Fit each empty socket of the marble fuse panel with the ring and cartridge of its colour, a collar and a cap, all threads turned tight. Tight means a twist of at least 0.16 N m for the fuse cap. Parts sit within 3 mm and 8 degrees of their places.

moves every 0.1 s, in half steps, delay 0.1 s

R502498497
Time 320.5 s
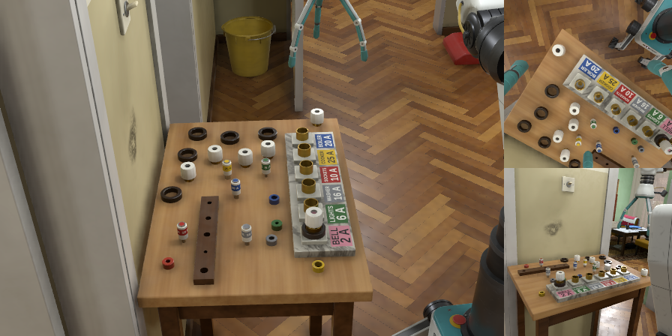C535 R535674609500600500511500401175t500404700i583548700m417548700e606599662

hold
R502498494
R501498491497500501500
R498500484493500503500
R498502477491500503500e501506506
R496502471489500505500e502502501
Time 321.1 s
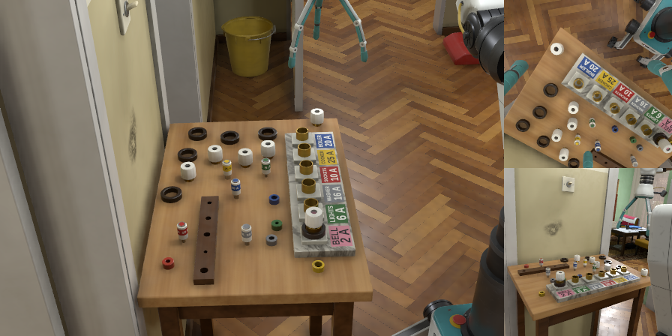C535 R534674608500600498511498401175t500404700i583548700m417548700e606599662

R496502463488500504500
R493502457485500504500e499504502
R490504450481500507500e498504503
R489502445478500507500e501504503
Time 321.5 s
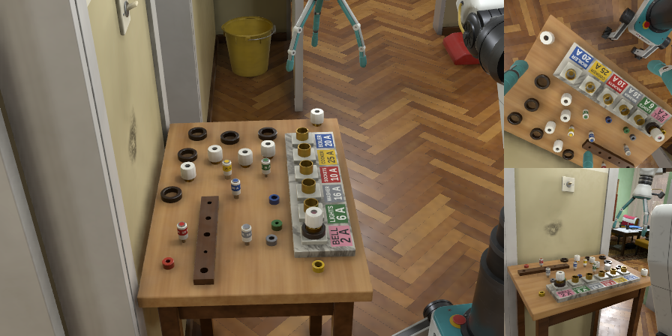C535 R533675602497600491511492401175t500404700i583548700m417548700e606598662

R488502439477502509500e499506504
R486500435474502509500e499506504
R484496430472504510500e499506504
R482492426467506509500e499506504
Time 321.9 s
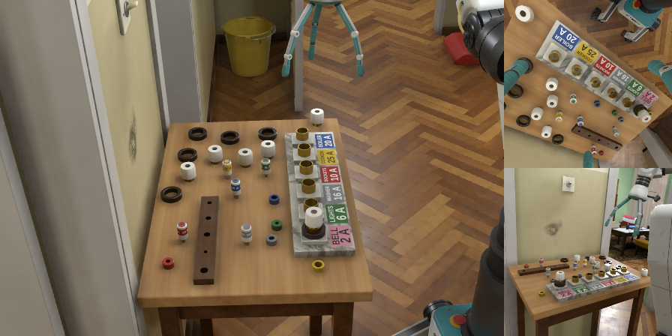C535 R530676591493597479511479403175t500404700i583548700m417548700e606598661

R480488422465506510500e499506504
R478484418463508512500e498508506
R474478416461508512500e497510508
R473470415458510513500e496514509
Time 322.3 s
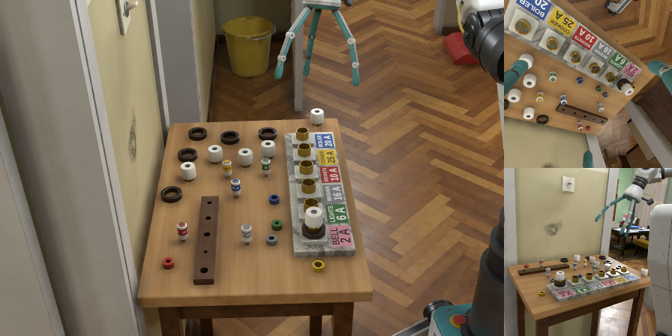C535 R526674579487592463510464407175t500404700i583548700m417548700e606597661

R468462414455510513500e497518512
R467452416451512516500e496524517
R464444421449510519500e497530522
R463436430448510521500e497538527
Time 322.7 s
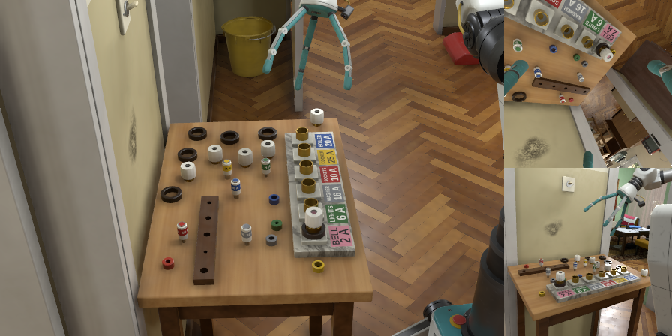C535 R519667561476577440508440420175t500404700i583548700m417548700e605598661

R458432443450510522500e494546530
R457434460453512524500e494554534
R457440474460514524500e494560537
R458450491466516523500e495566540
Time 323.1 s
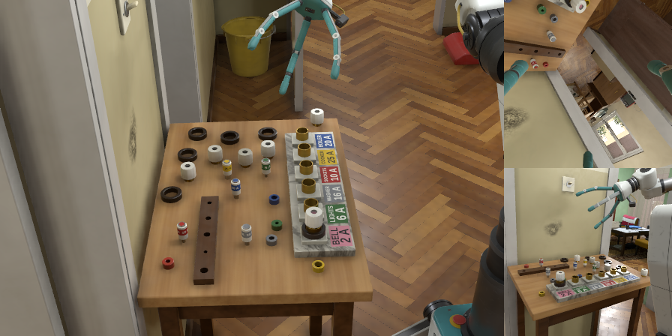C535 R511655549464552423513421440175t500404700i583548700m417548700e604603664

R456462504470518521500e496570538
R455476518476520518500e498574539
R456494531483524515500e501578539
R454506544489528512500e503582538
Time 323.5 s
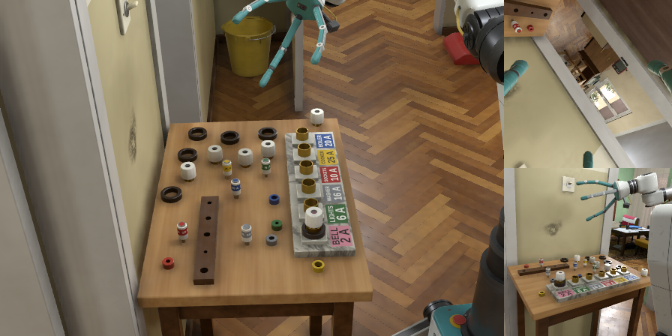C535 R503647549453534419518413453175t500404700i583548700m417548700e603613670

R455520554494532506500e507586536
R457524568498534499500e511594534
R462526578503536492500e515598532
R472522589504536486500e521610533
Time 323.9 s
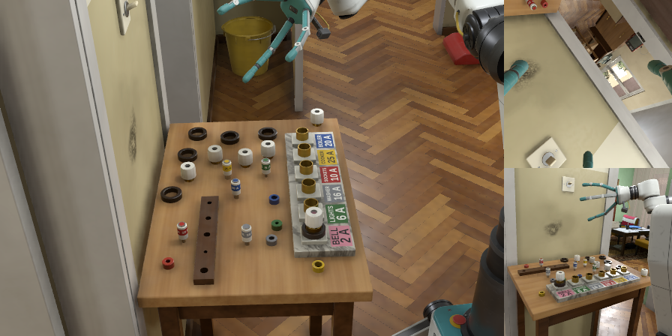C535 R492648560436525427514411456175t500404700i583548700m417548700e603627676

R485518595504536479500e518618527
R498514597502532472500
R510514586501524469500
R518518563501516469500e496600502
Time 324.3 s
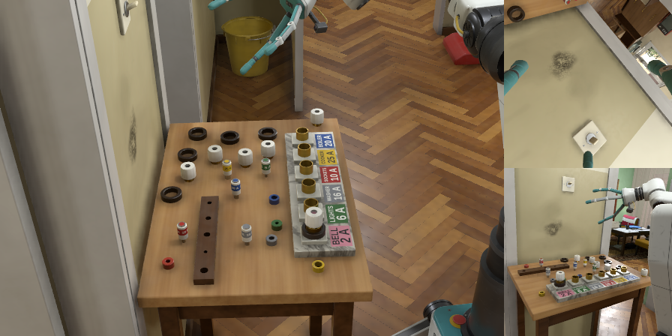C535 R488652577426534442495411454175t500404700i583548700m417548700e607646681

R521526538504506472500e485578497
R516532516507500476500e477560494
R514538500507494478500e472546491
R511536491508492481500e471534490
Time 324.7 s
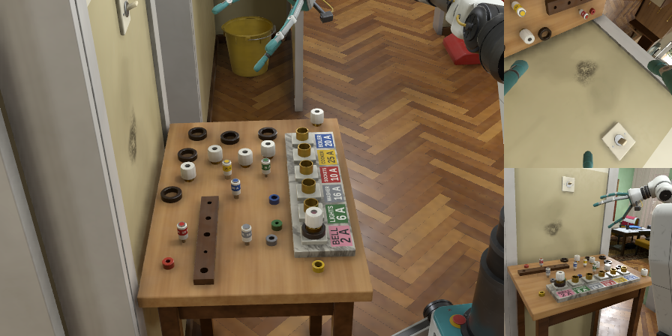C535 R491658587429546447478414454175t500404700i583548700m417548700e605660681

R514534483509490482500e467524488
R513532477511488483500e464518488
R513532473513486484500e464510488
R518530469513482484500e464506488
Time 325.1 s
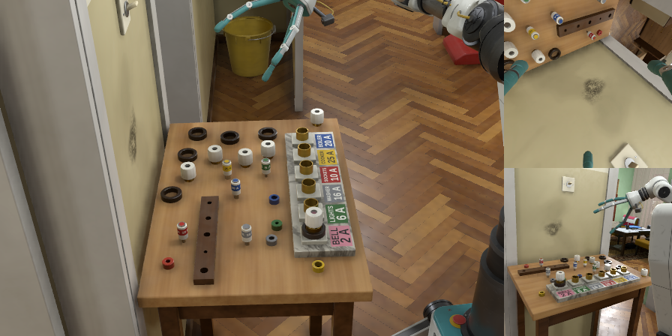C535 R493664585437555446472418449175t500404700i583548700m417548700e599665679

R521528468514482486500e466498489
R522526467514480486500e464494488
R525524466516480487500e466490489
R528520466518478488500e462482484
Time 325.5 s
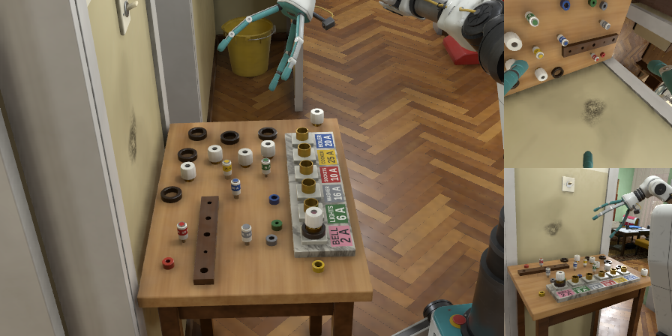C535 R497671580449566444471426439175t500404700i583548700m417548700e592666677

R530518469521476487500e462478484
R530514472521476487500e464476486
R531514475522476488500e467472488
R532512478521476490500e470472487
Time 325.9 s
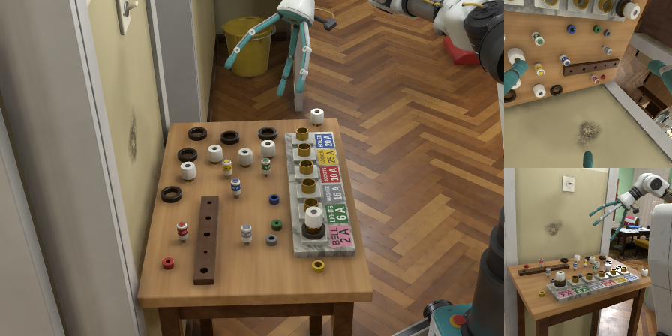C535 R502675575461574446474434429175t500404700i583548700m417548700e584663674

R534508482523478491500e469466484
R533504486526478491500e471462486
R533502491526478491500e472456484
R531500497526478491500e479456488
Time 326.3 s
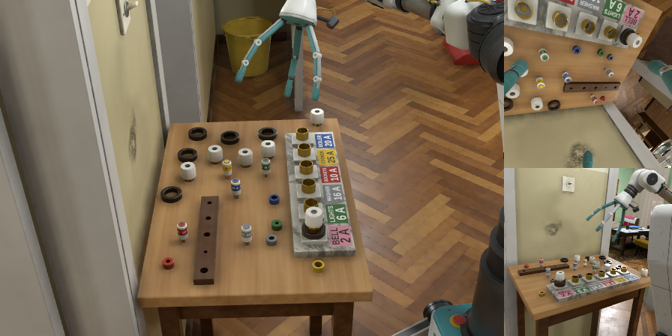C535 R509679572474584452482447417175t500404700i583548700m417548700e578657671

R531500501526480491500e482454488
R529498507526484491500e483456486
R527494511526490491500e486452486
R523492516525498488500e487450484
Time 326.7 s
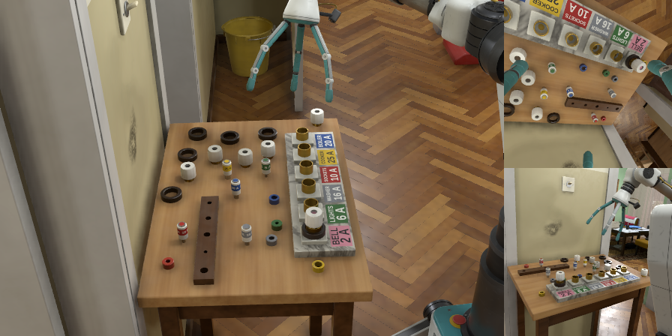C535 R514680573485592463489461408175t500404700i583548700m417548700e574649668

R514488522526514483500
R504486527523534479500e483450482
R494486527521552480500e489452481
R489486524517562482500
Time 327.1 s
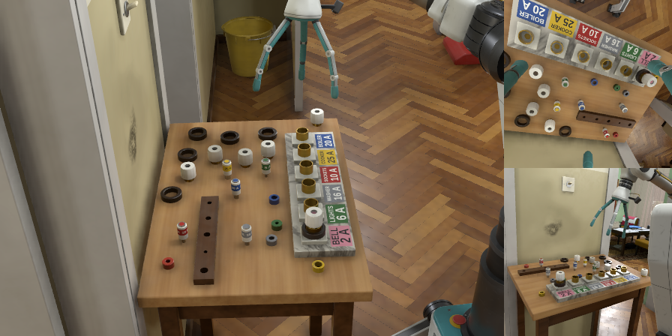C535 R517679578492597477481476405175t500404700i583548700m417548700e570641665

R487488520513564484500
R484488516511564488500
R484490513509562489500
R485490512508558491500
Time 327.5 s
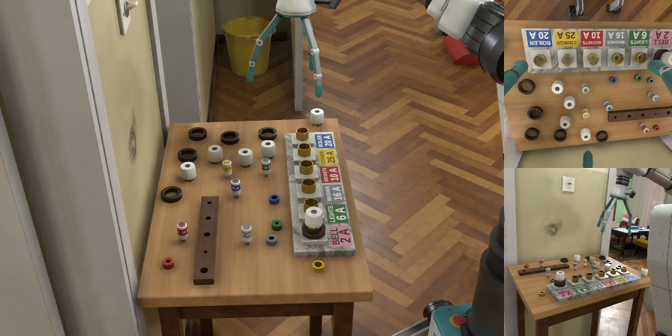C535 R515677582496599488445487417175t500404700i583548700m417548700e568635662

R486492510507554493500
R486492510506552494500
R489492509505548496500
R490492508505546496500e499486494
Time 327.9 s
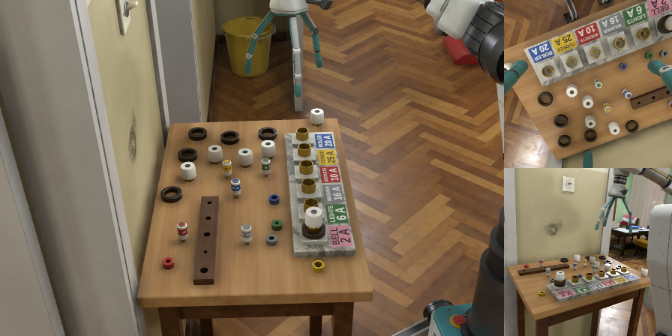C535 R512676585498600493420494440175t500404700i583548700m417548700e566633659

R490494508505542496500e497488493
R491494506505538496500
R491494506504534498500
R492494504504532498500
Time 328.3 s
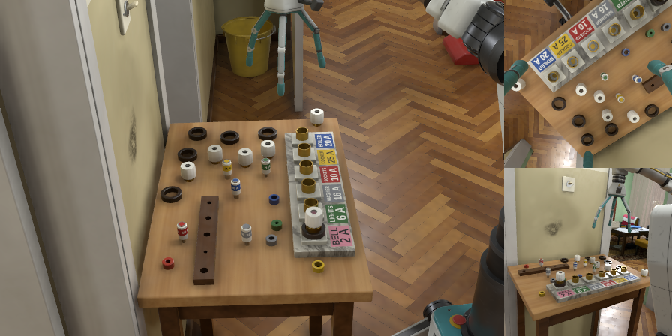C535 R510675587499600496407498462175t500404700i583548700m417548700e565631658

R495494504503528499500
R496494502504524501500
R496494502503520499500
R499496502503516499500
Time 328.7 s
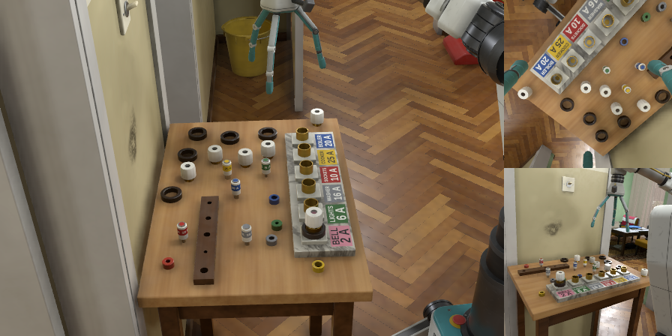C535 R509675588500600498402499479175t500404700i583548700m417548700e564630657

R499496502503514499500
hold
R501496498500506500500
hold
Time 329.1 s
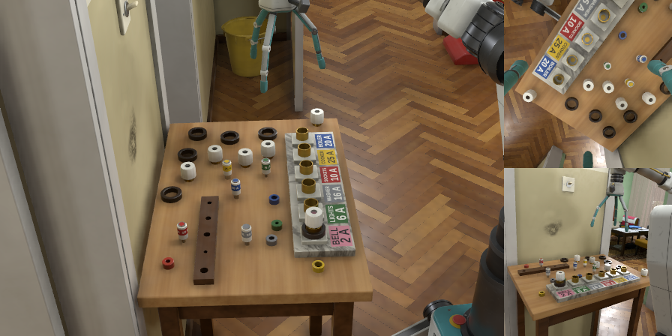C535 R508674589500600500401500488175t500404700i583548700m417548700e564629656

hold
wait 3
R505496496
hold
hold
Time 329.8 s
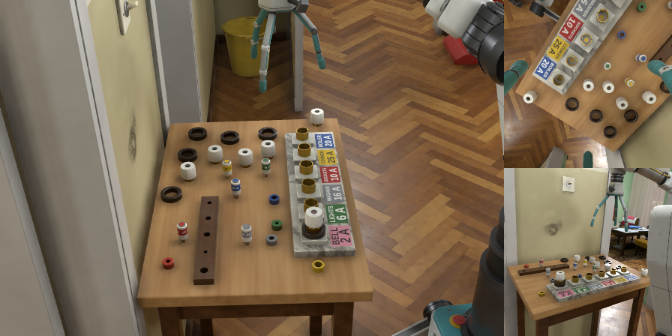C535 R508674589500600499401500489175t500404700i583548700m417548700e564629656

hold
hold
B499504505
B497514519
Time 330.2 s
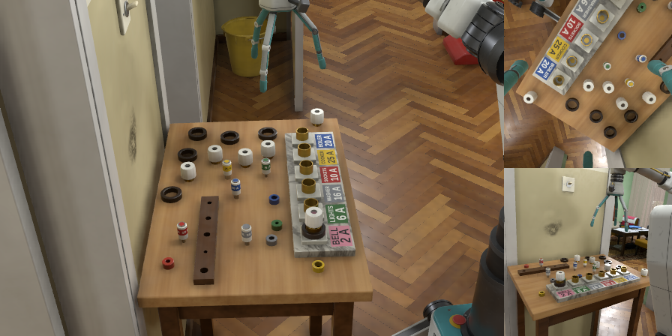C535 R508674589500600500401500489175t500404700i583548700m417548700e564629656

B494528536
B491540550
B489546557
B489544555
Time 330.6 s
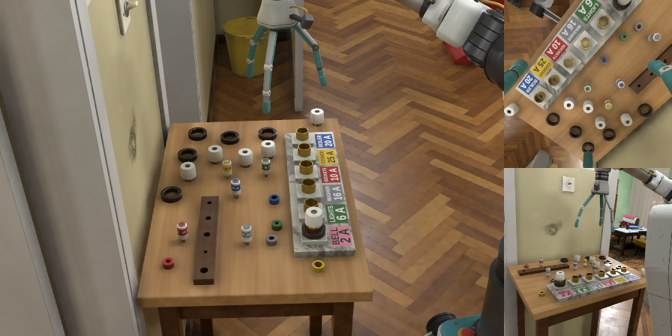C535 R507675561500600499403500478175t500404700i583548700m417548700e556629637

R506496499502500501500 B492535545
B495520529
R496502521
hold
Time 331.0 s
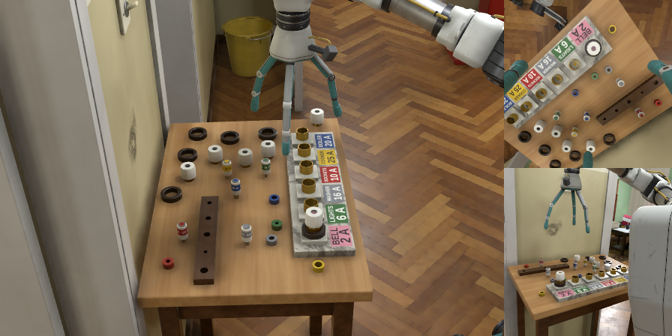C535 R512673528500600501406500466175t500404700i583548700m417548700e549629610

hold
hold
hold
hold
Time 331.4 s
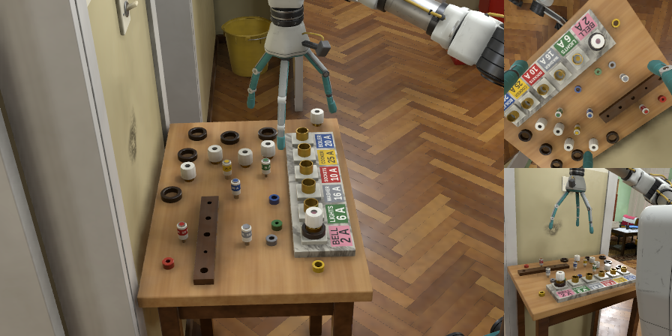C535 R510674534500600499406500467175t500404700i583548700m417548700e549630612

hold
hold
hold
hold
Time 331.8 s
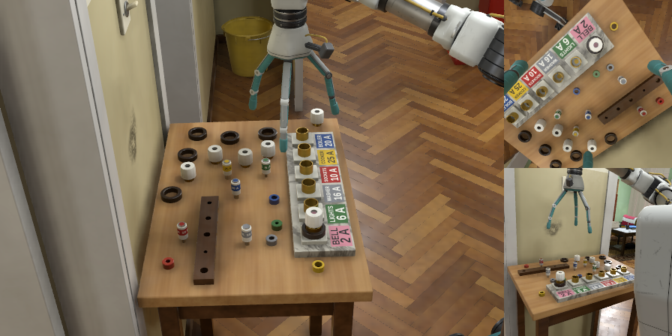C535 R511674532500600500406500467175t500404700i583548700m417548700e549629610

hold
hold
R501510498500484500500t500502500i499499500m501499500
R498524496500470500500t500507500i494497500m506497500
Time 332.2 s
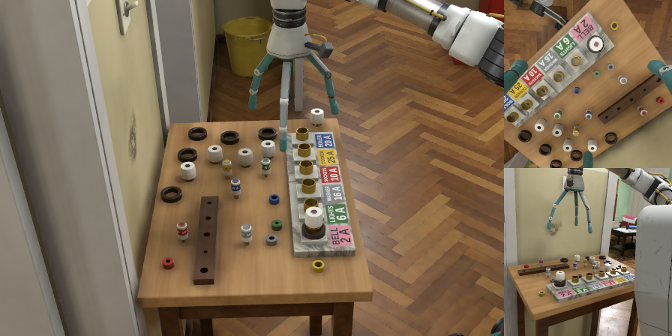C535 R511674532500600500406500466175t500404700i583548700m417548700e549629610

R496530495500458500500t500512500i490494500m510494500
R496530495500456500500t500511500i490494500m510494500
R497528498500454500500t500511500i491495500m509495500
R497528498500454500500t500511500i490495500m510495500
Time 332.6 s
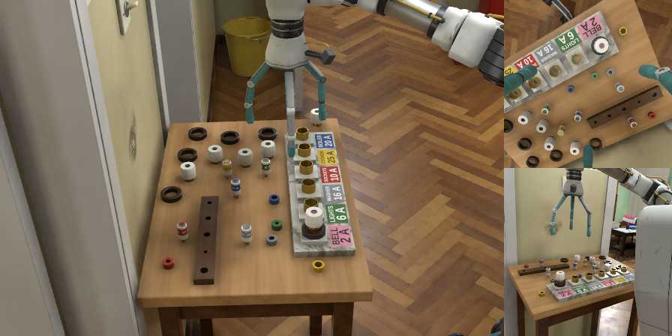C535 R510679532500600500416500445151t500418700i571541700m429541700e548632610

R497530498500454500500t500511500i491495500m509495500
R496530495500454500500t500511500i491494500m509494500
R498532496500454500500t500511500i491494500m509494500e498516506
R498532496499454502500t500511500i490494500m510494500
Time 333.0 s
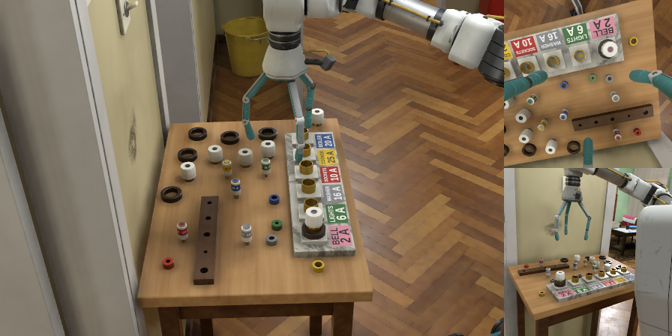C535 R509684532500600500432500426126t500431700i561535700m439535700e548636611

R498532496501454503500t500511500i490495500m510495500
R496530495502454501500t500511500i490495500m510495500
R496532495500456500500t500511500i490494500m510494500
R496532495500456500500t500512500i490494500m510494500
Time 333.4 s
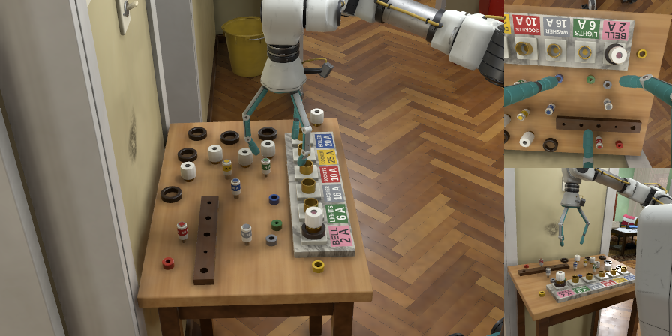C535 R508690531500600500455500411096t500447700i548528700m452528700e547638611

R497532498500454500500t500512500i490494500m510494500
R497530498500454500500t500512500i490494500m510494500
R498530496500454500500t500512500i489494500m511494500
R498530496500454500500t500512500i489494500m511494500e501512506
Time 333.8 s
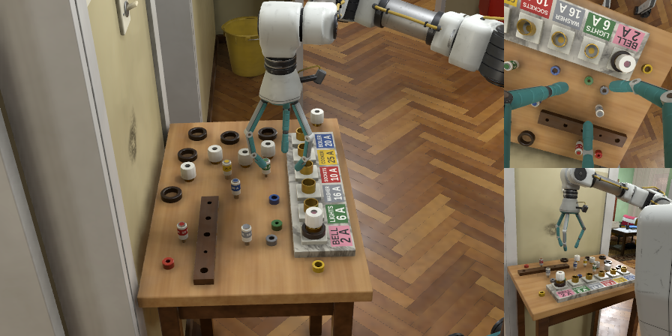C535 R507696531500600500481500402065t500463700i535520700m465520700e546641611

R498532496499454502500t500506500i495497500m505497500
R497532498500456500500t500503500i495497500m505497500
R497532498500456500500t500505499i494497499m506497499
R497532498500454500500t500513496i485491495m515491495
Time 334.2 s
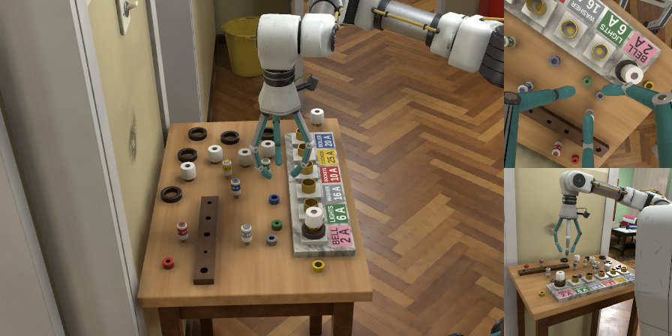C535 R506703530500600500512500401041t500474700i524514700m476514700e546644611

R498532496499454502500t500499500i499500500m501500500
R499532497500454500500
R498530496502456501500t500493502i507504502m493504502
R499532497502454501500
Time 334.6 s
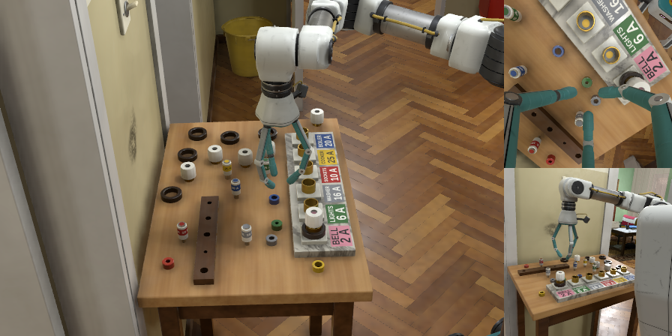C535 R505709530500600500538500408036t500475699i520512699m480512699e546647611

R499532497499454502500i501500500m499500500
R498532499499454502500
R498532499500456500500e501512503
R498530496500456500500e501510503
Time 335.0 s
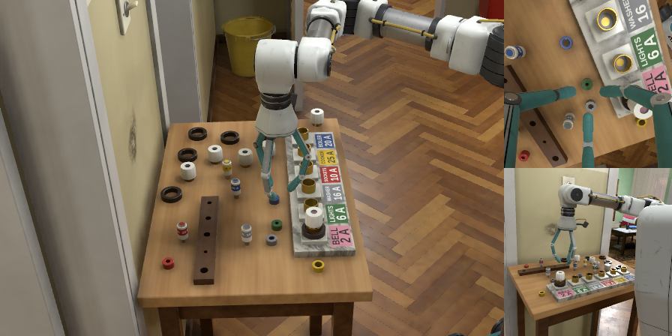C535 R504715530500600500562500422038t500475700i522513699m478513699e546650611

R499530497500454500500e500510500
R501530498500454500500
R501528498500454500500
R501526498500454500500
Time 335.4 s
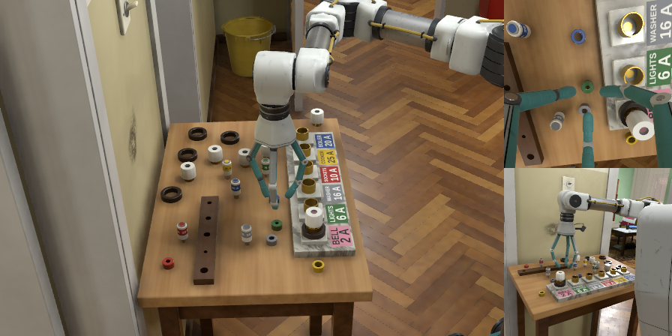C535 R504720530500600500581500441038t500475700i522513699m478513699e545651611

R501524498500454500500
R501520498499454502500
R501516498499456502500
R501512498500458500500
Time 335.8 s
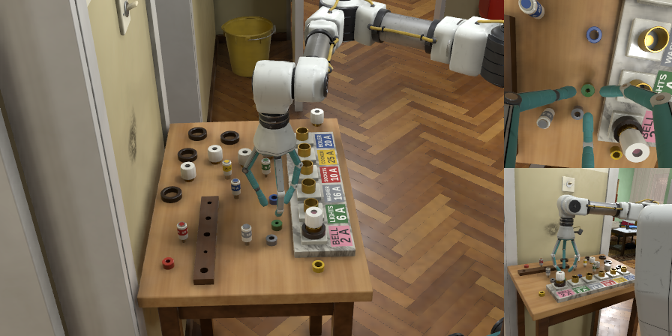C535 R503725529500600500594500466038t500475700i522513699m478513699e545654611

R503510499502470501500
R503508499
R504506498
hold
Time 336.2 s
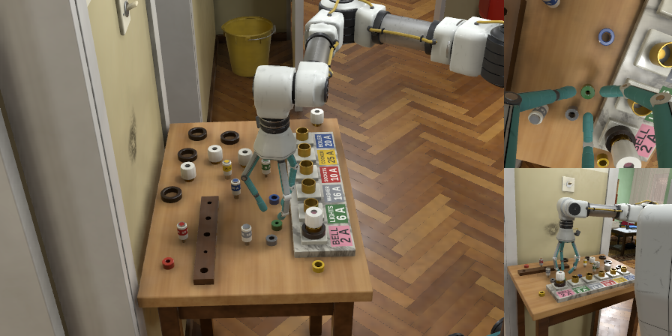C535 R503727529500600500598500481038t500475700i522513699m478513699e545655611

hold
hold
hold
R503516499
R504532498
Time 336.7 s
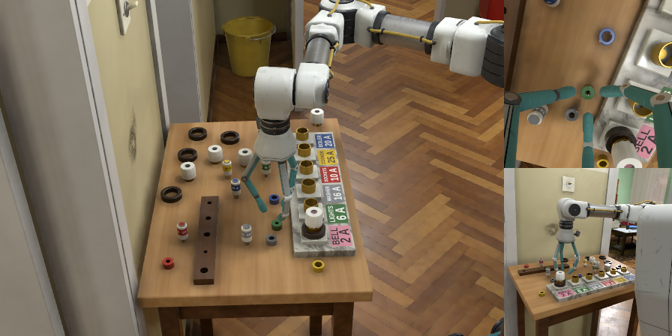C535 R503728529500600500598500482038t500475700i522513699m478513699e545655611

R504546498498500499500e500514500
R504544498
R503530499
hold
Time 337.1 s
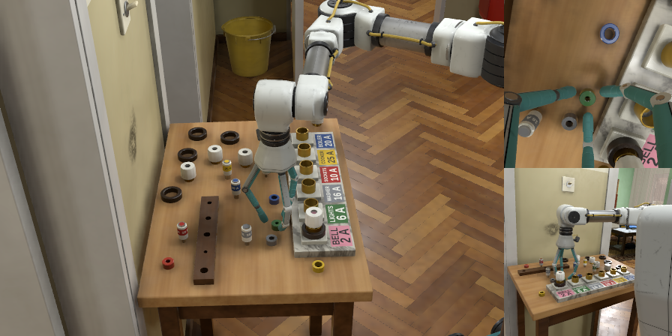C535 R504734529500600500598500482038t500475700i522513699m478513699e545657611

hold
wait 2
Rt500505500i496498500m504498500
hold
Rt500505500i496498500m504498500
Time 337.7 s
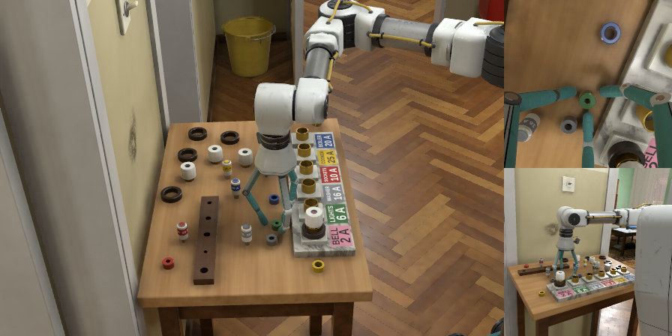C535 R504736529500600500598500482038t500475700i522513699m478513699e545658611

Rt500505500i496498500m504498500
Rt500505500i496498500m504498500
Rt500505500i496498500m504498500
Rt500505500i496498500m504497500
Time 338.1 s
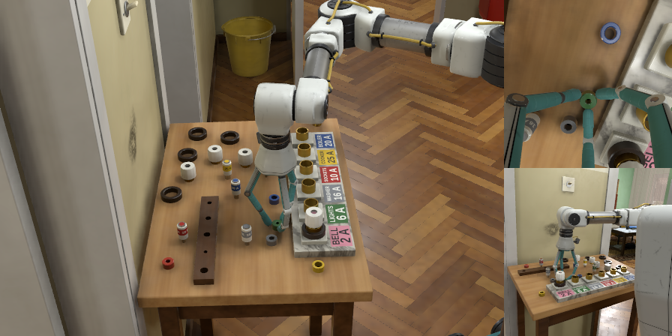C535 R504736529500600500598500482022t500483700i515509699m484509699e545658611

Rt500502499i497498499m503498499
Rt500506498i492495497m508495497
Rt500510496i487492495m513492495
R503486499500498500500t500511496i486492495m514492495
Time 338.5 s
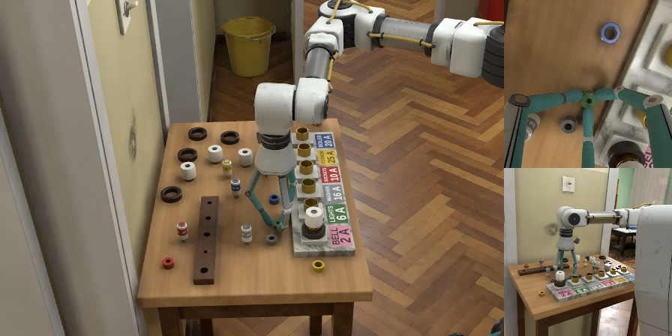C535 R504736529500600500598500482019t500485700i514509699m486508699e545658611

R504462501500496500500m513493495
R511432502502494501500t500509497i487491495
R521408504502494501500m513493495
R544408510500492500500
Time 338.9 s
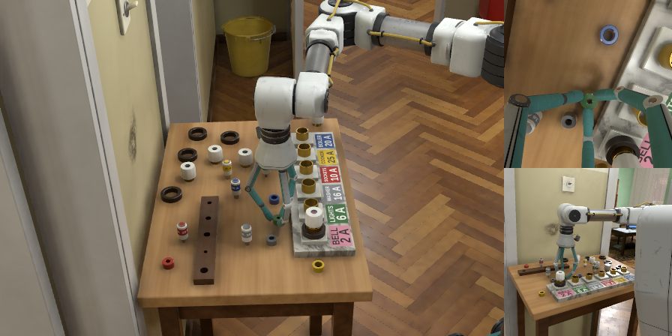C535 R504733529500600500599500483018t500486699i514509699m486508699e546656612

R573428517500492500500
R588454523500492500500e533482541
R588476523501494498500
R567494518501494498500
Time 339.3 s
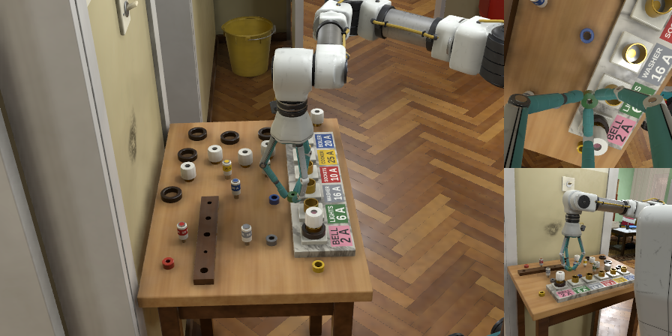C535 R514719532499600500599500488018t500486699i514509699m486508699e549652617

R539506509
R518512502
R506510499
Ri486492494m513494495
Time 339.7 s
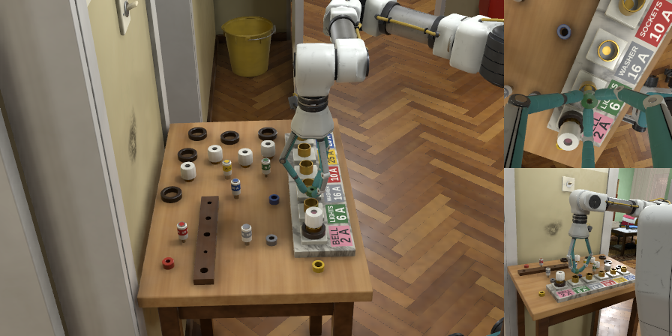C535 R522719534500600500600500491018t500486699i514509699m486508699e552652620

R501502498
hold
hold
hold
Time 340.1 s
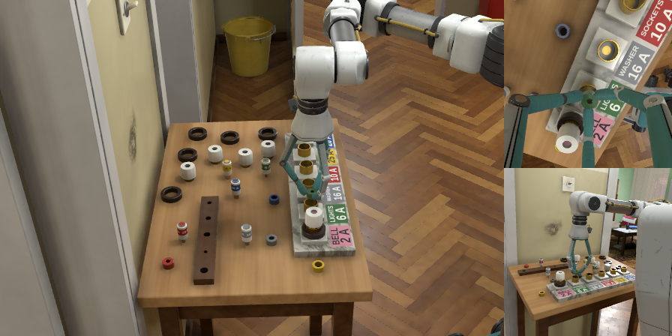C535 R522720534500600500600500491018t500486699i514509699m487508699e552652620

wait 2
R501502498
R501504496
R501506496
R499506497
R501508498
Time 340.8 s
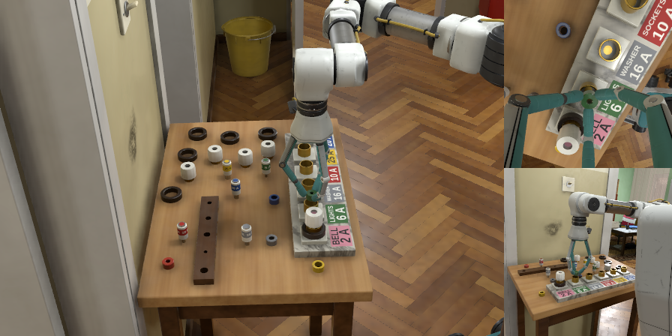C535 R522721534500600500600500491018t500486699i514509699m487508699e552652620

R501510498
R503512499
R503512499
R503510499
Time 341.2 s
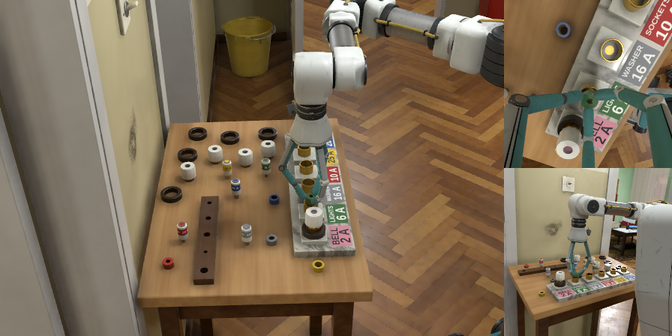C535 R522723534500600500600500490018t500486699i514509699m487508699e552653620

hold
hold
hold
Rt500506498i489494496m511496496
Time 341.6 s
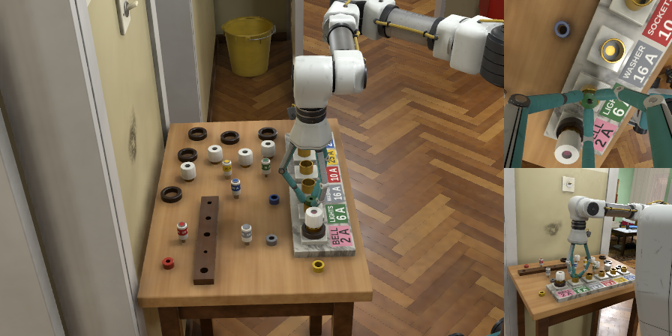C535 R522725534500600500600500491018t500486699i514509699m487508699e552654620

Rt500502499i496498499m504499499
Rt500499500i501500500m499500500
Rt500499500i501501500m499500500
Rt500498500i501501500m498501500
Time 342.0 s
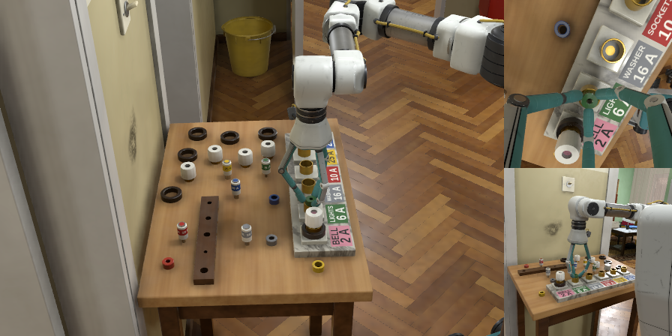C535 R522725534500600500600500491021t500485699i516509699m485509699e552654620

Rt500498500i502501500m498501500
Rt500494500i504502500m495503500
Rt500493500i504502500
hold
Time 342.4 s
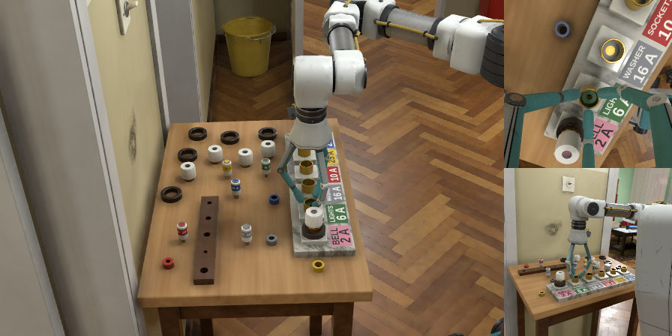C535 R522724534500600500600500491027t500481699i518511699m483511699e552654620

Rm498500500
Rm499500500
Rt500499501
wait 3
R493478514
R483460537
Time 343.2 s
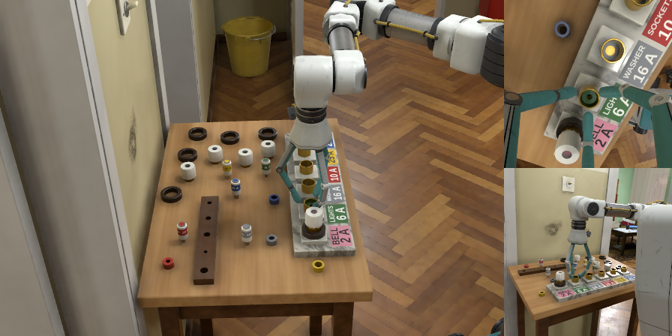C535 R522724534500600500600500491036t500475700i521512699m479512699e552654620

R463456569
R451464595
R440478612
R437488619e553502550
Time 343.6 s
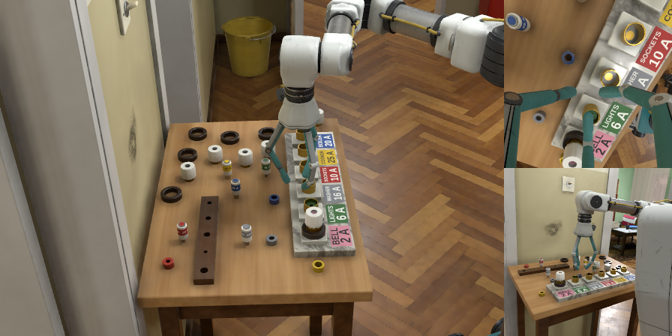C535 R515718546500600500600500491036t500475700i521512699m479512699e557653626

R438494622e553500547
R438496618
R443496607
R452498590
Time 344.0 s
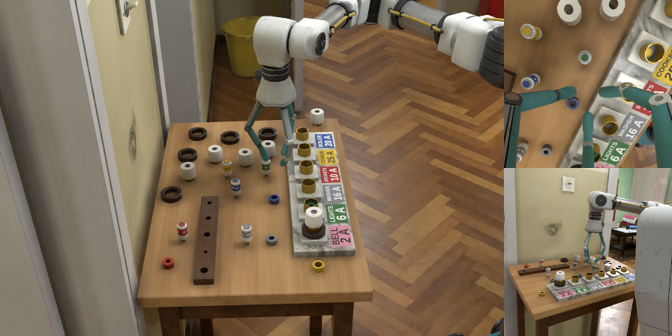C535 R505717565501600500600499491036t500475700i521512699m479512699e566653633

R471500558501500503500
R487504527
hold
hold
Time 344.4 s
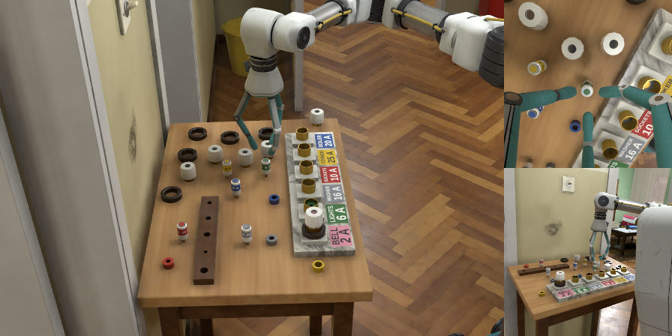C535 R499718577500600499600500491036t500475700i521512699m479512699e570654636

hold
R504498498
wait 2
R503514499
R503528499
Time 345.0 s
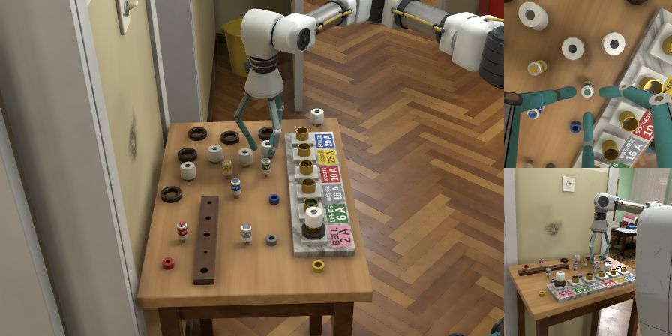C535 R499718577500600500600500491036t500475700i521512699m479512699e570654636

R503542499
R501544498
R502542497
R502538497
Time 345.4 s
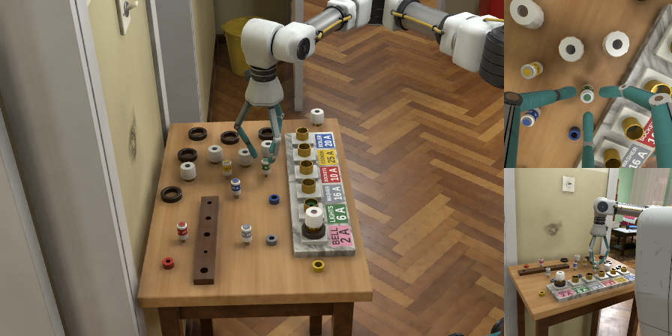C535 R499724577500600500600500491036t500475700i521512699m479512699e570655636

R503524499
R503512499
hold
hold
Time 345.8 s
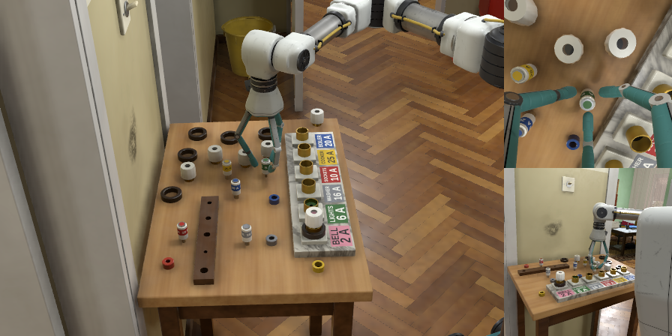C535 R499730577500600500600500491036t500475700i521512699m479512699e570656636

hold
Rt500506500i496497500m504498500
hold
Rt500506500i496497500m504498500
Rt500506500i496498500m504498500
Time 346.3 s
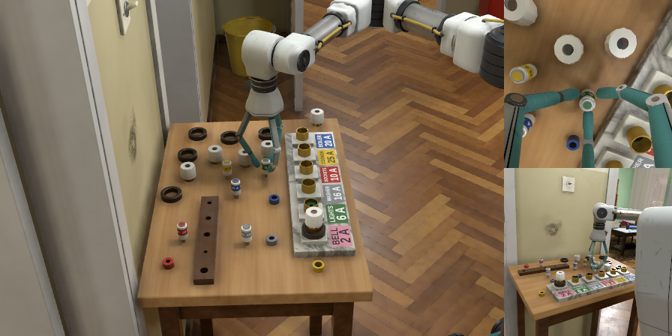C535 R499730577500600500600500491026t500481700i517510699m483510699e570656636

Rt500506500i496498500m504498500
Rt500506500i496498500m504497500
Rt500501500i499500500m500499500
Rt500505498i495497498m505496498
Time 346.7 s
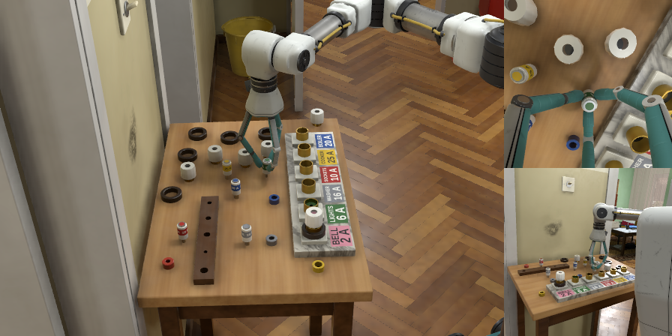C535 R499730577500600500600500491018t500486700i514508700m485509700e570656636

Rt500509496i489494496m511494496
Rt500512495i486491494m515492494
R505482496
R506454494500498500500t500510497
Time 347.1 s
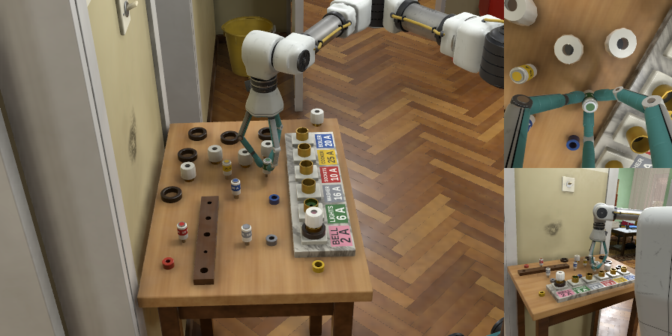C535 R499730577500600500600500491016t500489699i513508699m486509699e570656636

R513426480500496500500m514491495
R524406461
R539408435500494500500e481476485
R549424412e471476476
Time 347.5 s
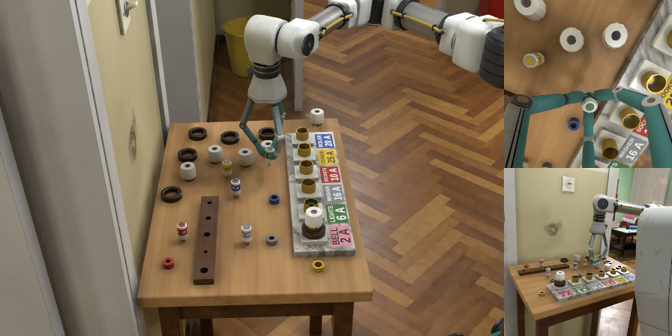C535 R501718573500600500600500492016t500488699i513507699m486509699e569655636

R559450397501494498500e466480472
R564472389e458488465
R566486386500496500500e458490462
R569494385500496500500e456490458
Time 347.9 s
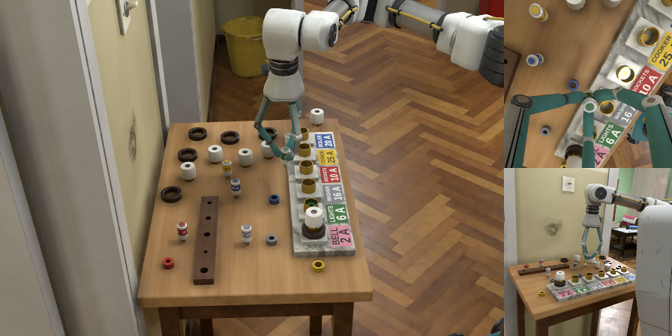C535 R510710556500600500600500495016t500488699i513507699m486509699e563651631

R565496392500494500500i486493495e453492452
R557498403e456492451
R543500428498496499500e470494466
R525506459
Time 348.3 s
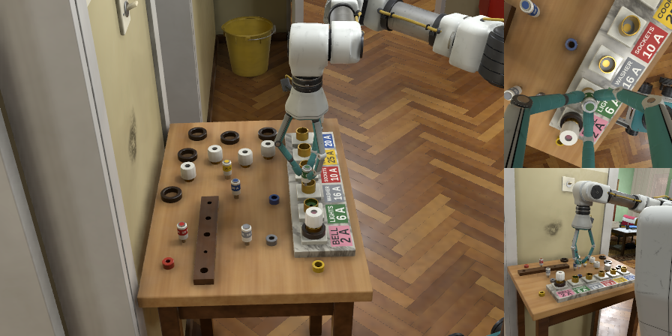C535 R519710539499600501600501498016t500488699i513508699m486509699e554649622

R513510484
R505510496
R503506499
hold
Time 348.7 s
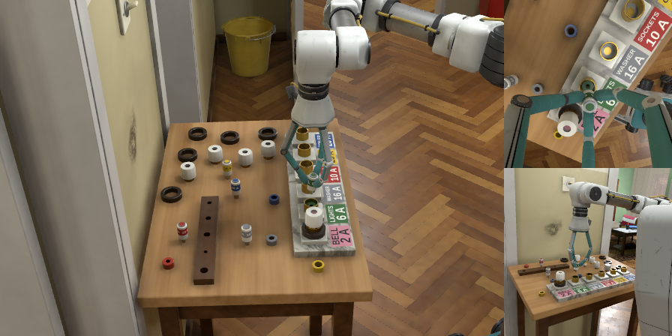C535 R522712534500600500600500499016t500488699i513508699m486509699e552649620

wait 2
R501498498
R501502498
R501506498
R501510498
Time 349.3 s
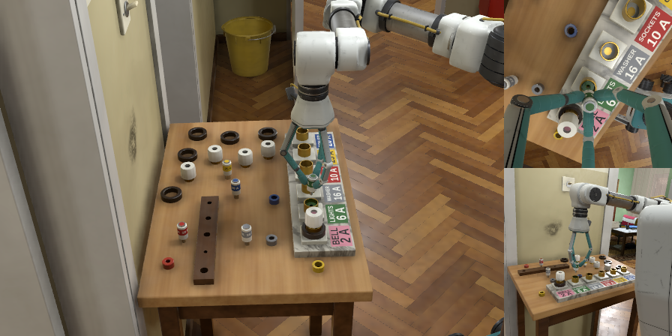C535 R522712534500600500600500499016t500488699i513508699m486509699e552649620

R501512498
R503512499
R503510499t500509497m515492494
R503510499
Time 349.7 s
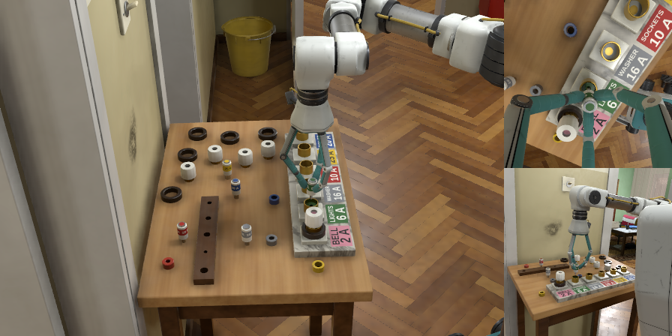C535 R522715534500600500600500499016t500488699i513508699m486509699e552650620

R503510499
R504512498
R504512498
R502512497
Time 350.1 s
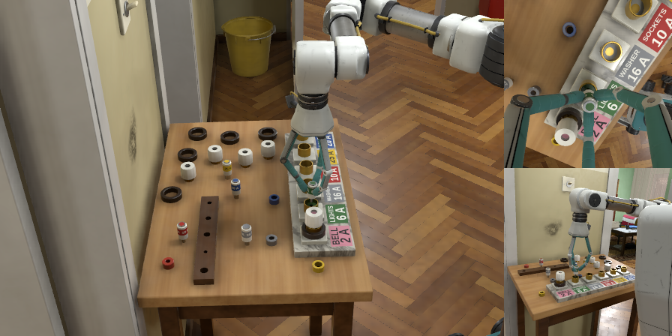C535 R522717534500600500600500499016t500488699i513508699m487509699e552651620

R501510498
R501510498
R503510499
R503512499
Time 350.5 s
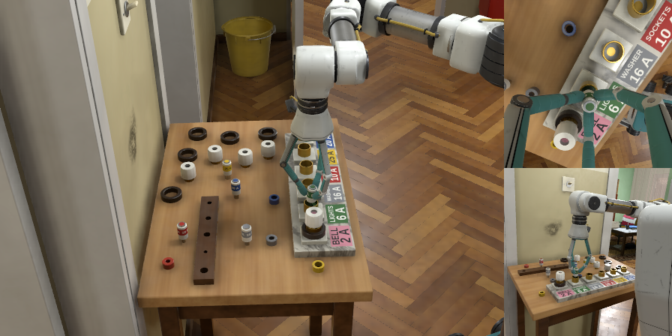C535 R522720534500600500600500499016t500488699i513508699m487509699e552652620

R503510499
R500510500
R501506498
R503506499
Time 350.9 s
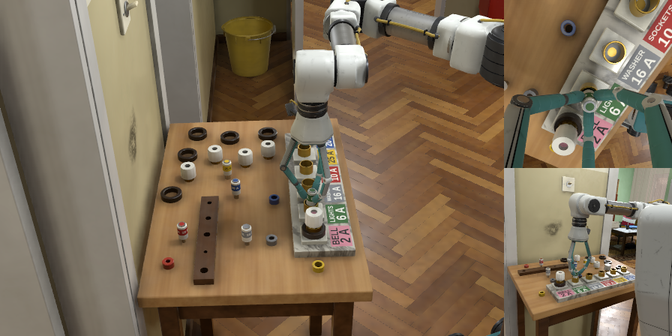C535 R522722534500600500600500499016t500488699i513508699m487509699e552653620

R503504499
hold
hold
hold
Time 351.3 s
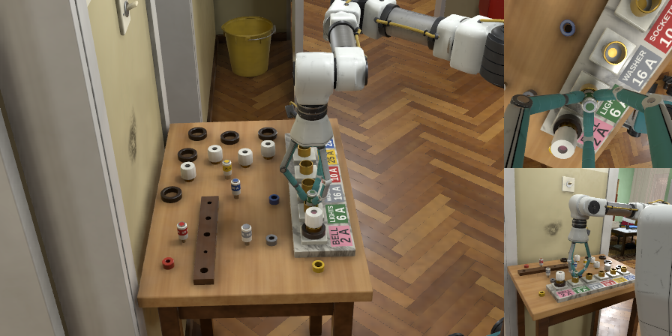C535 R522723534500600500600500499016t500488699i513508699m487509699e552653620

Rt500504499i493496498m507496498
Rt500499500i500500501m500500501
R504496498i501501500m499500500
R501492498500502500500t500499500i501501500m499501500
R494476501500514500500t500498500i501501499m499501499
R482460505499528502500t500497500i502501500m498501500
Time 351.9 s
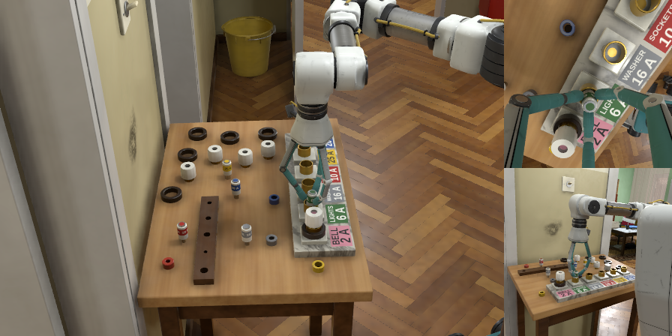C535 R522722534500600500600500498020t500486699i515509700m485510700e552653620

R452458514499538502500t500490500i507504500m493504500
R424468524499542502500t500486500i512506500m488506500
R401482530499544502500t500483500i515508500m485508500e496492495
R393492534499544502500t500487500i511506500m489506500
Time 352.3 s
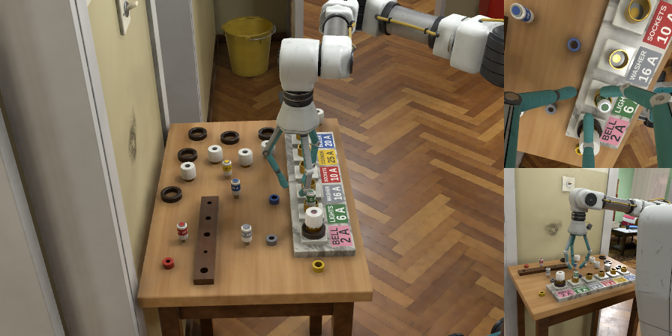C535 R513717537499600499597500476044t500472699i524514699m475515699e552652620

R391494533498544503500m495502500
R391496533498544503500m499500500
R391498533499544504500
R393498534499544504500
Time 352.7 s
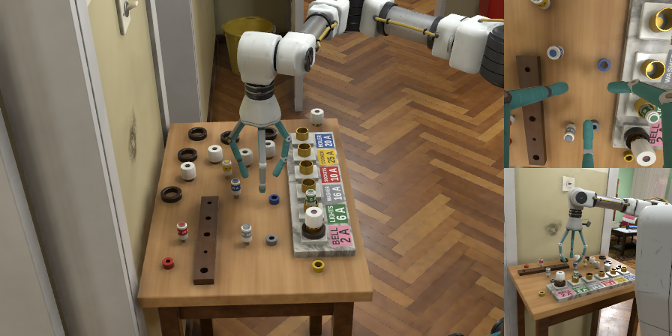C535 R496716542499600498589500455062t500463699i532519699m467519699e551651618

R393496534499544504500
R393496534499542504500e476496465
R391496533499542504500
R391496533501544506500
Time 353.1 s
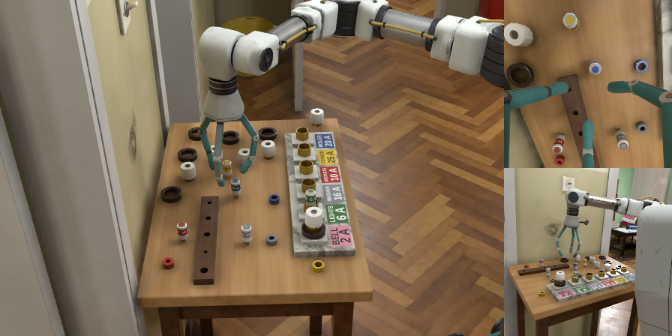C535 R474716550497600498572501431062t500463699i532519699m467519699e546651613

R391496533501544506500
R391502533501542506500
R397522532501528503500
R407546527
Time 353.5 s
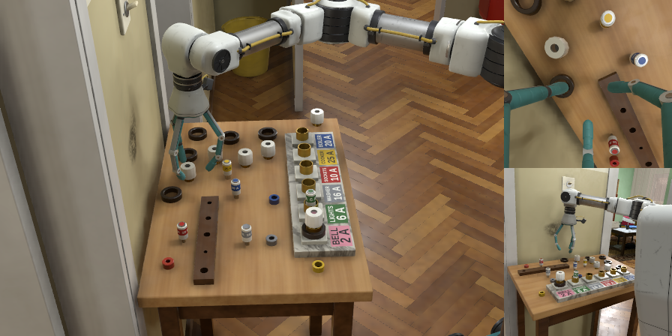C535 R455717556495600499552502415062t500463699i532519699m467519699e540651603

R436566520
R463572512e486528460
R487554506
R499530502
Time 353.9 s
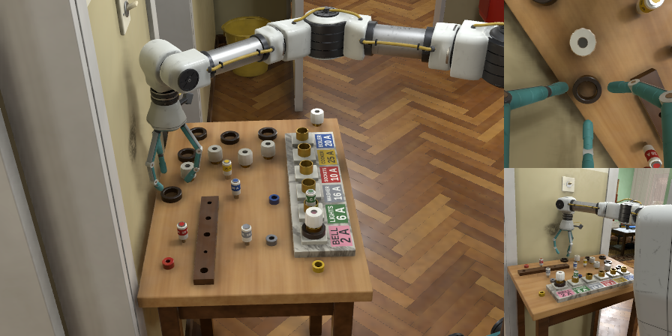C535 R444728560495600500549502413062t500463699i532519699m467519699e535655592

R503512499501500503500
hold
hold
hold
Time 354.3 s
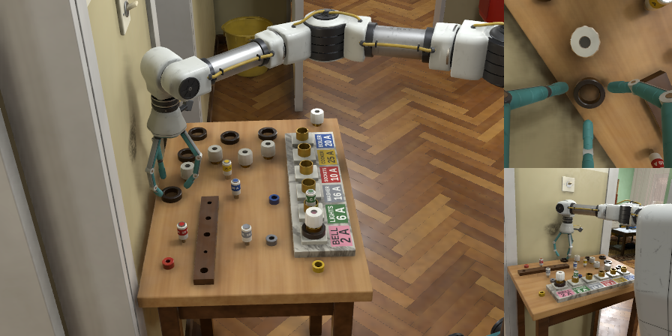C535 R443731560494600500549503413062t500463699i532519699m467519699e535656592

R504510498
R503522499
R504530501
R503528499
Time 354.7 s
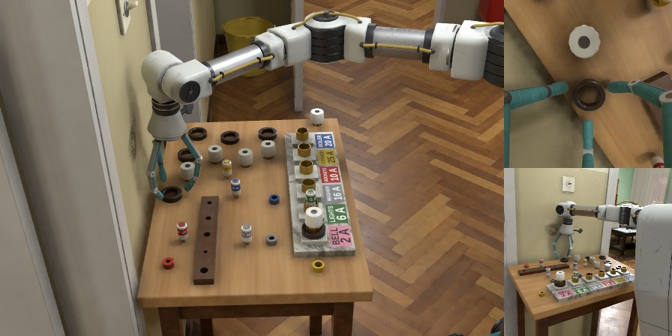C535 R443733560494600500549503413062t500463699i532519699m467519699e535657592

R504518498
hold
hold
hold
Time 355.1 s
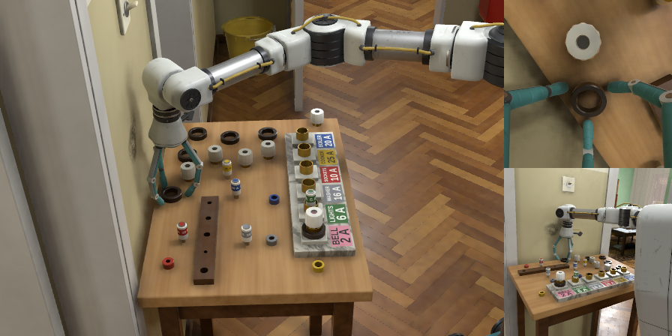C535 R443737560494600500549503413062t500463699i532519699m467519699e535659592

R504496501
hold
Rt500505500i496498500m504498500
hold
Rt500505500i496498500m504498500
Rt500505500i496498500m504497500
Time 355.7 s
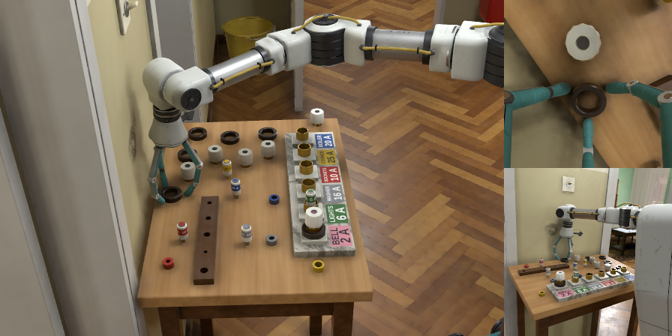C535 R443737560494600500549503413057t500465699i530518699m469518700e535659592

Rt500505500i496497500m504497500
Rt500505500i496497500m504497500
Rt500501500i499499500m501499500
Rt500506499i492496498m508496498
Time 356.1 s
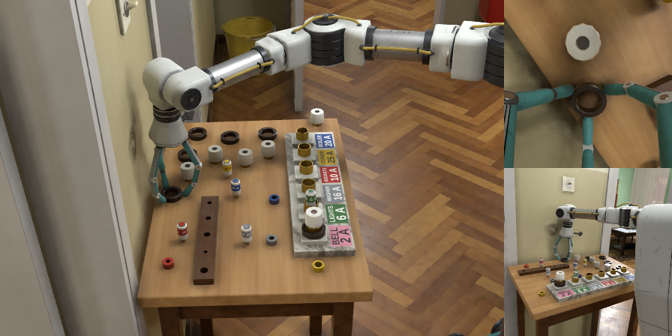C535 R443737560494600500549503413047t500471700i526515700m473515700e535659592

Rt500511497i486492496m515492496
Rt500514496i482490494m519490494
R504482498
R504456498i483489495m518489495
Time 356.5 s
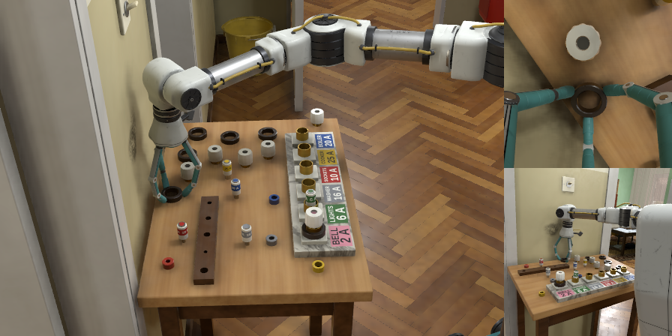C535 R443737560494600500549503413044t500473699i525515699m475515699e535659592

R507422497
R512396496
R524382492500494500500e503452509
R539378488500480500500e510450521
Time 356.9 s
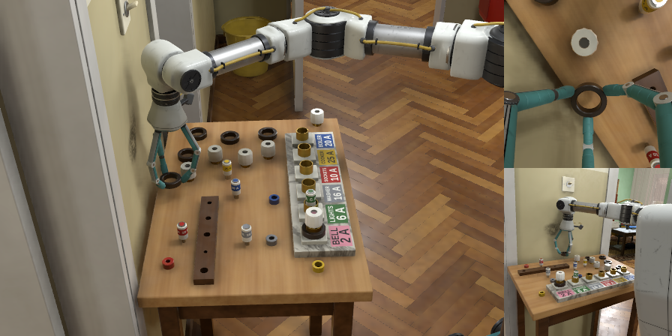C535 R443727560494600500549503413044t500473699i525515699m475515699e536655593

R563396482501470498500
R590428473501464498500
R611462466501462498500
R621484463500460500500
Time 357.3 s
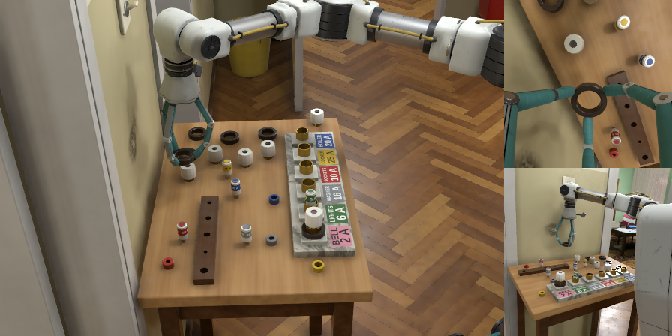C535 R452709557494600499561503421044t500473699i525515699m475515699e539648600

R626494462500460500500
R626498462498462499500e536502558
R626498462499462497500
R626498462499462497500
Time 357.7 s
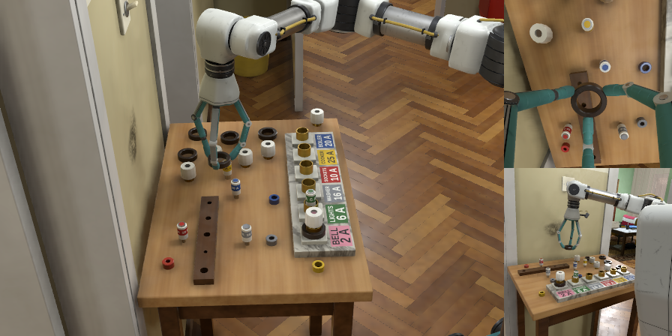C535 R476707549493600498580504440044t500473699i525515699m475515699e546649612

R628498460499462497500
R628498460499462497500
R625498461499460497500
R625498461501460498500
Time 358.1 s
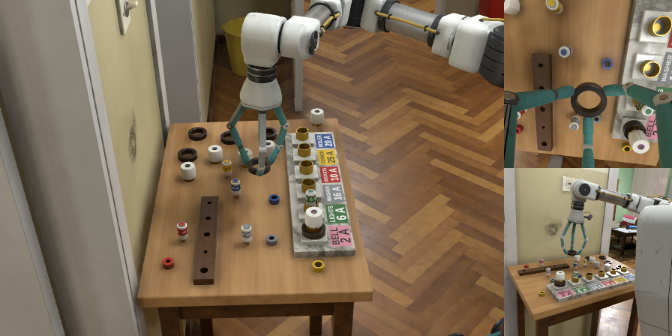C535 R497707542494600497591504459044t500473699i525515699m475515699e552649619

R622508461501460498500e517502521
R617526465501462498500e515504517
R594546471499462497500e513510516
R557564483499462497500
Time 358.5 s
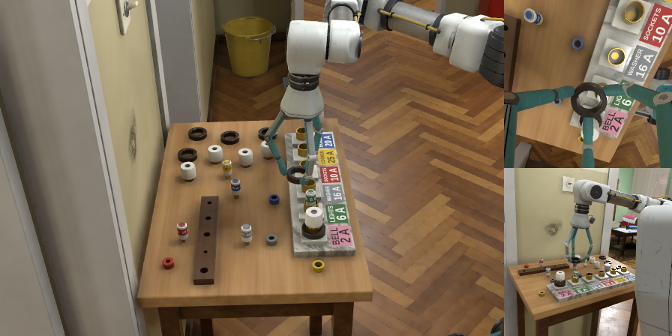C535 R515709536495600496598504479044t500473699i525515699m475515699e555649622

R526564491498468499500
R508550498
R503528499
R503512499
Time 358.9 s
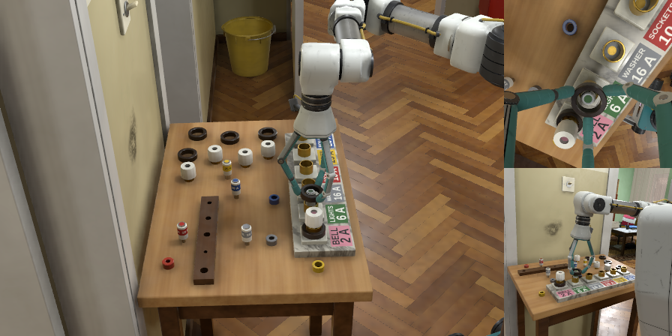C535 R522720534497600495600503499044t500473699i525515699m475515699e556652624

R501506498i482490495
hold
hold
hold
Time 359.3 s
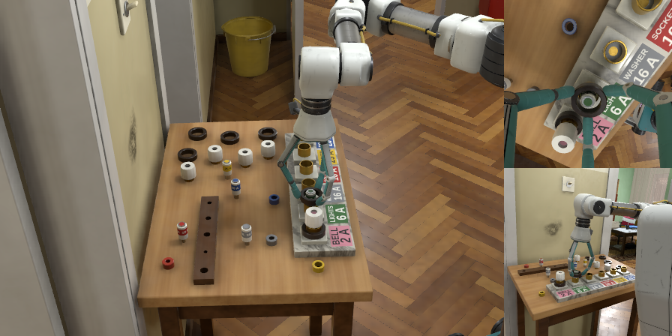C535 R522722534497600495600503499044t500473699i525515699m475514699e556653624

R504498498
R504502498
R501506498
R501508498
R501510498
R501510498
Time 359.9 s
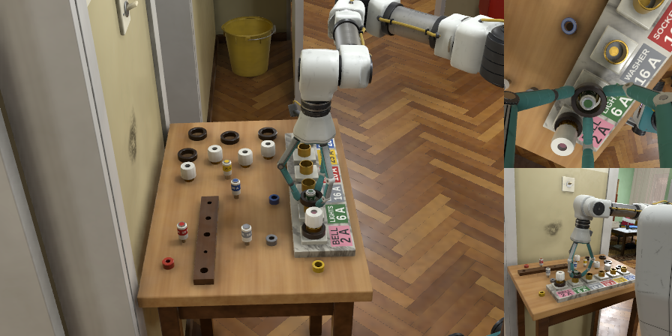C535 R522723534497600495600503499044t500473699i525515699m475514699e556654624

R501510498
R501510498
R504510498
R504510498
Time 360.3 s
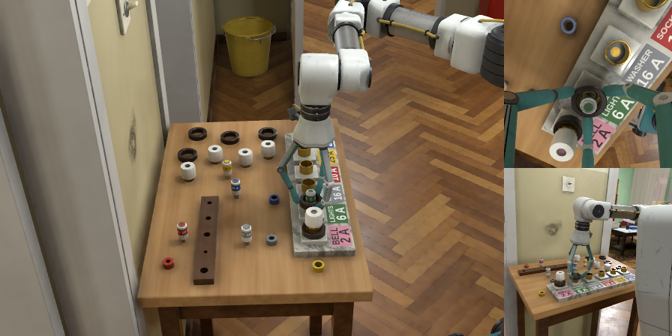C535 R522725534497600495600503499044t500473699i525515699m475514699e556655624

R504510498
R503510499
R503510499
R503510499
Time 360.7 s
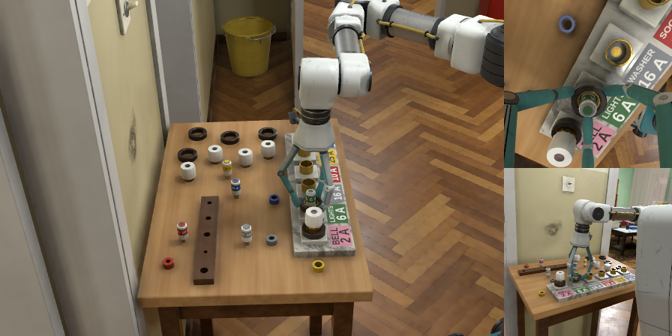C535 R522728534497600495600503499044t500473699i525515699m475514699e556655624

R503510499
Rt500512497i483489495m519490494
R501502498
hold
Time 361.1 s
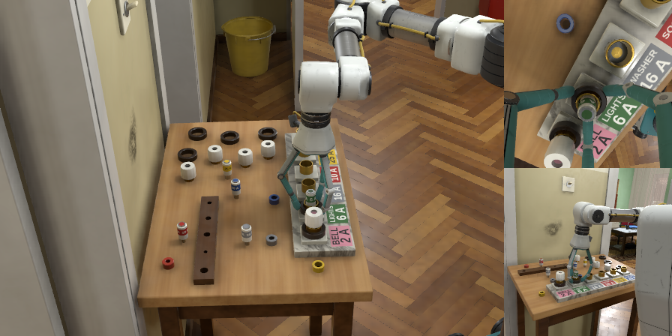C535 R522729534497600495600503499044t500473699i525515699m475514699e556656624

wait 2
Rt500509498i487492496m513493496
R503496499t500503499i496497499m505497499
Rt500499500i501500500m499500500
R503490499t500499500i501501500m499501500
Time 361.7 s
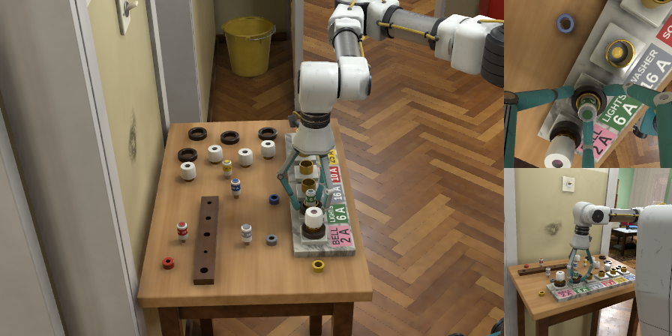C535 R522729534497600495600503499045t500472699i526515699m474515699e556656624

R504466498500508500500t500499500i501501500m499501500
R502436497501516498500t500498500i502501500m498501500
R500402500503520499500t500494500i504502500m496502500
R493380503503522499500t500494500i504502500m496502500e496456492
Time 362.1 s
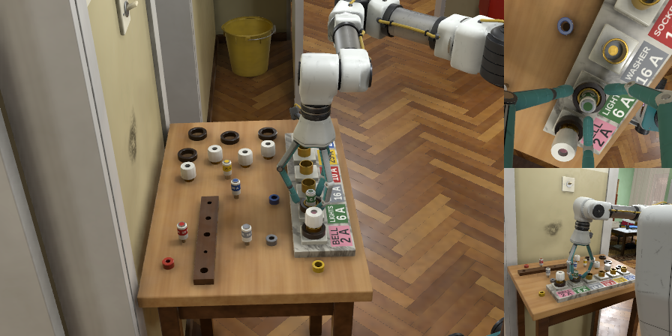C535 R522725534497600495600503495049t500470699i527516699m473516699e555655624

R477374513503522499500e499452497
R453382527501524498500t500498500
R425416544502524497500
R404452558502524497500
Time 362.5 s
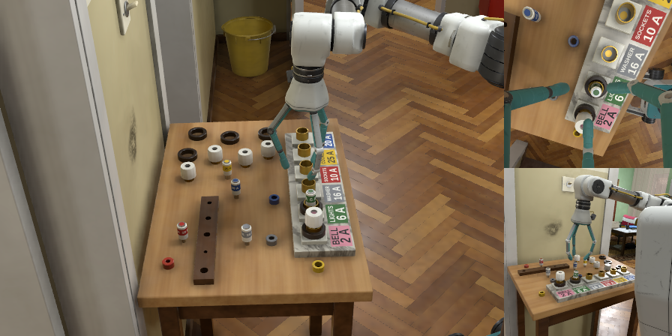C535 R518705536496600496598503482059t500464699i531518699m469518699e555647622

R389480566503522499500
R384492569503522499500
R383496571503524499500
R383498571503524499500e487500484
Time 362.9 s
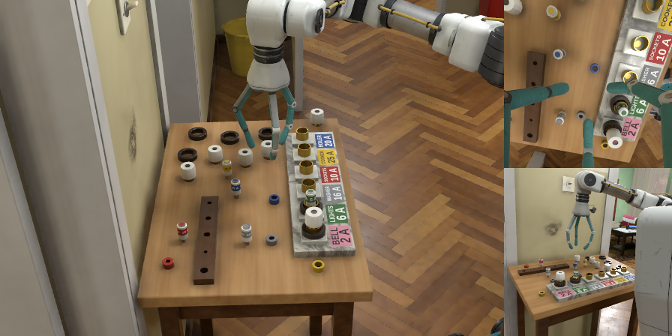C535 R498699549498600498594501467059t500464699i531518699m469518699e554647622

R383498571502524501500e479494474
R383498571502522501500
R384498569502522501500
R384502569502524501500
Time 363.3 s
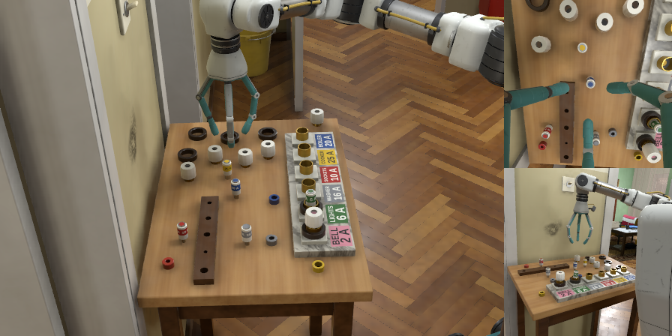C535 R477699562499600498589500454059t500464699i531518699m469518699e551646618

R386512566503524502500
R397532561504524501500
R420568548503524499500e466518446
R445598533502522501500
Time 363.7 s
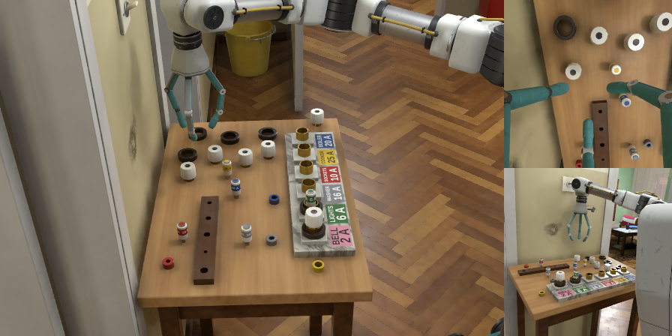C535 R460701572500600499582499443059t500464699i531518699m469518699e544646608

R471608519
R487598508502508504500
R499568502
R503538499
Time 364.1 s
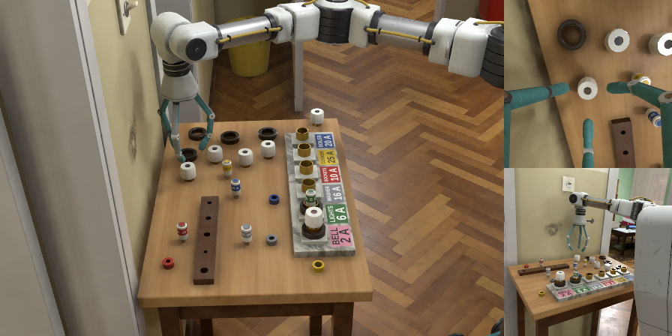C535 R452721577500600500576500435059t500464699i531518699m469518699e541652604

R504514498500500500500
hold
hold
hold
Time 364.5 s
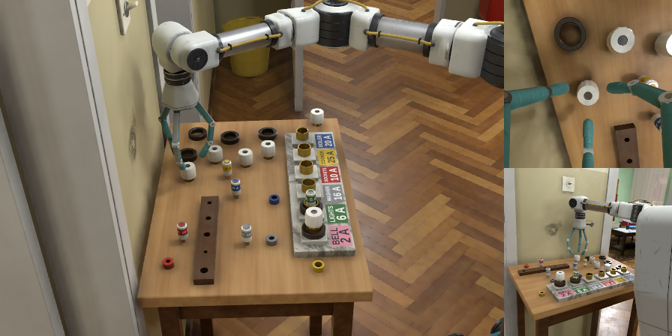C535 R452724577500600500576500435059t500464699i531518699m469518699e541654604

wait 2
R504512498t500502500i498499500m502499500
R504530498t500504500i496498500m504498500
R503542499t500504500
R503540499t500503500i495497499m505497499
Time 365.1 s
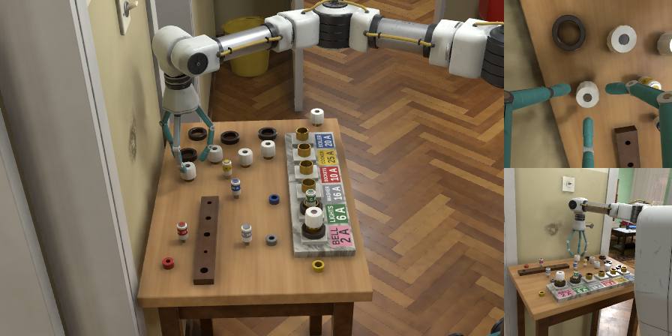C535 R452728577500600500576500435053t500467699i528517699m472517699e541655604

R503526499i499499500m501499500
Rt500503499i496497499m504497499
Rt500500501i501501501m498501501
Rt500499501
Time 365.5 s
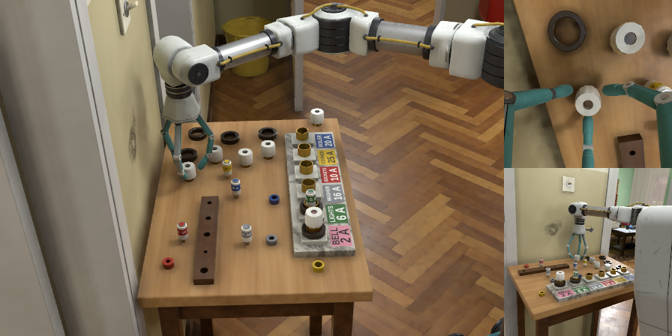C535 R452732577500600500576500435047t500469699i525515699m475515699e541658604

hold
hold
Rt500506500i496497500m505497500
hold
Rt500506500i495497500m505497500
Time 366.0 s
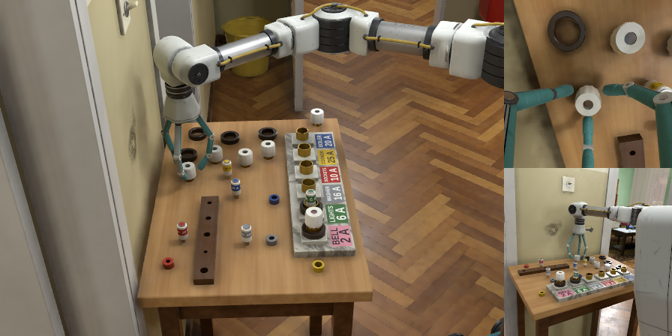C535 R452732577500600500576500435043t500472700i524514700m475514700e541658604

Rt500506500i495497500m505497500
Rt500506500i495497500m505497500
Rt500506500i495497500m505497500
Rt500504498i495497498m505497498
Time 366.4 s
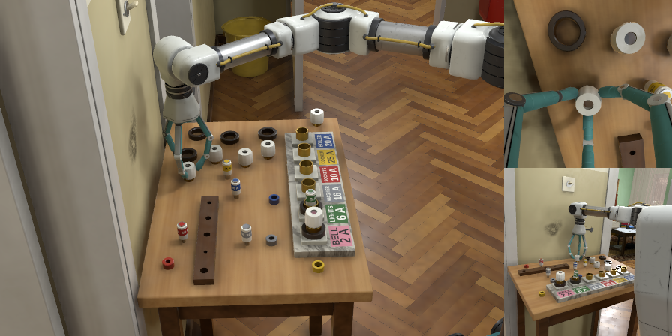C535 R452732577500600500576500435032t500478700i520511700m480512700e541658604

Rt500510496i487493495m513492495
Rt500516494i480488492m521488492
Rt500517495i479488492m522487492
R507482497
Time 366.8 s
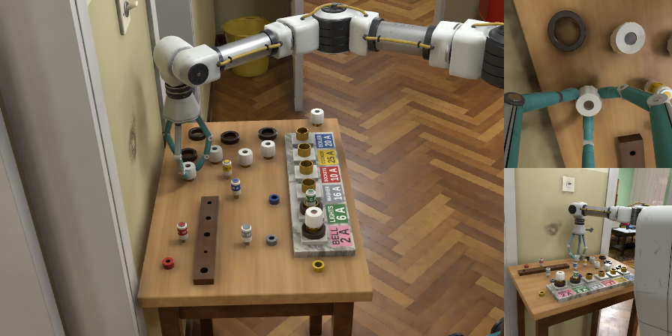C535 R452732577500600500576500435029t500480699i518511699m481511700e541658604

R508458496e499482497
R518430491500492500500e506470506
R535408480500478500500
R554406469500464500500
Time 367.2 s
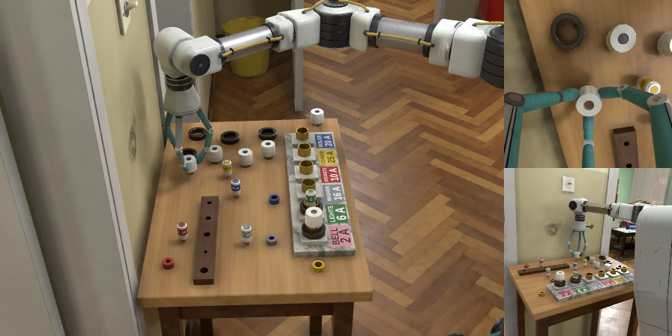C535 R453727577500600500576500436029t500480699i518511699m481511700e541655605

R571416458500456500500
R585434451500454500500
R594452445500456500500
R601468442500456500500
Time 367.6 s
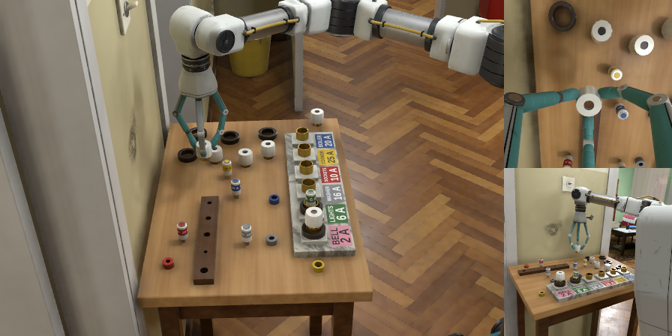C535 R463713570499600500589501455029t500480699i518511699m481511700e546650612

R603478439499456497500e523494530
R603486439499454497500
R603490439499454497500
R605496440499454497500
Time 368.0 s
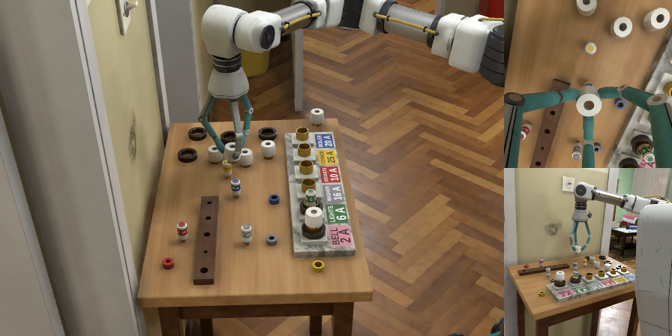C535 R482708559499600500599501484029t500480699i518511699m481511700e551649618

R605498440498456499500
R603498439498456499500
R604496437500456500500
R603496439501454498500e502496504
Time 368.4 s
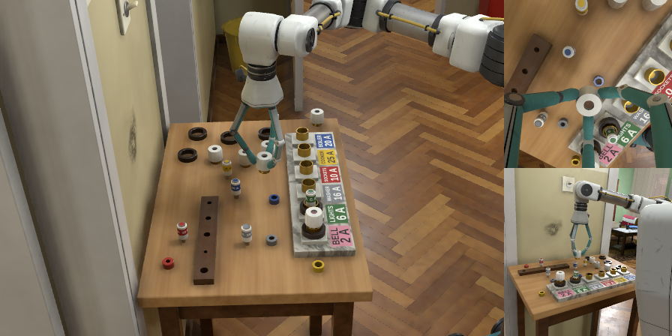C535 R500709548499600500599501511029t500480699i518511699m481511700e553650621

R603498439501454498500e498494499
R598498443499454497500e498492499
R585498451499456497500
R563500463498464499500
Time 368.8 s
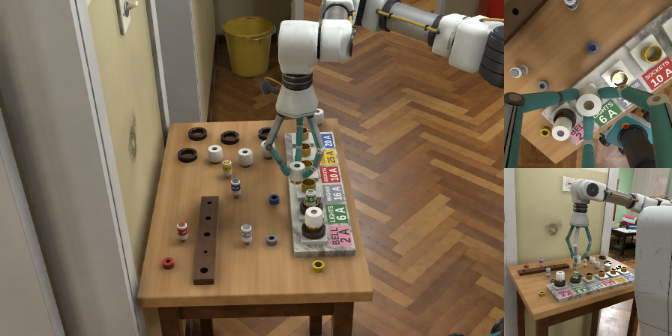C535 R516709538499600500593500537029t500480699i518511699m481511700e553649621

R536506478500478500500t500515496i478488492m521486491
R516512491
R504510498
R503506499
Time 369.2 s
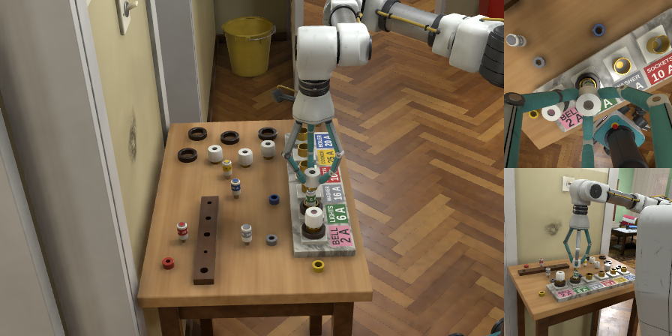C535 R522710534499600500587500549029t500480699i518511699m481511699e552649620

hold
hold
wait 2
R503500499
R502502501
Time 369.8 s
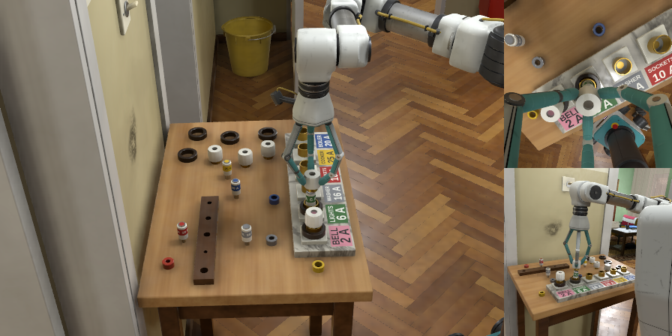C535 R522711534500600500587500549029t500480699i518511699m481511699e552649620

R502504501i479488492m522488492
R501504503
R502504501
R502506501
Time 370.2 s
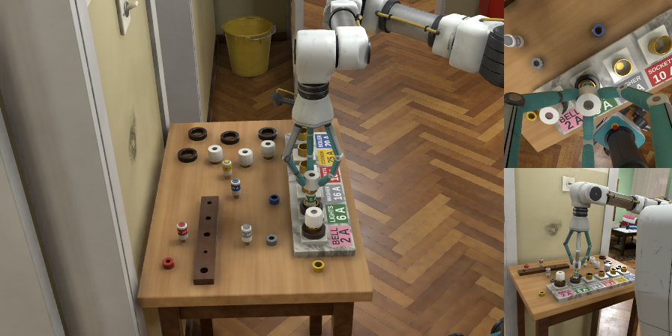C535 R522712535500600500587500549029t500480699i518511699m481511699e552650620

R503506499
R501506498
R502506497
R502506497
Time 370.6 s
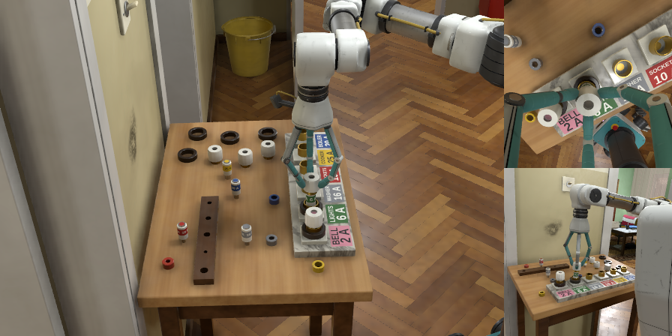C535 R522713535500600500587500549029t500480699i518511699m481511699e552650620

R504506498
R504506498
R504508498
R502508497
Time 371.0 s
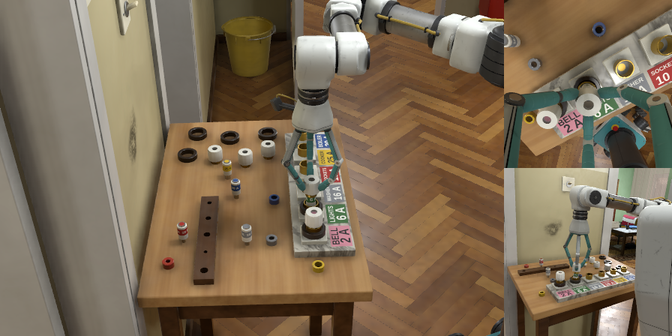C535 R522715535500600500587500549029t500480699i518511699m481511699e552651620

R502508497
R502506497
R504506498
R504508498
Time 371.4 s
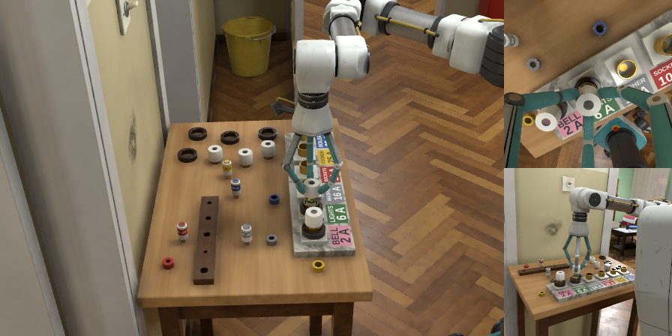C535 R522717534500600500587500549029t500480699i518511699m481511699e552652620

R504508498
R503510499
R503510499
R503508499
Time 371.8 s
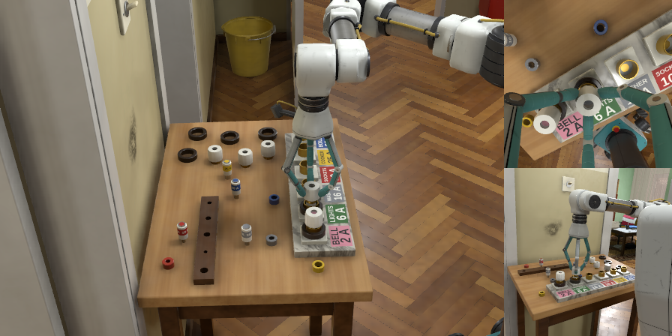C535 R522719534500600500587500549029t500480699i518511699m481511699e552652620

R503504499
hold
hold
R503502499500524500500t500517495i477488491m523487491
R503502499500550500500
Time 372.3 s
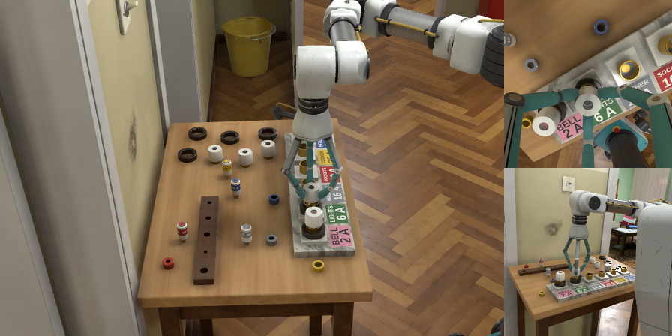C535 R522719534500600500587500549029t500479699i518510699m481511699e552653620

R503500499500586500500e504496505
R503500499500612500500
R503500499500630500500
R504502498500638500500
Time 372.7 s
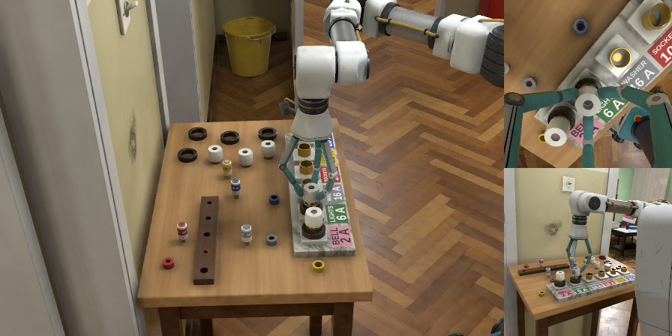C535 R522720534500600500600500510029t500480699i518510699m482511699e552652620

R504502498500640500500e502500504
R504502498500640500500m522485491
R504500498500640500500
R504500498500640500500
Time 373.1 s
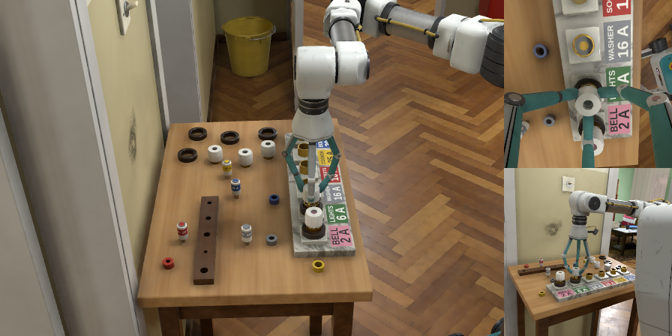C535 R522720534500600500575500434029t500479699i518510699m482511699e552652620

R504500498500640500500e504498505
R504502498500640500500
R504500498500640500500
R504502498500640500500e504496505
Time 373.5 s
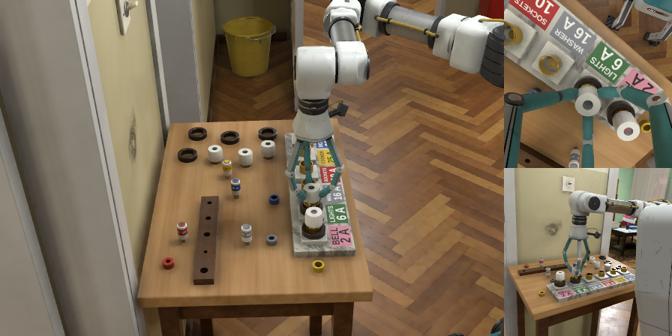C535 R522720534500600500513500401029t500479699i518510699m481510699e552652620

R503502499500640500500
R503500499500640500500
R503500499500640500500
R501502498500640500500
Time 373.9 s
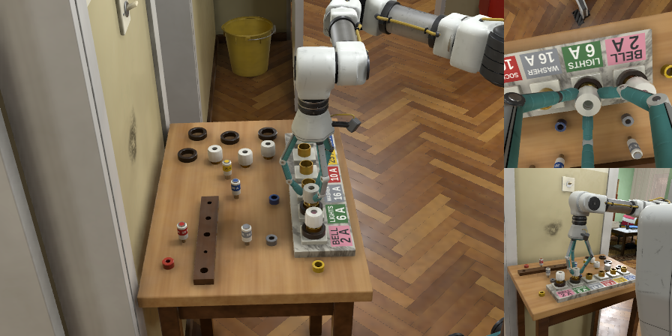C535 R522720534500600500436500423029t500480699i518510699m481510699e552651620

R501502498500640500500e504496505
R503500499500640500500
R503500499500640500500
R503502499500640500500
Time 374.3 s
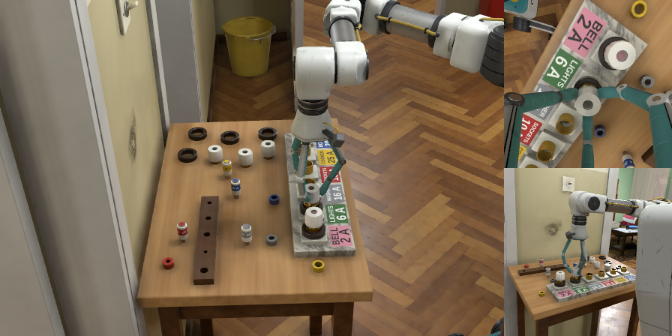C535 R522720534500600500400500504029t500479699i518510699m481510699e552651620

R503502499500640500500
R503500499500640500500e504498505
R503500499500640500500
R503500499500632500500
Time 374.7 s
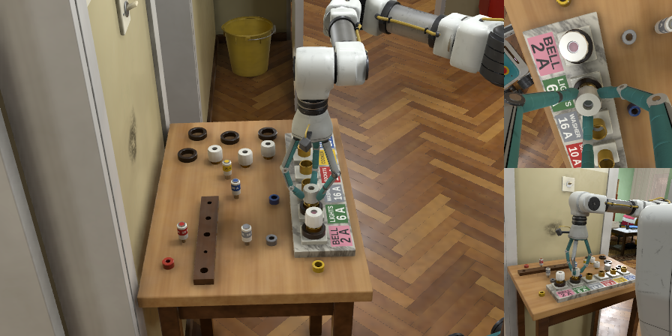C535 R522720534500600500428500569029t500479699i518510699m481510699e552651620

R503500499500594500500
R503500499500550500500
hold
hold
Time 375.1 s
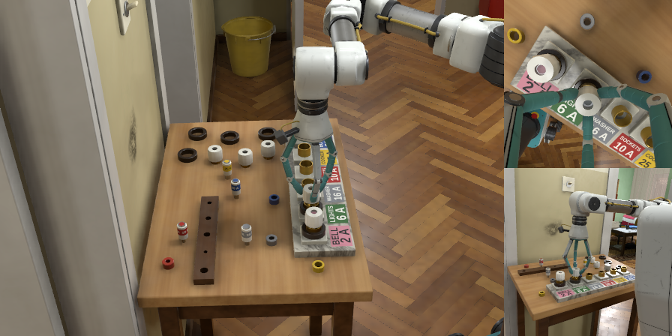C535 R522720534500600500489500599029t500479699i518510699m481510699e553651620

hold
R503500499502498501500t500513496i482492494m517489494
R503500499502492501500t500504499i494497498m506496498
R503500499500478500500t500499500i501500500m499500500
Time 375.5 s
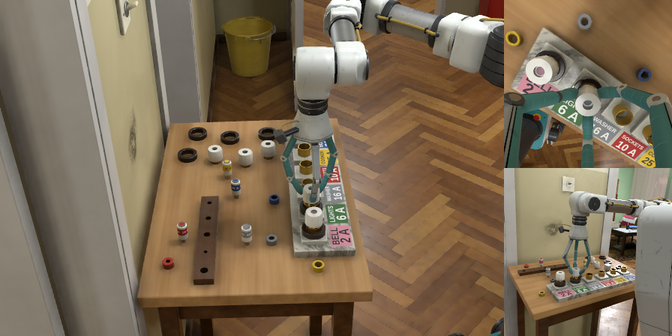C535 R522720534500600500491500600029t500479699i518510699m481510699e553651620

R503500499500460500500t500499500i501501500m499501500
R503500499500428500500t500499500i501501500m499501500e504500505
R504500498500396500500t500498500i502501500m499502500
R504498498500374500500t500495500i505502500m496503500
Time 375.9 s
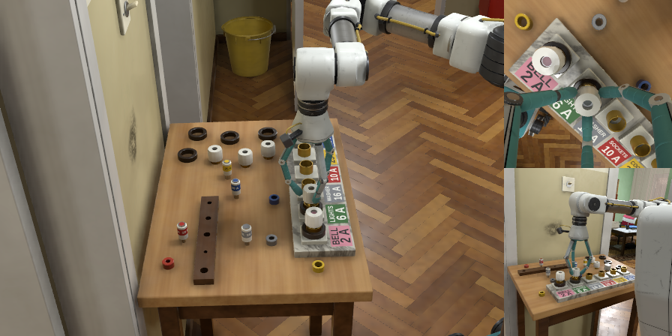C535 R522721534500600500462500593035t500476699i520512699m479511699e553651620

R504498498500364500500t500494500i505503500m495503500e502500501
R503496499500362500500
R503496499500362500500
R503496499500362500500
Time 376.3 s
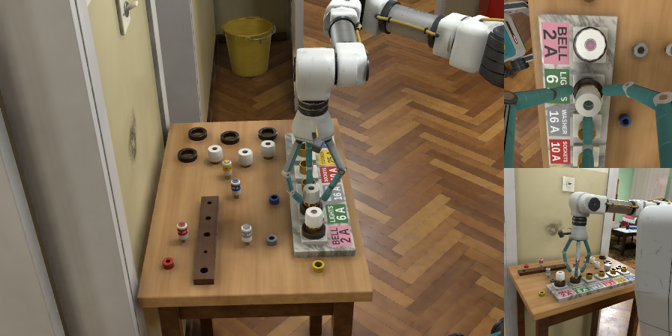C535 R522720534500600500407500538046t500470699i525515699m474515699e553651620

R501498498500362500500e502504504
R501498498500362500500
R501498498500362500500
R503498499500362500500
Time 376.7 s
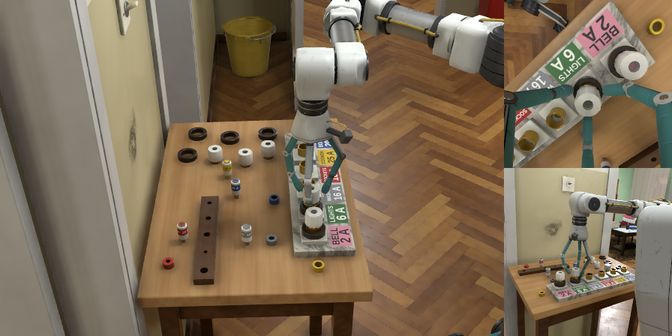C535 R522720534500600500409500458047t500470699i525515699m474515699e552651620

R503498499500362500500e502500501
R504498498502362501500
R504498498502362501500
R504498498500362500500
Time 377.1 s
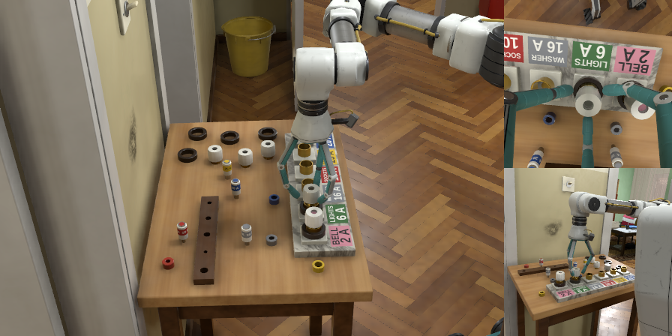C535 R522721534500600500469500405047t500470699i525515699m474515699e552651620

R503498499500362500500e504504505
R501496498500362500500
R501496498500362500500
R501498498500362500500e502502501
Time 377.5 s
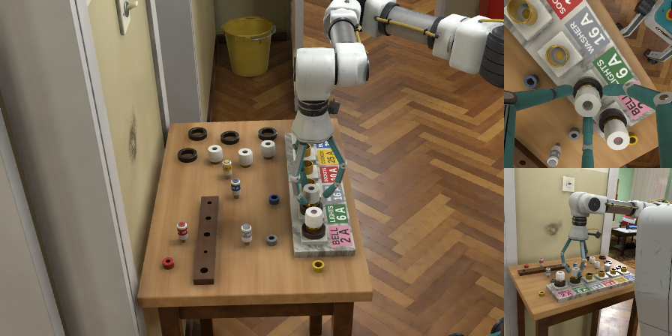C535 R522720534500600500548500412047t500470699i525515699m474515699e552652620

R503498499500362500500
R503498499500362500500
R503498499500362500500
R503498499500362500500e504502505
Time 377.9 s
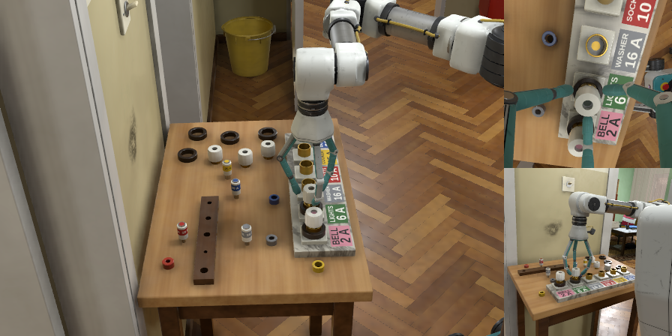C535 R522721534500600500597500476047t500470699i525515699m474515699e552653620

R503498499499362502500
R504496498499362502500
R504498498499362502500
R501498498500362500500e502502504
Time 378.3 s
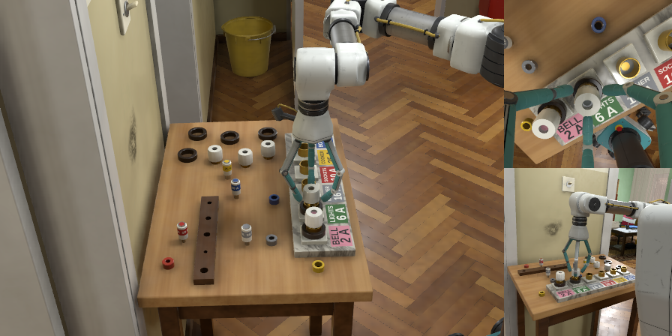C535 R522721534500600500589500546047t500470699i525515699m474515699e552653620

R501498498500370500500
R503496499500408500500
hold
hold
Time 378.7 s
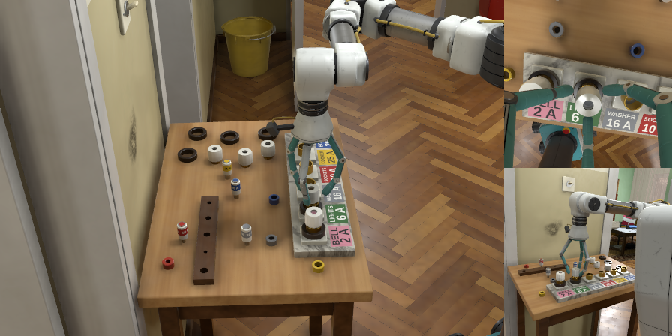C535 R522721534500600500531500595047t500470699i525515699m474515699e552653620

hold
hold
R501498498502502501500t500503500i498499500m503499500
R501498498502506501500t500505500i496498500m504498500
R501498498500510500500t500505500i496498500m504498500
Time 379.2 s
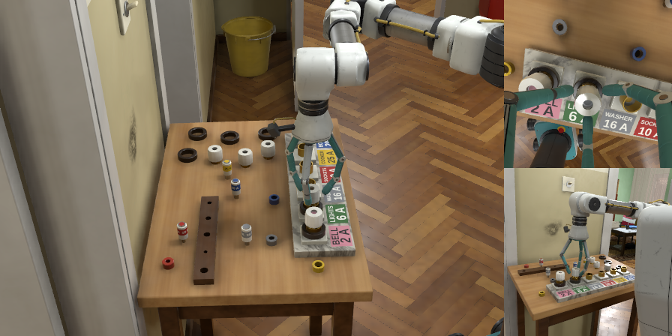C535 R522721534500600500528500596044t500472699i524514699m475514699e552653620

R503498499500516500500t500505500i496498500m504498500
R503498499500528500500t500505500i496497500m504498500
R504498498500544500500t500505500i496497500m504498500
R504498498500576500500t500499500i496498500m504497500e504496505
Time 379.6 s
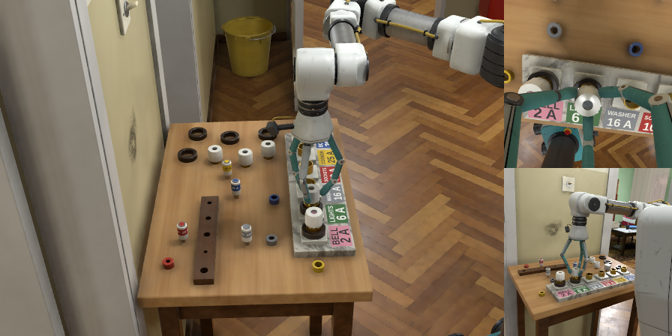C535 R522721534500600500537500593033t500477700i520512699m480512699e552654620

R503498499500604500500t500504499i495498499m504497499
R503498499500624500500t500511497i486494496m511492496
R501498498502632501500t500518494i479490492m519488492
R503498499502634501500m518488493e502498501
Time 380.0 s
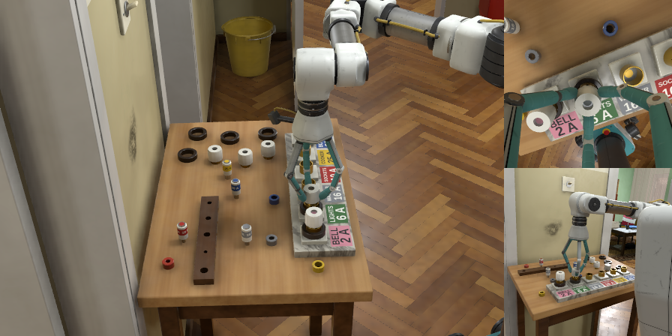C535 R522721534500600500585500553030t500478700i519510700m482511699e552653620

R503498499502634501500t500513496i484492494m514490494
R503496499499634502500
R503496499499634502500
R504496498500634500500e502496501
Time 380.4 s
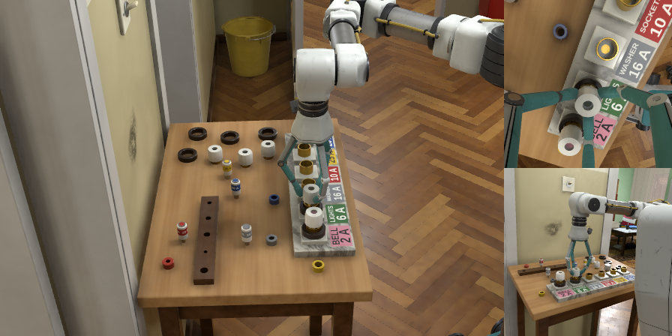C535 R522721534500600500597500476029t500479699i518510699m482511699e552653620

R504496498500636500500
R504496498500636500500
R503496499500634500500
R503496499500634500500e504496505
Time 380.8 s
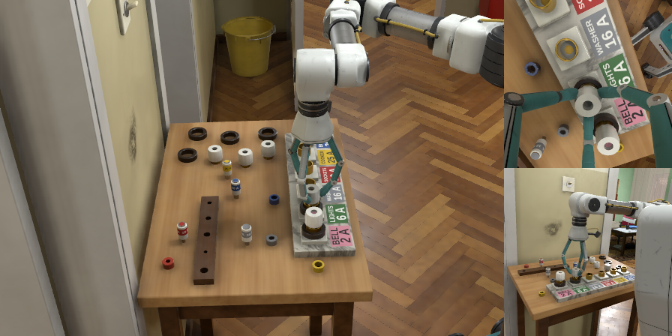C535 R522721534500600500550500414029t500479699i518510699m482511699e552652620

R503498499500634500500
R503496499500636500500
R504496498500634500500
R501496498500634500500e502498501
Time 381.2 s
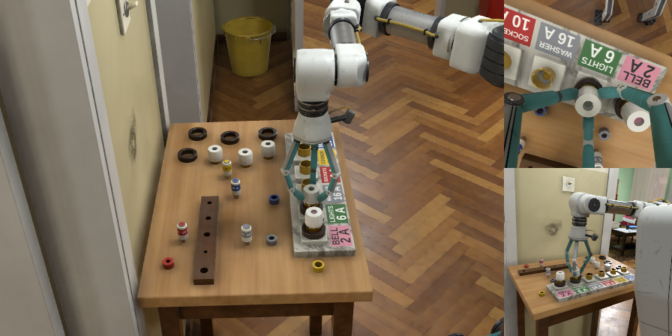C535 R522721534500600500473500404029t500479699i518511699m482511699e552652620

R503496499500634500500
R503496499500636500500
R503498499500636500500t500512497i483493495m515489495
R503498499500634500500e503496502
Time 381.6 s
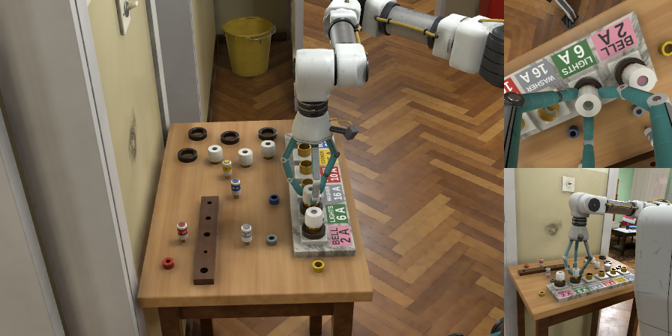C535 R522721534500600500412500452030t500479699i519511699m482511699e552652620

R503496499502634501500
R503496499502634501500
R503498499500634500500
R503498499500634500500t500513496i482491493m515488494e504498505
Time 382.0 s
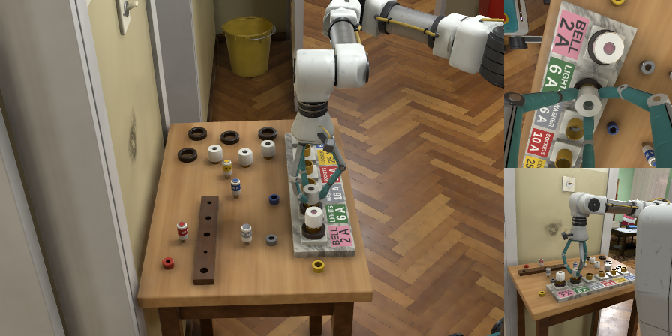C535 R522721534500600500404500529030t500479699i519511699m482511699e552651620

R503498499500636500500t500512496i483492494m514489494
R503498499500636500500
R503496499500628500500t500514496i481491493m517488494
R503496499500590500500t500512497i483492494m515489495
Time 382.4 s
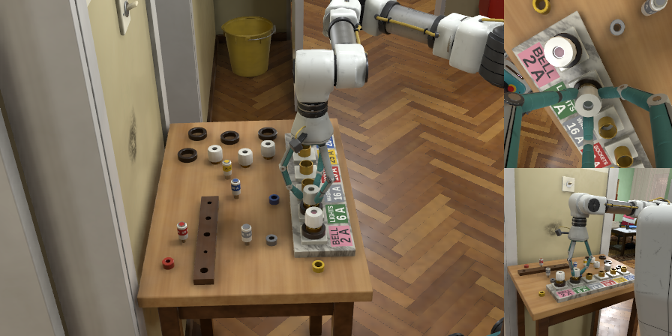C535 R522721534500600500454500589029t500479699i518511699m482511699e552651620

hold
R503496499502516501500
hold
hold
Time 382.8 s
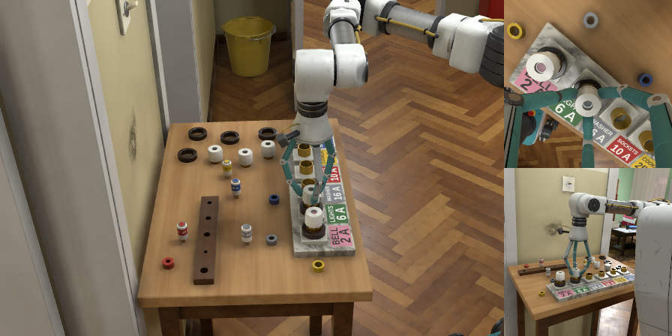C535 R522721534500600500483500598030t500479699i518510699m482511699e552651620

hold
R504496498499496502500t500506499i492496498m507495498
R504496498500490500500t500501500i500500501m500500501
R503496499500478500500t500499500i501500500m499500500e504496505
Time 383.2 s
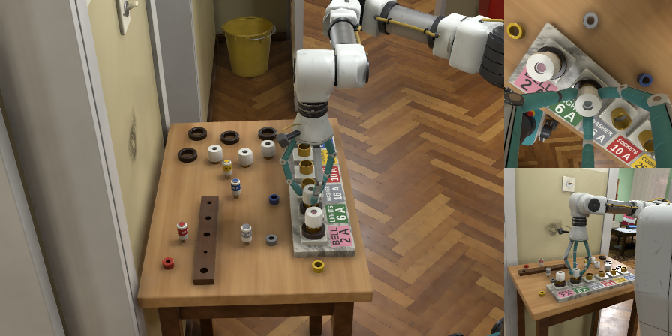C535 R522721534500600500482500598031t500478699i519511699m481511699e552651620

R503498499500460500500t500498499i501500499m499501499
R503498499500428500500t500498499i501501499m499501499
R503498499500396500500t500498500i502501500m498502500
R503498499500376500500t500495500i506503500m495503500e504502505
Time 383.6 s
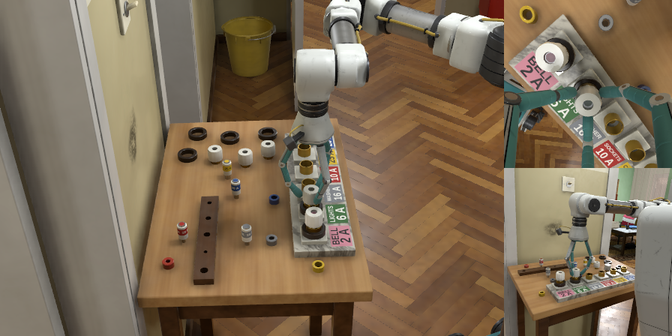C535 R522721534500600500454500589036t500475699i521513699m479512699e553651620

R502498497500368500500
R504496498500366500500t500497500i503502500
R502496497500364500500
R501498498500364500500e502502501
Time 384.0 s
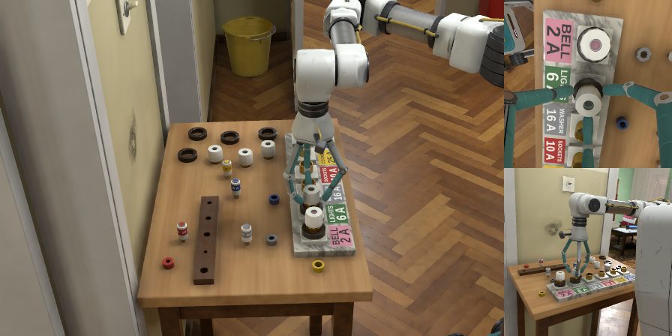C535 R522721534500600500405500531046t500471699i526515699m475515699e552651620

R503498499500364500500
R503498499500364500500
R503498499500364500500
R503498499500364500500e502502501
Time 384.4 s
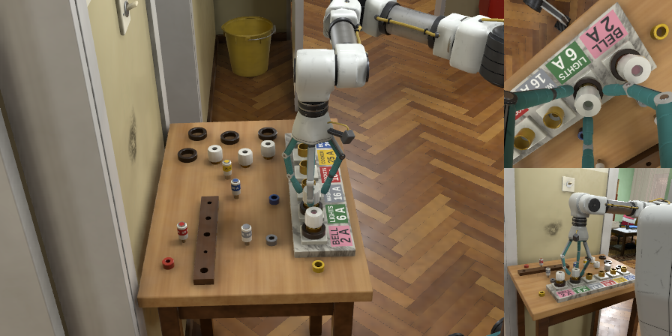C535 R522721534500600500412500452046t500471699i526515699m475515699e552652620

R501496498500364500500
R503496499502364501500
R503496499502364501500
R503498499500364500500e504500505
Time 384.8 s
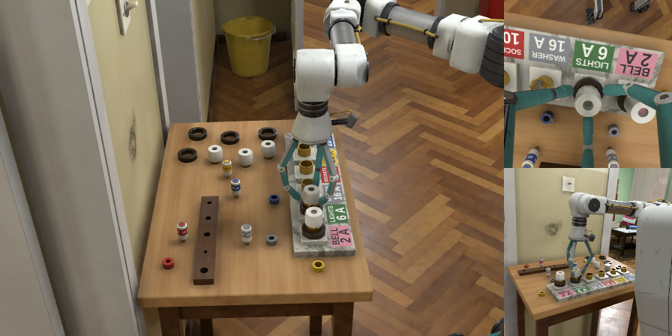C535 R522721534500600500474500404046t500471699i526515699m475515699e552652620

R502498497500364500500
R503498499500364500500
R502498497500364500500
R503498499500364500500e504502505
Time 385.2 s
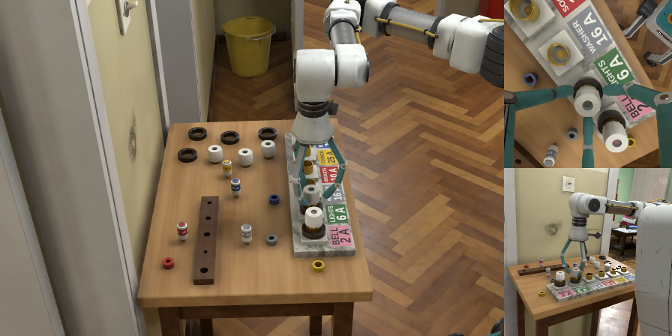C535 R522721534500600500543500410046t500471699i526515699m475515699e552652620

R503498499500364500500
R503496499502364501500
R503498499502364501500
R503498499500364500500e504500505
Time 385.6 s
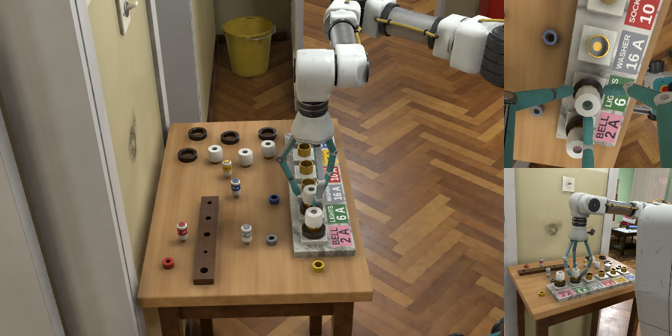C535 R522721534500600500595500469046t500471699i526515699m475515699e552653620

R503498499500364500500
R501496498500364500500
R504498498500364500500
R502498497500364500500
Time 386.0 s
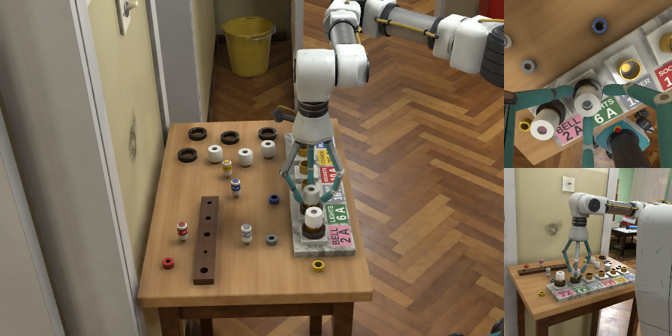C535 R522721534500600500583500556046t500471699i526515699m475515699e552653620

R503496499500372500500e504500505
R503496499500408500500
hold
hold
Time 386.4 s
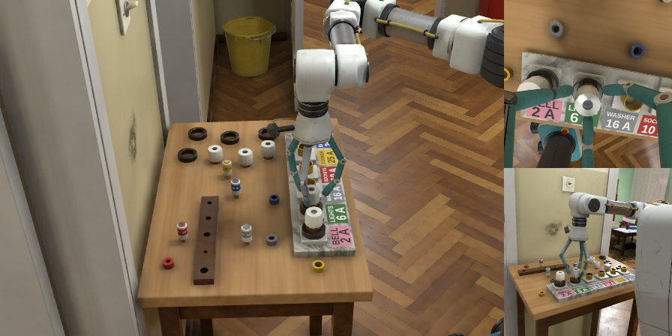C535 R522721534500600500534500594046t500471699i526515699m475515699e552653620

hold
hold
R501498498500502500500t500502500i498499500m502499500
R501498498500506500500t500504500i496498500m504498500
R503498499500510500500i496498500
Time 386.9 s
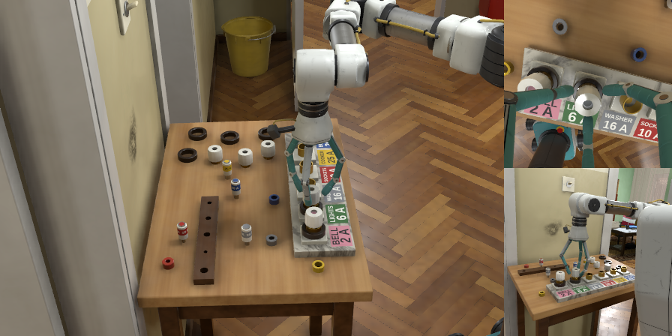C535 R522721534500600500527500596045t500471699i525515699m475515699e552653620

R504498498499516502500t500504500i496498500m504498500
R504498498499528502500t500504500i496498500m504498500
R503498499500546500500i497498500m503498500
R503498499500576500500t500504500i496497500m503498500
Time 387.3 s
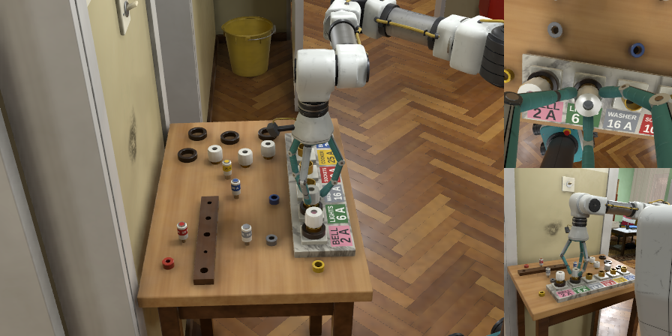C535 R522721534500600500536500593034t500477699i520512699m480512699e552653620

R503498499500604500500t500504499i493497498m506496498e504498505
R503498499500624500500t500515495i480490493m518488493
R503498499500632500500t500524491i468483486m530481486
R503498499500634500500t500526490i466482485m532480485
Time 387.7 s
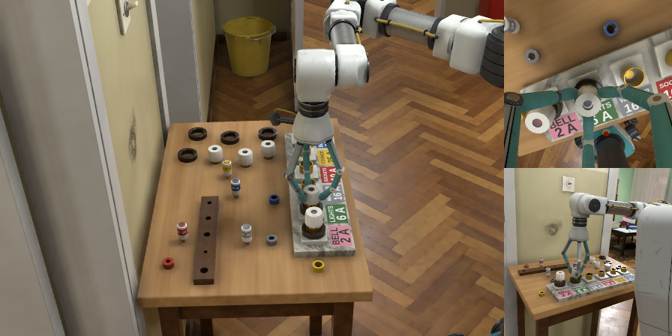C535 R522721534500600500584500554030t500479699i519510699m482511699e553653621

R503496499500634500500e501496498
R504496498500634500500
R504496498500636500500m532480485
R504496498500636500500
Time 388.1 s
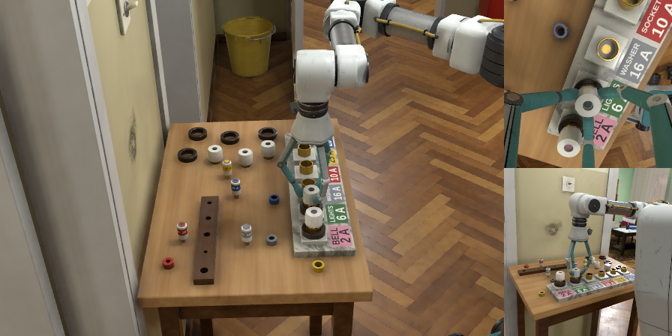C535 R522722534500600500599500487029t500480698i518511699m482511699e552653620

R504496498500636500500e502496501
R504496498500634500500
R504496498500634500500
R503496499500634500500
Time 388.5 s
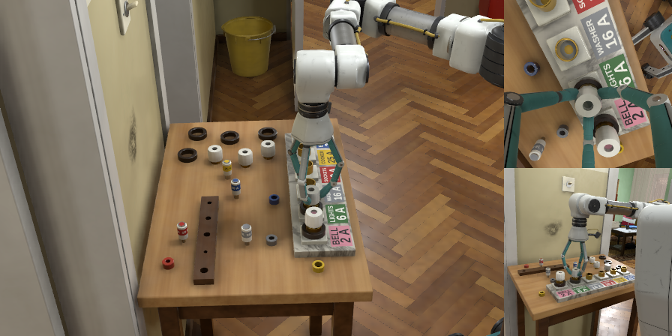C535 R522722534500600500551500414029t500479698i518511699m482511699e552652620

R503496499500636500500e504498505
R503496499500636500500
R504496498500636500500
R502496497500634500500
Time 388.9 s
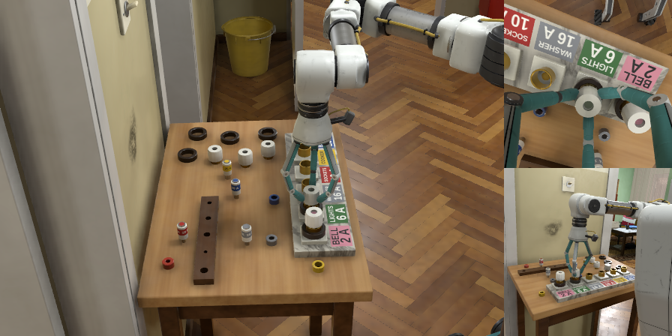C535 R522722534500600500473500404029t500480698i518511699m482511699e552652620

R501496498500634500500e502496501
R501496498500634500500
R503496499500634500500
R503496499500636500500
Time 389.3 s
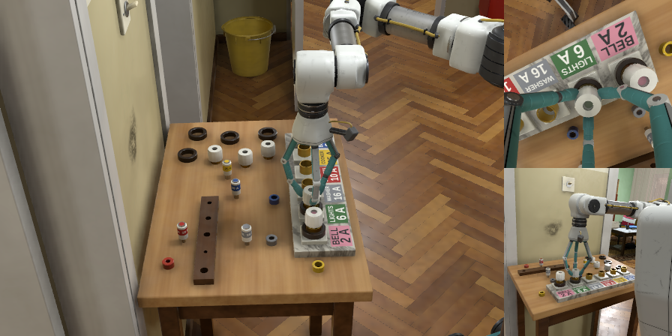C535 R522722534500600500418500443029t500480698i518511699m482511699e552652620

R503496499500632500500e503498502
R503496499500612500500
R503496499500590500500
R503496499500576500500
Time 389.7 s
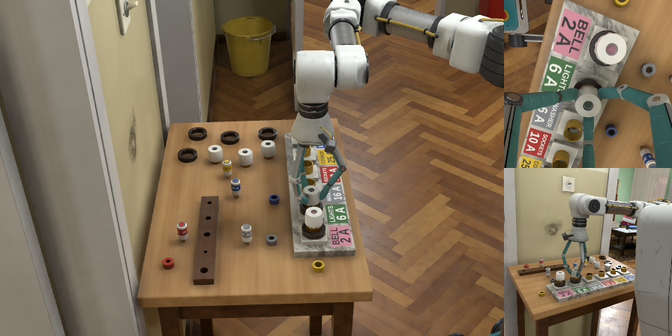C535 R522722534500600500403500522029t500480698i518511699m482511699e553652620

R503496499500570500500t500524492i466483485m531478485
R501496498500568500500
R501496498500566500500i464485484
R502496497500568500500i464486484m529476485e502496501
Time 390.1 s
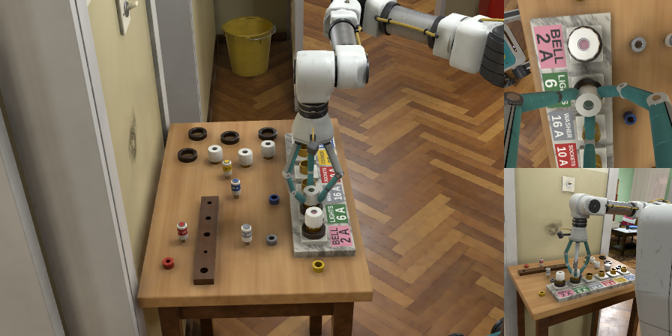C535 R522722534500600500420500560029t500479698i520509699m484513699e553652621

R502496497500566500500i463488484m528475485
R501496498500554500500
R501498498500482500500i461489484m526473485
Ri461491484m525470485
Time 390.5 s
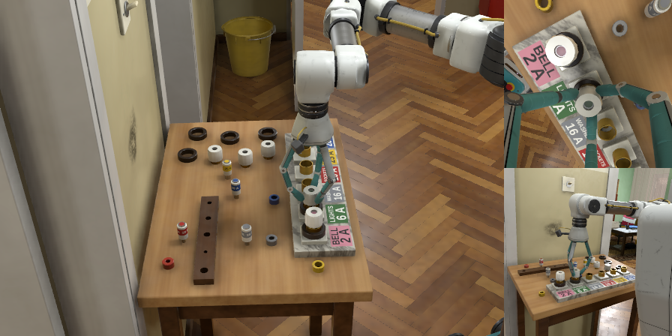C535 R522722534500600500444500583029t500480698i520506698m486515698e553651620

Ri461492485
hold
Ri465489485
Rt500514496i480494493m517485493
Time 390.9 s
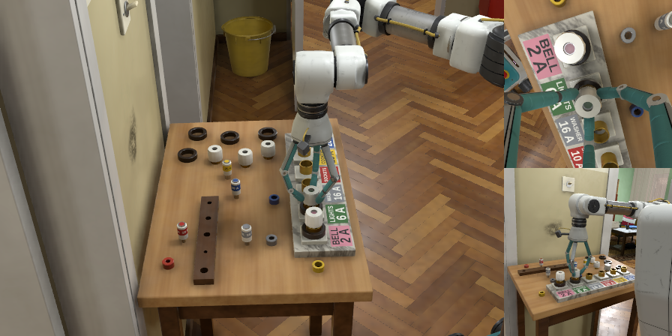C535 R522722534500600500431500572029t500479698i518510698m482512699e552652620

R506496502t500501500i498499500m502499500
Rt500499500i501500500m499500500
R504494501t500499500i500501500m498500500
R503482499500496500500t500499500i500501500m498500500
R499456497500486500500t500498500i500501500m498501500
R486436486500478500500t500494500i504504499m495502500
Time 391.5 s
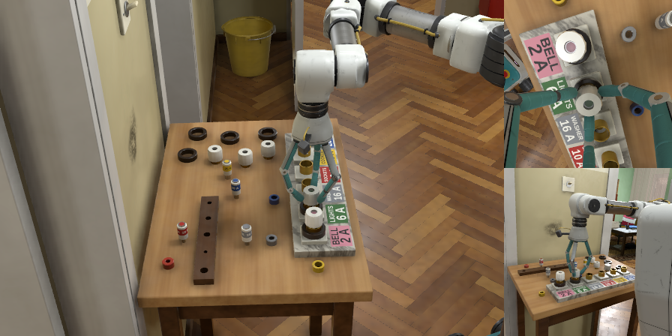C535 R522722534500600500431500572034t500477699i521510699m480513699e553652621

R459430463500474500500t500494500
R432444440502472501500i504503500m496501500
R410474426502472501500t500499501e442486413
R411514424502470501500e447502417
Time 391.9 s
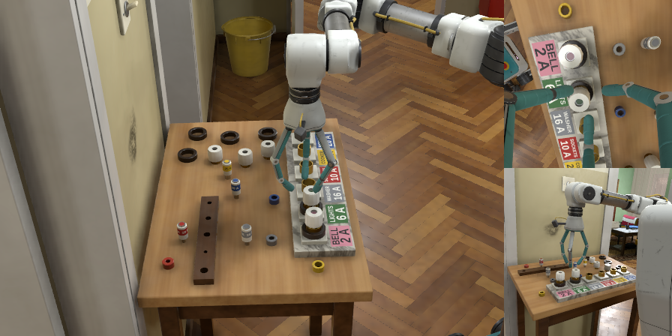C535 R516711529500600500421500562046t500470699i525514699m475515699e548648615

R427560440500470500500e459522432
R451592458499470502500m500499500e474540459
R474602478499472502500e487546479
R489584488498476503500e496538495
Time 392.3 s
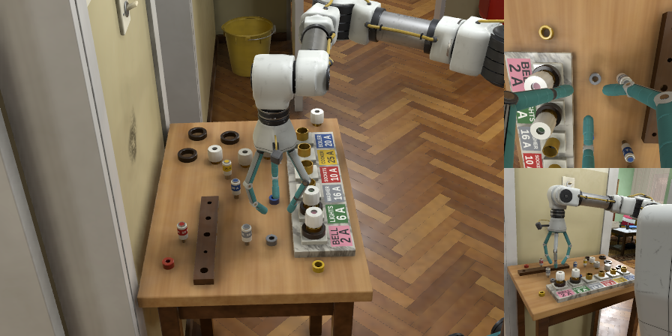C535 R503718519501600501412501547047t500470700i526515699m474515699e540650602

R499554494
R501526498499492502500
hold
R503500499
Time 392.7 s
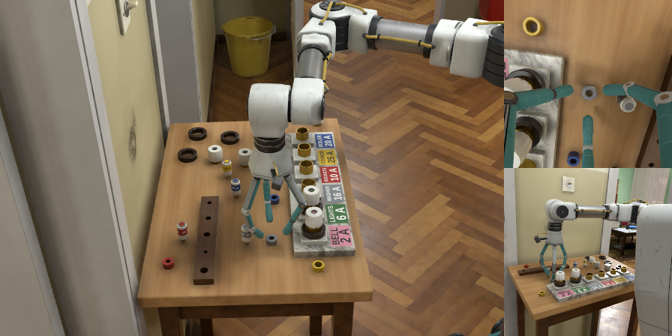C535 R501730517500600500407500537047t500470700i526515699m474515699e539655601

hold
hold
R504510498t500504500i496498500m504498500
R502522497
R502530497i498499500
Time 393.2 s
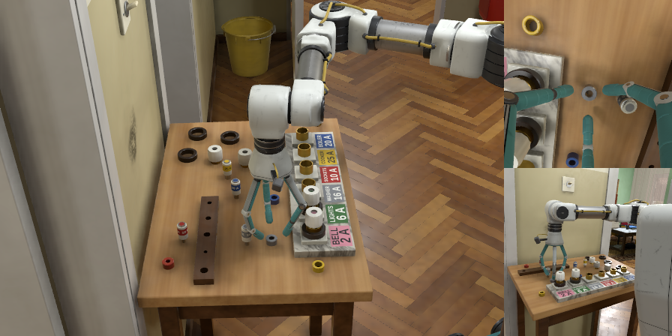C535 R501731517500600500407500536046t500471700i526515699m474515699e539655601

R501528498t500511497i487493497m513493497
R503518499t500501500i500500501m500500501
Rt500497501i503501501m497502501
hold
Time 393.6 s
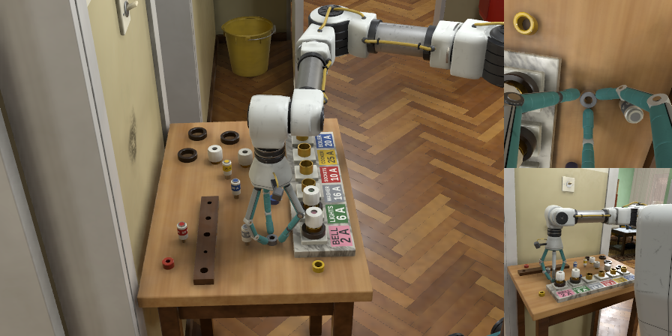C535 R501736517500600500407500536025t500480698i516510698m484509698e539658600

hold
hold
Rt500503500i498499500m502498500
Rt500506500i496498500m504497500
Ri496498500m504497500
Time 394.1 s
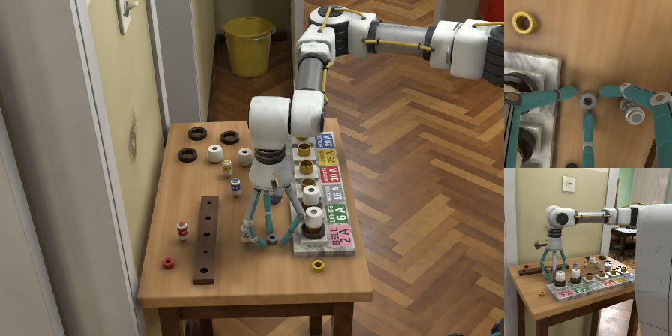C535 R501736517500600500407500536037t500475700i522512699m479512699e539658600

Rt500506500i496498500m504498500
Rt500506500i496498500m504498500
Rt500506500i496498500m504498500
Rt500506500i496498500m504498500
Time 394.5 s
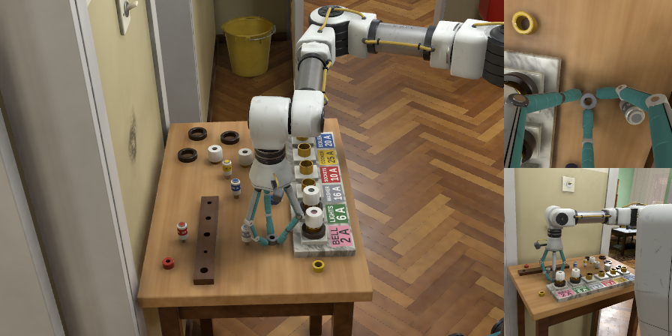C535 R501736517500600500407500536023t500484700i516509699m484509699e539658600

Rt500502499i498499499m503498499
Rt500506497i493495497m508495497
Rt500510496i487492495m513492495
R503492499t500511496i486492495m515491494
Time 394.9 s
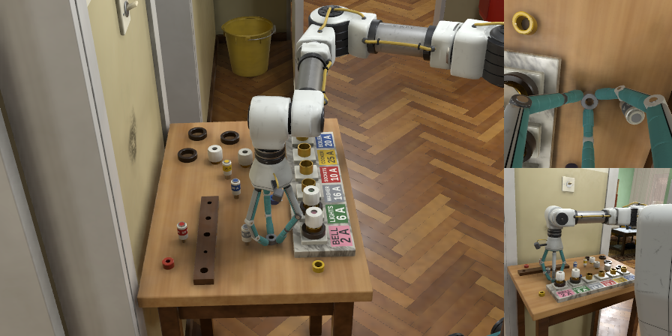C535 R501736517500600500407500536019t500486699i515509699m485509700e539658600

R504470501502496501500
R505440503502490501500
R512410515500486500500
R522394529500486500500
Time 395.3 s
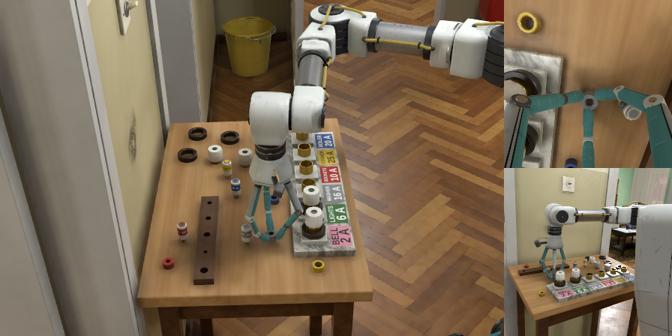C535 R501733517500600500406500534018t500487699i514508699m486509699e539656601

R537398553500486500500e533460558
R548414575500486500500
R558442594500486500500
R566468604501486498500
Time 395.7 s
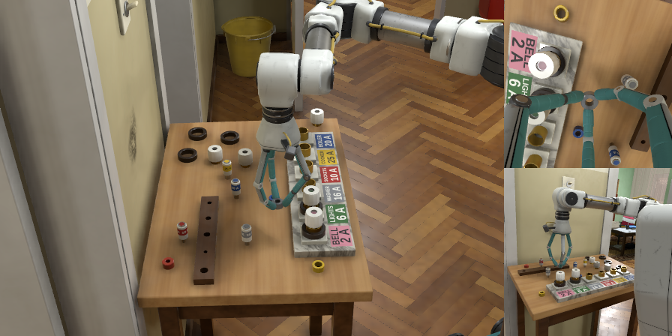C535 R505718523499600500404499527018t500487699i514508699m486509699e544650609

R567490609501484498500
R566506606501484498500
R557524591501486498500i486494495m514490494
R544536568501486498500
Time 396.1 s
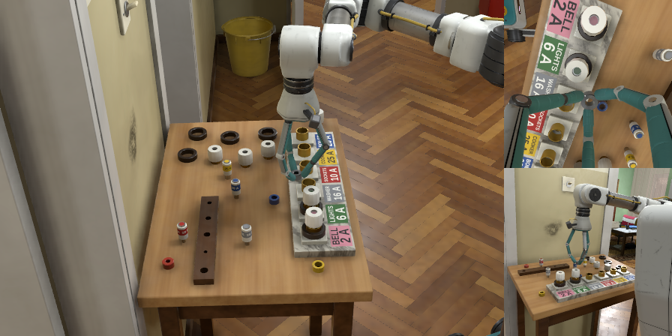C535 R515712541499600500402499518018t500487699i514508699m486509699e557650626

R528536538
R513528516
R505516503
R503508499t500509497i487493495m515492494
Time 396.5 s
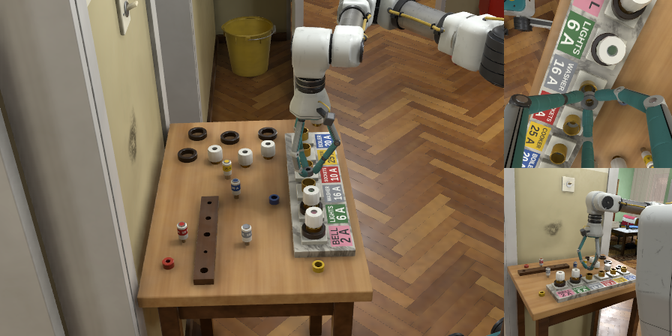C535 R522719553500600500401500511018t500487699i514509699m485508699e566653633

hold
hold
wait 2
R504500498
R504502498
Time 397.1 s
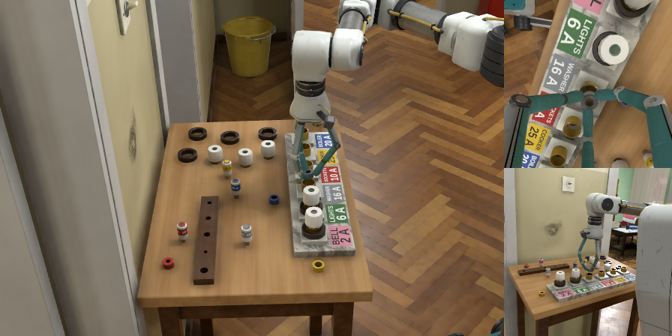C535 R523720553500600500401500511018t500487699i514509699m485508699e566654633

R504504498
R504504498
R504506498
R504508498
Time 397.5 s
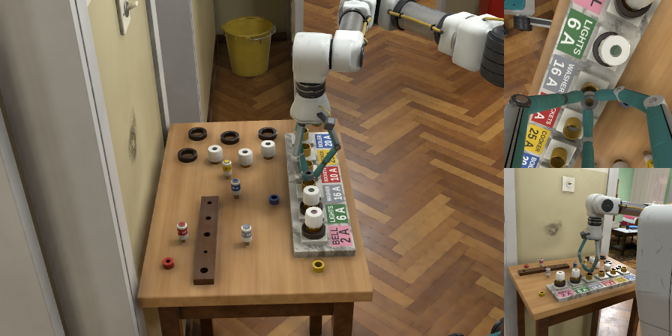C535 R523721553500600500401500511018t500487699i514509699m485508699e566654633

R504510498
R503510499
R503510499
R503510499i488492495m516492494
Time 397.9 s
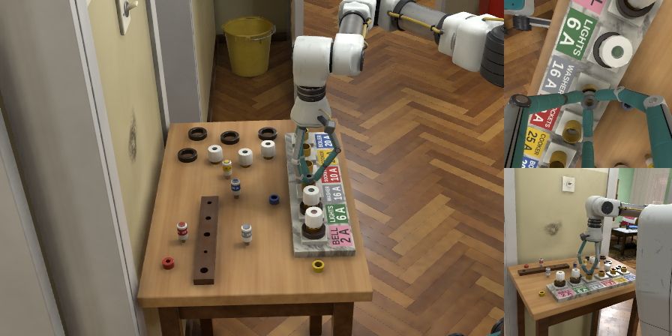C535 R523723552500600500401500511018t500487699i514509699m485508699e566654633

hold
hold
hold
Rt500507498i490495497m511494496
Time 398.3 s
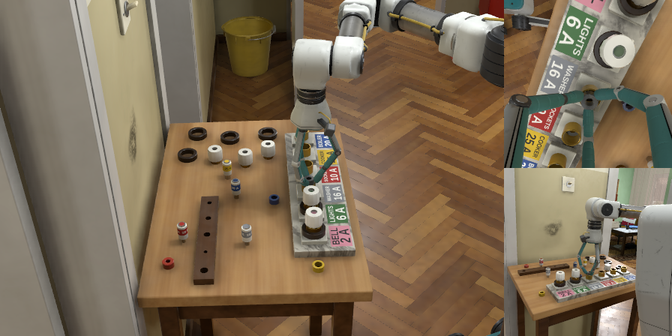C535 R523725553500600500401500511018t500487699i514508699m486509699e566655633

Rt500502499i497498499m504498499
Rt500499500i501500500m499500500
Rt500499500i501501500m499501500
Rt500499500i501501500m498501500
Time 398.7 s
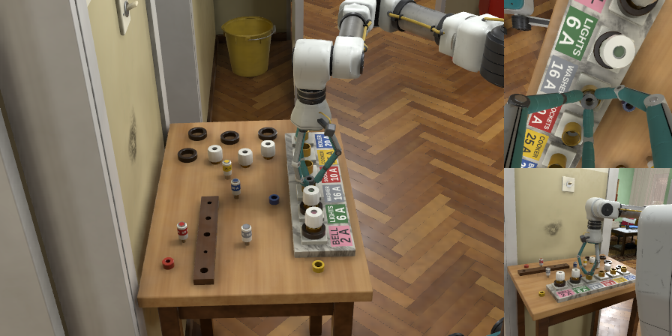C535 R523725552500600500401500511021t500485699i516508699m485509699e566655633

Rt500498500i501501500m498501500
Rt500493500i504503500m495502500
Rt500492500i505503500
Ri503502500
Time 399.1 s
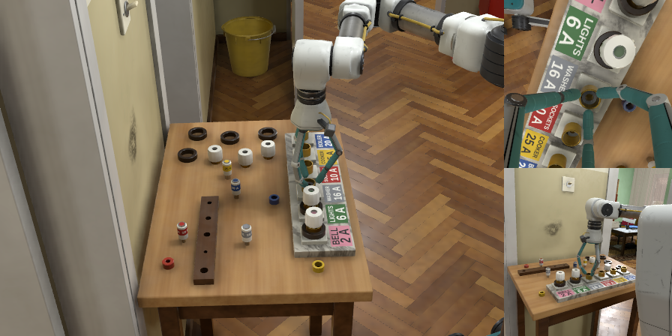C535 R523725552500600500401500511030t500480699i519511699m481511699e566655633

hold
hold
Rt500499500
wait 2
R495476489502488501500
R484454477502478501500e479482484
R461444455499470502500
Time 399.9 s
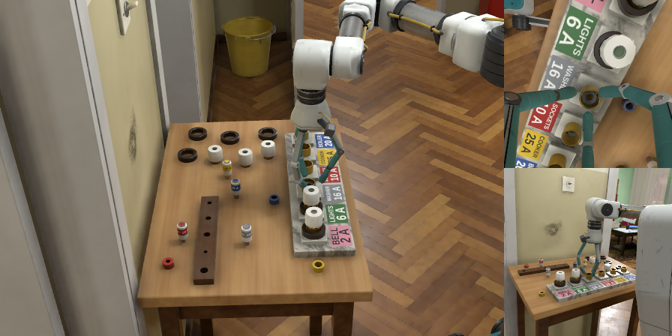C535 R523725552500600500401500511036t500475699i521512699m479512699e566655633

R441450434500466500500
R426464417500466500500
R420478408500466500500
R418488407502466501500
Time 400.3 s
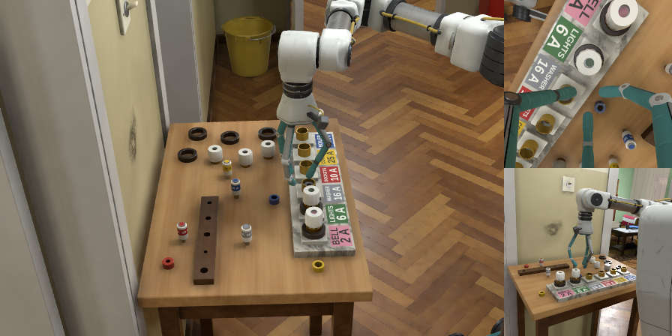C535 R514716543500600500400500490036t500475699i521512699m479512699e556651624

R417496409501466503500e433492405
R417504409501466503500
R418512410499466502500
R433524424499466502500
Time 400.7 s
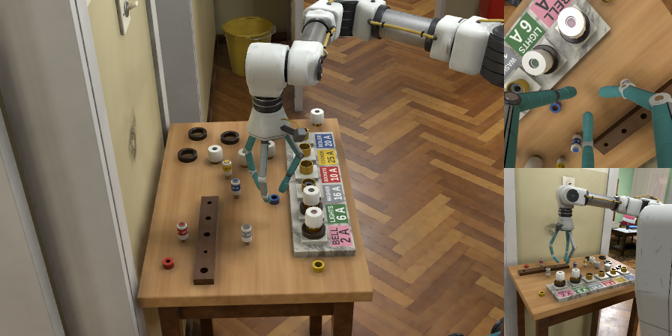C535 R498715527500600501404500470036t500475699i521512699m479512699e543650607

R449534442499468502500
R472530467499478502500
R488520485
hold
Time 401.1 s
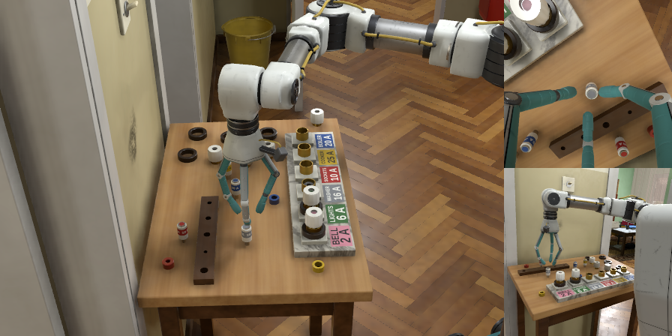C535 R489720517500600500411501454036t500475699i521512699m479512699e536652595

hold
hold
R503516499
R503532499
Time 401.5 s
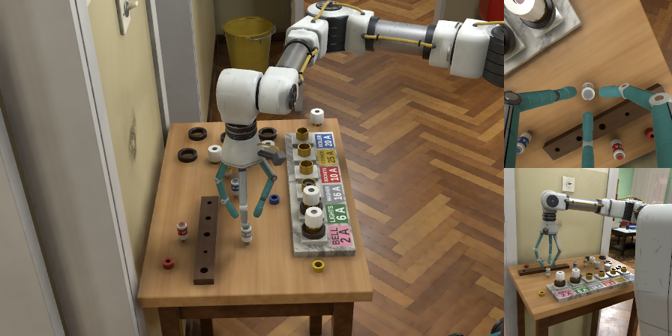C535 R487722516500600500412500452036t500475699i521512699m479512699e536652594

R503544499
R501542498e500516500
R503528499
hold
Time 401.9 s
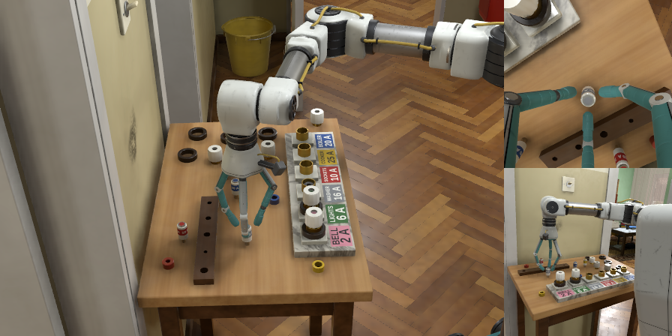C535 R487727516500600500412500452036t500475699i521512699m479512699e536655594

hold
hold
hold
Rt500504500i496498500m504498500
hold
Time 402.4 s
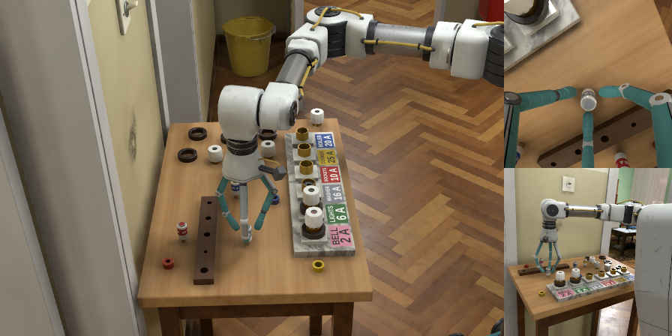C535 R487730516500600500412500452036t500475699i521512699m479512699e536656594

Rt500504500i496498500m504498500
Rt500504500i496498500m504498500
Rt500504500i496498500m504498500
Rt500504500i496498500m504498500
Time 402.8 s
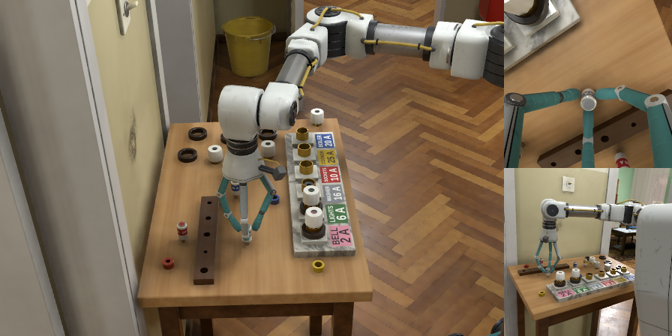C535 R487730516500600500412500452023t500482699i515509699m485509699e536656594

Rt500504500i496498500m504498500
Rt500504500i501500500m500499500
Rt500503499i496497498m505497498
Rt500506498i490494496m510494496
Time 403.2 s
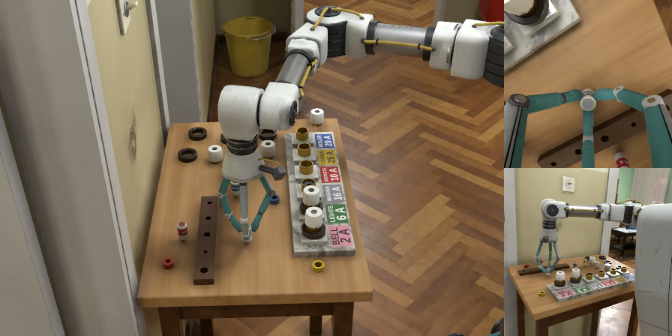C535 R487730516500600500412500452019t500485700i514508700m486508700e536656594

Rt500509496i485491494m515491494
Ri486492495m514492495
R503482499502492501500
R506454502502478501500t500509497i487493495
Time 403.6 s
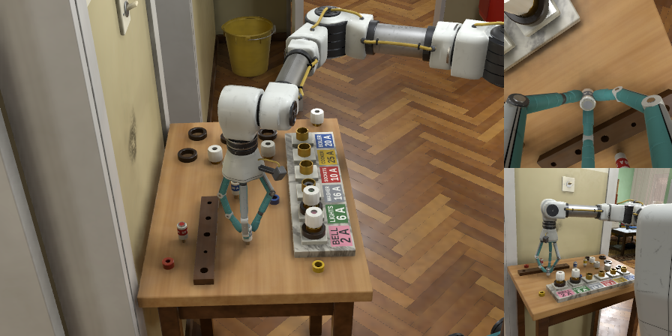C535 R487730516500600500412500452016t500485699i512507699m488507699e536656594

R517424514500466500500m513492495
R536404533500458500500
R556408557500456500500
R573426575500456500500e544474582
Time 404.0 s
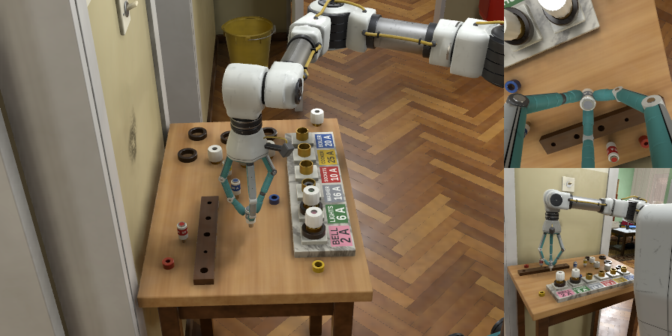C535 R491718520499600500424500436016t500485698i512507699m488507699e538652597

R585452585501456498500e555484594
R589472593501456498500
R594488596501456498500
R595494599501458498500
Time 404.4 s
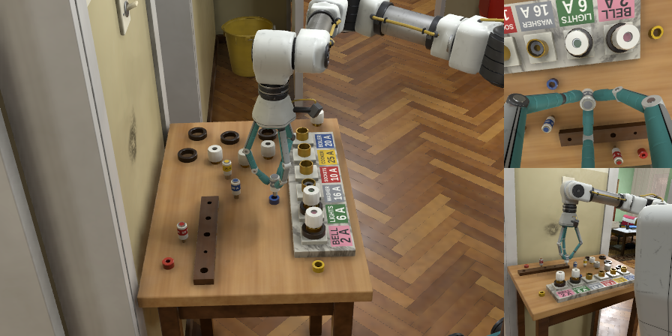C535 R505710534499600500443499418016t500485698i512507699m488507699e547648613

R590498591501458498500
R581498580501458498500
R559502559501464498500
R534506532501478498500
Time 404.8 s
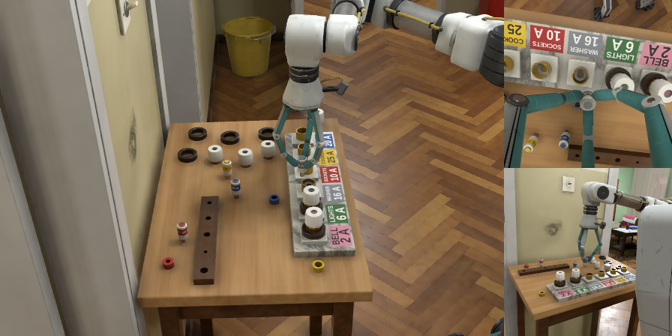C535 R520710550499600500466499406016t500485698i512507699m488507699e561651629

R514510512
R504510501
hold
hold
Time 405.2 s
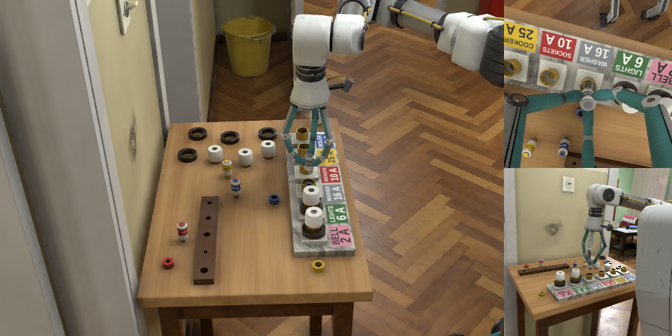C535 R522712553500600500472500404016t500485698i512507699m488507699e565652633

hold
R502498497
R502502497
R501508498
R501510498
R501512498
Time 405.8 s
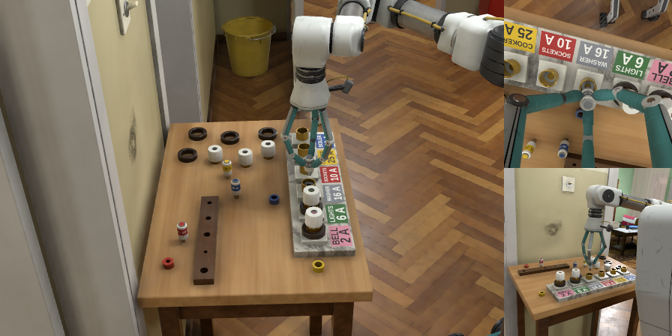C535 R522713552500600500472500404016t500485698i512507699m488507699e565652632

R501510498
R503510499
R503510499
R503512499
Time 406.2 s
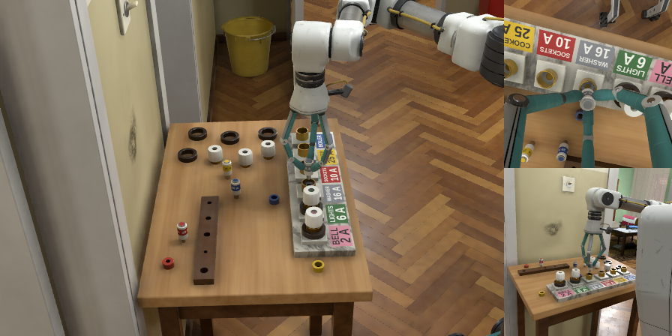C535 R522715552500600500472500404016t500485698i512507699m488507699e565653633

R503512499
R503512499
R503510499
R504510498
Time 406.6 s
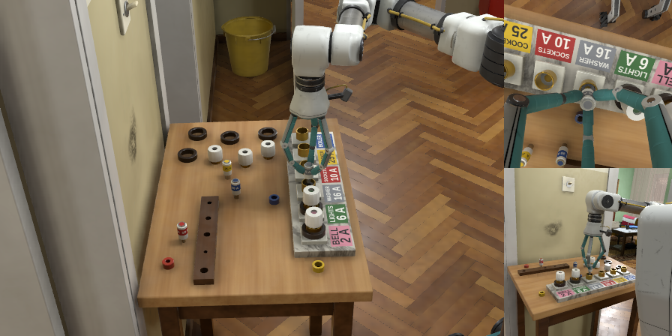C535 R522718553500600500472500404016t500485698i512507699m488507699e565653633

R504510498
R502512497
R501512498
R501510498
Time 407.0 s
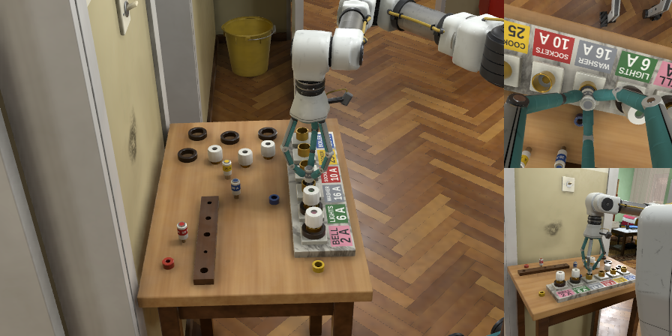C535 R522720552500600500472500404016t500485698i512507699m488507699e566654633

R501508498
R501506498
R504506498
R504504498
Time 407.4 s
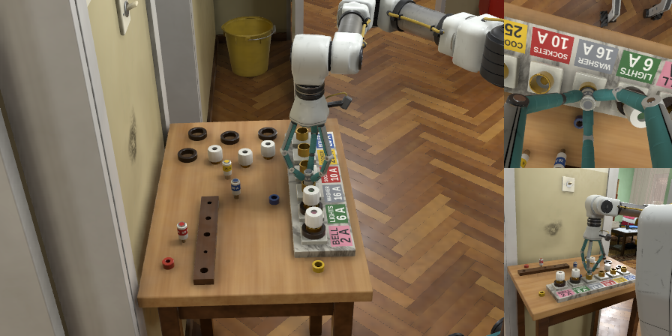C535 R522722552500600500472500404016t500485698i512507699m488507699e565655633

R503502499
hold
hold
Rt500504499i493497498m507496498
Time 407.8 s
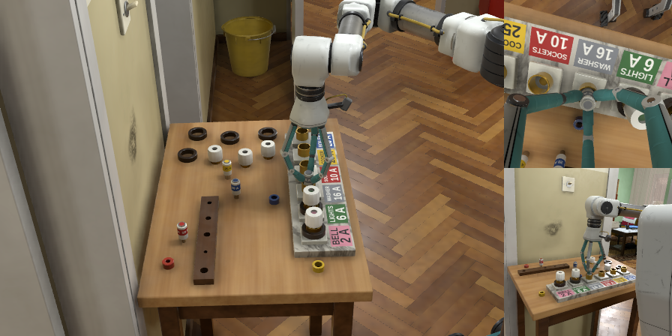C535 R522723552500600500472500404016t500485698i512507699m488507699e566655633

R503498499t500500501i500500501m500500501
R503496499t500499500i501500500m499500500
R501490498500498500500t500499500i501501500m499501500
R500470500500488500500t500498499i502501499m498501499
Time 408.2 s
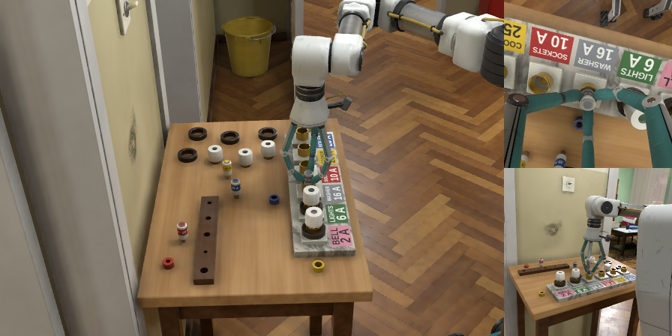C535 R522723552500600500472500404019t500484699i514508699m486508700e566655633

R492448504500476500500t500497500e502482501
R464438522502468501500t500491500i508504500m492505500
R432446544502466501500t500486501i512507501m487507501
R407464561500464500500t500483501i515509501m484509501
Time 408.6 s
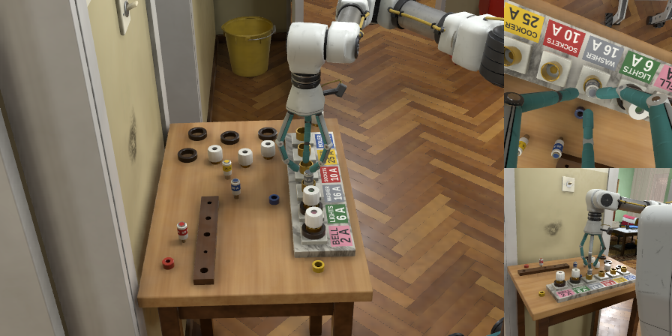C535 R518715555500600500485500401033t500476699i520511699m481511699e566653633

R397482568500464500500t500489500m489506500
R393492571500464500500t500495500
R391496569502464501500i502501500
R390496571502464501500
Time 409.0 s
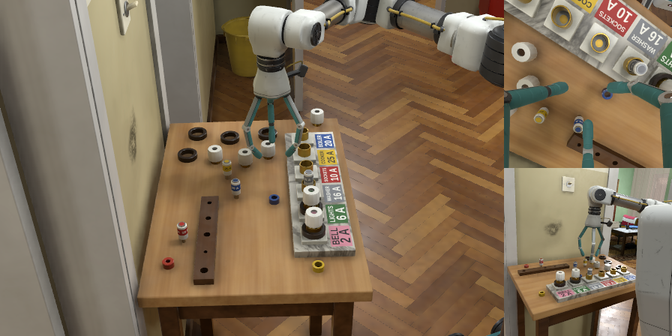C535 R503712565500600500504499400062t500462699i532518700m468519700e565652632

R390496571501464503500e475496476
R390496571501464503500e468494469
R392496572501466503500e466494465
R393498571502464504500e457496457
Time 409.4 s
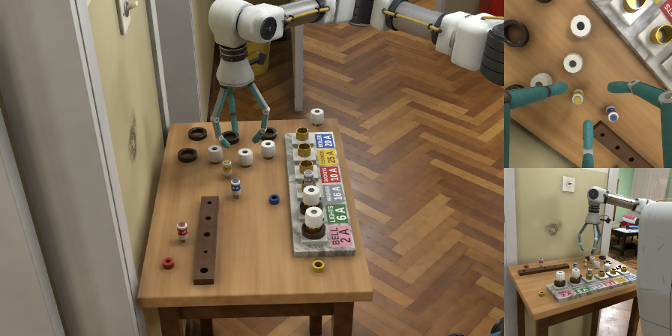C535 R481712579501600499528499404063t500462700i532519700m467519700e560652628

R391498569502464504500
R391498569502464504500
R395506567502464501500
R410538560502464501500
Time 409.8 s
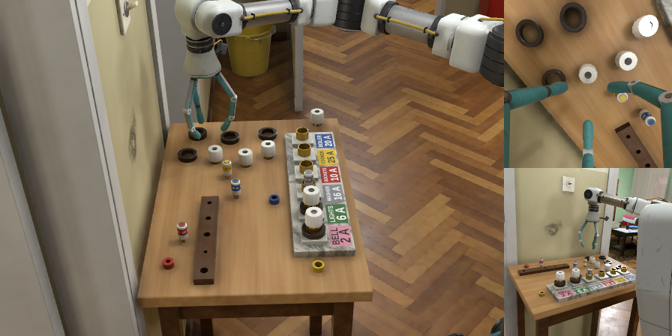C535 R462712592500600499547499412063t500462700i532519700m467519700e552651620

R428568546502466501500
R456588531502476504500
R477586516
R494562506
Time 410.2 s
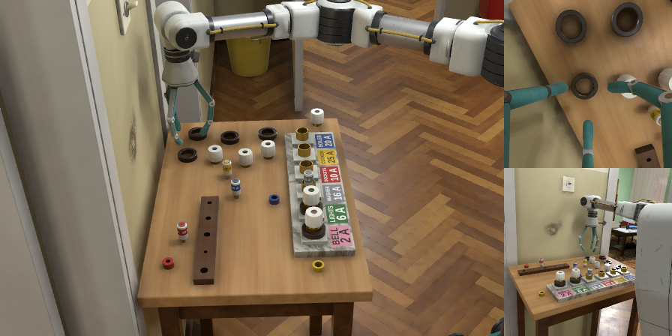C535 R450724600501600500562499422063t500462700i532519700m467519700e543654607

R501534498
hold
hold
hold
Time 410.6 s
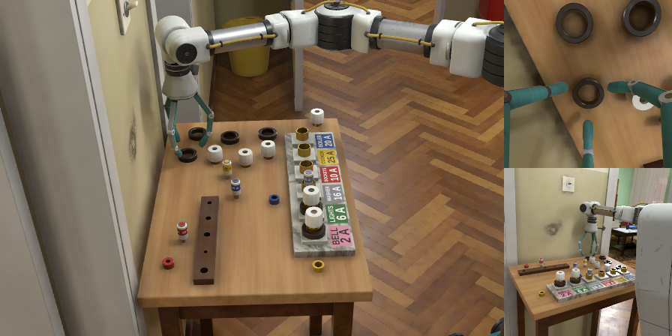C535 R449731601500600500563500422063t500462700i532519700m467519700e543657607

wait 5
R506508499e494500491
R507522500
R507530500
R506530499
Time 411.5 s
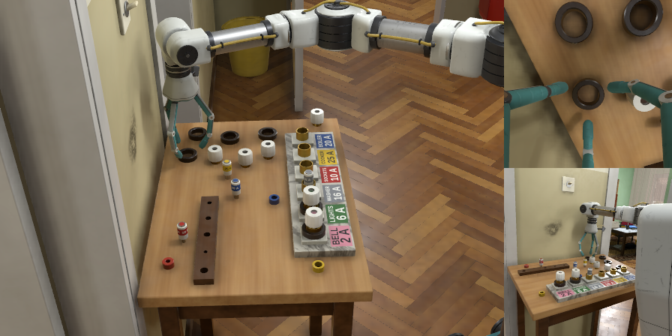C535 R449731601500600500563500422063t500462700i532519700m467519700e543657607

R504520501
hold
hold
hold
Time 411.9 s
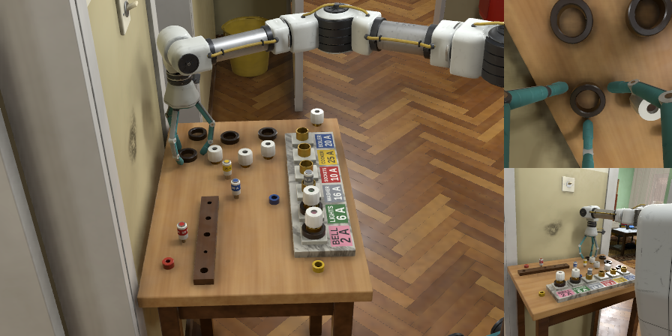C535 R449737601500600500563500422063t500462700i532519700m467519700e543659608

hold
Rt500503500i497498500m503499500
R504496498t500505500i495497500m504497500
Rt500505500m504497500
Rt500505500i495497500m504497500
Rt500505500i495497500m505498500
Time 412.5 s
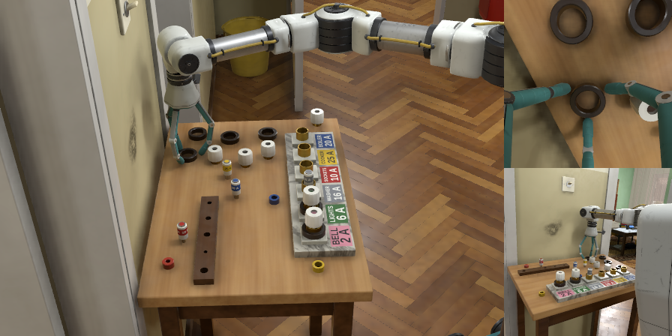C535 R450737601500600500563500422053t500467700i528516700m471517700e543659608

Rt500505500i495497500m505498500
Rt500505500i499500500m501500500
Rt500504499i494497498m505497498
Rt500508497i487492496m512492496
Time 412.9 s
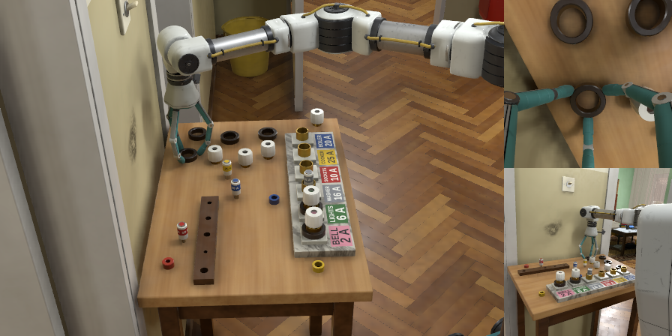C535 R449737601500600500563500422046t500472700i525515700m473516700e543659608

Rt500513496i481488494m519488494
R504492498
R504470498i482490494m518490495
R504440498500498500500
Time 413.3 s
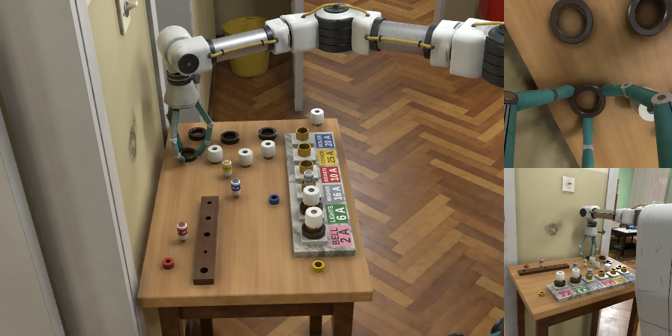C535 R449736601500600500563500422043t500472699i524513699m475514699e543659608

R507408497500490500500
R512386493500480500500
R532386481500472500500
R554400466500468500500e523466537
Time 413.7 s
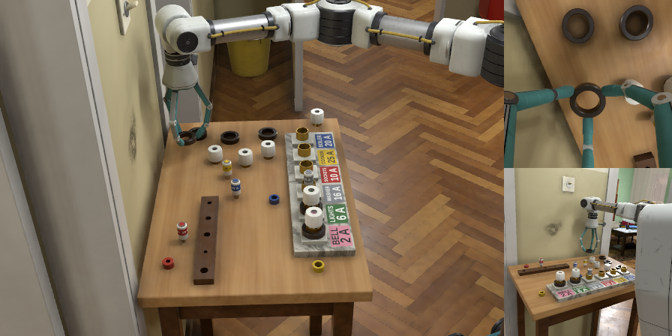C535 R450721600500600500568500427043t500472699i524513699m475514699e543655608

R580434452500468500500e542480559
R598466440500468500500
R608490432501468498500
R613498428499468497500
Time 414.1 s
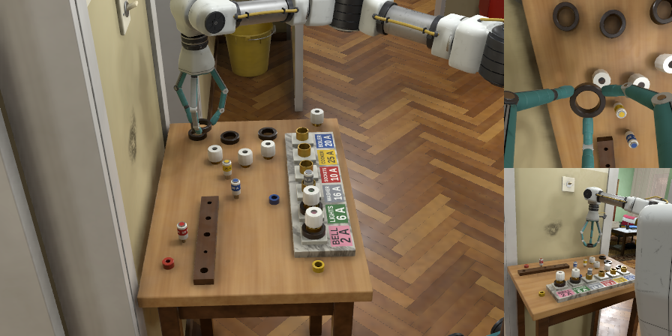C535 R463711592499600501581501441043t500472699i524513699m475514699e550650618

R613498428499468497500
R613498428498468499500
R613496428498468499500
R613498428499468497500
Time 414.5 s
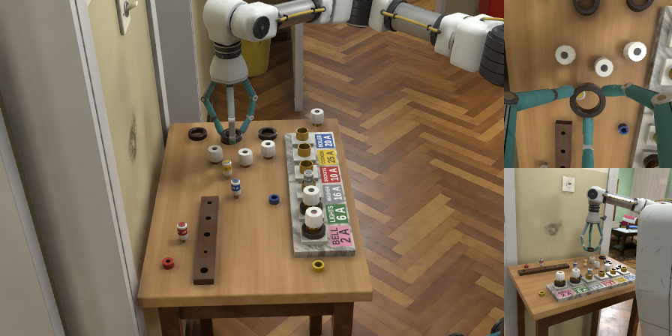C535 R482711579499600501591501458043t500472699i524513699m475514699e559652627

R611498430499468497500
R611498430499468497500e523496520
R611498430498468499500
R611498430498468499500
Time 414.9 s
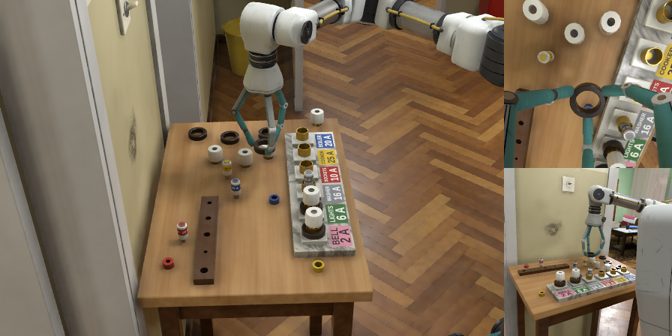C535 R498711569499600501596501474043t500472699i524514699m475514699e564652632

R611504430499468497500
R605512433499468497500
R579532449499468497500
R550550468498470499500
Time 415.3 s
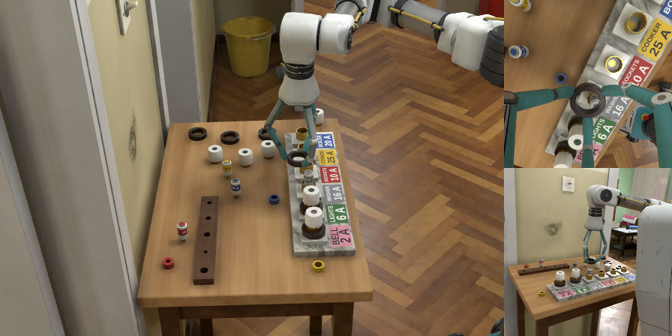C535 R519713555499600501600501495043t500472699i524514699m475514699e566652633

R523550487498480499500
R511536495
R504518498500496500500
R501508498
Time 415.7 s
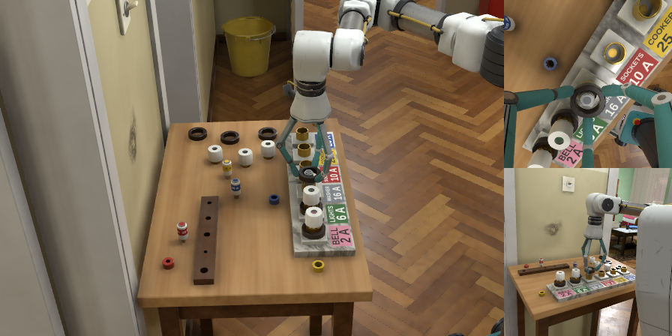C535 R523720553500600500600500506043t500472699i524513699m475514699e566654633

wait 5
R503498499
hold
hold
R501500498
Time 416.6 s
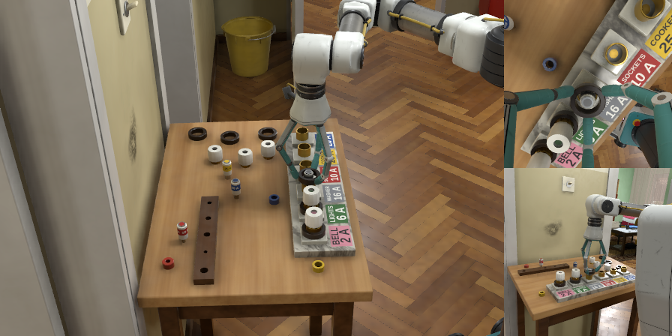C535 R522722553500600500600500507043t500472699i524513699m475514699e566655633

R500504500
R500508500
R502510501
R503510499
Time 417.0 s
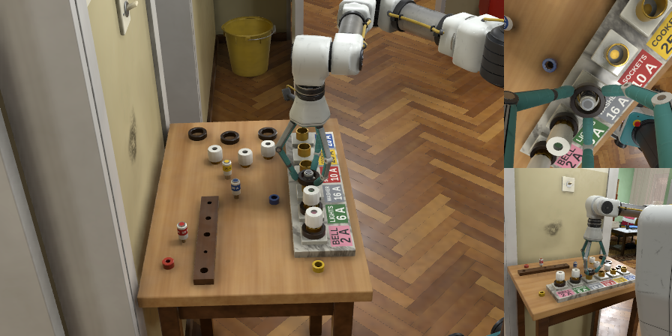C535 R522723553500600500600500507043t500472699i524513699m475514699e566655633

R503510499
R501510498
R503512499
R503512499
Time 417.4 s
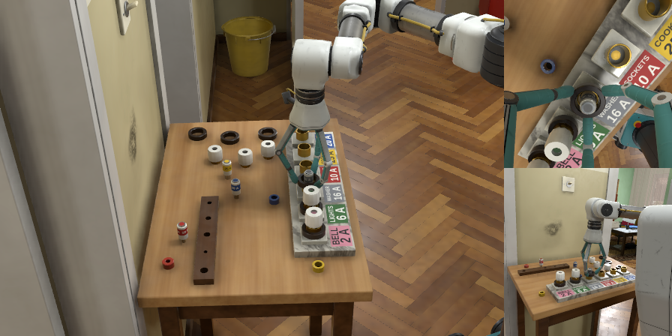C535 R522725553500600500600500507043t500472699i524513699m475514699e566656633

R504512498
R502510497
R501510498
R503510499
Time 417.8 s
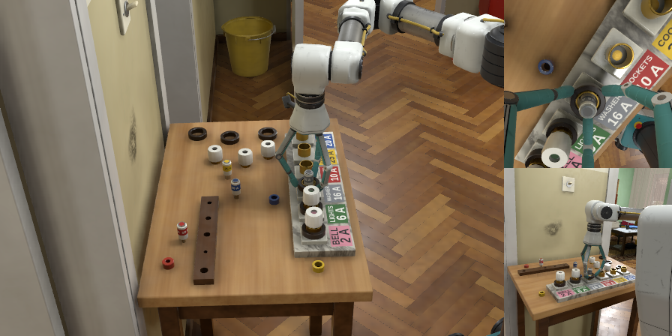C535 R522727553500600500600500507043t500472699i524513699m475514699e566656633

R503510499
R503508499
hold
Ri481491494m519491495
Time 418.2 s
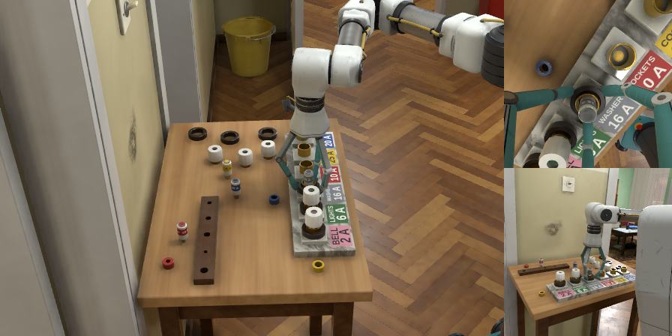C535 R522729553500600500600500507043t500472699i523513699m475514699e566657633

R503498499
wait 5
R501496498t500507498i490494497m510495497
Rt500501500i499499500m501499500
R502494497t500499500i501500500m499500500
R504490498t500498500i501501500m499501500
R504470498500504500500t500498500i501501500m499501500
R500444500500510500500t500498500i502501500m498501500
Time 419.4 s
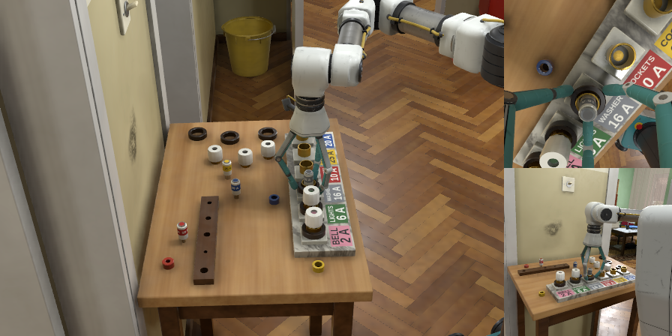C535 R522729553500600500600500507048t500470699i525515700m473516699e566657633

R490414508500512500500t500495500i506503500m496502500
R476398518500514500500t500495500
R451410537500512500500
R427436555500512500500
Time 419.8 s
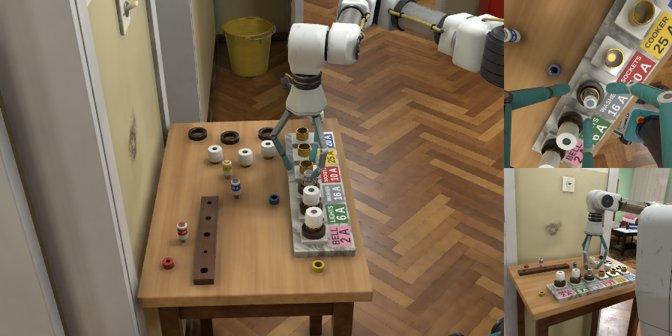C535 R519715555499600500600501500058t500465699i531518700m469518699e566654633

R410466567501512498500t500499501
R402486574501514498500
R399496577502514501500
R397498578502514501500e488494489
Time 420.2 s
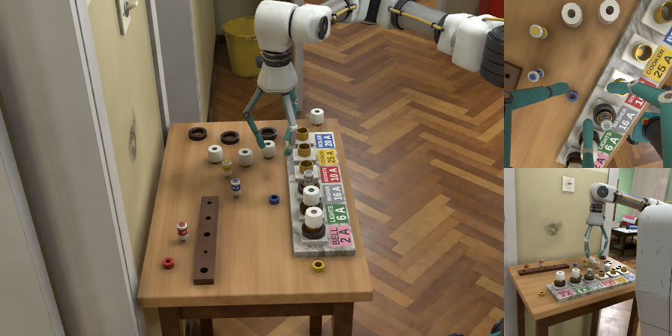C535 R506709565501600500600499493059t500464700i531518700m469518699e566653633

R399496577501512503500e484494487
R399496577501512503500
R399498577501512503500
R399502577502514501500
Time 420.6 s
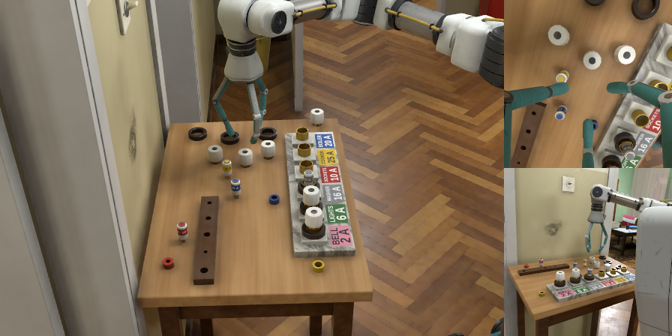C535 R486709580501600499599499485059t500464700i531518700m469518699e563652631

R407522570502514501500
R421546561502512501500
R445568543502512504500
R470574523502512504500
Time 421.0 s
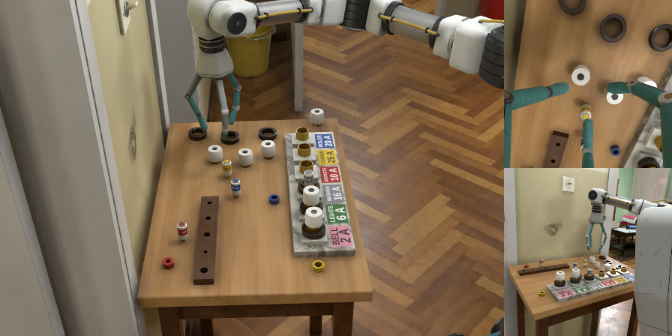C535 R470714593501600499597498477059t500464700i531518700m469518699e557653625

R492556509
R499532502
R503512499
hold
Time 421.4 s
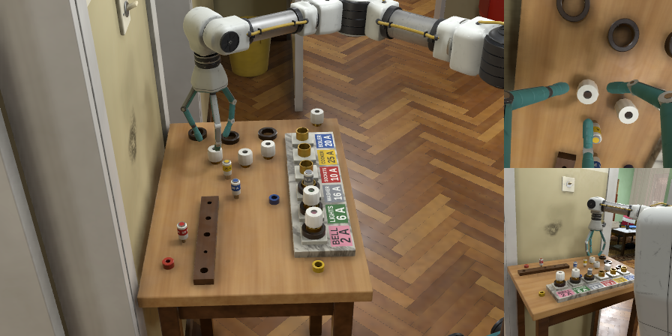C535 R467724595500600500596500473059t500464700i531518700m469518699e556656624

hold
hold
R502512497t500504500i497499500m502499500
R501530498t500503499i497498499
R503542499t500507498i491495498m509495498
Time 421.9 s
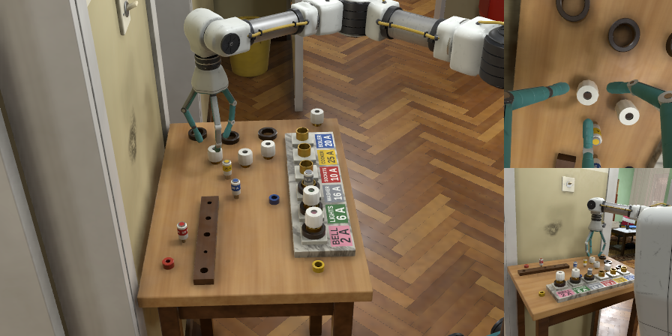C535 R467725595500600500596500473058t500465700i531518700m469518699e556657624

R503540499t500502500i498499500m503498500e496508495
R504526498t500505500i496497500m505497500
R504510498t500499501i502501501m498501501
hold
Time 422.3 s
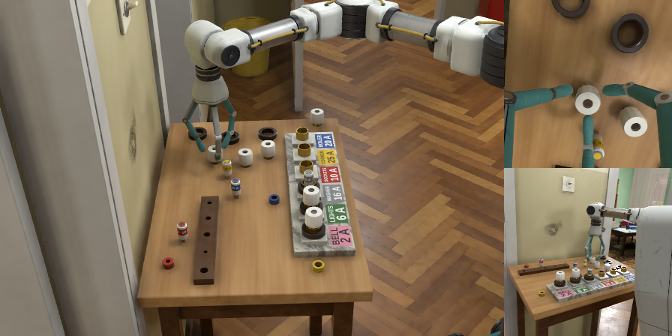C535 R467732595500600500596500473046t500470699i525515699m475514699e556658624

hold
Rt500499500
hold
Rt500505500i496498500m504498500
hold
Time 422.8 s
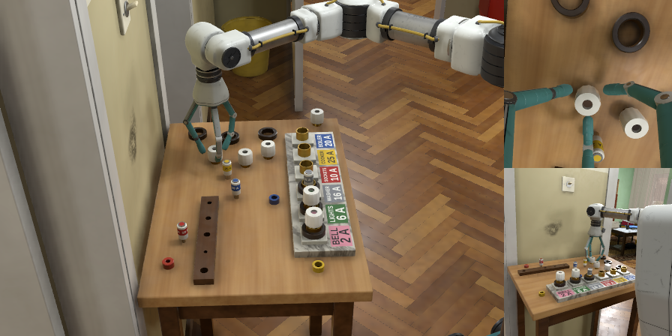C535 R467732595500600500596500473048t500469700i526515699m474515699e556658624

Rt500505500i496498500m504498500
Rt500505500i496498500m504498500
Rt500505500i496498500m504498500
Rt500505500i496498500m504498500
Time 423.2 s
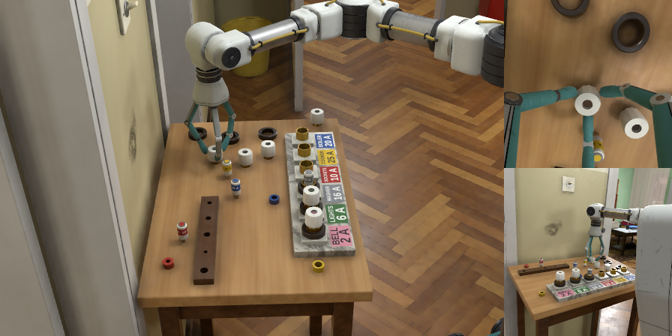C535 R467732595500600500596500473035t500477700i521512699m479512699e556658624

Rt500500499i496498500m499500500
Rt500504499i496497499m504497499
Rt500510497i489493496m512492496
Rt500513497i487492495m516491495
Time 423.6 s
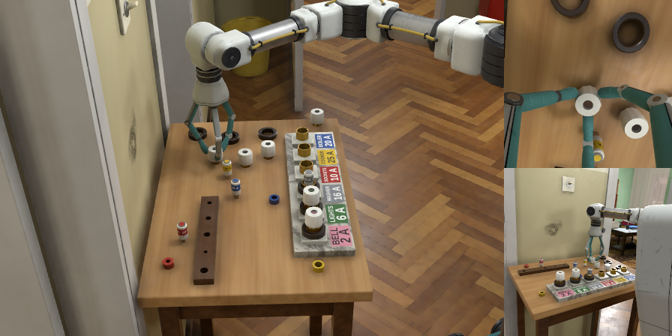C535 R467732595500600500596500473032t500478699i519511699m480512699e556658624

R504482498500494500500i487492495
R508456496500480500500
R518426488500468500500
R534404474500462500500
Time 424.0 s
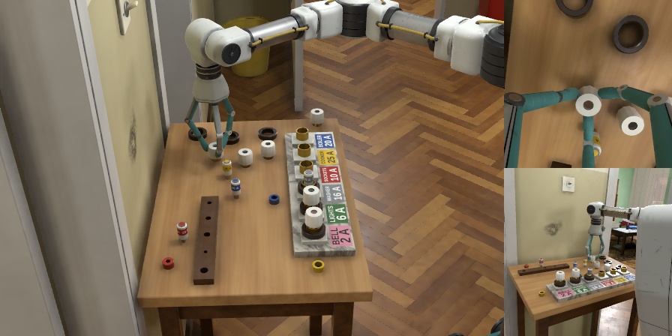C535 R468729595500600500598500479030t500480699i518511699m481512699e556658624

R554400459500460500500
R574412446500460500500
R589434434500460500500
R599454427501460498500i486491495m516490494
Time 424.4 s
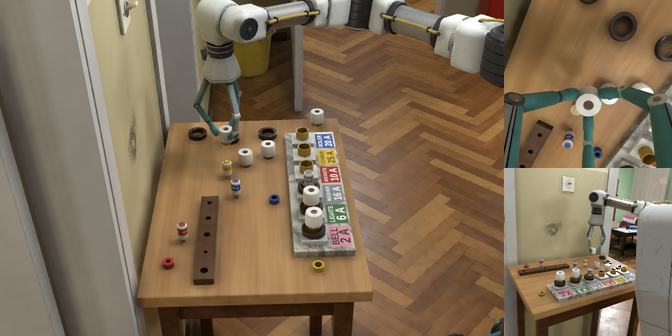C535 R475715589499600500600501499030t500480699i518511699m481512699e559654627

R603470422499460497500t500513496i484490494m518489493e523490520
R605482421499460497500t500515495i482489493m520488492
R605490421498462499500t500516495i481488493m521488493
R608496421498462499500m521488492
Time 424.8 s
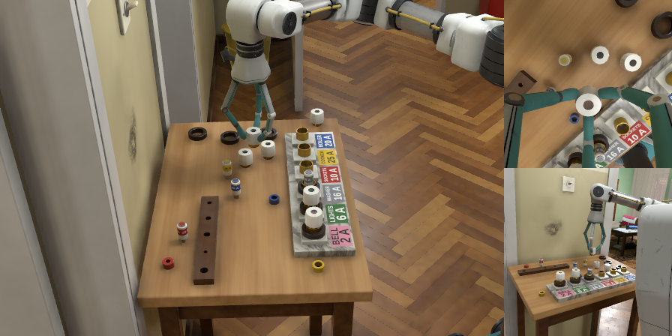C535 R494708574500600500596500526029t500480699i518511699m481512699e564652631

R608498421499460497500
R608498421499460497500t500513496i483490494m517489494
R600496425499460497500t500514496i481489493m519488493
R589498434498460499500t500510497i487492495m514491495
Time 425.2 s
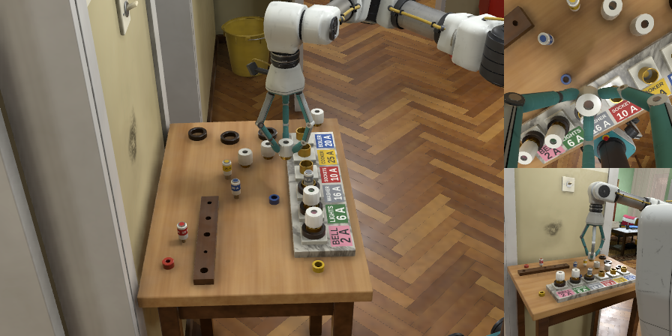C535 R512708560500600500588500548029t500480699i518511699m481512699e565652633

R567500451498468499500
R539506471500480500500
R515510488
R505510496
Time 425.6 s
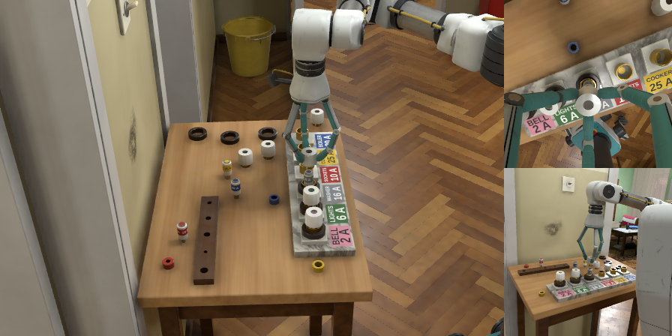C535 R522709552499600500578500563030t500480699i518511699m481512699e564653632

R503506499498500499500
hold
hold
hold
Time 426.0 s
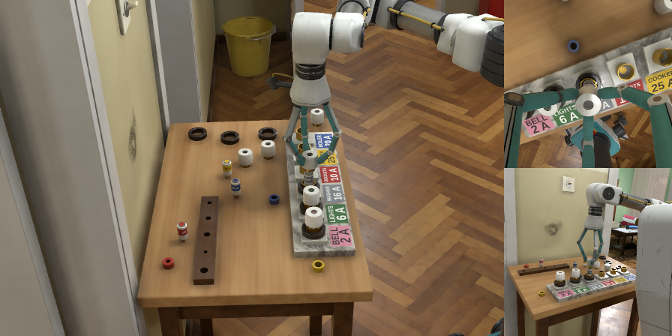C535 R522711552500600500578500563030t500480699i518511699m481512699e565653632

hold
R502502501
R502506501
R502508501
R503508499
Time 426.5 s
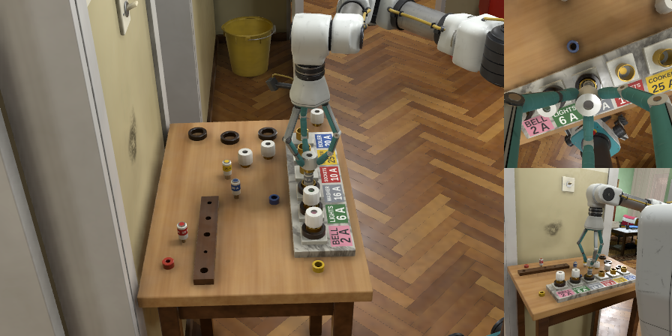C535 R522711553500600500578500563030t500480699i518511699m481512699e565653632

R503508499
R503508499
R503508499
R503508499
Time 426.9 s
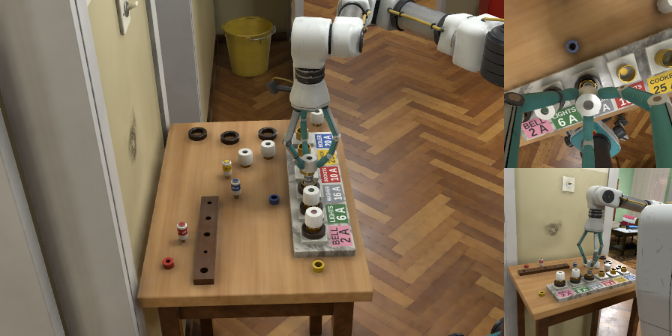C535 R522713553500600500578500563030t500480699i518511699m481512699e565654633

R503508499
R502510497
R502510497e503496502
R502512497
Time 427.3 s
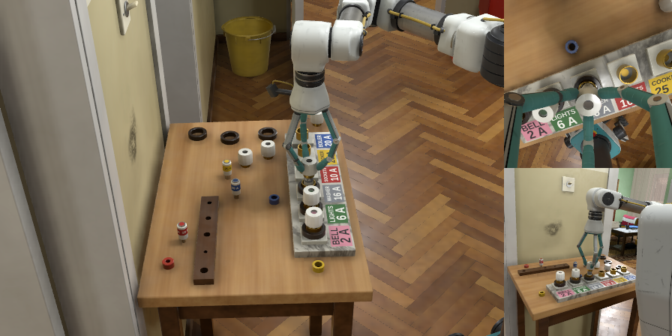C535 R522715553500600500578500563030t500480699i518511699m481512699e565654633

R501510498
R503510499
R503510499
R504508498
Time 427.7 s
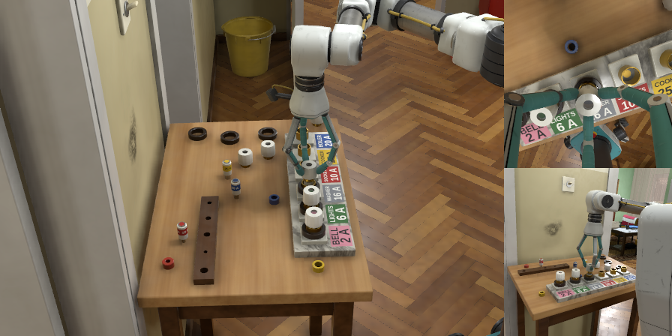C535 R522717553500600500578500563030t500480699i518511699m481512699e566654633

R504508498
R503508499
hold
R503496499
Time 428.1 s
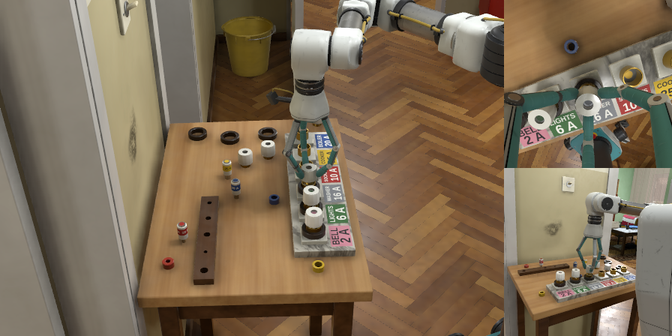C535 R522719552500600500578500563030t500479699i518511699m481511699e566654633

Rt500512497i484492495m517491495
hold
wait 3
R503498499502504501500i485492495m516491495
R503498499502524501500
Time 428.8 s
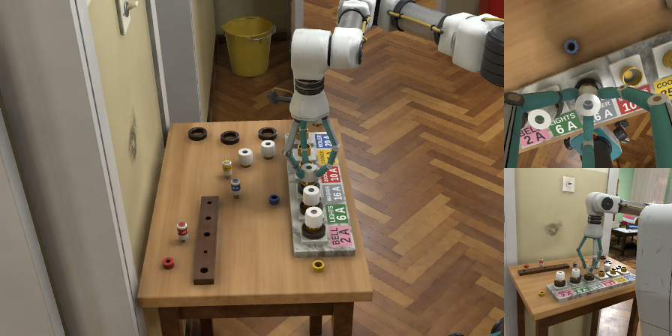C535 R522719553500600500578500563030t500479699i518511699m481511699e566654633

R503498499500548500500
R503498499500584500500
R503498499500610500500
R503498499500628500500
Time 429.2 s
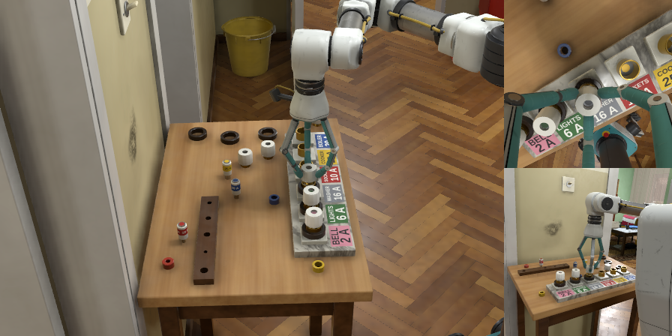C535 R522719553500600500591500542030t500479699i518510699m481512699e566655633

R503498499500634500500
R503498499501636503500e503496502
R504498498502636501500
R504498498502636501500m515489494
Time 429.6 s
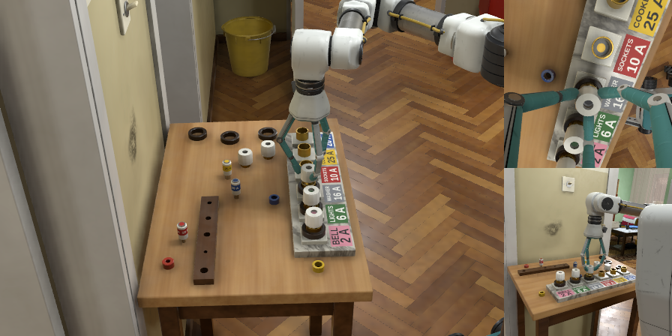C535 R522719553500600500594500467030t500479699i518511699m481512699e566655633

R504498498500636500500
R504498498499636502500
R504498498499638502500
R504498498499638502500e503496502
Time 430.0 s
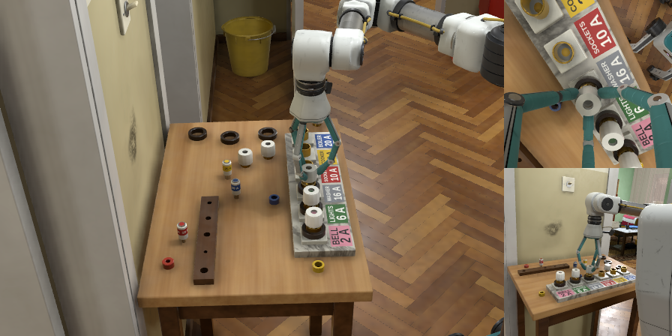C535 R522720553500600501550501413030t500479699i518511699m481512699e565655633

R503498499500636500500
R501498498500636500500
R501498498500636500500
R501498498500636500500
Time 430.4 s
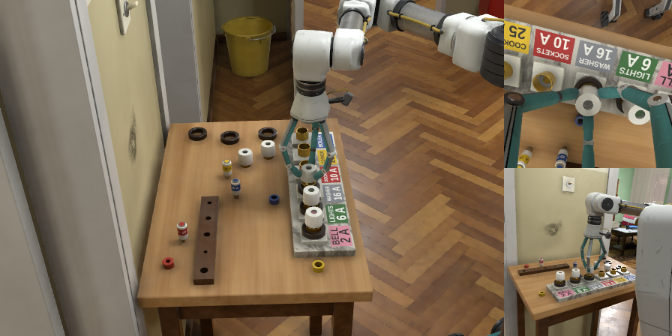C535 R522720553500600501462501407030t500479699i518511699m481511699e565654633

R501498498501636503500
R501498498501638503500e503494502
R501498498501638503500
R501498498499636502500t500513496i481492494m517489494
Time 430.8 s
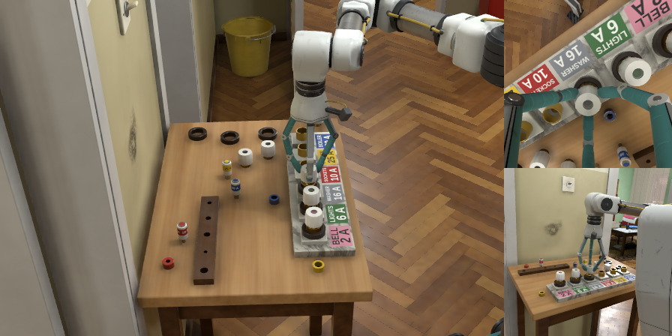C535 R522720552500600501411500454030t500479699i519510699m481511699e565655632

R501498498500636500500t500515496i479491493m519487493
R501498498500636500500t500514496i482492494m517489494
R503498499500638500500t500512497i484493495m515490495
R503498499501636503500
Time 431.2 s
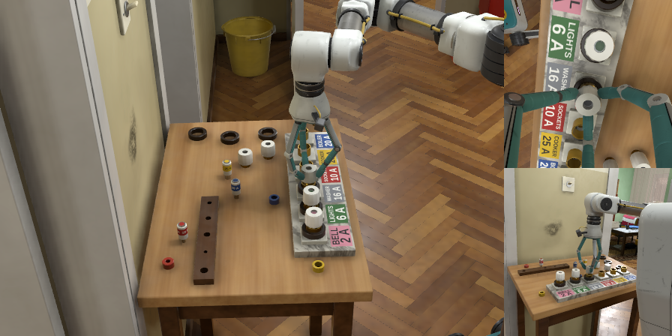C535 R522720552501600501410500543030t500479699i518511699m481511699e565654632

R503498499501636503500e506498506
R503498499501636503500
R502498501500630500500
R502498501500592500500
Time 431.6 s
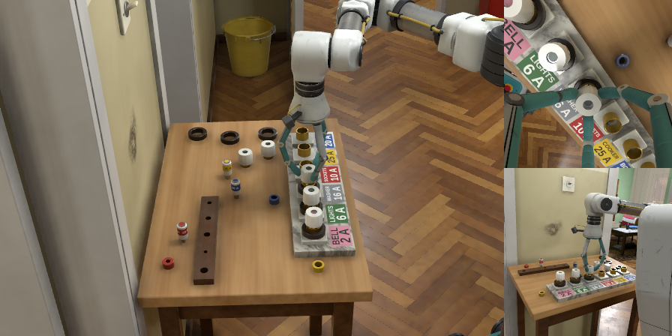C535 R522720552500600501468499595030t500479699i518511699m481511699e565654632

R503498499500548500500
hold
R503498499500504500500
hold
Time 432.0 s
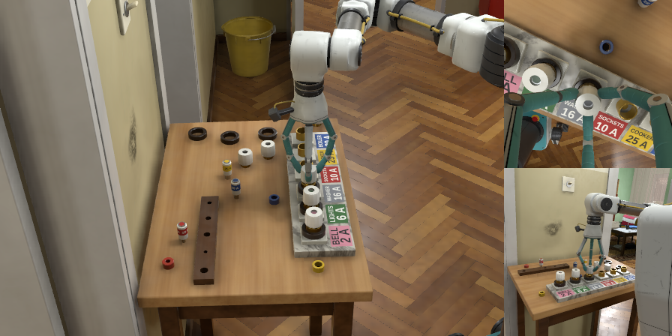C535 R522720552501600500508500600030t500479699i518511699m481511699e565654633

hold
R503498499500496500500t500506499i492496498m508495498
R503498499500490500500t500501500i500500501m501500500
R503498499500478500500t500499500i501500500m499500500
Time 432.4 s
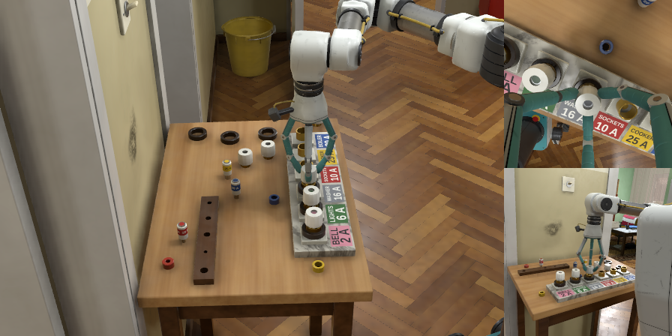C535 R522720552501600500508500600031t500478699i518511699m480511699e565654633

R503498499502462501500t500499500i501501500m499501500
R503498499502428501500t500498500i502501500m499501500
R504498498500396500500t500498500i502501500m498502500e503496502
R504498498500376500500t500493500i505503500m496503500
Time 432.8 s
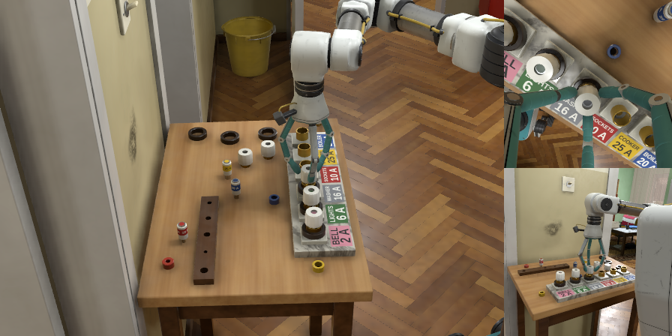C535 R522720553500600501487499599035t500476700i520512699m479512699e565655632

R504496498500368500500i505502500m496502500
R503498499500364500500t500497500
R501498498500364500500
R503498499500364500500
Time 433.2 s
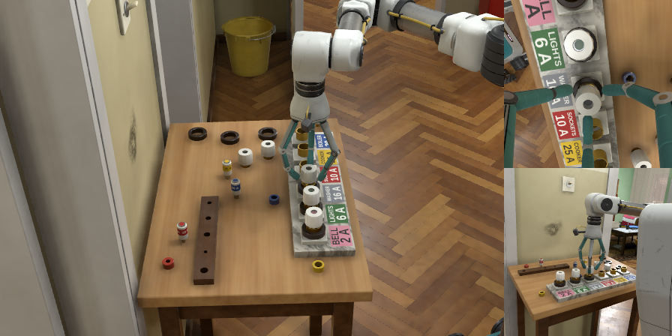C535 R522720553500600501416500554046t500470700i525514699m474514700e565654633

R503496499500364500500e503500502
R503496499501364498500
R501496498501364498500
R503496499500364500500
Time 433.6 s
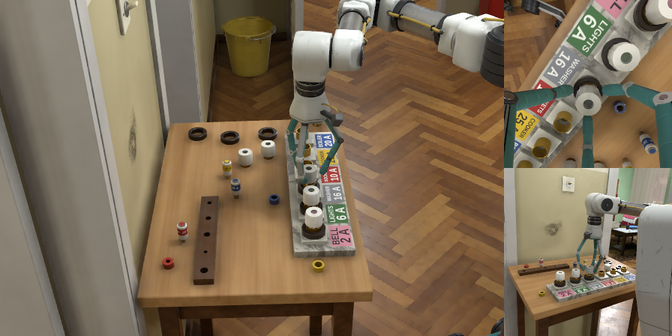C535 R522720553500600501401500487046t500470700i525514699m474514700e565655633

R504498498500364500500e505496503
R504498498500364500500
R503498499500364500500
R503498499500364500500
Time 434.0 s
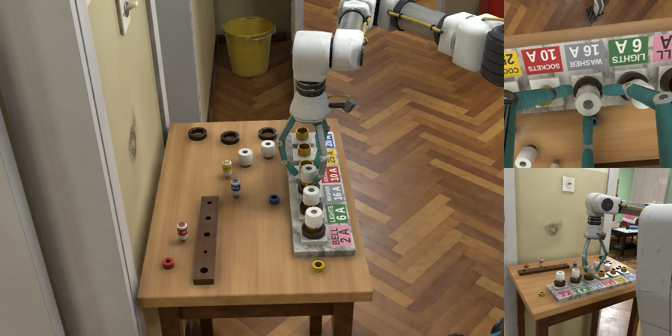C535 R522720553500600500441500419046t500470700i525514699m474514700e566654633

R503498499500364500500
R501496498502364501500
R501498498502364501500
R503498499500364500500e505496503
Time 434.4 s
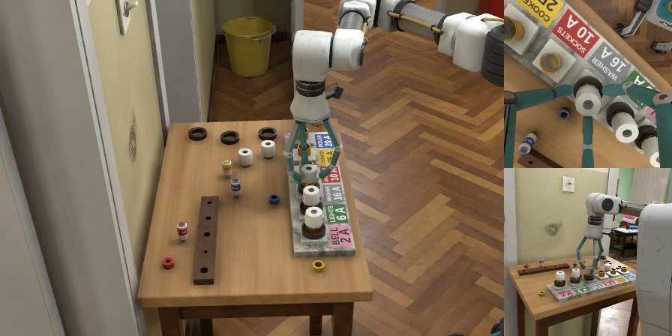C535 R522720553499600500528500404046t500470700i525514699m474514700e566655633

R503498499500364500500
R503496499500364500500
R504498498500364500500
R501498498500364500500
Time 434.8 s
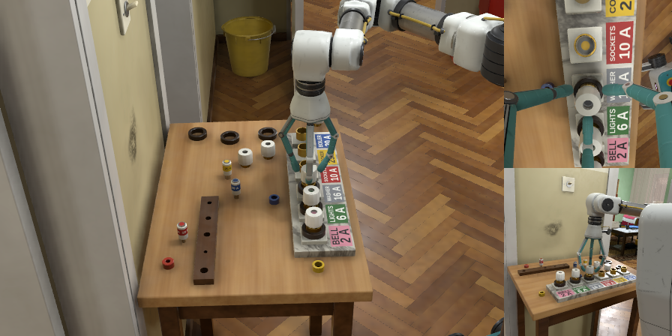C535 R522720553500600500589500454046t500470700i525514699m474514700e566655633

R503498499500364500500
R503496499502364501500
R503496499502364501500e502494501
R502498497500364500500
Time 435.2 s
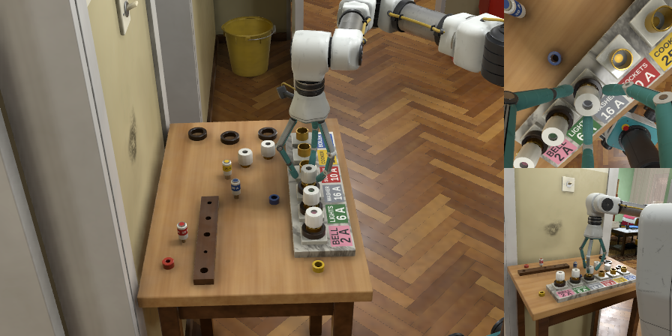C535 R522720553500600500597500523046t500470700i525514699m474514700e566655633

R502496497500372500500
R503498499500408500500
R503498499
hold
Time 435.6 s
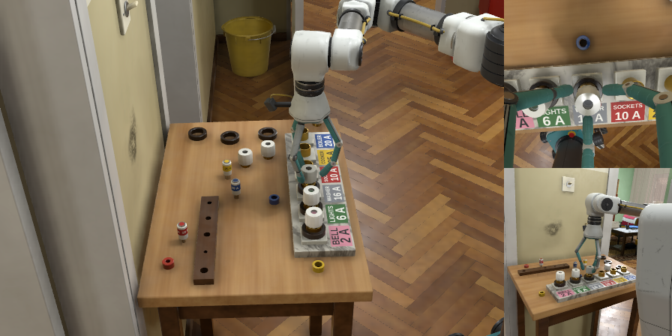C535 R522720553500600500554500584046t500470700i525514699m474514700e566655633

hold
hold
R503496499500502500500t500503500i498499500m503499500
R503496499500506500500t500506500i496498500m505498500
R501496498500510500500i496498500
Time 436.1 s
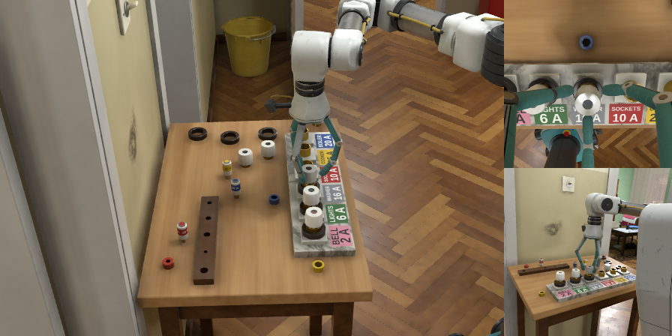C535 R522720553500600500551500586043t500472700i524514699m476514700e566655633

R501498498500516500500t500506500i496498500m504497500
R501498498500528500500t500506500i496498500m504497500
R503498499500546500500t500501500i496498500m504497500
R503498499500576500500i499500500m500499500
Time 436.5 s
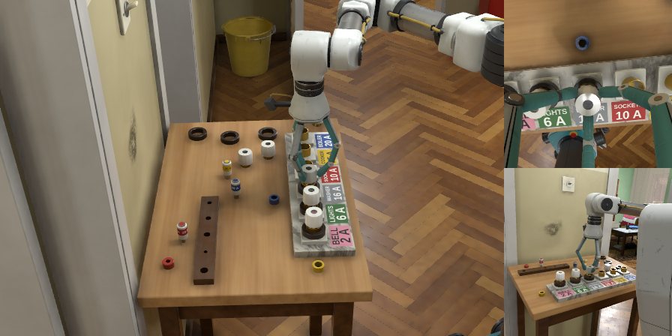C535 R522720552501600500559500581033t500478700i520512699m480512700e566655633

R503498499502602501500t500509497i492495497m508494497
R503498499502622501500t500517495i484491494m516490494
R503498499502628501500t500521493i477488491m523486490e506496506
R503498499500632500500m523485491
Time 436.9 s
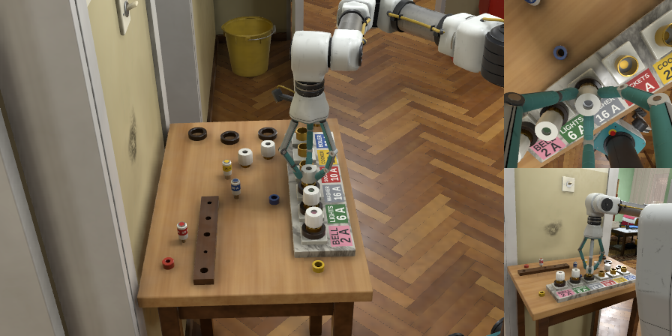C535 R522720553500600500595500531030t500479699i519510699m482512699e565655633

R503498499499632502500t500513496i485492495m515489494
R503498499500632500500t500515495i483490494m517488493
R504496498500632500500t500513496i485491495m515489494
R504496498500632500500
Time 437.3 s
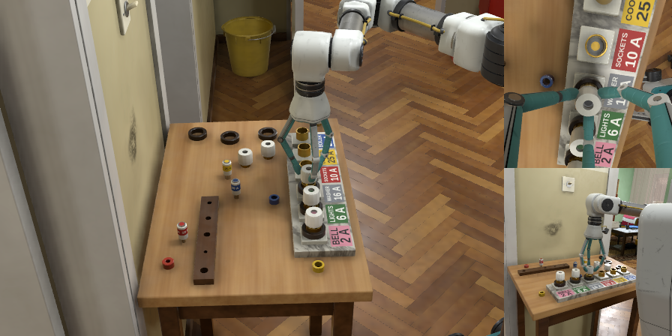C535 R522720553500600500593500464030t500479699i518511699m482512699e566655633

R504496498500632500500e502498501
R503498499500632500500
R503498499500632500500
R503498499502632501500
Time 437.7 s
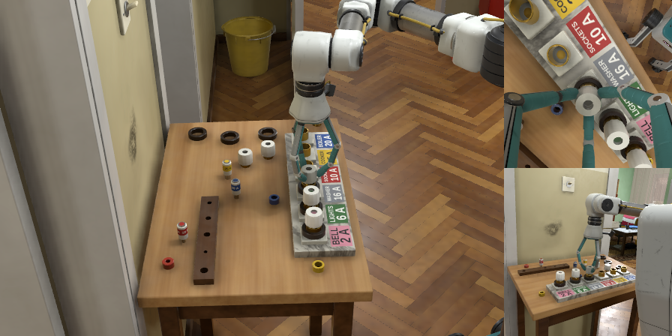C535 R522720553500600500540500409030t500479699i519510699m482512699e566655633

R503496499502632501500
R502498497502632501500e502496504
R501498498499632502500i484492495m515488495
R503496499499632502500
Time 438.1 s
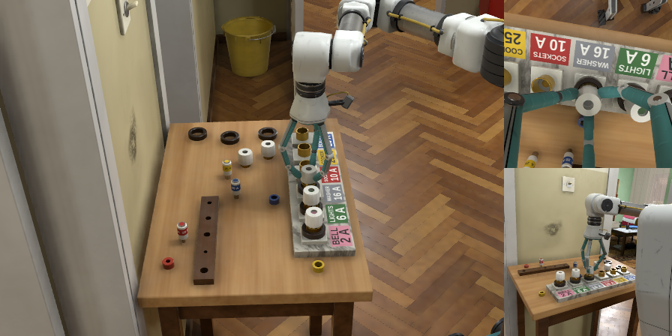C535 R522721553500600501464501407030t500479699i519510699m482512699e565655633

R503498499500632500500
R501498498500632500500
R501498498500632500500
R501498498500632500500e504496505
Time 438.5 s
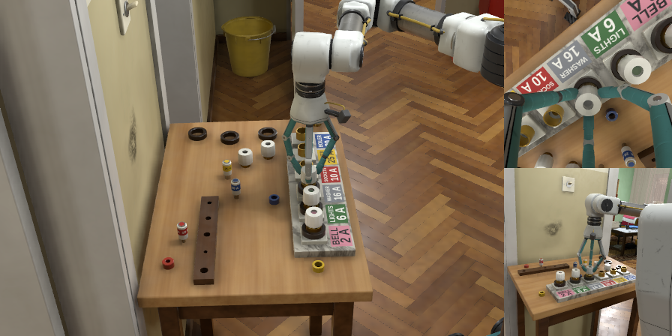C535 R522721552500600501405500468030t500479699i519511699m482511699e565655633

R503498499500634500500t500513497m514487494
R503498499500634500500
R503498499502632501500
R503498499502632501500
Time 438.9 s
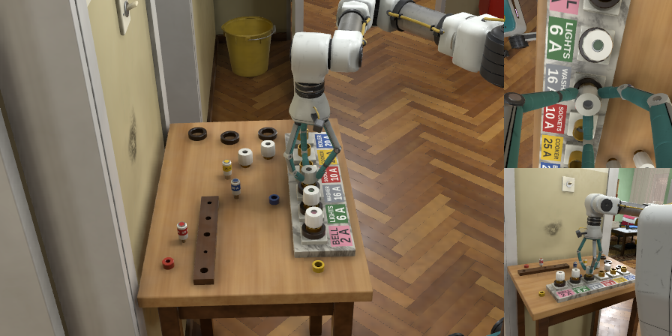C535 R522721552500600500411500545030t500479699i519511699m481511699e565654633

R503498499502632501500t500514496i483492494m516488494
R503498499499632502500t500516495i481490493m518486493e507496504
R503498499499624502500t500514496i484492495m515488494
R503496499499588502500t500515495i482491494m517487493
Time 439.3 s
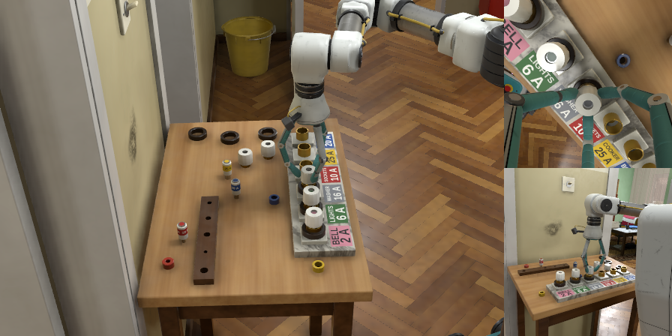C535 R522721552500600500469500595030t500479699i518511699m482511699e565655632

R503498499500548500500t500514496i485492495m515488494
hold
hold
hold
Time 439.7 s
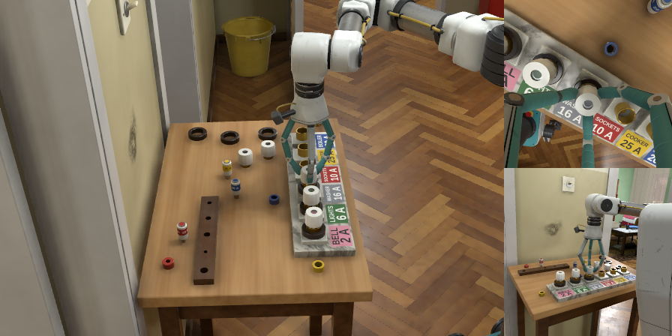C535 R522721552501600500498500600030t500479699i518511699m481511699e565654633

hold
R503496499500496500500t500507499i492496498m508494498
R503496499500490500500t500501500i500500501m500500501
R503496499500478500500t500499500i501500500m499500500
R503498499500460500500t500499499i501501499m499501499
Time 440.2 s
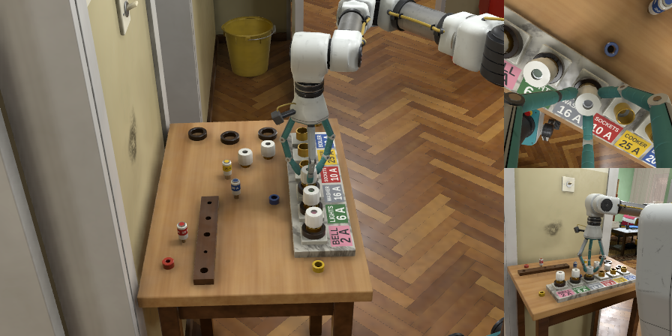C535 R522721552501600500494500600032t500478700i519511700m480511700e565654633

R503498499500428500500t500498499i502501499m499501499
R503498499500398500500t500498500i502501500m498502500
R504498498502378501500t500494500i505502500m495503500
R504498498502370501500e500500500
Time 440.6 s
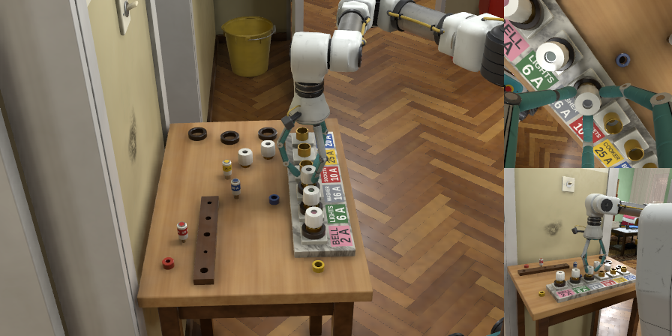C535 R522721553501600500452500588037t500475699i522513699m478513699e565655633

R502496497500366500500t500497500i503502500
R501496498500366500500
R503496499500366500500
R503498499500366500500e505498503
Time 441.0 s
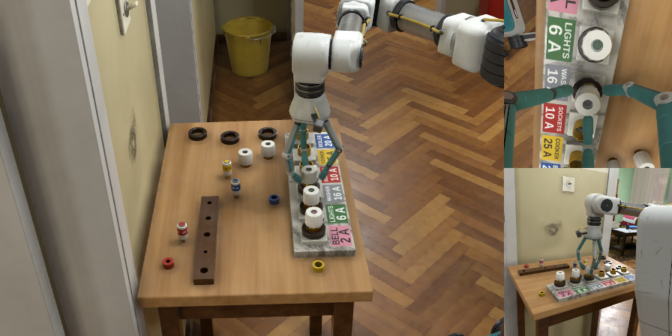C535 R522721552500600501407500537046t500470699i525515699m475515699e565655633

R503498499500366500500
R501498498500368500500
R503498499501368498500
R504498498501366498500
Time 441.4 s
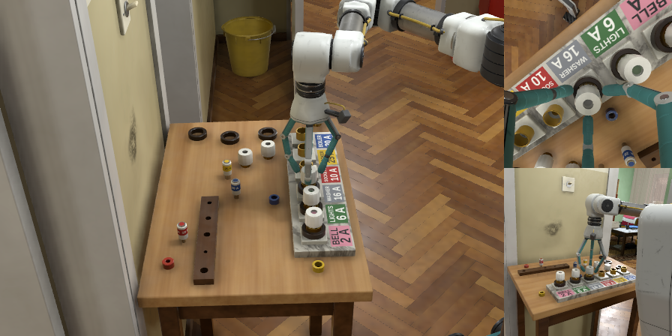C535 R522721553499600500409500460046t500470699i525515699m475515699e566654633

R504496498500366500500
R503496499500366500500e505496503
R503496499500366500500
R503498499502366501500
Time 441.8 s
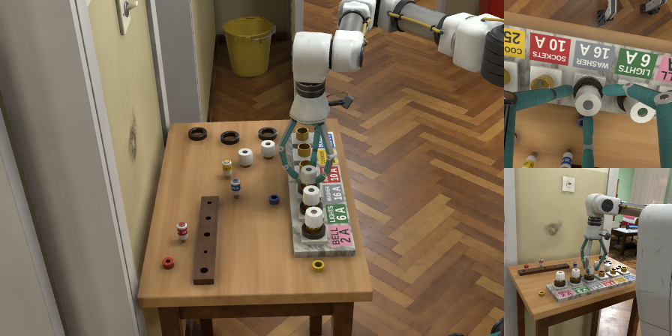C535 R522721553500600500474500403046t500470699i525515699m475515699e566655633

R502498497500366500500
R503498499500368500500
R503498499500368500500
R503498499500368500500
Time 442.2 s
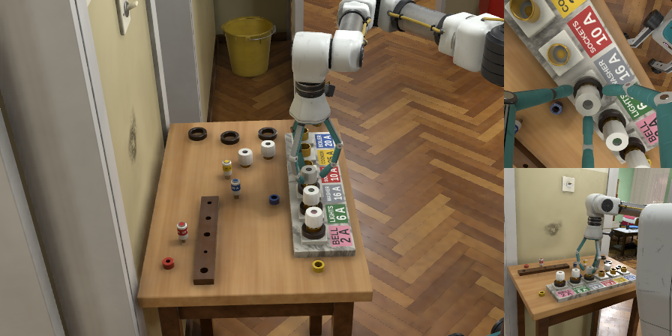C535 R522721552500600500542500409046t500470699i525515699m475515699e566655633

R501498498500366500500e502496501
R501496498500366500500
R501496498500366500500
R503496499500366500500
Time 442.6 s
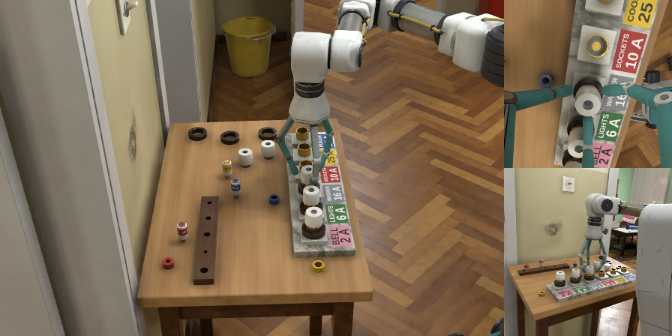C535 R522721553500600500594500466046t500470699i525515699m475515699e566655633

R503498499500366500500
R503498499500366500500
R501498498499368502500e503500502
R501496498499374502500
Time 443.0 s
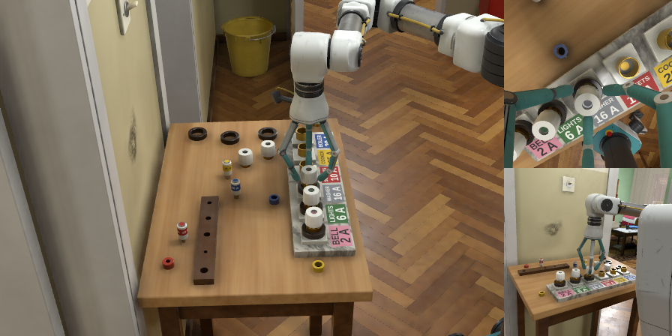C535 R522721553501600500590499544046t500470699i525515699m475515699e566655633

R504496498500410500500
hold
R504498498
hold
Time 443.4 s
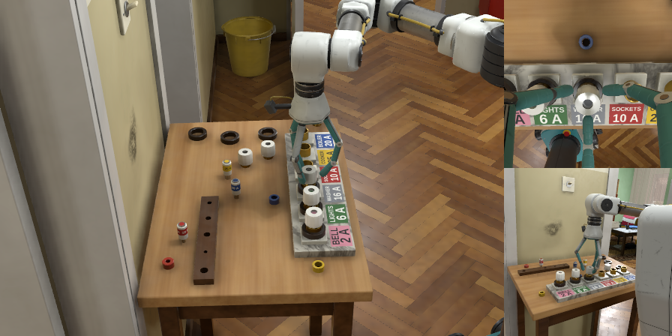C535 R522721553501600500551500586046t500470699i525515699m475515699e565655633

hold
R503498499499502502500t500502500i499499500m502499500
R503498499499506502500t500504500i497498500m504498500
R503498499500510500500t500504500
R501496498500516500500t500504500i497498500m504498500
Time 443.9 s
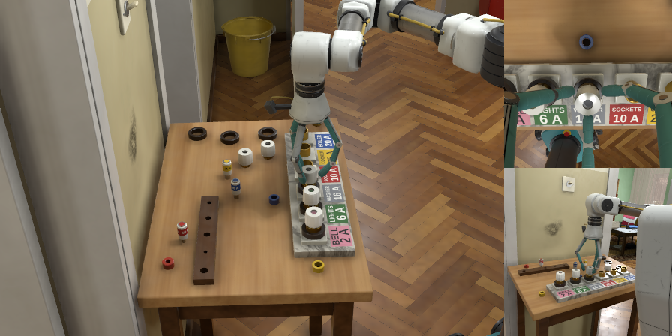C535 R522721553500600500552500586040t500473699i523513699m477513699e566655633

R501498498500528500500t500504500i497498500m504498500
R503498499500544500500t500504500m504498500
R503498499500574500500t500499500i497498501m499500500
R503498499502600501500t500499500
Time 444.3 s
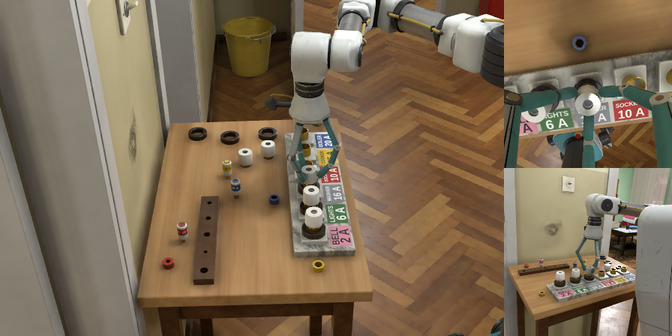C535 R522721553501600500567500574034t500477700i521511699m481513699e566655633

R501498498502618501500i500501500e506496506
R504496498500624500500t500509498i490495497m512493497
R504496498500626500500t500520494i477488491m524486491
R503498499500628500500t500528489i466481484m534479484
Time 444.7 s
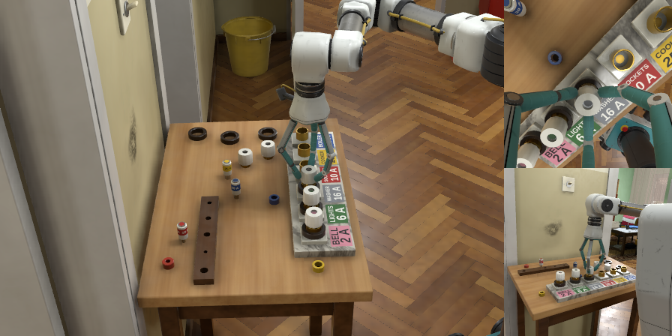C535 R522721553500600500597500524032t500477699i520511699m481512699e566655633

R501498498500628500500t500527490
R503496499500628500500m532479485
R503496499500626500500t500525491i466483485m531478485e503496502
R503496499500626500500
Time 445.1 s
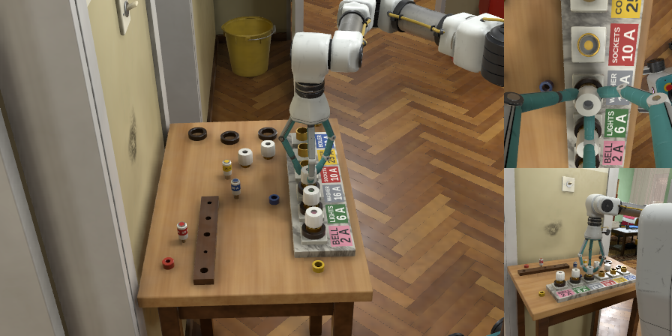C535 R522721553500600499582500443029t500480698i519509699m483512699e566655633

R504496498502628501500
R504496498501628503500
R504498498499628502500
R503496499499626502500
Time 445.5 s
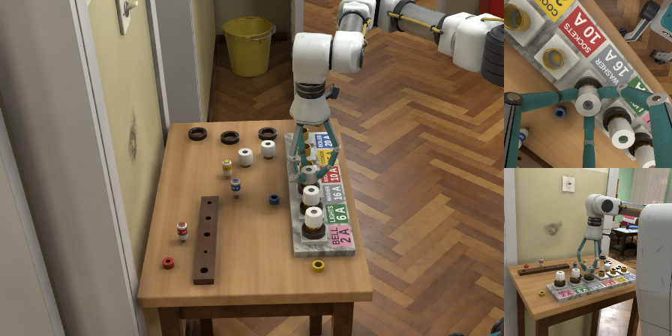C535 R522721553499600500521500402029t500480698i518510699m483512699e566655633

R503496499500628500500e502496501
R501498498500628500500
R501498498500628500500
R501496498500626500500
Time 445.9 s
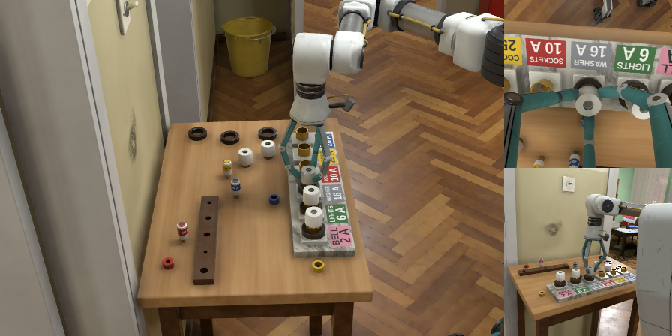C535 R522721553499600500448500415029t500480698i518510699m483512699e566655633

R501496498500626500500
R501496498500628500500i465484485m531477485
R503498499500628500500e502498501
R503498499500624500500
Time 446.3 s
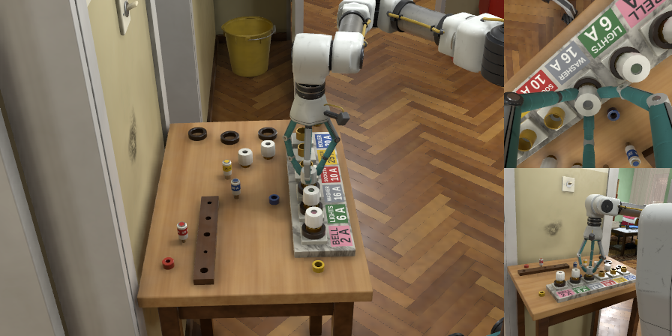C535 R522721552500600500404500474029t500480698i518510699m482511699e565655633

R503496499500606500500
R503496499500586500500
R503496499500572500500
R503498499500566500500
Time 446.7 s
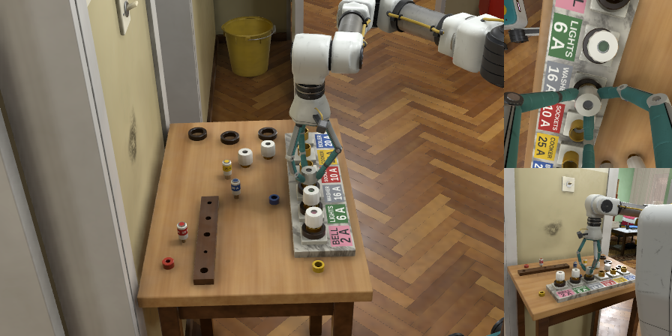C535 R522721552500600500406500534029t500480698i518510699m482511699e565655633

R503496499500566500500
R503496499500564500500e503494502
R503496499500564500500
R503496499500564500500
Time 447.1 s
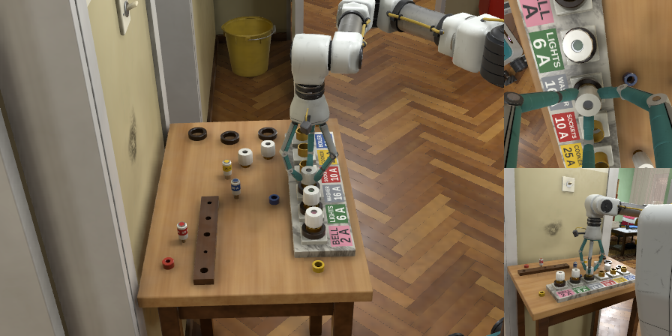C535 R522721552500600500426500567029t500480698i518510699m482511699e565655633

R503496499500564500500
R503498499500564500500
R503496499500564500500
R503496499502566501500
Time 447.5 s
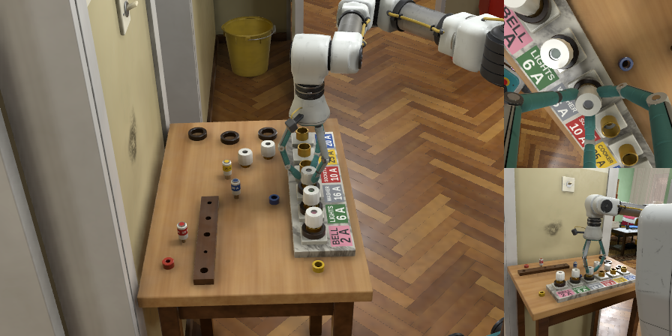C535 R522722552501600500452500588028t500480698i519509699m484513699e565655633

R501498498500566500500t500524492i463488485m528474485
R501498498500562500500
R500496500500544500500i461491484m525472485
hold
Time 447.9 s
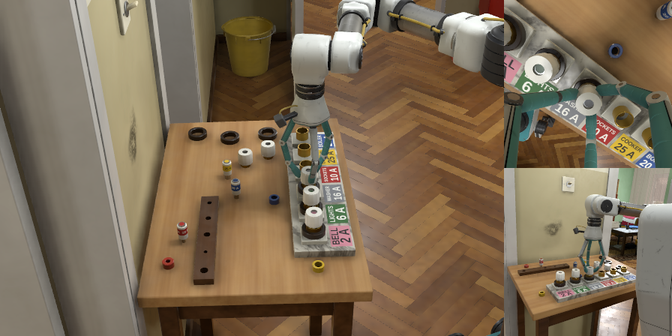C535 R523722552501600500487500599028t500480698i521507699m486514699e565655633

R501498498500496500500i460493484m523470485
hold
Rt501524491i459495484m522468485
hold
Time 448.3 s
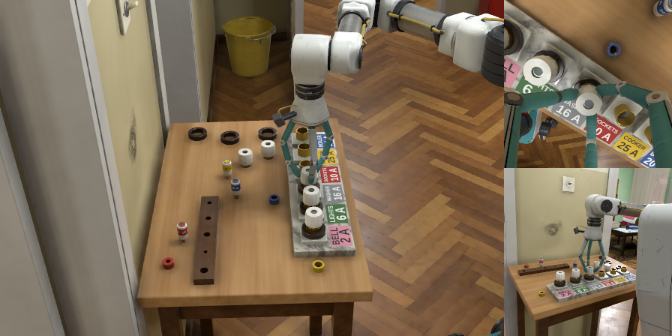C535 R522722552501600500492500600028t500480698i521506699m486514698e565655633

hold
R503496499t501519494i472490489m522481489
Rt500506498i489499497m506491497
R503494499t500499500i500501500m499500500
R501490498500500500500t500499500i500501500m498500500
R501470498500486500500t500499500i500502500m498500500
R499450494500472500500t500498500i501502500m498500500
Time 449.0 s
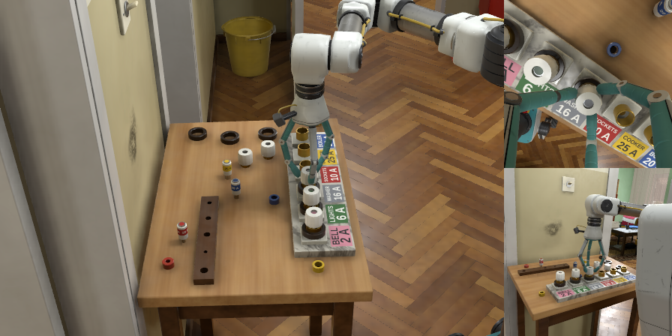C535 R523721553501600500491500600033t500477698i523507699m484515699e565655633

R481434482500462500500t500495500i504504500m494502500
R458432465500460500500t500494500i504505500m493501500
R433450448500458500500t500496501m494500500
R418470438500458500500i500503500
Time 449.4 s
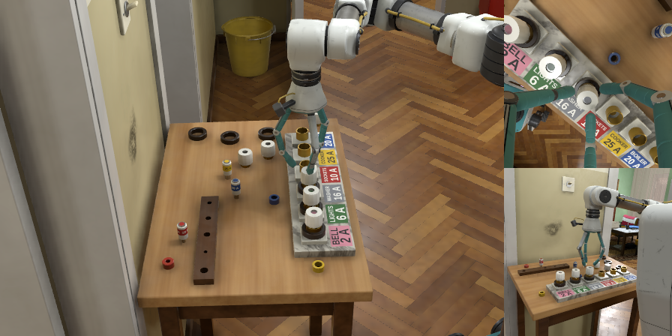C535 R519712550501600500473500596043t500472698i526512699m478516699e562653630

R410488433500458500500m498499501e435490428
R407494433501458503500e437494422
R407496433501458503500e441496420
R407498433501458503500e444502417
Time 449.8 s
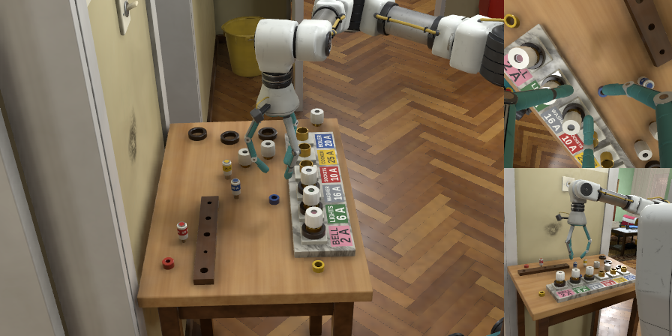C535 R504709540501600500450500586046t500470699i526514699m474515700e550651617

R407498433499458502500e448500415
R407498433499458502500
R408496432499458502500
R408496432501458503500
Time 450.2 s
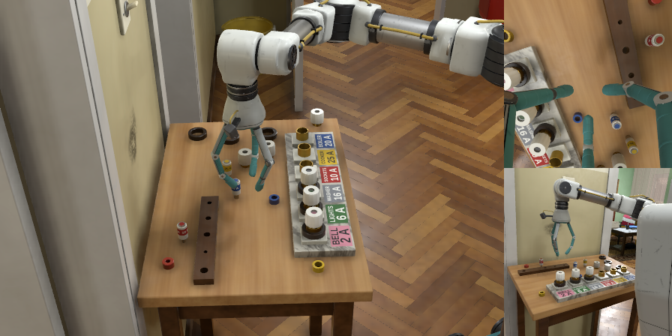C535 R487709529501600500429501571046t500470699i526514699m474515700e540651602

R408498432501458503500
R410498433501458503500
R409496435498458503500e471492382
R409498435498458503500e477488372
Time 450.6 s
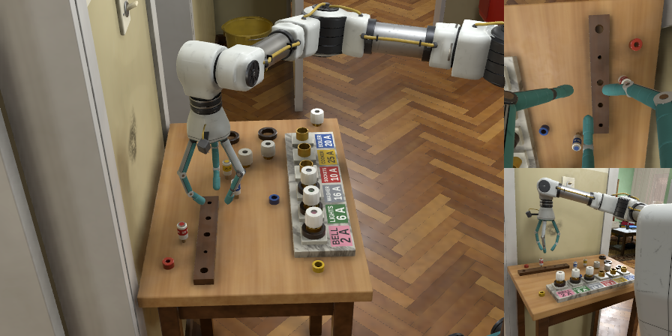C535 R470709517501600501414501551046t500470699i526514699m474515700e532650583

R411508436498458503500
R416526439501458503500
R432558450501456503500
R452586463501460503500
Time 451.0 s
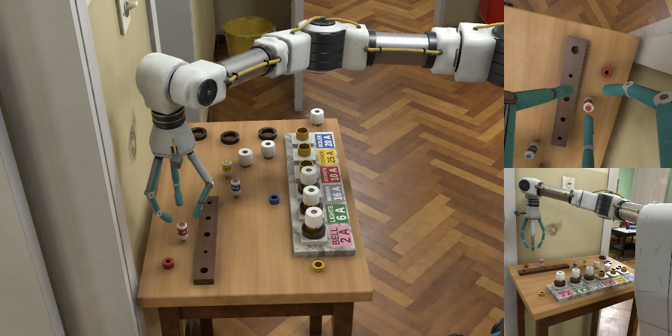C535 R454710506501600500404501528046t500470699i526514699m474515700e529649559

R474598481501472503500
R488590492
R498564496
R503536499
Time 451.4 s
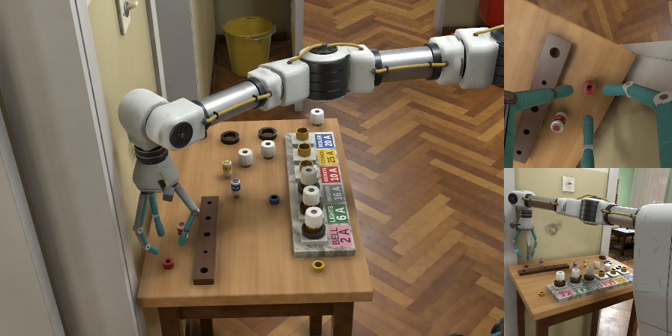C535 R447726502501600500400501510046t500470699i526514699m474515700e530656544

hold
hold
hold
hold
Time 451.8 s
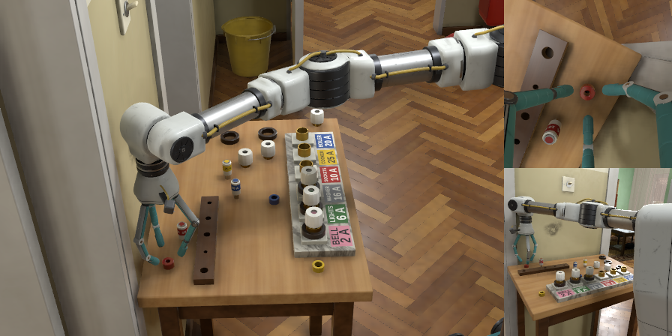C535 R447731502500600500400500510046t500470699i526514699m474515700e530658544

hold
hold
R509496501
hold
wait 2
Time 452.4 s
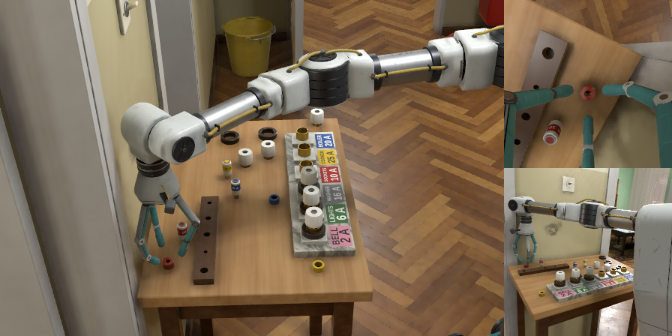C535 R447731502500600500400500510046t500470699i526514699m474515700e529658545

hold
R507510500t500504500i496498500m504497499
R507522500t500507498i492496498m509494497
R507530500t500501500i499500500m502499500
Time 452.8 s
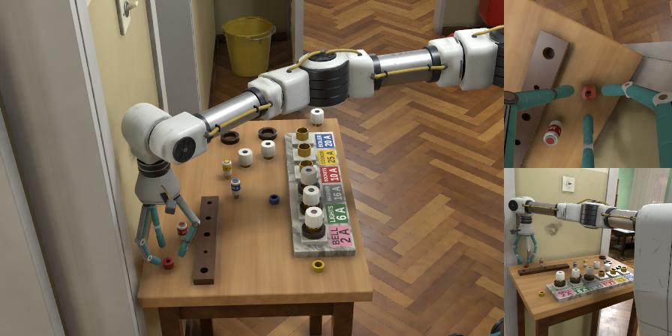C535 R447732502500600500400500510041t500473699i523513699m477513699e529659545

R506528499t500503499i495497499m504498499
Rt500513497i485491495m515492495
R506508499t500501500i498499500m503498500
R506500499499500502500t500494502i507504503m493504503
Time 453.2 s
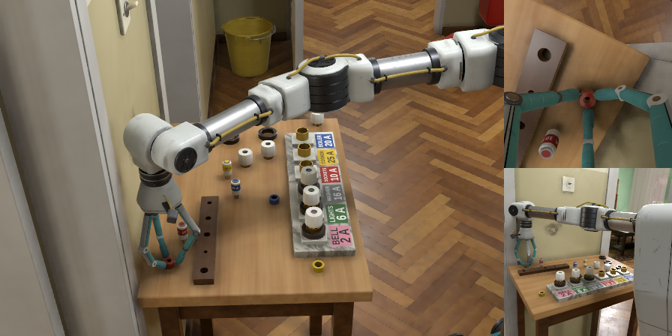C535 R447736502500600500400500510019t500482697i513507696m487508696e530661545

Rt500492503i510506504m489506504
Rt500497501i505503501m494503501
Ri501501500m499500500
Rt500501500
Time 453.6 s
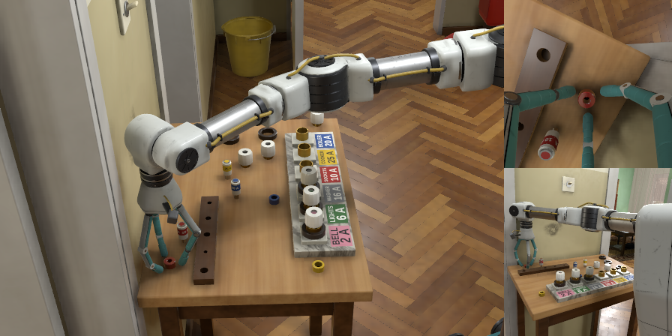C535 R447737502500600500400500510039t500474700i523513700m477513700e529662546

Rt500505500i495497500m505497500
Rt500505500
Rt500505500i495497500m505498500
Rt500505500i495497500m505498500
Rt500505500i495497500m505497500
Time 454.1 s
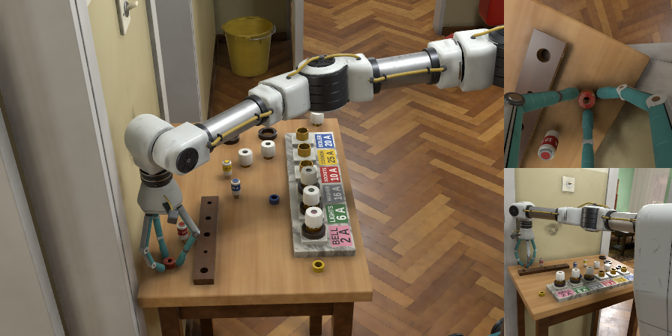C535 R447737501500600500400500510028t500479700i518510700m482510700e529662546

Rt500505500i495497500m504497500
Rt500501499i498499499m501499499
Rt500505498i493496497m507496497
Rt500509496i489493495m512493495
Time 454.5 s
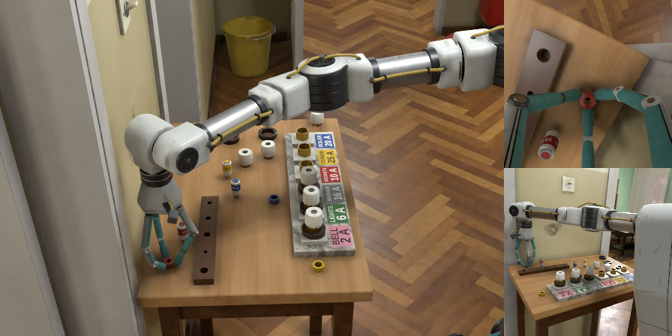C535 R447736501500600500400500510021t500483700i514508700m485509700e529662546

Rt500512497i486492495m514492495
R508480503t500511497i487492495e498486499
R513454509
R528428523i487491495
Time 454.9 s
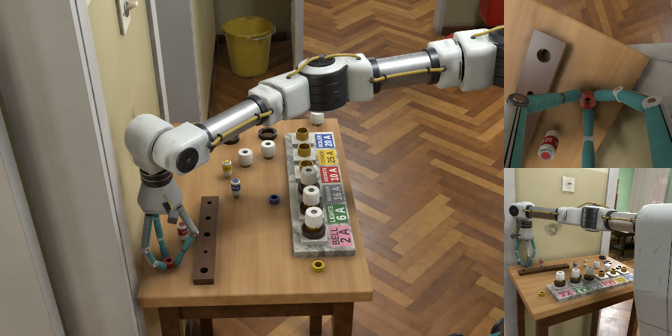C535 R447736501500600500400500510018t500484699i513508699m487508699e529661547

R551416546
R574422566
R590438581e514482656
R599458590e525488654
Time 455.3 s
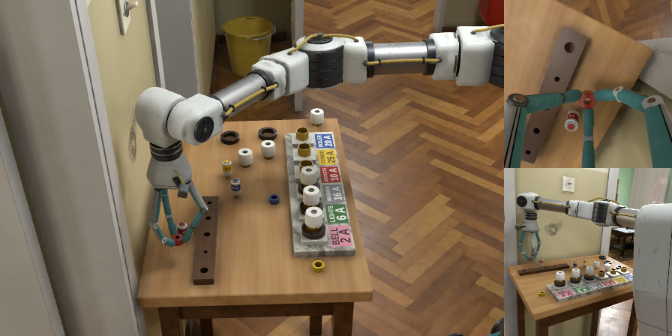C535 R452725506499600500400499510018t500484699i513508699m487508699e529656564

R602474592
R604486593
R604492593
R603496595
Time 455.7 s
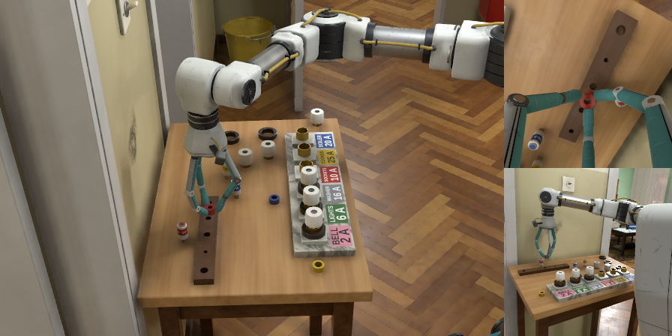C535 R471718523499600500400499510018t500484699i513508699m487508699e535655591

R603498595e562502616
R603498595e568498610
R604496593
R604498593
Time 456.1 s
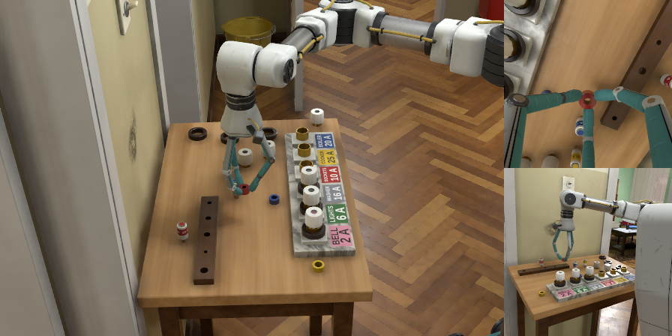C535 R486718538499600500400499510018t500484699i513508699m487508699e546655612

R602498592
R602498592
R601498594i488490495m513491495
R597498589
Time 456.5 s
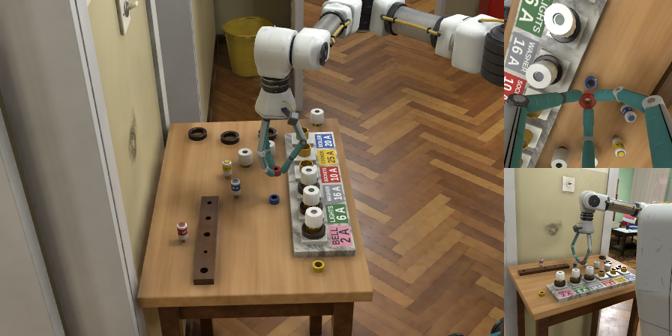C535 R506718556499600499400499510018t500484699i513508699m487508699e561655629

R587498579
R563500557
R537506532
R515510510
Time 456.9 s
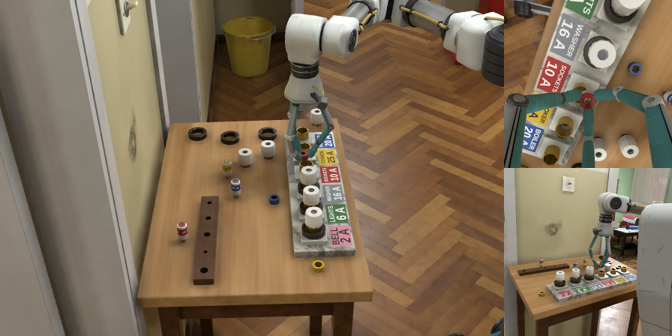C535 R521718570499600499400499510018t500484699i513507699m487508699e579655641

R504510501
hold
R503502499
hold
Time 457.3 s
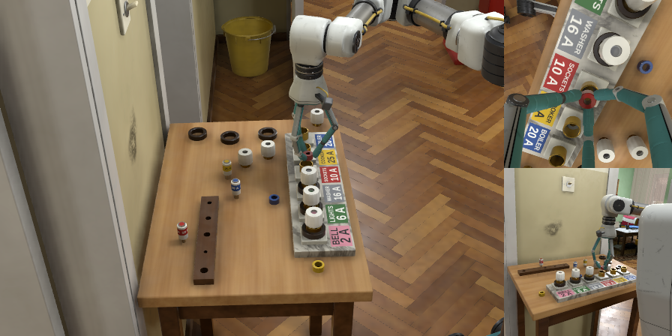C535 R523720571500600500400500510018t500484699i513507699m487508699e581655643

hold
hold
Ri487491495m512491495
hold
R499496497
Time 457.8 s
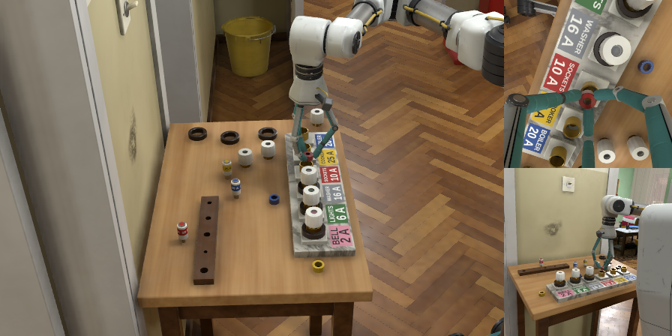C535 R523721571500600500400500510018t500484699i513507699m487508699e581655643

hold
hold
hold
R501498498
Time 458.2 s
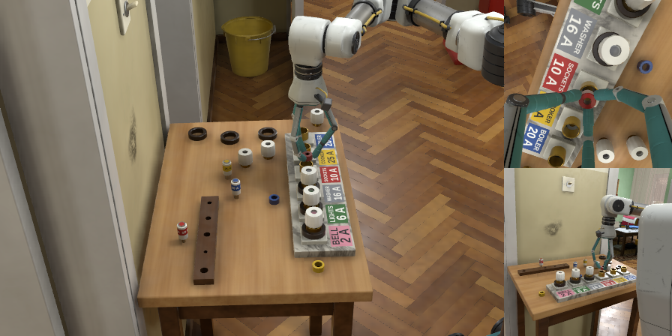C535 R523720571500600500400500510018t500484699i513508699m487508699e580655642

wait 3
R501498498
R501502498
R501504498
R501504498
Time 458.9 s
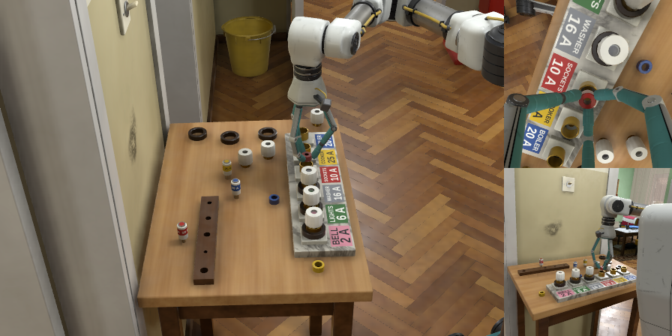C535 R522721571500600500400500510018t500484699i513508699m487508699e580655642

R501504498
R501506498
R501508498
R501510498
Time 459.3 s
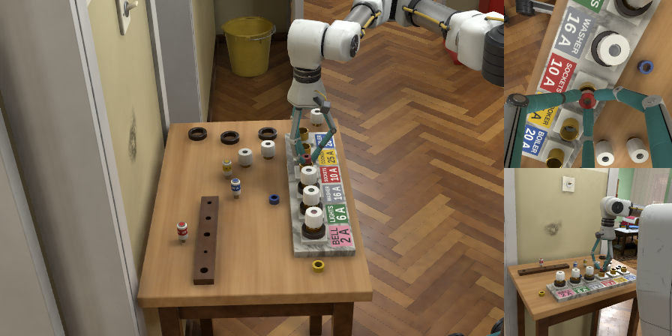C535 R522722571500600500400500510018t500484699i513508699m487508699e580655642

R503510499m511490495
R503508499
R503504499
hold
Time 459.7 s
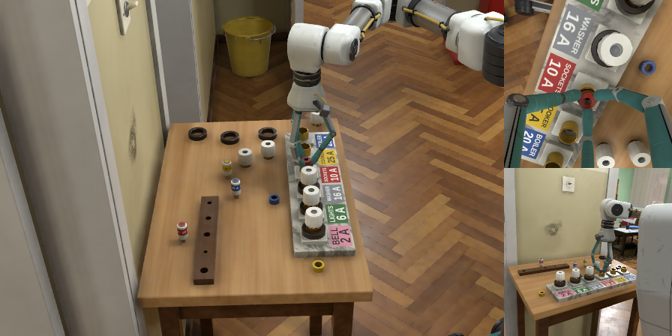C535 R522724571500600500400500510018t500484699i513507699m487507699e580656642

hold
Rt500508498i492493497m509494497
Rt500503499i497498499m503498499
Rt500499500i501500500m499500500
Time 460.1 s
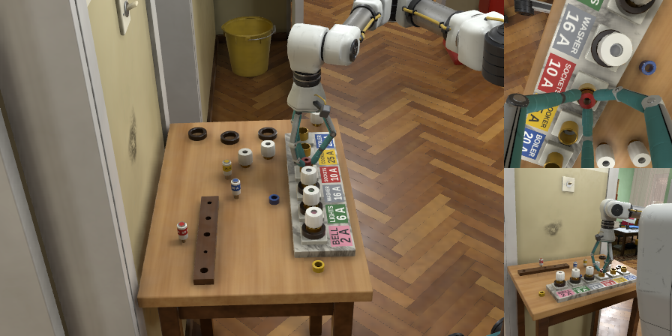C535 R522725571500600500400500510018t500483699i513507699m486507699e580656642

Rt500499500i501501500m499501500
Rt500499500i502501500m499501500
Rt500498500i503501500m498501500
Rt500495500i506503500m495503500
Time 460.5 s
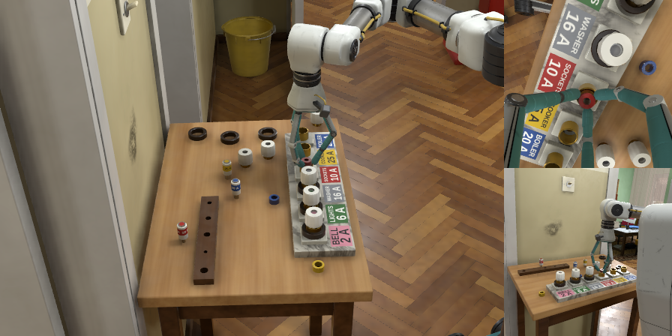C535 R522725571500600500400500510023t500481700i514509699m484508699e580656642

Rt500495500i506503500m495503500
hold
Rm499501500
Ri501501500
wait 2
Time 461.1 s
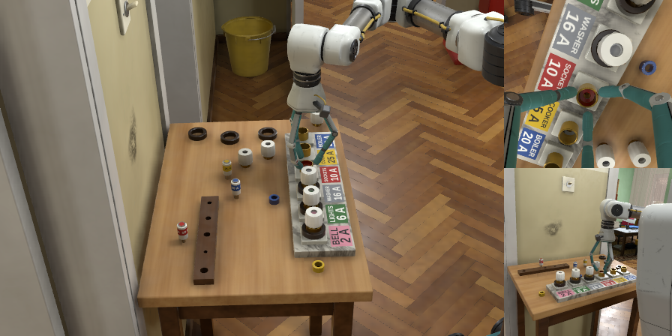C535 R522725571500600500400500510035t500476700i521512699m479512699e580656642

R484482484500498500500
R462468467500496500500
R432464443500492500500e424496452
R412472427500492500500
R400480419502492501500
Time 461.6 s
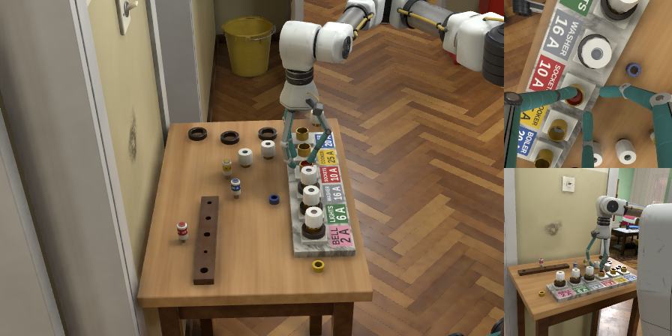C535 R518722568500600499400500508035t500476700i521512699m479512699e573656638

R395488416502492501500
R395492413502492501500
R395494413500492500500e412498401
R395496413499492502500e421496399
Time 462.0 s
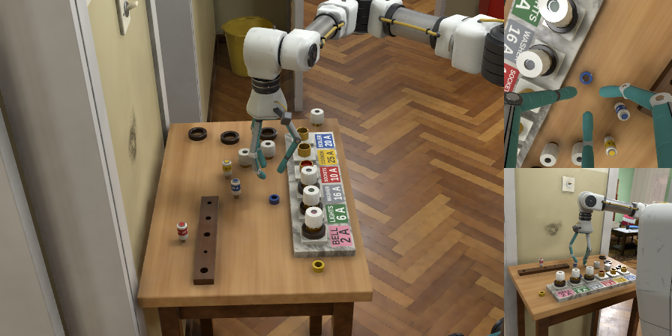C535 R498719553501600500400501503035t500476700i521512699m479512699e555656623

R393496415501492503500
R395498416501492503500
R395498416501492503500
R395500416501492503500
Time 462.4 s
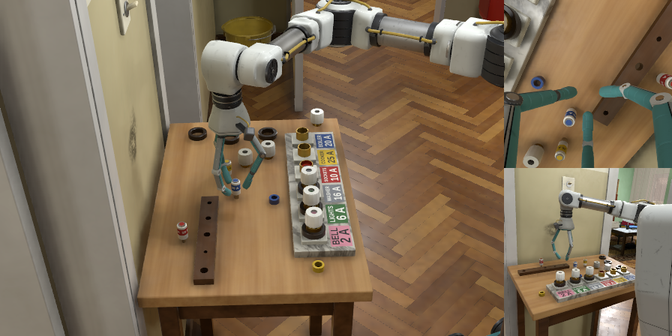C535 R479719539501600500400501498035t500476700i521512699m479512699e541655605

R397502417501492503500e452496362
R407506424501494503500e463496367
R422508436e473498379
R452510461e483504417
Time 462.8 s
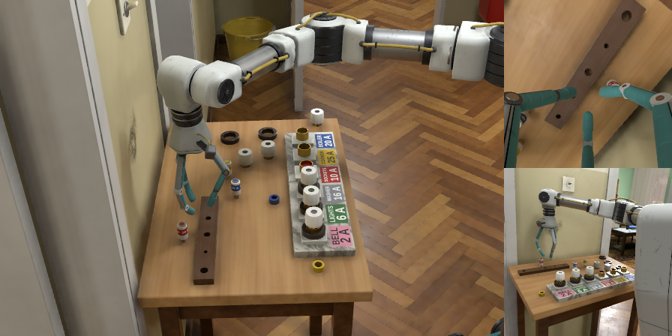C535 R460720525501600500400501493035t500476700i521512699m479512699e532654581

R476510482
hold
R502500501499500502500
hold
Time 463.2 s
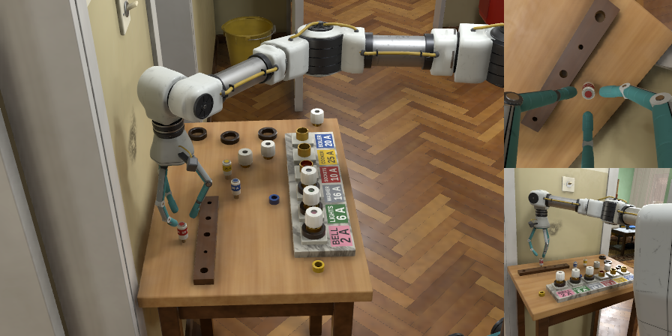C535 R453722520501600501400501493035t500476700i521512699m479512699e530655571

hold
hold
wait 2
R504498501
hold
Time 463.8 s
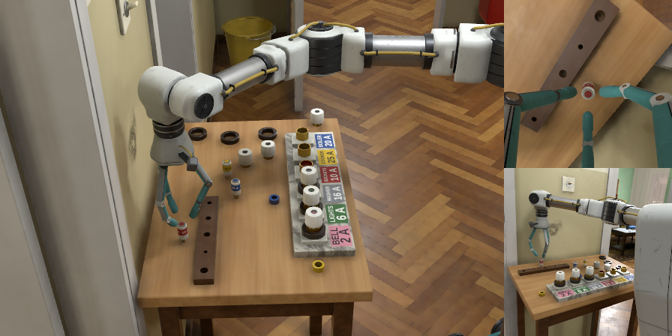C535 R453722520500600500400500492035t500476700i521512699m479512699e530655572

hold
hold
R504514498
R504530498
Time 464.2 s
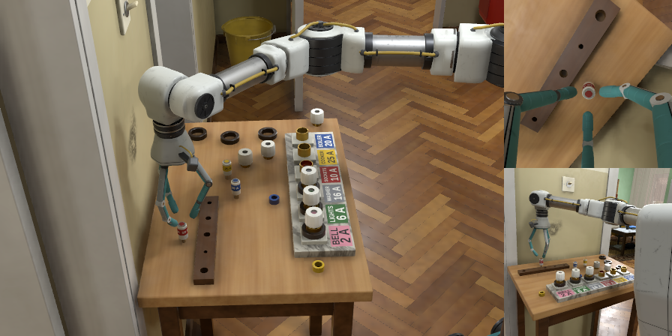C535 R453722520500600500400500493035t500476700i521512699m479512699e530655572

R504542498
R504540498
R506528499
hold
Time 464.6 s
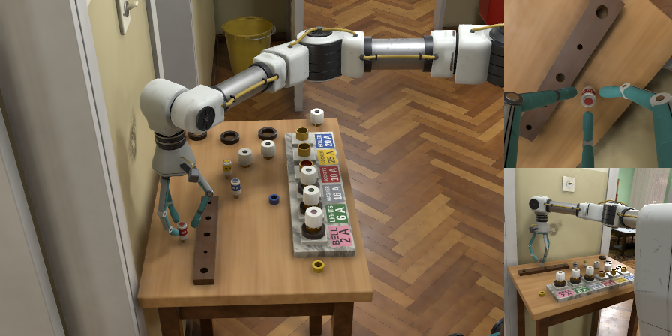C535 R454729520500600500400500493035t500476700i521512699m479512699e530658572

hold
hold
Rt500503500i498499500m502499500
Rt500505500i496498500m504498500
Rt500505500m504498500
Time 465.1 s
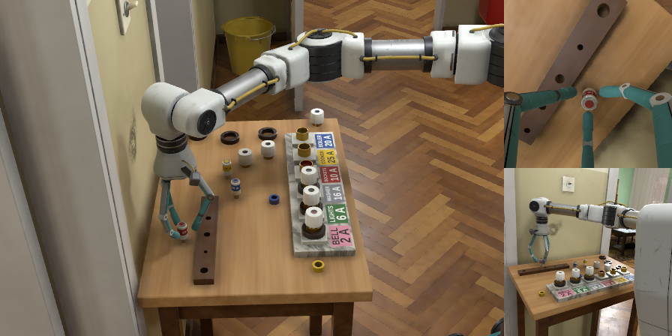C535 R454730520500600500400500493034t500477700i521512699m480511699e530659572

Rt500505500i496498500m504498500
Rt500505500i497498500m504498500
Rt500505500i497498500m504498500
Rt500505500i497498500m504498500
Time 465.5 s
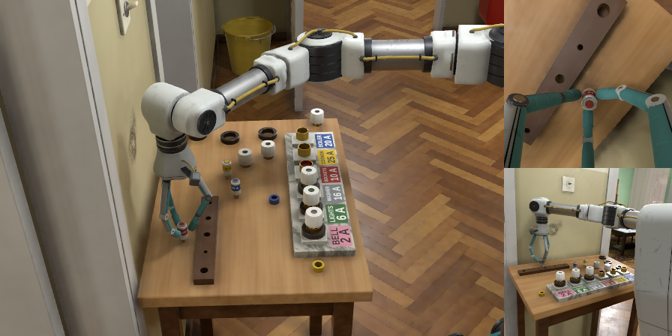C535 R454730520500600500400500493022t500484700i516509699m485509699e530659573

Rt500501500i496498500m504498500
Rt500503499i497498499m504498499
Rt500507497i492495497m509495496
Rt500512495i487492494m513492494
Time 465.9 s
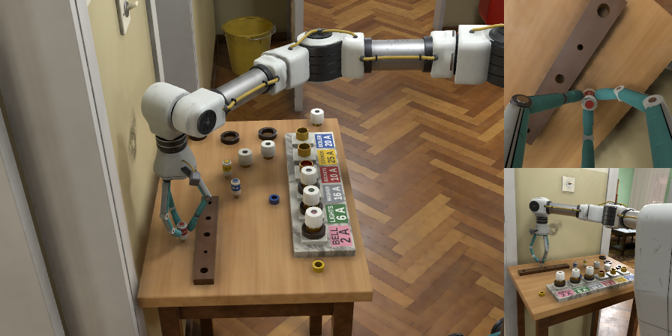C535 R454730520500600500400500493018t500486700i515509700m487508700e530659572

Rt500511496i486492494m513492494
R504492498
R508468503i487492495
R514442507500498500500
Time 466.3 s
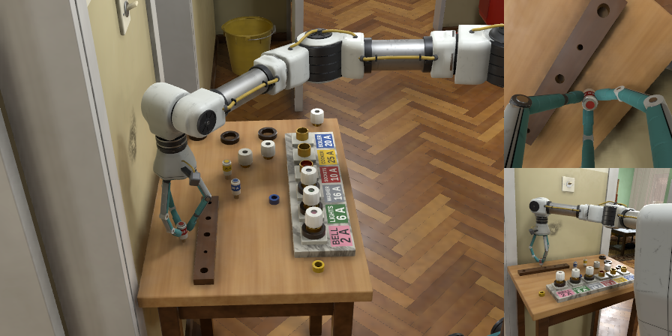C535 R454730520500600500400500493016t500488699i514509699m488507699e530659572

R535418523500488500500e509466544
R557410540500474500500e518464577
R580420560500464500500e527470604
R595438570500460500500e536482615
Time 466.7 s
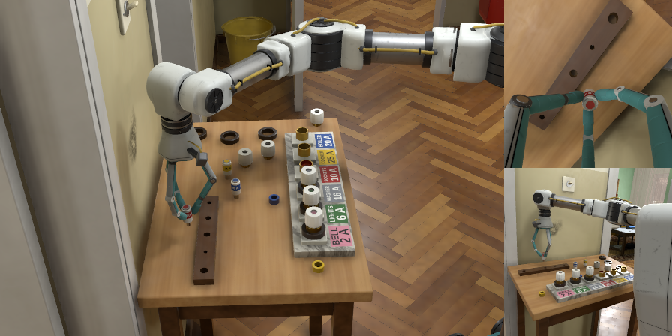C535 R457721522500600500401500489016t500488699i514509699m488507699e531654580

R603460576500460500500e544494618
R608474576501460498500e552500616
R608484579501460498500e557504610
R608490579499460497500e565504608
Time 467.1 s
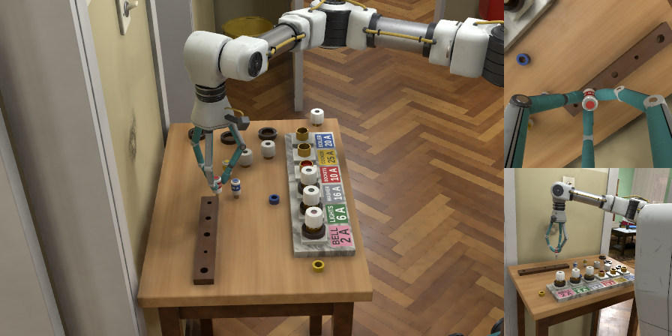C535 R475711536499600500407499463016t500488699i514509699m488507699e539652601

R608494579499460497500
R608498579501462498500
R608498579501460498500
R608498579501460498500
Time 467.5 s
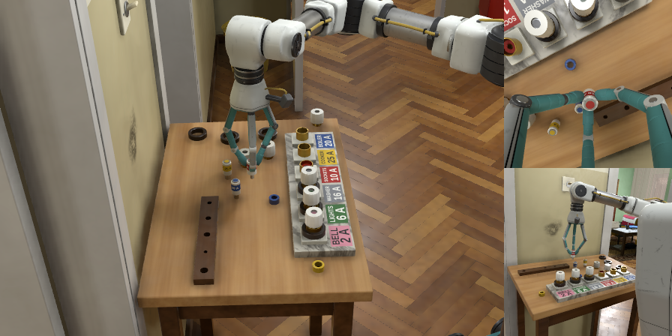C535 R491710548499600500417499445016t500488699i514509699m488507699e552652619

R610496580501460498500
R608498576501460498500
R598496570501460498500
R581498559501464498500
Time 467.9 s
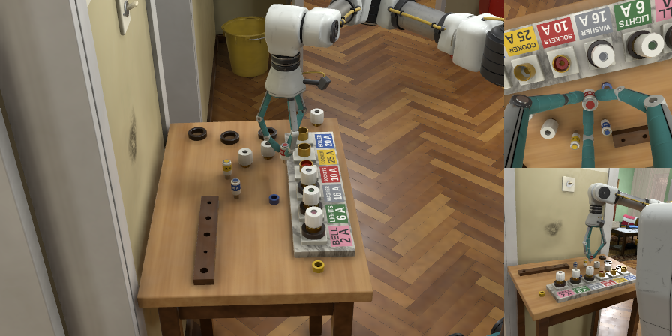C535 R512710563499600500435499424016t500488699i514509699m488507699e568653635

R552504537501474498500
R527510518t500509497i487491495m514493495
R509512504
R503508499
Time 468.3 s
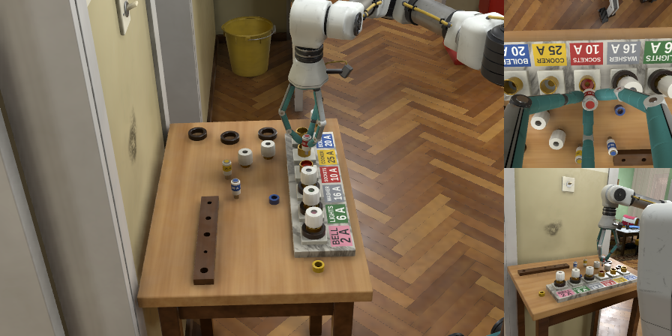C535 R522711571499600500449499414016t500488699i514509699m488507699e579654642

R501502498501500498500
hold
hold
hold
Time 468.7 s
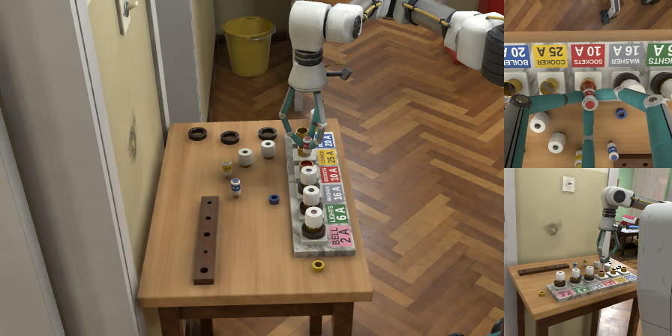C535 R523712571500600500449500414016t500488699i514508699m488507699e579654642

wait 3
R502496497
hold
Ri486492495
R501498498
hold
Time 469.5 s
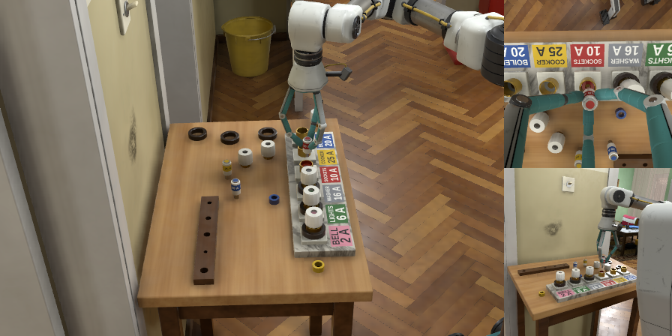C535 R523712571500600501449501414016t500488699i514508699m488507699e578654641

hold
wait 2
R503502499
R503504499
R502506501
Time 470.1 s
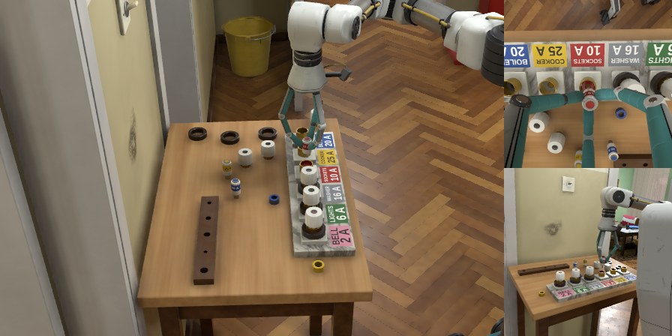C535 R522712571500600501449501414016t500488699i514508699m488507699e578654641

R502506501
R503506502
R503508502
R504510501
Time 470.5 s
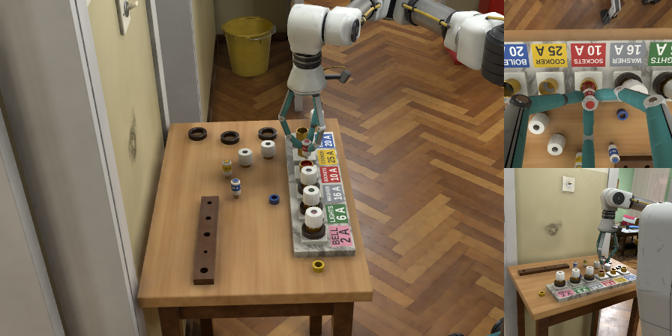C535 R522714571500600501449501414016t500488699i514508699m488507699e579654642

R503510499
R501510498
R501510498
R501512498
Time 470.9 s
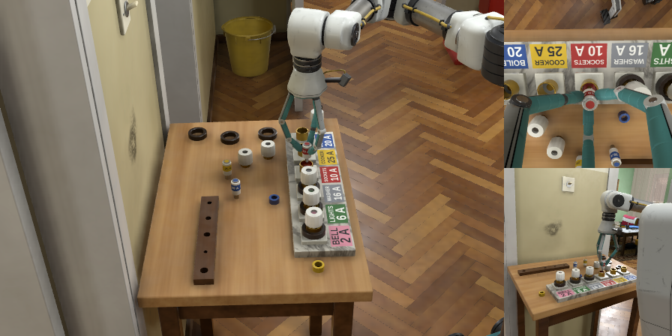C535 R522716571500600501449501414016t500488699i514508699m488507699e579654642

R503512499
R504512498
R504510498
R504510498
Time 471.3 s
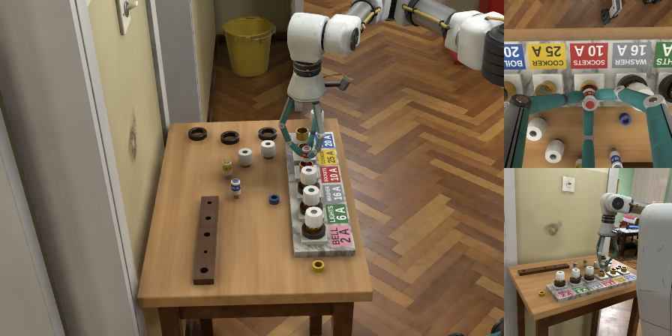C535 R522719571500600501449501414016t500488699i514508699m488507699e580655642

R501510498t500508498i485492494m513492495
R501512498
R501510498
R501508498
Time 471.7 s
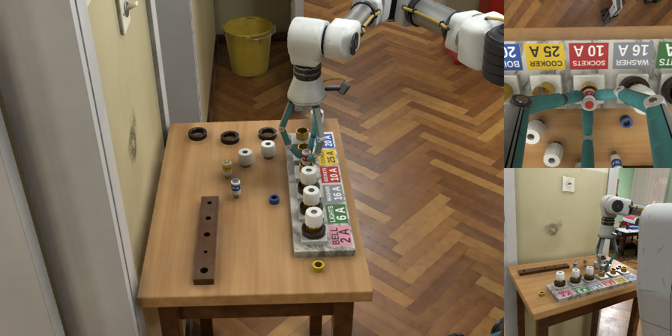C535 R522721571500600501449501414016t500487699i514508699m488507699e580655642

R503506499
R503504499
R503504499
hold
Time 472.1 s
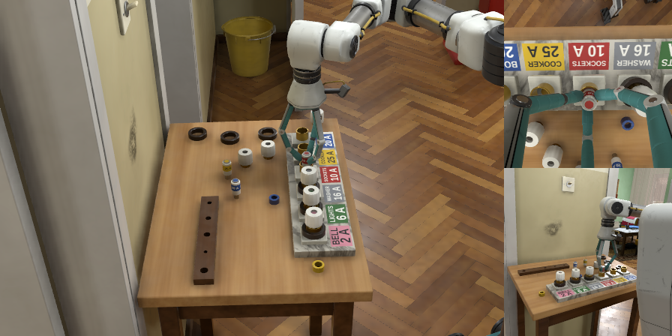C535 R522723571500600501449501414016t500487699i514508699m488506699e580655642

hold
R501498498t500507498i490494497m511496497
R501496498t500502499i497498499m504498499
Rt500499500i501500500m499500500
R503490499t500499500i501501500m499500500
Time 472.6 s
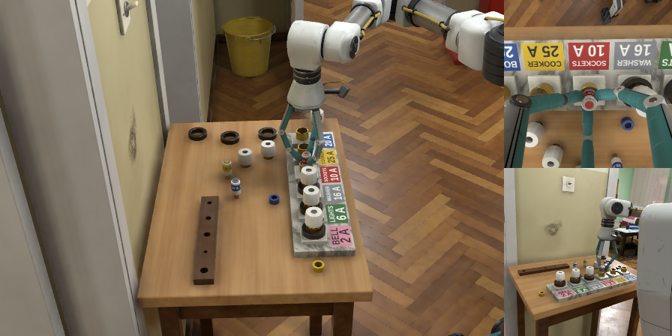C535 R522723571500600501449501414017t500487699i514509699m487507699e580655642

R502468501499494502500t500498500i501501500m498501500
R495444504499488502500t500498500i501501500m498501500
R470430523500482500500t500493500i504502500m495503500
R441432545500480500500t500488500i510505500m491506500
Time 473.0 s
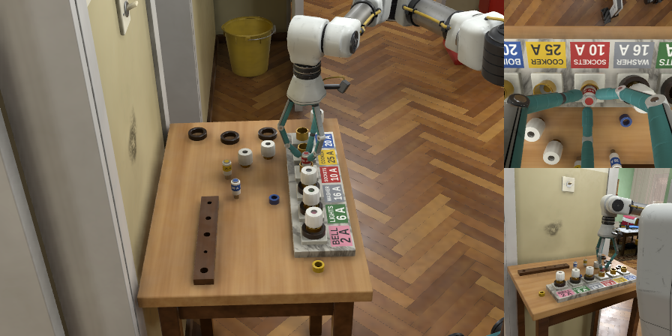C535 R522720572500600500450500413021t500484699i516510699m485508699e580655642

R416454564500480500500t500485500i514508500m487508500
R405476578500482500500t500485500i514508500m487508500
R399490584500482500500i508505500
R396496584502482501500i502501500e472498484
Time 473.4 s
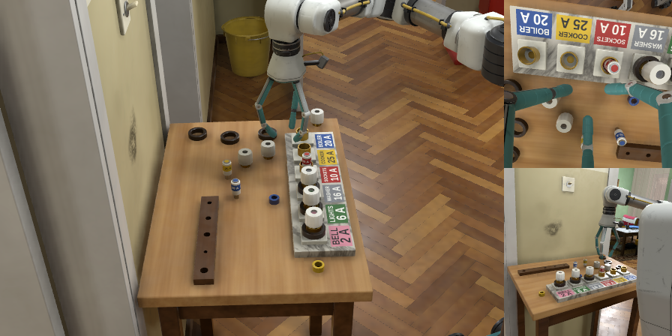C535 R509710582500600500462500408055t500466699i530518699m471516700e578654641

R395498582502480501500e464494478
R395496582502480501500
R394496583501480503500
R396496584501480503500
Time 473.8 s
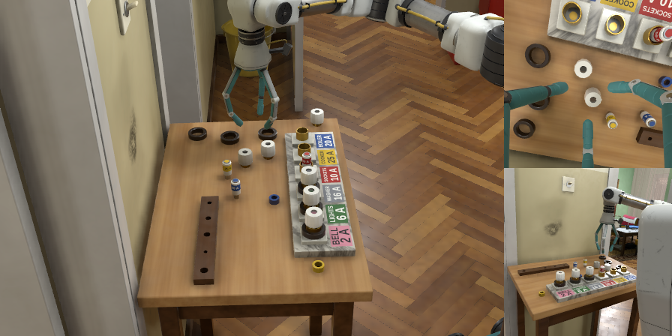C535 R491710597501600499473500404062t500462699i533519699m468518700e572654637

R396496584502482504500
R397498583502482504500
R395502582503480502500
R400514578502480501500
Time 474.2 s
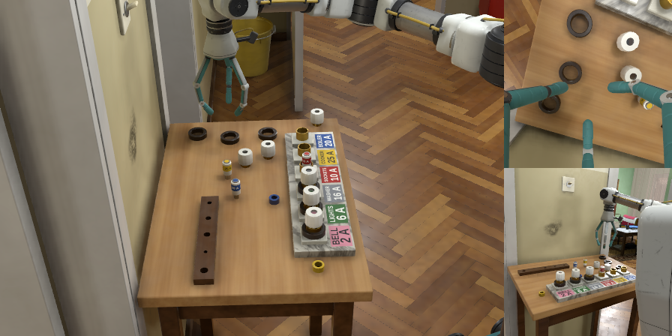C535 R472710612501600499484499401062t500462699i532519699m468518700e562653630

R418546566502480501500
R439580548502482504500
R466596530
R484592516
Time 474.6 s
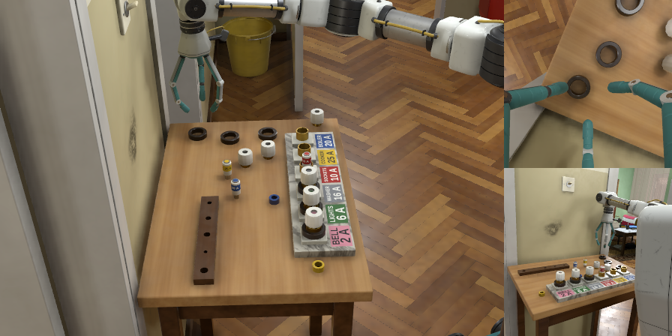C535 R458715623501600498494499400062t500462699i532519699m468518700e549654616

R497566505
R503536499502498501500
R504512498
hold
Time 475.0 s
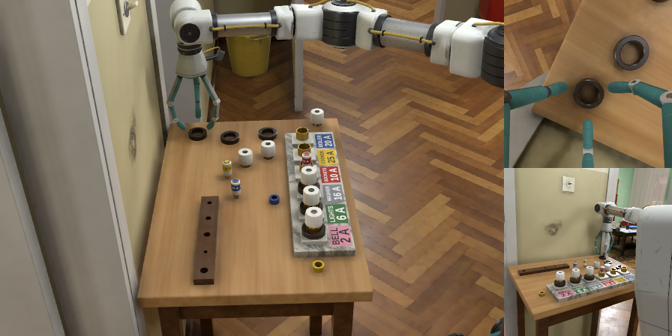C535 R454730626500600500498500400062t500462699i532519699m468518700e547659614

R505498496
hold
hold
hold
hold
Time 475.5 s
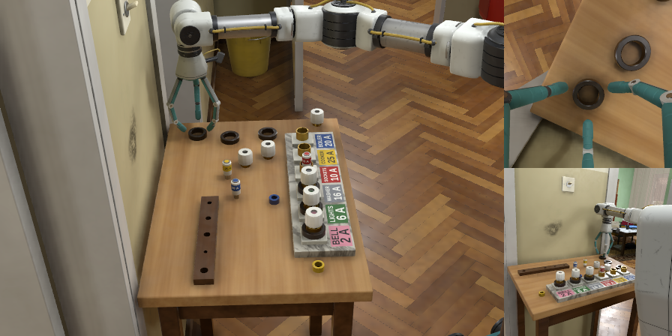C535 R454731626500600500499500400062t500462699i532519699m468518700e547659614

Re493496486
R508496498
R508494498
hold
hold
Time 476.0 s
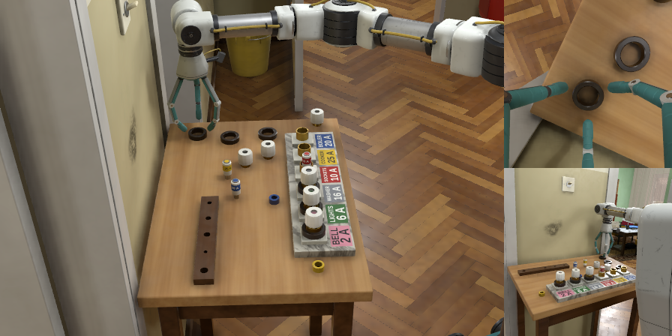C535 R455731626500600500499500400062t500462699i532519699m468518700e548658614

R505510496
R504522498
R504530498
R502530497
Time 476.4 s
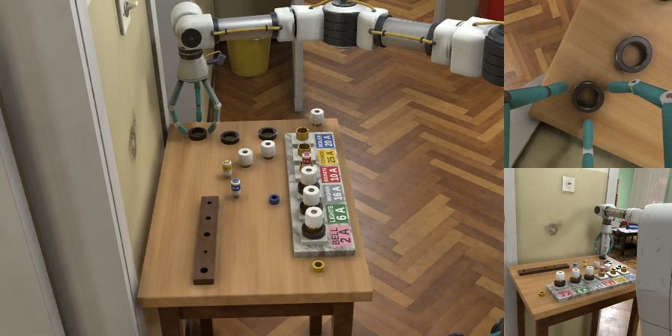C535 R455733626500600500499500400062t500462699i532519699m468518700e548659614

R504518498
hold
hold
R507498497
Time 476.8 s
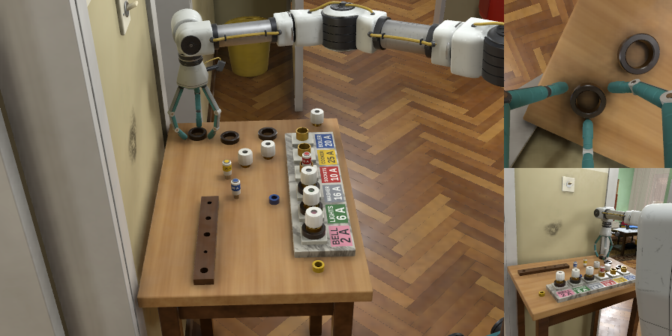C535 R454737626500600500499500400062t500462699i532519699m468518700e547661614

hold
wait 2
Rt500505500i496498500m504498500
hold
Rt500505500i496498500m504498500
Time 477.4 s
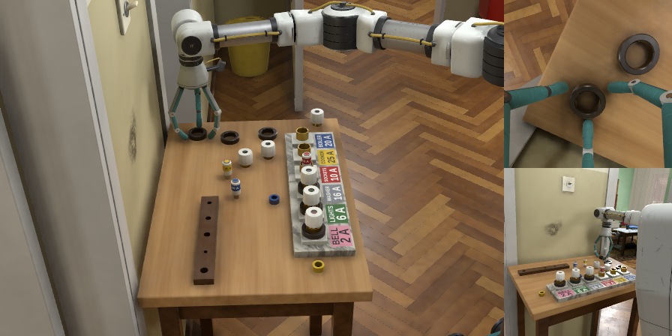C535 R455737626500600500499500400060t500464699i532518699m468518700e547661614

Rt500505500i496498500m504497500
Rt500505500i496498500m504497500
Rt500505500i496498500m505498500
Rt500501500i496498500m501500500
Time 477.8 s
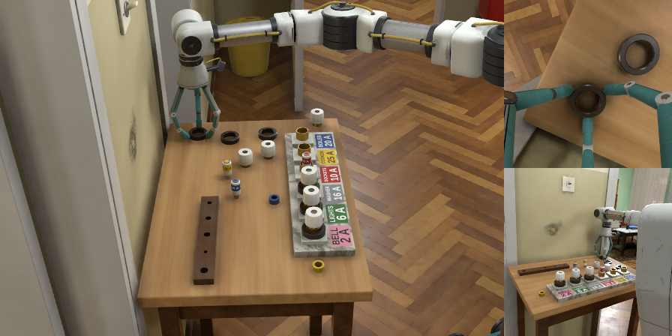C535 R455737626500600500499500400047t500471700i526516699m474515700e547661614

Rt500502499i497498499m504498499
Rt500508498i491494498m510493497
Rt500514497i485491496m517490495
R506480499t500514496i483490495m518489494
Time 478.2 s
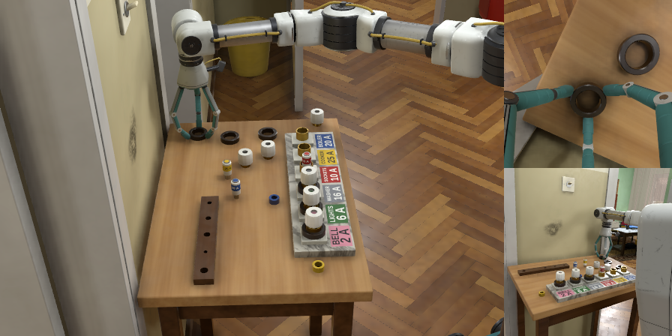C535 R455737626500600500499500400045t500471699i525515699m474515700e547661614

R507454497i483490495
R509422494500498500500
R514394490500492500500
R525382481500486500500
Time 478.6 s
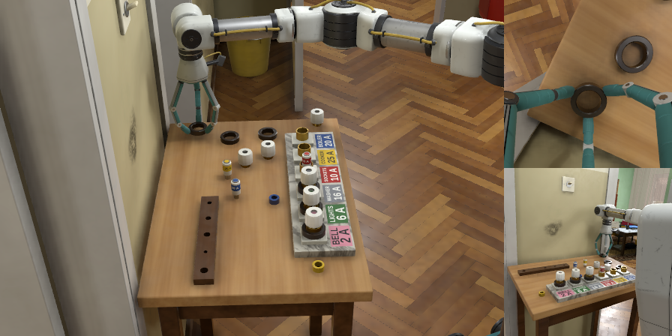C535 R455733626500600500499500400043t500473699i525515699m476515699e548659615

R542384470500484500500e525462531
R562406454500484500500
R583442437500484500500
R596472425500482500500
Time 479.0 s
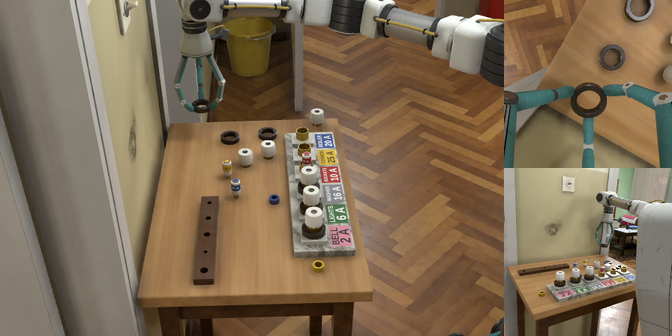C535 R459714623500600500506500400043t500473699i525515699m476515699e553653621

R604490420498482499500
R606496417498482499500
R606498417498482499500
R606498417499482497500
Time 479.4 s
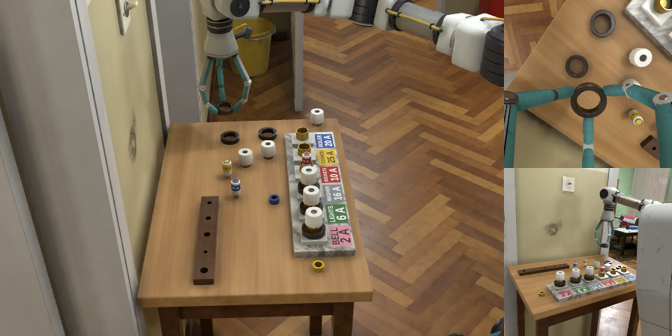C535 R476709608499600501518501402043t500473699i525515699m476515699e565654632

R606498417499482497500i482491495m517488495
R605498418499482497500
R605498418498484499500
R605498418497484498500
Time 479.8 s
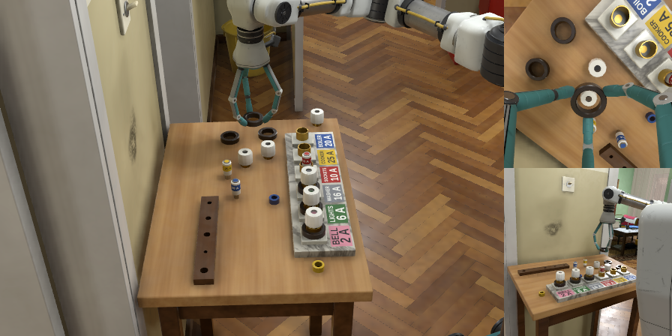C535 R494709594499600501528501404043t500473699i524515699m475514699e573654638

R605498418497482498500
R604504420499482497500
R601514421498482499500
R583532433498484499500t500512497i483489494
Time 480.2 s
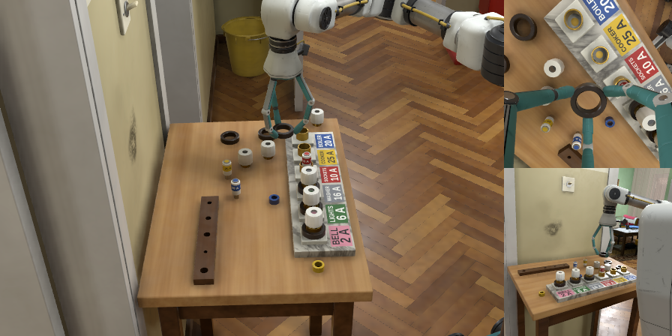C535 R511710580499600500538501408043t500473699i524515699m475514699e578654641

R556554456498484499500
R529558478499486497500
R512546493
R504526498
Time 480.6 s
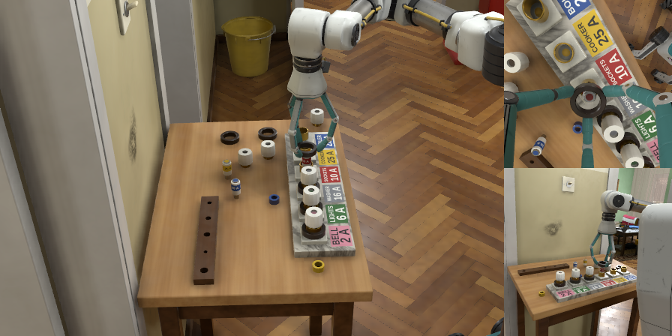C535 R522716571499600500546500411043t500473699i524515699m475514699e579655642

R503514499
hold
hold
hold
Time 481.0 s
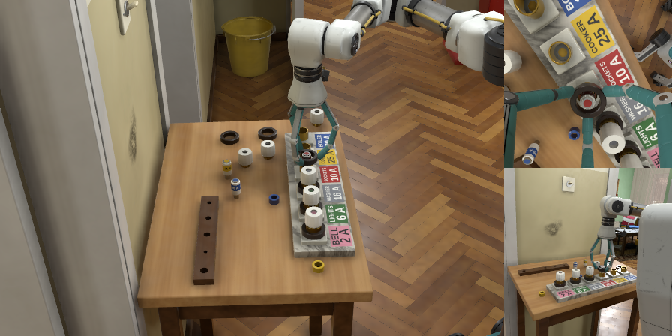C535 R523721571500600500548500412043t500473699i524515699m475514699e580656642

Ri484490495m519490494
hold
hold
hold
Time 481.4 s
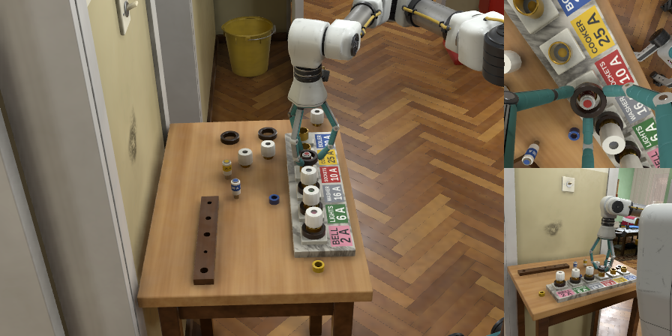C535 R523722571500600500548500412043t500473699i524515699m475514699e580656642

R501498498
hold
R498498499
hold
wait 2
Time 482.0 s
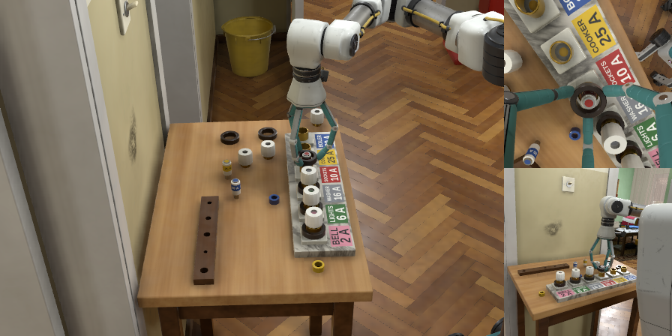C535 R522722571500600500548500412043t500473699i524515699m475514699e580656642

hold
R504500498
R504504501
R504508501
R504510501
R503510499
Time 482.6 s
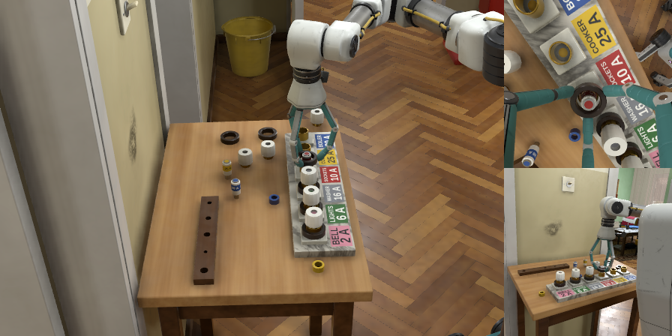C535 R522722571500600500548500412043t500473699i524515699m475514699e580656642

R501510498
R501510498t500512498m518489495
R503510499
R504512498
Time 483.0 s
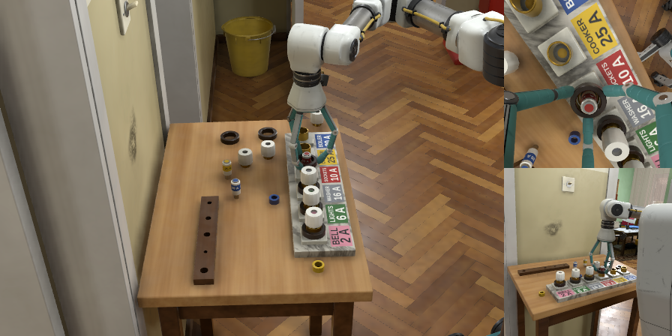C535 R522725571500600500548500412043t500473699i524514699m475514699e580656642

R504510498
R503510499
R501510498
R503510499
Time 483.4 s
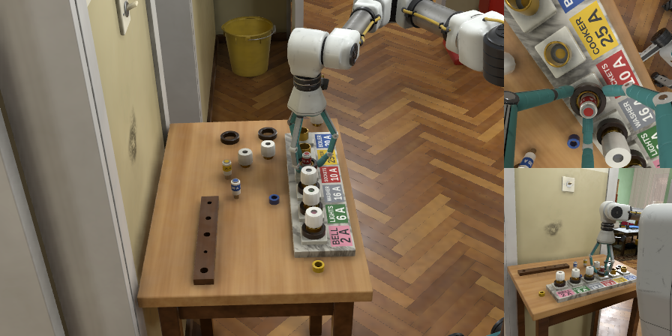C535 R522727571500600500548500412043t500472699i524514699m475514699e580656642

R503510499
R503508499
hold
hold
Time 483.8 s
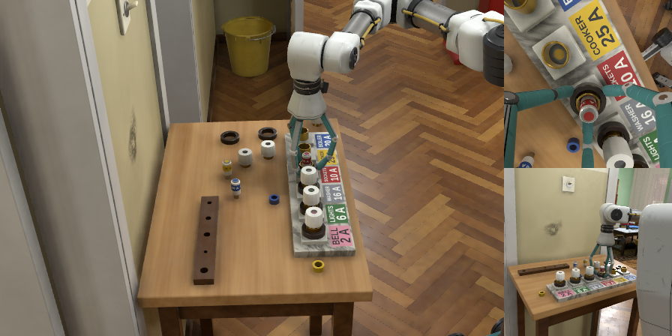C535 R522729571500600500548500412043t500472699i524514699m475514699e580657642

hold
Rt500507499i491495498m509494498
R502496497t500501500i500500501m500500501
Rt500499500i501500500m499501500
R501490498500498500500t500498500i501501500
R503470499500486500500i501501499m499501499
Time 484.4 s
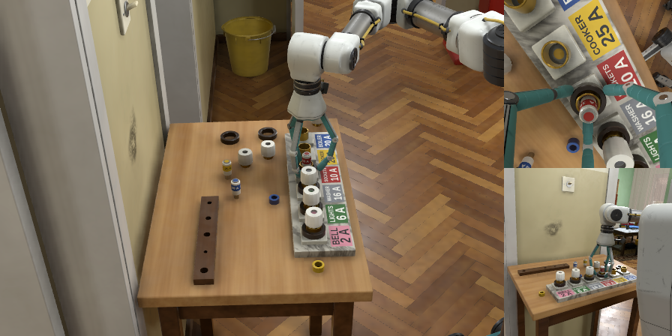C535 R522729571500600500548500412047t500471700i526515699m474515700e580657642

R500442500500474500500t500498500i502501500m498501500
R500408500500466500500t500494500i505503500m495503500
R496386502500462500500i504502500
R489372505500462500500
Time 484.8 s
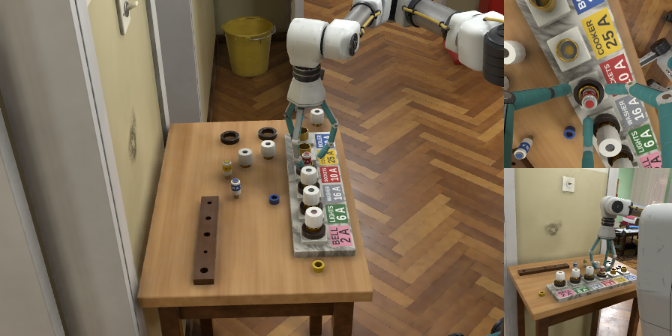C535 R522719571500600500561500420056t500466700i529517699m470517699e580656642

R481372511500462500500i501500500
R460384521502462501500
R436406532502460501500e467478481
R412440545500460500500e469480482
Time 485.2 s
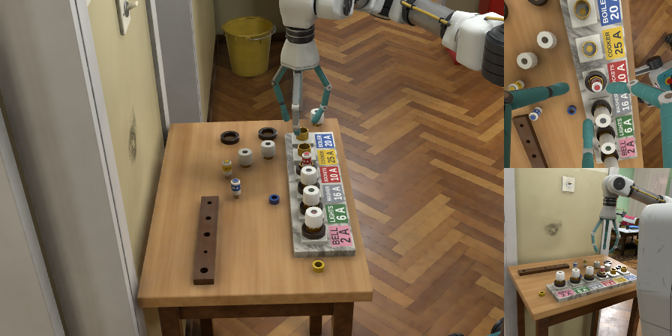C535 R518700573500600500575500434059t500464700i531518699m469518699e576653640

R398470552500462500500
R390494557502462501500
R390510557502462501500
R407542549502462501500
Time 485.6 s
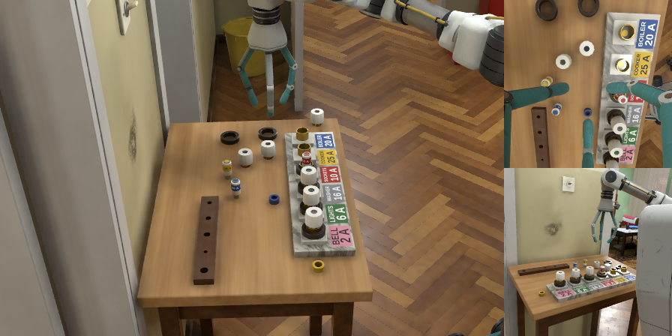C535 R499693583501600499590499456059t500464700i531518699m469518699e570650636

R430578537501462503500
R456608523501462503500
R478620512502460504500
R492612504501460503500
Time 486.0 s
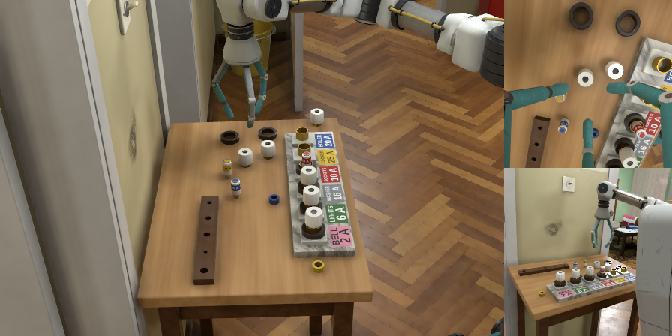C535 R487707590501600499597499478059t500464700i531518699m469518699e566653633

R502596501501464503500
R504564498501476503500
R504534498
hold
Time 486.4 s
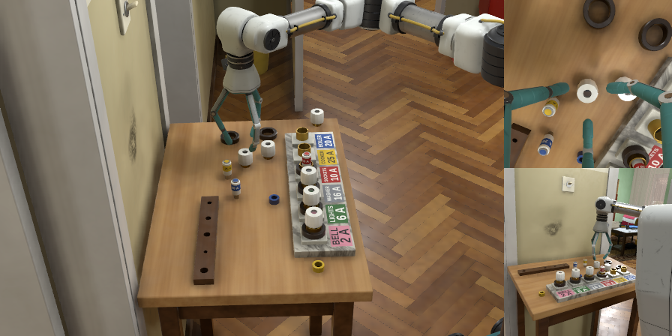C535 R486722590500600500600500496059t500464700i531518699m469518699e567657634

R503502499500498500500
hold
hold
hold
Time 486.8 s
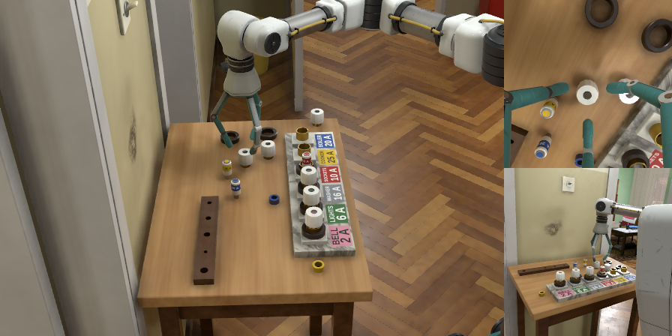C535 R486724590500600500600500498059t500464700i531518699m469518699e568657634

R504512498t500503500i498499500m502499500
R502530497t500502500m503499500
R503542499t500507499i492495499m509495499e500504500
R501542498t500503500i498499500m503498500
R503526499t500505499i494497499m505497499
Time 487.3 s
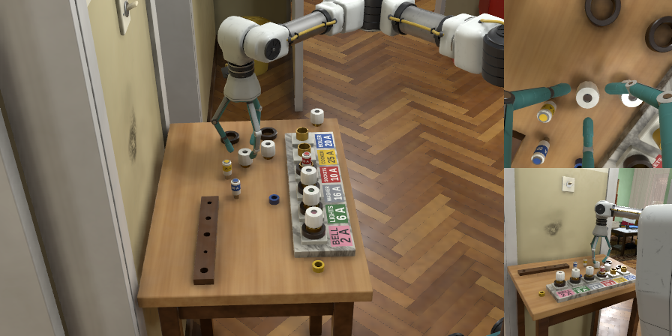C535 R486729590500600500600500498051t500468699i527516699m473516699e568658634

Rt500499501i502501501m498501501
hold
hold
Rm499501500
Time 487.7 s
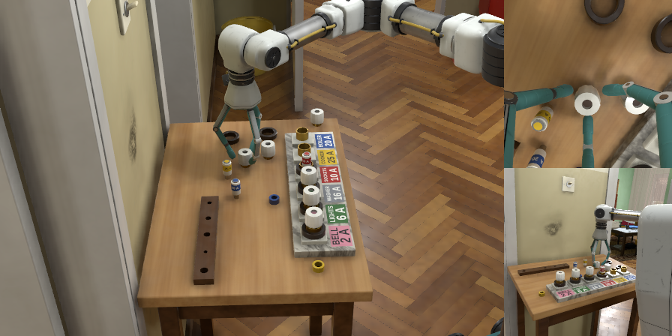C535 R486732590500600500600500498049t500469700i527515700m474515700e568658634

hold
Rt500506500i495498500m505497500
hold
Rt500506500i495497500m505497500
Rt500506500i496497500m505497500
Rt500506500i496497500m505497500
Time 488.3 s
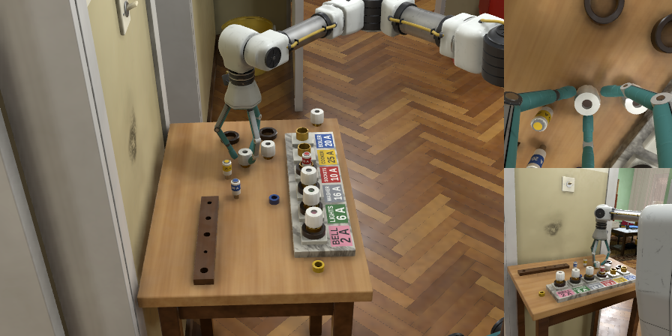C535 R486732590500600500600500498038t500475700i522513700m478513700e568658635

Rt500502500i496497500m505497500
Rt500504499i496498499m504497499
Rt500511496i489494496m512492495
Rt500517494i481490493m519488492
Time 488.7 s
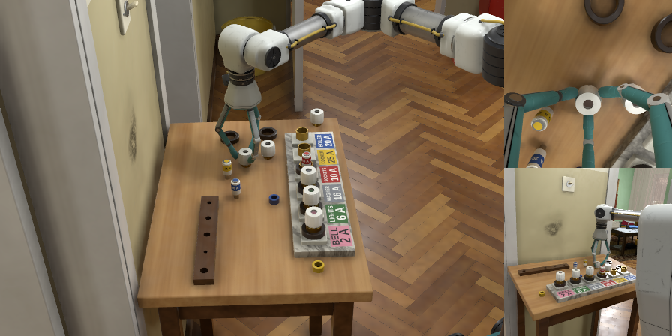C535 R486732590500600500600500498032t500478700i520511700m481512701e568658635

Rt500518494i479488492m522486491
R504484498500494500500t500512497i485491495m515490495
R505458496500486500500
R512428493500478500500
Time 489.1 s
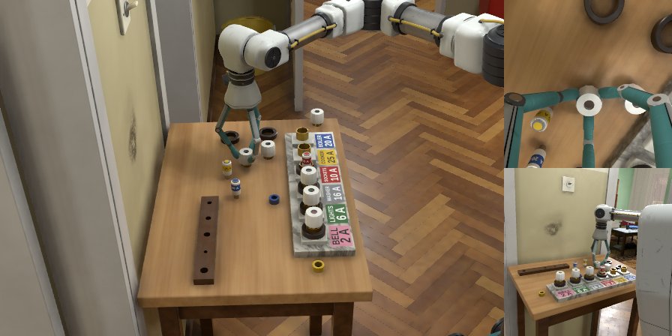C535 R486732590500600500600500499029t500480699i519511699m482512700e568658635

R522404488500472500500m515490494
R540396479500470500500
R564404468500470500500
R584426457500472500500
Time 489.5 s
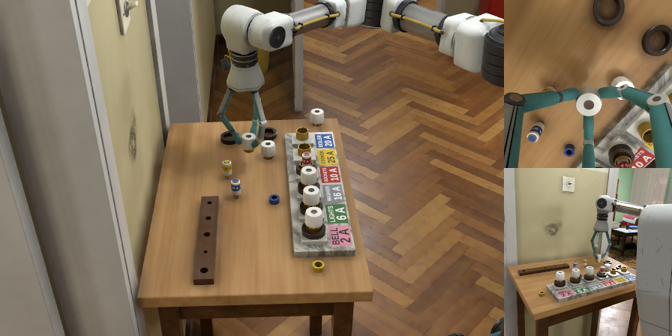C535 R489718588500600500599500514030t500480699i519511700m482512700e569656635

R599452448500472500500
R609476445501472498500
R611488444501470498500t500514496i483490494m517488494
R605494447499470497500t500515495i481489492m519487492
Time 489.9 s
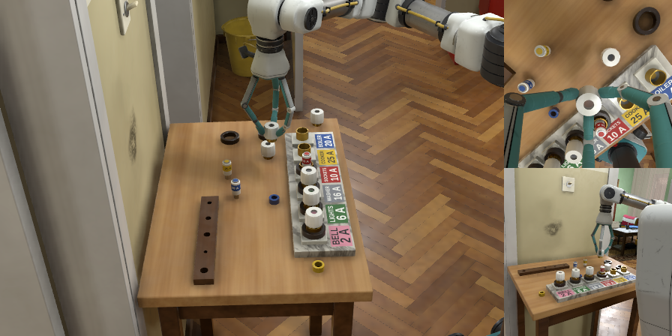C535 R502709581499600500596501528030t500480699i519511700m482512699e574654639

R593496454498470499500t500517495i479488492m521486492
R569502464498476499500
R540508479t500512497i486491495m515490495
R517512489
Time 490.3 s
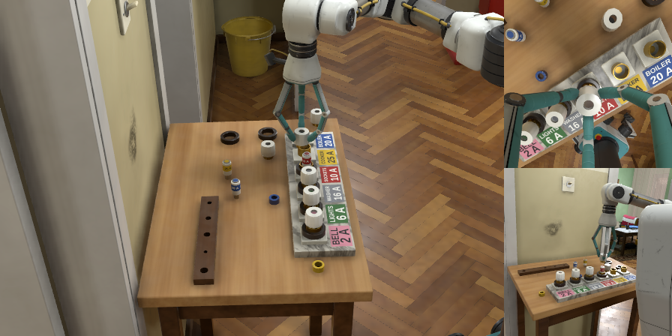C535 R521708572499600500589501546029t500480699i518511699m481511700e578654641

R505510496
R503506499
hold
hold
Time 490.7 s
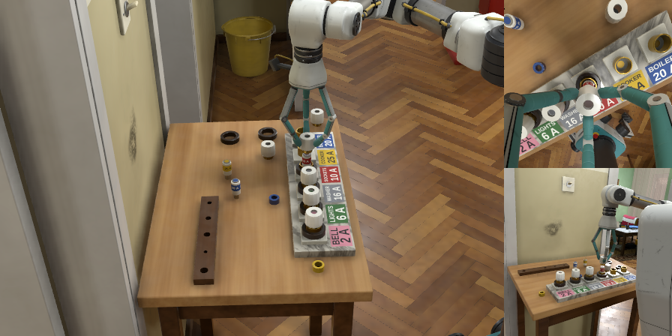C535 R522711571500600500588500548030t500480700i519511699m481511700e579654642

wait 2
R503502499
R503506499
R503510499
R504510498
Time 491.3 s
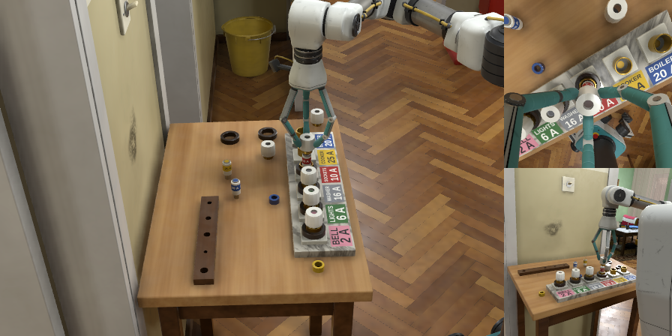C535 R522711571500600500588500548030t500480700i519511699m481511700e579654642

R504510498
R503512499
R501512498
R501512498
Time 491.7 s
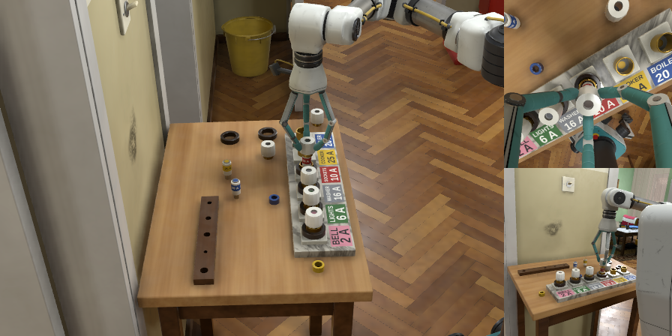C535 R523713571500600500588500548030t500480700i519511699m481511700e580655642

R501510498
R503510499
R503510499
R503510499
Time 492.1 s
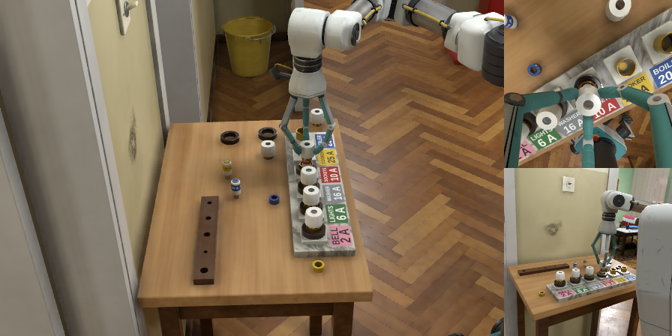C535 R522716571500600500588500548030t500480700i519511699m481511700e580655642

R503510499
R503508499
R504508498
R502508497
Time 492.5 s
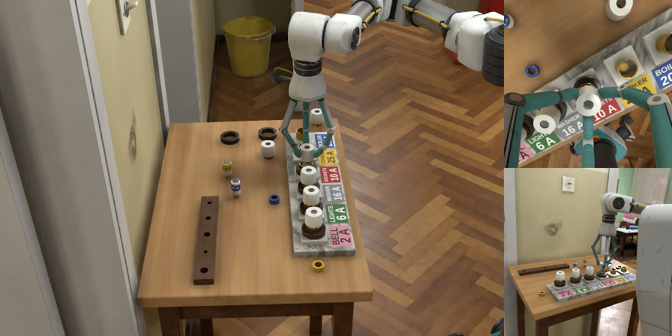C535 R522718571500600500588500548030t500480700i519511699m481511700e580655642

hold
R503496499i485492495m516491494
Rt500515495i483491494m518490493
hold
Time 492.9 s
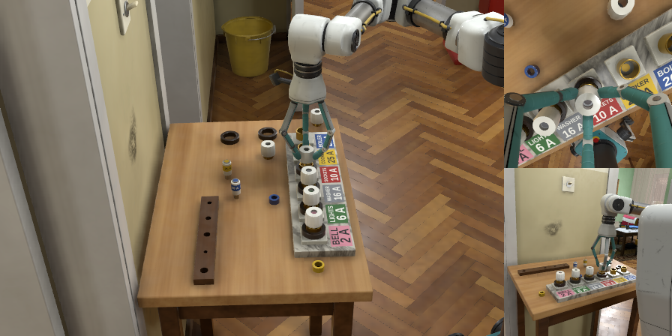C535 R522719571500600500588501548030t500479700i518510699m481511700e580655642

Ri484491494
Rm517490494
hold
Ri482490493m519489493
R503496499500516500500t500519494i479488492m523487491
R503496499500540500500i478488492
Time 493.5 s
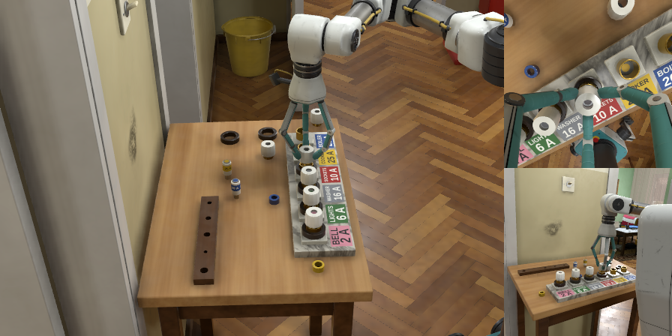C535 R522719571500600500588500548029t500479699i518510699m482511699e580655642

R503496499500574500500m523486491
R503496499502604501500
R503496499502624501500
R503496499500634500500
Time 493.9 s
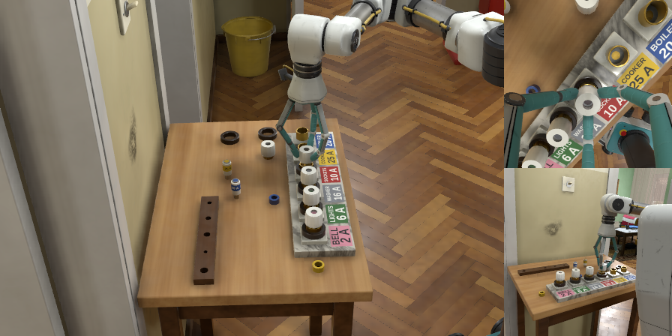C535 R522719571500600500599500514029t500479699i518510699m482511699e580655642

R503496499500636500500
R503496499500638500500
R503498499500636500500
R503496499502636501500
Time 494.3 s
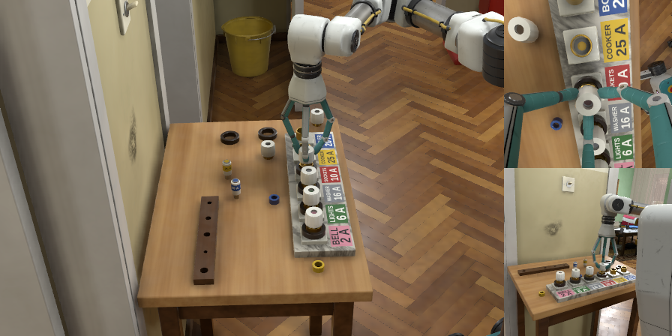C535 R522719571500600500572500431029t500480699i518510699m482511699e580656642

R503496499502636501500
R503496499500638500500t500513496i484491494m516488493
R503496499499638502500t500515496i481489493m519487493
R503496499499638502500t500513496i483491494m516488494
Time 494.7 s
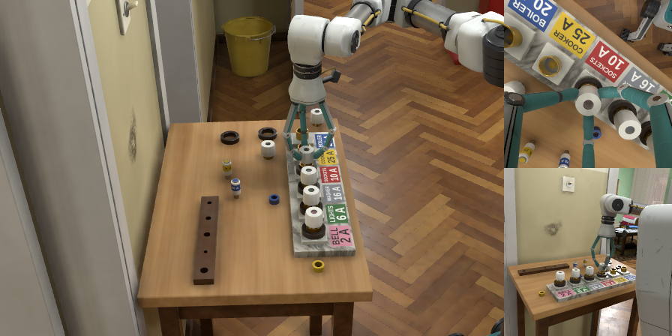C535 R522720571500600501510501401029t500480699i519511699m482511699e579656642

R501498498500636500500t500515496i481490493m519486493
R501498498500636500500t500517495i478488492m521485492
R501496498500636500500t500518494i476488491m522484491
R503496499500638500500t500515496i481491493m517487493
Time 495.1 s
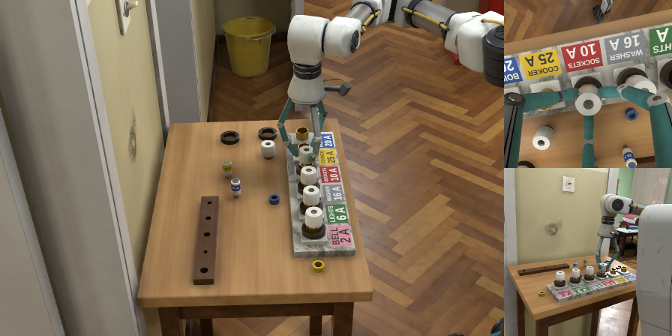C535 R522720571500600500427500431029t500480699i519510699m482511699e579656642

R503496499500638500500t500514496
R503498499500638500500t500516495i479490492m519486492e502494501
R503498499500636500500t500518494i477488491m521485491
R502496501502636501500t500519494i476488491
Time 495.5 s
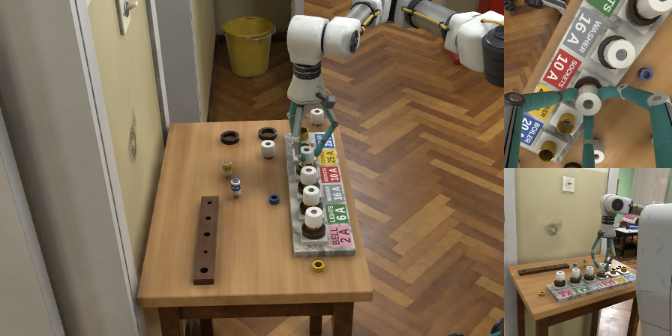C535 R522720571501600500400501506029t500479699i519510699m482511699e579656642

R502496501502636501500
R502496501500636500500
R502496501499638502500
R502498501499638502500
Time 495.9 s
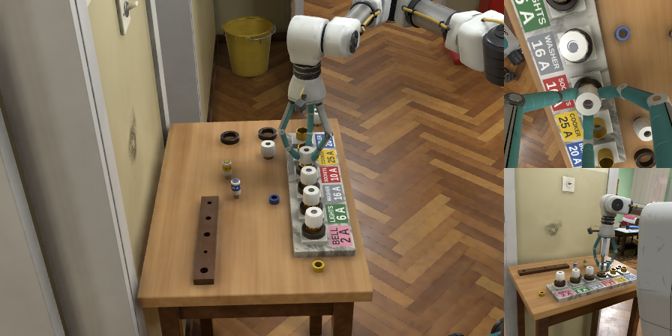C535 R522720571501600500435500576029t500479699i519510699m482511699e579656642

R503498499500638500500
R503496499500636500500
R503496499500604500500
R504496501502560501500
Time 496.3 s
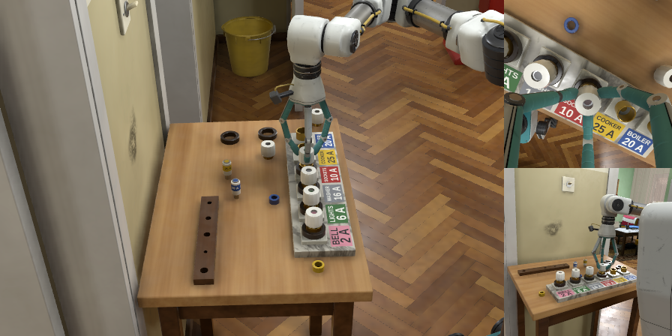C535 R522720571500600499501501600029t500479699i518510699m482510699e580656642

hold
hold
hold
hold
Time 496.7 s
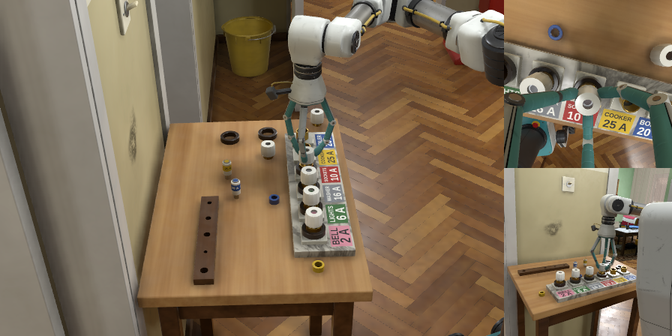C535 R522720571500600500527500596029t500479699i518510699m482510699e580656642

R503496499500500500500
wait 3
R503496499500494500500t500514496i483491494m517489494
R503496499500488500500t500505499i494497498m506496498
R503496499500476500500t500499500i501500500m499500500
R503496499500460500500t500499500i501500500m499501500
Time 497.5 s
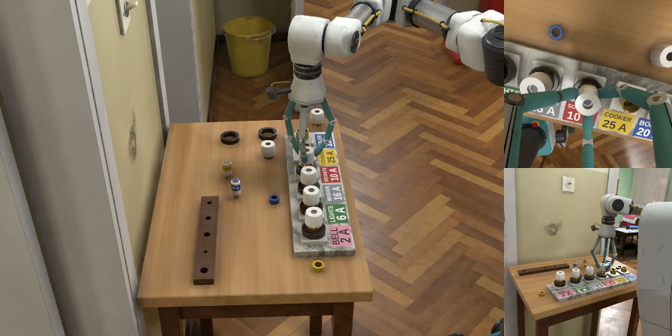C535 R522720571500600500526500596029t500479699i518510699m481510699e580656642

R503498499500428500500t500499500i502501500m499502500
R503498499500396500500t500499500i502501500m499502500
R503498499500374500500t500495500i505502500m496503500
R503496499500366500500t500493499i505503500m495503500
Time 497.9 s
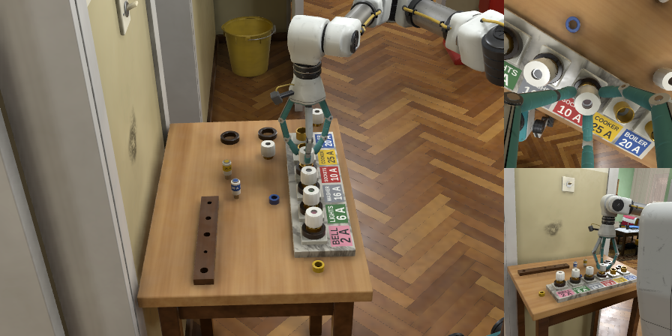C535 R522720571500600500488500599035t500476700i521512699m479512700e580656642

R504498498500364500500t500496499
R502498497500364500500t500499500
R502496497500364500500
R501496498500364500500
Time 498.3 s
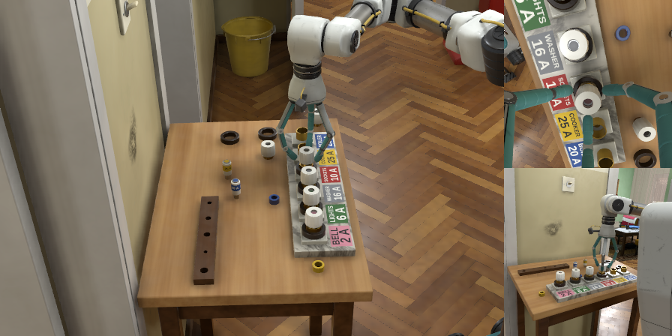C535 R522720571500600500421500561047t500470699i526515699m474515700e580656642

R503498499500364500500
R503498499500364500500
R503496499500364500500
R503496499500364500500
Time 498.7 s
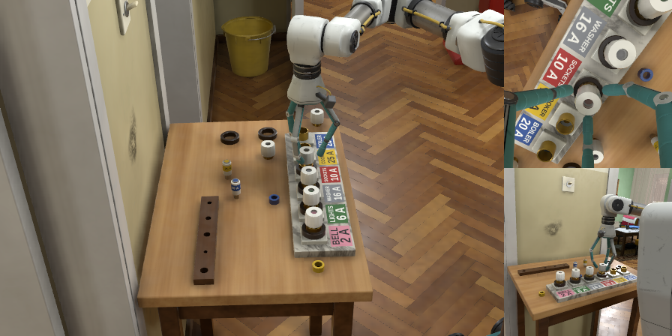C535 R522720571500600500400500495047t500470700i526515699m474515700e580657642

R504498498500364500500
R504498498500364500500
R502496497502364501500
R501496498502364501500
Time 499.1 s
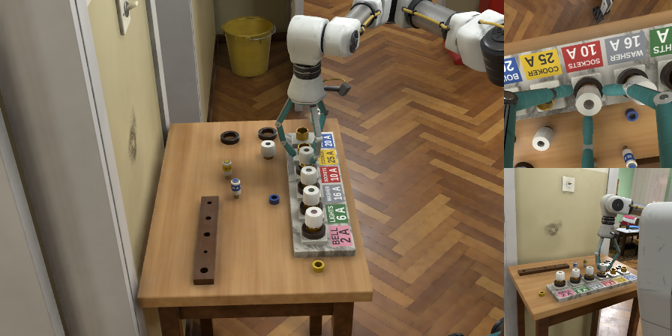C535 R522720571501600500443500418047t500470700i526515699m474515700e580657642

R503498499500364500500
R503498499500364500500
R503496499500364500500e506494506
R503496499500364500500
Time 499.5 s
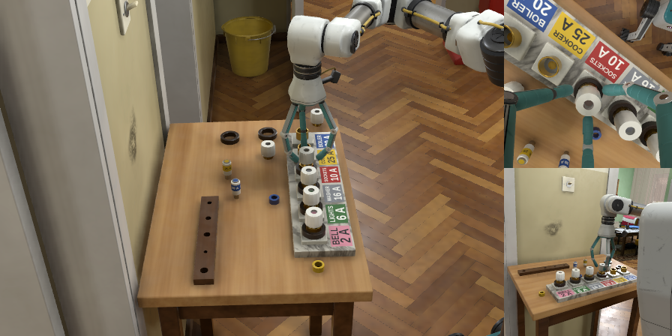C535 R522720571500600500510500401047t500470700i526515699m474515700e580657642

R501496498500364500500
R503498499500364500500
R501498498500364500500
R504498498500364500500
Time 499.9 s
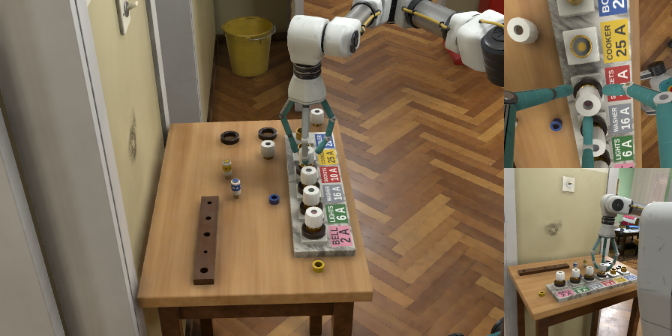C535 R522720571500600500579500439047t500470700i526515699m474515700e580657642

R504498498500364500500
R504498498500364500500
R503496499500364500500
R503496499500372500500
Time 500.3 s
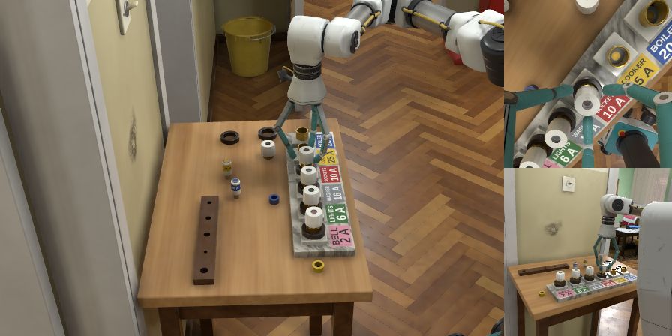C535 R522720571500600500597500525047t500470700i526515699m474515700e580657642

R503498499500410500500
R501498498500452500500
hold
hold
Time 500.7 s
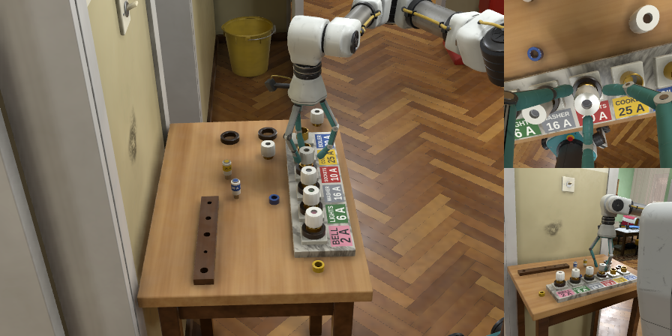C535 R522720571500600500567500574047t500470700i526515699m474515700e580657642

hold
hold
R504496498499504502500t500505500i496498500m505497500
R503496499499506502500
R503496499500512500500t500505500i496498500m505497500
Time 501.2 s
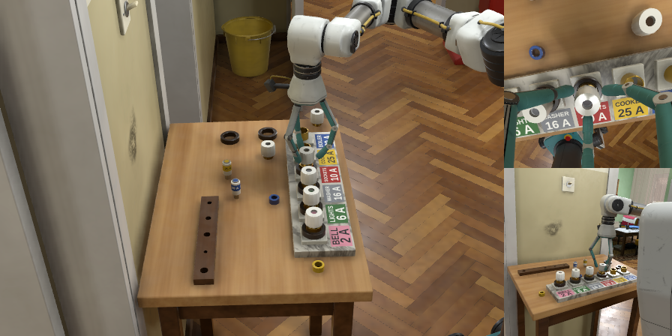C535 R522720571500600500566500575041t500473700i524514699m477513700e580657642

R503498499500516500500t500505500i496498500m505497500
R502498497500528500500t500505500i496498500m505497500
R503498499500544500500t500501500m501500500
R503498499500574500500t500499499i501500500
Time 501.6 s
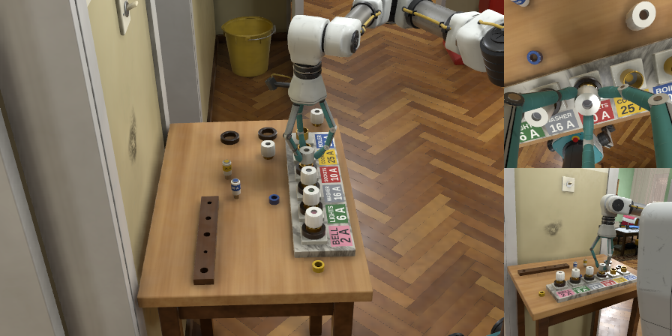C535 R522720571500600500575500566032t500477700i519511699m481512700e580657642

R503498499500602500500t500508498i492496498m509493497
R501498498500622500500t500516495i483491494m518488493
R503498499500630500500t500521494i477487491m524484490
R503498499500632500500t500514496i485492495m517487494
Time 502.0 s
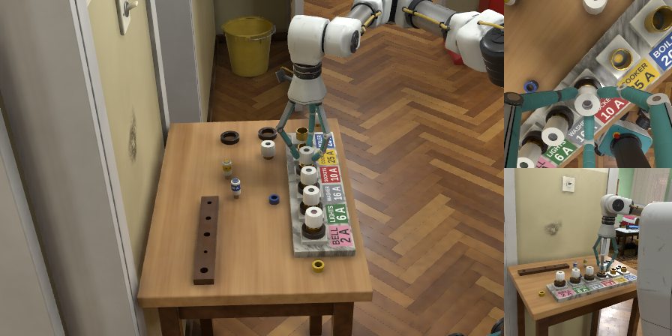C535 R522720571500600500597500523031t500478699i518510699m482512700e580657642

R503498499500632500500
R501498498500632500500i485493495m516485493
R501498498500632500500
R501498498500632500500
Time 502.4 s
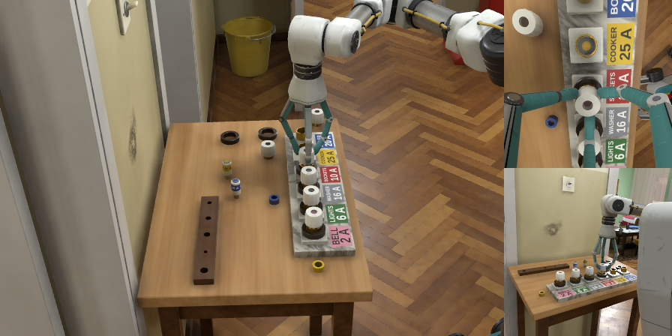C535 R522720571500600500579500439030t500479699i518510699m482513700e580657642

R501498498500632500500t500515496i482491494m518483492
R501498498500632500500t500516495i479490493m520482491
R501496498500632500500t500518494i477489491m522481490
R500496500500632500500
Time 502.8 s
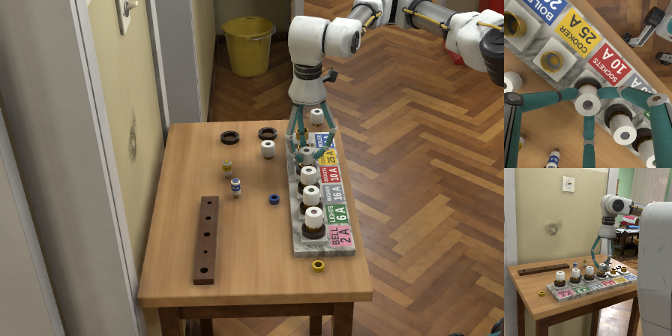C535 R522720571500600500513500401030t500479699i518511699m482512700e580657642

R502498501500632500500
R502498501500632500500t500518495i478488492
R502496501500634500500
R502496501500634500500
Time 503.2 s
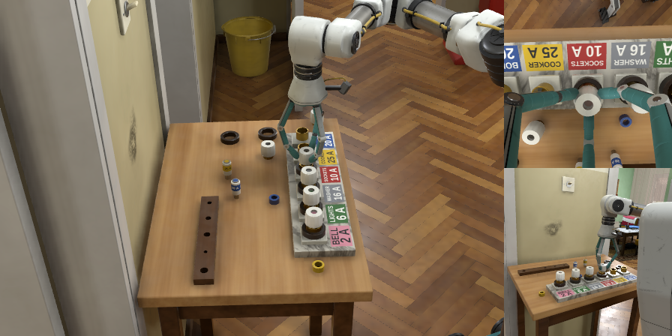C535 R522720571500600500448500415029t500479699i518511699m482512700e580658642

R502498501500632500500
R502498501500632500500
R502498501500632500500
R502498501500632500500e502492504
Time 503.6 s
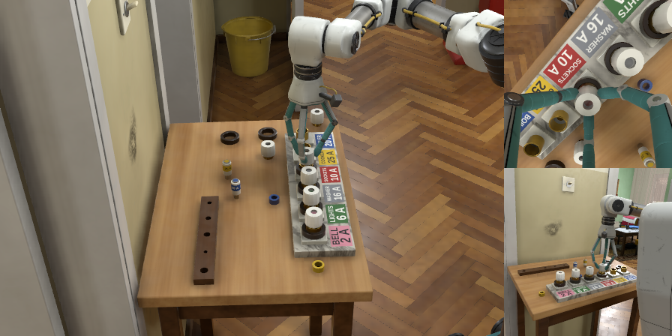C535 R522720571500600500403500477029t500479699i518511699m482512700e580658642

R502498501501632498500
R502496501500632500500
R503498502500632500500
R503498502500632500500
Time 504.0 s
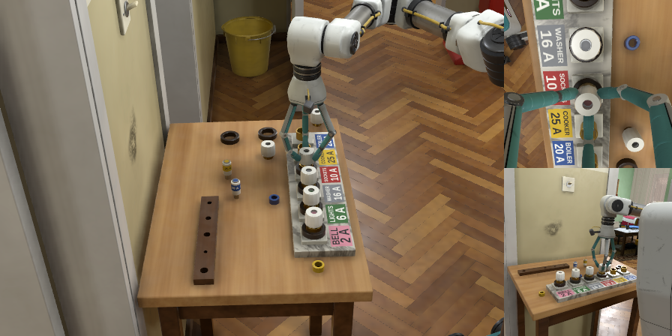C535 R522721571500600500420500560029t500478699i518510699m482511699e580657642

R504498501500632500500
R503498499500632500500
R503498499500626500500
R503496499500590500500
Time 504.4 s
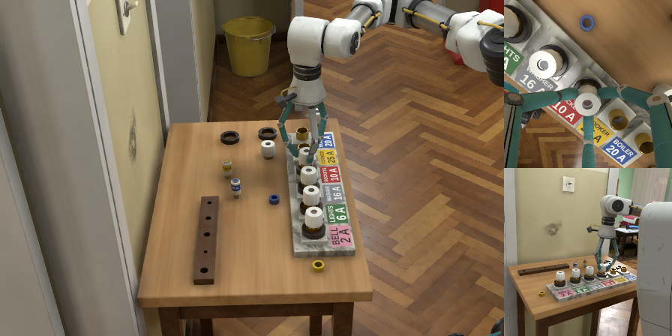C535 R522721571500600500477500597029t500478699i518510699m482511699e580657642

Rt500516495i481490493m519486492
Rt500513497i485492495m516488494
hold
hold
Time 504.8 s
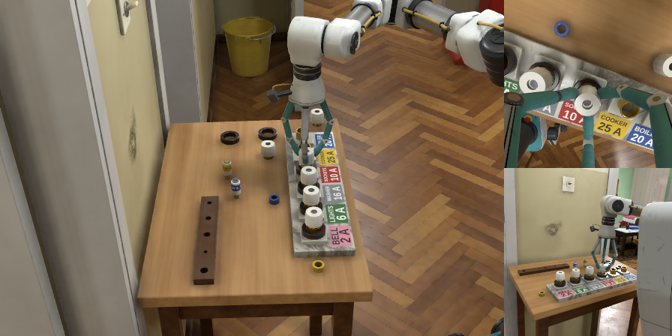C535 R522721571500600500516500599030t500478699i518510699m482511700e580657642

R503498499500496500500t500510497i489494496m512491496
R503498499500490500500t500504499i496498499m504497499
R503498499500478500500t500499500i501500500m500501500
R504498498500462500500t500499500i501501500m499501500
R504498498502430501500t500499500i502501500m499501500
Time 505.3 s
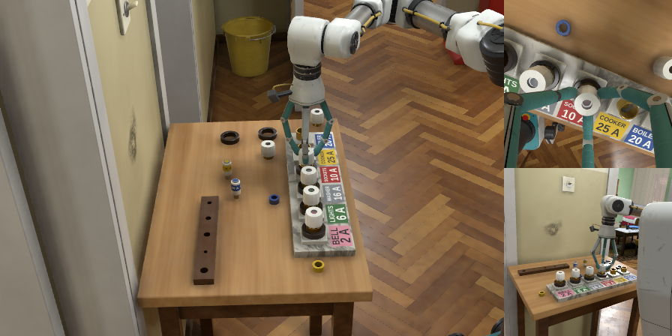C535 R522721571500600499510501599032t500476700i518511699m480511700e580657642

R504496498502398501500t500498500i502501500m498501500
R503496499500378500500t500495500i505502500m495503500
R503496499500370500500t500495500i505503500m495503500
R501498498500368500500
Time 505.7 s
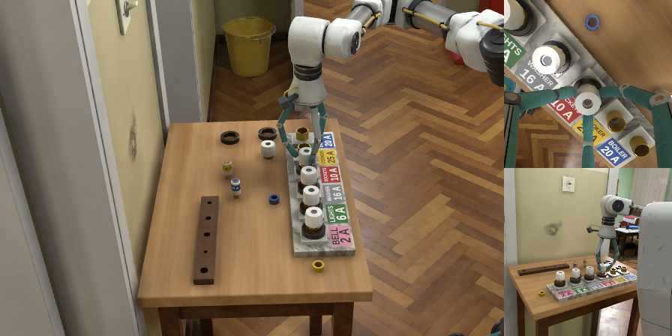C535 R522721571500600500469500595037t500474700i521512699m479513700e580657642

R501498498500366500500
R501498498500366500500
R503496499500368500500
R504496498500368500500
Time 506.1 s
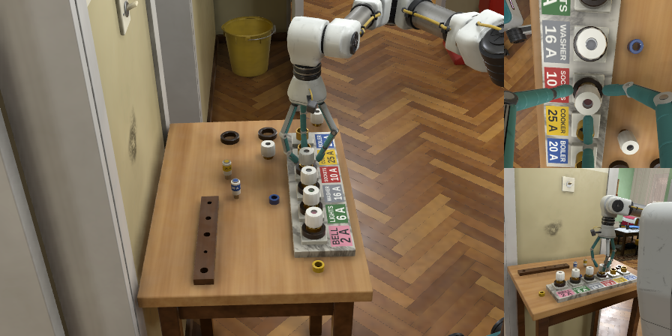C535 R522721571500600500407500536047t500470700i525515699m474515700e580658642

R504496498502368501500
R504498498502366501500
R503498499500366500500e502492504
R503498499500366500500
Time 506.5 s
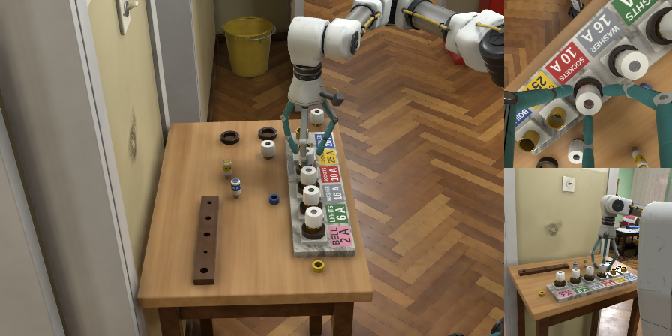C535 R522721571500600500409500459047t500470700i525515699m474515700e580658642

R501496498500368500500
R501498498500368500500
R501496498500368500500
R501496498500366500500
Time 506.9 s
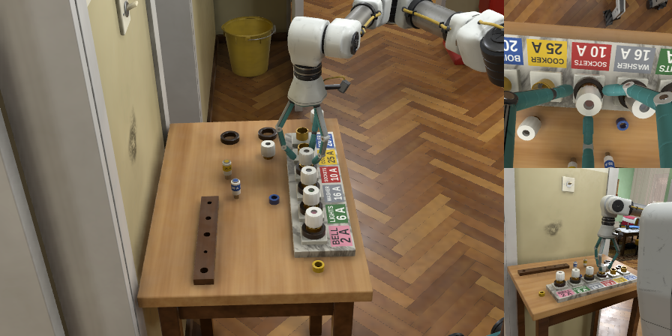C535 R522721571500600500465500406047t500470700i525515699m474515700e580657642

R504496498500366500500
R504498498500366500500
R503498499500368500500
R503498499502368501500
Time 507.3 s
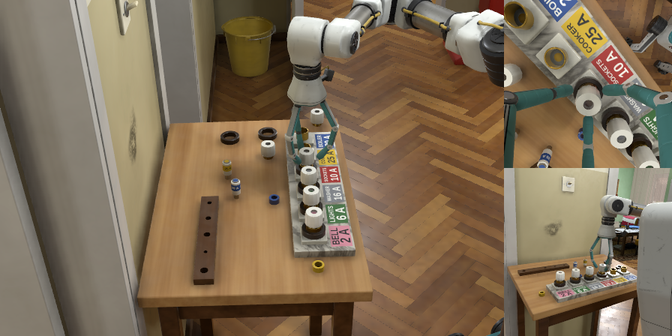C535 R522721571500600500542500409047t500470700i525515699m474515700e580657642

R503496499501368503500
R504498498500366500500
R503498499500366500500
R501498498500366500500
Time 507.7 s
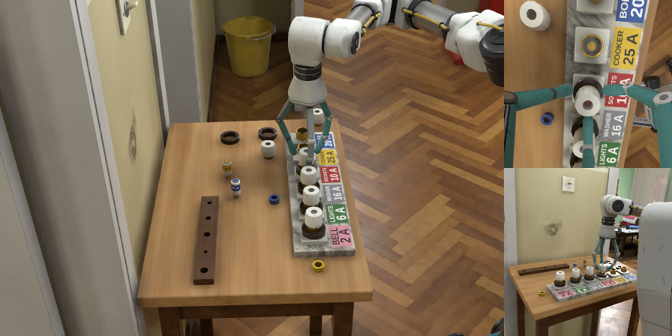C535 R522721571500600500594500466047t500470700i525515699m474515700e580657642

R501496498500368500500
R503496499500368500500
R503498499500374500500
R503498499500410500500
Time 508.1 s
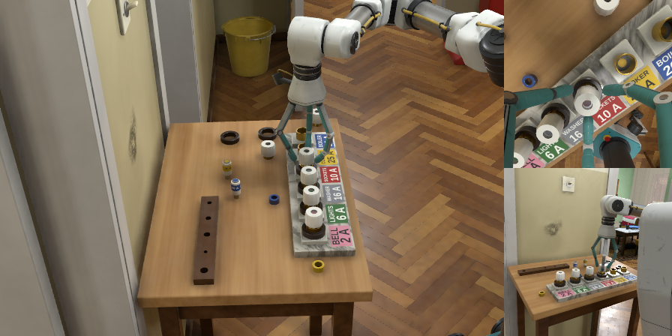C535 R522721571500600500594500534047t500470700i525515699m474515700e580658642

hold
hold
hold
hold
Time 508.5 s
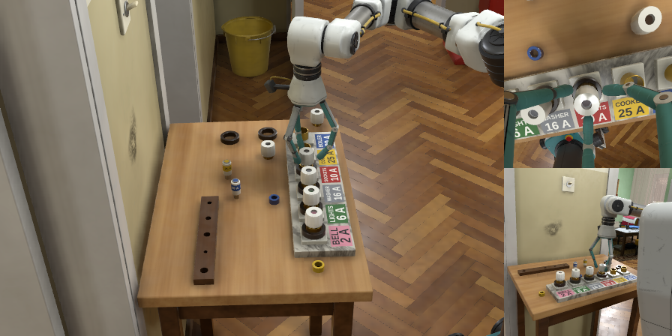C535 R522721571500600500567500575047t500470700i525515699m474515700e580658642

R502496497500502500500t500503500i498499501m503498500
R502496497500506500500t500505500i496498501m505497500
R502496497500510500500t500505500i496497500m505497500
R503498499499516502500t500505500i495497500m505497500
R503498499499528502500t500505500i495497500m505497500
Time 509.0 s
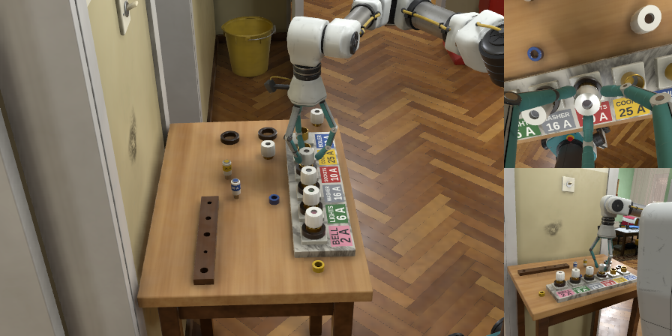C535 R522721571500600500568500573039t500474700i523513700m478513700e579658642

R503498499500546500500t500501500i495497500m501499500
R503498499500578500500t500502499i497499499m503498499
R501498498500608500500t500513496i485493494m515490494
R503498499500628500500t500523492i473486488m528482487
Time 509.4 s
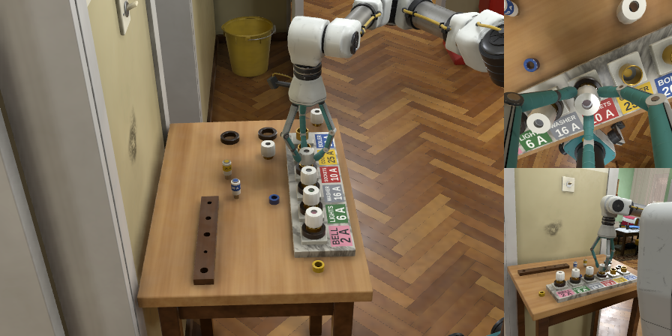C535 R522721571500600500585500553033t500477700i519510700m480512700e580658642

R503498499500636500500t500528490i465482484m535477483
R503496499500638500500t500527490e500494500
R503496499500640500500
R501496498500640500500m534477483
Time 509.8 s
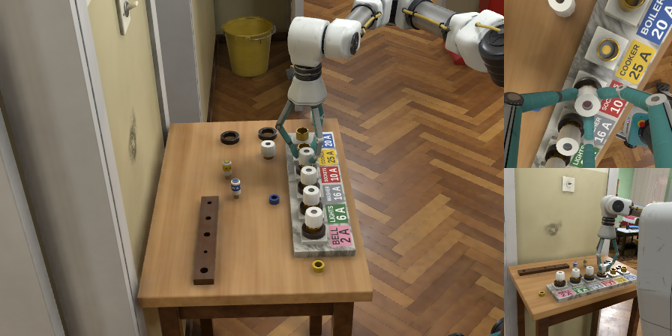C535 R522721571500600500598500478028t500479698i517510699m482512699e580658642

R501496498500640500500
R501496498500640500500
R501496498500640500500
R501496498500640500500
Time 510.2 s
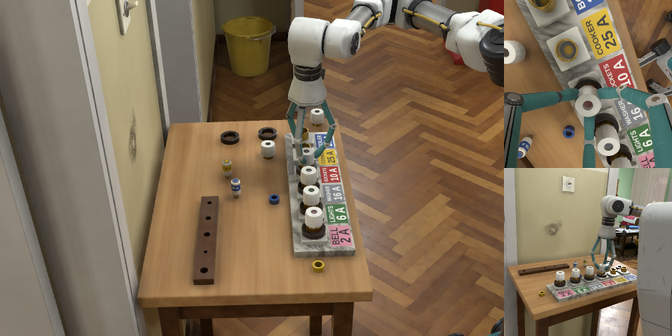C535 R522721571500600500559500419028t500480698i517510699m482512699e580657642

R501496498500640500500m534475483
R501496498500640500500
R500496500500640500500
R502496501500640500500i465483484m533475483
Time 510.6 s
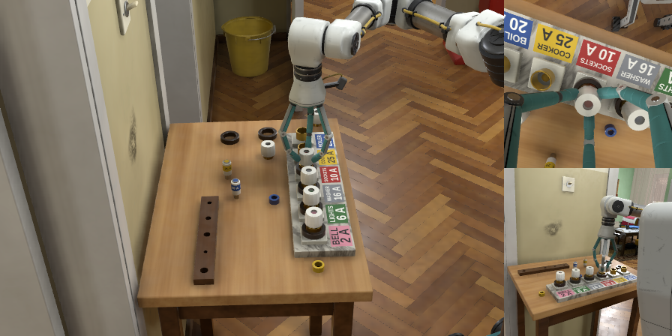C535 R522721571500600500470500405028t500480698i518510699m482512699e580658642

R502496501500640500500
R502496501500640500500
R502496501500640500500e502494501
R502496501501640498500
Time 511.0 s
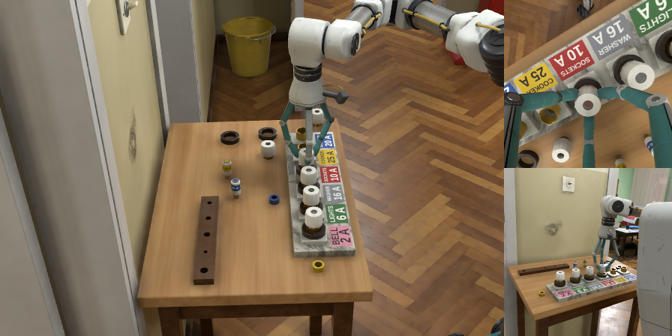C535 R522721571500600500409500458028t500480698i517510699m482512699e580658642

R502496501500636500500
R502496501500614500500
R503496502500592500500
R503496502500574500500
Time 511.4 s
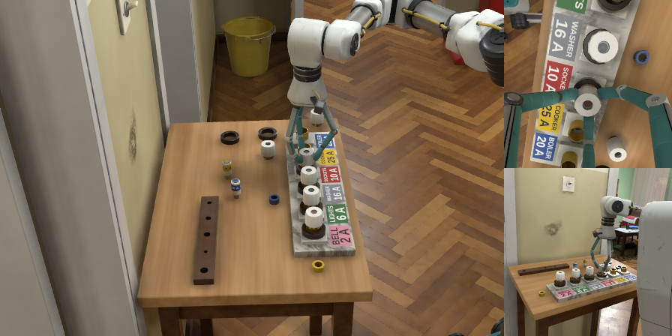C535 R522721571500600500406500535028t500479698i517510699m482512699e580657642

R503496502500568500500
R503496502500564500500t500526491i464484484m533475483
R503496502500564500500
R504496501501564498500
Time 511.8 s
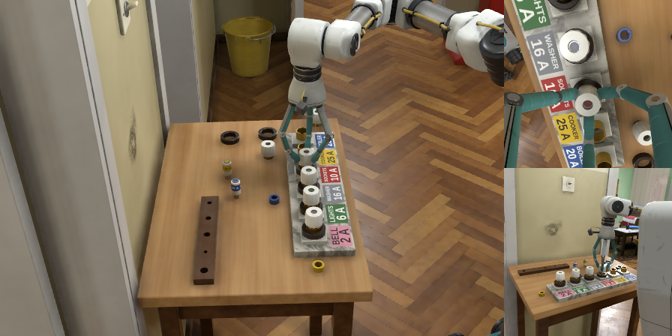C535 R522721571500600500426500567028t500479698i518510699m483512699e580657642

R503496499501564498500
R503496499500566500500i462487484m530473484
R503496499502564501500
R503496499502552501500i461488484m529471484
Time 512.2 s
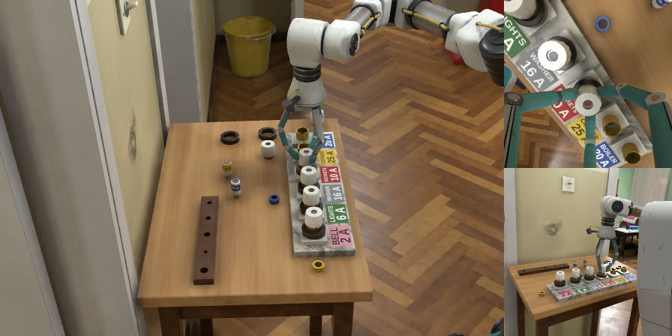C535 R522721571500600500460500592028t500479698i519508699m484513699e580658642

R503496499500538500500
R501498498500492500500i459491483m527469483
hold
Ri458493483m525467483
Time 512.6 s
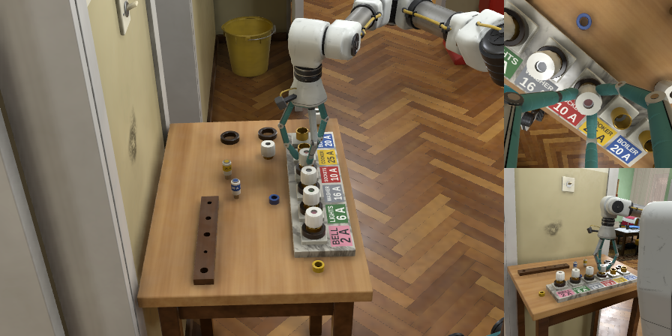C535 R523721571500600500482500598028t500479698i521506699m487514699e580658642

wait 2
R503496499t500518494i472491489m521478489
R503494499t500505499i491498498m506493498
Rt500499500i500501500m499500500
R501490498500500500500t500499500i501501500m499500500
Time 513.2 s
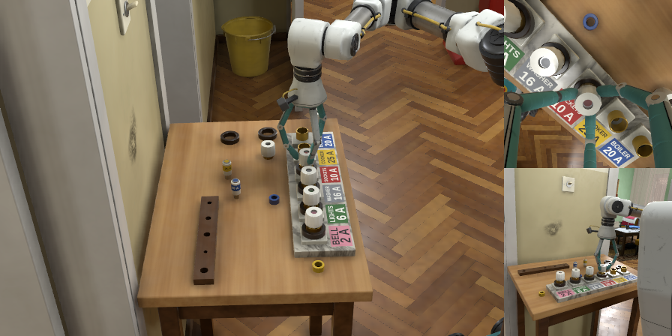C535 R522721571500600500472500596029t500479698i520508699m485513699e580658642

R502474497500488500500t500499500i501502500m498500500
R503456495500472500500t500499500i501502500m498500500
R503440481500460500500t500494500i505504500m493503500
R504434462500456500500i505504500m493502500
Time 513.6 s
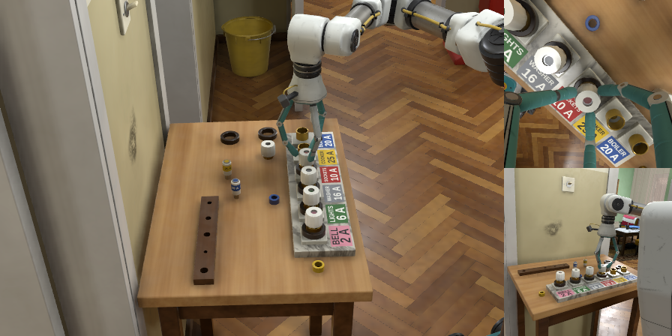C535 R522719571500600500468500595034t500476699i522510700m482514700e579658642

R503446437500456500500i503504500m495500500
R503464420500456500500m498499500
R505482410500456500500
R505492405500456500500
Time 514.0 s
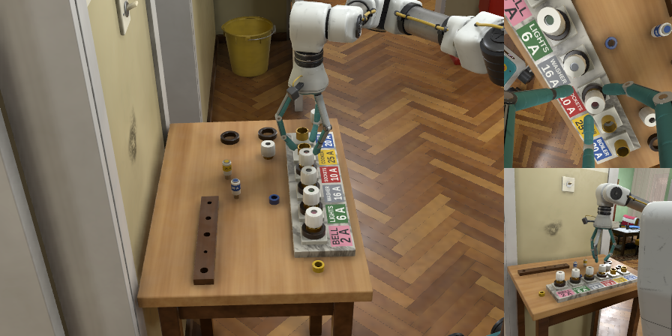C535 R522709562500600500443500582047t500470699i526515700m475515700e570661636

R505496402500456500500e433520438
R505498402500454500500e437504439
R504498404500454500500e442488440
R505496405500456500500e447476443
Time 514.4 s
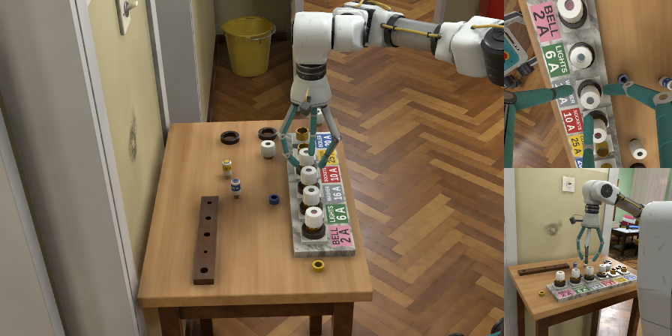C535 R522708548500600500425500566047t500470699i526515700m475515700e558665625

R505496405500456500500t500500501e449476440
R504496404499456502500e451474436
R504498404499456502500e454476436
R504498404499456502500e456482432
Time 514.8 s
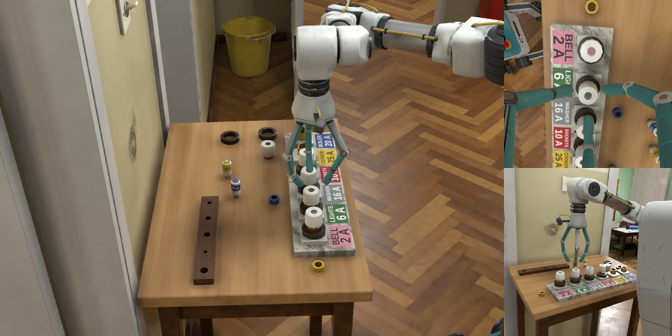C535 R522708530500600501409500541047t500470700i526515700m475515700e547661613

R505498405500456500500e458476429
R505498405498456499500e462478427
R504504407498456499500e467488427
R504514411500456500500
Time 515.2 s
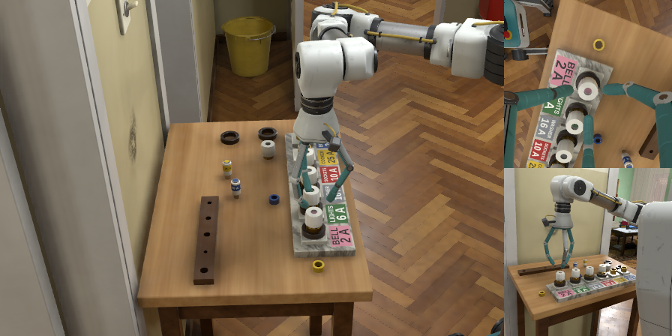C535 R522708513500600500401500515047t500470700i526515700m475515700e539656600

R504536421499454502500
R503558437499454502500
R504574457499456502500
R503580473500456500500
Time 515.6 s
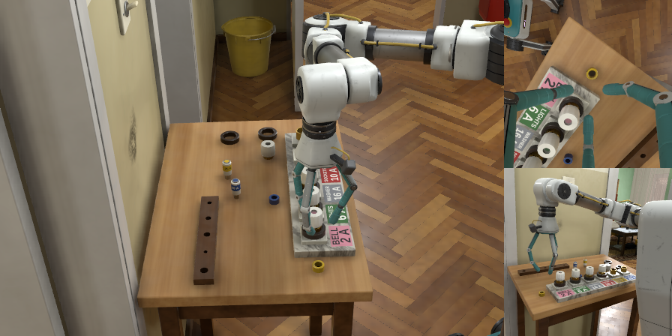C535 R522712500500600500400500492047t500470700i526515700m475515700e534658588

R504574486500456500500
R503562492500458500500
R502540497497470501500
R503524499
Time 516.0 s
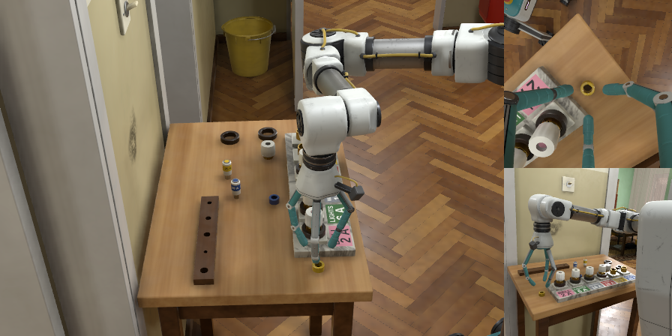C535 R522727496500600501407501463047t500470700i526515700m475515700e534665586

hold
hold
hold
hold
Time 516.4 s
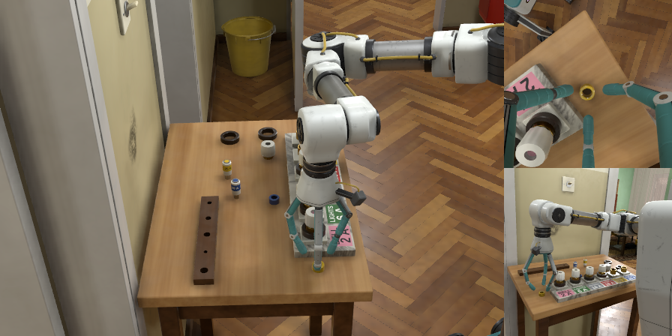C535 R522730496500600499410500457047t500470700i526515700m475515700e534667586

hold
R504510498t500504500i497499500m503498500
R506522499502500501500t500504499i495498499m504497499
R508530498t500513496i484491495m515490495
R506528499t500502499i498498499m502498499
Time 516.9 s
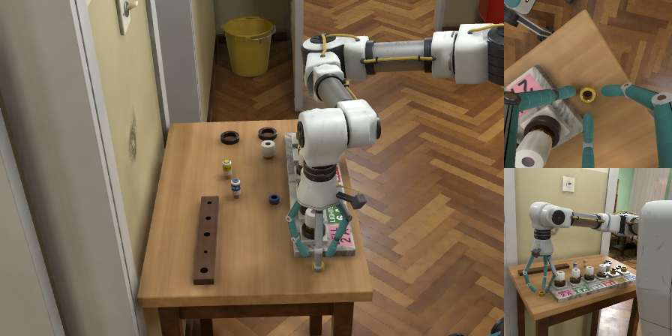C535 R523733496500600500410500457038t500475699i522513699m478513699e534668586

R504518498500502500500t500497502i503502502m496502502
Rt500494502
hold
Ri501500500
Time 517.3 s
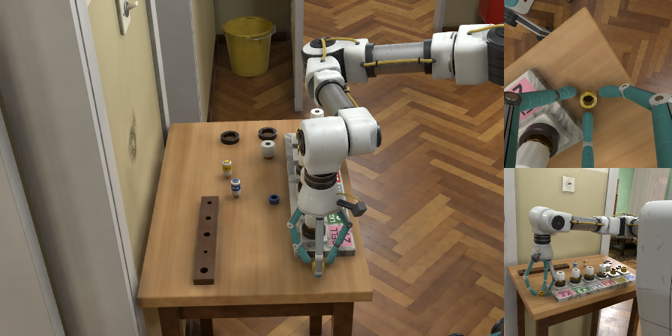C535 R523736496500600500410500457037t500475700i521512700m478512700e535670586

R503498499
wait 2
Rt500502500i497499500m503499500
Rt500505500i495497500m505497500
Rm505497500
Rt500505500i495497500m505497500
Rt500505500i495497500m505497500
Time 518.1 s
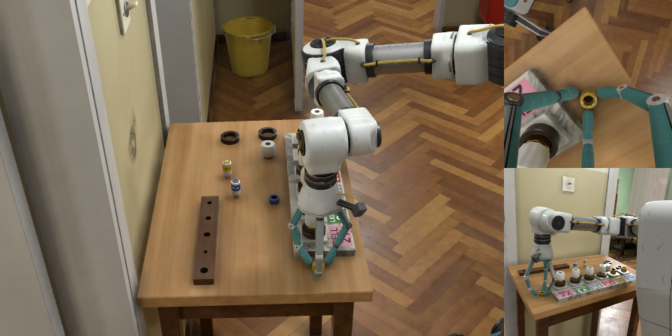C535 R523736496500600500410500457030t500478699i518511700m482510700e535670586

Rt500505500i495497500m505497500
Rt500505500i499500500m501500500
Rt500503499i495497498m505497498
Rt500506498i489494496m511494496
Rt500509496i484490493m516491493
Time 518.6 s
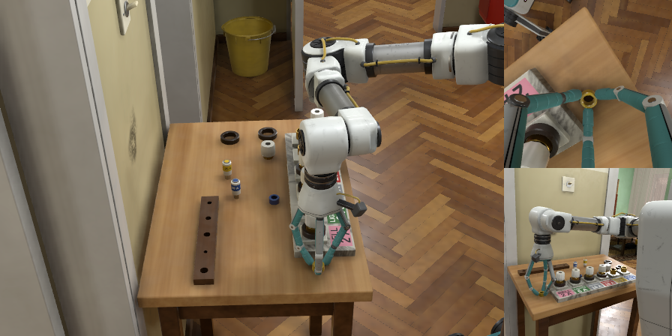C535 R523736496500600500410500457021t500484700i515509700m485509700e535670586

R503494499t500510496i485491494m515492494
R503470499500502500500e498480503
R502442504500506500500
R502408511500510500500i485492494
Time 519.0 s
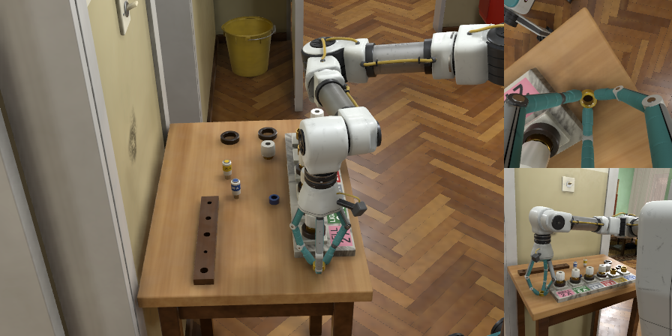C535 R523735496500600500409500458018t500484698i514508699m487507699e535670586

R502390526502512501500
R501388549502510501500
R502402573500510500500
R501432597500510500500
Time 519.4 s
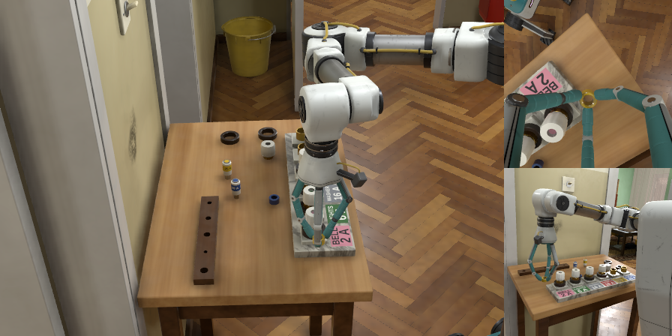C535 R523721499500600500407500463018t500484698i514508699m487507699e535661589

R500460615500512500500
R501482625501510498500
R500492630501510498500
R500496630501510498500m514494495e575490608
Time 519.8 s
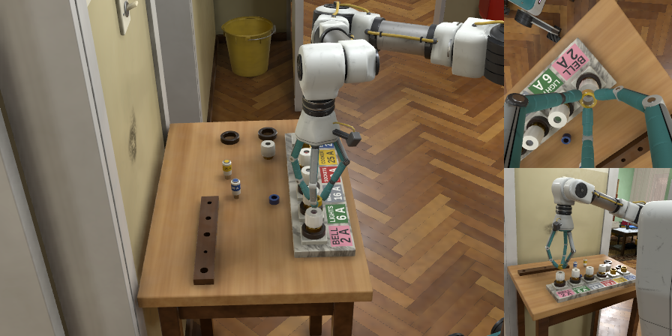C535 R523710518500600499405499469018t500484698i514508699m487507699e542657606

R501496628503512499500
R500496627502512501500
R500496627502510501500
R500498627500510500500
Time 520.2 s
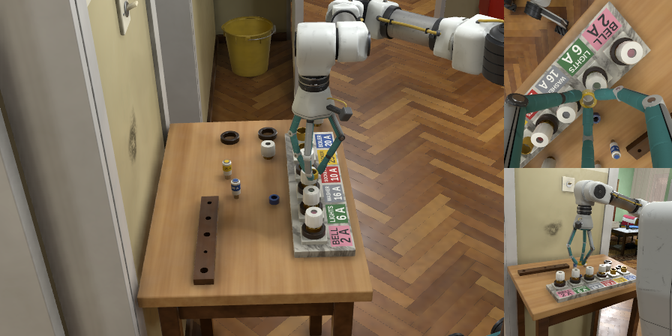C535 R523710541500600500403500475018t500484698i514508699m487507699e556656624

R501498628501510498500
R501498628501512498500
R498498629502512501500
R500504627502510501500
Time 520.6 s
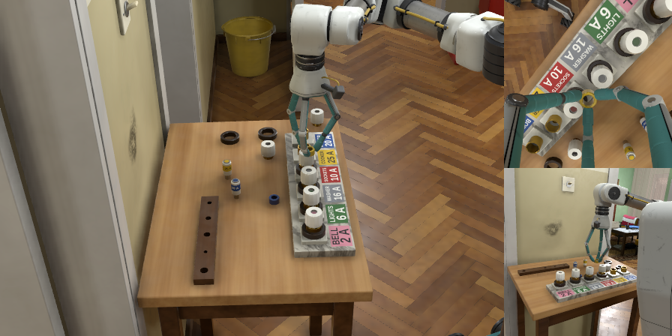C535 R523710563500600500402500482018t500484698i514508699m487507699e573655638

R500516623502510501500
R501534599502510501500
R501546570502510501500
R502544537
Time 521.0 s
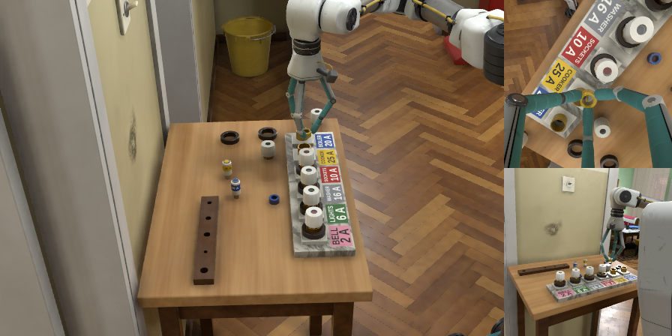C535 R523712583500600500401500487018t500484698i514508699m487507699e590653647

R502530516
R501518503500502500500
R501508498
hold
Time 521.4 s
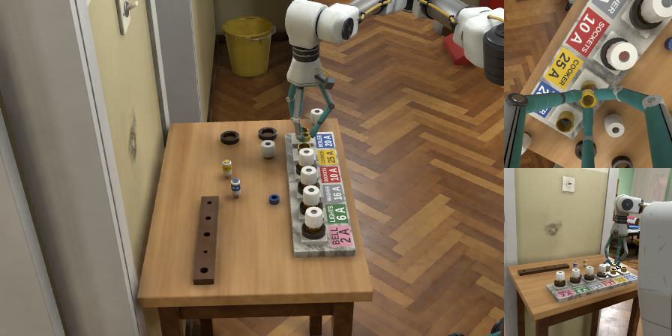C535 R523719590500600500400500491018t500484698i514508699m487507699e594652648

hold
R504498498
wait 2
Rt500508498i484492494m514494495
hold
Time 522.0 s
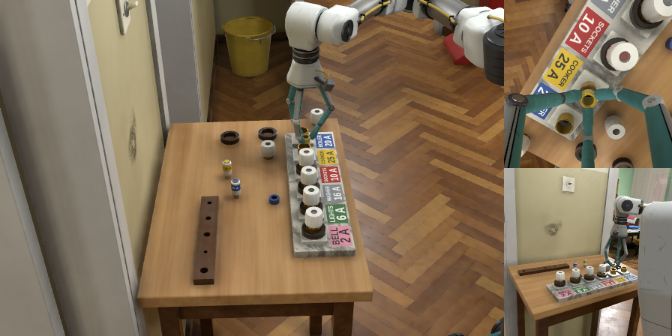C535 R523720590500600500400500491018t500484698i514508699m487507699e594652648

R501500498
R500502500
R500504500
R502506501
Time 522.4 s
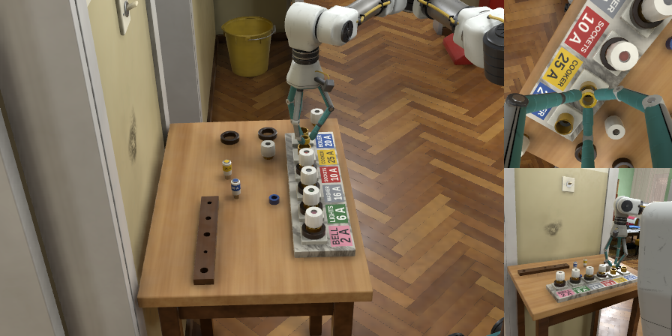C535 R522720590500600500400500491018t500484699i514508699m487507699e593652648

R503508499
R503510499
R503510499
R503510499
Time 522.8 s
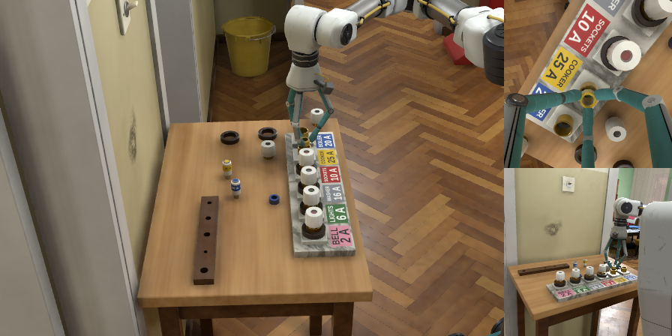C535 R522722590500600500400500491018t500484699i514508699m487507699e594652648

R503510499
R501508498
hold
hold
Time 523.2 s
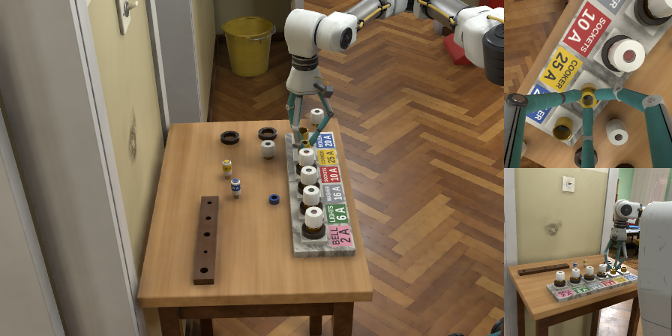C535 R522724590500600500400500491018t500484699i514508699m487507699e594652648

R504498498
hold
hold
Rt500506499i488494496m511496497
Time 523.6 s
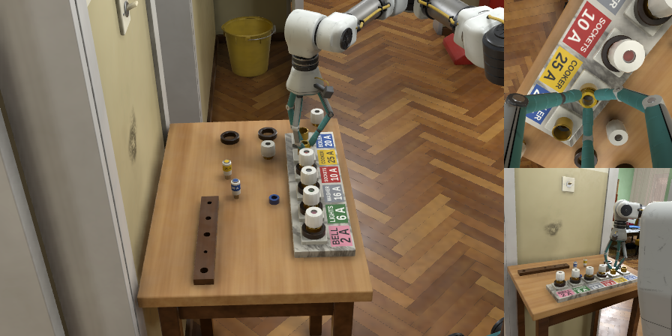C535 R522724590500600500400500491018t500484699i514508699m487507699e594652648

Rt500502500i496498499m504499499
Rt500499500i501500500m499500500
Rm499500499
Rt500498499i502501500m499501499
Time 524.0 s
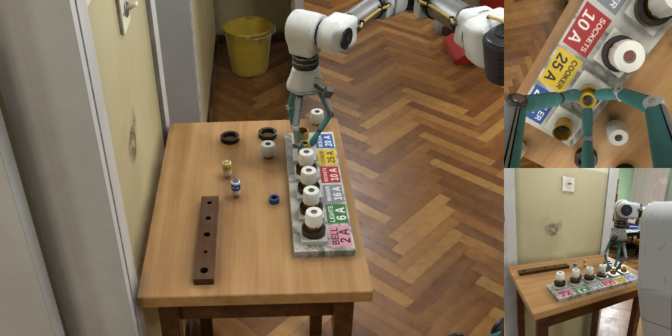C535 R522724590500600500400500491020t500483699i514508699m486508700e594652648

R501498498t500498500i503501500m499501500
Rt500494500i507504500m495504500
Ri508504500m495504500
Ri504502500
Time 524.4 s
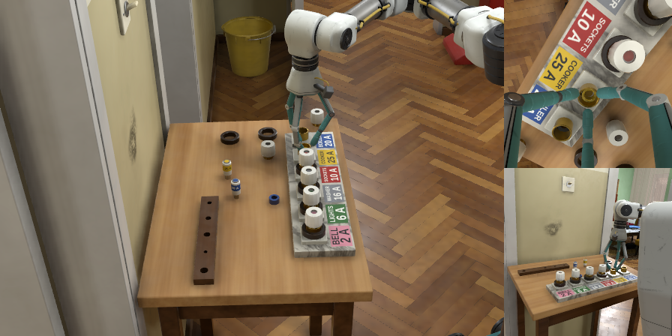C535 R522725590500600500400500491031t500478699i519511699m482510699e594652648

Rm498501500
Ri499500500
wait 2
R479486491
R453476483
R418474475
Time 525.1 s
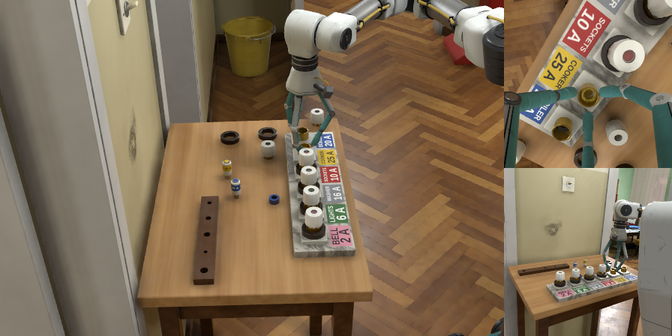C535 R522725590500600500400500491036t500476699i521512699m479512699e593653648

R395480466
R381486462e393522441
R377492461502500501500e396514436
R375494460
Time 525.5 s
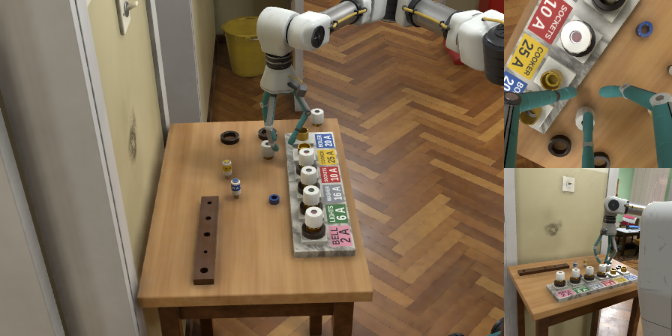C535 R505721585501600500400500491036t500476699i521512699m479512699e578656641

R378496462
R389496465
R409498471
R443500481
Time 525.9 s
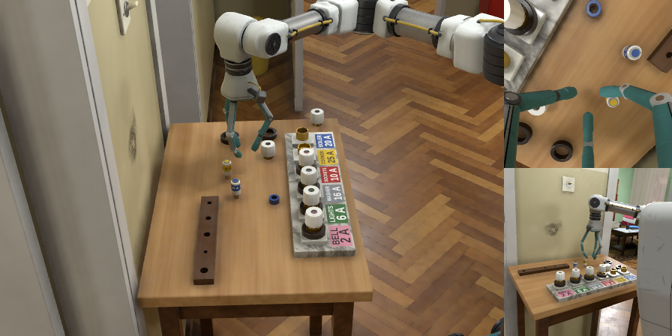C535 R483721579501600500400501491036t500476699i521512699m479512699e560658628

R473504489
hold
hold
R503498499
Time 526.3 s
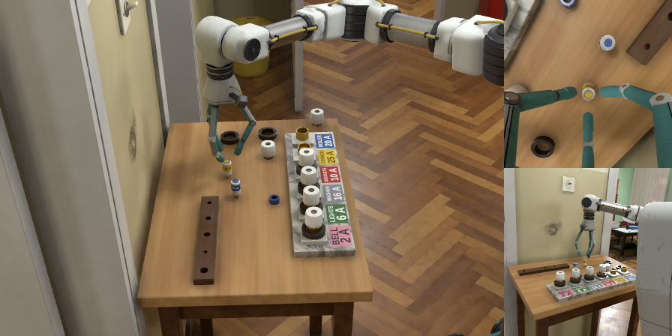C535 R476722577500600500400500491036t500476699i521512699m479512699e555659623

hold
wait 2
R503514499
R503532499
R503544499
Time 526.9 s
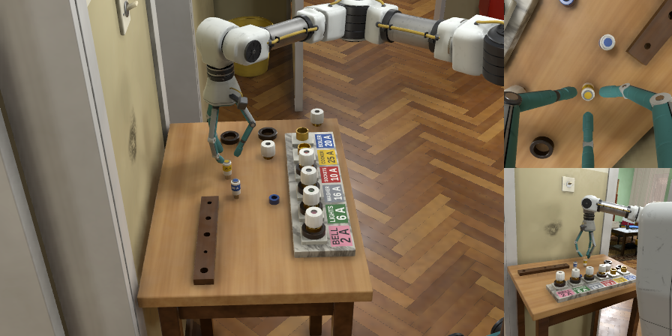C535 R475723577500600500400500491036t500476699i521512699m479512699e555659623

R503542499
R503528499
hold
hold
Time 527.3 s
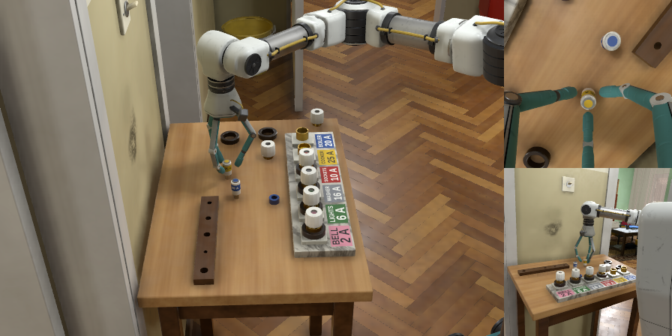C535 R475730577500600500400500491036t500476699i521512699m479512699e555662623

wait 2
Rt500503500i496498500m504498500
hold
Rt500503500i496498500m503498500
Rt500503500i497498500m503498500
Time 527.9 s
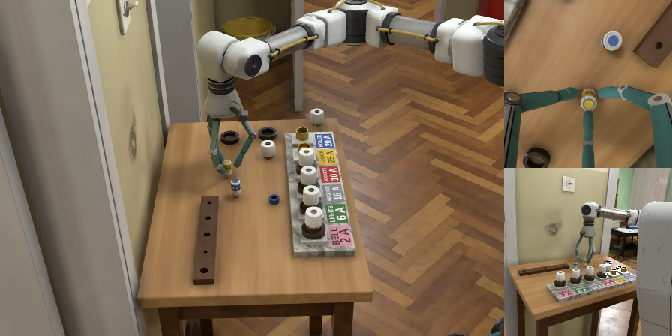C535 R475730577500600500400500491031t500478699i519511699m481511699e556662623

Rt500503500i497498500m503498500
Rt500503500i497498500m503498500
Rt500503500i497498500m503498500
Rt500503501i497498501m503498501
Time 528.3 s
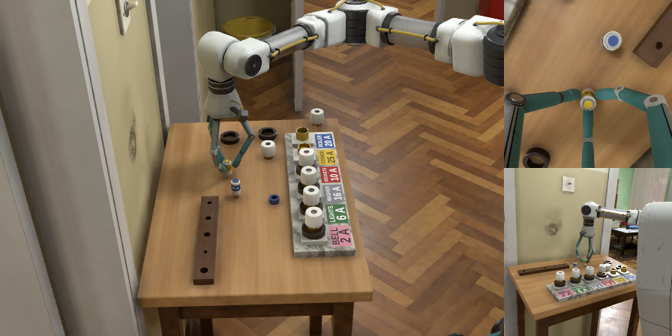C535 R475730577500600500400500491022t500482699i515509699m485509699e556662623

Rt500503500i496498500m504498500
Rt500501499i497498498m503498498
Rt500505497i492495496m508495496
Rt500510496i487492494m513493494
R506484499500492500500i487493495
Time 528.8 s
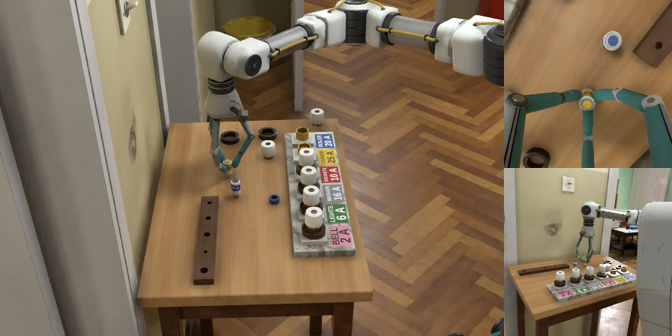C535 R475730577500600500400500491017t500484699i513507699m487507699e556662623

R507460500500478500500m512493496
R517434504500464500500
R532416507500456500500
R553414511500454500500
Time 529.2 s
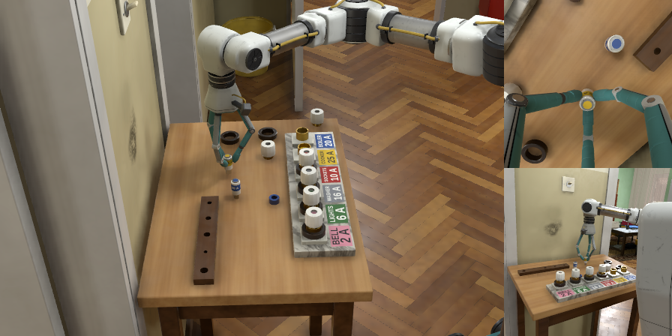C535 R476725577500600500402500481016t500485698i512507699m488507699e556660624

R573424517500454500500
R590442524501454498500
R601460529501454498500
R608478529501454498500
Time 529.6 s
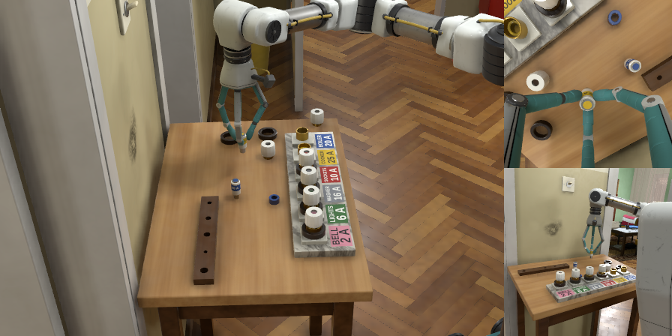C535 R485713579499600500409499458016t500485698i512507699m488507699e563657630

R610488530501456498500
R610494530499456497500
R608496529499456497500
R600498526498454499500
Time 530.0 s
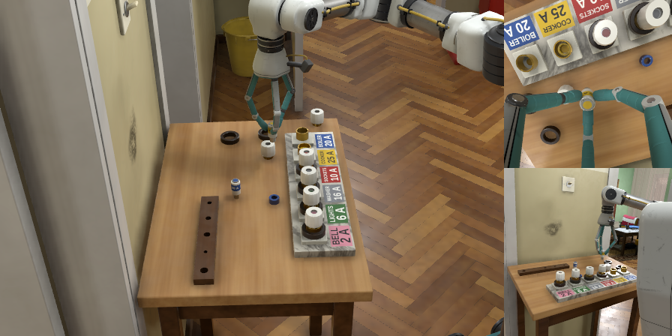C535 R505710585499600501426500432016t500485698i512507699m488507699e577655640

R589498521500454500500
R567502515501462498500
R538506508
R515510503
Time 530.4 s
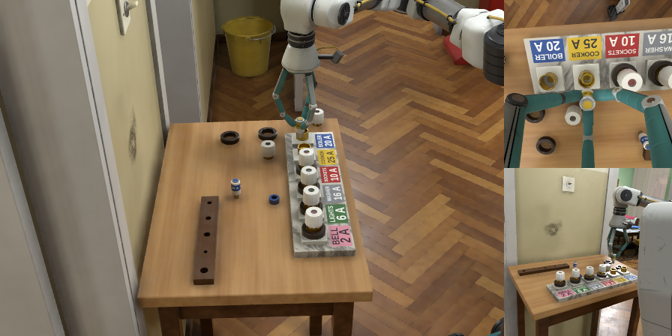C535 R521710589499600501447500415016t500485698i512507699m488507699e591652647

R503510499
hold
hold
Rm512492495
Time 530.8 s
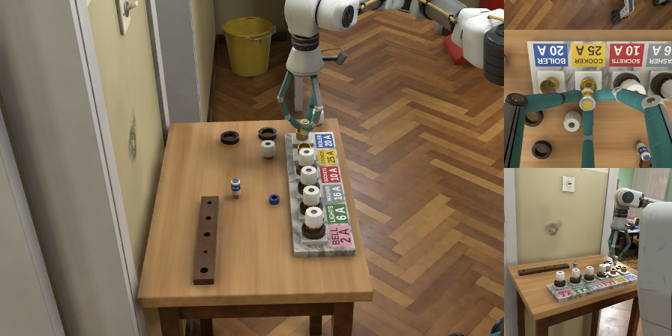C535 R522712590500600501450501413016t500485698i512507699m488507699e592652648

hold
hold
R504500498
R502504497
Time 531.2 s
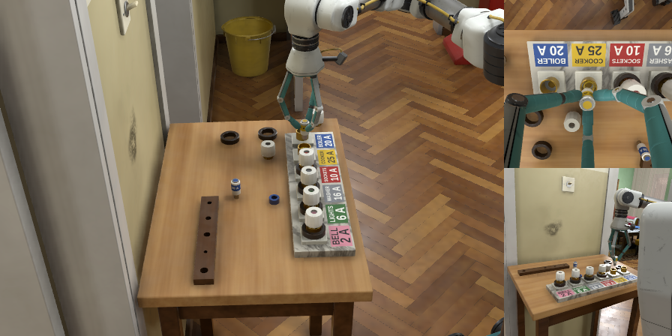C535 R522712590500600501450501413016t500485698i512507699m488507699e592652648

R501508496
R499510494
R501510496
R501510496
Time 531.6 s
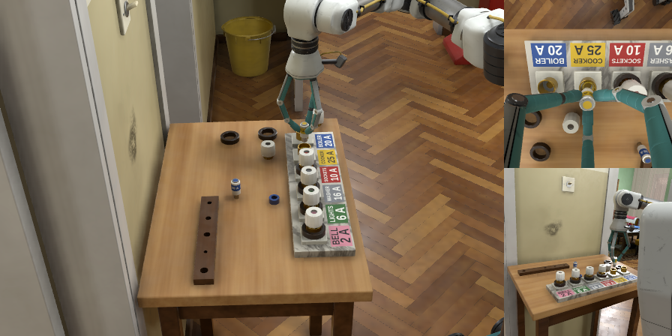C535 R522714589500600501450501413016t500485698i512507699m488507699e592652647

R502510497
R502510497
R503512499
R503512499
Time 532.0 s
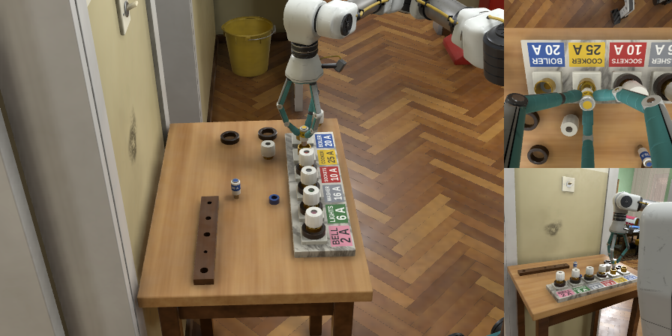C535 R522716589500600501450501413016t500485698i512507699m488507699e592653647

R503512499
R504510498
R503510499
R503510499
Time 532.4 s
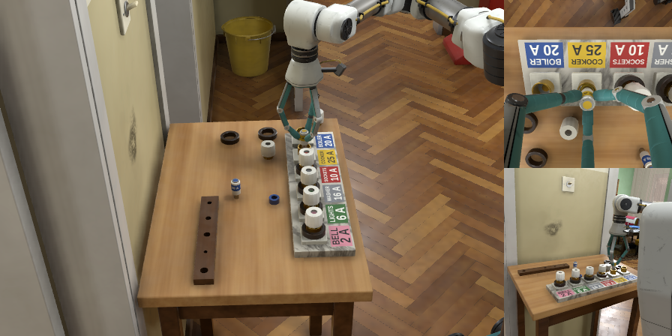C535 R522719589500600501450501413016t500485698i512507699m488507699e592653647

R503510499t500508498i488492495m512492495
R503508499
R503506499
R503504499
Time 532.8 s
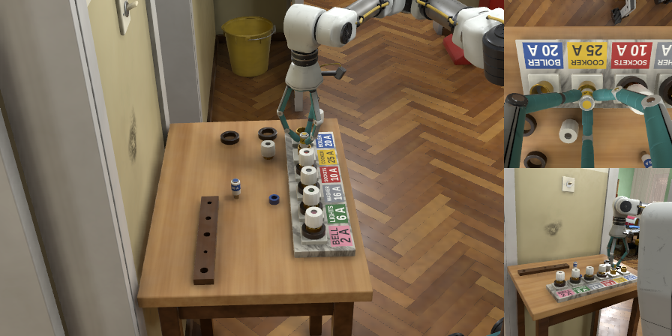C535 R522721589500600501450501413016t500484698i512506699m488506699e592653648

R503504499
R503504499
R503504499
R503504499
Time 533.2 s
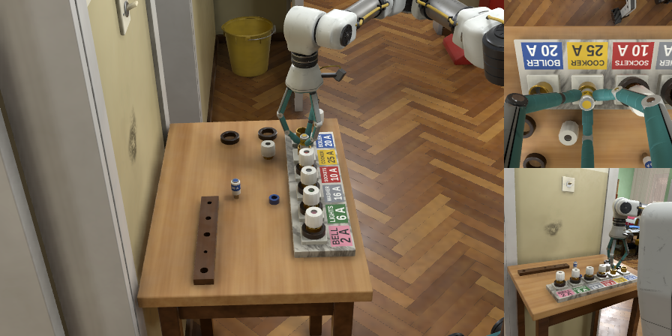C535 R522722589500600501450501413016t500484698i512506699m488506699e592653648

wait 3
Rt500507498i491495497m509494497
Rt500502499i497498499m503498499
R501496498t500499500i501500500m499500500
R501490498t500499500i501501500m499501500
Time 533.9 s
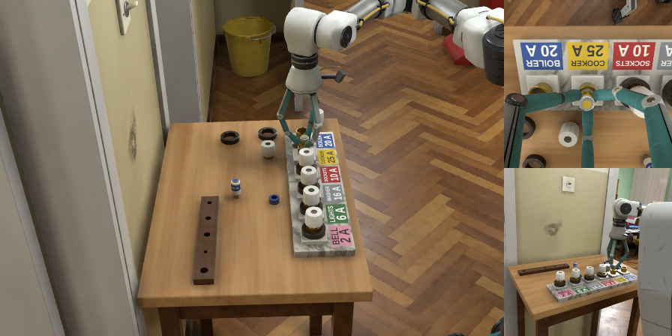C535 R522723589500600501450501413017t500483698i513506699m487507699e593653648

R499468502t500498500i501501500m499501500
R491446506t500498500i502501500m498501500
R462438525t500494500i506503500m494503500
R428446546t500489500i511507500m489507500
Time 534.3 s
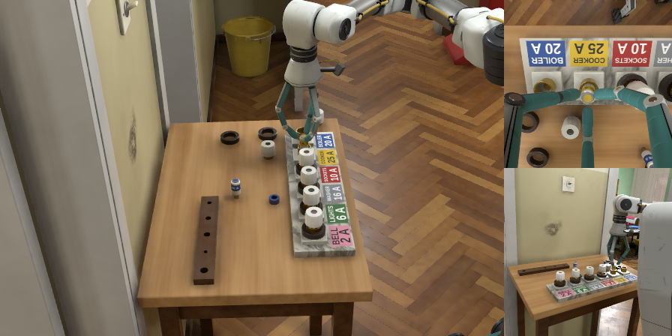C535 R521717590500600501450501413023t500480699i515508699m485508699e592653648

R401466562t500484501i514509501m486509501
R391482569t500487501i512508501m487508501
R389494573499500502500
R389496573t500498500m497502500e441508470
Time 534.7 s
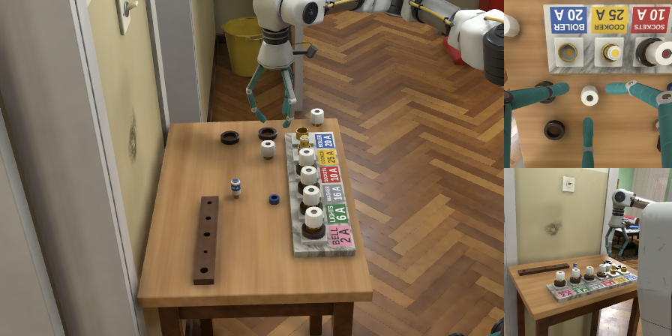C535 R504712601501600500450500413059t500463700i531518700m469518700e585654645

R389498573e435504464
R390506571i501500500e434506458
R403536563e440510460
R421566551
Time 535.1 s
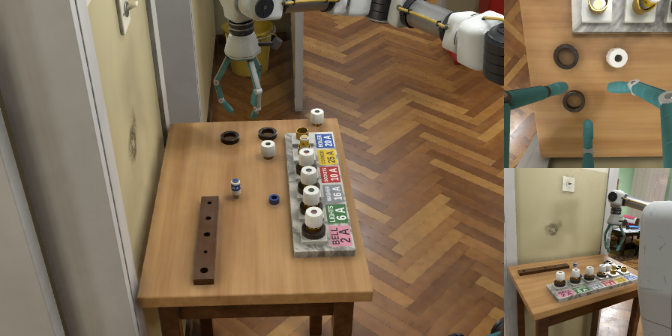C535 R485713614501600499450499413062t500462700i532519700m468519700e574655639

R452586533
R476588518
R493564507
R500536500
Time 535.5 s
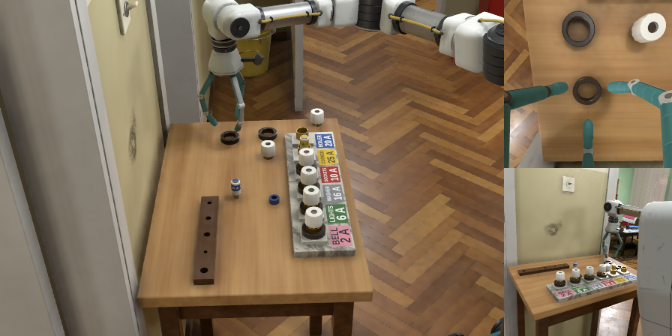C535 R476726620501600499450500413062t500462700i533519700m468519700e568658634

hold
R502502497
hold
hold
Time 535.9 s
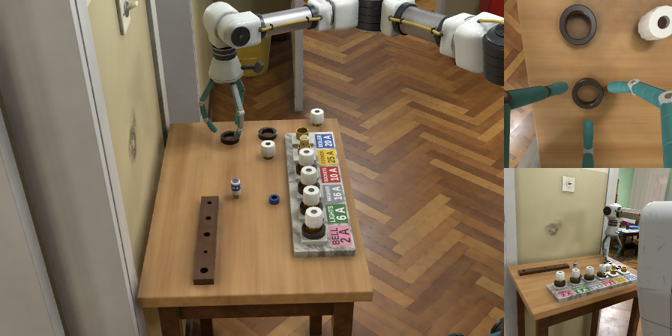C535 R476731620500600500450500413062t500462700i533519700m468519700e568659635

hold
R503508499
R504522501
R504530501
R503530499
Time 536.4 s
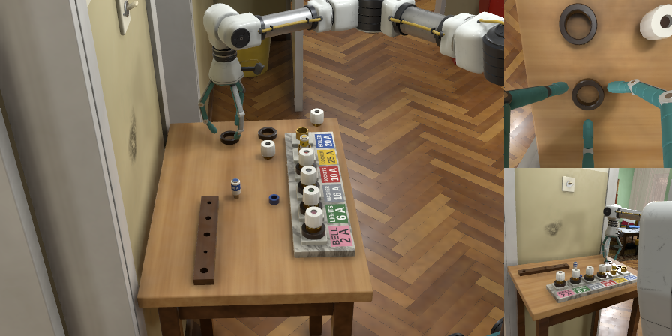C535 R476732620500600500450500413062t500462700i533519700m468519700e568659635

R503518499
hold
hold
hold
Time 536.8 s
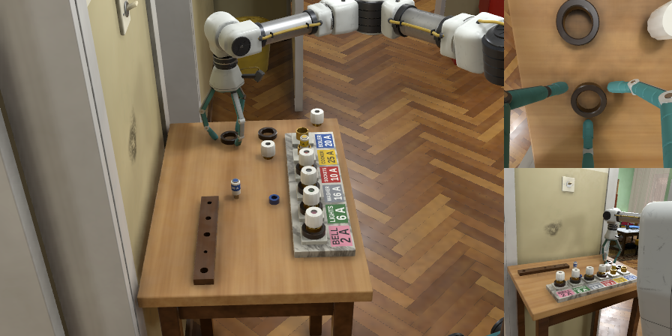C535 R476737620500600500450500413062t500462700i533519700m468519700e568660635

Rt500503500i497499500m503498500
Rt500505500i495497500m505497500
Rt500505500i495497500
Rt500505500i495497500m505497500
Rt500505500i495497500m505497500
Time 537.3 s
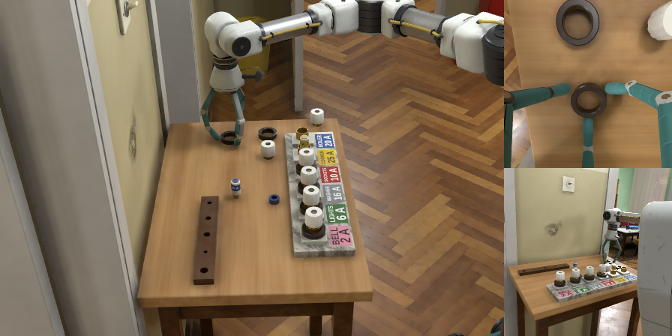C535 R476737620500600500450500413054t500466700i529517700m471517700e568660635

Rt500505500i495497500m505497500
Rt500501500i497499499m503499499
Rt500506498i491495497m509495497
Rt500512497i484491495m516491495
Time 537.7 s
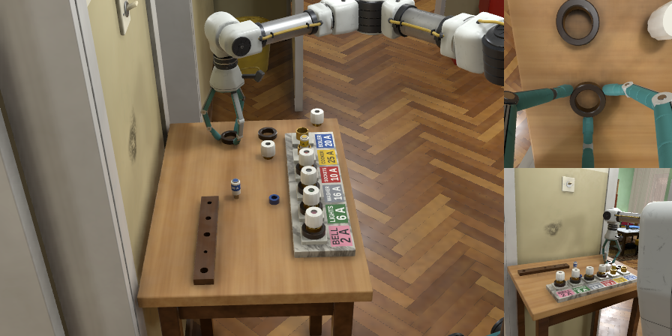C535 R476737620500600500450500413046t500470700i526515700m475515700e568660635

Rt500515496i481489494m518489494
R502492497500498500500
R502468497500486500500
R505438496500474500500t500513497
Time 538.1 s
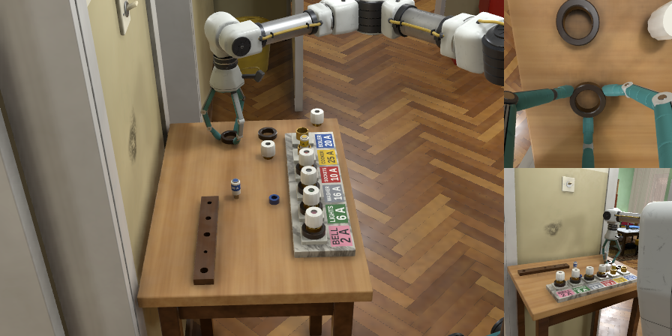C535 R476737620500600500450500413043t500472699i524514699m476514699e568660635

R512404493500464500500
R519384489500460500500
R536382478500460500500
R555392467500460500500
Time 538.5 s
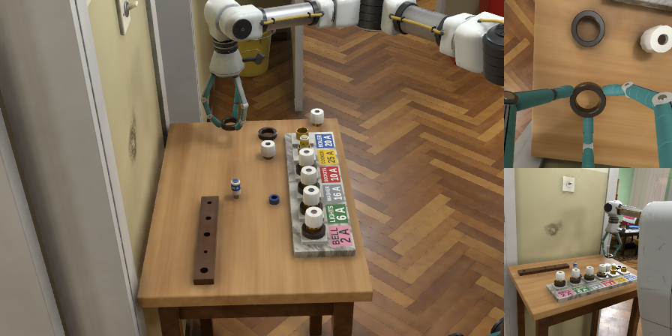C535 R477724619500600500467499406043t500472699i524514699m476514699e569658635

R581426451500460500500
R599460438501460498500
R610486432501460498500
R614494427501460498500
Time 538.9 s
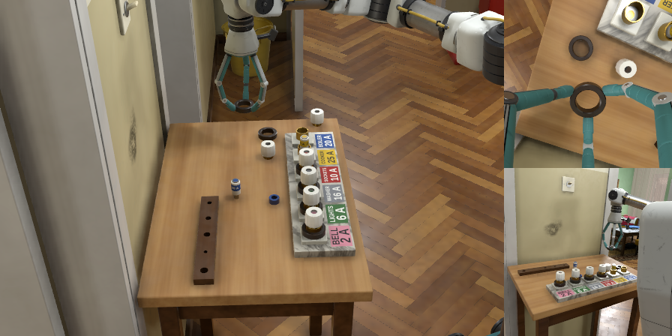C535 R486710613499600500487500401043t500472699i524514699m476514699e576655640

R615496428498460499500
R615500428498460499500
R613508428498460499500
R605522433499460497500
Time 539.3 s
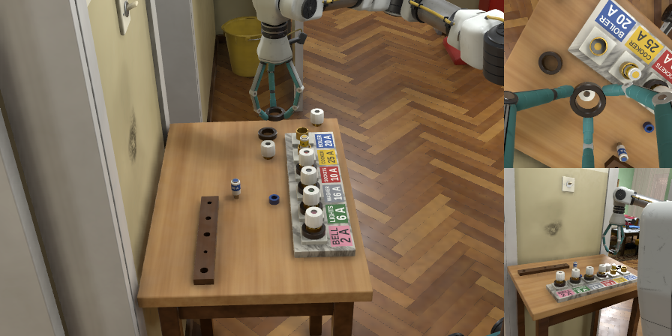C535 R508709599499600501514501401043t500472699i524514699m476514699e586653645

R579544449499462497500
R546560471499464497500
R521554487498474499500
R508538496
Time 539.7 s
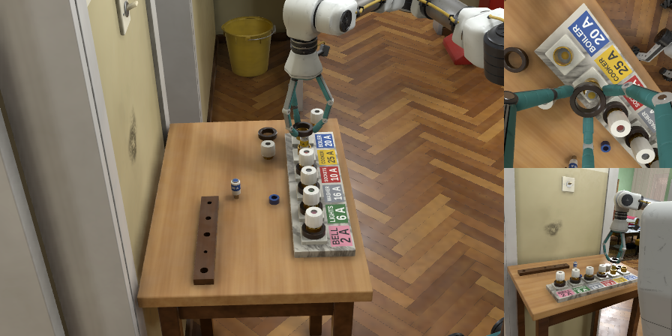C535 R521714590499600501534501406043t500472699i524514699m476514699e593652648

R503518499
R503510499
hold
hold
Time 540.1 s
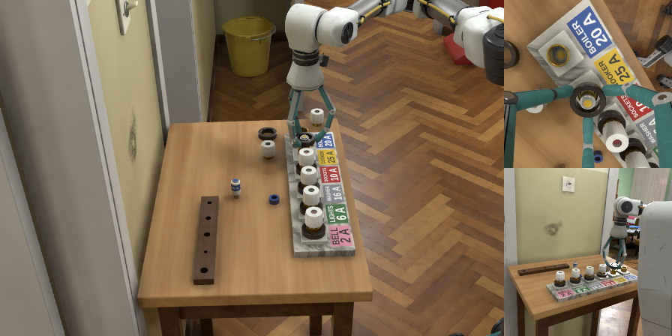C535 R522721590500600500542500409043t500472699i524514699m476514699e594652648

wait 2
R502502497
R502506497
R502510497
R501510498
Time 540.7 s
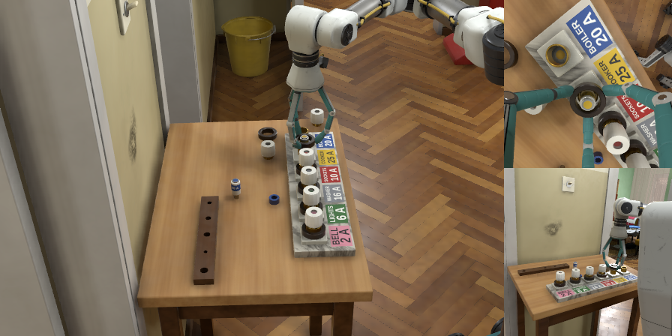C535 R522722590500600500542500409043t500472699i524514699m476514699e594652648

R501510498
R503510499
R504510498
R504510498
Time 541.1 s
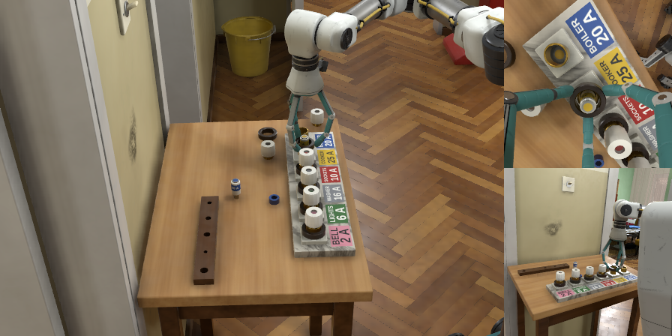C535 R522725589500600500542500409043t500472699i524514699m476514699e593652648

R504510498
R501510498
R501510498
R501510498
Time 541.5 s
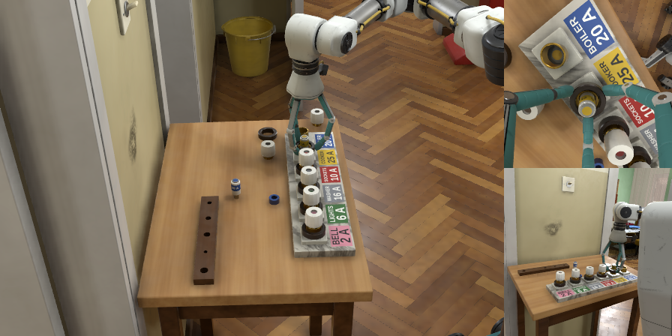C535 R522727589500600500542500409043t500472699i524514699m476514699e593652648

R503510499
R503510499
hold
hold
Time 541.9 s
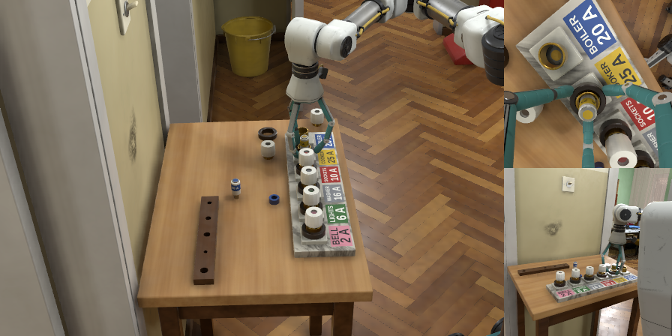C535 R522729589500600500542500409043t500472699i524514699m476514699e593652648

Ri481491494
hold
hold
Rt500506499i491495498m509495498
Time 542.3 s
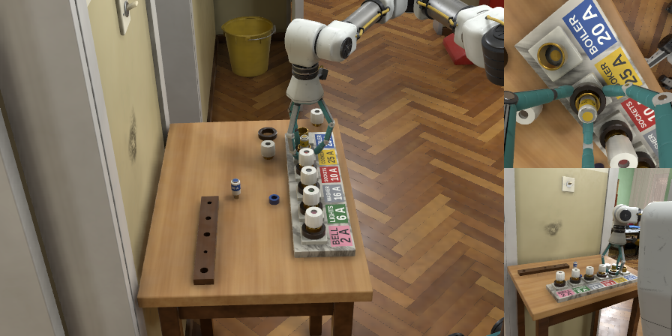C535 R522730589500600500542500409043t500472699i524514699m476514699e593652648

Rt500499500i500499500m501500500
R503494499i501500500m499501500
R503490499500498500500t500499500i501501500m499501500
R501468498500488500500t500498500i501501500m499501500
R501444498500476500500t500497500i502501500m498501500e499504502
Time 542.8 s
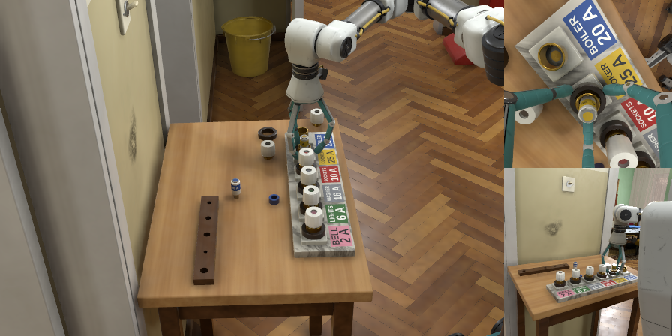C535 R522729590500600500542500409047t500470699i526515700m474515700e594652648

R489414502500470500500t500495500i505503500m495503500
R474398509500466500500
R442410522500466500500
R418440532500464500500m499500500
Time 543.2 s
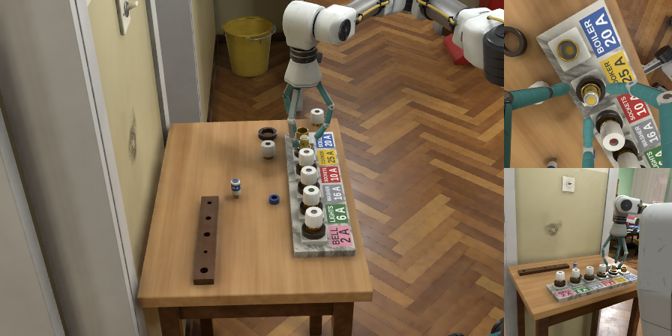C535 R521720590500600500554500416056t500465699i529517700m470517700e592653648

R404490537500464500500
R409534536502466501500
R435564526502466501500t500499500
R464574514502468501500
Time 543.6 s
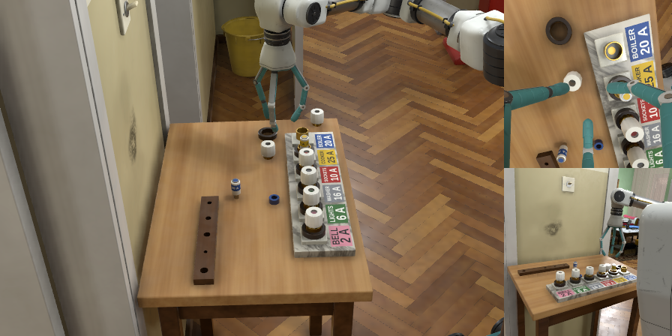C535 R505713596501600499572499431059t500464699i531518700m469518700e583654644

R487558506502476501500
R499532502
R503512499501496503500
hold
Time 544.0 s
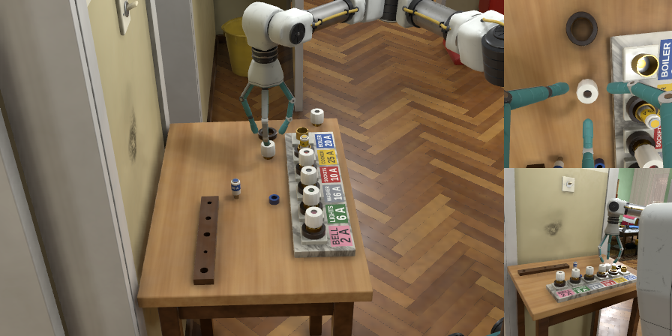C535 R500724598501600500582499443059t500464699i531518700m469518700e581656643

hold
hold
R501514498t500502500i498498500m503499500
R501530498t500504500i496497500m504498500
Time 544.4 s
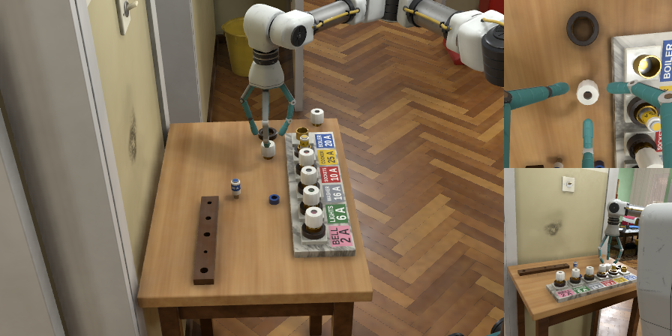C535 R500724599500600500582500443059t500464699i531518700m469518700e581656643

R503542499t500504500
R503540499t500503500i496498499m504497499
R503526499t500508499i490494498m510494498
Rt500501500i501500500m499500500
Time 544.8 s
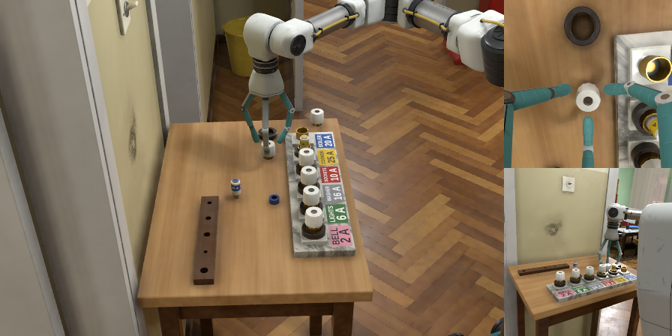C535 R500730599500600500582500443050t500468699i527515699m473516699e581657643

Rm497502501
R504498498i505503501m495503501
hold
hold
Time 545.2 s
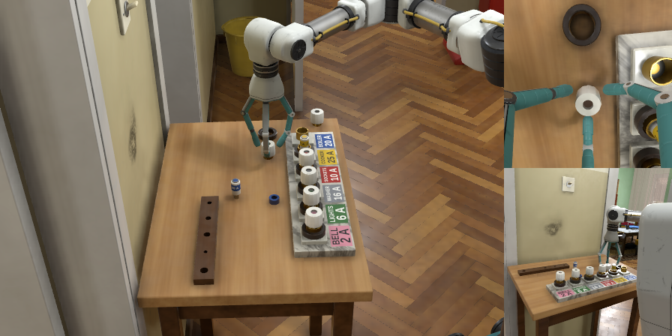C535 R500732599500600500582500443048t500469699i527515699m474515699e582657643

Rt500504500i496498500m504498500
hold
Rt500504500i496498500m504498500
Rt500504500i496498500m504498500
Rt500504500i496498500m504498500
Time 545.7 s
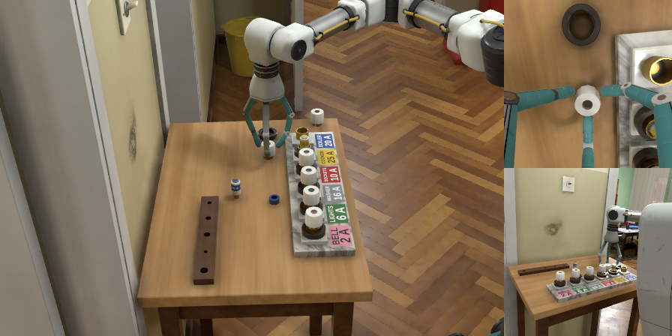C535 R500732598500600500582500443040t500473699i523513699m477513699e582657643

Rt500504500i496498500m504498500
Rt500504500i496498500m504497500
Rt500501500i499499500m502499500
Rt500506498i491495497m509494497
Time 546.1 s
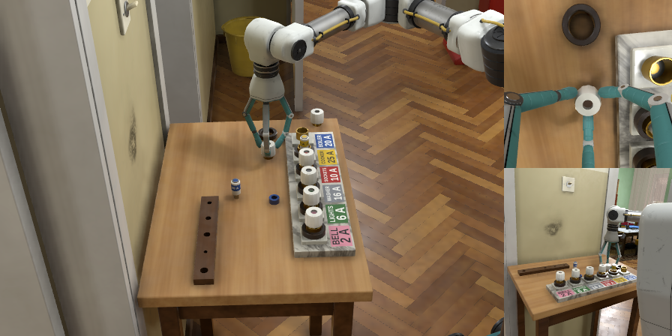C535 R500732599500600500582500443033t500477699i520511700m480512700e582657643

Rt500513496i483490494m517490494
Rt500516495i479488492m521488492
Rm521488492
R501484498500492500500i481488493
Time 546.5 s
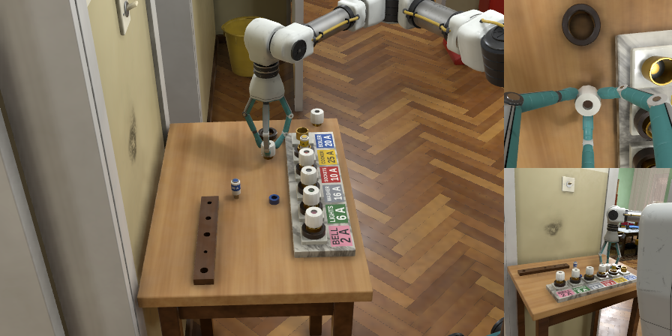C535 R500732599500600500582500443030t500479699i518511699m481511699e582657643

R504464498500480500500
R507436497500468500500
R513410494500462500500
R526398491500460500500
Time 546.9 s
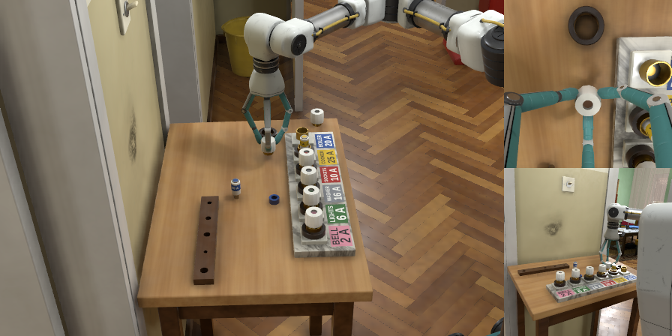C535 R501728598500600500587500451030t500479699i518511699m481511699e582657643

R543398483500460500500
R565420474500460500500
R585448466500458500500
R593474466500458500500
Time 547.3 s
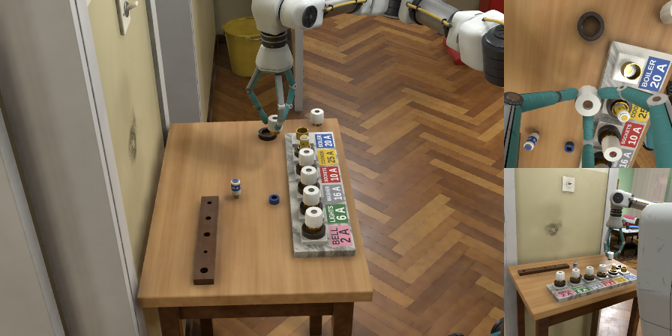C535 R505713597500600500595500470030t500479699i518511699m481511699e584654644

R587488467501460498500
R564498476501468498500
R537506484501480498500
R514510493
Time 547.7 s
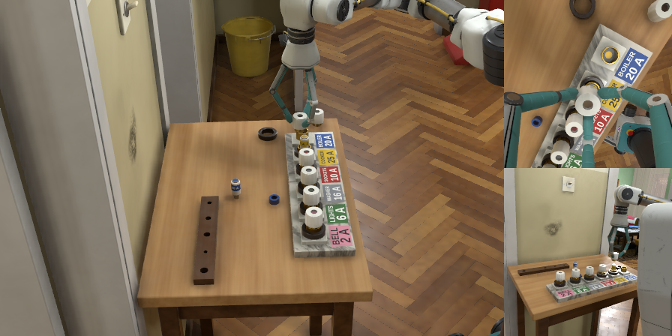C535 R520709591499600500600501494030t500479699i518511699m481511699e591652647

R505510496498498499500
R503506499
hold
R503498499
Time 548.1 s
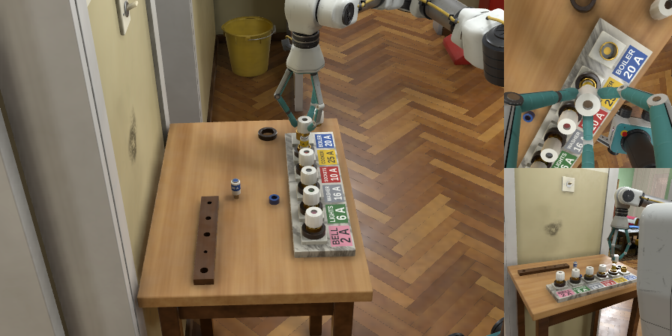C535 R522711589500600500600500500030t500479699i518511699m481511699e592652648

hold
hold
R501500498m521489492
R501504498
R501508498
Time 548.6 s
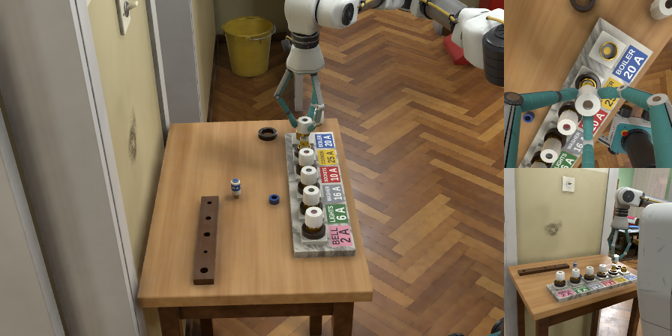C535 R522711590500600500600500500030t500479699i518511699m482511699e592652648

R503510499
R504510498
R504510498
R502510497
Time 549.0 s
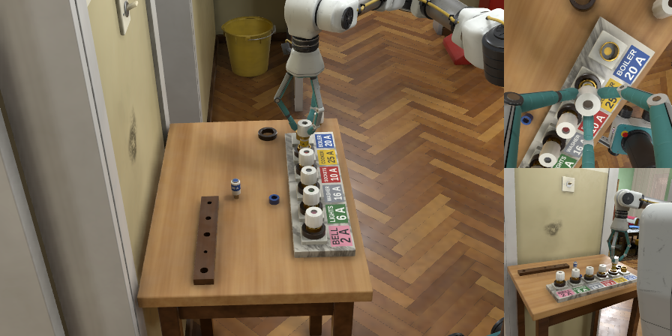C535 R522713590500600500600500500030t500479699i518511699m482511699e593652648

R501510498
R503512499
R503512499
R503510499
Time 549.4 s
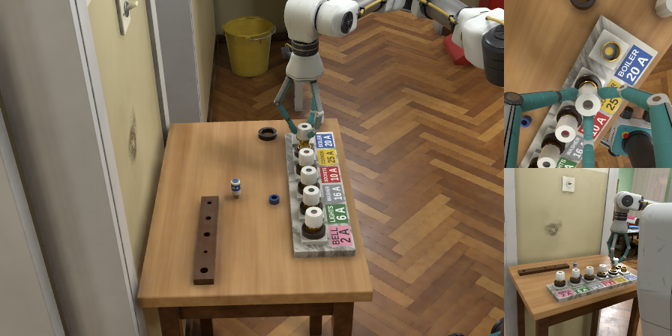C535 R522716590500600500600500500030t500479699i518511699m482511699e593652648

R503510499
R503508499
R504508498
R502508497
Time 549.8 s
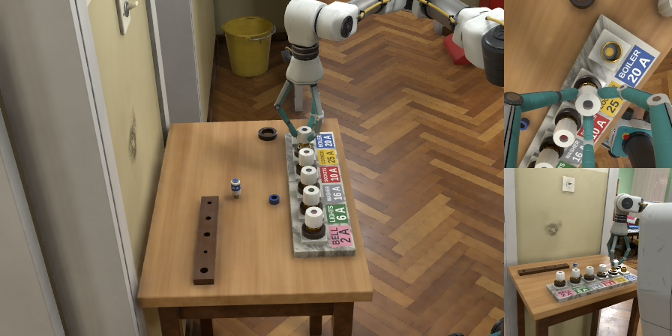C535 R522718590500600500600500500030t500479699i518511699m482511699e593652648

R502510497
hold
R503502499
R503496499
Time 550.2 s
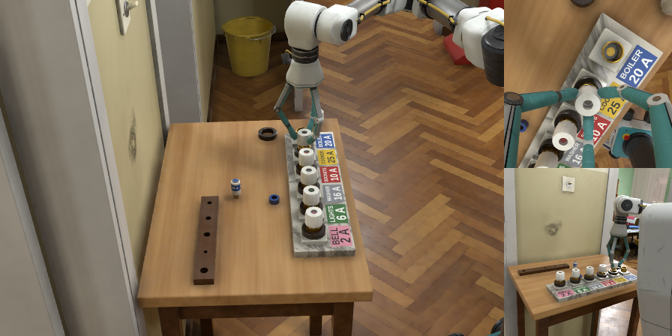C535 R522720590500600500600500500030t500479699i518510699m482511699e593652648

hold
hold
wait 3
R503498499500522500500i479488492m521488492
R503498499500550500500
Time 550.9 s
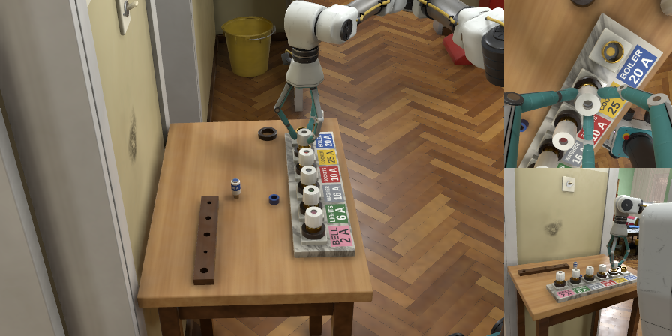C535 R522719590500600500600500500030t500479699i518510699m482511699e593652648

R503498499500586500500
R504498498500614500500
R502498497502630501500
R501498498502636501500
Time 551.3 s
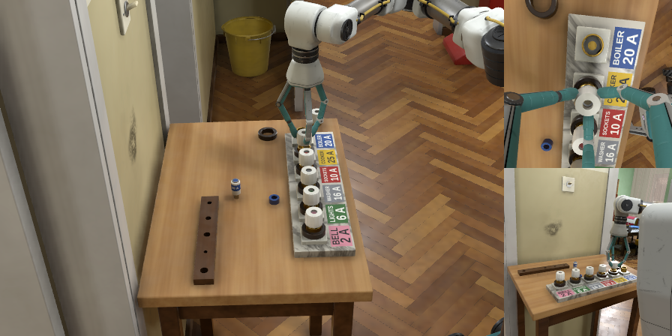C535 R522720590500600500587500450030t500479699i518510699m482511699e593652648

R501498498500638500500t500516495i478488491m521487491
R501498498499640502500
R501498498499640502500
R501498498500640500500
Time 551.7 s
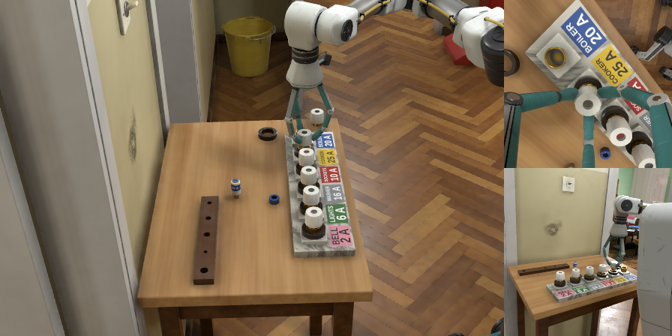C535 R522720589500600500522500403030t500479698i519510699m482511699e593651648

R501498498500640500500
R501498498500640500500
R503498499502640501500
R503498499500640500500e501504503
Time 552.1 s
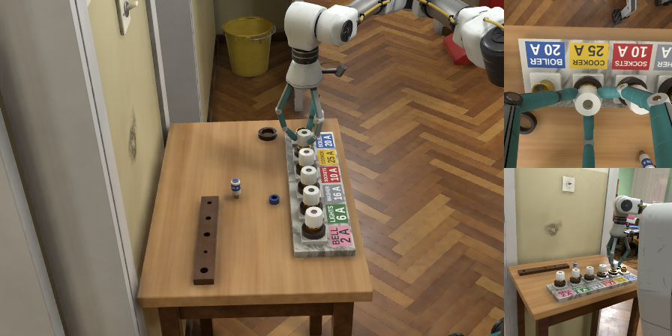C535 R522720589500600500443500418030t500479698i519510699m482511699e593651648

R502498501499638502500
R502498501499638502500
R502498501502640501500i477489491m520486492
R501498498500640500500
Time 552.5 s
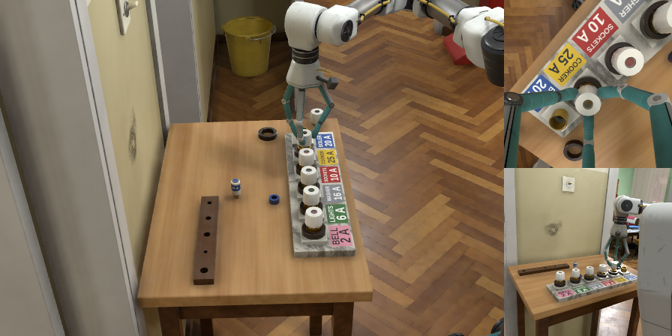C535 R522720590500600500401500486030t500479698i519510699m482511699e593652648

R502498501500640500500
R502498501500640500500
R503498499500640500500
R503498499502640501500
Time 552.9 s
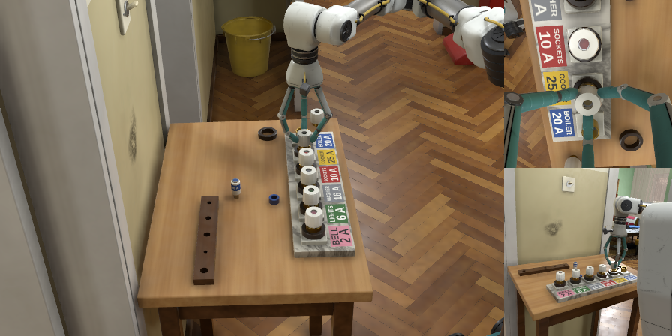C535 R522720590500600500417500555029t500478699i518510699m482510699e593651648

R503498499502640501500e502504504
R504498501500638500500
R503498499499638502500
R503498499500632500500
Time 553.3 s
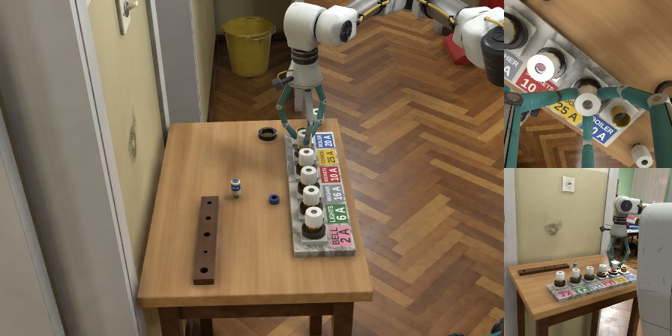C535 R522720590500600500495500600029t500478699i518510699m482510699e593652648

R503496499500594500500
R503496499500550500500
hold
Rm522488492
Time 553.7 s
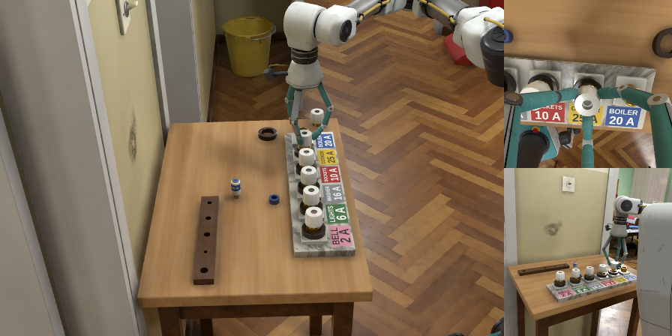C535 R522720590500600500544500590029t500478699i518510699m481510699e593651648

hold
hold
R503498499502496501500t500508498i489494497m511494497
R503498499502490501500t500499500i500500501m500499500
R503498499500478500500i501500500m499500500
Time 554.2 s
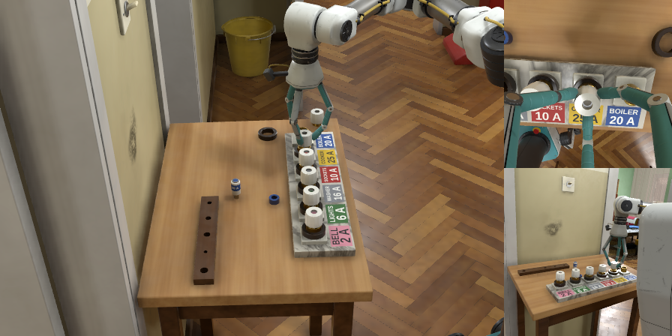C535 R522720590500600500544500590030t500478699i518510699m481510699e593651648

R504498498500460500500t500499500i501501500m499501500
R504498498500428500500t500499500i502501500m499502500
R502496497500396500500t500498500i502501500m498502500
R501496498500374500500t500495500i505503500m496503500
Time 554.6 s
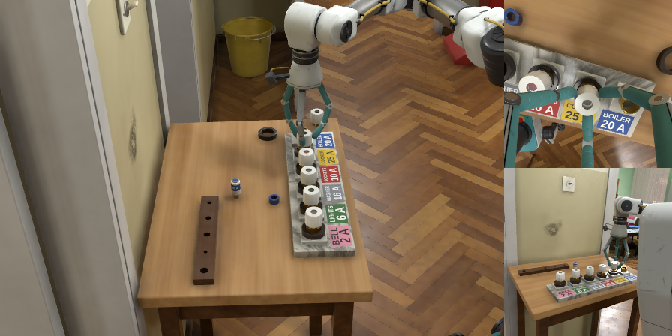C535 R522720590500600500524500597035t500475699i520512699m479511699e593651648

R501496498500364500500t500495500m496503500
R501498498500362500500t500497500i504502500
R504498498500362500500
R504498498500362500500e499506502
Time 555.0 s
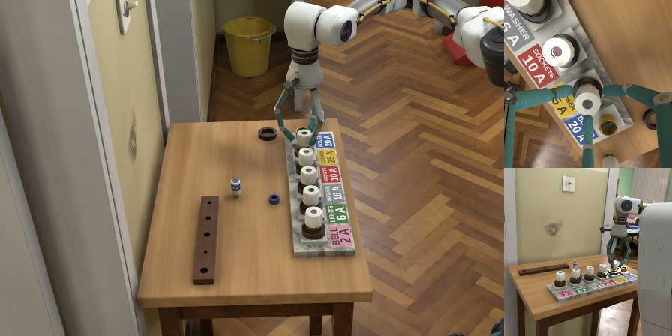C535 R522720590500600500449500586046t500470699i525515699m475515699e593651648

R501496498500362500500
R501496498500362500500
R503496499500362500500
R504498498501362498500
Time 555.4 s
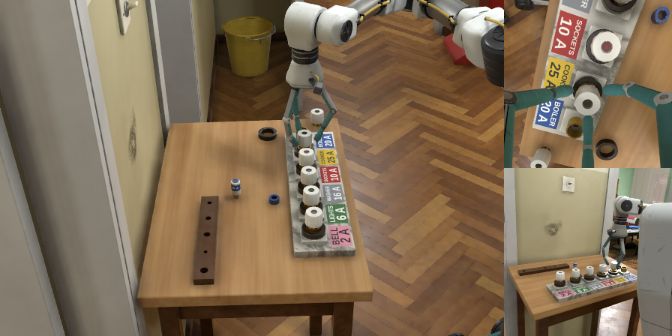C535 R522720590500600500402500522047t500470699i526515699m474515699e593652648

R504498498502362501500
R501498498502360501500
R501496498500360500500
R503496499501362498500
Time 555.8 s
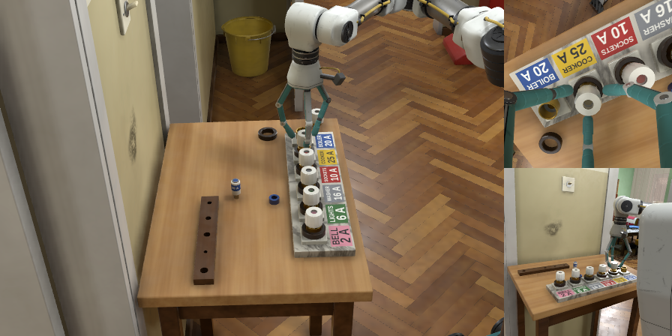C535 R522720590500600501418500443047t500470699i526515699m474515699e593651648

R504498498501362498500
R503498499500362500500
R503496499500362500500
R503496499500362500500e501506503
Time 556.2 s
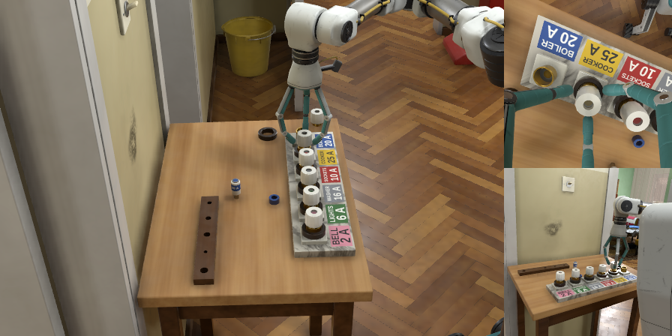C535 R522720590500600500496500400047t500470699i526515699m474515699e593651648

R502496497500362500500
R502496497500362500500
R503498499500362500500
R503498499500362500500
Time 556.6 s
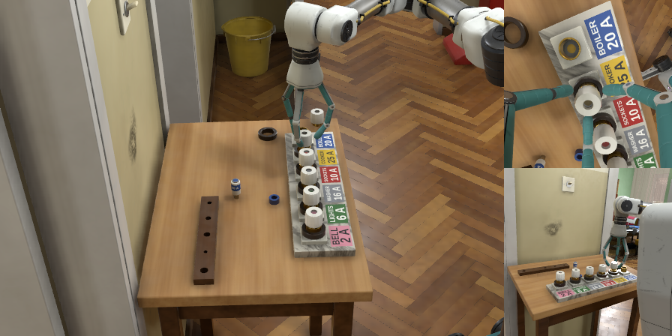C535 R522720590500600500571500429047t500470699i526515699m474515699e593652648

R501498498500362500500
R501496498500362500500
R503498499500362500500
R503496499500362500500
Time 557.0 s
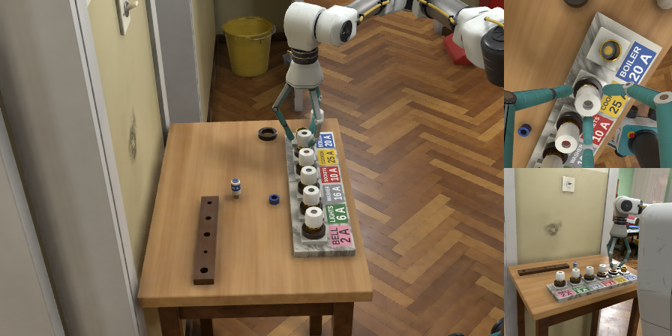C535 R522720590500600500600500503047t500470699i526515699m474515699e593652648

R503496499500368500500
R502496497500406500500
hold
hold
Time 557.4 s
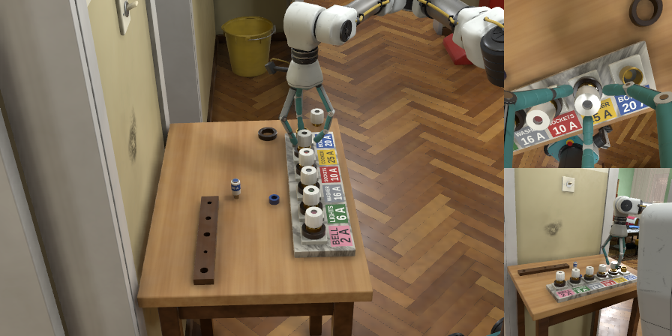C535 R522720590501600500575500566047t500470699i526515699m474515699e593651648

R503498499
hold
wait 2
R503496499500502500500t500501500i498499500m502499500
R503496499500506500500t500504500i496498500m504498500
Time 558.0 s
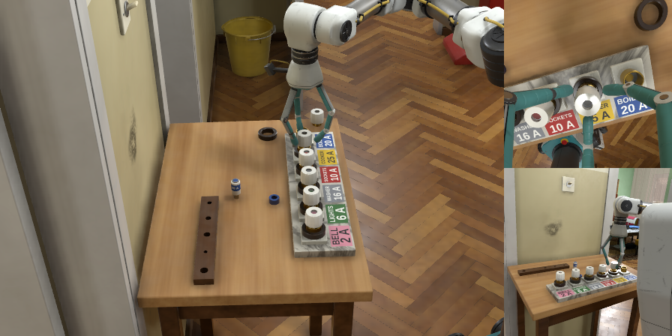C535 R522720590501600500573500568047t500470699i526515699m474515699e593651648

R503496499500510500500i496498500m504498500
R502498497502516501500t500504500i496498500m504498500
R502498497502528501500t500503500i496498500m504498500
R502498497499544502500t500503500i496498500m504498500
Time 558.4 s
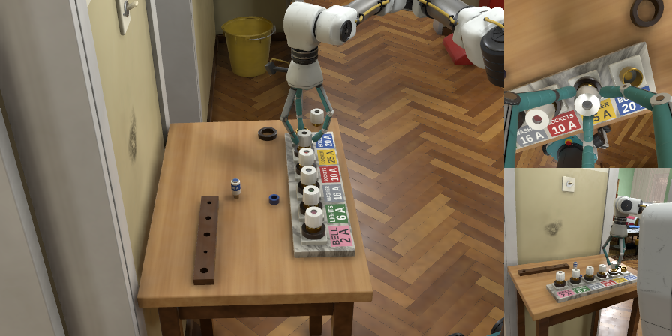C535 R522720590501600500576499564037t500474699i521513699m479512699e593651648

R503496499499576502500t500503500i496498500m504497500
R503496499499604502500t500504501i501500500m499499500
R501498498500624500500t500505499i492496498m507494497e501504503
R501498498500632500500t500511496i483492494m517489494
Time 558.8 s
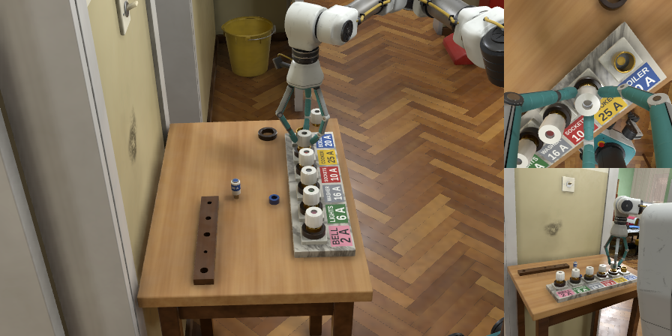C535 R522720590500600500598500521033t500477700i520511700m480513700e594651648

R503498499500634500500t500511496i483491494m517489494
R503498499500634500500
R503498499500634500500i483492494
R503496499500636500500t500511497m517489494
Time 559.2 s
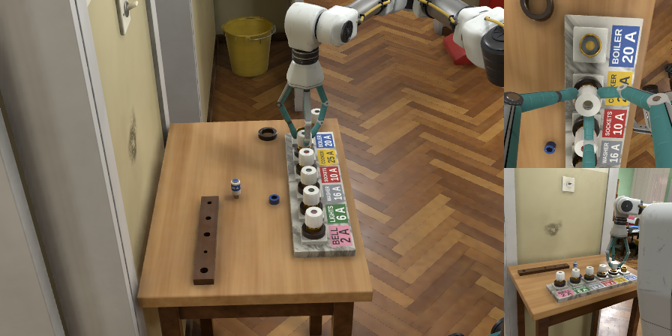C535 R522720590500600500584500446030t500478699i518510699m482512699e594651648

R501496498500636500500i483491494
R501498498500636500500i482491494m518488493
R501498498500634500500t500512496
R503496499500634500500i481491493m519487493e501506503
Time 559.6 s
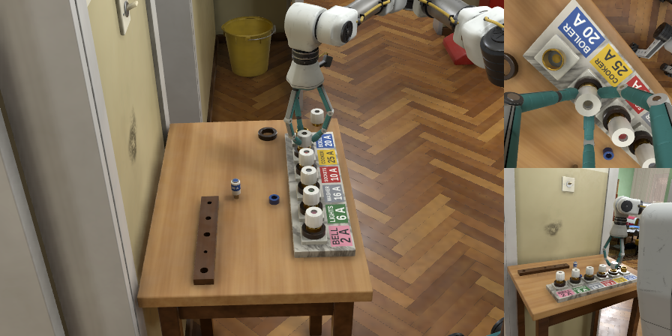C535 R522721590500600500519500402030t500479699i519510699m482512699e593651648

R503496499502634501500t500514496i478490492m521486492
R501496498502636501500t500514496i478489492
R503498499500636500500t500515495i477489491m522485491
R503496499499636502500
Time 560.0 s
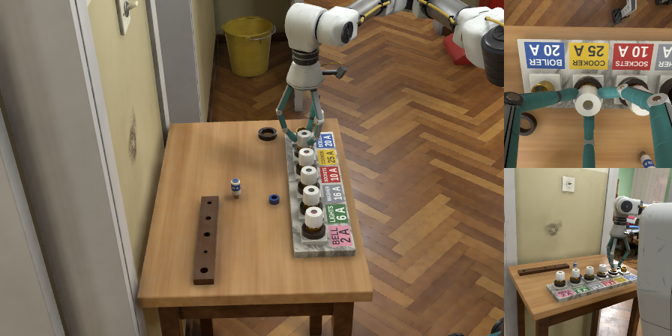C535 R522721590500600501443500418030t500479698i519510699m482512699e593652648

R503496499499634502500m522486491
R503496499500634500500
R503496499500634500500
R503496499500634500500
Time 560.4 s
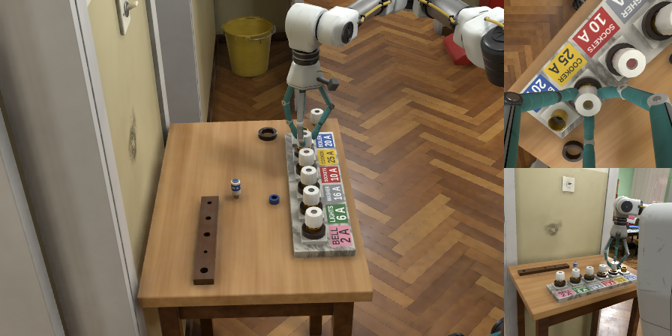C535 R522721590500600500403500474029t500479698i519510699m482512699e594651648

R503496499500636500500
R503498499500636500500
R503498499500636500500
R503496499500634500500
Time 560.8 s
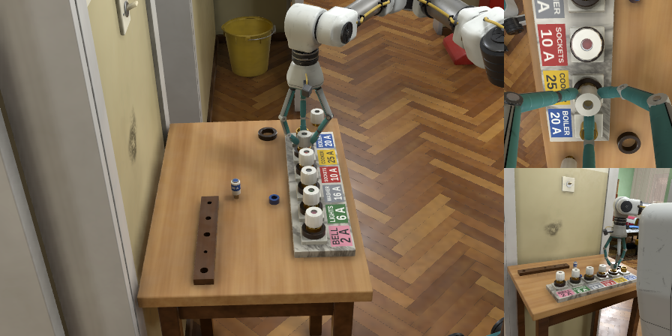C535 R522721590500600500420500560029t500479698i519510699m483512699e593651648

R503496499500634500500i476490491e501506503
R503496499500634500500
R503496499500634500500
R503496499500628500500
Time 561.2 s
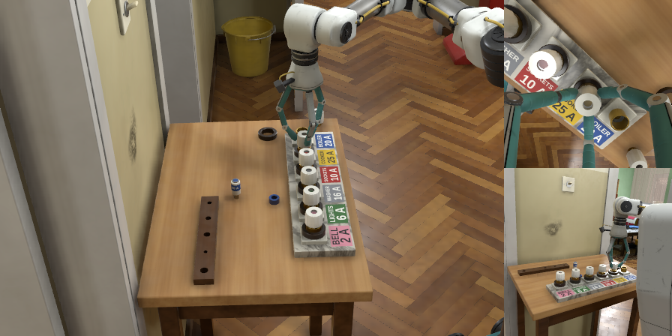C535 R522721590500600500487500599029t500479698i518510699m482512699e593652648

R503496499502592501500
hold
hold
hold
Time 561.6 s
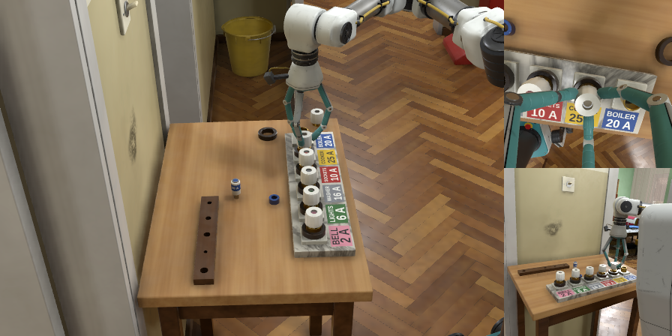C535 R522721590500600501536499593029t500478698i518510699m482511699e593652648

hold
R503496499500496500500t500512497i482493494m517490494
R503496499500490500500t500504499i494498498m506497498
R503496499500478500500t500499500i501500500m499500500
R503496499500462500500t500499500i501500500m499501500
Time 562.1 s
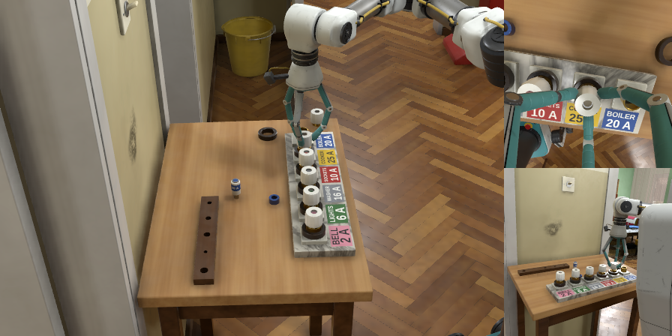C535 R522721590500600501534499594030t500478698i518511699m481511699e593652648

R503496499500428500500t500499500i502500500m499501500
R504498498500396500500t500498500i502501500m499502500
R504498498500376500500t500495500i505503500m495503500
R504498498500368500500t500494500i505503500
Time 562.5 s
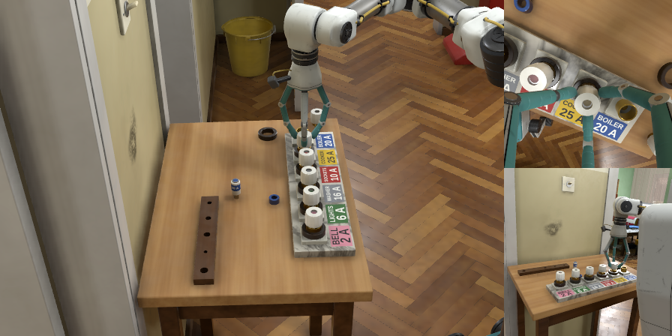C535 R522721590500600501498499600035t500475699i520512699m479512699e593652648

R501496498500364500500t500497500
R501496498500364500500t500499501
R501496498500364500500m499500500
R504498498500364500500e502506504
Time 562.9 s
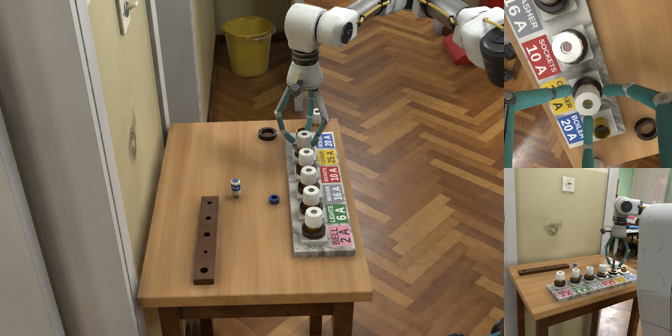C535 R522721590500600501435499576046t500470699i525514699m475515699e593651648

R504498498500364500500i501500500
R501498498500364500500
R503498499500364500500
R503496499500364500500
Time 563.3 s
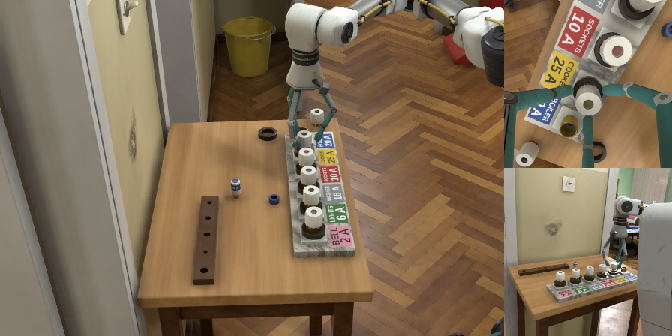C535 R522721590499600500400499495047t500470700i526515699m474515699e594652648

R504496498500364500500
R502496497500364500500
R501498498502364501500
R501498498502364501500
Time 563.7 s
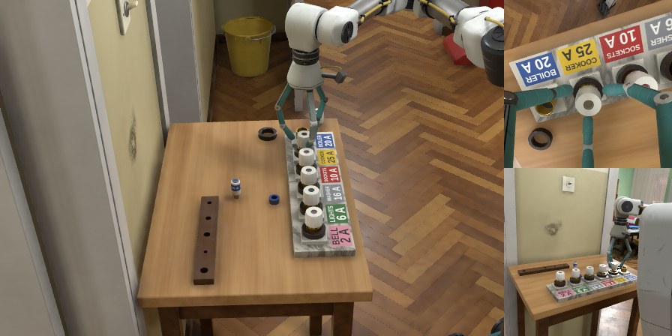C535 R522721590500600500428499431047t500470700i526515699m474515699e594651648

R503496499502364501500
R503496499500364500500
R503496499500364500500
R503498499500364500500
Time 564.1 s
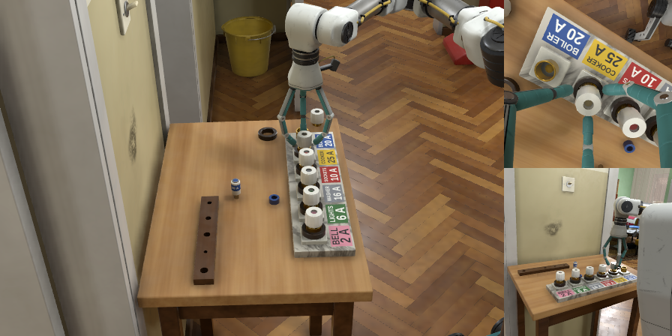C535 R522721590500600500510500401047t500470700i526515699m474515699e594651648

R503498499502364501500
R501498498502364501500e497506501
R501496498502364501500
R502496497500364500500
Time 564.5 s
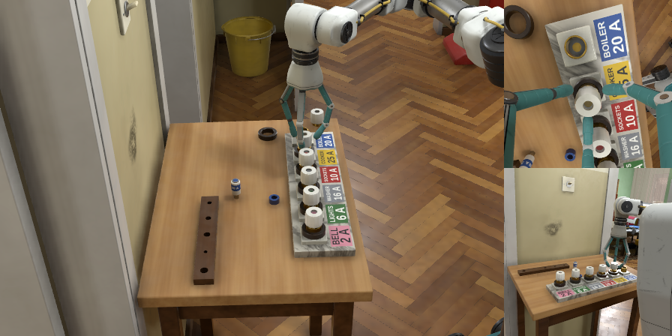C535 R522721590500600500579500439047t500470700i526515699m474515699e594651648

R504496498500364500500
R504498498500364500500
R503498499500364500500
R501498498500372500500
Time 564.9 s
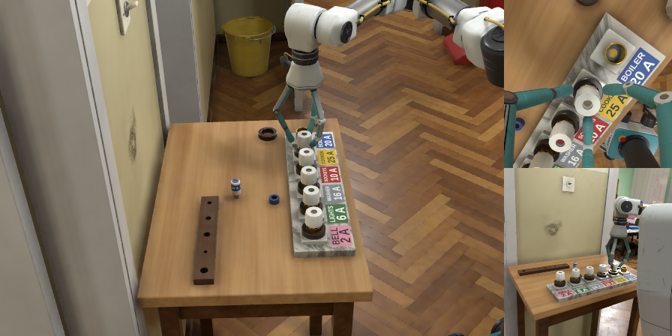C535 R522721590500600500599500515047t500470700i526515699m474515699e593652648

R501496498500410500500
R501496498500452500500
hold
hold
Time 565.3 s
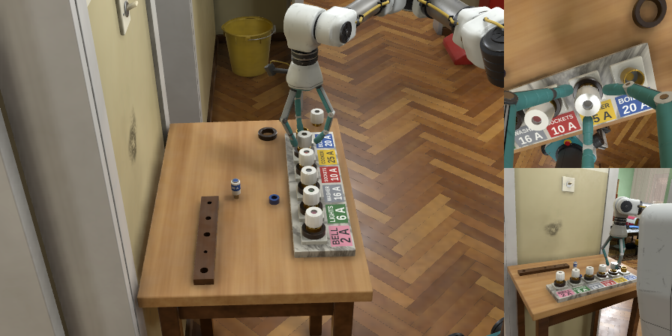C535 R522721590501600500574500567047t500470700i526515699m474515699e593651648

hold
hold
R504498498502504501500t500505500i496498500m504498500
R504498498502506501500
R503498499500512500500t500505500i496498500m504498500
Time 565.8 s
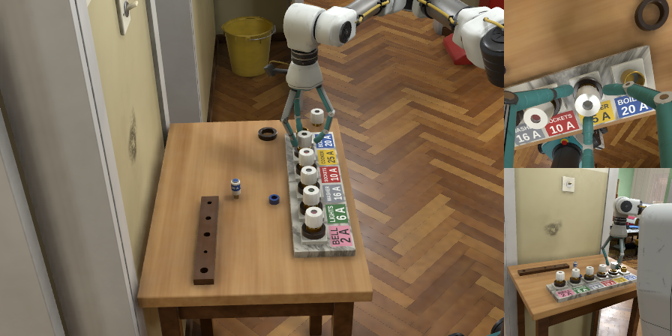C535 R522721590500600500573500568045t500471700i525514699m475514699e593651648

R503496499500516500500t500505500i496498500m504498500
R503496499500528500500t500505500m504498500
R503496499500544500500t500501500i496498500m504498500
R503498499500576500500i496498500m499500500
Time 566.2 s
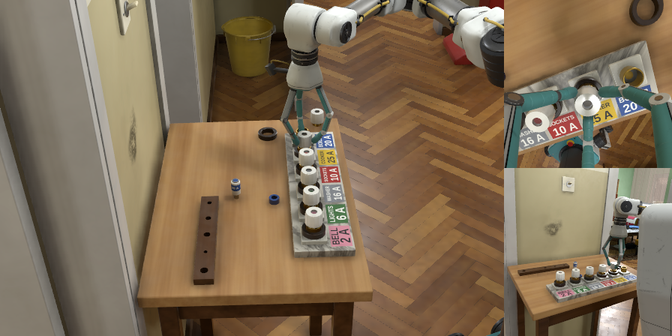C535 R522721590500600500579500561033t500477700i520511699m480512700e593651648

R503498499499604502500t500512496i488494496m511492496
R503498499499622502500t500522492i478488491m523485490e503502502
R502498497500630500500t500522493i477488491m525484490
R502496497500632500500m524483490
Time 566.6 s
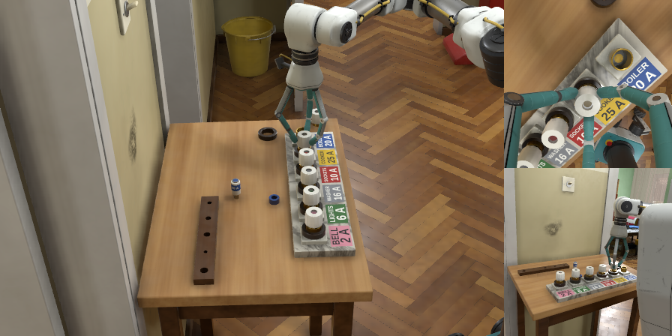C535 R522721590500600500599500512030t500479699i518509699m481513699e594651648

R502496497500634500500t500520494m523482490
R504496498500634500500t500519494i477490491m523481490
R502496497500634500500t500521493i475489490m524480489
R502496497500632500500t500523492i472487488m528478487
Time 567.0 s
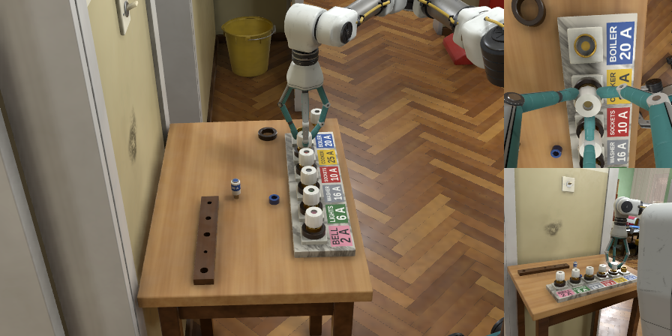C535 R522721590500600500578500438029t500479699i518509699m482513699e594651648

R501496498500632500500t500520493i475489490m524480489
R501496498500632500500t500523492i472487488m527478487
R501496498502634501500t500526491i468486486m530476485e501504503
R501496498502634501500t500527490i467485485m532475484
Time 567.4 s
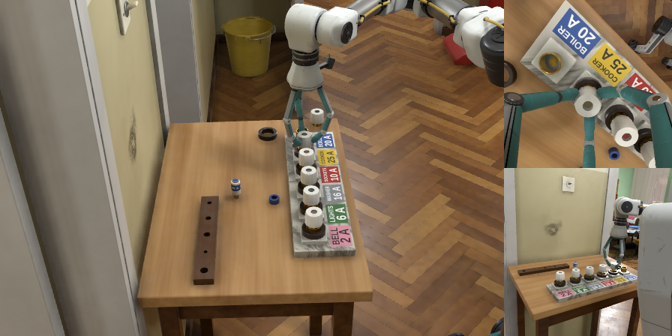C535 R523721590500600500521500402029t500479699i518509699m482513699e594651648

R501496498502634501500m532474484
R500496500499634502500
R500496500499634502500
R500496500499632502500
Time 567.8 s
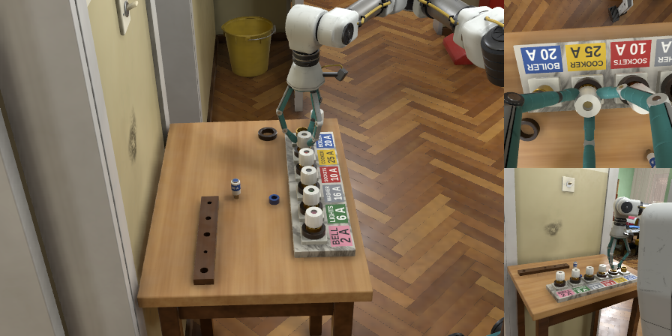C535 R523721589500600500437500422029t500480698i518509698m482513699e594651648

R500496500500632500500i466486486m532473484
R499496502500634500500
R501496503500634500500
R501496503500634500500m531474484
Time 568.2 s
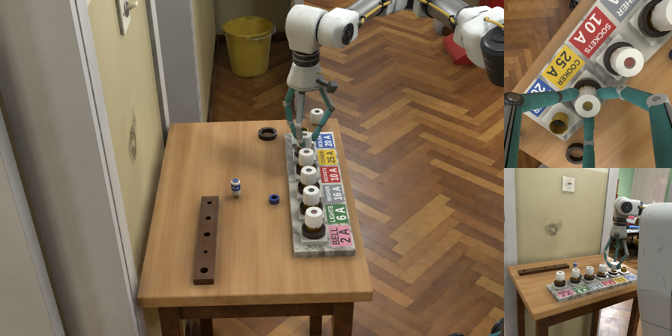C535 R522721589500600500401500490029t500479699i517510698m481512699e593651648

R502496504500630500500e499506502
R502496504500612500500
R503496502500592500500
R503496502500578500500
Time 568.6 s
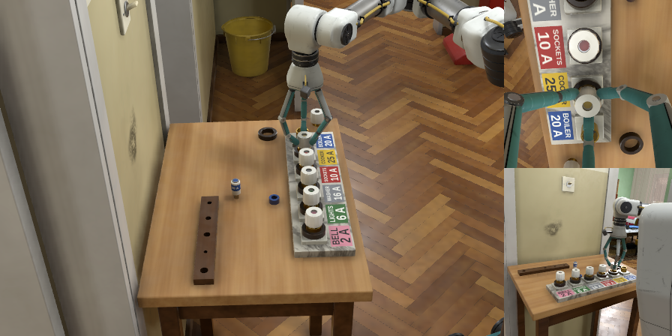C535 R522722589500600500416500555029t500479699i517510698m481512699e593652648

R503496502500572500500
R503496502500572500500t500527491i466488486m531472484
R503496502500568500500
R504496501500556500500i464490486m529470484
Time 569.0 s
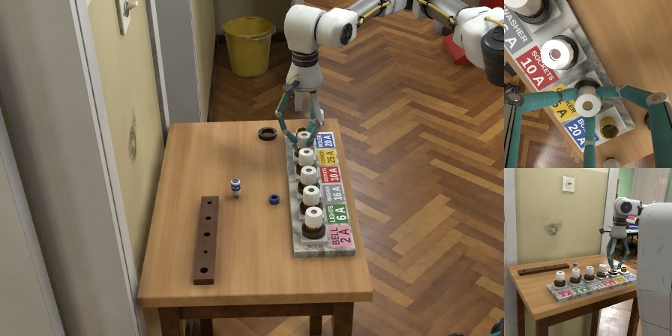C535 R522722589500600500455500589029t500479699i519508698m483513699e593652648

R503496499500542500500i463492486m528470484
R503498499500484500500
Ri462494486m526467484
hold
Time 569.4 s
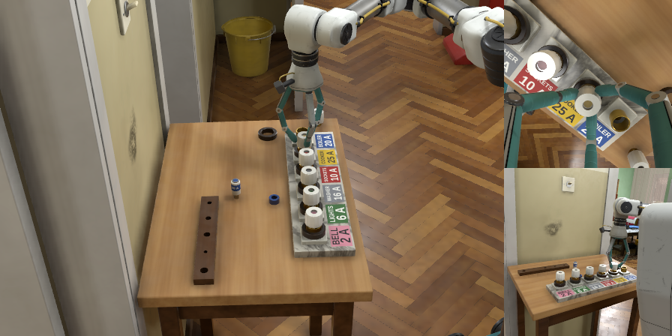C535 R522722589500600500478500598029t500479699i520506699m485515699e593652648

hold
hold
R506496499t500514496i482495494m516485493
Rt500501500i500500501m501500500
R504494501t500499500i501500500m499500500
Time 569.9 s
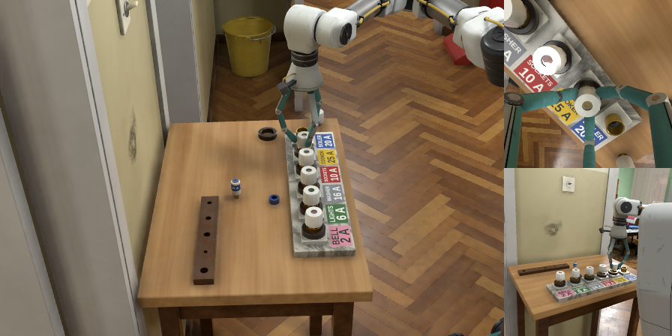C535 R522722589500600500465500594030t500479699i518508699m482513699e593652648

R503490499t500499500i501501500m499500500
R502472497500498500500t500499500i500501499m498500500
R500450493500494500500t500498500i501502500m498501500
R488432471500492500500t500494500i505505500m495502500
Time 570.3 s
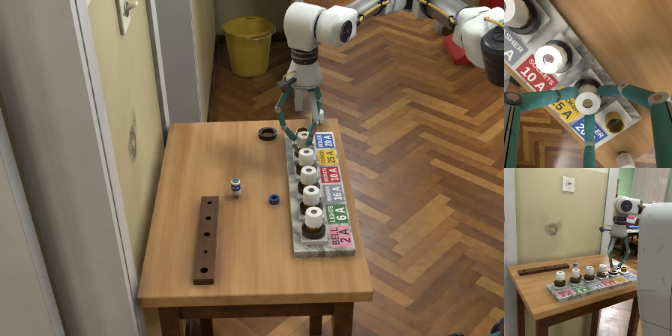C535 R522720589500600500465500594035t500476699i521510699m480514699e593652648

R476430443500492500500m495501500
R462450417500492500500
R454472400500492500500
R449488392502492501500
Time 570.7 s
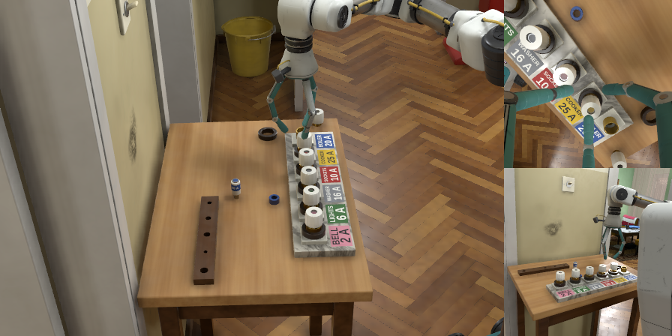C535 R517709580500600500460500592046t500470699i526514699m475516700e584654644

R449496389502492501500e396528429
R452512391500492500500
R456532401500492500500
R467564423500490500500
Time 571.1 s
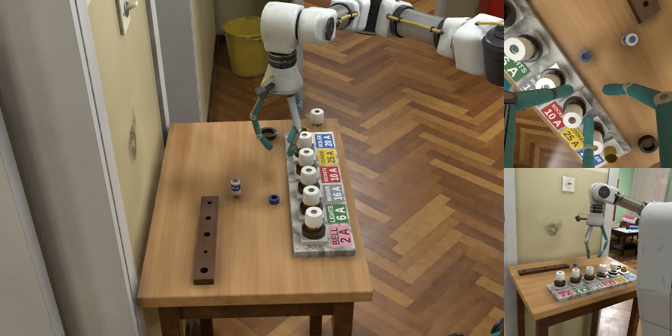C535 R508710561500600500456500590047t500470699i526514699m475516700e565659632

R478588447499490502500
R488594471499492502500
R496584488499492502500
R501558496
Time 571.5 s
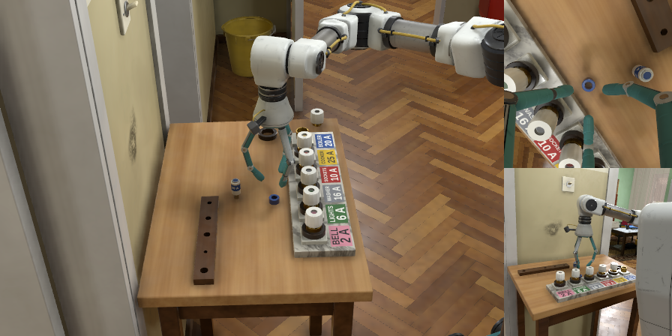C535 R503724553501600500451500587047t500470699i526514699m475516700e558666625

R502532497
R503512499
hold
hold
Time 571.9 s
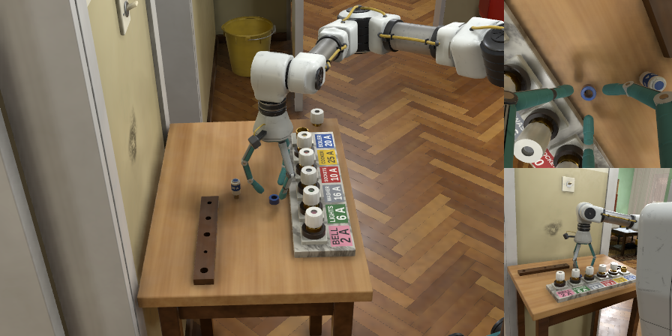C535 R503731552500600500449500586047t500470699i526514699m475516700e558668625

hold
R502508497t500502500i498499500m502498500
R502520497i496499499m503497499
R502528497t500511497i485492496m514491496
R501528498t500503500i498499500m502499500
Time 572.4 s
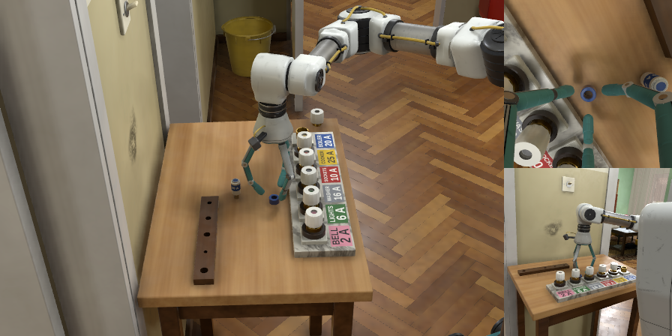C535 R503732552500600500449500586044t500472699i525514699m476515700e558669625

Rt500508498i491495498m510494498
R501506498t500496502i506503502m494503502
hold
Rm493504502
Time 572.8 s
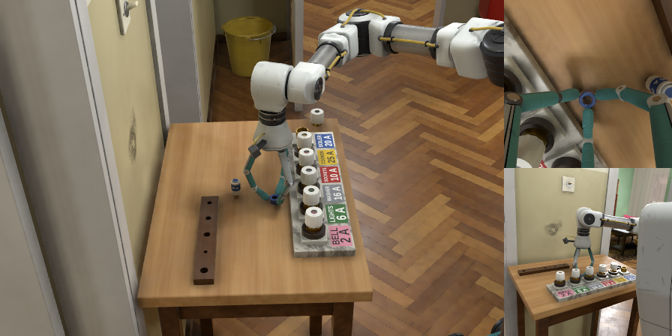C535 R503736552500600500449500586025t500479698i516509697m485509698e558670625

Rt500499500i502501501
hold
Rt500505500i496498500m505498500
hold
Rt500505500i495498500m505497500
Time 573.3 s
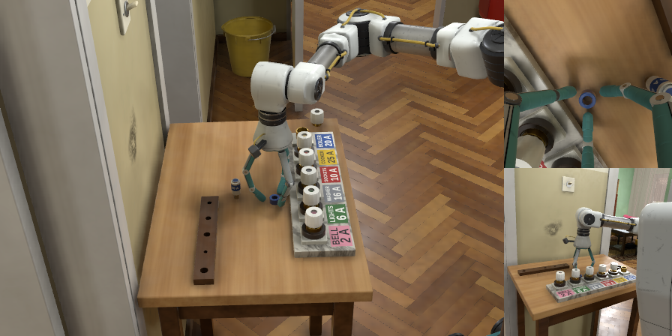C535 R503736552500600500449500586035t500476700i521512700m479512700e558670625

Rt500505500i496498500m504497500
Rt500505500i496498500m504497500
Rt500505500i496497500m505497500
Rt500501500i496497500m501500500
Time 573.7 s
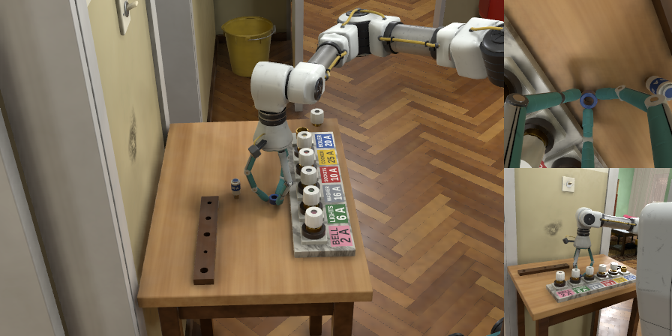C535 R503736552500600500449500586022t500483700i516509699m485508700e558670625

Rt500504498i496497498m505497498
Rt500508497i491495496m510494496
Rt500510497i488494496m513492495
R503484499502498501500i489494496
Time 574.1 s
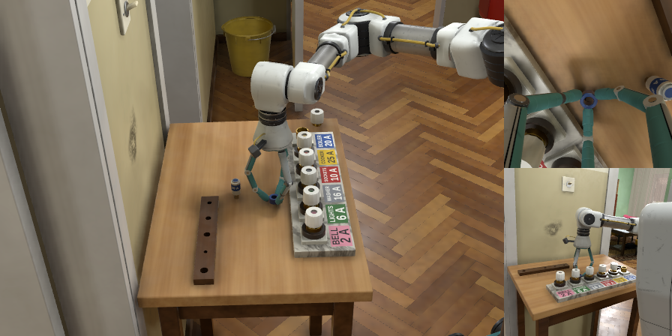C535 R503736552500600500449500586019t500485699i515508699m486508700e558670625

R503460502502492501500i489494496
R506430509500488500500t500509497i488493496m513492495
R512404522500486500500
R518396541500486500500e523456530
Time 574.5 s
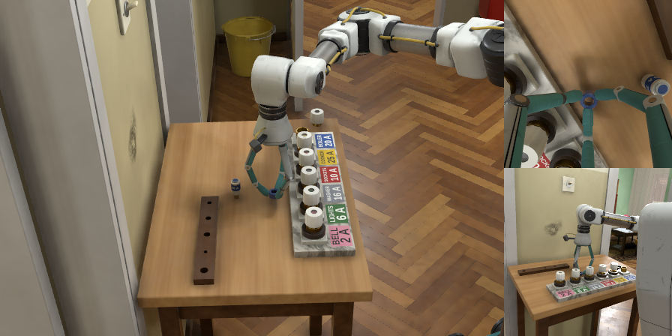C535 R503731553500600500446500584018t500485699i514508699m486508700e558668625

R524402564500486500500i488493495m514492494
R531420583500486500500i487493495
R536440598500486500500t500510497
R539458608500486500500
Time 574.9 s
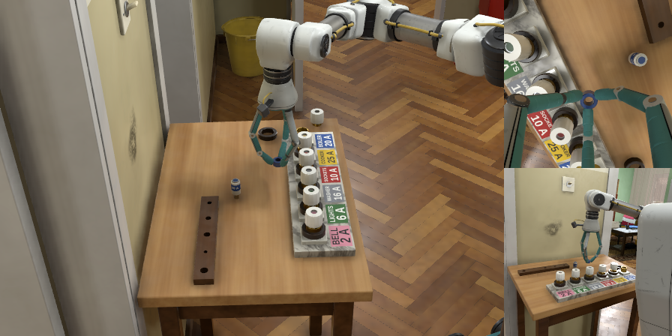C535 R506715562500600500439500579018t500485699i514508699m487508699e564661632

R542476614501486498500
R542490614501484498500
R543498615501484498500
R541506616501486498500
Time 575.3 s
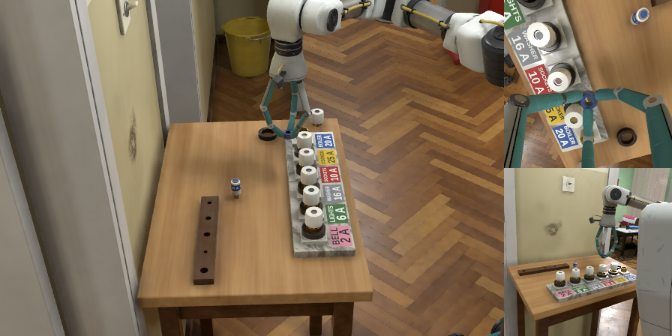C535 R513710582500600500433500574018t500485699i514508699m487508699e580655642

R542512614500486500500
R538526602502486501500
R531538580502486501500
R521540552503488499500
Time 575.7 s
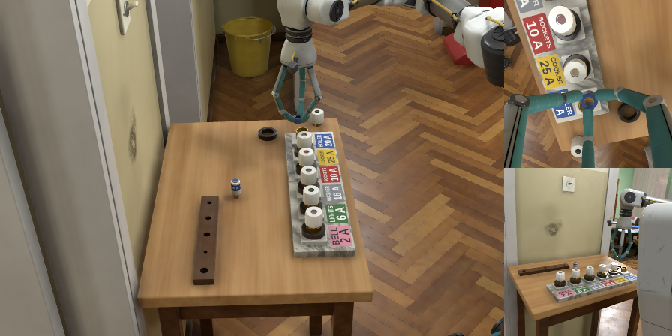C535 R520712601500600500426500568018t500485699i514508699m487508699e598649649

R509534526
R504522508
R503512499
R502504497499500502500
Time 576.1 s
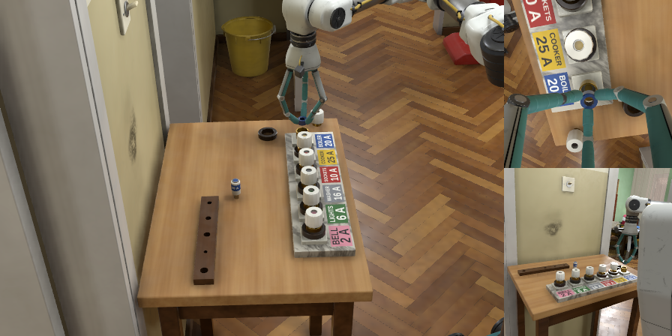C535 R522719608500600501423500564018t500485699i514508699m486508699e604647651

hold
Ri486494495m514491495
hold
hold
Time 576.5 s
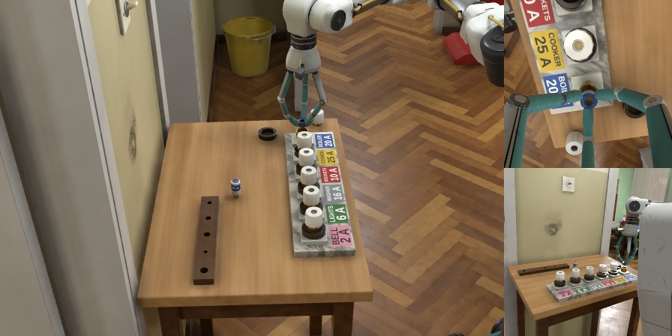C535 R522720608500600500423500564018t500485699i514508699m486508699e604647651

R503500499
R506504499
R506508499
R504510498t500509497i487492495m516493494
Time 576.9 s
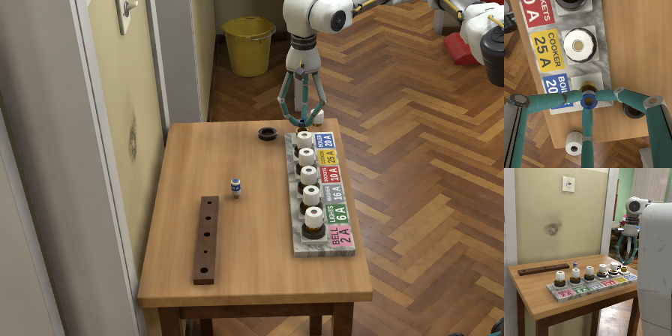C535 R523720608500600500423500564018t500485699i513509699m486507699e605647651

R503510499
R503512499
R503510499
R503510499
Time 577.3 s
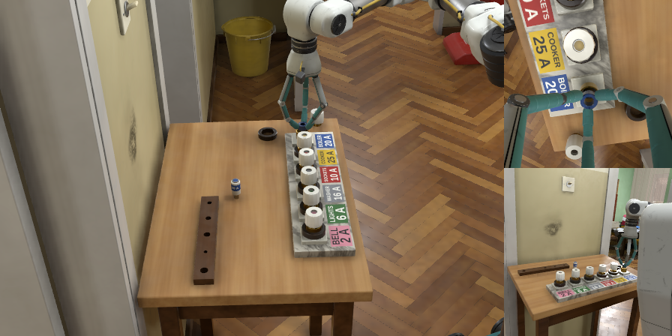C535 R523723608500600500423500564018t500485699i514509699m486508699e605647651

R501508498
hold
hold
hold
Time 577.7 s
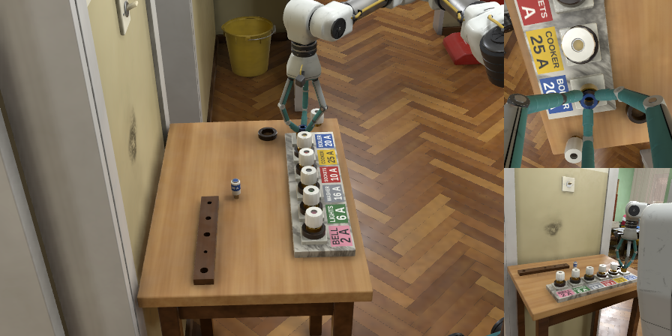C535 R523725608500600500423500564018t500485699i514509699m486508699e605647651

Rt500507498i490494496m511494496
Rt500502499i497498499m504498499
Rt500499500i501500500m500501500
Rt500499500i501501500m499501500
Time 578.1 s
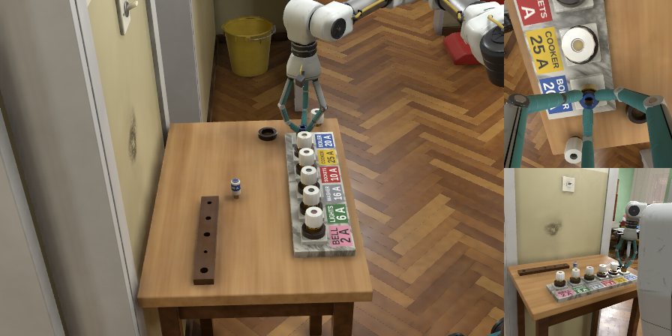C535 R523725608500600500423500564018t500485699i514509699m486508699e605647651

Rt500499500i502501500m499501500
Rt500498500i502501500m499501500
Rt500494500i506503501m496503500
Rt500494500m495503499
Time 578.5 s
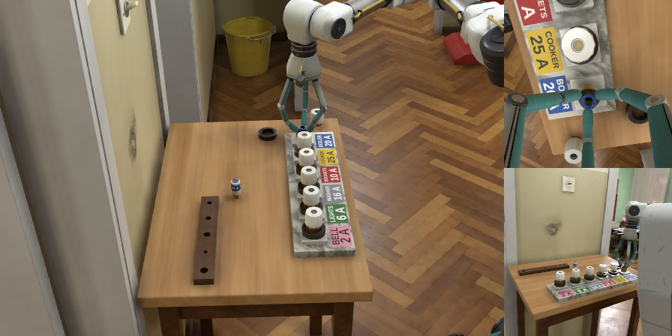C535 R523725608500600500423500564023t500483699i515510699m484509700e605647651

Rt500495500
Rm498501500
Ri501500500
hold
hold
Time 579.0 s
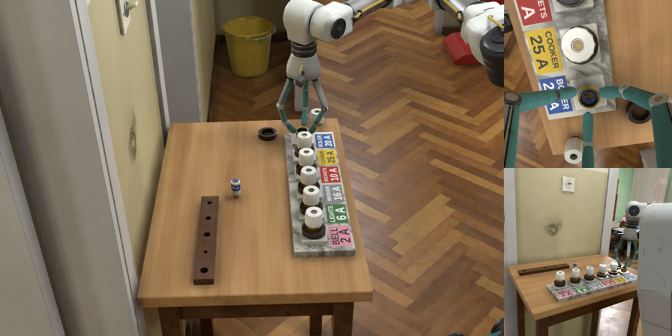C535 R523725608500600500423500564036t500476699i521512700m479513699e605647651

R501472498500486500500e497510501
R498446492500474500500
R481430471500464500500
R460434445500460500500
R439456421500460500500
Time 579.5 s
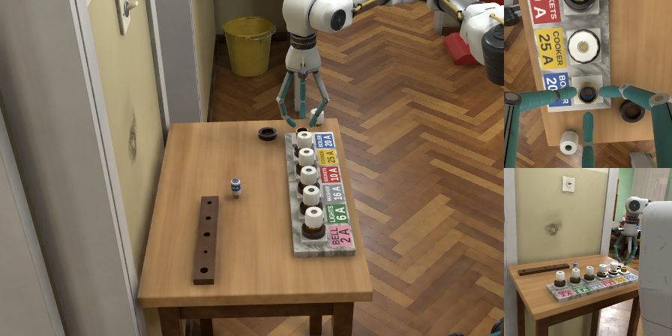C535 R522718607499600500416500554036t500476699i521512700m479513699e603648651

R430476407500460500500
R428490402500460500500
R427496401500460500500
R427496401500460500500
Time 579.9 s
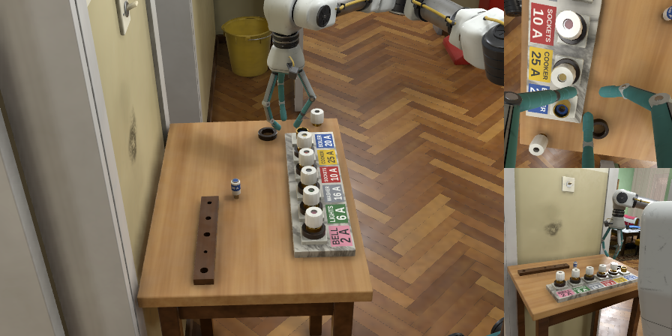C535 R510713593500600500405500532036t500476699i521512700m479513699e585654645

R425498400502460501500
R425496400502460501500
R425498400502460501500
R426504402499460502500
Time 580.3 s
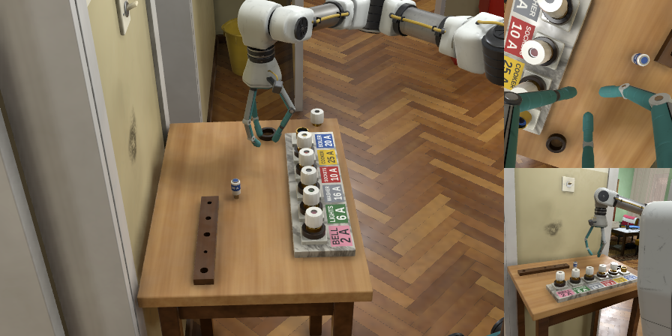C535 R498713578500600500401500512036t500476699i521512700m479513699e565660632

R432514407499460502500
R447534428499460502500
R466548451502462501500
R485544476502474501500
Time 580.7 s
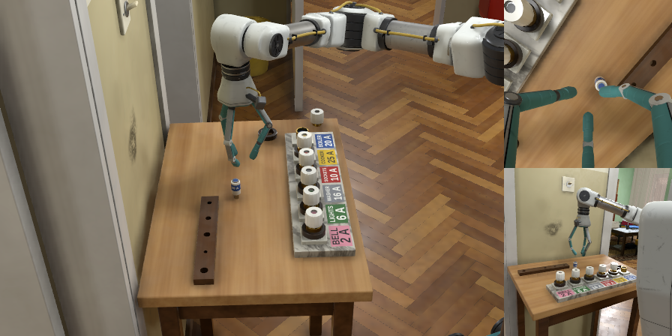C535 R484715560501600500401501484036t500476699i521512700m479513699e551665618

R495526489
R501510496499496502500
hold
hold
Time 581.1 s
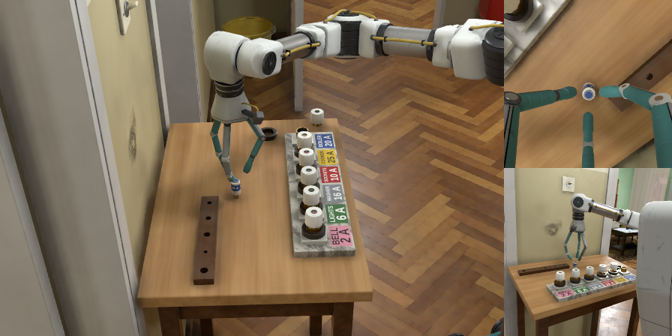C535 R481722557501600501404501473036t500476699i521512700m479513699e550667615

hold
R503514499
R503532499e504506505
R503544499
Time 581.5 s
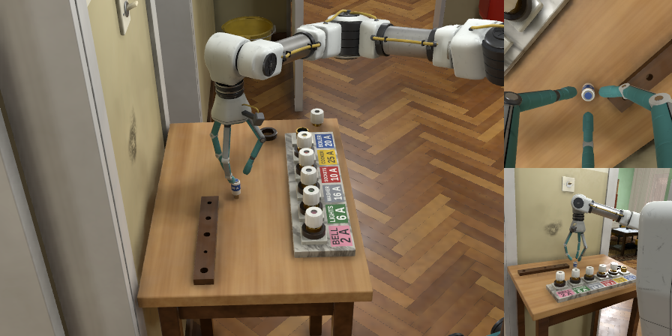C535 R481723557500600500404500473036t500476699i521512700m479513699e550667616

R503542499
R503526499
R503512499
hold
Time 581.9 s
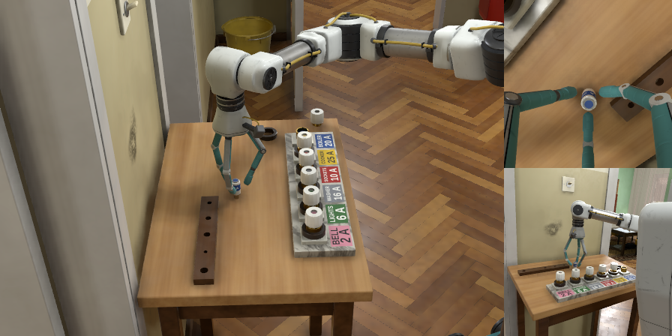C535 R481730557500600500404500473036t500476699i521512700m479513699e551669616

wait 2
Rt500504500i495497500m504497500
hold
Rt500504501i495497500m504498500
Rt500504501i495497500m504498500
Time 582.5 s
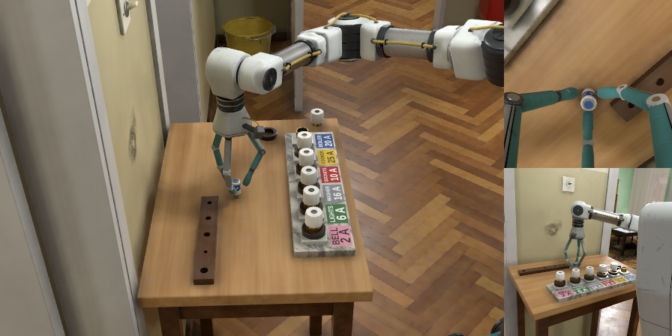C535 R481730557500600500404500473031t500478699i518511700m481511699e551669617

Rt500505500i495497500m504498500
Rt500506500i495497500m504498500
Rt500506500i495497500m504498500
Rt500503499i496497498m504498499
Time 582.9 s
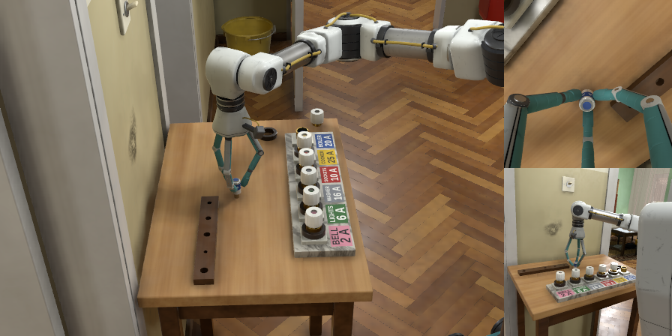C535 R481730557500600500404500473019t500484700i512507700m485509700e551669617

Rt500506497i490494496m509494496
Rt500510495i485491493m515491493
R504482501500492500500t500511496i486492494m514492494
R508452506500480500500
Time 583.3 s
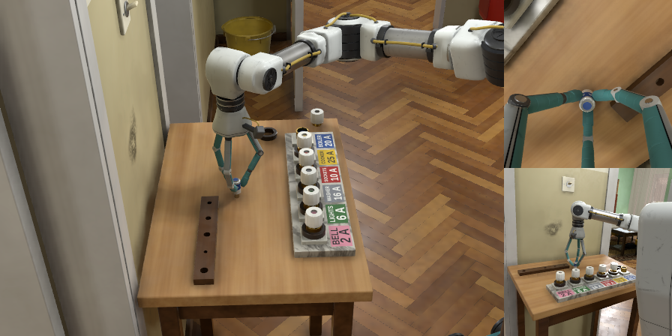C535 R481730557500600500404500473016t500485699i511506700m487508699e551669617

R520424521500470500500
R539406543500466500500
R557412567500464500500t500510497
R572428586500462500500
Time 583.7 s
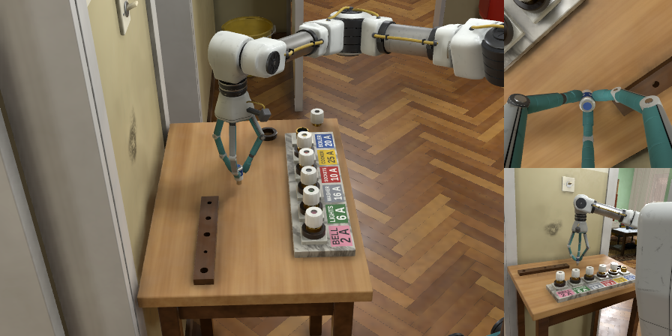C535 R483722559500600500408500462016t500486699i511506699m487508699e552666619

R580452599500462500500
R586470605500462500500
R588484606501464498500
R589492608501464498500
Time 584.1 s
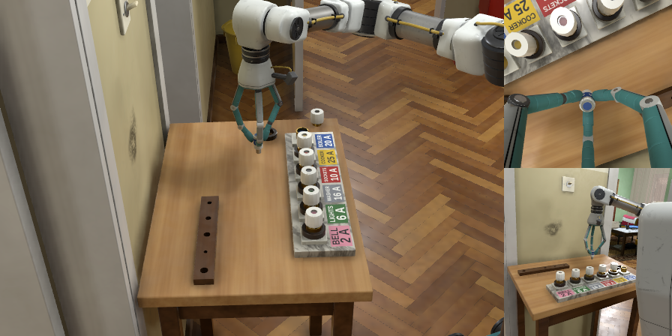C535 R495711574499600500418499442016t500485699i511506699m487508699e566660633

R588494606501464498500
R588496606501462498500
R584496601500462500500e623462550
R574496590501462498500
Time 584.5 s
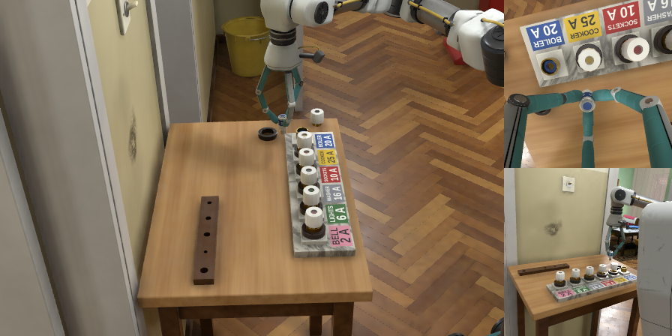C535 R512710595500600500435500424016t500485699i511506699m487508699e587653646

R557500567498470499500i485493494
R533506537
R514510512501492498500
R504510501
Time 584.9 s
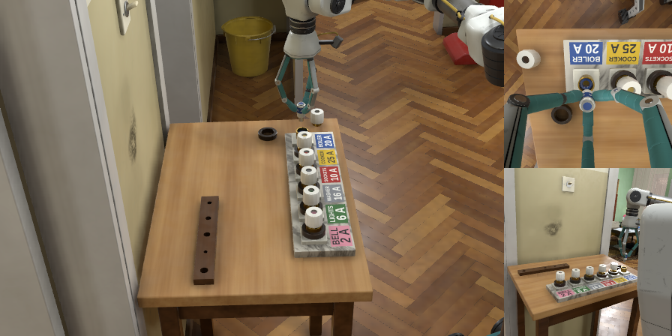C535 R522710608500600499450499413016t500486699i511507699m486508699e603648651

hold
hold
R503498499
hold
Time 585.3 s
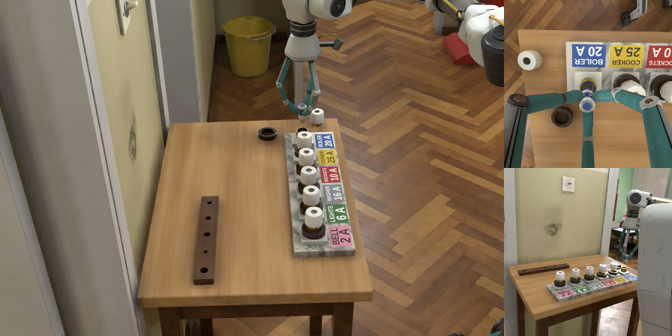C535 R523712608501600500451501413016t500486699i511507699m486508699e604648651

hold
R501500498
R502504497
R502508497
R502510497499500502500
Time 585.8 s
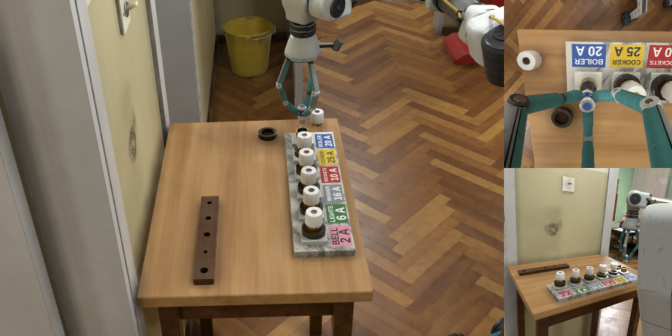C535 R522713608501600500451501413016t500486699i511507699m486508699e603648651

R504510498
R504510498
R502510497
R502510497
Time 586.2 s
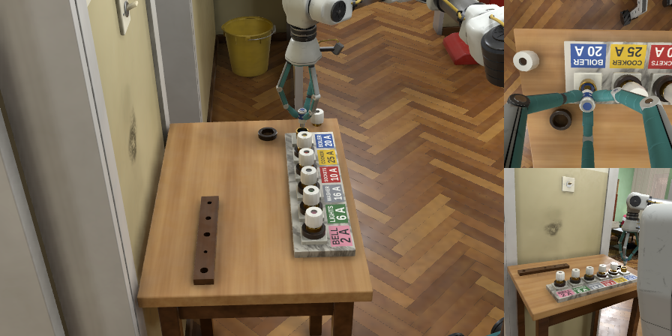C535 R523715608500600500451500413016t500486699i511507699m486508699e604648651

R503512499
R503512499
R503512499
R501510498
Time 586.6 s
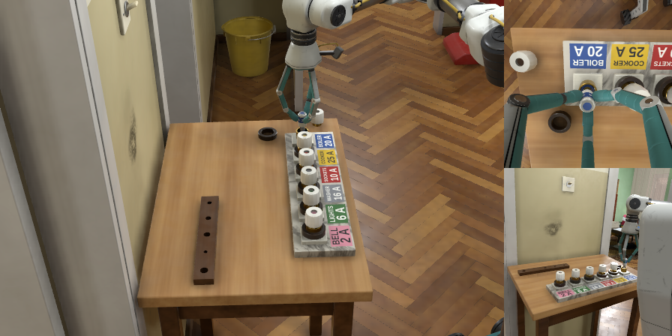C535 R522718608500600500451500413016t500486699i511507699m486508699e604648651

R502510497
R504510498
R504510498
R501510498
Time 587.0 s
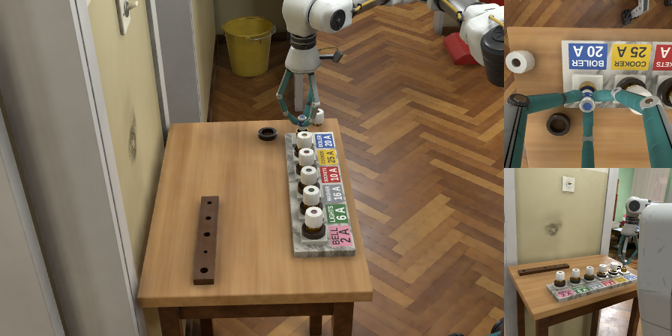C535 R523720608500600500451500413016t500486699i511507699m486508699e604648651

R501510498
R501508498
R502506497t500509498m515493495
R504504498
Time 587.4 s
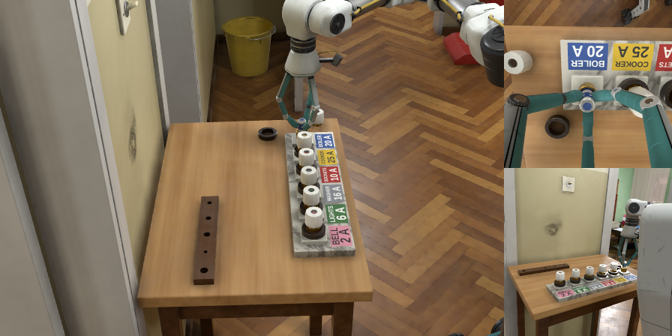C535 R522722608500600500451500413016t500486699i511507699m486508699e604648651

R503504499
hold
hold
hold
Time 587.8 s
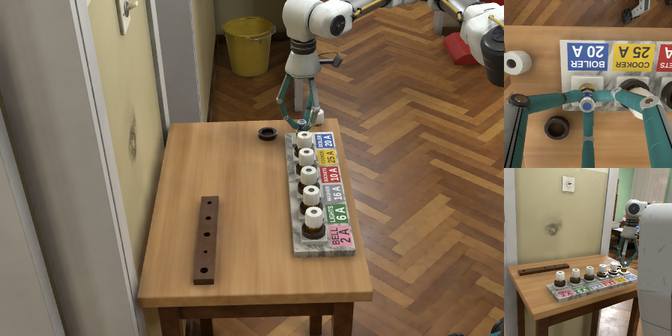C535 R522723608500600500451500413016t500486699i511507699m487508699e604648651

R501498498t500505498i493496497m508496497
Rt500499500i500500501m500500501
R502496497i501500500m499500500
R501490498t500499500i501501500m499501500
R499470502t500498500i501501499m498501499
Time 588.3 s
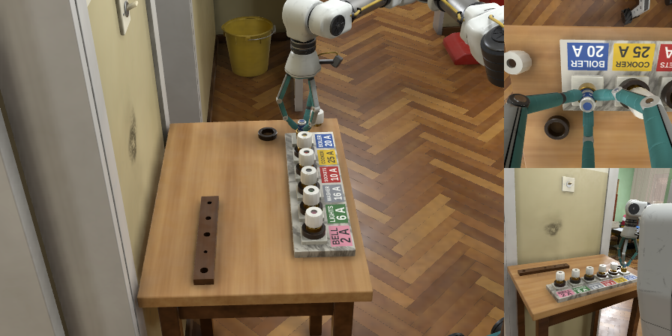C535 R522723608500600500451500413018t500484699i512507700m486509700e604648651

R490448508t500497500i502501500m498501500
R467432524t500492500i508505500m493504500
R440434539t500488500i513507500m489506500
R417460556t500484500i515508500m486508500
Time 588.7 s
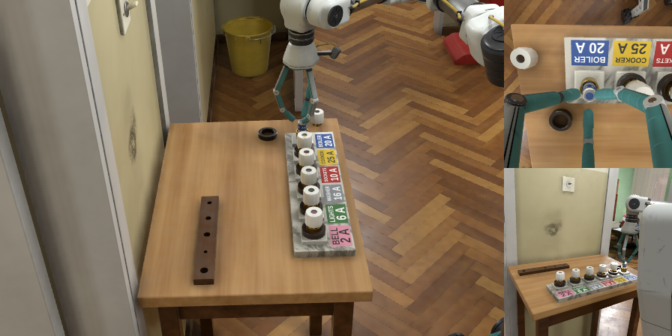C535 R520716609500600500451500413027t500479699i516510700m482511699e603648651

R411496561t500487500i512507500m489506500
R422542556t500493500m494503500
R440576544
R463592526i501500500
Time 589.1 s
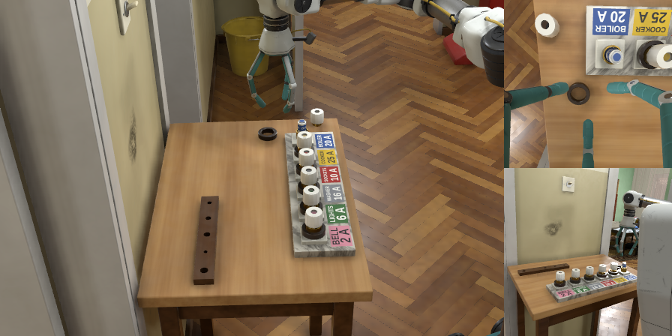C535 R506714619501600499451499413062t500462699i532519700m468519699e593651648

R481588514
R495560504
R500534500
hold
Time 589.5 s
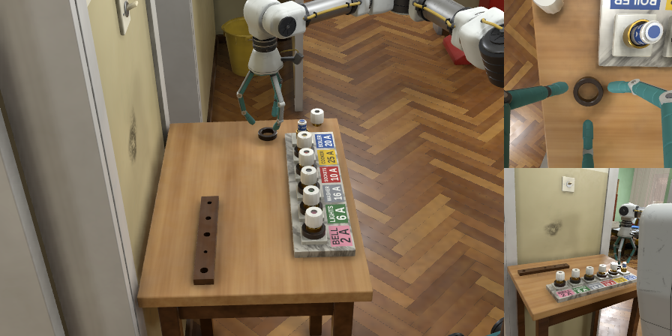C535 R501728623501600500451500413063t500462699i533519700m467519699e590653647

hold
hold
hold
R504510498
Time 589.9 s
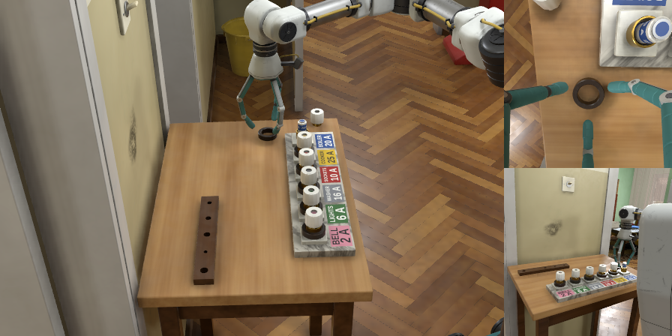C535 R500731623500600500451500413063t500462699i533519700m467519699e590653647

R504522498
R504532498
R501530498
R503518499
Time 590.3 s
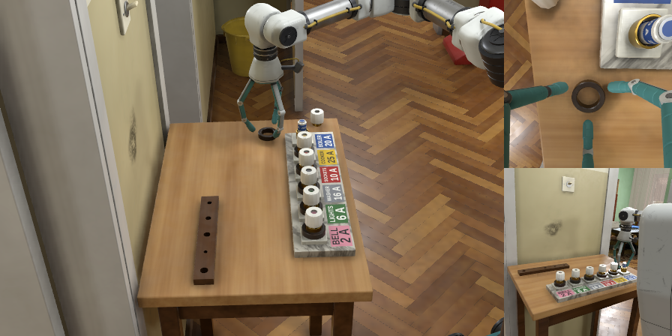C535 R501734623500600500451500413063t500462699i533519700m467519699e590653647

R503508499
hold
hold
hold
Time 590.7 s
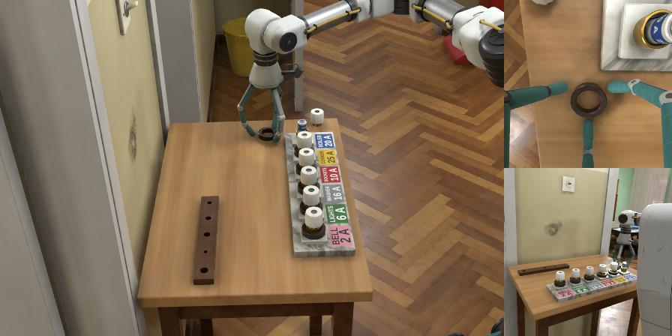C535 R501737623500600500451500413063t500462699i533519700m467519699e590654647

Rt500505500i496498500m504498500
hold
Rt500505500i495498500m504498500
Rt500505500i495497500m504497500
Rt500505500i496497500m504497500
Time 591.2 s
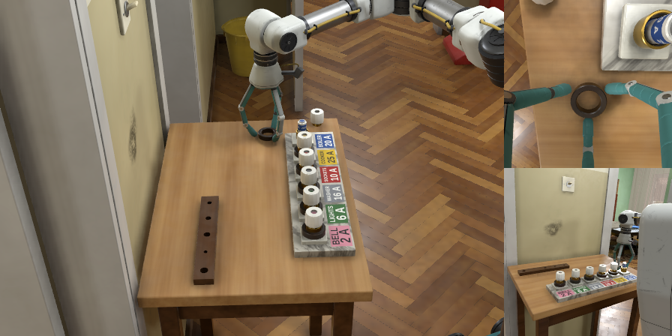C535 R501737623500600500451500413052t500468700i528517700m471517699e590654647

Rt500505500i496497500m504498500
Rt500501500i499500500m501500500
Rt500505498i492496498m507496498
Rt500510497i486492496m514492496
Rt500514496i481489494m518489494
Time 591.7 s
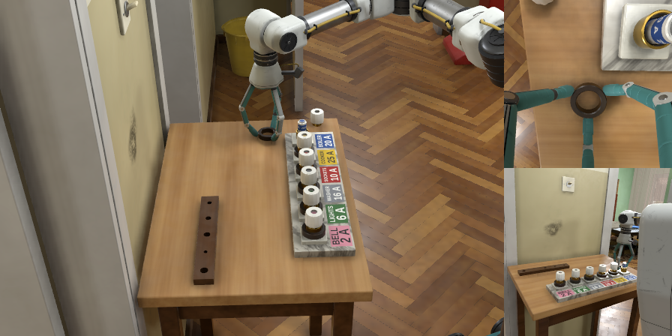C535 R501737623500600500451500413045t500472699i525515700m474515699e590654647

R502482497500494500500
R502458497500484500500
R506428494500474500500
R512402493500468500500
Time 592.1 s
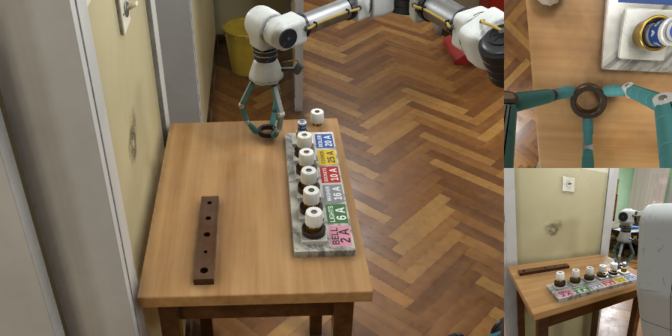C535 R501735623500600500454500411043t500473699i524514699m475514699e590653647

R521386487500466500500
R530382479500466500500
R549398466500466500500
R572426454500466500500e533490512
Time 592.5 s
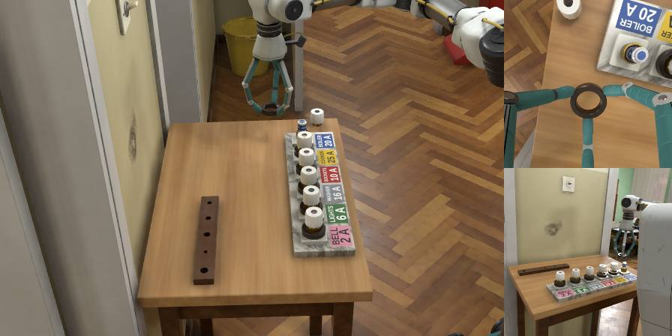C535 R503718621500600500472500404043t500473699i524514699m475514699e592652647

R585466444500466500500
R590508440500466500500
R577542450501466498500
R553562463499466497500
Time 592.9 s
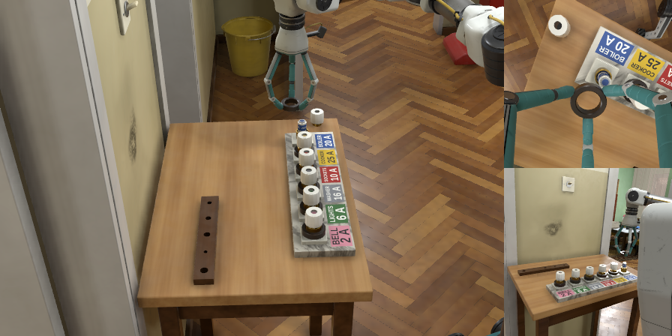C535 R516710613499600500492500400043t500473699i524514699m475514699e600649650

R529562481498472499500
R513546492
R507526497
R502512497
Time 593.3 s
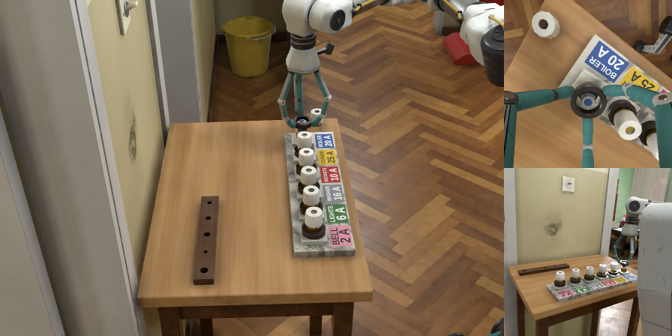C535 R522720608500600500509500400043t500473699i524514699m475514699e604648651

Rt500512497i483489494m518491495
hold
R503498499
hold
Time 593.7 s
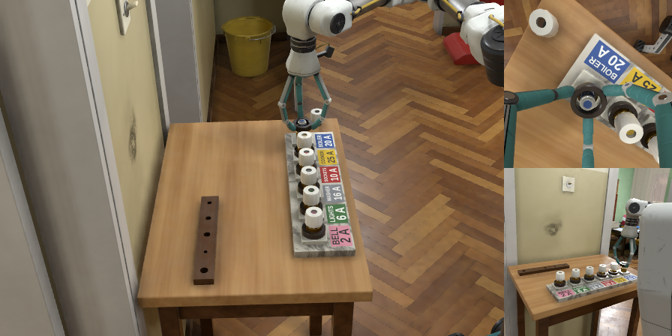C535 R522722608500600500510500400043t500473699i524514699m475515699e604648651

hold
R503498499
R503500499
R503502499
R503504499
R503506499
R503508499
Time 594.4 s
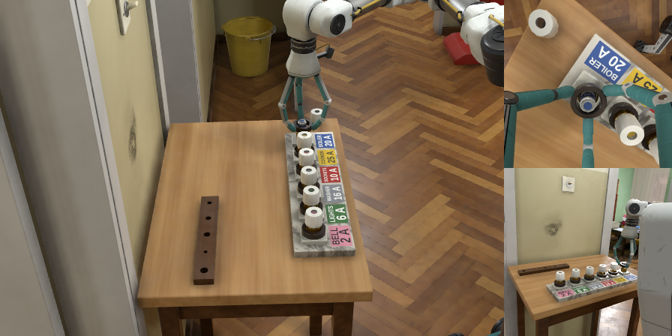C535 R522723608500600500510500400043t500473699i524514699m475515699e605647651

R503508499
R501510498
R501510498
R501510498
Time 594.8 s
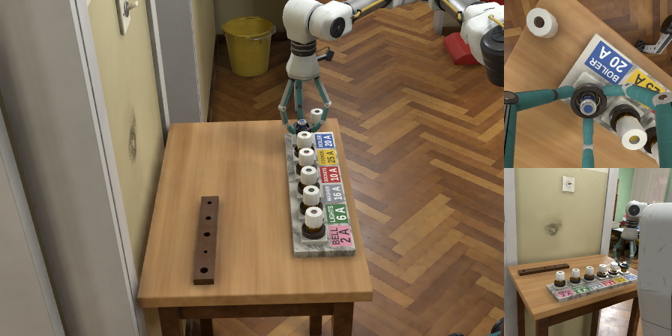C535 R522724608500600500510500400043t500473699i524514699m475515699e605647651

R503510499
R504510498
R504510498
R503510499
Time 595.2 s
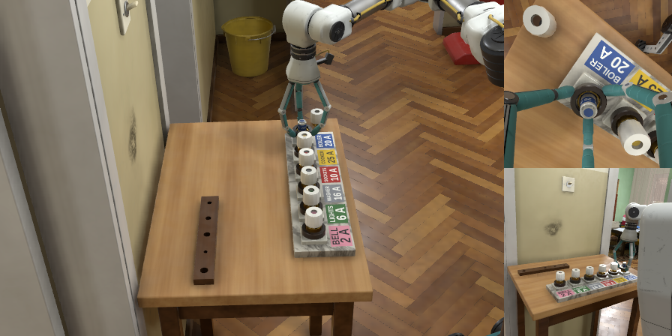C535 R522727608500600500510500400043t500473699i524514699m475515699e604647651

R501510498
R501510498
R501508498
hold
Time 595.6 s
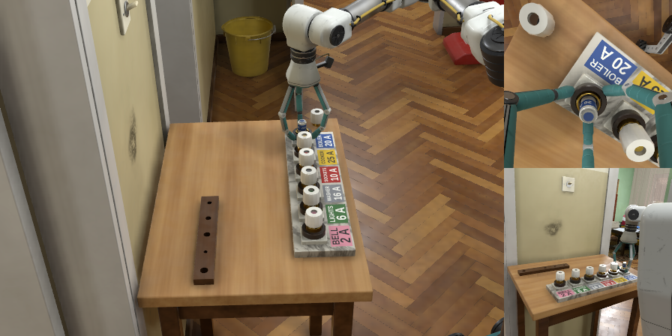C535 R522729608500600500510500400043t500473699i524514699m475515699e604647651

hold
R504498498
hold
R503498499i482490495m517489495
hold
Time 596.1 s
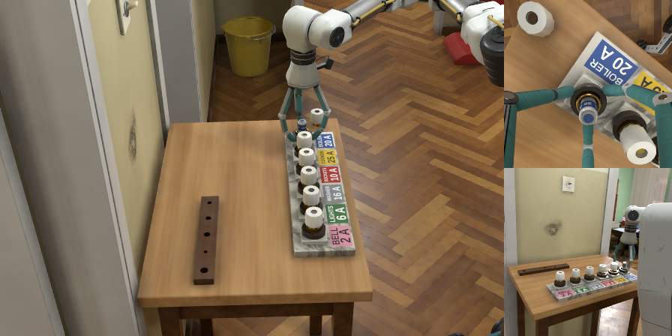C535 R522730608500600500510500400043t500473699i524514699m475515699e604647651

hold
hold
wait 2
R504496498t500510498i486491496m515493496
Rt500504499i495497499m506497499
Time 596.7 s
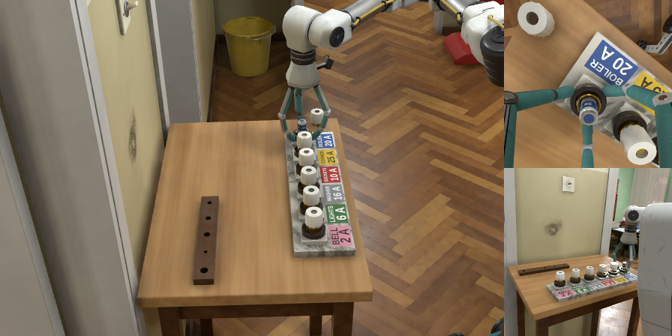C535 R522730608500600500510500400043t500473699i524514699m474514699e604647651

R502494497t500499500i501500500m499500500
R501490498500498500500t500499500i501501500m499500500
R501472498500488500500t500498500i501501500m499501500
R503448499500478500500t500498500i501501500m498501500
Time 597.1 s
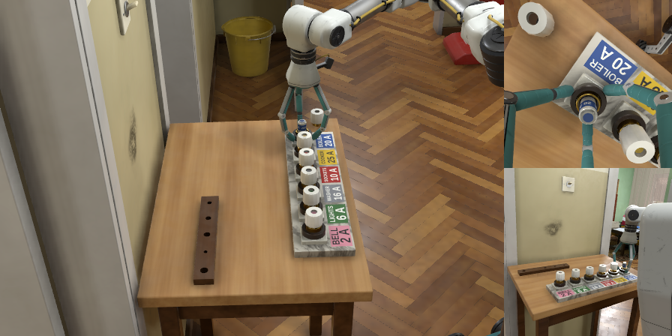C535 R522729608500600500510500401047t500471699i526515699m473515699e604647651

R506418506502470501500t500495500i504502500m496502500
R511402519503468499500t500495500i505502500m496502500
R522408546501466498500t500496500i504502500m498502500
R533428573500466500500
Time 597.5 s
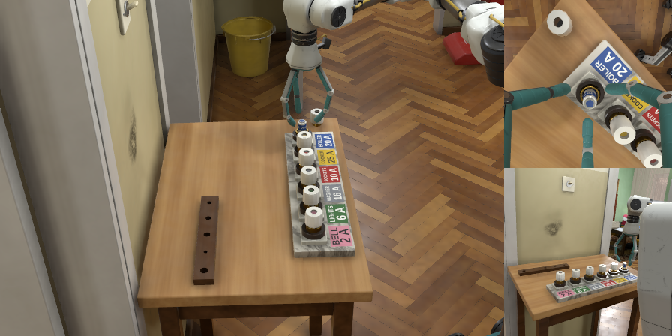C535 R523716610500600500528500404057t500465699i530518699m469517699e606647651

R542458595500466500500e573484510
R546484605500466500500
R543522598501466498500
R536550584501466498500
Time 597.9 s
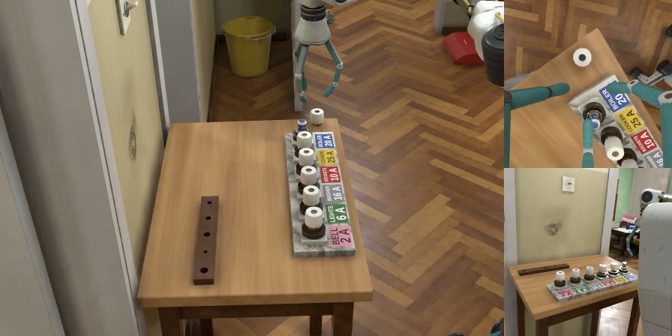C535 R530710626500600500547500412058t500464699i531518699m469518699e617644652

R526568558501466498500
R517570533500468500500
R508554513502478501500
R503532502
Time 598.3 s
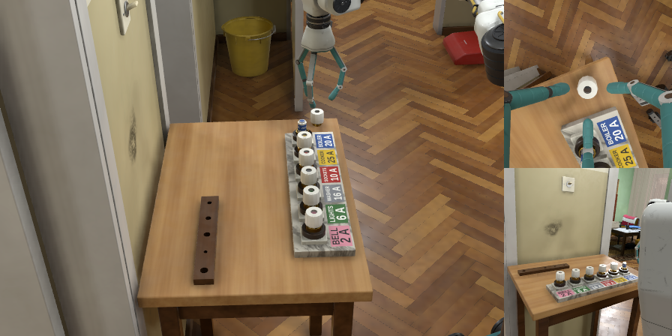C535 R534721636501600500563499422058t500464699i531518699m469518699e624642653

hold
hold
R504498498
hold
hold
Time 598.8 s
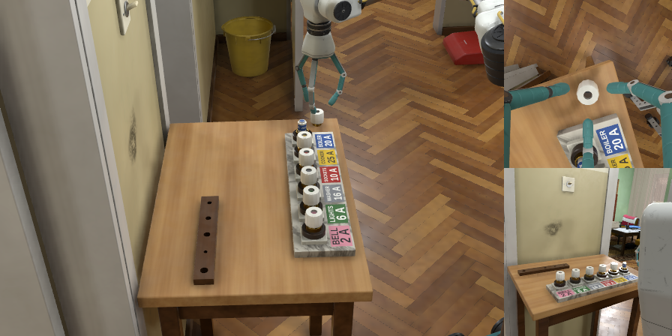C535 R534724636500600501565500424058t500464699i531518699m469518699e625641652

hold
R501514498t500504500i496498500m504498500
R501530498
R503542499t500501500i498499500m502499500e490510501
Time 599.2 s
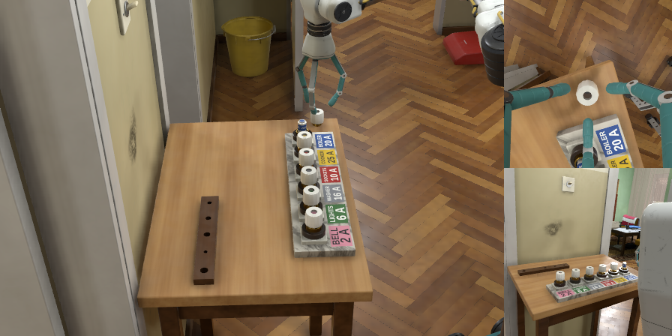C535 R534725636500600501565500424057t500466699i530518699m470517699e625641652

R503542499t500505499i493495498m507496498
R503528499499500502500t500501501i498498500m502499500
Rt500506500i492495499m508495499
Rt500498501i503502501m497502501
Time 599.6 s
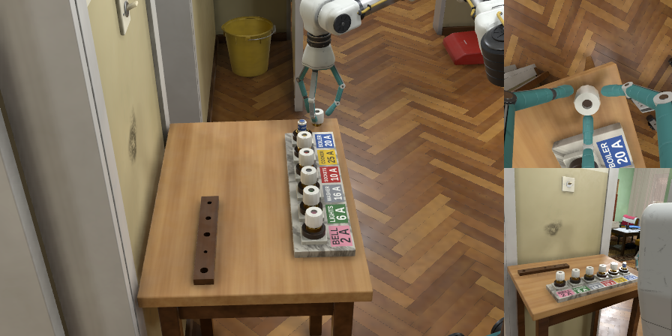C535 R534732636500600500565500424044t500470699i524514699m476514699e624642653

hold
hold
hold
Rt500505500i496498500m504498500
Rm504498500
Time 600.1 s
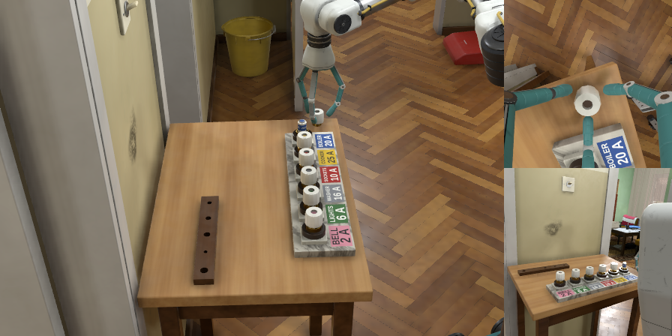C535 R534732636500600500565500424049t500469700i527515699m474516699e624642653

Rt500505500i496498500m504498500
Rt500505500i496498500m503498500
Rt500505500i496498500m503498500
Rt500505500i496498500m503498500
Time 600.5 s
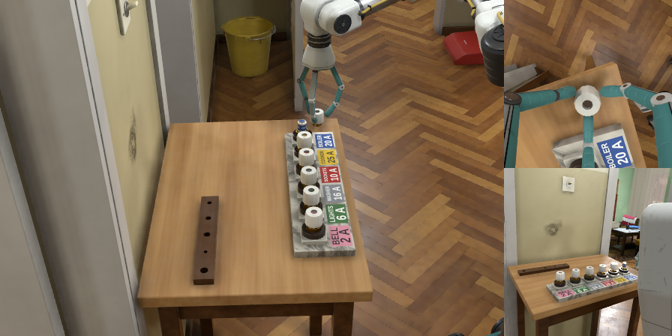C535 R534732636500600500565500424037t500476700i521513699m478513699e624642653

Rt500501500i496498500m499500500
Rt500504499i496497499m504497499
Rt500510497i489493496m513492496
Rt500513496i487491495m516491495
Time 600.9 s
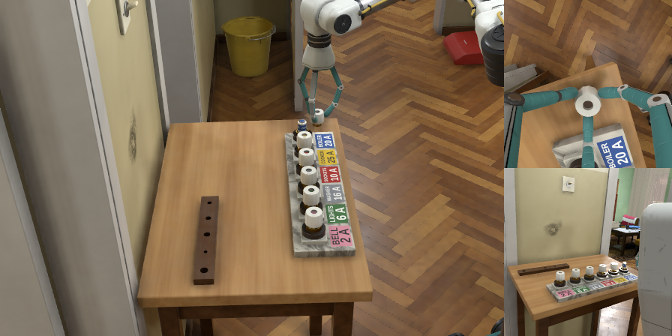C535 R534732636500600500565500424033t500478700i519511700m478512699e624642653

R502484497500492500500
R501458496500476500500i487491495
R498426489500462500500i486491495m515491495
R494400479500456500500m516491495
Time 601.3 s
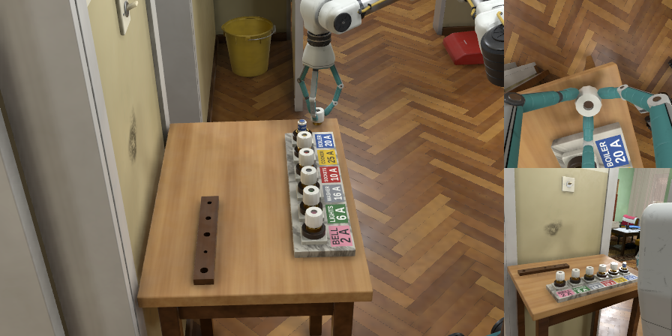C535 R534730636500600500569500427030t500479699i518511699m480512699e624642653

R488392461500454500500t500512496
R478402435500454500500t500513496i485490494m516490494e457518500
R469428412500454500500m517490494
R460458394500454500500t500514496i482489493m519489493
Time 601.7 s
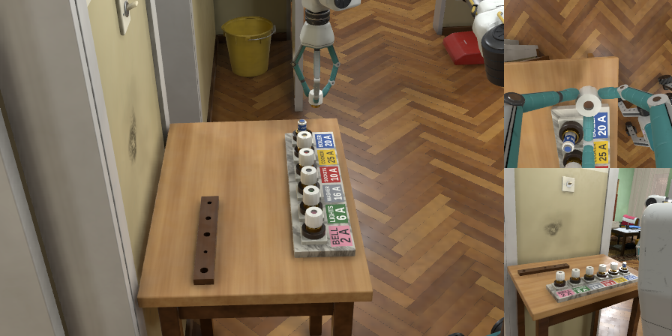C535 R532715632500600500584500445030t500480699i518511699m480512699e622643653

R461480392501454498500t500515495i481488492m521488492
R463492401499454497500
R475500426498462499500
R487506458i481488493
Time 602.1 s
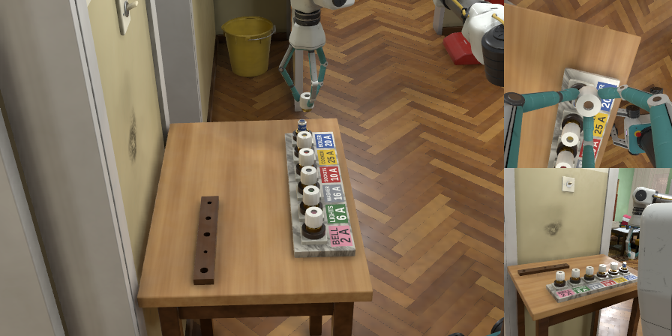C535 R525709615500600501595500470030t500480699i518511699m480512699e607647651

R498510482499490502500
R502508497
R503506499
hold
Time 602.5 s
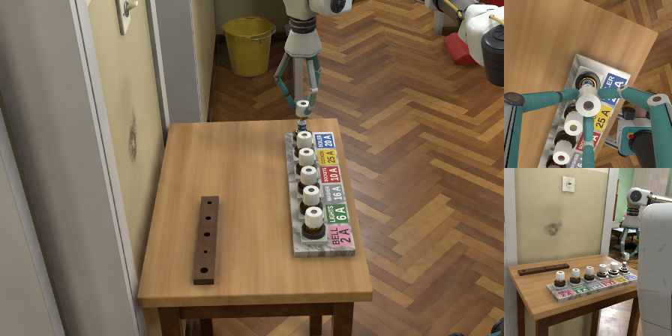C535 R522710608500600500599500484030t500480699i518511699m481512699e603648651

hold
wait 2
R501498498
R500502500
R500504500
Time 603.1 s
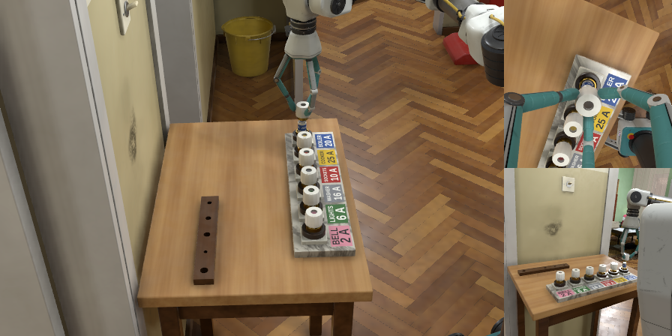C535 R522711608500600500599500484030t500480699i518511699m481512699e604648651

R502504501
R503506499
R503508499
R501510498
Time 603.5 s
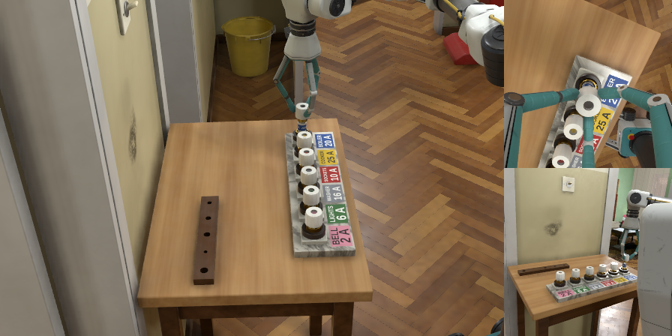C535 R522712608500600500599500484030t500480699i518511699m481512699e604648651

R501510498
R503510499
R504510498
R504512498
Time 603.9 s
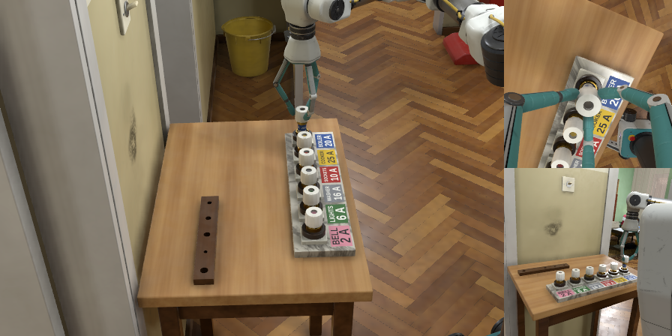C535 R522714608500600500599500484030t500480699i518511699m481512699e604648651

R504512498
R503510499
R503508499
R503508499
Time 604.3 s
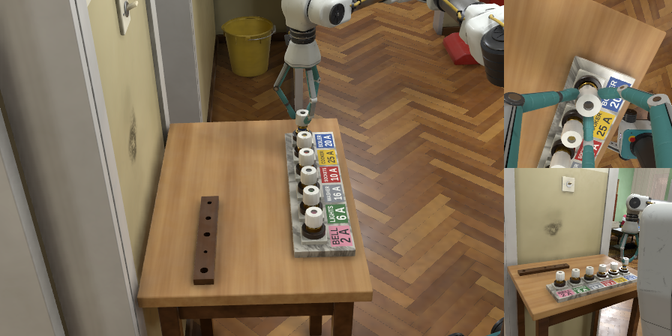C535 R522717608500600500599500484030t500480699i518511699m481512699e604647651

R503508499
R503508499
R502508497
R502506497
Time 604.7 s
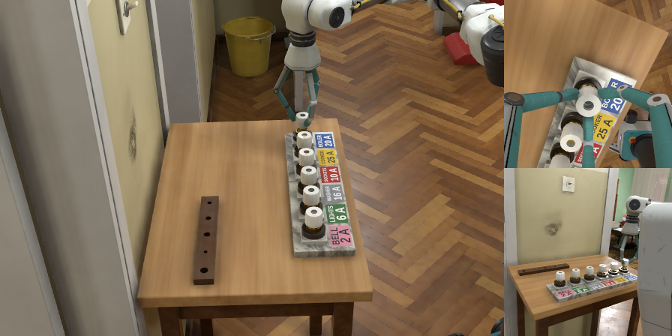C535 R522719609500600500599500484030t500480699i518511699m481512699e604647651

hold
R503496499
hold
hold
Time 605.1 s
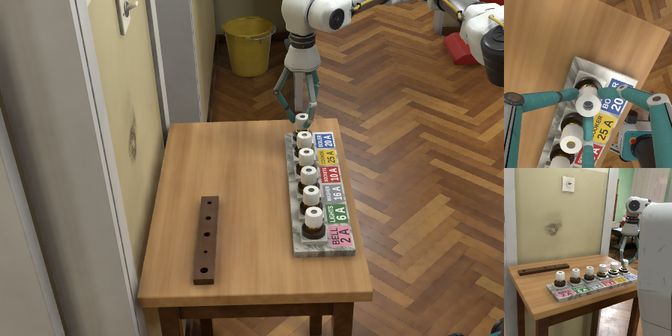C535 R522719608500600500599500484029t500480699i518510699m480512699e604647651

hold
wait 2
R503498499500524500500t500515496i479489492m522488492
R504498498500550500500m523487491
R506498499500584500500t500516496i478489492
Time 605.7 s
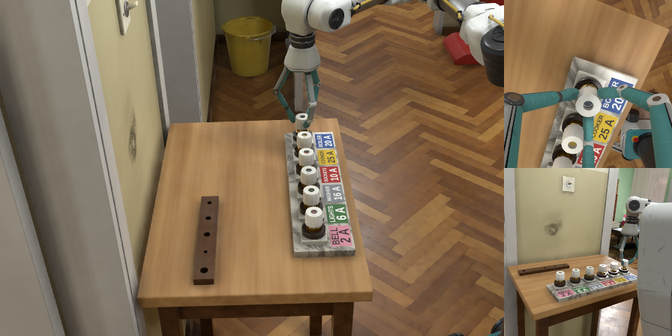C535 R522719608500600500597500477030t500480699i518510699m481512699e604647651

R506498499500606500500
R506498499500622500500
R504498498500628500500
R504498498500630500500e500504500
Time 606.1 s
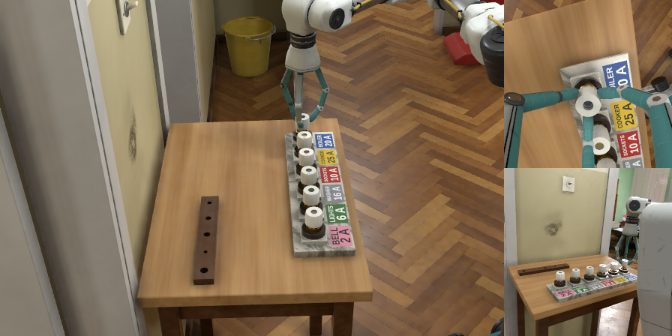C535 R522719608500600500565500424029t500480699i518510699m481511699e604646651

R504498498500630500500
R504498498500630500500
R504498498500630500500
R504498498500630500500
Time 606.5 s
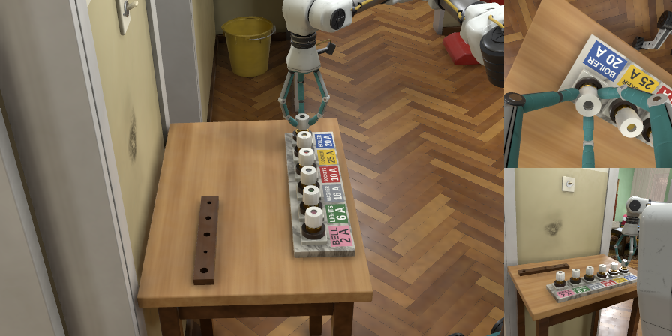C535 R523720608500600500494500400029t500480699i518510699m481512699e605647651

R502498497500630500500
R502498497500630500500e496506499
R502498497500630500500
R501498498500630500500
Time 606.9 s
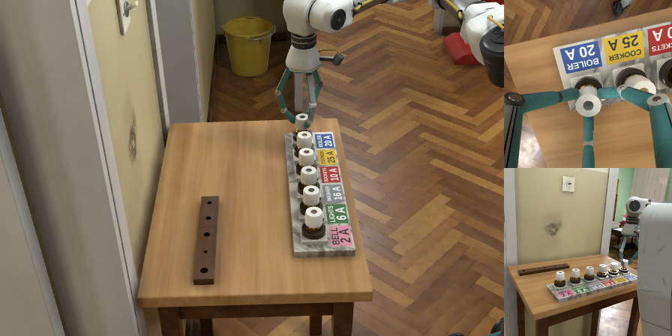C535 R523720608500600500433500426029t500480699i518510699m481512699e605646651

R501498498500630500500
R501498498500630500500
R501498498500630500500
R501498498502630501500
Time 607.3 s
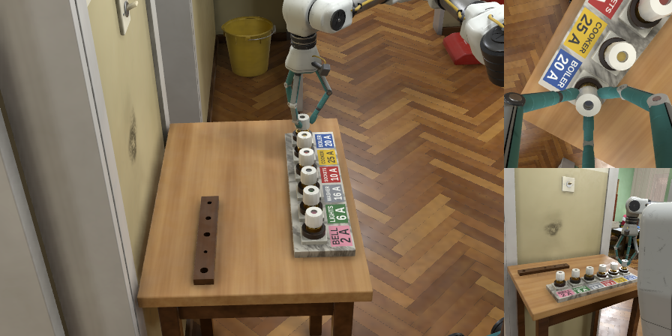C535 R523720608500600500400500503029t500480699i518510699m481512699e604646651

R501498498502630501500e500502500
R501498498500630500500i477490491
R500498500500630500500
R502498501500630500500
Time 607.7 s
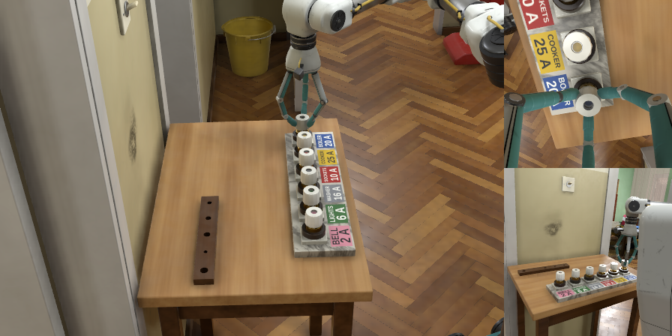C535 R522720608500600500424500565029t500480699i518510699m481512699e604646651

R502498501502630501500
R502498501502630501500e502500501
R502498501500630500500
R502498501500630500500
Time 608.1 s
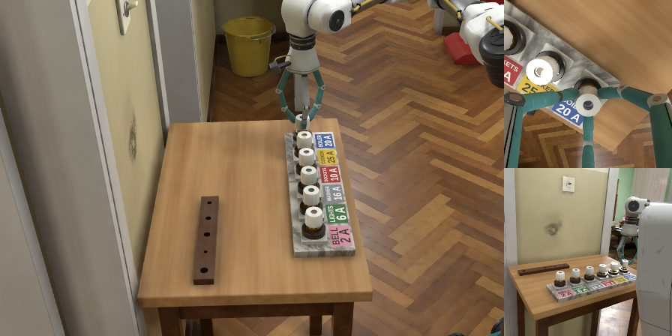C535 R522720608500600501491499600029t500480699i518510699m481511699e604646650

R502498501500622500500
R503498499502588501500e503502502
hold
hold
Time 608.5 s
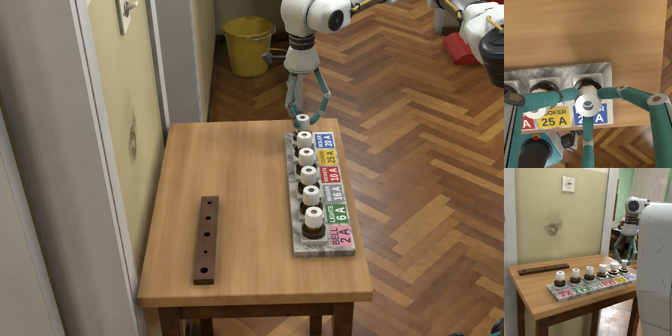C535 R522720608500600500560500580029t500480699i518510699m480511699e604645650

R503498499500504500500
hold
hold
R503498499500496500500t500508498i489495497m512493497
R503498499500490500500t500501500i500500501m500500501
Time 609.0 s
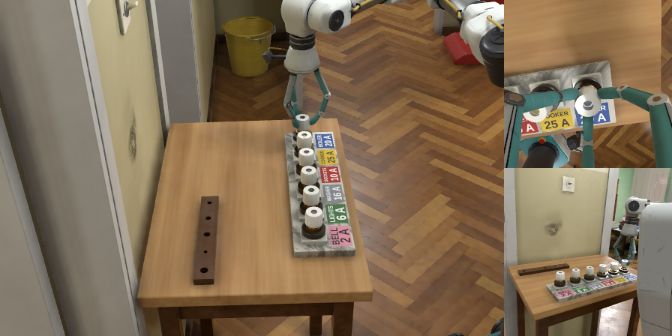C535 R522720608500600500563500577029t500480699i517510699m480511699e604646651

R503498499500478500500t500499500i501500500m499501500
R504498501500460500500t500499500i501501500
R506498499500426500500t500498499i502501499m499501499
R504498498500394500500t500498500i502501500m498502500
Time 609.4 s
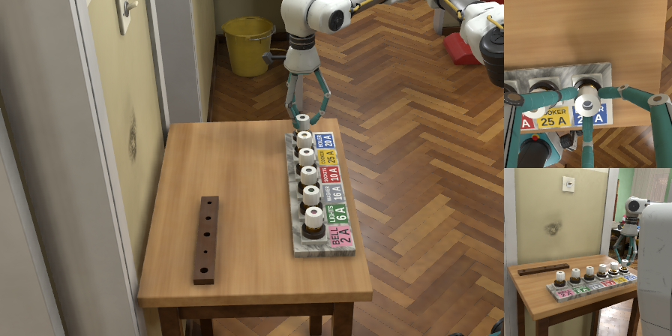C535 R522720608500600500557500582033t500477700i519511699m478512699e604646651

R504498498500374500500t500493500i505503500m495503500
R503498499500366500500t500493500i505502500m497502500e502506501
R503496499500362500500t500496500i504502501
R504496498500362500500
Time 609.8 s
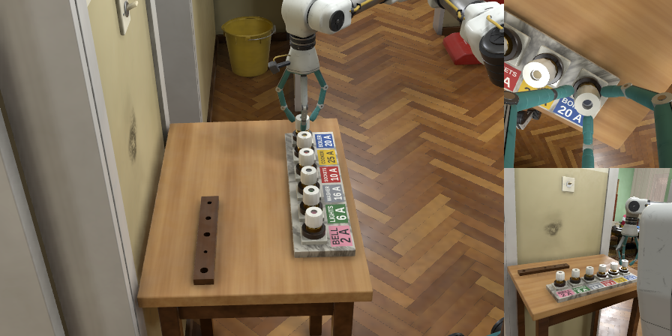C535 R522720608500600500489500599045t500470699i524514699m475515699e604645651

R502496497500362500500t500501500
R504496498500362500500m499500501
R503496499500362500500
R503498499500362500500e503506502
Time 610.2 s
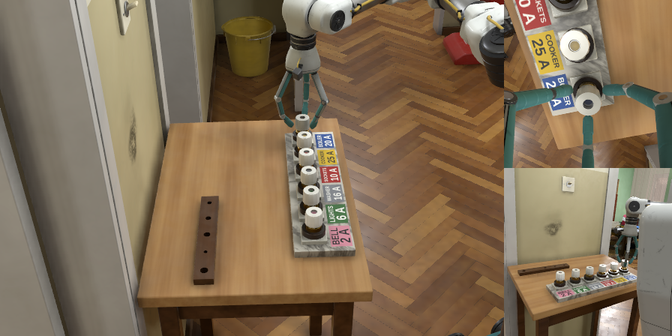C535 R522720608500600500426500568047t500470699i526515700m475515699e604646651

R501498498500362500500
R501498498500362500500
R503498499500362500500
R504496498500362500500
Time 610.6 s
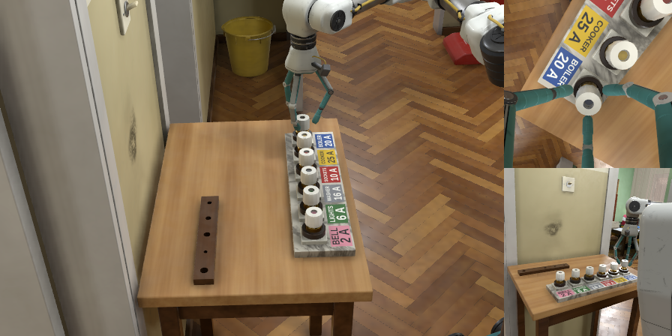C535 R522720608500600500402500482047t500470699i526515700m474515700e604646651

R503496499500362500500
R501496498500362500500e496508499
R501498498500362500500
R502498497500362500500
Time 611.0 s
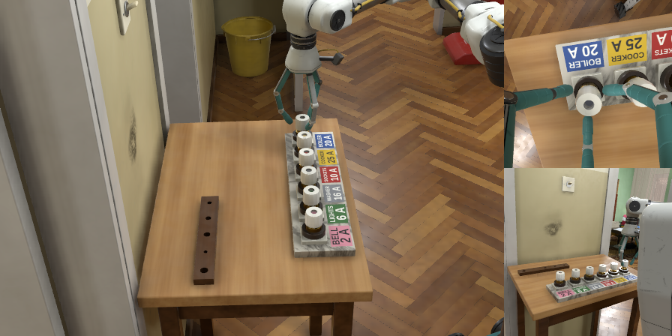C535 R522720608500600500438500422047t500470699i526515700m474515700e605646651

R504498498500362500500
R504496498500360500500
R503496499500360500500
R503496499500362500500e496506499
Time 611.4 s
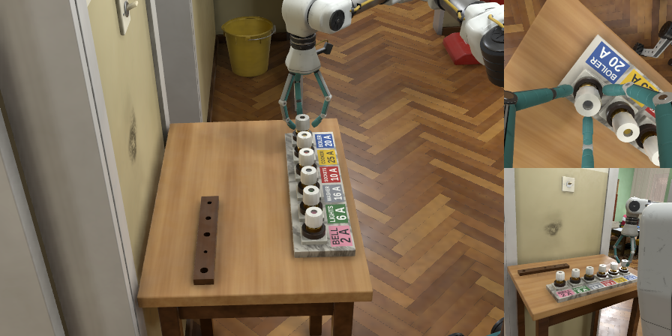C535 R522720608500600500515499401047t500470699i526515700m474515700e604647651

R501496498500362500500
R501498498499362502500
R501498498499362502500
R503498499500362500500
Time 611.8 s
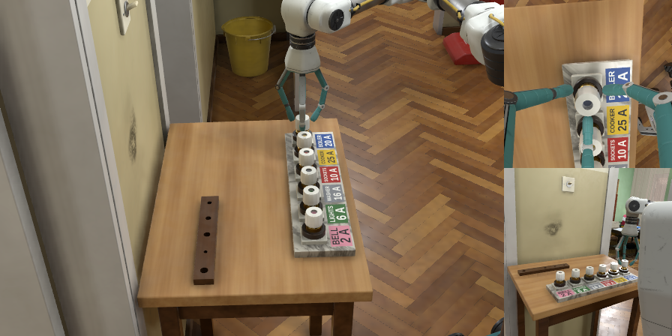C535 R522720608501600500583499444047t500470699i526515700m474515700e604647651

R503496499502362501500
R504496498502370501500e500506500
R502496497499408502500
R502498497500450500500
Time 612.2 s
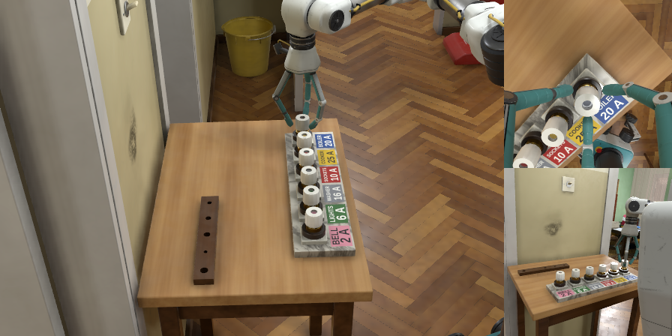C535 R522720608501600500595499532047t500470699i526515700m474515700e604647651

R501498498
R503498499500496500500
R503496499
hold
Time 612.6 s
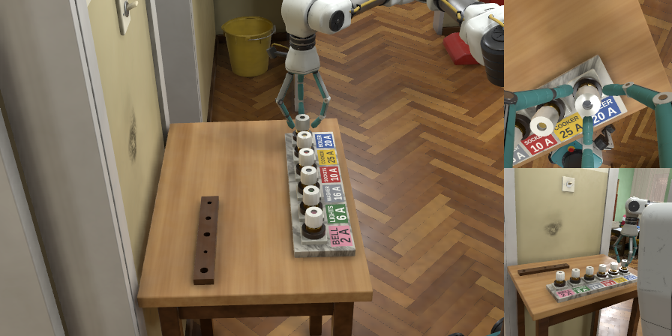C535 R522720608501600500586499552047t500470699i525515700m474515700e604648651

R503496499500502500500t500505500i495497500m505497500
R501496498500504500500
R501498498500508500500t500505500i495497500m505497500
R502498497500514500500t500505500i495497500m505497500
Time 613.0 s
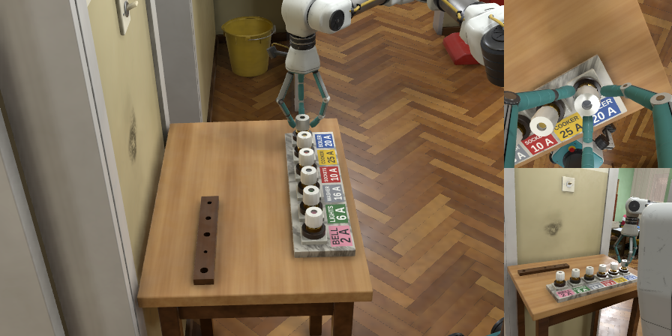C535 R522720608501600500586499551041t500473699i523513700m476513700e604648651

R504498498500522500500t500505500i495497500m505497500
R504496498500534500500t500500501i499499500m501500500
R503498499500560500500t500506498i491495497m509494497
R503498499500590500500t500514495i482491493m517489493
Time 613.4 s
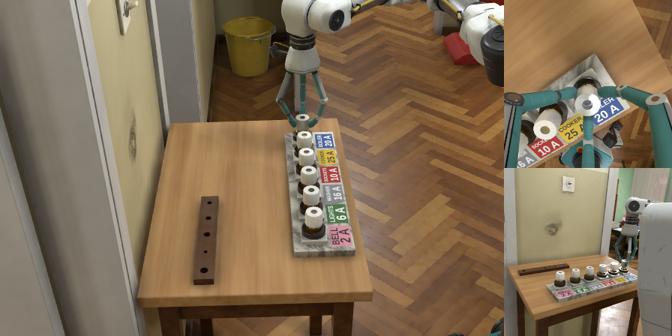C535 R522720608501600500592499540032t500477700i519510700m481512700e604647651

R503498499500616500500m516489494
R503496499502628501500t500512496i483492494
R503496499502634501500m515489494e500502500
R503496499500634500500i483493494
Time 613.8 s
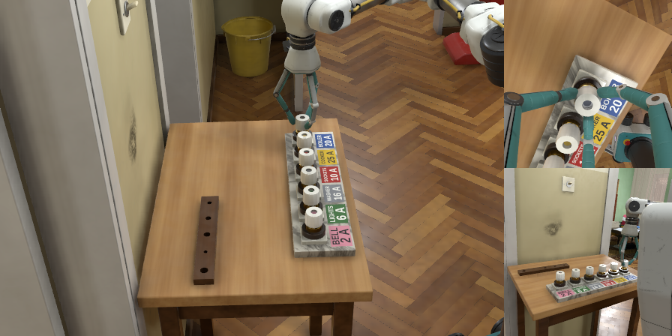C535 R522720608501600500600499490030t500478699i518510699m482511700e604647651

R503496499500634500500i483492494
R503496499500634500500
R501496498500634500500t500512497i482491494m517488494
R501496498500634500500m517487493e502504501
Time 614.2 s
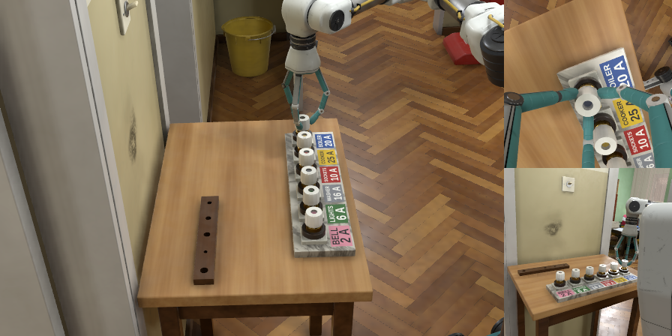C535 R522720608500600499563499422030t500479699i518510699m481511700e604647651

R503496499500634500500i481491493
R503496499500634500500
R503496499500634500500t500514495i479490492m519486492
R503496499500634500500t500516495i477488491m521485491
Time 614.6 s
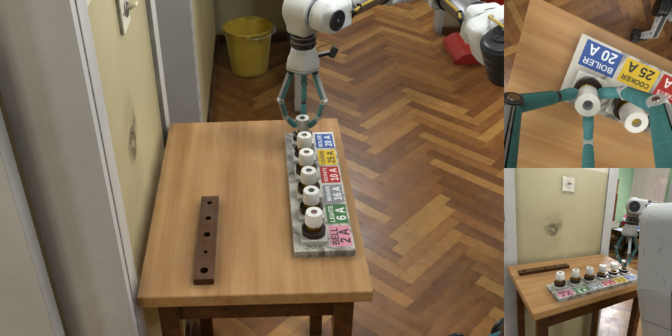C535 R522721608500600499478499402029t500479699i518510699m481511699e605647651

R502496501500634500500i476488491m522484491
R502496501500636500500e500502500
R503496499500636500500
R503496499501634498500
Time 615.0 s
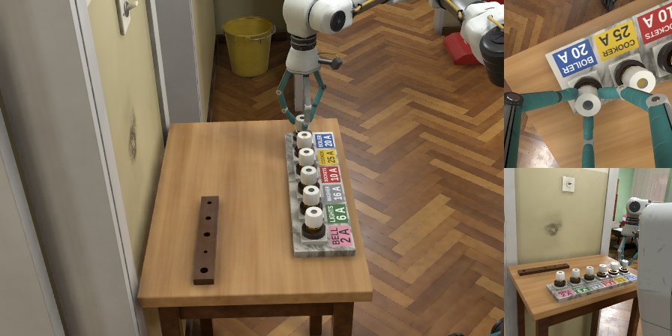C535 R522721608499600499415499447029t500479699i518510699m482511699e605646651

R503496499501634498500
R502496501500634500500
R503496499500634500500e502500501
R504496501500634500500
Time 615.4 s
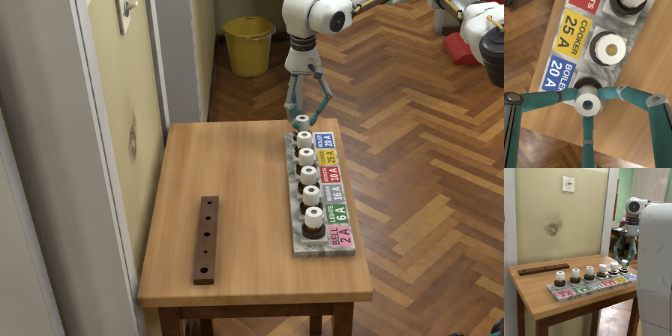C535 R522721608500600500403500524029t500479699i518510699m482511699e604646651

R503496499500634500500
R504496501500634500500
R503496499500634500500e500502500
R504496501500636500500
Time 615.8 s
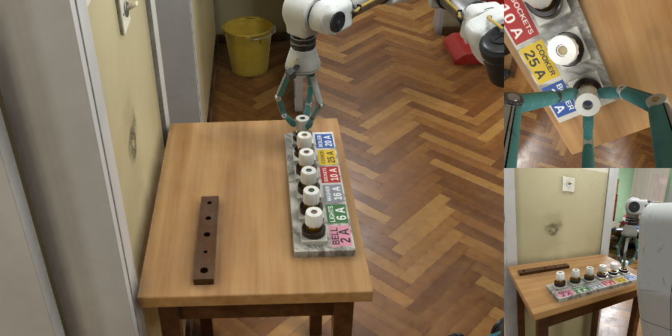C535 R522721608500600500449500586029t500479699i518510699m482511699e604645651

R503496499500636500500
R503496499500634500500
R503496499500610500500
R504496498500568500500
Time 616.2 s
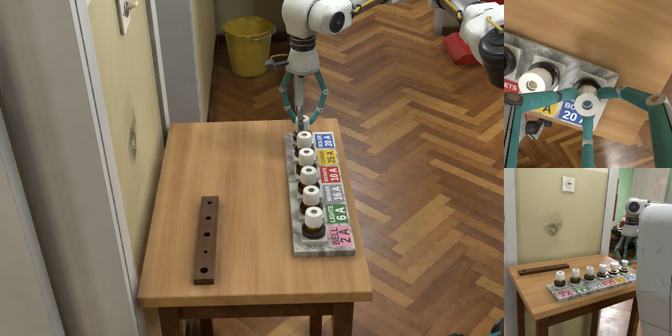C535 R522721608500600500526500596029t500478699i517510699m481510699e604645651

hold
hold
hold
hold
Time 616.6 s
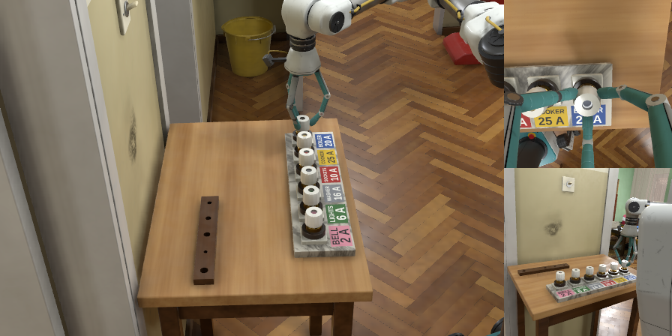C535 R522721608500600500554500584029t500478699i517510699m481510699e604645650

R504496498500496500500t500509498i488495496m511492496
R504496498500490500500t500501500i500500501m500500501
R504496498500478500500t500499500i501500500m499500500e497510501
R503496499500462500500t500499500i501500500m499501500
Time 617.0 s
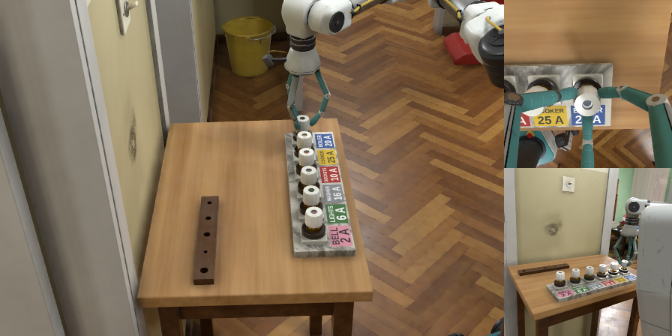C535 R522721608500600500551500586032t500477699i519511700m480511700e604645650

R503498499500428500500t500498499i501501499m499501499
R503498499500396500500t500498500i502501500m498502500
R504498498500376500500t500493500i506503500m495504500
R502496497500368500500
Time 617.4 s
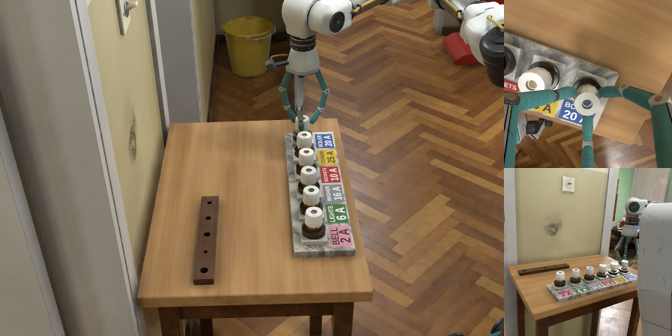C535 R522721608500600500508500600037t500474699i521512700m478512700e604646651

R501496498500366500500t500498501
R501496498500364500500e502504501
R503496499499364502500t500501500
R503496499500364500500
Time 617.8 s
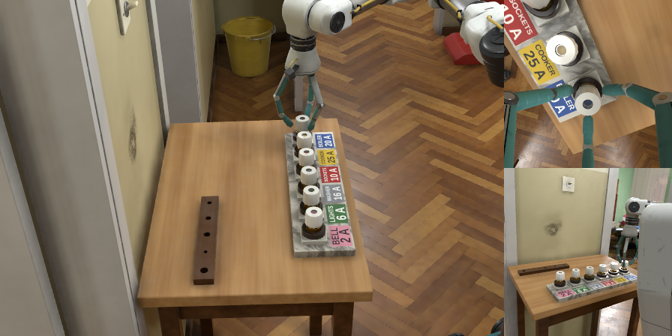C535 R522721608500600500434500575046t500470700i525515700m474515700e604646651

R503496499500364500500
R501498498500364500500
R501498498500364500500e502504501
R503498499500364500500
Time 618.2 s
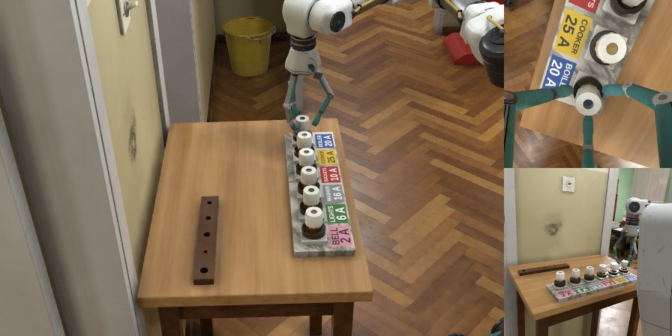C535 R522721608500600500400500504046t500470699i525515700m474515700e605646651

R503496499500364500500
R504498498500364500500
R504496498500366500500
R503496499500366500500e497508501
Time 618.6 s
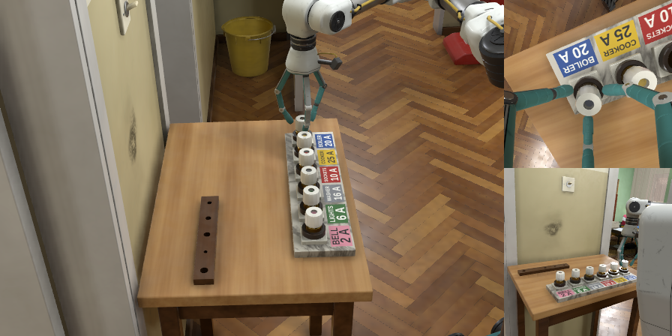C535 R522721608500600499428500431046t500470699i525515700m474515700e605646651

R501496498500364500500
R501498498500364500500
R501498498502364501500
R503498499502364501500
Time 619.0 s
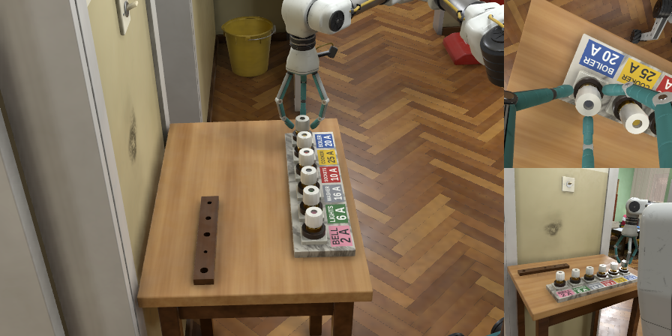C535 R522721608500600499500499400046t500470699i525515700m474515700e604647651

R504496498500364500500
R504496498500364500500
R502496497500364500500e502504501
R501498498500364500500
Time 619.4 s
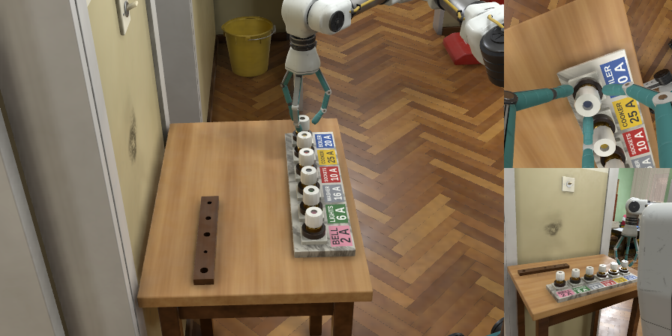C535 R522721608501600500572499431046t500470699i525515700m474515700e604646651

R501498498500364500500
R501496498500366500500
R504496498499366502500e500504500
R504496498499372502500
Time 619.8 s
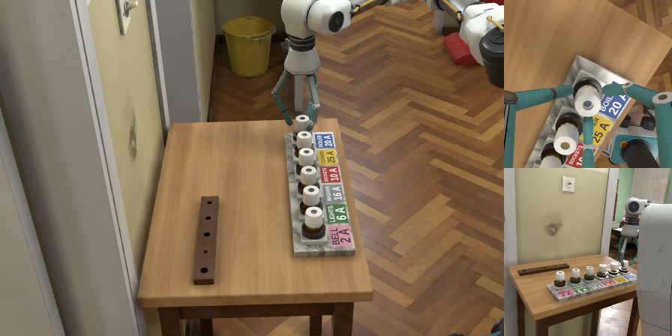C535 R522721608501600500600499504046t500470699i525515700m474515700e604647651

R503498499500408500500
hold
R501498498500484500500
hold
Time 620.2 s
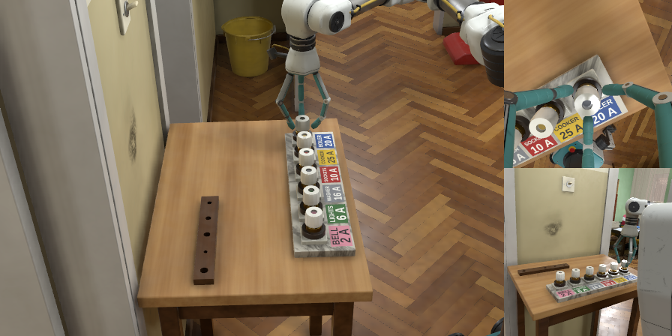C535 R522721608501600500586499551046t500470699i525515700m474515700e604647651

hold
hold
R503496499500502500500t500505500i495497500m505497500
R503496499500506500500
R503496499500512500500t500505500i495497500m505497500
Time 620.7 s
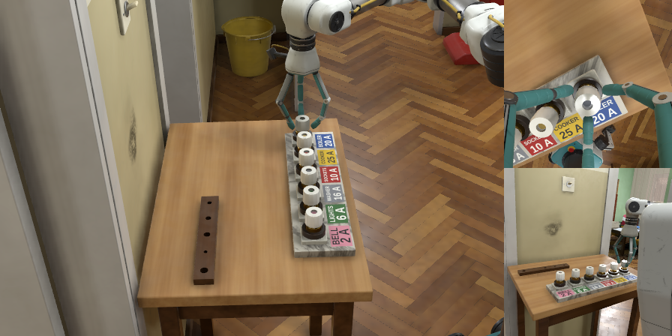C535 R522721608500600500586500552044t500472699i524514700m475514700e604647651

R504498498500518500500t500504500i495497500m505497500
R504498498500528500500t500504500i495497500m505497500
R504498498500544500500t500499500i499500500m501499500
R501498498500574500500t500510497i486493495m512492495
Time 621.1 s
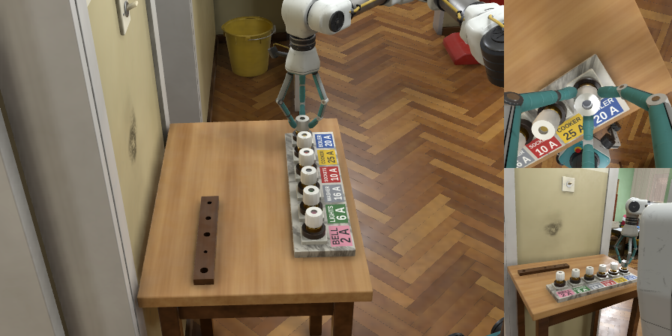C535 R522721608501600500590500543032t500477700i519510700m481512700e604647651

R501498498500602500500t500521493i473486489m525484489
R501498498500622500500t500528490i464481483m534479484e502504501
R503498499500630500500
R503496499500632500500m533478484
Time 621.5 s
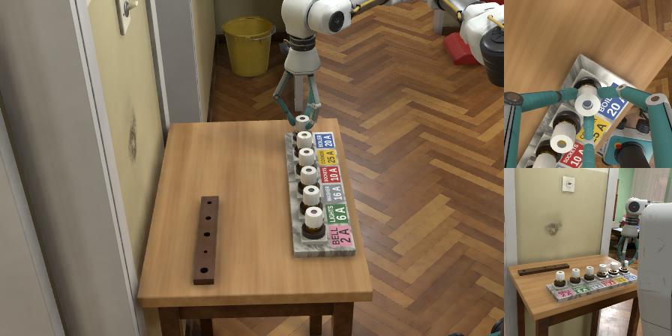C535 R522721608501600500600499492029t500479698i518510699m483511699e604647651

R503496499500632500500
R503496499500632500500
R503496499500632500500
R503496499500632500500e500504500
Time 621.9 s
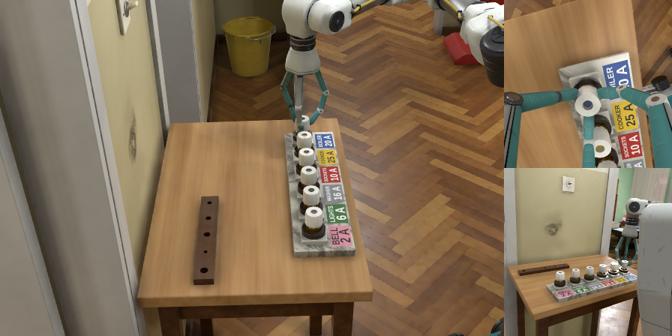C535 R522721608500600499572499430028t500479698i518510699m482512699e605647651

R503496499500632500500
R503496499500632500500
R503496499501632498500
R503498499501632498500
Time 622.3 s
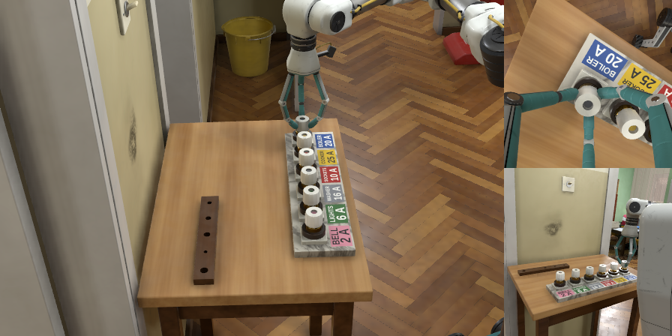C535 R522721608500600499492499400028t500479698i518510699m482512699e605647651

R503498499500632500500
R503496499500632500500
R503496499500632500500e502502501
R503496499500632500500
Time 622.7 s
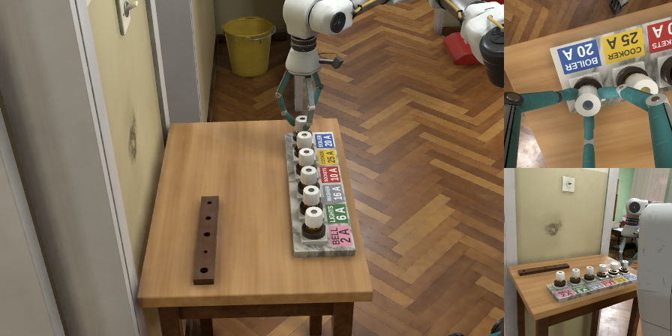C535 R522721608499600499424499435028t500479698i518510699m483512699e605646651

R503496499500632500500
R503496499500634500500
R503498499500634500500t500525491i464482483m532477484
R503498499500632500500e496506499
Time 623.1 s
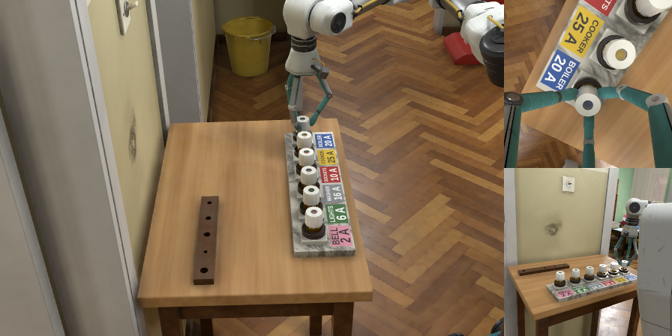C535 R522721608499600500400499508028t500479698i518510699m483512699e605646651

R503496499500628500500
R503496499500608500500
R503496499500586500500
R503496499500570500500
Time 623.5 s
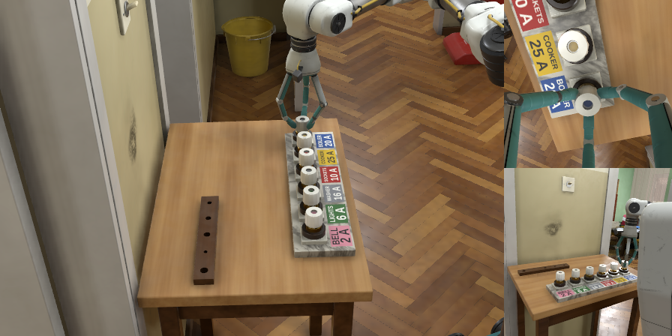C535 R522722608499600500432499574028t500479698i518509699m483511699e604646651

R503496499500564500500
R503496499500564500500i462486483m529475484
R501496498500560500500i461487483m527473485
R501496498500550500500i460488483
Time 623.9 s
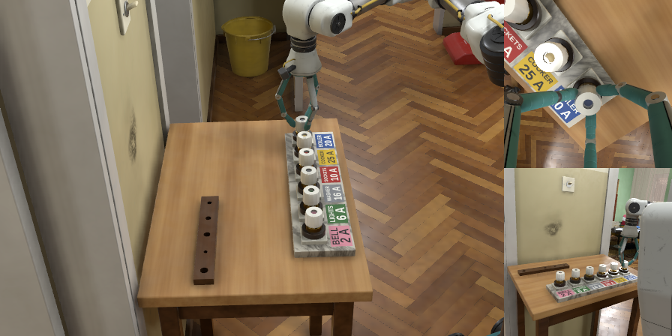C535 R522722608500600501466499594029t500479698i520507699m486513699e604646651

R503498499500488500500
Ri459490483m525470485
hold
hold
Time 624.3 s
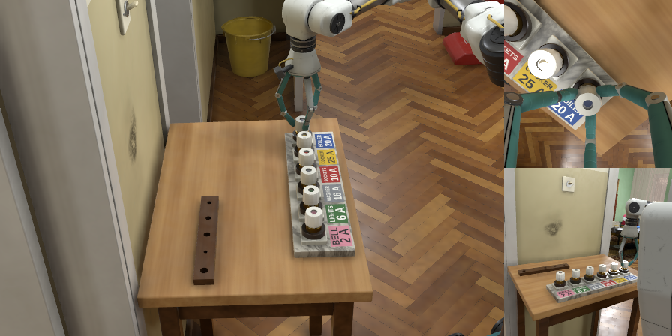C535 R522722608500600501472499596029t500479698i519508699m485512699e604645651

hold
R504496498500510500500
R504496498500520500500t501526491i460489483m527471484
hold
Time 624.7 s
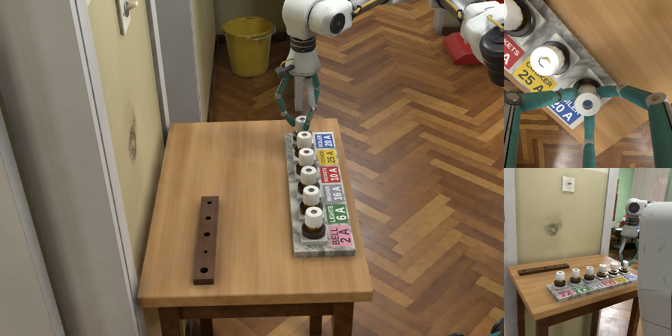C535 R522722608500600501470499596028t500478698i519508699m484512699e604645651

R504496498500512500500
Rt501526491i459491483m526469484
hold
Rt501525491i459492483m526467484
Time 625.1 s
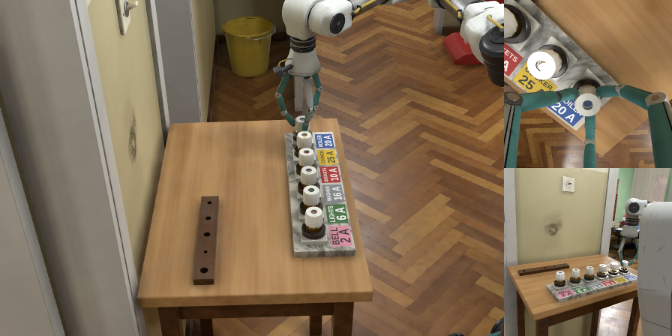C535 R522722608500600500477500597029t500479698i519508699m484513699e604645651

hold
Rt500513496i479494493m515485493
Rt500501500i500500501m501500500
R506494499t500499500i501501500m499500500
Rt500499500m498500500
R503482499t500498500i500501499m497500500
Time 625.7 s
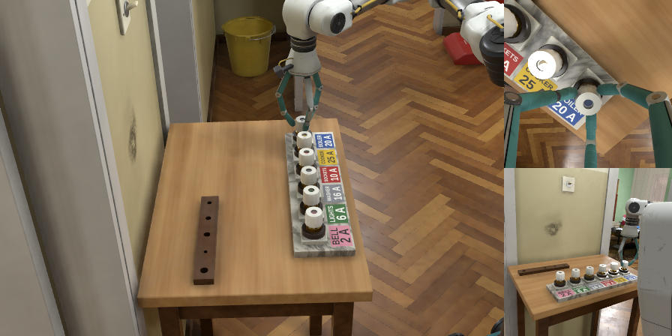C535 R523721608500600501478499598033t500477699i522508700m483515699e604645651

R503460499t500498500i500502500m497501500
R503428499t500491500i507507499m491503500
R503402499t500486501i512510500m487505500
R501390498t500486501i512509500m486505500
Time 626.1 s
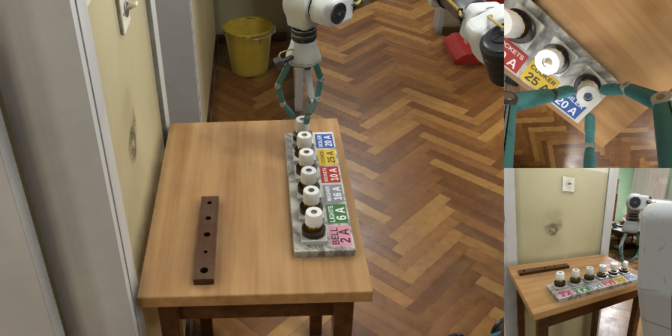C535 R523716608500600501478500598041t500472699i524511699m478516699e604645651

R501394498t500493500
R502418497e481514497
R504452498t500499500
hold
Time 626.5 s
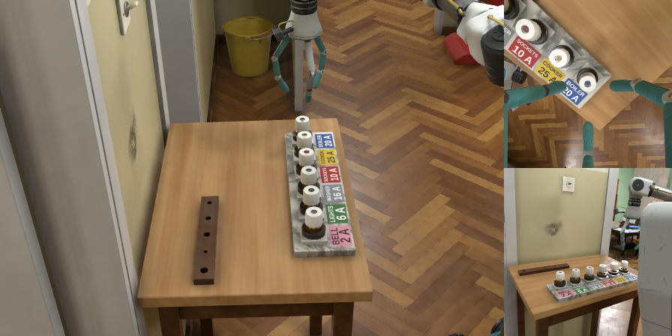C535 R522699608500600500479500598069t500459699i536520699m465521699e602646650

hold
hold
hold
hold
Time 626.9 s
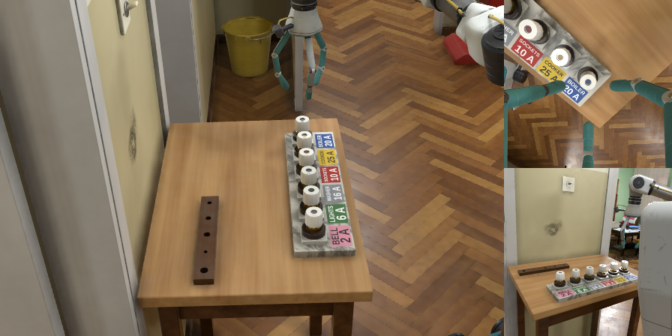C535 R523697608500600500478500598070t500458699i536520699m465521699e601647650

hold
hold
hold
hold
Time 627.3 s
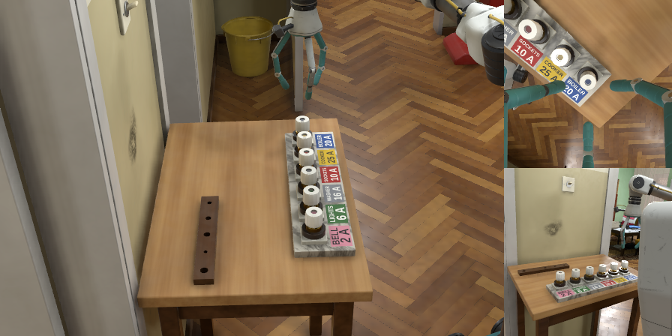C535 R523697608500600500478500598070t500458699i536520699m465521699e601647650

done
